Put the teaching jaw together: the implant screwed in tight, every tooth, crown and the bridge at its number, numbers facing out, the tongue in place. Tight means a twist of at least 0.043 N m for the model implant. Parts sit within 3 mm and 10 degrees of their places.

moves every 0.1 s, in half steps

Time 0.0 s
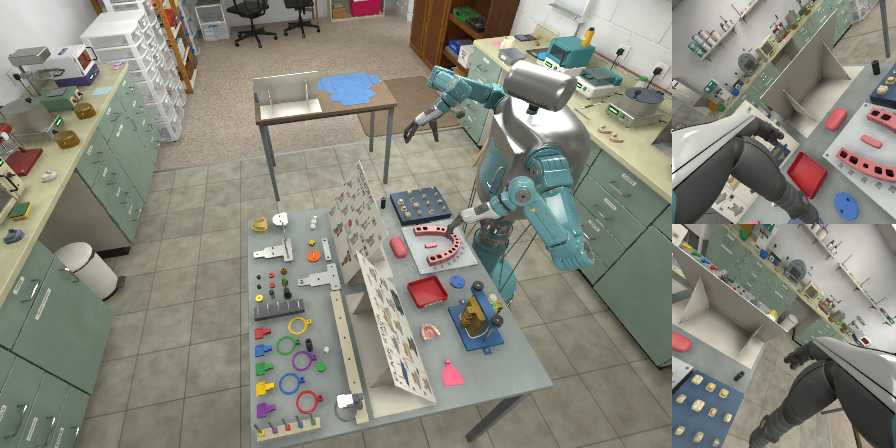C547 R577698543500600500400500502096t515488623i521606624m504606625e605670613 L598717435500600500600500498096t515512623i521394624m504394625e671716410

hold
R500496500 L500496500
R502486501e506478502 L500486500e499492502
R503474499e512460503 L503474499e498480503
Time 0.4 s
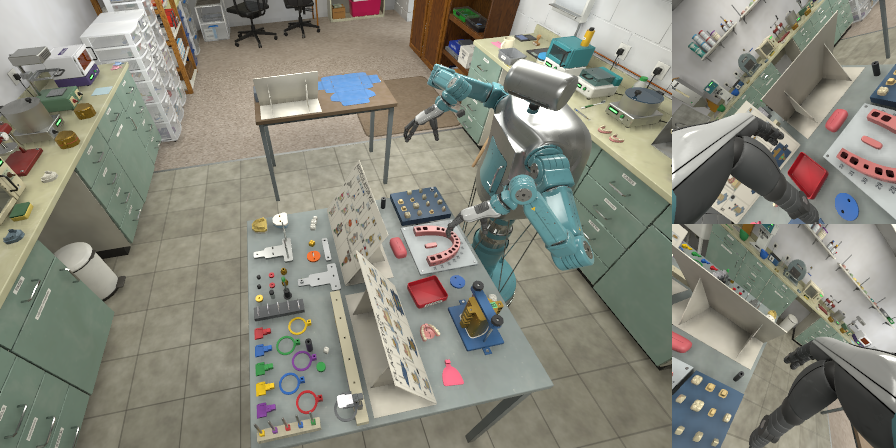C547 R577696543500600500400500502096t515488623i521606624m504606625e605669613 L598715435500600500600500498096t515512623i521394624m504394625e671715410

R503462499e515450503 L503462499e501466503
R502454501e515446503 L502454501e500456500
R500444500e516440501 L500446500e499446497
R500448500e514446500 L500448500e502448497
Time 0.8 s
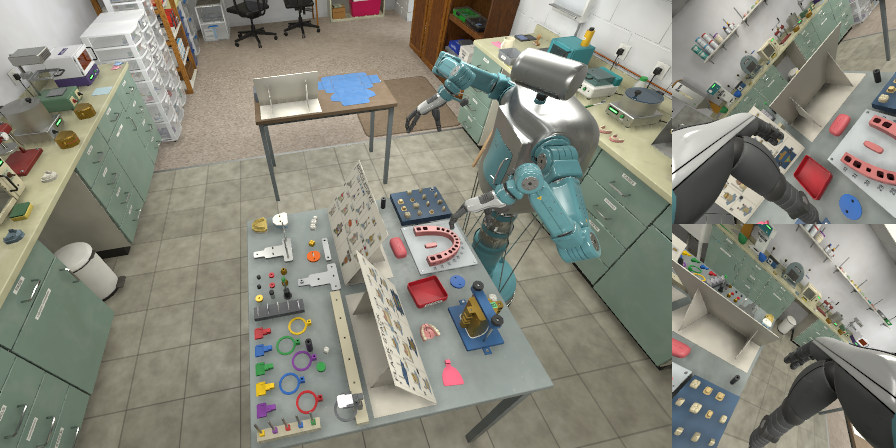C547 R578685543500600500400500502096t515488623i521606624m504606625e609656613 L599704435500600500600500498096t515512623i521394624m504394625e670705410

R500456500e512452501 L500454500e503454499
R498456499e512452501 L500456500e503454499
R500460500e510454500 L500460500e504458501
R500458500e510454500 L500458500e503456499
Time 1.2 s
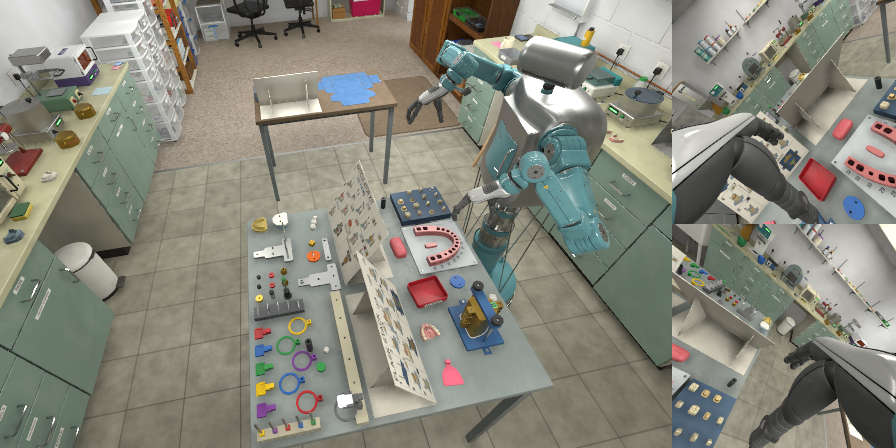C547 R578676543500600500400500502096t515488623i521606624m504606625e611646613 L599695435500600500600500498096t515512623i521394624m504394625e671695410

R500460500e509456501 L498460499e503458499
R500460500e507458500 L498460499e503458499
R500462500e507458500 L500462500e504460501
R498460499e507456500 L499460502e503458499
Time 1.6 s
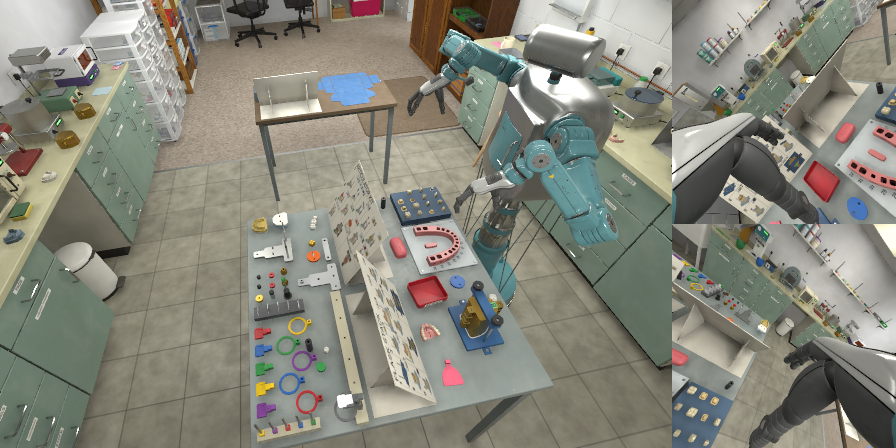C547 R577667543500600500400500502096t515488623i521606624m504606625e613636613 L599686435500600500600500498096t515512623i521394624m504394625e671685410

R499460502e507456500 L499460502e502460501
R499460502e507454500 L500458500e502458501
R498460499e507454500 L500460500e502458501
R498464499e504458501 L500466500e502464501
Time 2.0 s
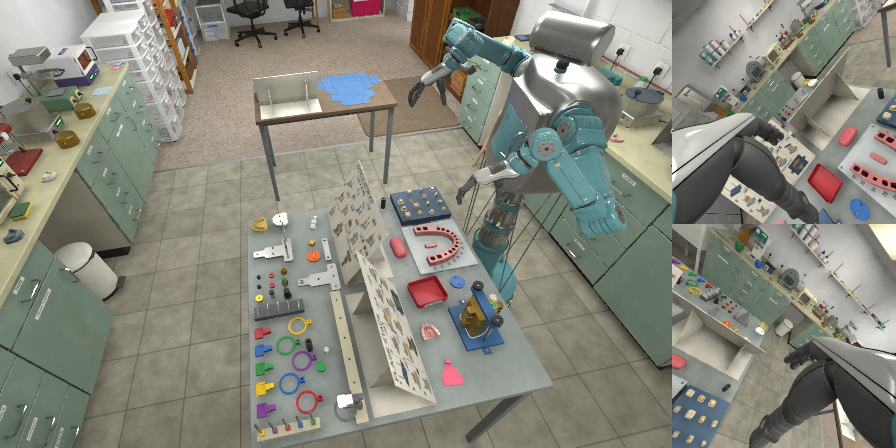C547 R577658542500600500400500502096t515488623i521606624m504606625e614626613 L598677435500600500600500498096t515512623i521394624m504394625e672676410

R500476500e503466502 L498476499e502476504
R500490500e502480504 L498488499e499490504
hold
hold
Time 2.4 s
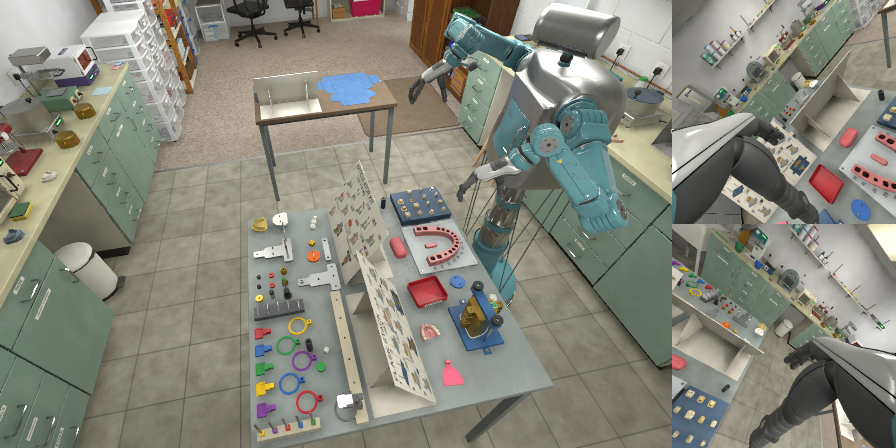C547 R577656542500600500400500502096t515488623i521606624m504606625e615622613 L598675435500600500600500498096t515512623i521394624m504394625e672673410

hold
hold
hold
B500504500
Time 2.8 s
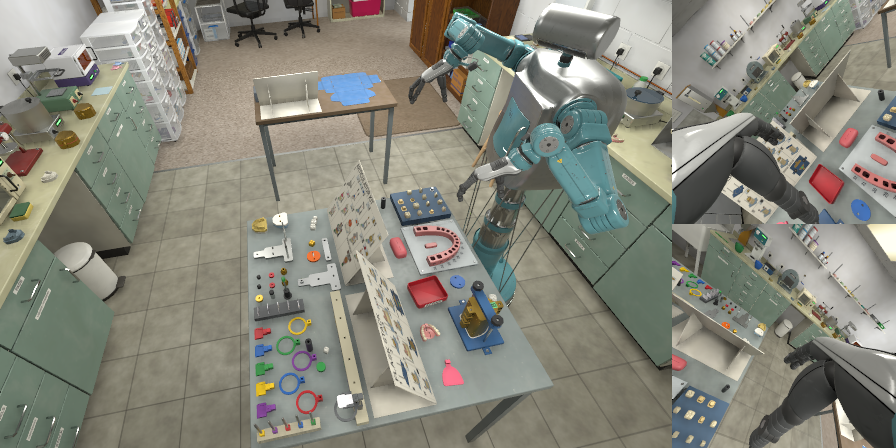C547 R577656542500600500400500502096t515488623i521606624m504606625e615622613 L598675435500600500600500498096t515512623i521394624m504394625e672673410

B500512499
L499502497 B500524497
R500500493 B500535496
B500544496
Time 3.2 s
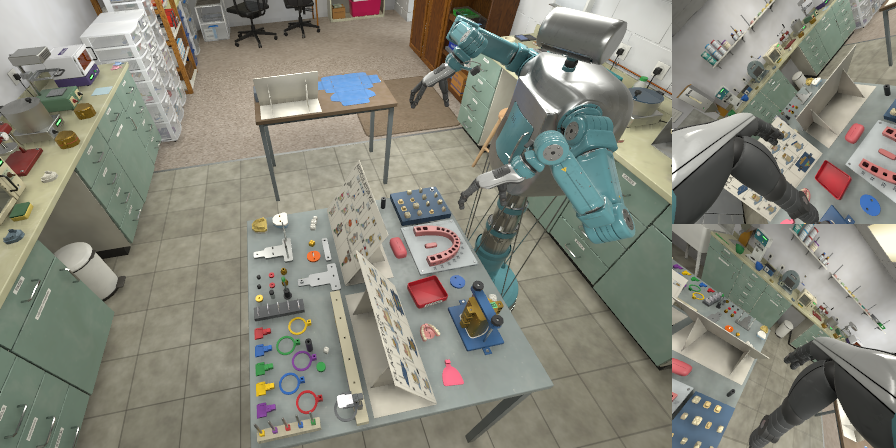C547 R577656532500600500400500503096t515488623i521606624m504606625e615622604 L597675424500600500600500497096t515512623i521394624m504394625e671673401

B500551495
B500557494
B500562494
B501564494
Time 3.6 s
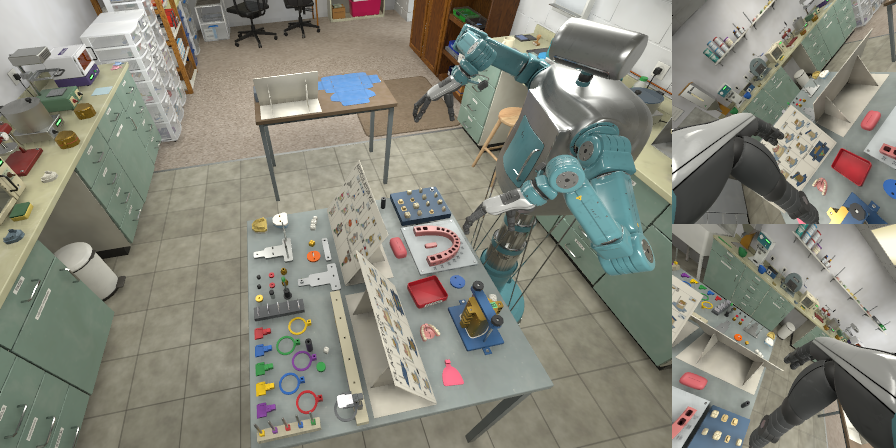C547 R576656507500600500400500504096t515488623i521606624m504606625e616622580 L594675400500600500600500495096t515512623i521394624m504394625e668673376

B501564494
B500562494
B500558494
B500552495
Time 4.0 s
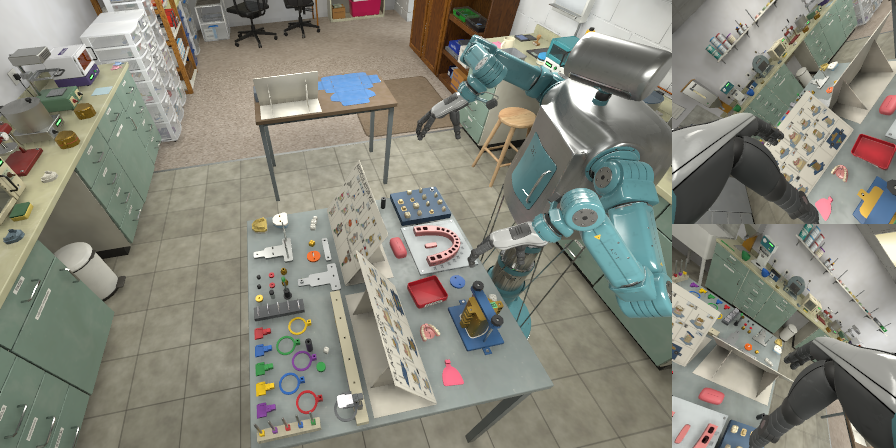C547 R575656482500600500400500506096t515488623i521606624m504606625e616622554 L591675374500600500600500493096t515512623i521394624m504394625e664673349

B500545495
B500536496
B500526497
B500515499
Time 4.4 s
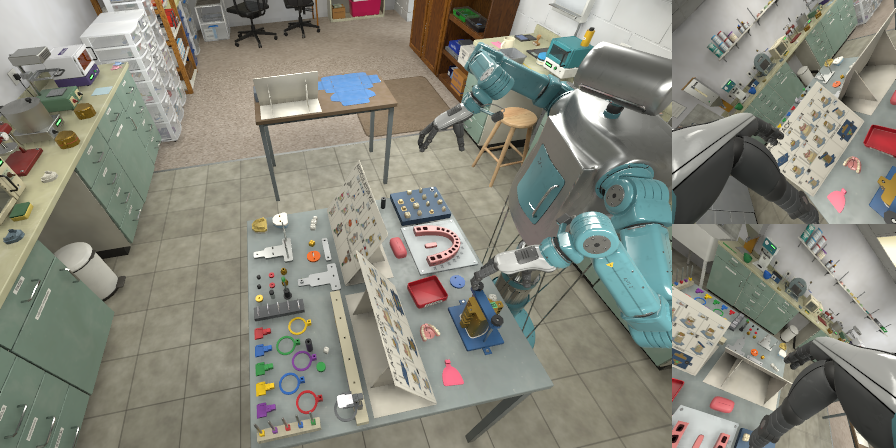C547 R574656468500600500400500507096t515488623i521606624m504606625e615622538 L589675360500600500600500492096t515512623i521394624m504394625e661673332

hold
hold
hold
hold
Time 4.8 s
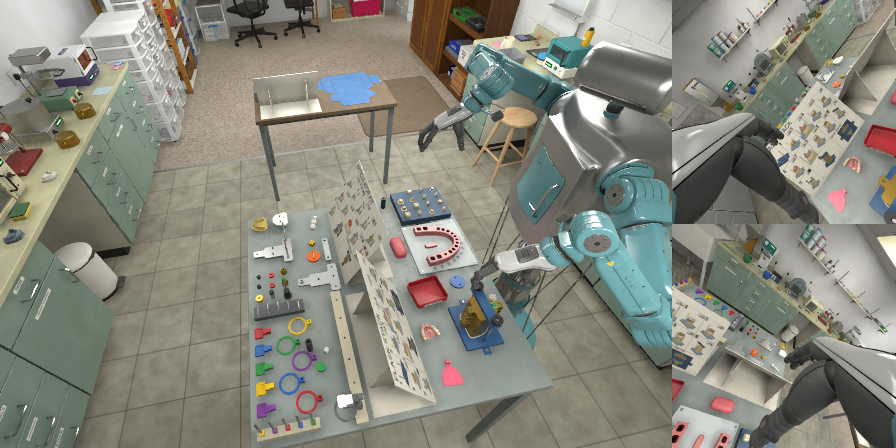C547 R574656469500600500400500507096t515488623i521606624m504606625e615622537 L589675360500600500600500492096t515512623i521394624m504394625e661673331

hold
hold
hold
hold
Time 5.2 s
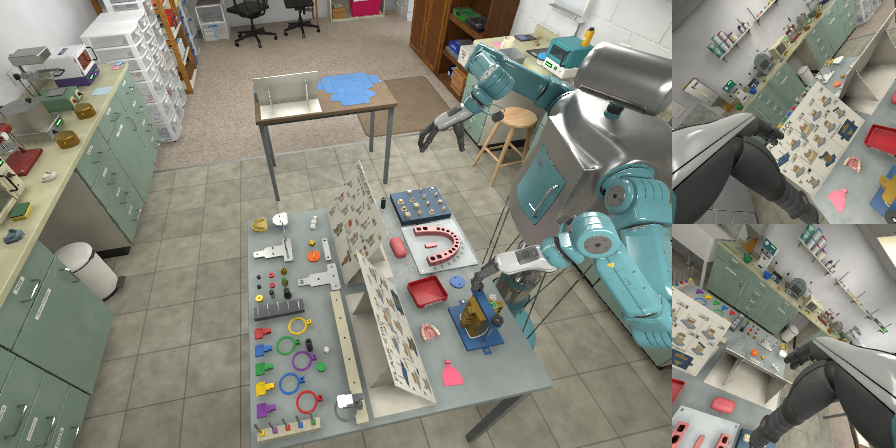C547 R574656468500600500400500507096t515488623i521606624m504606625e615622537 L589675360500600500600500492096t515512623i521394624m504394625e661673331

hold
hold
hold
Ri499500500m500490500
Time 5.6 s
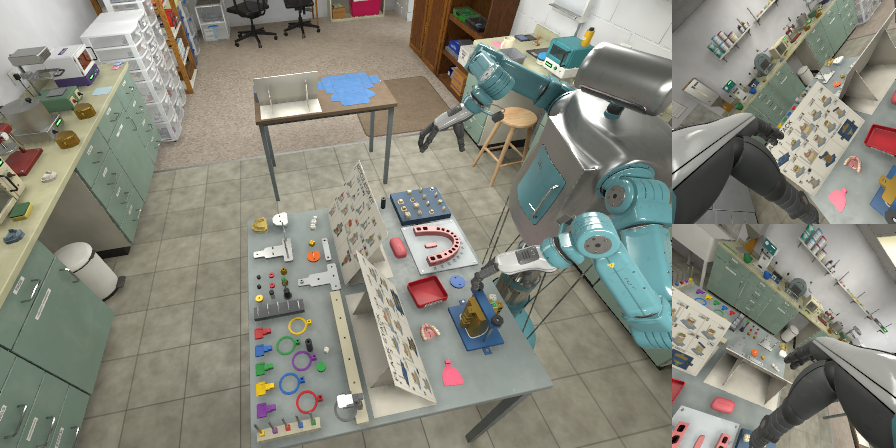C547 R574656468500600500400500507096t515488623i521606624m504606625e615622537 L589675360500600500600500492096t515512623i521394624m504394625e661673331

Ri497500500m500466493
Ri495500500m501445471
Ri495500500m502452457
Rm502474462
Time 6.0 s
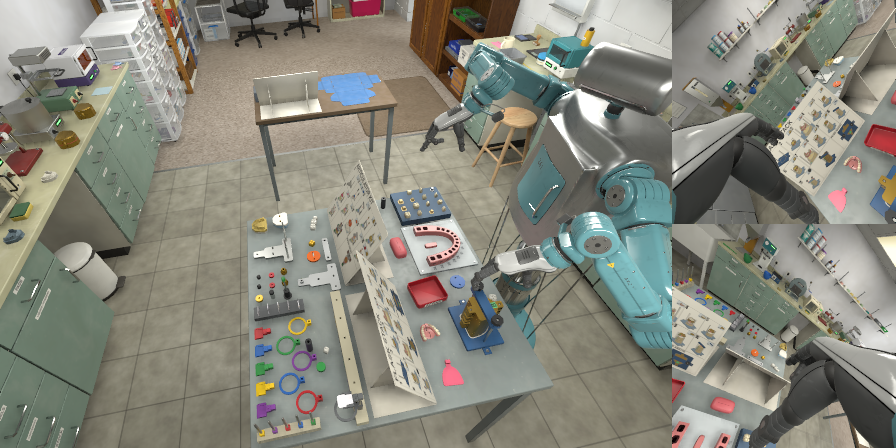C547 R574656468500600500400500507073t515488623i516605624m505547590e615622537 L589675360500600500600500492096t515512623i521394624m504394625e661673331

hold
hold
Rm500500495
hold
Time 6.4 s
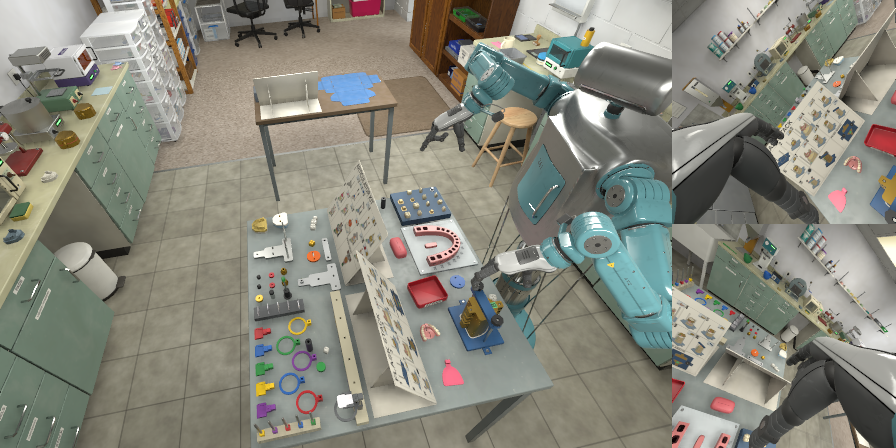C547 R574656468500600500400500507072t515488623i515605624m506544576e615622537 L589675360500600500600500492096t515512623i521394624m504394625e661673331

hold
R502506497497500498500
R506514492491500492500
R511520488483500486500
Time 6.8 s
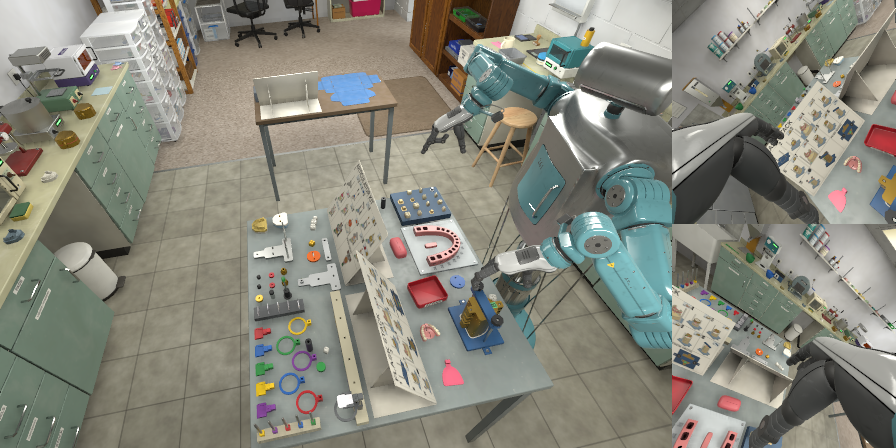C547 R575658467504600495400505507072t515488623i515605624m506544575e615623537 L589675360500600500600500492096t515512623i521394624m504394625e661673331

R514526483476502481500
R519532476473504476500
R525534471467504470500
R530534467459506465500e493550522
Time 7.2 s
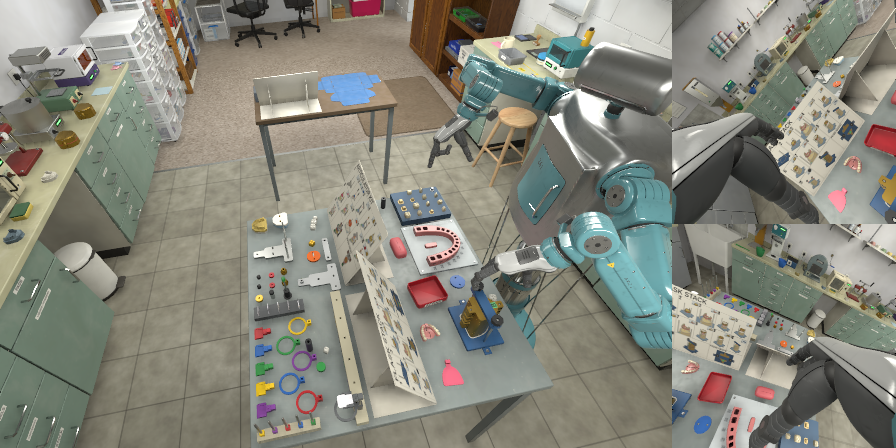C547 R580664460523593473403525506072t515488623i515605624m506544575e613631540 L589675360500600500600500492096t515512623i521394624m504394625e661673331

R535530466453510458500e495556525
R538524465449514453500e496564527
R538516465447516447500e499570526
R536506469444520440500e506578533
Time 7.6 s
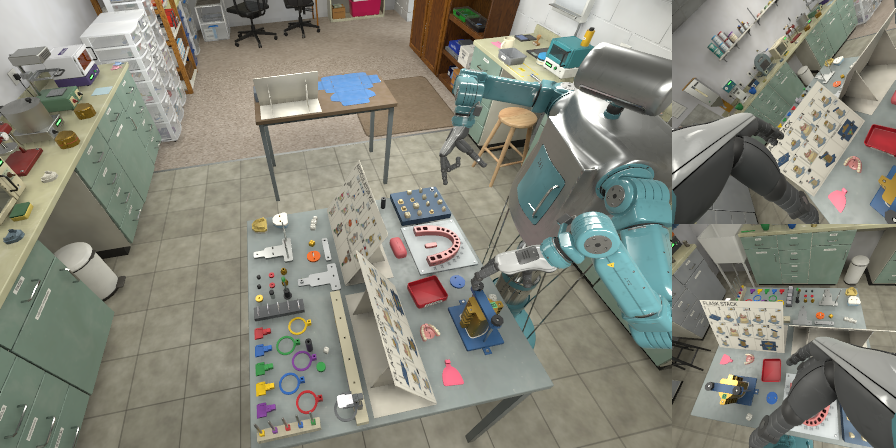C547 R589668451547563438420560500072t515488623i515605624m506544575e612644545 L589675360500600500600500492096t515512623i521394624m504394625e661673331

R529496476441526433500e512584535
R520486485440530428500
R508480496439532422500
R493474510438536417500
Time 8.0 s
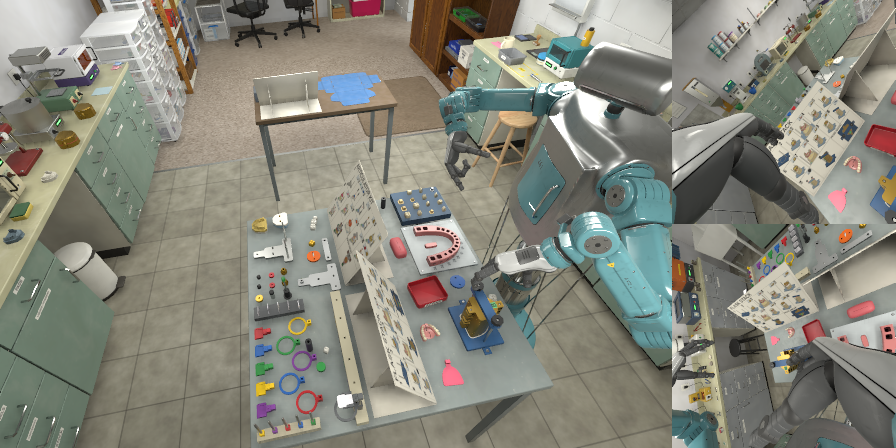C547 R593662448546499411461590479072t515488623i515605624m506544575e616663553 L589675360500600500600500492096t515512623i521394624m504394625e661673331

R476472527440538411500
R460478545441538406500
R444490564441540402500
R432506582442542397500
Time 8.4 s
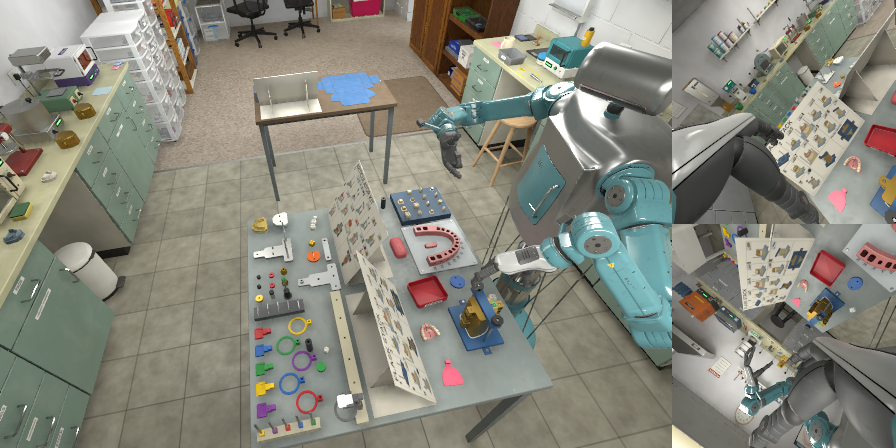C547 R581656459496443418514581443072t515488623i515605624m506544575e627682560 L589675360500600500600500492096t515512623i521394624m504394625e661673331

R425526599443540396500
R425548613443540396500
R429572626444540397500
R439596632443540398500
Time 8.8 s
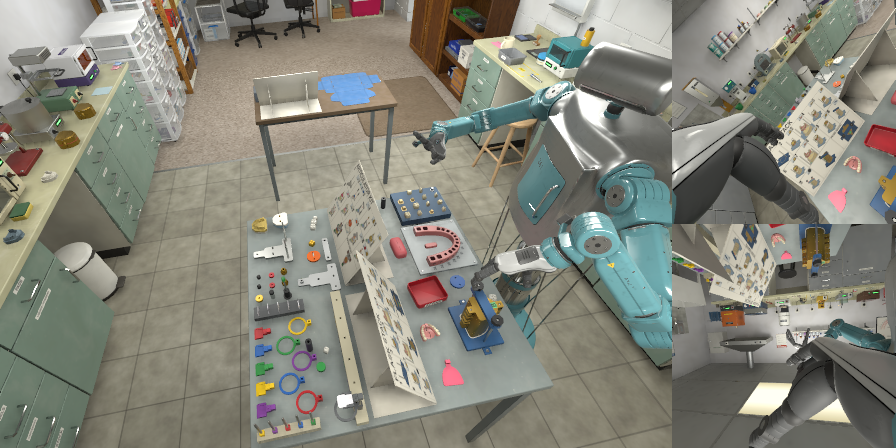C547 R562668486428446456536526410072t515488623i515605624m506544575e645695568 L589675360500600500600500492096t515512623i521394624m504394625e661673331

R453614637445540400500
R471630638446540402500
R492640635448540406500
R514644628450542410500
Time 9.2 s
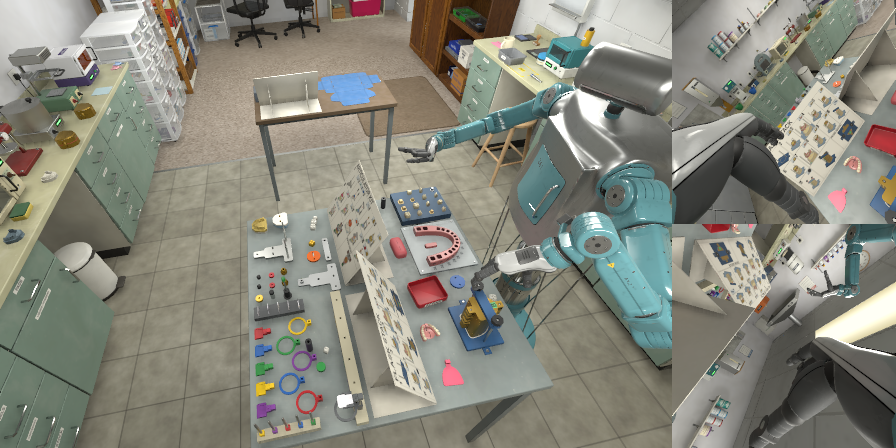C547 R557699517400502494505470405072t515488623i515605624m506544575e665700575 L589675360500600500600500492096t515512623i521394624m504394625e661673331

R533642622451542416500
R549636616453544420500
R561622609457544425500
R569606601461544430500
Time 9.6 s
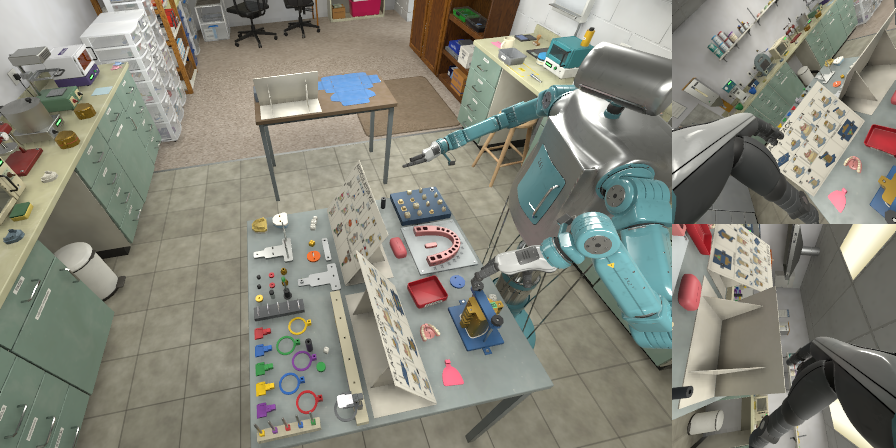C547 R569729543421559513453452426072t515488623i515605624m506544575e682698580 L589675360500600500600500492096t515512623i521394624m504394625e661673331

R578590587465544435500e557474519
R583578574468540440500e550474515
R584568557472536445500e540470515
R581556545476532450500e530470516
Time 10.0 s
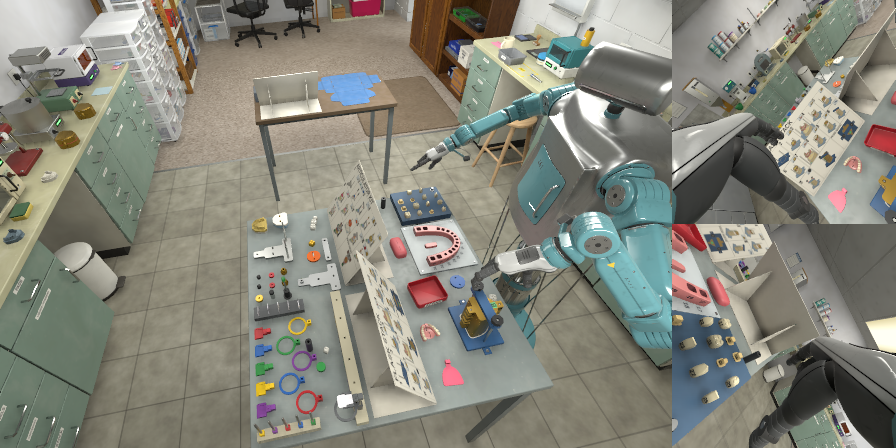C547 R589747558458590513417468455072t515488623i515605624m506544575e693691585 L589675360500600500600500492096t515512623i521394624m504394625e661673331

R576546535478528454500e525474512
R570536526482526459500
R562526518485522465500
R553520512488518472500
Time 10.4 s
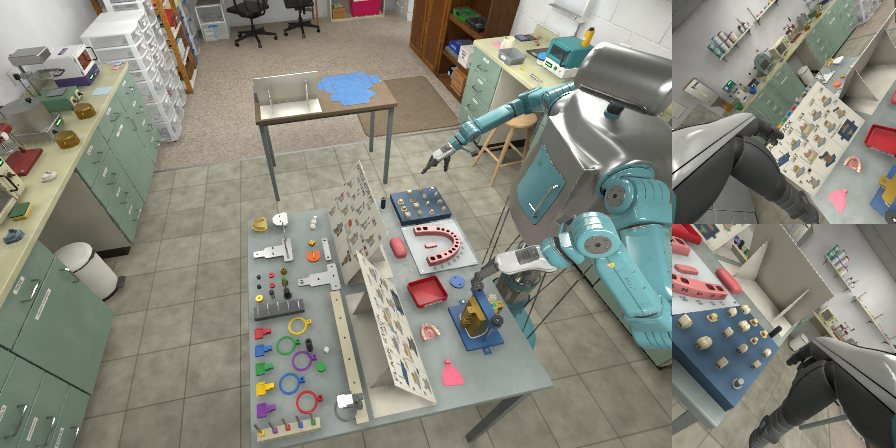C547 R604755563487599504404489475072t515488623i515605624m506544575e698685587 L589675360500600500600500492096t515512623i521394624m504394625e661673331

R542514509490514476500
R533510505494510481500e504488505
R521506505496506488500e504496501
R511504502497502493500
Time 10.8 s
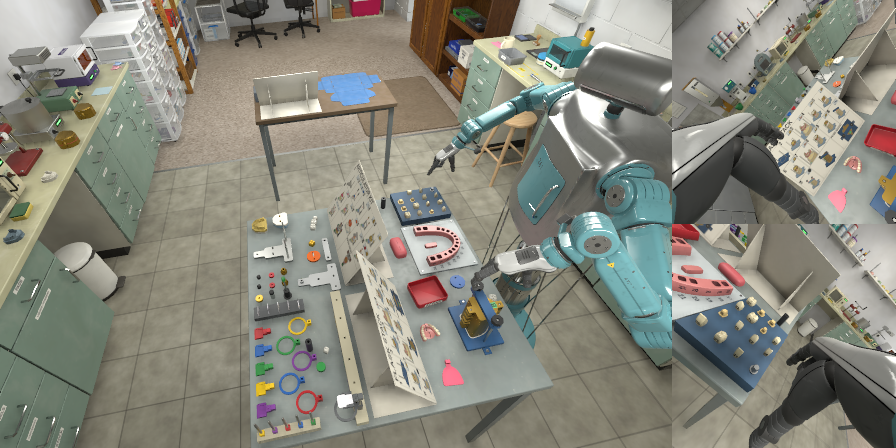C547 R611757564500600500402500482072t515488623i515605624m506544575e699682588 L589675360500600500600500492096t515512623i521394624m504394625e661673331

hold
R500500500500500500500
hold
hold
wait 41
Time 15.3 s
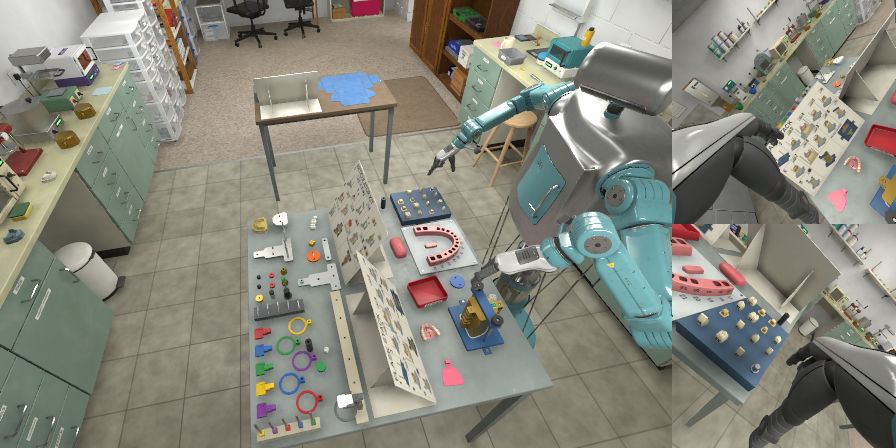C547 R611757564500600500402500481072t515488623i515605624m506544575e699682588 L589675360500600500600500492096t515512623i521394624m504394625e661673331

R496504495t500501501i500494502
R492506490t500507502i500487502
R492506490t500512501i500484501
R491504492t500513501i500488500
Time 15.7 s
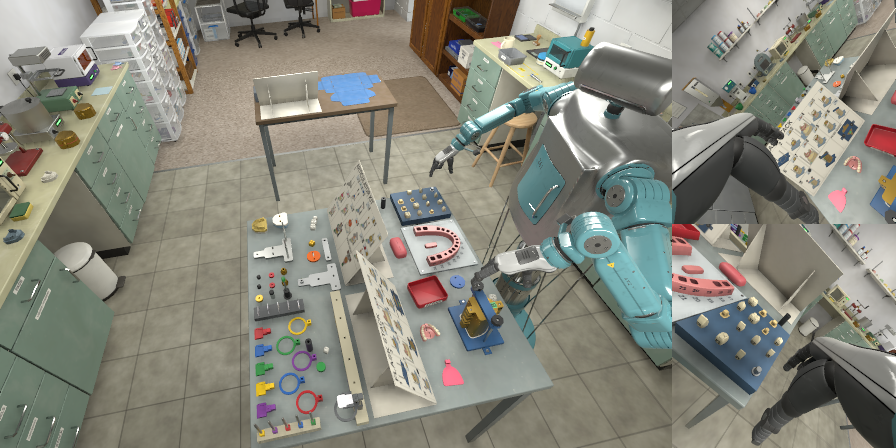C547 R610758562500600500402500482056t515496625i515590626m506544575e698684587 L589675360500600500600500492096t515512623i521394624m504394625e661673331

R491506492t500510500i500491500
R492506490i500489500
R492506490t500504499i500489500
R492506490t500508500i500489500
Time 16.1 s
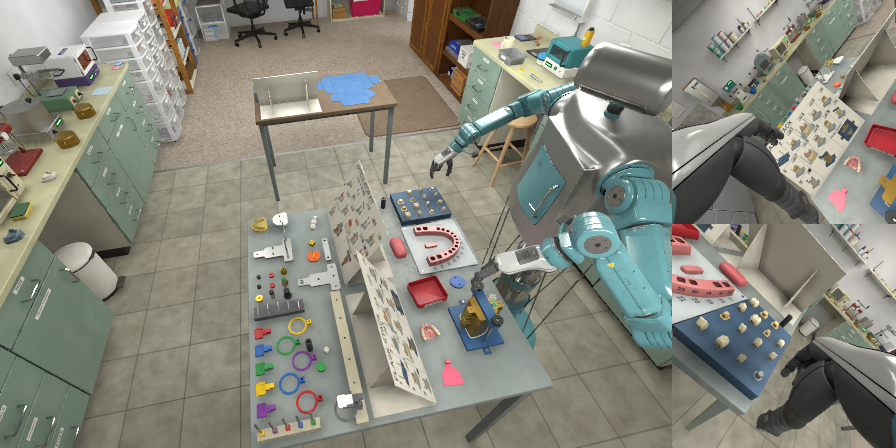C547 R608759560500600500402500481040t515505625i515577626m506544575e697687586 L589675360500600500600500492096t515512623i521394624m504394625e661673331

R490506490t500510500i500488500
R491506492t500509500i500494500
R492506490t500509500i500494500
R492506490t500510500
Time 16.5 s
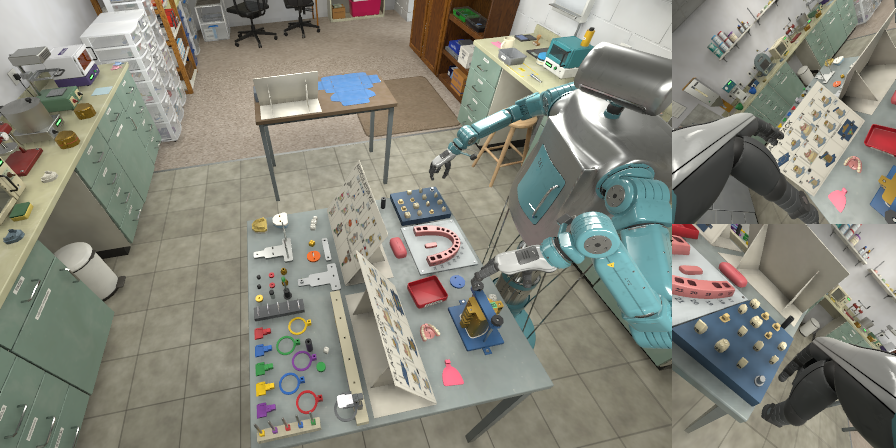C547 R606760558500600500402500481024t515517625i515568626m506544575e696690584 L589675360500600500600500492096t515512623i521394624m504394625e661673331

R491506492t500511500
R492506490t500504499i500495499
R492504490t501511497i502488496m500500497
R492506490t500502499i500499499m500500499
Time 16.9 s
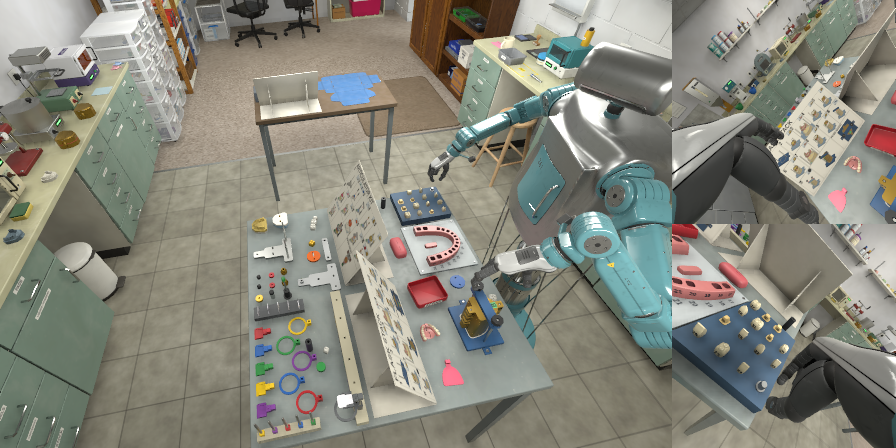C547 R605762556500600500402500482008t516528623i517559624m506544573e694693583 L589675360500600500600500492096t515512623i521394624m504394625e661673331

R491508492t500502501i499505501m500500501
R493508493
R495508494i499503501m500500501
R493510493
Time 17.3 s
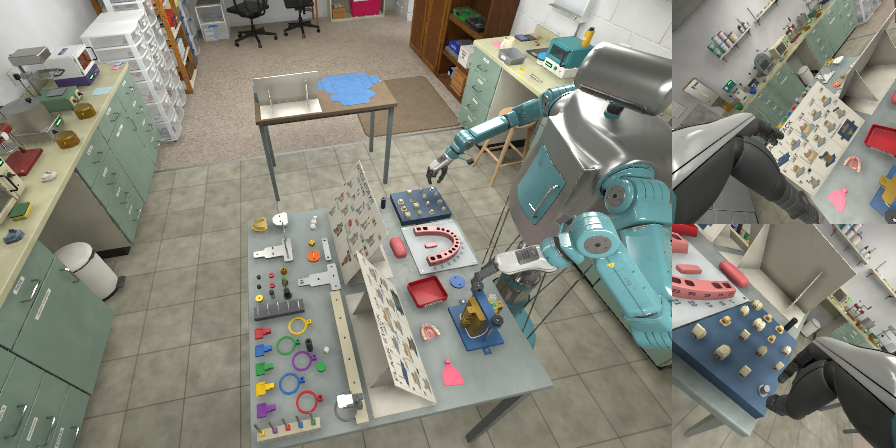C547 R603763554500600500402500481012t515527625i515566625m506544575e693696581 L589675360500600500600500492096t515512623i521394624m504394625e661673331

R494516491
R496520492
R496522495
R497524498
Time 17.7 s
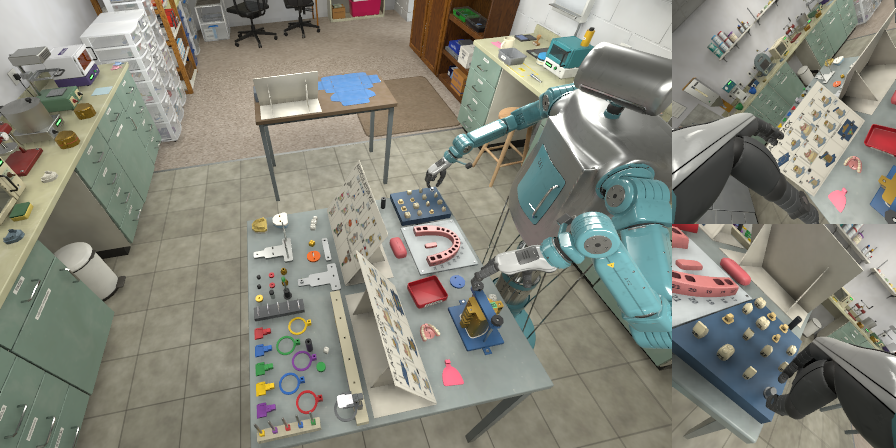C547 R602768553500600500402500481012t515528625i515566625m506544575e692699579 L589675360500600500600500492096t515512623i521394624m504394625e661673331

R498526499
R500524500
R500516500
hold
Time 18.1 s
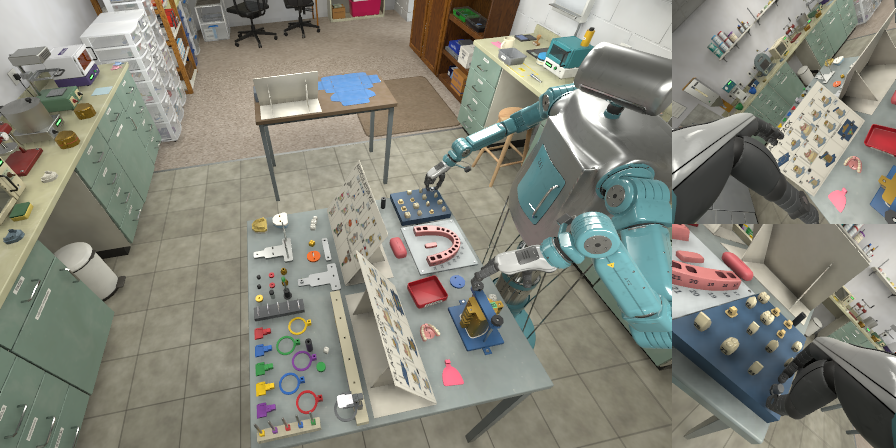C547 R602772553500600500402500481012t515528625i515566625m506544575e691701577 L589675360500600500600500492096t515512623i521394624m504394625e661673331

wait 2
Rt500507500i501495500
hold
Rt499507500i500494500
Rt500506499i500494500
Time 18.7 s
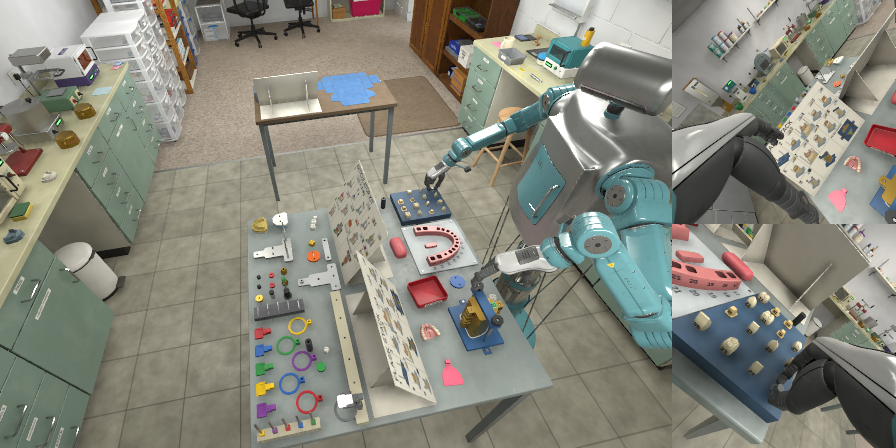C547 R602772553500600500402500481004t515534625i516561626m506544575e691701577 L589675360500600500600500492096t515512623i521394624m504394625e661673331

Rt500502499i500496500
Rt501506498i501495498m500500499
Rt501508497i501493497m500500497
Rt500510497i501493497
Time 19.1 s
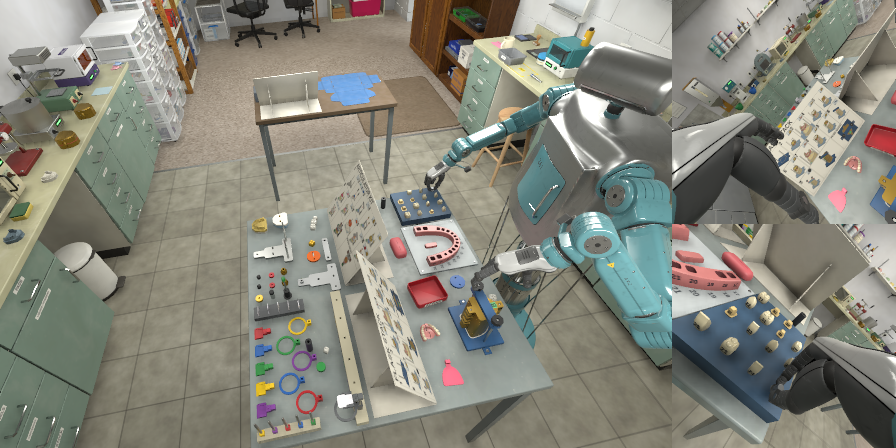C547 R602772553500600500402500481001t515535624i516559625m506544573e691701577 L589675360500600500600500492096t515512623i521394624m504394625e661673331

R500488500i501492498m500500497
R500468500t501510497i502490497m500500497
R499446497t502511497i502489497m500500497
R501426488500498500500
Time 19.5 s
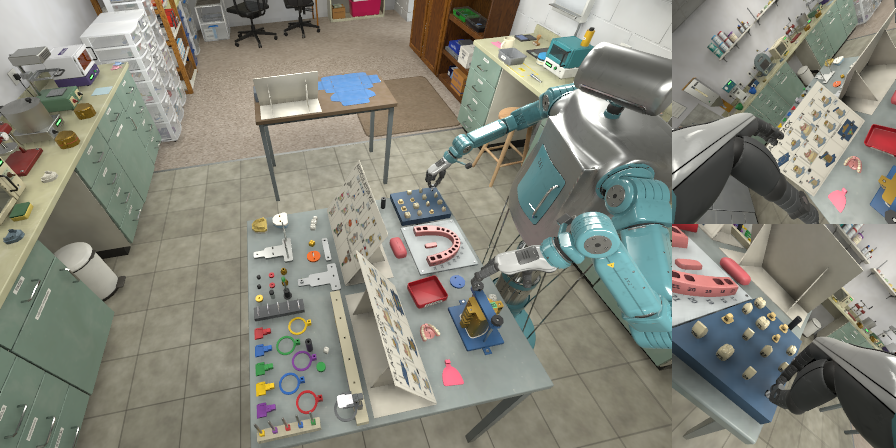C547 R602766552500600500402500482001t515536624i516559626m506544570e692699579 L589675360500600500600500492096t515512623i521394624m504394625e661673331

R499434473500488500500t502513496i502488496m500500497
R497462452500476500500t501514496i502487495m500500497
R496486435500468500500
R496496427500464500500m500500497
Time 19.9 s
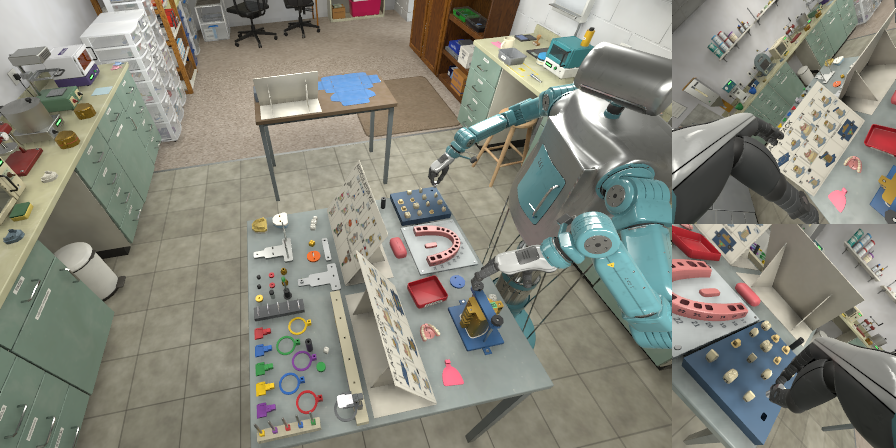C547 R601756543499600500406500467000t515536625i516559625m506544566e689696582 L589675360500600500600500492096t515512623i521394624m504394625e661673331

R496500425500464500500
R496500425500464500500
R496500425498464499500t502513495m500501498
R496500425498464499500
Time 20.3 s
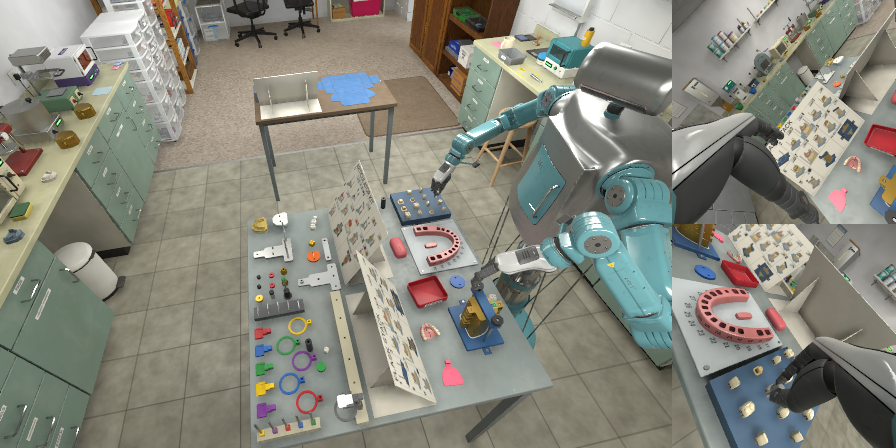C547 R601756526500600501418500442000t515537625i516559625m506544564e680700579 L589675360500600500600500492096t515512623i521394624m504394625e661673331

R496500425500464500500
R497500426500464500500
R497500426498464499500
R496500425498464499500
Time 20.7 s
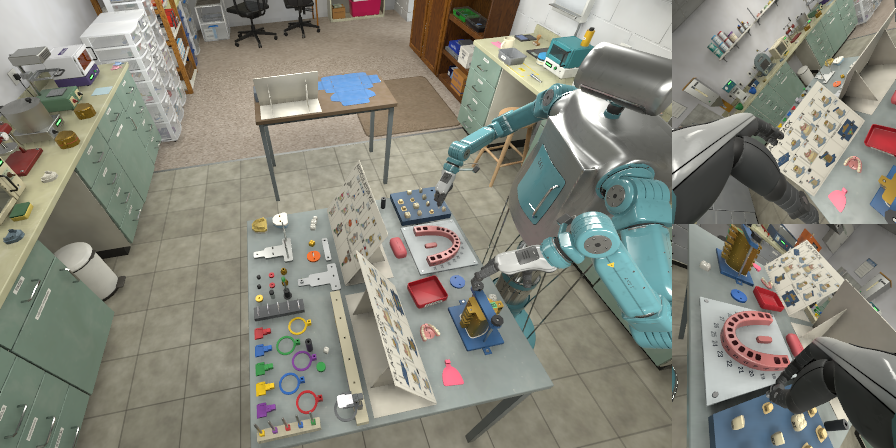C547 R600756510500600500437500422001t515536624i516559625m506545563e671704573 L589675360500600500600500492096t515512623i521394624m504394625e661673331

R496498425500464500500
R496500425500464500500
R496500425500464500500
R496500425500464500500
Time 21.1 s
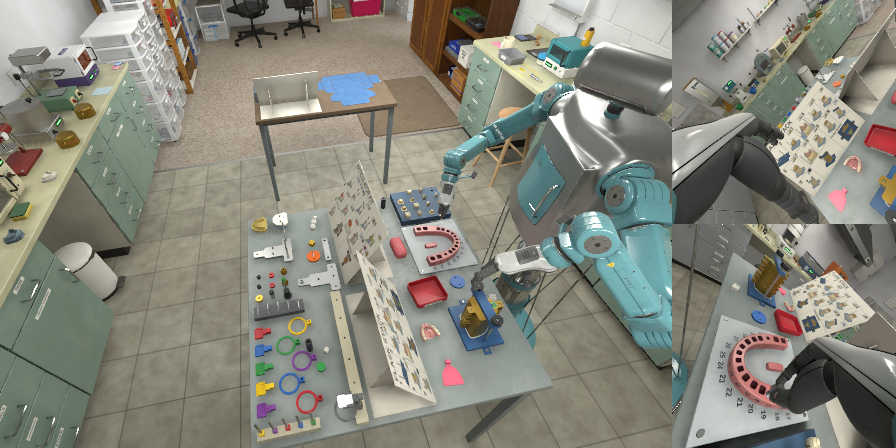C547 R599756494500600501460501408001t515536624i516559625m506545563e659708564 L589675360500600500600500492096t515512623i521394624m504394625e661673331

R496498425498466499500
R496498425498466499500
R496500425500464500500
R497500426500464500500
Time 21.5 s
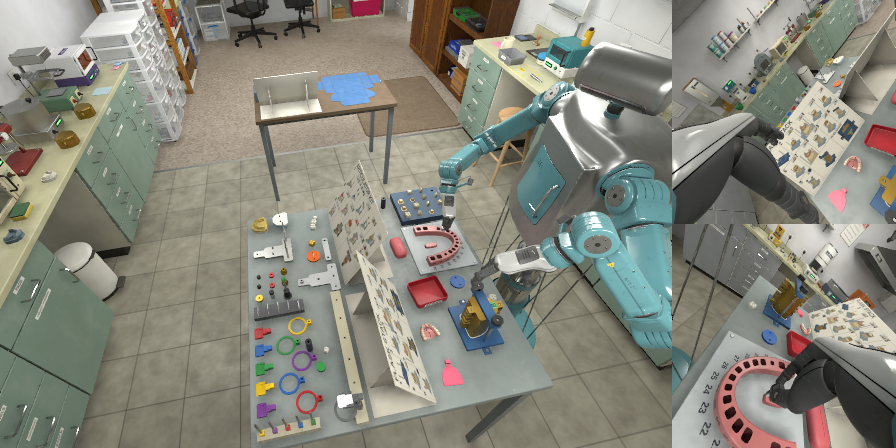C547 R598756477500600501486501401001t515536624i516559625m506545563e648709552 L589675360500600500600500492096t515512623i521394624m504394625e661673331

R497500426500464500500
R496500425500464500500t503513496
R496508435500470500500
R498522450499478502500
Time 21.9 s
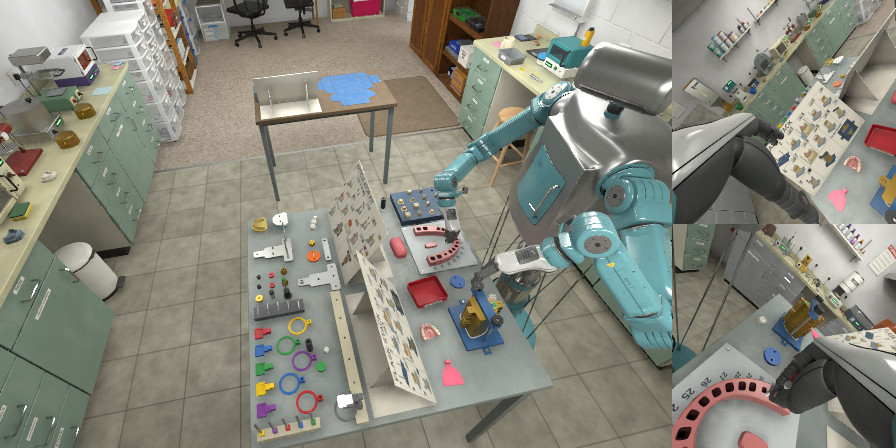C547 R597757462500600501512501401001t516536624i516559625m506545563e638708538 L589675360500600500600500492096t515512623i521394624m504394625e661673331

R499532470499486502500
R499538487500494500500
R499532497
hold
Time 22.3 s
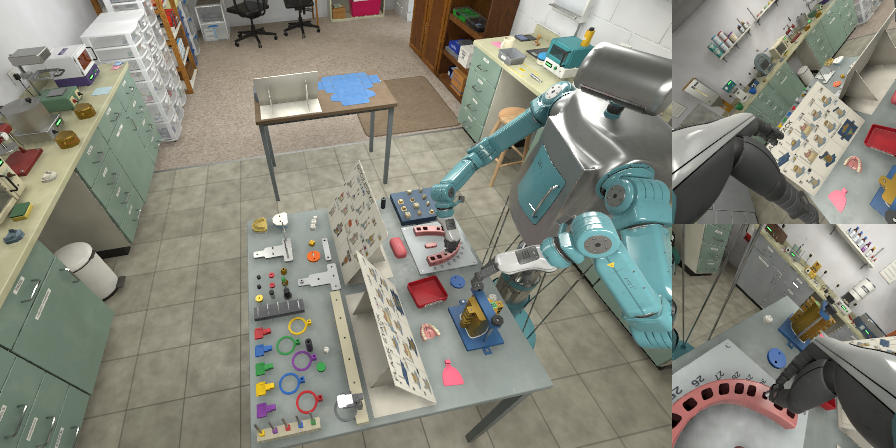C547 R597764457500600501519501402001t516536624i516559625m506545563e637709532 L589675360500600500600500492096t515512623i521394624m504394625e661673331

hold
R500500500
hold
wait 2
R499504502
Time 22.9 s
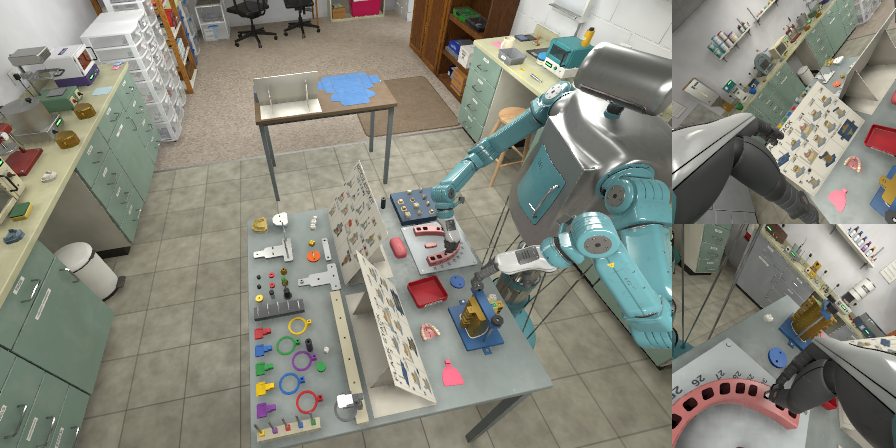C547 R597765457500600501518501402001t516536624i516559625m506545563e637709532 L589675360500600500600500492096t515512623i521394624m504394625e661673331

R498510503
R501512503
R501510503
R499510502
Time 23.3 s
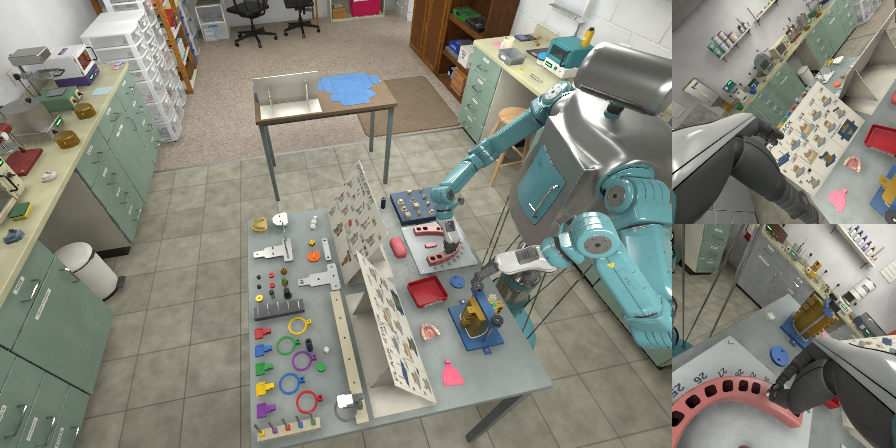C547 R597767458500600500518500402001t516536624i516559625m506545563e638709532 L589675360500600500600500492096t515512623i521394624m504394625e661673331

R500512500
R500512500
R500512500
R499512502
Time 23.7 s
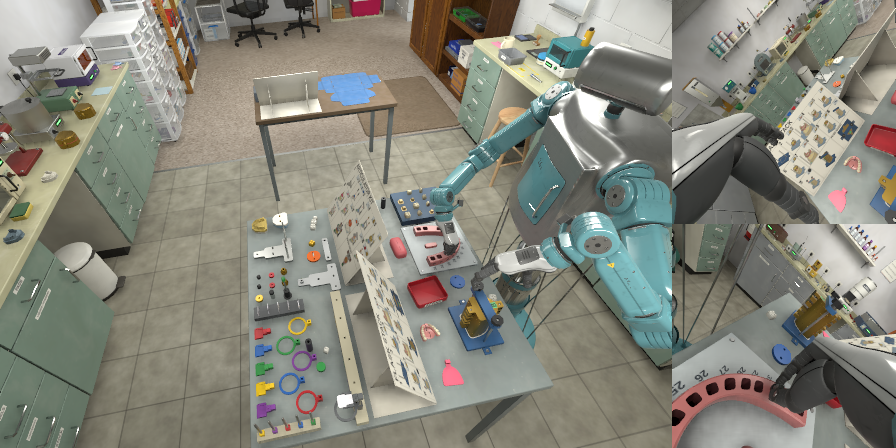C547 R597769458500600500518500402000t517537624i516559625m506545563e638709531 L589675360500600500600500492096t515512623i521394624m504394625e661673331

R499500502
hold
hold
hold
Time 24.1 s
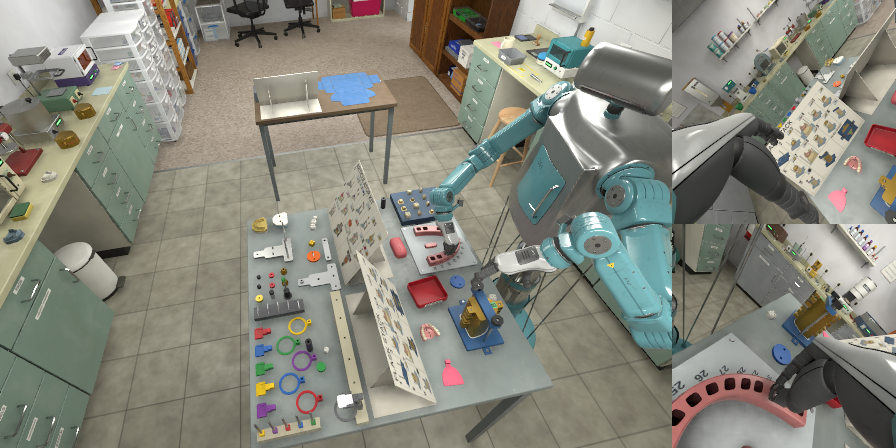C547 R597769458500600500518500402000t517537624i516559625m506545563e638709531 L589675360500600500600500492096t515512623i521394624m504394625e661673331

hold
hold
Rt501509497i501491497m500500501
R499500502t500499500i500501500m500500502
Rt499495500i500505500m500500503
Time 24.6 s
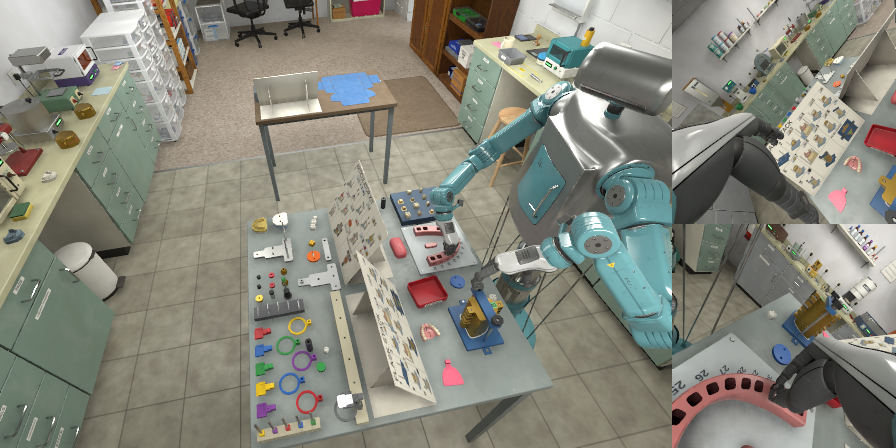C547 R597769458500600500518500402002t517536624i516561625m507545564e638709531 L589675360500600500600500492096t515512623i521394624m504394625e661673331

Rt497496500i503504500
Rt492499500i507501500m500500502
Rt490503500i510497500m500500502
Rt491505500i509495500
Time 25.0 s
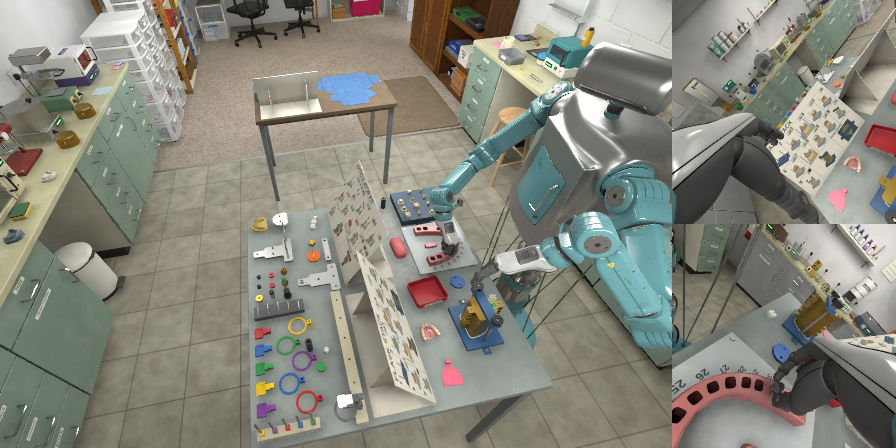C547 R597769458500600501518501402004t508535624i525562625m507545567e638709531 L589675360500600500600500492096t515512623i521394624m504394625e661673331

Rt497506499i503493499m500500502
Rt504509499i497491498
Rt509511498i495488497
Rt510508499i495492498
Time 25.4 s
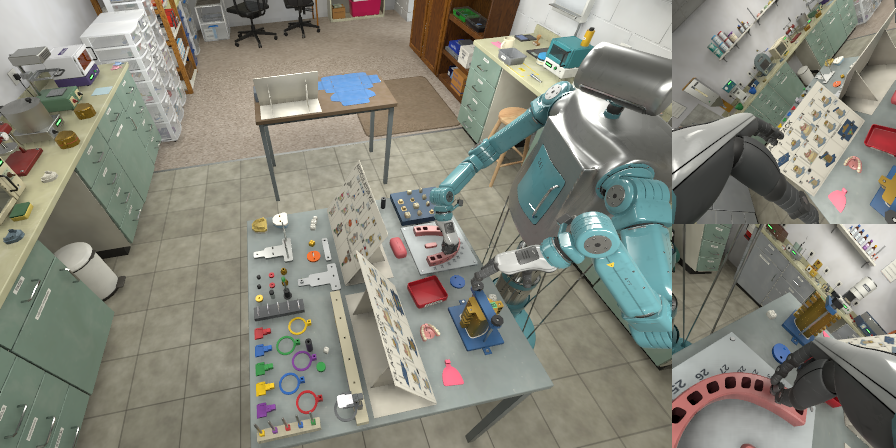C547 R597769458500600501518501402000t508540624i525554625m506545569e638709531 L589675360500600500600500492096t515512623i521394624m504394625e661673331

hold
Rt509508498
Rt509509497m500500501
Ri497492496
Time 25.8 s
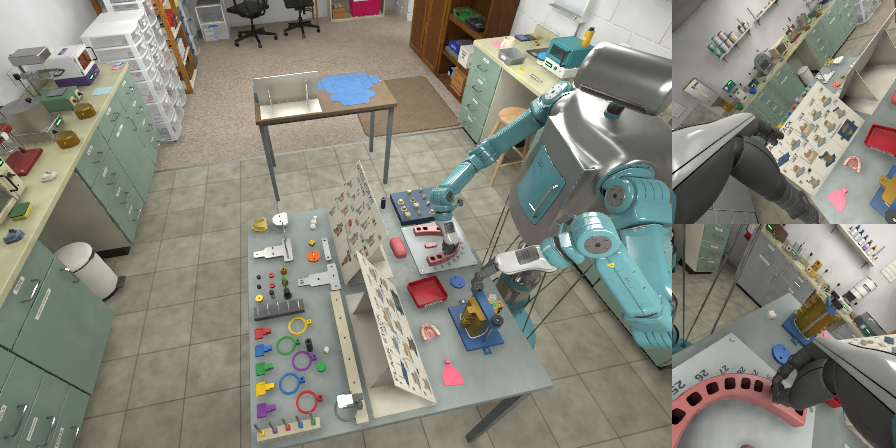C547 R597769458500600500518500402000t511538625i523556626m506545569e638709531 L589675360500600500600500492096t515512623i521394624m504394625e661673331

Rt509511496i496491496
hold
Rt508512496i497489496
hold
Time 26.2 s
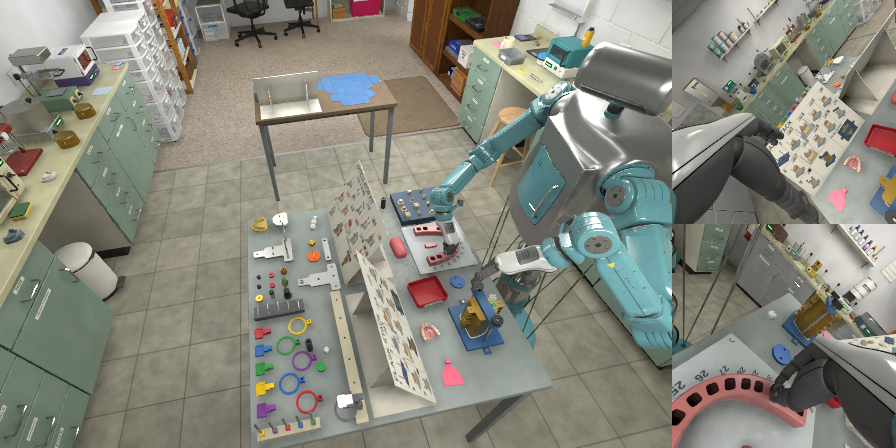C547 R597769458500600500518500402000t516537625i517559626m506545569e638709531 L589675360500600500600500492096t515512623i521394624m504394625e661673331

Rt503500500i498500500
Rt501497499i499503499
Rt500495499i499504499
Rt498496499i501503499
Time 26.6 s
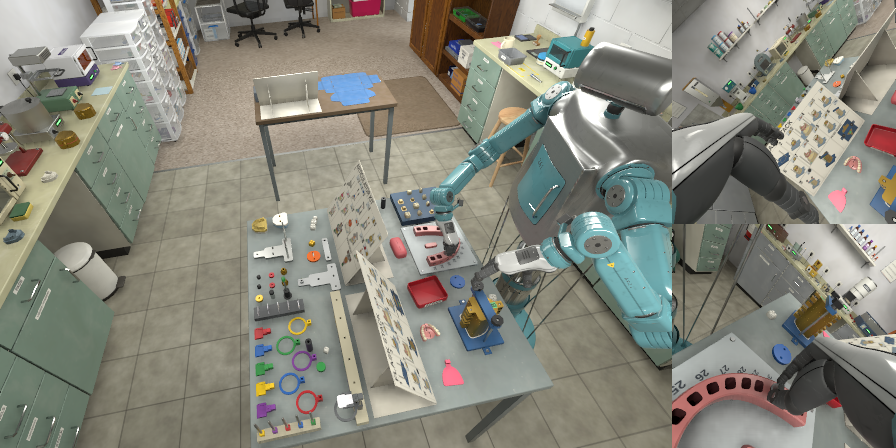C547 R597769458500600501518501402005t518533624i515562625m507545570e638709531 L589675360500600500600500492096t515512623i521394624m504394625e661673331

Rt494498500i506501500
Rt490502500i510498500
Rt489505500i511496500
Rt493507500i506494500
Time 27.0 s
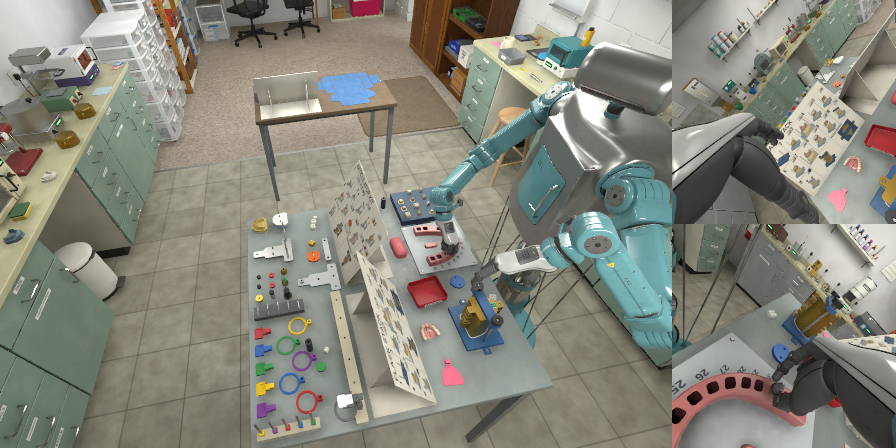C547 R597769458500600501518501402002t507535624i527560625m507545570e638709531 L589675360500600500600500492096t515512623i521394624m504394625e661673331

Rt501509500i500492499
Rt507511499i495489498
Rt509511498i494489497
Rt510507499i496493498
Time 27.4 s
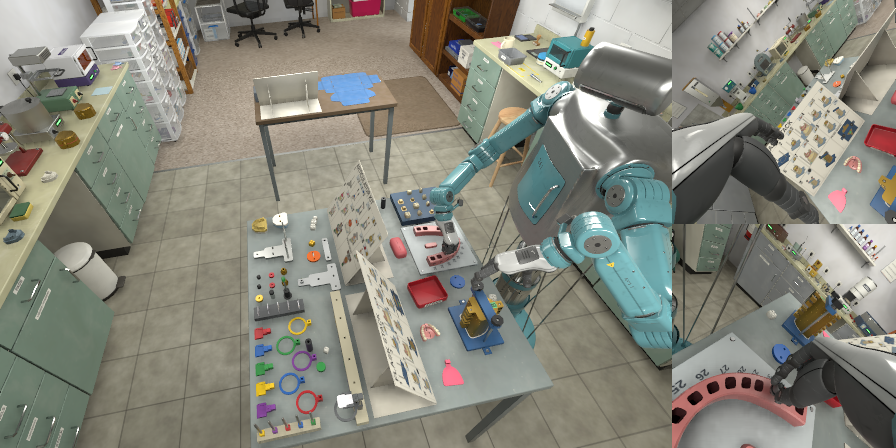C547 R597769458500600501518501402000t508540625i524555625m507545570e638709531 L589675360500600500600500492096t515512623i521394624m504394625e661673331

Rt510507498
R500502500i497493497
R500502500t509509496
Rt509510496i496492496
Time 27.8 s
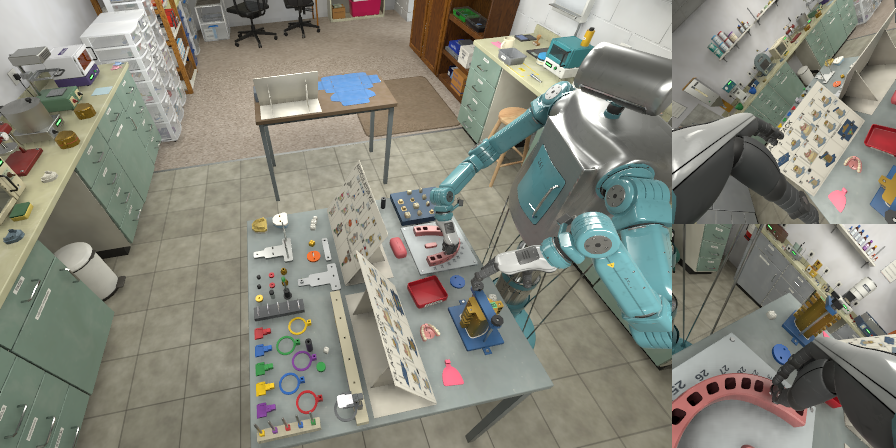C547 R597769458500600500518500402000t511537625i522557626m507545570e638709531 L589675360500600500600500492096t515512623i521394624m504394625e661673331

Rt509511496
Rt508512496i497490496
Ri498489496
hold
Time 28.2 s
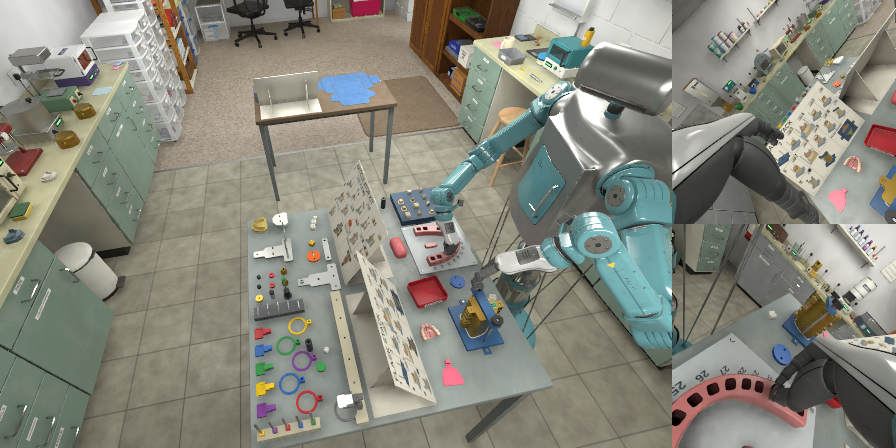C547 R597769458500600500518500402000t517537625i517559625m507545570e638709531 L589675360500600500600500492096t515512623i521394624m504394625e661673331

Rt501499500i498502500
Rt500495500i499504500
Ri500504500
Rt496497500i504502500
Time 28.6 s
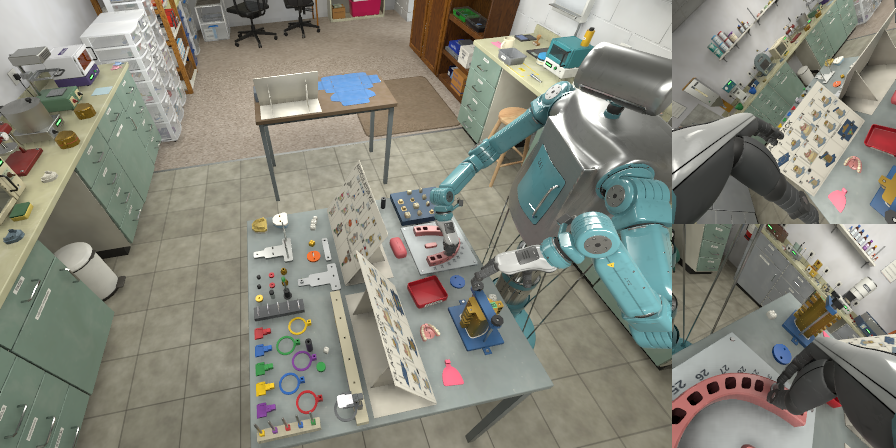C547 R597769458500600501518501402006t518533625i516563626m507545570e638709531 L589675360500600500600500492096t515512623i521394624m504394625e661673331

Rt491500500i508499500
Rt488504500i510496500
Rt491506499i508495499
Rt498507499i503494499
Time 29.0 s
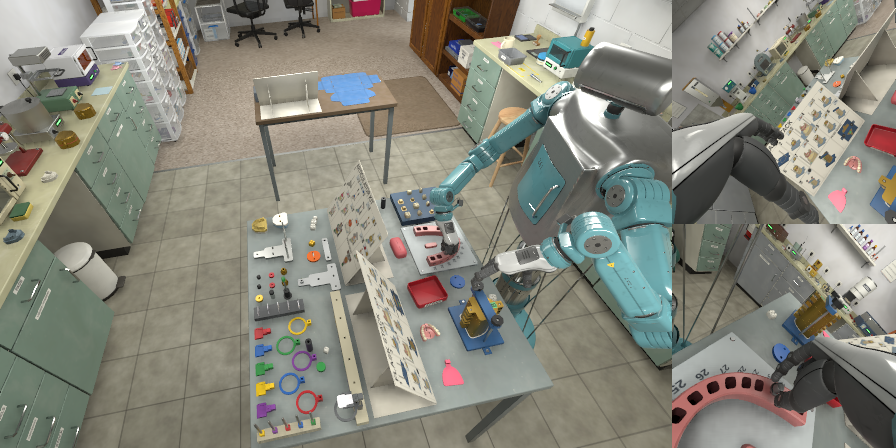C547 R597769458500600501518501402000t506537624i527559625m507545570e638709531 L589675360500600500600500492096t515512623i521394624m504394625e661673331

Rt505510499i497491498
Rt509511498i495488497
Rt510508499i496492498
hold
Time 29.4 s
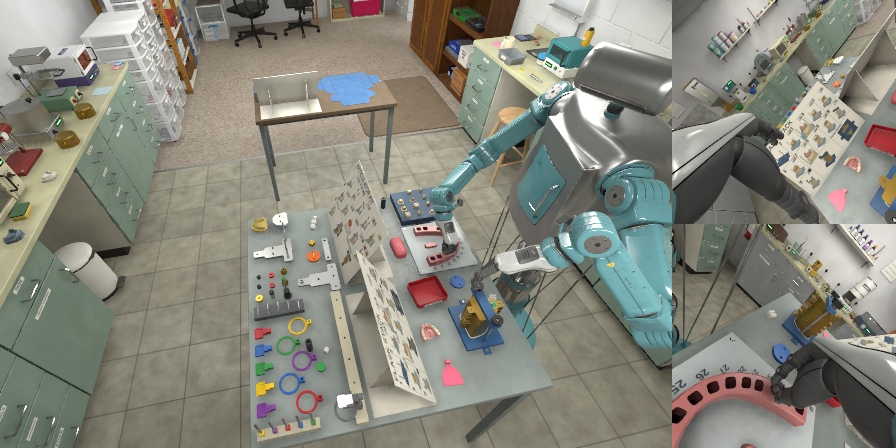C547 R597769458500600500518501402000t508539625i524555625m507545570e638709531 L589675360500600500600500492096t515512623i521394624m504394625e661673331

Rt509508498i496493497
Rt509509497
R500502500t510510496i496492496
hold
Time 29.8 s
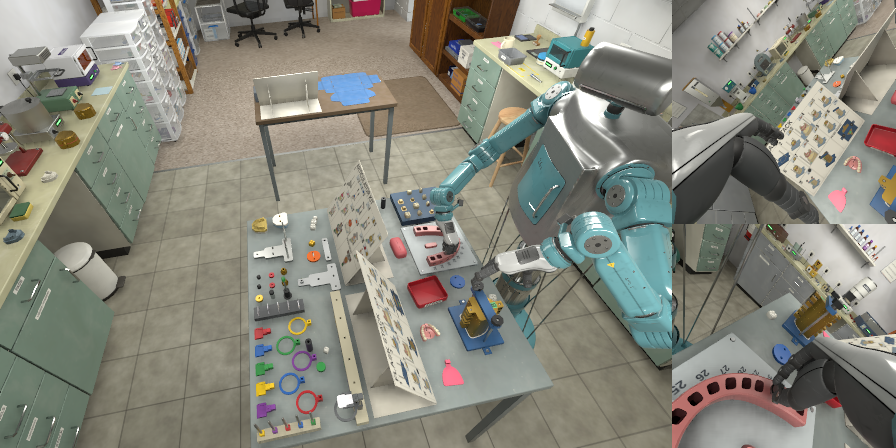C547 R597769458500600500518500402000t512538625i521557625m507545570e638709531 L589675360500600500600500492096t515512623i521394624m504394625e661673331

Rt509511496i497490496
Ri497489496
Rt506512496
Rt502500500i498501500
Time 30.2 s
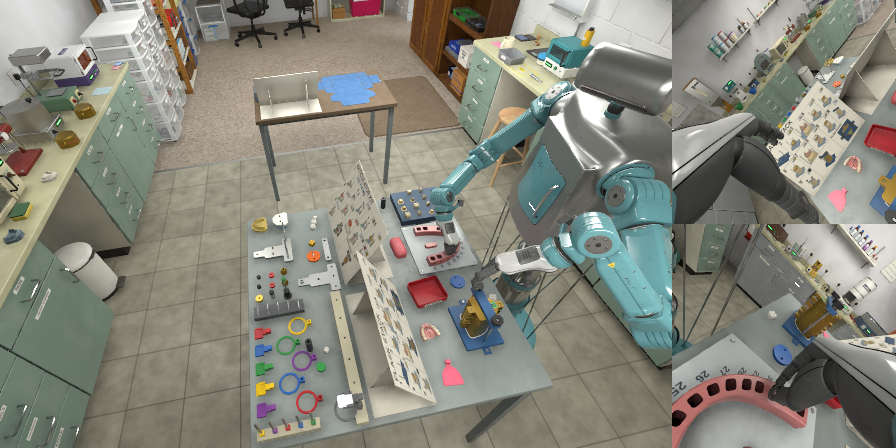C547 R597769458500600500519500402000t519538625i516559625m507545570e638710531 L589675360500600500600500492096t515512623i521394624m504394625e661673331

Rt500496500i499504500
Rt499495500i499505500
Rt497496500i502503500
Rt492499500i507500500
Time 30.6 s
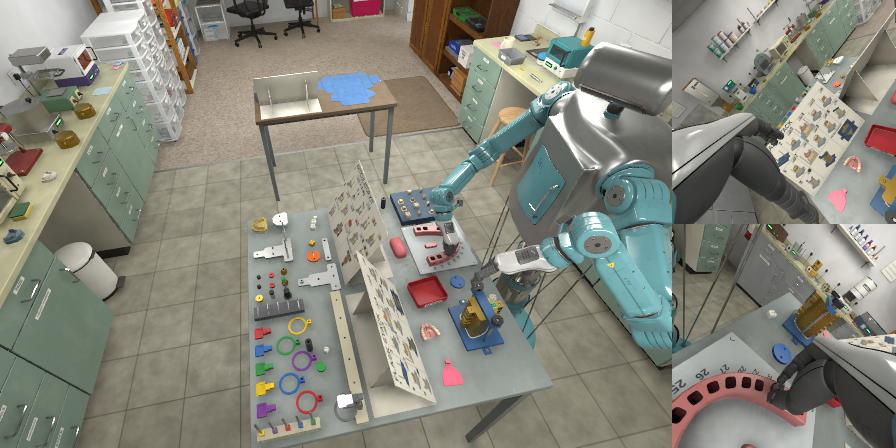C547 R597769458500600500518501402006t517533625i517563626m507545570e638709531 L589675360500600500600500492096t515512623i521394624m504394625e661673331

Rt488503500i510497500
Rt489505500i510495500
Rt495506499i505494499
Rt503509499i499492498
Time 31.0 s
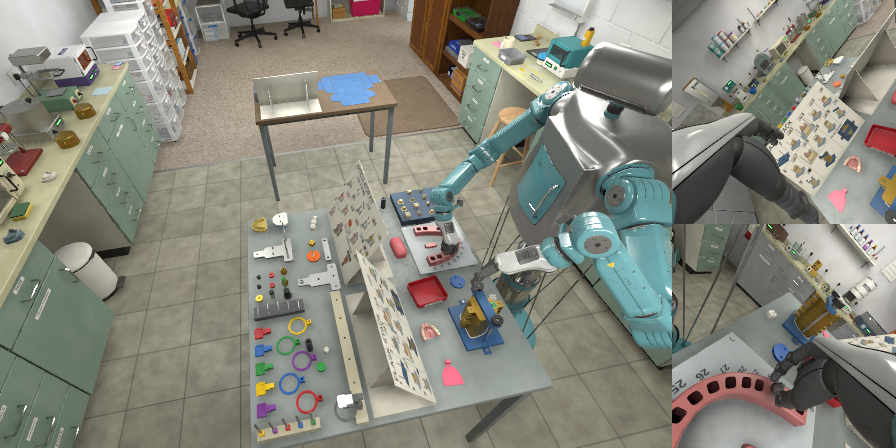C547 R597769458500600501518501402000t505538624i527558625m507545570e638709531 L589675360500600500600500492096t515512623i521394624m504394625e661673331

Rt508511498i495489497
Rt509511498i495489497
Rt509507499i496493498
Rt509508498
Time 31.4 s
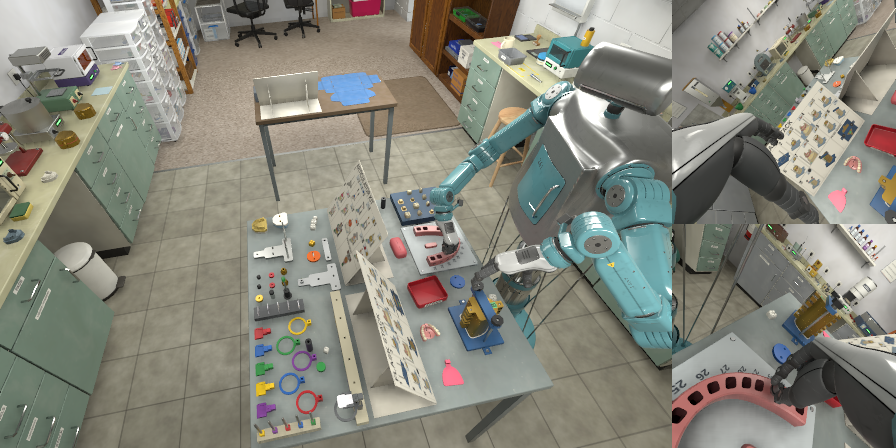C547 R597769458500600500518501402000t508539625i524555625m507545570e638709531 L589675360500600500600500492096t515512623i521394624m504394625e661673331

Rt510508498i496493497
Rt510509496
Ri496492496
Rt509511496
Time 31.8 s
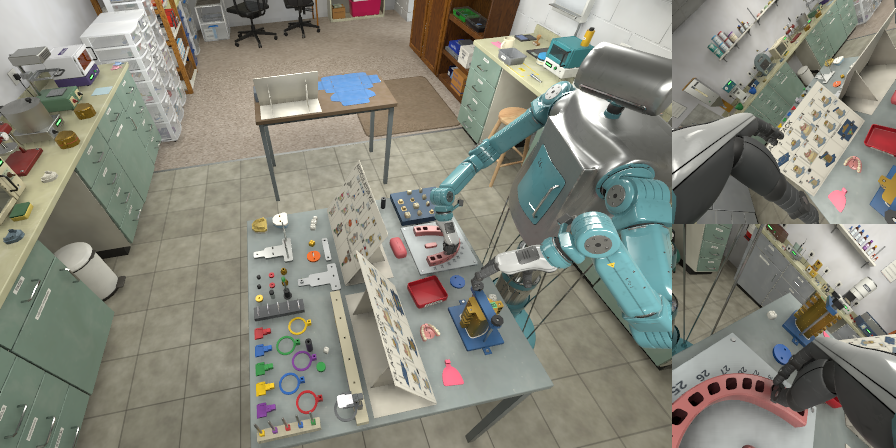C547 R597769458500600500518500402000t514537625i520557625m507545570e638710531 L589675360500600500600500492096t515512623i521394624m504394625e661673331

Rt507512496i497490496
hold
hold
Rt499497500i499503500
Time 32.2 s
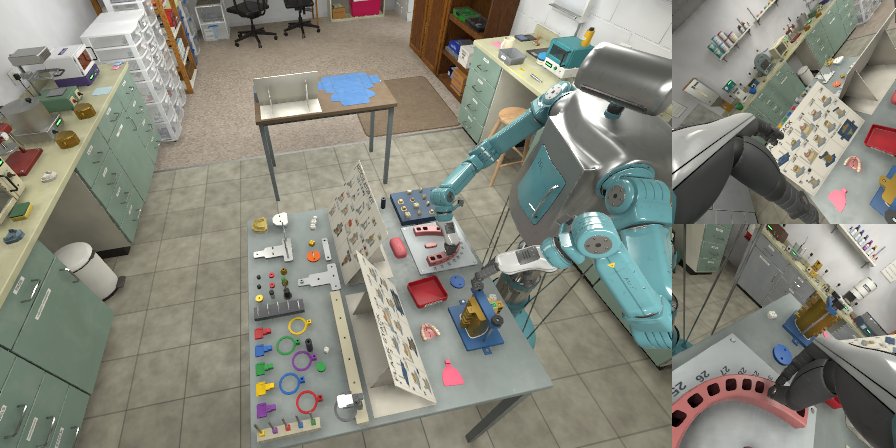C547 R597769458500600500519500402000t520539624i516558625m507545570e638710531 L589675360500600500600500492096t515512623i521394624m504394625e661673331

Rt498494500i498505500
Rt497494500i500505500
Rt493496500i504502500
R500502500t490501500i509499500
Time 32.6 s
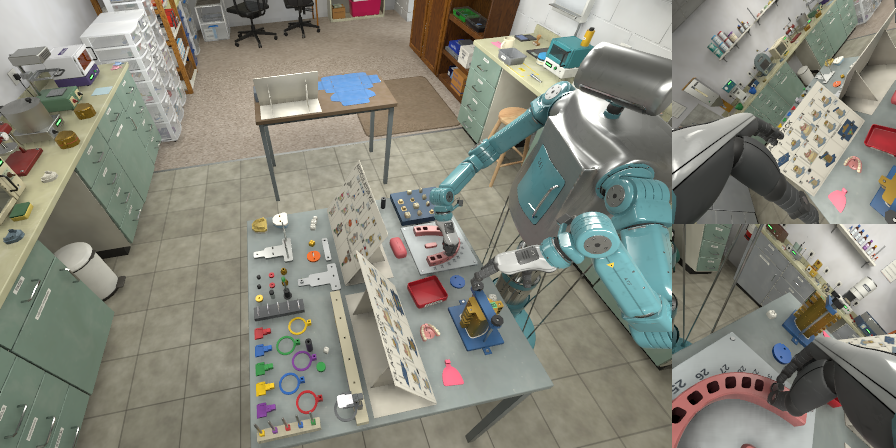C547 R597769458500600501518501402006t514533624i518563625m507545570e638709531 L589675360500600500600500492096t515512623i521394624m504394625e661673331

Rt489504500i511496500
Rt492506500i507494500
Rt499508500i501493499
Rt506510498i496490497
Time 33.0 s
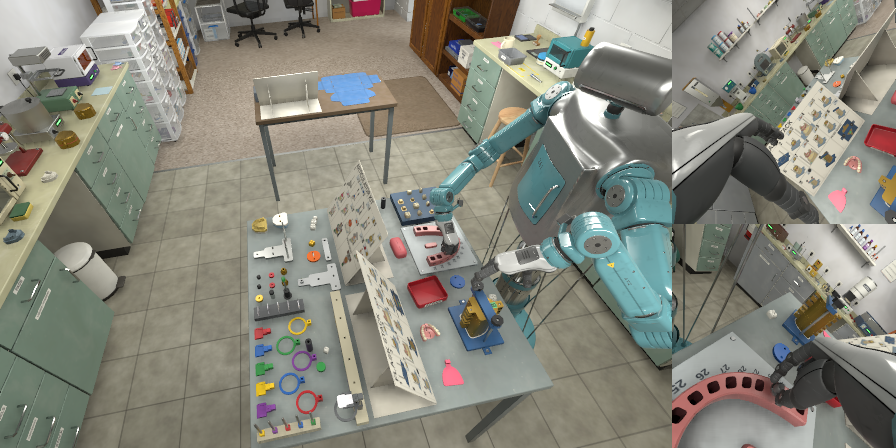C547 R597769458500600501518501402000t506539625i526556625m507545570e638710531 L589675360500600500600500492096t515512623i521394624m504394625e661673331

Rt509512497i495488496
Rt510508499i496493498
Rt510508499
Rt510508498i497493497
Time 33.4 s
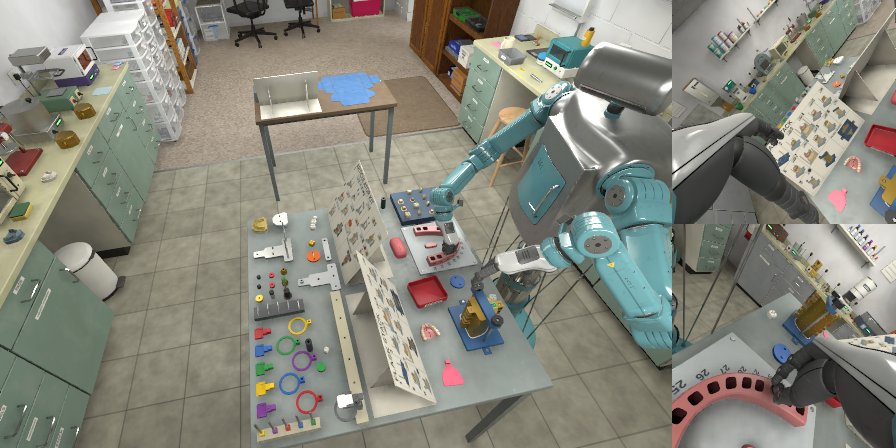C547 R597769458500600500518500402000t509538625i523556625m507545570e638710531 L589675360500600500600500492096t515512623i521394624m504394625e661673331

Rt510509497i497492497
Rt509510496i496492496
Rt508511496i496491496
Rt508512495
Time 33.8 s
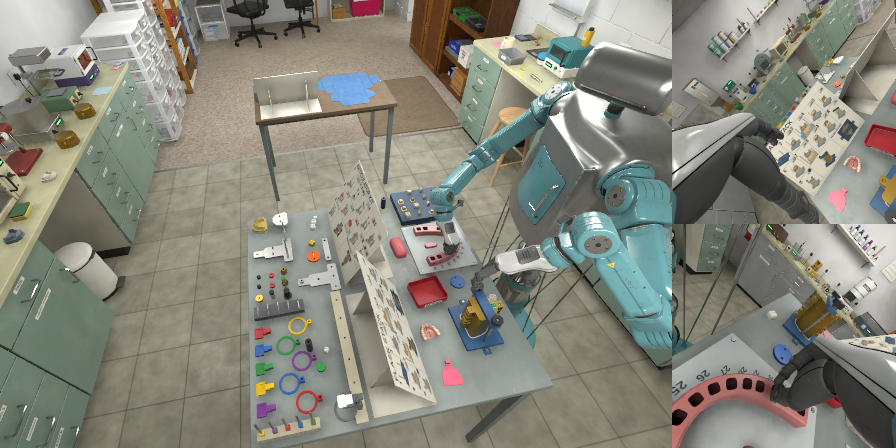C547 R597769458500600500518500402000t515537625i519558625m507545570e638710531 L589675360500600500600500492096t515512623i521394624m504394625e661673331

Ri498490496
hold
Rt500498500i498502500
Rt498494500i498505500
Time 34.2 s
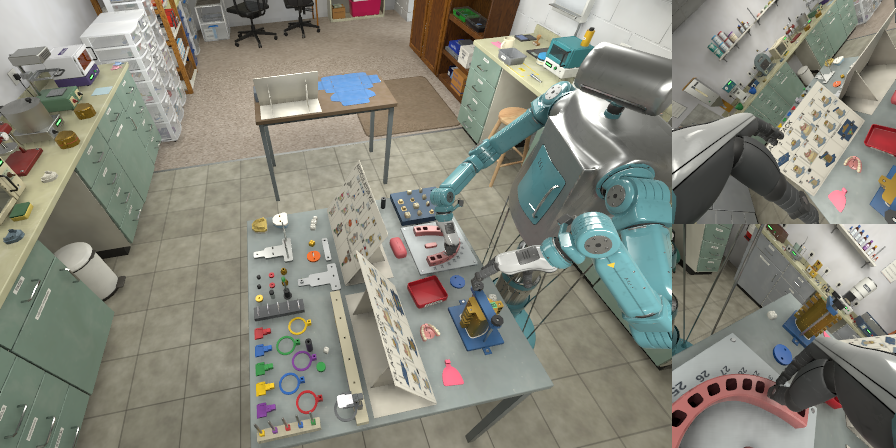C547 R597769458500600500519500402000t520537624i516560625m507545570e638710531 L589675360500600500600500492096t515512623i521394624m504394625e661673331

Rt498494500i499505500
Rt495496500i503503500
Rt491500500i508500500
Rt488503500i510497500
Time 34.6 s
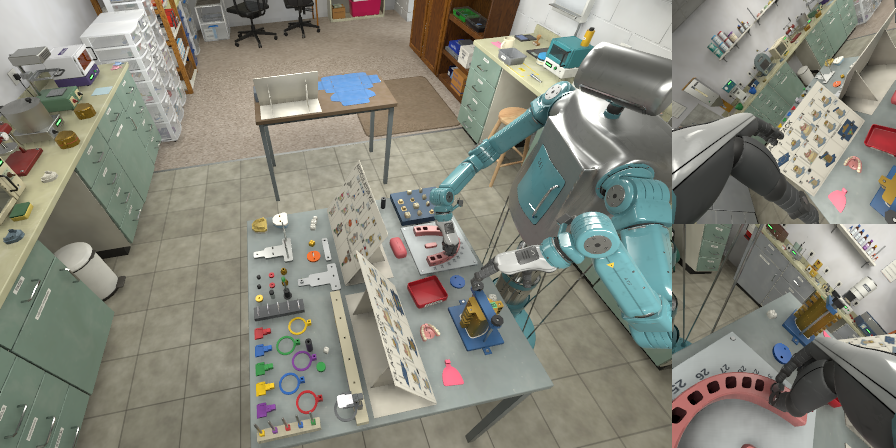C547 R597769458500600501518501402006t512533624i521563625m507545570e638710531 L589675360500600500600500492096t515512623i521394624m504394625e661673331

Rt490505500i509495500
Rt497507500i504494500
Rt504509499i498491498
Rt509512498i495488497
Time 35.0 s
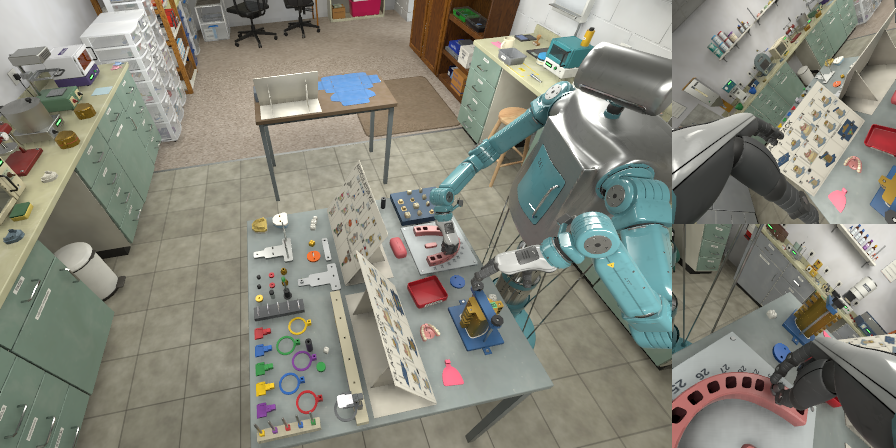C547 R597769458500600501518501402000t507539624i526555625m507545570e638710531 L589675360500600500600500492096t515512623i521394624m504394625e661673331

Rt510508499i495492498
Ri496493498
Rt509508498
Rt509509497i497493496
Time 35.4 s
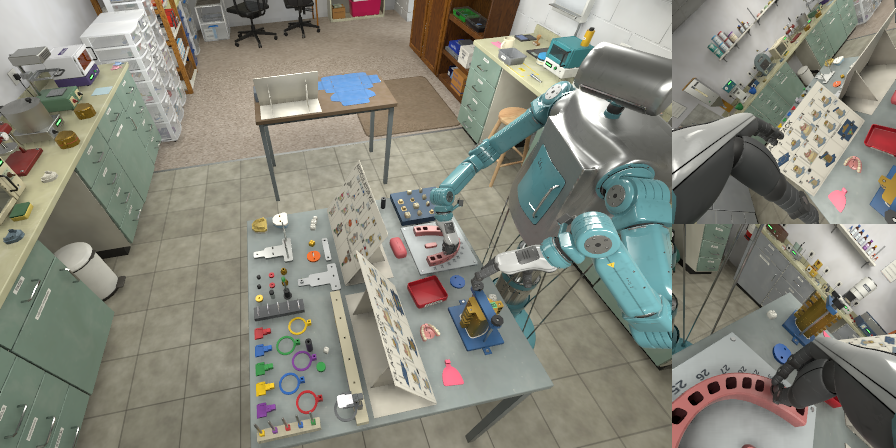C547 R597769458500600501518501402000t510538625i523556626m507545570e638710531 L589675360500600500600500492096t515512623i521394624m504394625e661673331

Rt509510496i497492496
Rt509511496i496492496
hold
Rt506512496i497490496
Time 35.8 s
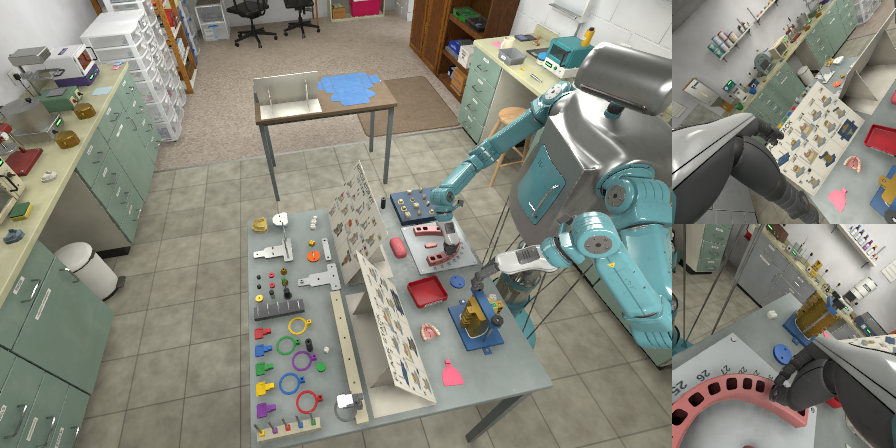C547 R597769458500600500518500402000t516538625i519558625m507545570e638710531 L589675360500600500600500492096t515512623i521394624m504394625e661673331

Rt505512495
Rt501499500i498501500
Rt499496500i499503500
Rt498494500i499505500
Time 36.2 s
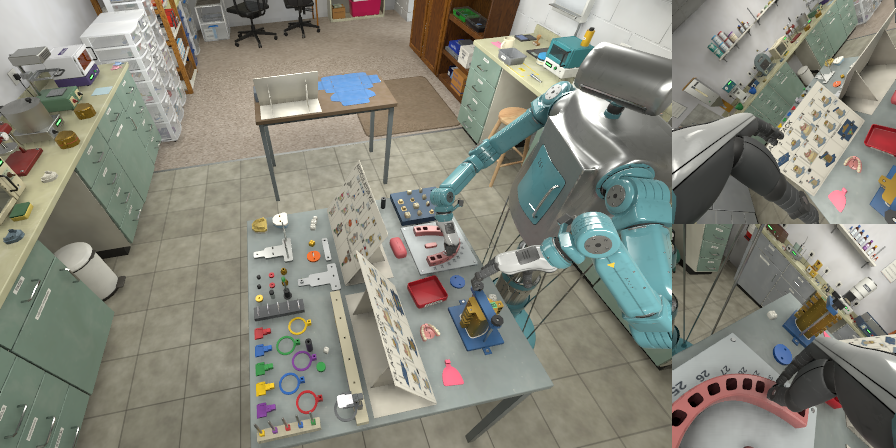C547 R597769458500600500518500402002t519536625i516561625m507545570e638710531 L589675360500600500600500492096t515512623i521394624m504394625e661673331

Rt497495500i501504500
Rt493498500i505501500
Rt489502500i509498500
Rt488505500i510495500
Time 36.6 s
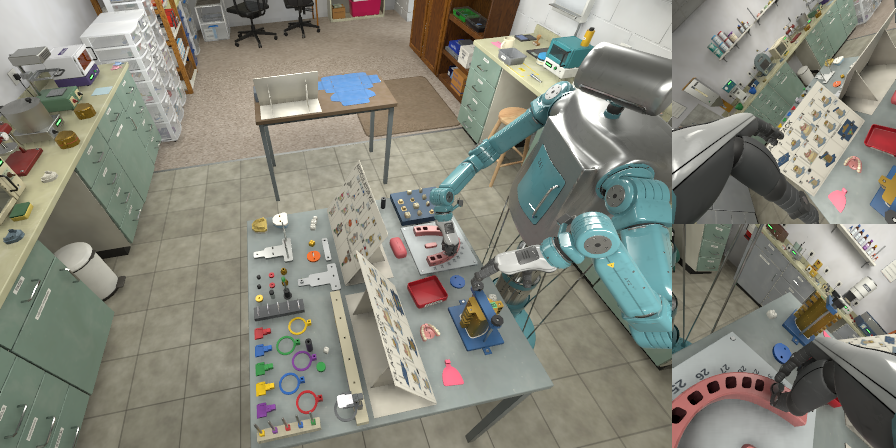C547 R597769458500600501518501402005t509534625i523562625m507545570e638710531 L589675360500600500600500492096t515512623i521394624m504394625e661673331

Rt493506500i506494500
Rt501508499i500492499
Rt508511498i496489497
Rt510511498i495489497
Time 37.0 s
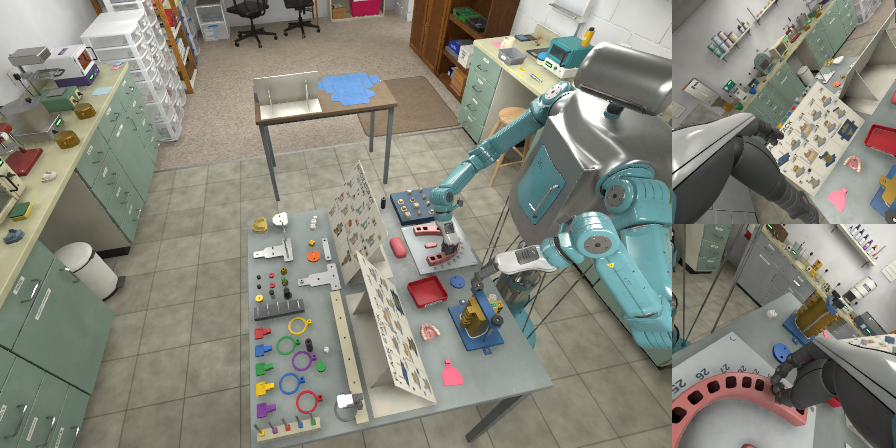C547 R597769458500600501518501402000t507540624i525555625m507545570e638710531 L589675360500600500600500492096t515512623i521394624m504394625e661673331

Rt510507499i496493498
Rt510508498
Ri497493497
Rt509510497i497492496
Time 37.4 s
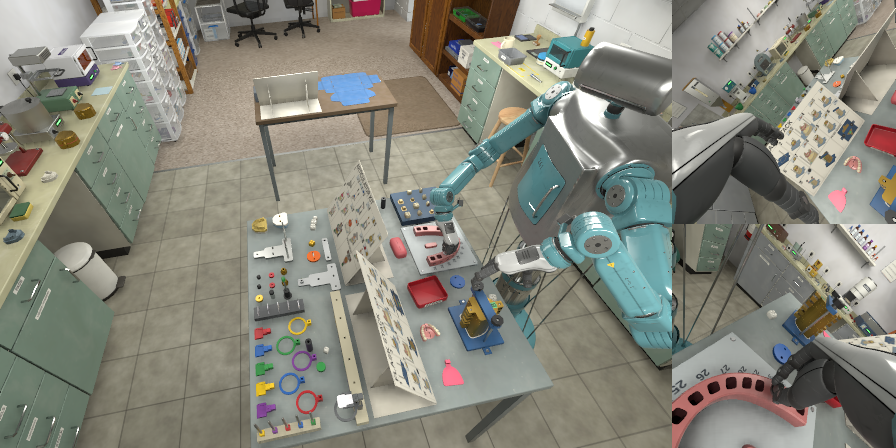C547 R597769458500600501518501402000t510538625i523556626m507545570e638710531 L589675360500600500600500492096t515512623i521394624m504394625e661673331

Rt509510496i496492496
Rt509511496
Ri497490496
Rt505512496
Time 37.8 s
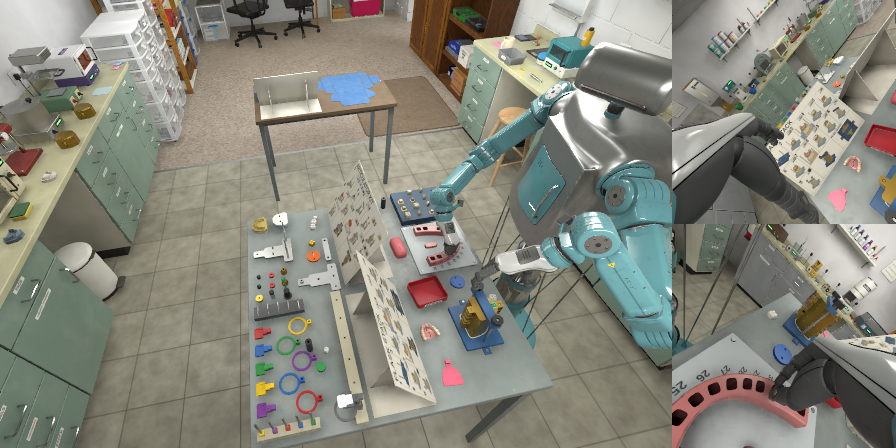C547 R597769458500600500519500402000t518538625i518558625m507545570e638710531 L589675360500600500600500492096t515512623i521394624m504394625e661673331

hold
Rt499498500i498502500
Rt499494500i498505500
Rt498494500i499505500
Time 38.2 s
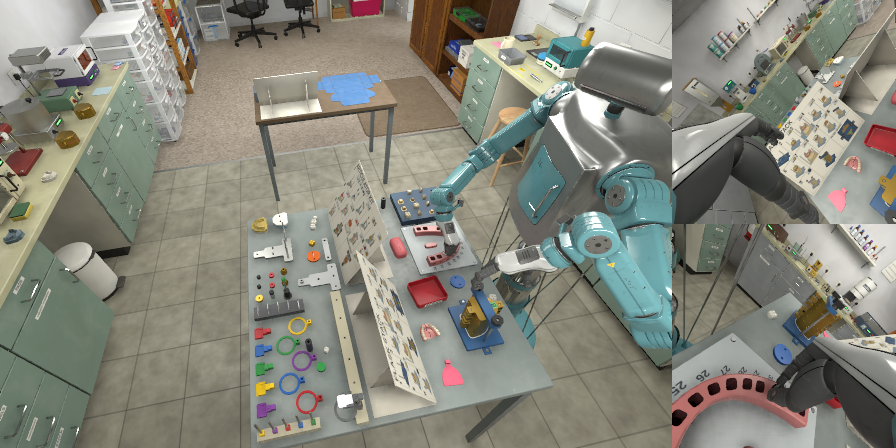C547 R597769458500600500518500402004t518535625i515562625m507545570e638710531 L589675360500600500600500492096t515512623i521394624m504394625e661673331

Rt495496500i504503500
Rt491500500i509499500
R500502500t488504500i511496500
Rt491506500i508494500
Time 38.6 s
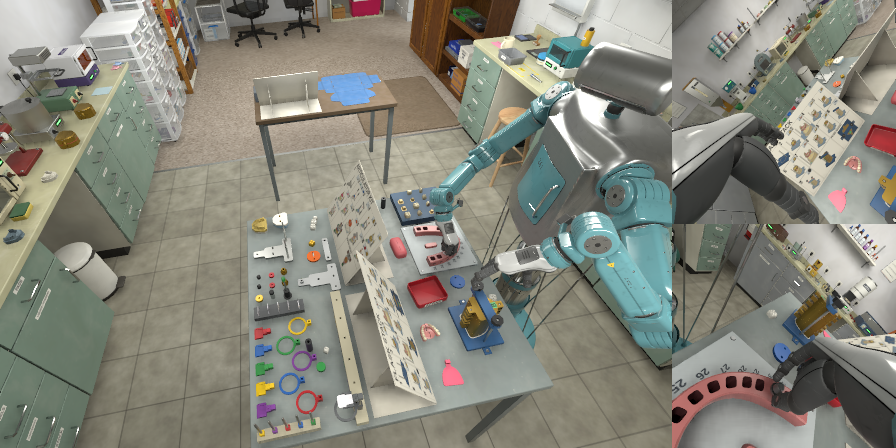C547 R597770458500600501518501402003t507534625i526561626m507545570e638710531 L589675360500600500600500492096t515512623i521394624m504394625e661673331

Rt497508499i502493499
Rt505510499i497491498
Rt509511498i495489497
Rt511508499i496492498
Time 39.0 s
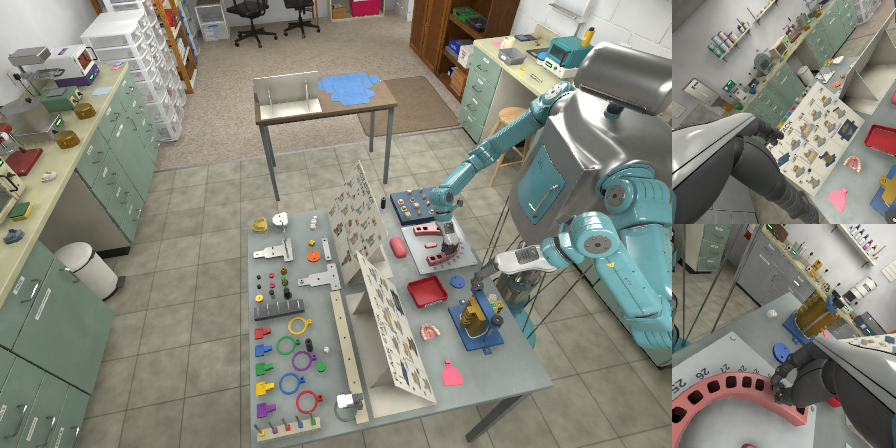C547 R597770458500600500518501402000t508540625i525554625m507545570e638710531 L589675360500600500600500492096t515512623i521394624m504394625e661673331

hold
Rt509508498i496493497
Rt509509497i496493496
Rt510510496i496492496
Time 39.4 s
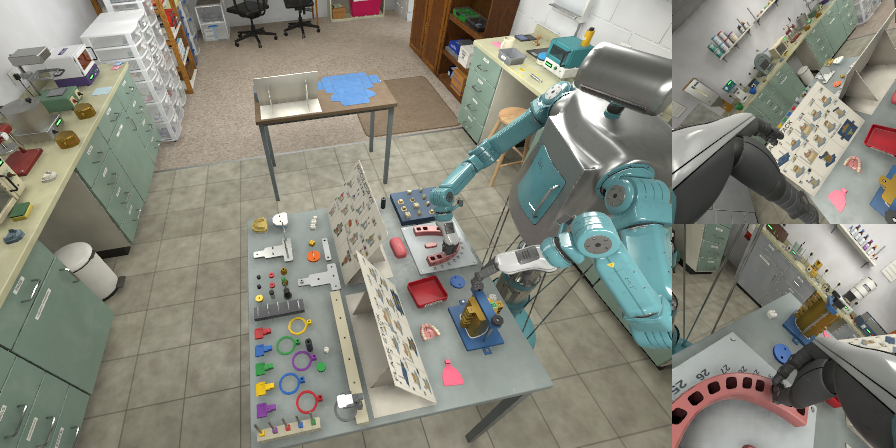C547 R597770458500600501518501402000t510538625i522556625m507545570e638710531 L589675360500600500600500492096t515512623i521394624m504394625e661673331

Ri496491496
hold
Rt507512495i498490496
Ri499489496
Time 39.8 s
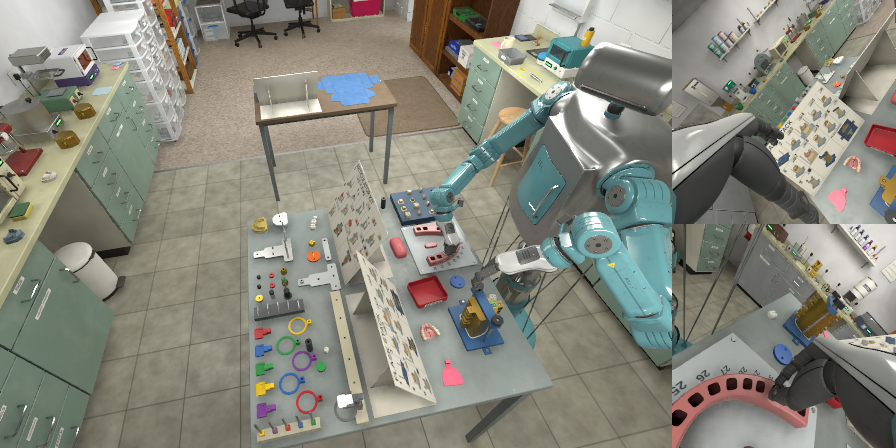C547 R597770458500600500519500402000t518538624i517558625m507545570e638710531 L589675360500600500600500492096t515512623i521394624m504394625e661673331

Rt500499500i498501500
Rt499495500i499504500
Rt498494500i499505500
Rt496496500i502504500
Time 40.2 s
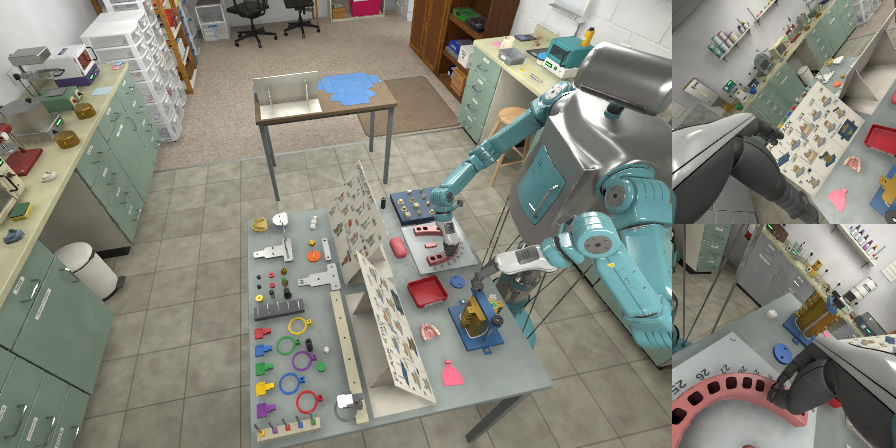C547 R597770458500600500518500402005t518533624i516563625m507545570e638710531 L589675360500600500600500492096t515512623i521394624m504394625e661673331

Rt492499500i506501500
Rt489503500i510497500
Rt490505500i510495500
Rt495506500i505494500
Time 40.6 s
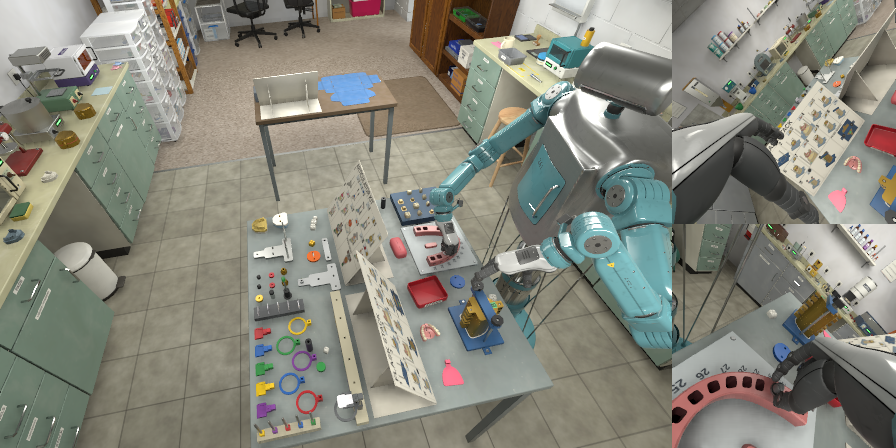C547 R597770458500600501518501402001t506536625i527560626m507545570e638710531 L589675360500600500600500492096t515512623i521394624m504394625e661673331

Rt502509499i499492498
Rt508511498i495489497
Rt509511498i495489497
Rt509507499i496493498
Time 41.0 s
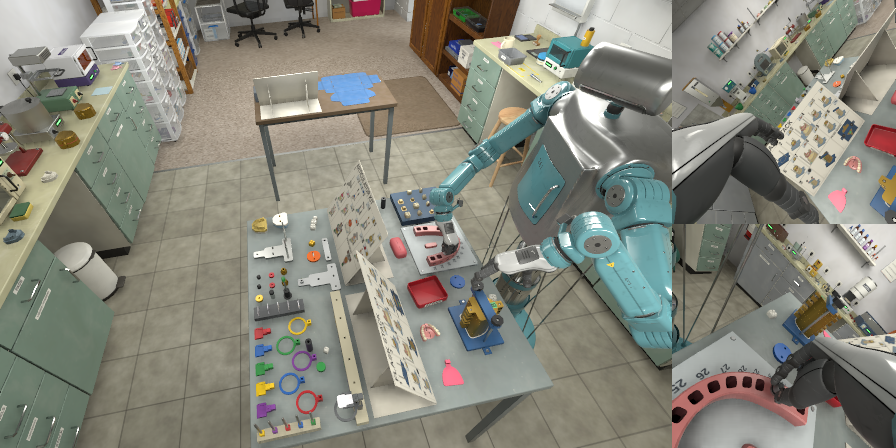C547 R597770458500600501518501402000t508540625i524554625m507545570e638710531 L589675360500600500600500492096t515512623i521394624m504394625e661673331

Rt509508498
Rt510508498i497493497
Rt510510496i497492496
Ri496492496
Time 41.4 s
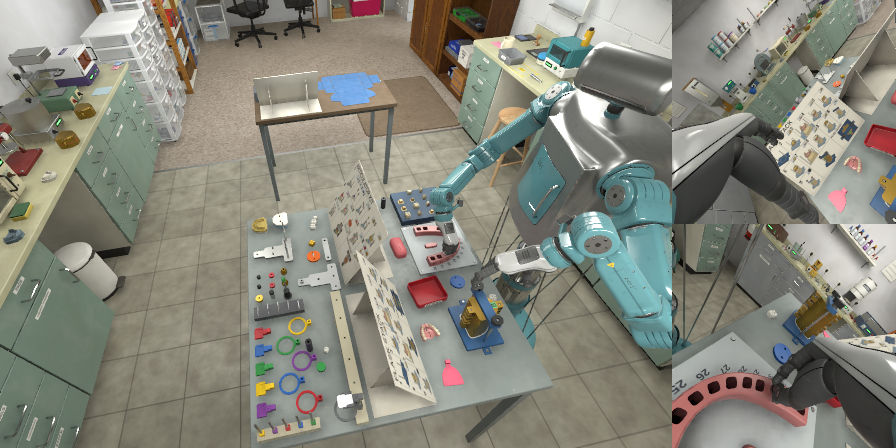C547 R597770458500600501518500402000t512538625i522556625m507545570e638710531 L589675360500600500600500492096t515512623i521394624m504394625e661673331

Rt509511496i496491496
Ri497490496
Rt506512496i498489496
hold
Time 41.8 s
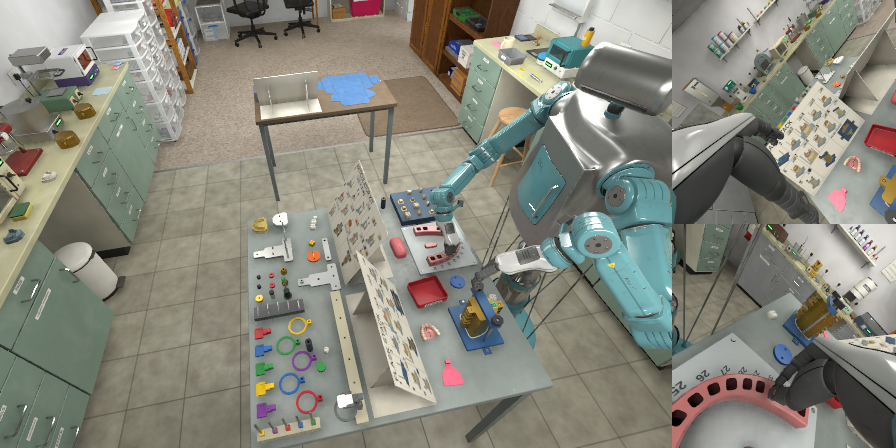C547 R597770458500600500519500402000t519538625i517558625m507545570e638710531 L589675360500600500600500492096t515512623i521394624m504394625e661673331

Rt499497500i498503500
Rt498494500i499505500
Rt497494500i501505500
Rt494497500i505502500
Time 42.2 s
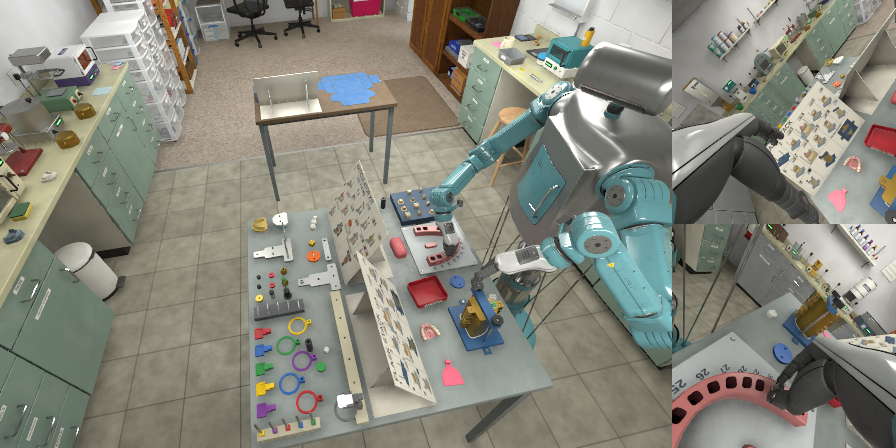C547 R597770458500600500518501402006t517533625i516563625m507545570e638710531 L589675360500600500600500492096t515512623i521394624m504394625e661673331

Rt490501500i509499500
Rt488504500i510496500
Rt492506500i507495500
Rt499508499i501493499
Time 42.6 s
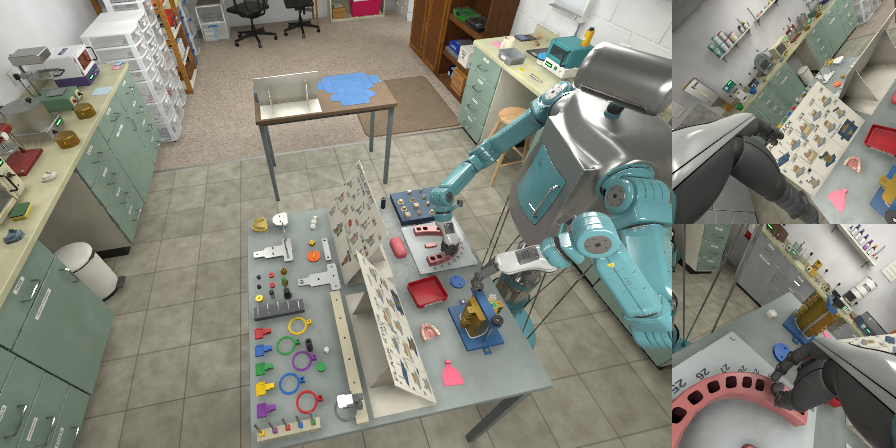C547 R597770458500600501518501402000t505537625i527559625m507545570e638710531 L589675360500600500600500492096t515512623i521394624m504394625e661673331

Rt506511498i496490497
Rt509511498i494488497
Rt510507499i496493498
hold
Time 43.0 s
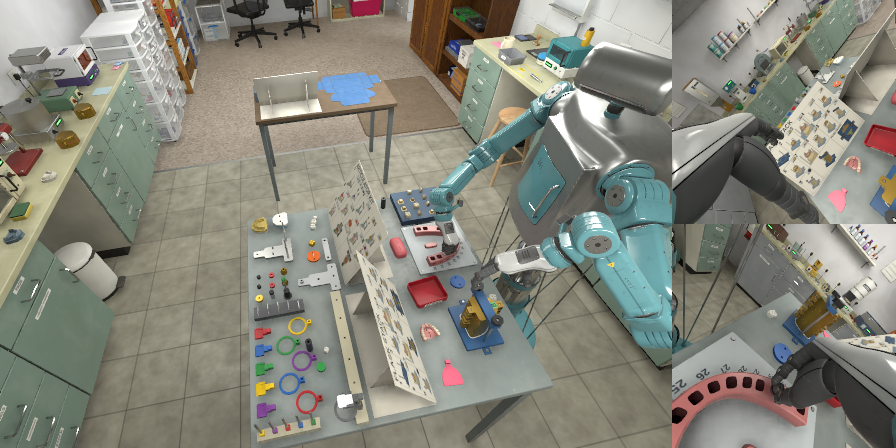C547 R597770458500600501518501402000t509539625i523555625m507545570e638710531 L589675360500600500600500492096t515512623i521394624m504394625e661673331

Rt510508498i497493497
Rt509509497
Rt509510496i497492496
Rt508511496i497491496
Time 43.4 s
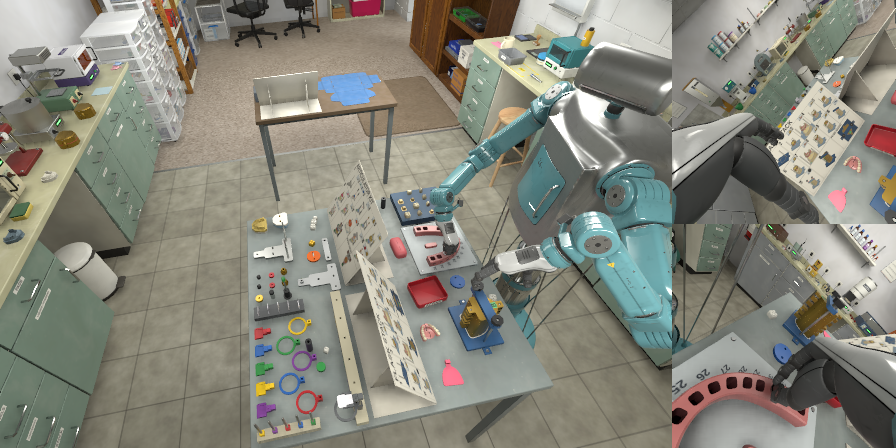C547 R597770458500600501518501402000t514537625i521557625m507545570e638710531 L589675360500600500600500492096t515512623i521394624m504394625e661673331

Ri497490496
Rt505512496i497489496
hold
Rt500498500i498502500
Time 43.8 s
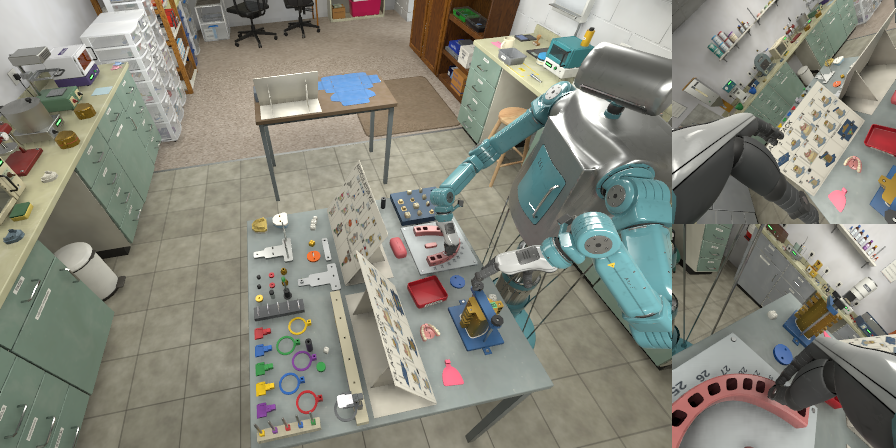C547 R597770458500600500519500402000t519538625i516558625m507545570e638710531 L589675360500600500600500492096t515512623i521394624m504394625e661673331

Rt499495500i499505500
Rt498494500
Rt496496500i503503500
R500502500t491500500i507500500
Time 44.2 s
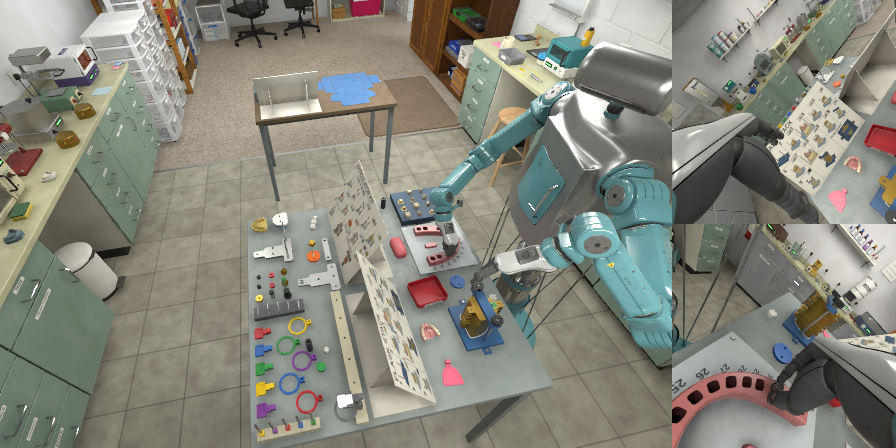C547 R597770458500600501518501402007t516532625i518563625m507545570e638710531 L589675360500600500600500492096t515512623i521394624m504394625e661673331

Rt488503500i510497500
Rt490505500i509495500
Rt497507499i504494499
Rt504510499i498491498
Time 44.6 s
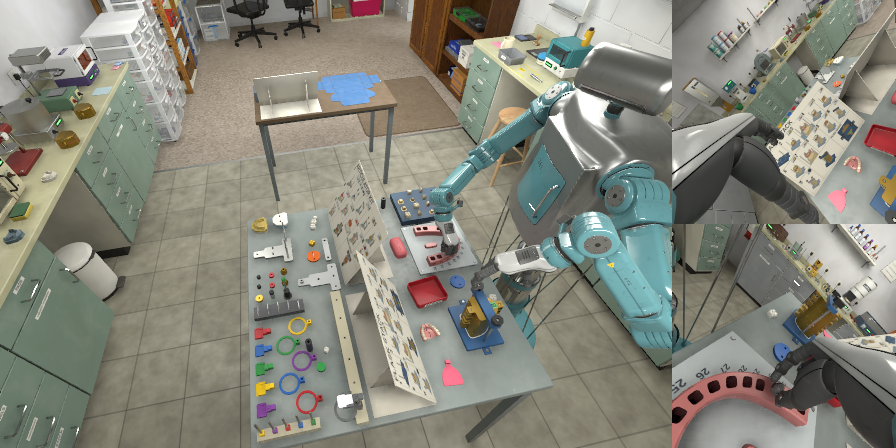C547 R597770458500600501518501402000t506538625i527558625m507545570e638710531 L589675360500600500600500492096t515512623i521394624m504394625e661673331

Rt509512498i495488497
Rt510508499i495492498
hold
Rt510508498
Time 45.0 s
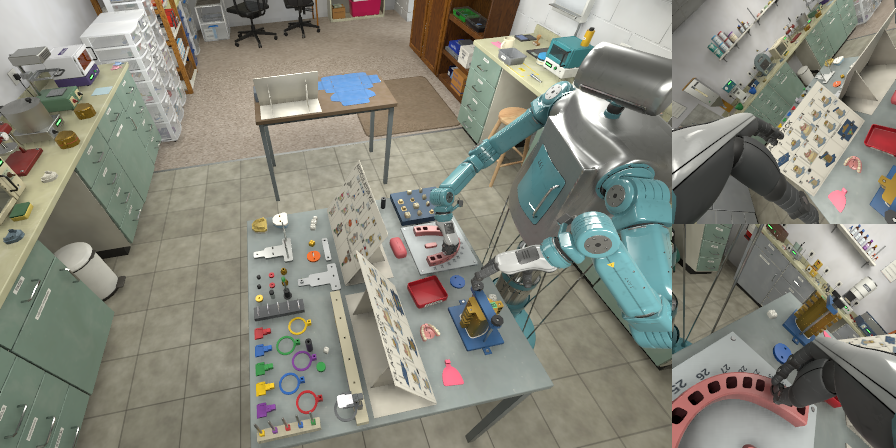C547 R597770458500600500518501402000t509538625i523555625m507545570e638710531 L589675360500600500600500492096t515512623i521394624m504394625e661673331

Rt509509497i497493497
Rt509510496i497492496
Rt509511496i497491496
Ri497491496
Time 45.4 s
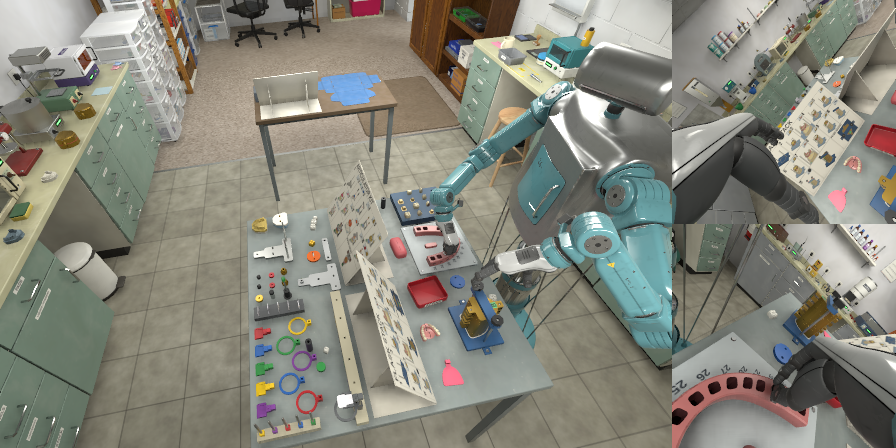C547 R597770458500600500518500402000t514537625i520557625m507545570e638710531 L589675360500600500600500492096t515512623i521394624m504394625e661673331

Rt507512495i497490496
hold
Rt500499500i497501500
Rt498496500i498504500
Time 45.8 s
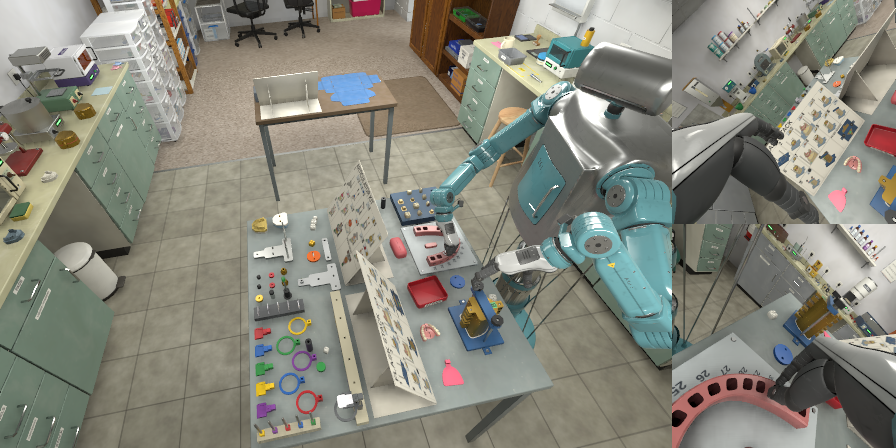C547 R598770458500600500519500402000t520537624i516559625m507545570e638710531 L589675360500600500600500492096t515512623i521394624m504394625e661673331

Rt498494500i499505500
Rt497495500i502504500
Rt493498500i506501500
Rt489502500i509498500
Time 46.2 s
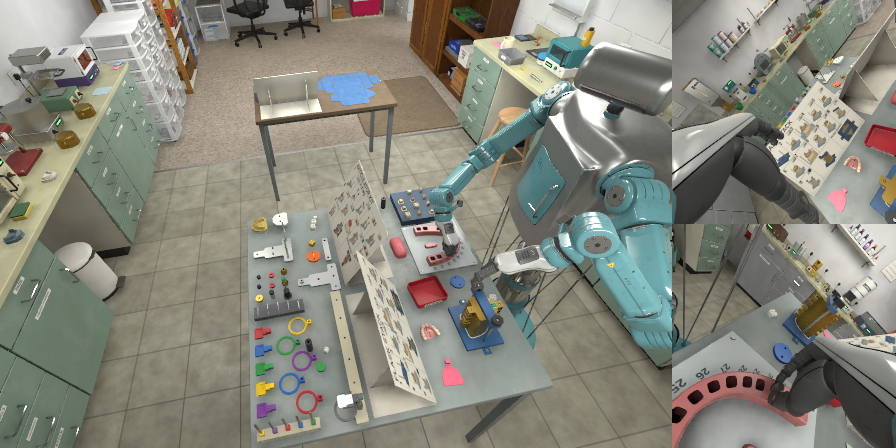C547 R597770458500600501518501402007t514532624i520563625m507545570e638710531 L589675360500600500600500492096t515512623i521394624m504394625e661673331

Rt489505500i510495500
Rt494506500i506494500
Rt501508500i500492499
Rt507511498i495489497
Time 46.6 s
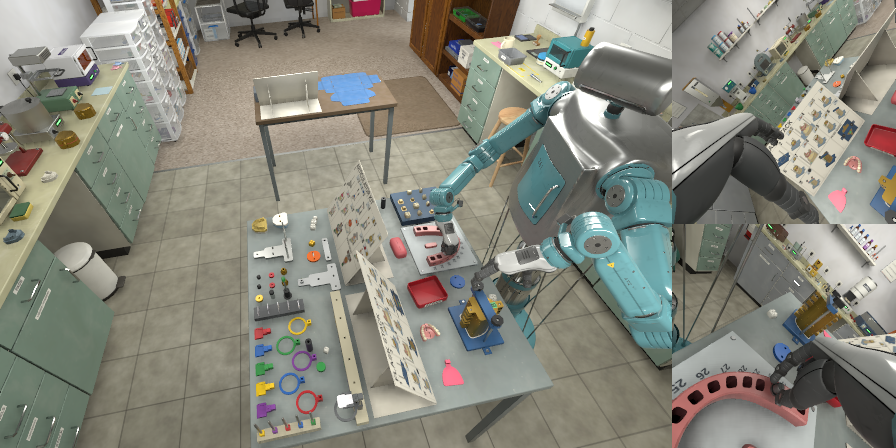C547 R597770458500600501518501402000t506539625i526555625m507545570e638710531 L589675360500600500600500492096t515512623i521394624m504394625e661673331

Rt509512497i495489496
Rt510508499i497493498
Rt510508498i497493497
Ri496493497
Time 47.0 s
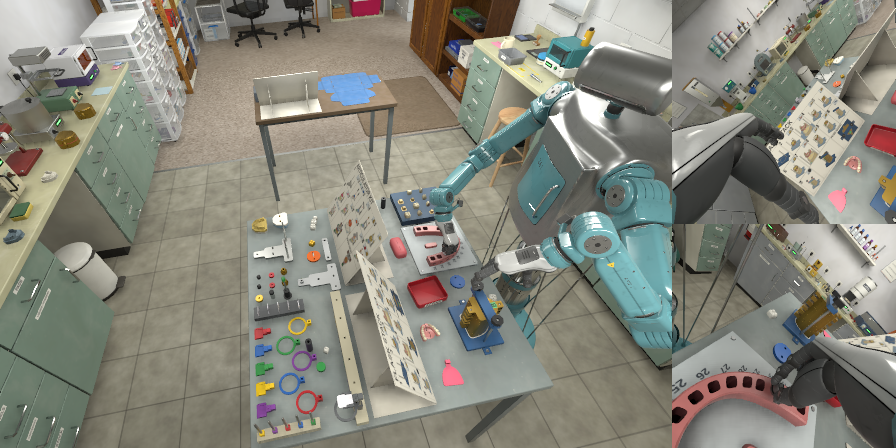C547 R597770458500600501518501402000t509539625i524555625m507545570e638710531 L589675360500600500600500492096t515512623i521394624m504394625e661673331

Rt510509497
Rt509510496i496492496
Rt509511496
Ri497490496
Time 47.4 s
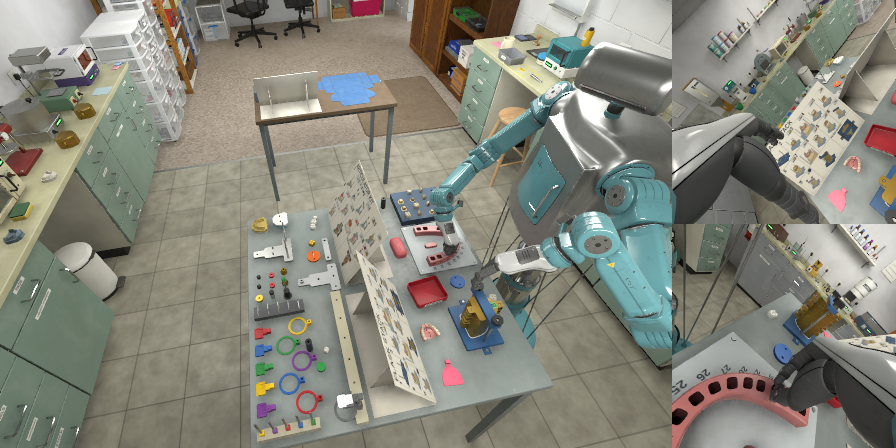C547 R597770458500600501518500402000t516537625i520558625m507545570e638710531 L589675360500600500600500492096t515512623i521394624m504394625e661673331

Rt506512495
hold
Rt499497500i498502500
Rt498494500i498505500
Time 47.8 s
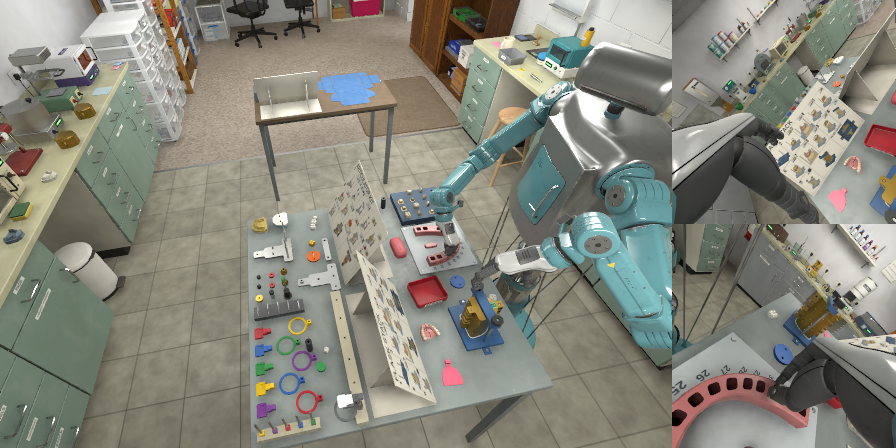C547 R597770458500600500519500402000t520537624i516560625m507545570e638710531 L589675360500600500600500492096t515512623i521394624m504394625e661673331

Rt497494500i499505500
Rt494496500i503503500
Rt490500500i508499500
Rt488504500i510496500
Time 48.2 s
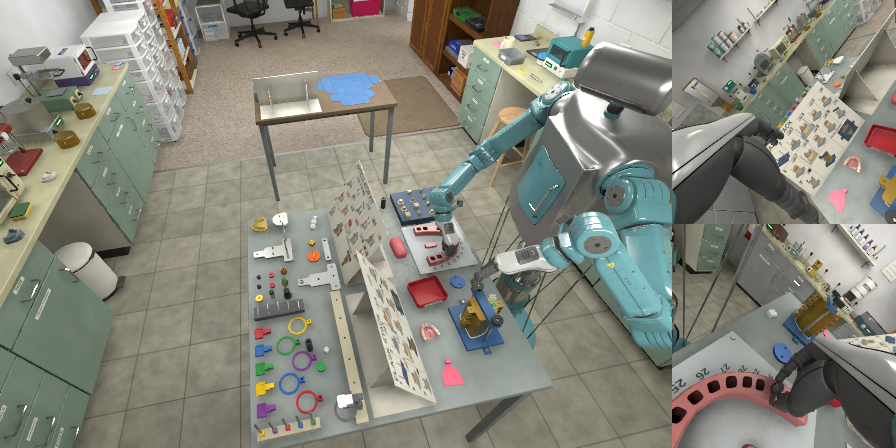C547 R597770458500600500518501402006t511533624i522562625m507545570e638710531 L589675360500600500600500492096t515512623i521394624m504394625e661673331

Rt491506500i508495500
Rt498507500i503494499
Rt505510499i497491498
Rt509511498i495488497
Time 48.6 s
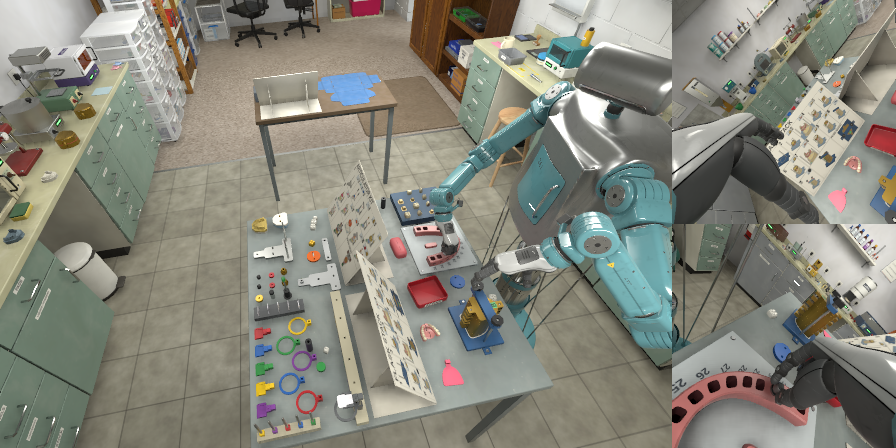C547 R597770458500600501518501402000t507540624i525555625m507545570e638710531 L589675360500600500600500492096t515512623i521394624m504394625e661673331

Rt510508499i496492498
hold
Rt510508498i497493497
Rt510509497i497493497
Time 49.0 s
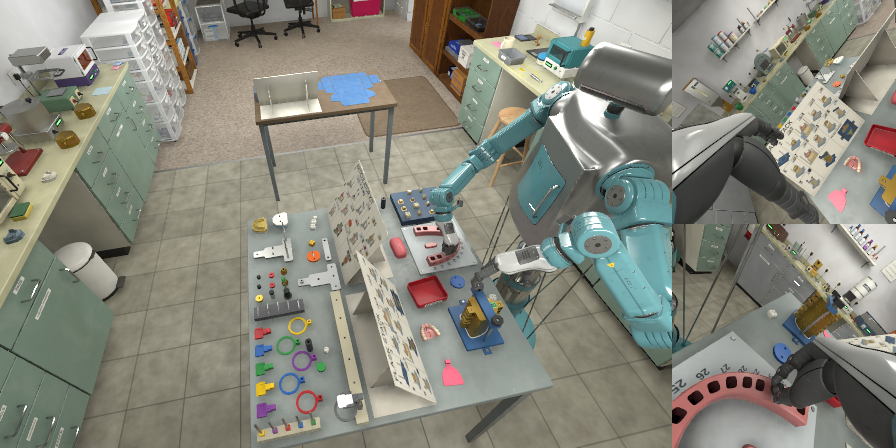C547 R597770458500600501518501402000t509538625i523555625m507545570e638710531 L589675360500600500600500492096t515512623i521394624m504394625e661673331

R500502500i496492496
Rt509511496i496491496
Rt509511496i496491496
Rt508512495i497490496
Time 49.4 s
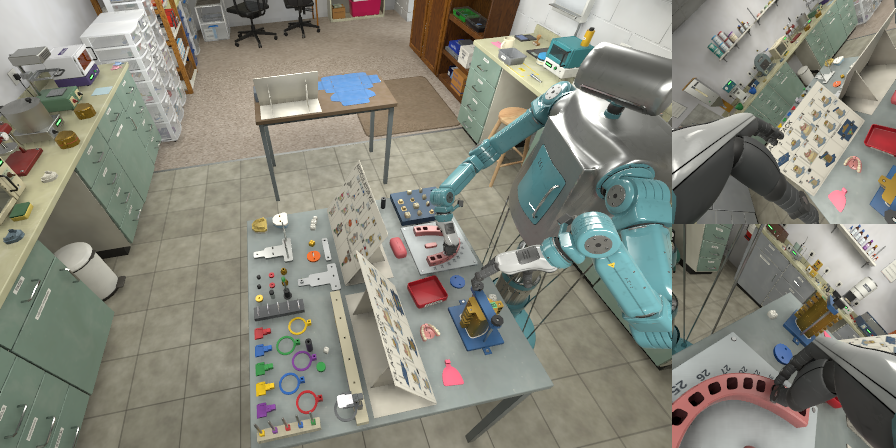C547 R597770458500600500519500402000t516537625i518558625m507545570e638710531 L589675360500600500600500492096t515512623i521394624m504394625e661673331

hold
Rt500499500i498501500
Rt498495500i499504500
Rt498494500i499505500
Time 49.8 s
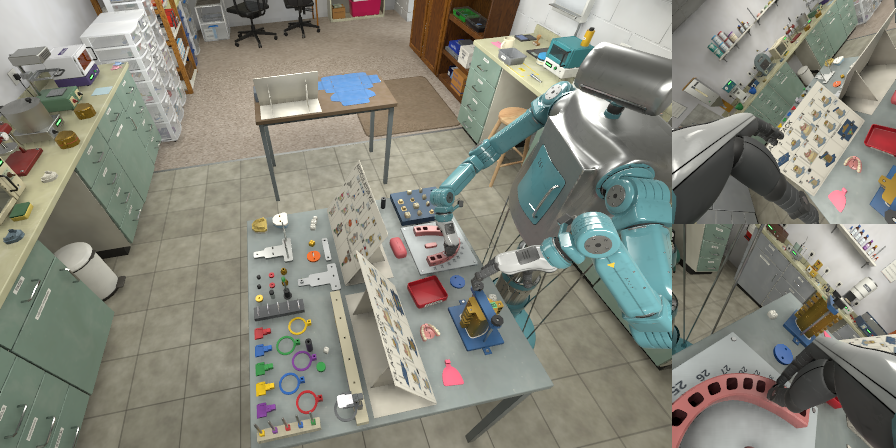C547 R597770458500600500518500402003t518535624i515561625m507545570e638710531 L589675360500600500600500492096t515512623i521394624m504394625e661673331

Rt496496500i502504500
Rt493499500i507501500
Rt489503500i510497500
Rt489505500i510495500
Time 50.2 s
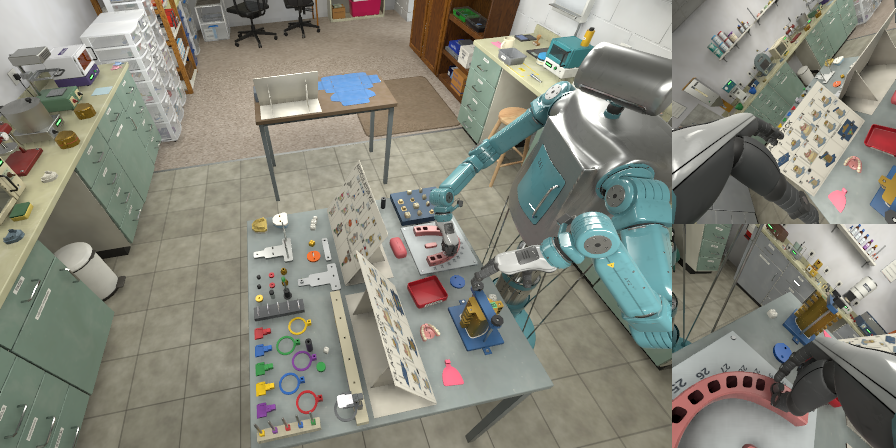C547 R597770458500600501518501402004t509534624i524562625m507545570e638710531 L589675360500600500600500492096t515512623i521394624m504394625e661673331

Rt495506500i505494500
Rt502509499i499492498
Rt508511498i495489497
Rt509511498i495489497
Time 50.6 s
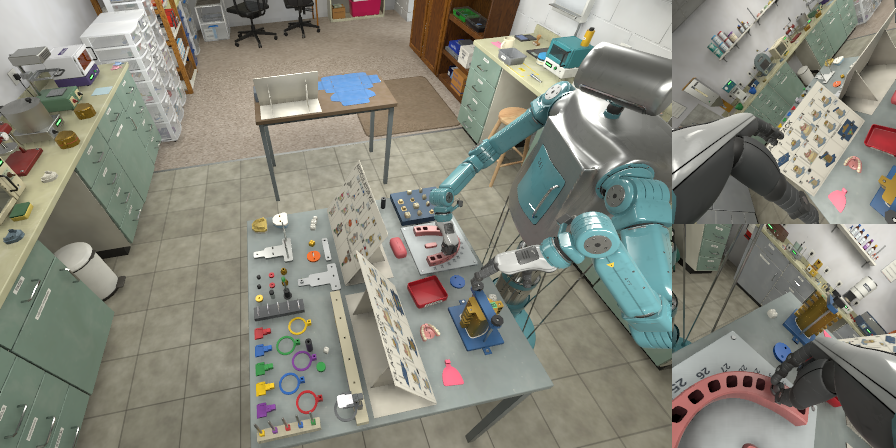C547 R597770458500600501518501402000t507540624i525555625m507545570e638710531 L589675360500600500600500492096t515512623i521394624m504394625e661673331

Rt510507499i497493498
Rt510508498i497493497
Ri497493497
Rt509509497i496492497
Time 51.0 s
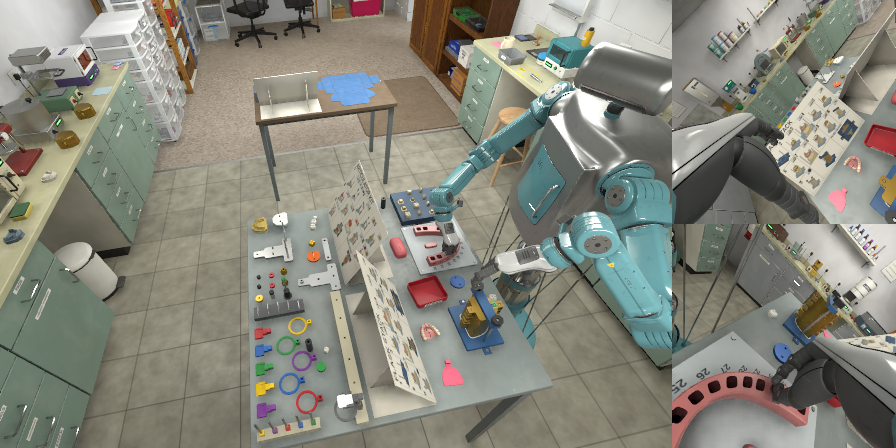C547 R597770458500600501518501402000t511538625i523556625m507545570e638710531 L589675360500600500600500492096t515512623i521394624m504394625e661673331

Rt509510496i496492496
Rt508511496i496491496
Rt507512496i497490496
hold
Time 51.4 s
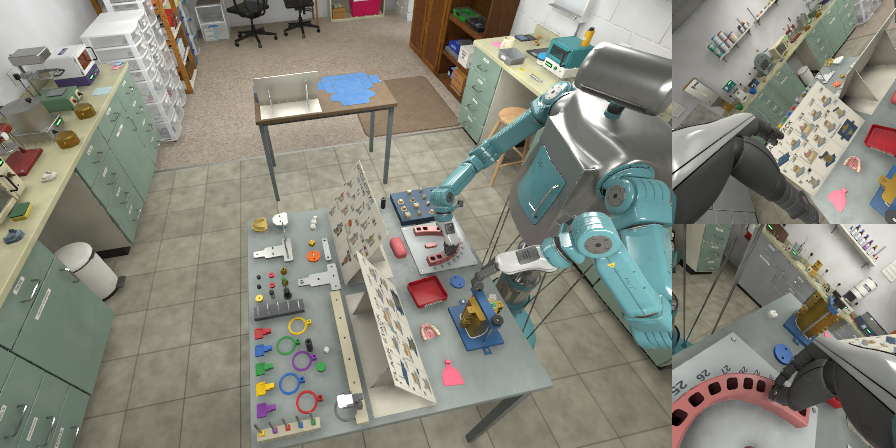C547 R597770458500600500519500402000t518538625i518558625m507545570e638710531 L589675360500600500600500492096t515512623i521394624m504394625e661673331

hold
Rt499497500i498503500
Rt499494500i498506500
Rt498494500i500505500
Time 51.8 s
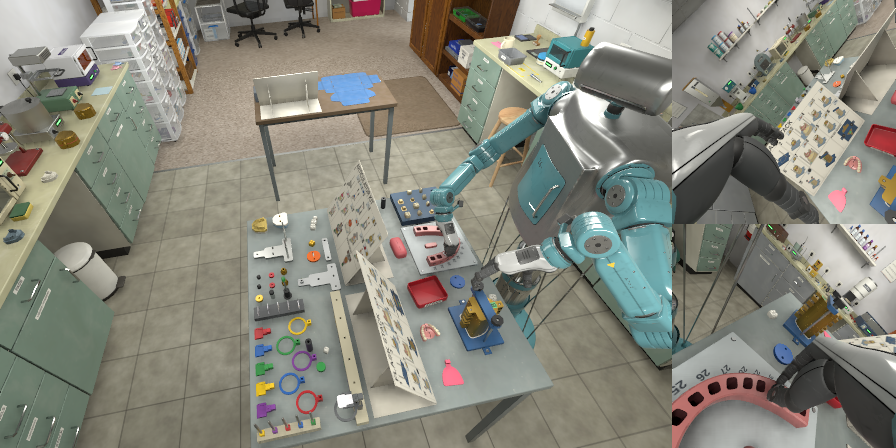C547 R597770458500600500518500402004t518534625i516562625m507545570e638710531 L589675360500600500600500492096t515512623i521394624m504394625e661673331

Rt494497500i505502500
Rt490501500i509499500
Rt488504500i510496500
Rt492506500i507495500
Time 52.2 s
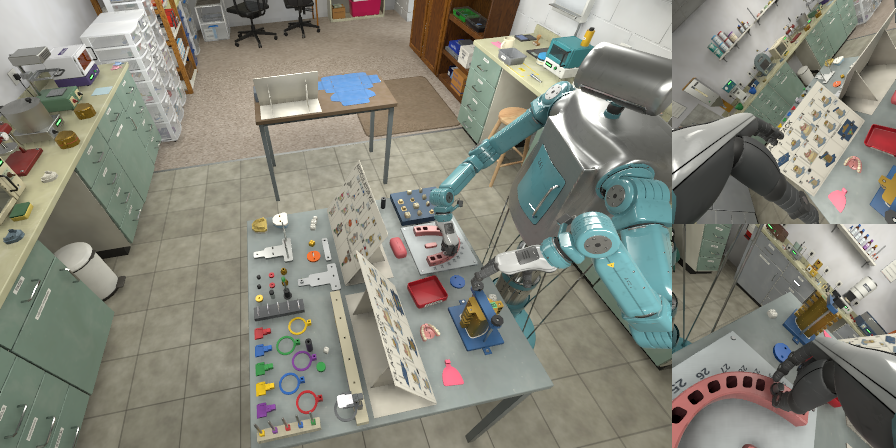C547 R597770458500600501518501402003t507535625i526561626m507545570e638710531 L589675360500600500600500492096t515512623i521394624m504394625e661673331

Rt499508499i501493499
Rt506511498i496490497
Rt509512497i495488496
Rt510508499i496493498
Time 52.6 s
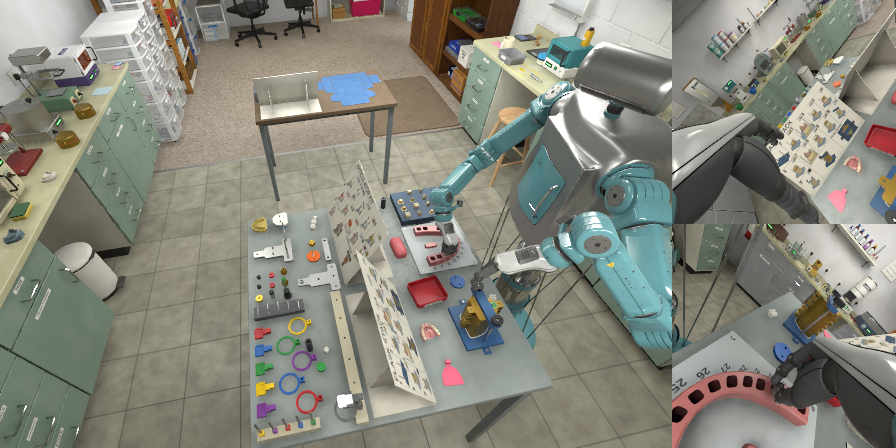C547 R597770458500600501518501402000t508540624i525555625m507545570e638710531 L589675360500600500600500492096t515512623i521394624m504394625e661673331

hold
Rt510508498
R500502500t509509497i496492497
Rt509510496
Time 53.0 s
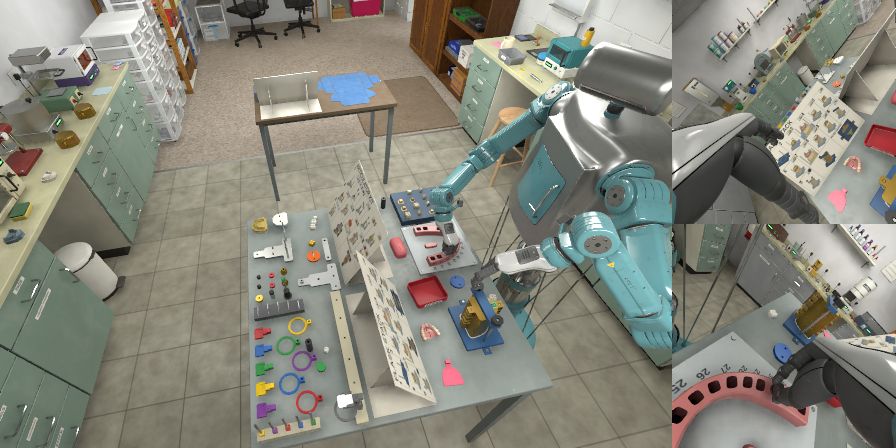C547 R597770458500600500518500402000t511538625i521557626m507545570e638710531 L589675360500600500600500492096t515512623i521394624m504394625e661673331

Rt509511496i496491496
hold
Ri498490496
Rt504512495
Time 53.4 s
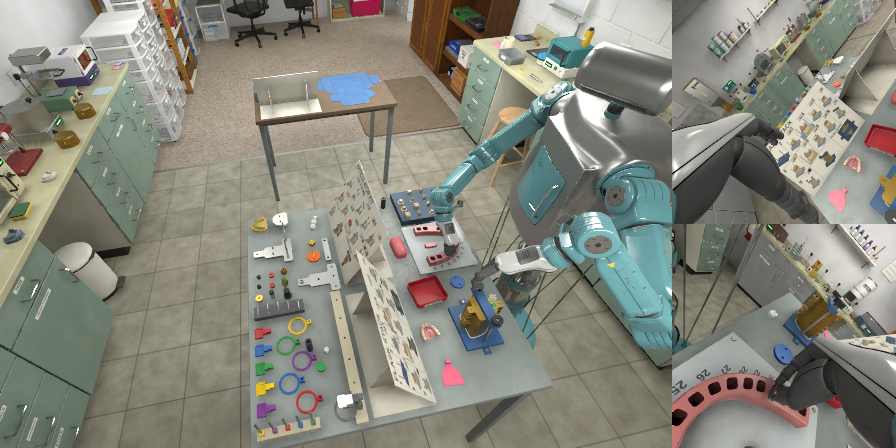C547 R597770458500600500519500402000t518538625i517558625m507545570e638710531 L589675360500600500600500492096t515512623i521394624m504394625e661673331

Rt500498499i498501500
Rt499495500i499504500
Rt498494500i499505500
Rt496496500i503503500
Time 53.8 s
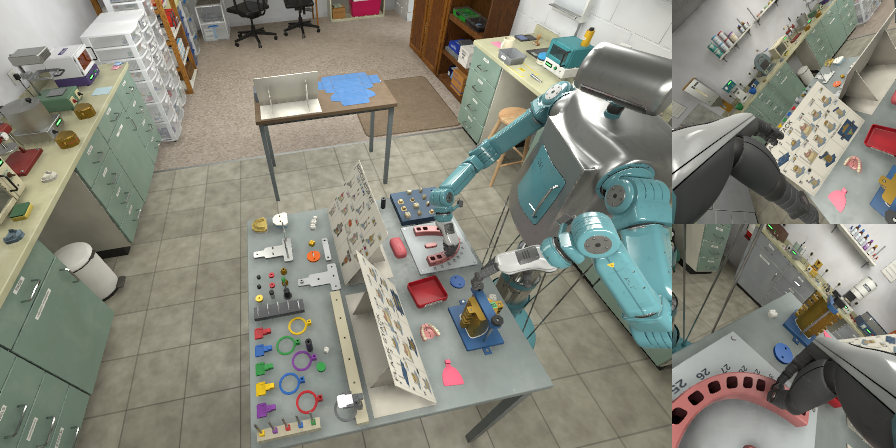C547 R597770458500600500518500402006t518533624i516563625m507545570e638710531 L589675360500600500600500492096t515512623i521394624m504394625e661673331

Rt491500500i507500500
Rt489503500i511497500
Rt490505500i509495500
Rt497507500i504494499
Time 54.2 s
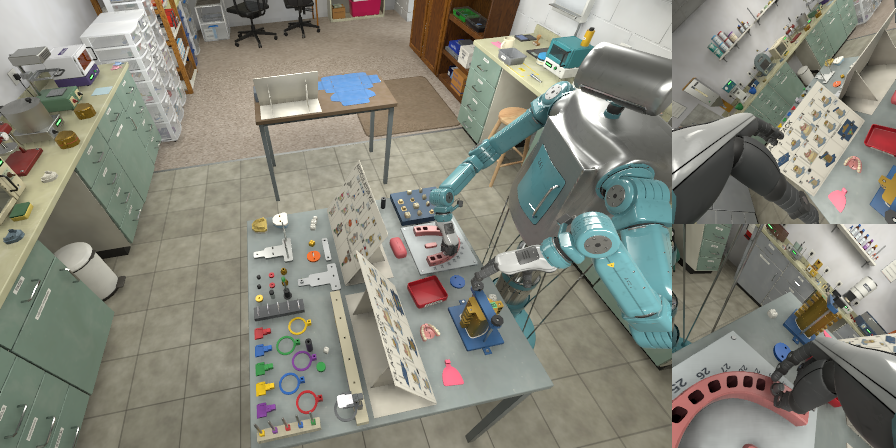C547 R597770458500600501518501402001t506536625i527559626m507545570e638710531 L589675360500600500600500492096t515512623i521394624m504394625e661673331

Rt504510499i498491498
Rt509512498i495488497
Rt510508499i495492498
hold
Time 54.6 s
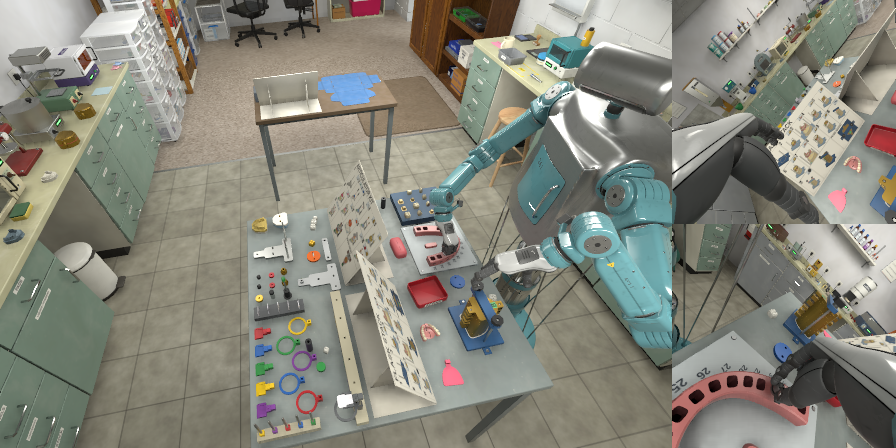C547 R597770458500600501518501402000t509539625i524555625m507545570e638710531 L589675360500600500600500492096t515512623i521394624m504394625e661673331

hold
Ri498493497
hold
Rt507509497i498493497
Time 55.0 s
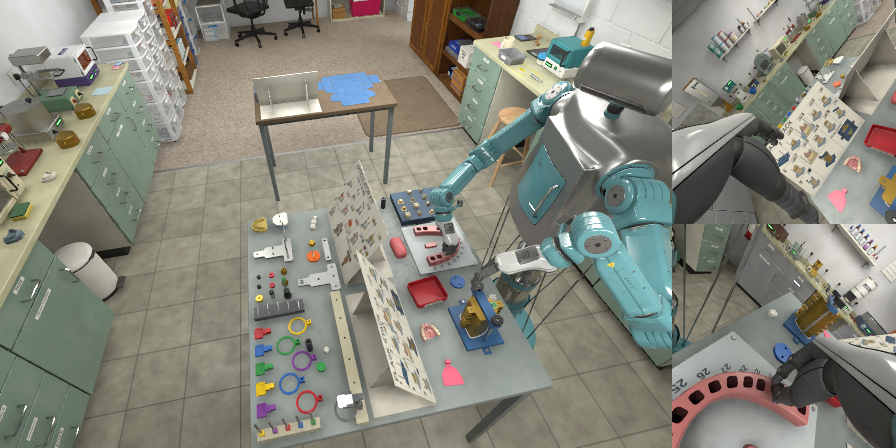C547 R597770458500600501518501402000t511538625i523556625m507545570e638710531 L589675360500600500600500492096t515512623i521394624m504394625e661673331

hold
hold
hold
Rt503512496i498490496
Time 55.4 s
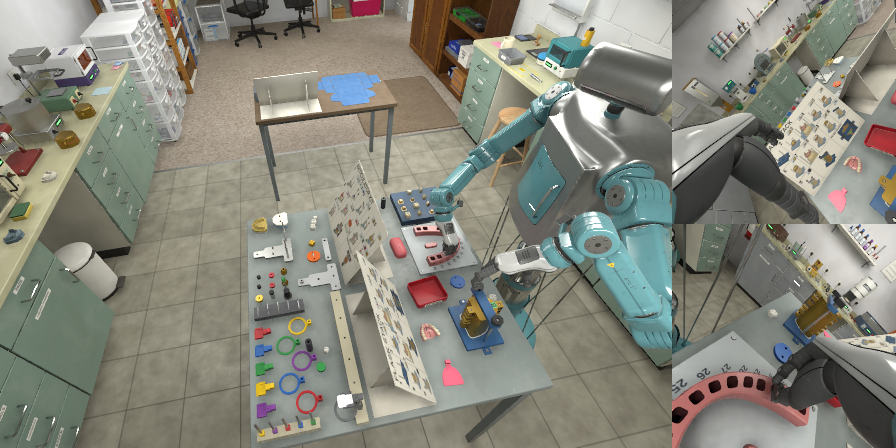C547 R597770458500600501518501402000t513538625i523556625m507545570e638710531 L589675360500600500600500492096t515512623i521394624m504394625e661673331

Rt500507498i499495498
Rt496500499i502501499
Rt495498499i504504500
Rt497497499i501505500
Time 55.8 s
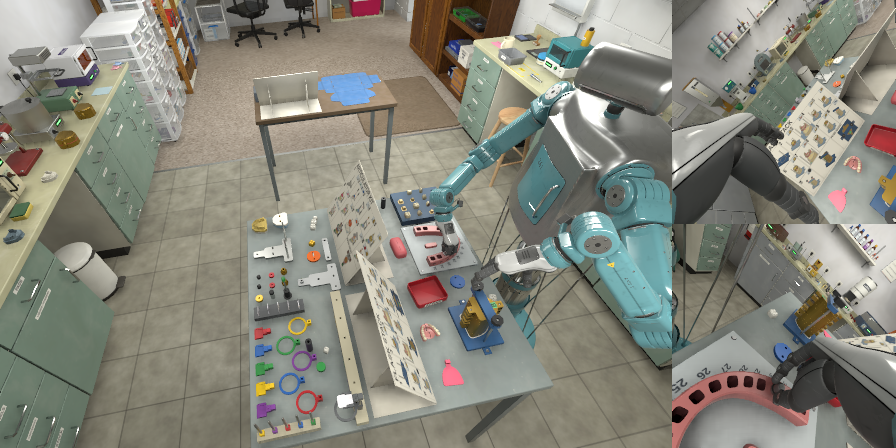C547 R597770458500600501518501402000t508537624i525559625m507545570e638710531 L589675360500600500600500492096t515512623i521394624m504394625e661673331

Rt502496500i497505501
Rt506496500i493504500
Rt508497500i493502500
Rt499500500i500499500
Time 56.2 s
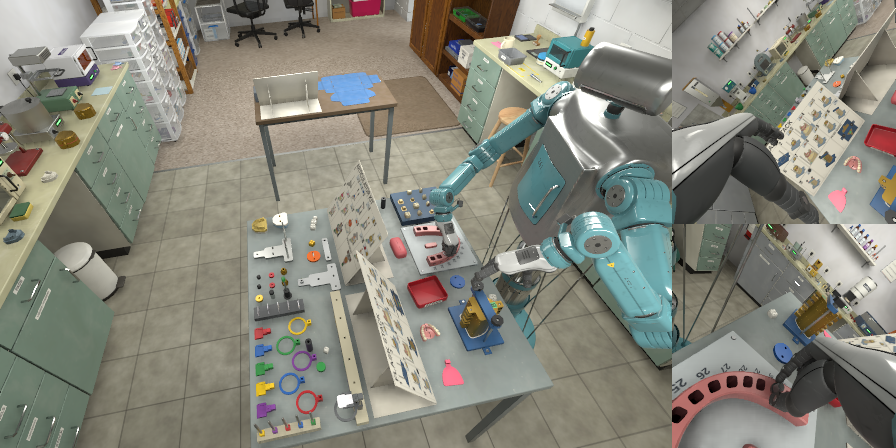C547 R597770458500600501518501402007t515532624i518563625m507545570e638710531 L589675360500600500600500492096t515512623i521394624m504394625e661673331

Rt500499500i497500500m500499503
Rt501498500m500499504
Rt503498500i497500500m500499504
Rt502497501i499503501m500499504
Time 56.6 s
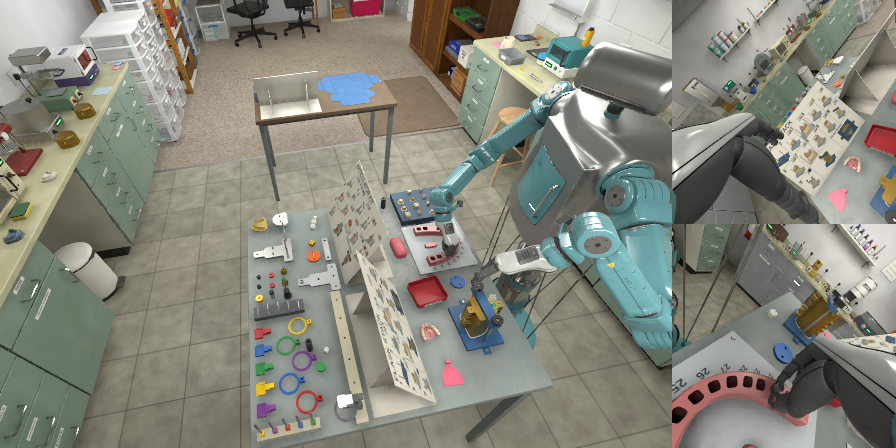C547 R597770458500600501518501402007t515531624i516563625m507544574e638710531 L589675360500600500600500492096t515512623i521394624m504394625e661673331

Rt500487502i500516503m499501516
Rt500474502i501528502m498519539
Rt500468500i505529500m498544546
Rt501470497i507525497m501555532
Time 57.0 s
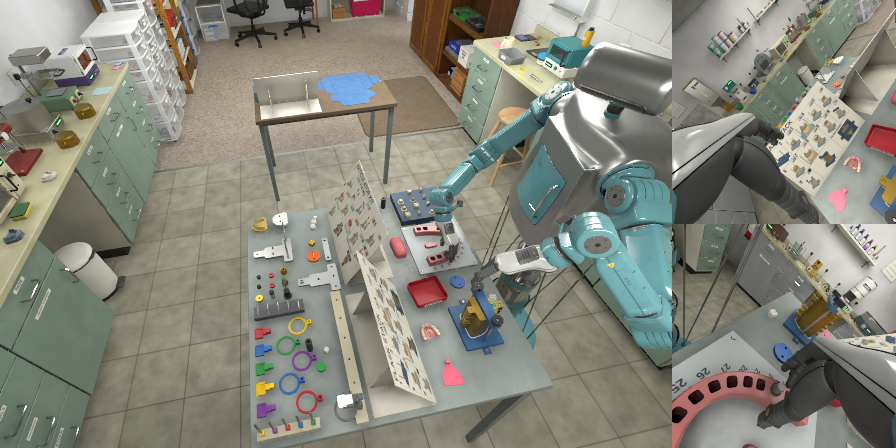C547 R597770458500600501518501402066t515502626i519594627m504572621e638710531 L589675360500600500600500492096t515512623i521394624m504394625e661673331

Rt500481496i506516496
Rm502519500
Rm501511500
Rm500507500
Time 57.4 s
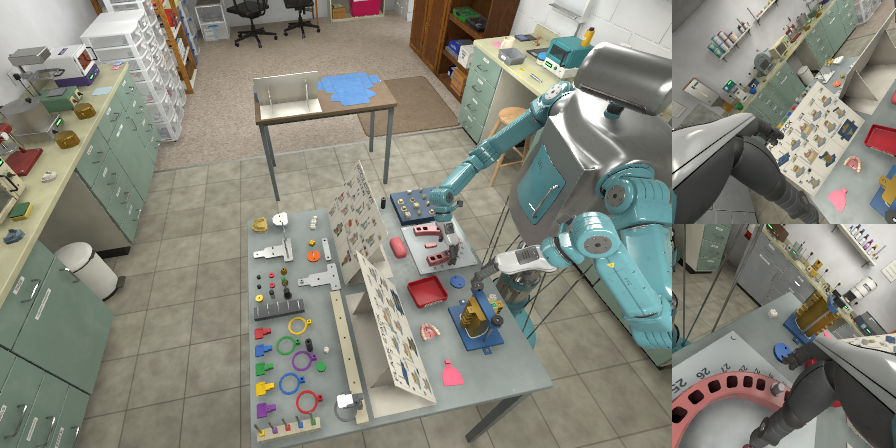C547 R597770458500600501518501402096t515488623i523602625m507604625e638710531 L589675360500600500600500492096t515512623i521394624m504394625e661673331

hold
R500500500500496500500t500510502i500497500m500493500
R500500500498490499500t500516502i500492500m500488500
R499500497498482499500t500516501i501492500m500489500
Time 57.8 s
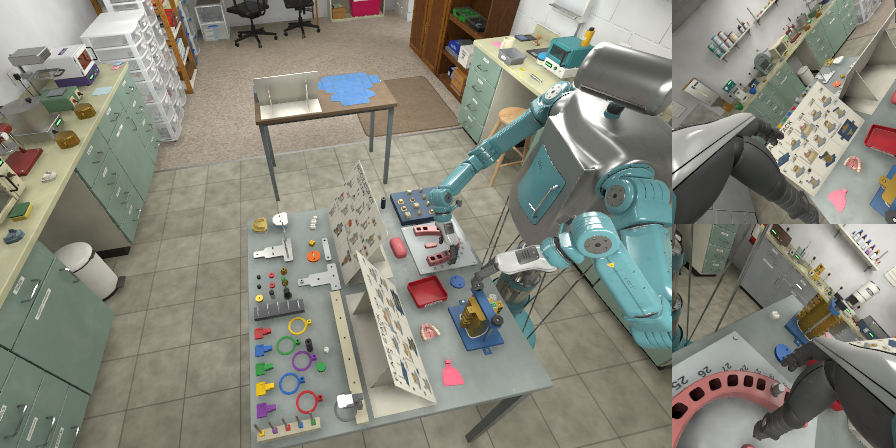C547 R597770458500600500523500403081t515500625i523595627m506597625e638709530 L589675360500600500600500492096t515512623i521394624m504394625e661673331

R498500499500474500500t500511500i501495499m500489500
R498498499500468500500t500509500i500493499m500488500
R499498497500464500500t500512500i500491500m500488500
R499498497500464500500t500512500i500491500m500488500
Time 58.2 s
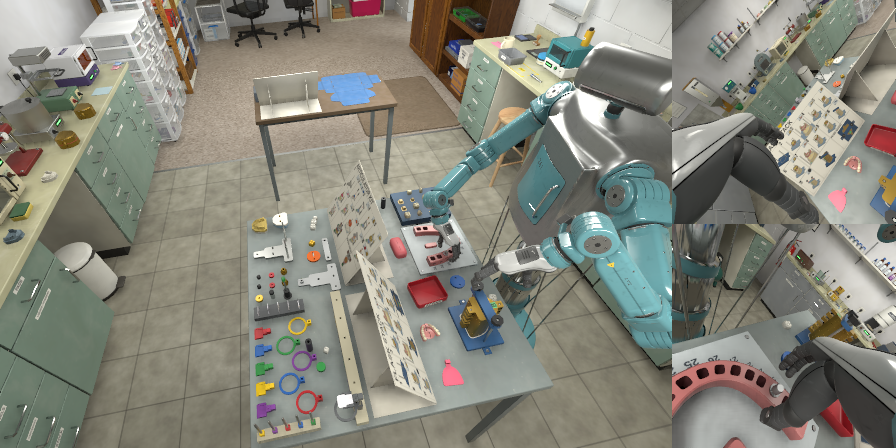C547 R597770457500600500546500411055t515514625i524585626m506583626e633706525 L589675360500600500600500492096t515512623i521394624m504394625e661673331

R498498499500466500500t500510500i500490500m500488500
R500500500500472500500t500509500i500490500m500488500
R500500500500480500500t500508500i500488500m500493500
R500500500500488500500t500503500m500494500
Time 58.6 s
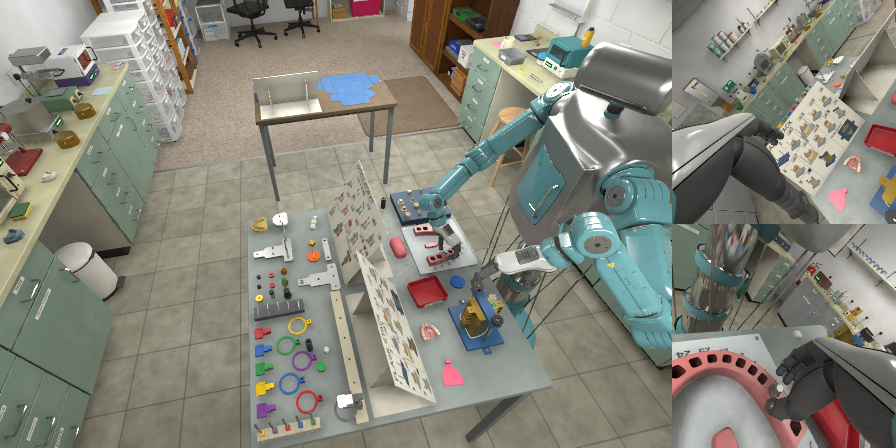C547 R597770457500600499562499422032t515524625i524572626m506570626e630703519 L589675360500600500600500492096t515512623i521394624m504394625e661673331

Rt500503500i500493500
Rt500504499i500497499m500497499
Rt500502500i500498500m500499500
Ri500499500
Ri500499500
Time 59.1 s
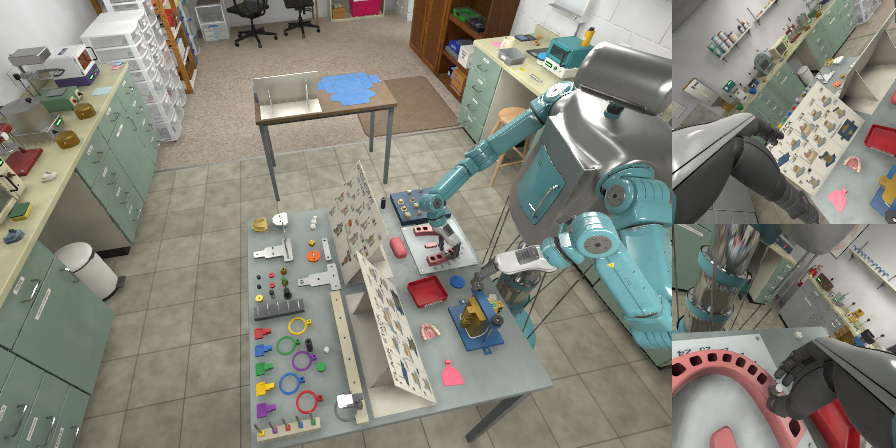C547 R597770457500600499563499422025t515527625i524567625m506567626e629702518 L589675360500600500600500492096t515512623i521394624m504394625e661673331

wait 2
Rt500506500i500494500m500494500
Ri500495500
Rt500507500i500494500m500494500
Rt500506500i500494500m500494500
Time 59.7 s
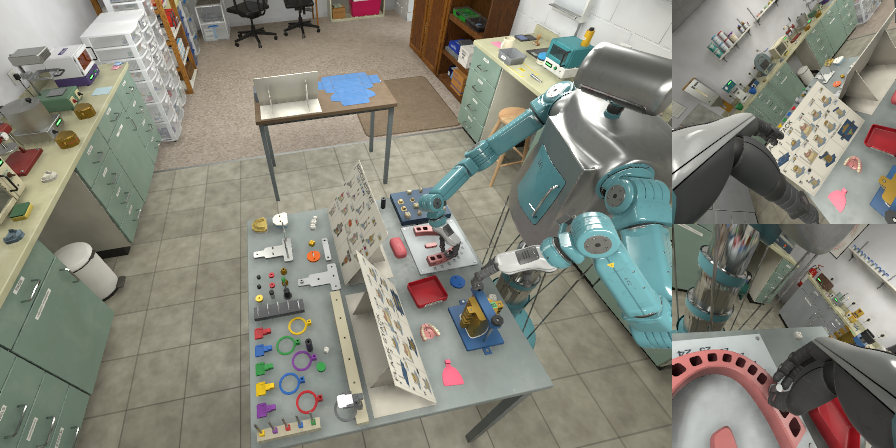C547 R597770457500600499563499422012t515533625i524561626m506561626e629702518 L589675360500600500600500492096t515512623i521394624m504394625e661673331

Rt500506500i500494500m500494500
Rt500501499i500494499m500494499
Ri500494499m500499499
Rt501510497i499496499m500495498
Rt502519494i498494497m500493496
Rt502520494i498494497m499492496
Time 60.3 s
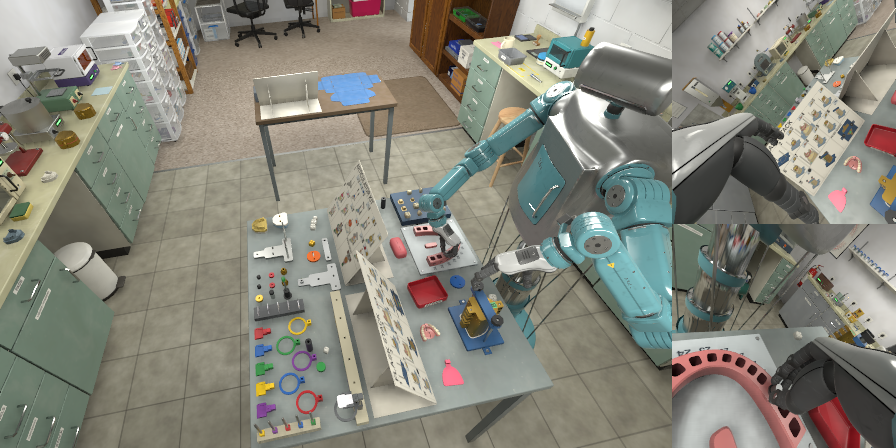C547 R597770457500600499563499422006t515535625i524555626m507557626e629702518 L589675360500600500600500492096t515512623i521394624m504394625e661673331

R500500500500502500500t502518494
R502500501500506500500
R501500498500510500500t502516495m500491496
R501500498500514500500t502517494i498492497
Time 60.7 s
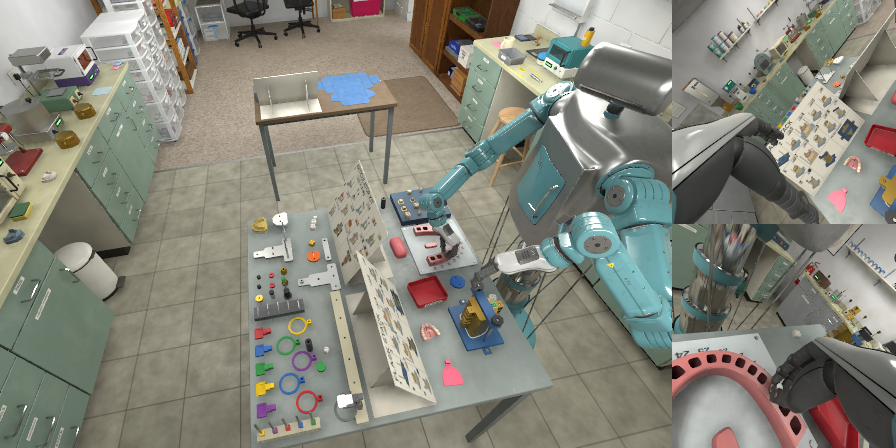C547 R597770457500600499559499420005t515536625i524556625m506557626e630703519 L589675360500600500600500492096t515512623i521394624m504394625e661673331

R501500498502520501500t503519493i498491497m500490495
R500500500500528500500t503522492m500489495
R502500501500534500500
R502500501500538500500i498490496m499488494
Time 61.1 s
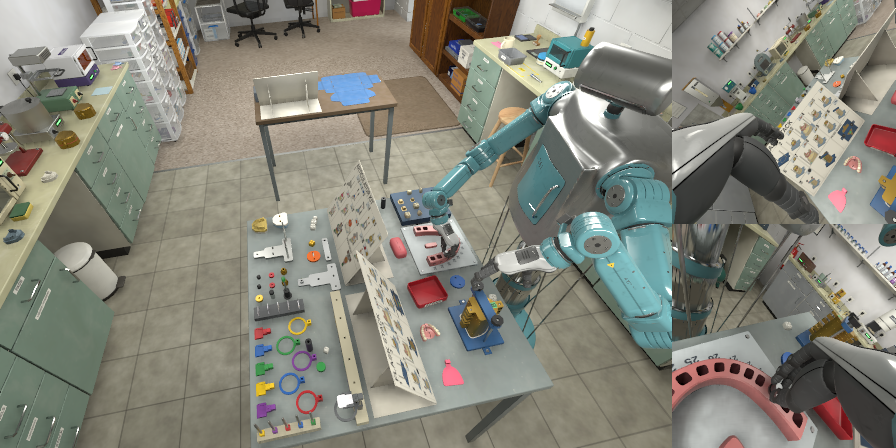C547 R596770457500600499543499410005t515536625i524556625m507558626e634706525 L589675360500600500600500492096t515512623i521394624m504394625e661673331

R503500499501538498500
R501500498501538498500
R501500498500538500500
R501500498500538500500
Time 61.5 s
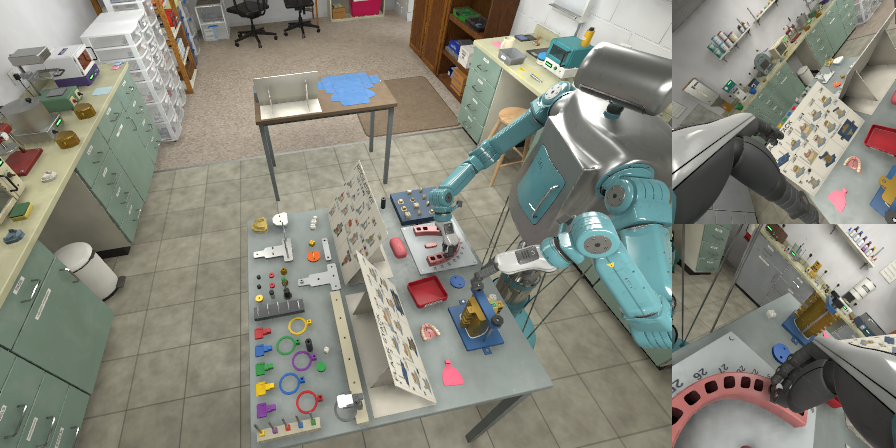C547 R597770457500600500515500401005t514536625i525555625m506558626e639710531 L589675360500600500600500492096t515512623i521394624m504394625e661673331

R501500498500538500500
R501500498500538500500
R501500498500538500500
R501500498500538500500
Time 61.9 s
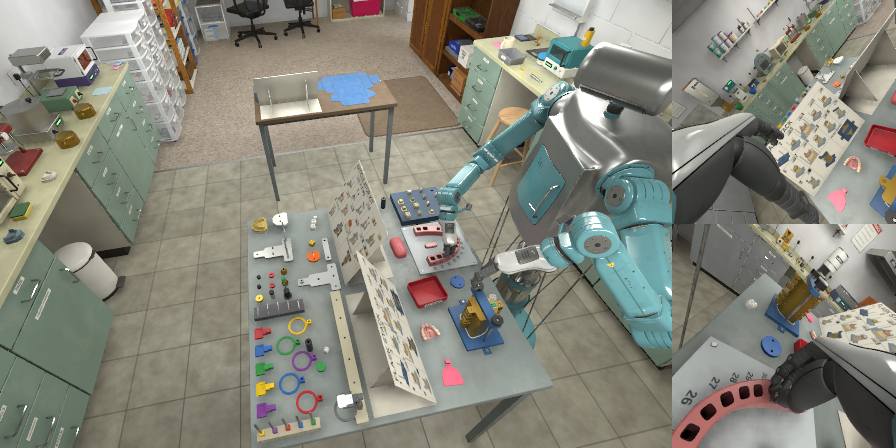C547 R597770458500600499486499401005t514536625i525555625m506557626e645714534 L589675360500600500600500492096t515512623i521394624m504394625e661673331

R501500498500538500500t505522491
R501500498500538500500
R501500498500538500500
R499500497501538498500
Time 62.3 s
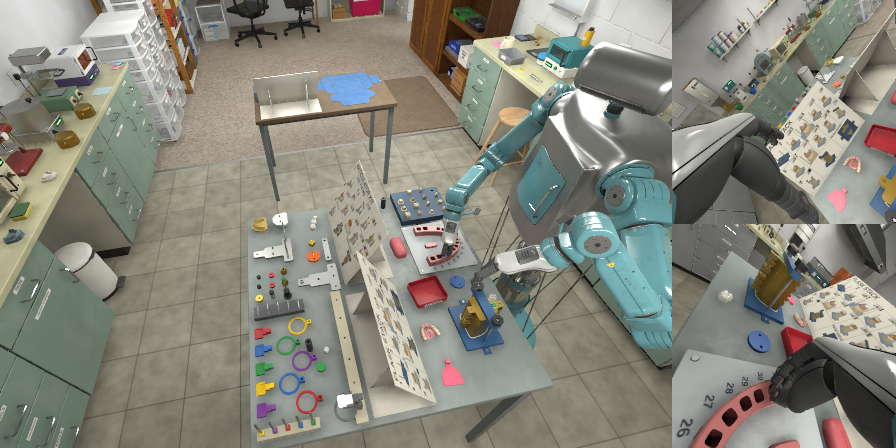C547 R597770458500600499459499409005t514537624i525555625m506557626e652717534 L589675360500600500600500492096t515512623i521394624m504394625e661673331

R499498497501538498500
R501498498500538500500
R501500498500538500500
R499498497500538500500
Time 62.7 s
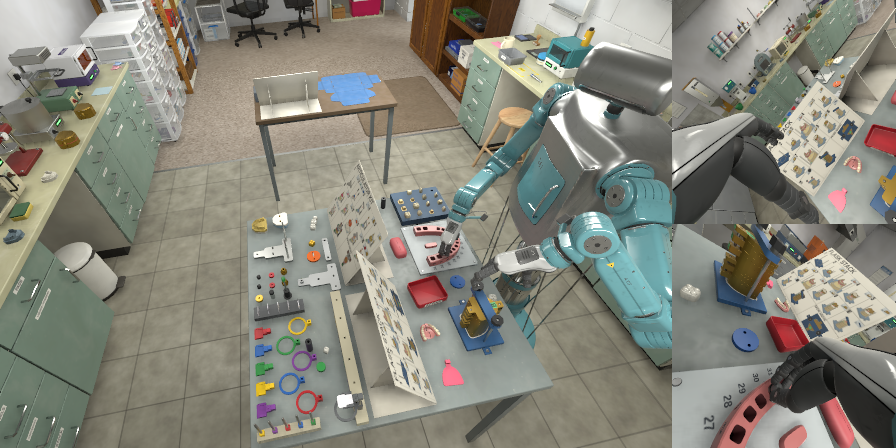C547 R597770458500600499435499424005t515536624i525555625m506557626e660721531 L589675360500600500600500492096t515512623i521394624m504394625e661673331

R499498497500538500500
R499498497500538500500
R499498497501538498500
R499498497501538498500
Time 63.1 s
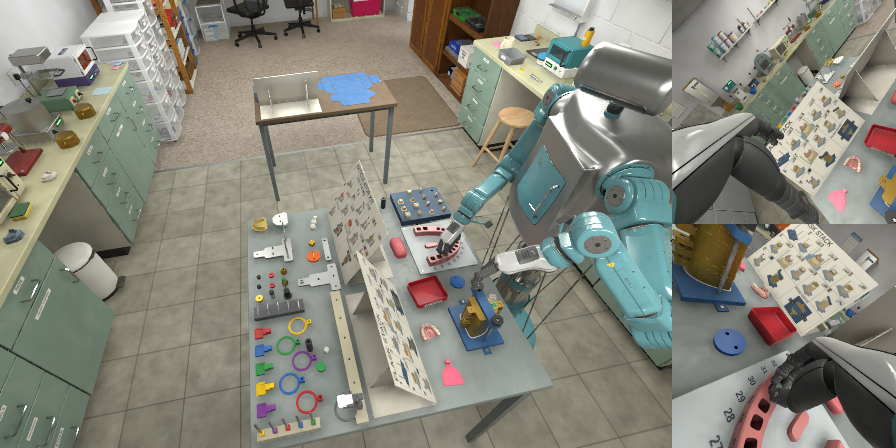C547 R597770458500600499416500446005t515537624i525555625m506557626e667724524 L589675360500600500600500492096t515512623i521394624m504394625e661673331

R499498497502538501500
R499498497502538501500e521502466
R499498497500536500500e505500479
R499498497500536500500e499500480
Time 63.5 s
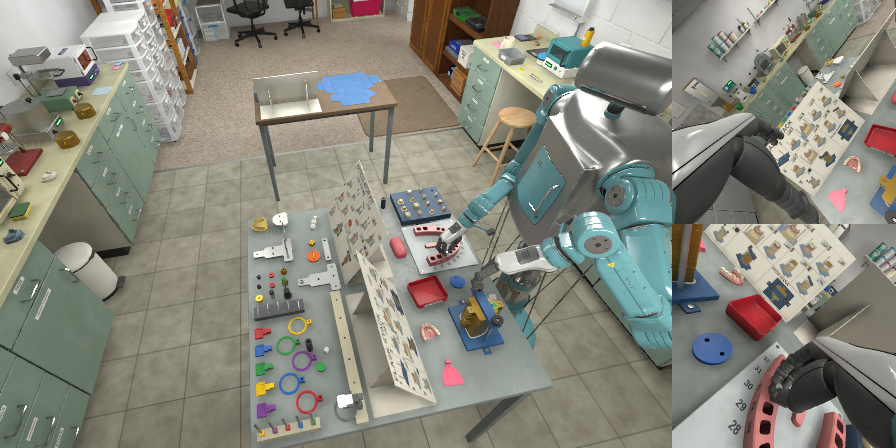C547 R597770458500600499404500471005t515537624i525555625m506557626e671724517 L589675360500600500600500492096t515512623i521394624m504394625e661673331

R499498497500536500500e494498481
R499500497501530498500e486496488
R499500497501520498500
Re491498499
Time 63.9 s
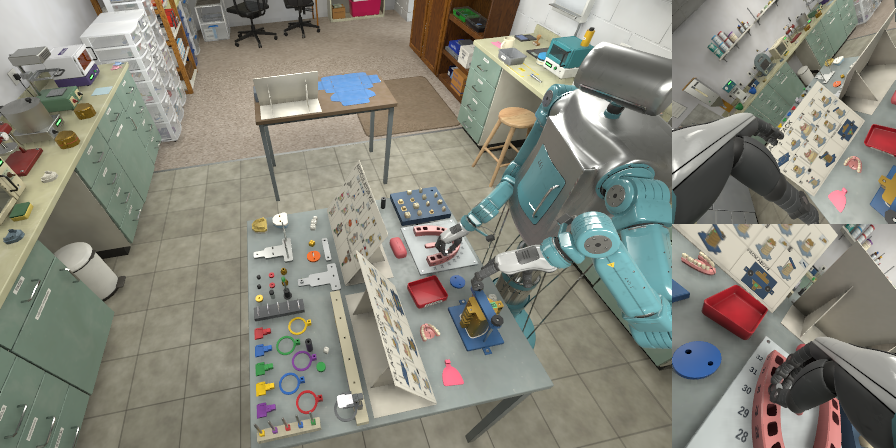C547 R597770458500600500400500493005t514537624i525555625m506557626e670724515 L589675360500600500600500492096t515512623i521394624m504394625e661673331

hold
hold
R498498499t504518494i497492497m500490495
Rt502507498i499497499m500496498
R498496499t500499500i500501500m500501500
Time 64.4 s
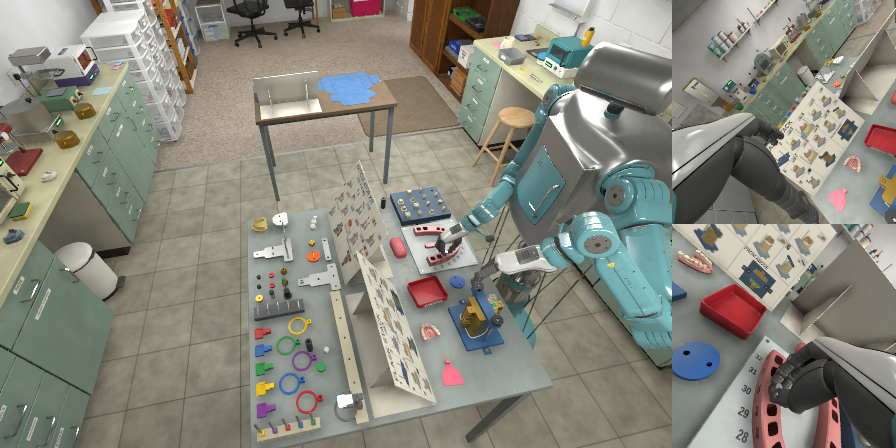C547 R597770458500600500400500493005t514536625i524555625m506557626e669724515 L589675360500600500600500492096t515512623i521394624m504394625e661673331

Rt500499500
R498496499500496500500t500499500i500502500m500502500
R500498500500492500500t500499500i500502500m500503500
R500500500500486500500t501496499i500506500m500505500
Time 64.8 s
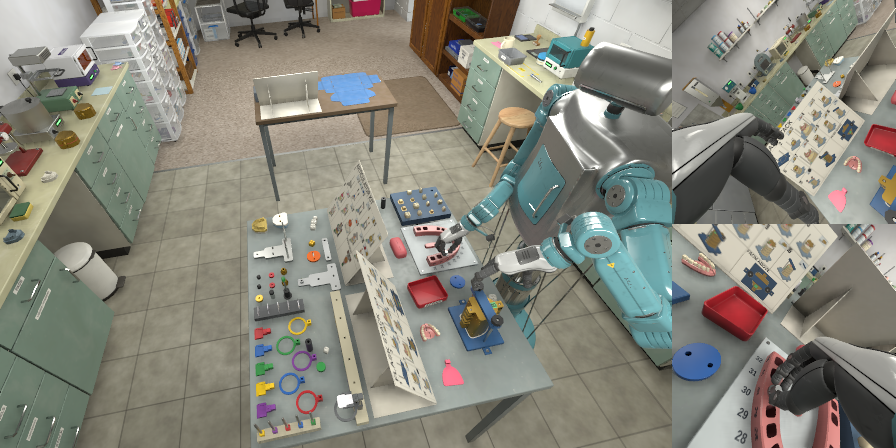C547 R597769457500600500400500490010t514533625i525558625m506560626e669724516 L589675360500600500600500492096t515512623i521394624m504394625e661673331

R500502500500478500500t501492499i500509500m500508500
R500502500500470500500t501493500
R499500502500466500500t500496500i499505500
R500500500498464499500m500501499
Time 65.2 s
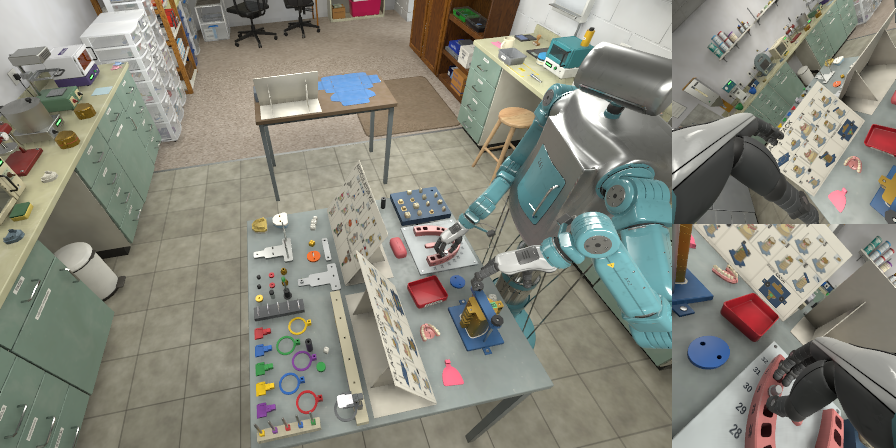C547 R597769457500600500405500470025t515526624i524566625m506567626e666723522 L589675360500600500600500492096t515512623i521394624m504394625e661673331

R500500500498464499500t500501500
R500500500500464500500
R499500502500464500500
R500502500500464500500
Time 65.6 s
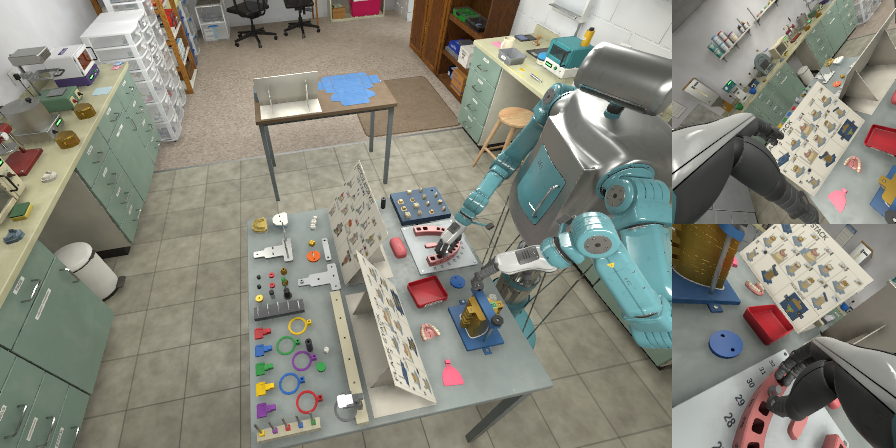C547 R597769457500600500416500445025t515527624i524567625m506567625e661722529 L589675360500600500600500492096t515512623i521394624m504394625e661673331

R500502500498462499500
R499500502498464499500
R499500502500464500500
R500500500500464500500
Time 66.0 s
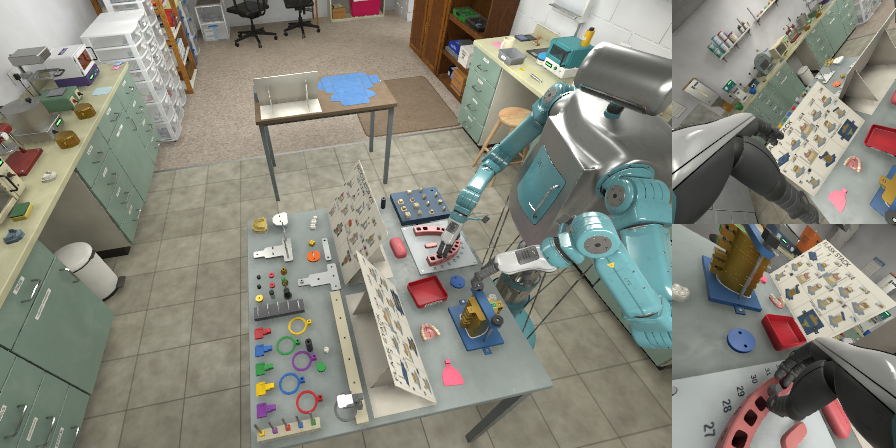C547 R597770457500600500435500424025t515527624i524567625m506567625e654718535 L589675360500600500600500492096t515512623i521394624m504394625e661673331

R500500500500464500500
R500500500500464500500
R500500500498462499500
R500502500498462499500
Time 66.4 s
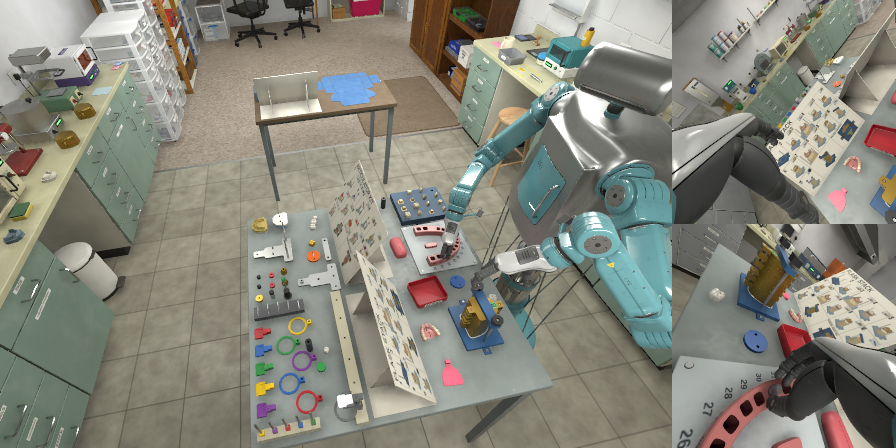C547 R597770457500600500458500409025t515527624i524567625m506567625e646714538 L589675360500600500600500492096t515512623i521394624m504394625e661673331

R499500502500464500500
R500500500500464500500
R500500500500464500500
R500500500500466500500
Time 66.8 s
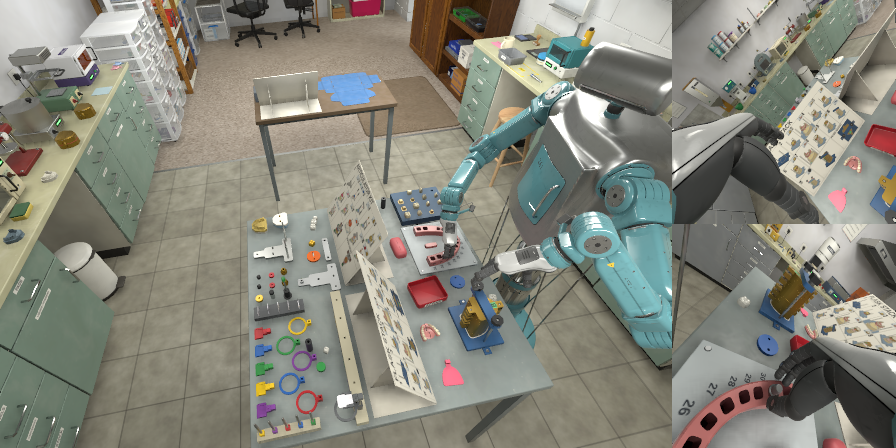C547 R597770457499600499484499401025t515527624i524567625m506567625e640709538 L589675360500600500600500492096t515512623i521394624m504394625e661673331

R500500500501470498500
R500500500500478500500
R501500498500486500500
R500500500500490500500
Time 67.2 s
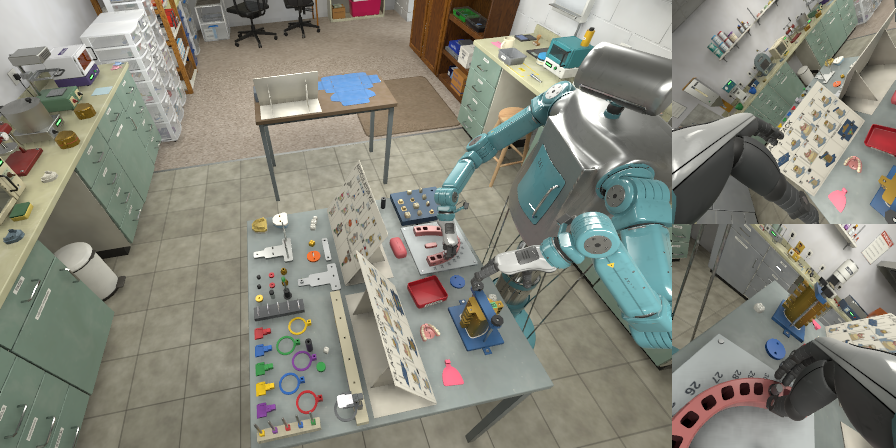C547 R597770457500600500502500400025t515527624i524567625m506567625e637707536 L589675360500600500600500492096t515512623i521394624m504394625e661673331

R500500500500494500500
R500502500500496500500
R500500500
hold
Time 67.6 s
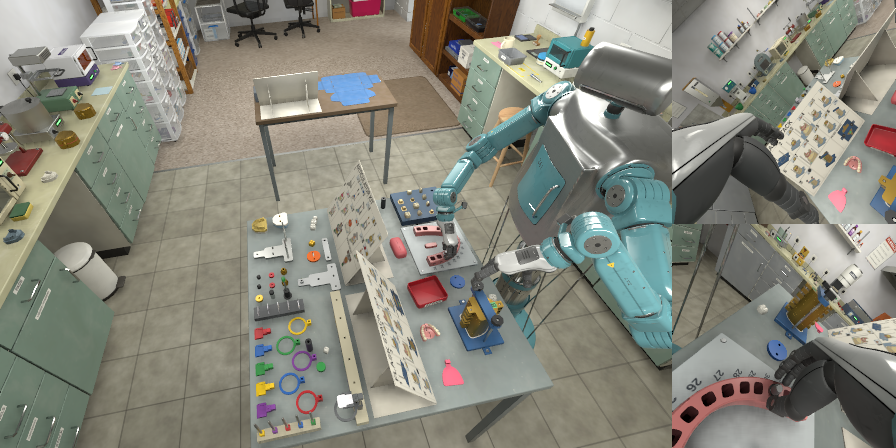C547 R597770457500600499505499400025t515527624i524567625m506567625e636707536 L589675360500600500600500492096t515512623i521394624m504394625e661673331

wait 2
Rt500505500i500495500m500496500
hold
Rt500505500i500495500m500496500
Rt500505500i500495500m500496500
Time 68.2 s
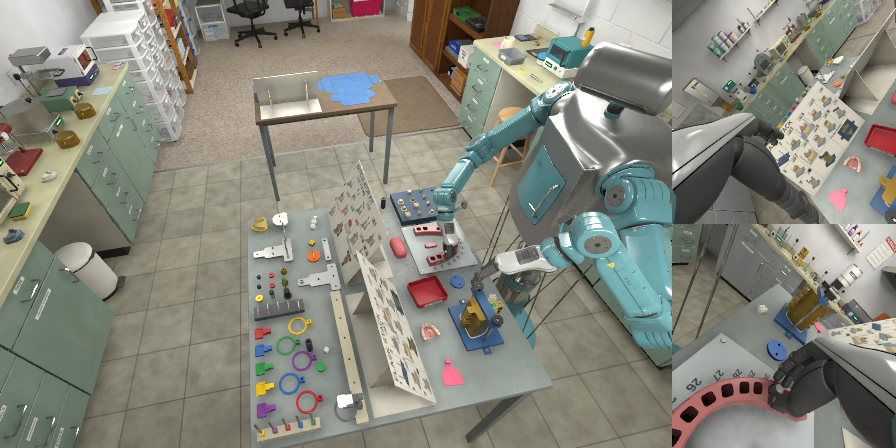C547 R597770457500600499505499400016t515532624i524562625m506563625e636707536 L589675360500600500600500492096t515512623i521394624m504394625e661673331

Rt500504500i500495500m500496500
Rt500505500i500495500m500496500
Rt500499500i500495500m500496500
Ri500494500m500496501
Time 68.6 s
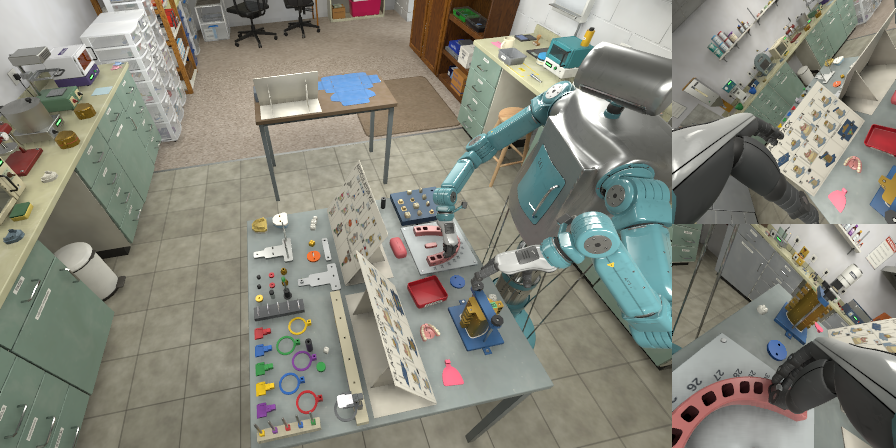C547 R597770457500600499505499400009t515534625i524557626m506558625e636707536 L589675360500600500600500492096t515512623i521394624m504394625e661673331

Ri500500499m500495500
Ri500501499m500495500
Rt500502499i500499499
Rt501510497i499493499m500497498
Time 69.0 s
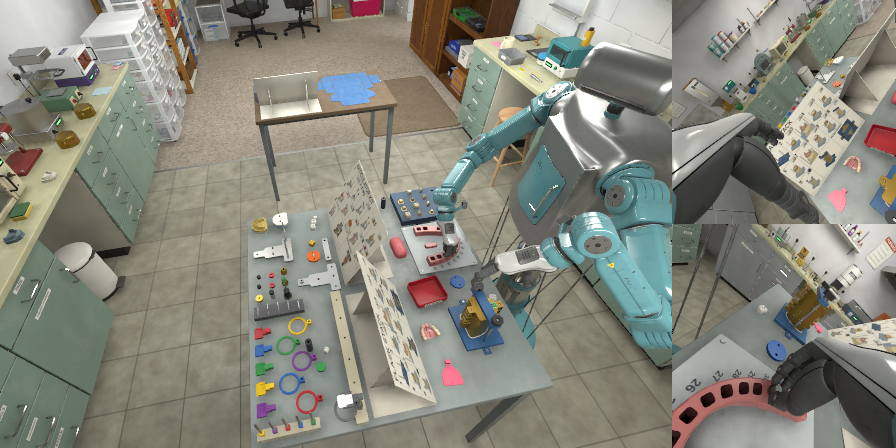C547 R597770457500600499505499400008t515532625i524556625m506554626e636707536 L589675360500600500600500492096t515512623i521394624m504394625e661673331

Rt502518494i498490497m500494496
Rt502519494i498490497m499493496
R500502500500504500500t502515495i498492497m499494497
R500500500500512500500
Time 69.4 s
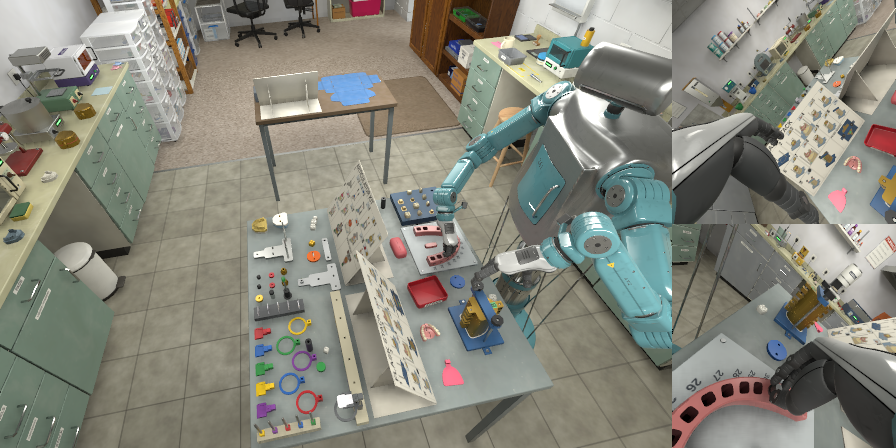C547 R597770457500600499504499400003t515535624i525554626m506554625e636707536 L589675360500600500600500492096t515512623i521394624m504394625e661673331

R500500500500520500500t502515495i497491497e507502512
R500500500500528500500t502514496
R500500500500534500500
R500500500500536500500
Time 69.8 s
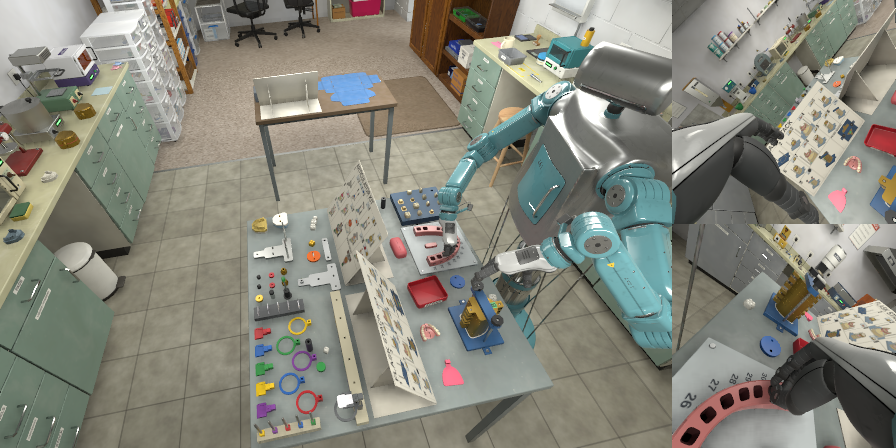C547 R597770457500600500484500401003t514535624i524554626m506554625e639708539 L589675360500600500600500492096t515512623i521394624m504394625e661673331

R500502500500534500500
R498502499500532500500
R498500499500530500500t505516494i498492496m500493496
R500500500500528500500t506518494i498491496m500492496
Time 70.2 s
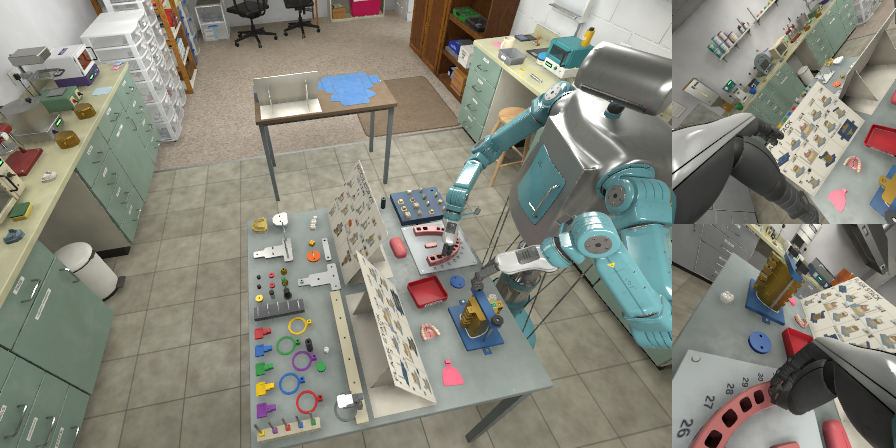C547 R597770457500600500461500408003t512536624i524553625m506554625e644712539 L589675360500600500600500492096t515512623i521394624m504394625e661673331

R497502501500528500500t506519493i497490496
R498500499500528500500m500491495
R500500500500530500500t506519493
R498500499500530500500t507519493i497489495m499490495
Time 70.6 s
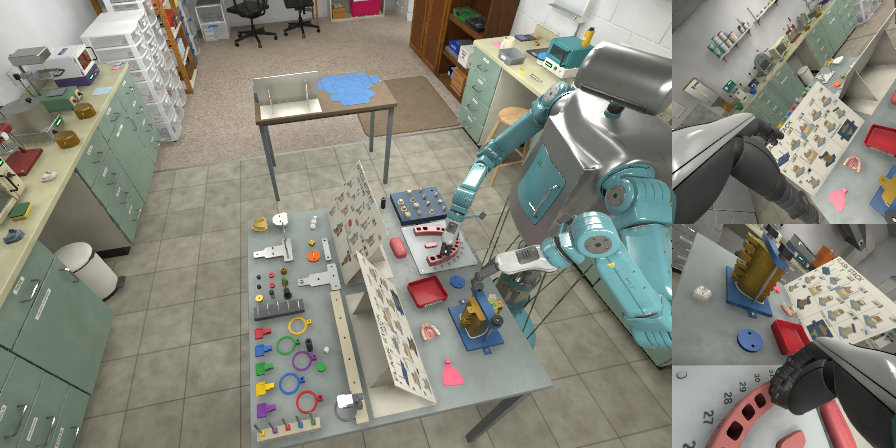C547 R597770457500600499442499419003t512536624i524553626m507555625e650716537 L589675360500600500600500492096t515512623i521394624m504394625e661673331

R500500500500528500500
R500500500500528500500
R497500501500528500500
R498500499500528500500
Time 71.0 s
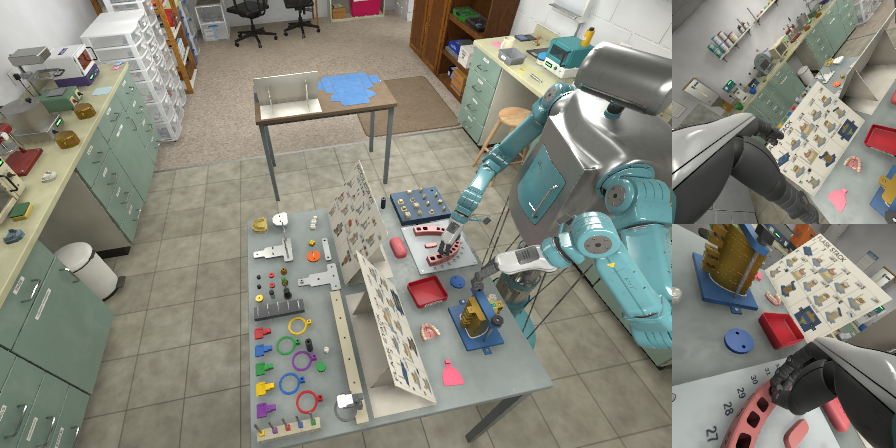C547 R597770457500600499426499433002t511536624i525552625m505554625e656719534 L589675360500600500600500492096t515512623i521394624m504394625e661673331

R500500500500528500500t509519493
R500500500500528500500
R498500499501528498500
R498500499500528500500t511519493
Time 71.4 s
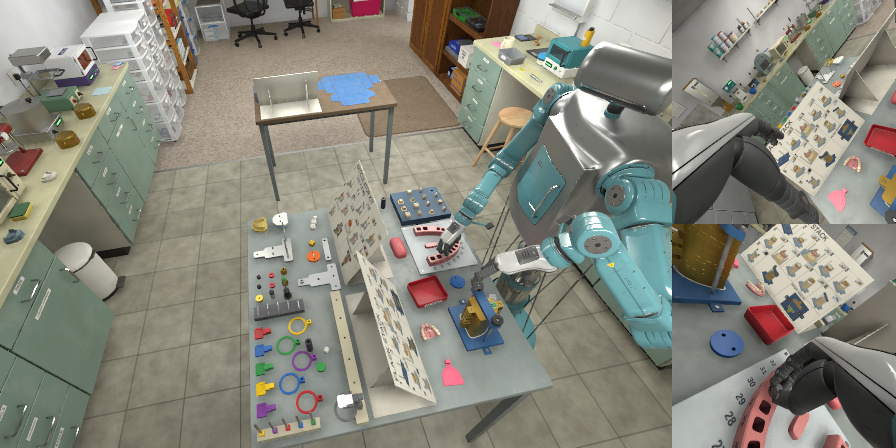C547 R597770457500600499414500449001t511537624i525552625m505554625e661721529 L589675360500600500600500492096t515512623i521394624m504394625e661673331

R500500500500530500500
R500500500500530500500
R498500499502528501500e512506475
R498500499503528499500t514519493i496490495
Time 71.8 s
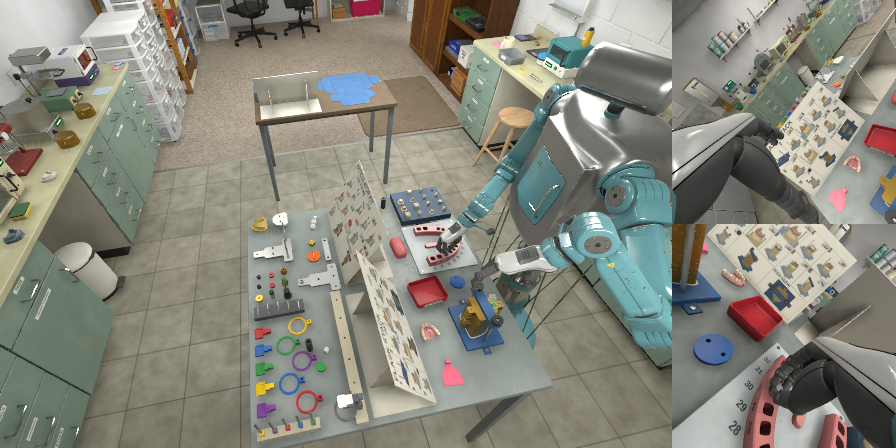C547 R597770457500600499405499469000t510537623i525551625m505554625e665723523 L589675360500600500600500492096t515512623i521394624m504394625e661673331

R498500499501526498500
R499500502500524500500
R499500502500518500500
R497500501500512500500
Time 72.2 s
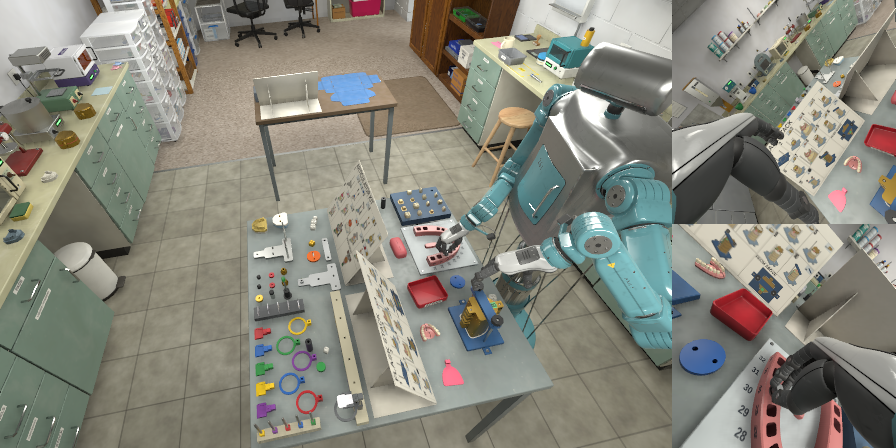C547 R597770457500600500401500486001t512537624i524550624m505555625e667724518 L589675360500600500600500492096t515512623i521394624m504394625e661673331

hold
hold
Rt514519492i497491496
hold
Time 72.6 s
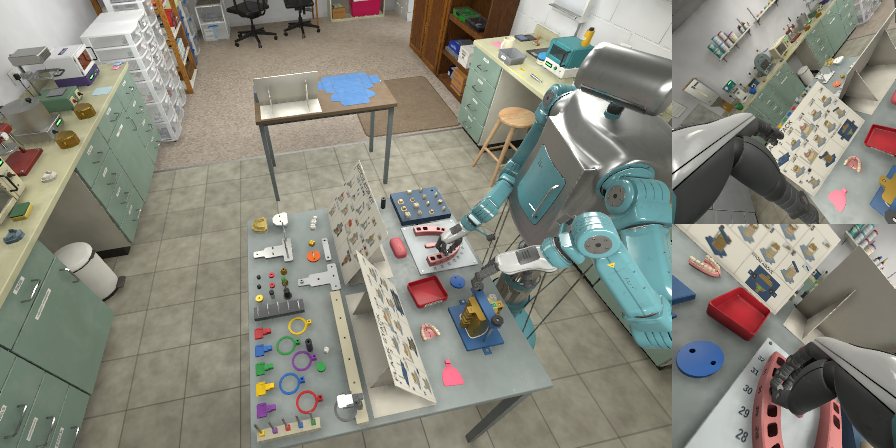C547 R597770457500600500401500488001t512537624i524550624m505555625e668724517 L589675360500600500600500492096t515512623i521394624m504394625e661673331

hold
Rt509517494i498494498m500490496
Rt501502500i499508502m500486488
Rt497480505i497532505m500483473
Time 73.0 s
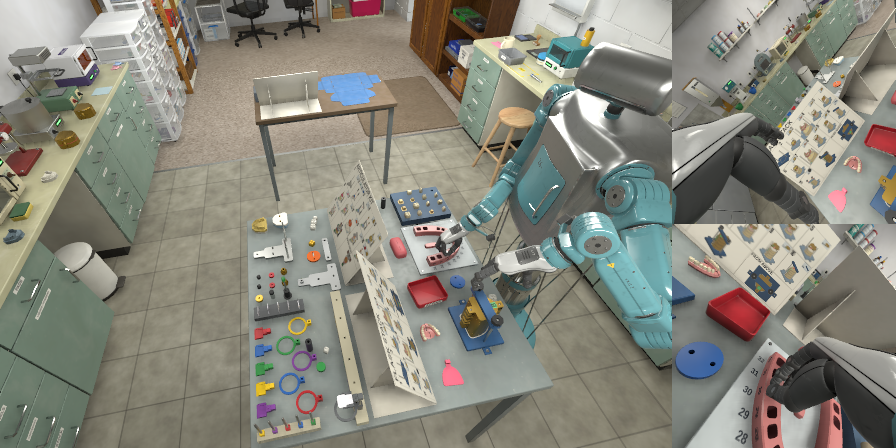C547 R597770457500600500401500488000t524537624i524555626m504550620e668724517 L589675360500600500600500492096t515512623i521394624m504394625e661673331

Rt494461503i496544503m501486458
Rt493458500i495538499m501498464
Rt495471496i495524495
Rt498483496i495514496
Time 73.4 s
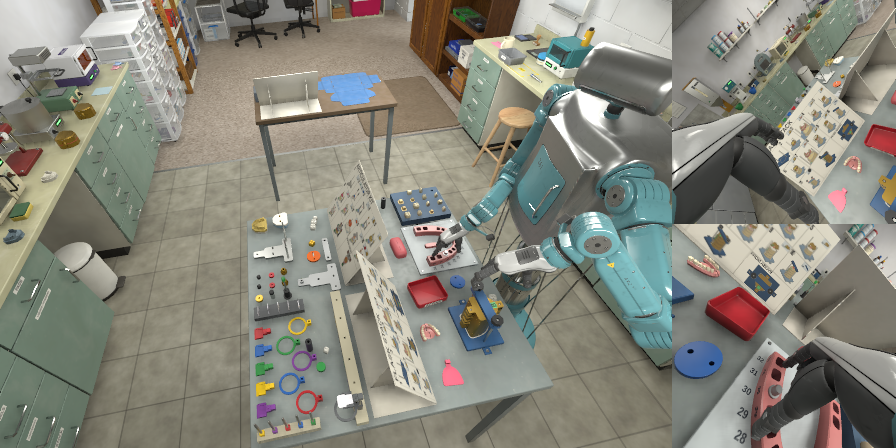C547 R597770457500600500401500488060t516494625i518598626m506541578e668724517 L589675360500600500600500492096t515512623i521394624m504394625e661673331

Rm500502497
Rt499495499i498506498m500502497
hold
hold
Rt500507501i500494501
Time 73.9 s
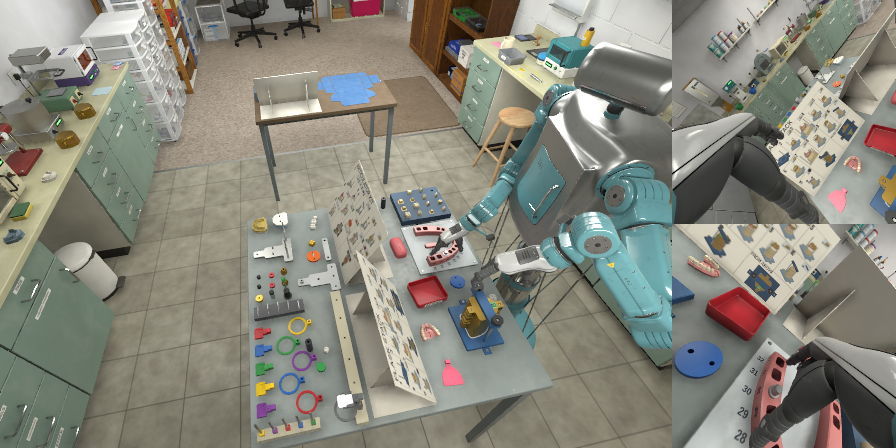C547 R597770457500600500401500488072t515488623i515606624m506543574e668724518 L589675360500600500600500492096t515512623i521394624m504394625e661673331

R500498500t500513502i500489502
Rt500513501i500488501
R500496500t500510500i500488500
R500486500t500505499i500489500
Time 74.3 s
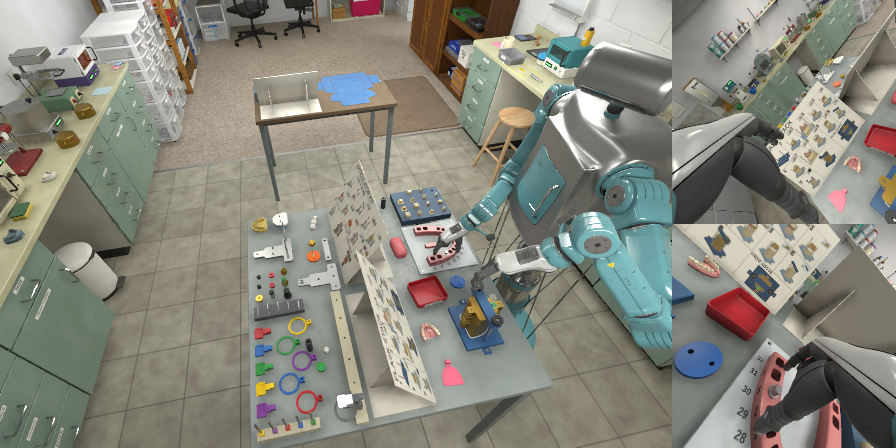C547 R597769457500600500401500488049t515503626i515591626m506543574e668724517 L589675360500600500600500492096t515512623i521394624m504394625e661673331

R501476503t500504499i500488500
R502470516t500509500i500488500
R504472537t500510500i500488500
R505482567t500509500i500489500
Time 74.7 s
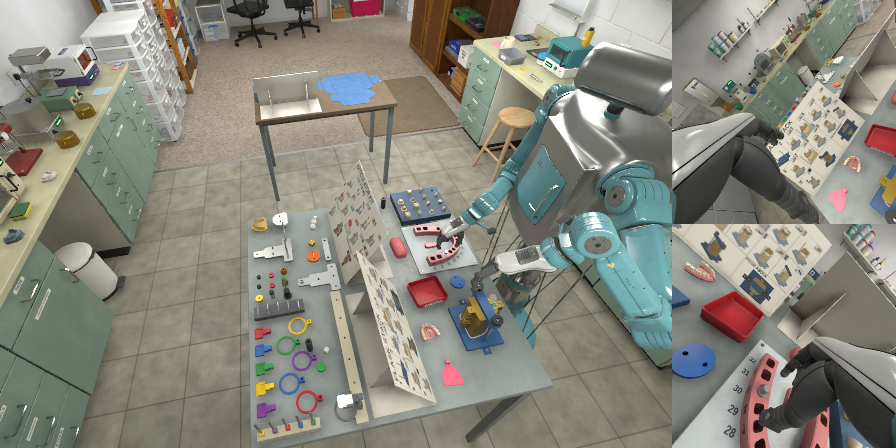C547 R597764461500600500401500488034t515511625i516576626m506543574e668724521 L589675360500600500600500492096t515512623i521394624m504394625e661673331

R507494589500498500500t500509500i500495500
R508500602t500509500i500496500e521494590
R508500605500498500500t500510500
R509498603501496498500t500503499i500492499m500500499
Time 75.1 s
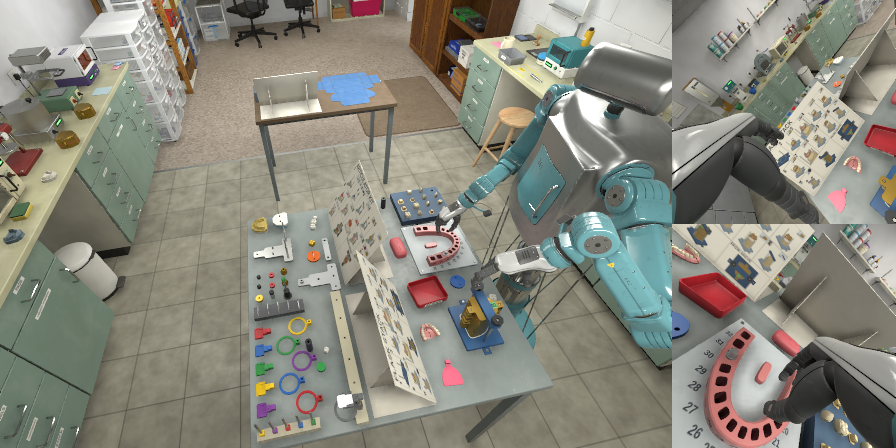C547 R599763482499600499401499487020t515521625i516570626m506543574e673723539 L589675360500600500600500492096t515512623i521394624m504394625e661673331

R508498602t500501500i499499500m501500500
R508498602500498500500t500502500
R509500603500498500500m500500501
R509500603500498500500
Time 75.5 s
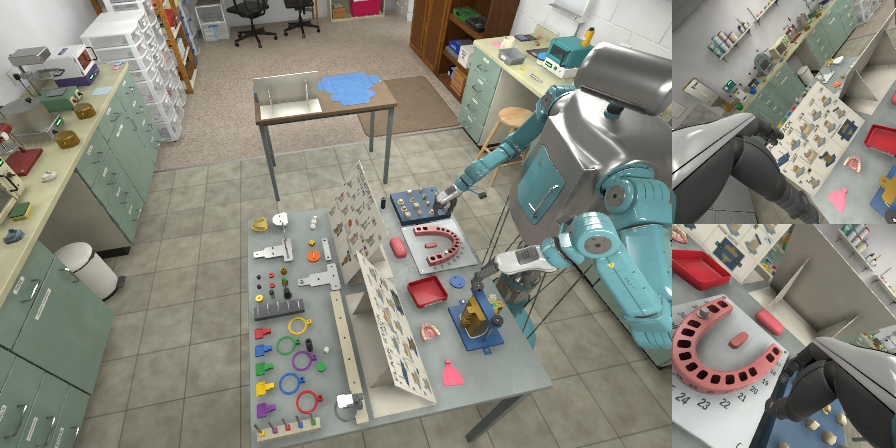C547 R601762504500600500401500484016t515524625i515568626m507543574e680717557 L589675360500600500600500492096t515512623i521394624m504394625e661673331

R507500604500498500500e522446585
R507498604500498500500
R508500602500498500500
R510502599
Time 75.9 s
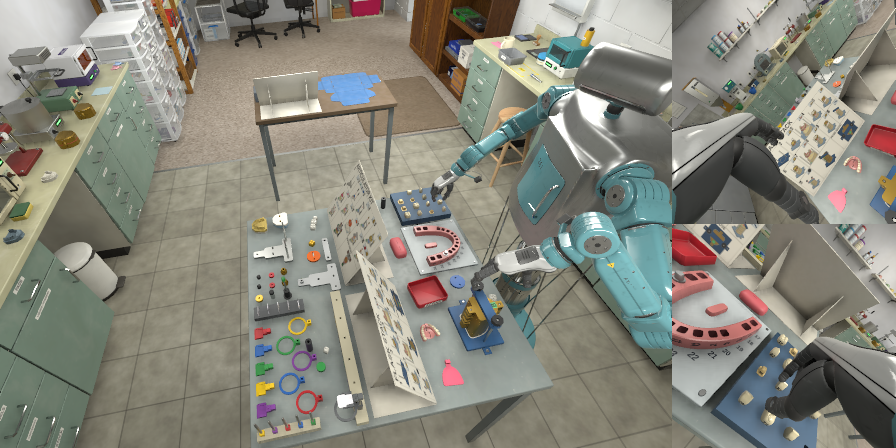C547 R602762527500600499402499483016t515525625i515568626m506543575e685704575 L589675360500600500600500492096t515512623i521394624m504394625e661673331

R507506592501498498500
R505524564
R502542533
R501546513
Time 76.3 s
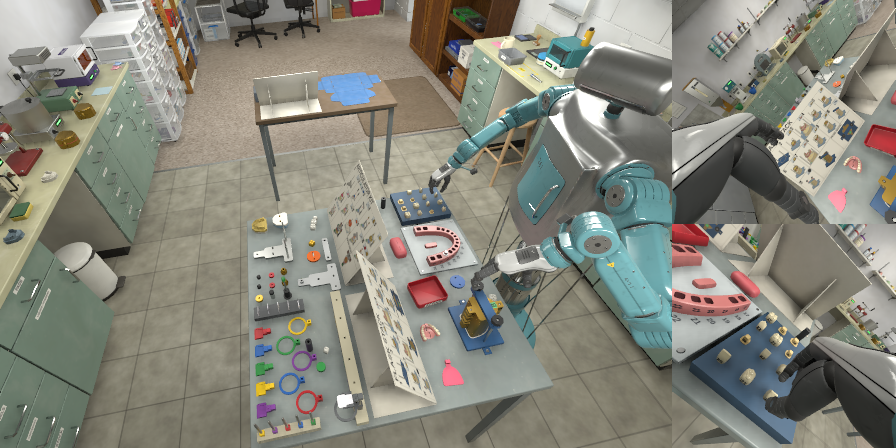C547 R604767541500600500402500482016t515525625i515568626m506543575e687697581 L589675360500600500600500492096t515512623i521394624m504394625e661673331

R501540503
R498522499
R500508500
R500502500
hold
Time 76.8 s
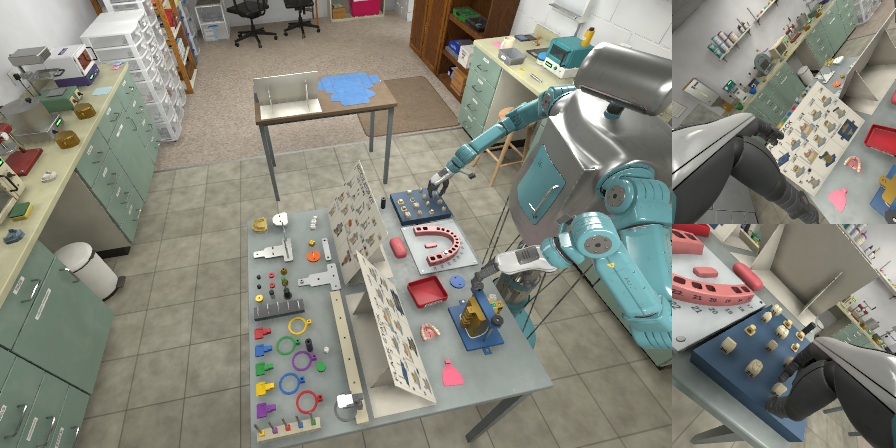C547 R603772541500600500402500482015t515525625i515568626m506543575e687699579 L589675360500600500600500492096t515512623i521394624m504394625e661673331

Rt500504500i500496500
Rt500506500i500494500
Rt500506500
Rt500505500i501493500
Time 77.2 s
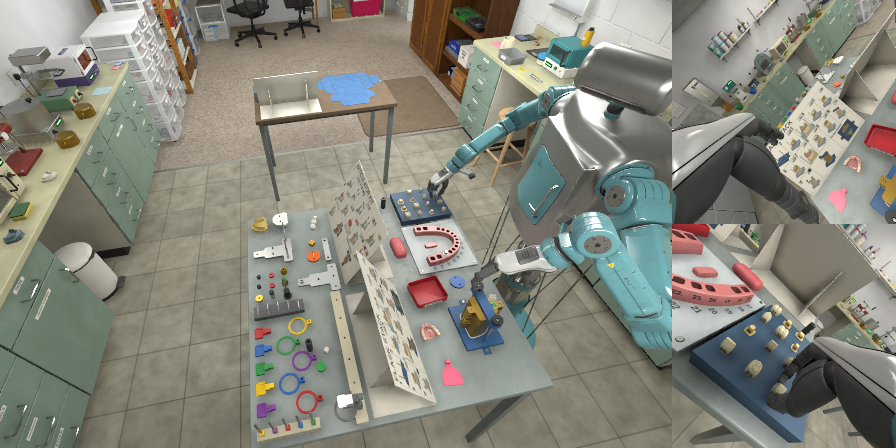C547 R603772541500600500402500482007t515531625i515564626m506543575e687699579 L589675360500600500600500492096t515512623i521394624m504394625e661673331

Rt500505500i501493500
Rt500505500i501493500
Rt500500499i501492499
Rt500505498i501495498m500500499
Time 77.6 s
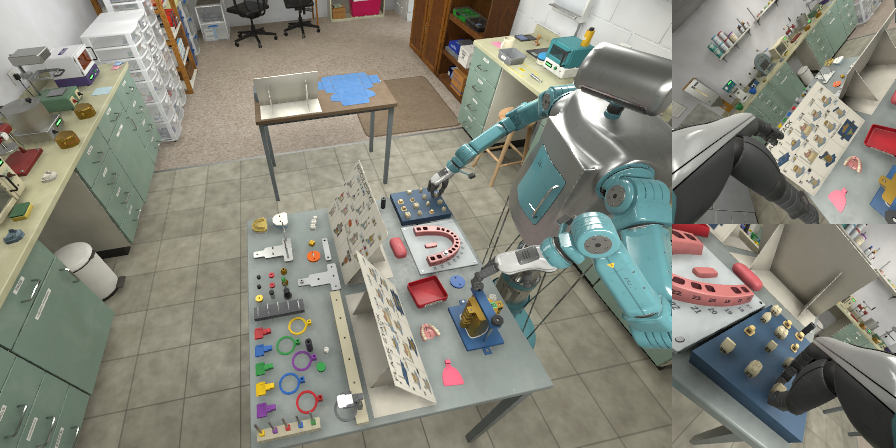C547 R603772541500600500402500482004t515531625i516558626m506543575e687699579 L589675360500600500600500492096t515512623i521394624m504394625e661673331

Rt500510497i501491497m500500498
Rt501516495i502488495m500500497
R503498499t501516495i502486495m500500497
R503482499m500500497
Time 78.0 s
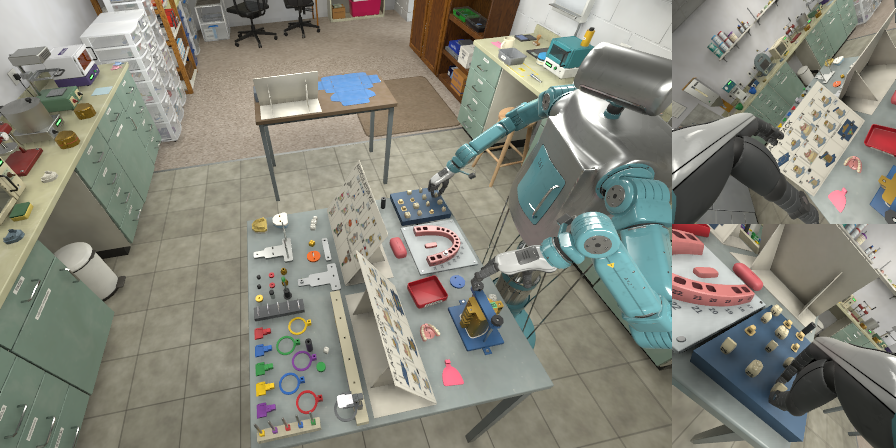C547 R604772541500600500402500482002t515534624i516558626m506543571e687699579 L589675360500600500600500492096t515512623i521394624m504394625e661673331

R500460500t502514496m500500497
R499436497m500500497
R501422488
R506440456500496500500m500500497
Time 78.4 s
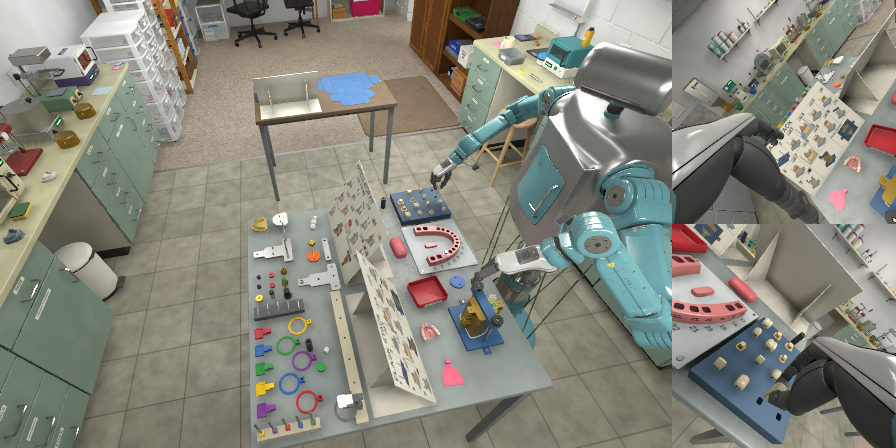C547 R604758539500600500402500481002t515534624i516558626m506544568e687694583 L589675360500600500600500492096t515512623i521394624m504394625e661673331

R509468424500494500500
R511488406500494500500m500500497
R512496401500492500500
R513498400498492499500m500500497
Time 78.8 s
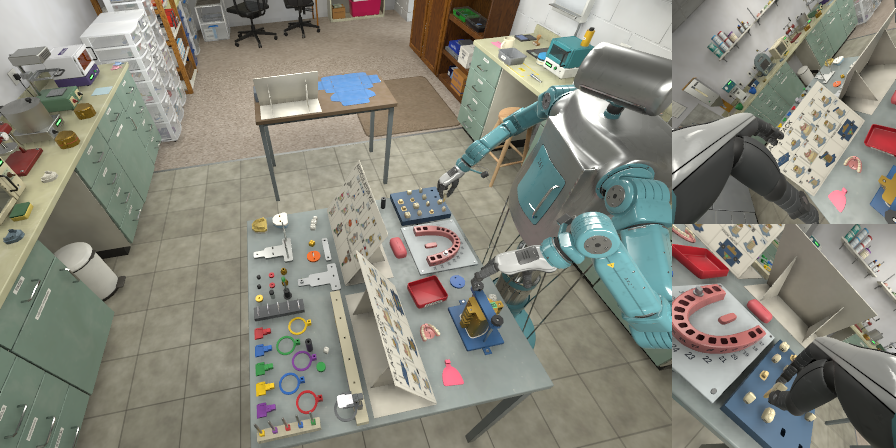C547 R606755519500600500403500476002t515534624i516558626m506544565e685703576 L589675360500600500600500492096t515512623i521394624m504394625e661673331

R512498401498494499500
R512500401500494500500
R513500400499492502500m500501499
R514500401499492502500
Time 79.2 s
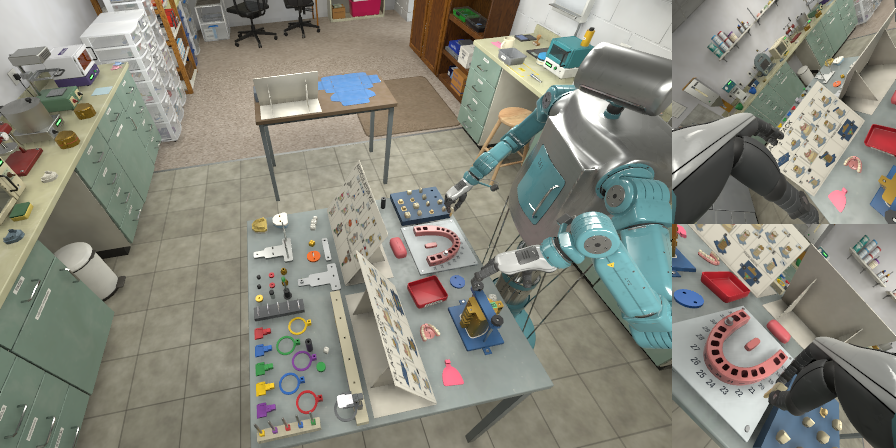C547 R609755497500600499404500471002t515534624i516558626m506544563e681714561 L589675360500600500600500492096t515512623i521394624m504394625e661673331

R514502405500494500500e480534430
R511512416500494500500
R507524432
R504534462500498500500
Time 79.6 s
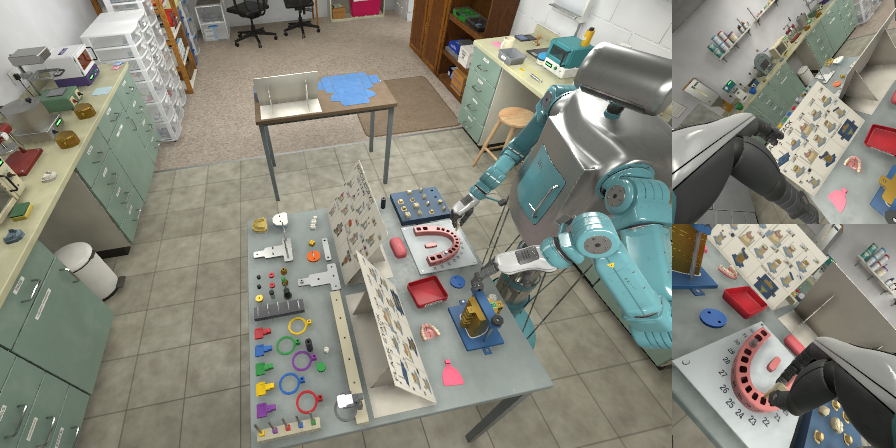C547 R611759481500600500405500468003t515534624i516558626m506545563e678721548 L589675360500600500600500492096t515512623i521394624m504394625e661673331

R503536488
R503524499
hold
hold
hold
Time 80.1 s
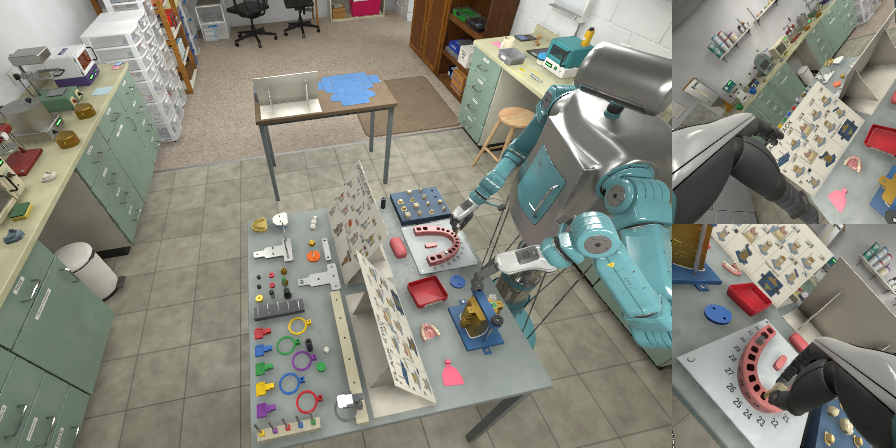C547 R612763480500600500405500468003t515534624i516558626m506545563e679721546 L589675360500600500600500492096t515512623i521394624m504394625e661673331

R498514499
R496528499
R498532499
R500526500
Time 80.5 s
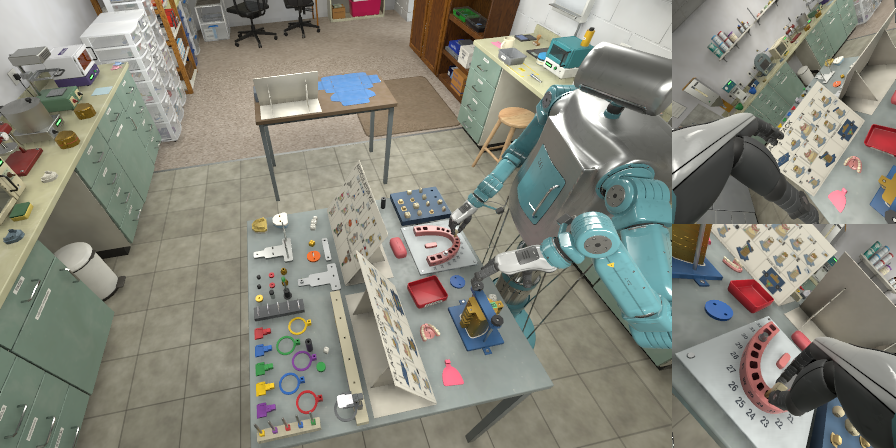C547 R611767480500600500405500468003t515534624i516558626m506545563e680722545 L589675360500600500600500492096t515512623i521394624m504394625e661673331

R500520500
R500516500
hold
hold
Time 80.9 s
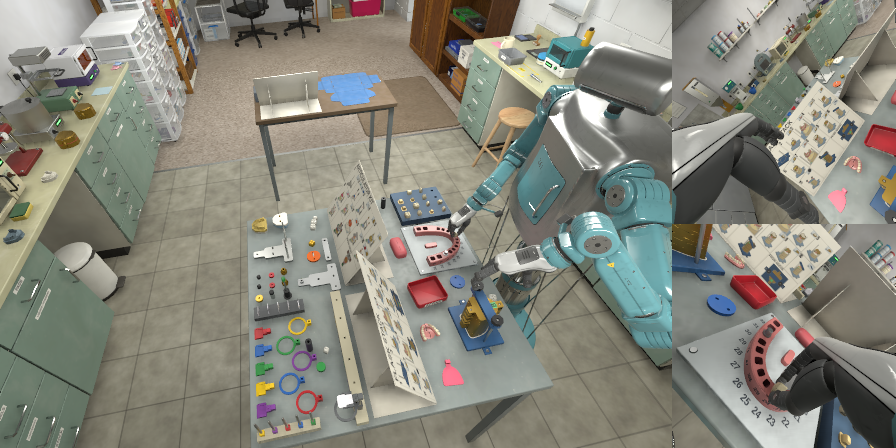C547 R611771480500600500405500468003t515534624i516558626m506545563e680722545 L589675360500600500600500492096t515512623i521394624m504394625e661673331

hold
Rt501507498i501493498
R500498500t500499500i500499500
Ri500501500
R500496500t500499500i500501500
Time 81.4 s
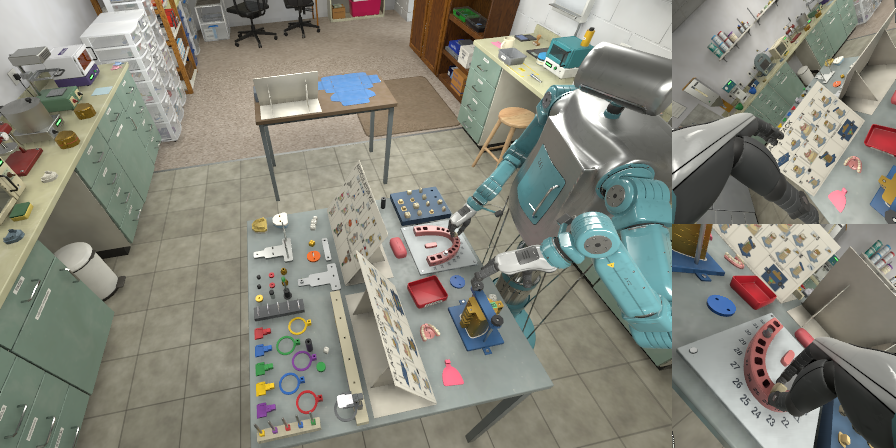C547 R611770480500600500405500468005t515532625i516559626m506545563e680722545 L589675360500600500600500492096t515512623i521394624m504394625e661673331

R500486500t500499500i500502500
R499474502t500497500i499503500
R496462509t500493500i499508499m500499504
R491458523t500495500
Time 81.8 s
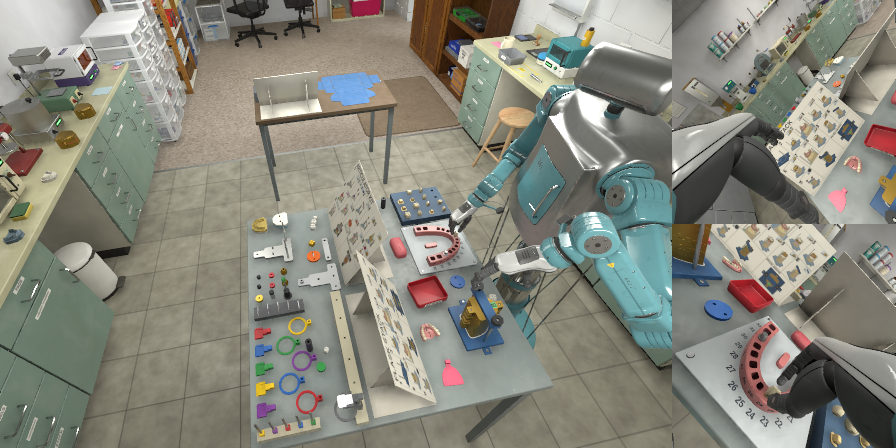C547 R611765481500600500405500468010t515529625i515563626m507544564e680721546 L589675360500600500600500492096t515512623i521394624m504394625e661673331

R478470553500504500500i500504500m500499508
R465488583500508500500i500501500e489474558
R462498598501508498500m500501504
R460500601500508500500m500500502
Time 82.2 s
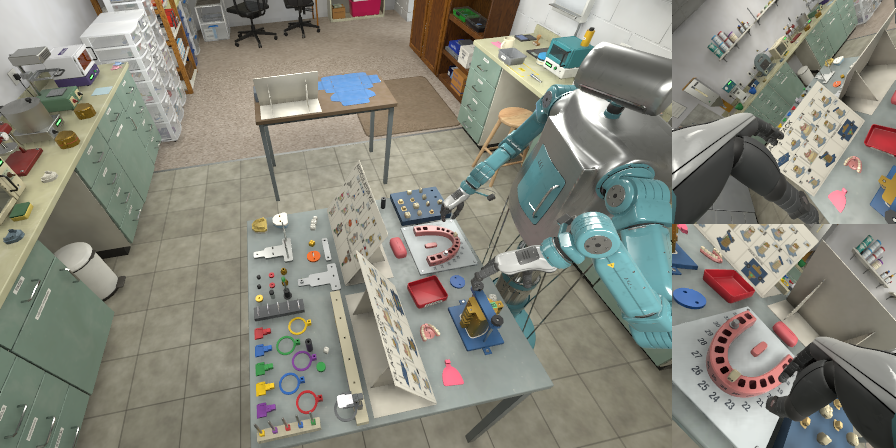C547 R605761497500600500404500472015t515526625i515567625m507543571e678716557 L589675360500600500600500492096t515512623i521394624m504394625e661673331

R458500600500510500500m500500502
R460502601500510500500t500501500
R461502597500508500500m500500502
R464508589500508500500
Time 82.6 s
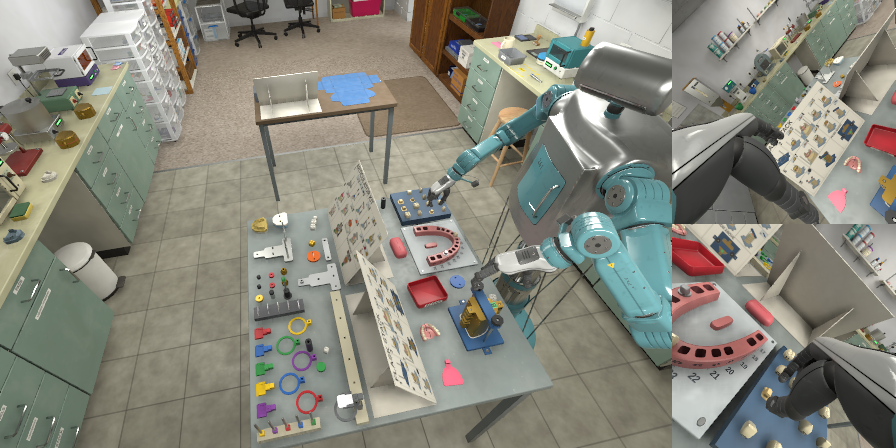C547 R596762518500600500402500478014t515526625i515567625m507543573e677709569 L589675360500600500600500492096t515512623i521394624m504394625e661673331

R475524565500506500500
R487540537
R494546513
R499542502
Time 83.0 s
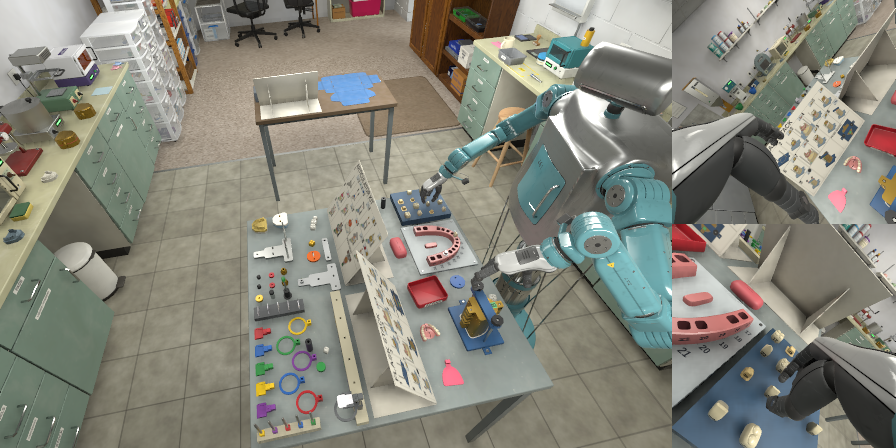C547 R592769528500600499402500481014t515527625i515567625m507543574e677707570 L589675360500600500600500492096t515512623i521394624m504394625e661673331

R500526500
hold
R501500498500502500500
hold
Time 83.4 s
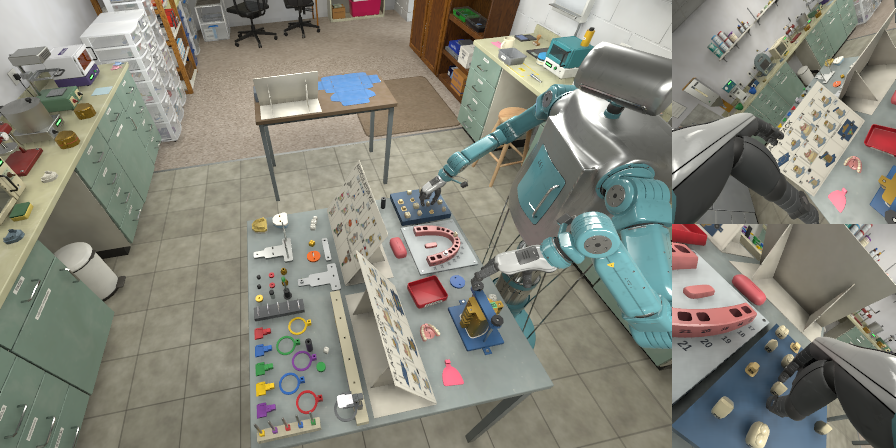C547 R592772528500600500402500481013t515527625i515567625m507543574e677708569 L589675360500600500600500492096t515512623i521394624m504394625e661673331

R500500500
Rt500504500i500497500
Rt500506500i500495500
Ri500495500
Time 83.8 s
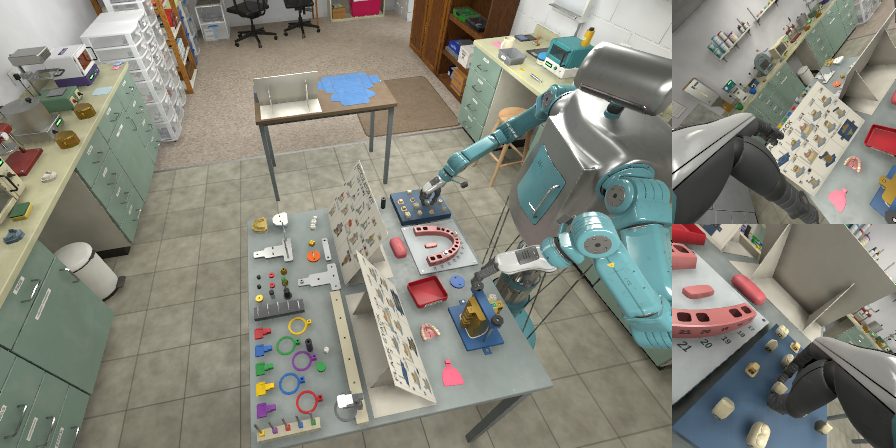C547 R592772528500600500402500482008t515531625i515564626m507543574e677708569 L589675360500600500600500492096t515512623i521394624m504394625e661673331

Rt500505500i500495500
Rt500505500i501495500
Rt500505500i501494500
Rt501504499i501496499
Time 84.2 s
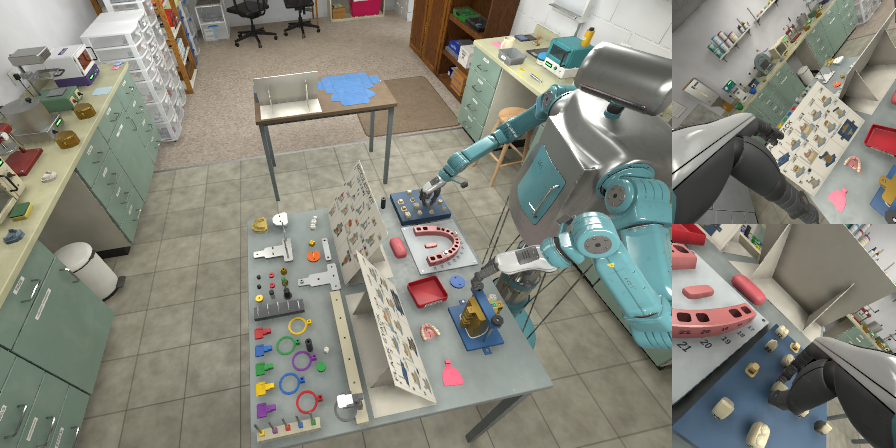C547 R592772528500600500402500482003t515533625i516561626m507543574e677708569 L589675360500600500600500492096t515512623i521394624m504394625e661673331

Rt501508497i501492497m500500498
Rt501513495i502487495m500500497
Rt501513495m500500497
R500496500t501514496i502487496m500500497
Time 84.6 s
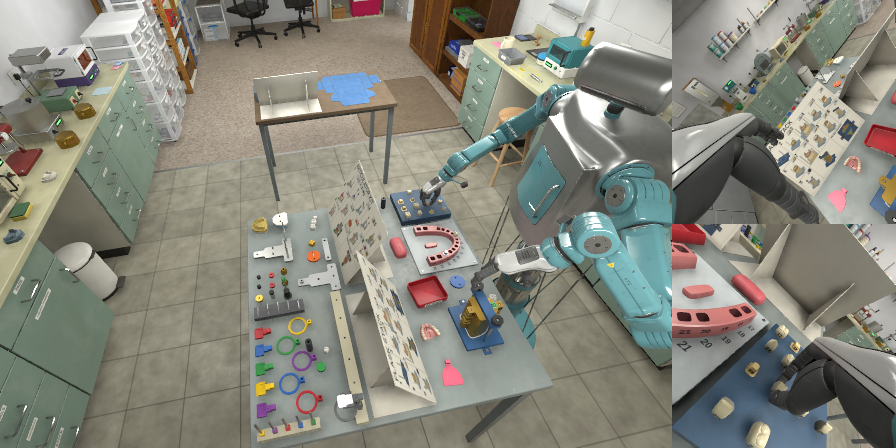C547 R592772528500600500402500482002t515534624i516560625m507543571e677708569 L589675360500600500600500492096t515512623i521394624m504394625e661673331

R500478500t501514496m500500497
R499454497m500500497
R503428492500498500500
R509418480500494500500i502486495m500500497
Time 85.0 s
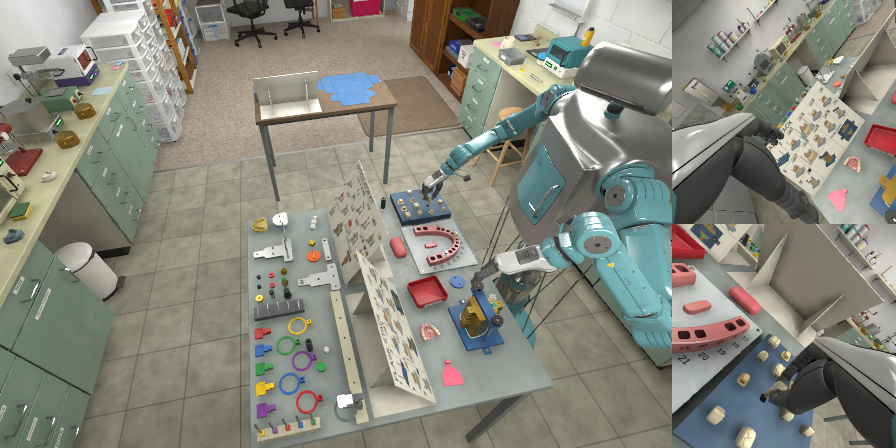C547 R593760526500600500402500480002t515535624i516560626m507544568e677706572 L589675360500600500600500492096t515512623i521394624m504394625e661673331

R521442449500484500500
R533476416500474500500m500500497e485508490
R539496401500468500500
R538500398500466500500m500501497
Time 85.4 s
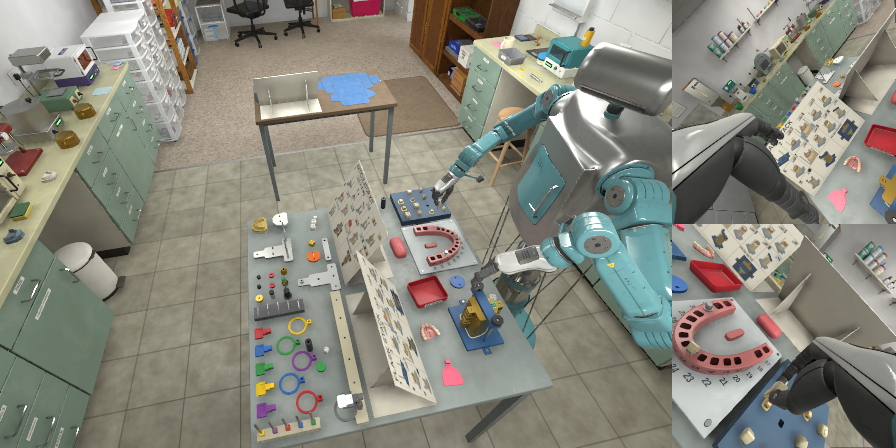C547 R600755509500600500408500462002t515535624i516560626m507544565e674707570 L589675360500600500600500492096t515512623i521394624m504394625e661673331

R539500396500468500500
R542502400501470498500
R536508411498472499500
R529520425498476499500
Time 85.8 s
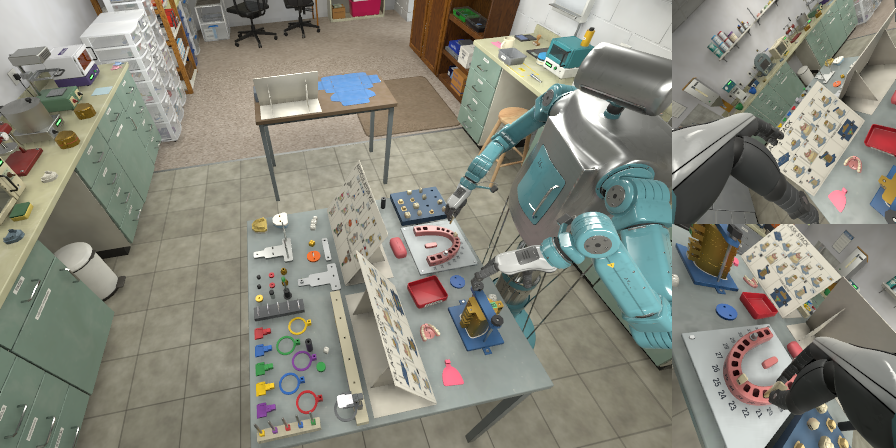C547 R608757488500600500418500442003t515535624i516560626m507545563e671713562 L589675360500600500600500492096t515512623i521394624m504394625e661673331

R518534456500486500500
R507540483500494500500
R502526497
hold
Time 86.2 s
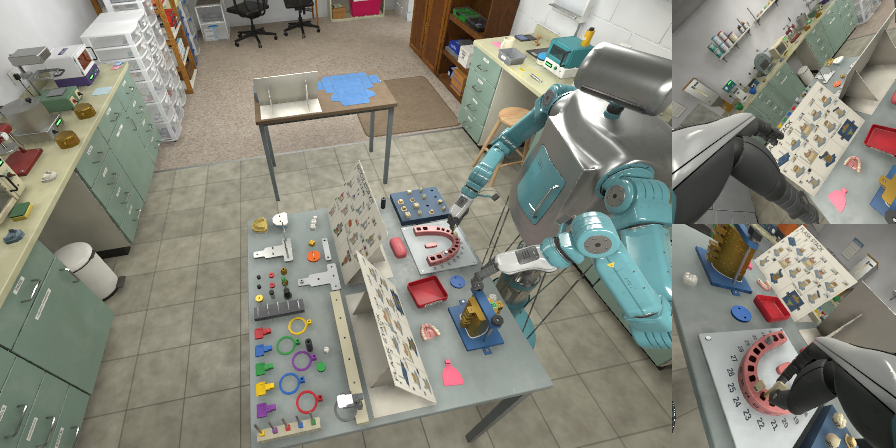C547 R609763484500600500421500439003t515535624i516560626m507545563e671715558 L589675360500600500600500492096t515512623i521394624m504394625e661673331

hold
hold
R500516500
R500530500
R500530500
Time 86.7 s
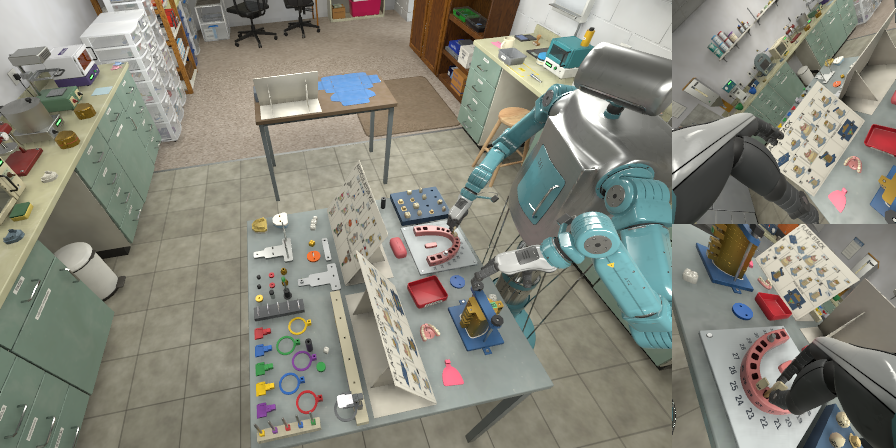C547 R609766484500600500421500439003t515535624i516560626m507545563e672716557 L589675360500600500600500492096t515512623i521394624m504394625e661673331

R500524500
R500520500
R500516500
R500510500
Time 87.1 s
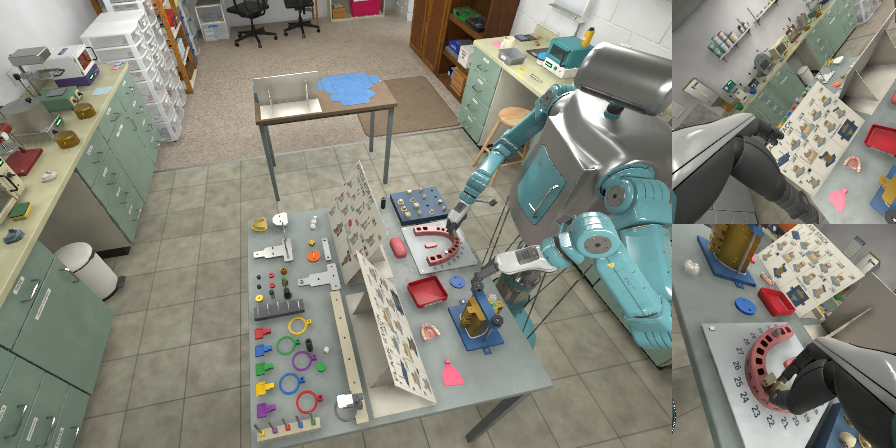C547 R609770484500600500421500439003t515535624i516560626m507545563e673716556 L589675360500600500600500492096t515512623i521394624m504394625e661673331

hold
hold
R502500501t501507498i501493498
Rt501500500i500499500
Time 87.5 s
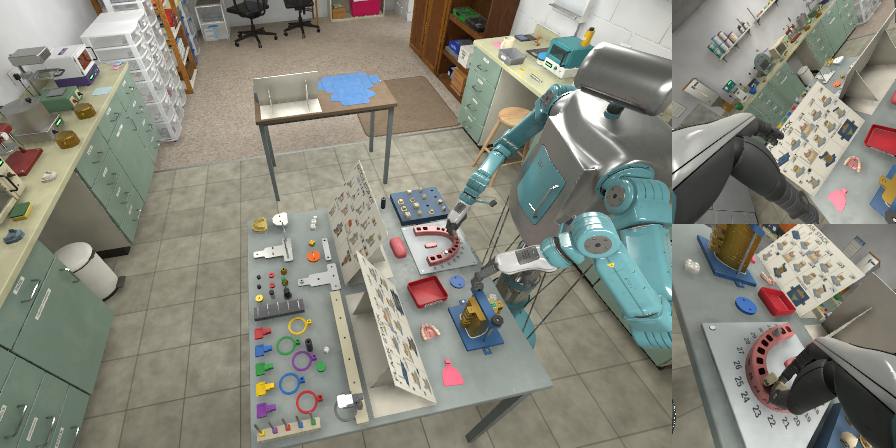C547 R609771484500600500421500439003t515534625i516560626m507545563e673716556 L589675360500600500600500492096t515512623i521394624m504394625e661673331

R499498502t500499500i500501500
R500496500t500499500i500501500
R500486500t500498500i500502500
R499474502t500498500i500503500
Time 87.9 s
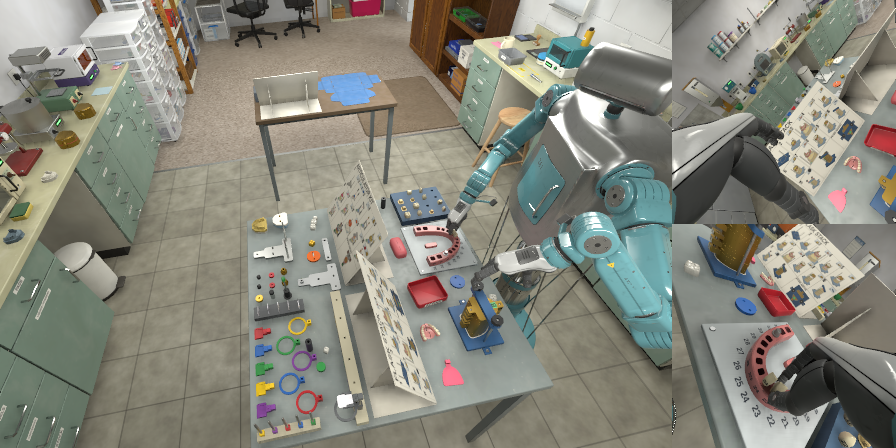C547 R610769484500600500421500439006t515532625i515562626m507545563e673716557 L589675360500600500600500492096t515512623i521394624m504394625e661673331

R494464505t500492500i500508500m500499504
R488462511500504500500i500506500
R470470530500514500500m500498505
R452484549500524500500t500498500m499500506
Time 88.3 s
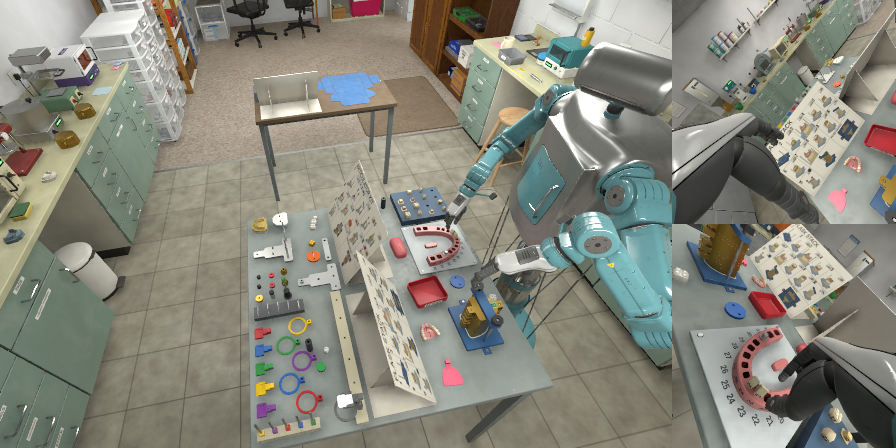C547 R606762488500600500418500443016t515525625i515569626m507543567e671715559 L589675360500600500600500492096t515512623i521394624m504394625e661673331

R438494562500530500500m499500506
R433500570500532500500m500500503
R432502572500532500500m500500502
R434502569500532500500m500501502
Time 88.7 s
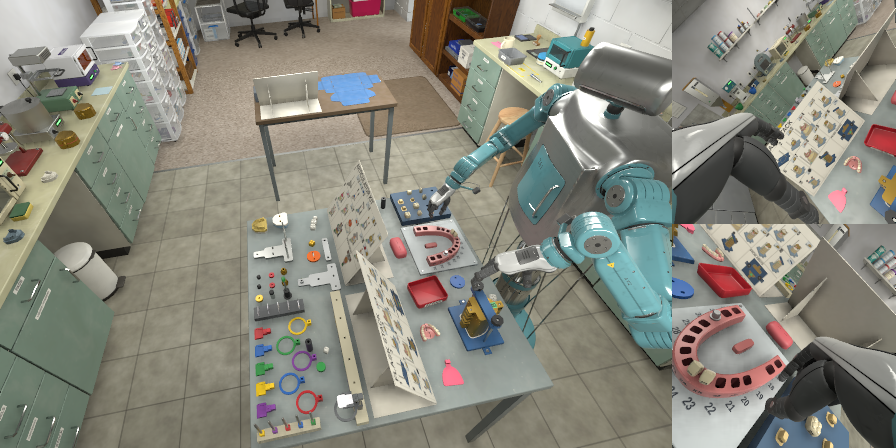C547 R592762502500600500407500463017t515524625i515569626m506543572e668713560 L589675360500600500600500492096t515512623i521394624m504394625e661673331

R439504560500532500500
R448512552502528501500
R466528535502516501500
R483540518
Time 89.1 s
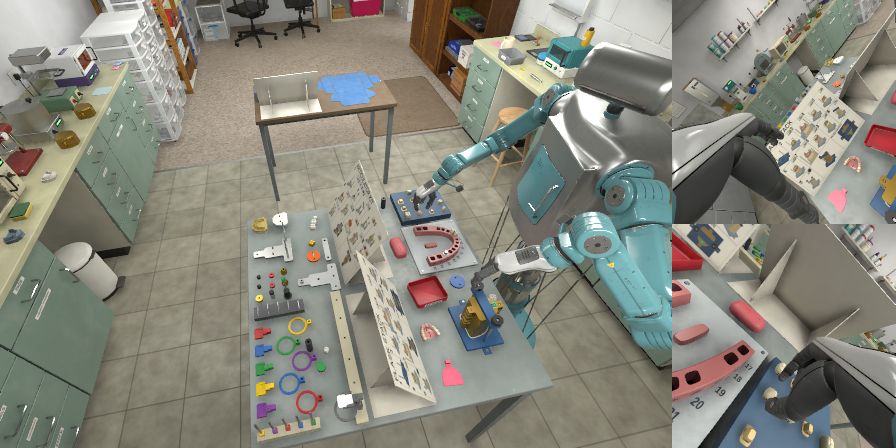C547 R581765513501600500402501481017t515524625i516569626m506544574e665713559 L589675360500600500600500492096t515512623i521394624m504394625e661673331

R494542505
R500536500
R501522498
hold
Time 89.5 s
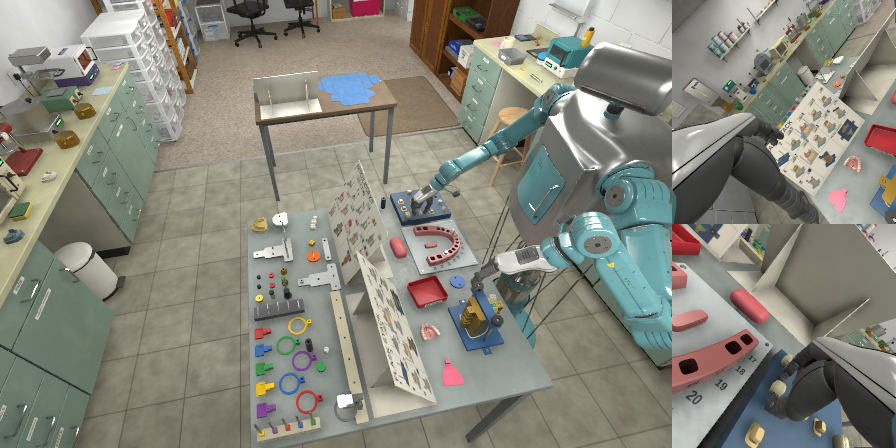C547 R581772514500600500402500481017t515524625i516569626m506544574e666714557 L589675360500600500600500492096t515512623i521394624m504394625e661673331

hold
hold
Rt500507500i500493500
hold
Rt500507499i500493499
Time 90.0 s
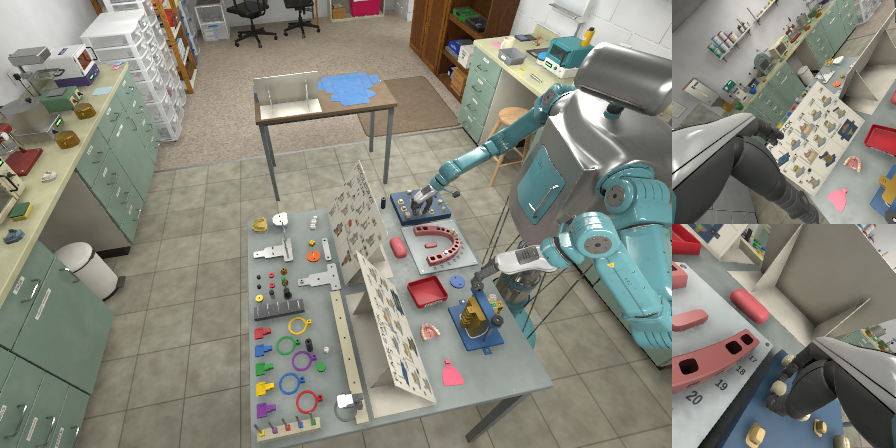C547 R581772514500600500402500481010t515529625i515565626m506544574e666715557 L589675360500600500600500492096t515512623i521394624m504394625e661673331

Rt500506499i500493499
Rt500503500i500496500
Rt501504499i501495499
Rt501509497i502490497m500500497
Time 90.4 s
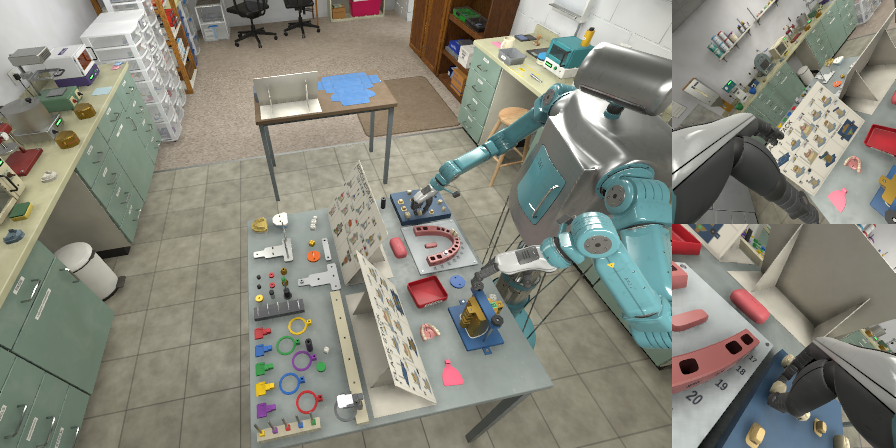C547 R581772514500600500402500481006t515531625i515562626m506544574e666715557 L589675360500600500600500492096t515512623i521394624m504394625e661673331

Rt501513496i502486495
R500490500t501513496i502487495m500500497
R500468500t501514496i502486495m500500497e495490514
R501442498m500500497e494486520
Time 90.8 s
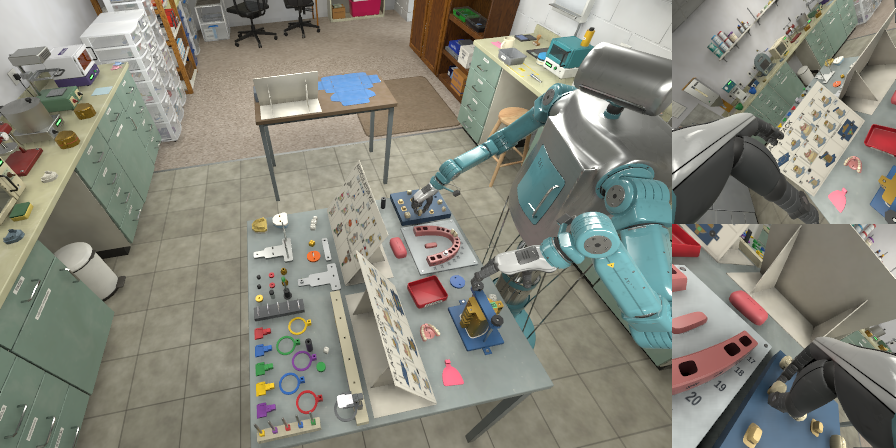C547 R581769514500600500402500481005t515532624i516560625m506544570e665714558 L589675360500600500600500492096t515512623i521394624m504394625e661673331

R505422493i502487496m500500497e492486519
R515428486500492500500e494486520
R524458475500478500500m500500497
R533484467500466500500
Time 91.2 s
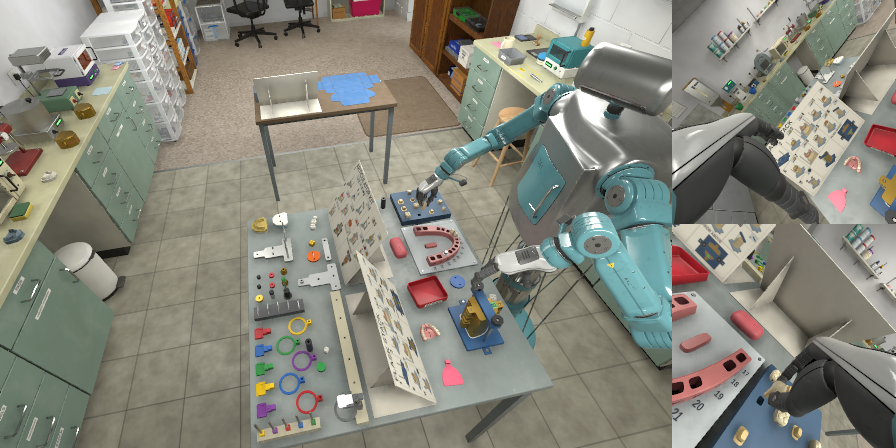C547 R584756511500600500403500474005t515532624i515560626m506544567e664711562 L589675360500600500600500492096t515512623i521394624m504394625e661673331

R537496460498464499500
R541500458498464499500m500500497
R541500458500464500500
R540500459500464500500
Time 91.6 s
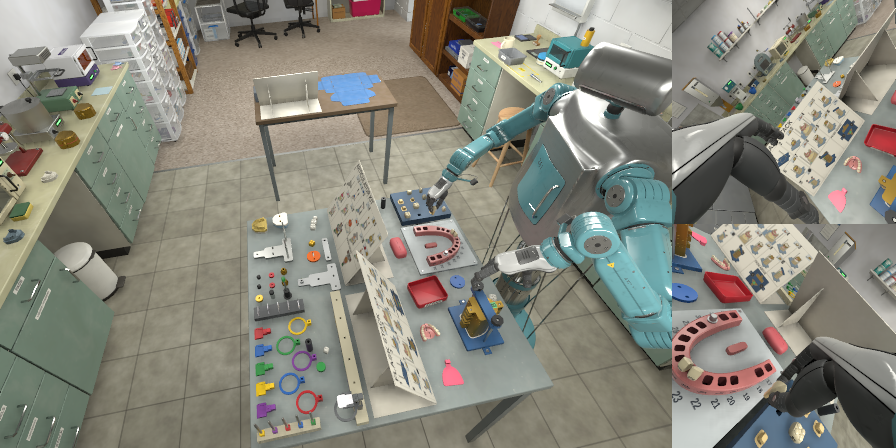C547 R592755502500600500414500449005t515532624i515561626m507545564e665709565 L589675360500600500600500492096t515512623i521394624m504394625e661673331

R539500457498464499500
R539500457498464499500
R541500458500464500500
R538506463500466500500
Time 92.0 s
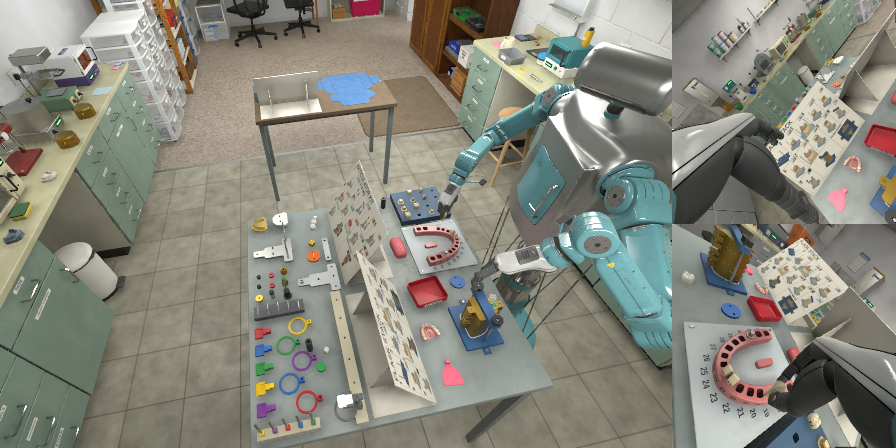C547 R601755493499600500431500428005t515532624i515561626m507544563e664708566 L589675360500600500600500492096t515512623i521394624m504394625e661673331

R531518468500470500500
R520530477498480499500
R510538490
R505532496
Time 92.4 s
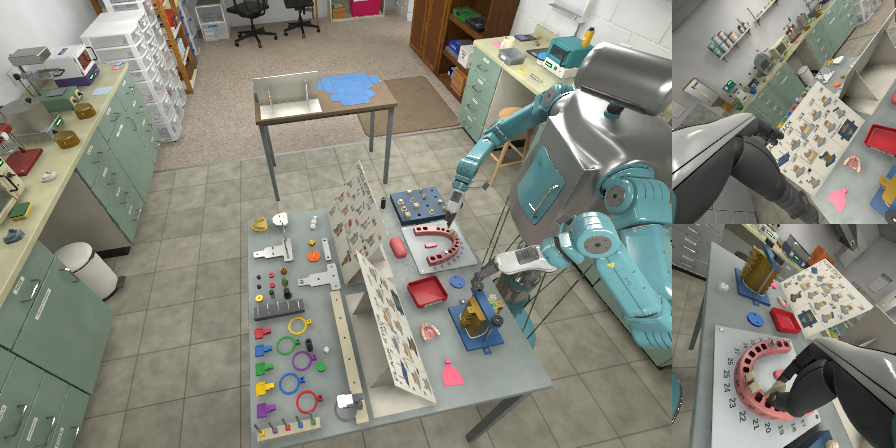C547 R606761488500600500443499418005t515532624i515561626m507544563e663709564 L589675360500600500600500492096t515512623i521394624m504394625e661673331

R503516499500500500500
hold
hold
R498514499
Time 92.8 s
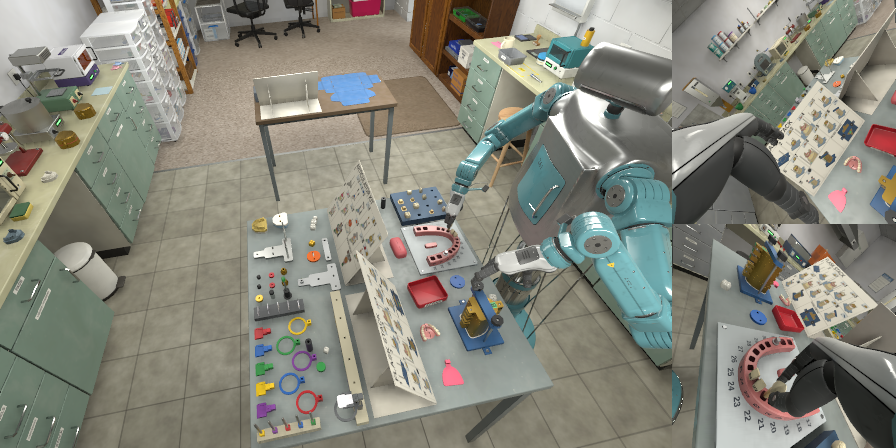C547 R606763488500600500443499418005t515532624i515561626m507544563e664709564 L589675360500600500600500492096t515512623i521394624m504394625e661673331

R498528499
R498530499
R500524500
R500520500
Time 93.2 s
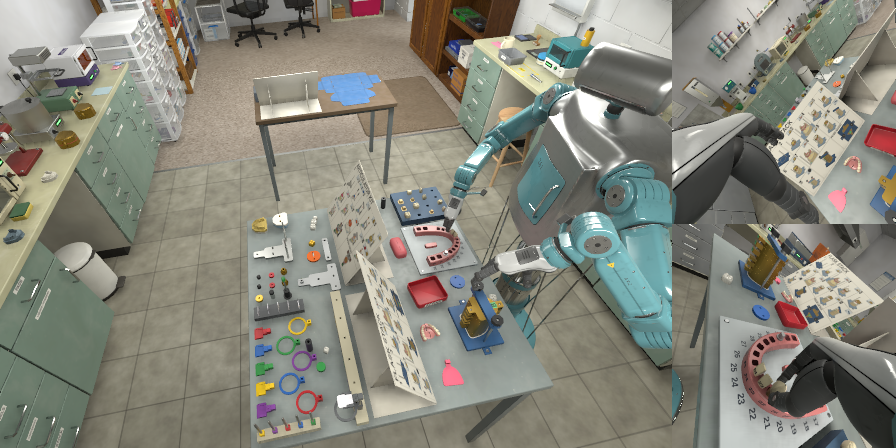C547 R606769487500600500443500418005t515532624i515561626m507544563e664711563 L589675360500600500600500492096t515512623i521394624m504394625e661673331

R500516500
hold
hold
hold
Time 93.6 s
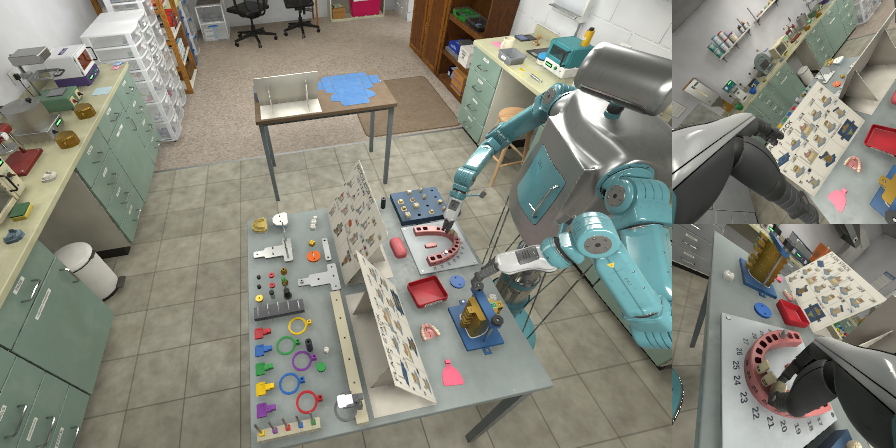C547 R606771487500600500443499418005t515532624i515561626m507544563e664711562 L589675360500600500600500492096t515512623i521394624m504394625e661673331

Rt500507498i501493498
Rt500499500i500499500
R500498500i500501500
R500496500t500499500i500502500
R500486500t500499500i500502500
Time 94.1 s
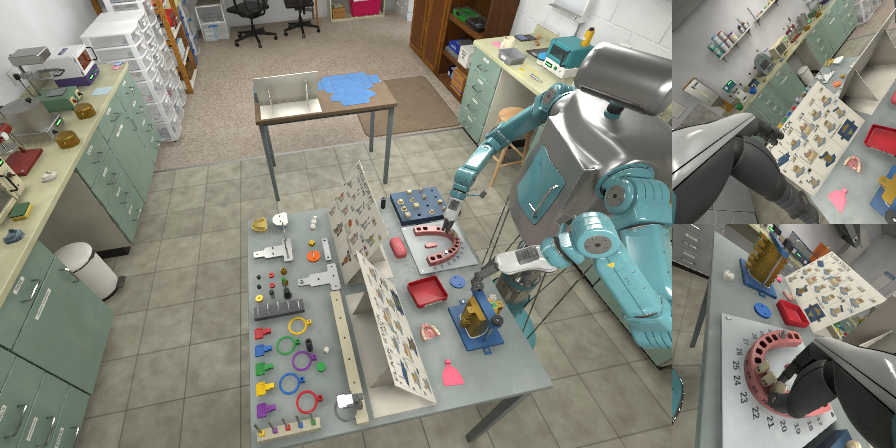C547 R606770487500600500443500418008t515530625i515562626m507544563e664711562 L589675360500600500600500492096t515512623i521394624m504394625e661673331

R500474500t500497500i499503500
R500464507t500493500i499507500m500500502
R500460514501504498500t500495500i500506500m500499507
R500470532501516498500
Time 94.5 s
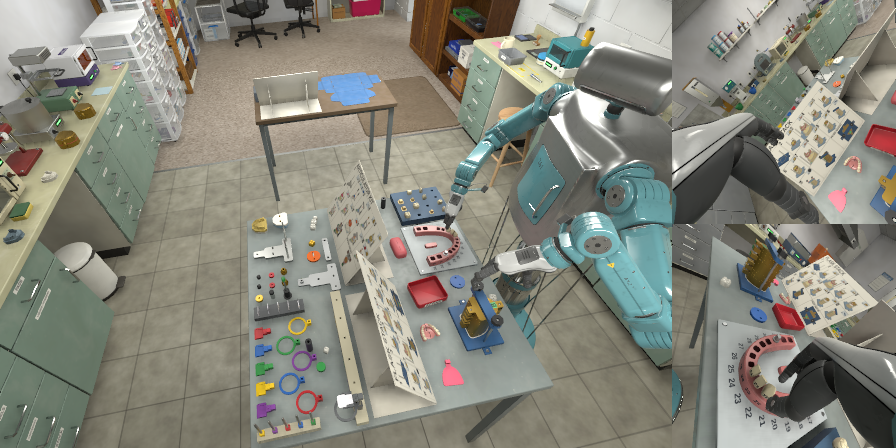C547 R606763489500600500442500419016t515525625i515569626m507544566e664709565 L589675360500600500600500492096t515512623i521394624m504394625e661673331

R500484546500526500500m500500503
R502496557500532500500m500500502
R500500563500534500500m500500502
R501500566500536500500
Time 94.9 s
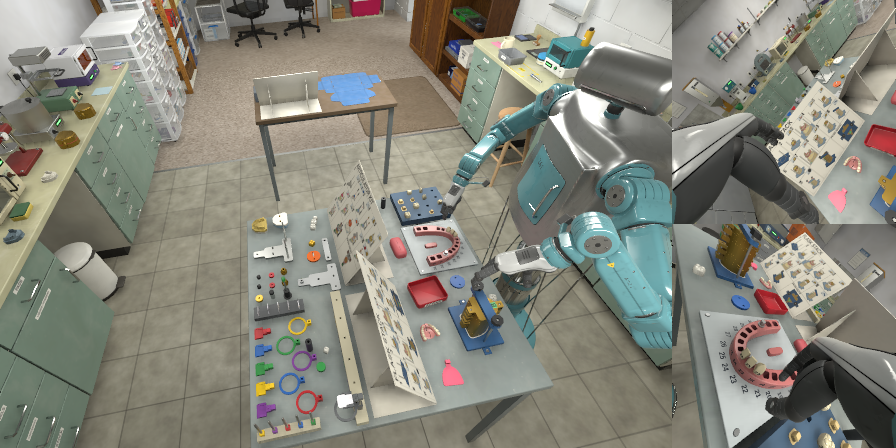C547 R606761501500600500425500434017t515524624i515570626m507543570e672707570 L589675360500600500600500492096t515512623i521394624m504394625e661673331

R501500566502536501500m500500502
R501502566502534501500m500500502
R501502566500534500500m500500502
R501502566500534500500m500500502
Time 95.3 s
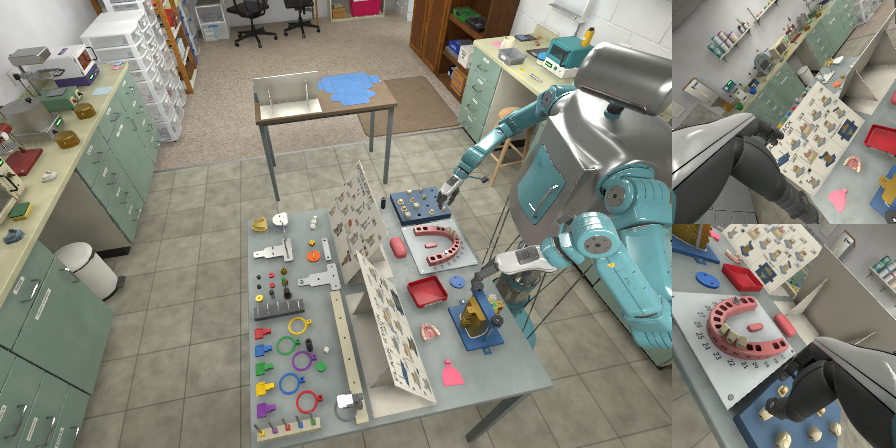C547 R606761515500600500410500456017t515524624i515570626m507543573e681704575 L589675360500600500600500492096t515512623i521394624m504394625e661673331

R499502565500534500500
R499504558500532500500
R499512550503530499500
R501528534503518499500
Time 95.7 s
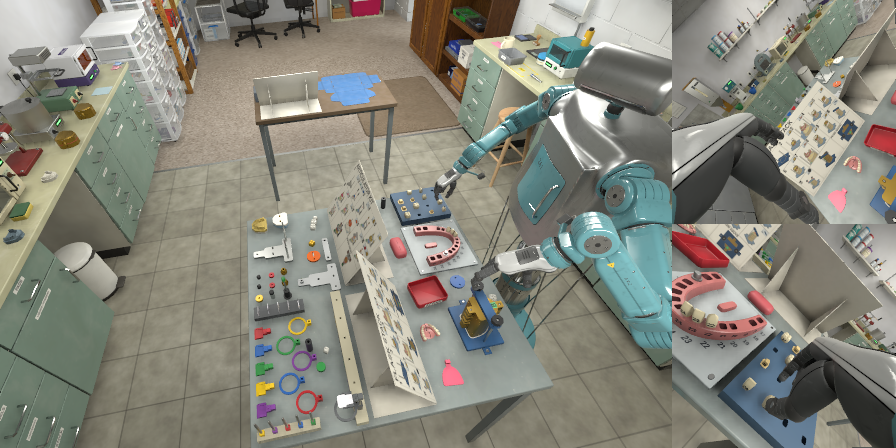C547 R606763528500600500402500479017t515524624i515570626m507543574e687702577 L589675360500600500600500492096t515512623i521394624m504394625e661673331

R500540517500508500500
R500544507500502500500
R499538502
R500522500
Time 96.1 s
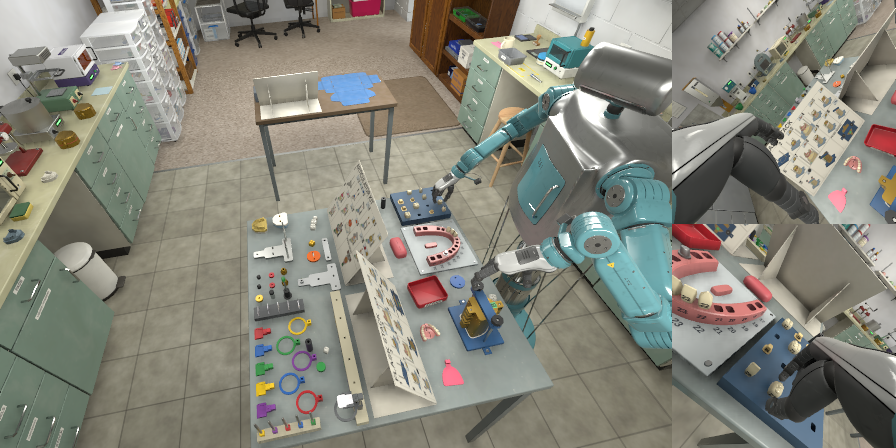C547 R606771530500600500402500482017t515524624i515570626m507543574e688704574 L589675360500600500600500492096t515512623i521394624m504394625e661673331

hold
hold
hold
Rt501506500i500493500
hold
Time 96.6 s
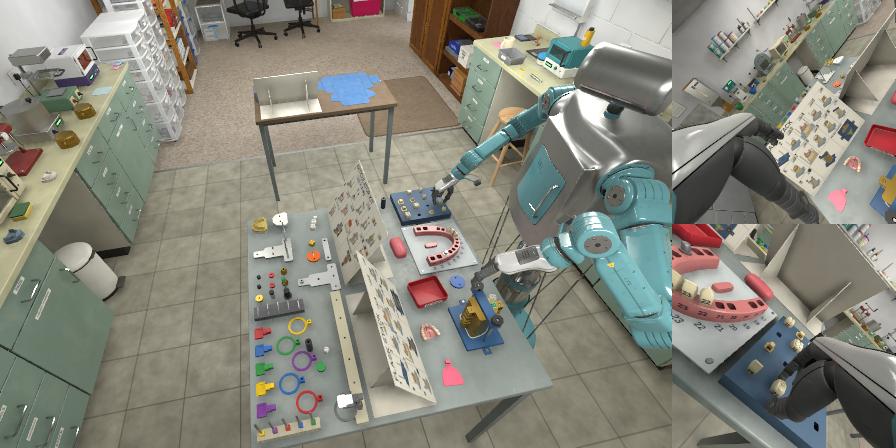C547 R606772530500600500402500482015t515525625i515569626m507543574e689705574 L589675360500600500600500492096t515512623i521394624m504394625e661673331

Ri500492500
Rt500504500i501492500
Rt500504500i501492500
Rt500501500i501495499
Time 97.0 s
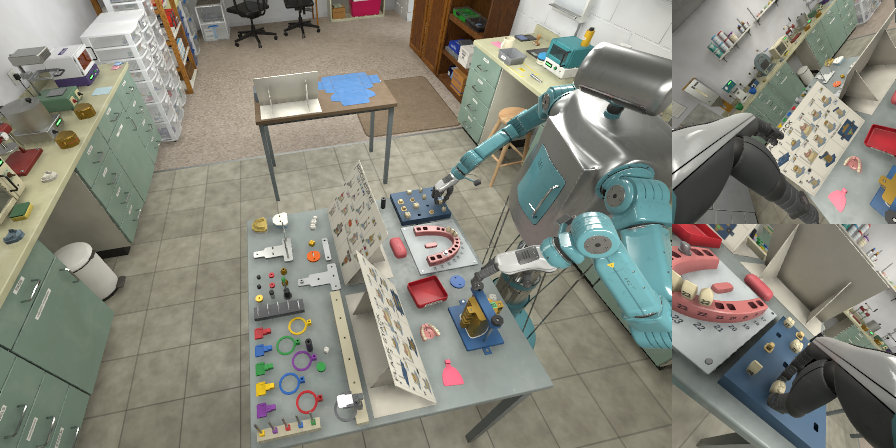C547 R606772530500600500402500482007t515530625i515562627m507543574e689705574 L589675360500600500600500492096t515512623i521394624m504394625e661673331

Rt500505498i501492497m500500499
Rt501510497i502487495m500500497
Rt501514495i502484494
Rt501513496m500500497
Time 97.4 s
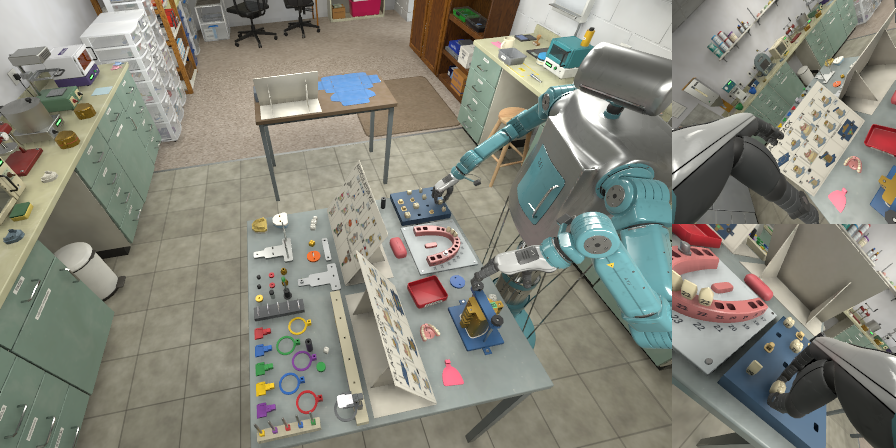C547 R606772530500600500402500482006t516531624i515560626m507543572e689705574 L589675360500600500600500492096t515512623i521394624m504394625e661673331

R500490500m500500497
R500470500m500500497
R499444497m500500497
R500422493
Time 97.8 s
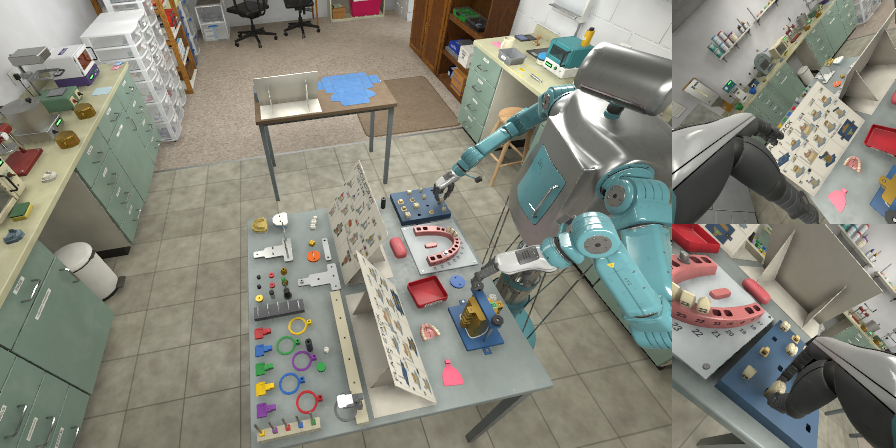C547 R606766530500600500402500482006t515531624i515560626m507543568e688703576 L589675360500600500600500492096t515512623i521394624m504394625e661673331

R498428484500492500500m500500497
R496456473500478500500
R496482463500468500500m500500497
R493494457500466500500
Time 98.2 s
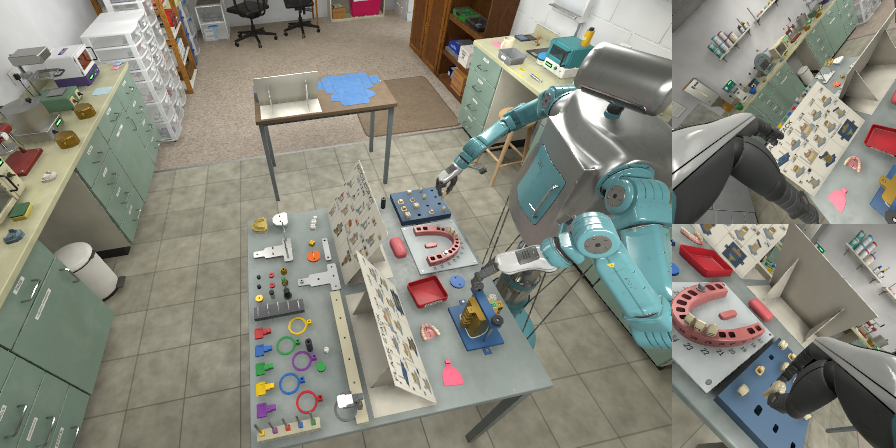C547 R605755525500600500405500468006t515531624i515560626m507544565e684699579 L589675360500600500600500492096t515512623i521394624m504394625e661673331

R494500452500464500500
R493500449500464500500i502486495m500501498
R492500451500464500500
R494500452498464499500
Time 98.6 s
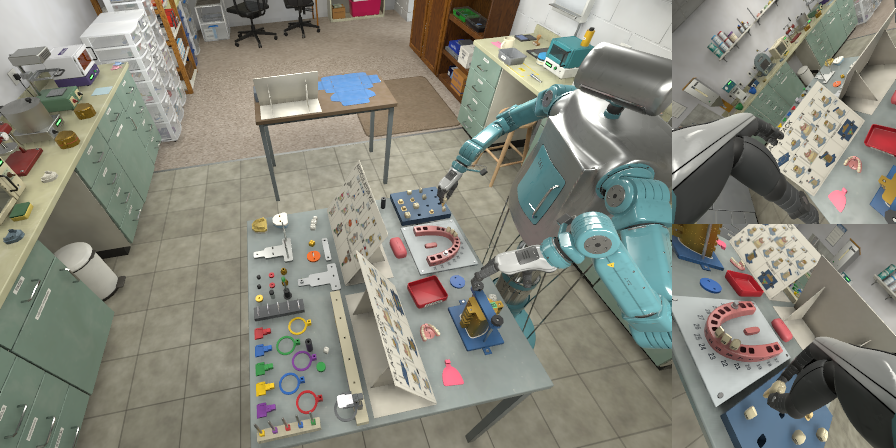C547 R604755514500600501417500444006t515531624i515560626m507544563e676701577 L589675360500600500600500492096t515512623i521394624m504394625e661673331

R495500451498466499500
R495500451500466500500
R494500452500464500500
R494498452498464499500
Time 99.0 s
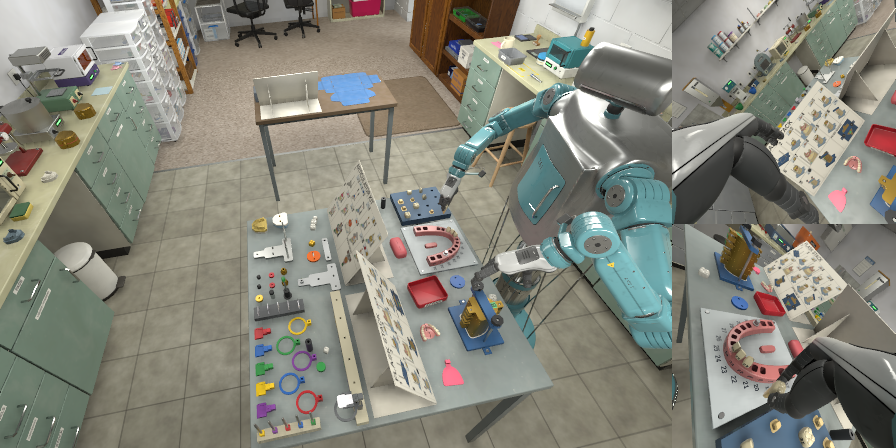C547 R603755504500600501435500424006t515531624i516560626m507545563e667702574 L589675360500600500600500492096t515512623i521394624m504394625e661673331

R494500452498466499500
R494502452500466500500
R496508456500468500500
R496518463500472500500
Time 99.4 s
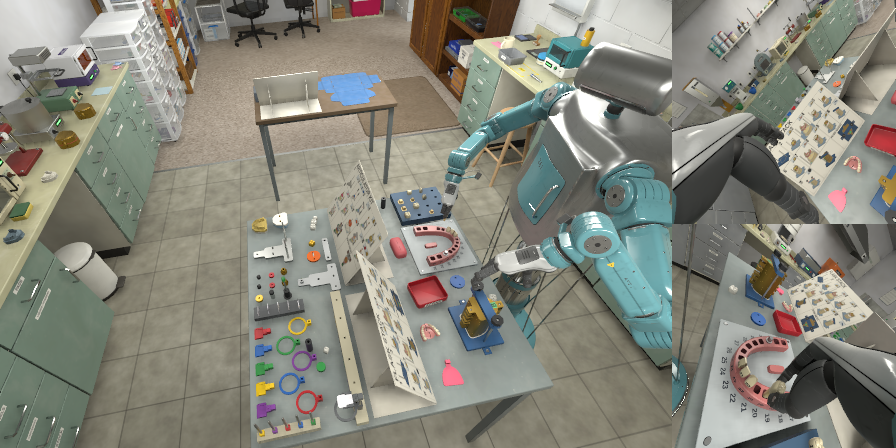C547 R601756493500600500456500410006t515531624i516560626m507545563e658704568 L589675360500600500600500492096t515512623i521394624m504394625e661673331

R498528474500482500500
R499536487
R499530497
R500514500
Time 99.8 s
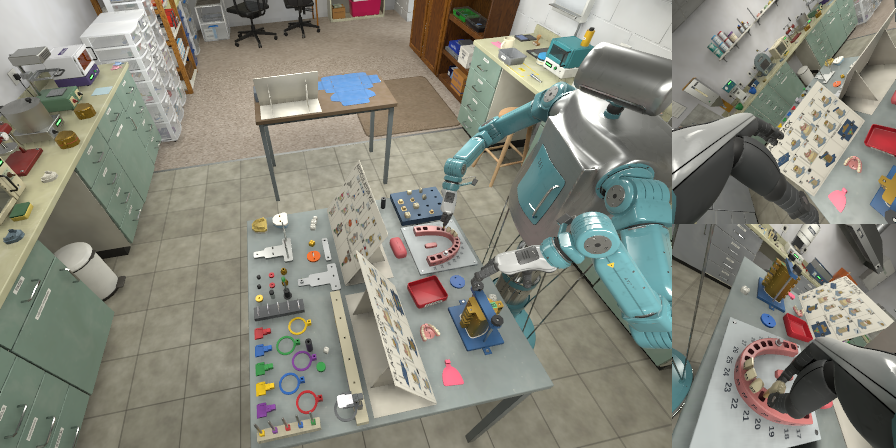C547 R601762490500600501464501407006t515531624i516560626m507545563e656706565 L589675360500600500600500492096t515512623i521394624m504394625e661673331

hold
hold
hold
R500514500
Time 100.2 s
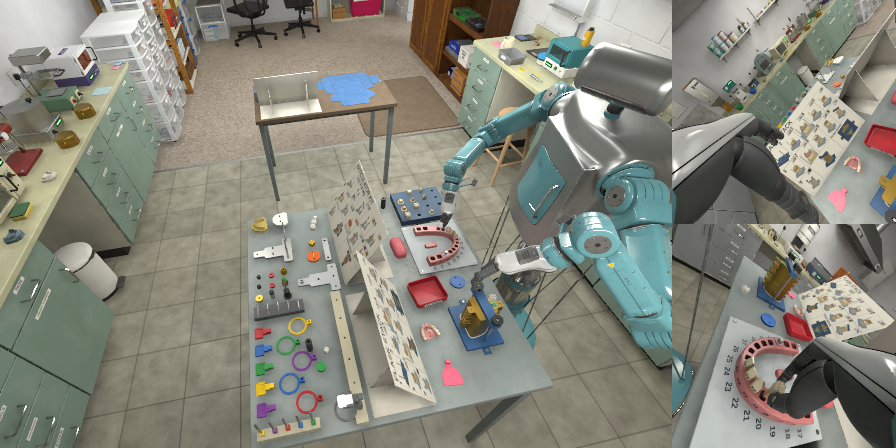C547 R601763490500600500463500407006t515531624i516560626m507545563e656706565 L589675360500600500600500492096t515512623i521394624m504394625e661673331

R499528497
R499530497
R500526500
R500520500499498502500
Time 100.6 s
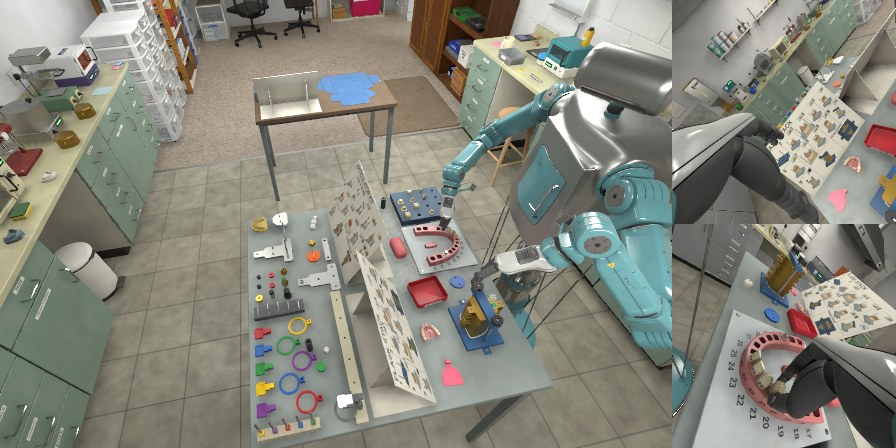C547 R601769490500600500464500407006t515531624i516560626m507545563e657707563 L589675360500600500600500492096t515512623i521394624m504394625e661673331

R500516500
hold
hold
hold
Rt501507498i501493498
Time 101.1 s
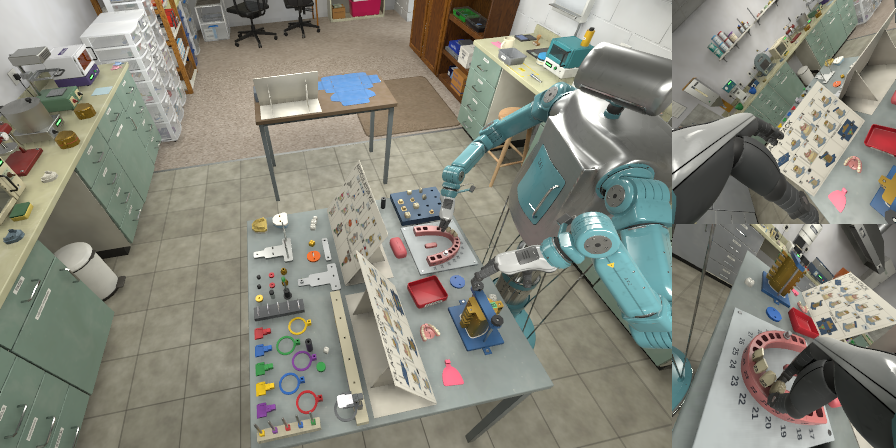C547 R601771490499600500464500407007t515531624i515560626m507545563e657708562 L589675360500600500600500492096t515512623i521394624m504394625e661673331

R500498500t499500500i500499500
Rt500499500i500501500
R500496500t500499500i500501500
R500486500t501498500i500502500
R499474502t500498500i499503500
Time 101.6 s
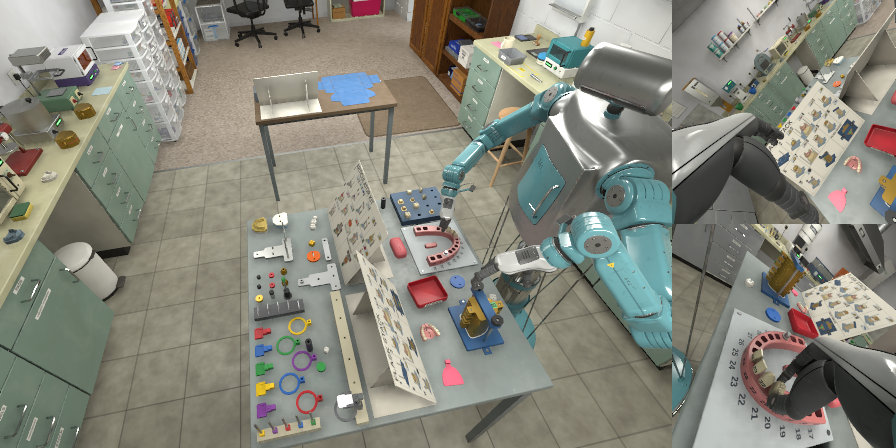C547 R601769490499600500464500407010t515528624i515562626m507545563e657707563 L589675360500600500600500492096t515512623i521394624m504394625e661673331

R497464505501502498500t500495500i500507499m500499504
R493460514499506497500t500496500
R484470530500518500500t500499500m499499508
R477484545500530500500i500501500
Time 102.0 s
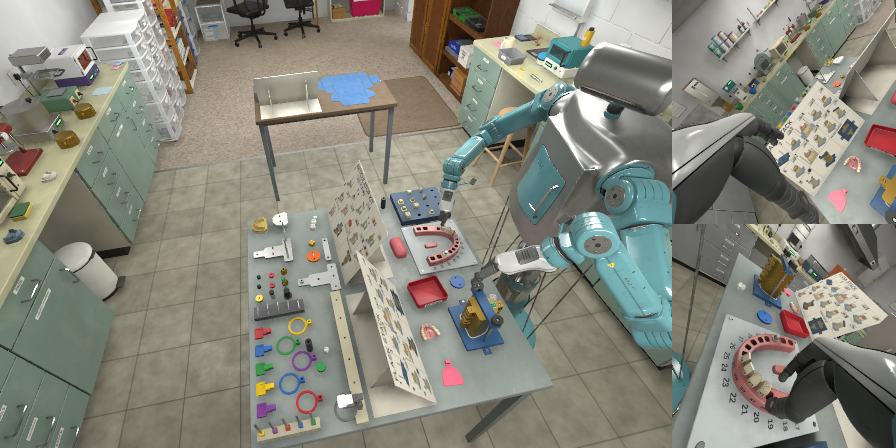C547 R599762493500600500458500409016t515524624i515569625m507543567e657705566 L589675360500600500600500492096t515512623i521394624m504394625e661673331

R474496552500536500500m500500506
R469500556500536500500m500500502
R468502561500536500500m500500502
R468502561500538500500m500501502
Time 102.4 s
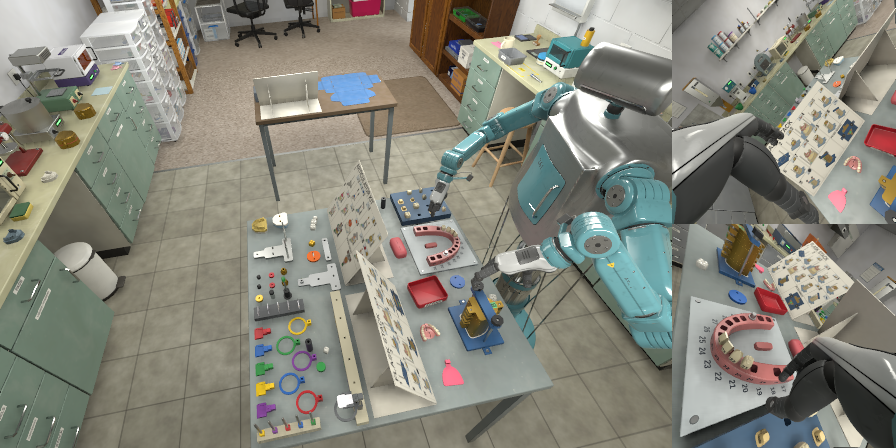C547 R593761505500600500435500424015t515525624i515569625m506543572e662704570 L589675360500600500600500492096t515512623i521394624m504394625e661673331

R469502559500538500500
R471500557500536500500
R469500559502536501500
R468502561502538501500
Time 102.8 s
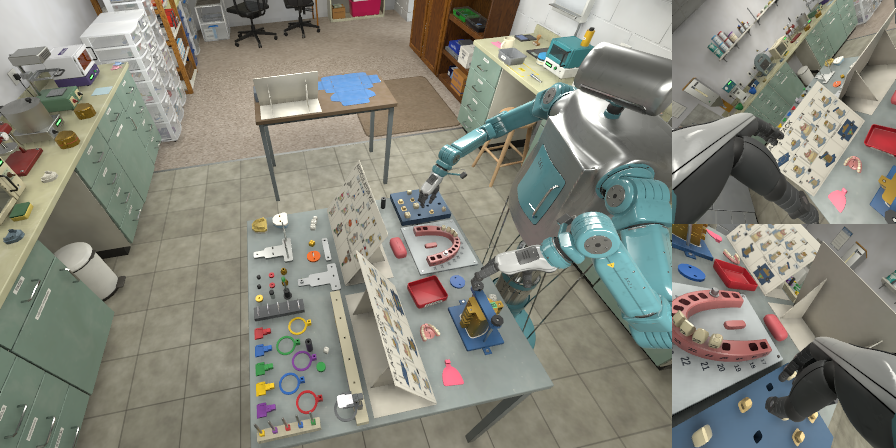C547 R586761518500600500417500445016t515525624i515569625m507544574e665703572 L589675360500600500600500492096t515512623i521394624m504394625e661673331

R469502559500538500500
R471500557500536500500
R472504556502536501500
R472508551502534501500
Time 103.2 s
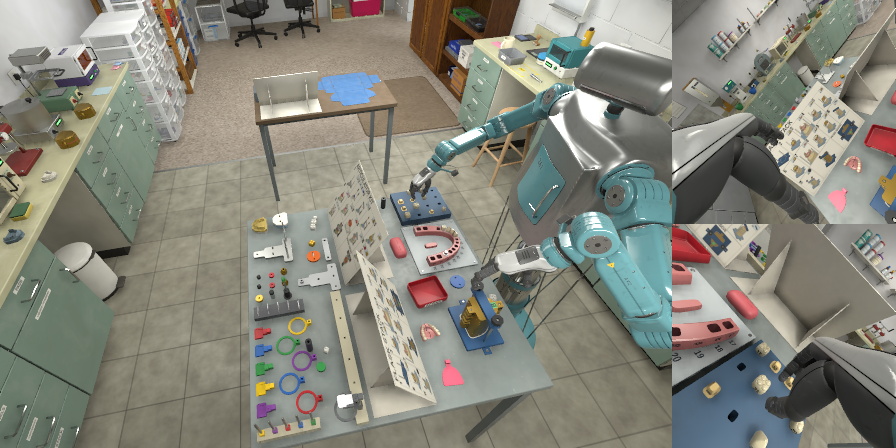C547 R580762531500600500405500470016t515525624i515569625m507544574e666704572 L589675360500600500600500492096t515512623i521394624m504394625e661673331

R478522536500524500500
R488536521500512500500
R493542510
R498540503
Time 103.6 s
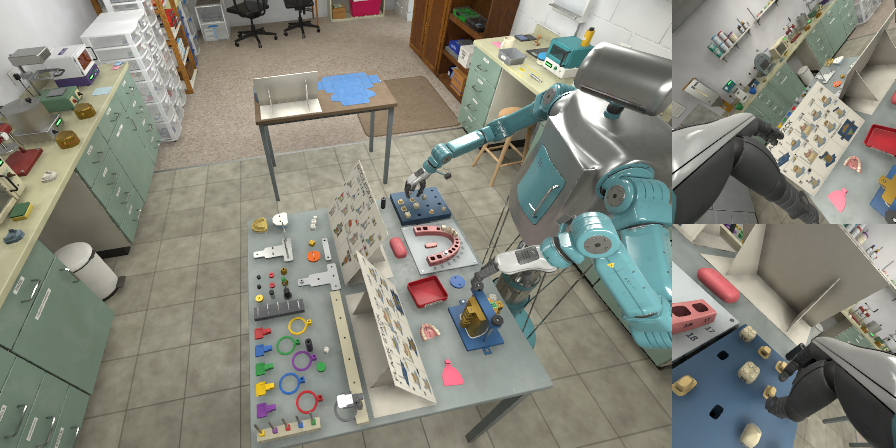C547 R576769536500600499402500481016t515525624i515569625m507544574e666706569 L589675360500600500600500492096t515512623i521394624m504394625e661673331

R500524500
hold
hold
hold
Rt500505500i500496500
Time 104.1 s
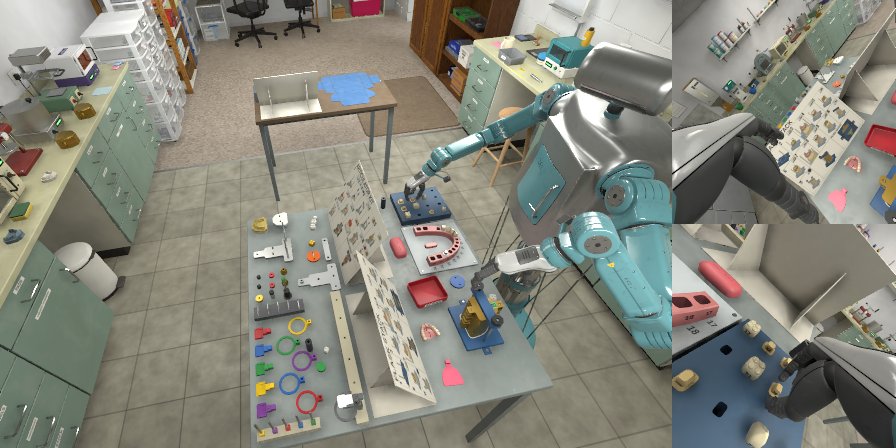C547 R576772536500600500402500481016t515525624i515569625m507544574e666707567 L589675360500600500600500492096t515512623i521394624m504394625e661673331

hold
Rt500505500i500495500
Rt500504500i500495500
Rt499504500i500495500
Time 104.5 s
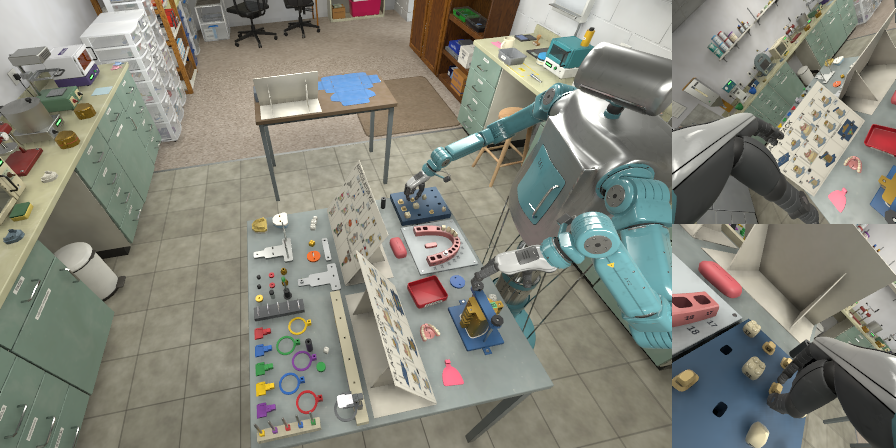C547 R576772536500600500402500481007t516531624i515563625m507544574e666707568 L589675360500600500600500492096t515512623i521394624m504394625e661673331

Rt499504500i500495500
Rt500504500i501495500
Rt500505500i501495500
Rt501504498i501496498
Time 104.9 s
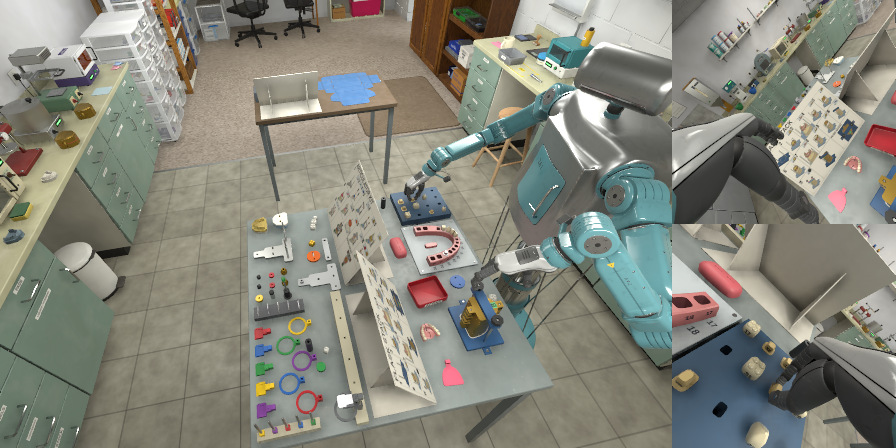C547 R576771536500600500402500481002t515534625i516559626m506544574e666707568 L589675360500600500600500492096t515512623i521394624m504394625e661673331

Rt501509497i501491497m500500497
R500502500t502513495i502487495
Rt501512496m500500497
R500490500t501513496m500500497
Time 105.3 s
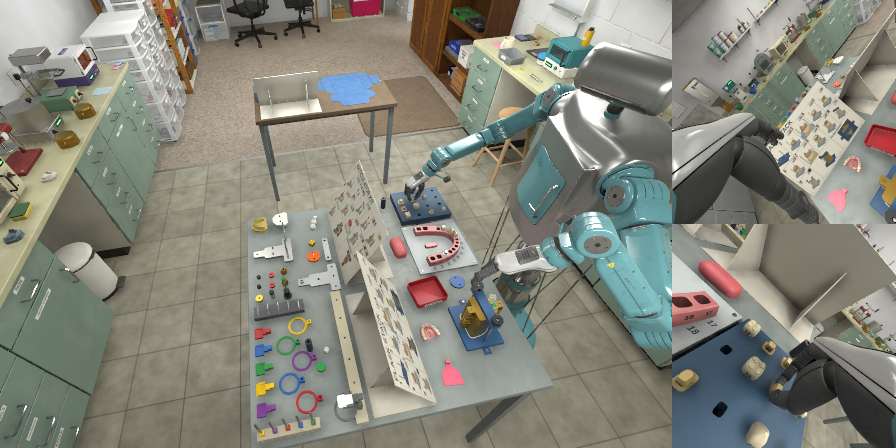C547 R576772536500600500402500481001t515535624i516558625m507544571e666707567 L589675360500600500600500492096t515512623i521394624m504394625e661673331

R500468500i502487495m500500497
R501442498m500500497
R502422494
R507428483500492500500i502488496m500500497
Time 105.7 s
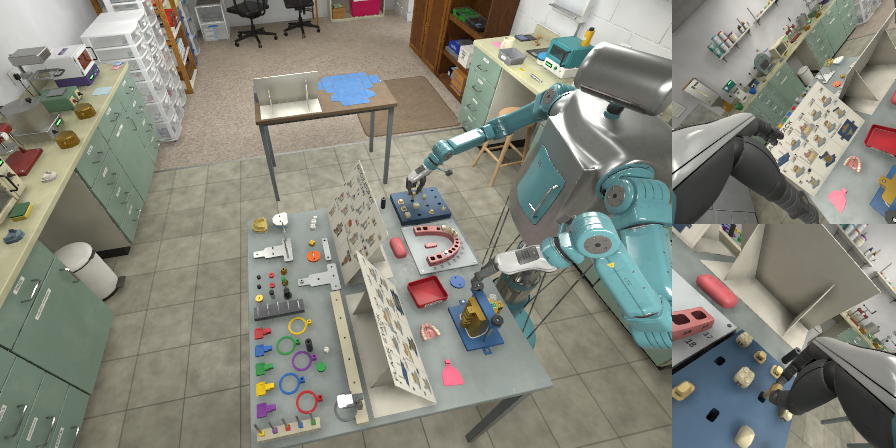C547 R577760536500600500402500481001t515535624i516558625m507544568e666705571 L589675360500600500600500492096t515512623i521394624m504394625e661673331

R512458472500478500500
R516484462500468500500
R519496457500464500500m500500497
R520498453500464500500
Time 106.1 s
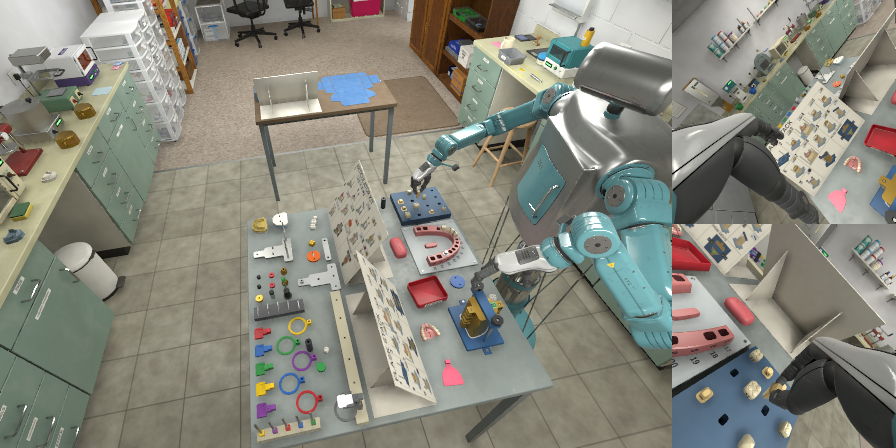C547 R580755528500600500408500461001t515535624i516558625m507544565e665702574 L589675360500600500600500492096t515512623i521394624m504394625e661673331

R521500451500464500500
R521500451498464499500
R520500453498464499500
R520500453500464500500
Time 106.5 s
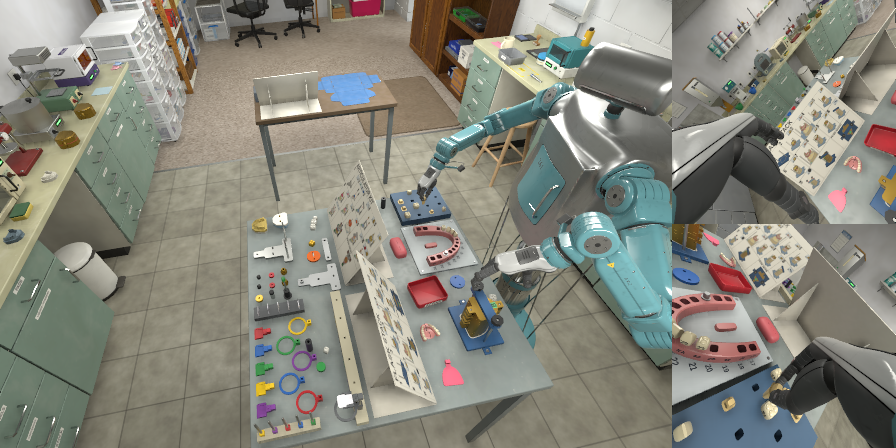C547 R584755518500600500422500438001t515535624i516558625m507544563e662701573 L589675360500600500600500492096t515512623i521394624m504394625e661673331

R521500451500464500500
R524500451498464499500
R523500453498466499500
R522500454500466500500
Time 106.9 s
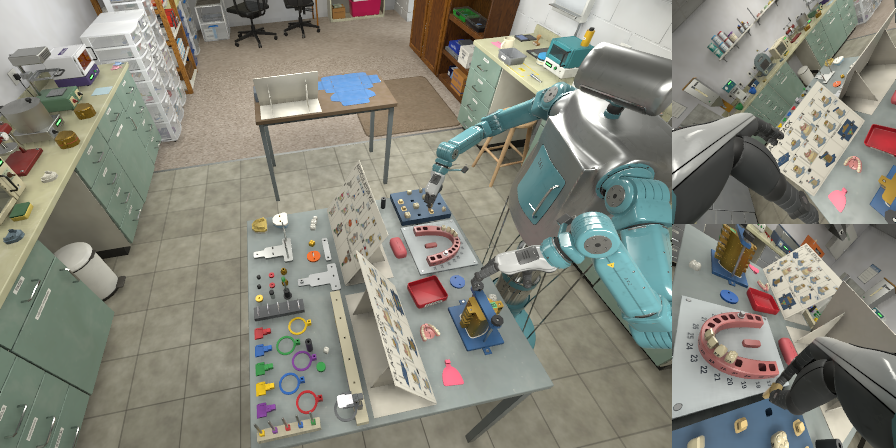C547 R589755507500600500441500419001t515535624i516558625m507544563e658701571 L589675360500600500600500492096t515512623i521394624m504394625e661673331

R520500453500464500500
R521500451500464500500
R520500453500464500500
R519506457501468498500
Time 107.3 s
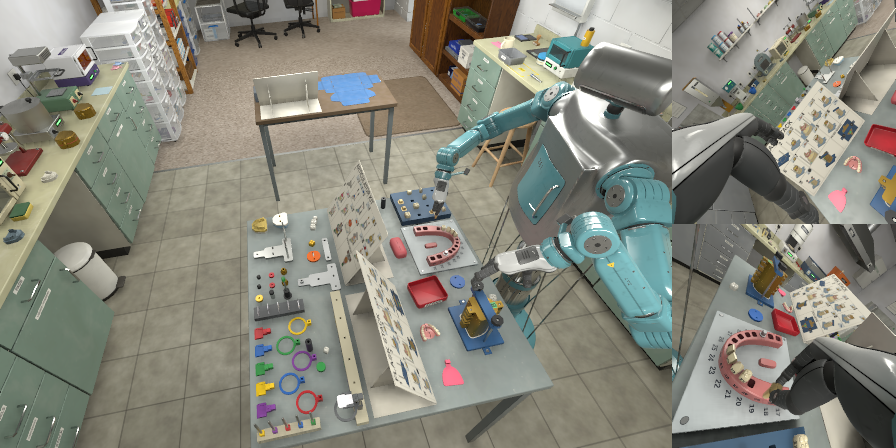C547 R594755497499600500465500406001t515535624i516558625m507544563e653702567 L589675360500600500600500492096t515512623i521394624m504394625e661673331

R516518462499472497500
R511528473498480499500
R505536489
R502532497
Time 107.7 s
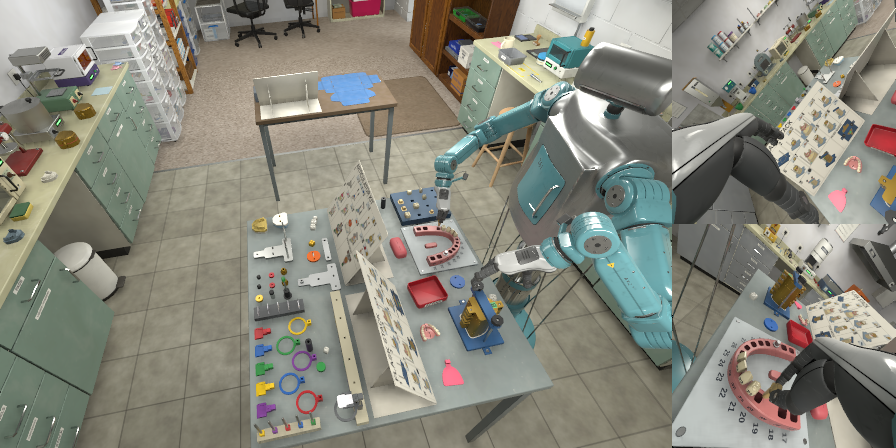C547 R596760491500600500479500402001t515535624i516558625m507544563e651704563 L589675360500600500600500492096t515512623i521394624m504394625e661673331

R500516500
R500504500
hold
hold
R502514501t503512496m500501499
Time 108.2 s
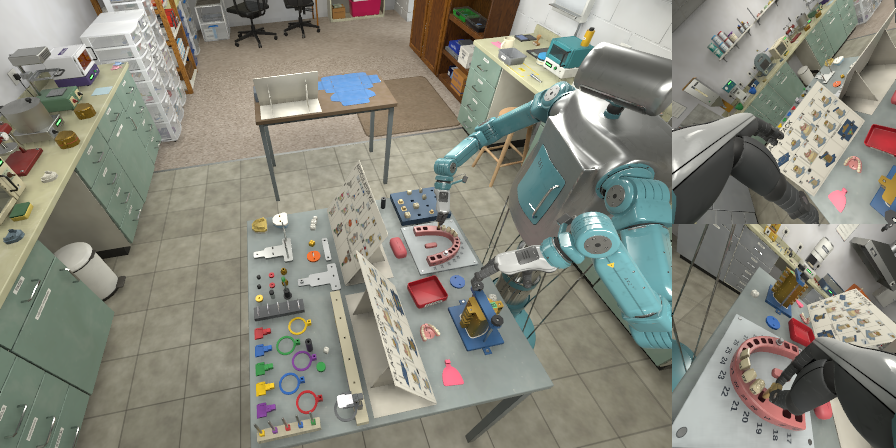C547 R596762491500600500479500402001t515535624i516558625m507544563e651705562 L589675360500600500600500492096t515512623i521394624m504394625e661673331

R502528501
R500530500
R500524500
R500520500
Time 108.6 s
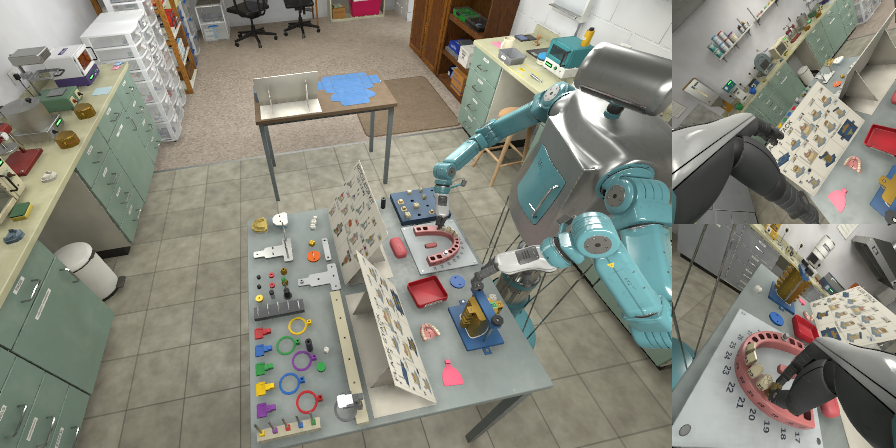C547 R597768491500600500479500402001t516535624i516558625m507545563e652706561 L589675360500600500600500492096t515512623i521394624m504394625e661673331

R500516500502500501500
R500508500
hold
hold
Rt501506498i501493498
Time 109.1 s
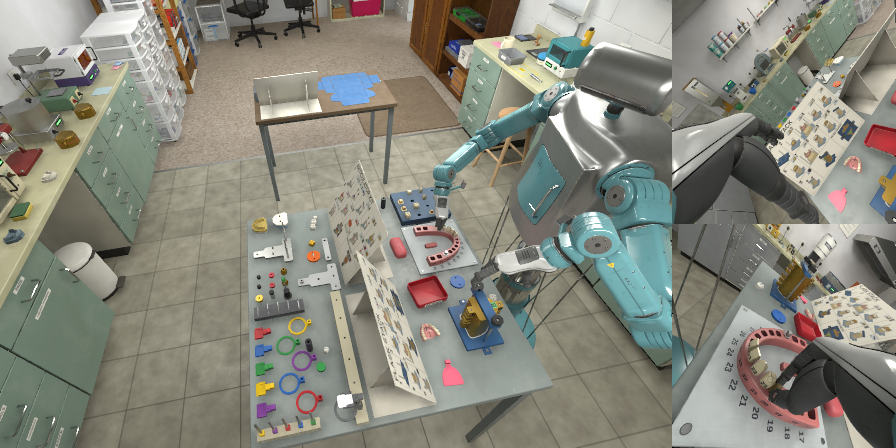C547 R596770491500600500479500402001t516535624i516558625m507545563e652707560 L589675360500600500600500492096t515512623i521394624m504394625e661673331

Rt501500500i500499500
R500498500t500499500i500501500
R500496500t500499500i500502500
R499486502t500498500i500502500
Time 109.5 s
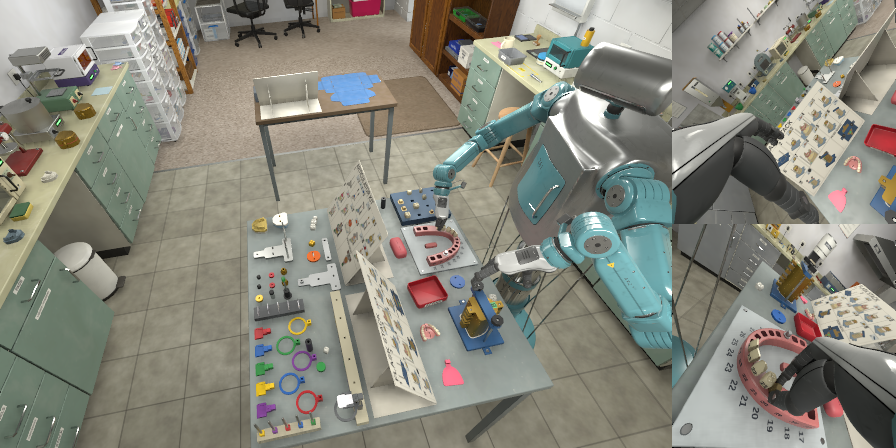C547 R597770491500600500479500402004t516533624i516560626m507545563e652707560 L589675360500600500600500492096t515512623i521394624m504394625e661673331

R499474502t500498500i500503500
R494464505500502500500t500494500i500506500m500499504
R489462512500506500500i499506500
R480474525498518499500t499496500m500499507
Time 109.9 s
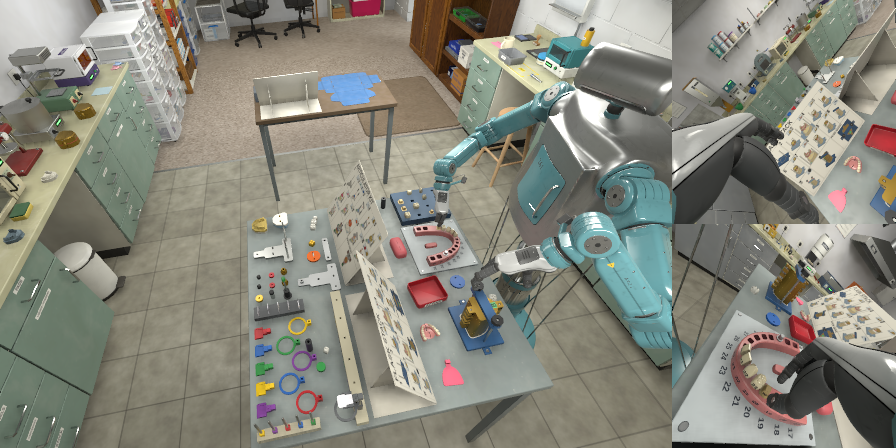C547 R595763493500600500477500403011t516529624i516566626m507544566e651705563 L589675360500600500600500492096t515512623i521394624m504394625e661673331

R472488537498530499500t499498500m500500504
R466496542500536500500
R464498546502538501500m499500502
R461500546500538500500
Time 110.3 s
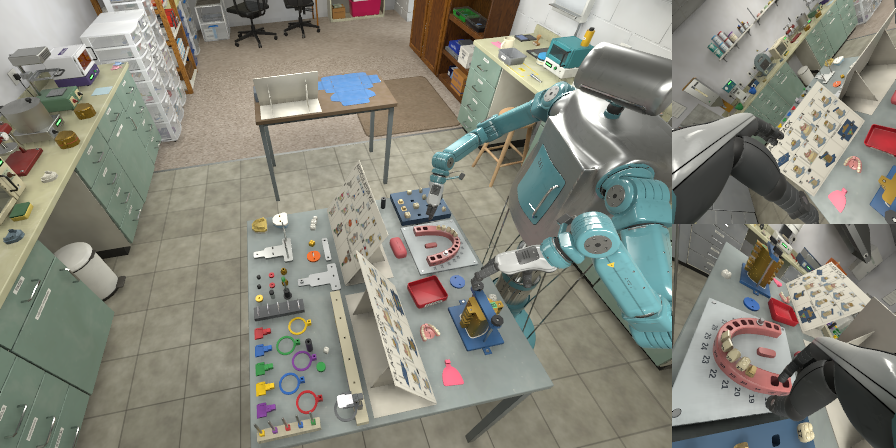C547 R588761502500600500453500412014t515527624i515568626m507544570e654703566 L589675360500600500600500492096t515512623i521394624m504394625e661673331

R463502547500538500500m500500502
R463502547500538500500m500500502
R463500547502536501500m500500502
R464500546502536501500m500500502
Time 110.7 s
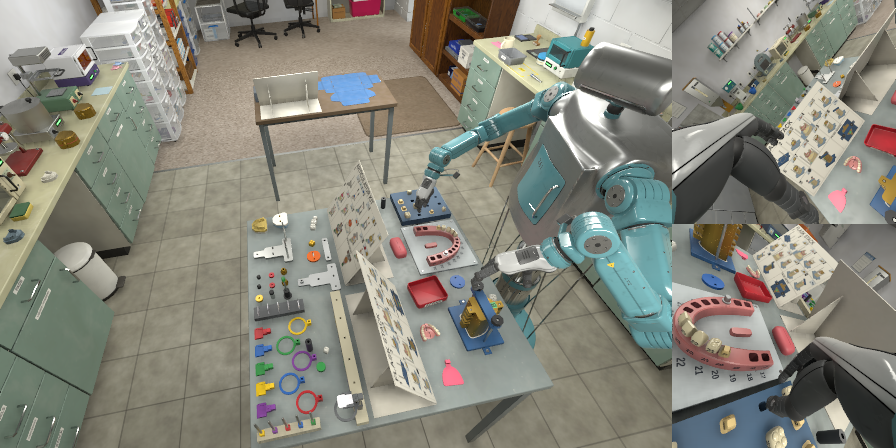C547 R580761512500600500430500428014t515527624i515568626m506544572e656703567 L589675360500600500600500492096t515512623i521394624m504394625e661673331

R464502546500538500500m500500502
R464500546500538500500
R463500547502536501500
R463500547502536501500
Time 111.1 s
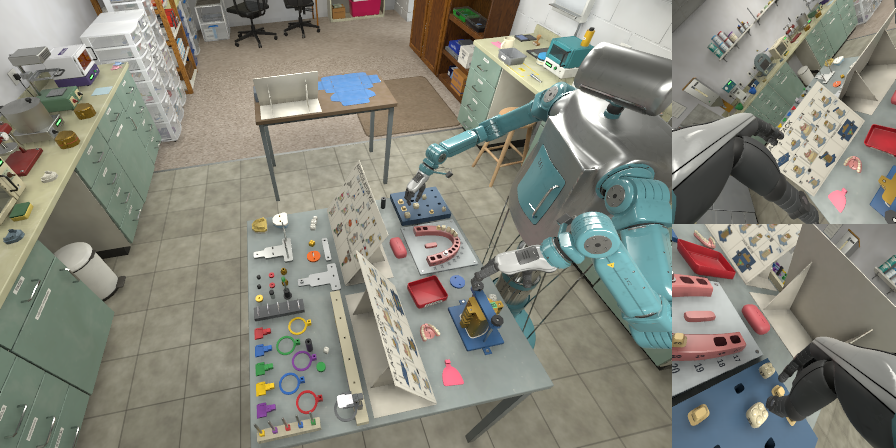C547 R572761522501600500413501450014t515527624i515568626m506544574e656704567 L589675360500600500600500492096t515512623i521394624m504394625e661673331

R461500546499538502500
R463502543499538502500
R469508539502534501500
R477522530502524501500
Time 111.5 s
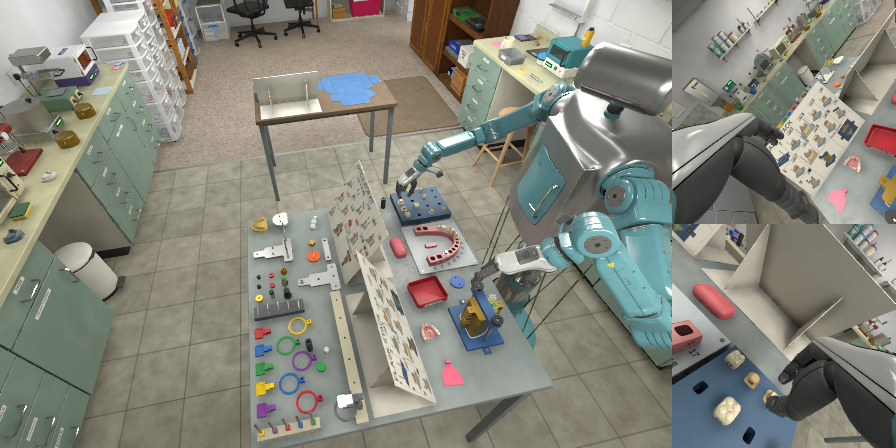C547 R565762531500600500403500476014t515527624i515568626m506544574e655706564 L589675360500600500600500492096t515512623i521394624m504394625e661673331

R485536519502512501500
R492544509
R497540501500502500500
R500524500
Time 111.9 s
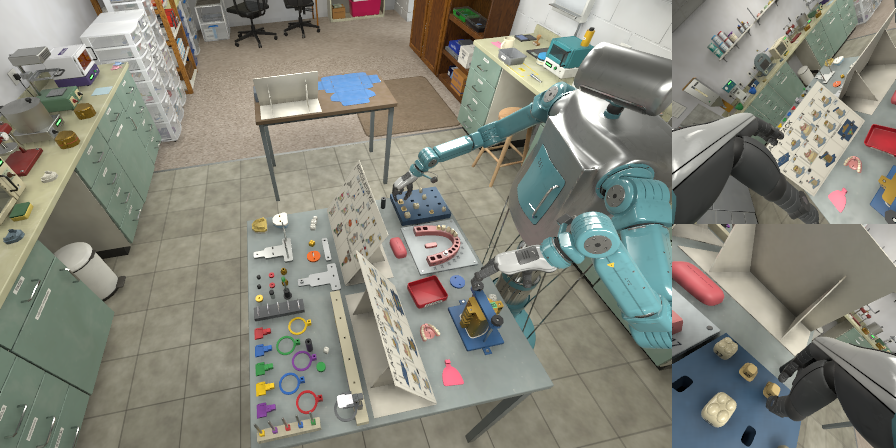C547 R562771534500600500402500482014t515527624i515568626m506544574e653708560 L589675360500600500600500492096t515512623i521394624m504394625e661673331

hold
hold
hold
R500500500t500505500i500493500
hold
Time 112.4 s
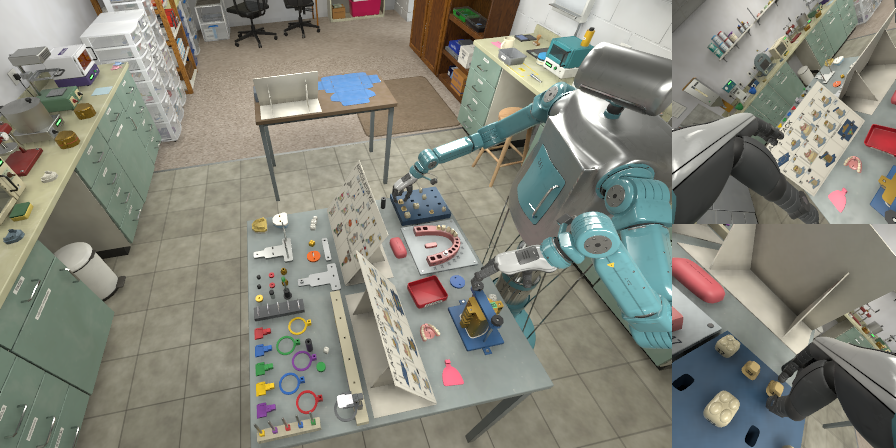C547 R562772534500600500402500482012t515528624i515567626m506544574e654708560 L589675360500600500600500492096t515512623i521394624m504394625e661673331

Rt500505500i500493500
Rt500504500i501493500
Rt500504500i501493500
Rt500502499i501495498
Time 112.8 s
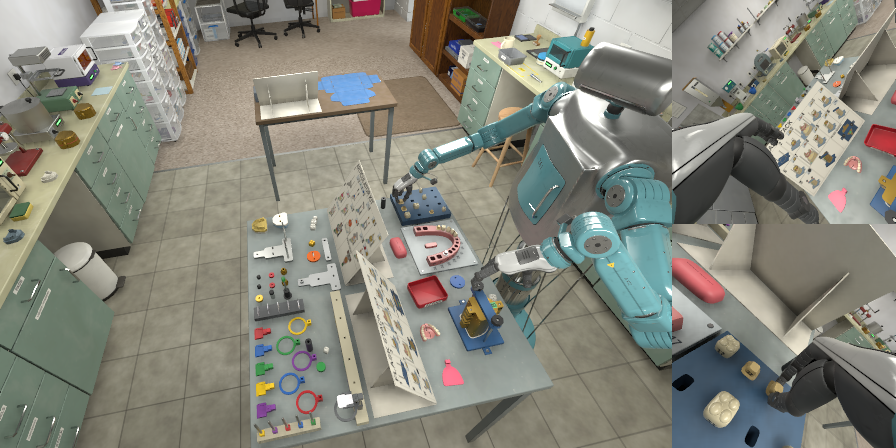C547 R562771534500600500402500482005t515532625i515560627m506544574e653708560 L589675360500600500600500492096t515512623i521394624m504394625e661673331

Rt501507498i502491497m500500498
Rt501512496i502487495m500500497
R500488500t501513496i502486495m500500497
R500466500t501514496i502485495m500500497
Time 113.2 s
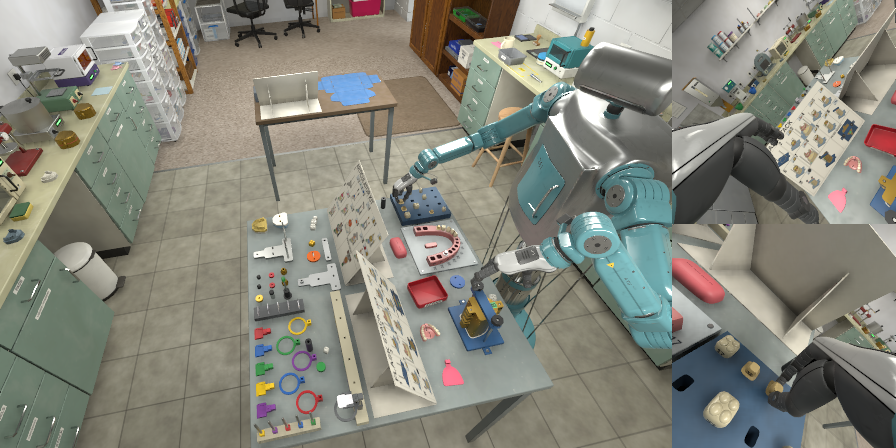C547 R562771534500600500402500482003t515533624i516559626m506544571e654708560 L589675360500600500600500492096t515512623i521394624m504394625e661673331

R502440497500498500500m500500497e500482524
R504422491500496500500m500500497e499476530
R508430484500488500500m500500497
R514460476500474500500
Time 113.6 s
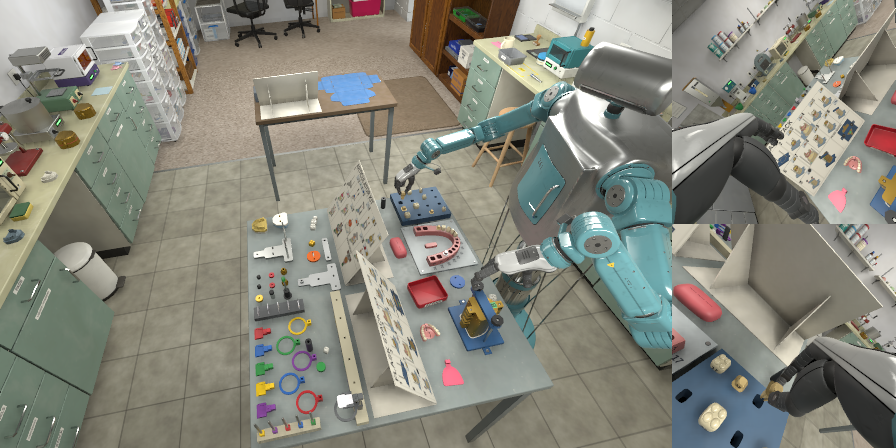C547 R563757532500600500403500478003t515532624i516558626m506544568e654704566 L589675360500600500600500492096t515512623i521394624m504394625e661673331

R516484470500464500500m500500497
R516496465498462499500
R516500462498462499500m500500497
R519502462501462498500
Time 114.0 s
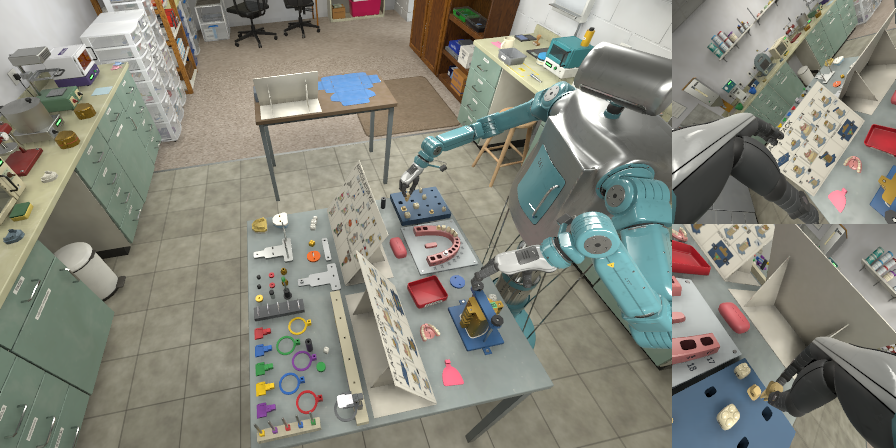C547 R567755525500600500412500452004t515532624i516558626m507544565e653701568 L589675360500600500600500492096t515512623i521394624m504394625e661673331

R520500460500462500500
R520500460498462499500m500501499
R519500462500462500500
R519500462500462500500
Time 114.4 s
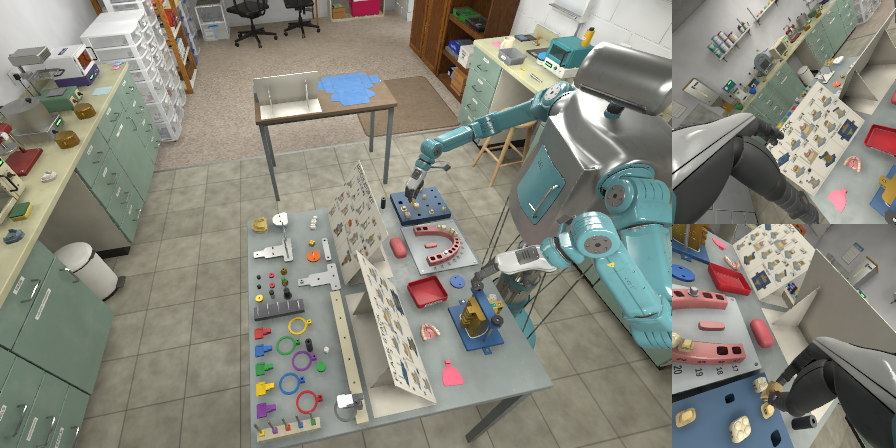C547 R571755516500600500430500429004t515532624i516558626m507545563e650700567 L589675360500600500600500492096t515512623i521394624m504394625e661673331

R519500462498462499500
R519500462498462499500
R520500460500462500500
R519498462500462500500
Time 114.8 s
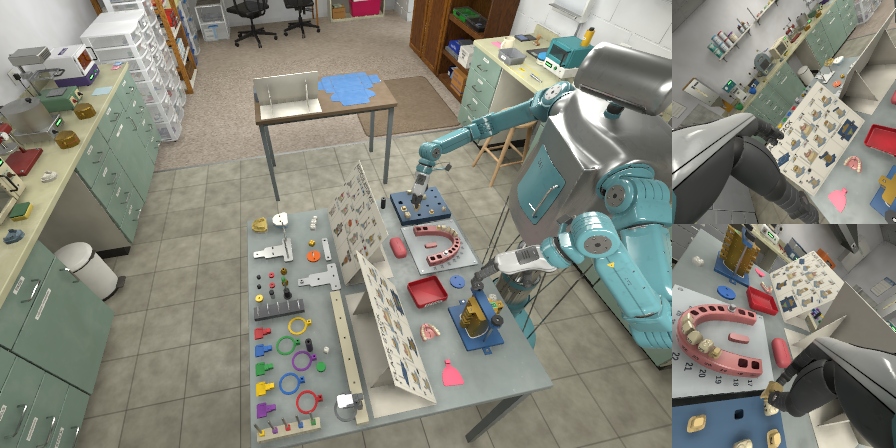C547 R575755508499600500453500412004t515532624i516558626m507545563e647700564 L589675360500600500600500492096t515512623i521394624m504394625e661673331

R519500462501462498500
R519500462500462500500
R519500462500462500500
R519502462500464500500
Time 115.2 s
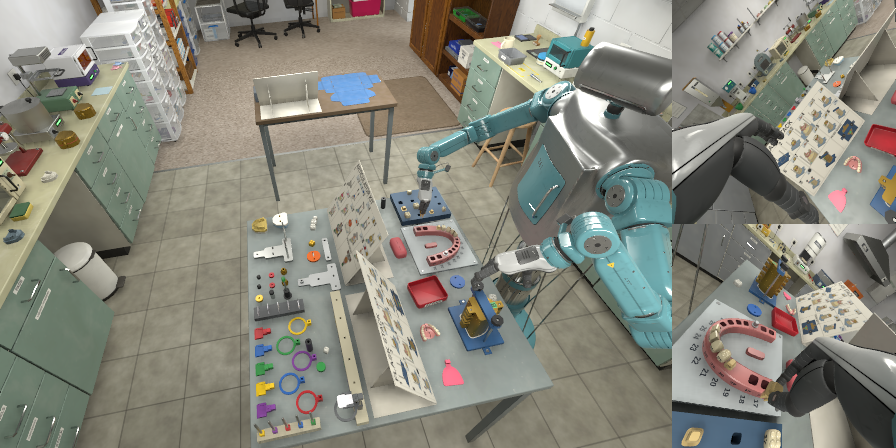C547 R580755500500600500480500402004t515532624i516558626m507545563e642700560 L589675360500600500600500492096t515512623i521394624m504394625e661673331

R518506464498466499500
R516516470501468498500
R510526478501476498500
R506538487
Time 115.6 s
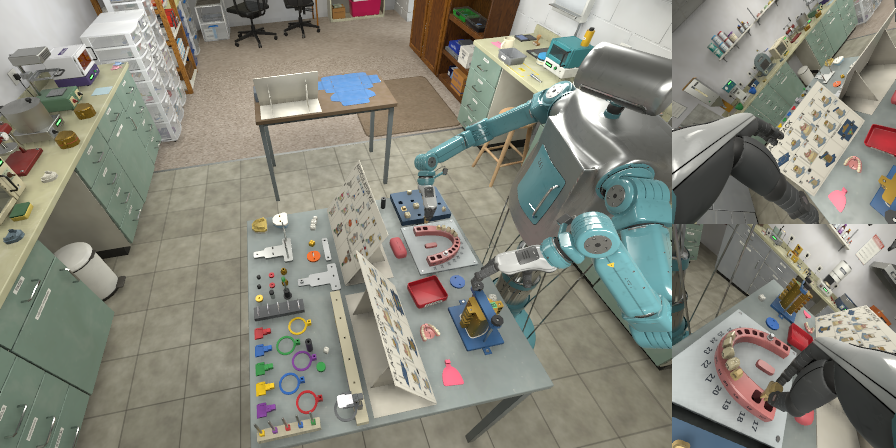C547 R583758493500600500503500400004t515532624i516558626m507545563e638701554 L589675360500600500600500492096t515512623i521394624m504394625e661673331

R502534497
hold
R500504500
hold
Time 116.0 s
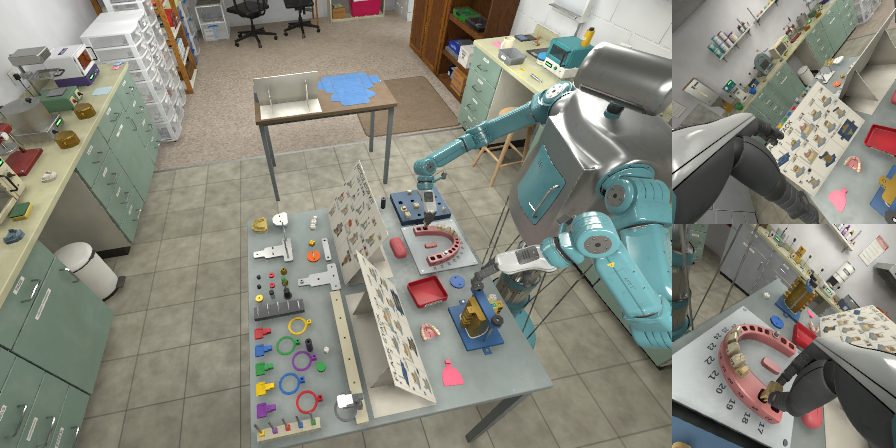C547 R583762492500600500504500400004t515532624i516558626m507545563e638702552 L589675360500600500600500492096t515512623i521394624m504394625e661673331

hold
R499512497
R499526497499500502500
R499530497
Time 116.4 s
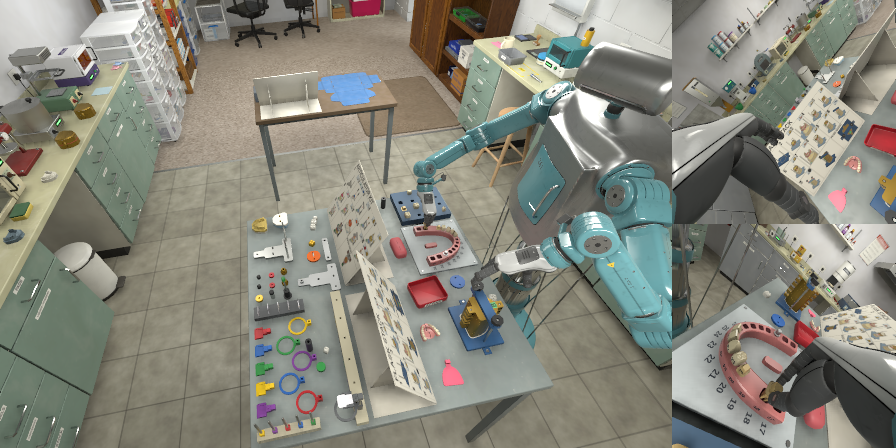C547 R583765492500600500504500400004t515532624i516558626m507545563e638703551 L589675360500600500600500492096t515512623i521394624m504394625e661673331

R500526500
R500520500
R500516500
hold
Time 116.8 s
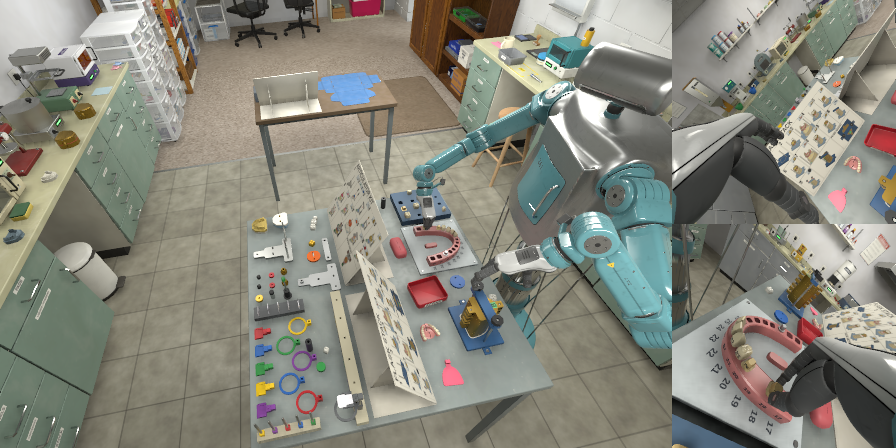C547 R583770492500600500504500400004t515532624i516558626m507545563e639704549 L589675360500600500600500492096t515512623i521394624m504394625e661673331

hold
hold
Rt501507498i501493498
R500500500t500499500i500499500
R500498500i500501500
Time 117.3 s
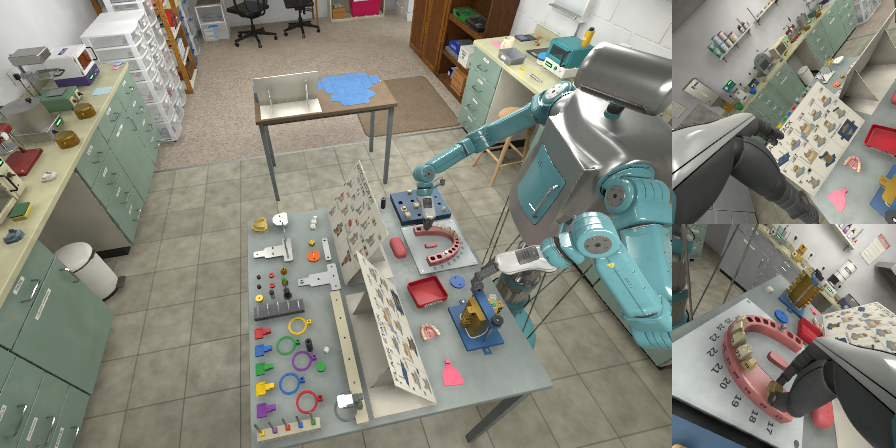C547 R583770492500600500504500400006t515531624i516559626m507545563e639704549 L589675360500600500600500492096t515512623i521394624m504394625e661673331

R500496500t500499500i500502500
R500486500t500499500
R499474502t500497500i499503500
R497466505500502500500t500492500i499510499m500498503
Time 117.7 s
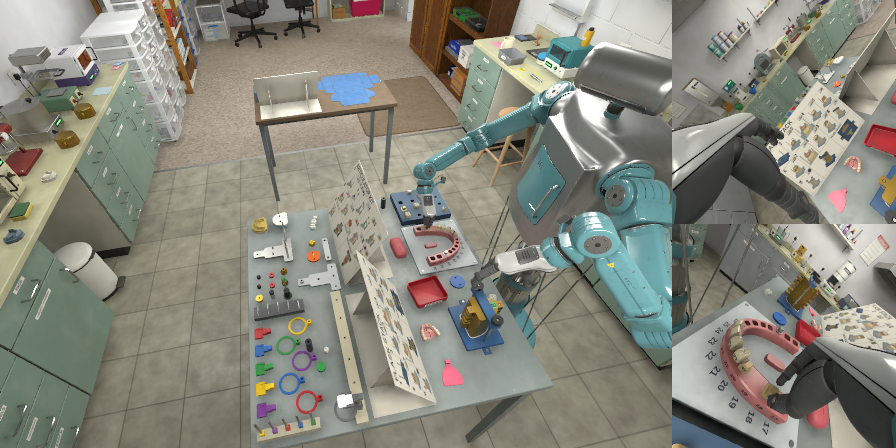C547 R583766492500600500503500400010t515529625i515562626m507545563e639703550 L589675360500600500600500492096t515512623i521394624m504394625e661673331

R492466509500506500500t500490500i499512499m500499503
R490476510500518500500t500494500i500509500m500499507
R490486510500530500500t500498500i500503500m500501505
R491494513500536500500m500500506
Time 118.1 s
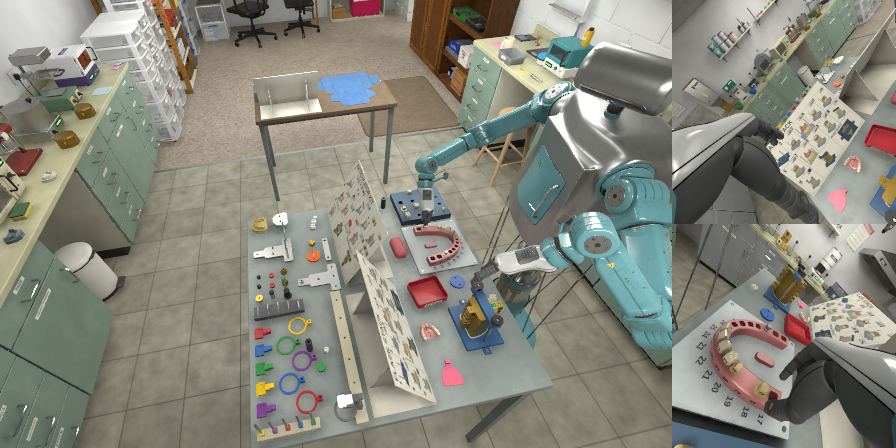C547 R581761494500600500487500401021t515521625i515572626m507544570e640702554 L589675360500600500600500492096t515512623i521394624m504394625e661673331

R488496514500538500500m500500502
R486498517500538500500m500500502
R486500517500536500500m500500502
R486502517500536500500
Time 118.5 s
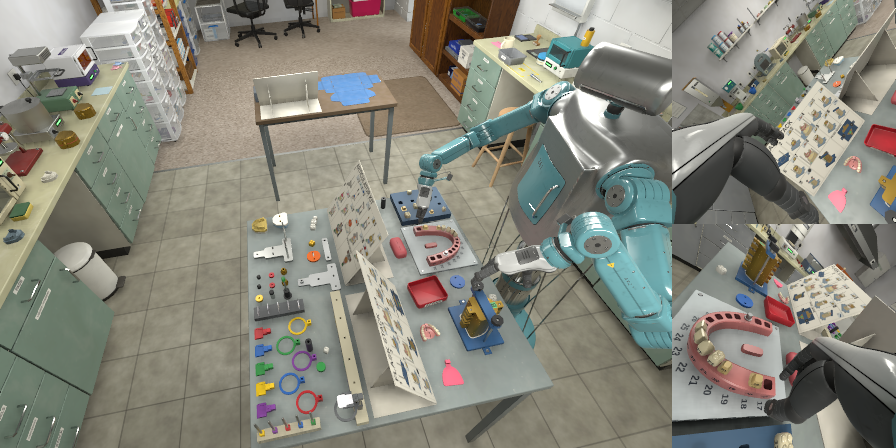C547 R578761498500600500460500408021t515522625i515572626m507544573e644704558 L589675360500600500600500492096t515512623i521394624m504394625e661673331

R486502517499536502500
R486500517499536502500
R486500517500536500500
R485500519500536500500
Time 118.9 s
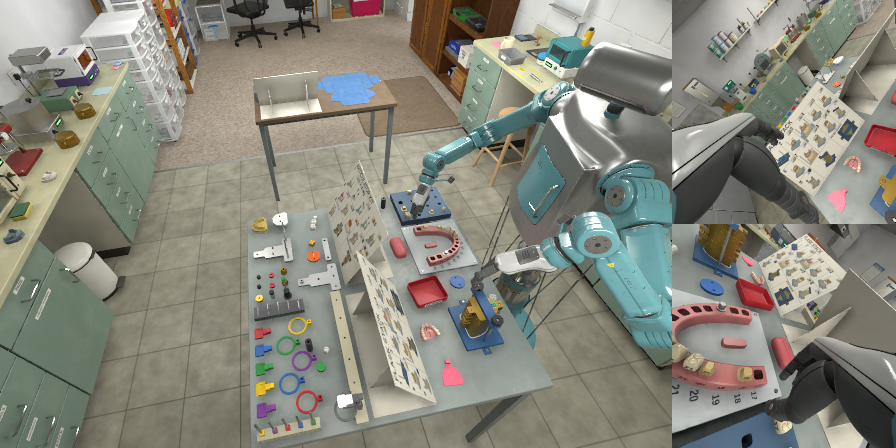C547 R575761502500600500437500423021t515522625i515572626m507544574e648705559 L589675360500600500600500492096t515512623i521394624m504394625e661673331

R485502519500538500500
R486500517500538500500
R487500515500536500500
R486500517502536501500
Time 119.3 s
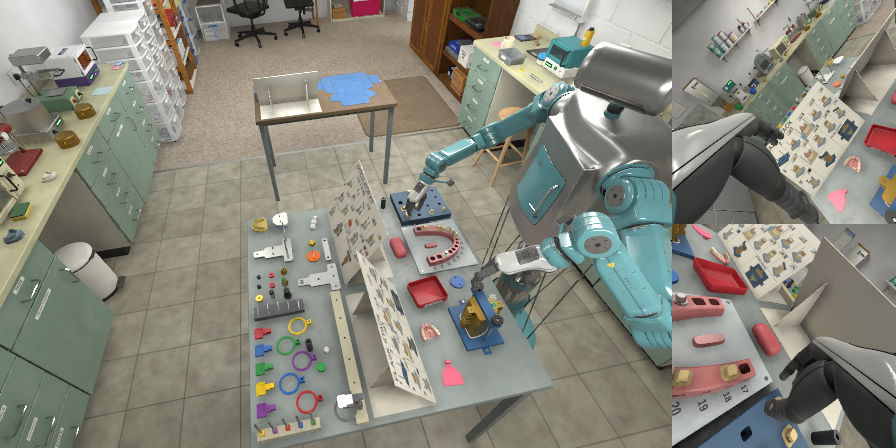C547 R572761506500600500418500443021t515522625i515572626m507544574e651707558 L589675360500600500600500492096t515512623i521394624m504394625e661673331

R486502517502536501500
R486502517500536500500e507510490
R487504515500536500500
R488504514500536500500
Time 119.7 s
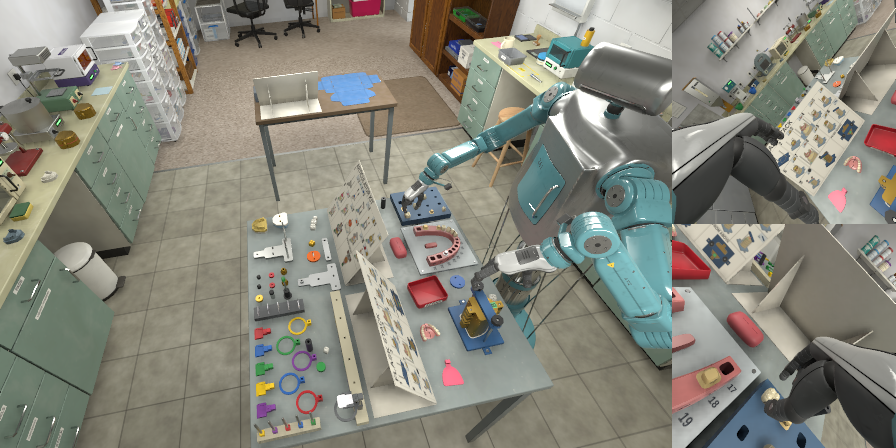C547 R569762509500600500405500468021t515522625i515572626m507544574e653710556 L589675360500600500600500492096t515512623i521394624m504394625e661673331

R490508510500534500500
R493524510502522501500
R492538509502510501500
R494544505
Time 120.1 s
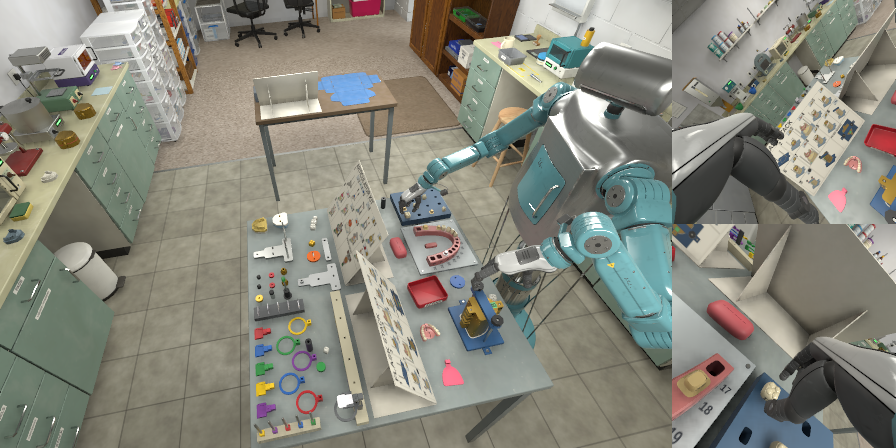C547 R567768511500600500402500481021t515522625i515572626m507544574e654713551 L589675360500600500600500492096t515512623i521394624m504394625e661673331

R497540501
R501524498500500500500
hold
R500500500
hold
Rt500504500i500497500
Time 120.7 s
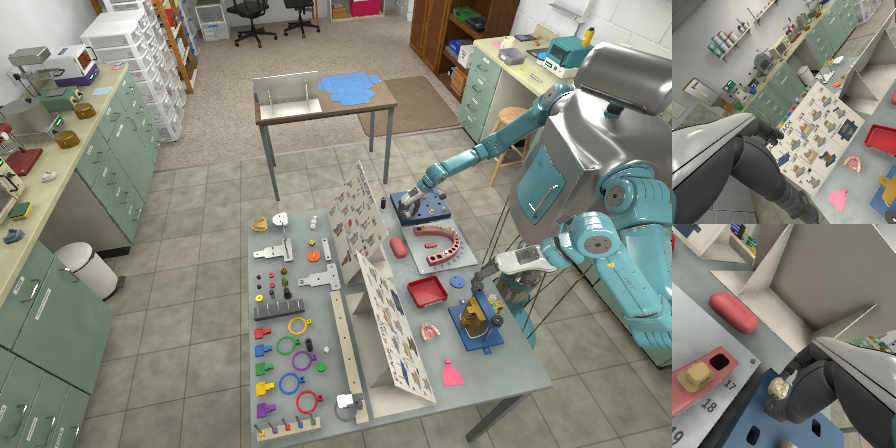C547 R567772511500600500402500481021t515522625i515572626m507544574e654714550 L589675360500600500600500492096t515512623i521394624m504394625e661673331

R500500500t500506500i500494500
hold
Rt500505500i500494500
Rt500505500i500494500
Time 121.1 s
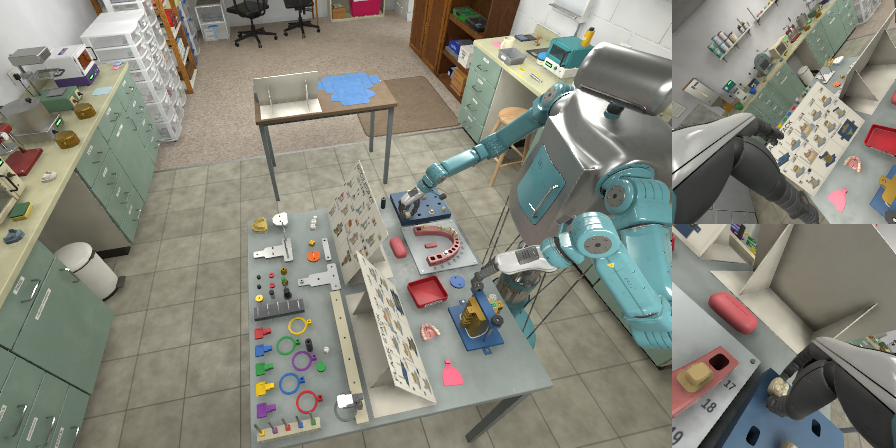C547 R567772511500600500402500481012t515528625i515566626m507544574e654714550 L589675360500600500600500492096t515512623i521394624m504394625e661673331

Rt500505500i501494500
Rt501503499i501496499
Rt501508497i502491497m500500498
Rt501513496i502487495m500500497
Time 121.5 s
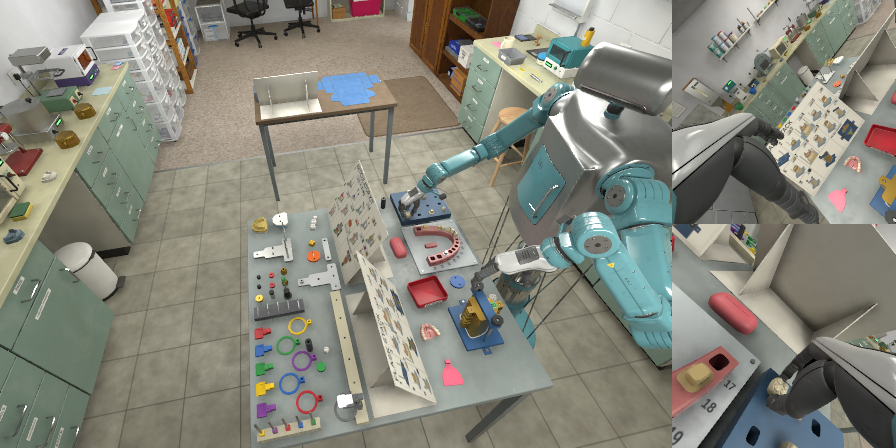C547 R567772511500600500402500481010t515529625i516564626m507544573e654714550 L589675360500600500600500492096t515512623i521394624m504394625e661673331

Rm500500497
R500496500t501514496i502487496m500500497
R500478500m500500497
R500456500m500500497
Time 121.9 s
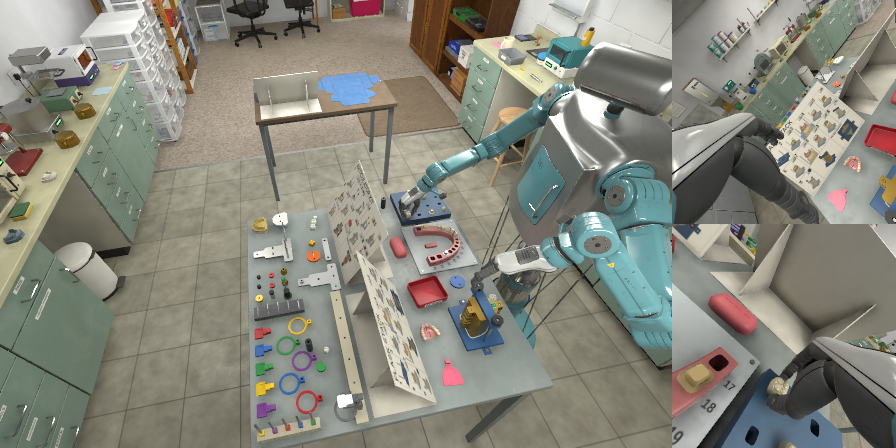C547 R567770511500600500402500481009t515529624i516563625m507544569e654713550 L589675360500600500600500492096t515512623i521394624m504394625e661673331

R503432495
R504420491500496500500i501487496m500500497
R505444489500484500500
R504476491500470500500m500500497
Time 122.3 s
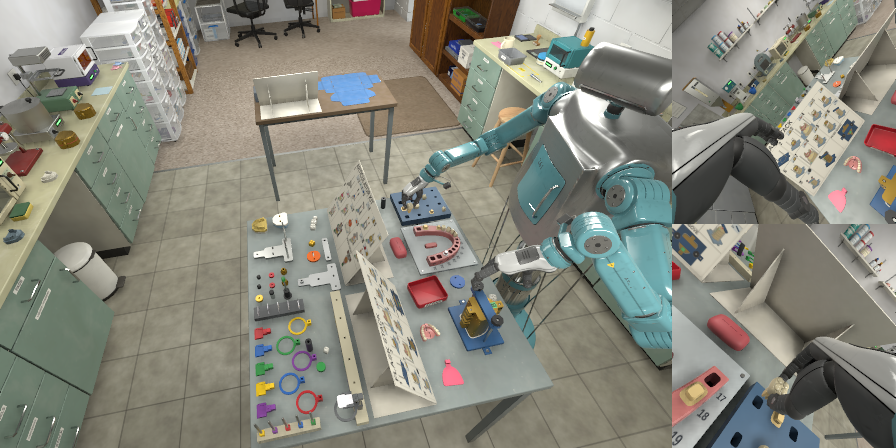C547 R568756510499600500403499476009t515530624i515563625m507544566e653711554 L589675360500600500600500492096t515512623i521394624m504394625e661673331

R505492489500464500500
R505496489500462500500m500501498
R507498486500462500500
R506498485498464499500
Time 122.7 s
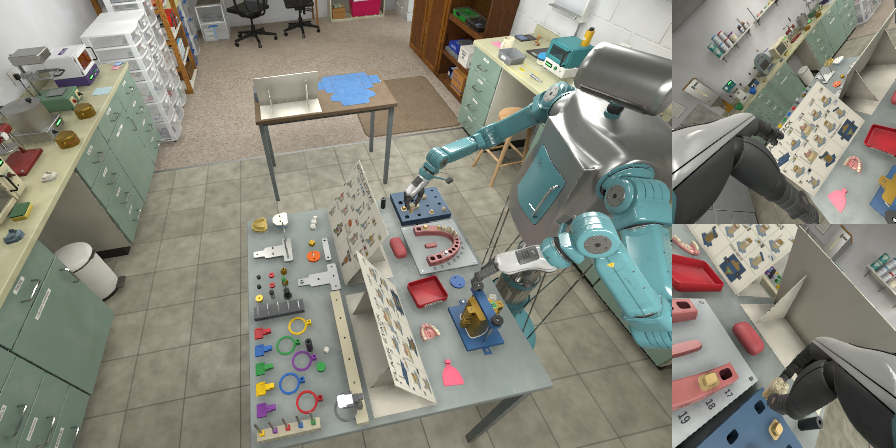C547 R569755507499600501413500450009t515530624i515563625m507545563e651707558 L589675360500600500600500492096t515512623i521394624m504394625e661673331

R507498483498464499500
R508500484500464500500
R508500484500464500500
R507500483500464500500
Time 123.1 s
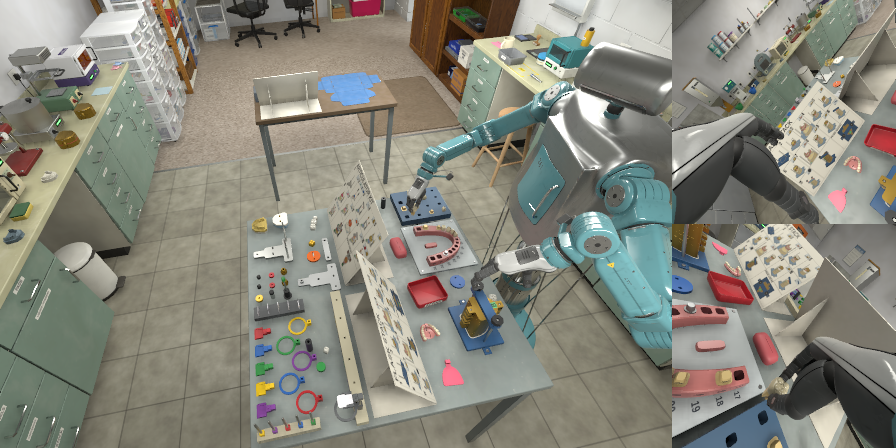C547 R571755503499600500430500429009t515530624i515563625m507545563e647704559 L589675360500600500600500492096t515512623i521394624m504394625e661673331

R507500483501462498500
R508500484501462498500
R508500484498464499500
R510500482498464499500
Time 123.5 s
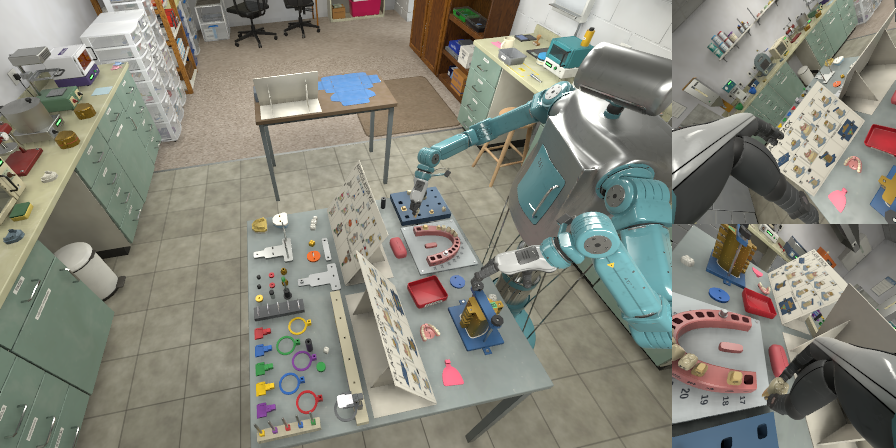C547 R572755500500600500452500412009t515530624i515563625m507545563e643702558 L589675360500600500600500492096t515512623i521394624m504394625e661673331

R507500483500464500500
R507500483500464500500
R508500484500462500500
R508502484500462500500
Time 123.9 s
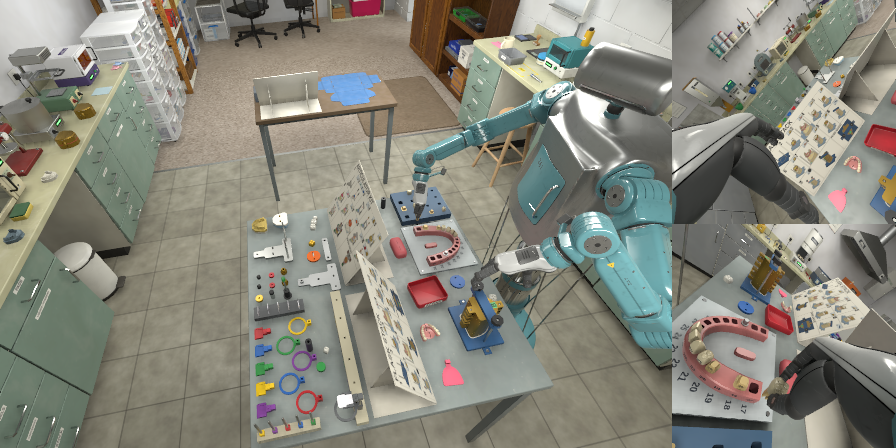C547 R574755496500600500478500402009t515530624i515563625m507545563e638700554 L589675360500600500600500492096t515512623i521394624m504394625e661673331

R506502487500464500500
R506504487501466498500
R506512487501468498500
R506520487500474500500
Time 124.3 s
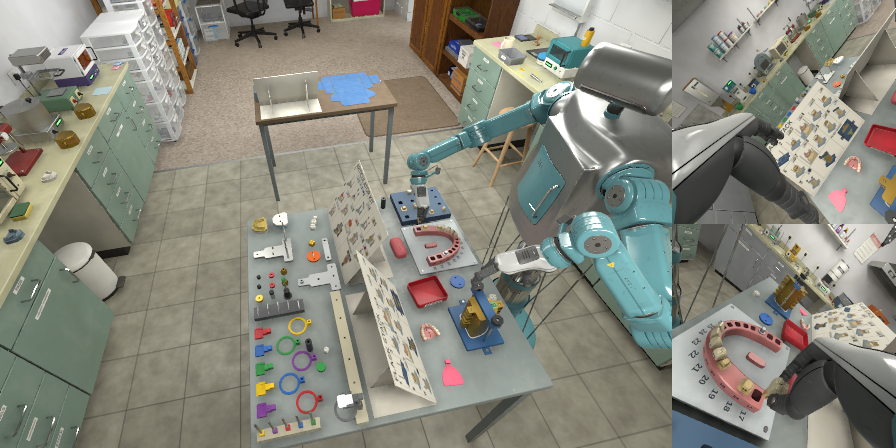C547 R575757493500600500504500400009t515530624i515563625m507545563e633699549 L589675360500600500600500492096t515512623i521394624m504394625e661673331

R504530491500484500500
R503536495
R501526498
hold
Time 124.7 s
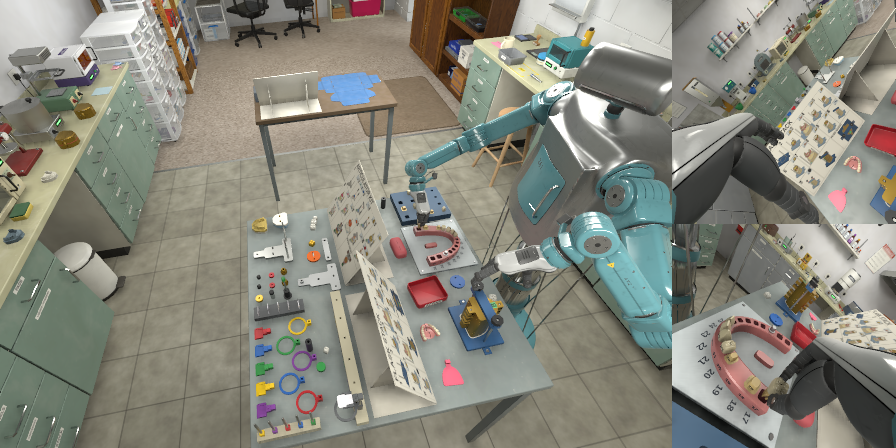C547 R576763492500600500512500401009t515530624i515563625m507545563e632700545 L589675360500600500600500492096t515512623i521394624m504394625e661673331

hold
hold
R500514500
R500528500
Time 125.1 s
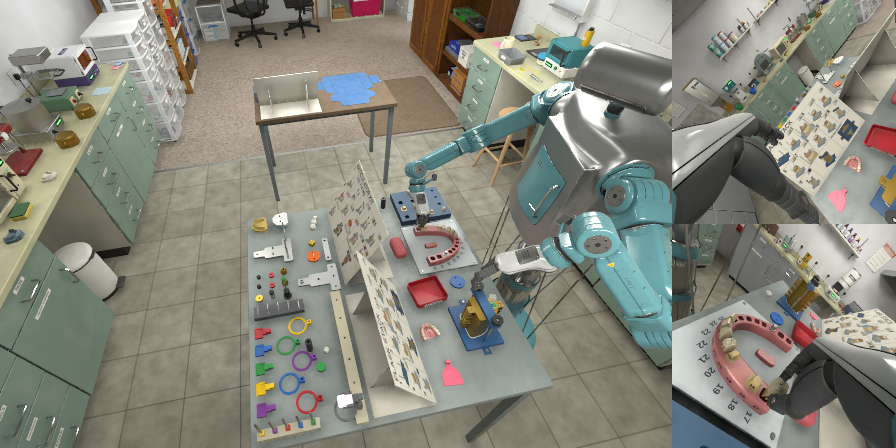C547 R576765492500600500511500401009t515530624i515563625m507545563e632700544 L589675360500600500600500492096t515512623i521394624m504394625e661673331

R500530500
R500524500
R500520500
R500516500
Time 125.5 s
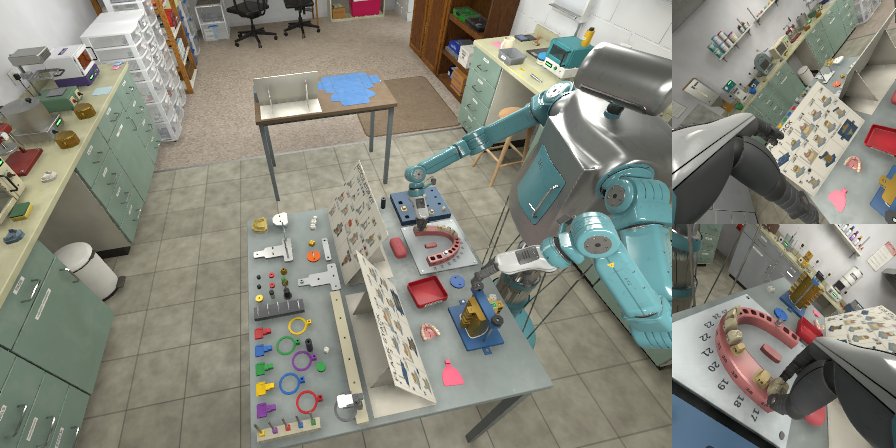C547 R576770492500600500511500401009t515530624i515563625m507545563e632701541 L589675360500600500600500492096t515512623i521394624m504394625e661673331

hold
hold
hold
Lm500501500
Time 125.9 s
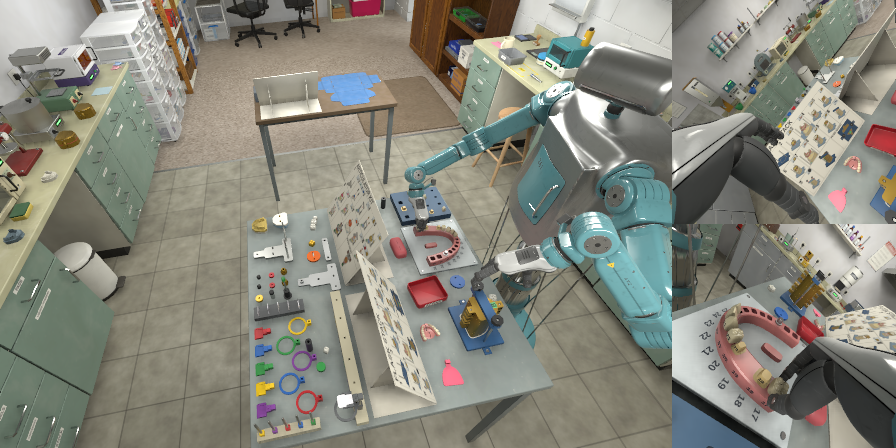C547 R576771492500600500511500401009t515530624i515563625m507545563e632702541 L589675360500600500600500492096t515512623i521394624m504394625e661673331

Li498500500m500515500
Li496500500m500547485
Li495500500m501555465
Lm502540454
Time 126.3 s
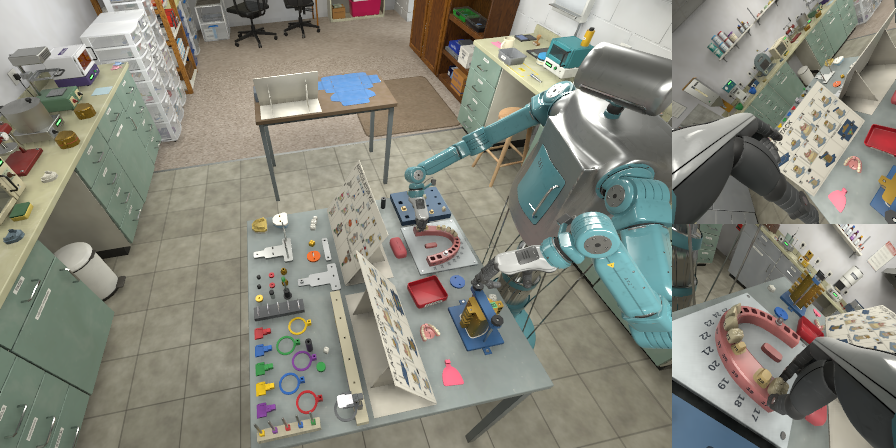C547 R576771492500600500511500401009t515530624i515563625m507545563e632702541 L589675360500600500600500492076t515512623i517395624m505447600e661673331

Li498500500m502517465
hold
hold
hold
Rt501507498i501493498 Lm500500499
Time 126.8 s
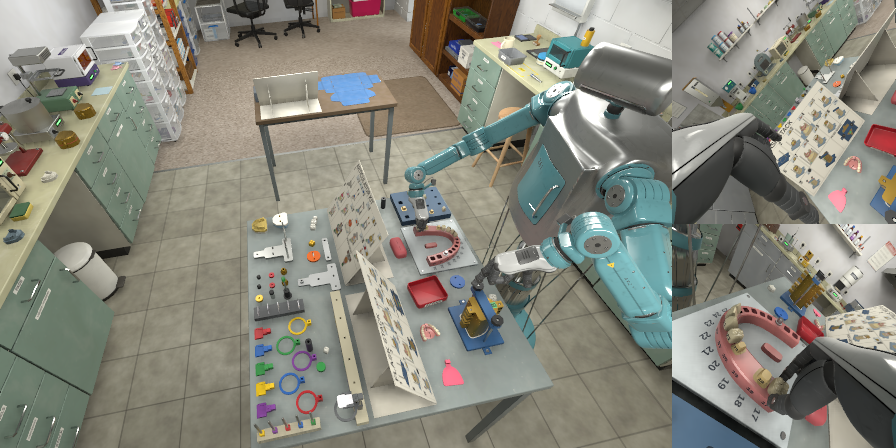C547 R576771492500600500511500401009t515530624i515563625m507545563e632702541 L589675360500600500600500492072t515512623i516394624m506457575e661673331

R500498500t500499500i500499500
Ri500501500
R500496500t500499500i500502500
R500486500t500498500i500502500
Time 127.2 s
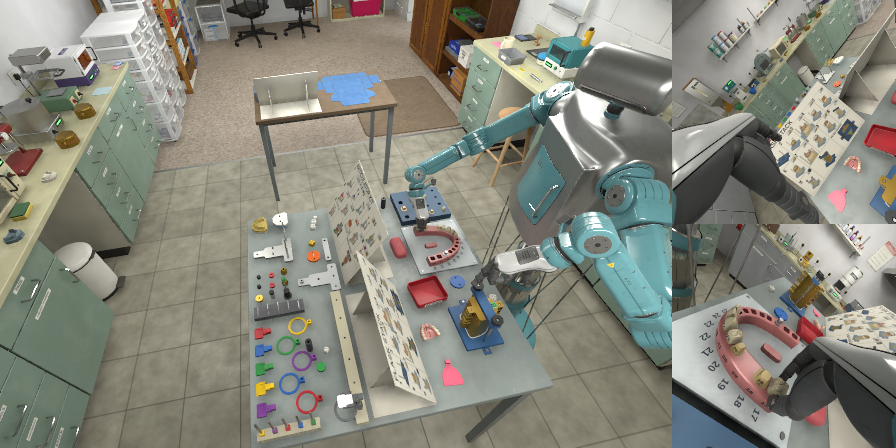C547 R576770492500600500511500401013t515528624i515566625m507545563e632702541 L589675360500600500600500492072t515512623i516394624m506456574e661673331

R499474502t500497500i500502500
R498462506500502500500t500495500i500505500m500499504
R498458513500506500500i500504500m500498507
R498466525500518500500t500498500m499498507e514492543
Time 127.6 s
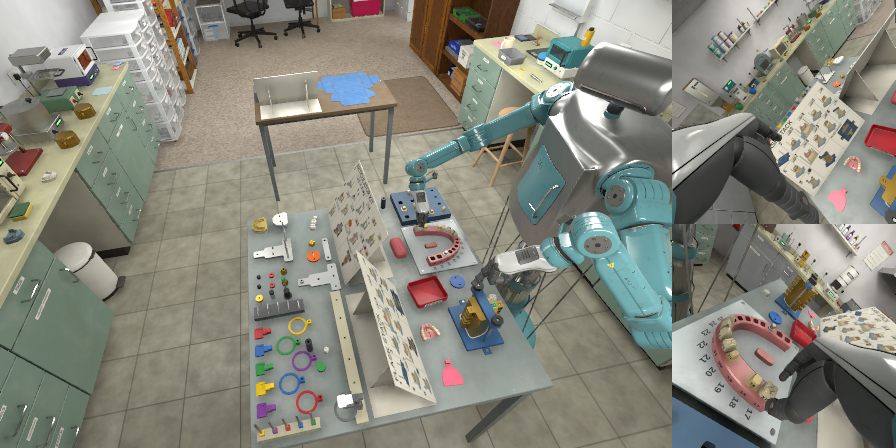C547 R576762494500600500508500400019t515523624i515570625m507543568e633700546 L589675360500600500600500492072t515512623i516394624m506456574e661673331

R498476535500530500500m499500506
R495484543500536500500
R495490547500536500500m500500502
R495492550500536500500m500500502
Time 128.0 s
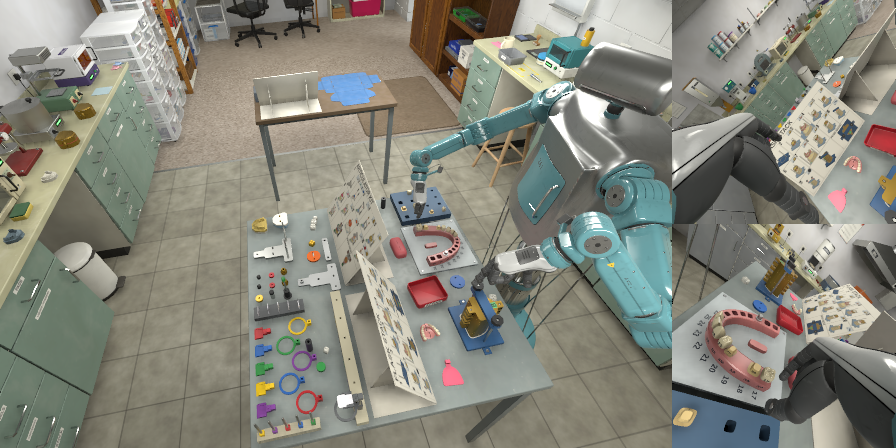C547 R575759503500600501481501402019t515523624i515571626m506543573e638700556 L589675360500600500600500492072t515512623i516394624m506456574e661673331

R494490552500538500500
R494490552499538502500
R495490550499536502500
R495492543500532500500
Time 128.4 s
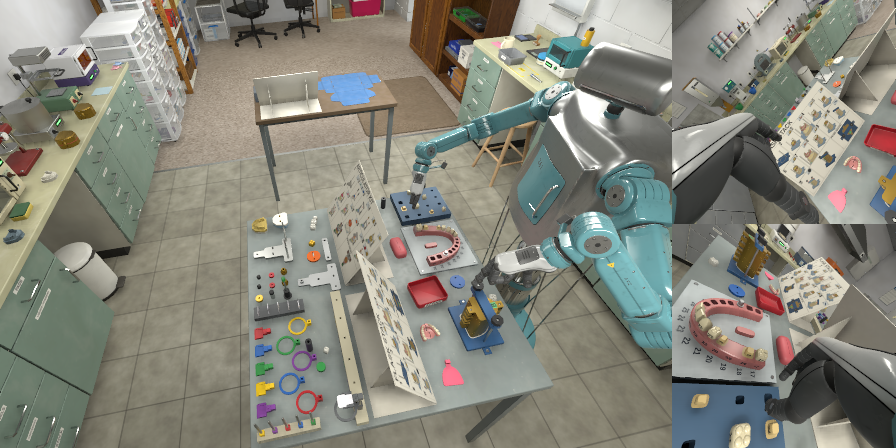C547 R574756514499600500455500411019t515523624i515571626m506543574e646699564 L589675360500600500600500492072t515512623i516394624m506456574e661673331

R494492537500528500500
R496496527500520500500
R499498516500512500500
hold
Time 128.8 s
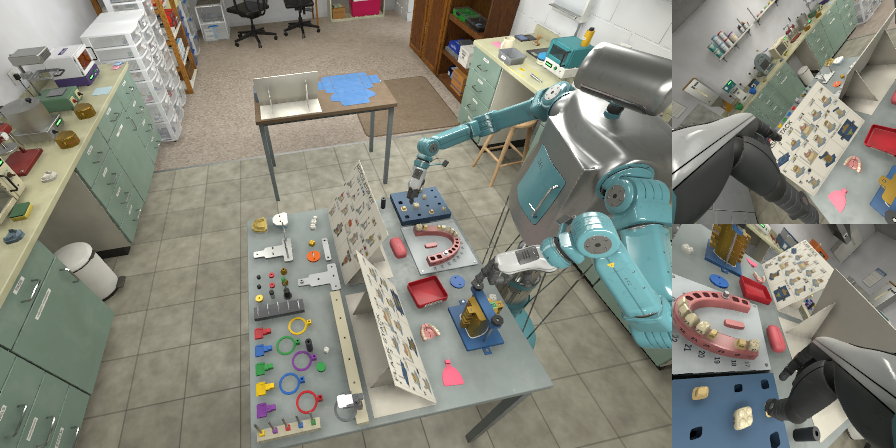C547 R573755519500600500444500417019t515523624i515571626m506543574e649699568 L589675360500600500600500492072t515512623i516394624m506456574e661673331

hold
hold
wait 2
B499494497
B497483492
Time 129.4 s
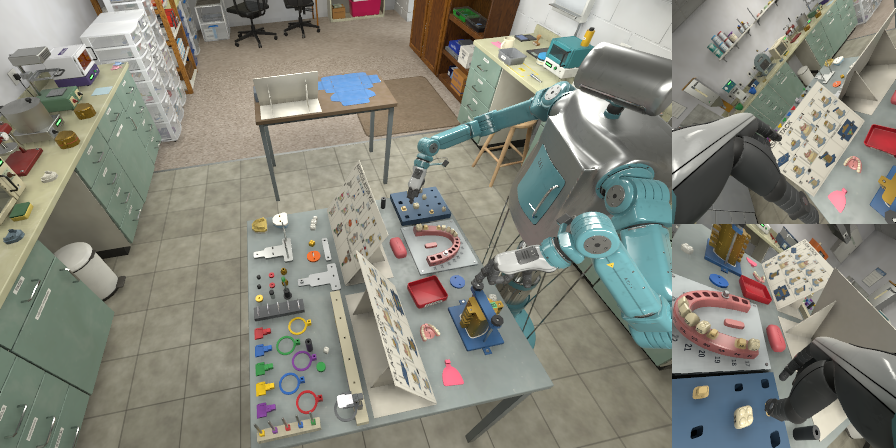C547 R573755520500600501443500418019t515523624i515571626m506543574e650699569 L589675360500600500600500492072t515512623i516394624m506456574e661673332

B496472486
R502500508 B494462481
B492453476
B491445473
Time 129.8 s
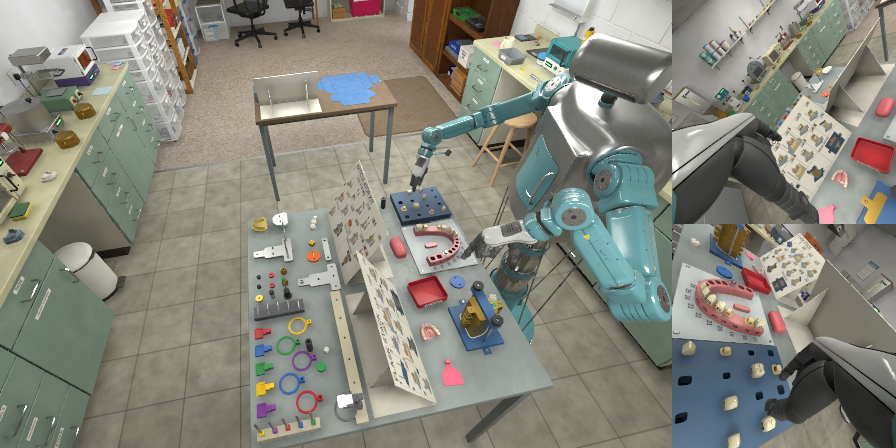C547 R581755542500600501439500421019t515523624i515571626m506543574e660699587 L587675382500600500599500486072t515512623i516394624m506456574e657673349

B490441470
B489438469
B489437469
B489439469
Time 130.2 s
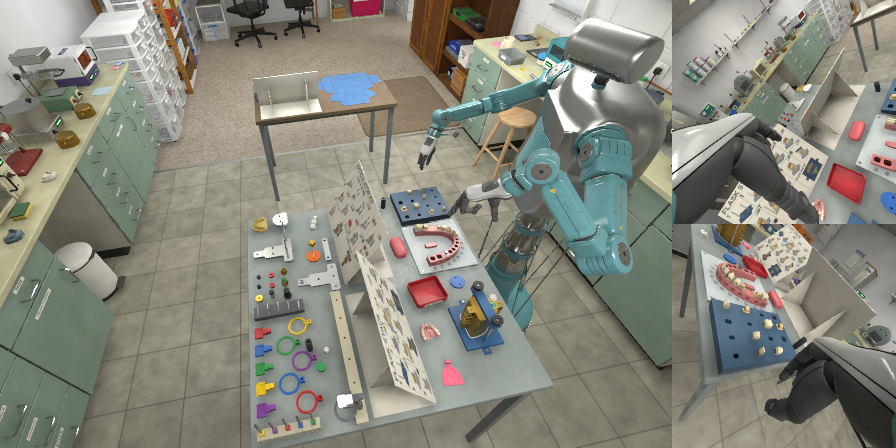C547 R596755579500600500432500427019t515523624i515571626m506543574e680699616 L587675420500600500597500477072t515512623i516394624m506456574e654673380

B490443471
B491449474
B492456478
B494465482
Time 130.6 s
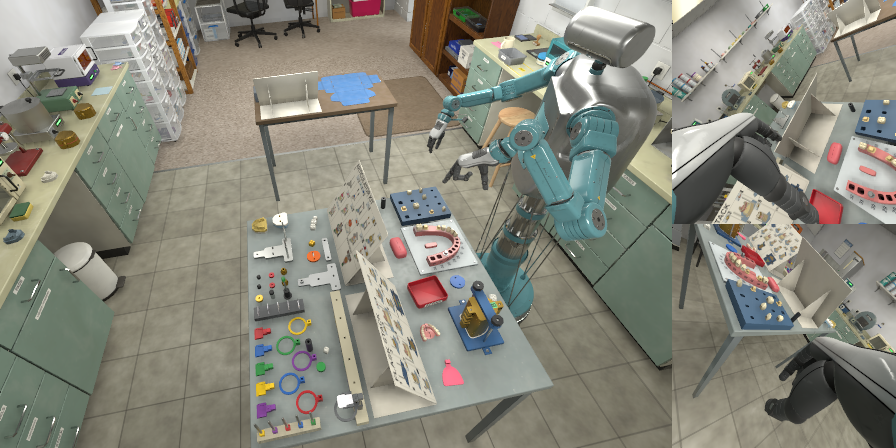C547 R613756610500600500426500433019t515523624i515571626m506543574e699699639 L591675451500600500595500469072t515512623i516394624m506456574e654673406

B496476487
B498487493
hold
hold
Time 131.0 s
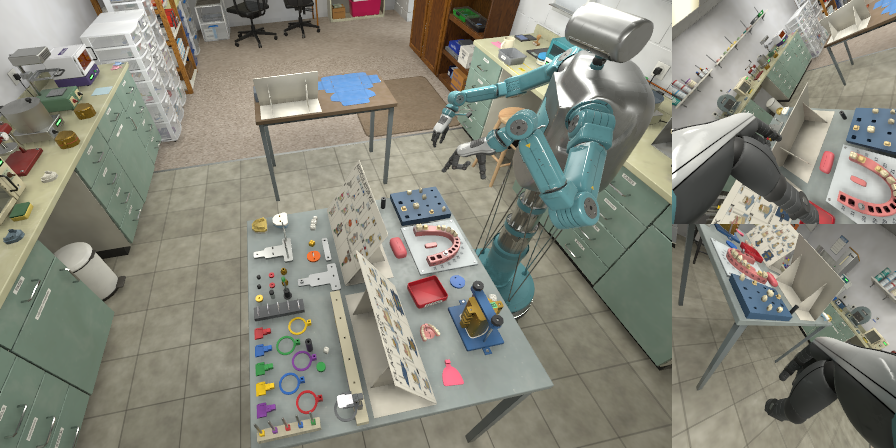C547 R618755618500600500424500435019t515523624i515571626m506543574e705699645 L592675461500600500594500467072t515512623i516394624m506456574e654673414

hold
hold
hold
L499508509500498500500t500495501i500504501
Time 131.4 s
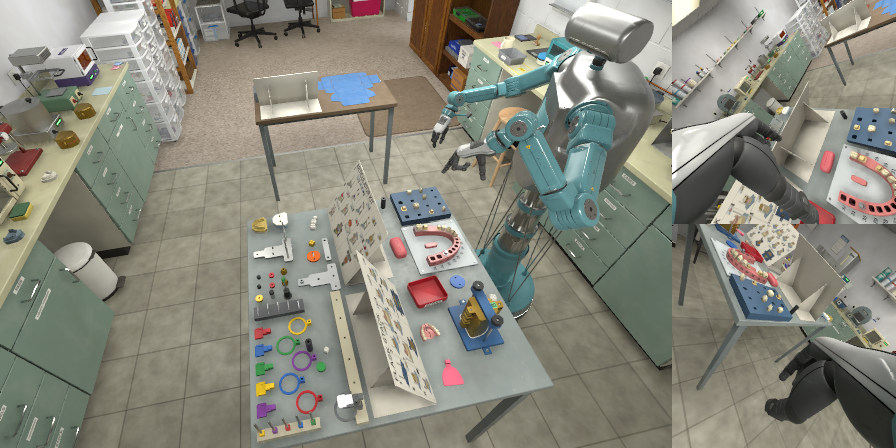C547 R618755618500600501424500435019t515523624i515571626m506543574e705699645 L592675460500600500594500467072t515512623i516394624m506456574e654673413

L499518516t500490501i500510501
L500532532500494500500t500488501i500512501
L499544548500492500500t500487500i500513500
L496558563500490500500t500488500i500513500
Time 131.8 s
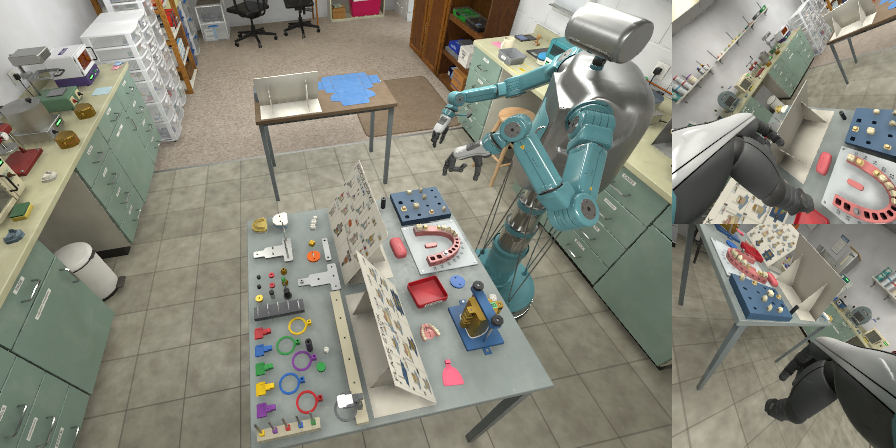C547 R618755618500600501424500435019t515523624i515571626m506543574e705699645 L592681467500600500596500470052t515499624i516408625m506456574e654674414

L495568572500488500500t500487500i500513500
L497572575502488501500t500486500i500513500e471514521
L497572575502488501500t500488500i500512500e462546542
L496572577502488501500t500490500i500512500
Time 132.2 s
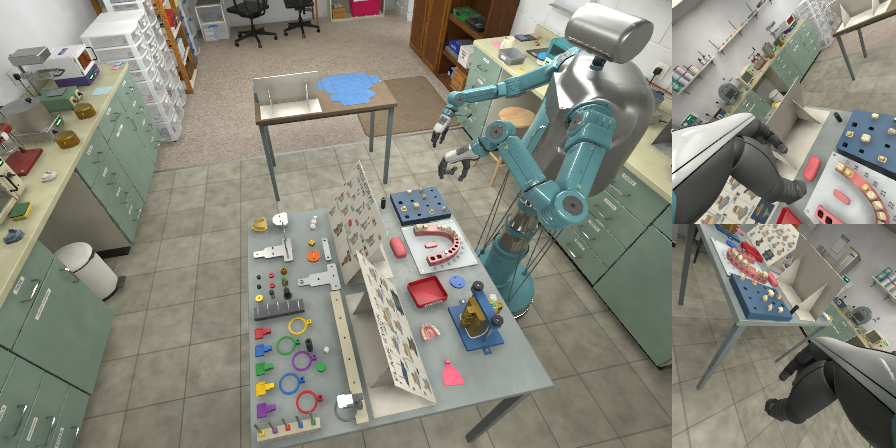C547 R618755618500600501424500435019t515523624i515571626m506543574e705699645 L591697482501600500598499479027t515483624i516425625m506456574e647677418

L495572579499488502500t500492500i500504500
L498572578499488502500t500493500i500504500
L498572578502486501500t500497500i499503500
L497572575502486501500t500501500i500501500
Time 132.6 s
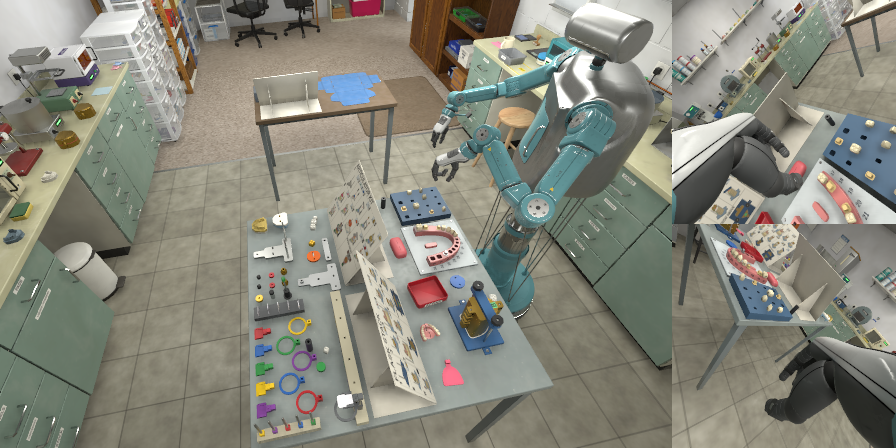C547 R618755618500600501424500435019t515523624i515571626m506543574e705699645 L590712499500600500599500489016t515475624i515432625m506457574e641692434

L497572575500488500500t500494499i500507499m500500499
L497572575500488500500t500498500i500501500m499500500
L498574578499488502500t500495499i500504499m500500499
L498574578501488503500t500501500i500498500m500500501
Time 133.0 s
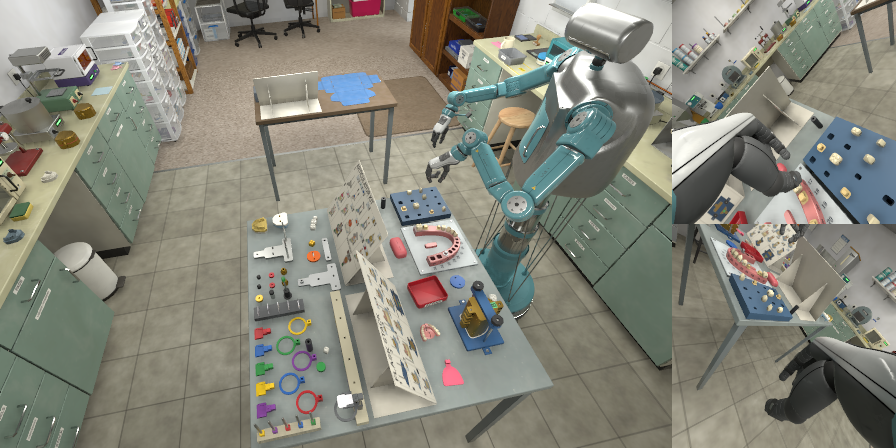C547 R618755618500600501424500435019t515523624i515571626m506543574e705699645 L590728516501600500600499499011t515472624i515435625m506457574e639703451

L497572575502488501500
L497572575500488500500
L497572575499488502500
L497572575502488501500
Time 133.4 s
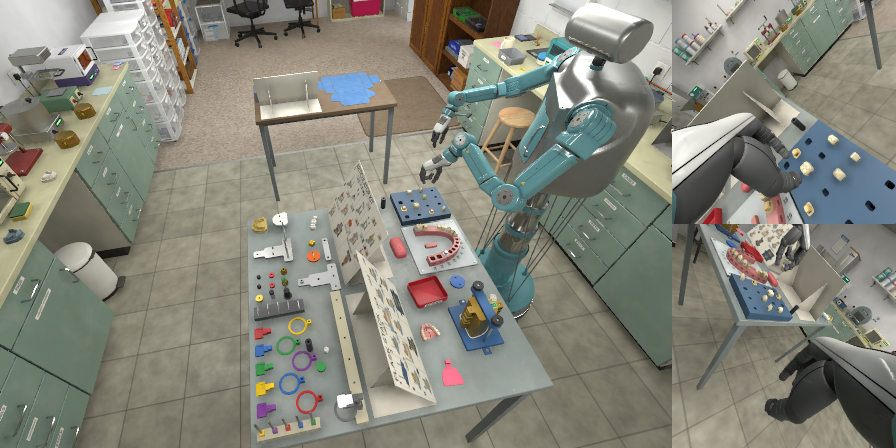C547 R618755618500600501424500435019t515523624i515571626m506543574e705699645 L589744533500600499600500508013t515473624i516434625m506457575e641710468

L497572575502488501500e509512576
L496572570502488501500e508506578
L496570563502488501500e511502573
L499566540
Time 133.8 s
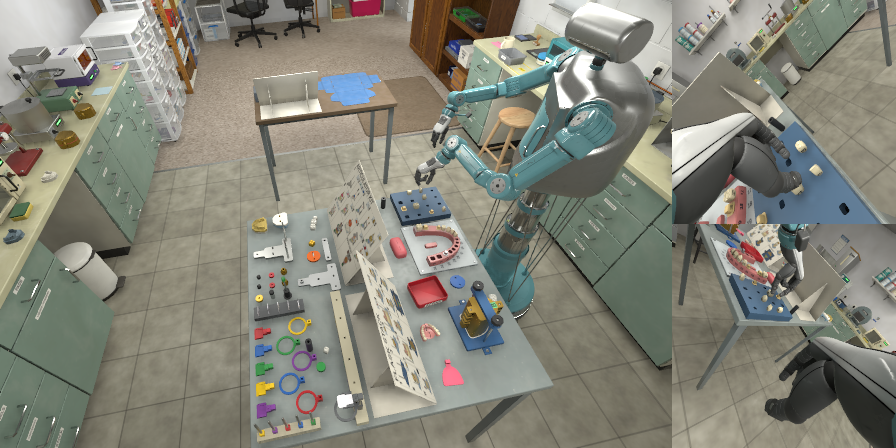C547 R618755618500600501424500435019t515523624i515571626m506543574e705699645 L588760548500600500599500517013t515473624i516434625m506457575e643712485

L499560519
L499552504
L500542500500500500500
L501524498
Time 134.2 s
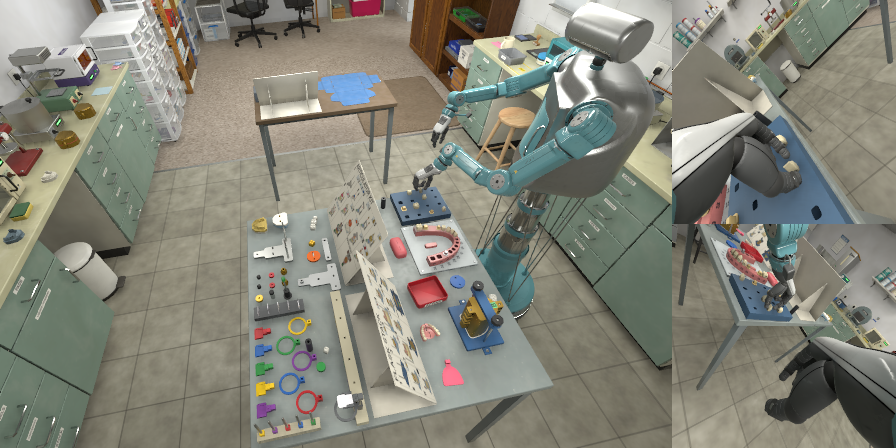C547 R618755618500600501424500435019t515523624i515571626m506543574e705699645 L588771551500600500598500518013t515473624i516434625m506457575e645712490

L501508498
hold
hold
hold
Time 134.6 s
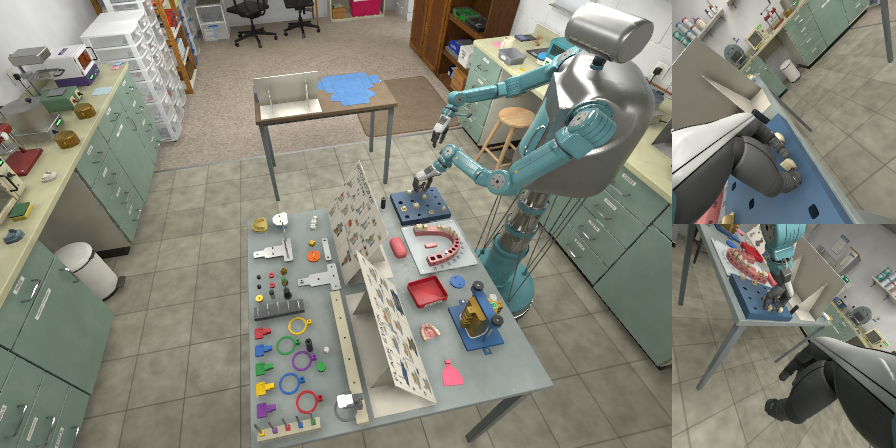C547 R618755618500600501424500435019t515523624i515571626m506543574e705699645 L588772551500600500598500518013t515473624i516434625m506457575e645713490

hold
L498500499
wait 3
Lt500496500i500503500
hold
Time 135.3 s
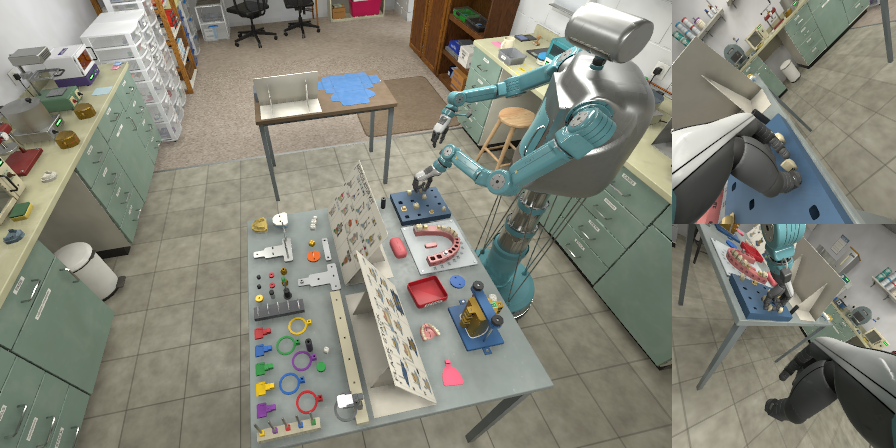C547 R618755618500600501424500435019t515523624i515571626m506543574e705699645 L588772551500600500598500518012t515472624i516434625m506457575e645713490

Lt500496500
Lt500497500i500503500
Lt500497500i500503500
Lt500497500i500503500
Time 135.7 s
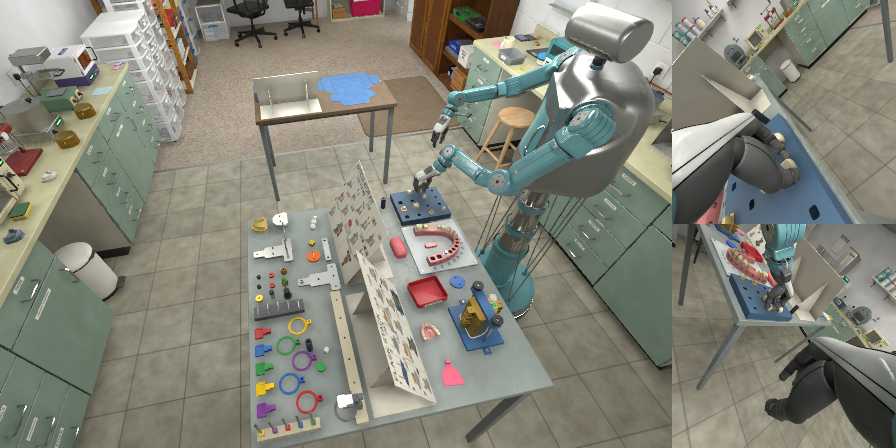C547 R618755618500600501424500435019t515523624i515571626m506543574e705699645 L588772551500600500598500518005t516468624i516438625m506457575e645713490

Lt500497500i500503500
Lt500501500i500504500
Lt500498499i500502499m500500499
Lt500492498i501506498m500500497
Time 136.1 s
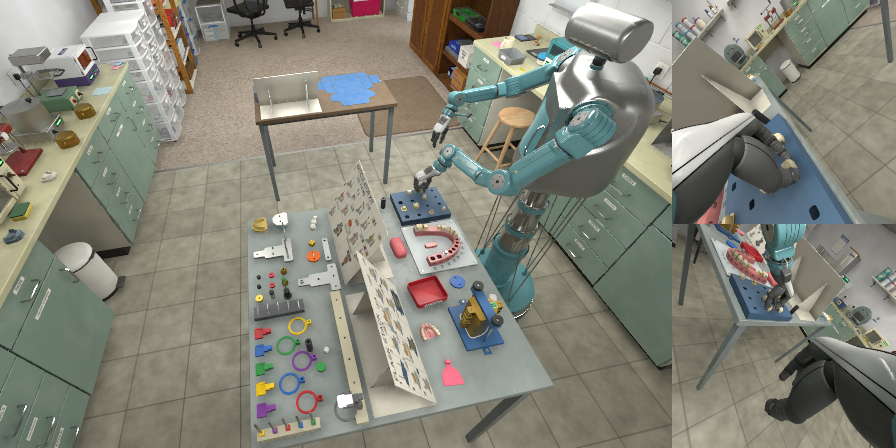C547 R618755618500600501424500435019t515523624i515571626m506543574e705699645 L588772551500600500598500518004t515467624i516440625m506457574e645713490

Lt501486496i502510496
Lm500500497
L500488500i501511496m500500497
L500468500m500500497
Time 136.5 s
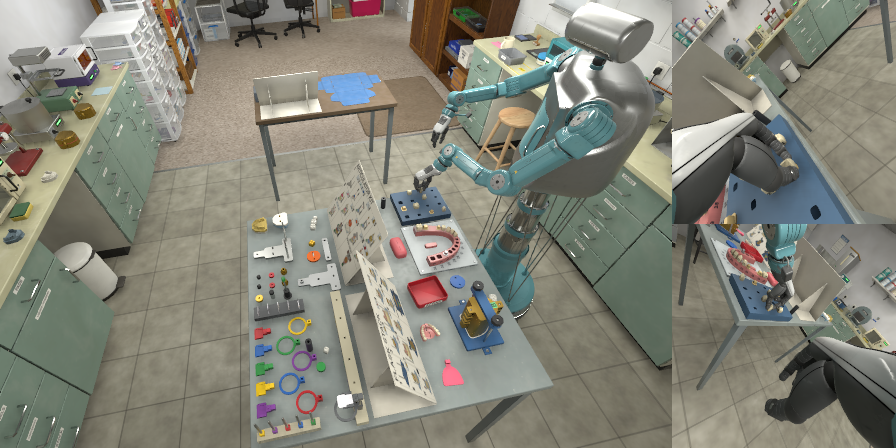C547 R618755618500600501424500435019t515523624i515571626m506543574e705699645 L588770551500600500598500518002t515465624i516441625m506456570e645713490

L501444496m500500497
L501422491m500500497
L510428468e488496458
L523460434500504500500m500500497e499506424
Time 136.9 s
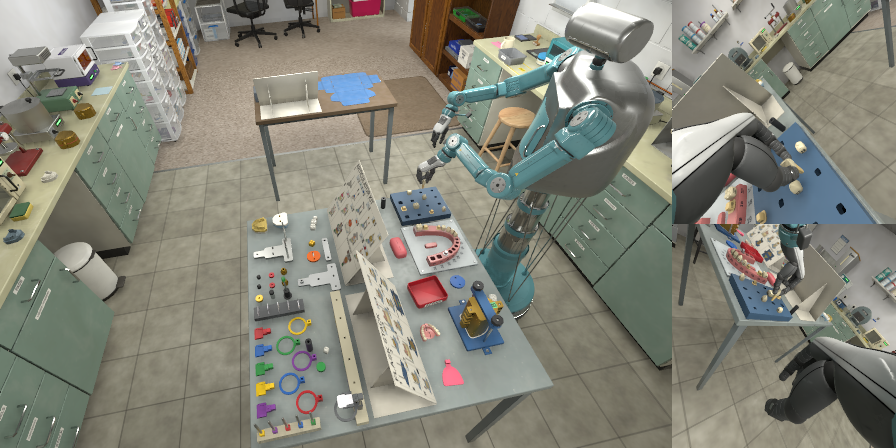C547 R618755618500600500424500435019t515523624i515571626m506543574e705699645 L590756546499600500598500518002t515465624i516441625m506456567e643712484

L531486408e514510401
L533498399498506499500m500500497
L533502399498506499500
L533502402499506497500
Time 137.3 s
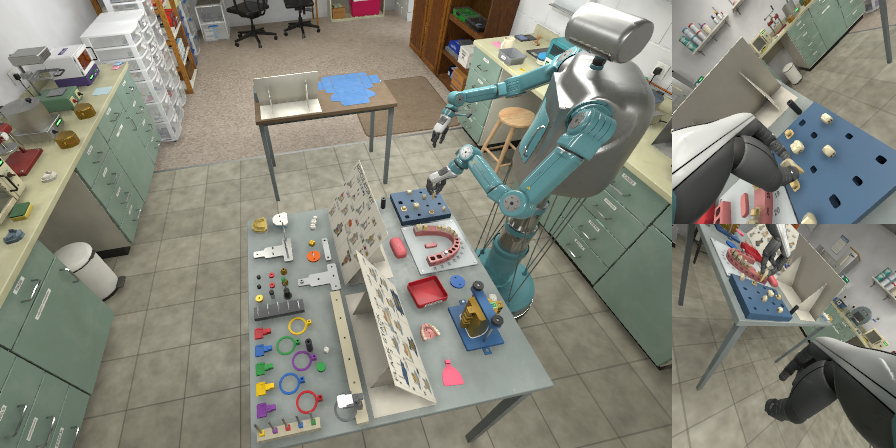C547 R618755618500600500424500435019t515523624i515571626m506543574e705699645 L597755524500600500599500513002t515465624i516441625m506456564e647713462

L533500402m500499499
L533502399500504500500
L533502399500506500500e532456393
L532500400498506499500e528442395
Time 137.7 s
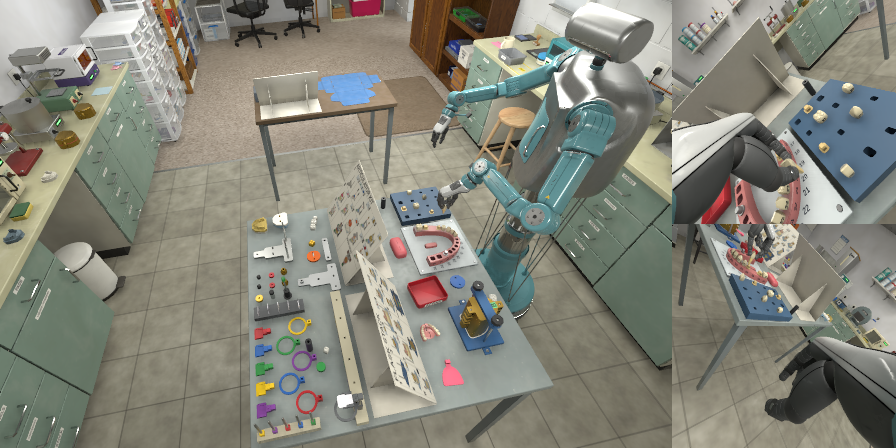C547 R618755618500600500424500435019t515523624i515571626m506543574e705699645 L604755502500600500600500509002t515465624i516441625m507455563e655707439

L532500400498506499500e529432401
L532502400e530420407
L531508408500504500500
L528518420500506500500
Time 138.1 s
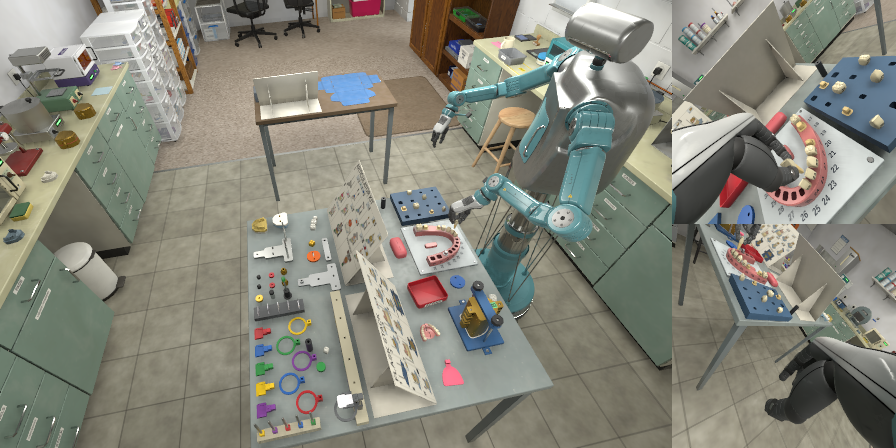C547 R618755618500600501424500435019t515523624i515571626m506543574e705699645 L611756482499600500600501505002t515465624i516441625m507455563e661690419

L519528443
L508538471
L500532493
L500516500
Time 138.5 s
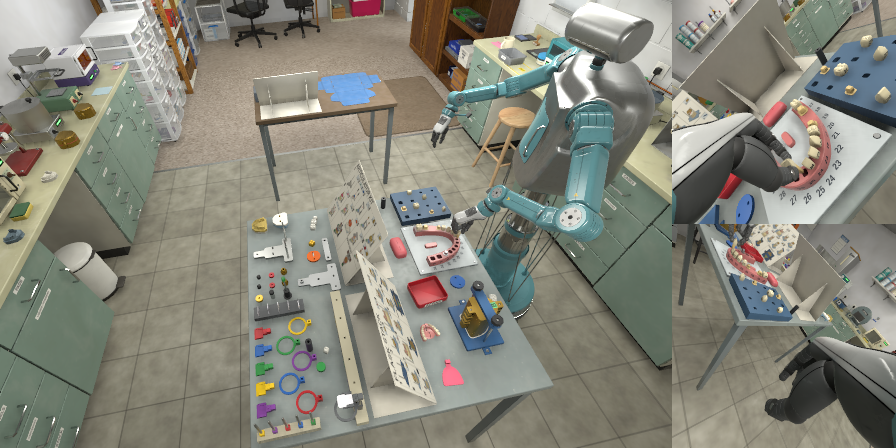C547 R618755618500600501424500435019t515523624i515571626m506543574e705699645 L612763476500600500600500504002t515465624i516441625m507455563e664685415

L500504500
hold
hold
L500514500
L500528500
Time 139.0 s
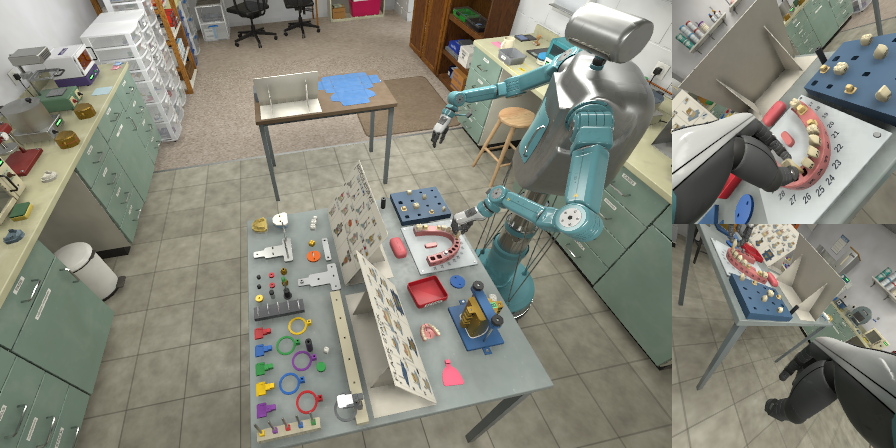C547 R618755618500600501424500435019t515523624i515571626m506543574e705699645 L612764476500600500600500504002t515465624i516441625m507455563e664687415

L503530499
L501526498
L500520500
L500514500
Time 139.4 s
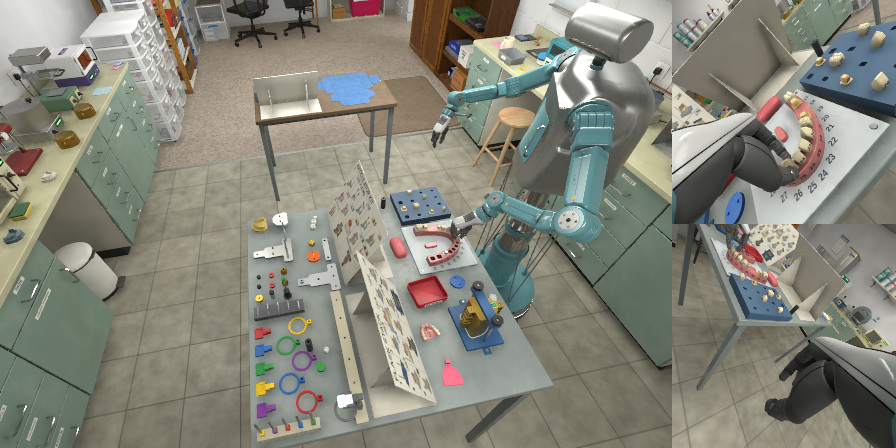C547 R618755618500600501424500435019t515523624i515571626m506543574e705699645 L613770476500600500600500504002t515465624i516441625m507455563e666690417

L500508500
hold
L500502500
hold
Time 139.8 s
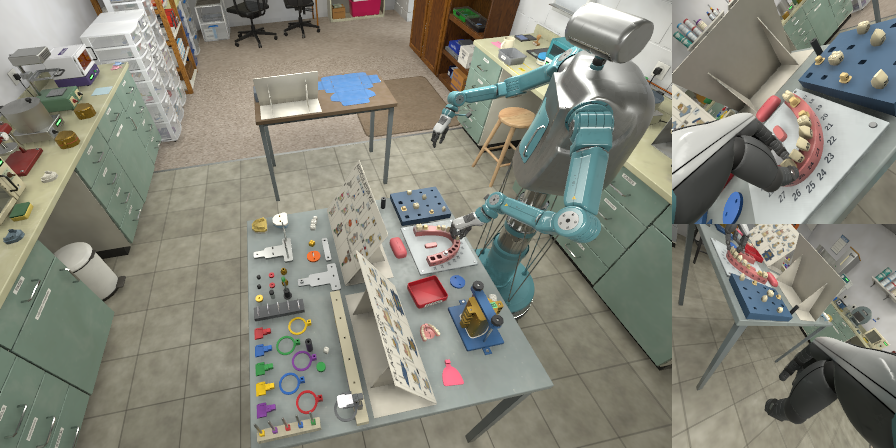C547 R618755618500600501424500435019t515523624i515571626m506543574e705699645 L613771476500600500600500504002t515465624i516441625m507455563e666691417

Lt501491497i501508498
L500500500t500497499i500503499
Lt500501500i500499500
L500500500t500501500i500499500
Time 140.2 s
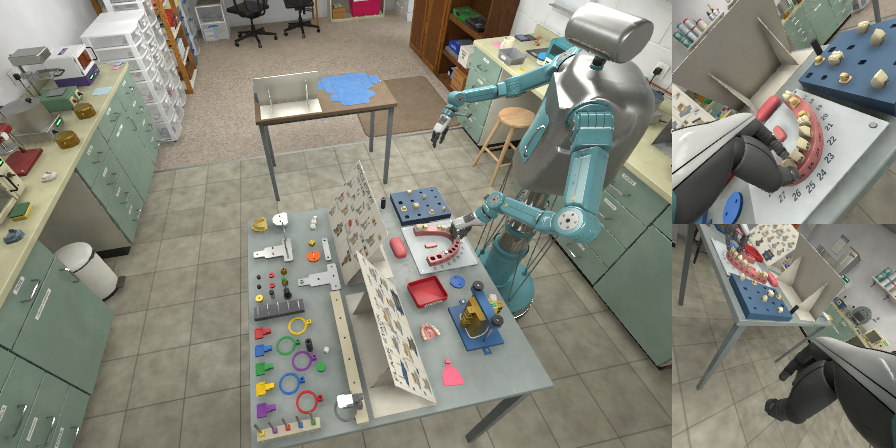C547 R618755618500600501424500435019t515523624i515571626m506543574e705699645 L613770476500600500600500504004t515466624i516439625m507455563e666691417

L500496500t500502500i500498500
L500486500t500502500i500498500
L499474502t500506500i500496500m500500502
L498464506i500496500m500500504
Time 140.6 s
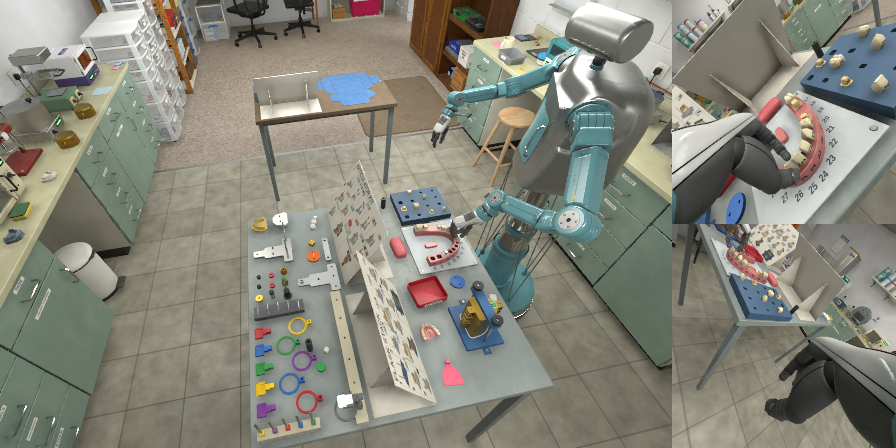C547 R618755618500600501424500435019t515523624i515571626m506543574e705699645 L613768477500600500600500504008t515469624i516437625m507455563e665689416

L499462516m500501504
L495472547501496498500m500503505
L491484576501492498500t500501500i499499500m500502505e486566553
L490494593500490500500m500500503e484582574
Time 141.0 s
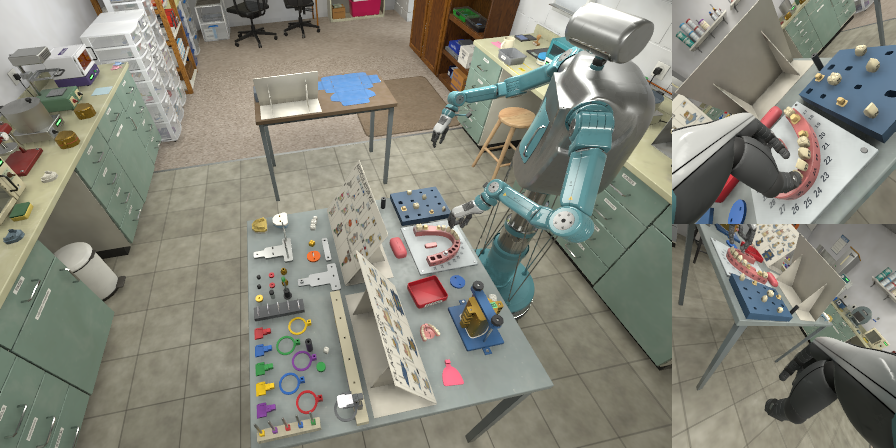C547 R618755618500600501424500435019t515523624i515571626m506543574e705699645 L612761486500600501600500507012t515473624i515433625m507458570e663695421

L490498597499490502500m500500502e484582588
L488500599500490500500m500500502
L490502597500492500500
L491506591500492500500m500500502
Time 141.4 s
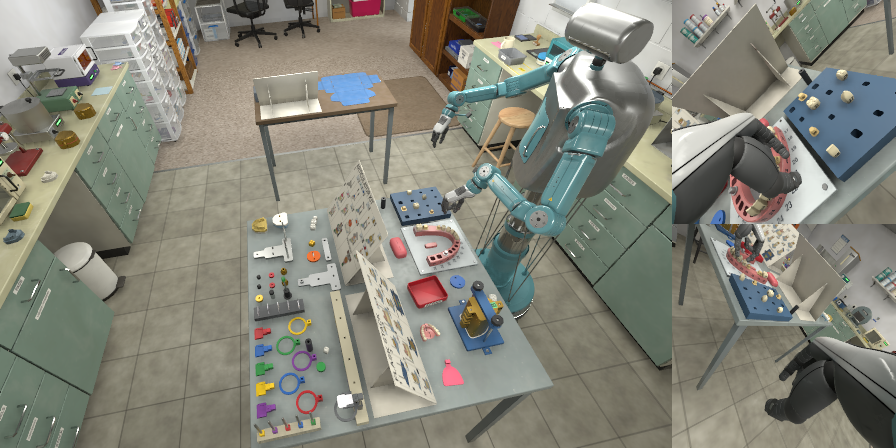C547 R618755618500600501424500435019t515523624i515571626m506543574e705699645 L609762507500600500599500514013t515473624i515433625m507458572e660711441

L492512579500492500500m500499502
L497528551
L499540523500498500500
L500542507e503504509
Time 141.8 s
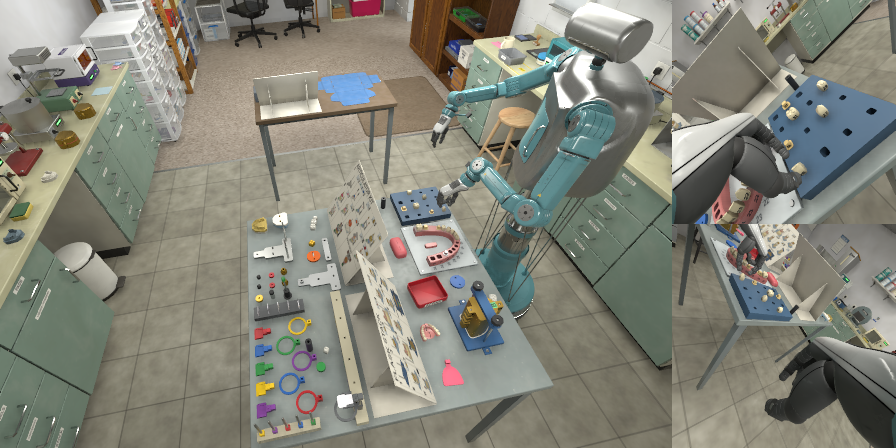C547 R618755618500600501424500435019t515523624i515571626m506543574e705699645 L608767519501600500598499518013t515473624i515433625m507457574e659717455

L499538502e502500504
L500522500e503500499
hold
L501500498
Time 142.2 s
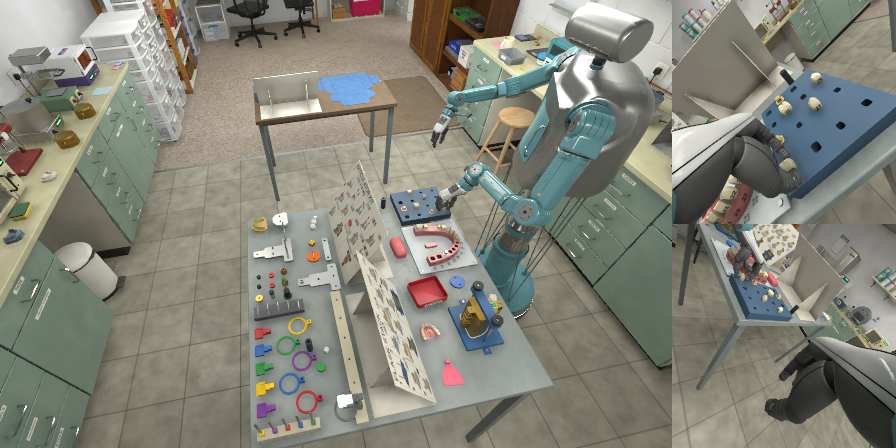C547 R618755618500600501424500435019t515523624i515571626m506543574e705699645 L608772519501600500598499518013t515473624i515433625m507457574e659717455

hold
hold
hold
Lt500496500i500504500
hold
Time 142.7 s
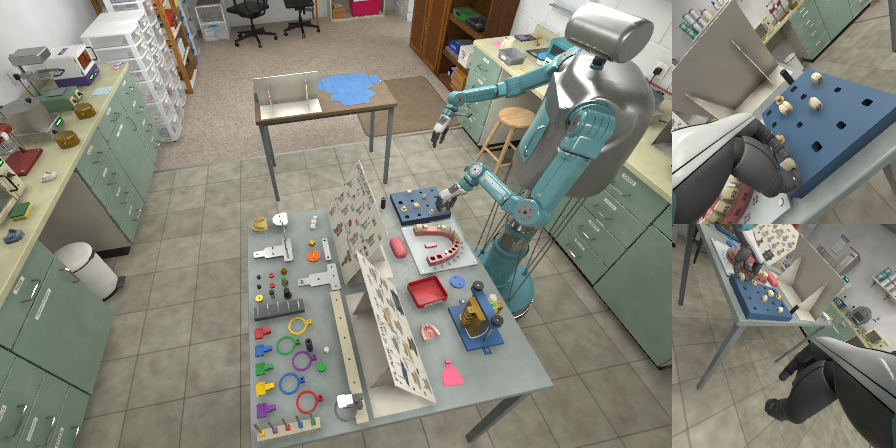C547 R618755618500600501424500435019t515523624i515571626m506543574e705699645 L608772519501600500598499518011t515472624i515434625m507457574e659717455

hold
Lt500497500i500504500
Lt500497500
Li500504500
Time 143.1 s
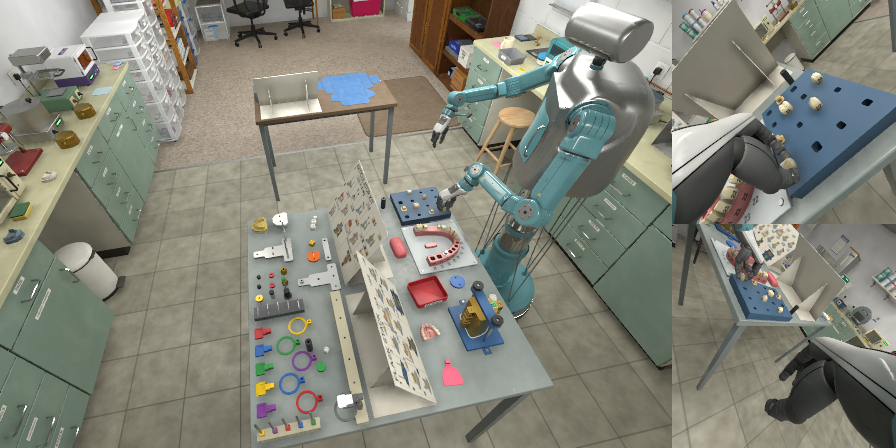C547 R618755618500600501424500435019t515523624i515571626m506543574e705699645 L608772519501600500598499518005t515468624i515439625m507457574e659717455

Lt500497500i501504500
Lt500499500i500502500
Lt501494498i501506498m500500499
Lt501489496i502510496m500500497
L500488500t501488496i502511496
L500466500i502511496m500500497
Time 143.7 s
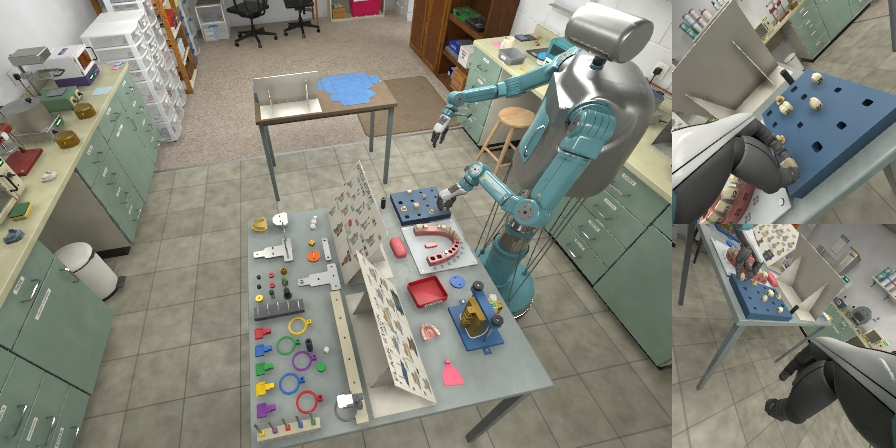C547 R618755618500600501424500435019t515523624i515571626m506543574e705699645 L608771519501600500598499518003t515466624i516440625m507457572e659717455

L499440494m500500497
L500420486500502500500m500500497
L503430461500510500500m500500497
L506464424500522500500e499450402
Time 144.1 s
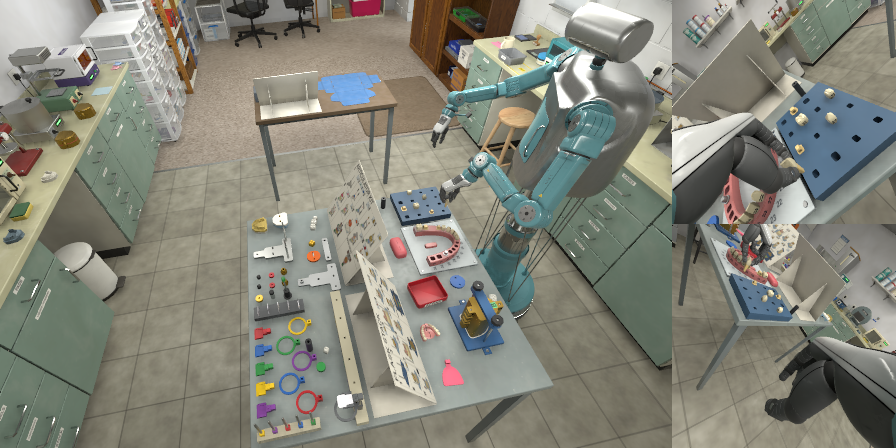C547 R618755618500600500424500435019t515523624i515571626m506543574e705699645 L608757515500600500599500515003t515466624i516441625m507457568e658714449

L507490398500530500500m500500497e509424370
L509498387500532500500e515402368
L509500390500532500500m500500497
L508500392500532500500
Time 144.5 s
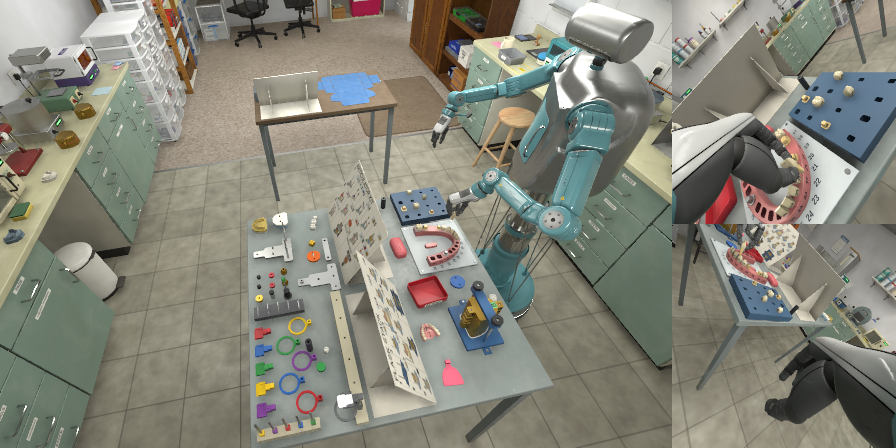C547 R618755618500600500424500435019t515523624i515571626m506543574e705699645 L610755492500600500600500492003t515466624i516441625m507457565e660694422

L508504396500530500500
L507514408500526500500m500499499
L503528435499520497500
L503538468
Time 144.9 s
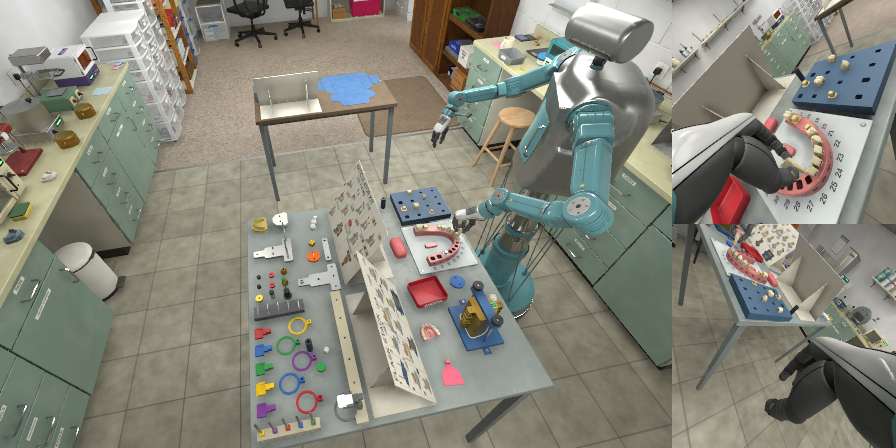C547 R618755618500600501424500435019t515523624i515571626m506543574e705699645 L612758473500600500596500473003t515466624i516441625m507456563e661671410

L501534491
hold
L500504500
hold
Lt502488497m500499499
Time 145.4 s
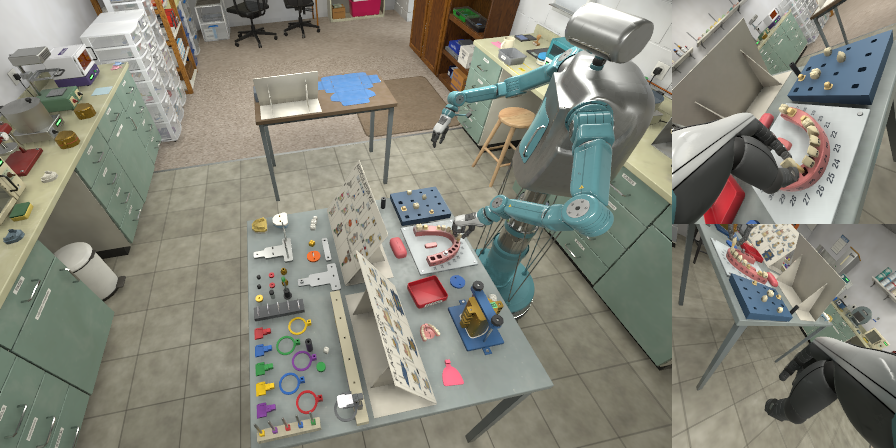C547 R618755618500600501424500435019t515523624i515571626m506543574e705699645 L612763472501600500596499472003t515466624i516441625m507456563e662674410

L500508500
L500522500
L498528499
L498526499
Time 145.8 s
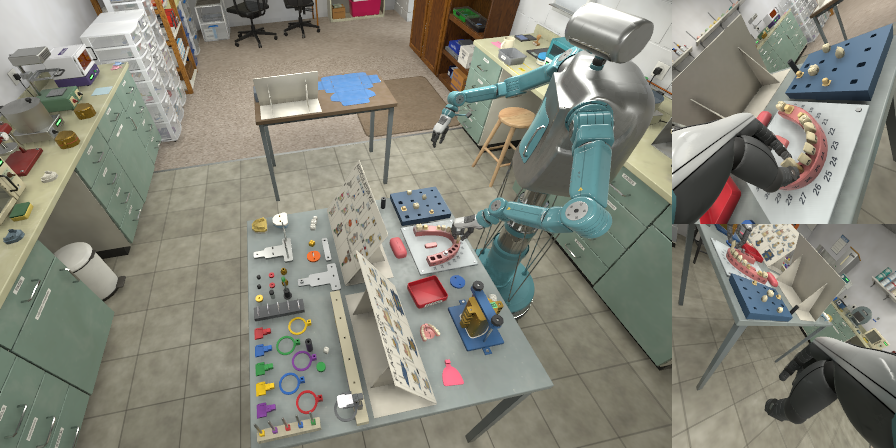C547 R618755618500600501424500435019t515523624i515571626m506543574e705699645 L612767472501600500596499472003t516466624i516440625m507455562e663677411

L500522500
L502518501
L500512500501500503500
L500506500
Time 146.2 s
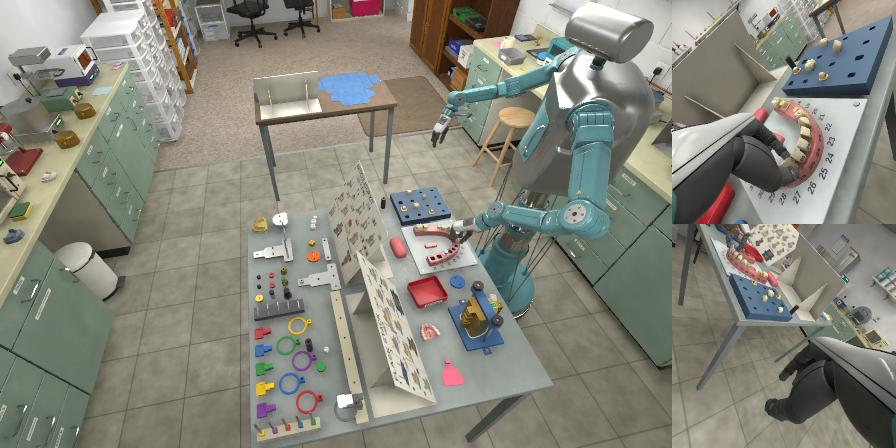C547 R618755618500600501424500435019t515523624i515571626m506543574e705699645 L612771472500600500596500472004t516466624i516440625m507455562e664680412

L500502500500500500500
hold
hold
L500500500t501494498i500506498
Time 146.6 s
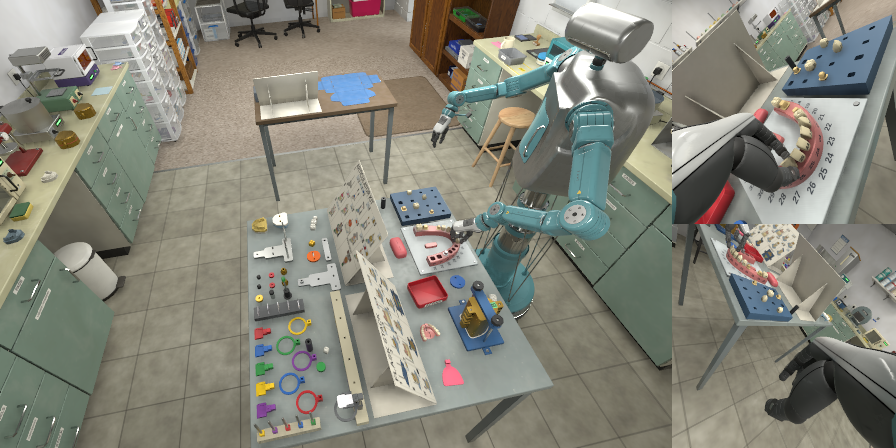C547 R618755618500600501424500435019t515523624i515571626m506543574e705699645 L612771472500600500596500472004t516466624i516440625m507455562e664680412

Lt500499500i500500501
L500498500t500501500i500499500
L500496500t500502500i500499500
L500486500t500502500i500498499
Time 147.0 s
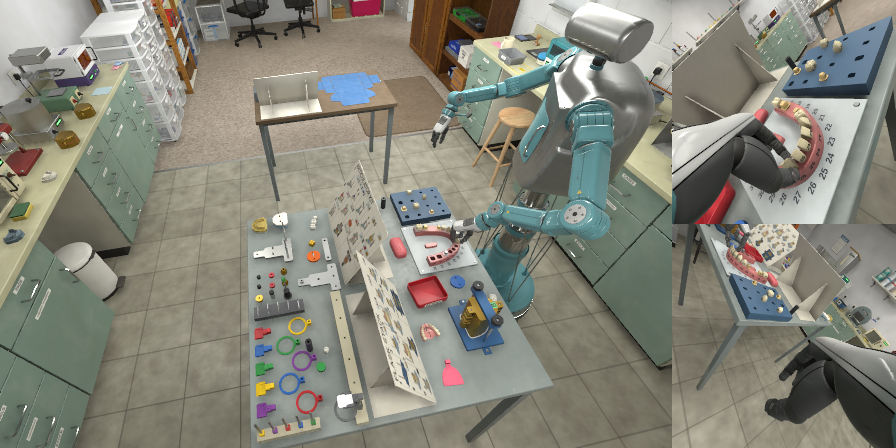C547 R618755618500600501424500435019t515523624i515571626m506543574e705699645 L612770472500600500596500472007t516468624i516438625m507455562e664680412

L499474502t500503500i500497500
L497464508t500506500i500494500m500501504
L494460520500498500500m500501506
L482470551500490500500t500504500i499496500m499500506
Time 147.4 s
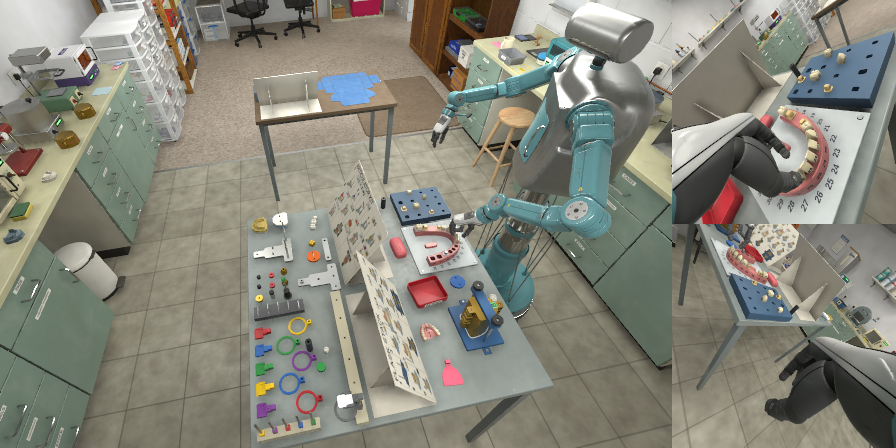C547 R618755618500600501424500435019t515523624i515571626m506543574e705699645 L611762475500600500596500474015t515474624i516433625m507456567e662676411

L472486580500482500500m499500506e490582544
L469496595500480500500m500500502e484602566
L468498600500480500500m500500502
L470500601500480500500m500500502
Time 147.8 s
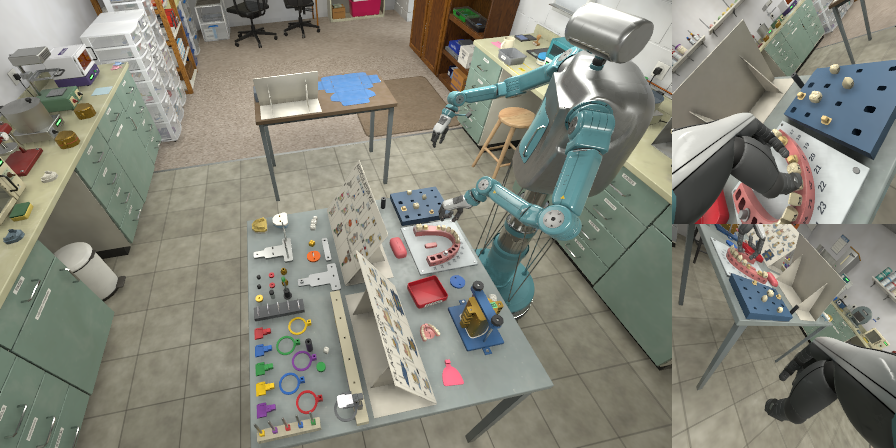C547 R618755618500600501424500435019t515523624i515571626m506543574e705699645 L604761496500600500599500488016t515475624i515431625m506456570e659696424

L467500601500480500500
L468500600499480502500m500500502
L468500600499480502500m500500502
L468500600500480500500e468538614
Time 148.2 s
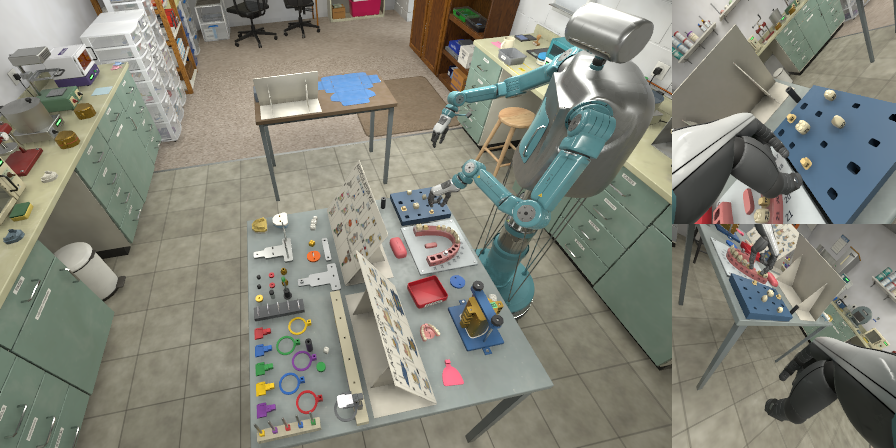C547 R618755618500600501424500435019t515523624i515571626m506543574e705699645 L597762517500600500600500504016t515475624i515431625m506456573e654712448

L468500600502482501500e468524614
L469502595501482503500m500500501e474514613
L473508586499482502500e479506605
L481524560500488500500
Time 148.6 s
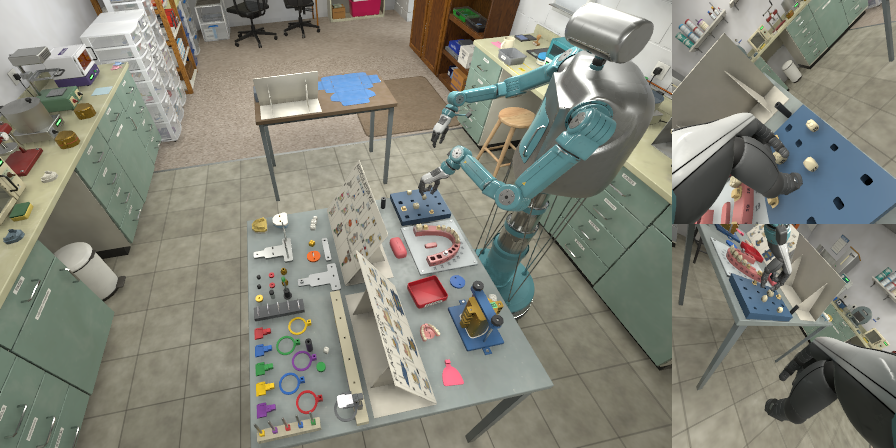C547 R618755618500600501424500435019t515523624i515571626m506543574e705699645 L591763537500600500599500517016t515475624i515431625m506456574e648715472

L490540529502494501500
L496544509
L501540503
L500524500
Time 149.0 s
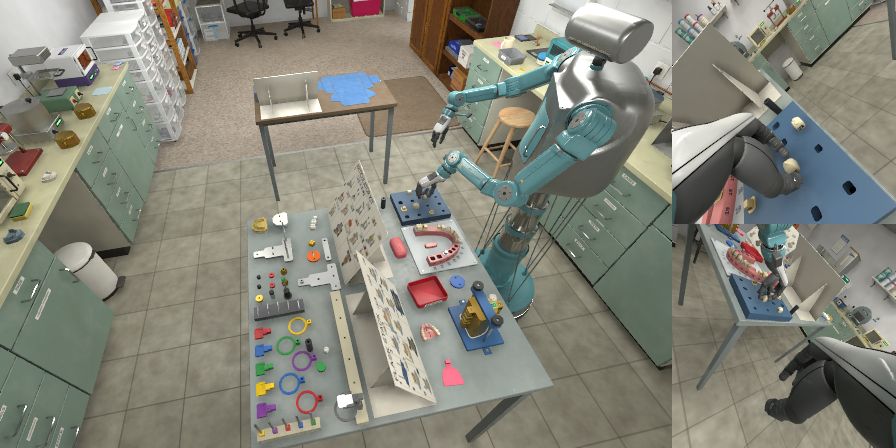C547 R618755618500600501424500435019t515523624i515571626m506543574e705699645 L590772539500600500598500519016t515475624i515431625m506456574e649716479

hold
L501500498
L501500498
hold
hold
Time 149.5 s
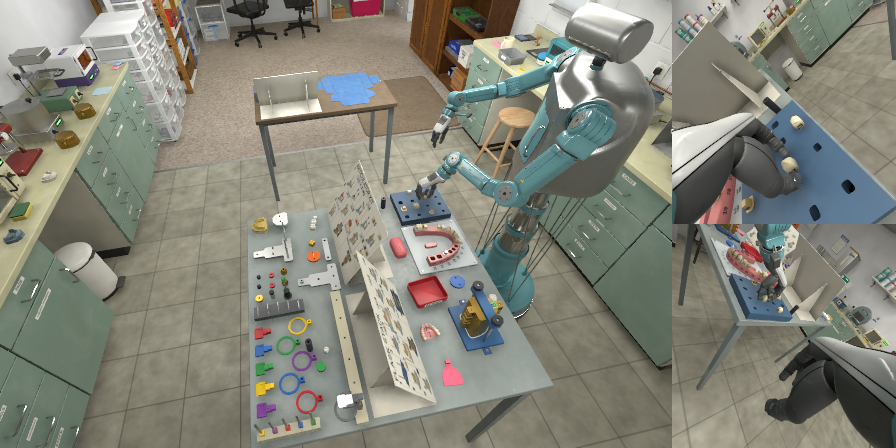C547 R618755618500600501424500435019t515523624i515571626m506543574e705699645 L590772539500600500598500518016t515475624i515431625m506456574e649716478

Lt500496500i500505500
hold
Lt500496500i500505500
Lt499496500i500505500
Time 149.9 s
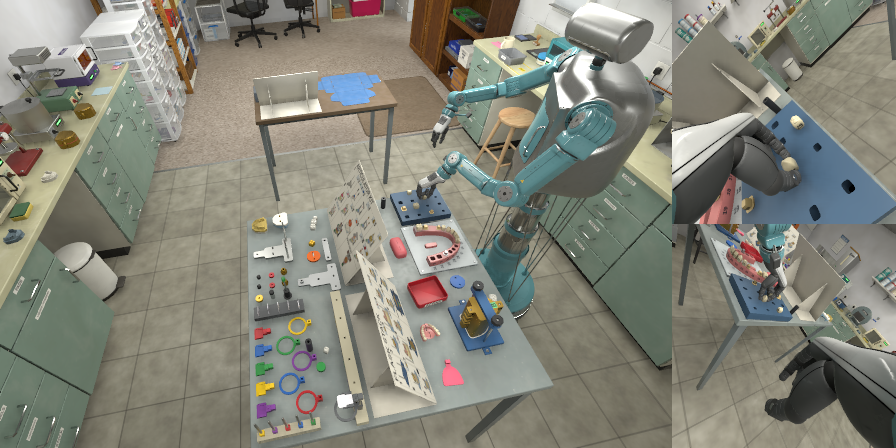C547 R618755618500600501424500435019t515523624i515571626m506543574e705699645 L590772539500600500598500518010t515471624i515436625m506456574e649716478

Lt500496500i501505500
Lt500496500i501505500
Lt500498499i500503499
Lt501493498i501507498m500500498
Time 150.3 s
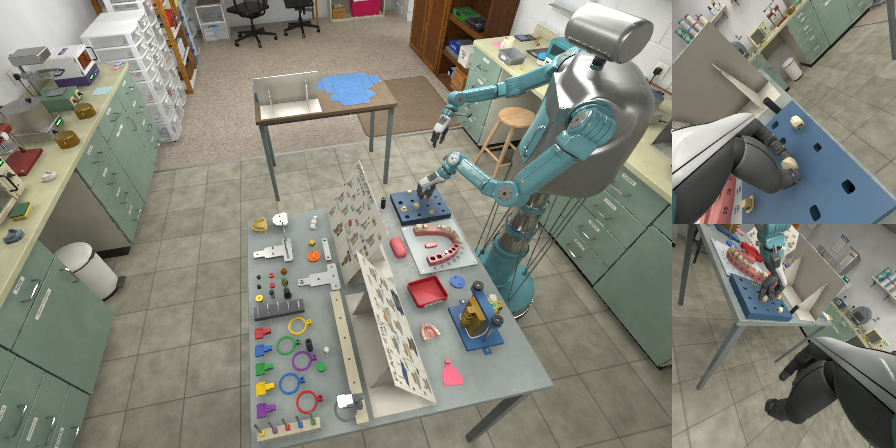C547 R618755618500600501424500435019t515523624i515571626m506543574e705699645 L590772539500600500598500518007t515469624i515439626m506456574e649716478

Lt501488496i501512496m500500497
Lt501487496i502512496m500500497
L500490500i502513496m500500497
L500470500m500500497
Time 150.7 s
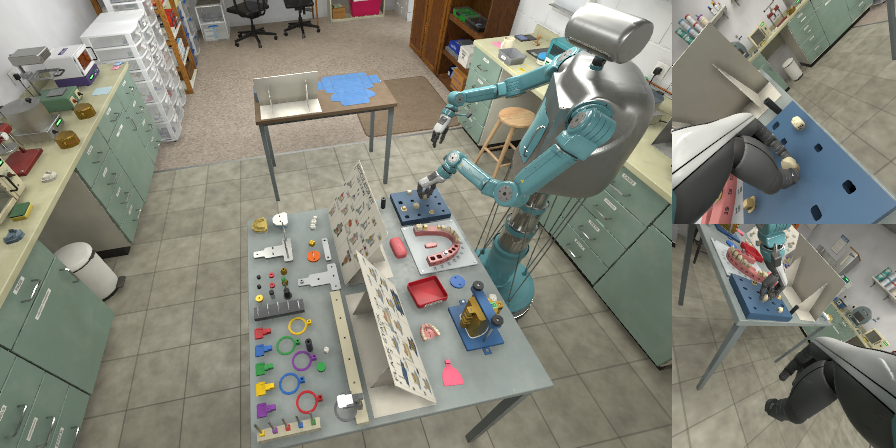C547 R618755618500600501424500435019t515523624i515571626m506543574e705699645 L590771539500600500598500518005t515468624i516440625m507456570e649716478

L501444498m500500497
L502422494m500500497
L506428473498508499500e485490461
L516458441498520499500m500500497e496488417
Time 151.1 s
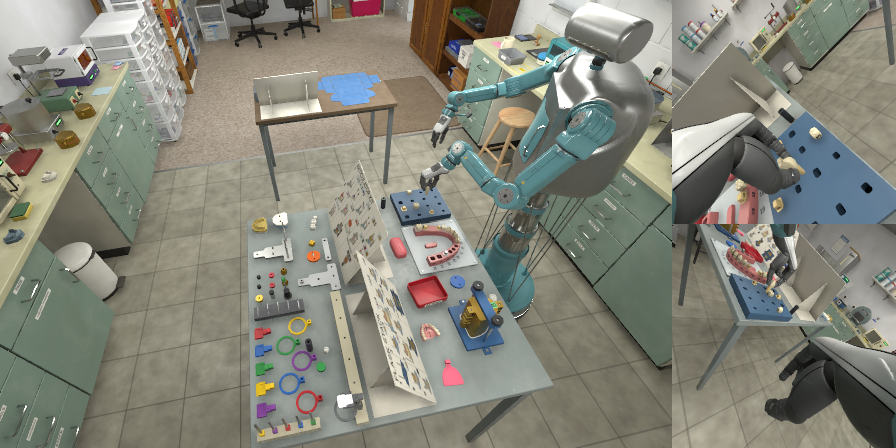C547 R618755618500600500424500435019t515523624i515571626m506543574e705699645 L591756535500600500599500514006t515468624i516440625m507456567e647715474

L523484414500528500500
L526496402501530498500m500500497
L527500400499530497500
L528502403498530499500
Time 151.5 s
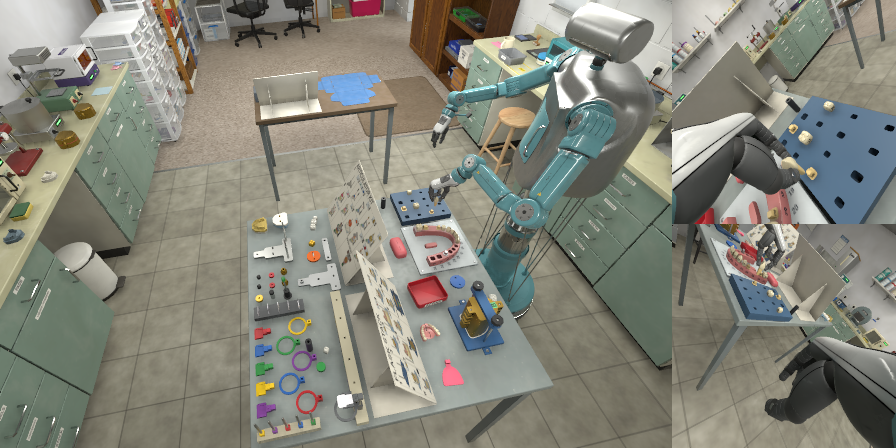C547 R618755618500600500424500435019t515523624i515571626m506543574e705699645 L597755514500600500600500492006t515468624i516440625m507456564e651710448

L528502403500532500500
L526500402501532498500
L527500400501530498500m500499499e519400394
L526500402500530500500e515386406
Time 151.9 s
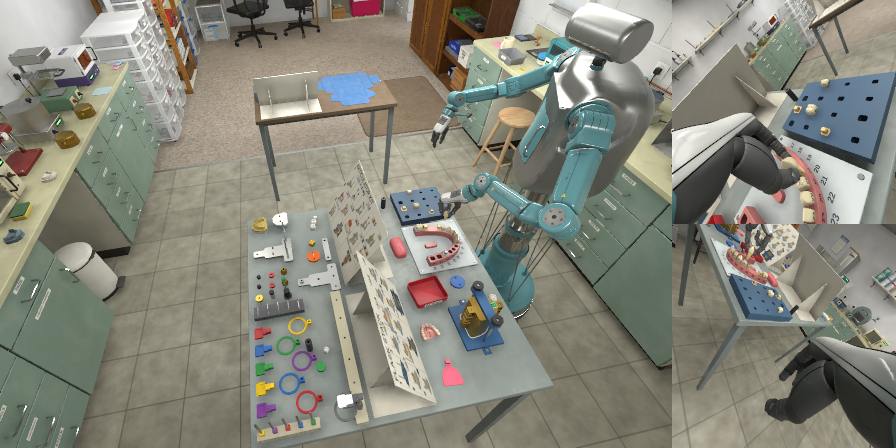C547 R618755618500600500424500435019t515523624i515571626m506543574e705699645 L603755492500600500595500468006t515468624i516440625m507455563e657693423

L526500402498530499500
L526500402498530499500
L524506408501528498500
L520518424501524498500
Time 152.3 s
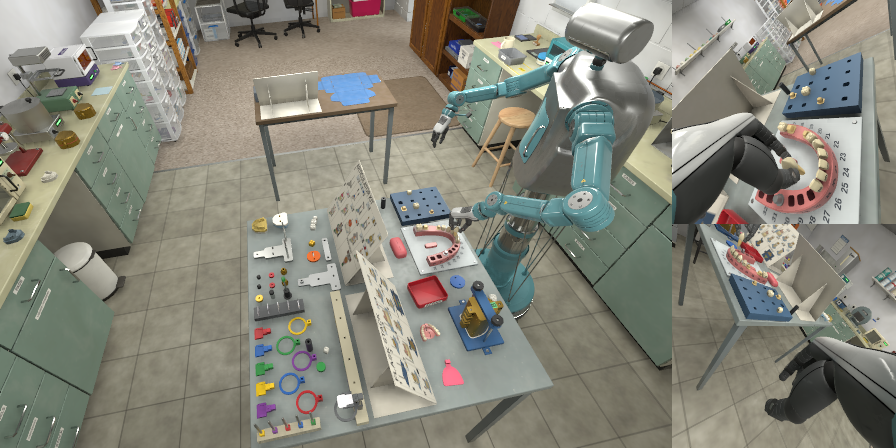C547 R618755618500600500424500435019t515523624i515571626m506543574e705699645 L608756472500600500586500449006t515468624i516440625m507455563e658667409

L514530447500516500500
L507538476500508500500
L502532494
L500514500
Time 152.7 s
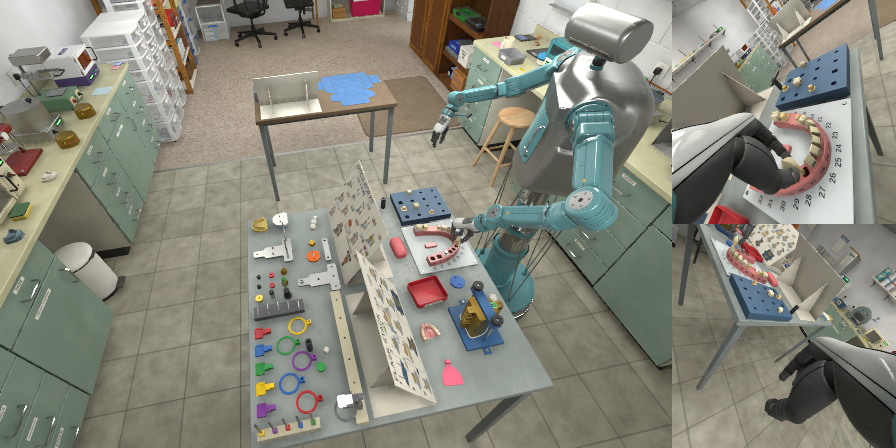C547 R618755618500600501424500435019t515523624i515571626m506543574e705699645 L610763468500600500583500444006t515468624i516440625m507455563e659666409

hold
L500500500
hold
L500508500
L500522500
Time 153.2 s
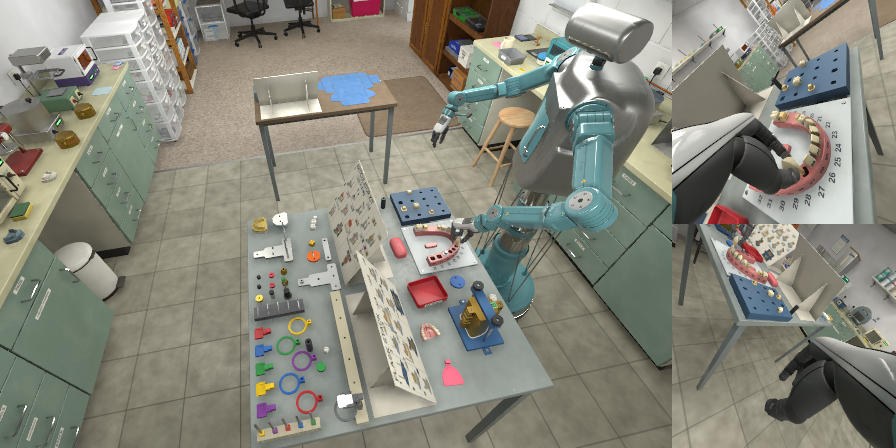C547 R618755618500600501424500435019t515523624i515571626m506543574e705699645 L610763467500600500583500444006t515468624i516440625m507455563e659667409

L499530502
L499528502
L500522500
L500518500
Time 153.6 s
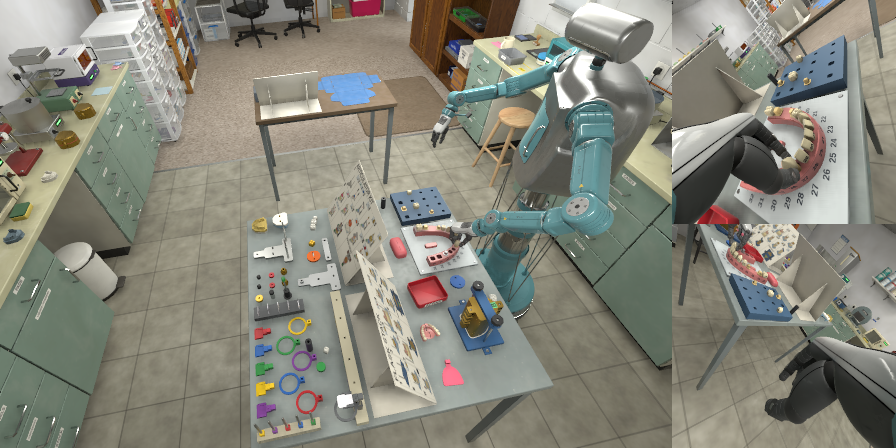C547 R618755618500600501424500435019t515523624i515571626m506543574e705699645 L609769468500600500583500444006t515468624i516440625m507455563e661672410

L500512500
hold
L501502498
hold
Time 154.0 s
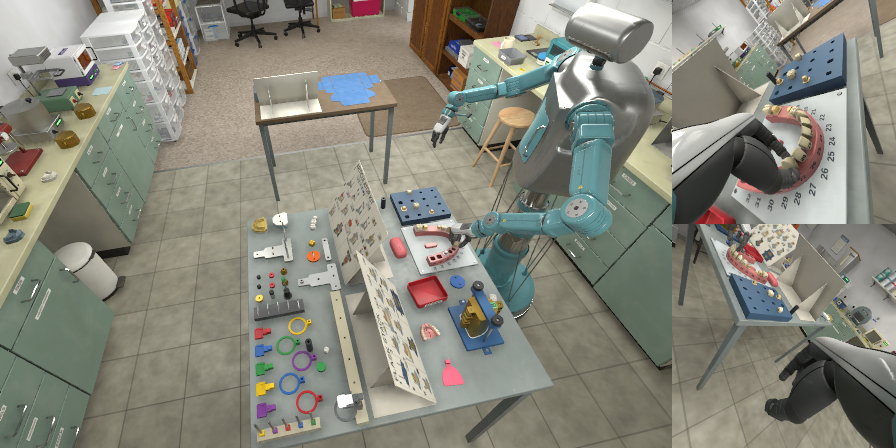C547 R618755618500600501424500435019t515523624i515571626m506543574e705699645 L609771468500600500583500444006t515468624i516440625m507455563e661674410

hold
Lt501494499i501507498
L500500500t500501500i500501500
L500498500i500499500
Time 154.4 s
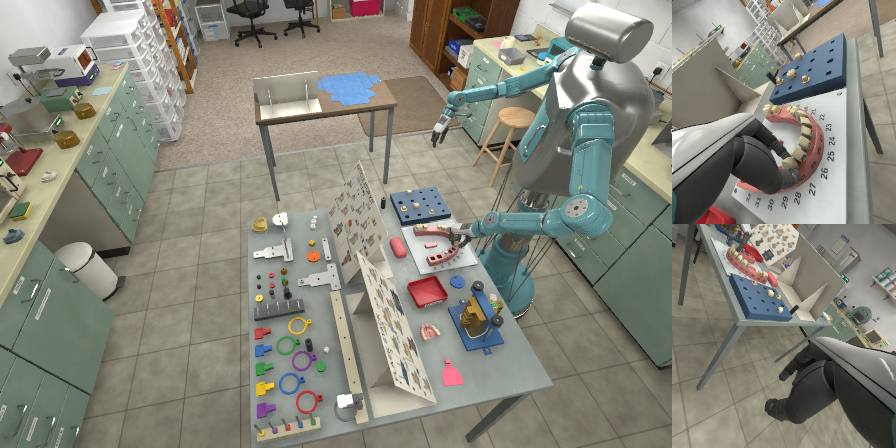C547 R618755618500600501424500435019t515523624i515571626m506543574e705699645 L609770468500600500583500444008t515470624i515439626m507455563e661674410

L500496500t500501500i500498500
L500486500t500501500i500498500
L500474500t500502500i500497500
L498464506t500505500i500494500m500502503
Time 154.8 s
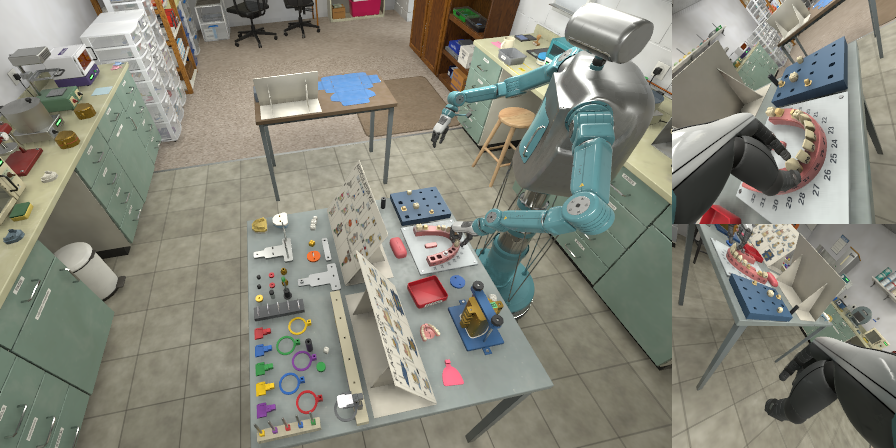C547 R618755618500600501424500435019t515523624i515571626m506543574e705699645 L610767468500600500583500444011t515472624i515436626m507455563e660671410

L494462515500496500500t500503500i500495500m500501503
L488472535500484500500m500501507
L483484554500474500500m500501507
L481494567500468500500m499500506
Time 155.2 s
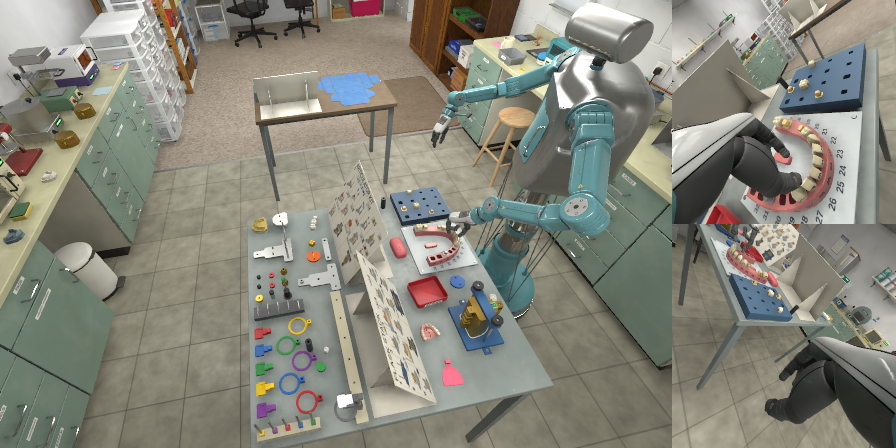C547 R618755618500600501424500435019t515523624i515571626m506543574e705699645 L607761476500600500590500456015t515474624i515432626m507457571e660673411

L478498572500466500500m499500504
L475500575500466500500
L477500576500466500500m500500502e491594566
L478500575499466502500e487586576
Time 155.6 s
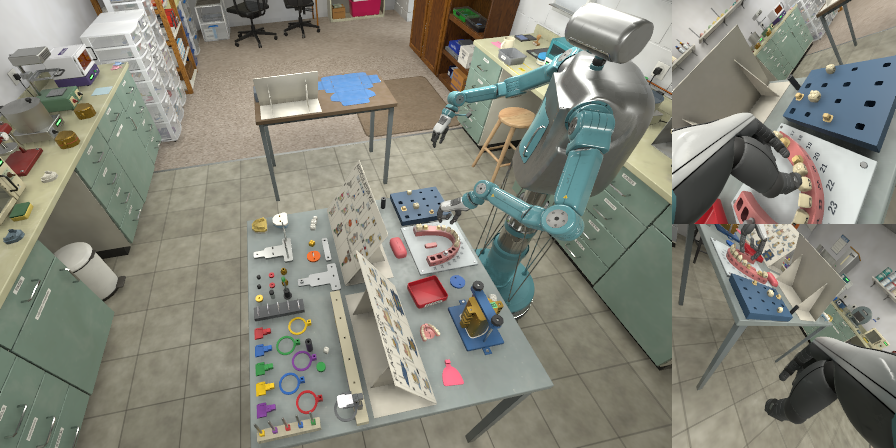C547 R618755618500600501424500435019t515523624i515571626m506543574e705699645 L602761493501600500598499481015t515474624i516431626m506457574e659694422

L476500574499466502500
L475502575500466500500
L476502574500466500500
L480504569499468502500
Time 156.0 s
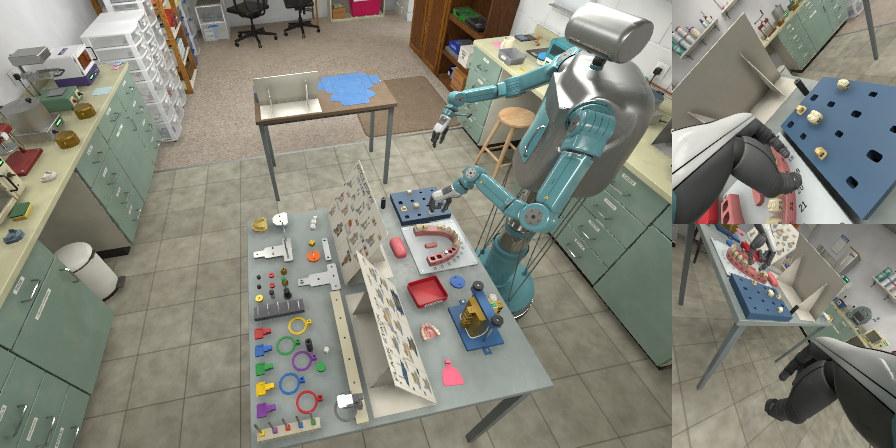C547 R618755618500600501424500435019t515523624i515571626m506543574e705699645 L597762508501600500600499506015t515474624i516431626m506457574e656710442

L483508561499470502500
L488524543499480502500
L494538523
L497542508502498501500
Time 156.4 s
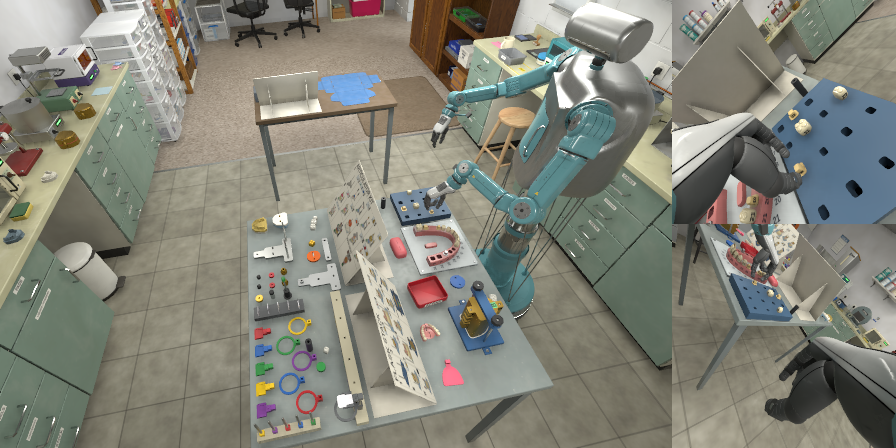C547 R618755618500600501424500435019t515523624i515571626m506543574e705699645 L594768516500600499598500518015t515474624i516431626m506457574e655716457

L500538500
L502522501
hold
hold
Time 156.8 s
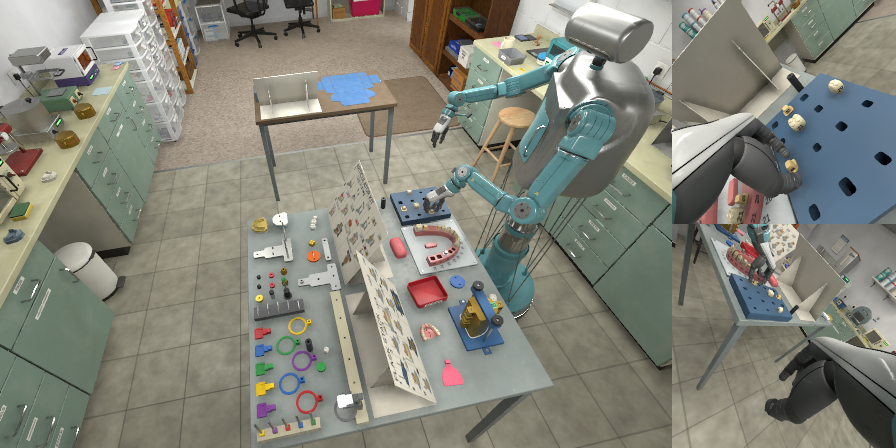C547 R618755618500600501424500435019t515523624i515571626m506543574e705699645 L595772517500600500598500519015t515474624i516431626m506457574e656717458

L499500497
hold
hold
Lt500495500i500506500
hold
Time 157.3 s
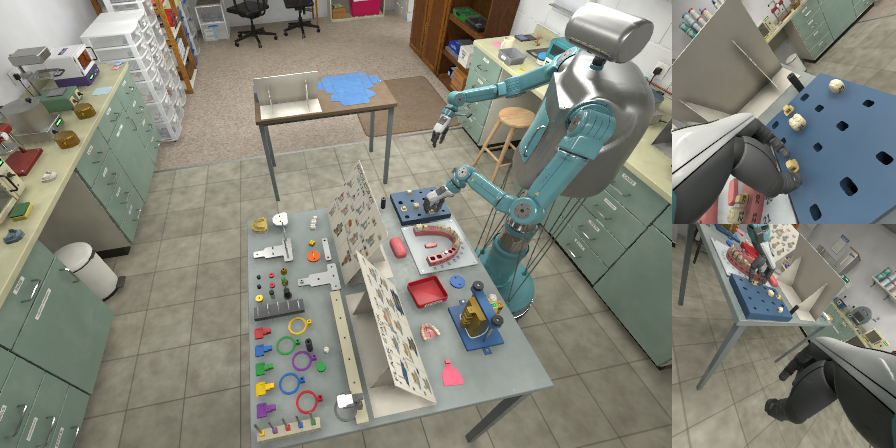C547 R618755618500600501424500435019t515523624i515571626m506543574e705699645 L594772516500600500598500519014t515473624i516433626m506457574e656717457

Li500507499
Lt500496500i500507499
Li500506500
Lt500496500
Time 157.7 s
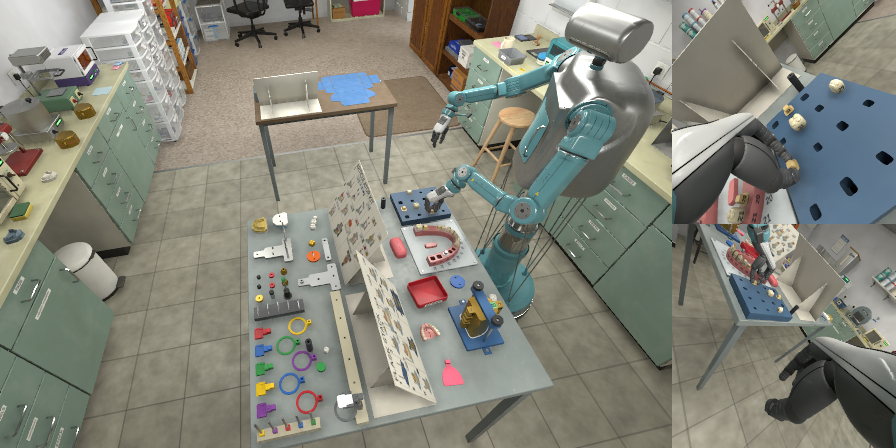C547 R618755618500600501424500435019t515523624i515571626m506543574e705699645 L594772516500600500598500519004t515468624i516441625m506457574e656717457

Lt500496500i500503500
Lt500499500
Lt500495498i501507497m500500499
Lt501490497i502512496m500500497
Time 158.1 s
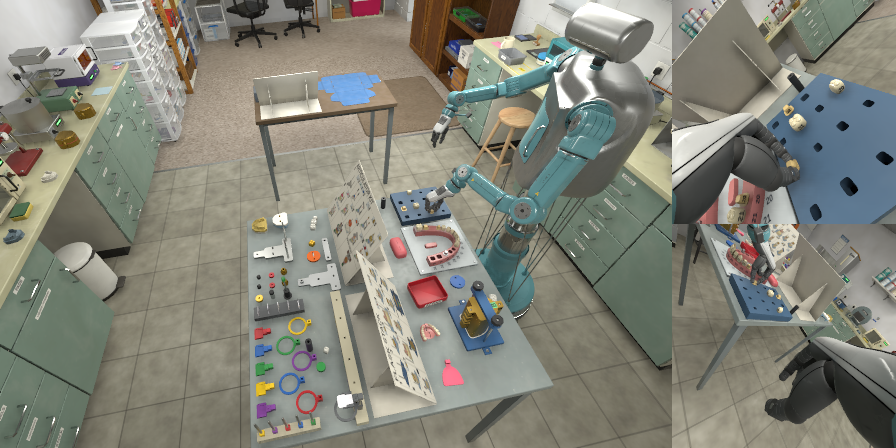C547 R618755618500600501424500435019t515523624i515571626m506543574e705699645 L594772516500600500598500519002t515467625i516443626m506457574e656717457

Lt501487496i502514495
Li502513496m500500497
L502490501t501487496i502513495m500500497
L502470501m500500497e488492492
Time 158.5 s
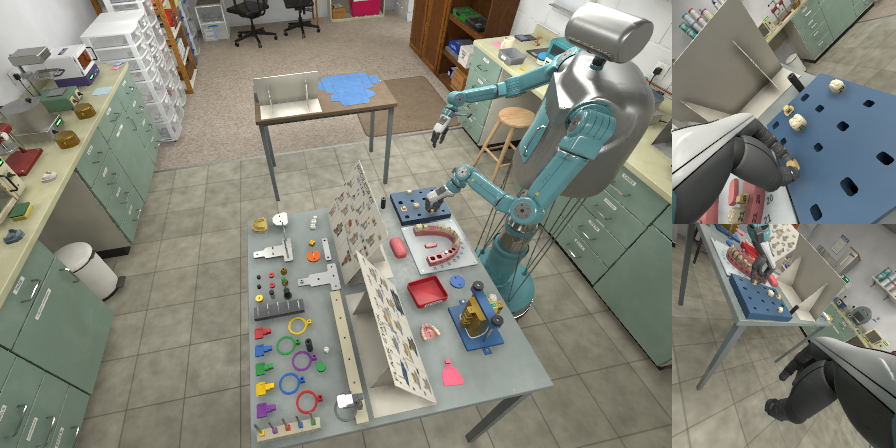C547 R618755618500600501424500435019t515523624i515571626m506543574e705699645 L594771516500600500598500519001t515466624i516444626m506456570e656716457

L501444498m500500497
L502422494
L504428481498508499500m500500497
L508458464498522499500
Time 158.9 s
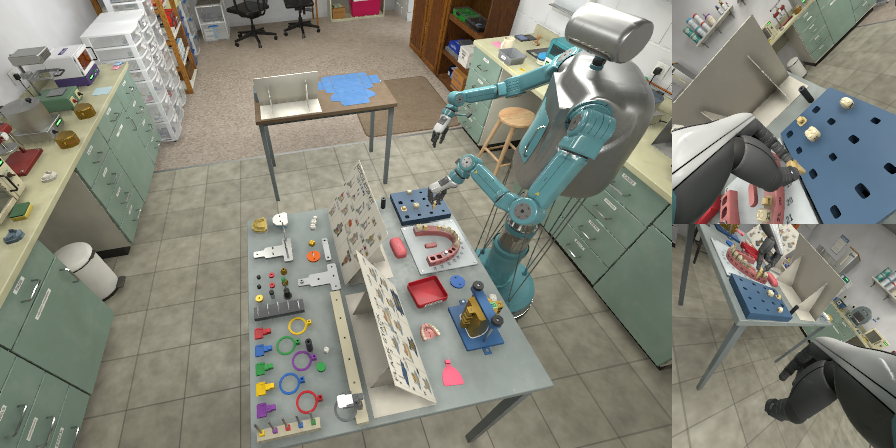C547 R618755618500600500424500435019t515523624i515571626m506543574e705699645 L595757515500600500599500516001t515466624i516444625m506456567e653714453

L509484448500532500500m500500497
L513496439500534500500
L515500435501534498500m500499497
L516500438501536498500
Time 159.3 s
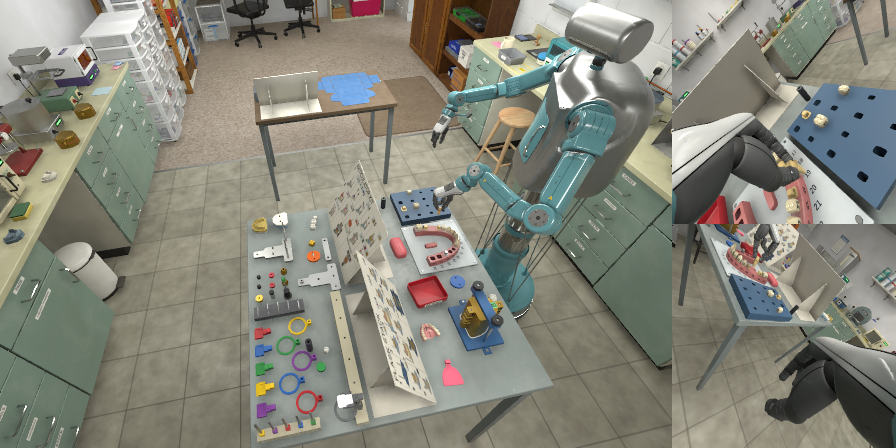C547 R618755618500600500424500435019t515523624i515571626m506543574e705699645 L598755502500600500600500492001t515466624i516444625m506456564e656704434

L514500437500536500500
L514500437500536500500
L512500436500534500500
L515500435501534498500
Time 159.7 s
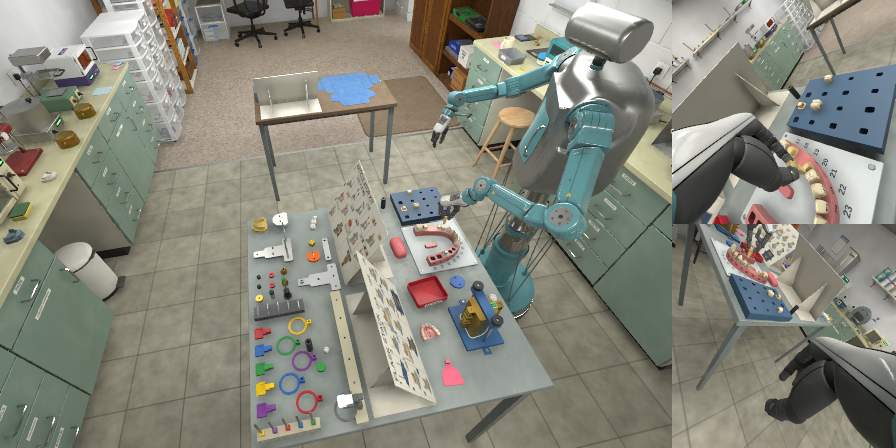C547 R618755618500600500424500435019t515523624i515571626m506543574e705699645 L601755488499600500594500465002t515466624i516444625m506455563e659687418

L515500435499534497500
L512500436498536499500
L514500437500536500500
L515500435501536498500
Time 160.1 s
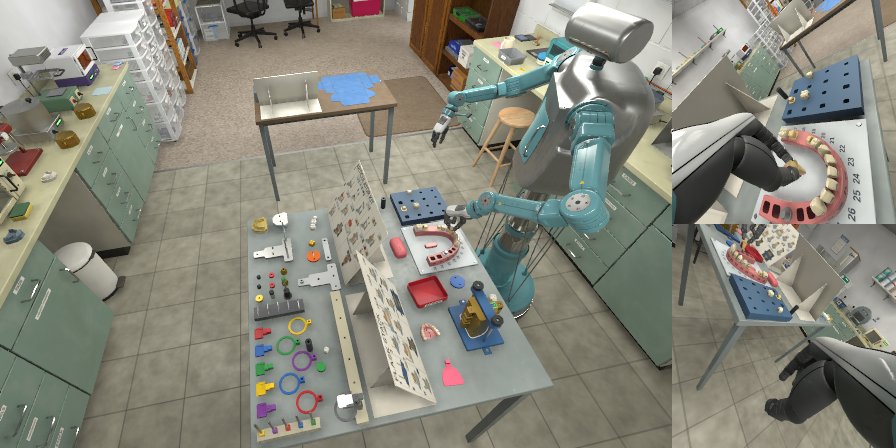C547 R618755618500600500424500435019t515523624i515571626m506543574e705699645 L604755475500600499581500442001t515466624i516444625m506455563e658667410

L513506441501532498500
L511518452501526498500
L508530467500518500500
L503536485
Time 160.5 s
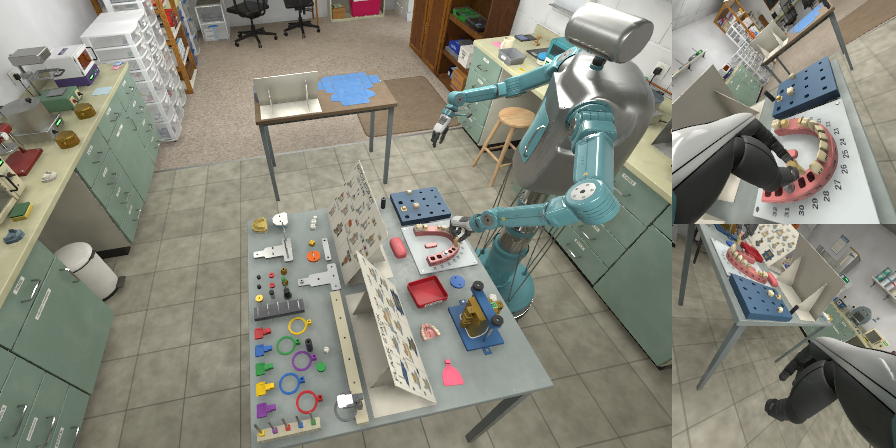C547 R618755618500600501424500435019t515523624i515571626m506543574e705699645 L606758464500600500568500427001t515466624i516444625m506455563e657660409

L502532497
L500516500
hold
hold
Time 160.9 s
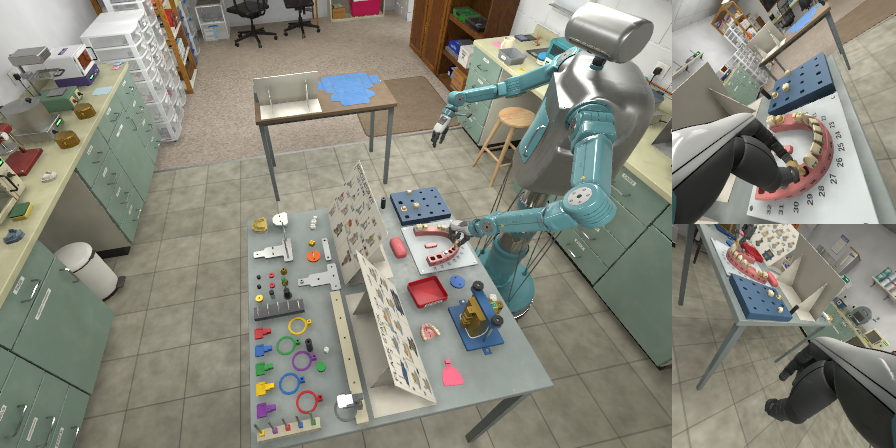C547 R618755618500600501424500435019t515523624i515571626m506543574e705699645 L606762463500600500568500426001t515466624i516444625m506455563e657663409

Lt503487496i502512496
L500508500
L499522502
L498528503
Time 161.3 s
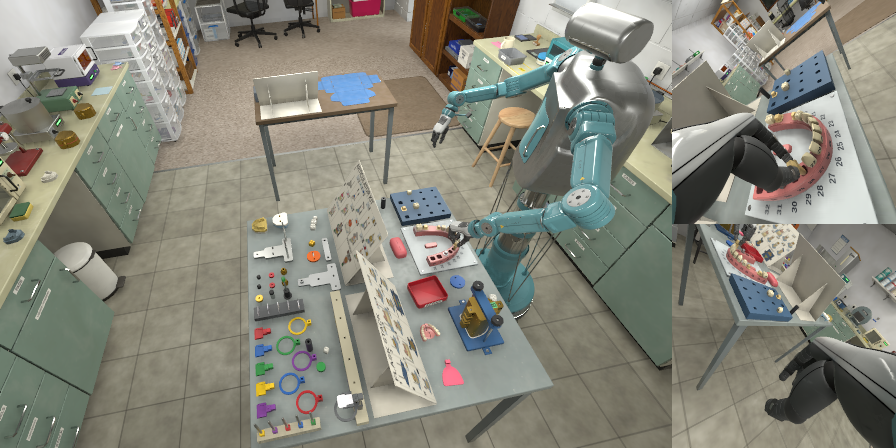C547 R618755618500600501424500435019t515523624i515571626m506543574e705699645 L606764464500600500568500426002t516466624i516444626m506455563e657665410

L499528502
L500522500
L500518500
L500512500
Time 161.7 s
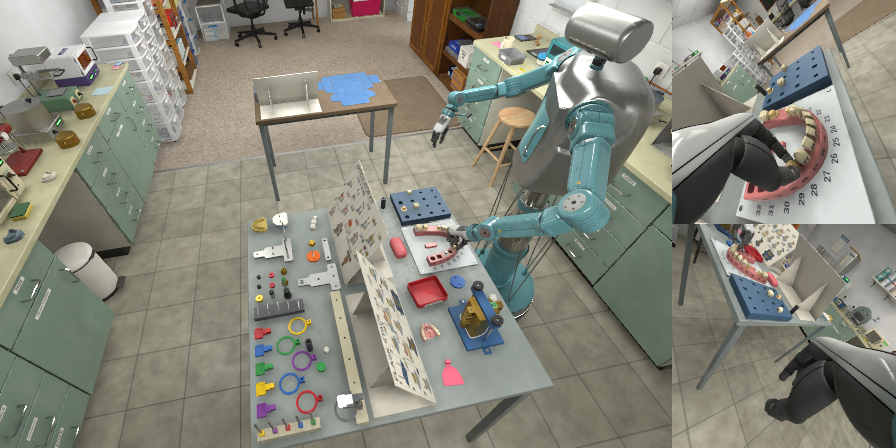C547 R618755618500600501424500435019t515523624i515571626m506543574e705699645 L606769464500600500568500426002t516466624i516444626m506455563e657670411

hold
hold
Lt501490497i502509497
Lt500497499i500503499
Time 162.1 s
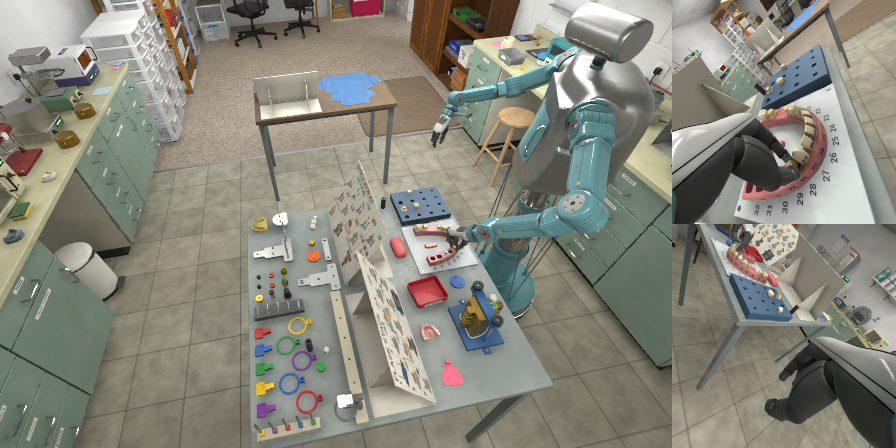C547 R618755618500600501424500435019t515523624i515571626m506543574e705699645 L606770464500600500568500426002t516466624i516444626m506455563e657670411

L501498498t500501500i500499500
L500496500t500501500
L500486500t500502500i500499500
L499474502t500502500i499498500
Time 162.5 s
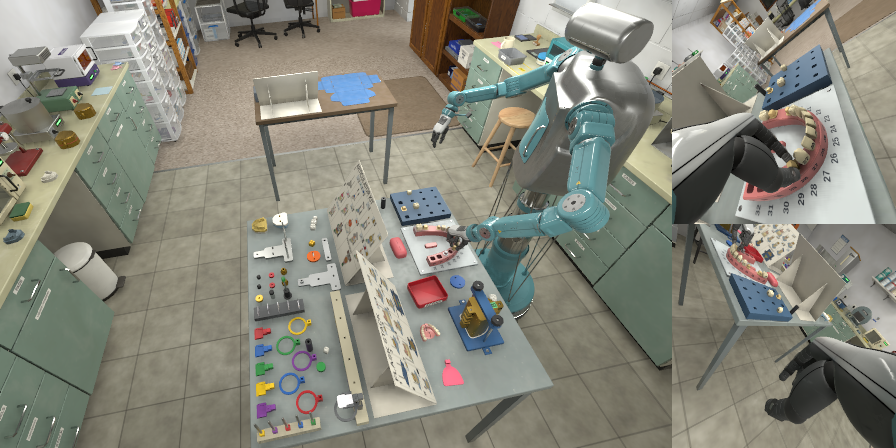C547 R618755618500600501424500435019t515523624i515571626m506543574e705699645 L606769464500600500568500426005t516468624i516442626m506455563e657669410

L497466508500498500500t500506500i499493500m500500502
L493462522500496500500t500510500i499488500
L483474549501486498500t500507500m500501507
L471488575500474500500t500503500m500501504
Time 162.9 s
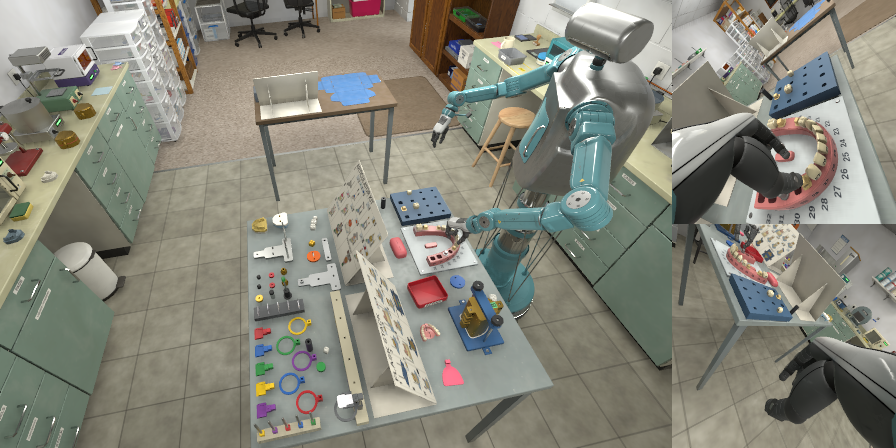C547 R618755618500600501424500435019t515523624i515571626m506543574e705699645 L604762469500600500571500430018t515476625i515431626m506456566e658668410

L466496588500466500500m500501506
L463496593501464503500m500500505
L462498595501466503500m500500505
L463500596499468502500m500500502e485600582
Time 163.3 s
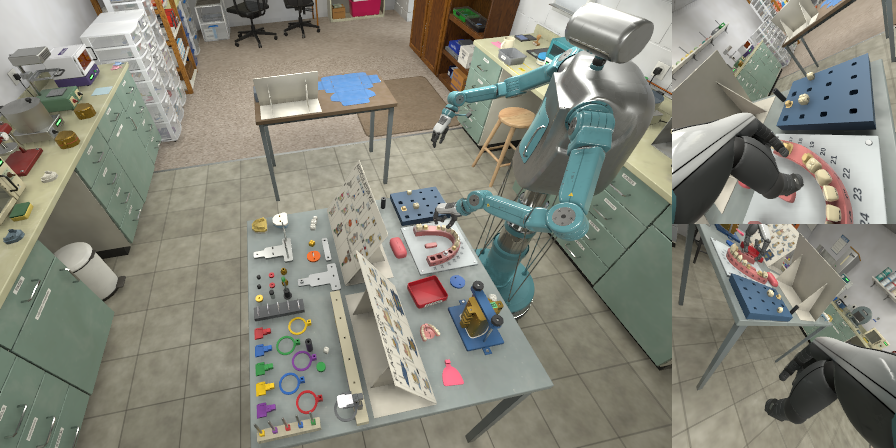C547 R618755618500600501424500435019t515523624i515571626m506543574e705699645 L597761489500600500587500450019t515477624i515429626m506457573e659691421

L463500596500468500500m500500501
L463502596500468500500m500500501
L466502596499468502500
L466500596499466502500
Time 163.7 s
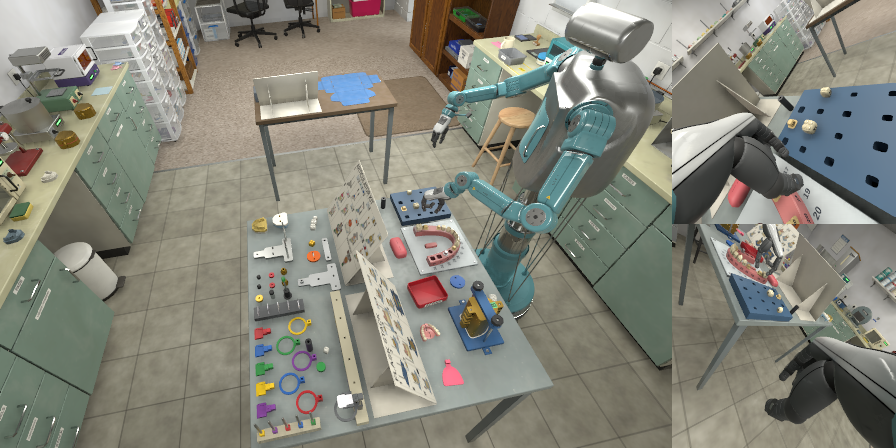C547 R618755618500600501424500435019t515523624i515571626m506543574e705699645 L589762510500600500596500472019t515476624i515429626m507457574e654709443

L465500594499466502500
L463500596499468502500
L463500596499468502500
L465502594500468500500e468496621
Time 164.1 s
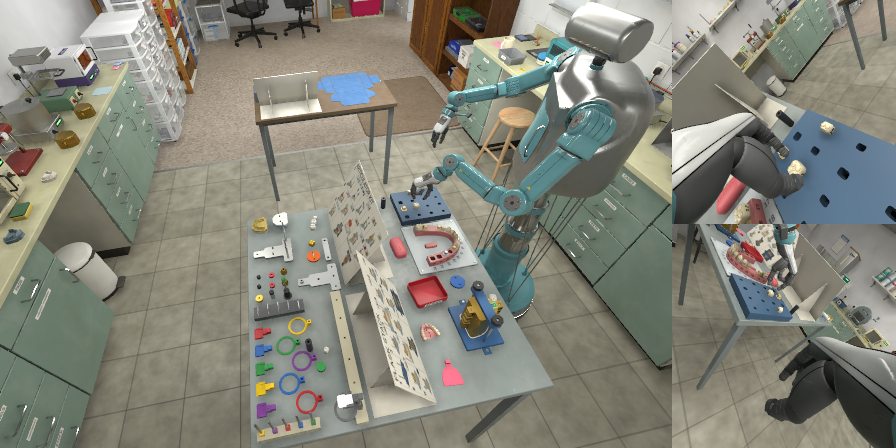C547 R618755618500600501424500435019t515523624i515571626m506543574e705699645 L581762530501600500600499498019t515476624i515429626m507457574e648715470

L466504588502468501500
L470510576501472503500
L482526551499482502500
L492540526
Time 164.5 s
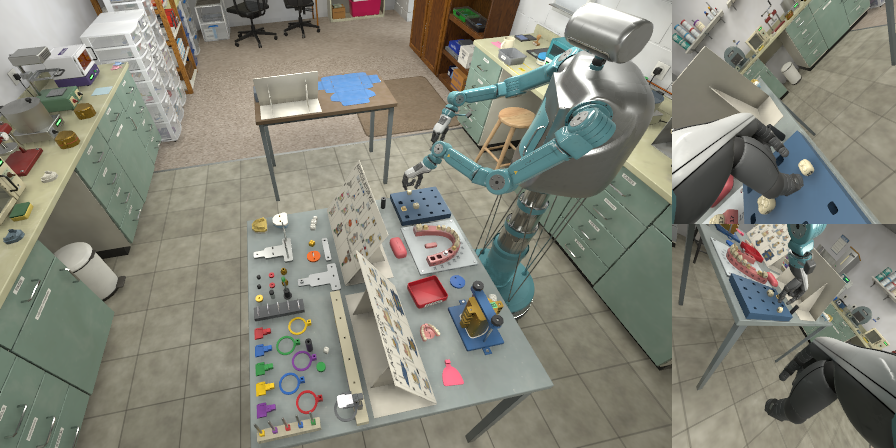C547 R618755618500600501424500435019t515523624i515571626m506543574e705699645 L575764547501600499598499518018t515476625i515429626m507457574e643711492

L497544508
L499540502502500501500
L500524500
L501508498
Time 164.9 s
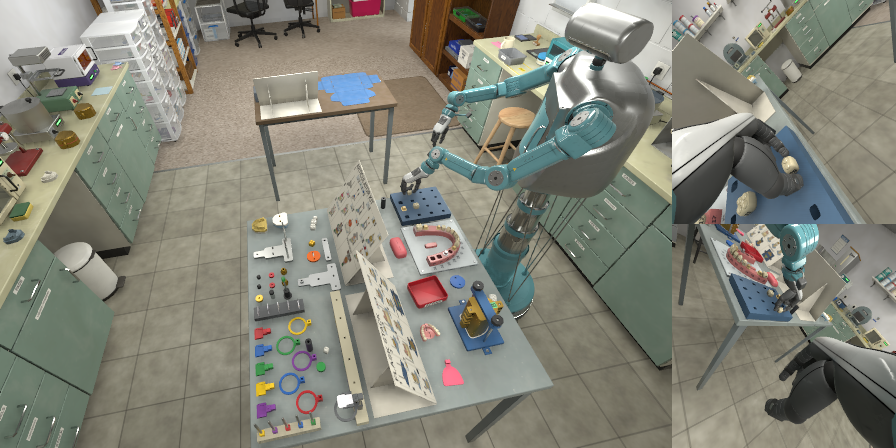C547 R618755618500600501424500435019t515523624i515571626m506543574e705699645 L574772548500600500598500518018t515476625i515429626m507457574e644710496

hold
hold
Lt499497500i500505500
Lt499495500i500507500
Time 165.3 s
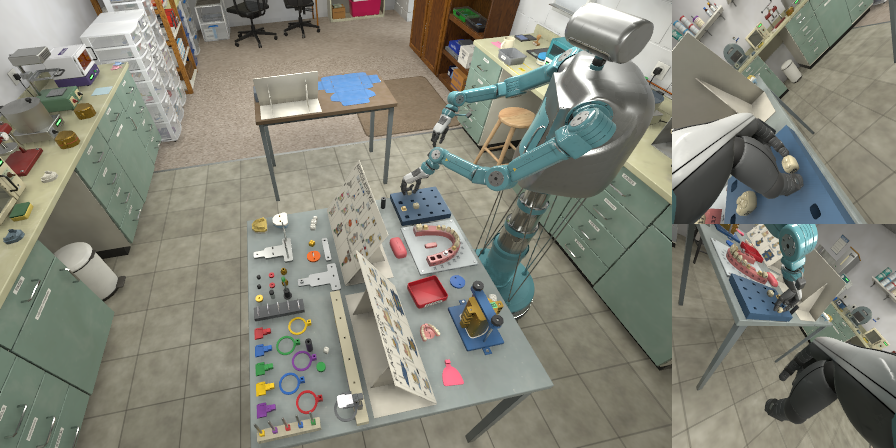C547 R618755618500600501424500435019t515523624i515571626m506543574e705699645 L575772548500600500598500518017t515476625i515430626m507457574e644711495

Lt500495500i501508500
Lt500495500i501508500
Lt500495500i501508500
Lt500498500i500502499
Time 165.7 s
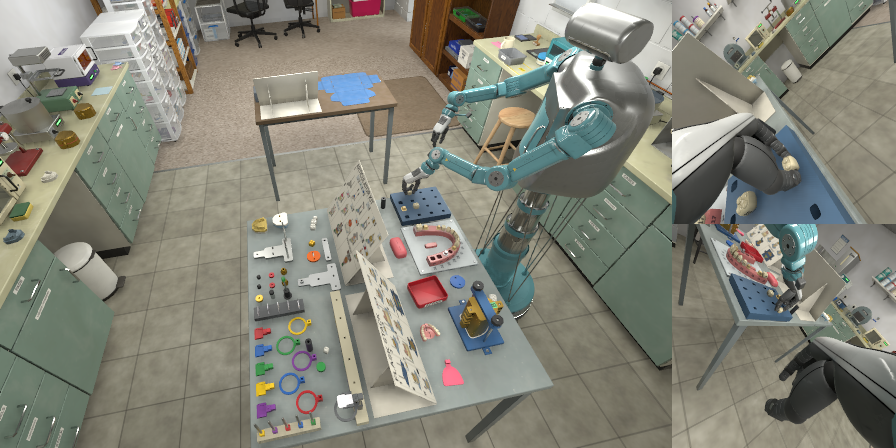C547 R618755618500600501424500435019t515523624i515571626m506543574e705699645 L574772548500600500598500518008t515471625i516438627m507457574e644711495

Lt501496498i501507497m500500499
Lt501491497i502512496m500500497
L500498500t501486496i502515495
L500480500m500500497
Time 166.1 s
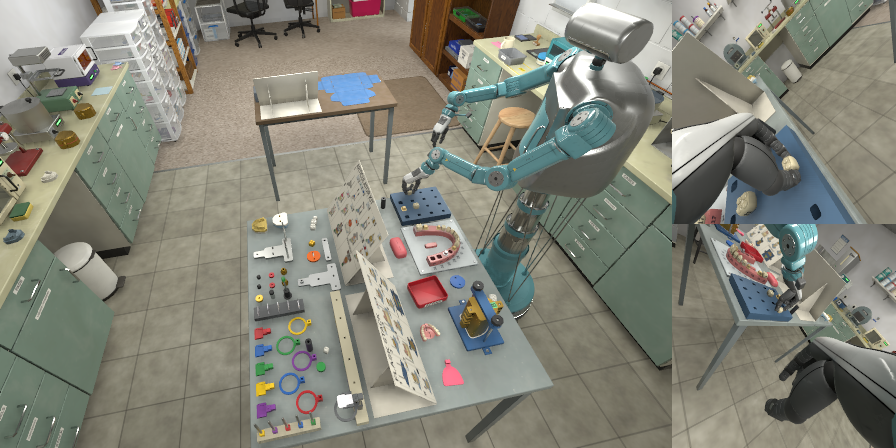C547 R618755618500600501424500435019t515523624i515571626m506543574e705699645 L574772548500600500598500518007t515470624i516440626m507457572e644711495

L500456500m500500497
L502432497m500500497
L505420486500502500500m500500497
L512442457500514500500e498508436
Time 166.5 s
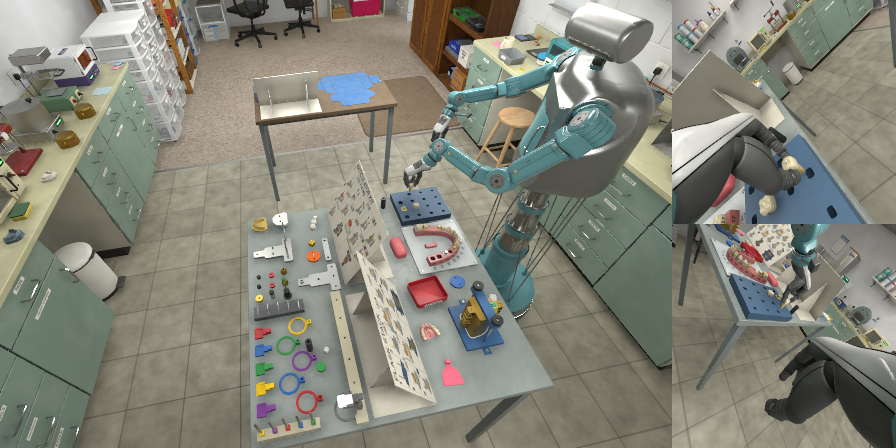C547 R618755618500600500424500435019t515523624i515571626m506543574e705699645 L575759546500600500598500517007t515470624i515440626m507456568e643711491

L522474433498528499500m500500497e507516401
L528494413498536499500
L530500407499536497500m500500497
L530500407501536498500
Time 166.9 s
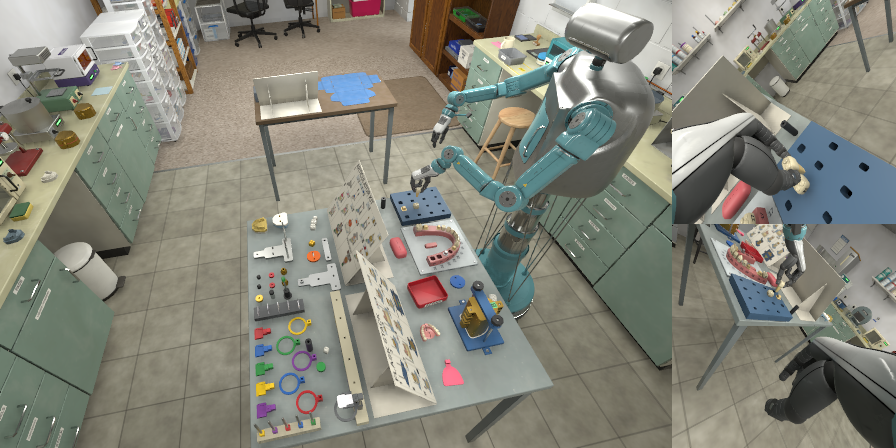C547 R618755618500600501424500435019t515523624i515571626m506543574e705699645 L580755529500600500600500494007t515470624i515440626m507456565e647714468

L531502408500536500500
L530502407498536499500m500499498
L530502407499536497500
L530500407501536498500
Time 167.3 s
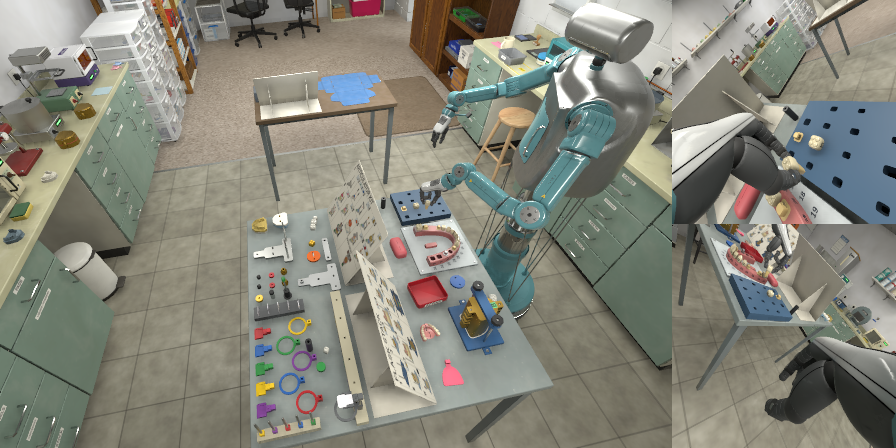C547 R618755618500600500424500435019t515523624i515571626m506543574e705699645 L587755509500600499594500467008t515470624i515440626m507455563e653708442

L528500405501536498500e519422390
L527500407501536498500e515408399
L530502407501536498500e514400412
L530502407498536499500e507392425
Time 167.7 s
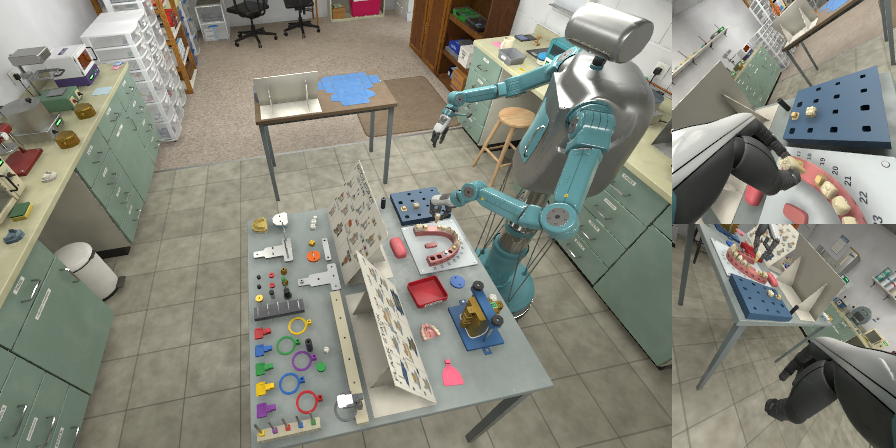C547 R618755618500600500424500435019t515523624i515571626m506543574e705699645 L593755489500600500582500443008t515470624i515440626m507455563e657689420

L529500408498534499500
L526500416501532498500
L523500424501530498500
L521504430501526498500
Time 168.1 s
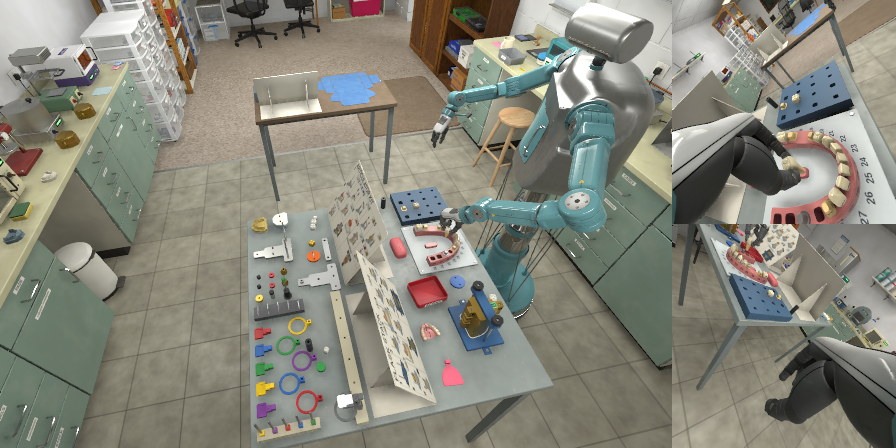C547 R618755618500600501424500435019t515523624i515571626m506543574e705699645 L599755471500600500565500424008t515470624i515440626m507455563e656667410

L520514439500522500500
L514526451500518500500
L508536474500512500500
L505534493e512538503
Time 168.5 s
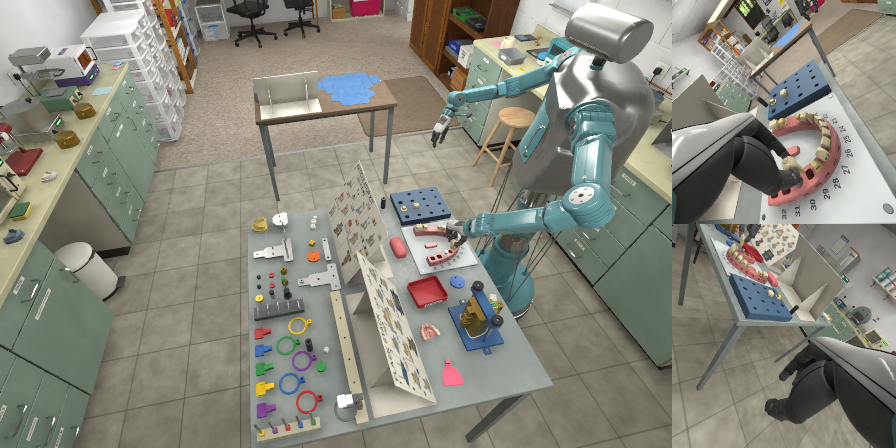C547 R618755618500600501424500435019t515523624i515571626m506543574e705699645 L602760461500600500555500417008t515470624i515440626m507455563e657664409

L503520499e508526503
hold
hold
hold
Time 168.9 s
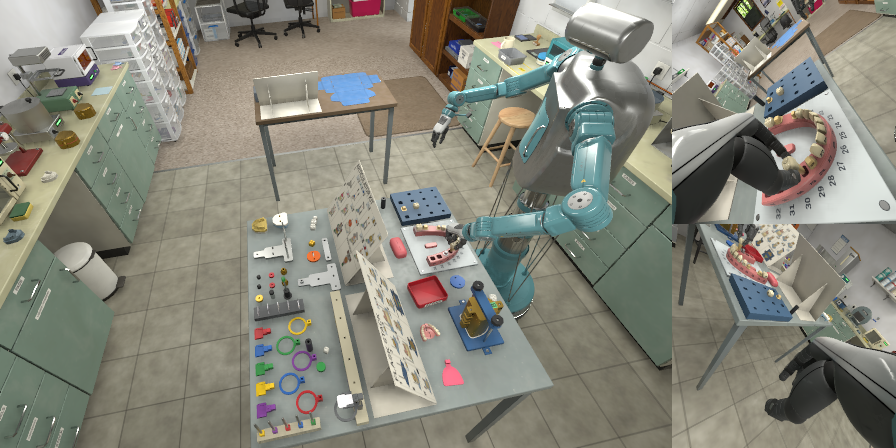C547 R618755618500600501424500435019t515523624i515571626m506543574e705699645 L602763460500600500555500416008t515470624i515440626m507455563e658667410

L499514502
L498528503
L499532502
L500526500
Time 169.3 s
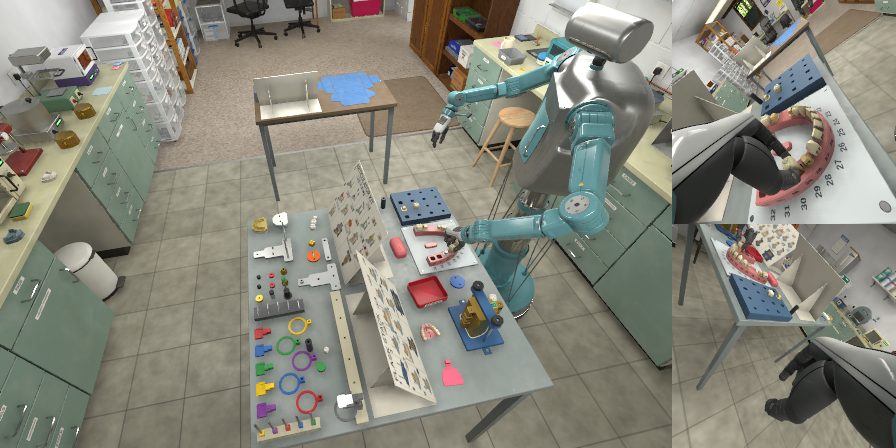C547 R618755618500600501424500435019t515523624i515571626m506543574e705699645 L602767461500600500555500416008t515470624i515440626m507455563e659672411

L500520500
L500516500
hold
hold
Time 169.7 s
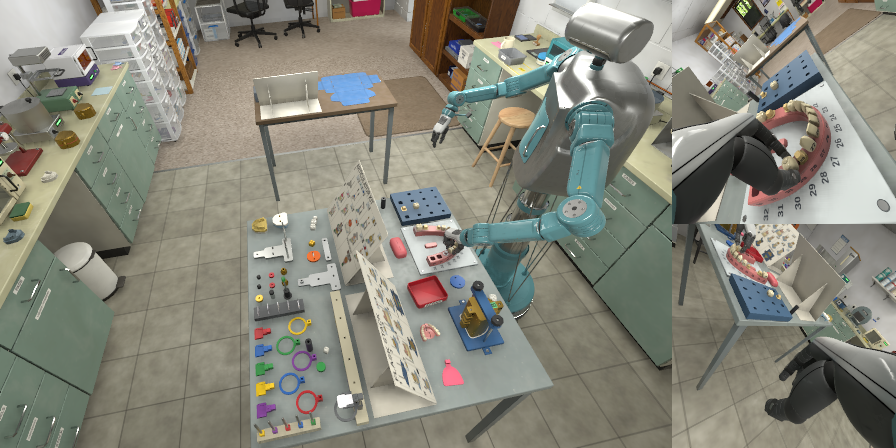C547 R618755618500600501424500435019t515523624i515571626m506543574e705699645 L602771461500600500555500416008t515470624i515440626m507455563e659676412

hold
Lt501490497i501510497
L500498500t500497499i500503499
Lt500501500i500499500
L500496500t500501500i500499500
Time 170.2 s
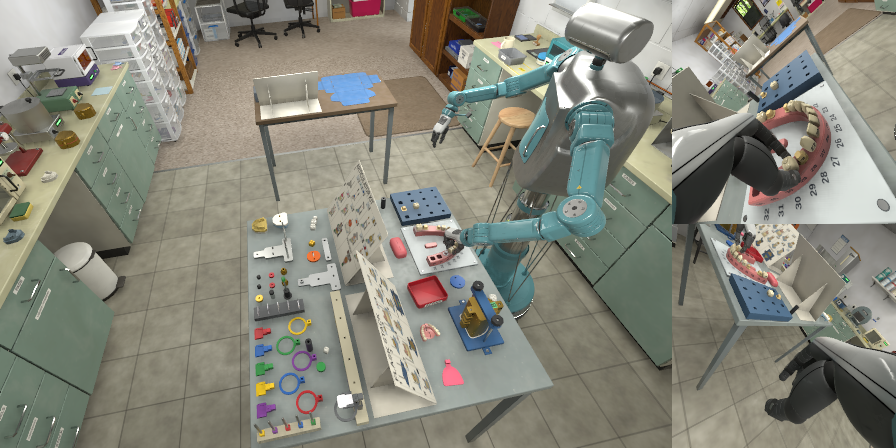C547 R618755618500600501424500435019t515523624i515571626m506543574e705699645 L602770461500600500555500416009t515471624i515438626m507455563e659675412

L500486500t500502500i500499500
L499474502t500502500i500498500
L497464508501498498500t500506500i499493500m500500502
L494460515501494498500t501508500i500490500
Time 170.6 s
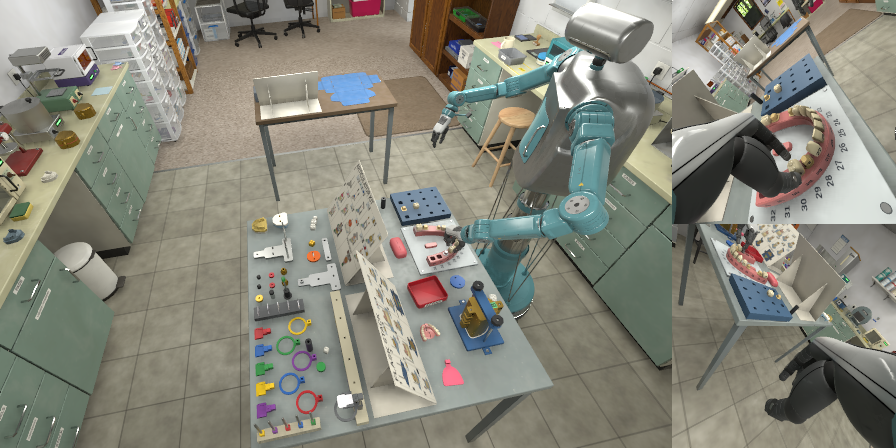C547 R618755618500600501424500435019t515523624i515571626m506543574e705699645 L602765462500600500555500417014t515474624i515435626m507455563e658671410

L488472528498486499500t501505500m500501507
L485486543498476499500m499500506
L482494555500470500500m499500506e505542511
L478498565502466501500m500500505e515572520
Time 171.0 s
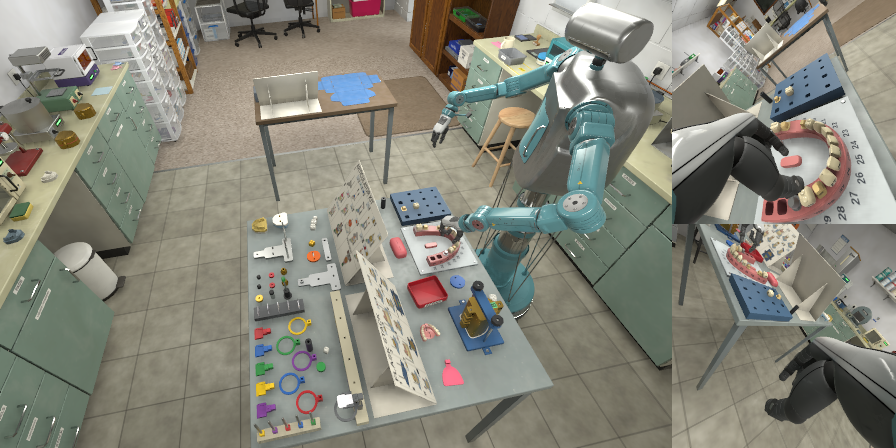C547 R618755618500600501424500435019t515523624i515571626m506543574e705699645 L599761470501600500567499426023t515479624i515427626m506456570e657672412

L474502567502462501500m500500502e519592532
L470500569499460502500m500500502
L470500572499460502500
L472500573499462502500
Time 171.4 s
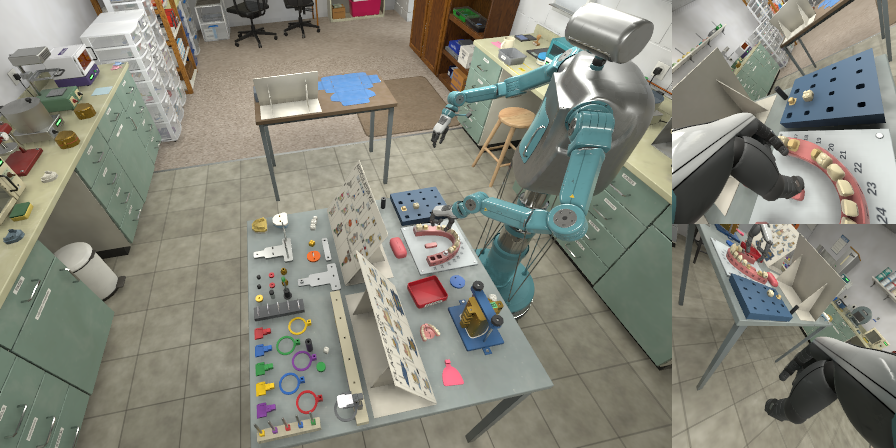C547 R618755618500600501424500435019t515523624i515571626m506543574e705699645 L593761485501600500586499448023t515479624i515427626m506456573e660693421

L473500571499462502500m500500501
L473498571499462502500
L473500571500462500500
L474500574500462500500
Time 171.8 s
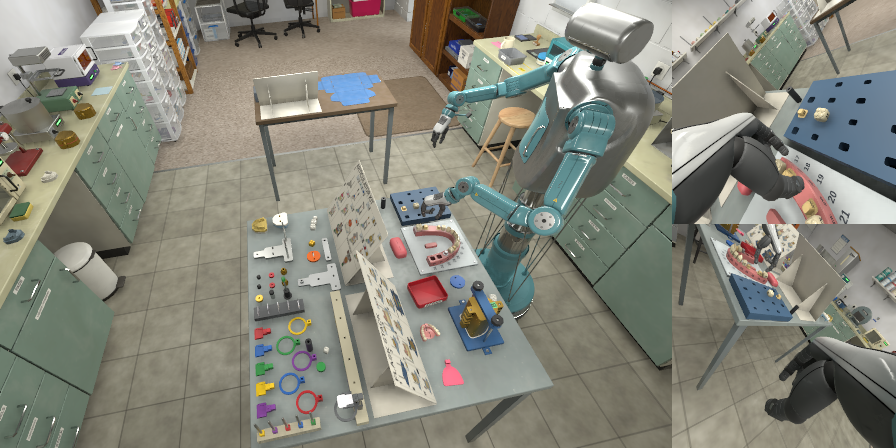C547 R618755618500600501424500435019t515523624i515571626m506543574e705699645 L587761501501600500597499475023t515479624i515427626m506456574e659709439

L474500574499464502500
L475500572499464502500
L474502570499464502500
L475504568499464502500
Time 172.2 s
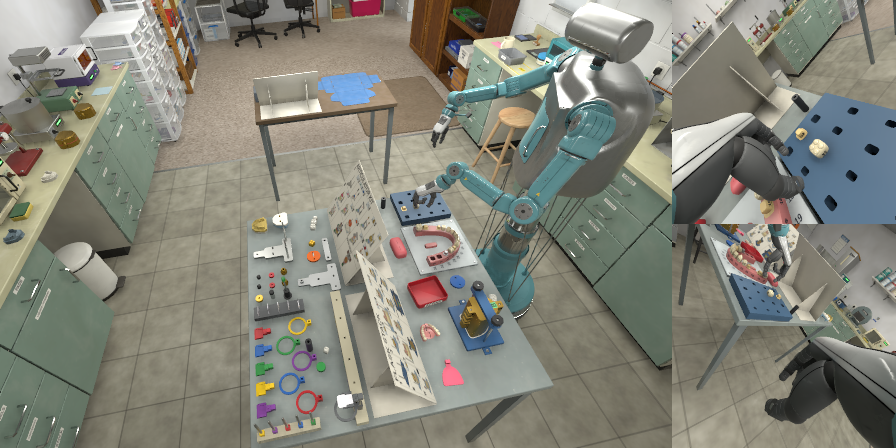C547 R618755618500600501424500435019t515523624i515571626m506543574e705699645 L582762516501600500600499503023t515479624i515427626m506456574e655717462

L481512557501470503500
L489530538502482501500
L495542518500492500500
L498546506
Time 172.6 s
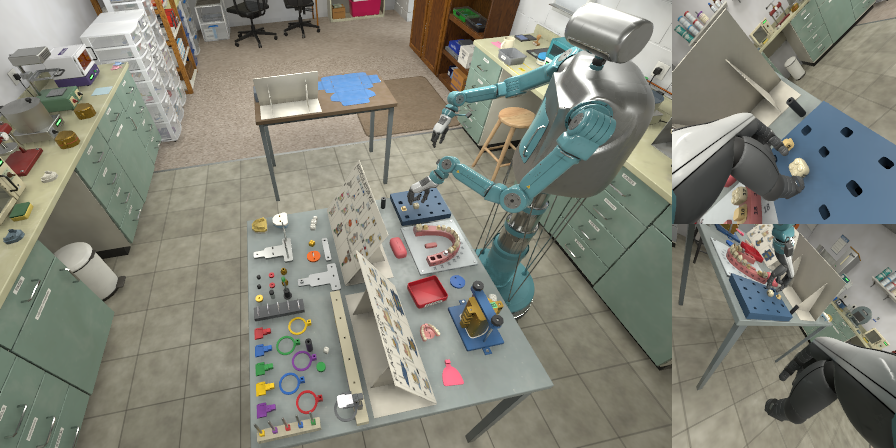C547 R618755618500600501424500435019t515523624i515571626m506543574e705699645 L579767525501600500598499518023t515479624i515427626m506456574e653718476

L500536500
hold
L500504500
hold
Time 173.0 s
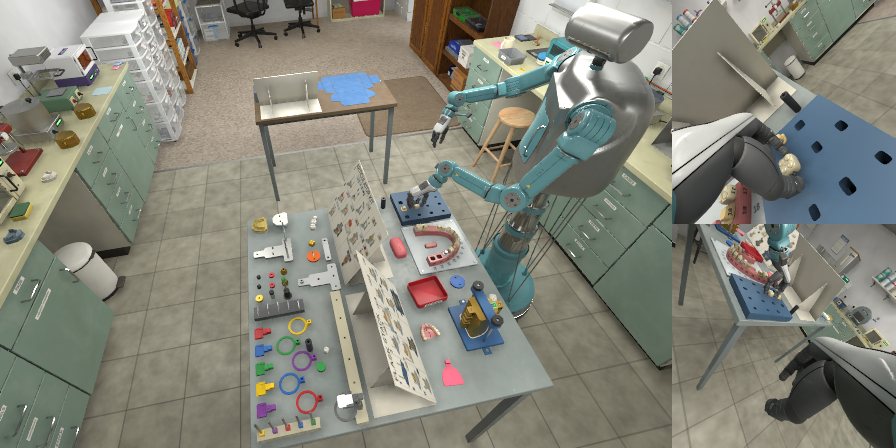C547 R618755618500600501424500435019t515523624i515571626m506543574e705699645 L579772525500600500598500518023t515479624i515427626m506456574e653718476

hold
Lt500495500i500507499
hold
Li500506500
Lt500496500i500504500
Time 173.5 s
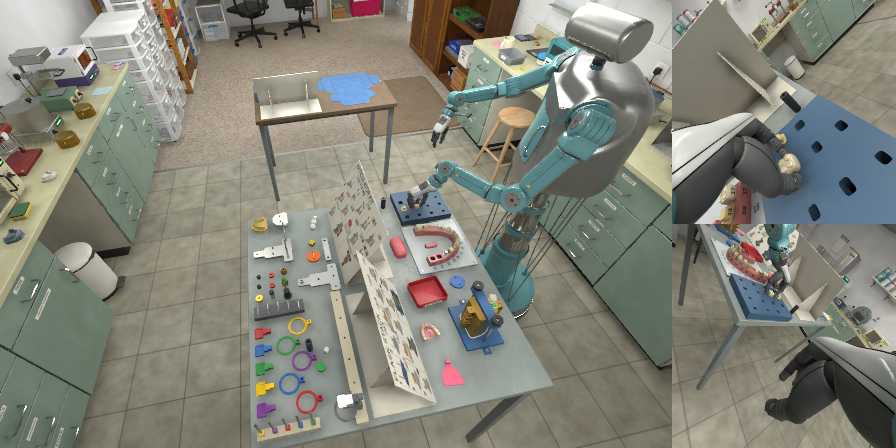C547 R618755618500600501424500435019t515523624i515571626m506543574e705699645 L579772525500600500598500518015t516475624i516433625m506456574e653718476

Lt500496500i500504500
Li500505500
Lt500499500i500502500
Lt500494498i501506498m500500499
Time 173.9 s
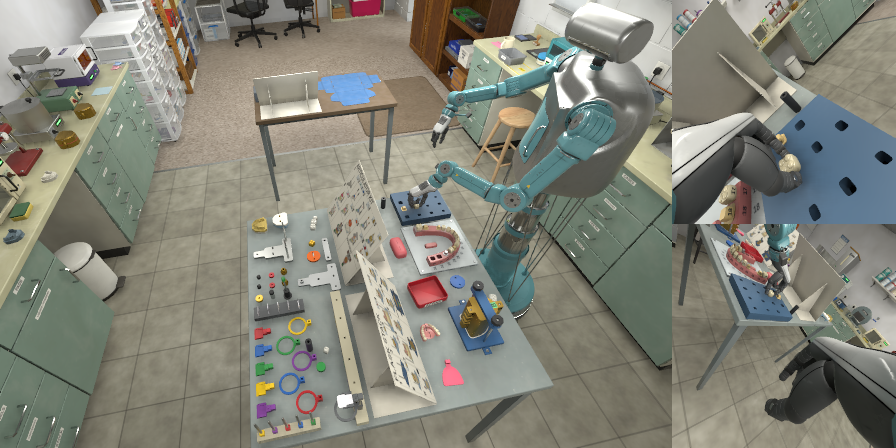C547 R618755618500600501424500435019t515523624i515571626m506543574e705699645 L579772525500600500598500518012t516473625i515435626m506456574e653718476

Lt500489497i501511496m500500497
Lt501487497i502512496
L500488500t501487497i502512497m500500497e495496494
L500468500m500500497e492496490
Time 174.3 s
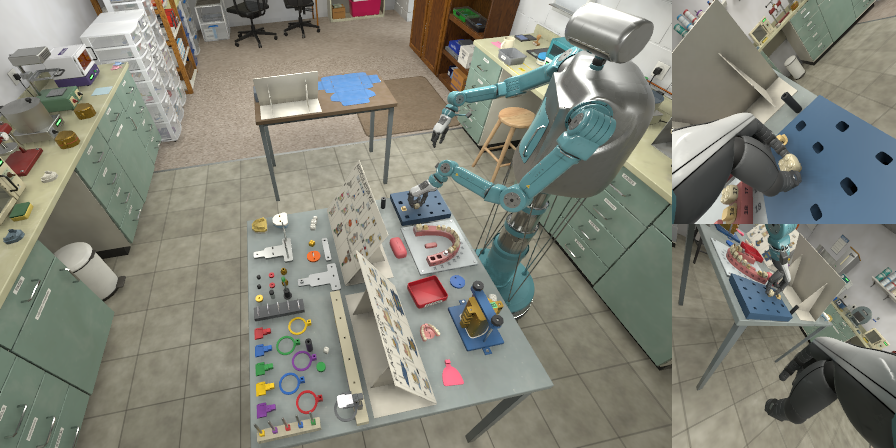C547 R618755618500600501424500435019t515523624i515571626m506543574e705699645 L579770525500600500598500518010t515471624i516436625m506456571e653718476

L499444497m500500497e492496487
L501422491500502500500m500500497e491494482
L503426478500510500500
L507456458498524499500i501512496m500500497
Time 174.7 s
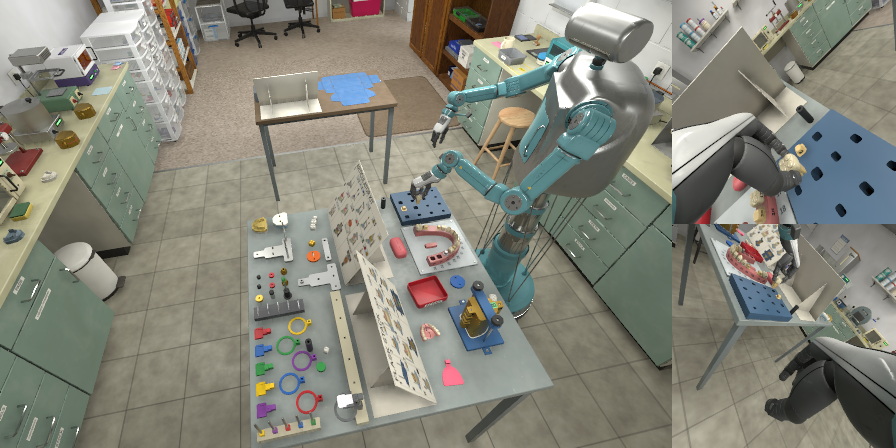C547 R618755618500600500424500435019t515523624i515571626m506543574e705699645 L579756522500600500599500513010t515471624i516436626m506456567e651717471

L509486444498534499500
L510498436500538500500m500500497
L511500435501538498500
L511500435501538498500
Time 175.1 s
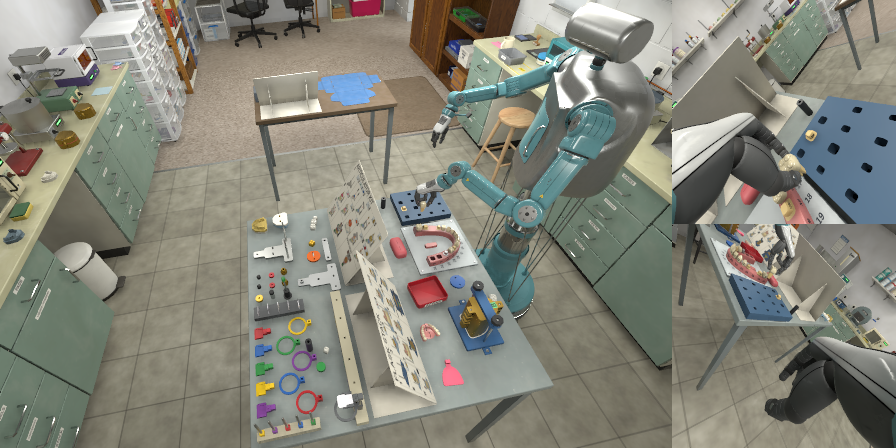C547 R618755618500600500424500435019t515523624i515571626m506543574e705699645 L581755508500600500599500484010t515472624i515437625m506456564e654714452

L511500435500538500500m500499498
L511500435500538500500
L511500435501538498500
L511500435501538498500
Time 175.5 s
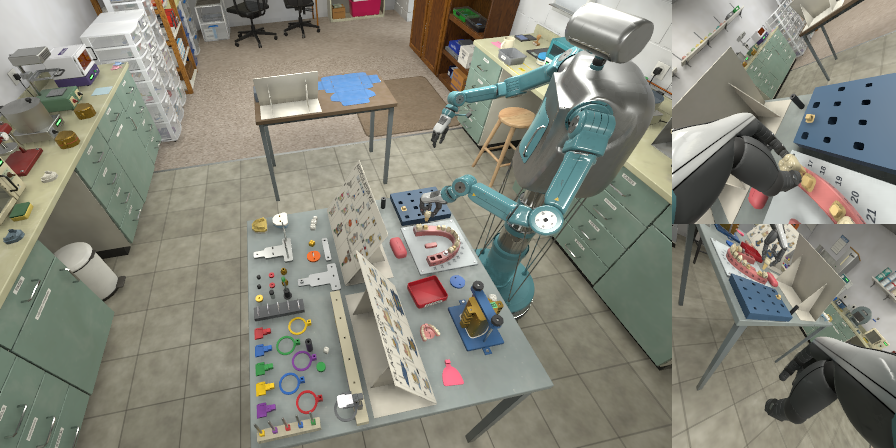C547 R618755618500600500424500435019t515523624i515571626m506543574e705699645 L584755494500600500590500457011t515472624i515437625m506455562e656704434

L511500435501538498500
L511500435501538498500
L512500433500538500500
L512500433500538500500
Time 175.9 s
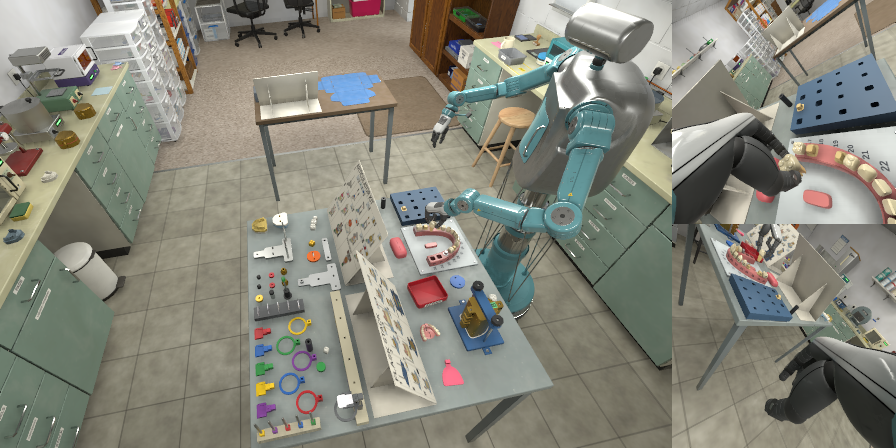C547 R618755618500600500424500435019t515523624i515571626m506543574e705699645 L586755480500600500574500433011t515472624i515437625m506455562e657689420

L512500433501538498500
L511500435499538497500
L511500435498538499500
L511500435500538500500
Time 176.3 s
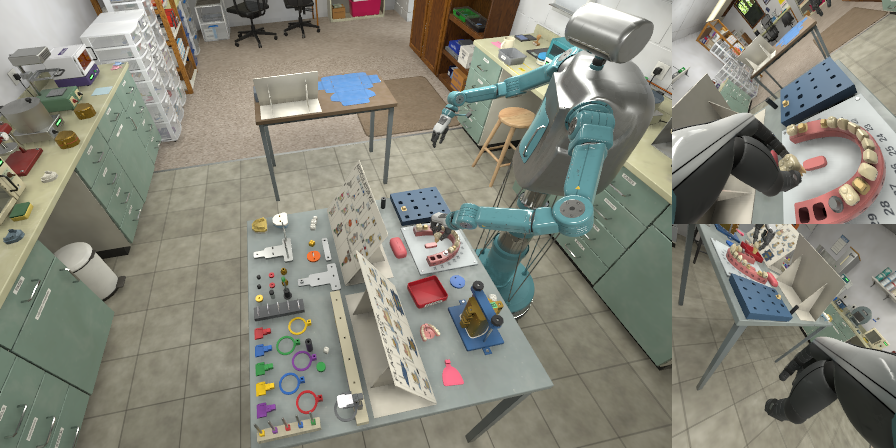C547 R618755618500600500424500435019t515523624i515571626m506543574e705699645 L588755465500600499552499415011t515472624i515437625m506455562e656678414

L510504439501536498500
L509514448501534498500
L508526464500526500500
L505538482
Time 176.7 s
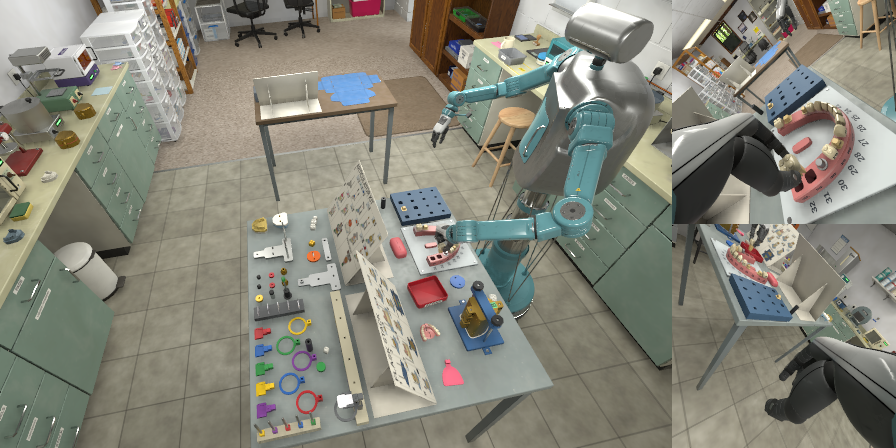C547 R618755618500600501424500435019t515523624i515571626m506543574e705699645 L590759455500600500533500406011t515472624i515437625m506455562e657680415

L502536494500504500500
L500520500
hold
hold
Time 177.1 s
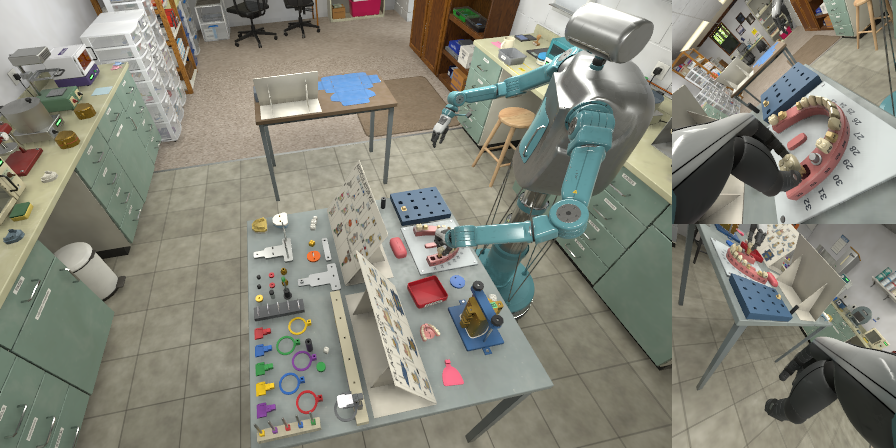C547 R618755618500600501424500435019t515523624i515571626m506543574e705699645 L590763455500600500532500405011t515472624i515437625m506455562e657684417

hold
L500514500
L500528500
L501530503
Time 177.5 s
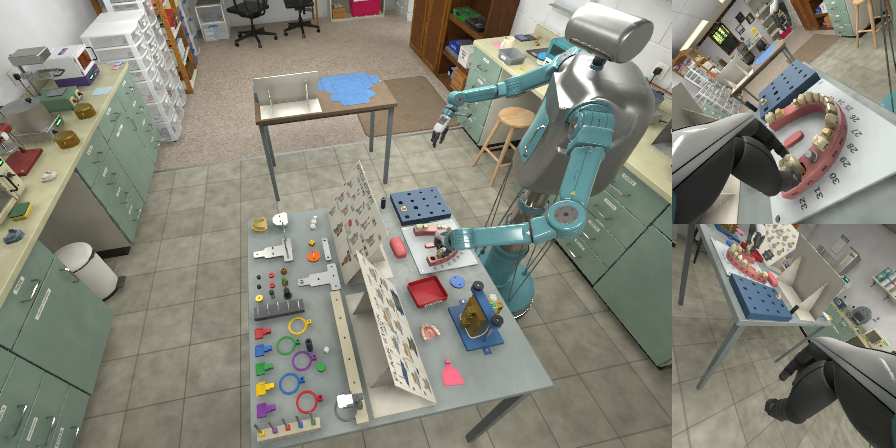C547 R618755618500600501424500435019t515523624i515571626m506543574e705699645 L590767455500600500532500405011t515472624i515437625m506455562e657686418

L499524502
L500520500
L500516500
L500508500
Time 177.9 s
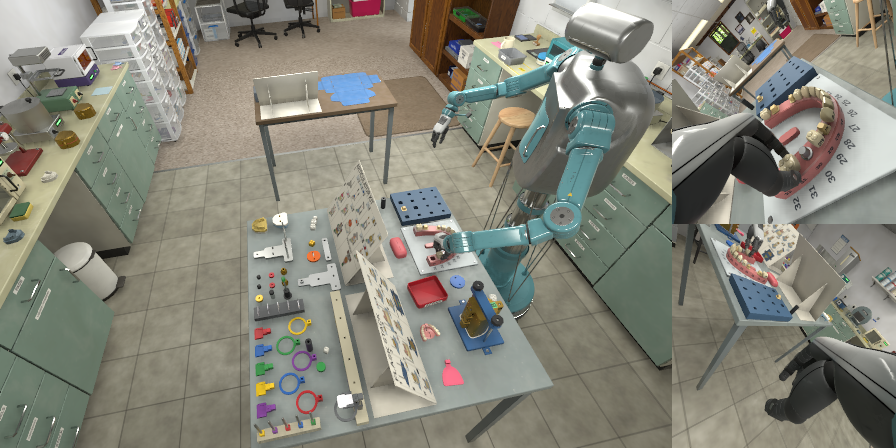C547 R618755618500600501424500435019t515523624i515571626m506543574e705699645 L590771455500600500532500405011t515472624i515437625m506455562e656689420

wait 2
Lt500494498i501506498
Lt500501500i500501500
L500498500i500499500
L500494500t500501500i500498500
L498486499t500502500i500498500
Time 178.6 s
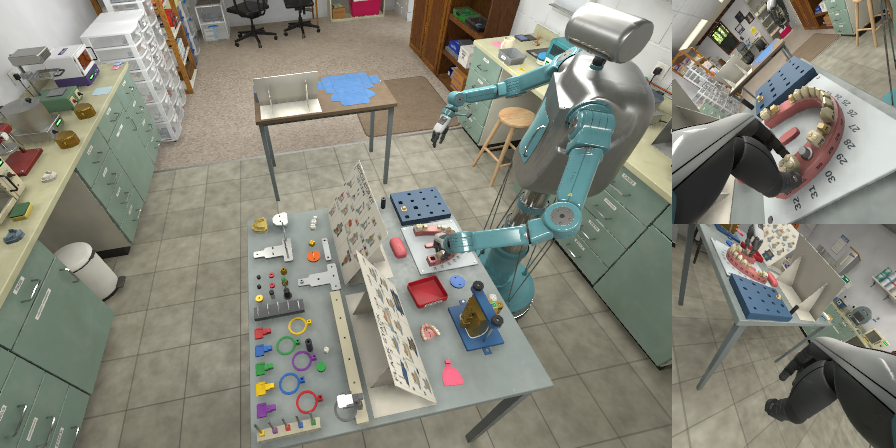C547 R618755618500600501424500435019t515523624i515571626m506543574e705699645 L590770455500600500532500405014t515474624i515435625m506455562e656689420

L499474502t500503500i500498500
L498464506500498500500t500504500i500495500m500501504
L495462514500494500500m500502507
L490472529500482500500m500501508
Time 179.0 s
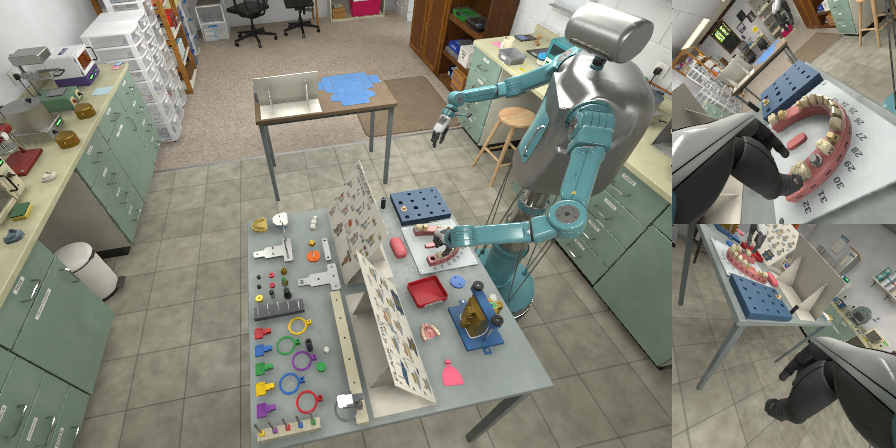C547 R618755618500600501424500435019t515523624i515571626m506543574e705699645 L590763457500600500534500406019t515477624i515430625m507456566e657685417

L482484544500470500500m500500506
L480494554500464500500m500500505
L477498559500464500500m500500502
L477500562500464500500m500500502
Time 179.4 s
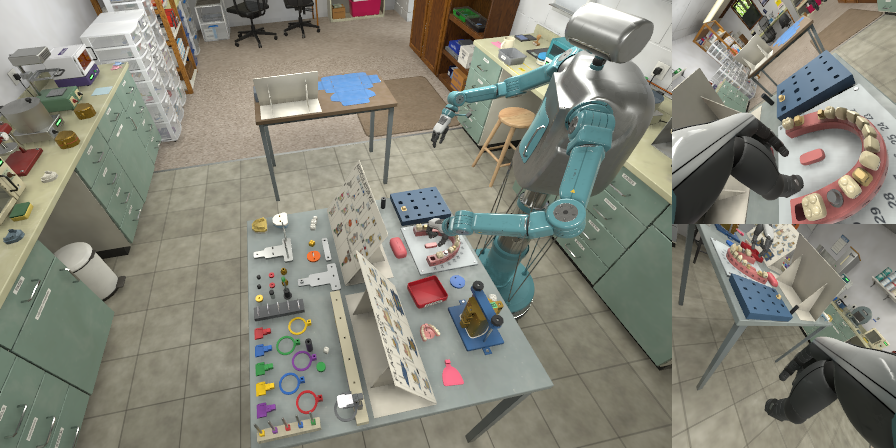C547 R618755618500600501424500435019t515523624i515571626m506543574e705699645 L585761467500600499556499417020t515478624i515429625m507457573e655684418

L477500562502462501500
L478500560502462501500
L477500562502464501500
L477500562500464500500
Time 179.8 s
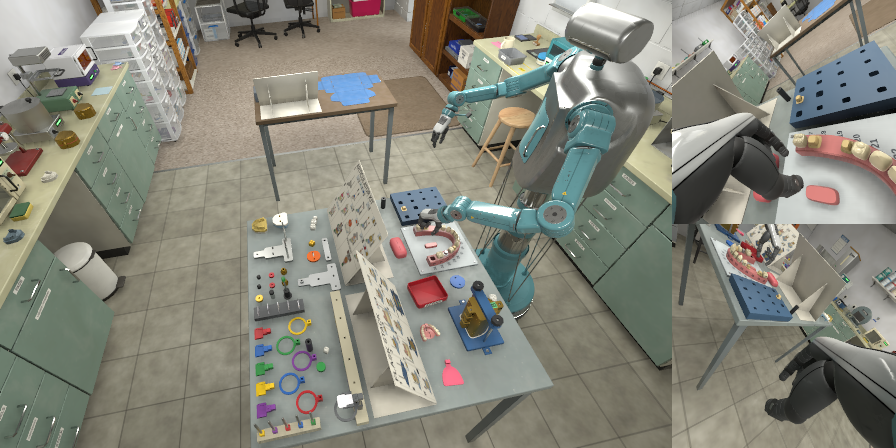C547 R618755618500600501424500435019t515523624i515571626m506543574e705699645 L581761481500600500576500435020t515478624i515429625m507457574e653691424

L476500561500462500500
L477500559499462502500
L477500559499462502500
L477500559499462502500
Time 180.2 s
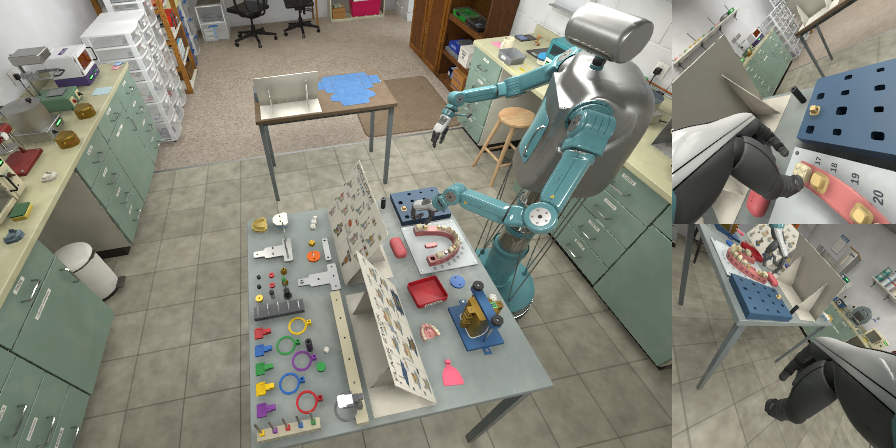C547 R618755618500600501424500435019t515523624i515571626m506543574e705699645 L576761494501600500591499459020t515478624i515429625m507457574e652703437

L476500561499462502500
L476500561499464502500
L478500560499464502500
L478500560499464502500
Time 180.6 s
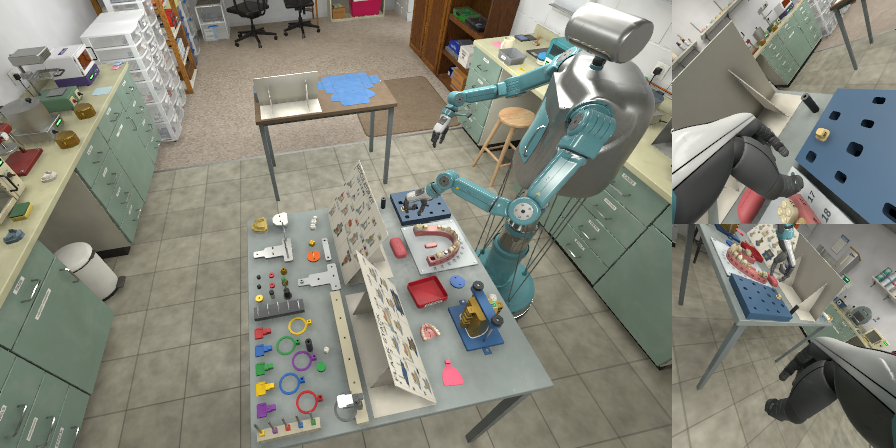C547 R618755618500600501424500435019t515523624i515571626m506543574e705699645 L570761507500600500599500486020t515478624i515429625m507457574e648711454

L478502560500464500500
L478504557500464500500
L481508553499466502500
L486520539499478502500
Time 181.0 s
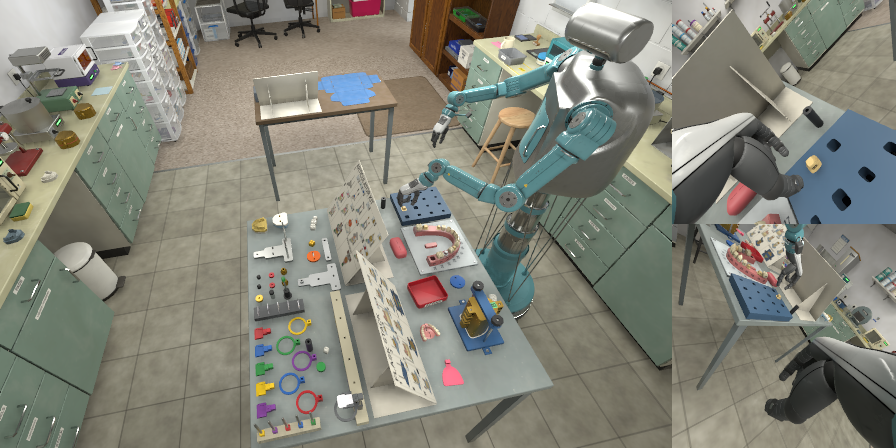C547 R618755618500600501424500435019t515523624i515571626m506543574e705699645 L566763519501600500599499513020t515478624i515429625m507457574e645713473

L491536523501488503500
L496542509
L501540503
L502524501500500500500
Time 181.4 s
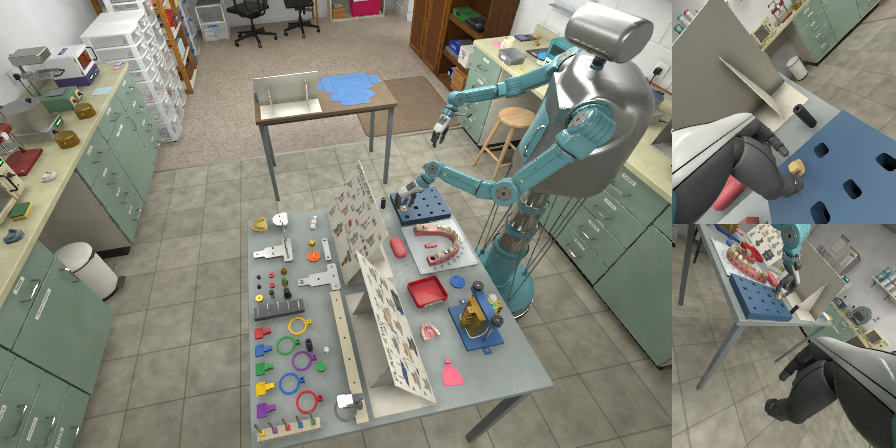C547 R618755618500600501424500435019t515523624i515571626m506543574e705699645 L565771523500600500598500519020t515478624i515429625m507457574e644713480

hold
hold
hold
Lt500495500i500505500
hold
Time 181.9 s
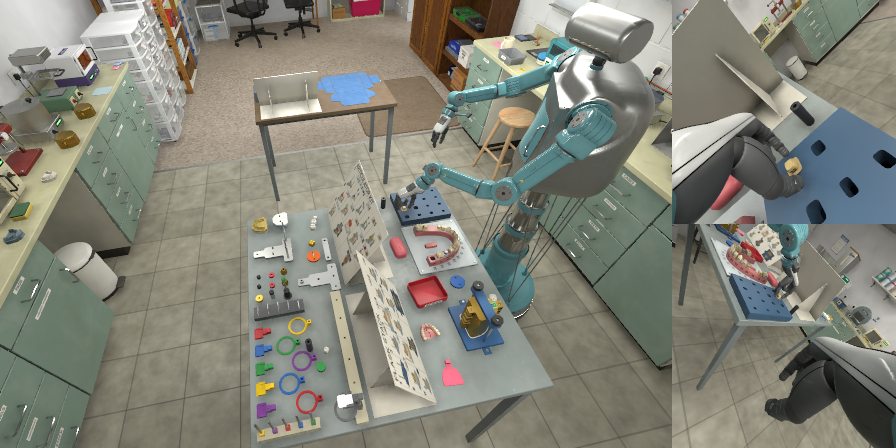C547 R618755618500600501424500435019t515523624i515571626m506543574e705699645 L565772523500600500598500519019t515477624i515430625m507457574e645713480

Li500505500
Lt500496500i500505500
Lt500496500i500505500
Lt500496500i500505500
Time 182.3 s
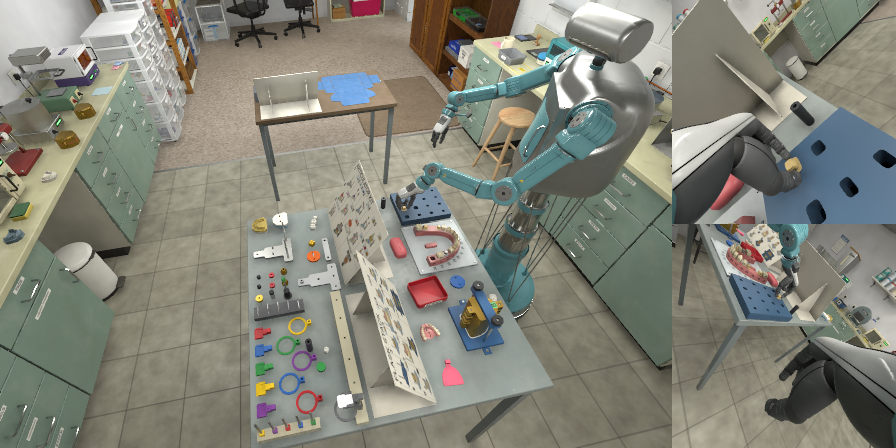C547 R618755618500600501424500435019t515523624i515571626m506543574e705699645 L565772523500600500598500519010t515471624i515436626m507457574e645713480

Lt500496500i501505500
Lt500496500i501505500
Lt500496500i501506500
Lt500498499i500504499
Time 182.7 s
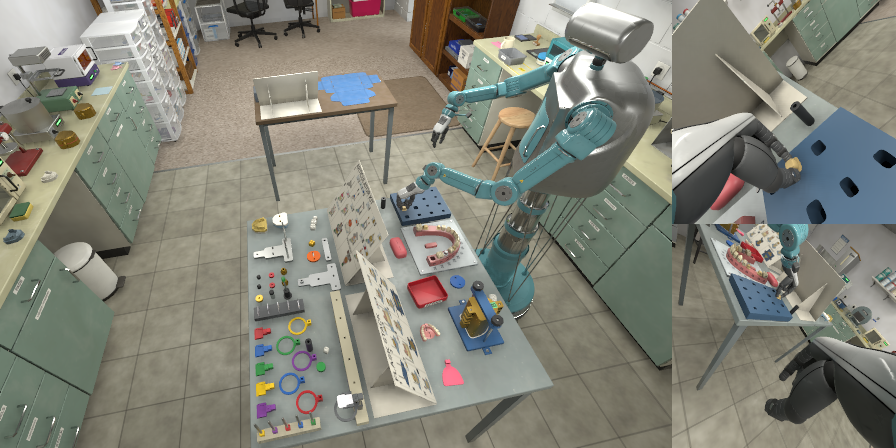C547 R618755618500600501424500435019t515523624i515571626m506543574e705699645 L565772523500600500598500519005t515468625i516441626m507457574e645713480

Lt500493498i501508497m500500498
Lt501488496i502512495m500500497
L500490500t501487496m500500497e494496491
L500468500t501486496i502512496m500500497
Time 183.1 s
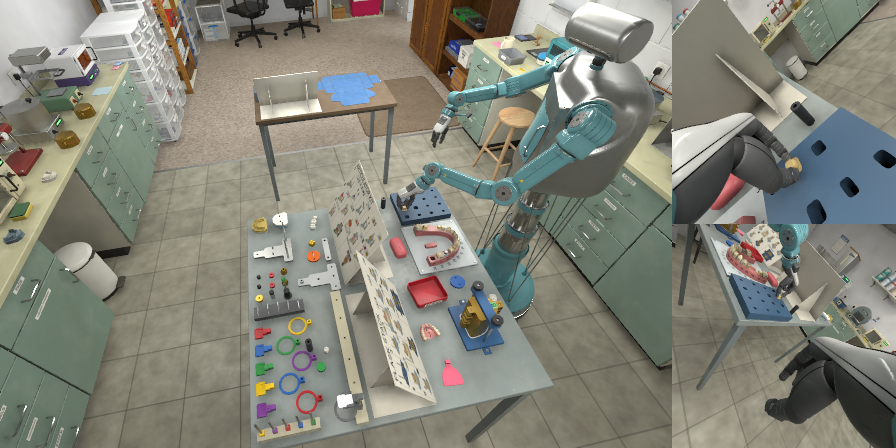C547 R618755618500600501424500435019t515523624i515571626m506543574e705699645 L565771523500600500598500519003t515467624i516442625m507457571e644713479

L499442497m500500497
L503422492500502500500m500500497
L506430477500510500500i502513495m500500497
L510460463499524497500
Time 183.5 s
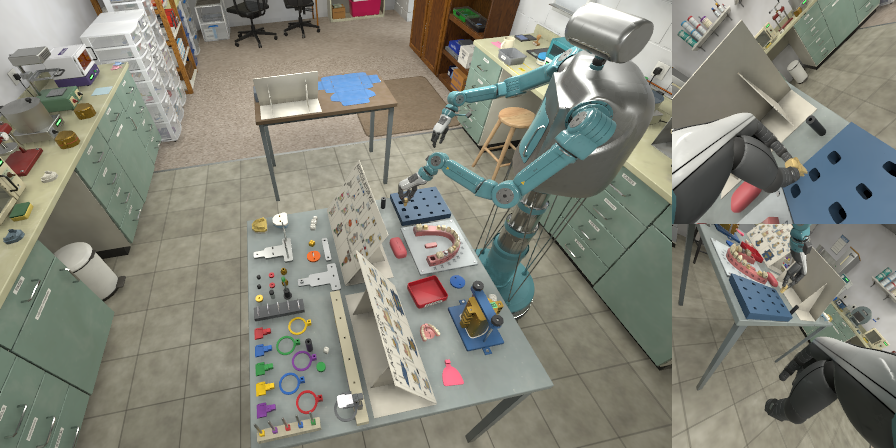C547 R618755618500600500424500435019t515523624i515571626m506543574e705699645 L565757520499600500599501515003t515467624i516442626m507456568e643712473

L514484451499534497500m500500497
L516496445500536500500
L516500441500536500500m500500497
L515500440501536498500
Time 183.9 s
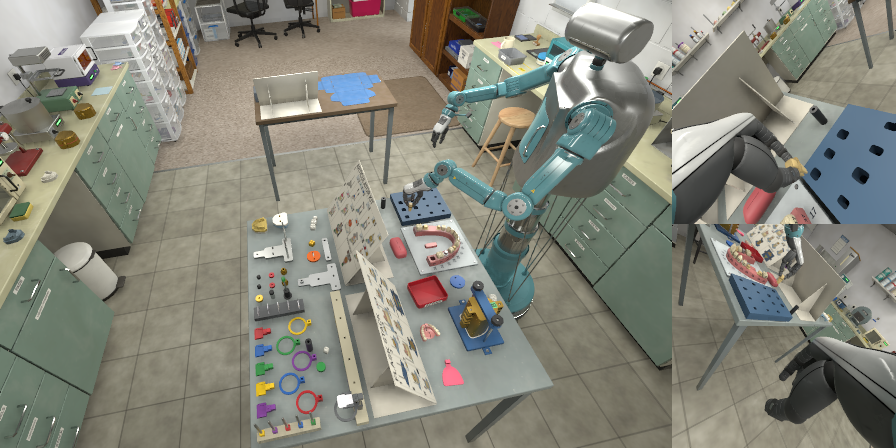C547 R618755618500600500424500435019t515523624i515571626m506543574e705699645 L569755509500600499599500489003t515467624i516442625m507456565e647711457

L515500440501538498500
L516500441500538500500m500499499
L516500441500536500500
L516500441501536498500
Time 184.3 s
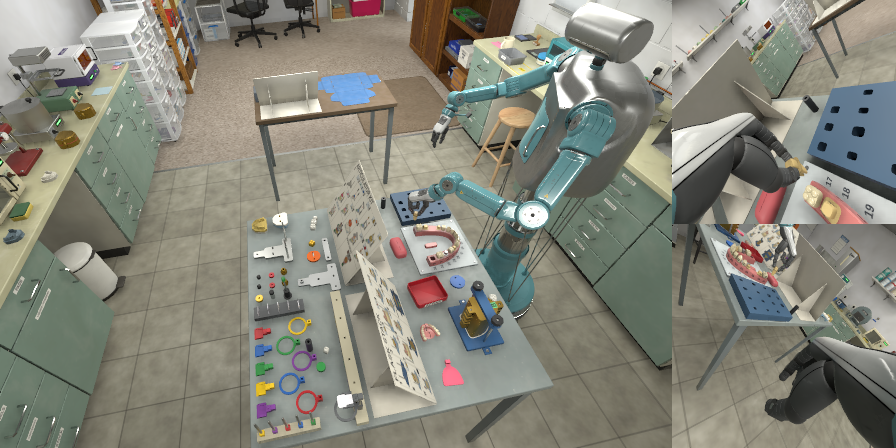C547 R618755618500600500424500435019t515523624i515571626m506543574e705699645 L572755496499600499593500462003t515467624i516442625m507455563e650704440

L516500438501536498500
L516502438501536498500
L516502441501536498500
L516500441500538500500
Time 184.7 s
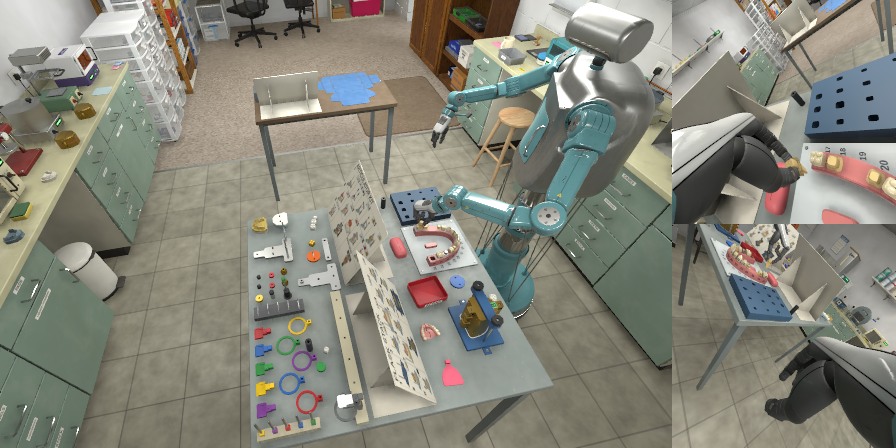C547 R618755618500600500424500435019t515523624i515571626m506543574e705699645 L575755483500600500579500438003t515467624i516442625m507455563e652694427

L517500439498538499500
L516500441499536497500
L516500441501536498500
L516500441501538498500
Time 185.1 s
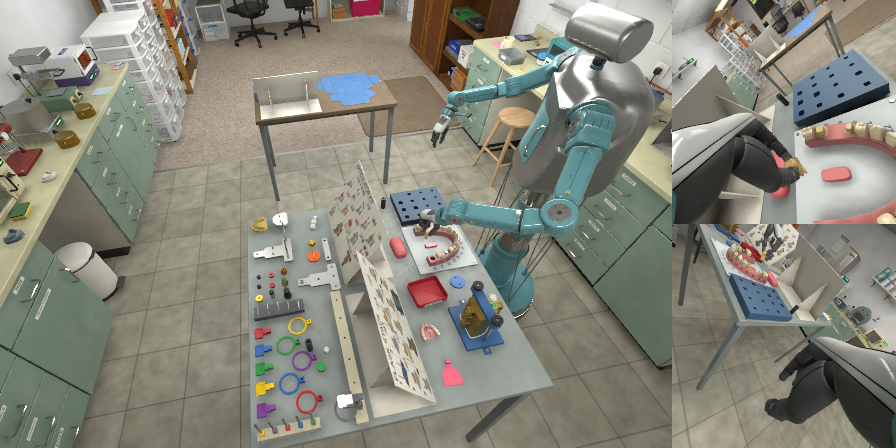C547 R618755618500600500424500435019t515523624i515571626m506543574e705699645 L579755470500600500559500419003t515467624i516442625m507455563e653686420

L516500441500538500500
L517500444500538500500
L514506447500534500500
L513516453500530500500
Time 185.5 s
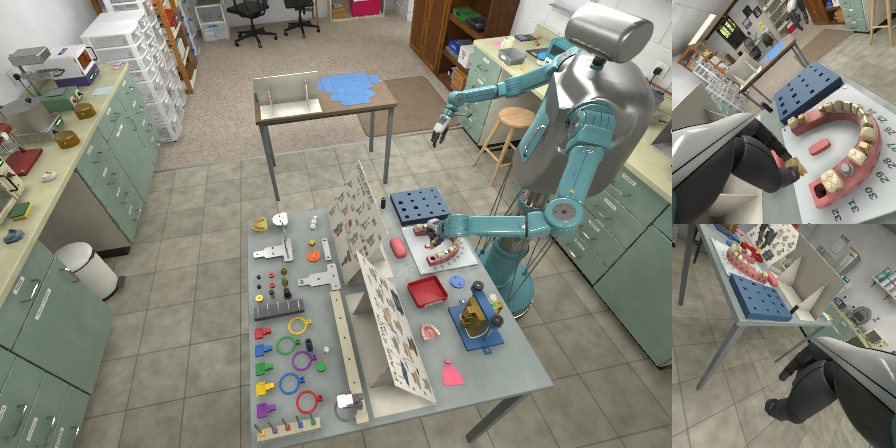C547 R618755618500600501424500435019t515523624i515571626m506543574e705699645 L582755457500600500535500406003t515467624i516442625m507455563e653685419

L510528468498522499500
L505538486498510499500
L501534496
Lt503487496
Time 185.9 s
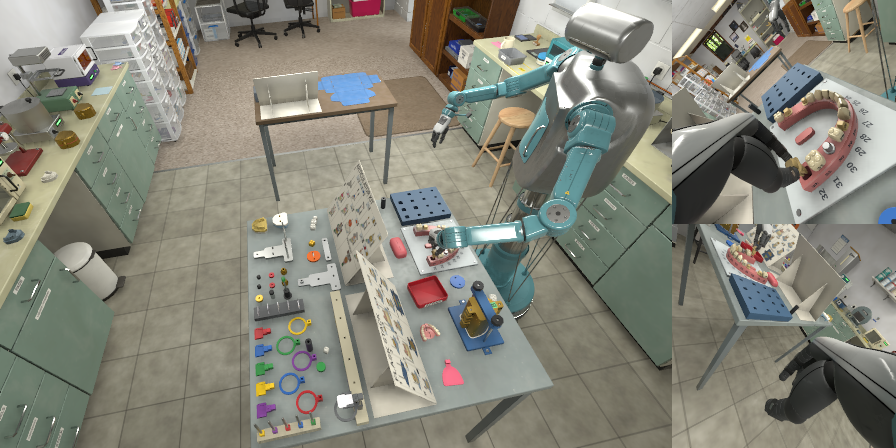C547 R618755618500600501424500435019t515523624i515571626m506543574e705699645 L584762453500600500526500403003t515467624i516442625m507455563e652689422

L500504500500500500500
hold
hold
L499514502
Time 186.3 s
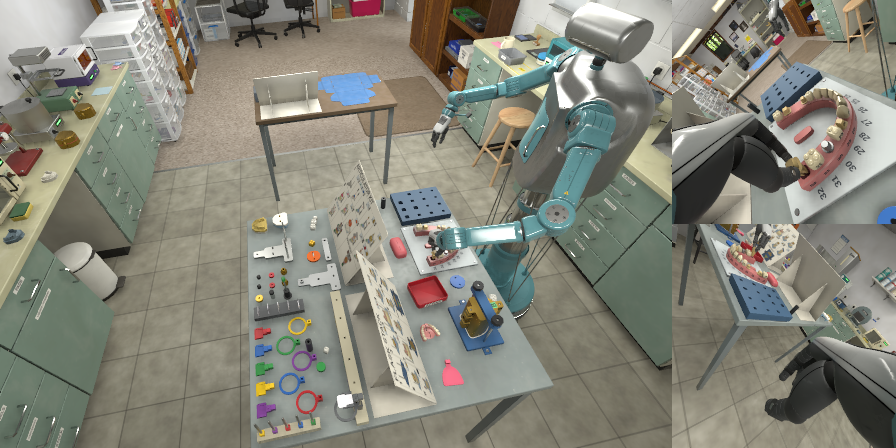C547 R618755618500600501424500435019t515523624i515571626m506543574e705699645 L584762453500600500526500403003t517467624i516442625m507455563e652689423

L499528502
L500530500
L500524500
L500520500
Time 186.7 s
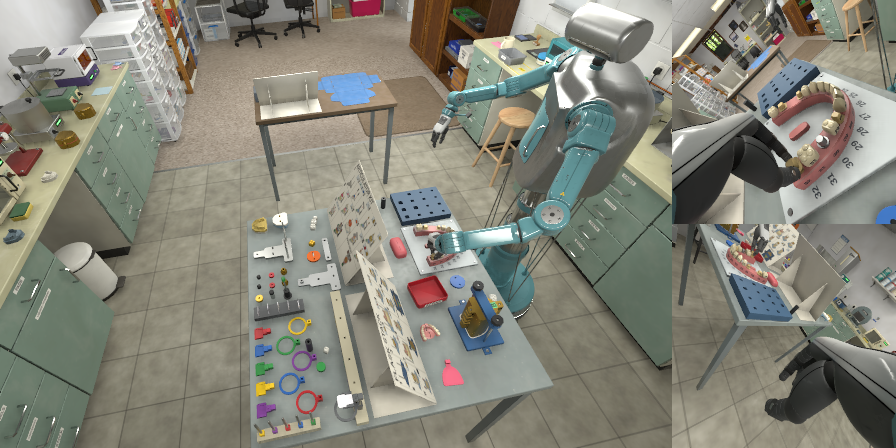C547 R618755618500600501424500435019t515523624i515571626m506543574e705699645 L583768453500600500526500403003t517467624i516442625m507455563e651692426

L500516500
L500508500
hold
hold
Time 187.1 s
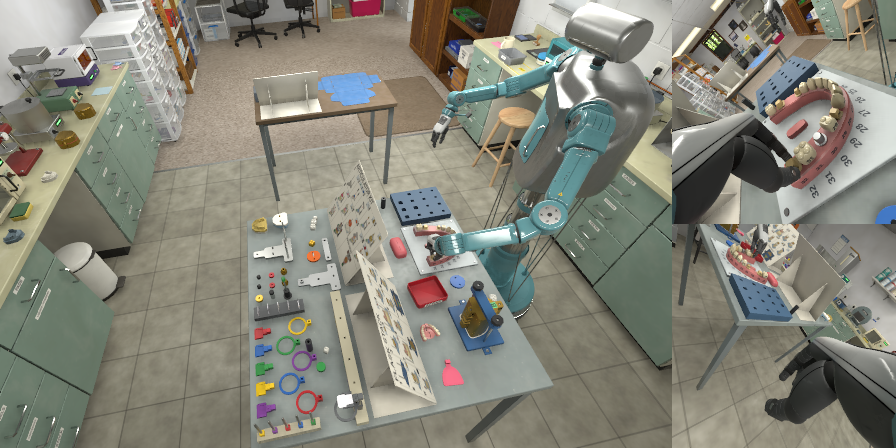C547 R618755618500600501424500435019t515523624i515571626m506543574e705699645 L583770453500600500526500403003t516467624i516442625m507455563e650693427

hold
R505490513 Lt500490497i501510497
R511478527 Lt500497499i500503499
R516464545 L501498498t500501500i500499500
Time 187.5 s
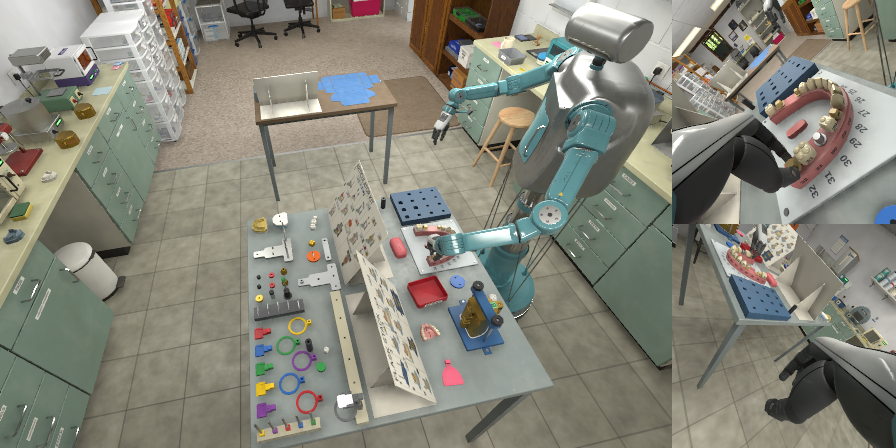C547 R620752622500600501424500435019t515523624i515571626m506543574e706697647 L583770453500600500526500403004t516468624i516441626m507455563e650693427

R519454557 L500496500i500499500
R522452561498500499500 L500486500t500502500i500499500
R521456555 L500474500t501502500i500498500
R515468542 L501460498t501506500i500494500m500500502
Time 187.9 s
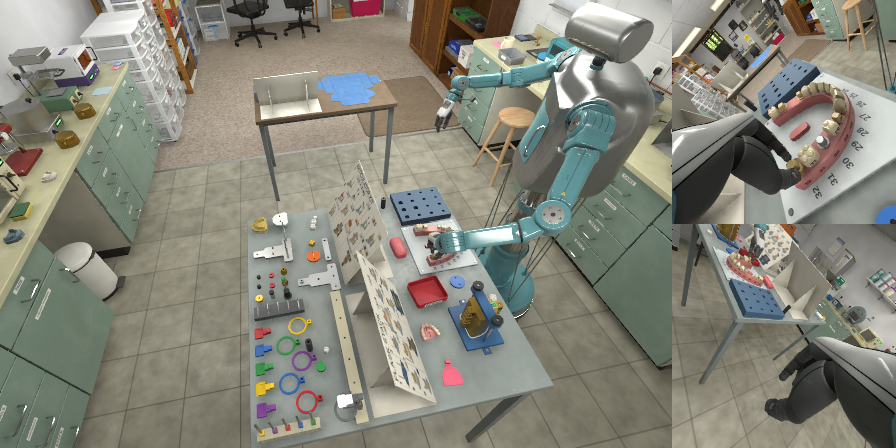C547 R624742634500600500424500435019t515523624i515571626m506543574e711691653 L584766453500600500526500403008t516470624i516439626m507455563e651692425

R511478527 L502448497500498500500t500508500i500491500
R505490513 L505428489500490500500t499505500m500501507
L510412482500480500500m499500506e527424443
L514402480501476498500m499500506e526400440
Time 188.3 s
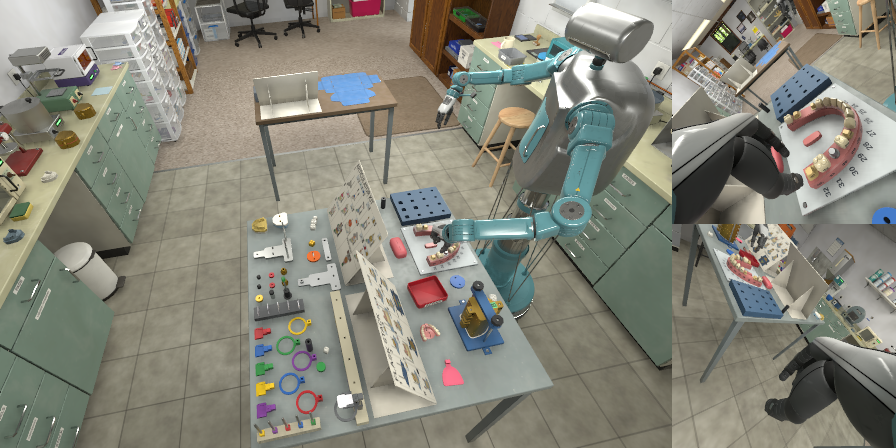C547 R625741637500600500424500435019t515523624i515571626m506543574e712690654 L585749450500600499535499406018t516476624i516430626m506456570e655681416

L515402479503476499500m500500502e516372448
L511420488503482499500i499500500m500500502e493352468
L508438496503488499500m500500502e470346499
L507448490500488500500e479372510
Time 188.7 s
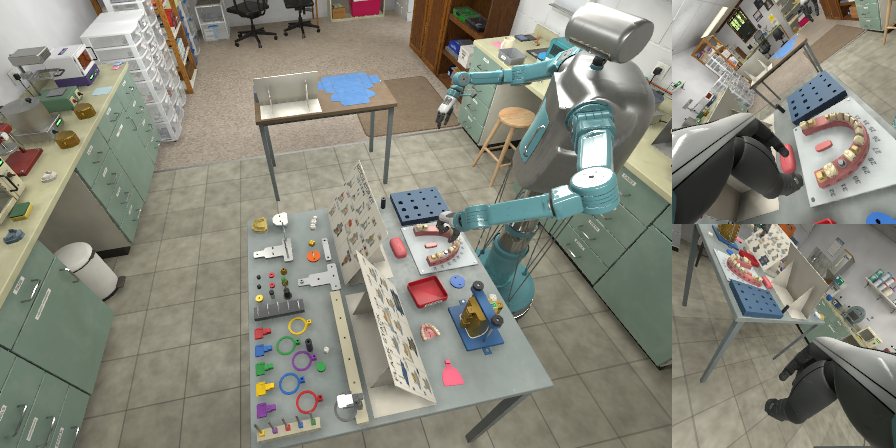C547 R625741636500600500424500435019t515523624i515571626m506543574e712690654 L587733448500600500547500412018t516476624i515430626m506456572e654650409

L507444483500486500500m500500502e499406509
L509426480500482500500e521418505
L513410477500478500500e540422501
L514412480501478498500m500500501e547438498
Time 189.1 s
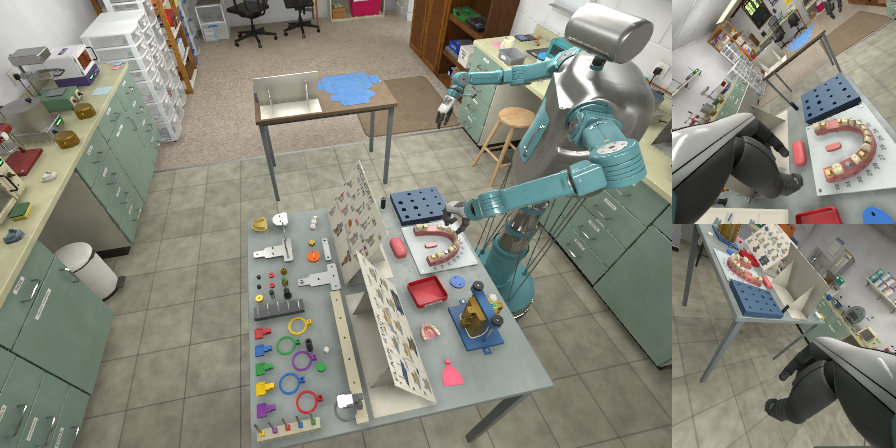C547 R625741636500600500424500435019t515523624i515571626m506543574e712690654 L590716444499600500559500419018t516476624i515430626m506456574e658630410

L513428485501482498500e543458498
L507452490501488498500e530474499
L505472493500494500500
hold
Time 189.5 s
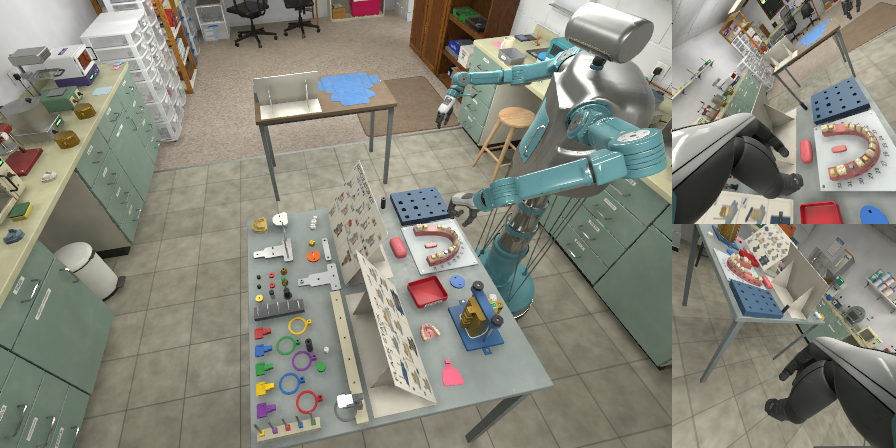C547 R625741636500600500424500435019t515523624i515571626m506543574e712690654 L591707441500600500565500424018t516476624i515430626m506456574e665623410

L500496500
hold
hold
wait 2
B499502500
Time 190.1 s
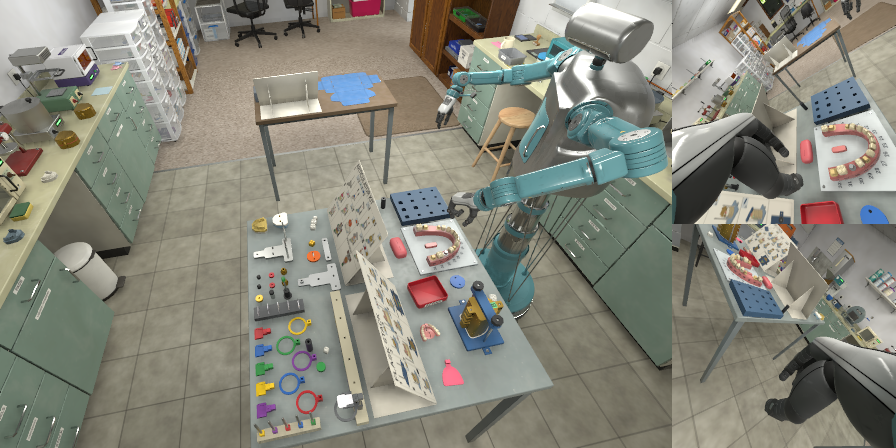C547 R625741636500600500424500435019t515523624i515571626m506543574e712690654 L591707442500600500565500424018t516476624i515430626m506456574e665623410

B497504498
B495507497
B492510495
B488513493
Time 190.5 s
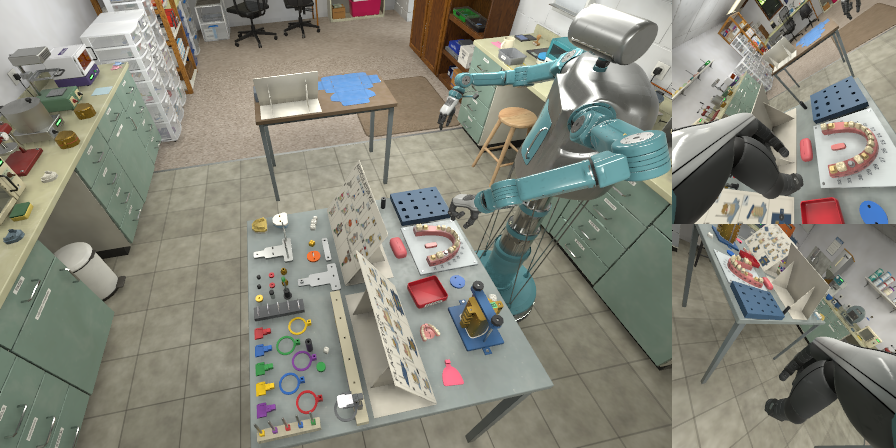C547 R628741633500600500423500436019t515523624i515571626m506543574e714690651 L591707439500600500564500423018t516476624i515430626m506456574e665623407

B486517491
B483520490
B481523489
B479526487
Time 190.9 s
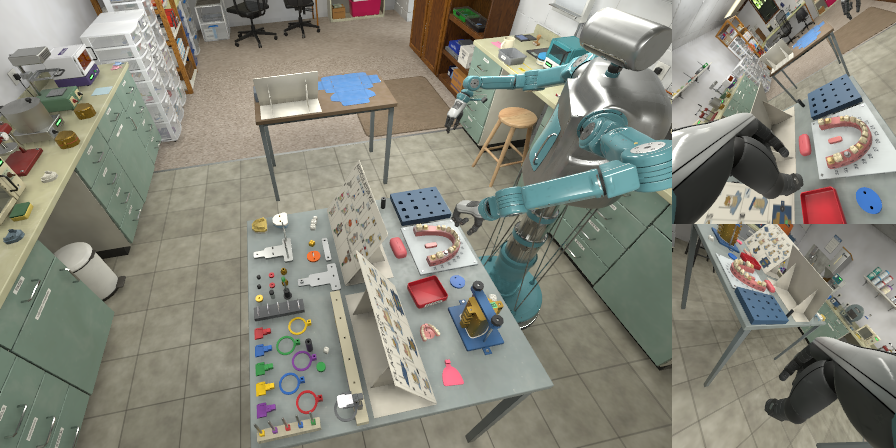C547 R635741624500600500421500438019t515523624i515571626m506543574e722690640 L593707431500600500562500421018t516476624i515430626m506456574e665623398

B476529486
B473532484
B472535483
B470538482
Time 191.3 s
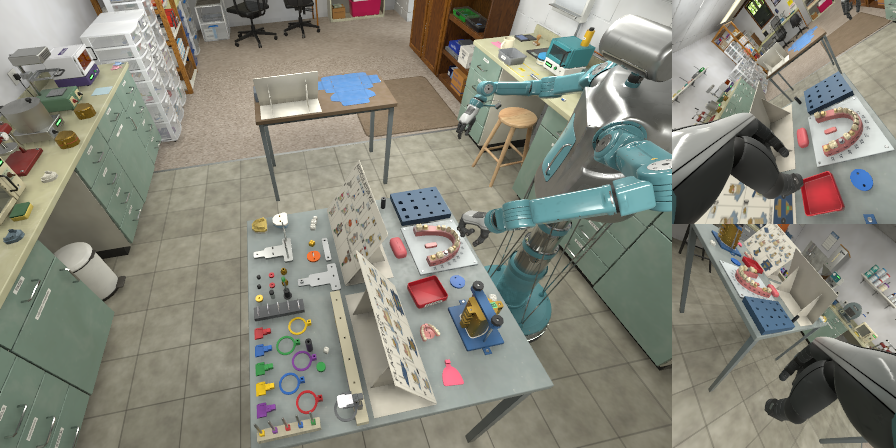C547 R647741610500600500418500442019t515523624i515571626m506543574e733690622 L594707419500600500558500418018t516476624i515430626m506456574e665623383

B468540480
B466542479
B464544478
B462547477
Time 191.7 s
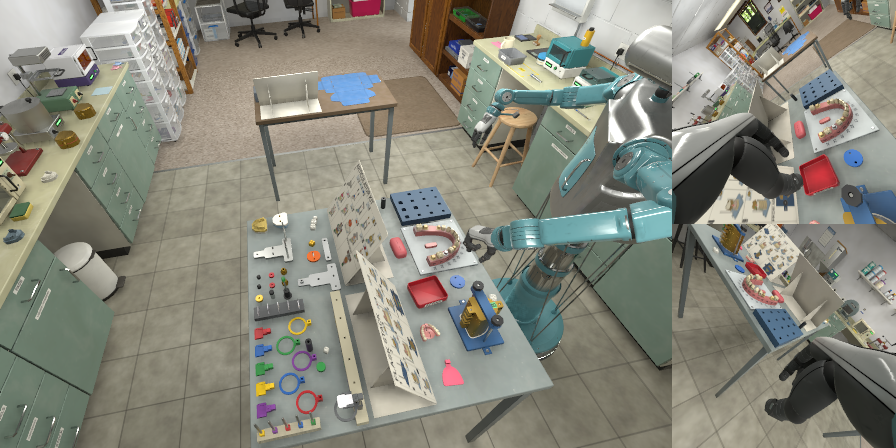C547 R660741591500600500415500448019t515523624i515571626m506543574e747690598 L595707404500600500552500415018t516476624i515430626m506456574e663623364

B460549476
B459550476
B459551475
B458553474
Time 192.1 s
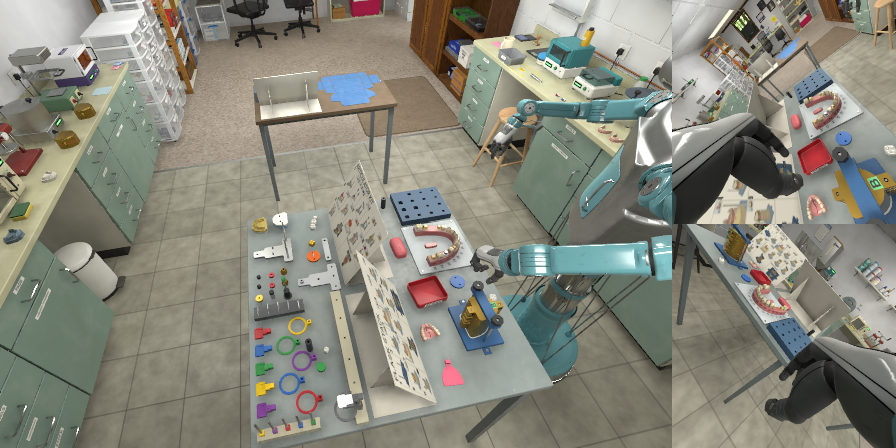C547 R674741567500600500411500455019t515523624i515571626m506543574e761690568 L595707386500600500545500411018t516476624i515430626m506456574e660623341

B456555473
B455556473
B455556472
B455556472
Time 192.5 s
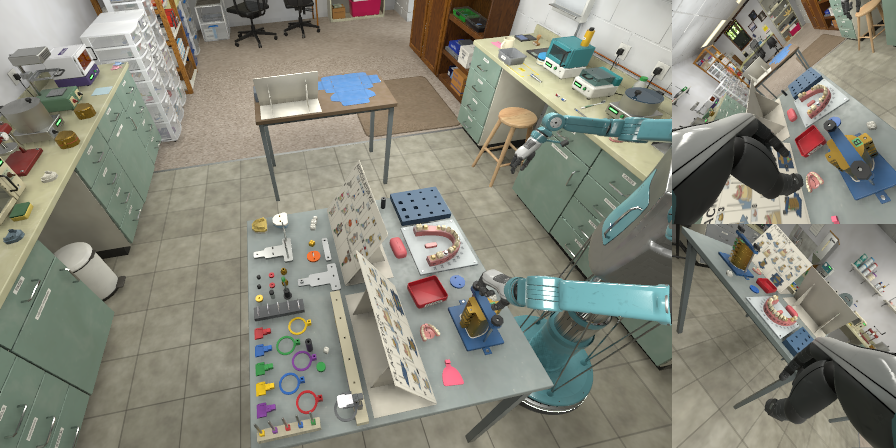C547 R688741539500600500407500463019t515523624i515571626m506543574e774690533 L593707366500600500537500407018t516476624i515430626m506456574e654623315

B455557472
B454557472
B454557472
B455557472
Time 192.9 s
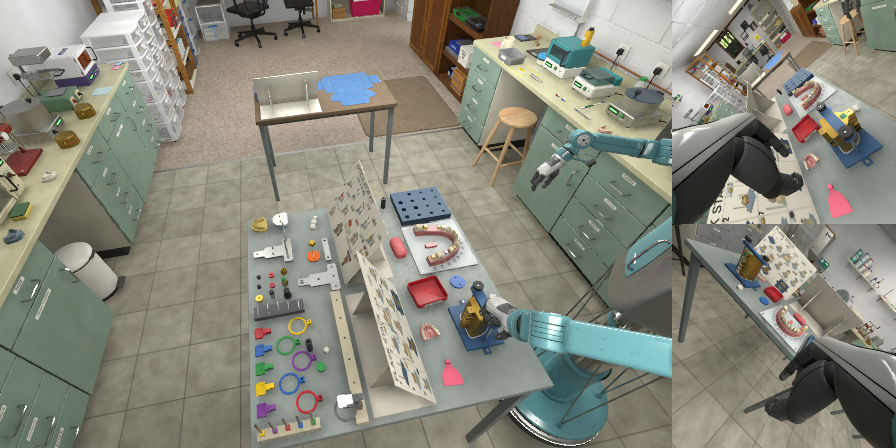C547 R699741510500600500404500471019t515523624i515571626m506543574e785690496 L589707346500600500529500404018t516476624i515430626m506456574e645623290

B455556473
B455556473
B456555473
B457554473
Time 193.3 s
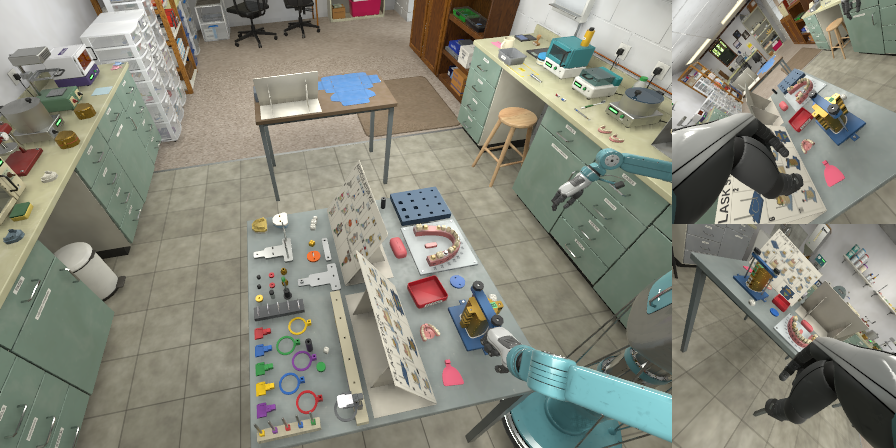C547 R707741481500600500402500479019t515523624i515571626m506543574e791690460 L584707326500600500521500402018t516476624i515430626m506456574e635623266

B458552474
B459551475
B460549476
B461548477
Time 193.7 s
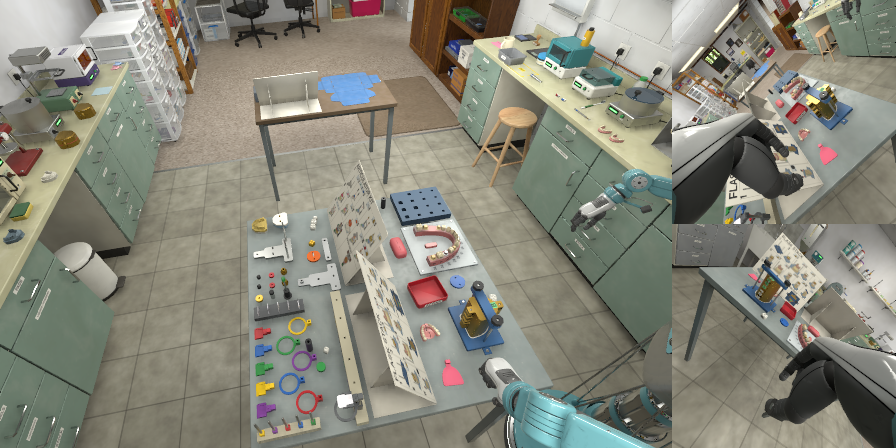C547 R712741454500600500401500487019t515523624i515571626m506543574e795690426 L577707310500600500513500401018t516476624i515430626m506456574e624623245

B463546478
B465543478
B467541479
B469539481
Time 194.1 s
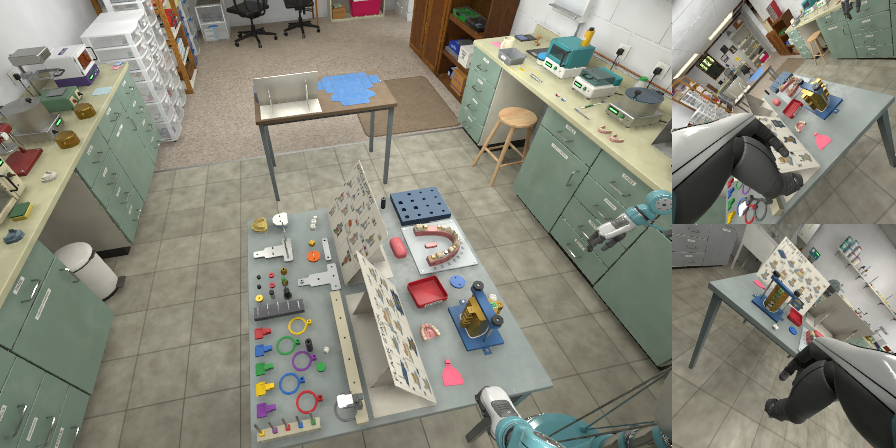C547 R715741431500600500400500494019t515523624i515571626m506543574e796690396 L571707296500600500506500400018t516476624i515430626m506456574e612623228

B471536483
B472533484
B474531484
L502500501 B477528486
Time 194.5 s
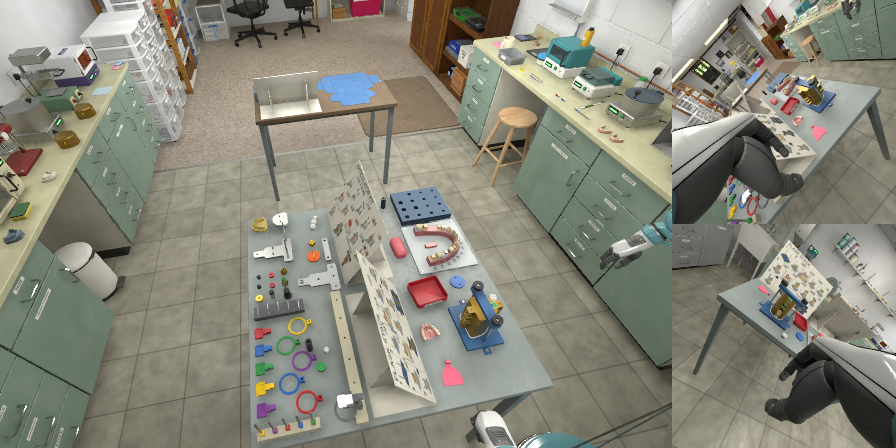C547 R716741413500600500400500499019t515523624i515571626m506543574e795690373 L565707285500600500501500400018t516476624i515430626m506456574e603623215

B480524488
B483521489
B485519491
B487515493
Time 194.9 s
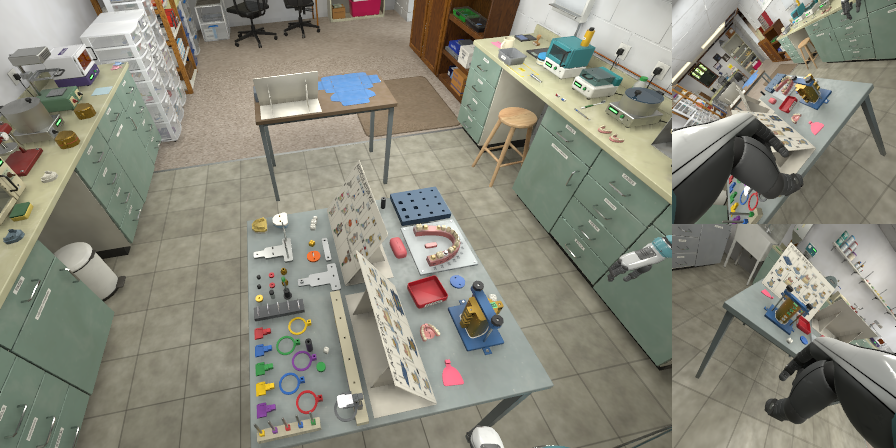C547 R716741402500600500400500502019t515523624i515571626m506543574e794690359 L562707279500600500498500400018t516476624i515430626m506456574e597623207

B490512494
B493509495
B496505497
hold
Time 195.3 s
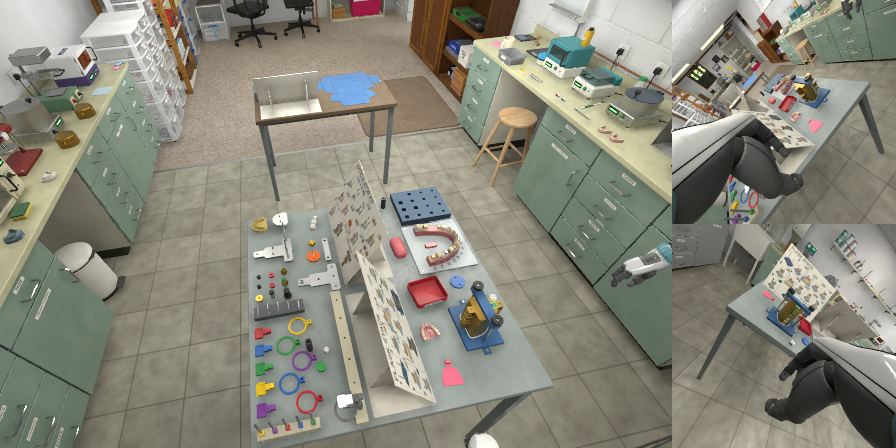C547 R716741398500600500400500503019t515523624i515571626m506543574e793690353 L560707277500600500497500400018t516476624i515430626m506456574e594623204

B502504498
B505511495
B509520492
B514528489
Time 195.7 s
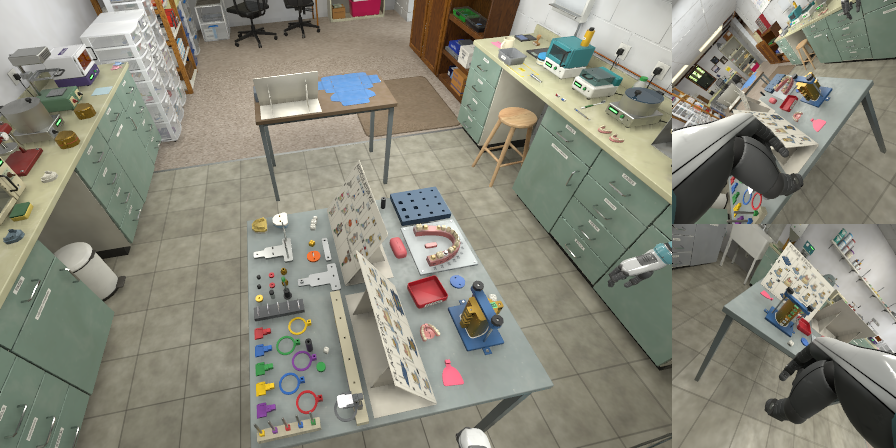C547 R713741398500600500400500505019t515523624i515571626m506543574e789690351 L554707279499600500495500400018t516476624i515430626m506456574e588623205

B518535486
B521540483
B523546480
B526551478
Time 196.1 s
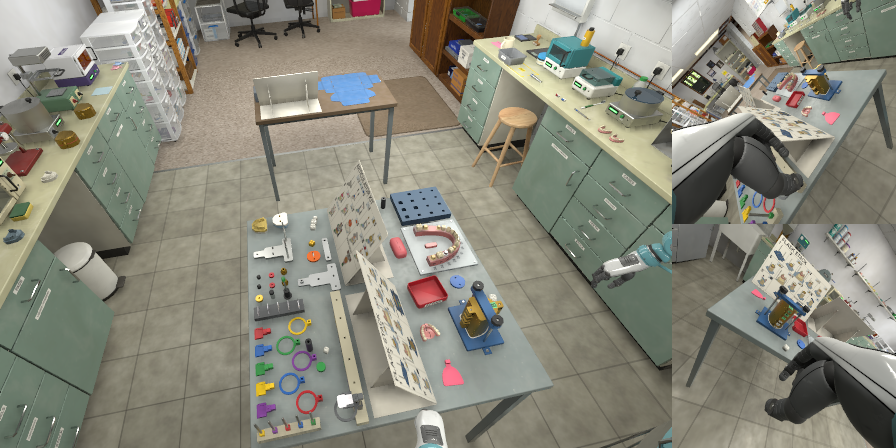C547 R699741397500600500401500510019t515523624i515571626m506543574e774690347 L534707288500600500490500401018t516476624i515430626m506456574e565623211

B528554477
B530557475
B531559474
B532560474
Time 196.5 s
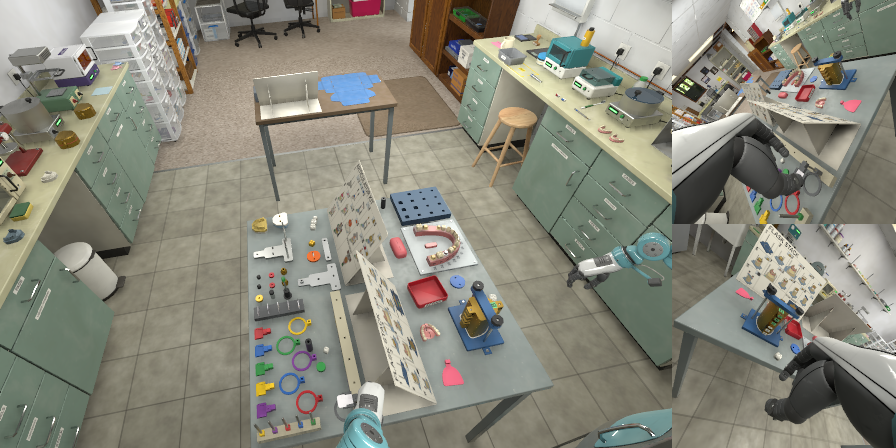C547 R680741398500600500402500518019t515523624i515571626m506543574e751690342 L507707302500600500482500402018t516476624i515430626m506456574e533623223

B531559475
B530558475
B529556476
B528553477
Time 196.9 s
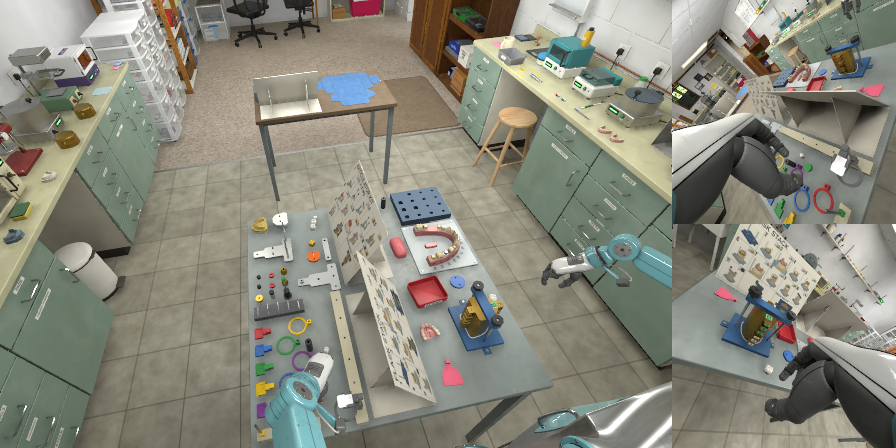C547 R661741400500600500403500526019t515523624i515571626m506543574e728690338 L481707318500600500474500403018t516476624i515430626m506456574e501623237

B525548479
B522543481
B519538484
B516531487
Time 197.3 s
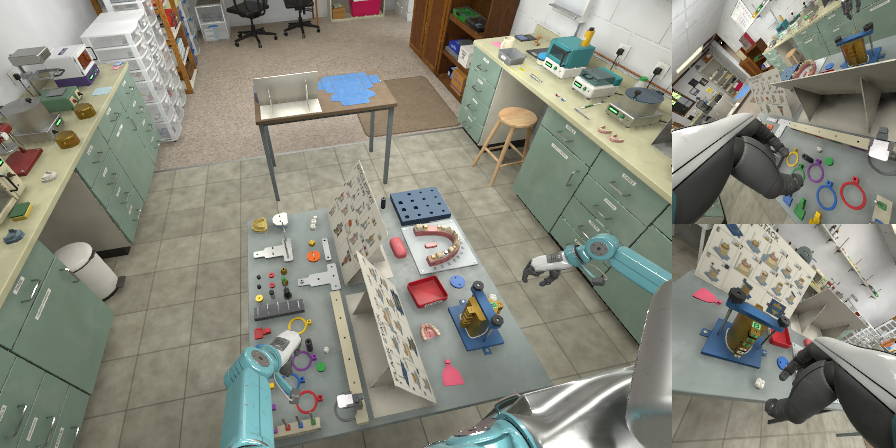C547 R648741402500600500405500531019t515523624i515571626m506543574e710690337 L464707330500600500469500405018t516476624i515430626m506456574e478623249

B513524490
B509516493
B504508496
hold
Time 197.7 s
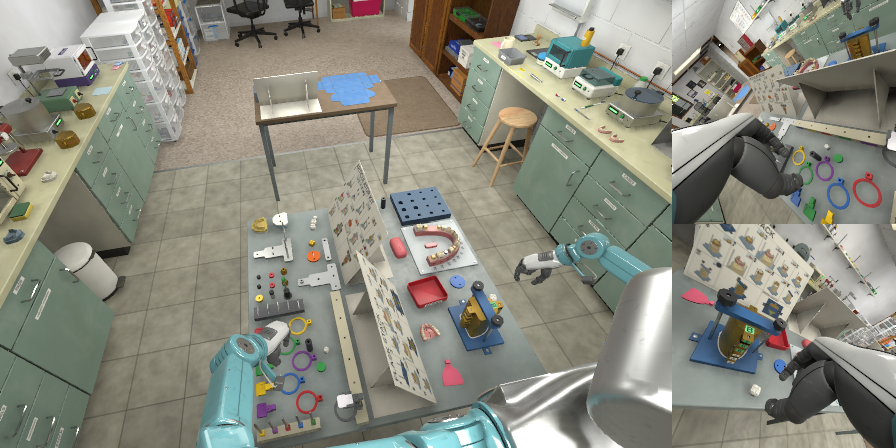C547 R643741404500600500406500533019t515523624i515571626m506543574e703690337 L458707335500600500467500406018t516476624i515430626m506456574e469623255

hold
hold
hold
hold
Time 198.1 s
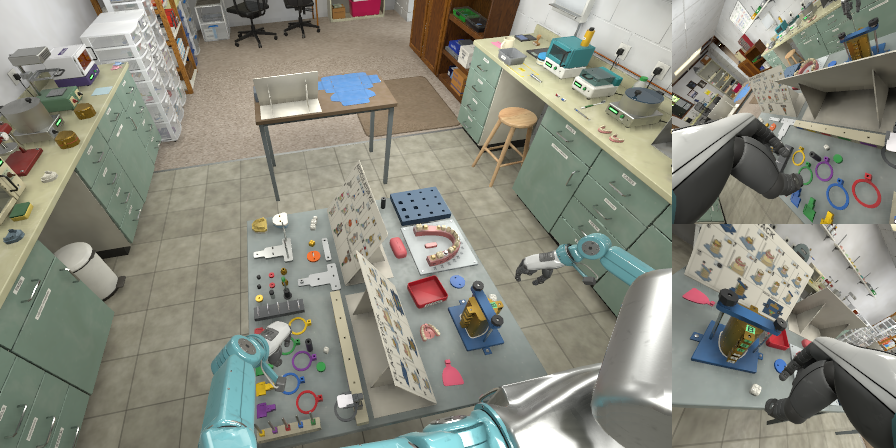C547 R644741403500600500406500533019t515523624i515571626m506543574e703690337 L459707335500600500467500406018t516476624i515430626m506456574e469623255

hold
hold
hold
hold
L504512508t500498500i501503500
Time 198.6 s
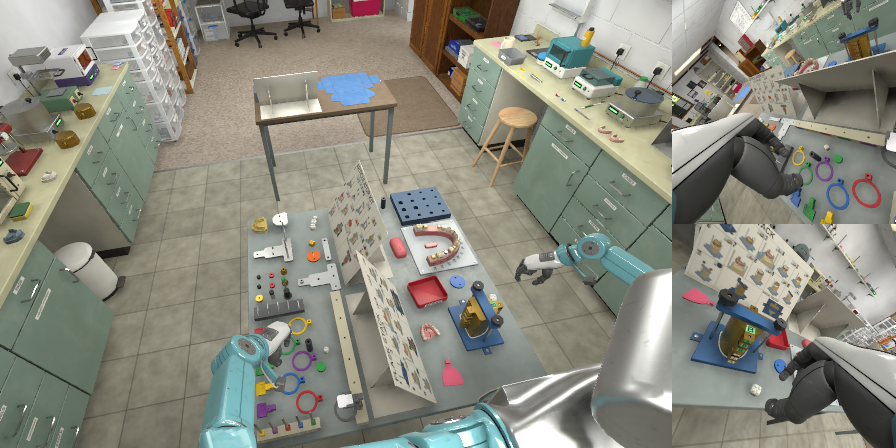C547 R644741403500600500406500533019t515523624i515571626m506543574e703690337 L459707335500600500467500406018t516476624i515430626m506456574e469623255

L509526516t500494499i501507499m500500498e488528507
L518544527t500499500i500503500m499500500
L523560537i499499500m500500501
L526574544500502500500m500500501
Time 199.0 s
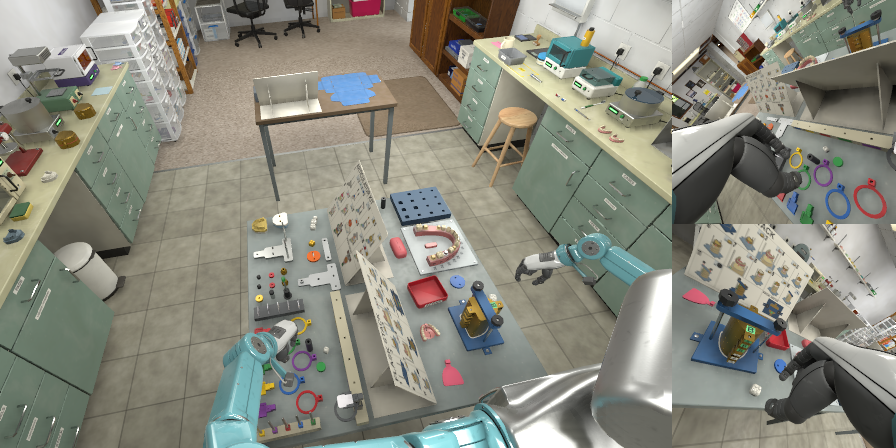C547 R644741403500600500406500533019t515523624i515571626m506543574e703690337 L462716340500600500467500406014t516474624i515433626m506457574e465631259

L529578549
L531574547500502500500
L525568541
L522570539
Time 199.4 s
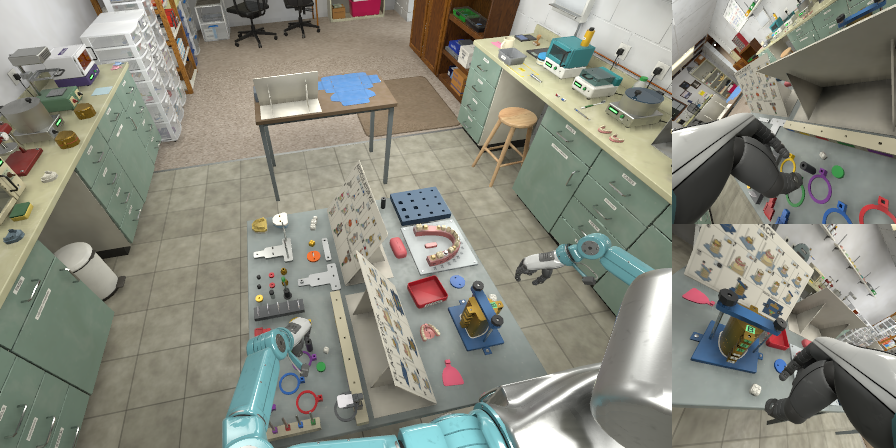C547 R644741403500600500406500533019t515523624i515571626m506543574e703690337 L468732350501600499465500406015t515475624i515432626m506456574e463656263

L524576546
L530580552
L532580553
L531578547
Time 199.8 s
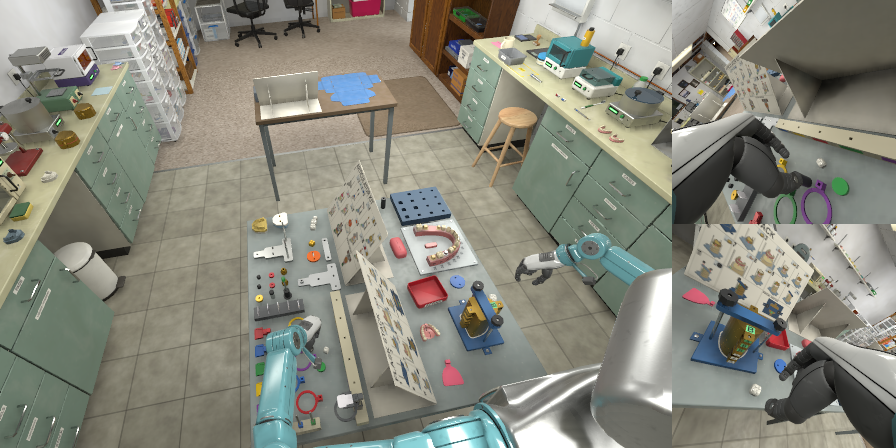C547 R644741403500600500406500533019t515523624i515571626m506543574e703690337 L474749360501600499466500406015t515475624i515432626m506456574e470683270

L526576540502502501500
L518572527
L508568513
L502558504
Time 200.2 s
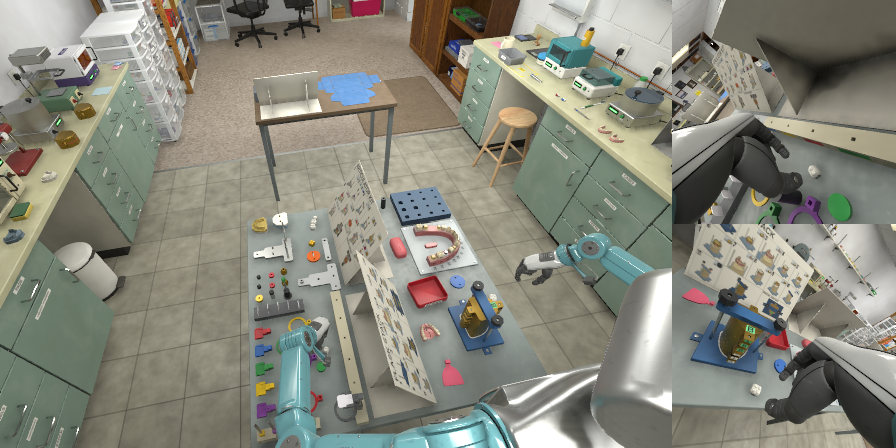C547 R644741403500600500406500533019t515523624i515571626m506543574e703690337 L478765366501600500465500406015t515475624i515432626m506456574e477695278

L500546500
L500530500
hold
hold
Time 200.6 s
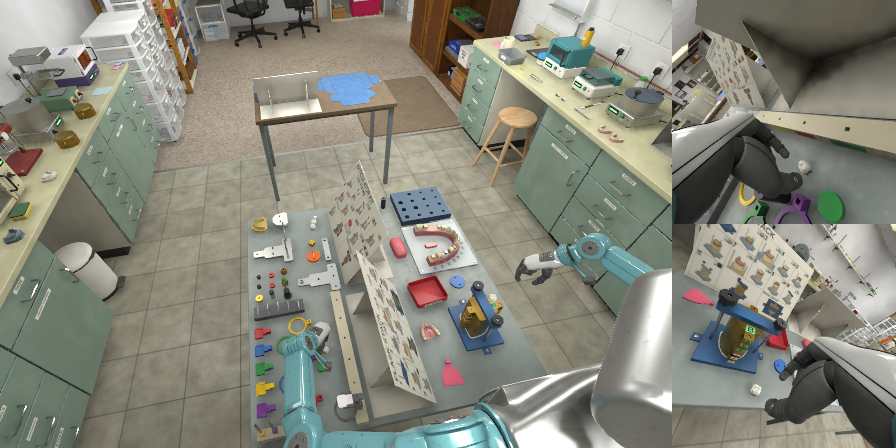C547 R644741403500600500406500533019t515523624i515571626m506543574e703690337 L478772366500600500465500406015t515475624i515432626m506456574e480698280

hold
hold
hold
L503504499
L504508498
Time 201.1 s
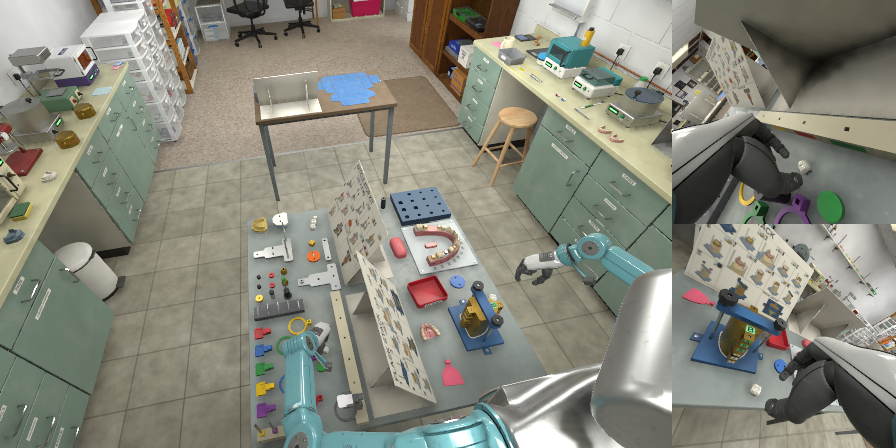C547 R644741403500600500406500533019t515523624i515571626m506543574e703690337 L478772366500600500465500406015t515475624i515432626m506456574e480698279

L505510496
L506510499500498500500
L506510499
L504512498
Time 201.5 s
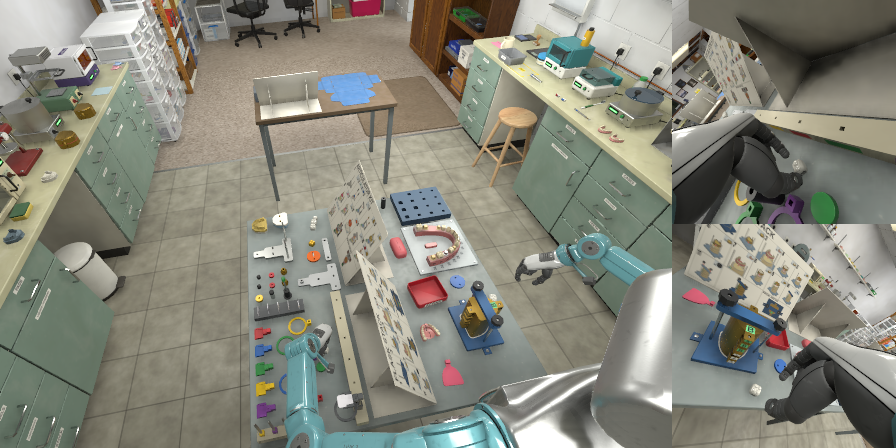C547 R644741403500600500406500533019t515523624i515571626m506543574e703690337 L479774366500600500466500406015t515475624i515432626m506456574e481699279

L503512499
L503512499
L502510501
L500510500
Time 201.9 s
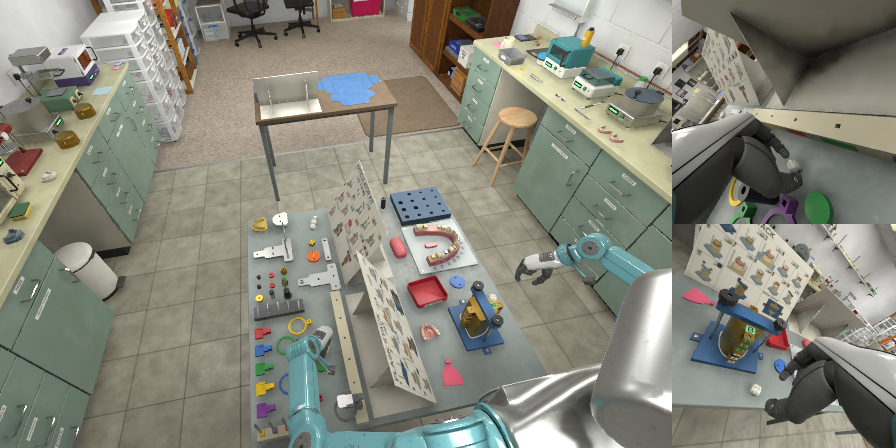C547 R644741403500600500406500533019t515523624i515571626m506543574e703690337 L480777366500600500466500406015t515475624i515432626m506456574e482700280

L500510500
L500512500
L500510500
L500506500
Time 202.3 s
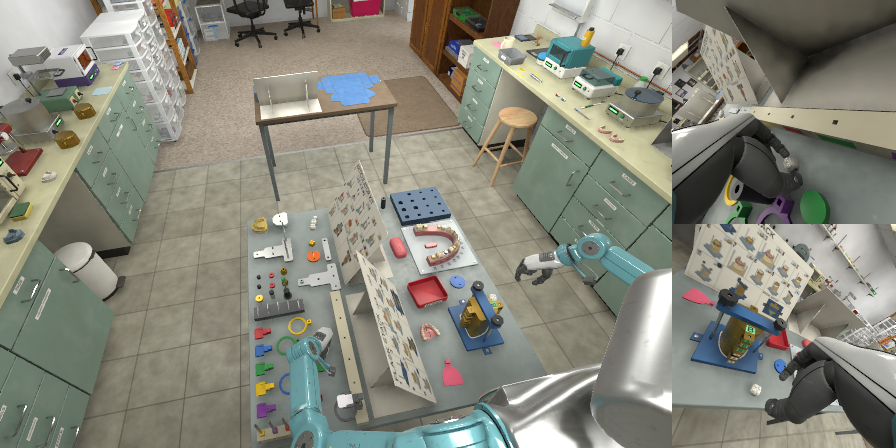C547 R644741403500600500406500533019t515523624i515571626m506543574e703690337 L480779366500600500466500406015t515475624i515432626m506456574e483701281

hold
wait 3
Lt499495500i500506500
hold
Lt500495500i501506500
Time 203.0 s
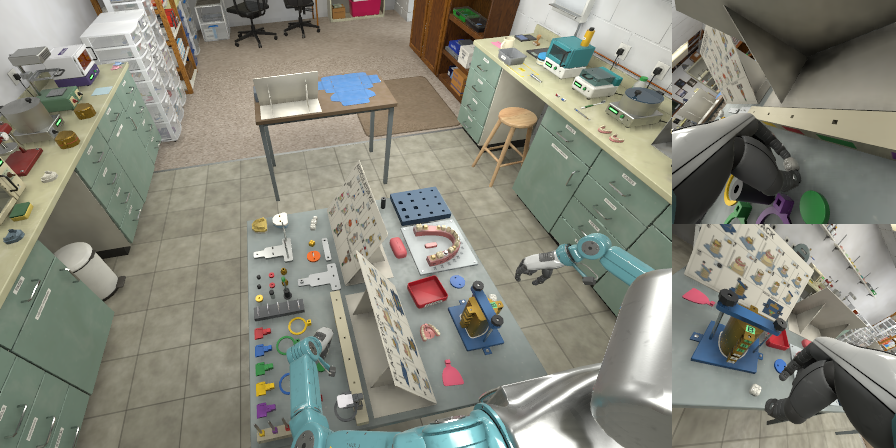C547 R644741403500600500406500533019t515523624i515571626m506543574e703690337 L480779366500600500466500406009t515471624i515437626m506456574e483702281

Lt500496500i501506500
Lt500498500
Lt501496499i501506498
Lt501490497i501510496m500500497
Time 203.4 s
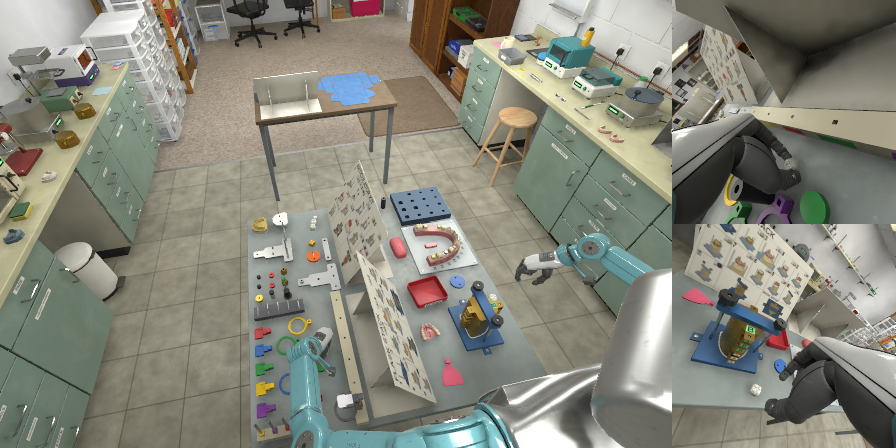C547 R644741403500600500406500533019t515523624i515571626m506543574e703690337 L480779366500600500466500406007t515470625i516440626m506456574e483702281

Lt502485495i502514494
R501500491 L500492500i502513495m500500497
R508500471 L500472500t501485496i502514496m500500497
R514500451 L498444499m500500497
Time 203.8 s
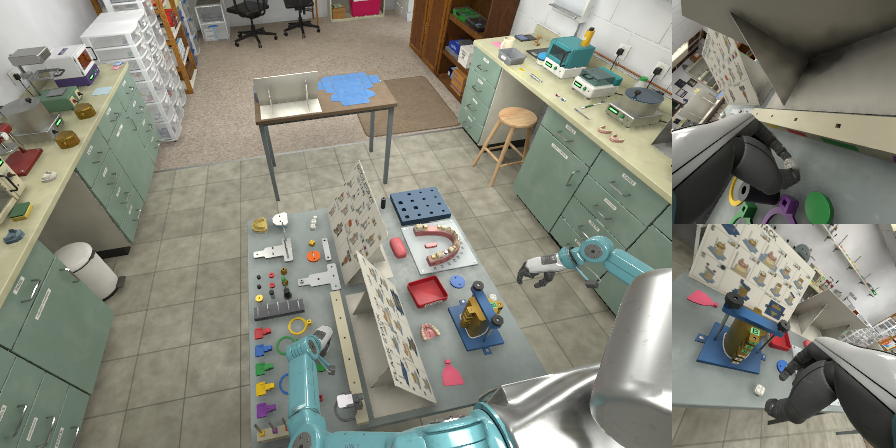C547 R645741399500600500406500533019t515523624i515571626m506543574e705689335 L480775366500600500466500406006t515469624i515440625m506456570e482700280

R517500432 L500420500m500500497e461456479
R518500428 L499408494500504500500
R514500444 L496406488500514500500m500500497
R506500466 L495410479498524499500
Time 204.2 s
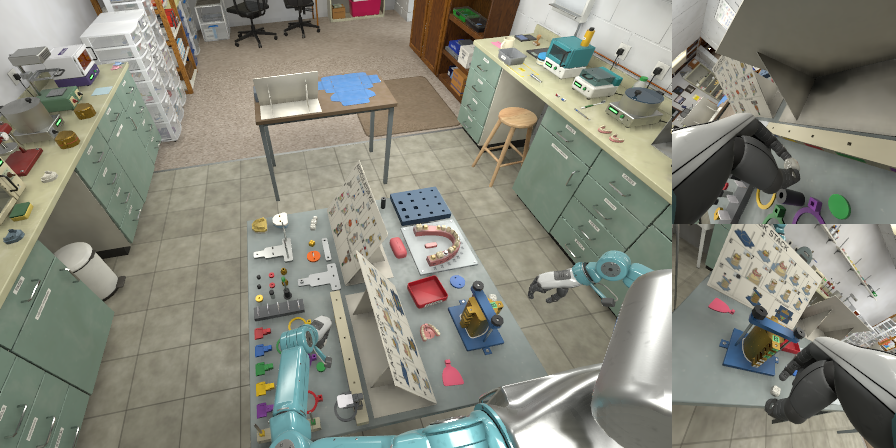C547 R648740386500600500406500533019t515523624i515571626m506543574e715685326 L479755364499600500460500408006t515469624i515440626m506456567e473690275

R503500485 L492414473498532499500
L491418470499536497500m500500497
R500500500 L491418470499538497500
L491420470498536499500
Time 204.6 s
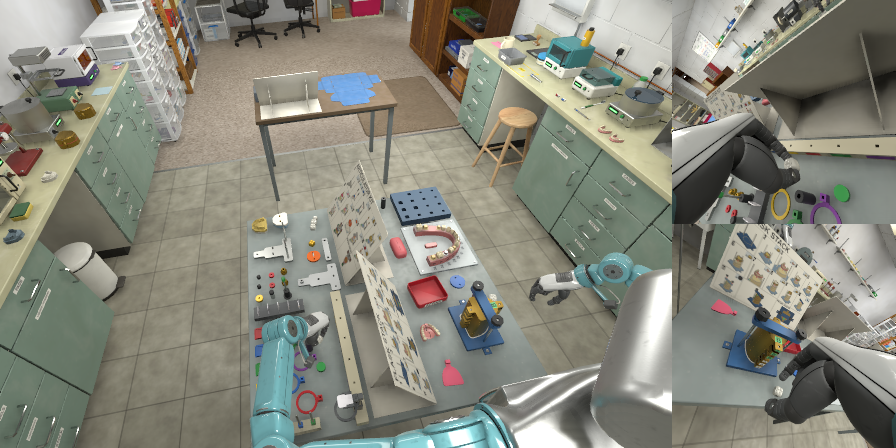C547 R648741385500600500406500533019t515523624i515571626m506543574e716684325 L478737357500600500437500422006t515469624i515440626m506456564e468679271

L492426473500532500500
L493440478501526498500
L496460485499518497500
L497478493498512499500
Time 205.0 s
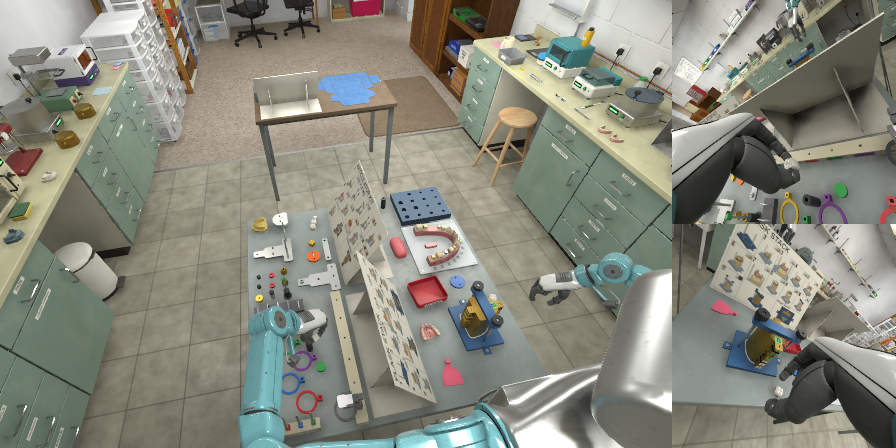C547 R648741385500600500406500533019t515523624i515571626m506543574e716684325 L476726353500600500425500434006t515469624i515440626m506456563e465672270

L498492496
hold
L500500500
hold
B499499501
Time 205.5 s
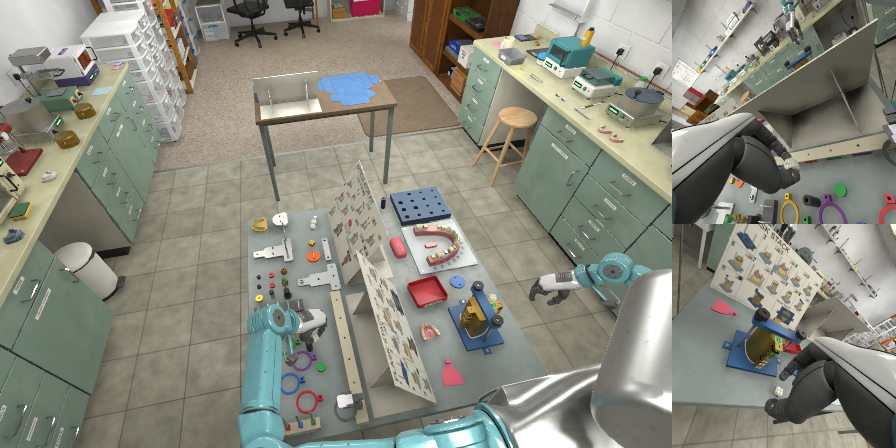C547 R648741385500600500406500533019t515523624i515571626m506543574e716684325 L476726353500600500424500435006t515469624i515440626m506456563e465672270

B495494506
B490487513
B485480520
B480473527
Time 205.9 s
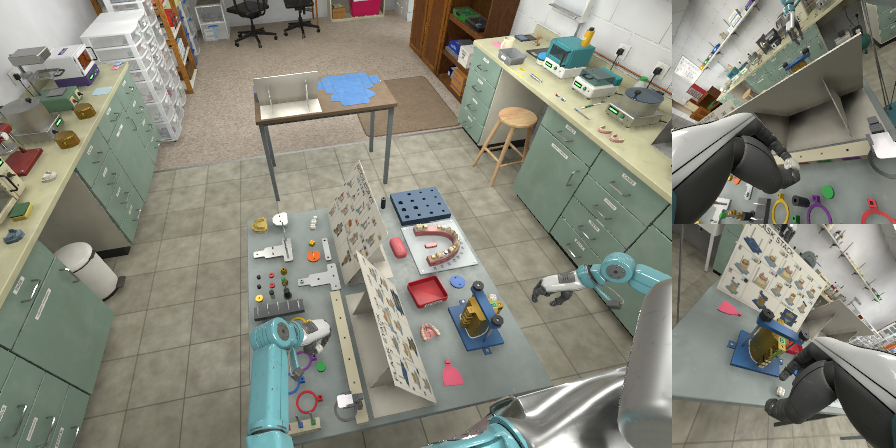C547 R650741384500600500404500528019t515523624i515571626m506543574e720684326 L480726343500600500427500432006t515469624i515440626m506456563e471672262

B476467533
B472462539
B469457544
B466452548
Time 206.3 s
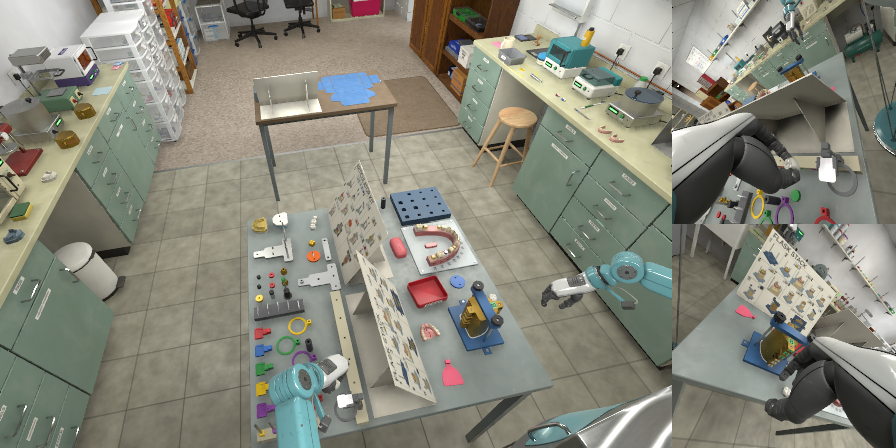C547 R656740381500600500401500516019t515523624i515571626m506543574e732684332 L493726319500600500436500423006t515469624i515440626m506456563e493672239

B464449551
B462447553
B461446554
B461445555
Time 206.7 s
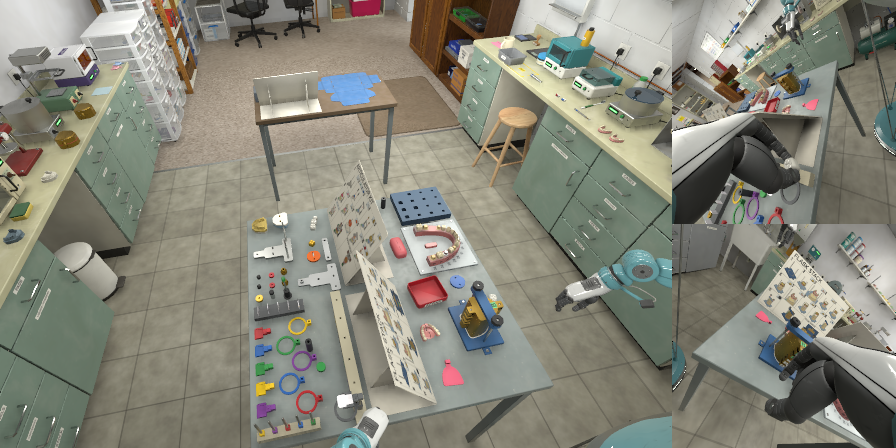C547 R665740377500600500400500499019t515523624i515571626m506543574e748684342 L514726289500600500450500413006t515469624i515440626m506456563e527672211

B461445555
B462446554
B464449551
B466452548
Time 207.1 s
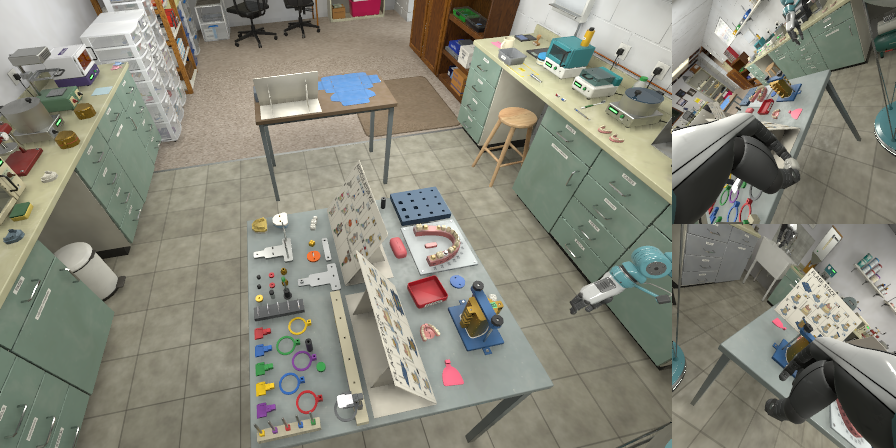C547 R675740376500600500402500483019t515523624i515571626m506543574e762684355 L540725264500600500465500406006t515469624i515440626m506456563e566672188

B469457544
B472462539
B476467533
B480473528
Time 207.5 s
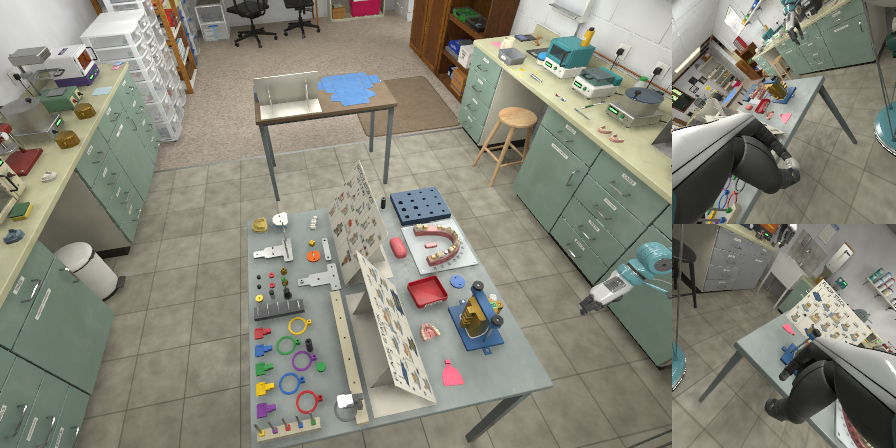C547 R681740376500600500404500471019t515523624i515571626m506543574e771684366 L561725249500600500476500403006t515469624i515440626m506456563e597672176

B484479521
B489486514
B495493507
B499498503
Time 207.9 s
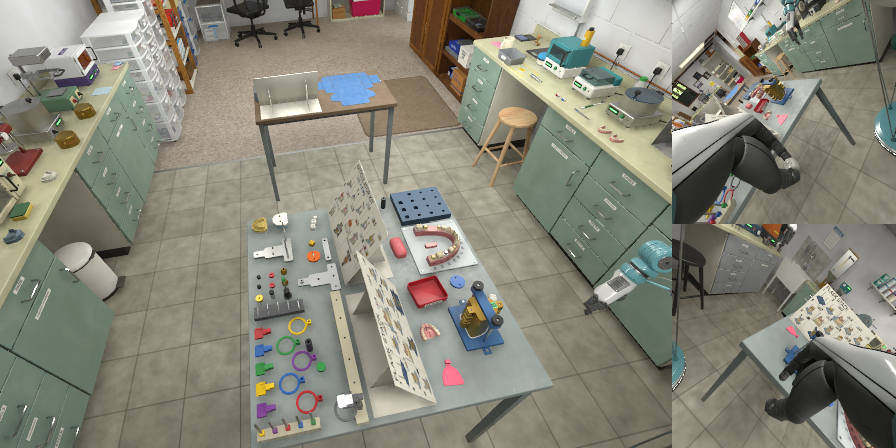C547 R683740376500600500405500468019t515523624i515571626m506543574e774684370 L568725245500600500480500402006t515469624i515440626m506456563e609672173

B501496503
B502491506
B502486510
B502482514
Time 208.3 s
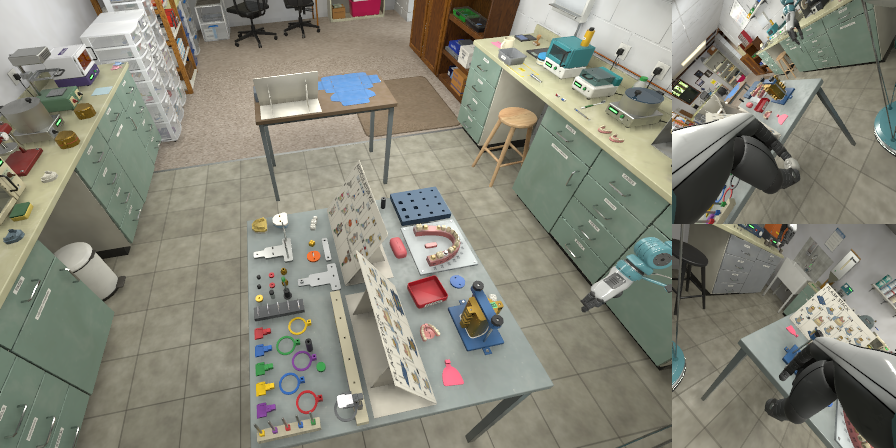C547 R683741380500600500406500466019t515523624i515571626m506543574e773684374 L570725246500600500482500402006t515469624i515440626m506456563e613672174

B503478518
B504473521
B505469523
B505466526
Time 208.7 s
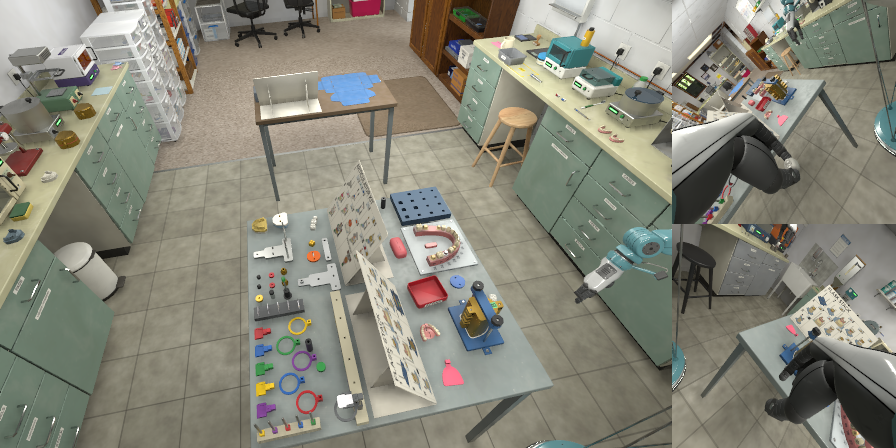C547 R681740388500600500409500459019t515523624i515571626m506543574e772684388 L578726247500600500489500401006t515469624i515440626m506456563e624672178

B506462529
B507458533
B508455535
B508451538
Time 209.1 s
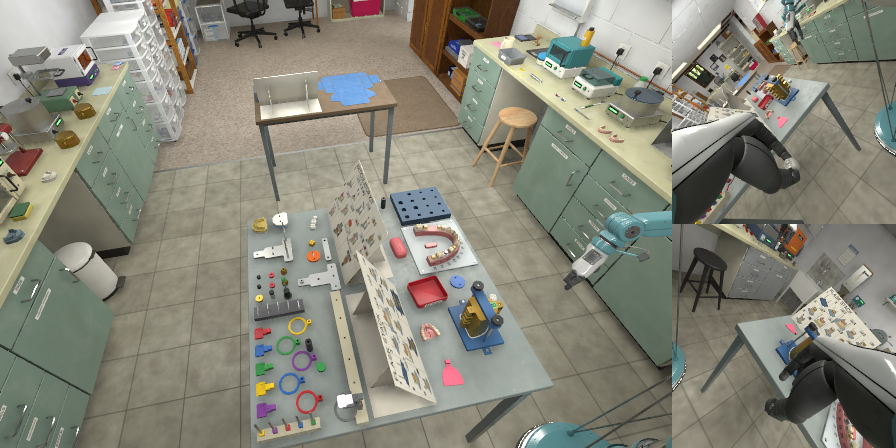C547 R678740401500600500413500450019t515523624i515571626m506543574e768684410 L590726250500600500499500400006t515469624i515440626m506456563e642672186

B509448540
B510445542
B510443544
B511440547
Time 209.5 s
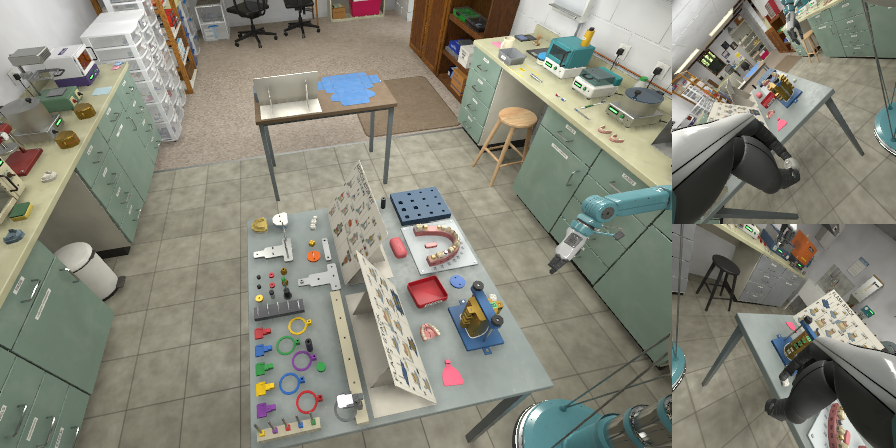C547 R671741417500600500421500439019t515523624i515571626m506543574e760684437 L605726256500600500513500401006t515469624i515440626m506456563e665672199

B512438549
B512436550
B512434551
B512432552
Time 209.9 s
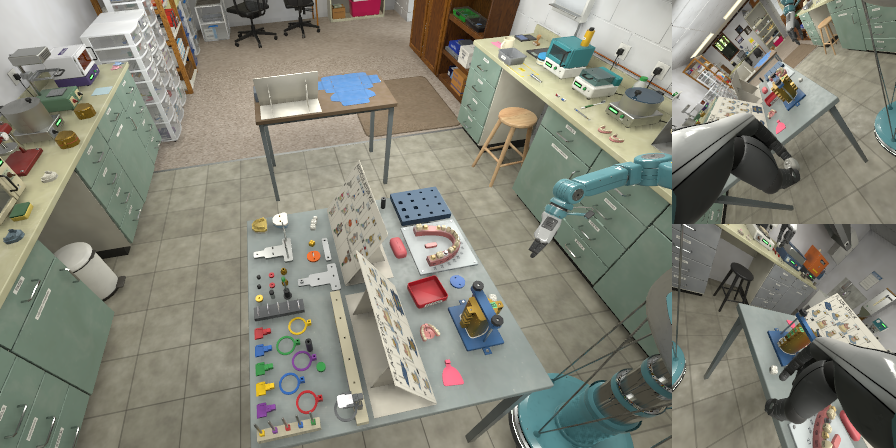C547 R661740435500600500432500427019t515523624i515571626m506543574e746684468 L621726265500600500528500404006t515469624i515440626m506456563e689672218

B513431553
B513430554
B513429555
B514428556
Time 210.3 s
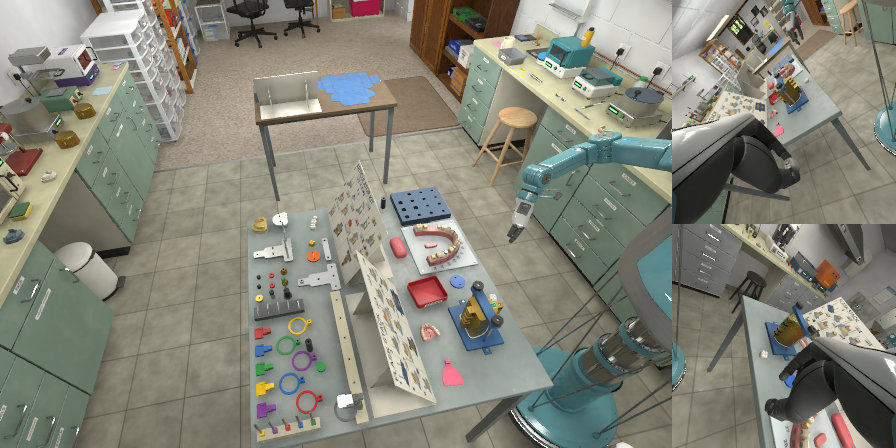C547 R647740453500600500445500416019t515523624i515571626m506543574e725684500 L636725278500600500544500410006t515469624i515440626m506456563e711672243

B514428556
B514429556
B513429555
B513429555
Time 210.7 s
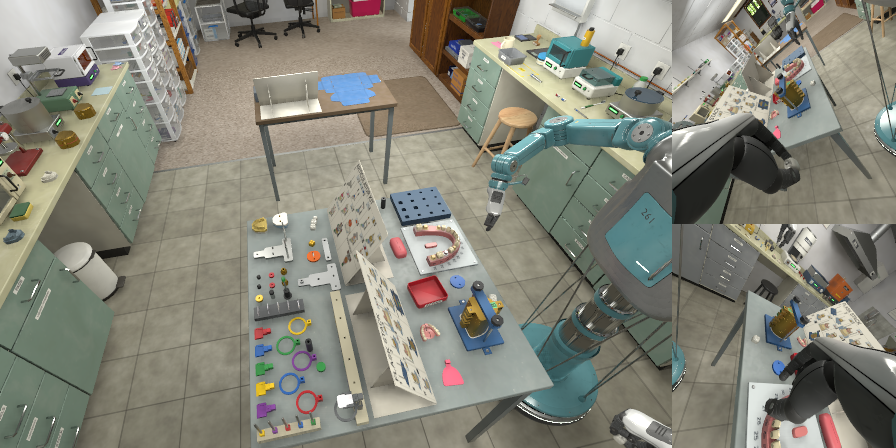C547 R630741467500600500460500408019t515523624i515571626m506543574e699684527 L650726293500600500559500419006t515469624i515440626m506456563e730672272

B513430554
B513431553
B513433552
B512434551
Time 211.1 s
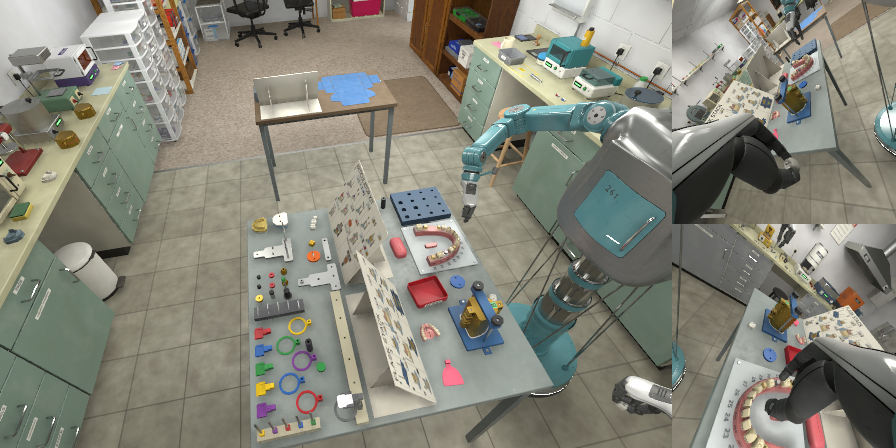C547 R611741479500600500476500403019t515523624i515571626m506543574e669684549 L660725310500600500572500430006t515469624i515440626m506456563e742672303

B512436550
B511438548
B511441546
B510443544
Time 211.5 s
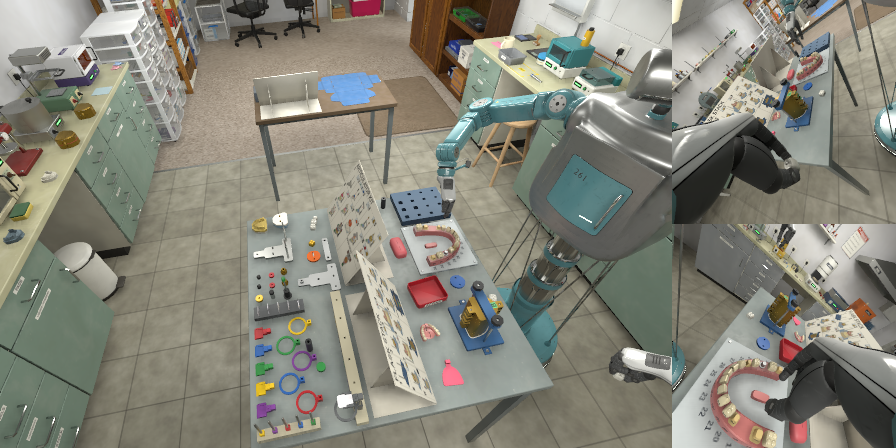C547 R593741486500600500491500400019t515523624i515571626m506543574e640684564 L666725327500600500581500442006t515469624i515440626m506456563e749672332

B509446542
B509449540
B509452537
B508455534
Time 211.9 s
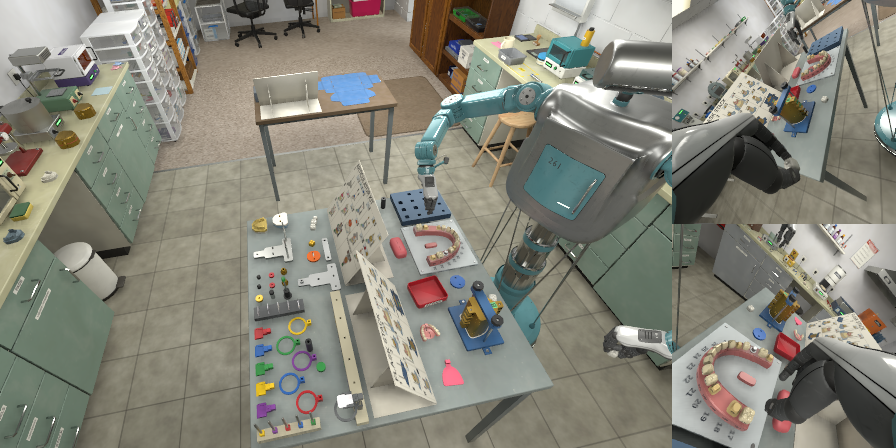C547 R578741490500600500503500400019t515523624i515571626m506543574e613684573 L670725341500600500588500452006t515469624i515440626m506456563e751672357

B506459532
B506463529
B505466526
B505470523
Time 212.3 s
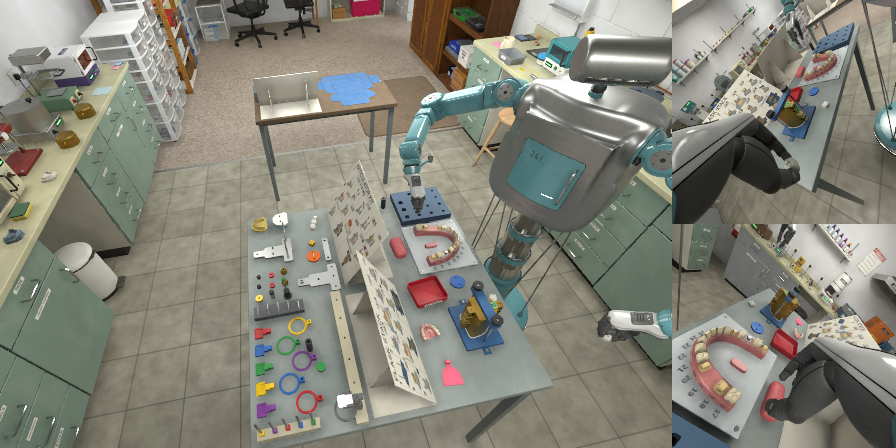C547 R567741491500600500512500401019t515523624i515571626m506543574e594684578 L671725351500600500592500460006t515469624i515440626m506456563e751672375

B504475520
B503479516
B502483513
B502487510
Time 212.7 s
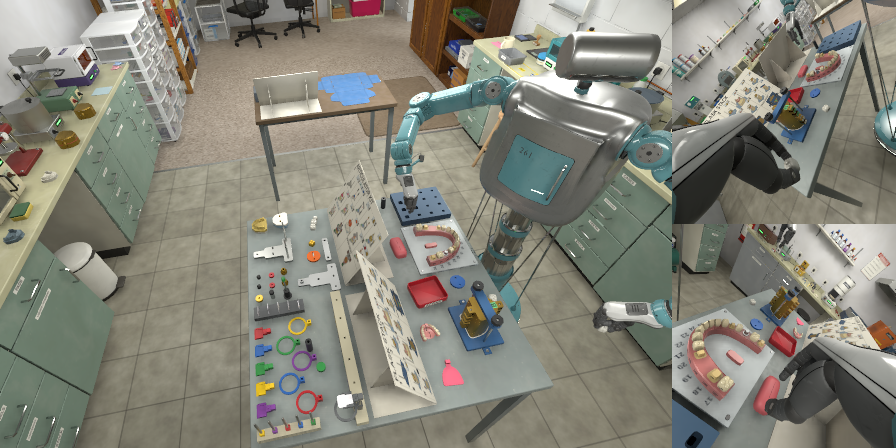C547 R561741492500600500517500401019t515523624i515571626m506543574e582684580 L672725356500600500593500464006t515469624i515440626m506456563e750672386

B501492507
B501496503
hold
hold
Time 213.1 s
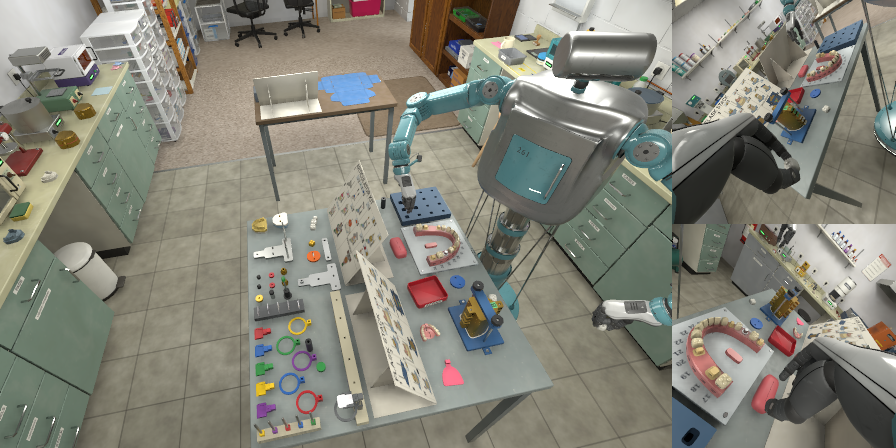C547 R560741492500600500517500402019t515523624i515571626m506543574e579684580 L672726357500600500594500465006t515469624i515440626m506456563e749672388

hold
hold
L494502508500502500500
L488506521
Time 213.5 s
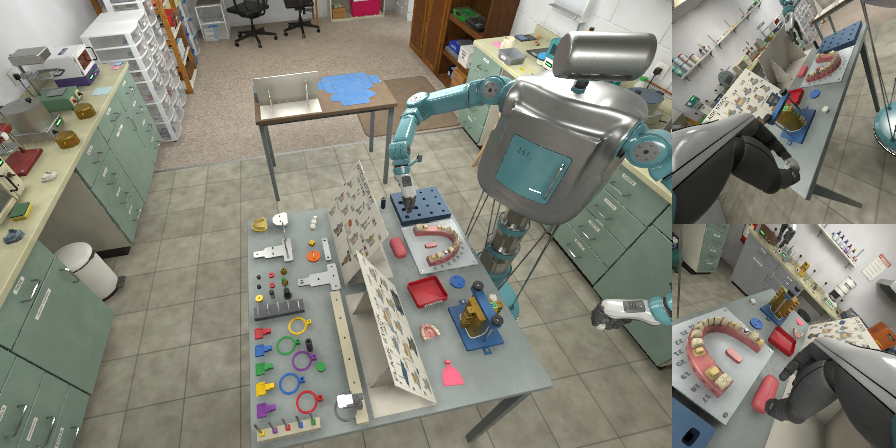C547 R560741492500600500517500402019t515523624i515571626m506543574e580684580 L671726358500600500593500464006t515469624i515440626m506456563e749672388

L478512536500504500500
L470516547500508500500
L460520565500510500500
L451524578500510500500
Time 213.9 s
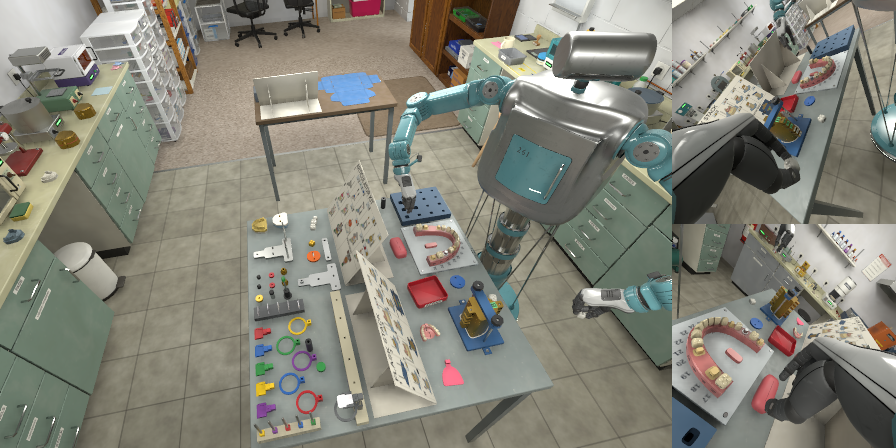C547 R560741492500600500517500402019t515523624i515571626m506543574e580684580 L664730371500600500591500459006t515469624i515440626m506456563e748675388

L447526585500512500500
L447524585500512500500
L448524583502512501500t502486496m500499499
L448526583502512501500
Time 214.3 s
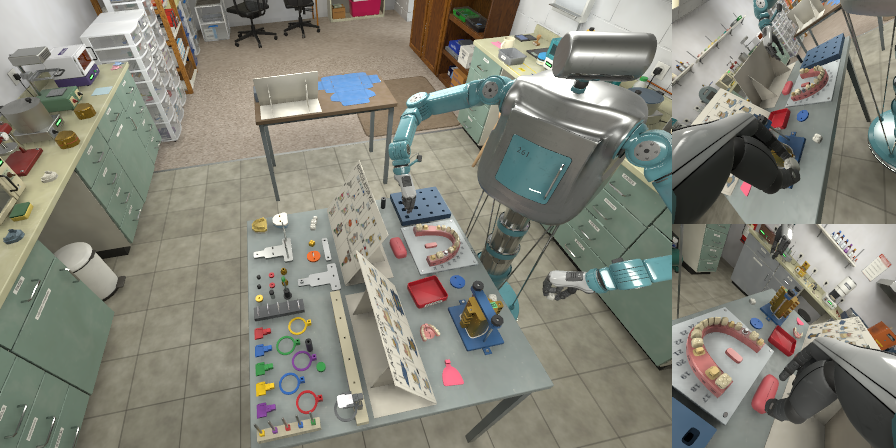C547 R560741492500600500517500402019t515523624i515571626m506543574e579684580 L652735389500600500587500451006t515469624i515440626m507455563e742684389

L449526586500512500500
L449526586499512502500
L447526585499512502500
L448526583500512500500
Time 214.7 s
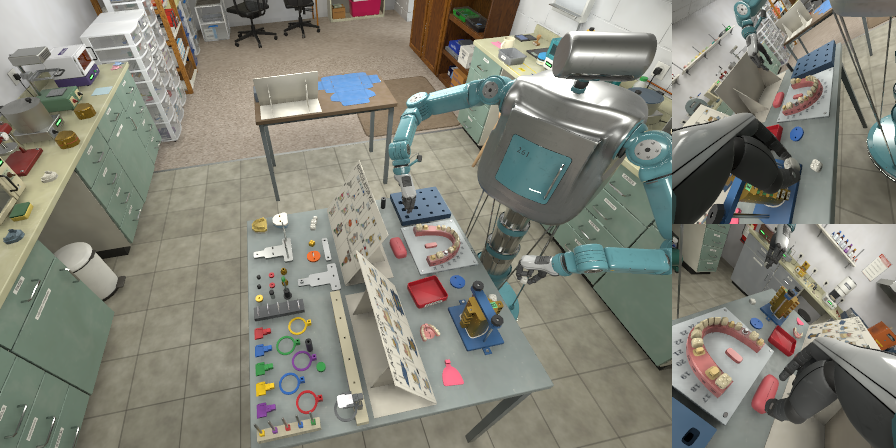C547 R560740492500600500517500402019t515523624i515571626m506543574e579684580 L641741407500600500582500443006t515469624i515440626m507455563e731695392

L448524583500512500500
L447524585502512501500
L447526585502512501500
L450526584500512500500
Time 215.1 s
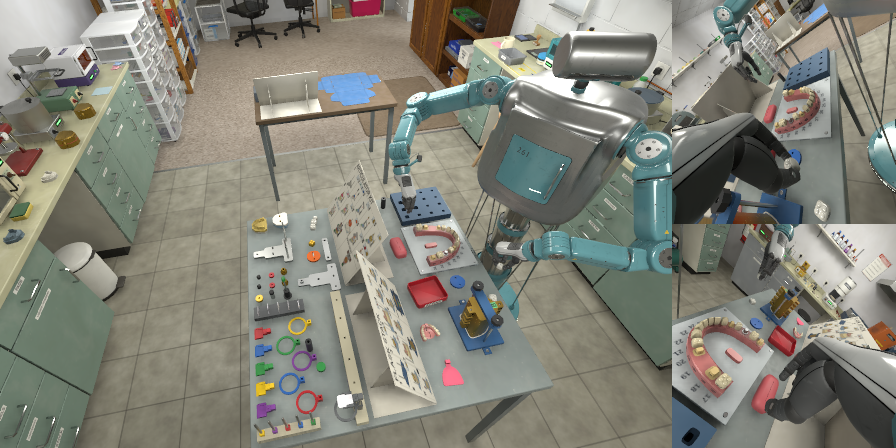C547 R560741492500600500517500402019t515523624i515571626m506543574e579684580 L629747426501600500577500436006t515469624i515440626m507455563e718704398

L450526584499512502500
L448524583499510502500
L447524585500512500500
L447526585500512500500
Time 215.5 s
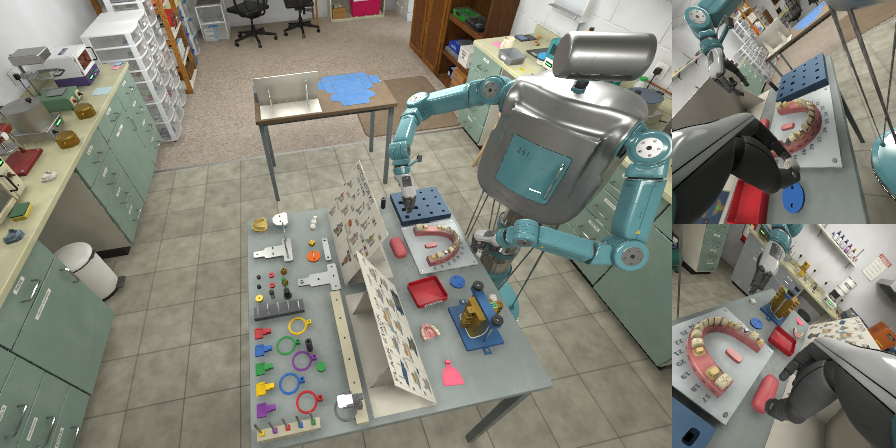C547 R560740492500600500517500402019t515523624i515571626m506543574e579684580 L618752444501600500571499430006t515469624i515440626m507455563e703710406

L450526584500512500500
L451526583501512503500
L456530572501510503500
L465538558500508500500
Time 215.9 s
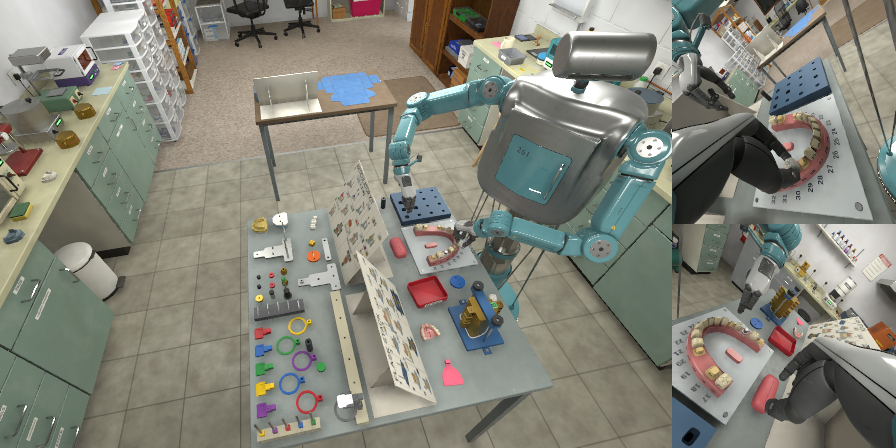C547 R560741492500600500517500402019t515523624i515571626m506543574e579684580 L608759461500600500565500424006t515469624i515440626m507455563e690713416

L479540534
L492538512
L502524501
hold
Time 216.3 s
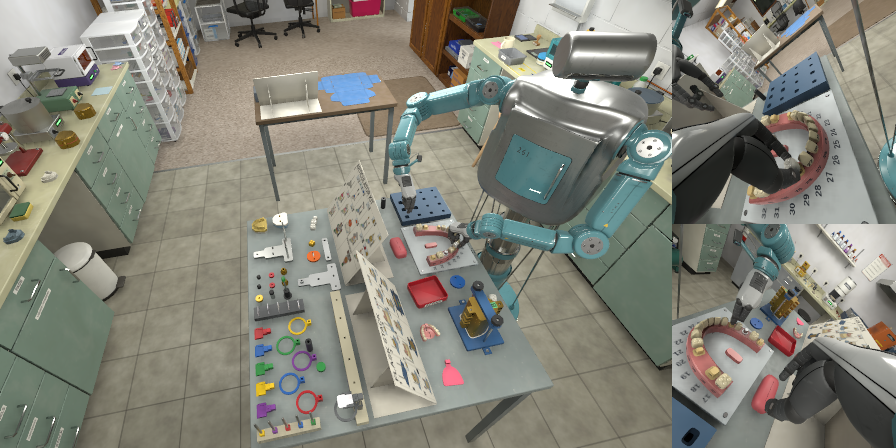C547 R560740492500600500517500402019t515523624i515571626m506543574e579684580 L606765464501600500564500423006t515469624i515440626m507455563e687714421

hold
hold
L498500499
L498504499
L498508499
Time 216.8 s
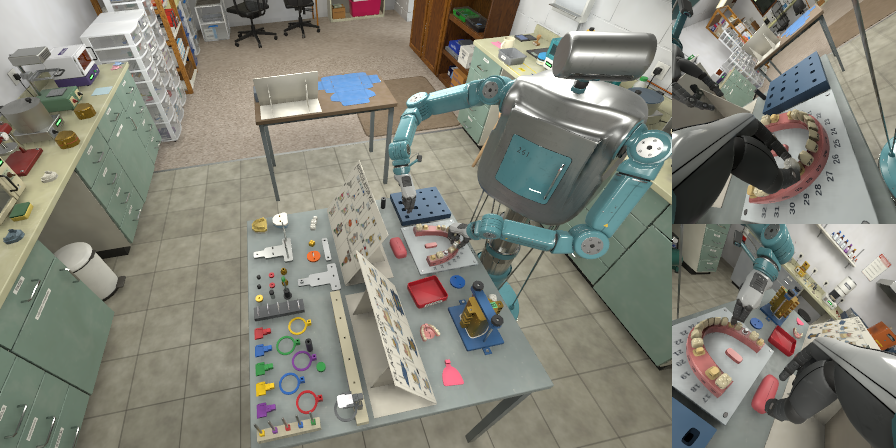C547 R560741492500600500517500402019t515523624i515571626m506543574e579684580 L606766464500600500564500423006t515469624i515440626m507455563e687714421

L500512500
L500512500
L500512500
L500512500
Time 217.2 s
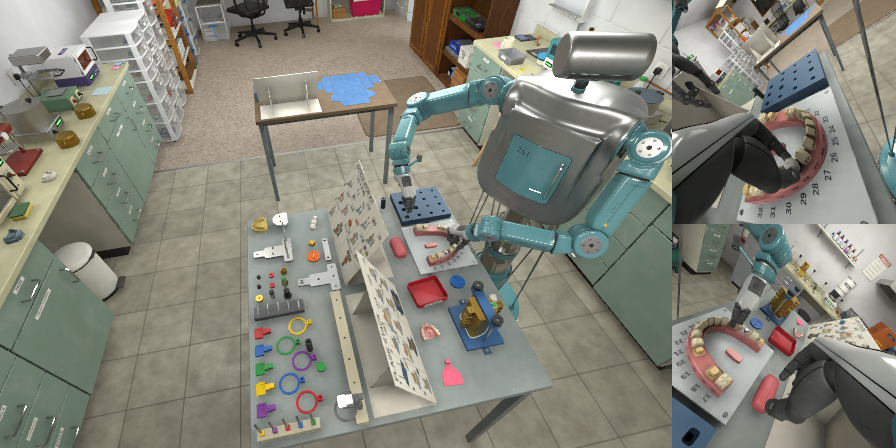C547 R560741492500600500517500402019t515523624i515571626m506543574e579684580 L606768464500600500564500423006t515469624i515440626m507455563e687715422

L500512500
L500512500
L501512498
L500500500
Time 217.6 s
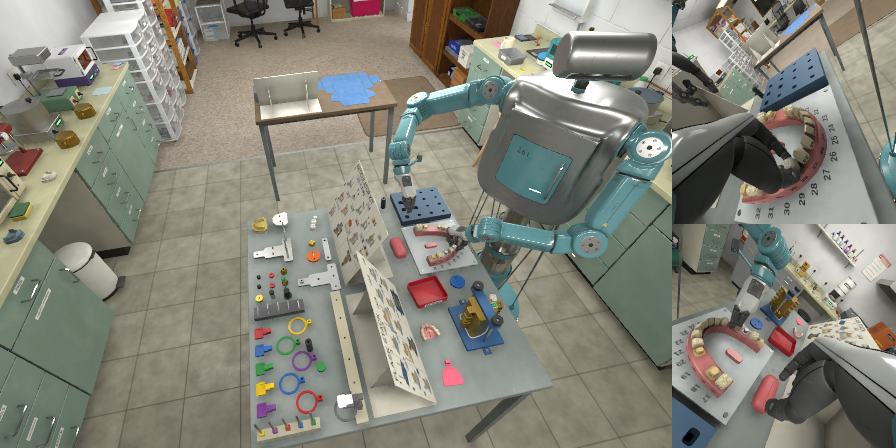C547 R560740492500600500517500402019t515523624i515571626m506543574e579684580 L606769464500600500564500423006t515469624i515440626m507455563e687715422

L501498498
hold
hold
hold
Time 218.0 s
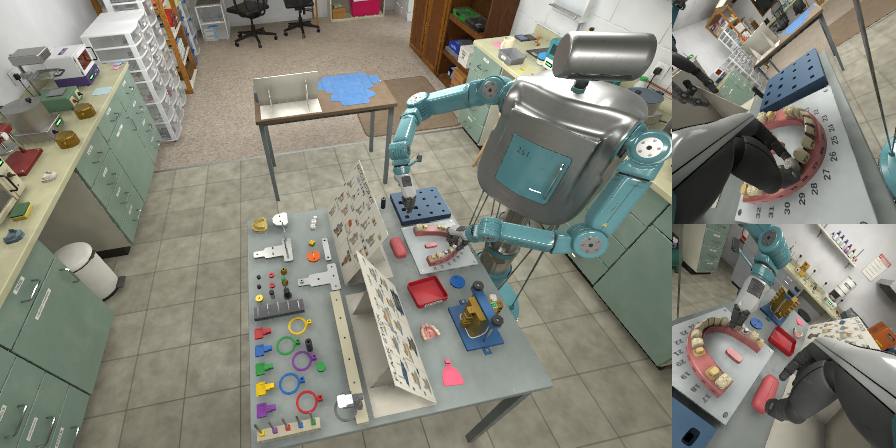C547 R560741492500600500517500402019t515523624i515571626m506543574e579684580 L606769464500600500564500423006t515469624i515440626m507455563e687715422

hold
Lt501489497i502512496
Lt501496499i501505499
Lt500501500i500499500
Lt500501500i500499500
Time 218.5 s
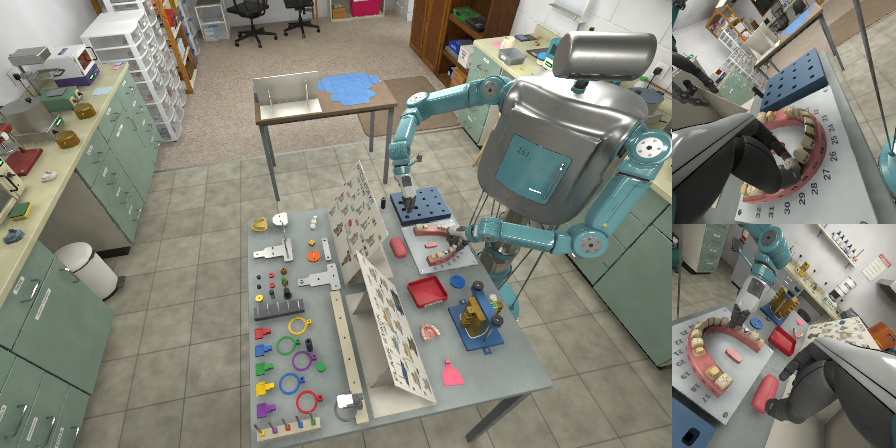C547 R560741492500600500517500402019t515523624i515571626m506543574e579684580 L606769464500600500564500423009t515470625i515438626m507455563e687715422

Lt500502500i500498500
Lt500502500i500498500
Lt500505500i499494500m500500501
L502500501t500509500i499490499m500501505
Lt500506500i500492499m500501504
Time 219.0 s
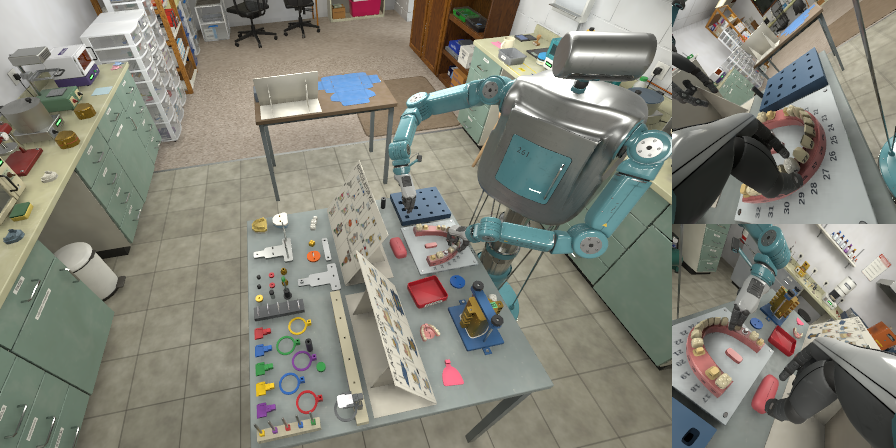C547 R560741492500600500517500402019t515523624i515571626m506543574e579684580 L606769464500600500564500423019t515477625i515430626m507456566e687715422

Lm500501507
Lm500500506
Lm500500506
hold
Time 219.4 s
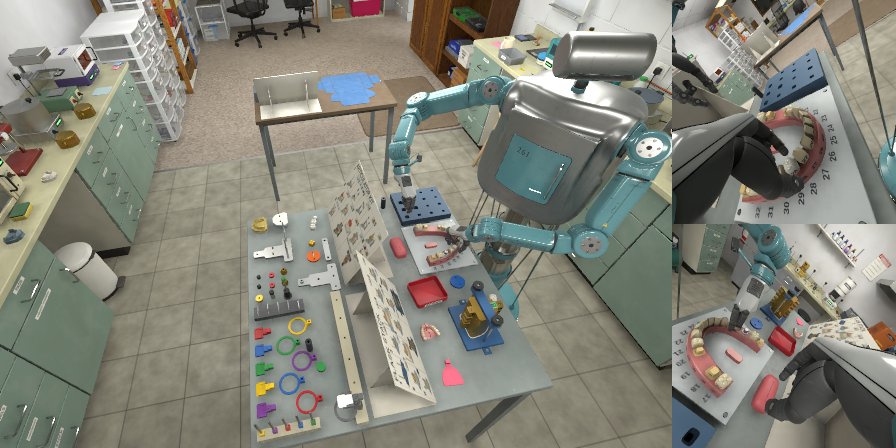C547 R560741492500600500517500402019t515523624i515571626m506543574e579684580 L606769464500600500564500423022t515479625i515427625m507456573e687715422

hold
L500498500
hold
L498496499m500500501
L500486500
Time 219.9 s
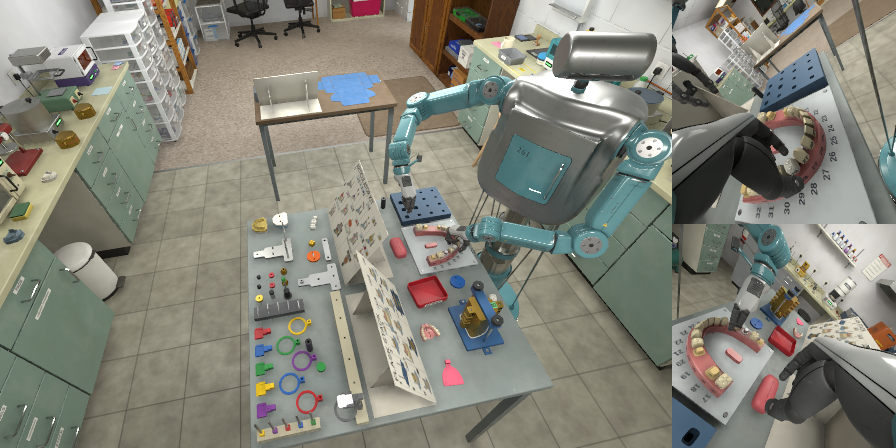C547 R560741492500600500517500402019t515523624i515571626m506543574e579684580 L606769464500600500564500423022t515479625i515427625m507456574e687715422

L501472498
L504464491500498500500
L509462480500494500500
L522474454500482500500
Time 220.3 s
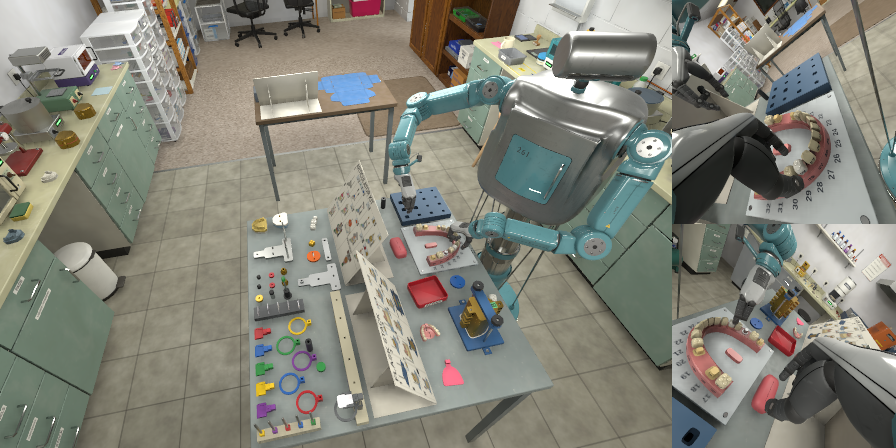C547 R560741492500600500517500402019t515523624i515571626m506543574e580684580 L607762462500600500566500425022t515479625i515427625m507456574e688714419

L535488424500470500500
L543496408500466500500
L545498405500464500500
L544498404500464500500
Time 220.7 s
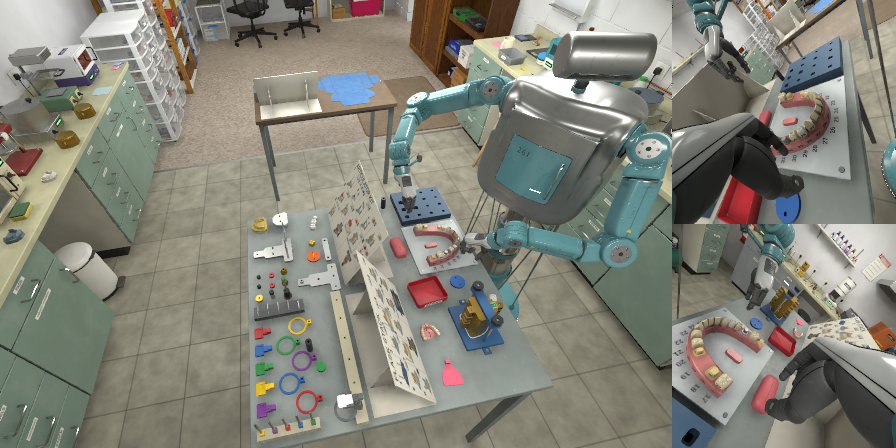C547 R560740492500600500517500402019t515523624i515571626m506543574e580684580 L616760443500600500582500443022t515479625i515427625m507456574e703714411

L543498406500464500500
L543500406500464500500
L544500404500464500500
L543502408500464500500
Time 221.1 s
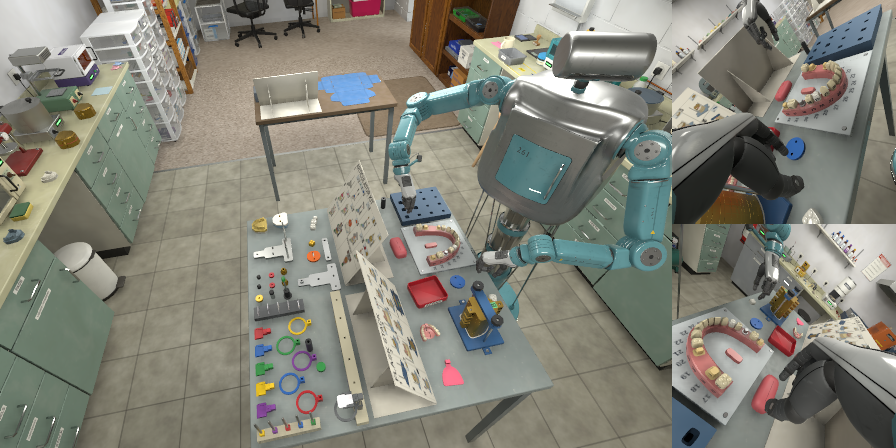C547 R560741492500600500517500402019t515523624i515571626m506543574e580684580 L625760422500600500594500467022t515479625i515427625m507456574e718711406

L539508418500468500500
L527530443497478501500
L513552470498490499500
L504554491500498500500
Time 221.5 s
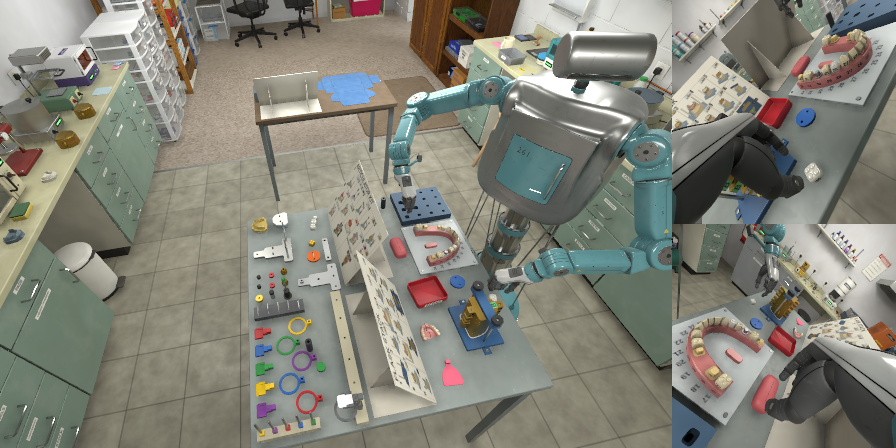C547 R560741492500600500517500402019t515523624i515571626m506543574e580684580 L631766410500600500599500484022t515479625i515427625m507456574e725709405

L501544498
L500526500
L500510500
hold
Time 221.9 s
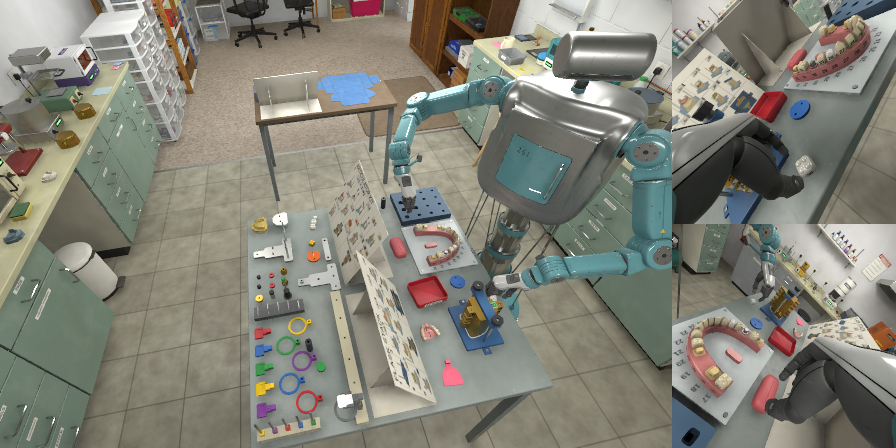C547 R560741492500600500517500402019t515523624i515571626m506543574e579684580 L631772409500600500599500484022t515479625i515427625m507456574e725711407

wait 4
L499500502
hold
hold
hold
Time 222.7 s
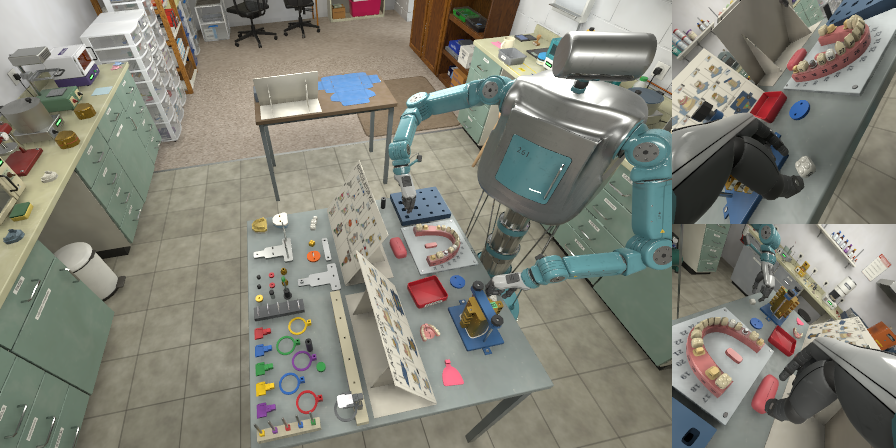C547 R560741492500600500517500402019t515523624i515571626m506543574e579684580 L631772410500600500599500484022t515479625i515427625m507456574e725711407

L498508506
L499518512500502500500
L499524512500504500500
L499524509
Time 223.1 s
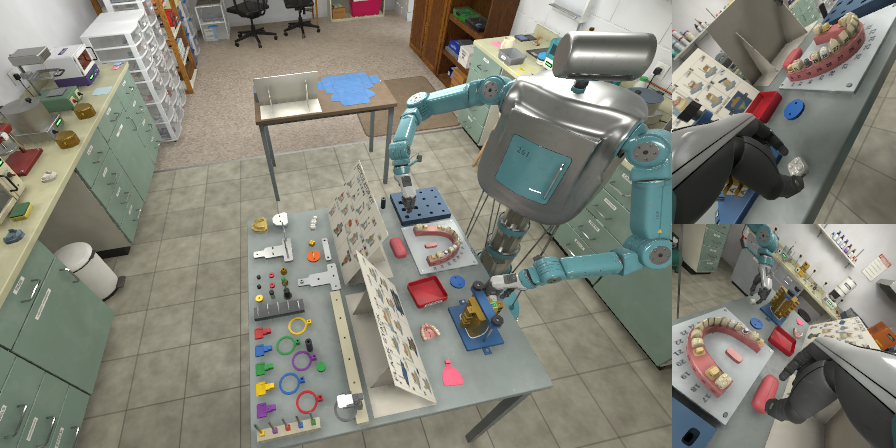C547 R560741492500600500517500402019t515523624i515571626m506543574e579684580 L631776412500600500598500482022t515479625i515427625m507456574e724712408

L499524504
L502524501
L500514500
hold
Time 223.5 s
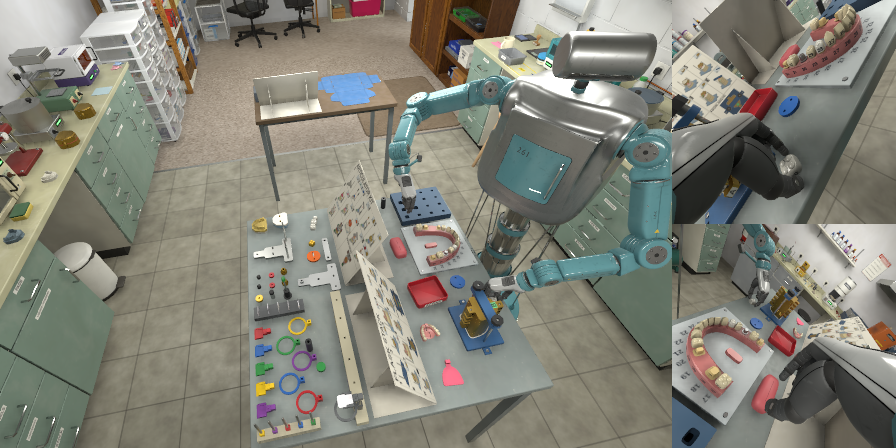C547 R560741492500600500517500402019t515523624i515571626m506543574e579684580 L631779412500600500598500482022t515479625i515427625m507456574e723713409

hold
Lt500497500i500502500
Lt500494500i500504500
hold
Lt500495500i500504500
Lt500495500i500504500
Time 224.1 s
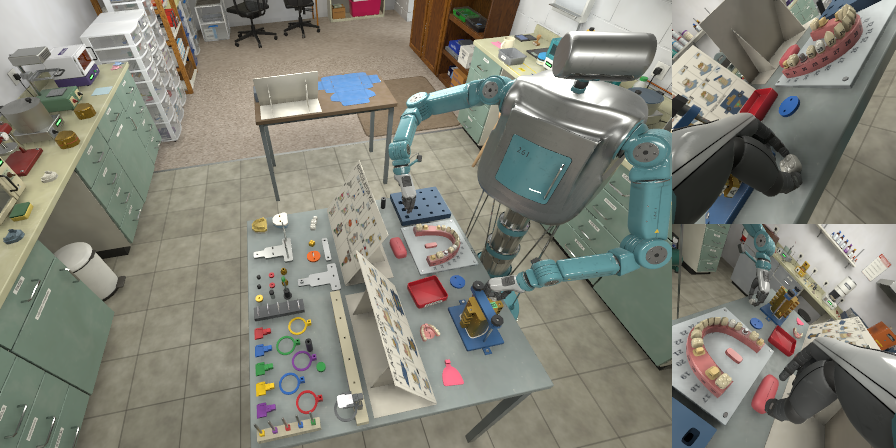C547 R560741492500600500517500402019t515523624i515571626m506543574e579684580 L631779412500600500598500482014t515473625i515431625m507456574e723713409

Lt500495500i500504500
Lt500500499i499500500
Lt500495498i500505499m500500499
Lt501490497i502511497m500500497
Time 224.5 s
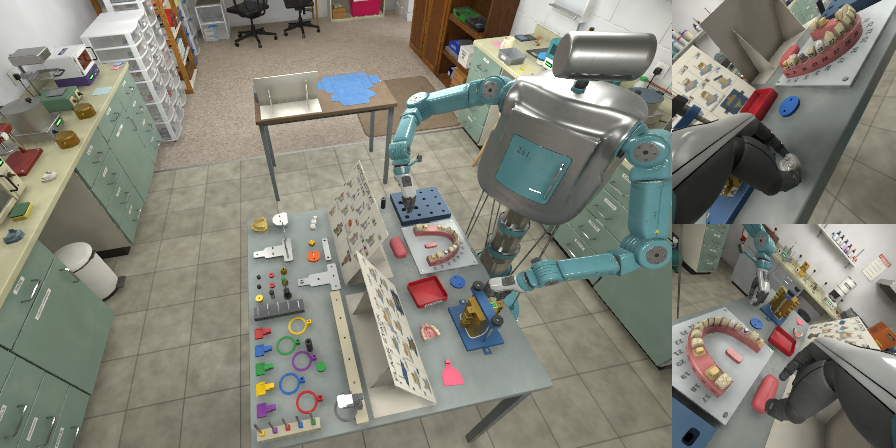C547 R560741492500600500517500402019t515523624i515571626m506543574e579684580 L631779412500600500598500482012t515471624i515432625m507456574e723713409

Lt501486496i502514496
L500496500m500500497
L500478500m500500497
L500454500m500500497
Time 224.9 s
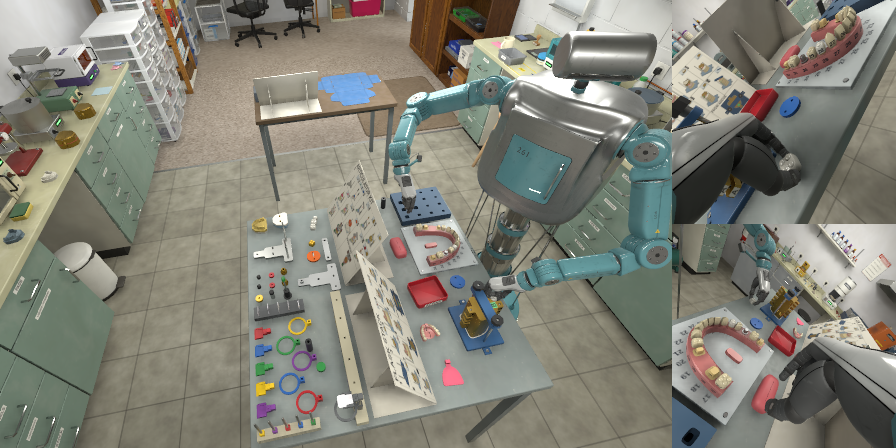C547 R560741492500600500517500402019t515523624i515571626m506543574e579684580 L631778412500600500598500482010t515470624i515434625m507456570e724712409

L499426502m500500497
L495410507500502500500m500500497
L481428524500514500500
L469460542501526498500m500500497
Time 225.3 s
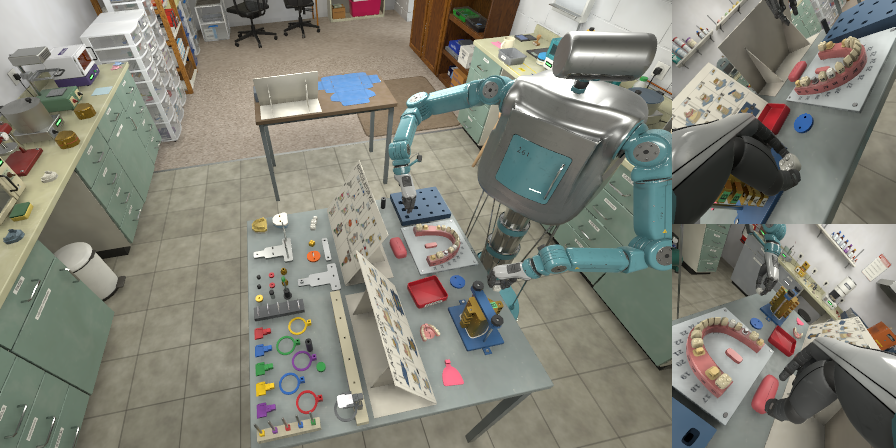C547 R560740492500600500517500402019t515523624i515571626m506543574e579684580 L629761414499600500597501478010t515470624i515434625m507456567e724709405

L457482556501534498500
L454494561500538500500m500500497
L453498562500538500500
L453498565500538500500
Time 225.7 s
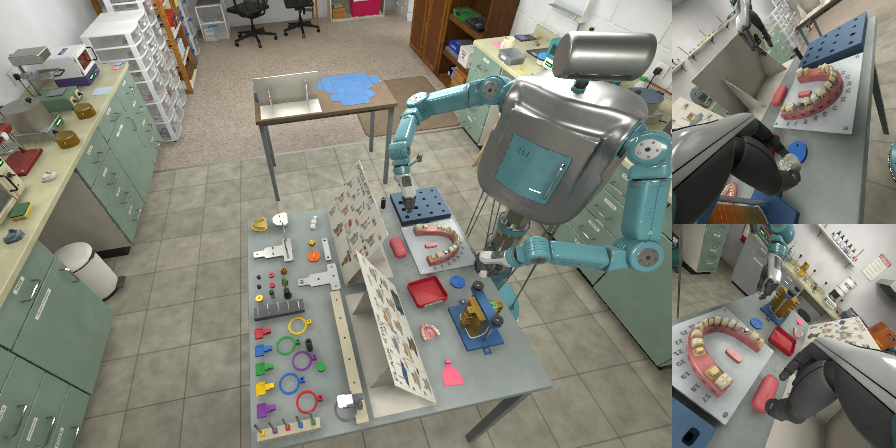C547 R560741492500600500517500402019t515523624i515571626m506543574e579684580 L620759427500600500588500453010t515470624i515434625m507456563e710710405

L453498565500538500500m500499499
L454498563500538500500
L453498562500538500500
L452498564500538500500
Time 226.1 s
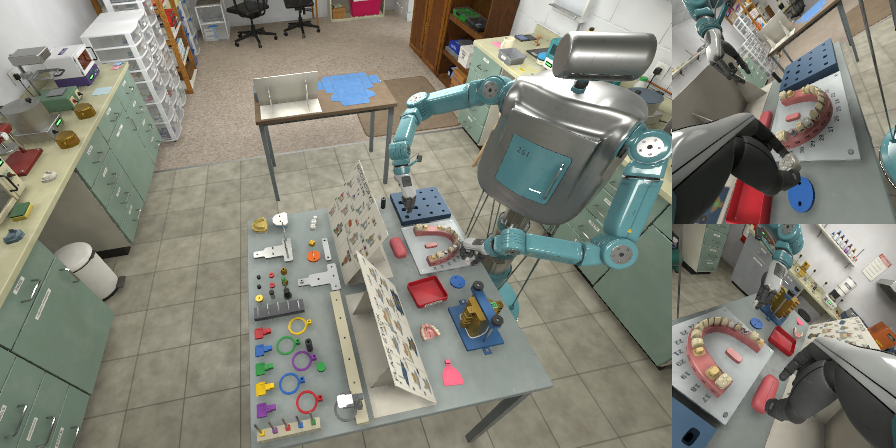C547 R560741492500600500517500402019t515523624i515571626m506543574e579684580 L609759441500600500571500429010t515470624i515434625m507455562e694710408

L452498564500536500500
L456498562500536500500
L461506553500534500500
L468516543500528500500
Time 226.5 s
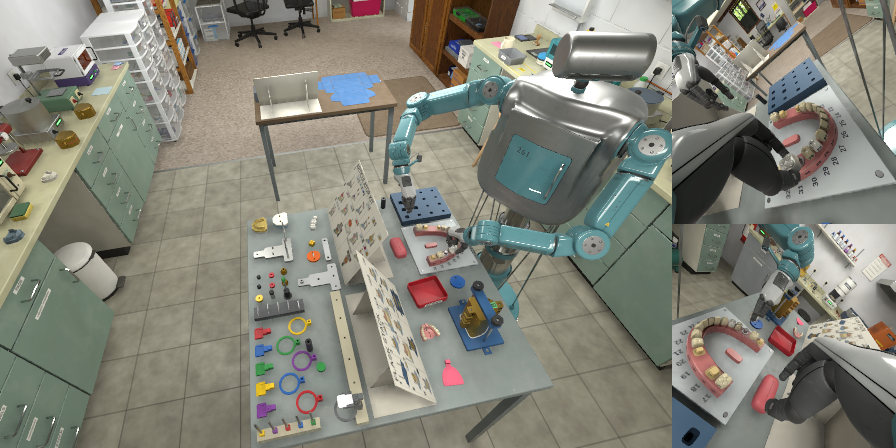C547 R560741492500600500517500402019t515523624i515571626m506543574e579684580 L600759454500600500549500413010t515470624i515434625m507455562e678707415

L480530525500516500500
L492536512
L499526502
hold
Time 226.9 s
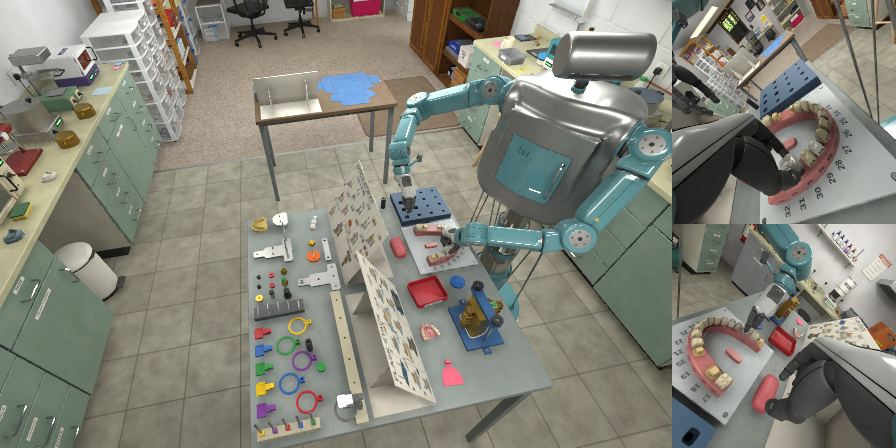C547 R560741492500600500517500402019t515523624i515571626m506543574e579684580 L597765458500600500543500410010t515470624i515434625m507455562e673707420

hold
hold
L500502500
L501506498
L501510498
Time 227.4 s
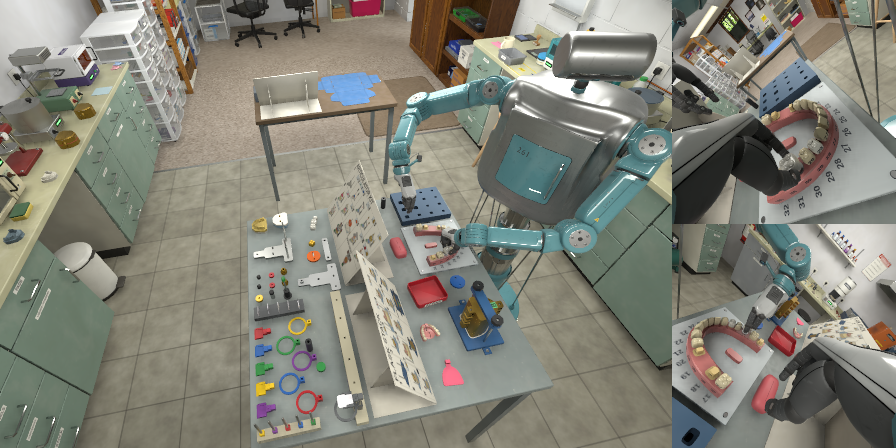C547 R560741492500600500517500402019t515523624i515571626m506543574e579684580 L597766457500600499543500410010t515470624i515434625m507455562e673707420

L501512498
L502512501500502500500
L500500500500500500500
hold
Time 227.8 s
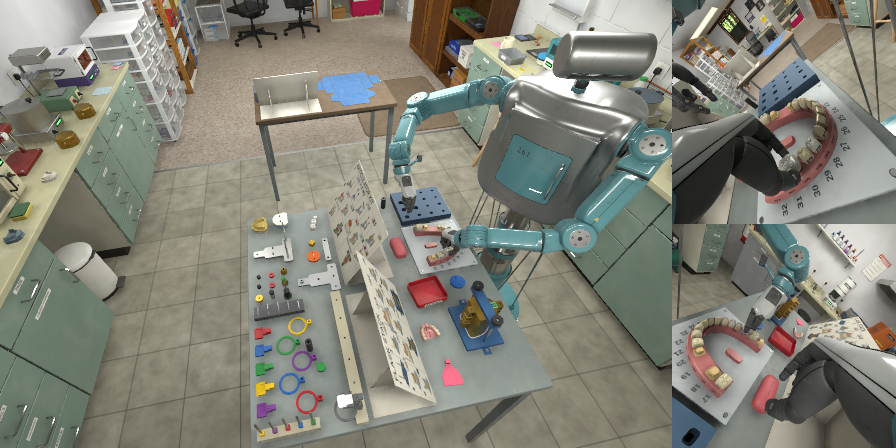C547 R560740492500600500517500402019t515523624i515571626m506543574e580684580 L597767457499600500543500410011t515470624i515435625m507455562e673707421

hold
hold
hold
hold
hold
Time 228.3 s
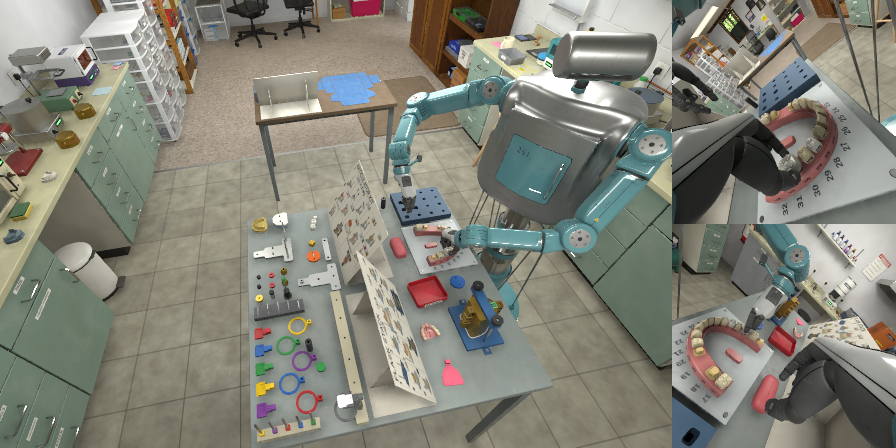C547 R560741492500600500517500402019t515523624i515571626m506543574e579684580 L597767457500600500543500410011t515470624i515435625m507455562e673707421

L503502499500502500500
L503504499
hold
L500504500
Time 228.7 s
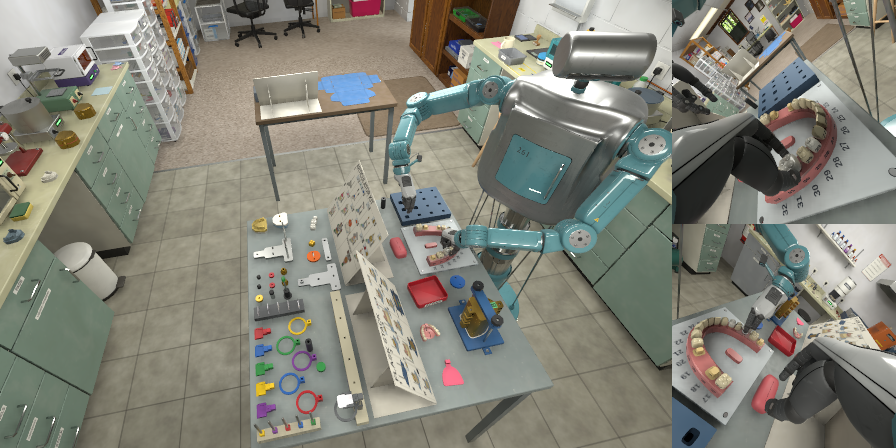C547 R560741492500600500517500402019t515523624i515571626m506543574e579684580 L597767457499600500542500409011t515470624i515435625m507455562e673707421

L500506500
hold
L501502498
hold
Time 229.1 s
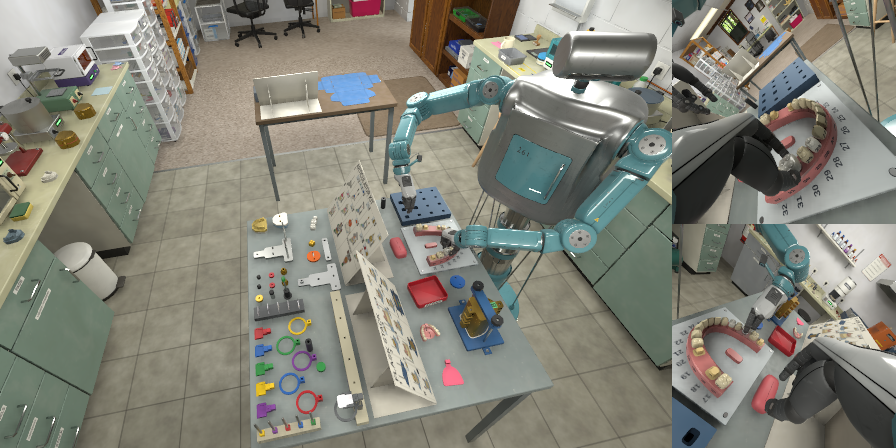C547 R560741492500600500517500402019t515523624i515571626m506543574e580684580 L597767457499600500542500409011t515470624i515435625m507455562e673707421

L500502500
L499498502
L501500503
L502500501
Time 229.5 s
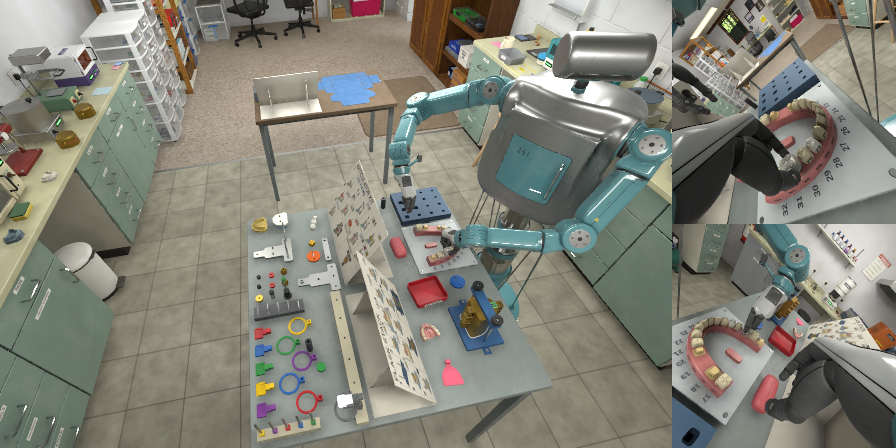C547 R560741492500600500517500402019t515523624i515571626m506543574e579684580 L597767457500600500542500409011t515470624i515435625m507455562e673707421

L503498499
L501500498
L500502500t500487497
L500504500
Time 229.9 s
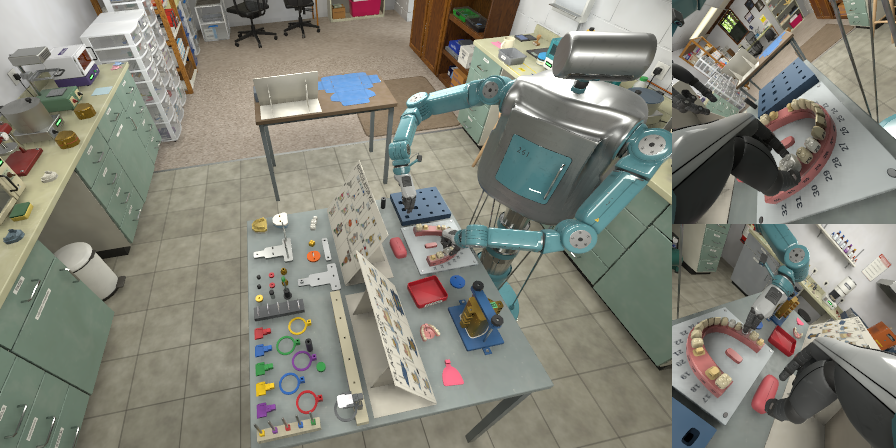C547 R560740492500600500517500402019t515523624i515571626m506543574e579684580 L598767457500600500542500409011t515470624i515435625m507455562e674707421

L500506500
L500506500
hold
L500504500
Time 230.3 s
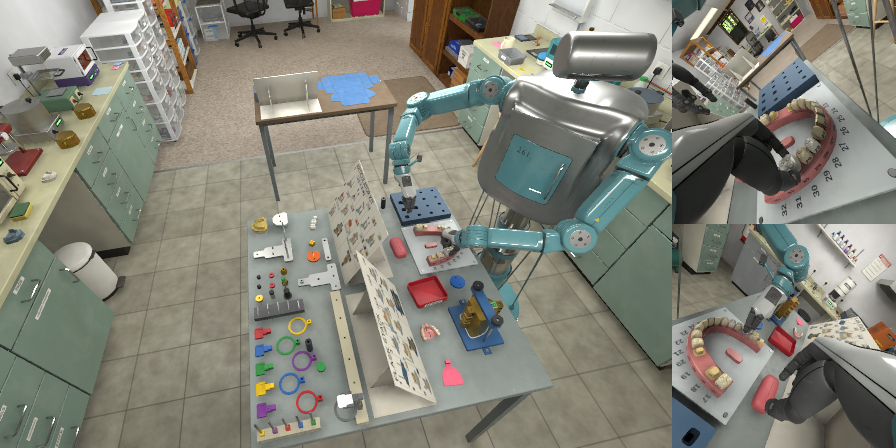C547 R560740492500600500517500402019t515523624i515571626m506543574e580684580 L598767457499600500542500409011t515471624i515435624m507455562e674707421

L499502497
L502502497
L501500496
L498500496
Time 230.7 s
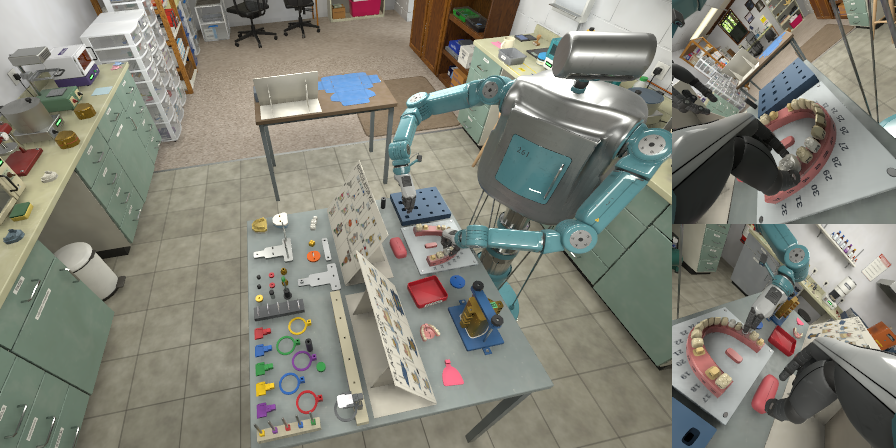C547 R560741492500600500517500402019t515523624i515571626m506543574e579684580 L598767457499600500542500409011t514470624i515435625m507455562e674707420

L497502498
L498504499
L500504500
hold
hold
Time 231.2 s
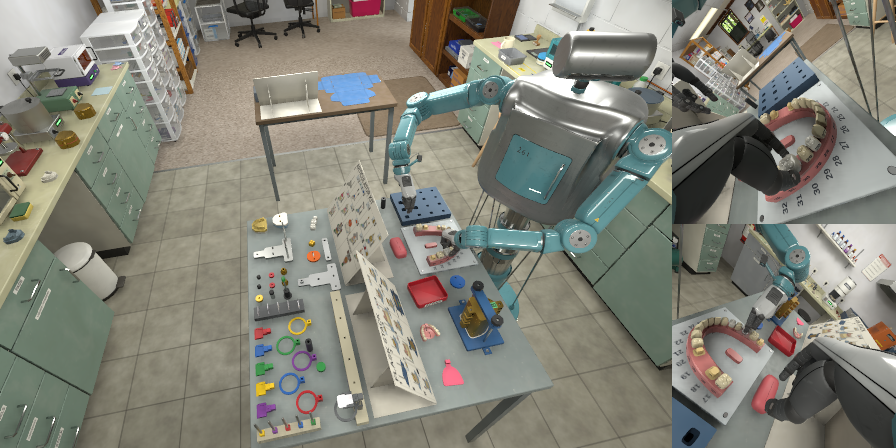C547 R560740492500600500517500402019t515523624i515571626m506543574e579684580 L597767457499600500542500409011t514471624i515435625m507455562e673707421

L499502502
L496502502
L499500502
L499498502
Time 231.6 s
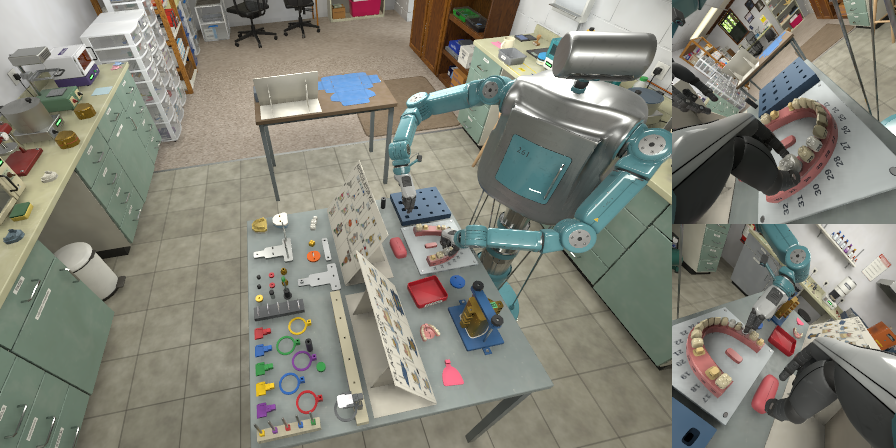C547 R560741492500600500517500402019t515523624i515571626m506543574e579684580 L597767457499600500542500409011t514471624i515435625m507455562e673707421

L498500503
L498502503
L500504500
L500506500
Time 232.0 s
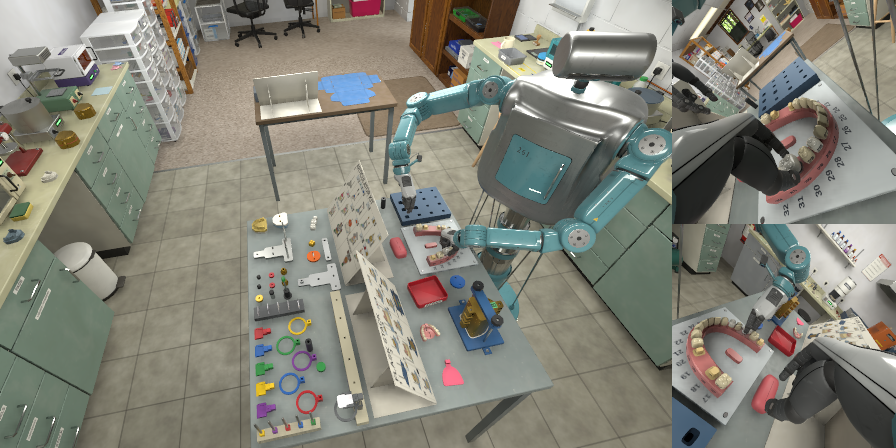C547 R560740492500600500517500402019t515523624i515571626m506543574e579684580 L597767457499600500542500409011t514470624i515435625m507455562e673707421

Lt502486496
L503506499
hold
L503506499
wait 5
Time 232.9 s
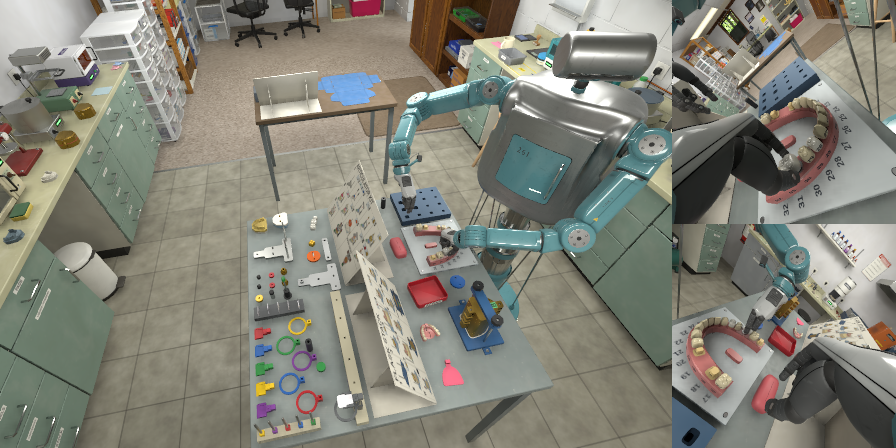C547 R560741492500600500517500402019t515523624i515571626m506543574e579684580 L597767457499600500542500409010t514470624i515435625m507455562e673707421

L503504499
L501502498
hold
L502502501
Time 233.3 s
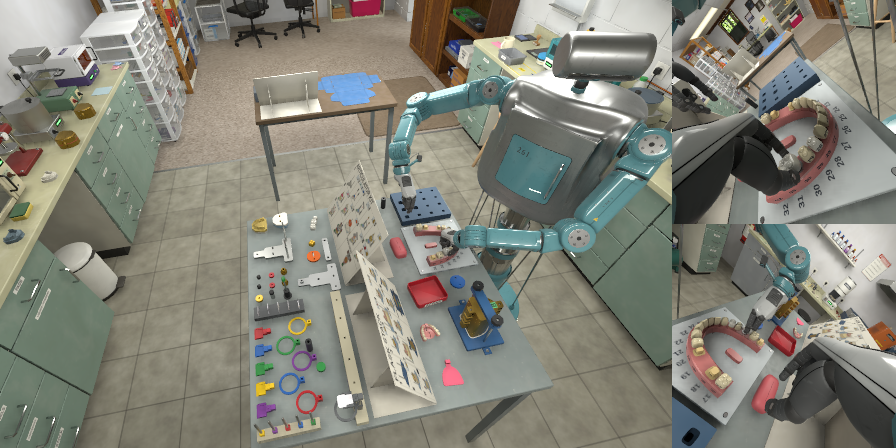C547 R560741492500600500517500402019t515523624i515571626m506543574e580684580 L597767457499600500542500409010t514470624i515434625m507455562e673707421

L502500501
L499500502501500498500
L502500501
hold
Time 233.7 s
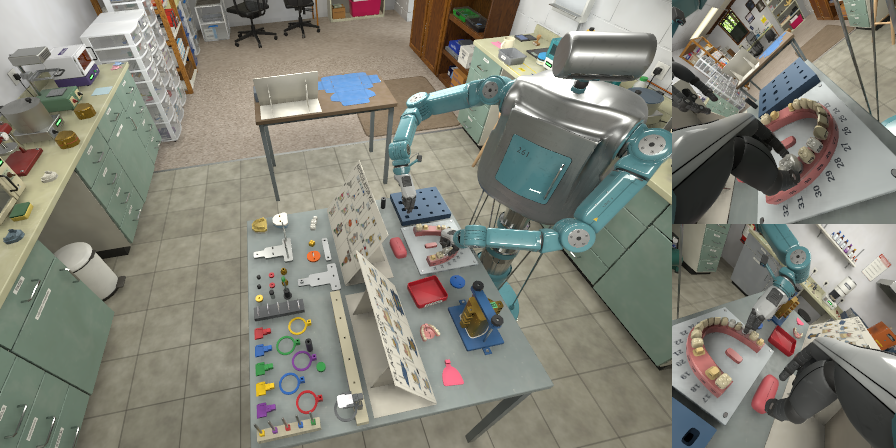C547 R560741492500600500517500402019t515523624i515571626m506543574e579684580 L597767457500600500542500409010t514470624i515434625m507455562e672707421

hold
L500502500
L500504500
L500506500
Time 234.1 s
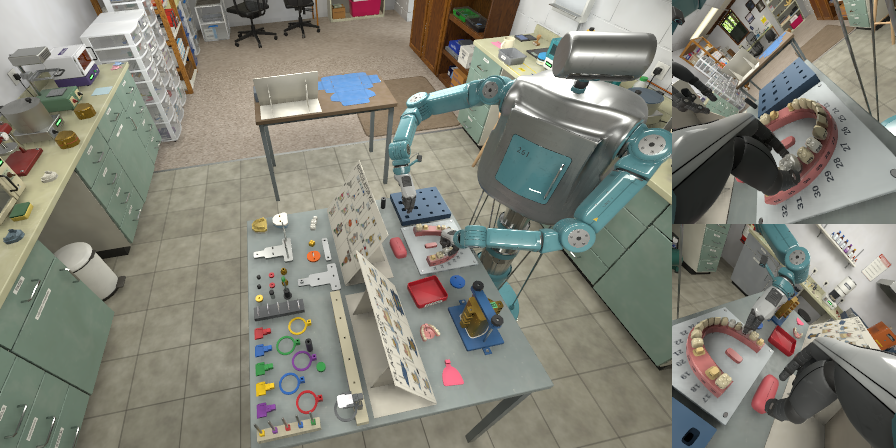C547 R560740492500600500517500402019t515523624i515571626m506543574e579684580 L597767458500600500542500409010t514470624i515434625m507455562e673707421

L500506500
L500506500
hold
L500504500
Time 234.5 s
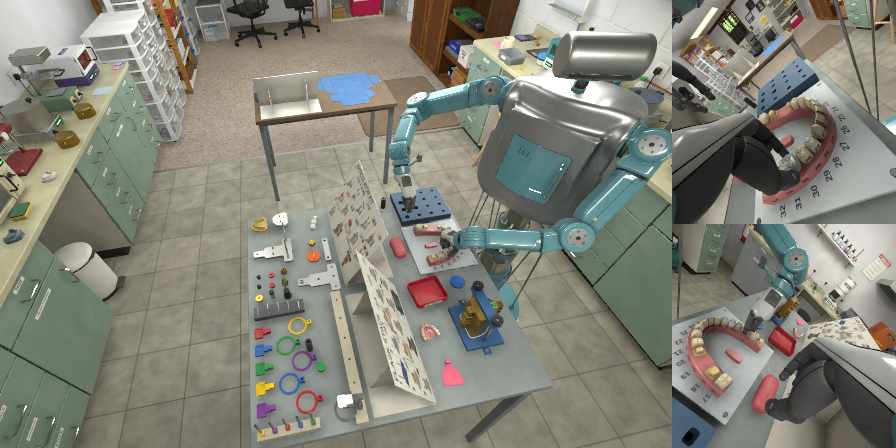C547 R560741492500600500517500402019t515523624i515571626m506543574e579684580 L597768458500600500542500409010t515470624i515434625m507455562e673707422

L500506500
L500506500
L500506500
L500506500
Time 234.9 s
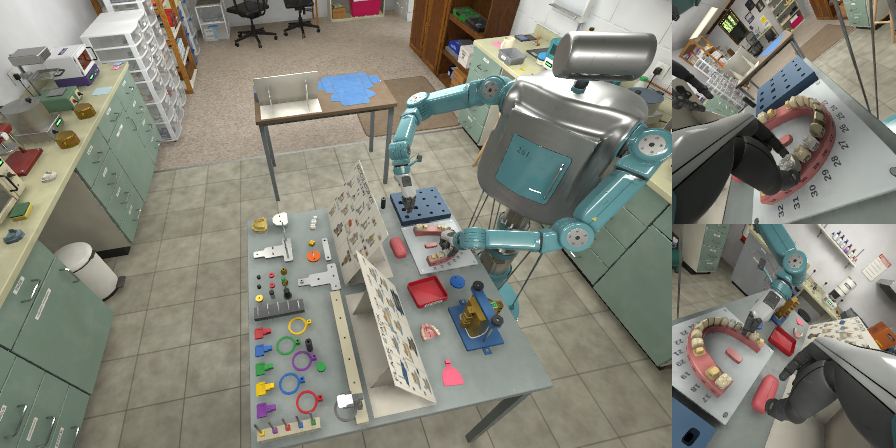C547 R560741492500600500517500402019t515523624i515571626m506543574e579684580 L597770458500600500542500409010t515470624i515434625m507455562e672707422

L500506500
L500506500
hold
L501508498
hold
L501506498
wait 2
L500500500
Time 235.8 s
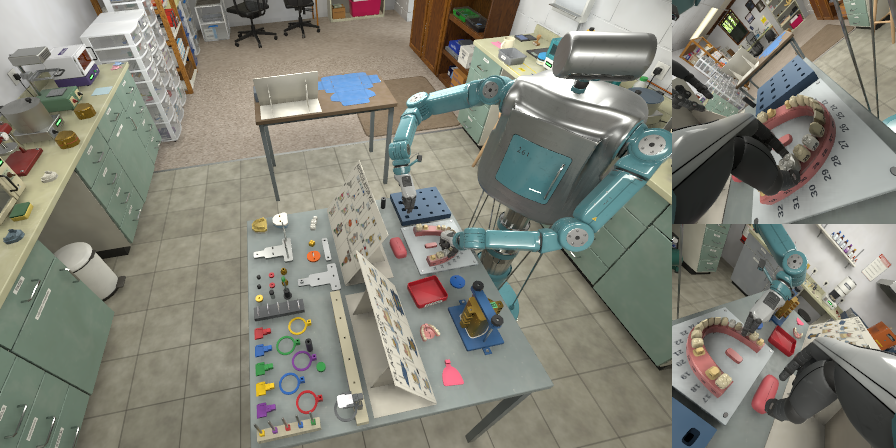C547 R560741492500600500517500402019t515523624i515571626m506543574e580684580 L597770458500600500542500409010t515470624i515434625m507455562e672707422

hold
hold
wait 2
Lt503488496i502511497
Lt501494499i501505499
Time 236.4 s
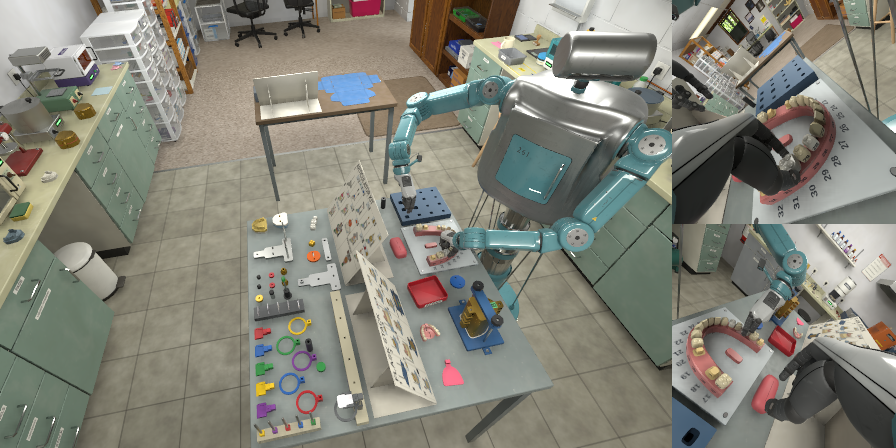C547 R560740492500600500517500402019t515523624i515571626m506543574e579684580 L597770458500600500542500409011t515470624i515434625m507455562e672707422

Lt499500500i500499500
L500500500t499501500
Lt500502500i500498500
Lt500502500i500498500
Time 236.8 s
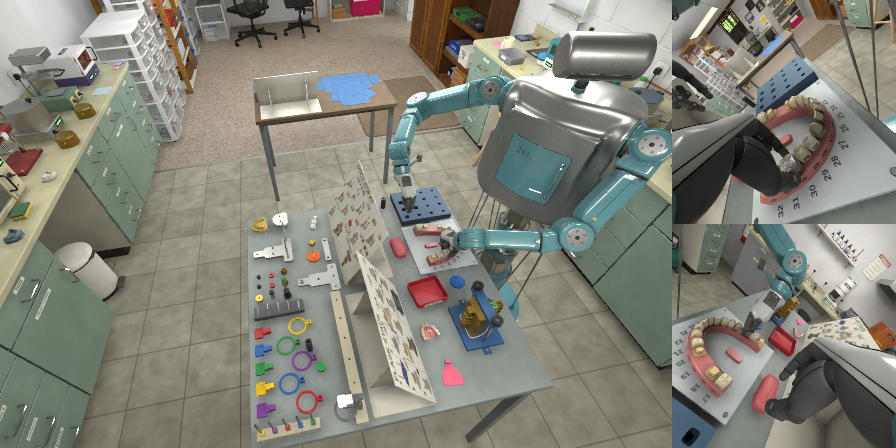C547 R560741492500600500517500402019t515523624i515571626m506543574e579684580 L597770458500600500542500409014t515473624i515432625m507455562e672707422

Lt500504500i500496500
Lt500507500i500495500m500501505
Li500497500m500501506
Lm499500507
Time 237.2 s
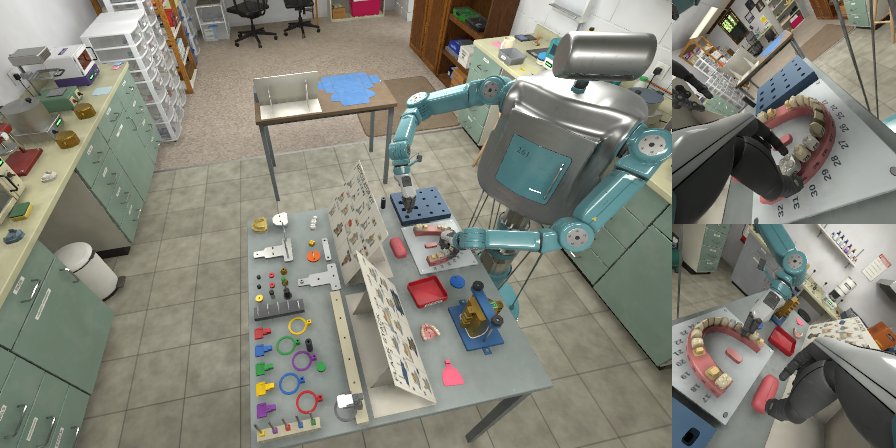C547 R560741492500600500517500402019t515523624i515571626m506543574e579684580 L597770458500600500542500409022t515479624i515427625m507456567e672707422

Li500499500m499500506
Lm500500505
Lm500501503
L500498500m500500502
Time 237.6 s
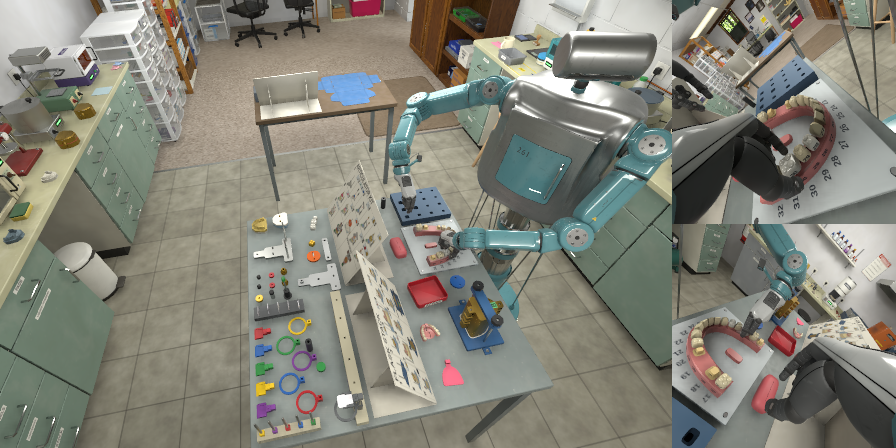C547 R560741492500600500517500402019t515523624i515571626m506543574e579684580 L597770458500600500542500409023t515480624i515426625m506457573e672707422

L500496500
L500488500
L500476500
L502464494
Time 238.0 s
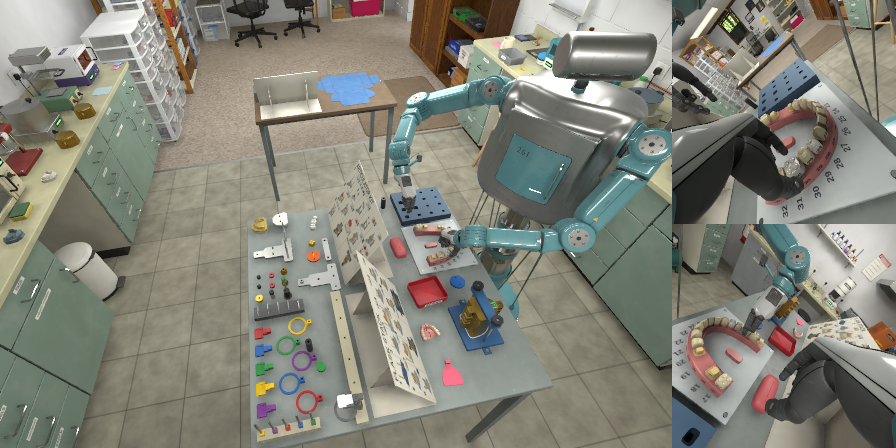C547 R560741492500600500517500402019t515523624i515571626m506543574e579684580 L597766458500600500542500409023t515480624i515426625m506456574e673707421

L507454486500498500500
L521452466500494500500
L535454442500490500500
L545456424500486500500
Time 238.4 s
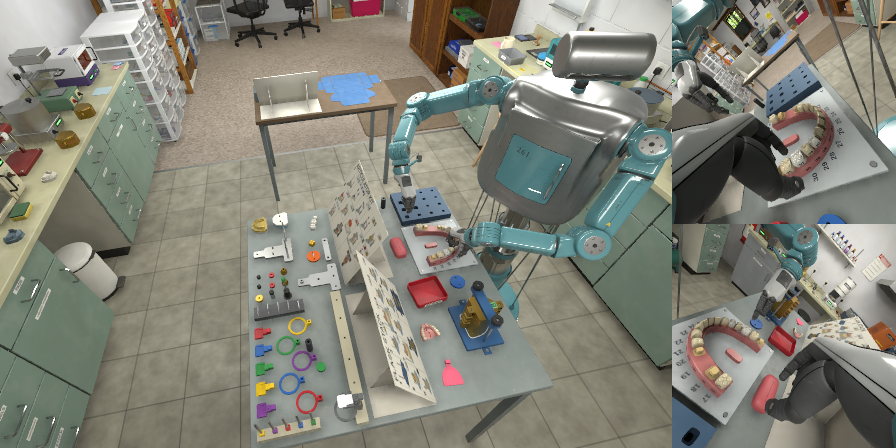C547 R560741492500600500517500402019t515523624i515571626m506543574e580684580 L602755448499600500547500412023t515480624i515426625m506456574e679706413

L549458417501484498500
L549460417503484499500
L549460417501486498500
L546460418500486500500
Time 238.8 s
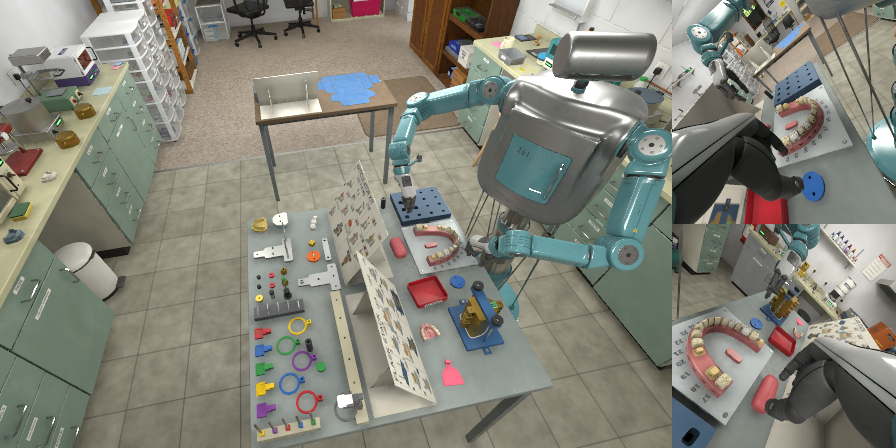C547 R560741492500600500517500402019t515523624i515571626m506543574e580684580 L613746430499600500557501418023t515480624i515426625m506456574e693704402

L546460418500486500500
L549460417501486498500
L549458417501486498500
L548460419500486500500
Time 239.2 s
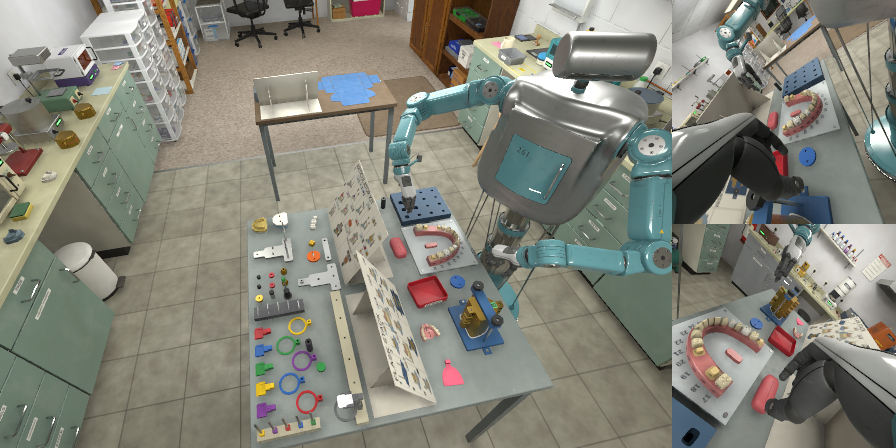C547 R560741492500600500517500402019t515523624i515571626m506543574e580684580 L624737412499600501566501425023t515480624i515426625m506456574e706699393

L548460419498486499500
L547460416499484497500
L547460416501484498500
L549460417500486500500
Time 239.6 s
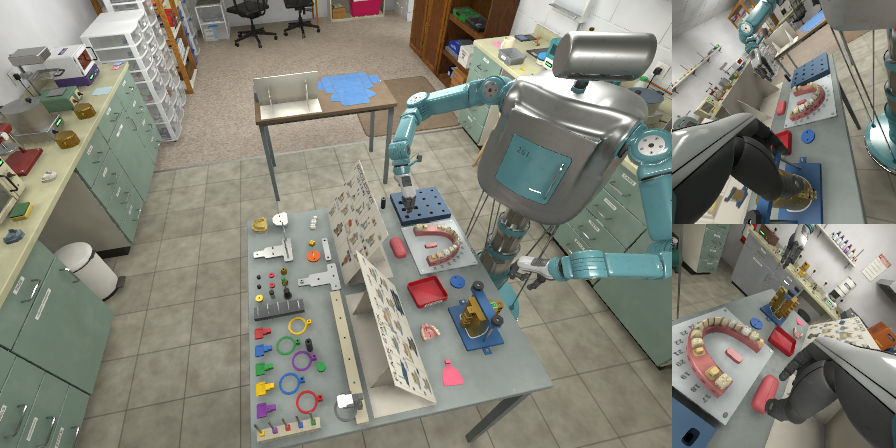C547 R560741492500600500517500402019t515523624i515571626m506543574e580684580 L634729394500600501574501433023t515480624i515426625m506456574e717692388

L549460417500486500500
L547460416500486500500
L546458418500486500500
L546458418498484499500
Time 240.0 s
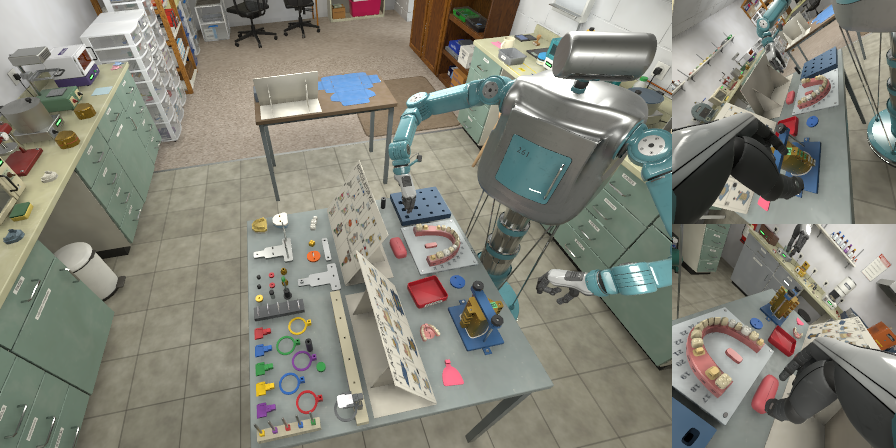C547 R560741492500600500517500402019t515523624i515571626m506543574e580684580 L645720376499600500581501441023t515480624i515426625m506456574e726684384

L549460417498484499500
L549460417501486498500
L549460417501486498500
L547458416500486500500
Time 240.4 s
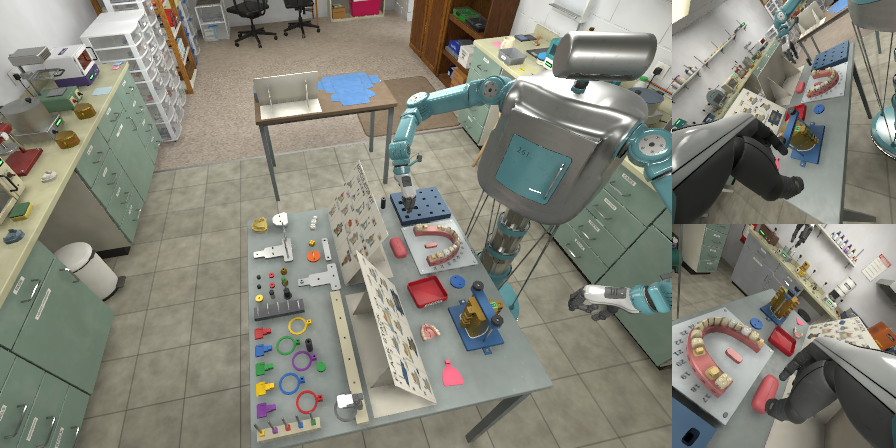C547 R560741492500600500517500402019t515523624i515571626m506543574e580684580 L655711358500600501587501450023t515480624i515426625m506456574e731677382

L548460419498484499500
L548460419498484499500
L548460419498486499500
L542464427500488500500
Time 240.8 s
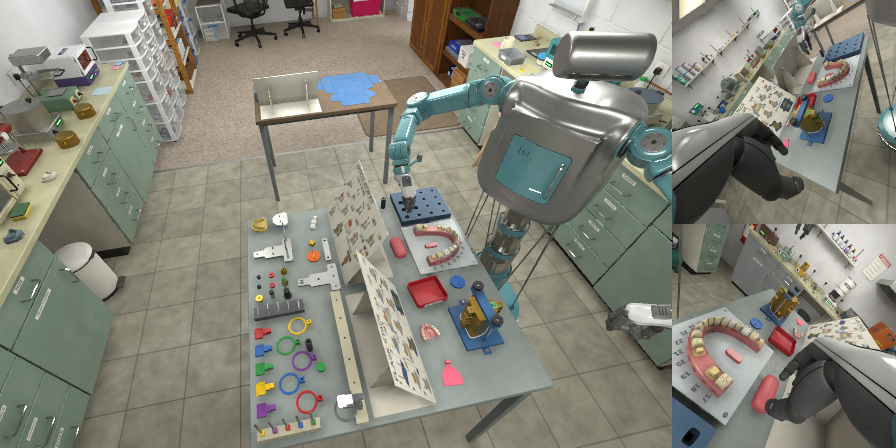C547 R560741492500600500517500402019t515523624i515571626m506543574e580684580 L666702340499600500592501460023t515480624i515426625m506456574e730671380

L534470439500488500500
L524480458498492499500
L514488476498496499500
L508492484
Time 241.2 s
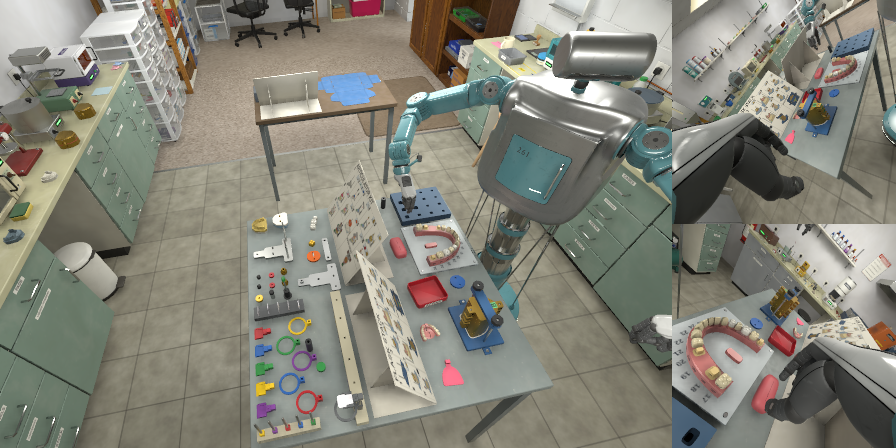C547 R560741492500600500517500402019t515523624i515571626m506543574e580684580 L670698332499600500594501465023t515480624i515426625m506456574e727668378

L506494487499498497500
L506496492
L502498497
hold
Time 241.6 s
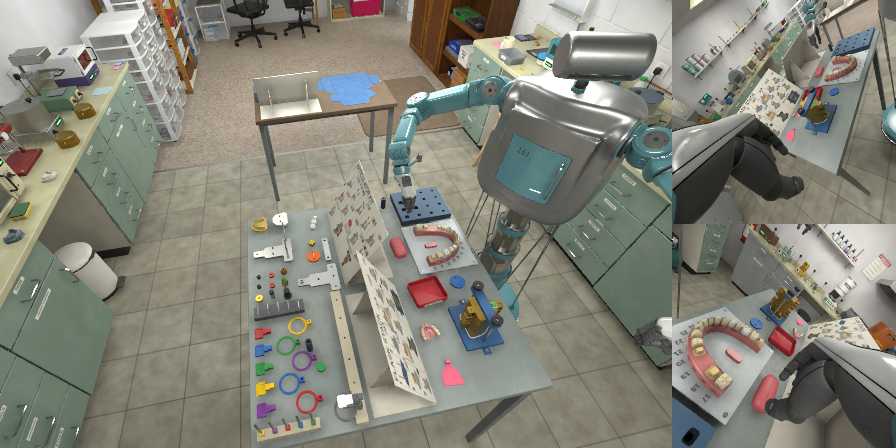C547 R560741492500600500517500402019t515523624i515571626m506543574e579684580 L671697330500600500594500465023t515480624i515426625m506456574e725666378

hold
hold
B498498500
B493493500
B487487500
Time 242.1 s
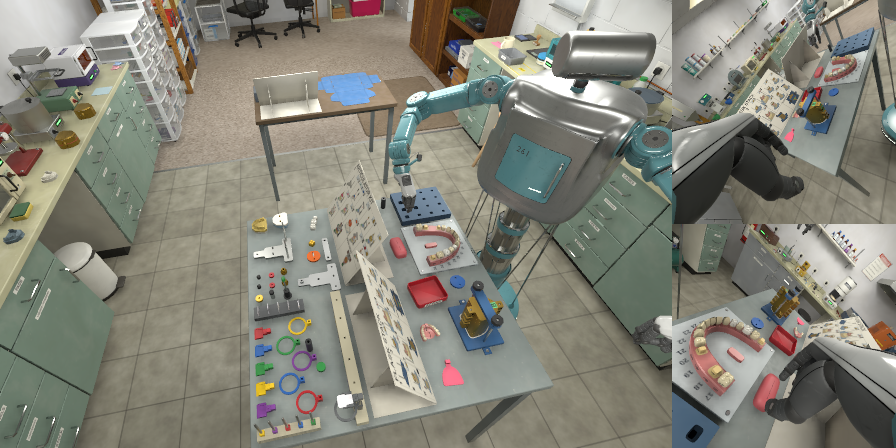C547 R560741494500600500517500402019t515523624i515571626m506543574e580684582 L671698332500600501594500465023t515480624i515426625m506456574e726666379

B481481500
B476475500
B471470500
B466465499
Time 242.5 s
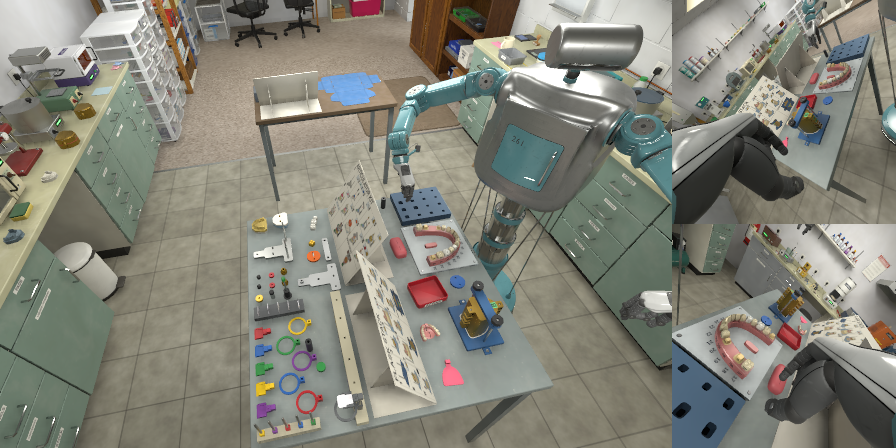C547 R561741511500600500517500402019t515523624i515571626m506543574e581684597 L673697349500600500594500465023t515480624i515426625m506456574e727666394

B462461499
B458458500
B456455500
B454453500
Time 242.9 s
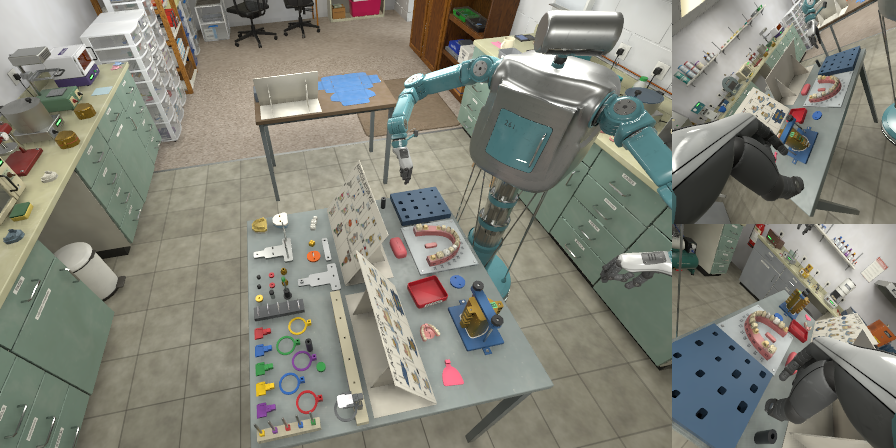C547 R563740538500600500517500401019t515523624i515571626m506543574e583684623 L675697377500600500594500465023t515480624i515426625m506456574e728666420

B453452500
B453452500
B453452499
B454453499
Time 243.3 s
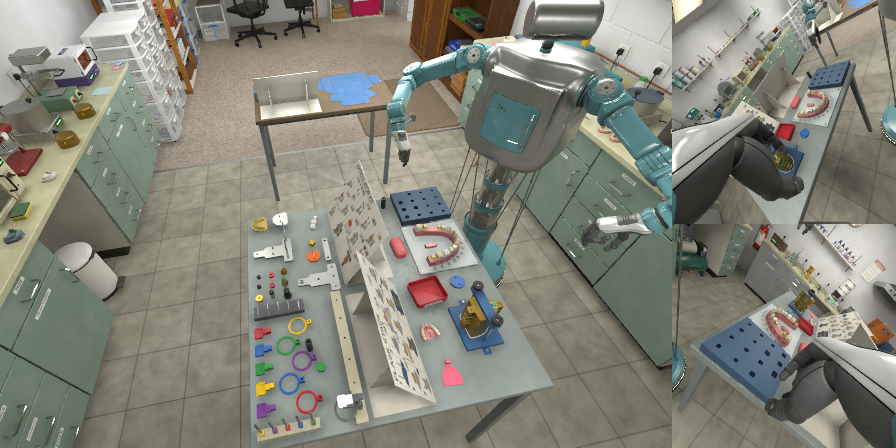C547 R566741569500600500517500401019t515523624i515571626m506543574e585684654 L677697407500600500594500465023t515480624i515426625m506456574e731666451

B456455500
B459458500
B462462500
B466466500
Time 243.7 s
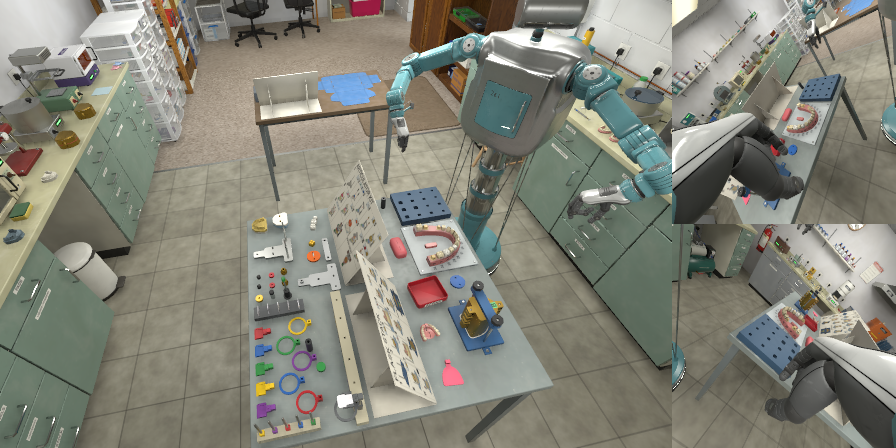C547 R568741595500600500517500401019t515523624i515571626m506543574e588684680 L679697433500600500594500465023t515480624i515426625m506456574e733666477

B471470500
B476475499
B481481499
B487487500
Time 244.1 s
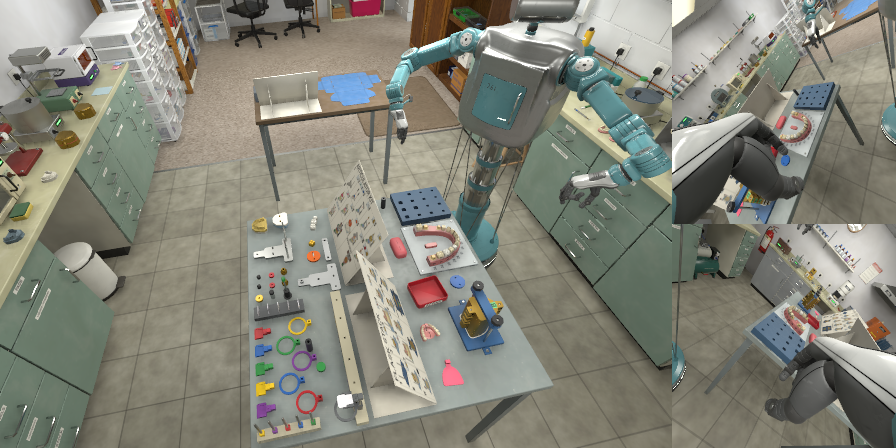C547 R569741609500600500517500401019t515523624i515571626m506543574e589684697 L680697448500600500594500465023t515480624i515426625m506456574e734666493

B493493500
B499495500
B503490500
B506479500
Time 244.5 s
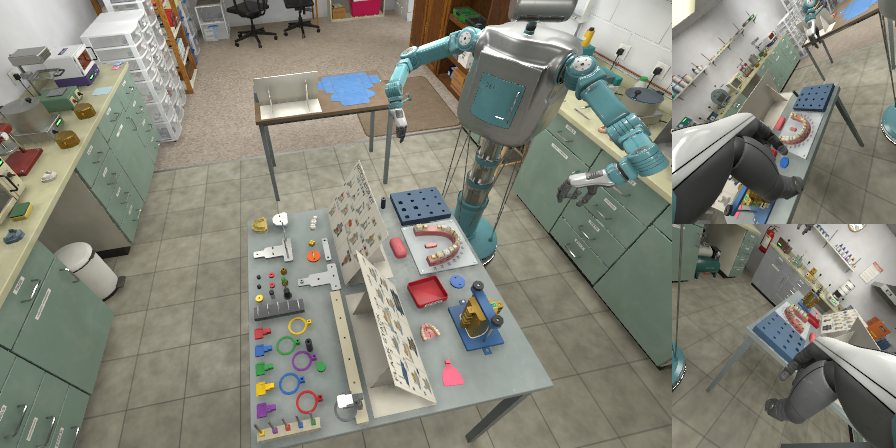C547 R567740612500600500517500401019t515523624i515571626m506543574e588684700 L678698450500600501594500465023t515480624i515426625m506456574e733666497

B509466500
B512456501
B514448501
B515443500
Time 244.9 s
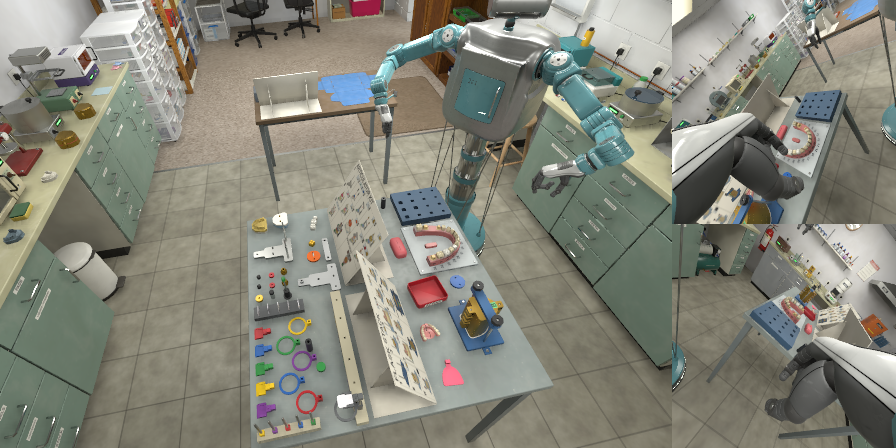C547 R549740624500600500517500401019t515523624i515571626m506543574e572684711 L660697462500600500594500465023t515480624i515426625m506456574e717666508

B516440500
B516440500
B515443500
B514448500
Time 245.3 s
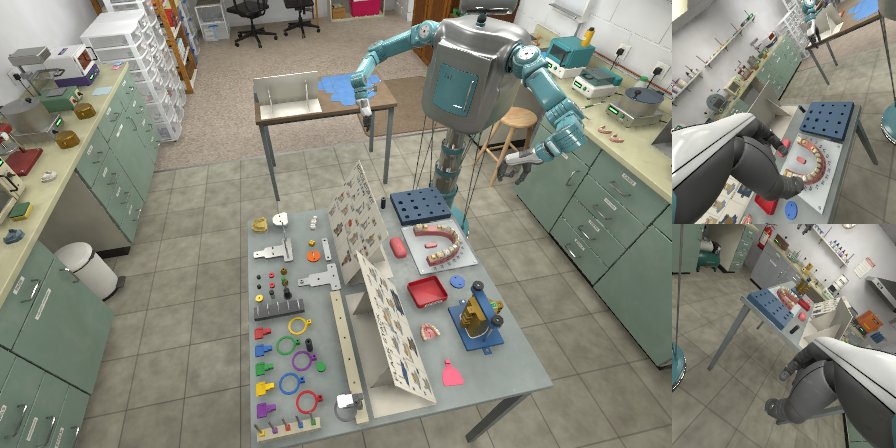C547 R526741640500600500517500401019t515523624i515571626m506543574e549684727 L637697479500600500594500465023t515480624i515426625m506456574e695666524

B512454501
B510463501
B507474500
B504487500
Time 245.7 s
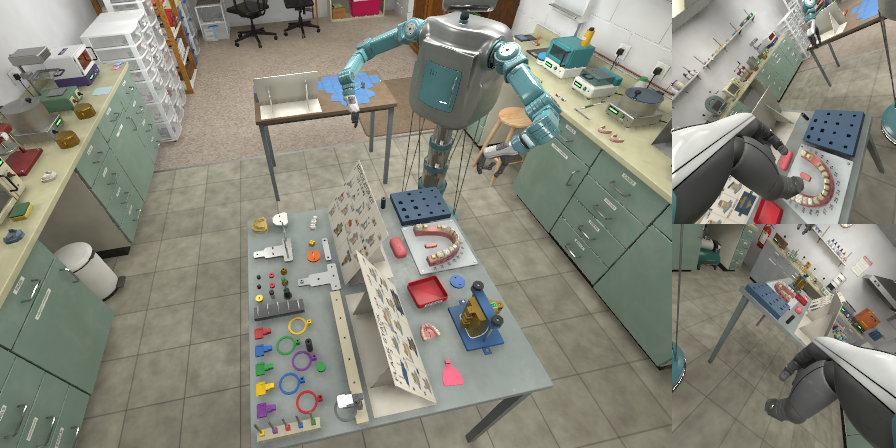C547 R513741649501600500517500401019t515523624i515571626m506543574e535684737 L625697488501600500594499465023t515480624i515426625m506456574e680666534

B502496500
B503499500
B507496500
B512492500
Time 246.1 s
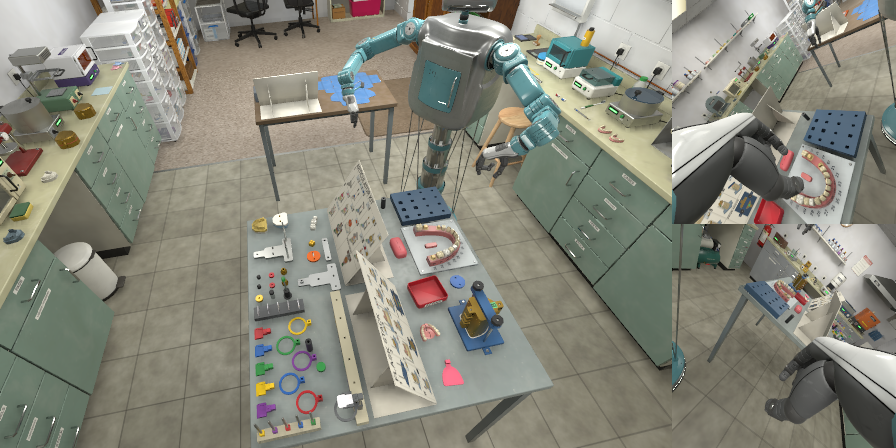C547 R512740648500600500517500401019t515523624i515571626m506543574e532684737 L624697487500600500594500465023t515480624i515426625m506456574e678666534

B517489500
B522486500
B526484501
B529482501
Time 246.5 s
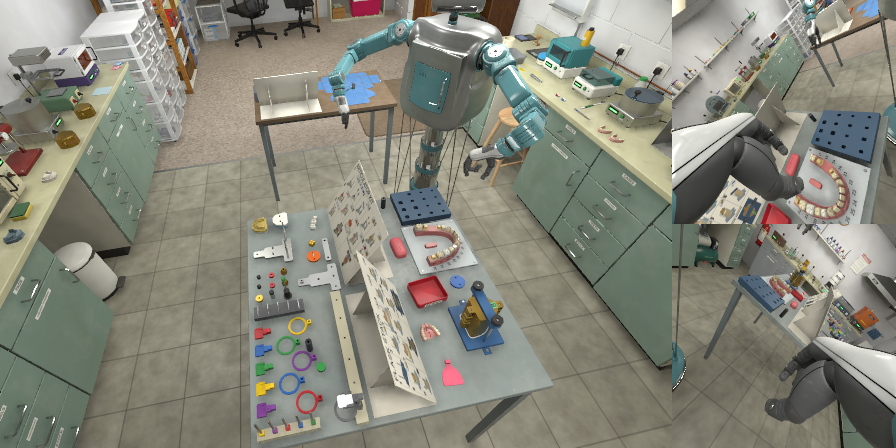C547 R500740646500600500517500402019t515523624i515571626m506543574e521684735 L611697485500600500594500466023t515480624i515426625m506456574e667666533

B532480501
B536478500
B540476500
B543474501
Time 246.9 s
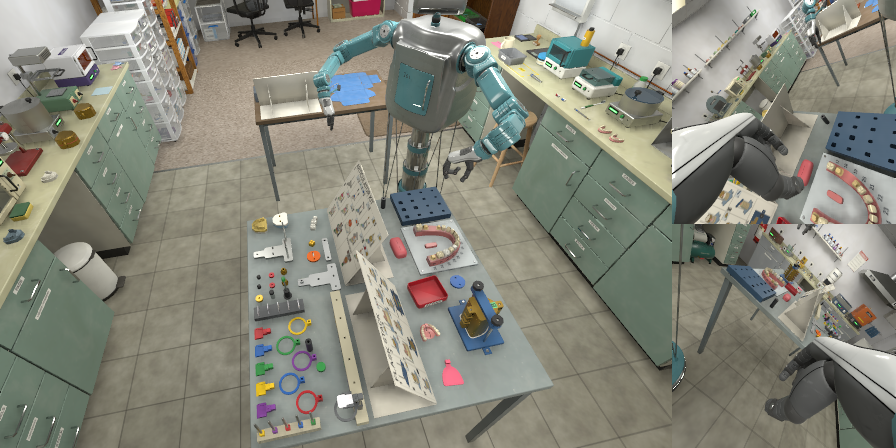C547 R480740643500600500517500402019t515523624i515571626m506543574e503684732 L592697482500600500594500466023t515480624i515426625m506456574e649666530

B546472501
B549470501
B551468501
B553467501
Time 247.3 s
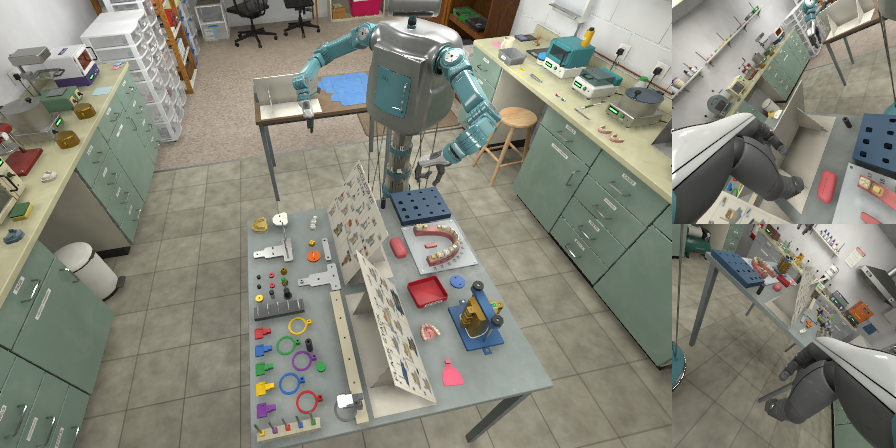C547 R454740639500600500518500402019t515523624i515571626m506543574e477684728 L567697478500600500594500466023t515480624i515426625m506456574e624666526

B555466501
B557465501
B559464501
B560463501
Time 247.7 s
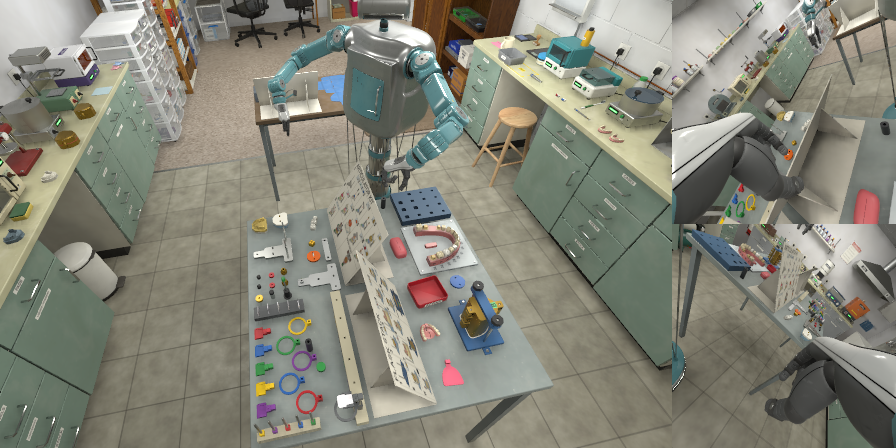C547 R424740634500600500518500402019t515523624i515571626m506543574e447684723 L537697473500600500594500466023t515480624i515426625m506456574e595666522

B561463502
B562462502
B562462501
B561462501
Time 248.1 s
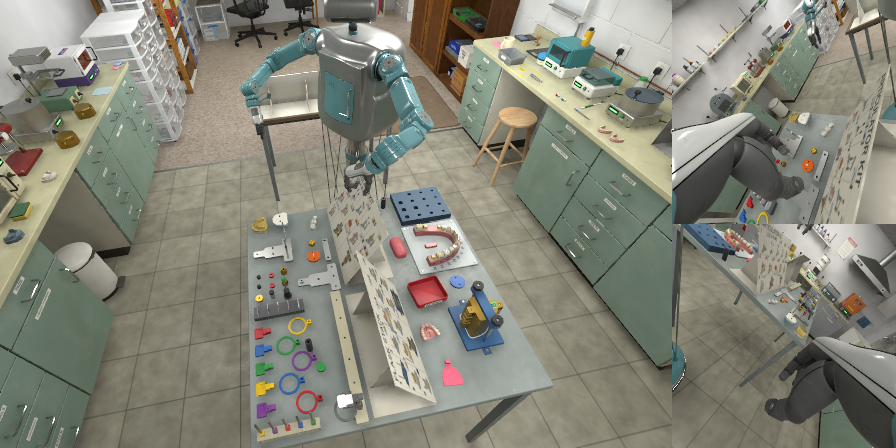C547 R392741628500600500519500402019t515523624i515571626m506543574e415684718 L505697468500600500594500467023t515480624i515426625m506456574e563666517

B561463501
B560463501
B559464501
B558464501
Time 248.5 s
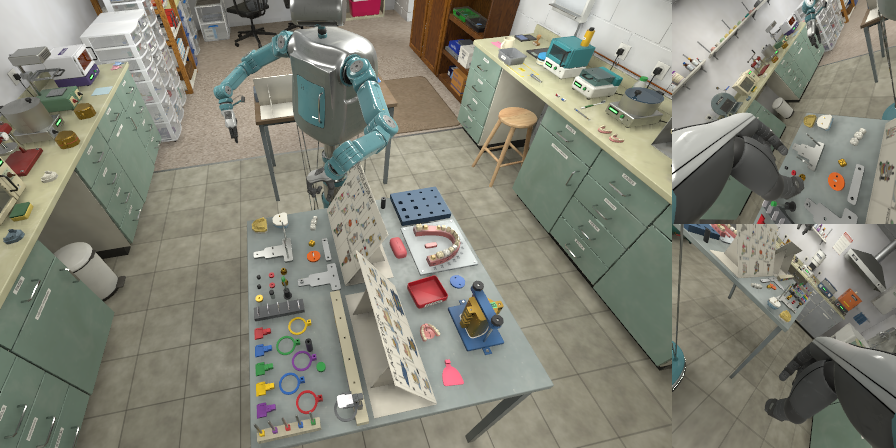C547 R361741623500600500519500402019t515523624i515571626m506543574e383684712 L475697463500600500594500467023t515480624i515426625m506456574e532666512

B557465501
B555467501
B552468501
B550469501
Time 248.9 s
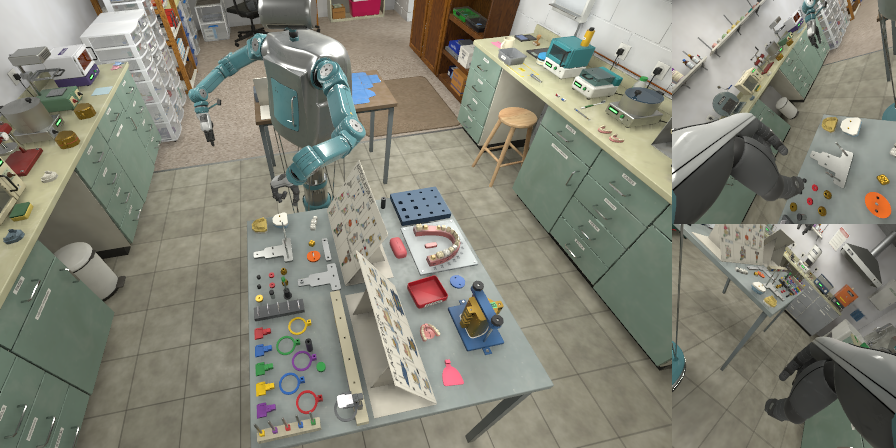C547 R333741618500600500519500402019t515523624i515571626m506543574e354684707 L447697458500600500594500467023t515480624i515426625m506456574e504666507

B548471501
B545473501
B541475501
B537477501
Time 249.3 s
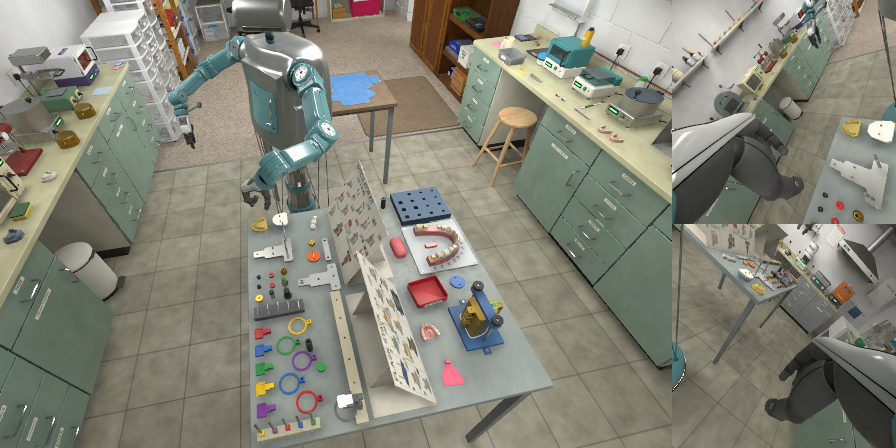C547 R310741613500600500520500402019t515523624i515571626m506543574e331684703 L425697454500600500595500468023t515480624i515426625m506456574e481666504

B534479501
B531481500
B527483500
B523486500
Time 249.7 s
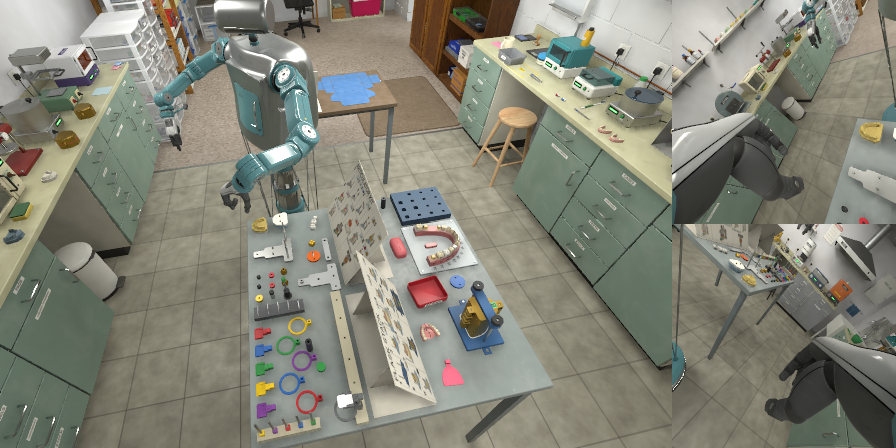C547 R294741611500600500520500402019t515523624i515571626m506543574e314684700 L410697452500600500595500468023t515480624i515426625m506456574e465666501

B519488501
B515491501
B510494500
B506496500
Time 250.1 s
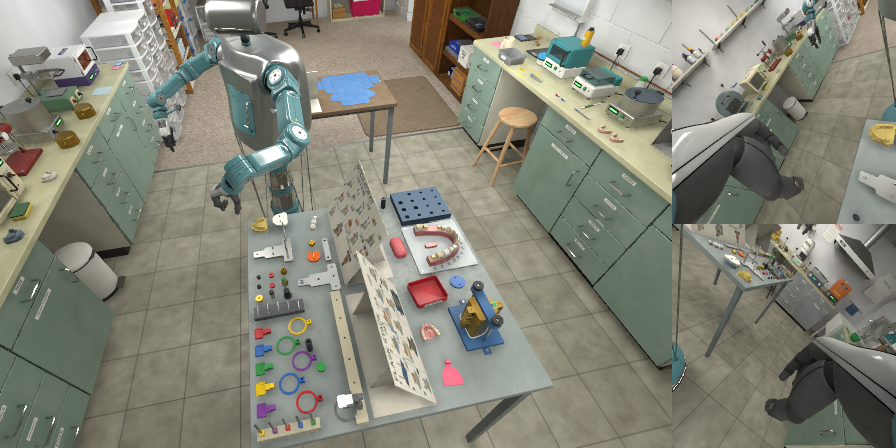C547 R288741609500600500520500402019t515523624i515571626m506543574e306684698 L403697451500600500595500468023t515480624i515426625m506456574e457666500

hold
hold
hold
hold
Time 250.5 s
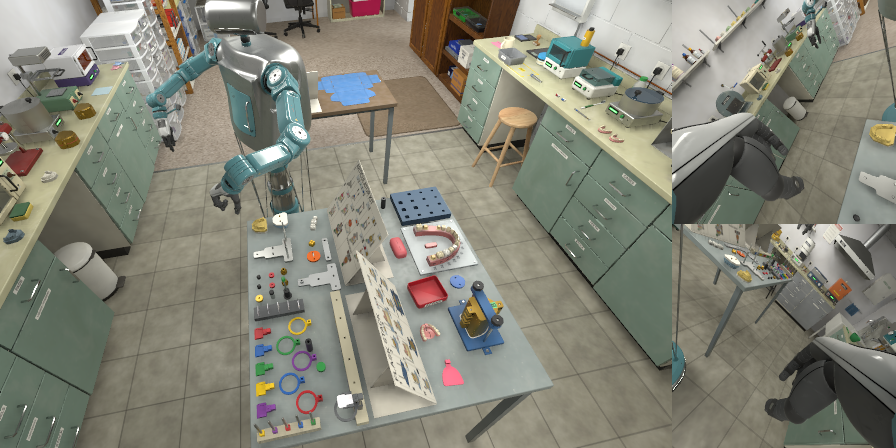C547 R288740609500600500520500402019t515523624i515571626m506543574e305684698 L403697451500600500595500468023t515480624i515426625m506456574e456666500

hold
L508510510t501499500
L520524524500502500500t501498500
L536540536500504500500t501494499i501505500m500500499
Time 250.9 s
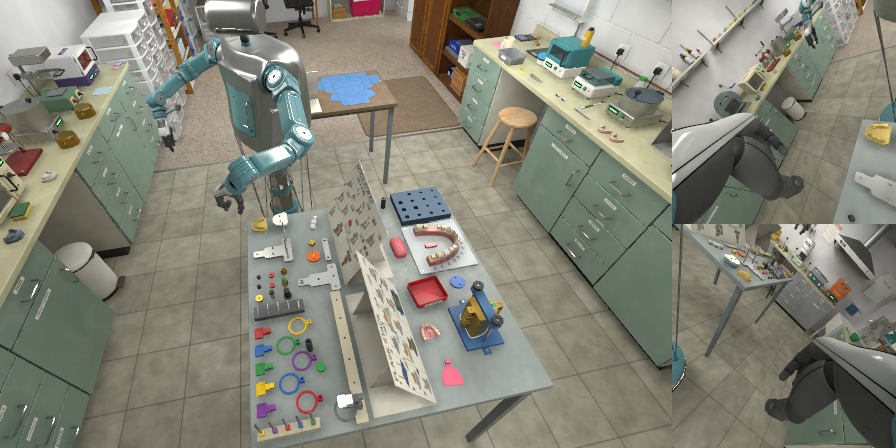C547 R288741609500600500520500402019t515523624i515571626m506543574e305684698 L406701454500600500594500467022t515478624i515426625m506456574e460668501

L546552546500506500500t500499500i500500501m500500501
L552560555500506500500t500495499i500504499m500500499
L556562560502506501500t499502500i499500500m500500501e597462539
L556562560502506501500e583416530
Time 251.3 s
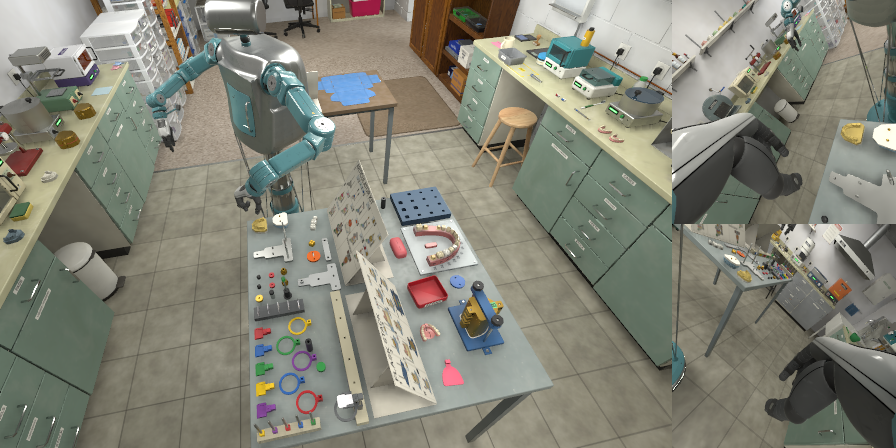C547 R288741609500600500520500402019t515523624i515571626m506543574e305684698 L417714466500600500593500463018t515476624i515429625m506457574e480666508

L555564557502506501500t500503501
L560568551502506501500
L566572542500506500500
L570572533500506500500
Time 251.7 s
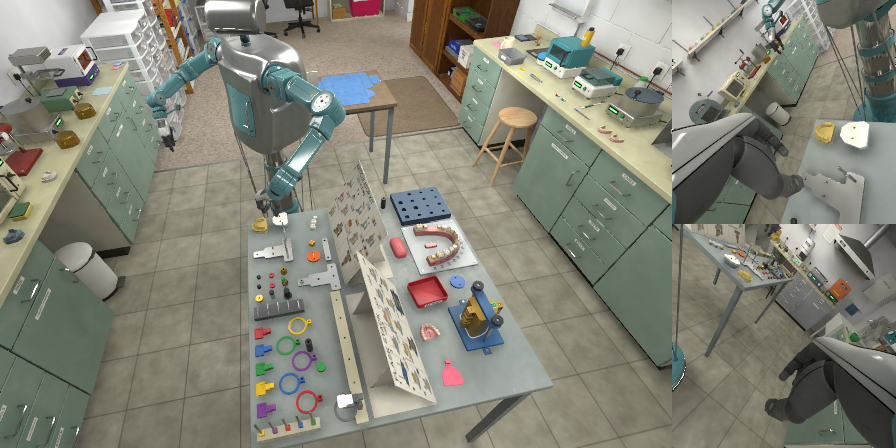C547 R287741609500600500520500402019t515523624i515571626m506543574e305684698 L430729477500600500591500459021t515478625i515428625m506457574e487645512

L572572525500508500500
L574574516500508500500
L574574509500508500500
L574574505500508500500
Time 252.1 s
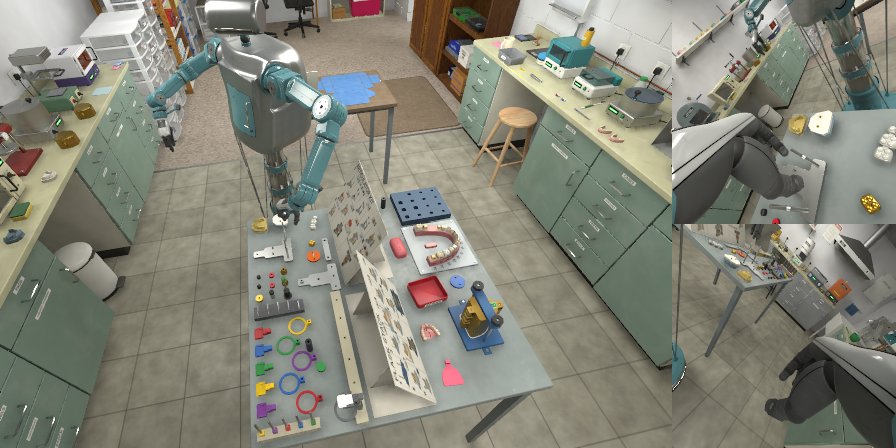C547 R288741609500600500520500402019t515523624i515571626m506543574e305684698 L446744480500600500589500454021t515478625i515428625m506457574e488648512

L572574501500508500500
L568572500500506500500
L558572501501506498500
L538570502499504497500
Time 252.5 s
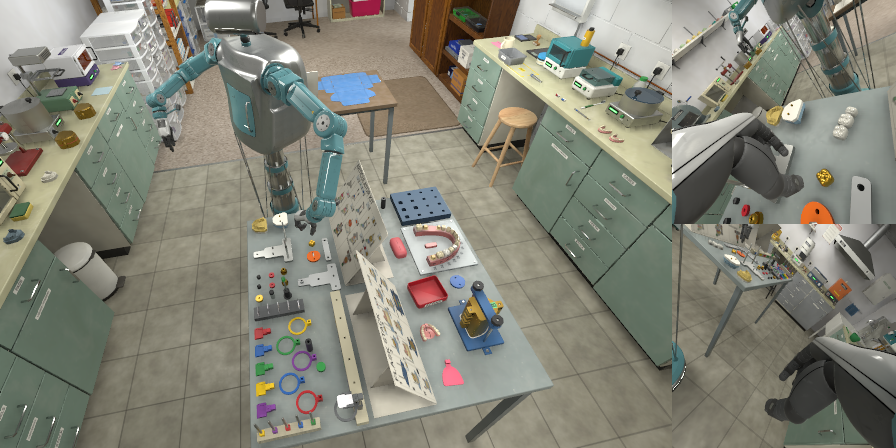C547 R288740609500600500520500402019t515523624i515571626m506543574e305684698 L460760480499600501586501450021t515478625i515428625m506457574e488662513

L517566500
L504556498
L498544499
L498524499
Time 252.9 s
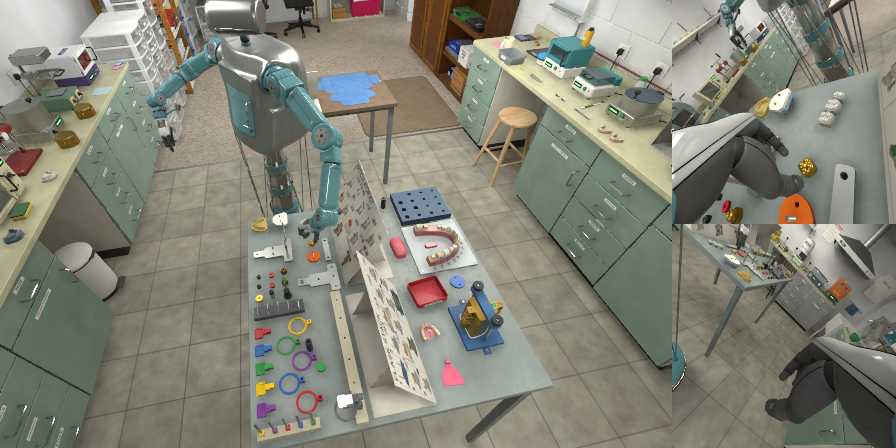C547 R288741609500600500520500402019t515523624i515571626m506543574e305684698 L461771480500600500586500449021t515478625i515428625m506457574e485675515

hold
hold
hold
hold
L504510505
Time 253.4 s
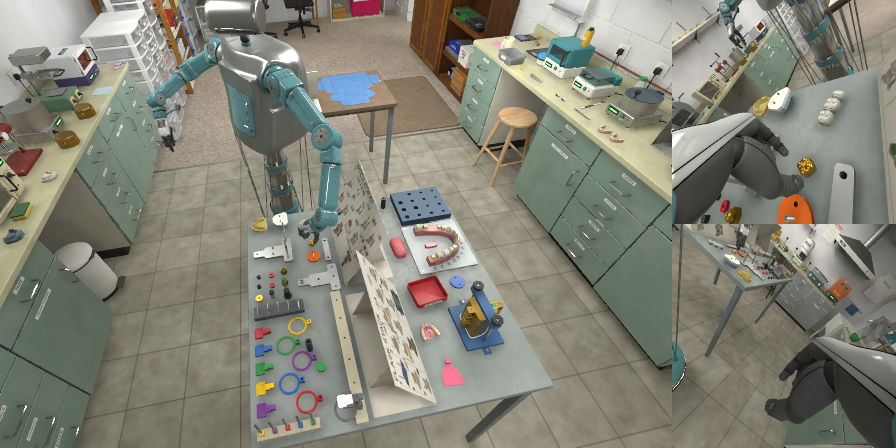C547 R288741609500600500520500402019t515523624i515571626m506543574e305684698 L461772480500600500586500449021t515478625i515428625m506457574e484676515

L506518509500498500500
L506524509
L505526506500498500500
L502526504
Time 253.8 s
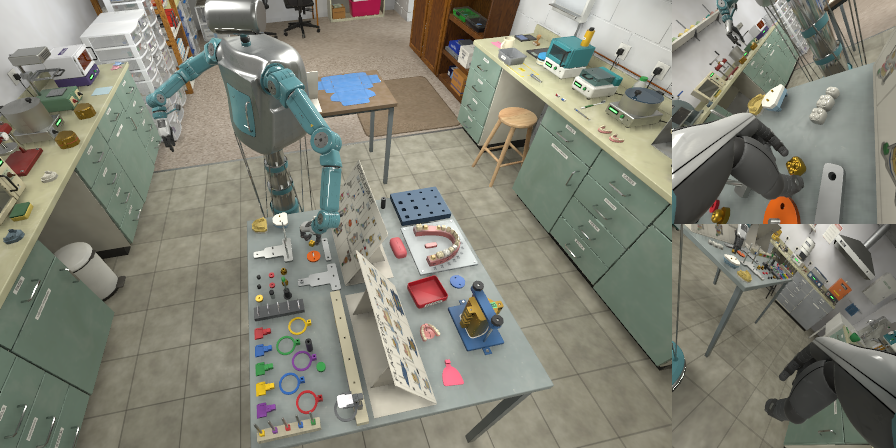C547 R288741609500600500520500402019t515523624i515571626m506543574e305684698 L463777482500600500587500451021t515478625i515428625m506457574e483680516

L500522500
L498512499
L500504500
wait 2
Lt500496500i500503500
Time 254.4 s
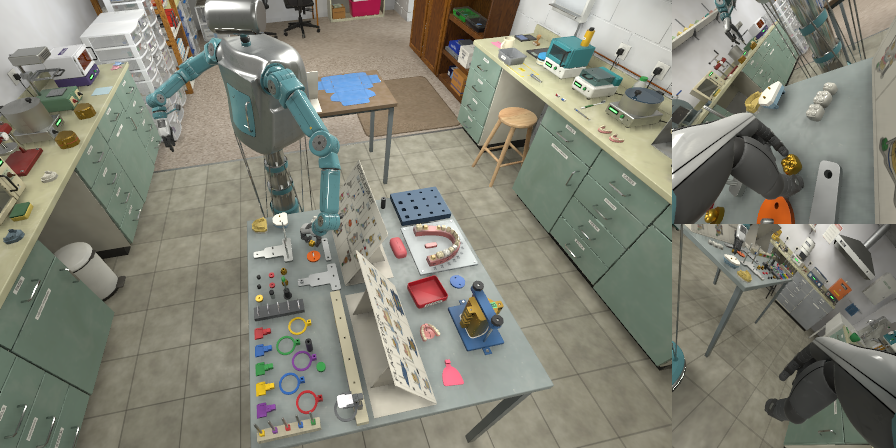C547 R288741609500600500520500402019t515523624i515571626m506543574e305684698 L462779482500600500587500451021t515478625i515428625m506457574e482683516

Lt500494500i500505500
Lt500494500i500505500
Lt500495500i500505500
Lt500495500i500505500
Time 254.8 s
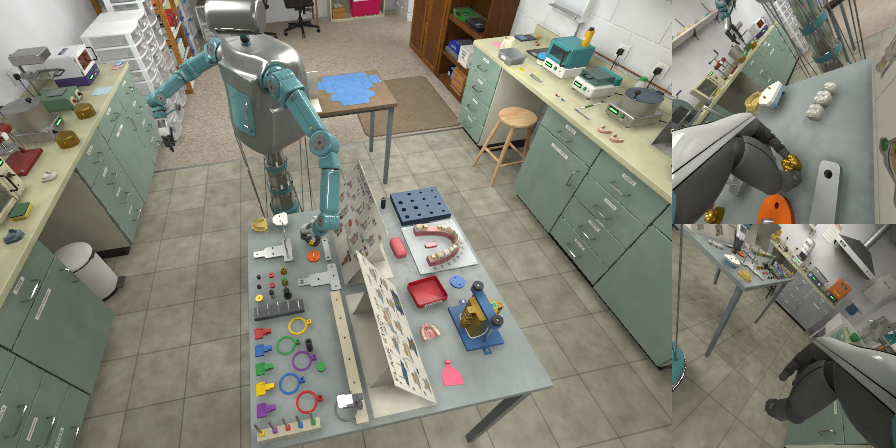C547 R288741609500600500520500402019t515523624i515571626m506543574e305684698 L462779482500600500587500451011t515471625i515434626m506457574e482683516

Lt500496500i500505500
Lt500498499i500503499
Lt500493498i501508498m500500498
Lt501487496i502513496m500500497
Lt501485496i502514496m500500497
L500496500t501485496i502514496m500500497
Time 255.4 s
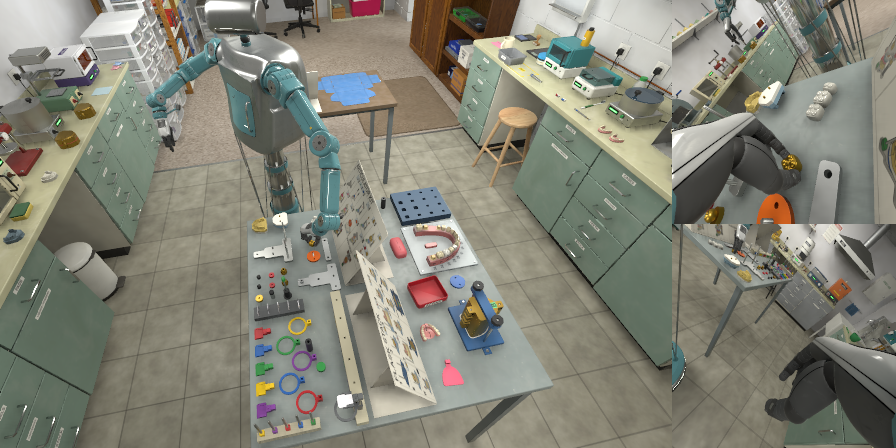C547 R288741609500600500520500402019t515523624i515571626m506543574e305684698 L462779482500600500587500451009t515470624i515436625m506456572e482683516

L500480500m500500497
L501458498m500500497
L500432500m500500497
L496414499
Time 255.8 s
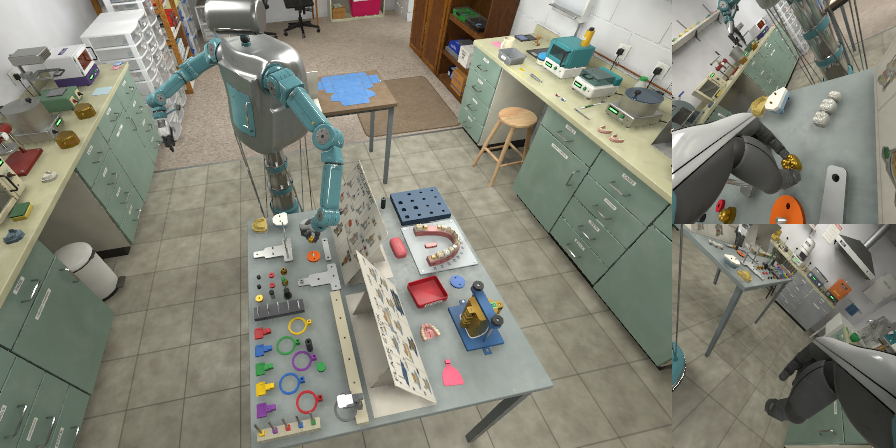C547 R288741609500600500520500402019t515523624i515571626m506543574e305684698 L463771481500600500587500451008t515469624i515436625m506456568e487673515

L480408491500498500500m500500497
L464412482502496501500
L449420472502496501500m500500497
L438426467502494501500
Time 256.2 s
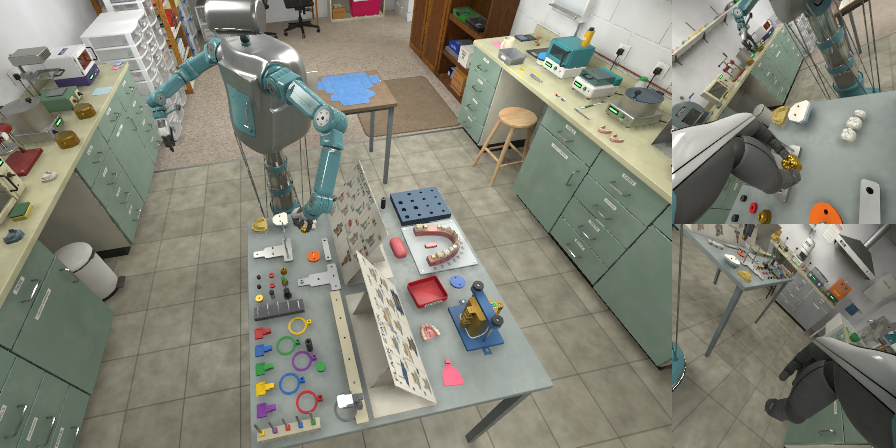C547 R288741609500600500520500402019t515523624i515571626m506543574e305684698 L455752478500600500588500452008t515469624i515436625m507456565e488656513

L434430465500494500500
L434432465500494500500m500499499
L433430464501494503500
L433430464501494503500
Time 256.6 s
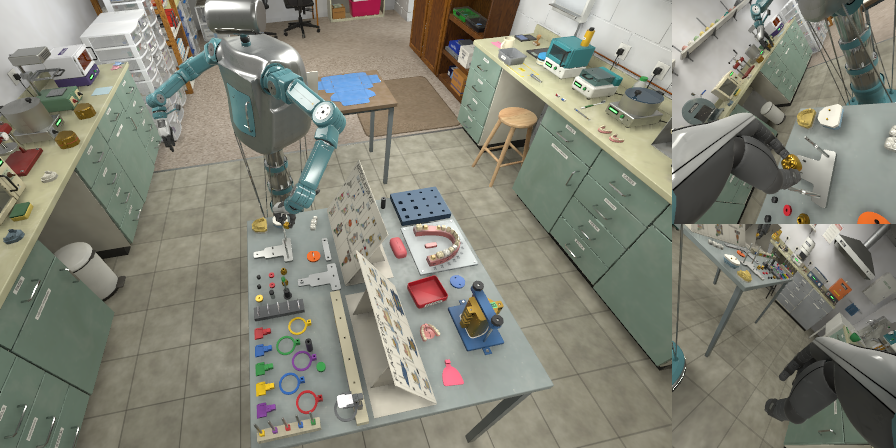C547 R288741609500600500520500402019t515523624i515571626m506543574e305684698 L441737470500600500590500457009t515469624i515436625m507455563e487654512

L434432465500494500500
L433432467500494500500
L432430465500494500500
L433430464500492500500
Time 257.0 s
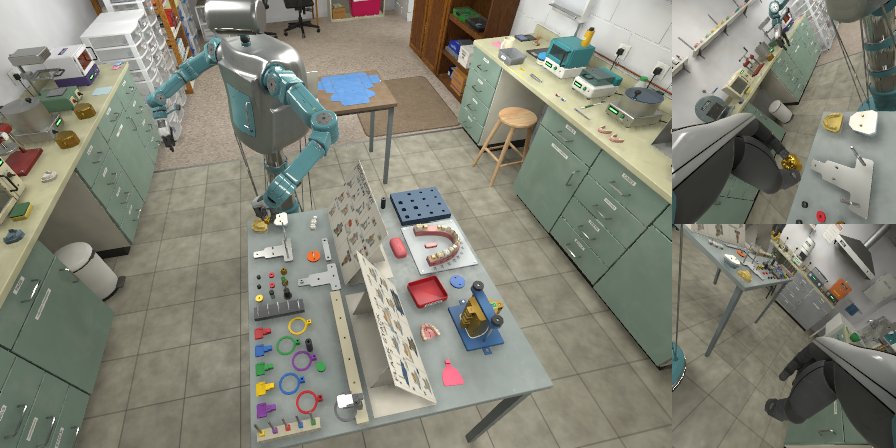C547 R288740609500600500520500402019t515523624i515571626m506543574e305684698 L426722463500600500592500460009t515469624i515435625m507455563e483662509

L433430464500492500500
L433432467500494500500
L433432467499494502500
L438434467499494502500
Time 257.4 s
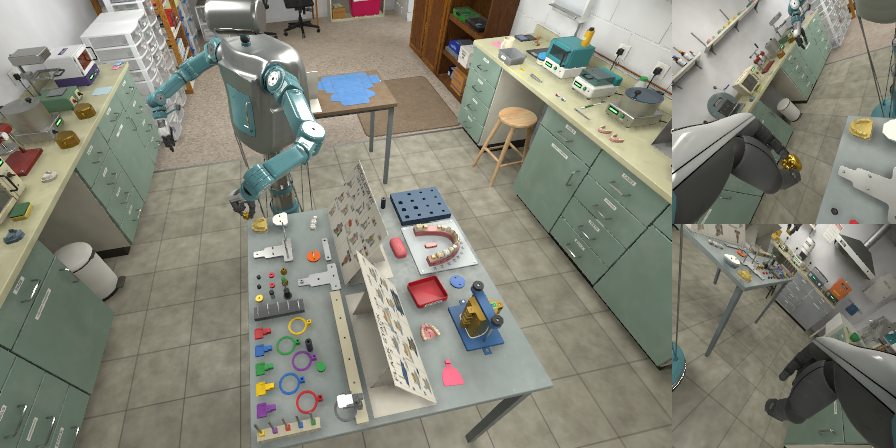C547 R288741609500600500520500402019t515523624i515571626m506543574e305684698 L412707455500600500594500465009t515469624i515435625m507455563e468667503

L450446473
L462462481500498500500
L476476489498498499500
L486484493
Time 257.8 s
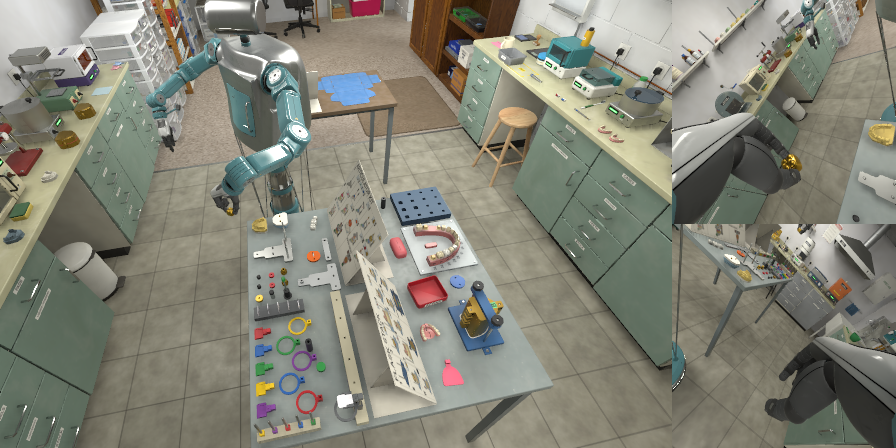C547 R287741609500600500520500402019t515523624i515571626m506543574e305684698 L403698451500600500594500467009t515469624i515435625m507455563e457665499

hold
L498498499
hold
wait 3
B499502501
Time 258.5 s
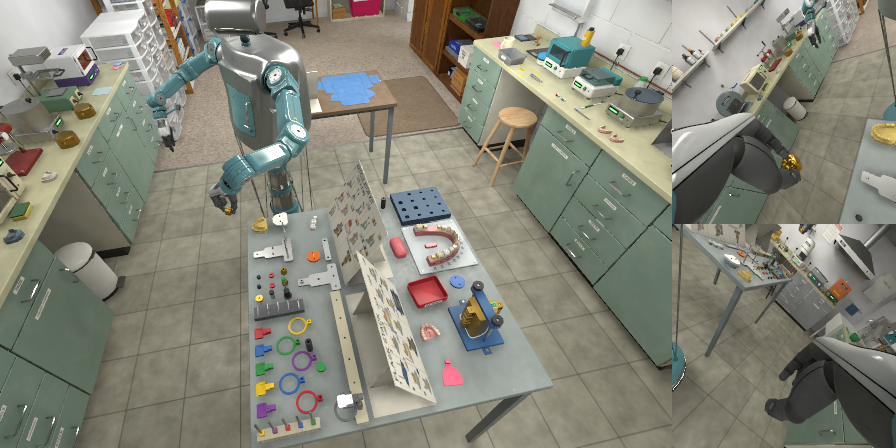C547 R288741609500600500520500402019t515523624i515571626m506543574e305684698 L402697450500600500594500467009t515469624i515435625m507455563e456665499

B496508506
B493516512
B490525518
B486533524
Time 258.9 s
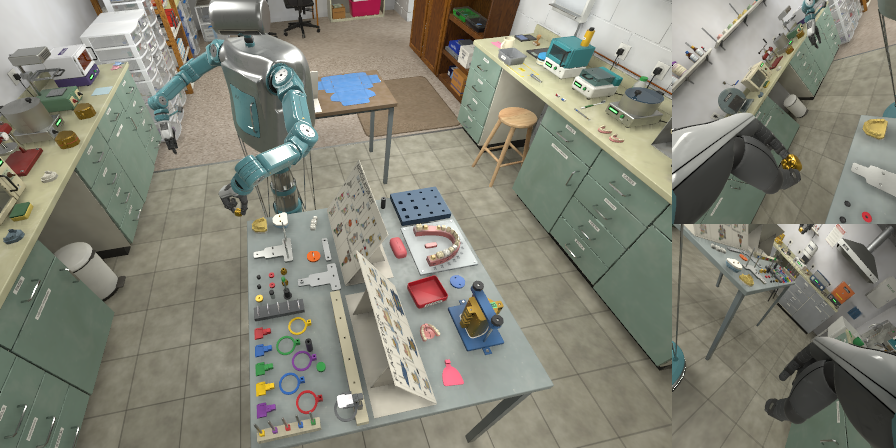C547 R294741603500600500523500403019t515523624i515571626m506543574e309684692 L414696447500600500596500471009t515469624i515435625m507455563e467665498

B483540530
B480546534
B477551537
B475555541
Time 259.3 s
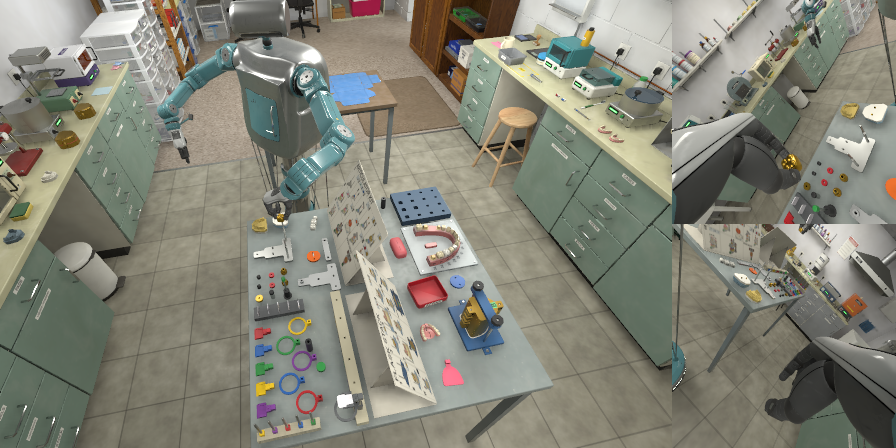C547 R317741582500600500533500406019t515523624i515571626m506543574e323684672 L453697440500600500598500481009t515469624i515435625m507455563e499665496

L503500499 B474558544
B473560545
B472561545
B472561545
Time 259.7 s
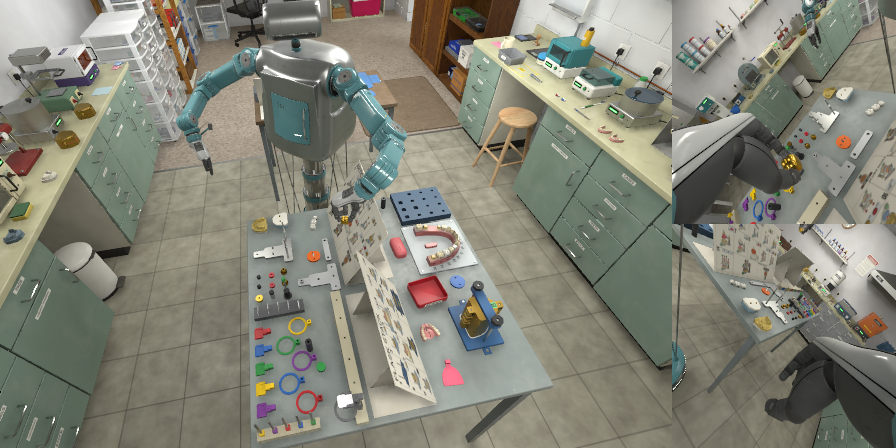C547 R351741558500600500546500411019t515523624i515571626m506543574e344684649 L505697436500600500600500494009t515469624i515435625m507455563e543665498

B473559545
B474556543
B476553540
B479549536
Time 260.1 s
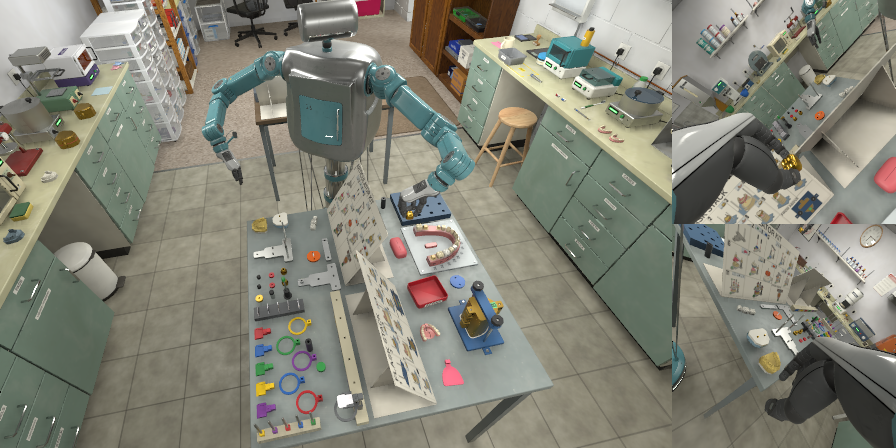C547 R386740540500600500557500418019t515523624i515571626m506543574e367684629 L555697440500600500600500508009t515469624i515435625m507455563e585665507

B482543532
B484536527
B487529522
B491521516
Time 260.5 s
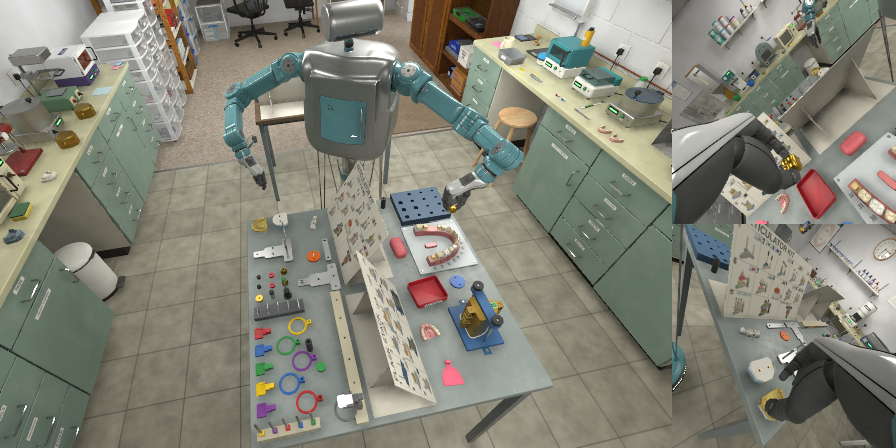C547 R410740531500600500564500423019t515523624i515571626m506543574e383684618 L588697447500600500599500517009t515469624i515435625m507455563e611665515

B495513510
B498506504
hold
hold
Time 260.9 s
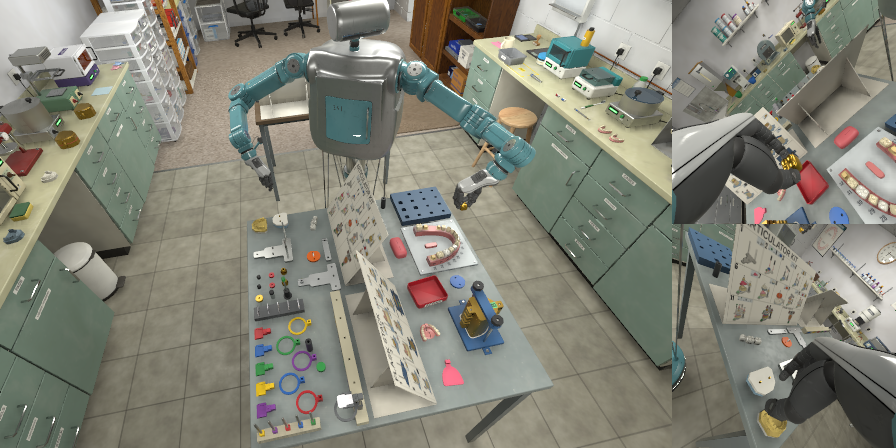C547 R415741529500600500566500425019t515523624i515571626m506543574e387684616 L594697448500600500598500518009t515469624i515435625m507455563e616665517

hold
hold
hold
hold
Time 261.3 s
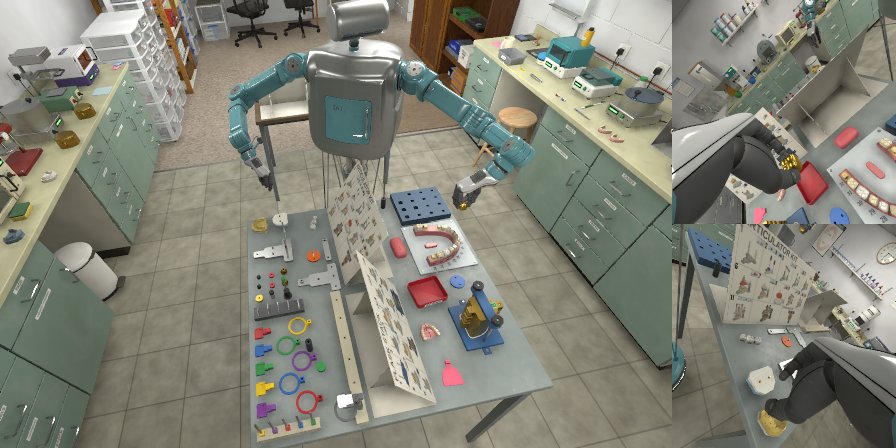C547 R415741530500600500566500425019t515523624i515571626m506543574e386684616 L594697448500600500598500518009t515469624i515435625m507455563e616665517

hold
L499504502500496500500
L499512502500492500500
L497520501500484500500
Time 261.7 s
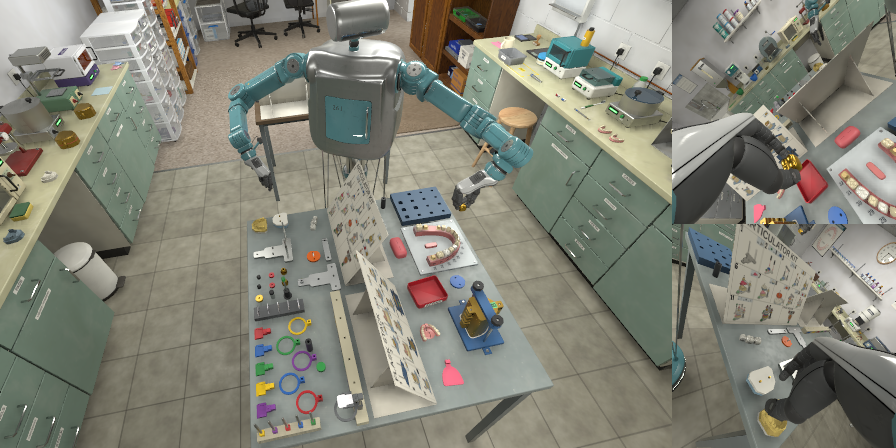C547 R415741530500600500566500425019t515523624i515571626m506543574e387684616 L594699448500600500597500523009t515469624i515435625m507455563e617666518

L494528501500476500500
L493538503499470502500
L492544504499466502500
L492548504500462500500
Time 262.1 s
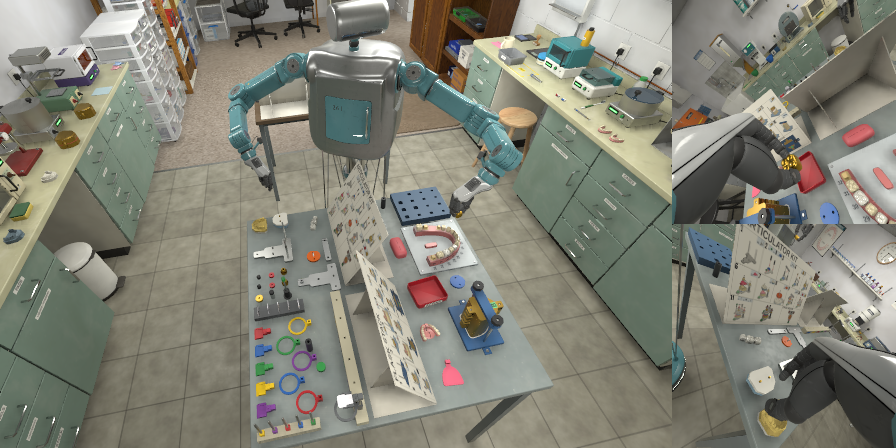C547 R415741530500600500566500425019t515523624i515571626m506543574e387684616 L592707449500600500589500545009t515469624i515435625m507455563e623669525

L492548504500462500500
L492548504499462502500
L492548504499462502500
L492548504498464499500
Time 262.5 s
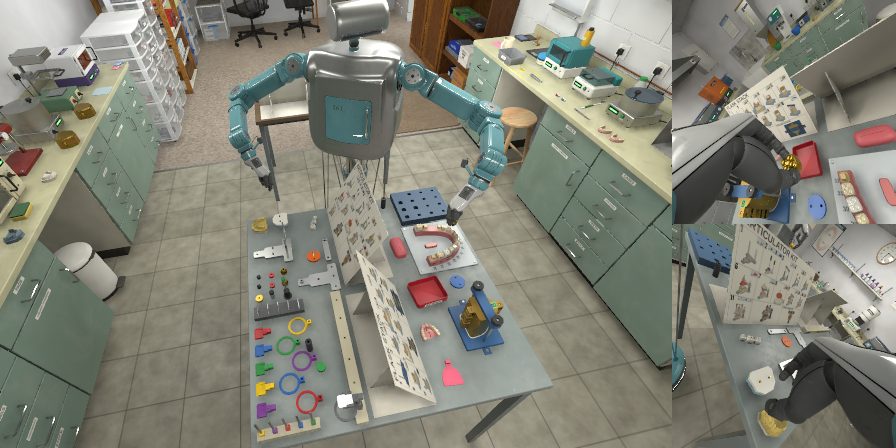C547 R415741530500600500566500425019t515523624i515571626m506543574e387684616 L590718450500600500573500569009t515469624i515435625m507455563e628670532

L492548504498464499500
L493548503500462500500
L492548504499462502500
L491548503499462502500
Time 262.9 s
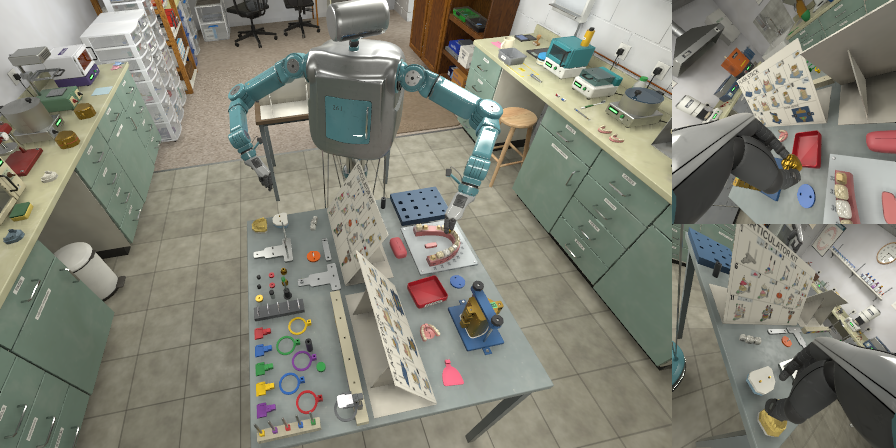C547 R415741530500600500566500425019t515523624i515571626m506543574e387684616 L589728451500600500551500586009t515469624i515435625m507455563e630671536

L492548504500462500500
L492548504500462500500
L492548504500462500500
L491548503500462500500
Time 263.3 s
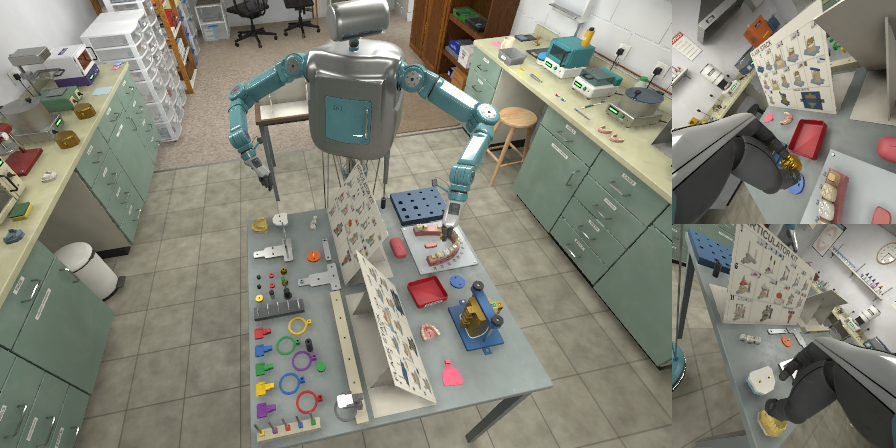C547 R415741530500600500566500425019t515523624i515571626m506543574e387684616 L587739452500600500525500597009t515469624i515435625m507455563e629675537

L491548503500462500500
L492548504498462499500
L492548504498460499500
L492548504500460500500
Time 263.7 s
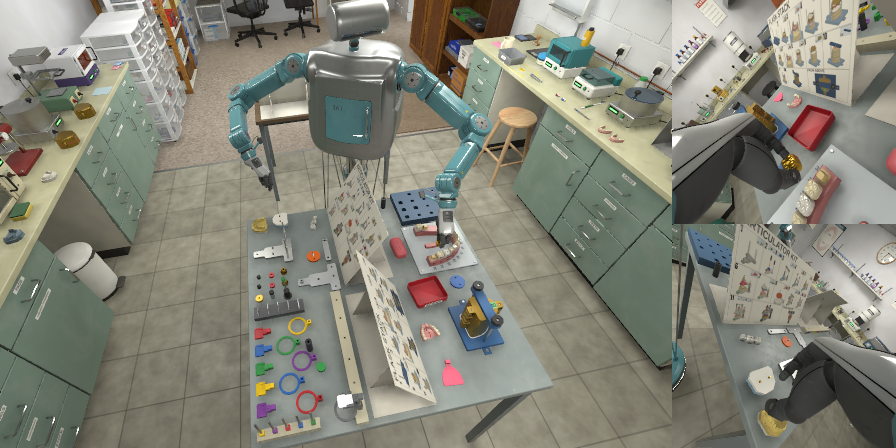C547 R415741530500600500566500425019t515523624i515571626m506543574e387684616 L585750452500600500495500600009t515469624i515435625m507455563e624685537

L492548502500464500500
L493548503498468499500
L495548504498474499500e471534500
L499548502500486500500e477524499
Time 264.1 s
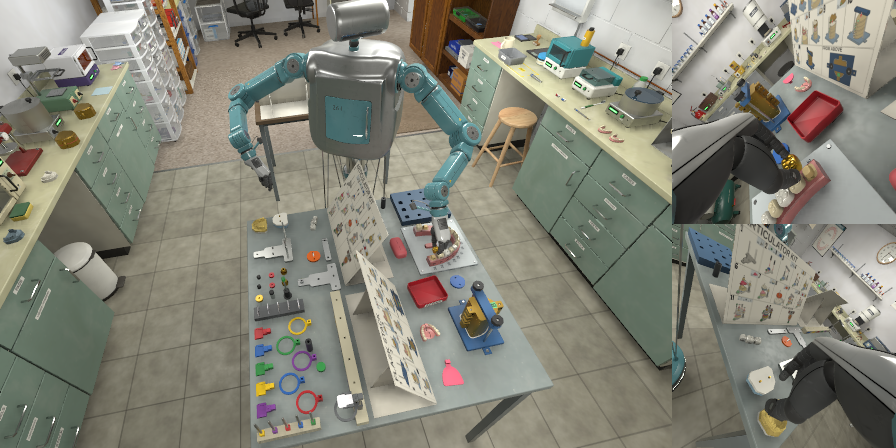C547 R415741530500600500566500425019t515523624i515571626m506543574e387684616 L584760453500600500474500597009t515469624i515435625m507455563e617694537

L498544499e481518499
L498526499
hold
L499500502
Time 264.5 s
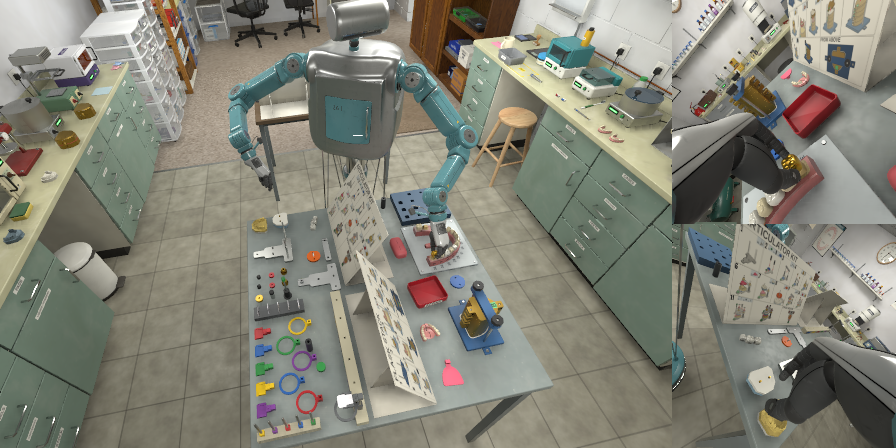C547 R415741530500600500566500425019t515523624i515571626m506543574e387684616 L584765453500600500474500596009t515469624i515435625m507455563e615697537

hold
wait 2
L500502500
L500506500
L500510500
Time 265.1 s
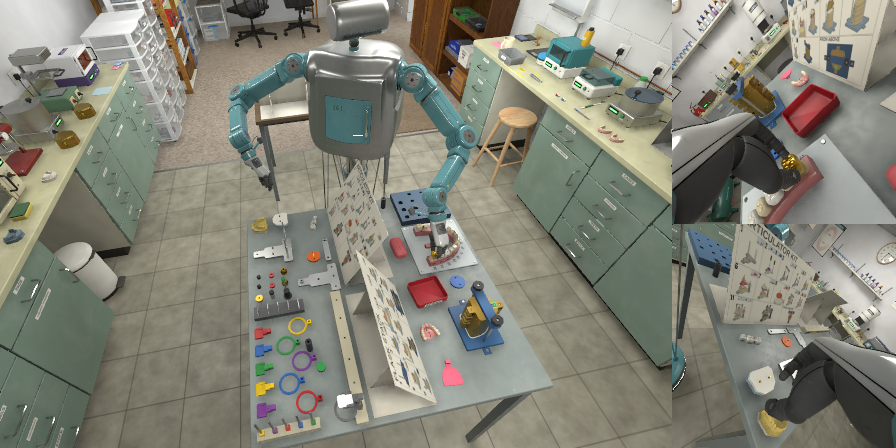C547 R415741530500600500566500425019t515523624i515571626m506543574e387684616 L584766453500600500474500596009t515469624i515435625m507455563e614697537

L500512500
L500512500
L500512500
L500500500
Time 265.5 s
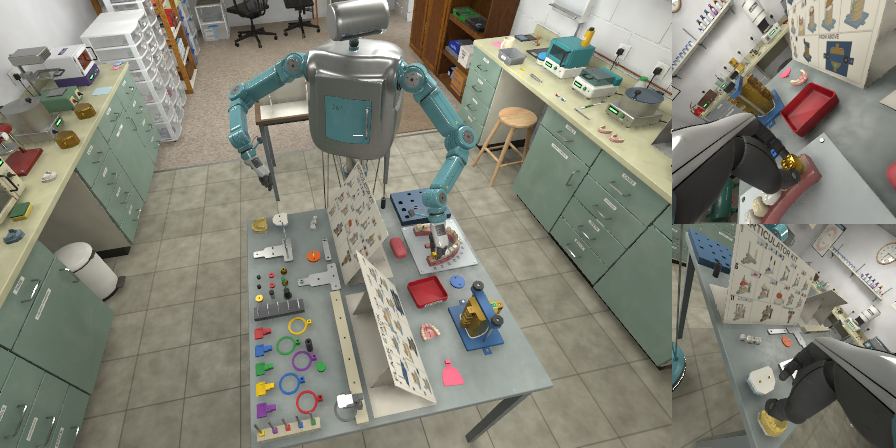C547 R415740530500600500566500425019t515523624i515571626m506543574e387684616 L584767453500600500474500596009t515469624i515436625m507455563e613698537

hold
hold
hold
hold
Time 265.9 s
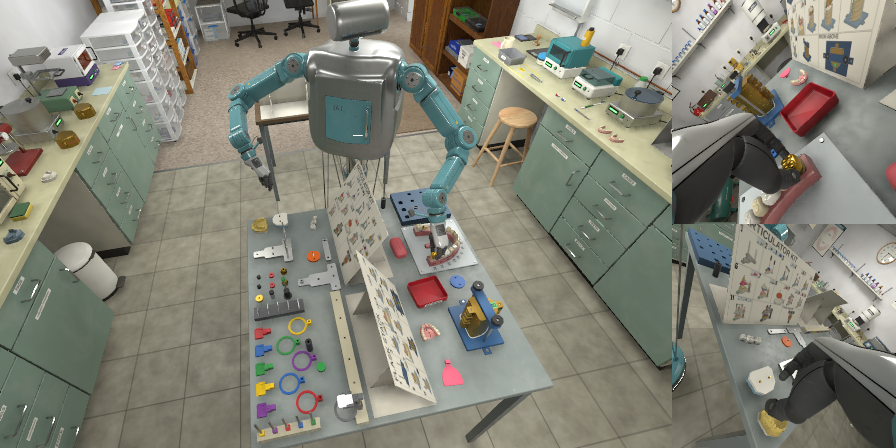C547 R415741530500600500566500425019t515523624i515571626m506543574e387684616 L584767453500600500474500596009t515469624i515436625m507455563e614698537

hold
hold
L500502500
L500504500
L500506500
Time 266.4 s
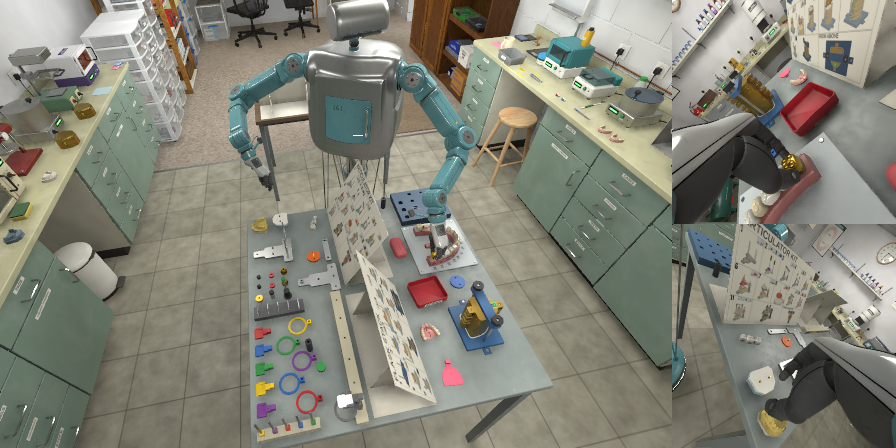C547 R415741530500600500566500425019t515523624i515571626m506543574e387684616 L584768453500600500474500596009t515469624i515436625m507455563e613698537

L500506500
L500504500
L500504500
L500506500
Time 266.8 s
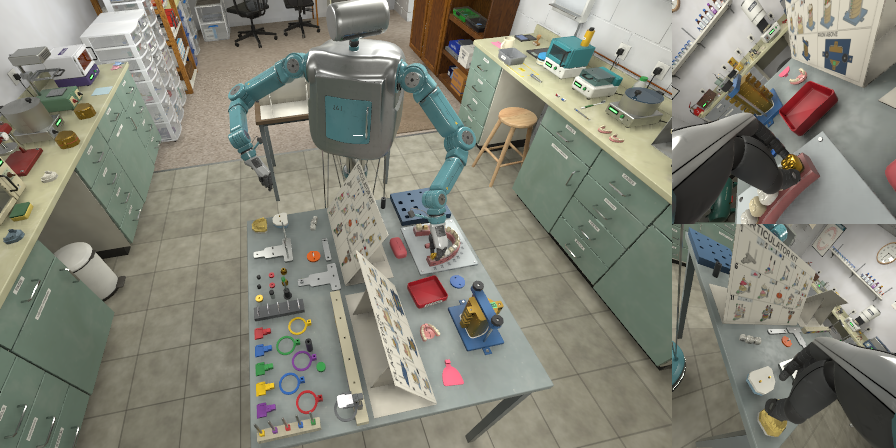C547 R415741530500600500566500425019t515523624i515571626m506543574e387684616 L584769453500600500474500596009t515469624i515436625m507455563e613699537

L500506500
L500506500
L500506500
L500506500
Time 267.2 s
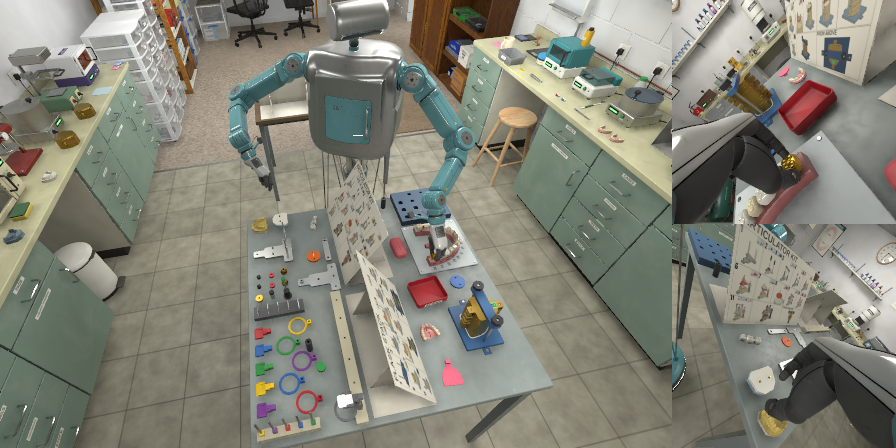C547 R415741530500600500566500425019t515523624i515571626m506543574e387684616 L584770453500600500474500596009t515469624i515436625m507455563e612699537

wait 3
L500502500
hold
L501500503
L503498502
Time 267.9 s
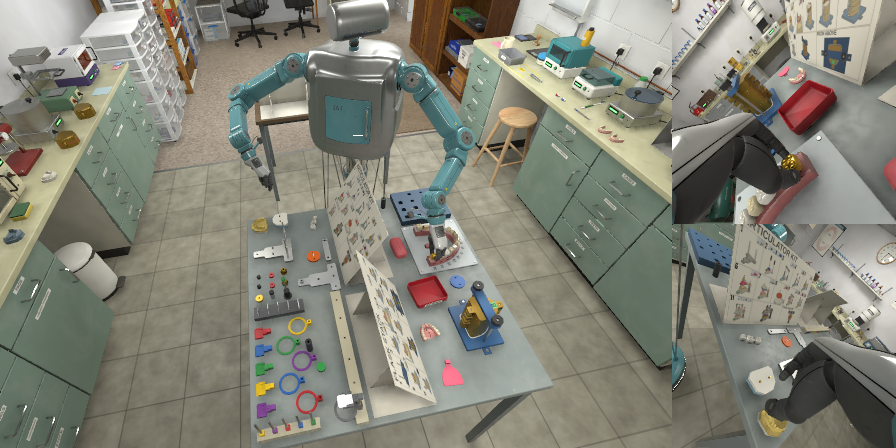C547 R415741530500600500566500425019t515523624i515571626m506543574e387684616 L584769453500600500474500596009t515469624i515436625m507455563e613699537

L503500499
L502498497
L501498496
L499502497
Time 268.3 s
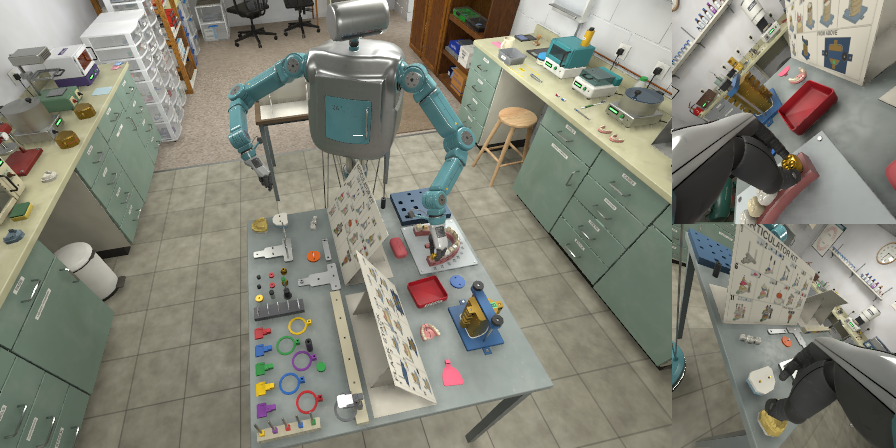C547 R415741530500600500566500425019t515523624i515571626m506543574e387684616 L584769453500600500474500596009t515470625i515436625m507455563e613699537

L499504497
L501504498
L501506498
L498506499
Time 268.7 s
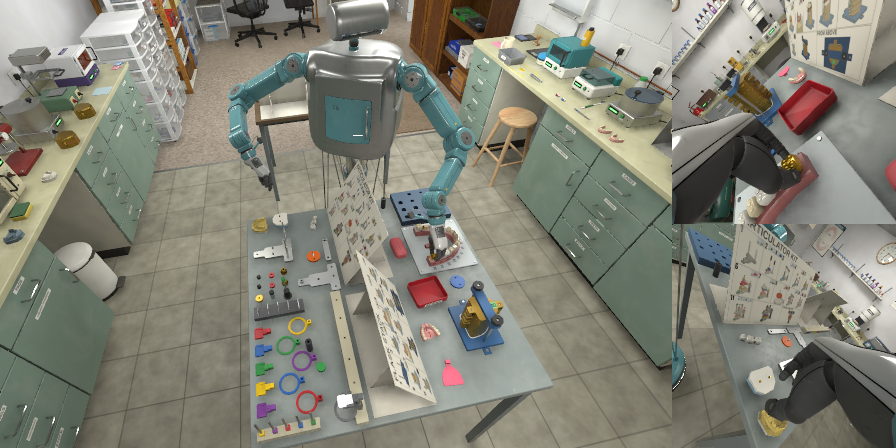C547 R415740530500600500566500425019t515523624i515571626m506543574e387684616 L584770453500600500474500596009t515470625i515436625m507455563e612699537

L500506500
hold
L500506500
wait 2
L500502500
L498502499
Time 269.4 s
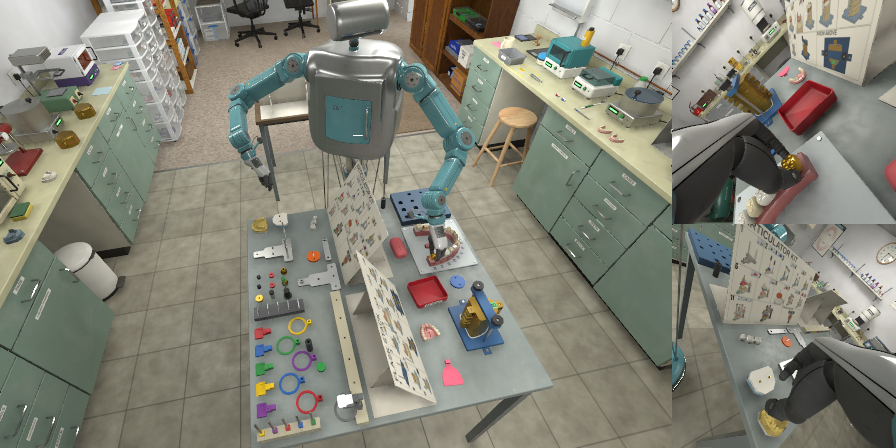C547 R415741530500600500566500425019t515523624i515571626m506543574e387684616 L584770453500600500474500596009t515470625i515436625m507455563e612699537

hold
L497500501
L497500501
L497500501
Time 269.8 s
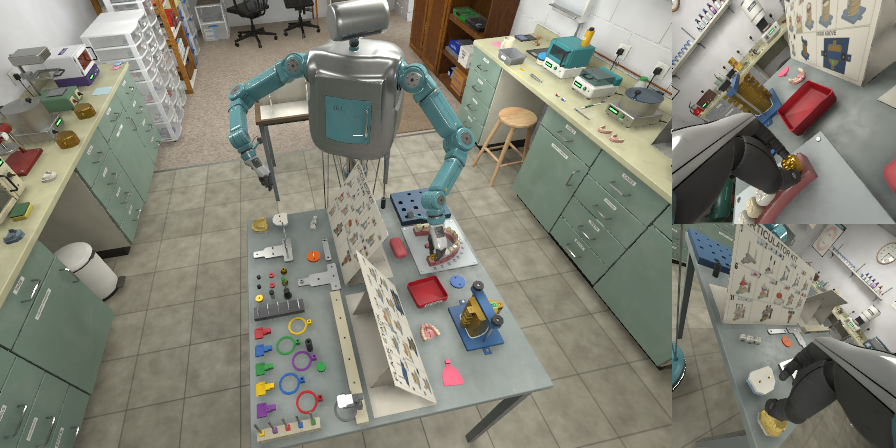C547 R415741530500600500566500425019t515523624i515571626m506543574e387684616 L583770453500600500474500596009t515470625i515436625m507455563e612699537

L499496504
L499498504
L502502501
L500506500
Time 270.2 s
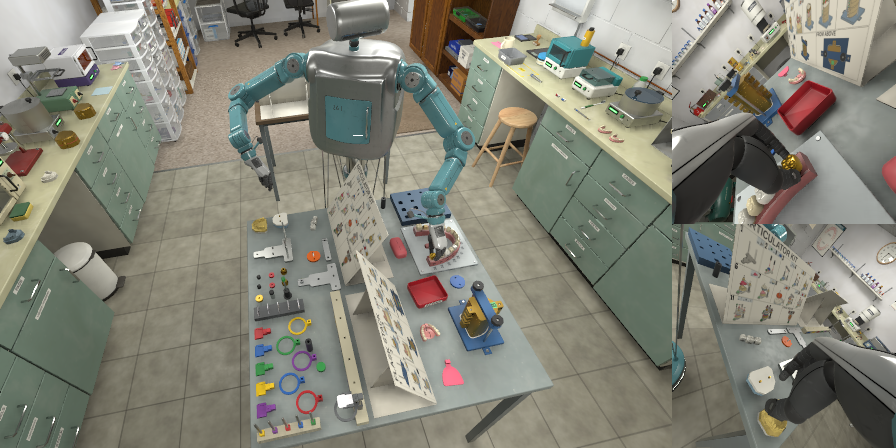C547 R415740530500600500566500425019t515523624i515571626m506543574e387684616 L583770453500600500474500596009t515470625i515436625m507455563e612699537

L500508500
hold
hold
L503506502
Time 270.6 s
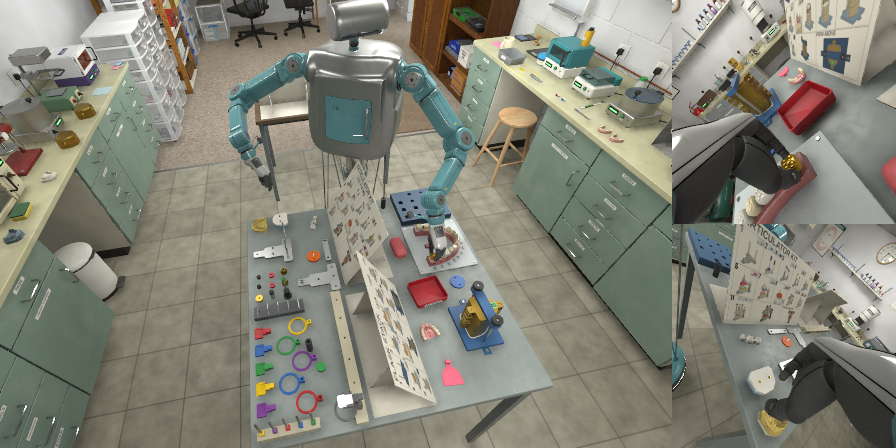C547 R415741530500600500566500425019t515523624i515571626m506543574e387684616 L583770453500600500474500596009t515470625i515436625m507455563e612699537

L505504503
hold
L503502502
L506500502
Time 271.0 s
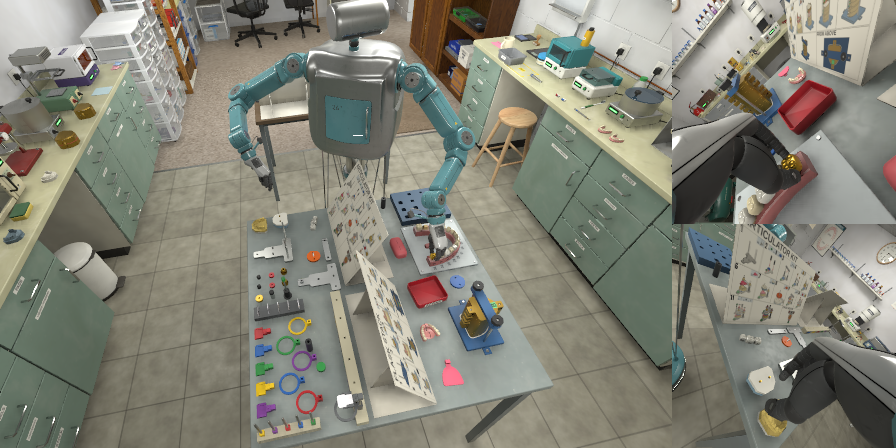C547 R415741530500600500566500425019t515523624i515571626m506543574e387684616 L584770453500600500474500597009t515470625i515436625m507455563e613699538

hold
L504500498
L504498501
L504502501
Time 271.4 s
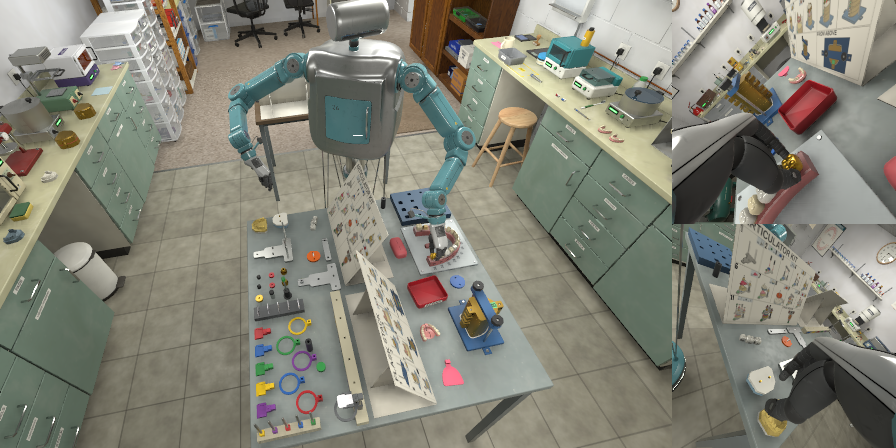C547 R415741530500600500566500425019t515523624i515571626m506543574e387684616 L584769453500600500474500597009t516470625i515436625m507455563e613699538

L503504499
L502506501
L502506501
L503508499
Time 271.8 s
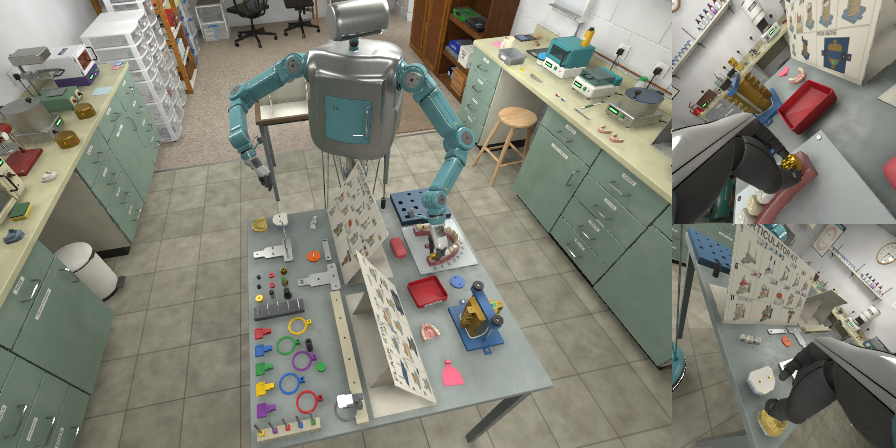C547 R415741530500600500566500425019t515523624i515571626m506543574e387684616 L584770453500600500474500596009t516470625i515436625m507455563e613699538

L506506499
L507502497
L503502499
L500504500
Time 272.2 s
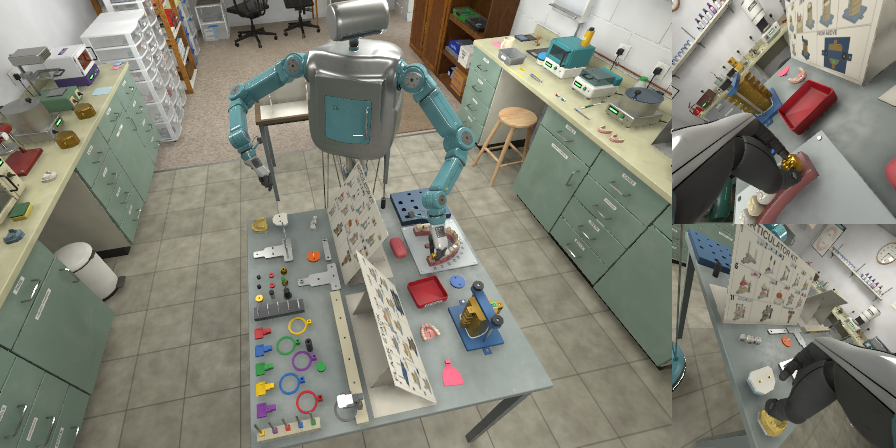C547 R415741530500600500566500425019t515523624i515571626m506543574e387684616 L584770453500600500474500596009t516470625i515436625m507455563e613699537

L500506500
hold
L502506501
L503506499
L502502497
L503502495
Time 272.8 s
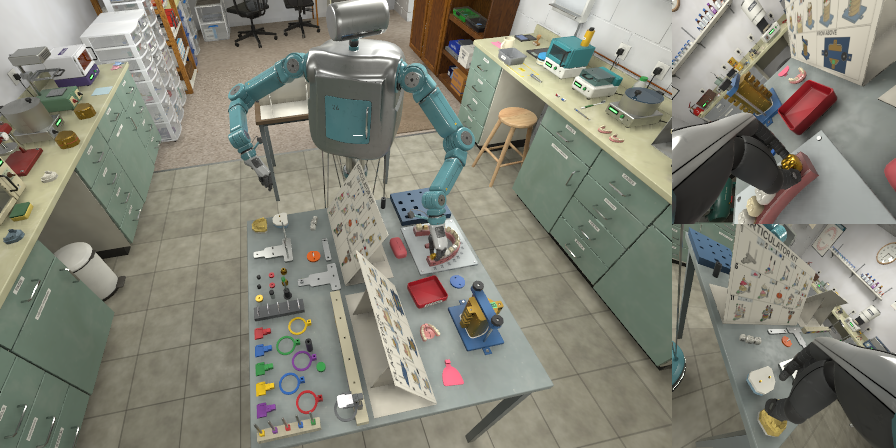C547 R415741530500600500566500425019t515523624i515571626m506543574e387684616 L584770453500600500474500596009t516470625i515436625m507455563e612699537

L502502494
L499500497
L500500500
L500502500
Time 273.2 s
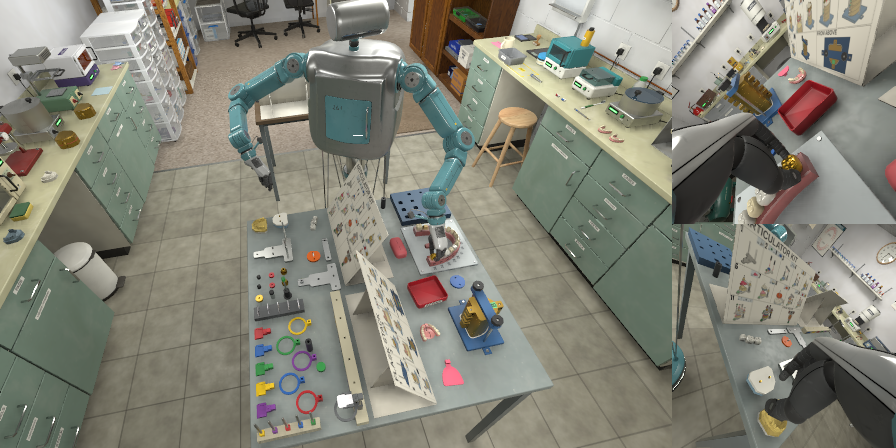C547 R415741530500600500566500425019t515523624i515571626m506543574e387684616 L584770453500600500474500596009t515470625i515436625m507455563e612699537

L500504500
hold
L501506498
L499504497
L497502498
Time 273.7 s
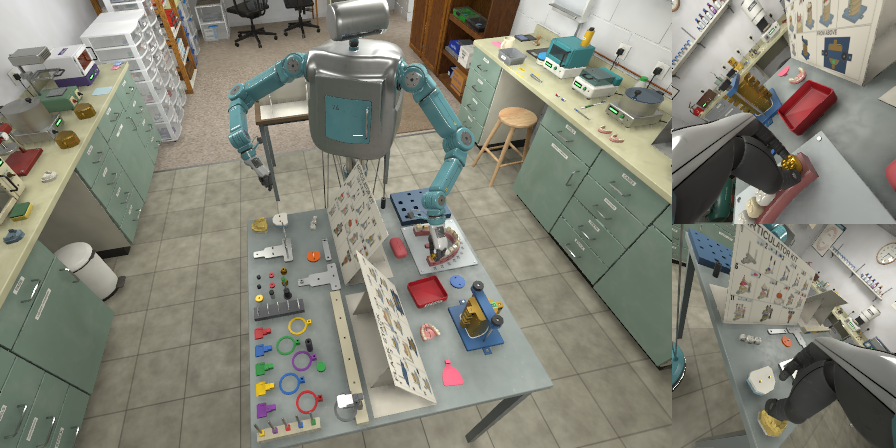C547 R415740530500600500566500425019t515523624i515571626m506543574e387684616 L584770453500600500474500596009t515470625i515436625m507455563e612699537

L497502501
hold
L500504500
L500506500
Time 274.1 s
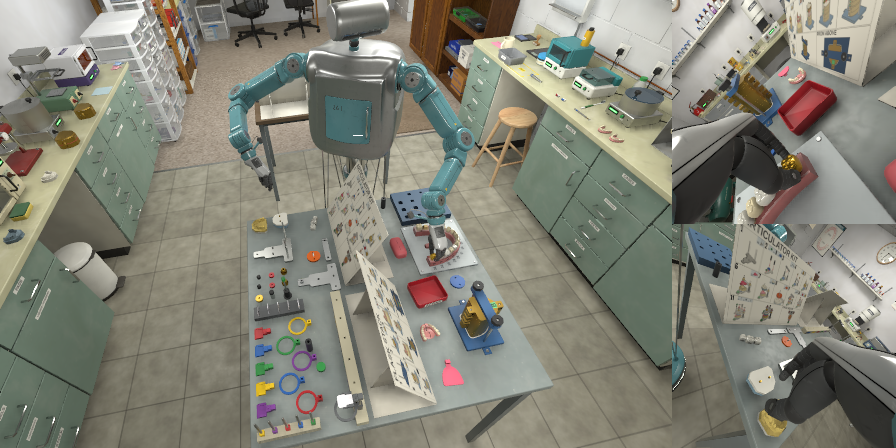C547 R415741530500600500566500425019t515523624i515571626m506543574e387684616 L583770453500600500474500596009t515470625i515436625m507455563e612699537

hold
L497504501
L496502499
L496502499
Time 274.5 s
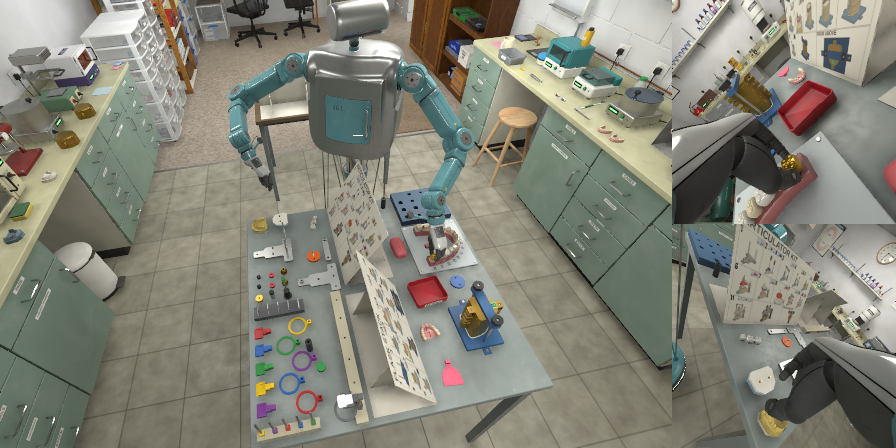C547 R415741530500600500566500425019t515523624i515571626m506543574e387684616 L583770453500600500474500596009t515470625i515436625m507455563e612700537

L496500502
L495500504
hold
L501498503
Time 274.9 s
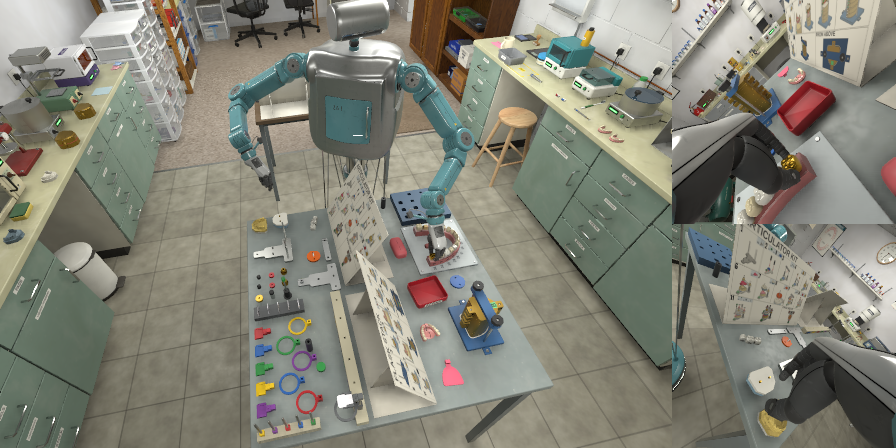C547 R415740530500600500566500425019t515523624i515571626m506543574e387684616 L583770453500600500474500596009t514470625i515436625m507455563e612700537

L501498503
L499502502
L499506502
L499506502
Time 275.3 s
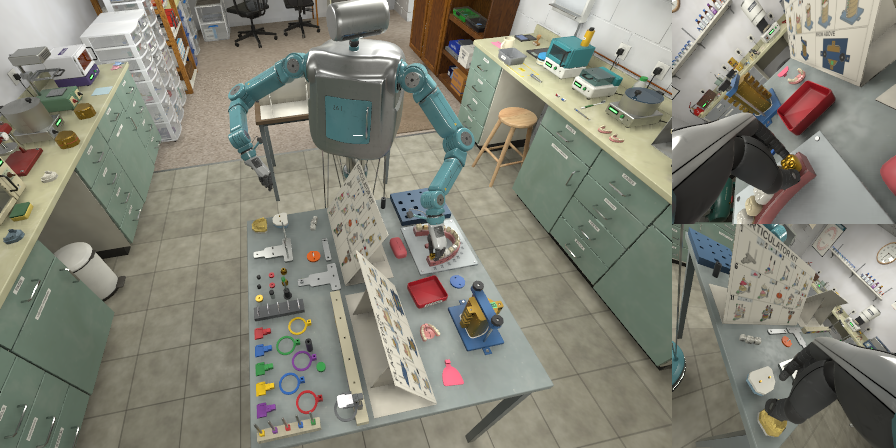C547 R415740530500600500566500425019t515523624i515571626m506543574e387684616 L583770453500600500474500596009t515469624i515436625m507455563e612700537

L499506502
hold
L501504503
L504502505
hold
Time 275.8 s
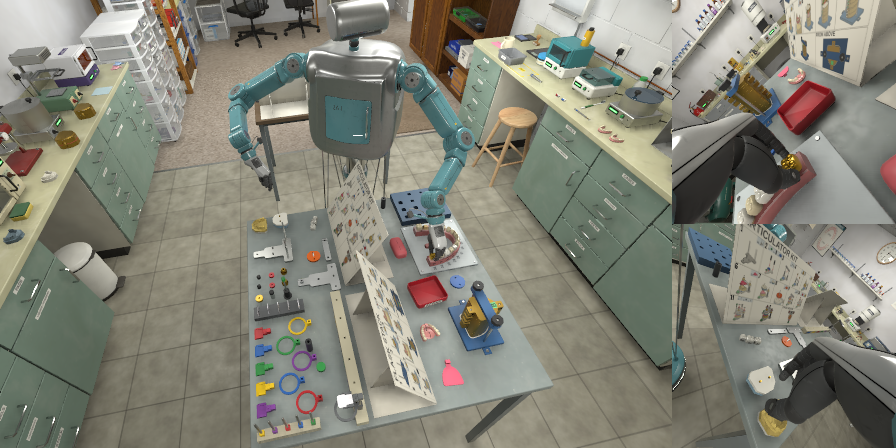C547 R415741530500600500566500425019t515523624i515571626m506543574e387684616 L583770453500600500474500597009t515469624i515435625m507455563e612700538

L502502504
L502500504
L503502502
L503504499
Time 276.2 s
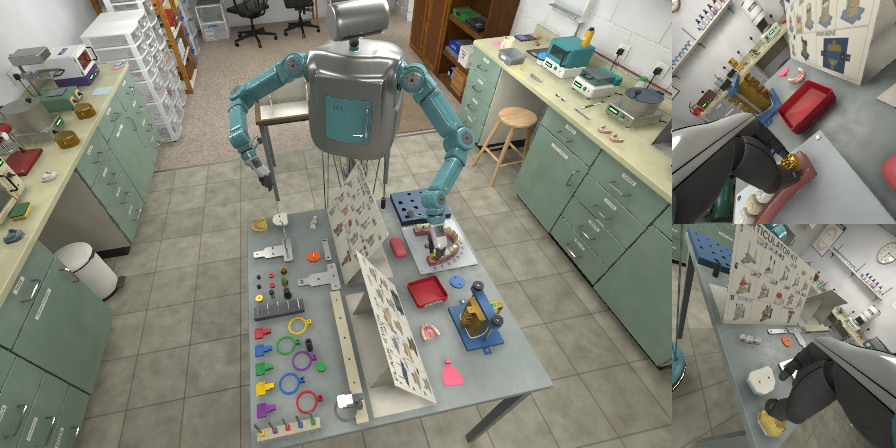C547 R415741530500600500566500425019t515523624i515571626m506543574e387684616 L583770454500600500474500597009t515469624i515435625m507455563e613699538

L502506501
L502506501
hold
L506504502
L508502503
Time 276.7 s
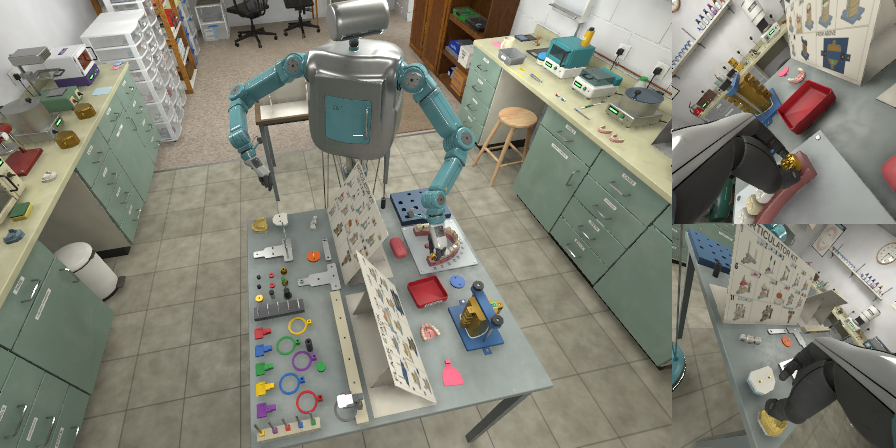C547 R415741530500600500566500425019t515523624i515571626m506543574e387684616 L583770454500600500474500597009t515469624i515435625m507455563e613699538

hold
L507500500
L504500501
L503502499
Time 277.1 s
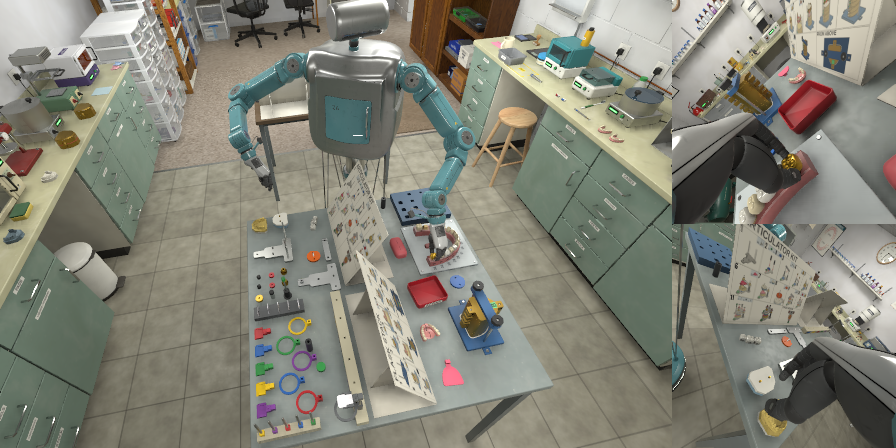C547 R415741530500600500566500425019t515523624i515571626m506543574e387684616 L584769454500600500474500597009t516469625i515435625m507455563e613699538

L503504499
L503506499
hold
hold
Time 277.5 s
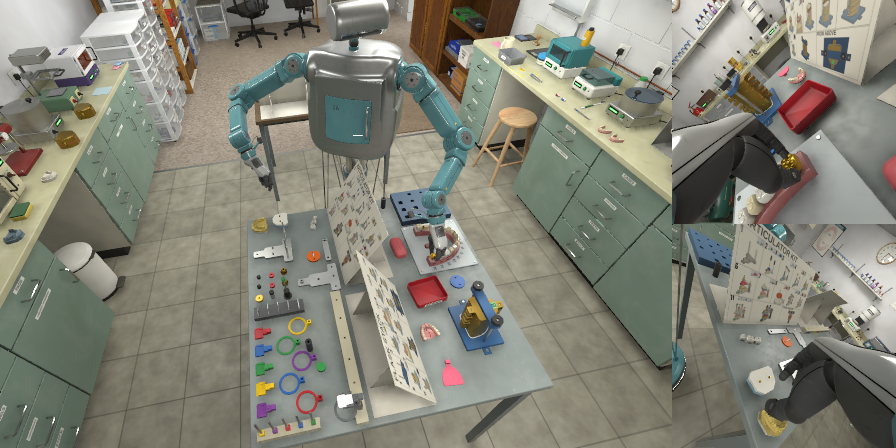C547 R415741530500600500566500425019t515523624i515571626m506543574e387684616 L584770453500600500474500597009t516469625i515435625m507455563e613699538

L508502498
L509502497
L509502497
L509500497
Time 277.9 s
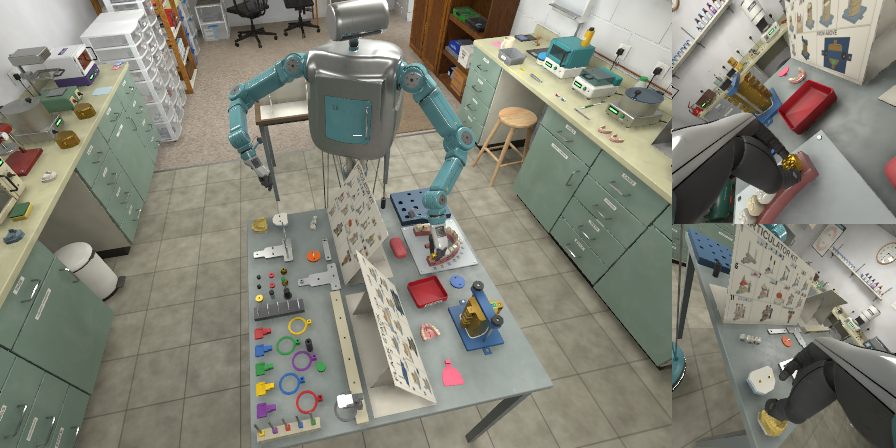C547 R415741530500600500566500425019t515523624i515571626m506543574e387684616 L584769453499600500474500597009t516470625i515436625m507455563e613699538

L506500499
L504502498
L503504499
L503504499
L503506499
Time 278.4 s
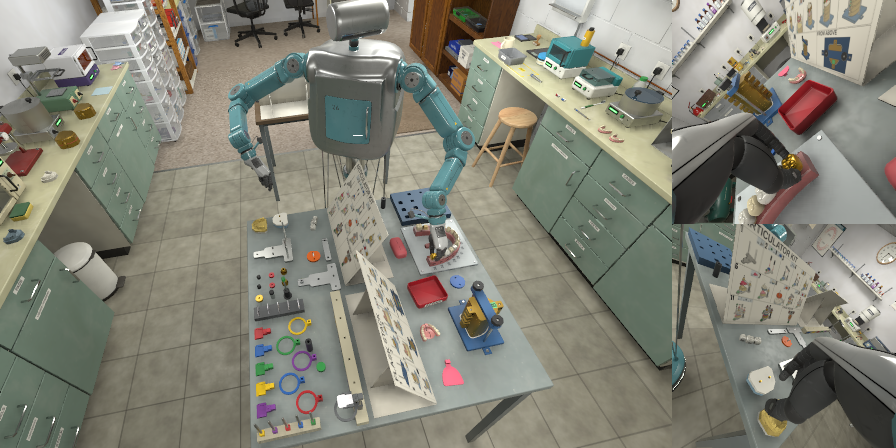C547 R415741530500600500566500425019t515523624i515571626m506543574e387684616 L584770453500600500474500597009t516470625i515436625m507455563e612699538

L504504498
L505502496
L504502498
hold
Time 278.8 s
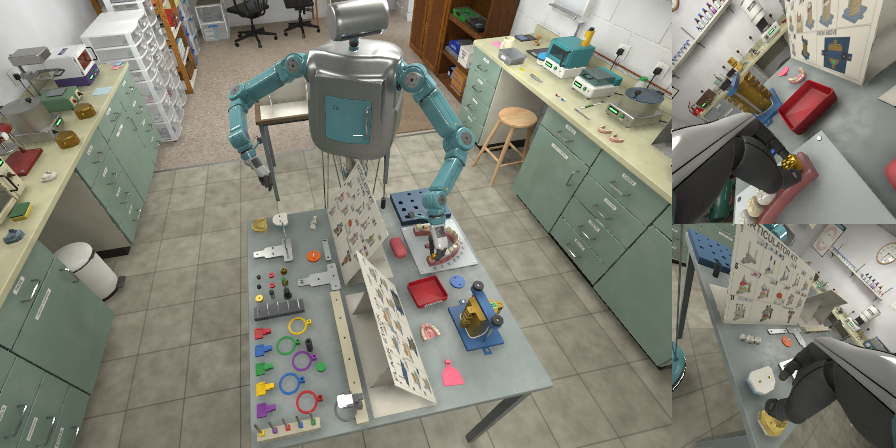C547 R415741530500600500566500425019t515523624i515571626m506543574e387684616 L584770453500600500474500597009t516470625i515436625m507455563e612699537

L503504499
hold
L503506499
L504504498
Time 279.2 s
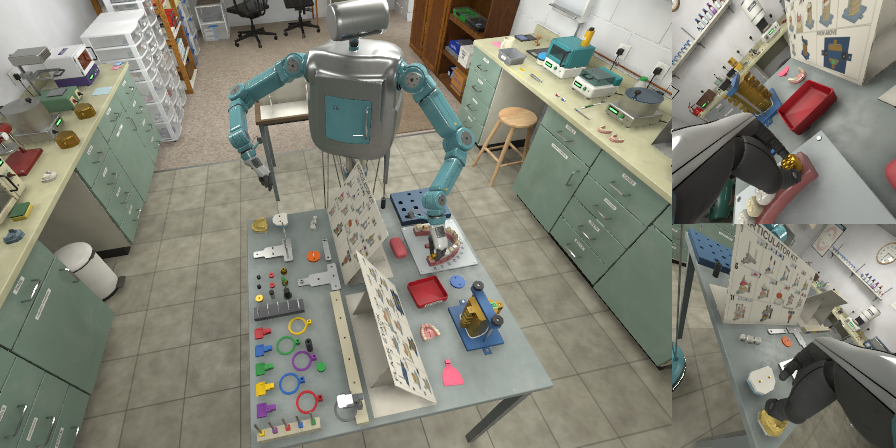C547 R415741530500600500566500425019t515523624i515571626m506543574e387684616 L584770453500600500474500597009t516470625i515436625m507455563e612700537

L502502497
hold
hold
L503504499
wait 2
L502502497
L502500494
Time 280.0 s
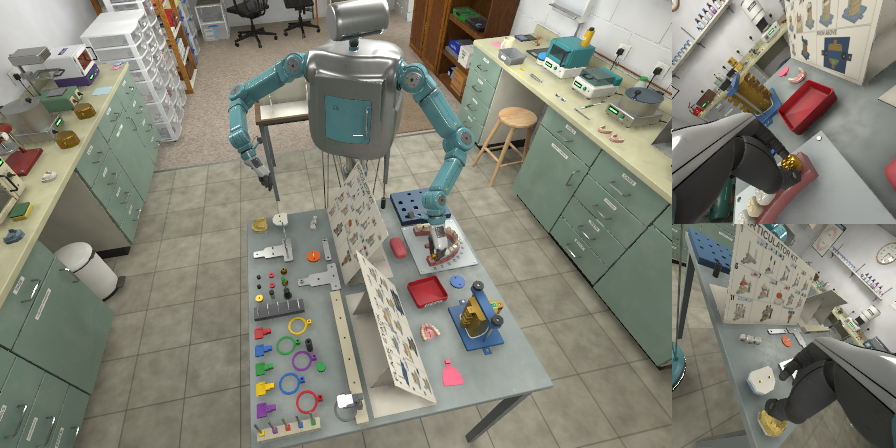C547 R415741530500600500566500425019t515523624i515571626m506543574e387684616 L584770453500600500474500597009t516470625i515436625m507455563e612700537

L503500492
L500498493
L501498496
L501500498
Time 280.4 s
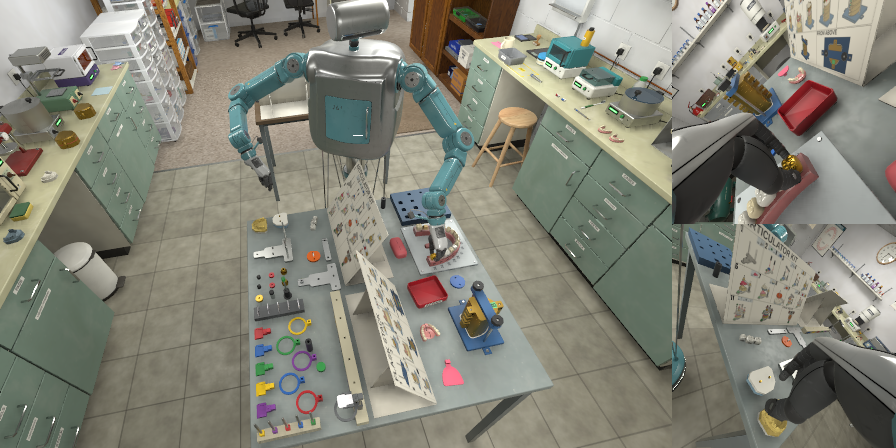C547 R415740530500600500566500425019t515523624i515571626m506543574e387684616 L584770452500600501474499596010t515471625i515437625m507455563e612700537

L501502498
hold
L501504498
hold
L499502494
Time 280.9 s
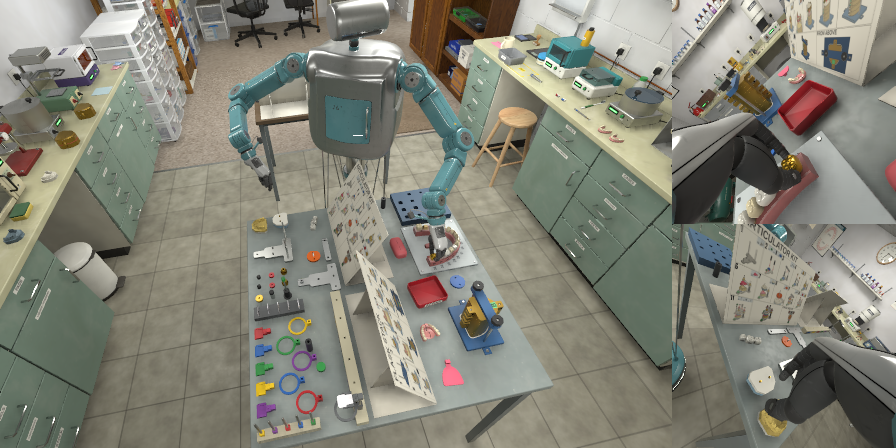C547 R415740530500600500566500425019t515523624i515571626m506543574e387684616 L584770453500600500474500596009t515470625i515437625m507455563e612700537

L499500497
L500500500
L500502500
L500504500
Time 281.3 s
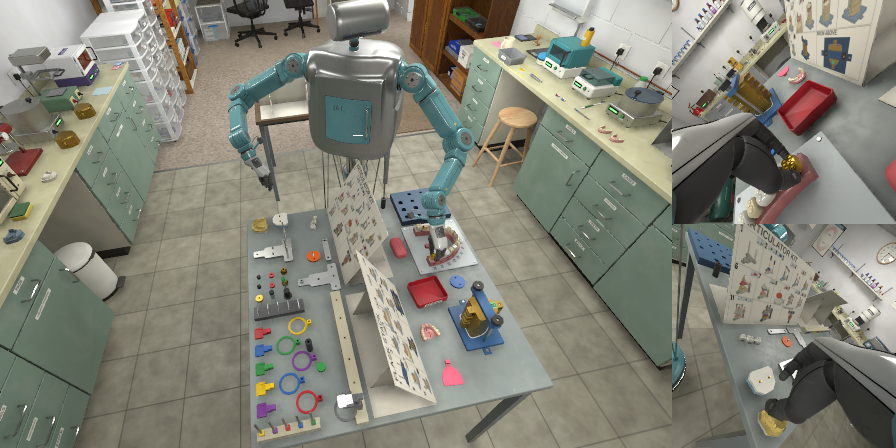C547 R415741530500600500566500425019t515523624i515571626m506543574e387684616 L583770453500600500474500596010t515470625i515437625m507455563e612700537

hold
L498506499
L498504496
L497502498
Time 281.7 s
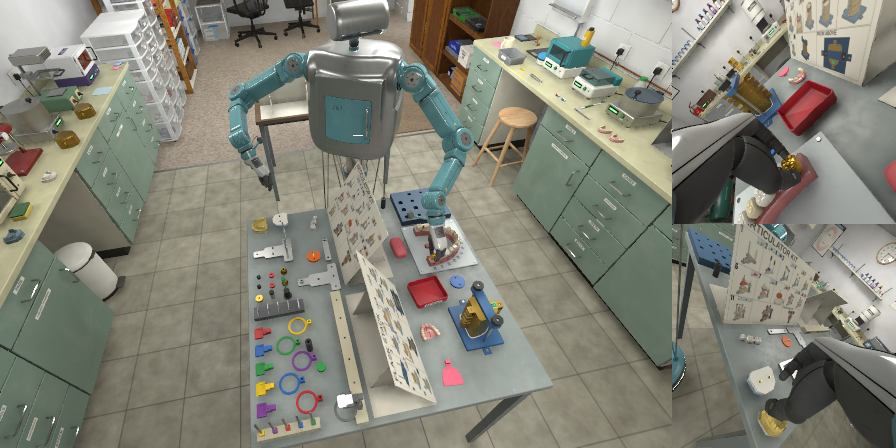C547 R415740530500600500566500425019t515523624i515571626m506543574e387684616 L583770452500600500474500596010t515471625i515437625m507455563e612700537

L497502501
L499504502
hold
L499506502
Lt502484495
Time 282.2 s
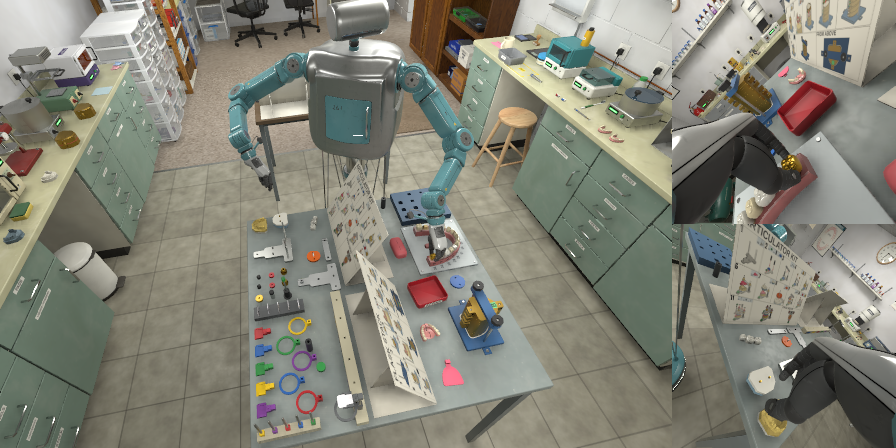C547 R415740530500600500566500425019t515523624i515571626m506543574e387684616 L583770453500600500474500596009t515470625i515437625m507455563e612700537

L497504501
L496502502
L494502501
hold
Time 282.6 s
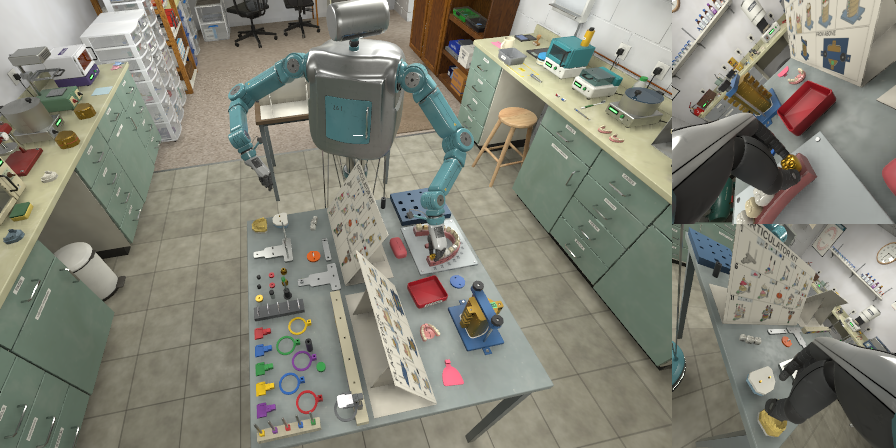C547 R415740530500600500566500425019t515523624i515571626m506543574e387684616 L583770453500600500474500596009t515470624i515436625m507455563e612700537

L496500502
L493500503
L495498504
L497498501
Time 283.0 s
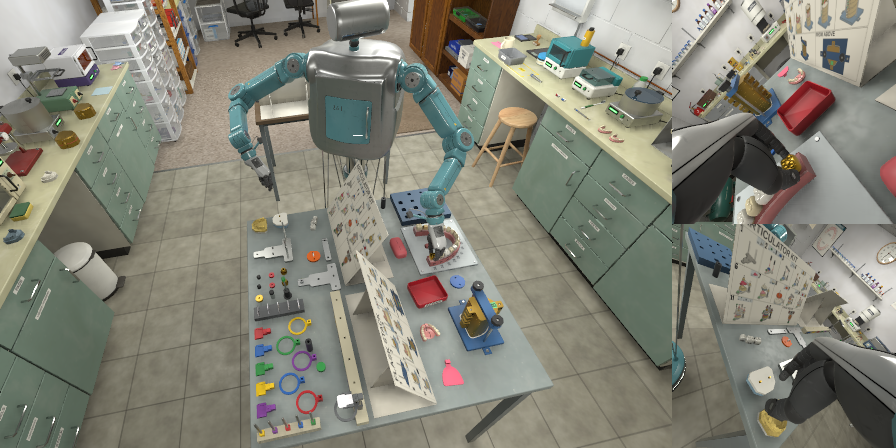C547 R415740530500600500566500425019t515523624i515571626m506543574e387684616 L583769453500600500474500596009t514469624i515435625m507455563e612700538

L498502499
L498504499
L500506500
hold
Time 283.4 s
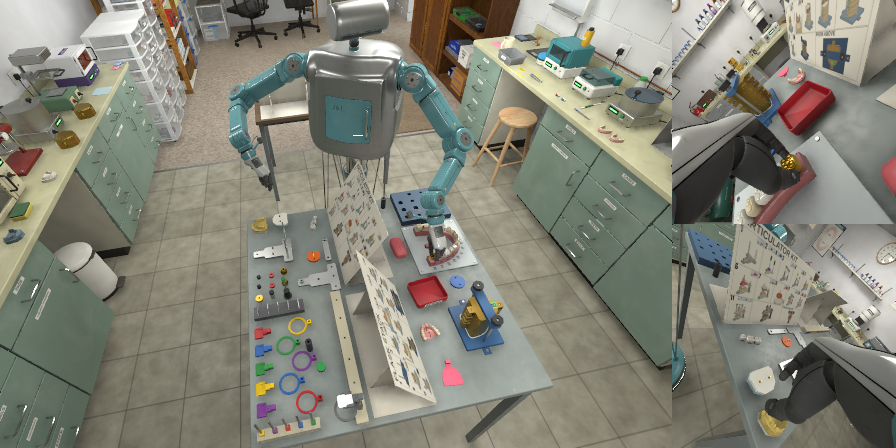C547 R415740530500600500566500425019t515523624i515571626m506543574e387684616 L583770453500600500474500596009t514469624i515436625m507455563e612700538

L498506499
hold
L497506501
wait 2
L500500500
hold
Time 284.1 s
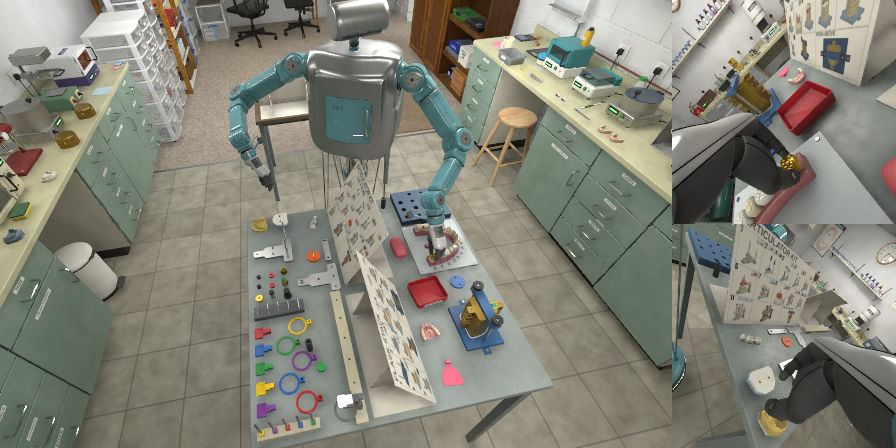C547 R415741530500600500566500425019t515523624i515571626m506543574e387684616 L583770453500600500474500596009t515469624i515436625m507455563e612700537

hold
hold
L500500500
hold
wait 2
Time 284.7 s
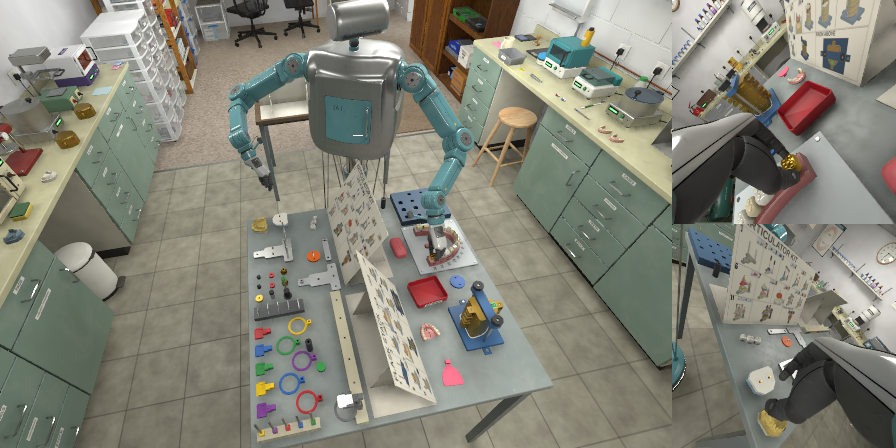C547 R415740530500600500566500425019t515523624i515571626m506543574e387684616 L583770453500600500474500596009t515469624i515436625m507455563e612700537

R513506495500494500500t500498500i500501500 L497504501t502490497i501510497
R531512487500488500500 L497506501t500497499i500503499
R551520479500480500500i500501500 Lt500501500i500499500
R565526472500472500500 Lt500501500i500499500
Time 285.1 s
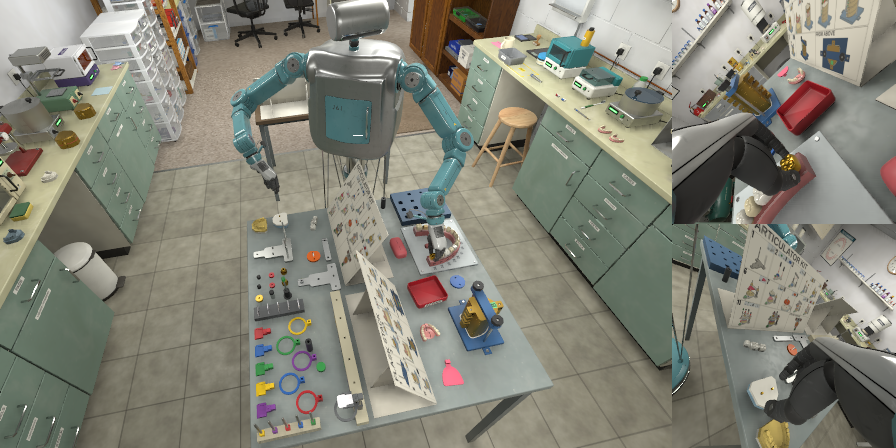C547 R423744526500600500574500433021t515521624i515572626m506543574e389688611 L583770453500600500474500596011t514471624i515434625m507455563e611700538

R576530467500466500500 L500502500t500502500i500498500
R582532464500464500500 L500496500t500502500i500498500
R584532465500464500500 L500484500t500507500i500494500m500501502
R586532467500466500500 L500472500t501507500m500501506
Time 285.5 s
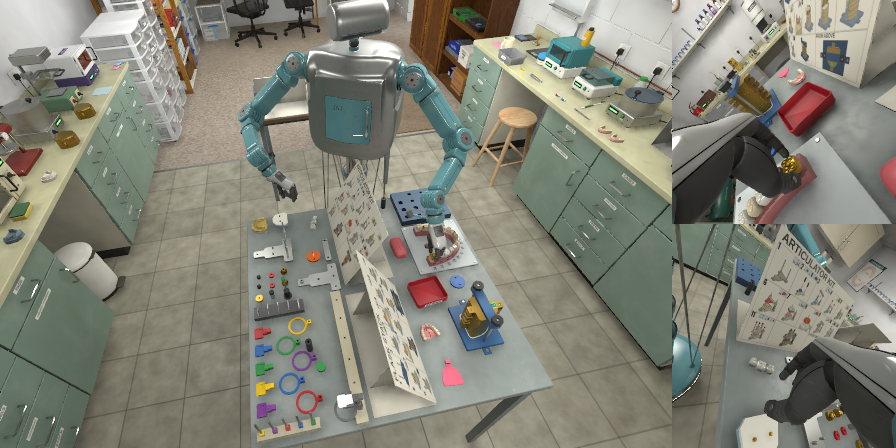C547 R441751519500600500589500455021t515521624i515572626m506543574e397697597 L582768453500600500474500596018t514475624i515430625m507456564e612700538

R586532467499466502500 L496462502500502500500m500502507
R584532465499464502500 L492458504500506500500m500501507
R577534468500464500500 L491468503500518500500m500500505
R568538471500468500500 L491480503500530500500
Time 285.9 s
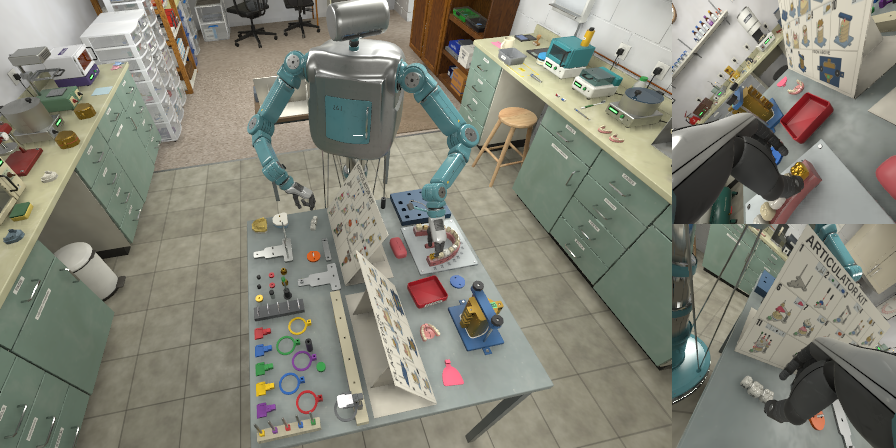C547 R458758512500600500598500480021t515521624i515572626m506543574e409702581 L581760454500600500483500599022t515479624i515427625m507457573e616696538

R544550482500482500500 L489488505500536500500
R522558493 L488490507502538501500m500499501
R507556500498500499500 L486488507502538501500
R501542498 L485488504500538500500
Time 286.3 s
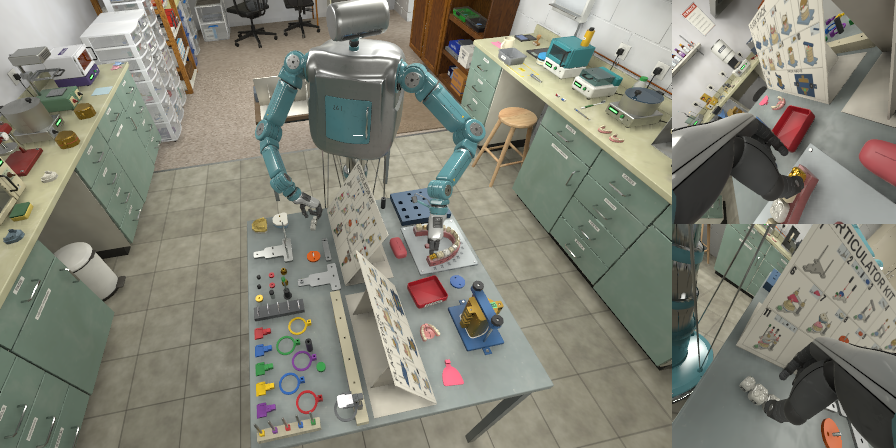C547 R463770510500600500599500485021t515521624i515572626m506543574e418705576 L578758455500600500511500599022t515479624i515427626m507456574e620691537

R498524499 L487492505500534500500
R500508500 L489492505499530502500
L492492504501522503500
L494496501502512501500
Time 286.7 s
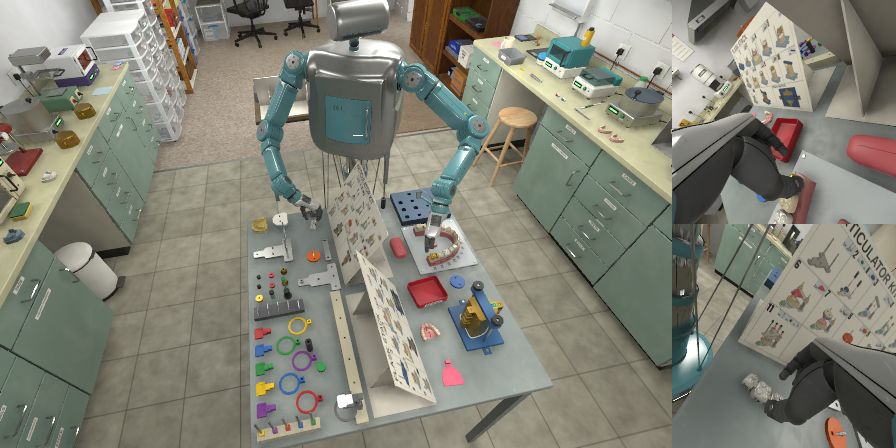C547 R463772510500600500599500485021t515521624i515572626m506543574e419706576 L576756456500600500531500595022t515479624i515427626m507456574e623687537

L497500501500506500500
L497500501500502500500
hold
L500500500
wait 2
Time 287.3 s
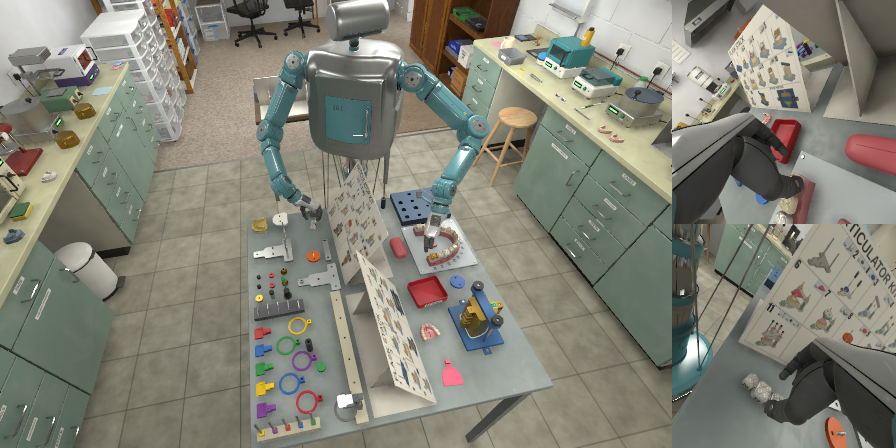C547 R463772510500600500599500485021t515521624i515572626m506543574e419706576 L575756456500600500532500595022t515479624i515427626m507456574e623687536

R500510507
R499518512
R499524512
R500524507
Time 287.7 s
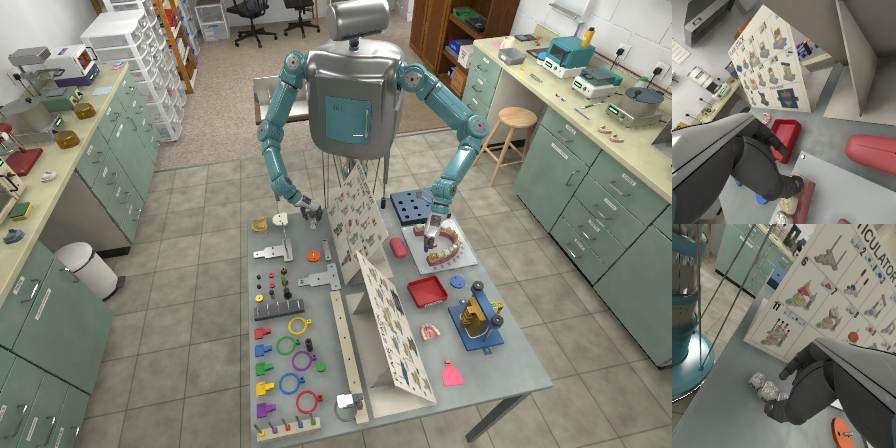C547 R463775512500600500599500485021t515521624i515572626m506543574e420707577 L575756456500600500532500595022t515479624i515427626m507456574e623687536

R501524503
R502522501
R502514501
hold
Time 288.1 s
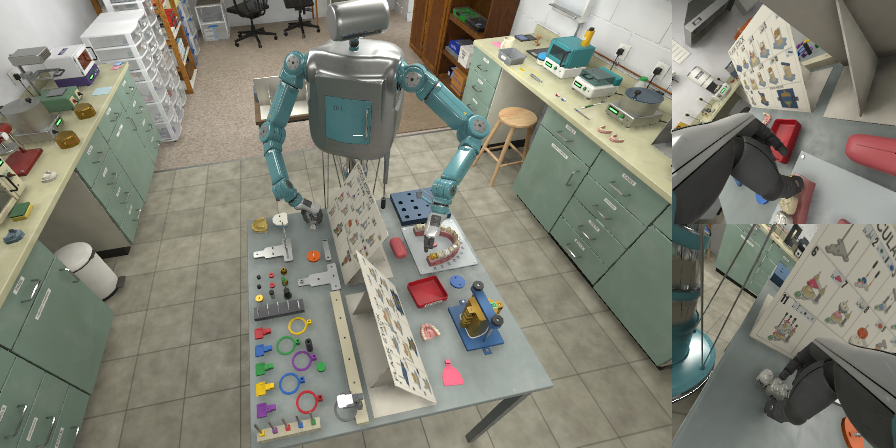C547 R463779512500600500599500485021t515521624i515572626m506543574e422708577 L576756456500600500532500595022t515479624i515427626m507456574e623687536

hold
hold
Rt501505500i500494500
hold
Rt500505500i500494500
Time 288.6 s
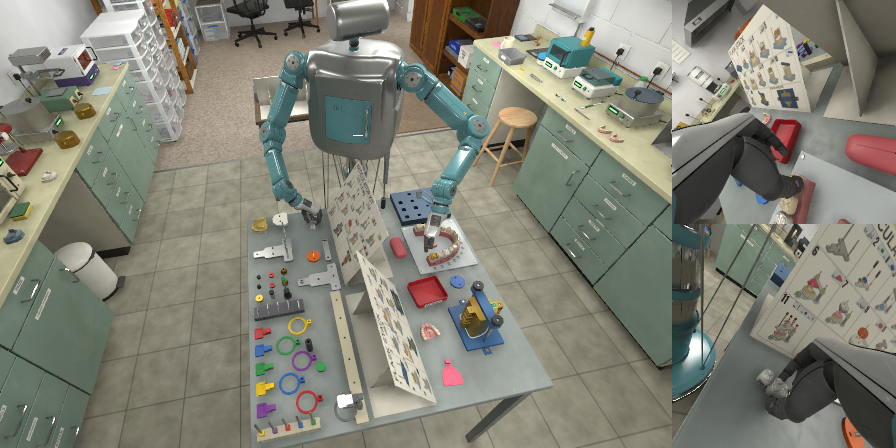C547 R463779512500600500599500485015t515525624i515568626m506543574e422708577 L576756456500600500532500595022t515479624i515427626m507456574e623687536

Rt500504500i500494500
Rt500503500i500494500
Rt500499500i500498499
Rt500505499i501493498m500500499
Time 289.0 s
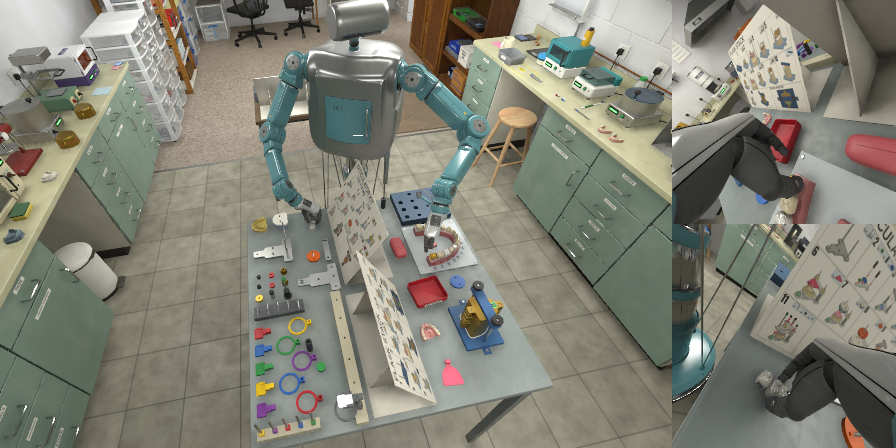C547 R463779512500600500599500485013t515526624i515564626m506543574e422708577 L576756456500600500532500595022t515479624i515427626m507456574e623687536

Rt501512497i502489496m500500497
Rt501516496i502486496
Rm500500497
R500488500m500500497 L496492502
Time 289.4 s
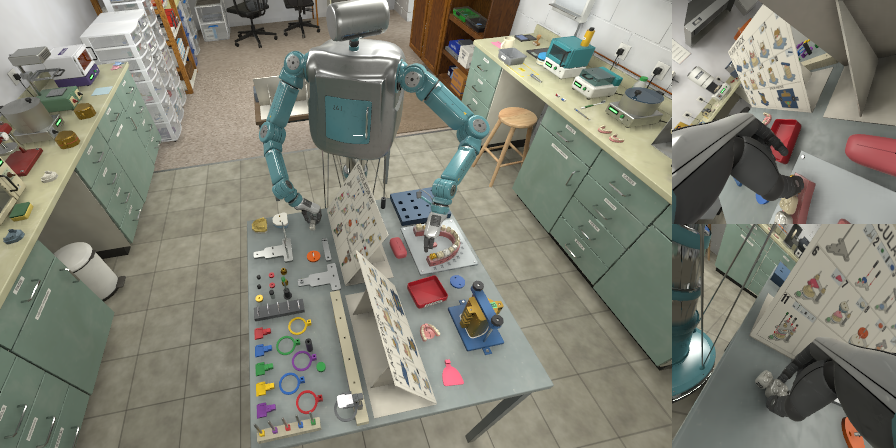C547 R463779512500600500599500485011t515527624i516563625m506543571e422708577 L575756456500600500532500595022t515479624i515427626m507456574e623687536

R500466500m500500497 L489478505
R498438499500502500500m500500497 L478460507
R497414501 L466442511
R490416510500508500500m500500497 L459426513
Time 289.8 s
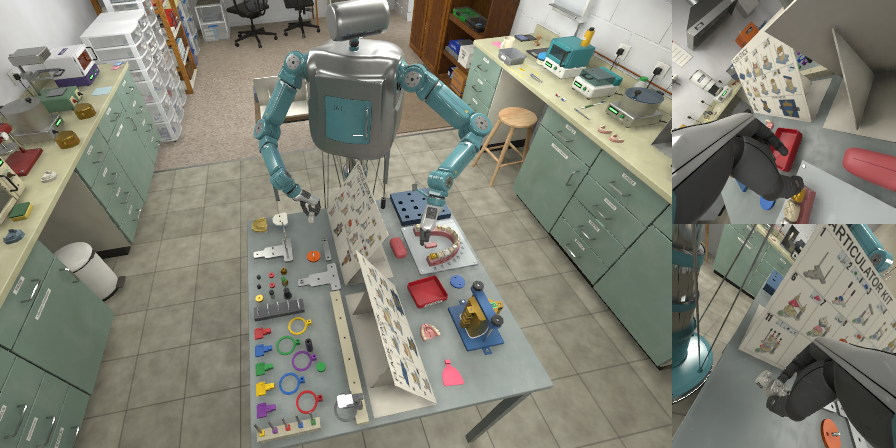C547 R463764512500600499599500483011t515527624i516563625m506543567e416706579 L570746458500600500532500595022t515479624i515427626m507456574e624684536

R477442523500520500500 L457420514
R465468537502530501500m500500497e449490557 L458422515
R458484544501534498500e451490568 L462428513
R457492546501536498500 L469444510
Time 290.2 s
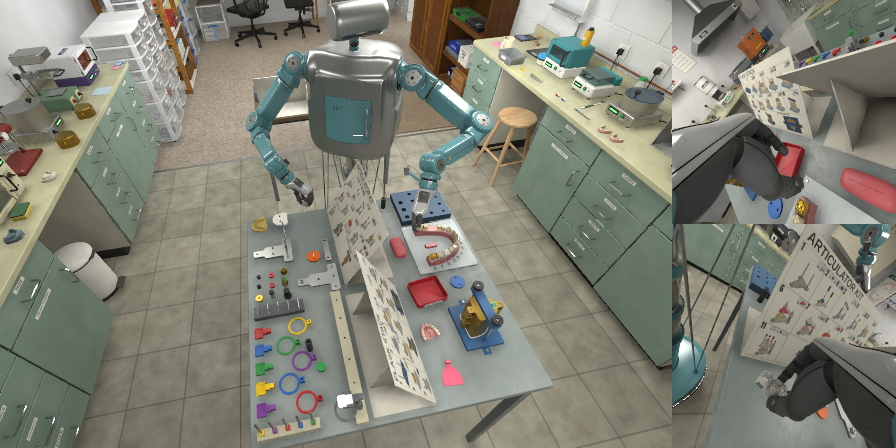C547 R455758520500600500592500462011t515527624i516563625m506544564e405703590 L561730461500600500532500595022t515479624i515427626m507456574e624681533

R457494546500538500500t502515496m500501499 L478462507
R457494546500538500500 L489480505
R456494547500538500500
R458494544500536500500
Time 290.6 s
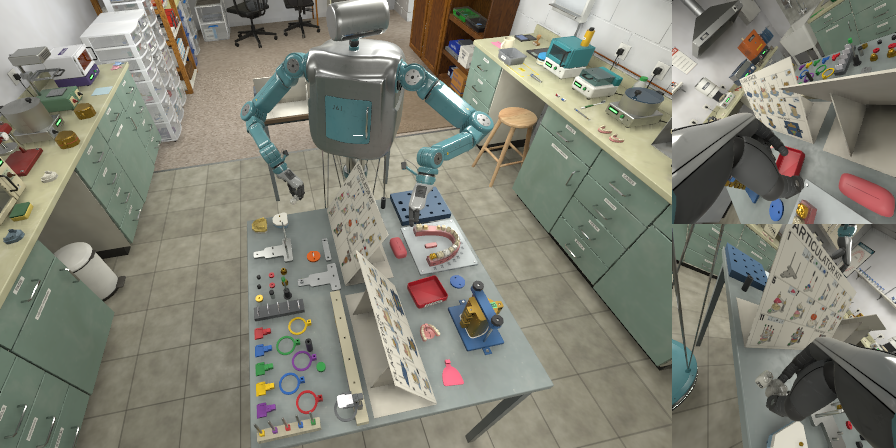C547 R445756531500600500577500437011t515527624i515563625m506544563e398700607 L559726462500600500532500595022t515479624i515427626m507456574e623681532

R461494539500532500500 L500500500
R470496530500524500500
R482498519500516500500
R490498510500508500500
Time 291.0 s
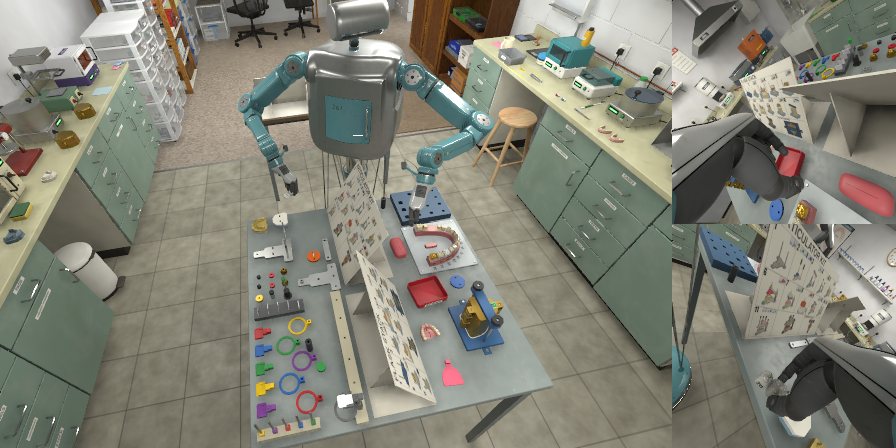C547 R440756536500600500566500425011t515527624i515563625m506544563e394696617 L559726462500600500532500595022t515479624i515427626m507456574e623680532

hold
hold
hold
B499501499
B494504496
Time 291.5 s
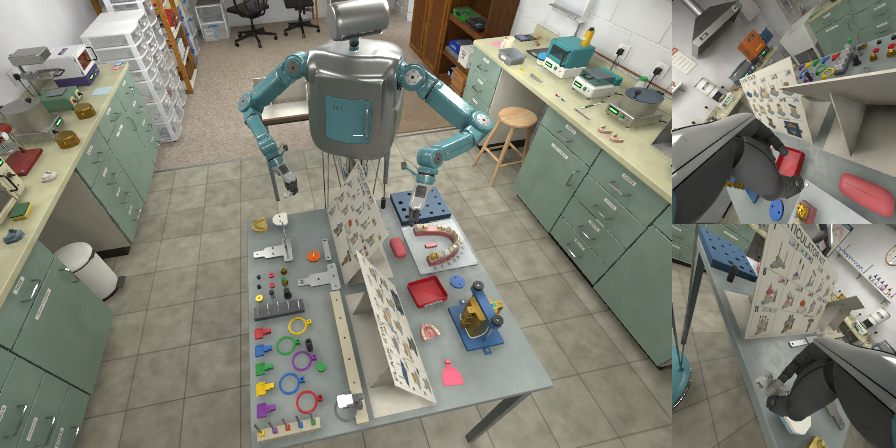C547 R440755537500600500566500425011t515527624i515563625m506544563e394695618 L559726462500600500532500595022t515479624i515427626m507456574e623680532

L500500500 B487508493
B480513489
B474518485
B469521481
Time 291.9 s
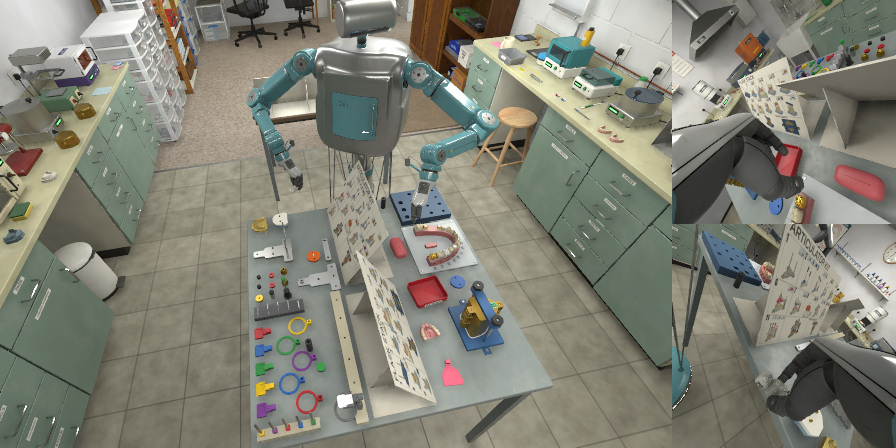C547 R447755547500600500563500422011t515527624i515563625m506544563e403695628 L563726467500600500536500593022t515479624i515427626m507456574e629681534

B464525478
B459528476
B454531473
B451534471
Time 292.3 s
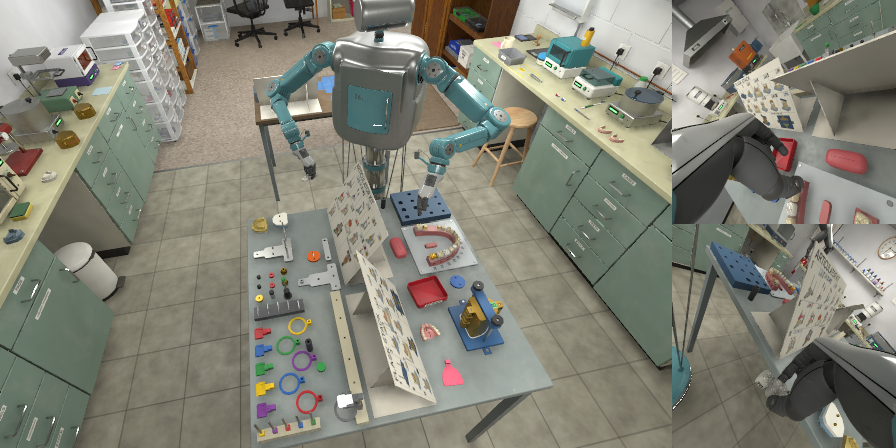C547 R461755566500600500556500417011t515527624i515563625m506544563e423695649 L571726477500600500543500590022t515479624i515427626m507456574e641681539

B448536469
B446538468
B445539467
B444539467
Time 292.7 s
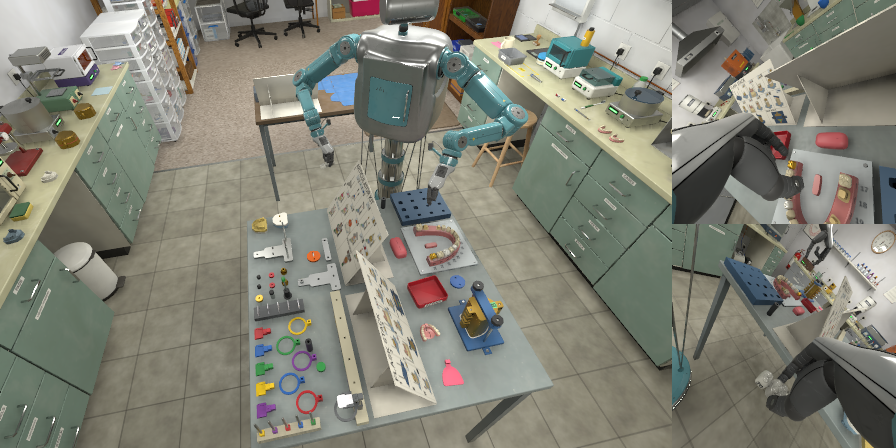C547 R483755588500600500548500412011t515527624i515563625m506544563e452695675 L583726489500600500552500585022t515479624i515427626m507456574e658681543

B444539466
B445539467
B446538468
B448536469
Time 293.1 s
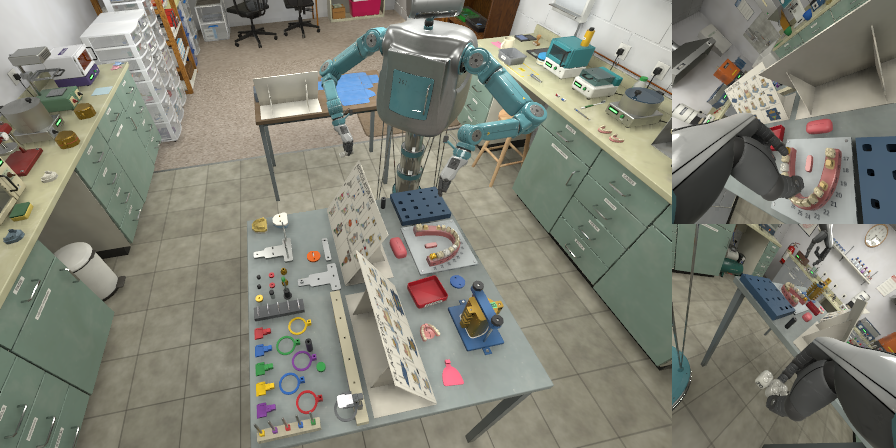C547 R507755609500600500539500408011t515527624i515563625m506544563e485695698 L596726500500600500561500579022t515479624i515427626m507456574e677681546

B451534471
B455531473
B459528475
B464525478
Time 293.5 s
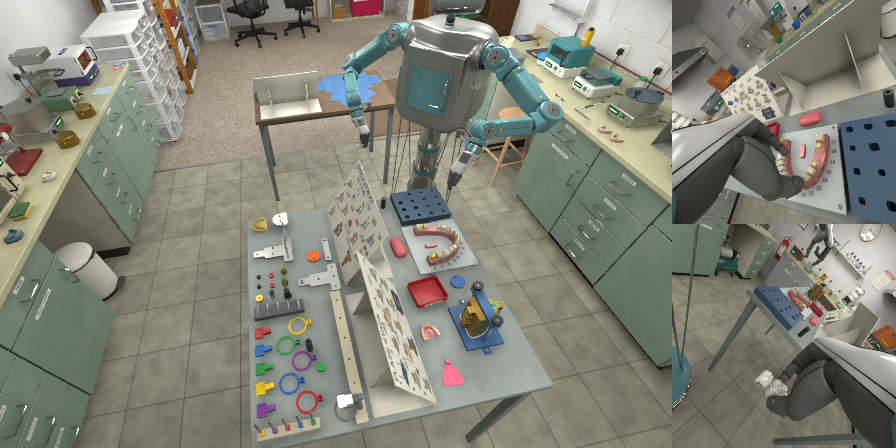C547 R527755623500600500531500405011t515527624i515563625m506544563e514695715 L607726507500600500567500574022t515479624i515427626m507456574e692681546

B469521482
B475517485
B481513489
B487508493
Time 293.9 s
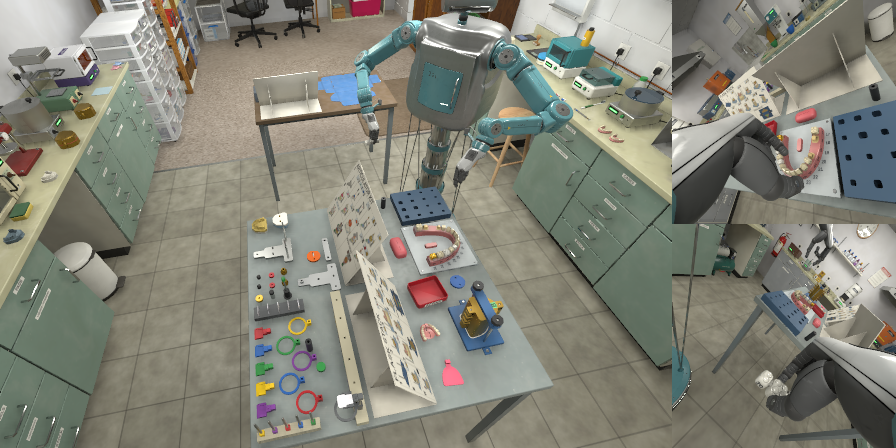C547 R538755630499600500527500404011t515527624i515563625m506544563e531695723 L613726511500600500570500571022t515479624i515427626m507456574e700681546

B493504496
B497504497
B497512494
B494524488
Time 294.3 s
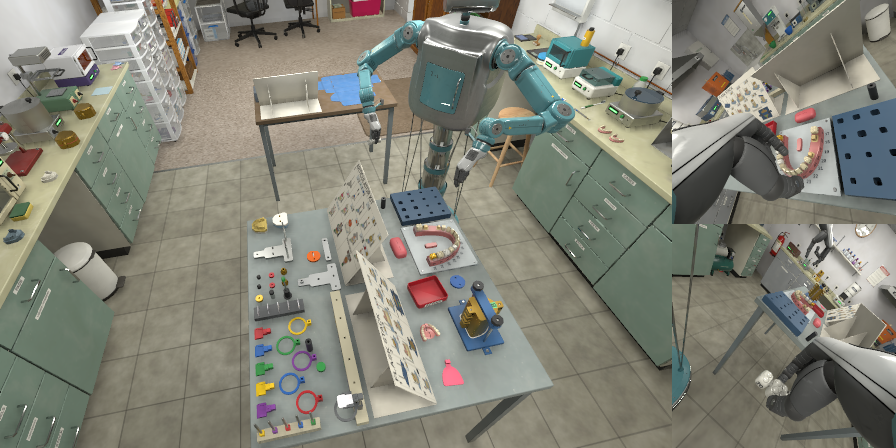C547 R541756631500600500525500403011t515527624i515563625m506544563e536695724 L614726510500600500571500570022t515479624i515427626m507456574e703681545

B490535482
B486545477
B484553474
B484557471
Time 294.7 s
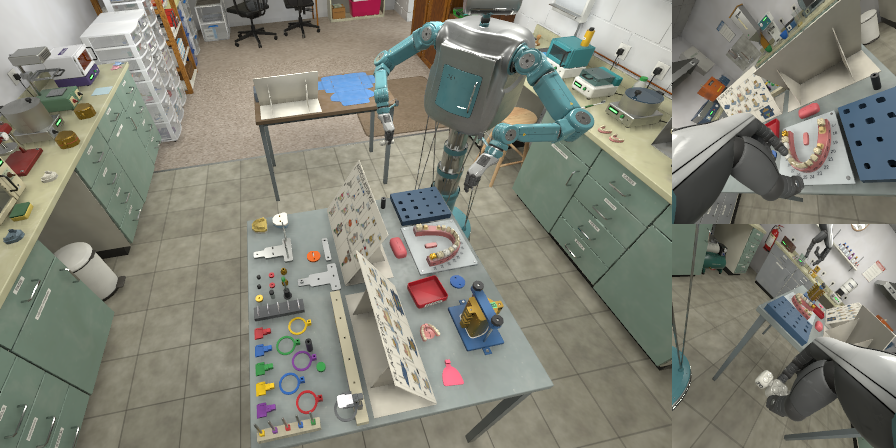C547 R559755627500600500518500402011t515527624i515563625m506544563e558695720 L623726501500600500576500565022t515479624i515427626m507456574e712681530

B484559470
B484559470
B484557471
B485552473
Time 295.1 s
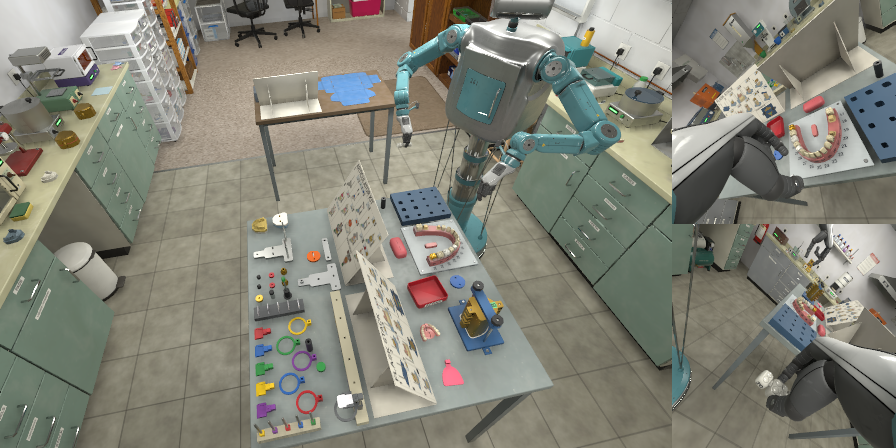C547 R580755619500600500509500400011t515527624i515563625m506544563e588695713 L632726488500600500582500557022t515479624i515427626m507456574e724681509

B487545477
B490536482
B493525487
B496513492
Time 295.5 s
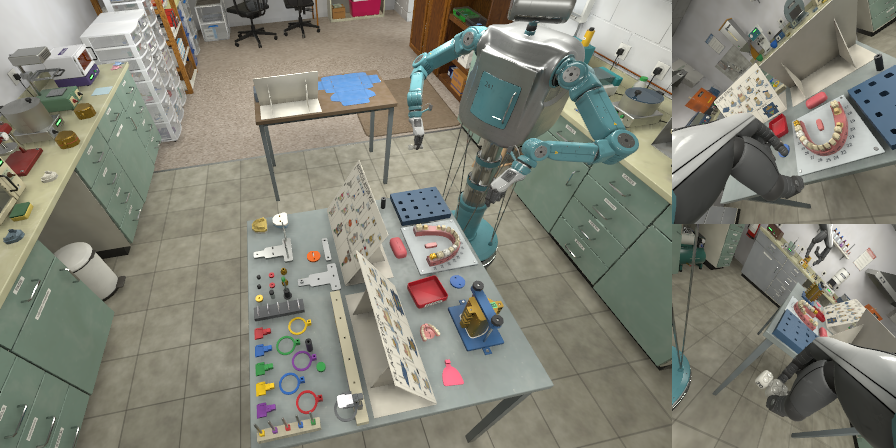C547 R592755614499600500504500400011t515527624i515563625m506544563e606695707 L637726481500600500585500553022t515479624i515427626m507456574e730681496

B500505497
B504506497
B508514492
B513523487
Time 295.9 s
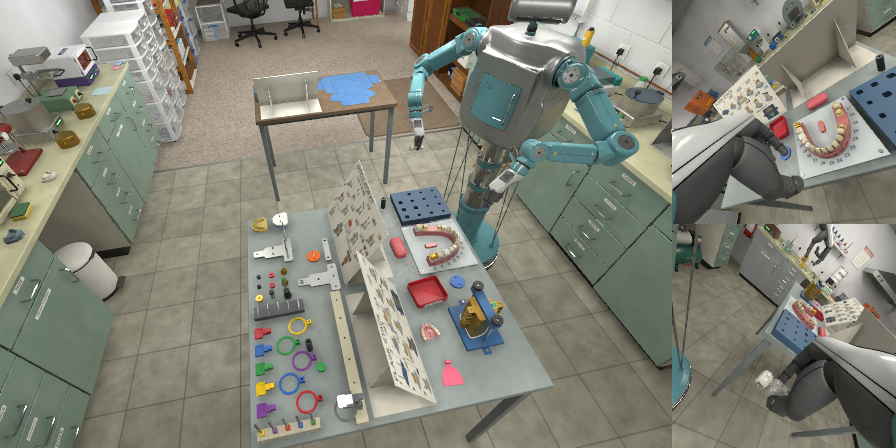C547 R591755612500600500502500400011t515527624i515563625m506544563e609695704 L634726478500600500586500551022t515479624i515427626m507456574e729681491

B518531483
B522538479
B525543475
B528548473
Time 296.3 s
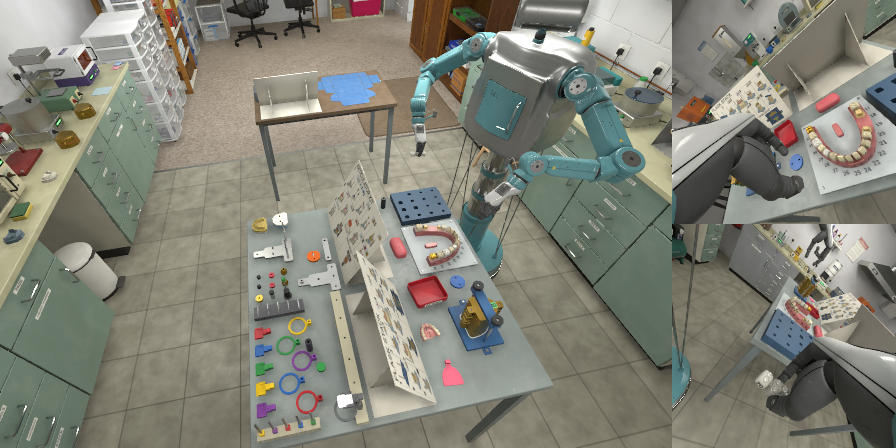C547 R591755598500600500495500400011t515527624i515563625m506544563e615695691 L625726461500600500589500545022t515479624i515427626m507456574e721681470

B531552471
R499500497 B533554468
B535556467
B535557467
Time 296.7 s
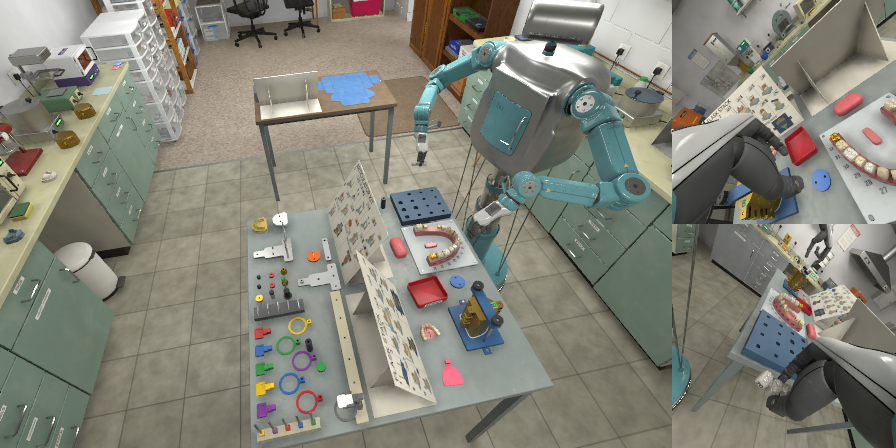C547 R590755579500600500485500401011t515527624i515563625m506544563e622695669 L609726439500600500593500536022t515479624i515427626m507456574e706681439

B535557467
B534556468
B532553470
B530549472
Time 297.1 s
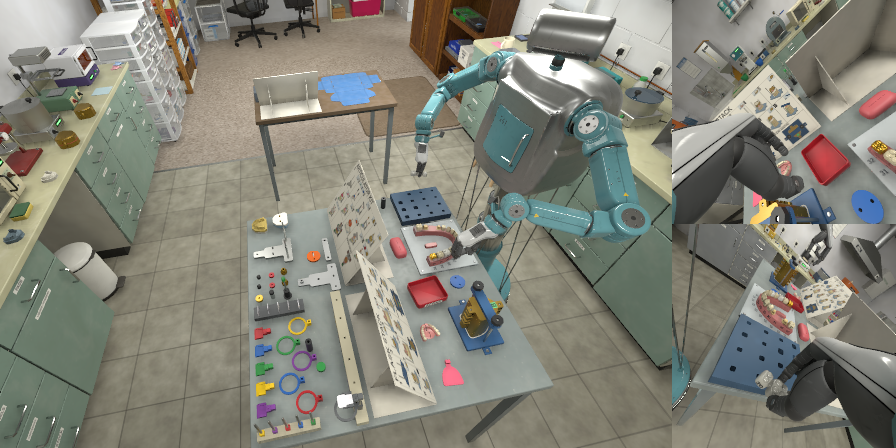C547 R586755560500600500475500403011t515527624i515563625m506544563e627695646 L592726419500600500596500527022t515479624i515427626m507456574e688681409

B527545474
B523539477
B519533481
B516526485
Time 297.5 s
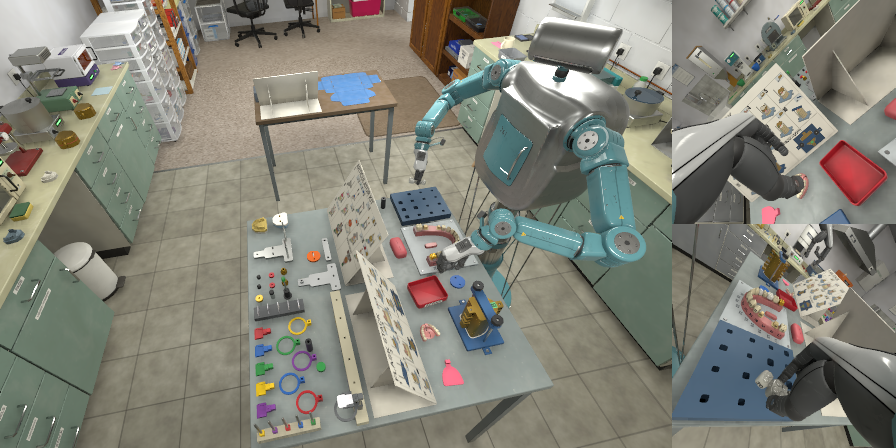C547 R582755547500600500469500405011t515527624i515563625m506544563e629695629 L579726406500600500598500520022t515479624i515427626m507456574e673681389

B511519489
B506511494
hold
hold
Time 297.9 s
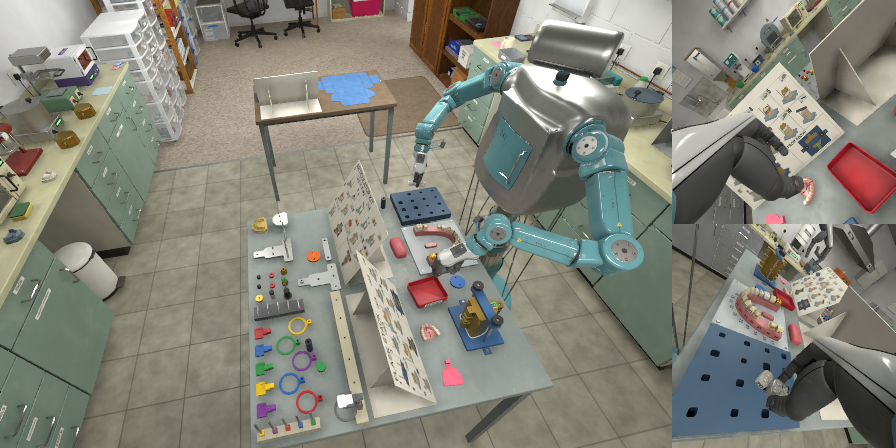C547 R581755544500600500467500405011t515527624i515563625m506544563e629695624 L575726403500600500598500519022t515479624i515427626m507456574e668681383

hold
hold
hold
hold
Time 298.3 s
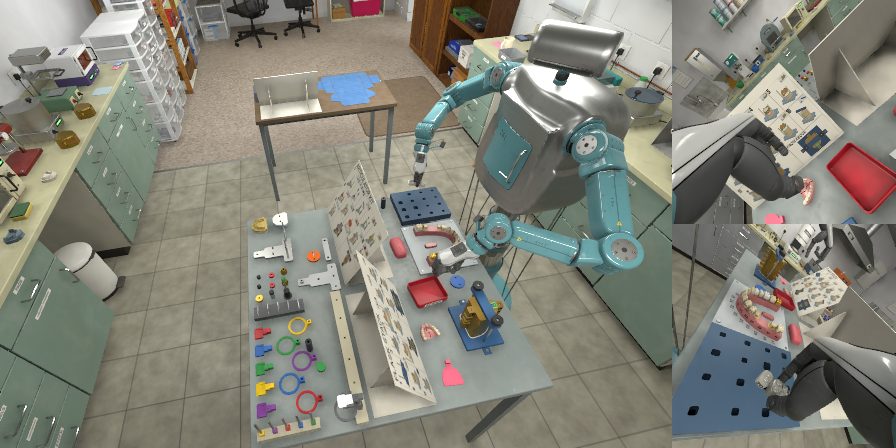C547 R581755545500600500467500405011t515527624i515563625m506544563e630695625 L575726404500600500598500519022t515479624i515427626m507456574e668681383

hold
R503500485500498500500
R505502465500496500500
R509502441500492500500
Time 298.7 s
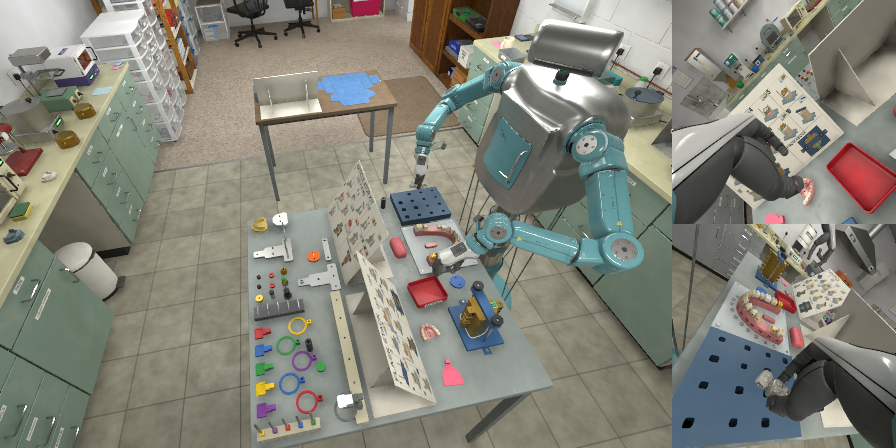C547 R582756540500600500469500405011t515527624i515563625m506544563e629697622 L576726404500600500598500519022t515479624i515427626m507456574e668681383

R514504422500488500500
R516504409500486500500
R517504405500486500500
R516504402500486500500
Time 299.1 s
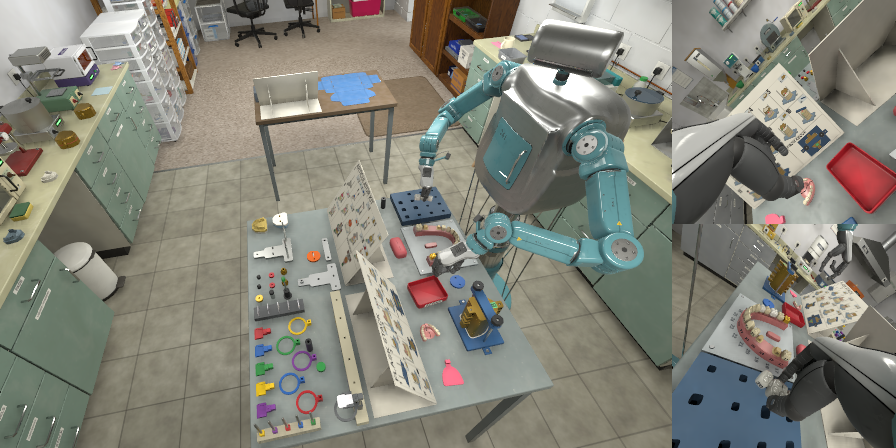C547 R586757520500600500479500402011t515527624i515563625m506544563e623706609 L575726404500600500598500519022t515479624i515427626m507456574e668681383

R517504400500486500500
R517504400500486500500
R517504405500486500500
R515512418500488500500
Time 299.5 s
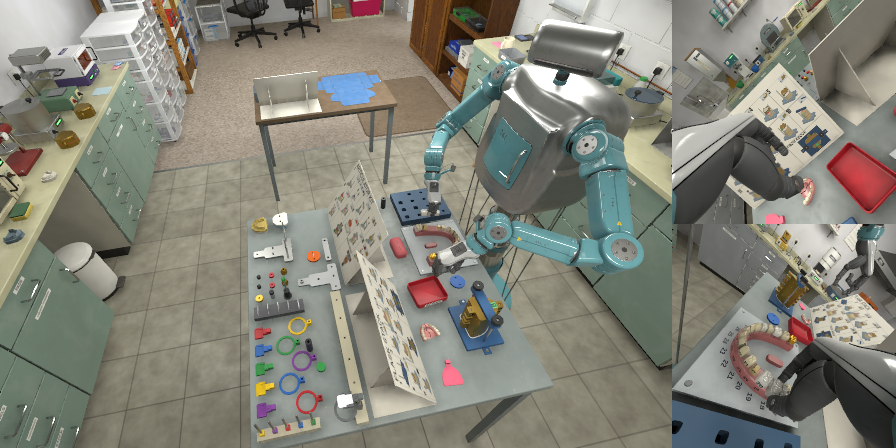C547 R589758499500600501490501401011t515527624i515563625m506544563e618712590 L575726404500600500598500519022t515479624i515427626m507456574e668681383

R512524436498490499500
R507532461497494501500
R503534485
R501522498
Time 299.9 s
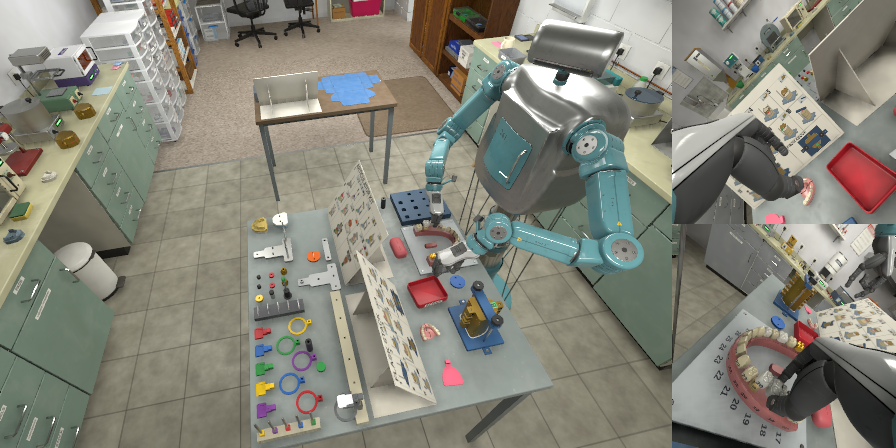C547 R590765492500600500493500400011t515527624i515563625m506544563e617714582 L575726404500600500598500519022t515479624i515427626m507456574e668681383

hold
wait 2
R500502500
R500506500
R500508500500502500500
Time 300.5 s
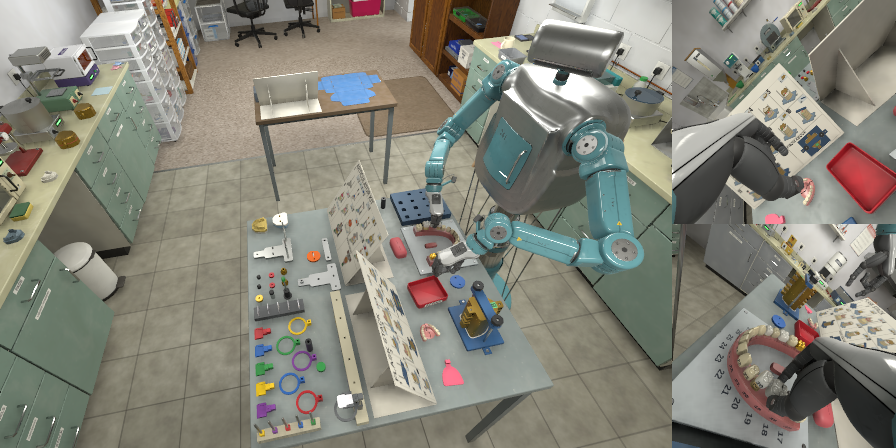C547 R590766492500600500493500400011t515527624i515563625m506544563e618715582 L575726404500600500598500519022t515479624i515427626m507456574e668681383

R500510500
R500510500
R500512500
R500512500
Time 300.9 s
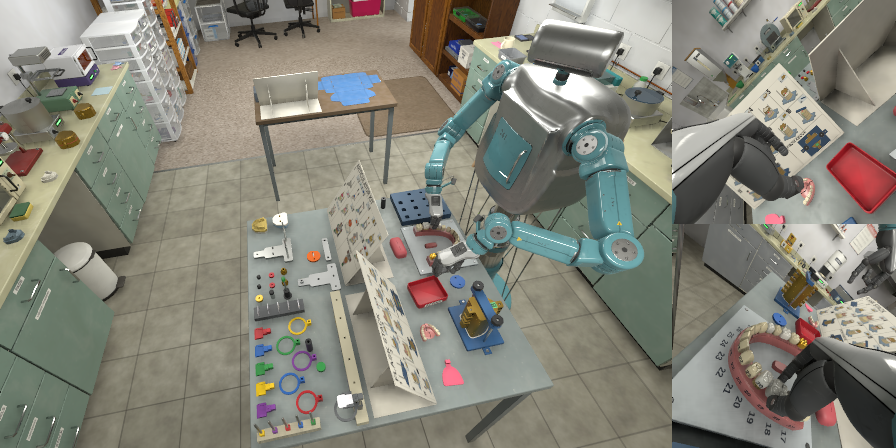C547 R590768492500600500492500400011t515527624i515563625m506544563e619715581 L576726404500600500598500519022t515479624i515427626m507456574e668681383

R500512500
R500510500
R500510500
R502510501
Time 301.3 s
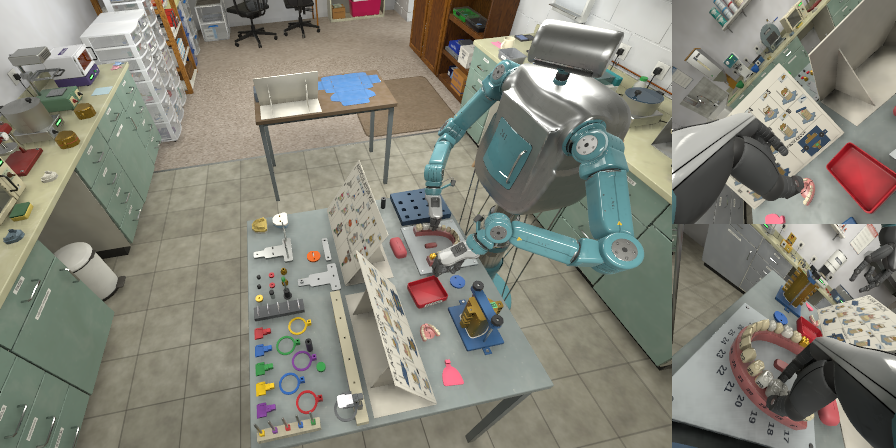C547 R590770492500600499492499400011t515528624i515563625m506544563e619715581 L576726404500600500598500519022t515479624i515427626m507456574e668681383

R500500500
hold
hold
hold
hold
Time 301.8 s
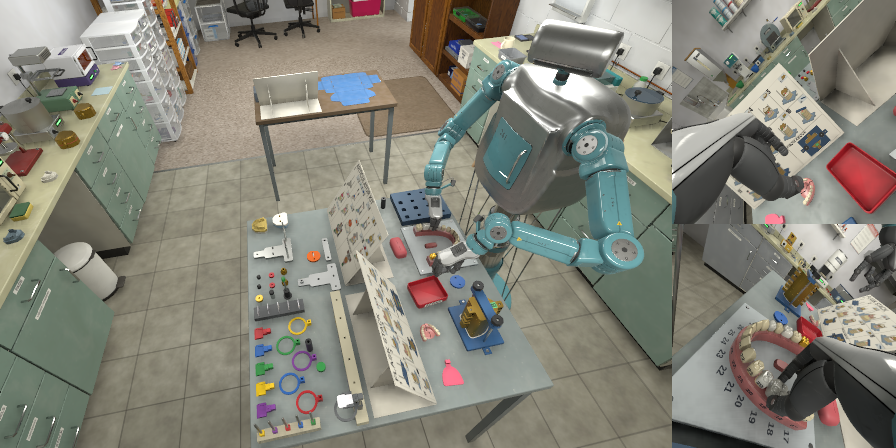C547 R590770492500600500492500400011t515528624i515563625m506544563e619715581 L576726404500600500598500519022t515479624i515427626m507456574e668681383

hold
R502500501t501511497i501490497 L495506511t500503500i500498500
Rt500504499i500497499 L492512526t500509500i500492500
Rt500499500i500501500 L485520548t500514500i500487500
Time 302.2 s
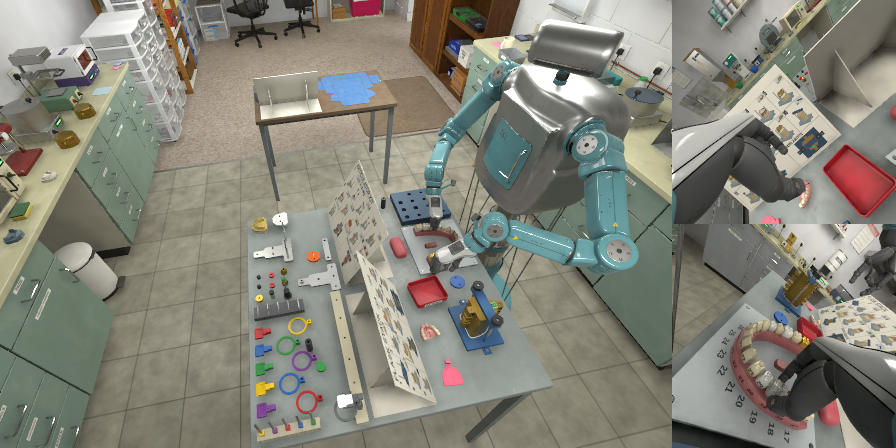C547 R590769492500600500492500400012t515527624i515564626m506544563e619715581 L574728407500600500598500519030t515484624i515422626m507456574e667683384

Rt500499500i500501500 L479528563500498500500t500512500i500489500
R499498502t500498500i500501500 L473534576i500493500
R500494500t500498500i500502500 L470538583
R500484500t500494500i500507500m500500502 L471540589500498500500
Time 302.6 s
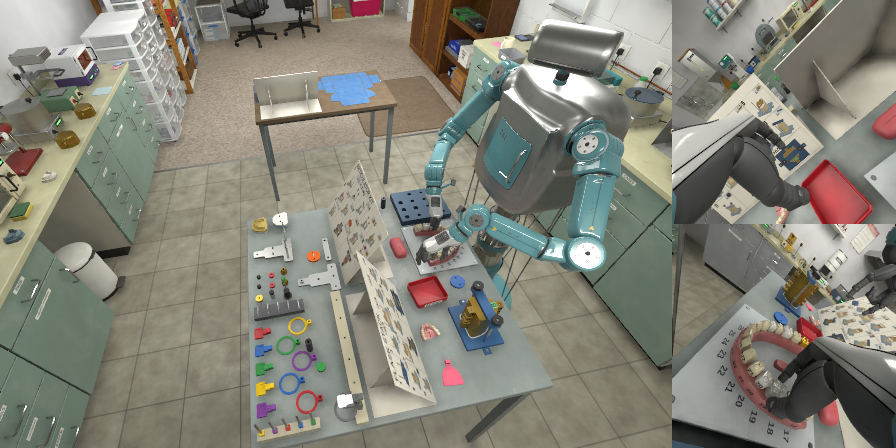C547 R590769492500600500492500400016t515525624i515567626m506544563e619715581 L568735424500600500598500520044t515494624i515413626m507456574e658693392

R497470501t500494500i500507500m500499505 L472540587
R491458506500502500500t500496500m500500506 L470538586499498502500
R481452514500504500500m500500506 L470538586
R457450531500508500500m500500506 L472540587
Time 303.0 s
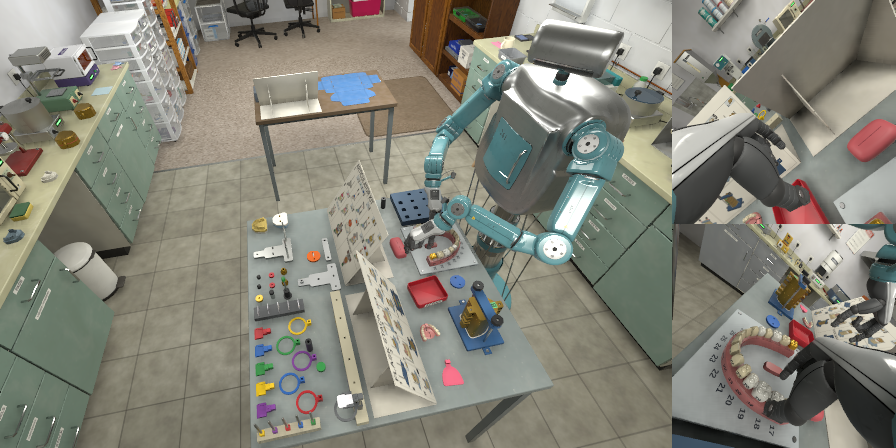C547 R587759494500600500490500400023t515520624i515573626m506544570e617714583 L562744443500600500598500521044t515494624i515413626m507456574e648703406

R433454549500512500500m500500502 L472540587e459524564
R420456557501516498500m500500502 L470540586500498500500
R418456560501518498500m500500502 L470540586
R416456559502516501500 L474542581
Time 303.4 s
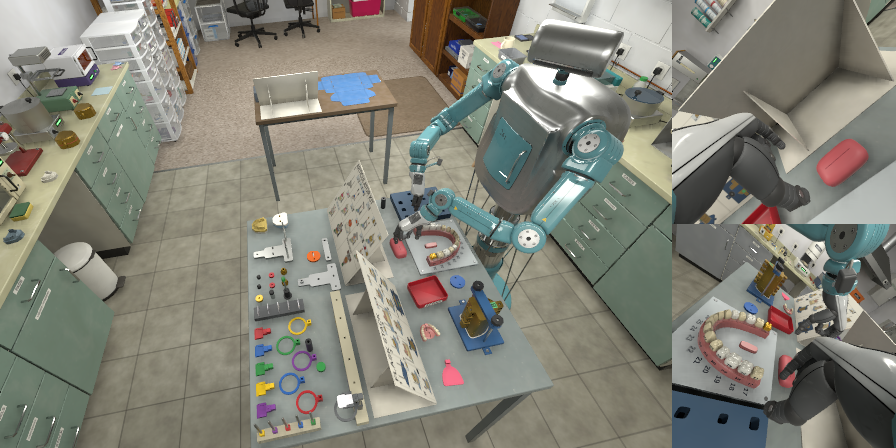C547 R570750507500600500478500402024t515520624i515573626m506544574e611708590 L556753462501600500597499522044t515494624i515413626m507456574e639708421

R419458559502516501500 L477546569
R427462554500516500500 L485554543
R434466547500512500500 L495558518
R453476533500508500500 L499552504
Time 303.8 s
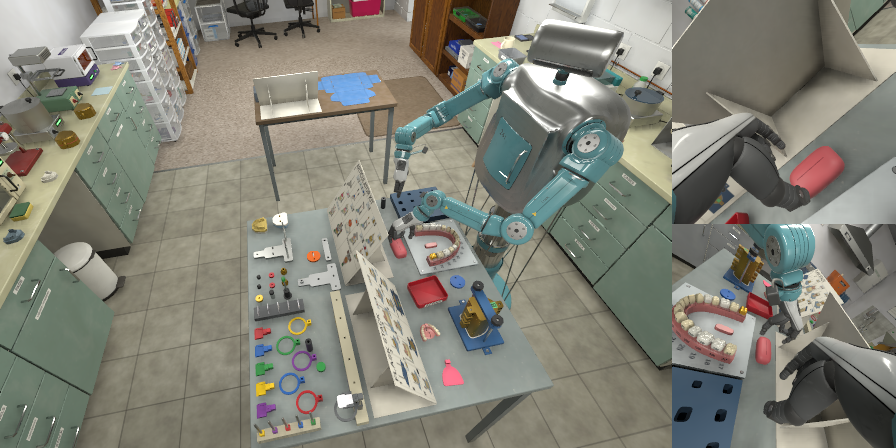C547 R555742518500600500469500405024t515520624i515573626m506544574e606702595 L553765470501600500597499522044t515494624i515413626m507456574e636710432

R472486520500506500500 L500542500
R487494508 L500522500
hold
L501500498500498500500
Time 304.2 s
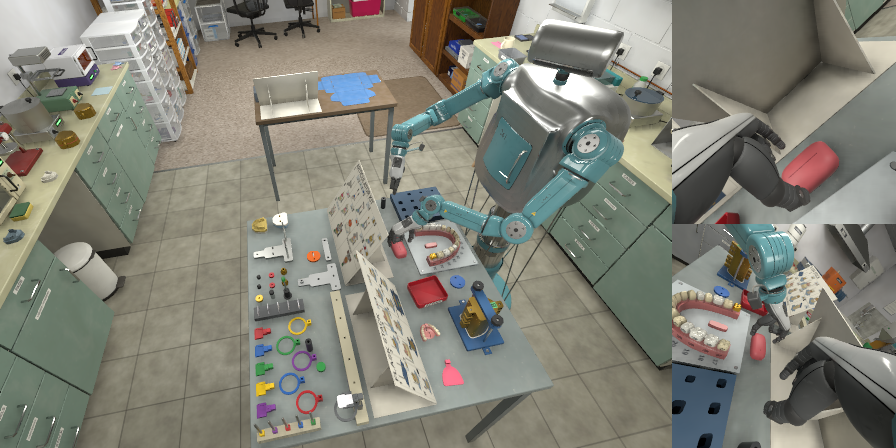C547 R552740519500600500467500406024t515520624i515573626m506544574e605700596 L553769470500600500597500522044t515494624i515413626m507456574e637711434

hold
R502500501
hold
hold
hold
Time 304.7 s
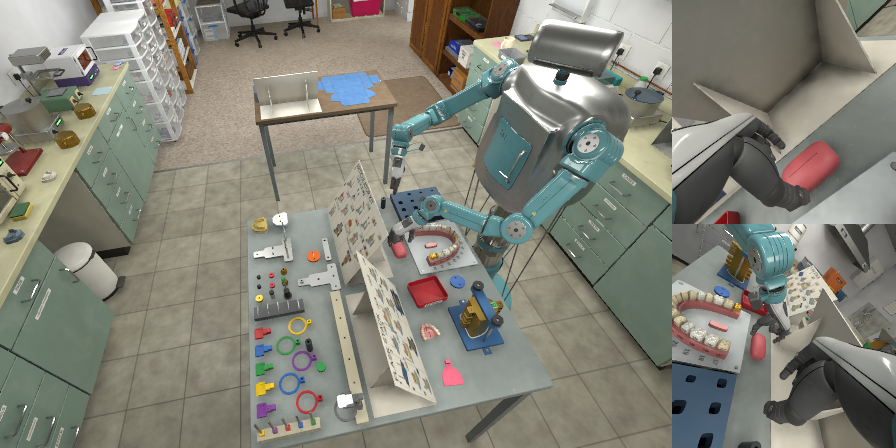C547 R553740519500600500467500406024t515520624i515573626m506544574e605700596 L553769470500600500597500523044t515494624i515413626m507456574e637711434

L498514506
L497526512
L498530513e495500514
L499530509
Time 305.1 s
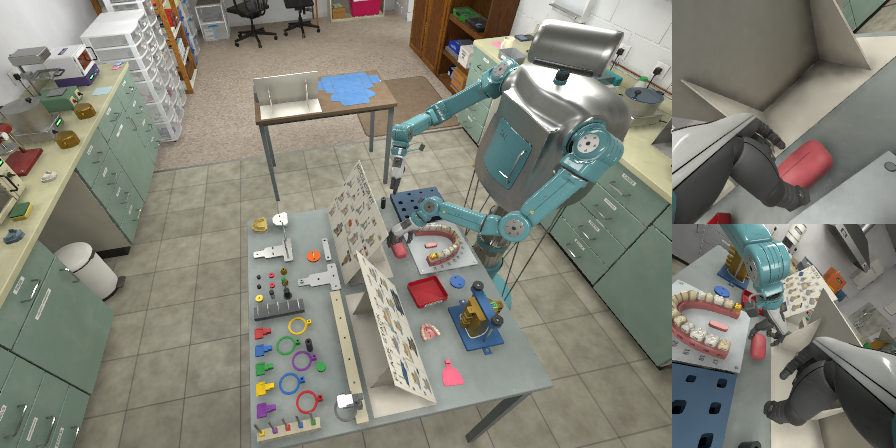C547 R553740520500600500467500406024t515520624i515573626m506544574e605700596 L553773472501600500597499523044t515494624i515413626m507456574e636711436

L498530503
L499528502
L500518500
hold
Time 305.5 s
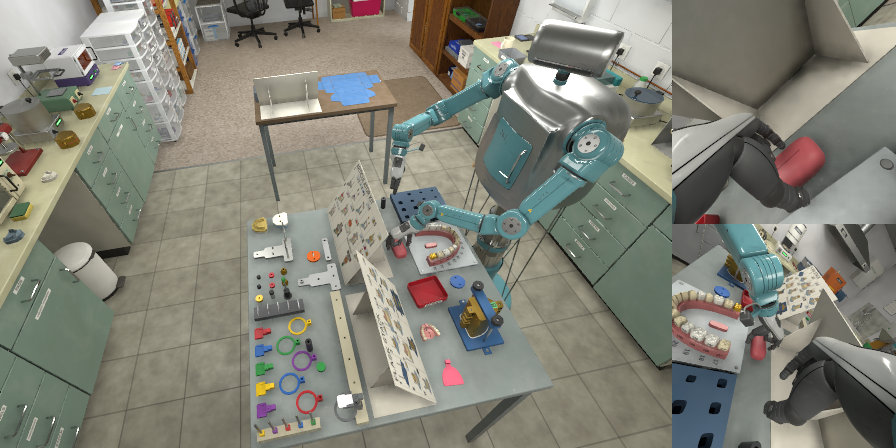C547 R553740519500600500467500406024t515520624i515573626m506544574e605700596 L552778473500600500597499523045t514495624i515413626m507456574e635711439

hold
L501504498499498502500t501495501i500501500
L499502497498498503500i500504500
L499504497t501495500
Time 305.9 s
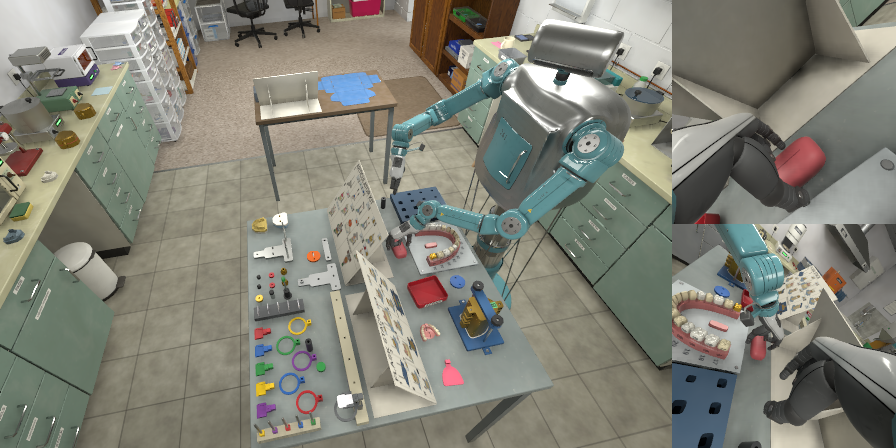C547 R553740519500600500467500406024t515520624i515573626m506544574e605700596 L552778473500600500597500524045t514495625i515414626m507456574e635712439

L498508499t501498500i501500500
R498500499 Lt501493500i500504500m500500499
L499508497t502486500i501510500m500500497
Lt502482499i501513499
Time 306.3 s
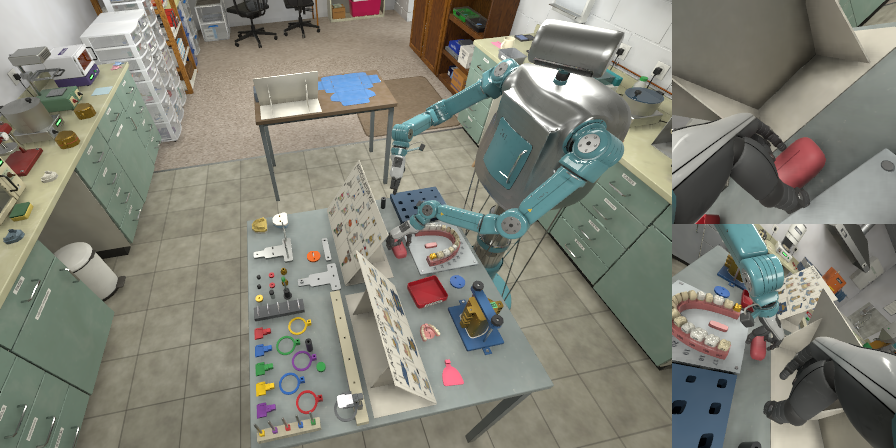C547 R553740519500600500467500406024t515520624i515573626m506544574e605700596 L552778473500600500597500523042t513495624i515420626m507456573e635711439

Lt502480499i501512498m500500497
Lt500503500i499492500m500500503
Li499491500
Lt500505500i499491500
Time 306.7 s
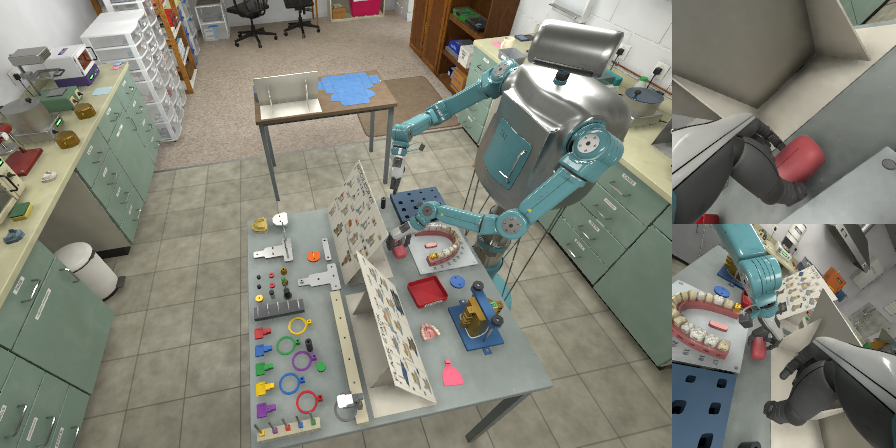C547 R553740519500600500467500406024t515520624i515573626m506544574e605700596 L552779472500600499597500524036t515488624i515418625m507456573e636712439

Lt501502500i500497500
L500500500t500494500i500505500
Lt500494500i500505500
Lt500495500i500505500
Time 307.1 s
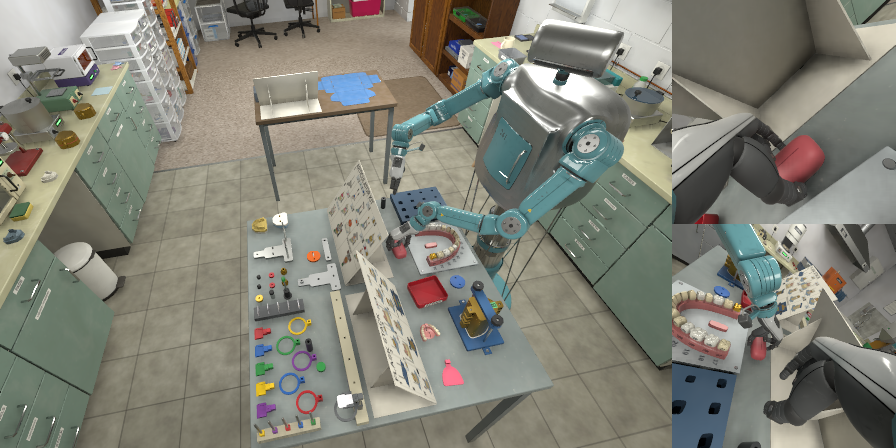C547 R553740519500600500467500406024t515520624i515573626m506544574e605700596 L552779472499600499597501524034t515486624i515419625m507456574e636712439

Lt500501500i500505500
Li500505500
Lt500498500i500503500
Lt501488499i501508499m500500498
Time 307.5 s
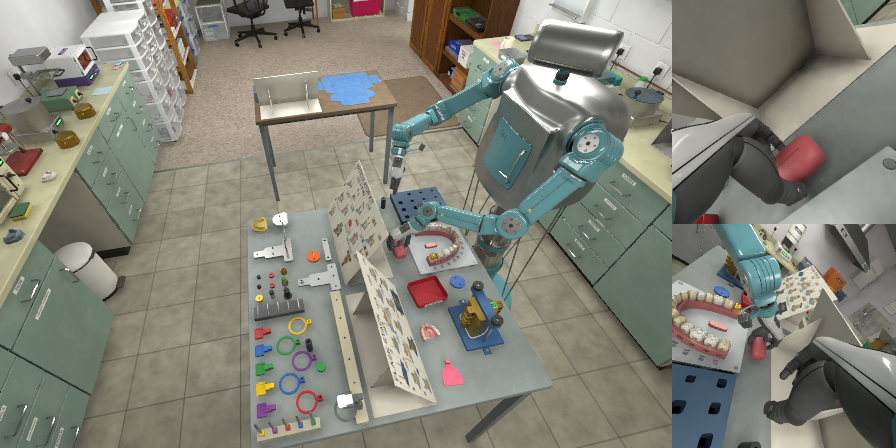C547 R553740519500600500467500406024t515520624i515573626m506544574e605700596 L552779472499600499597501524032t515487624i515422625m507456574e636712439

Lt502480497i502515497m500500497
L500492500t501479497i502518497m500500497
L500472500t501479496i502520496m500500497
L502446501m500500497
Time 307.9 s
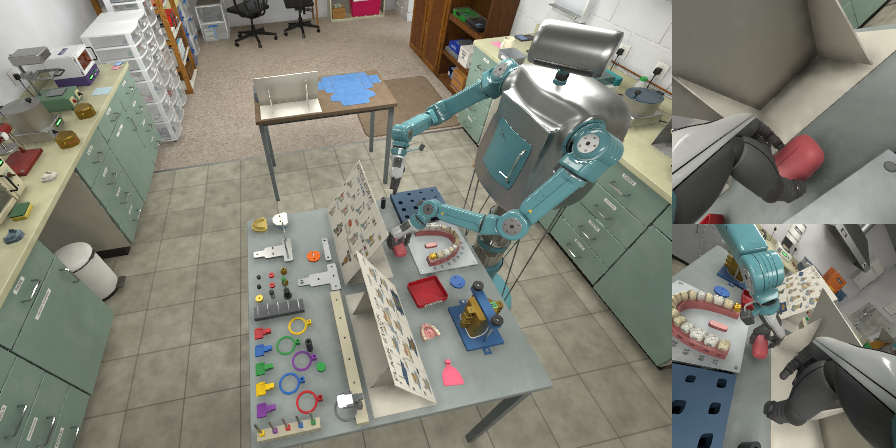C547 R553740519500600500467500406024t515520624i515573626m506544574e605700596 L552775472499600499597501524029t515484624i515423625m507456570e636712438

L504418501m500500497
L507414500500506500500m500500497e498488464
L514444500500518500500e501488460
L519474501500530500500m500500497
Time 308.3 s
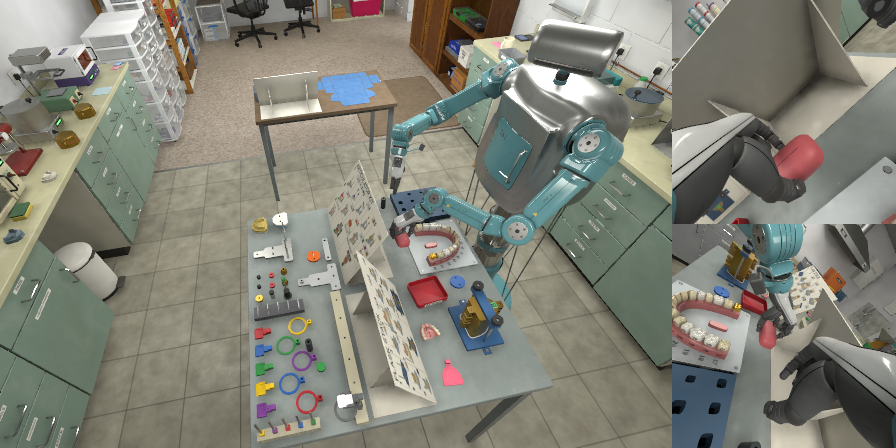C547 R553740519500600500467500406024t515520624i515573626m506544574e605700596 L555760472499600500599501515029t515484624i515423625m507456567e636710431

L523490501501536498500
L523494501499538497500m500500497
L526498501498538499500
L526498501500536500500
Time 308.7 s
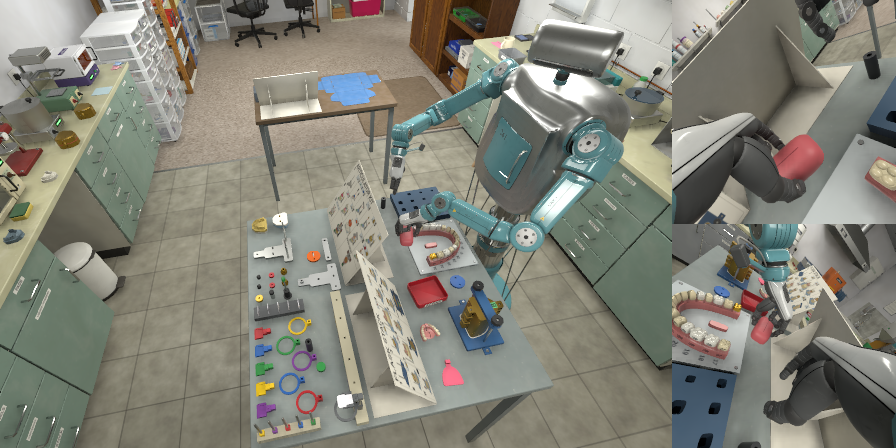C547 R553740519500600500467500406024t515520624i515573626m506544574e605700596 L560759473499600499599501487029t515484624i515423625m507456564e639708422

L528500502501536498500m500499499
L526500501501538498500
L526498501501538498500
L525498502500536500500
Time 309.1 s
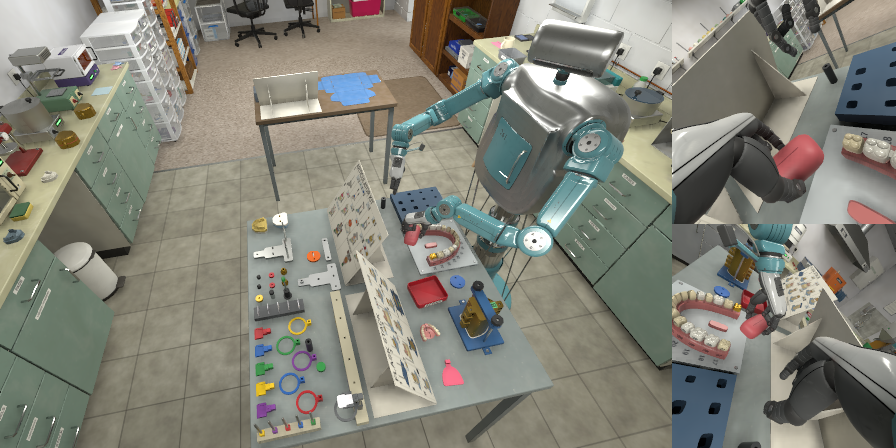C547 R553740519500600500467500406024t515520624i515573626m506544574e605700596 L566759473499600500591501459030t515484624i515423625m507455563e641705415

L526500501500536500500
L528498502501538498500
L526498501501538498500
L526500501500536500500
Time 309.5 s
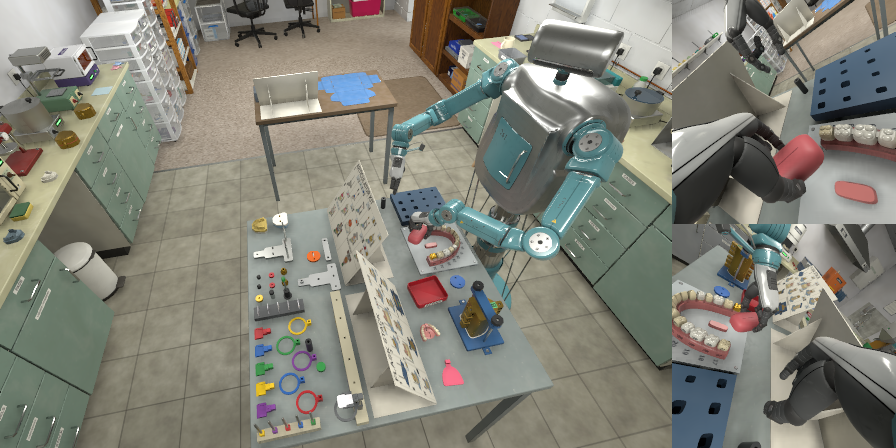C547 R553740519500600500467500406024t515520624i515573626m506544574e605700596 L571759473499600500576501436030t515484624i515423625m507455563e641701409

L526498501500536500500
L526498501499536497500
L526498501499538497500
L526500501500538500500
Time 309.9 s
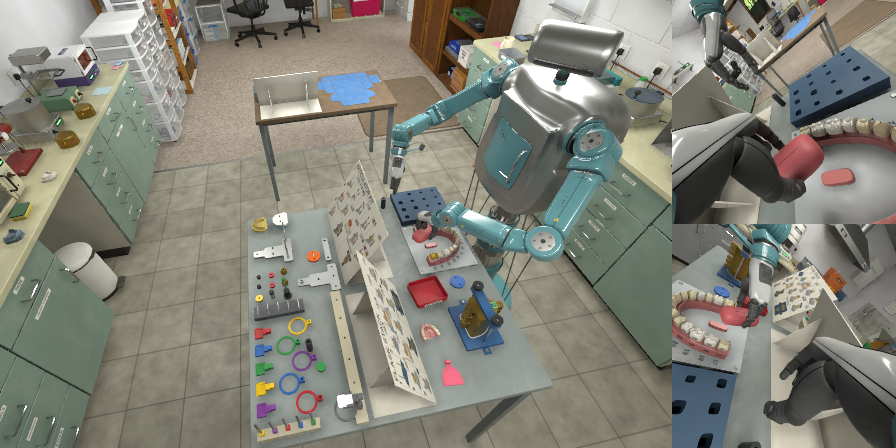C547 R553740519500600500467500406024t515520624i515573626m506544574e605700596 L577759474499600500556500417030t515484624i515423625m507455563e640696405

L526498501500536500500
L528500502501536498500
L526500501501538498500
L523502501498538499500
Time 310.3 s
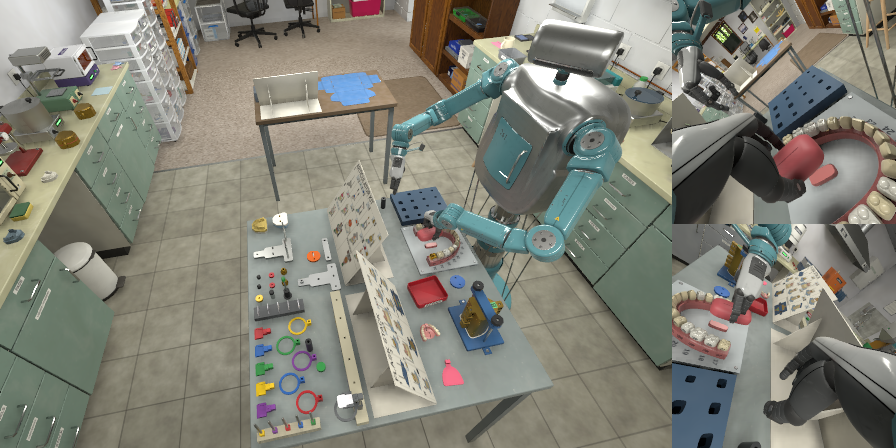C547 R553740519500600500467500406024t515520624i515573626m506544574e605700596 L583759474499600500531500405030t515484624i515423625m507455563e639694403

L519504501500536500500e483490503
L516516501500530500500
L513536502500516500500
L509550501
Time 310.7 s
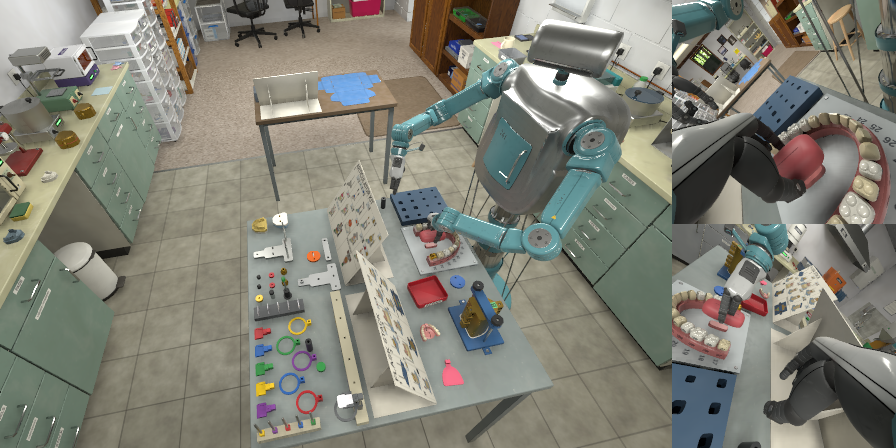C547 R553740519500600500467500406024t515520624i515573626m506544574e605700596 L586764474499600500514501401030t515484624i515423625m507455563e637694404

L504550501
L503538499
hold
L500504500
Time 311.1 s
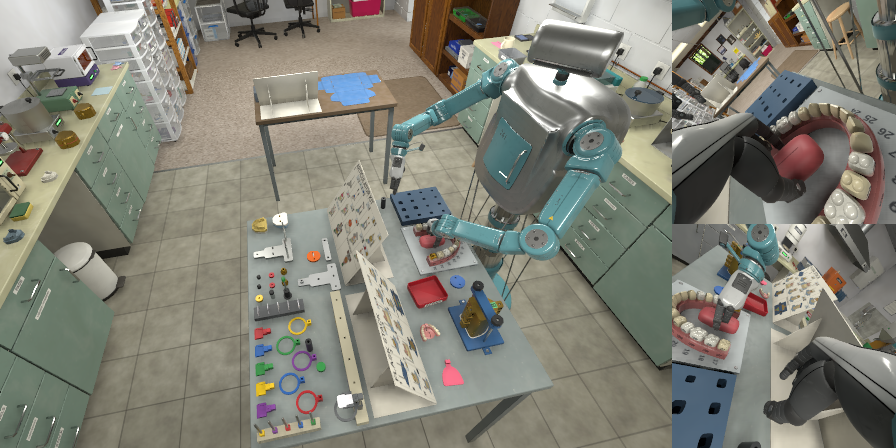C547 R553740519500600500467500406024t515520624i515573626m506544574e605700596 L587771474499600500514501401030t515484624i515423625m507455563e638697407

hold
hold
L498500499
L499504497498498499500
L501508496
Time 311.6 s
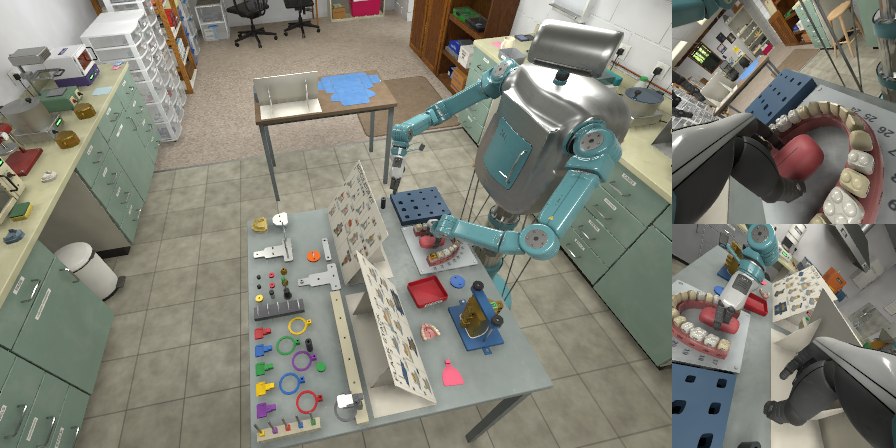C547 R553740519500600500467500406024t515520624i515573626m506544574e605700596 L587772474500600500515500401030t515484624i515423625m507455563e638697407

L501510496
L499510497
L500510500
L500510500
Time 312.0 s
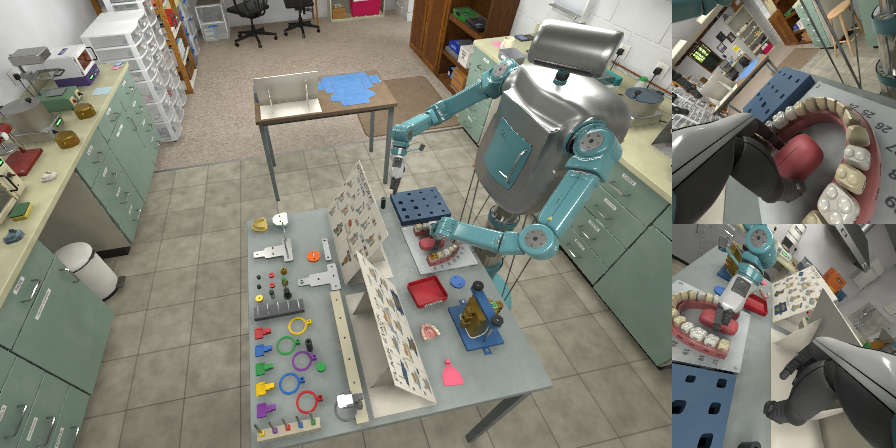C547 R553740519500600500467500406024t515520624i515573626m506544574e605700596 L586774474500600500515500401030t515483624i515422625m507455563e638698408

L500512500
L500512500
L501512498
L499512497
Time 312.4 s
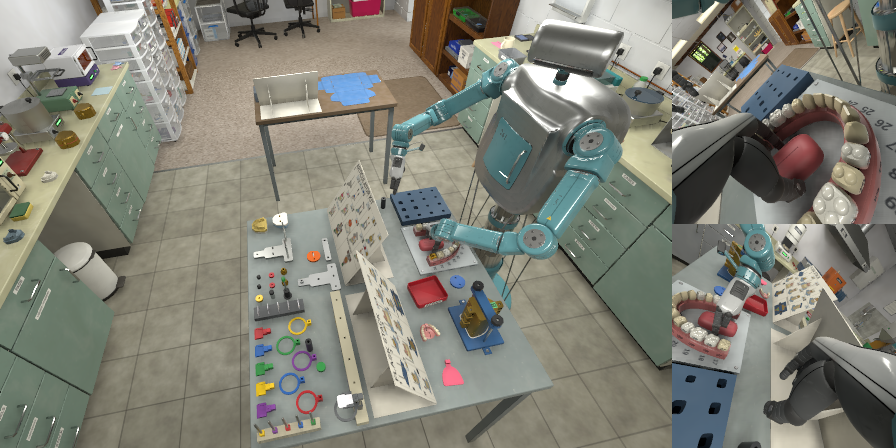C547 R553740519500600500467500406024t515520624i515573626m506544574e605700596 L587776474500600500515500401030t515483624i515422625m507455563e638699409

L500500500
L501498498
hold
hold
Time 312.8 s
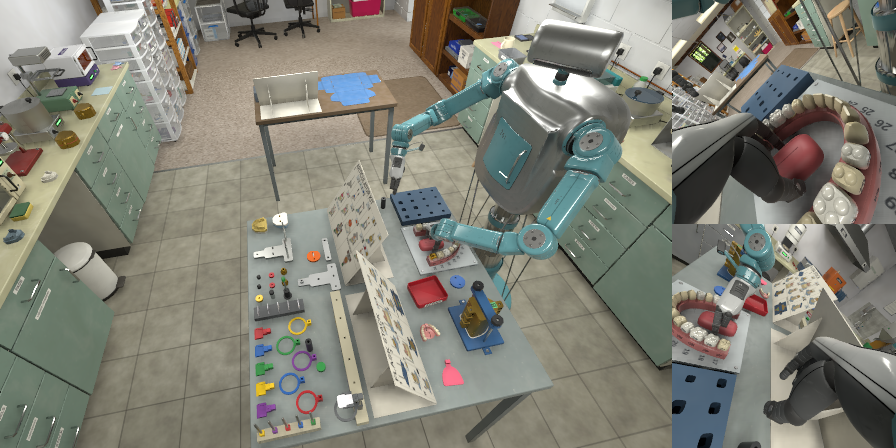C547 R553740519500600500467500406024t515520624i515573626m506544574e605700596 L587776474500600500515500401030t515483624i515422625m507455563e639699409

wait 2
Lt501483497i502517497
Lt500493499i501507499
Lt500501500i500499500
hold
Lt500502500i500499500
Lt500502500i500499500
Lt500505500i500496500m500500501
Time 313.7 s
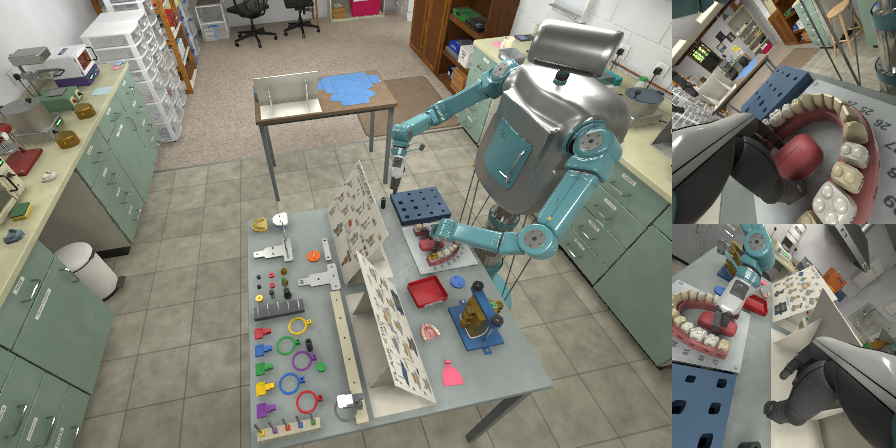C547 R553740519500600500467500406024t515520624i515573626m506544574e605700596 L587776474500600500515500401034t515486624i515419625m507455563e639699409

Lt500509500i500491500m500501505
Lm500502507
Li500496500m500501507
Lm500500506
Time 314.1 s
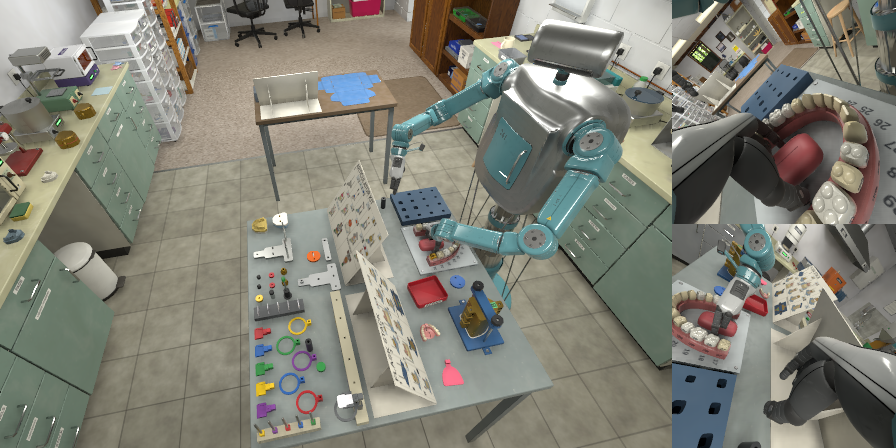C547 R553740519500600500467500406024t515520624i515573626m506544574e605700596 L587776474500600500515500401045t515494624i515411625m507457571e639699409

hold
Lm500500503
hold
L500498500
hold
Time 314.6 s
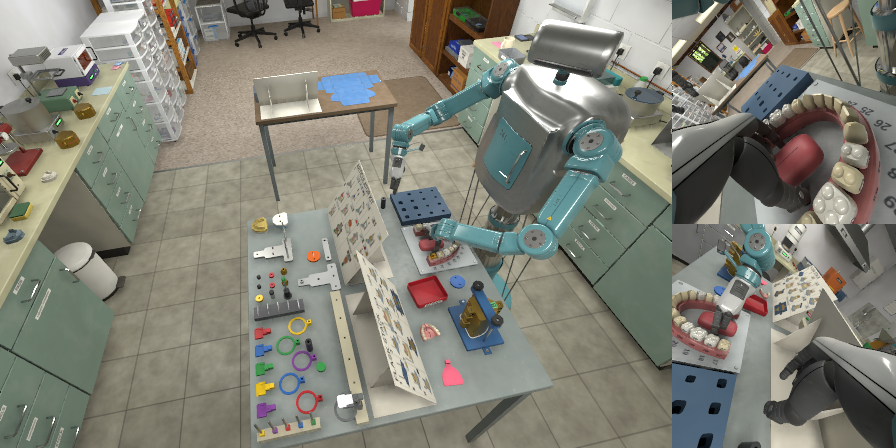C547 R553740519500600500467500406024t515520624i515573626m506544574e605700596 L587776474500600500515500401046t515495624i515411625m507457574e639699409

L498496499
L500486500
L500474500
L500464500
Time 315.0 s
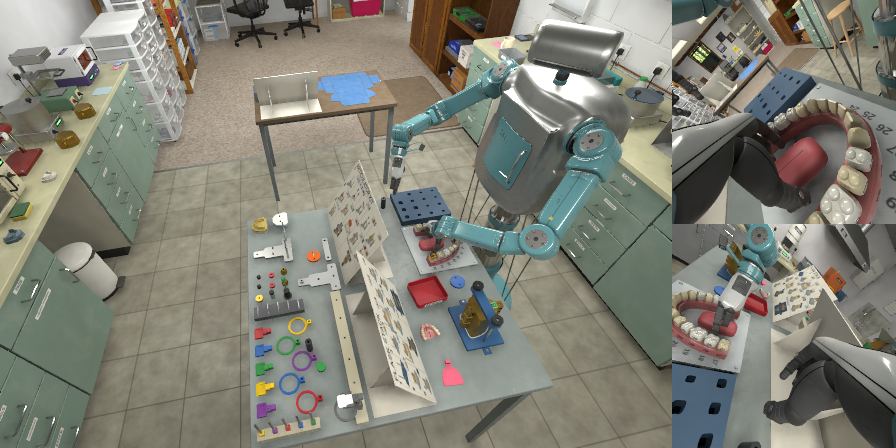C547 R553740519500600500467500406024t515520624i515573626m506544574e605700596 L587772474500600500515500401046t515495624i515411625m507457574e639698408

L501456498
L510442492
L525428488
L547430477
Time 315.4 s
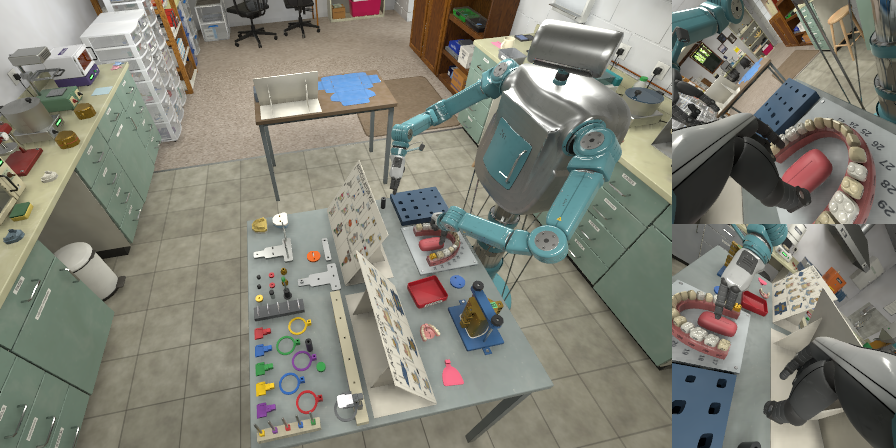C547 R553740519500600500467500406024t515520624i515573626m506544574e605700596 L590758472499600500515500401046t515495624i515411625m507457574e640693401

L564442466
L573448460
L576450460501500498500
L571454464
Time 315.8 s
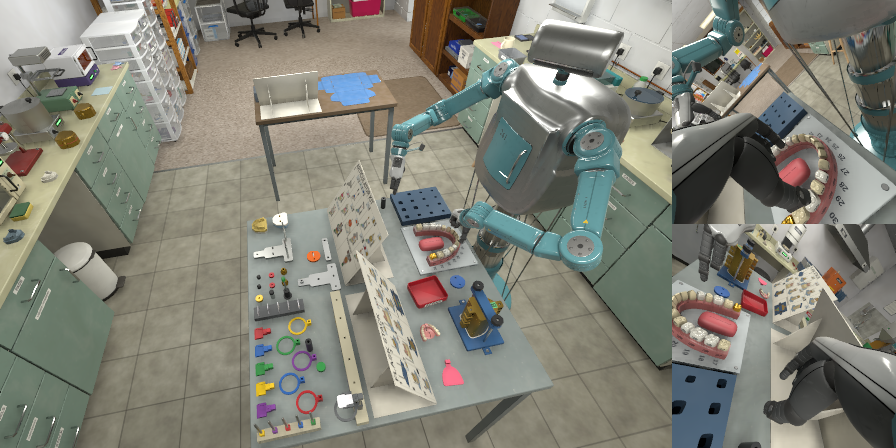C547 R553740519500600500467500406024t515520624i515573626m506544574e605700596 L606747463499600500515500401046t515495624i515411625m507457574e653685389

L563460468
L546470476
L529480486
L514490493
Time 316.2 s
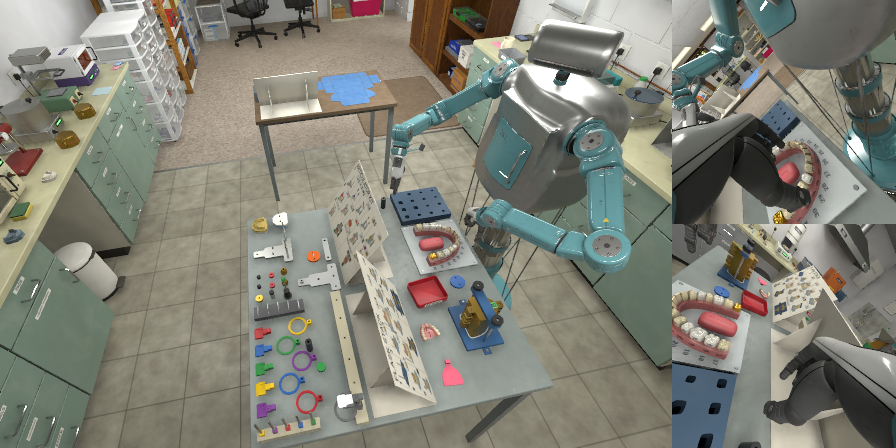C547 R553740519500600500467500406024t515520624i515573626m506544574e605700596 L615741459499600500515500401046t515495624i515411625m507457574e662677383

hold
hold
hold
hold
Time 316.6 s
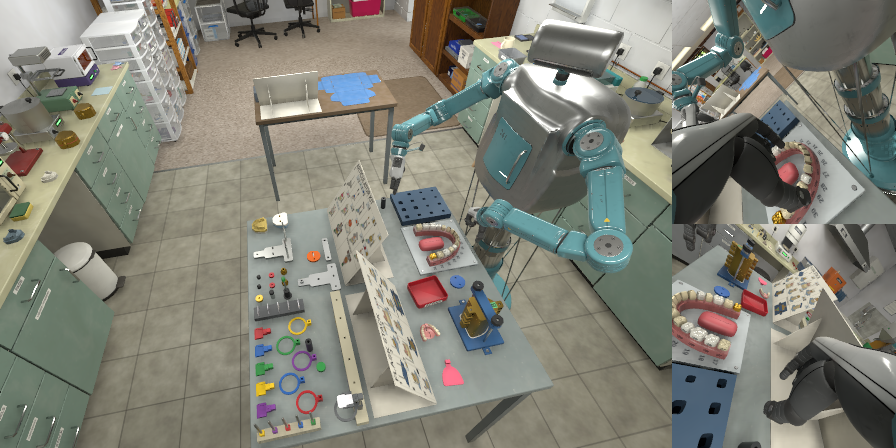C547 R553740519500600500467500406024t515520624i515573626m506544574e605700596 L615741458500600500515500401046t515495624i515411625m507457574e662677382

hold
hold
hold
hold
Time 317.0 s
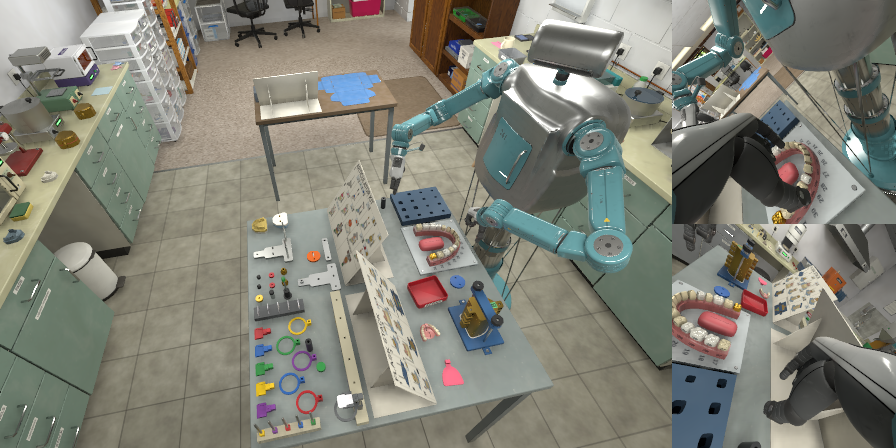C547 R553740519500600500467500406024t515520624i515573626m506544574e605700596 L615741458500600500515500401046t515495624i515411625m507457574e662677382

done
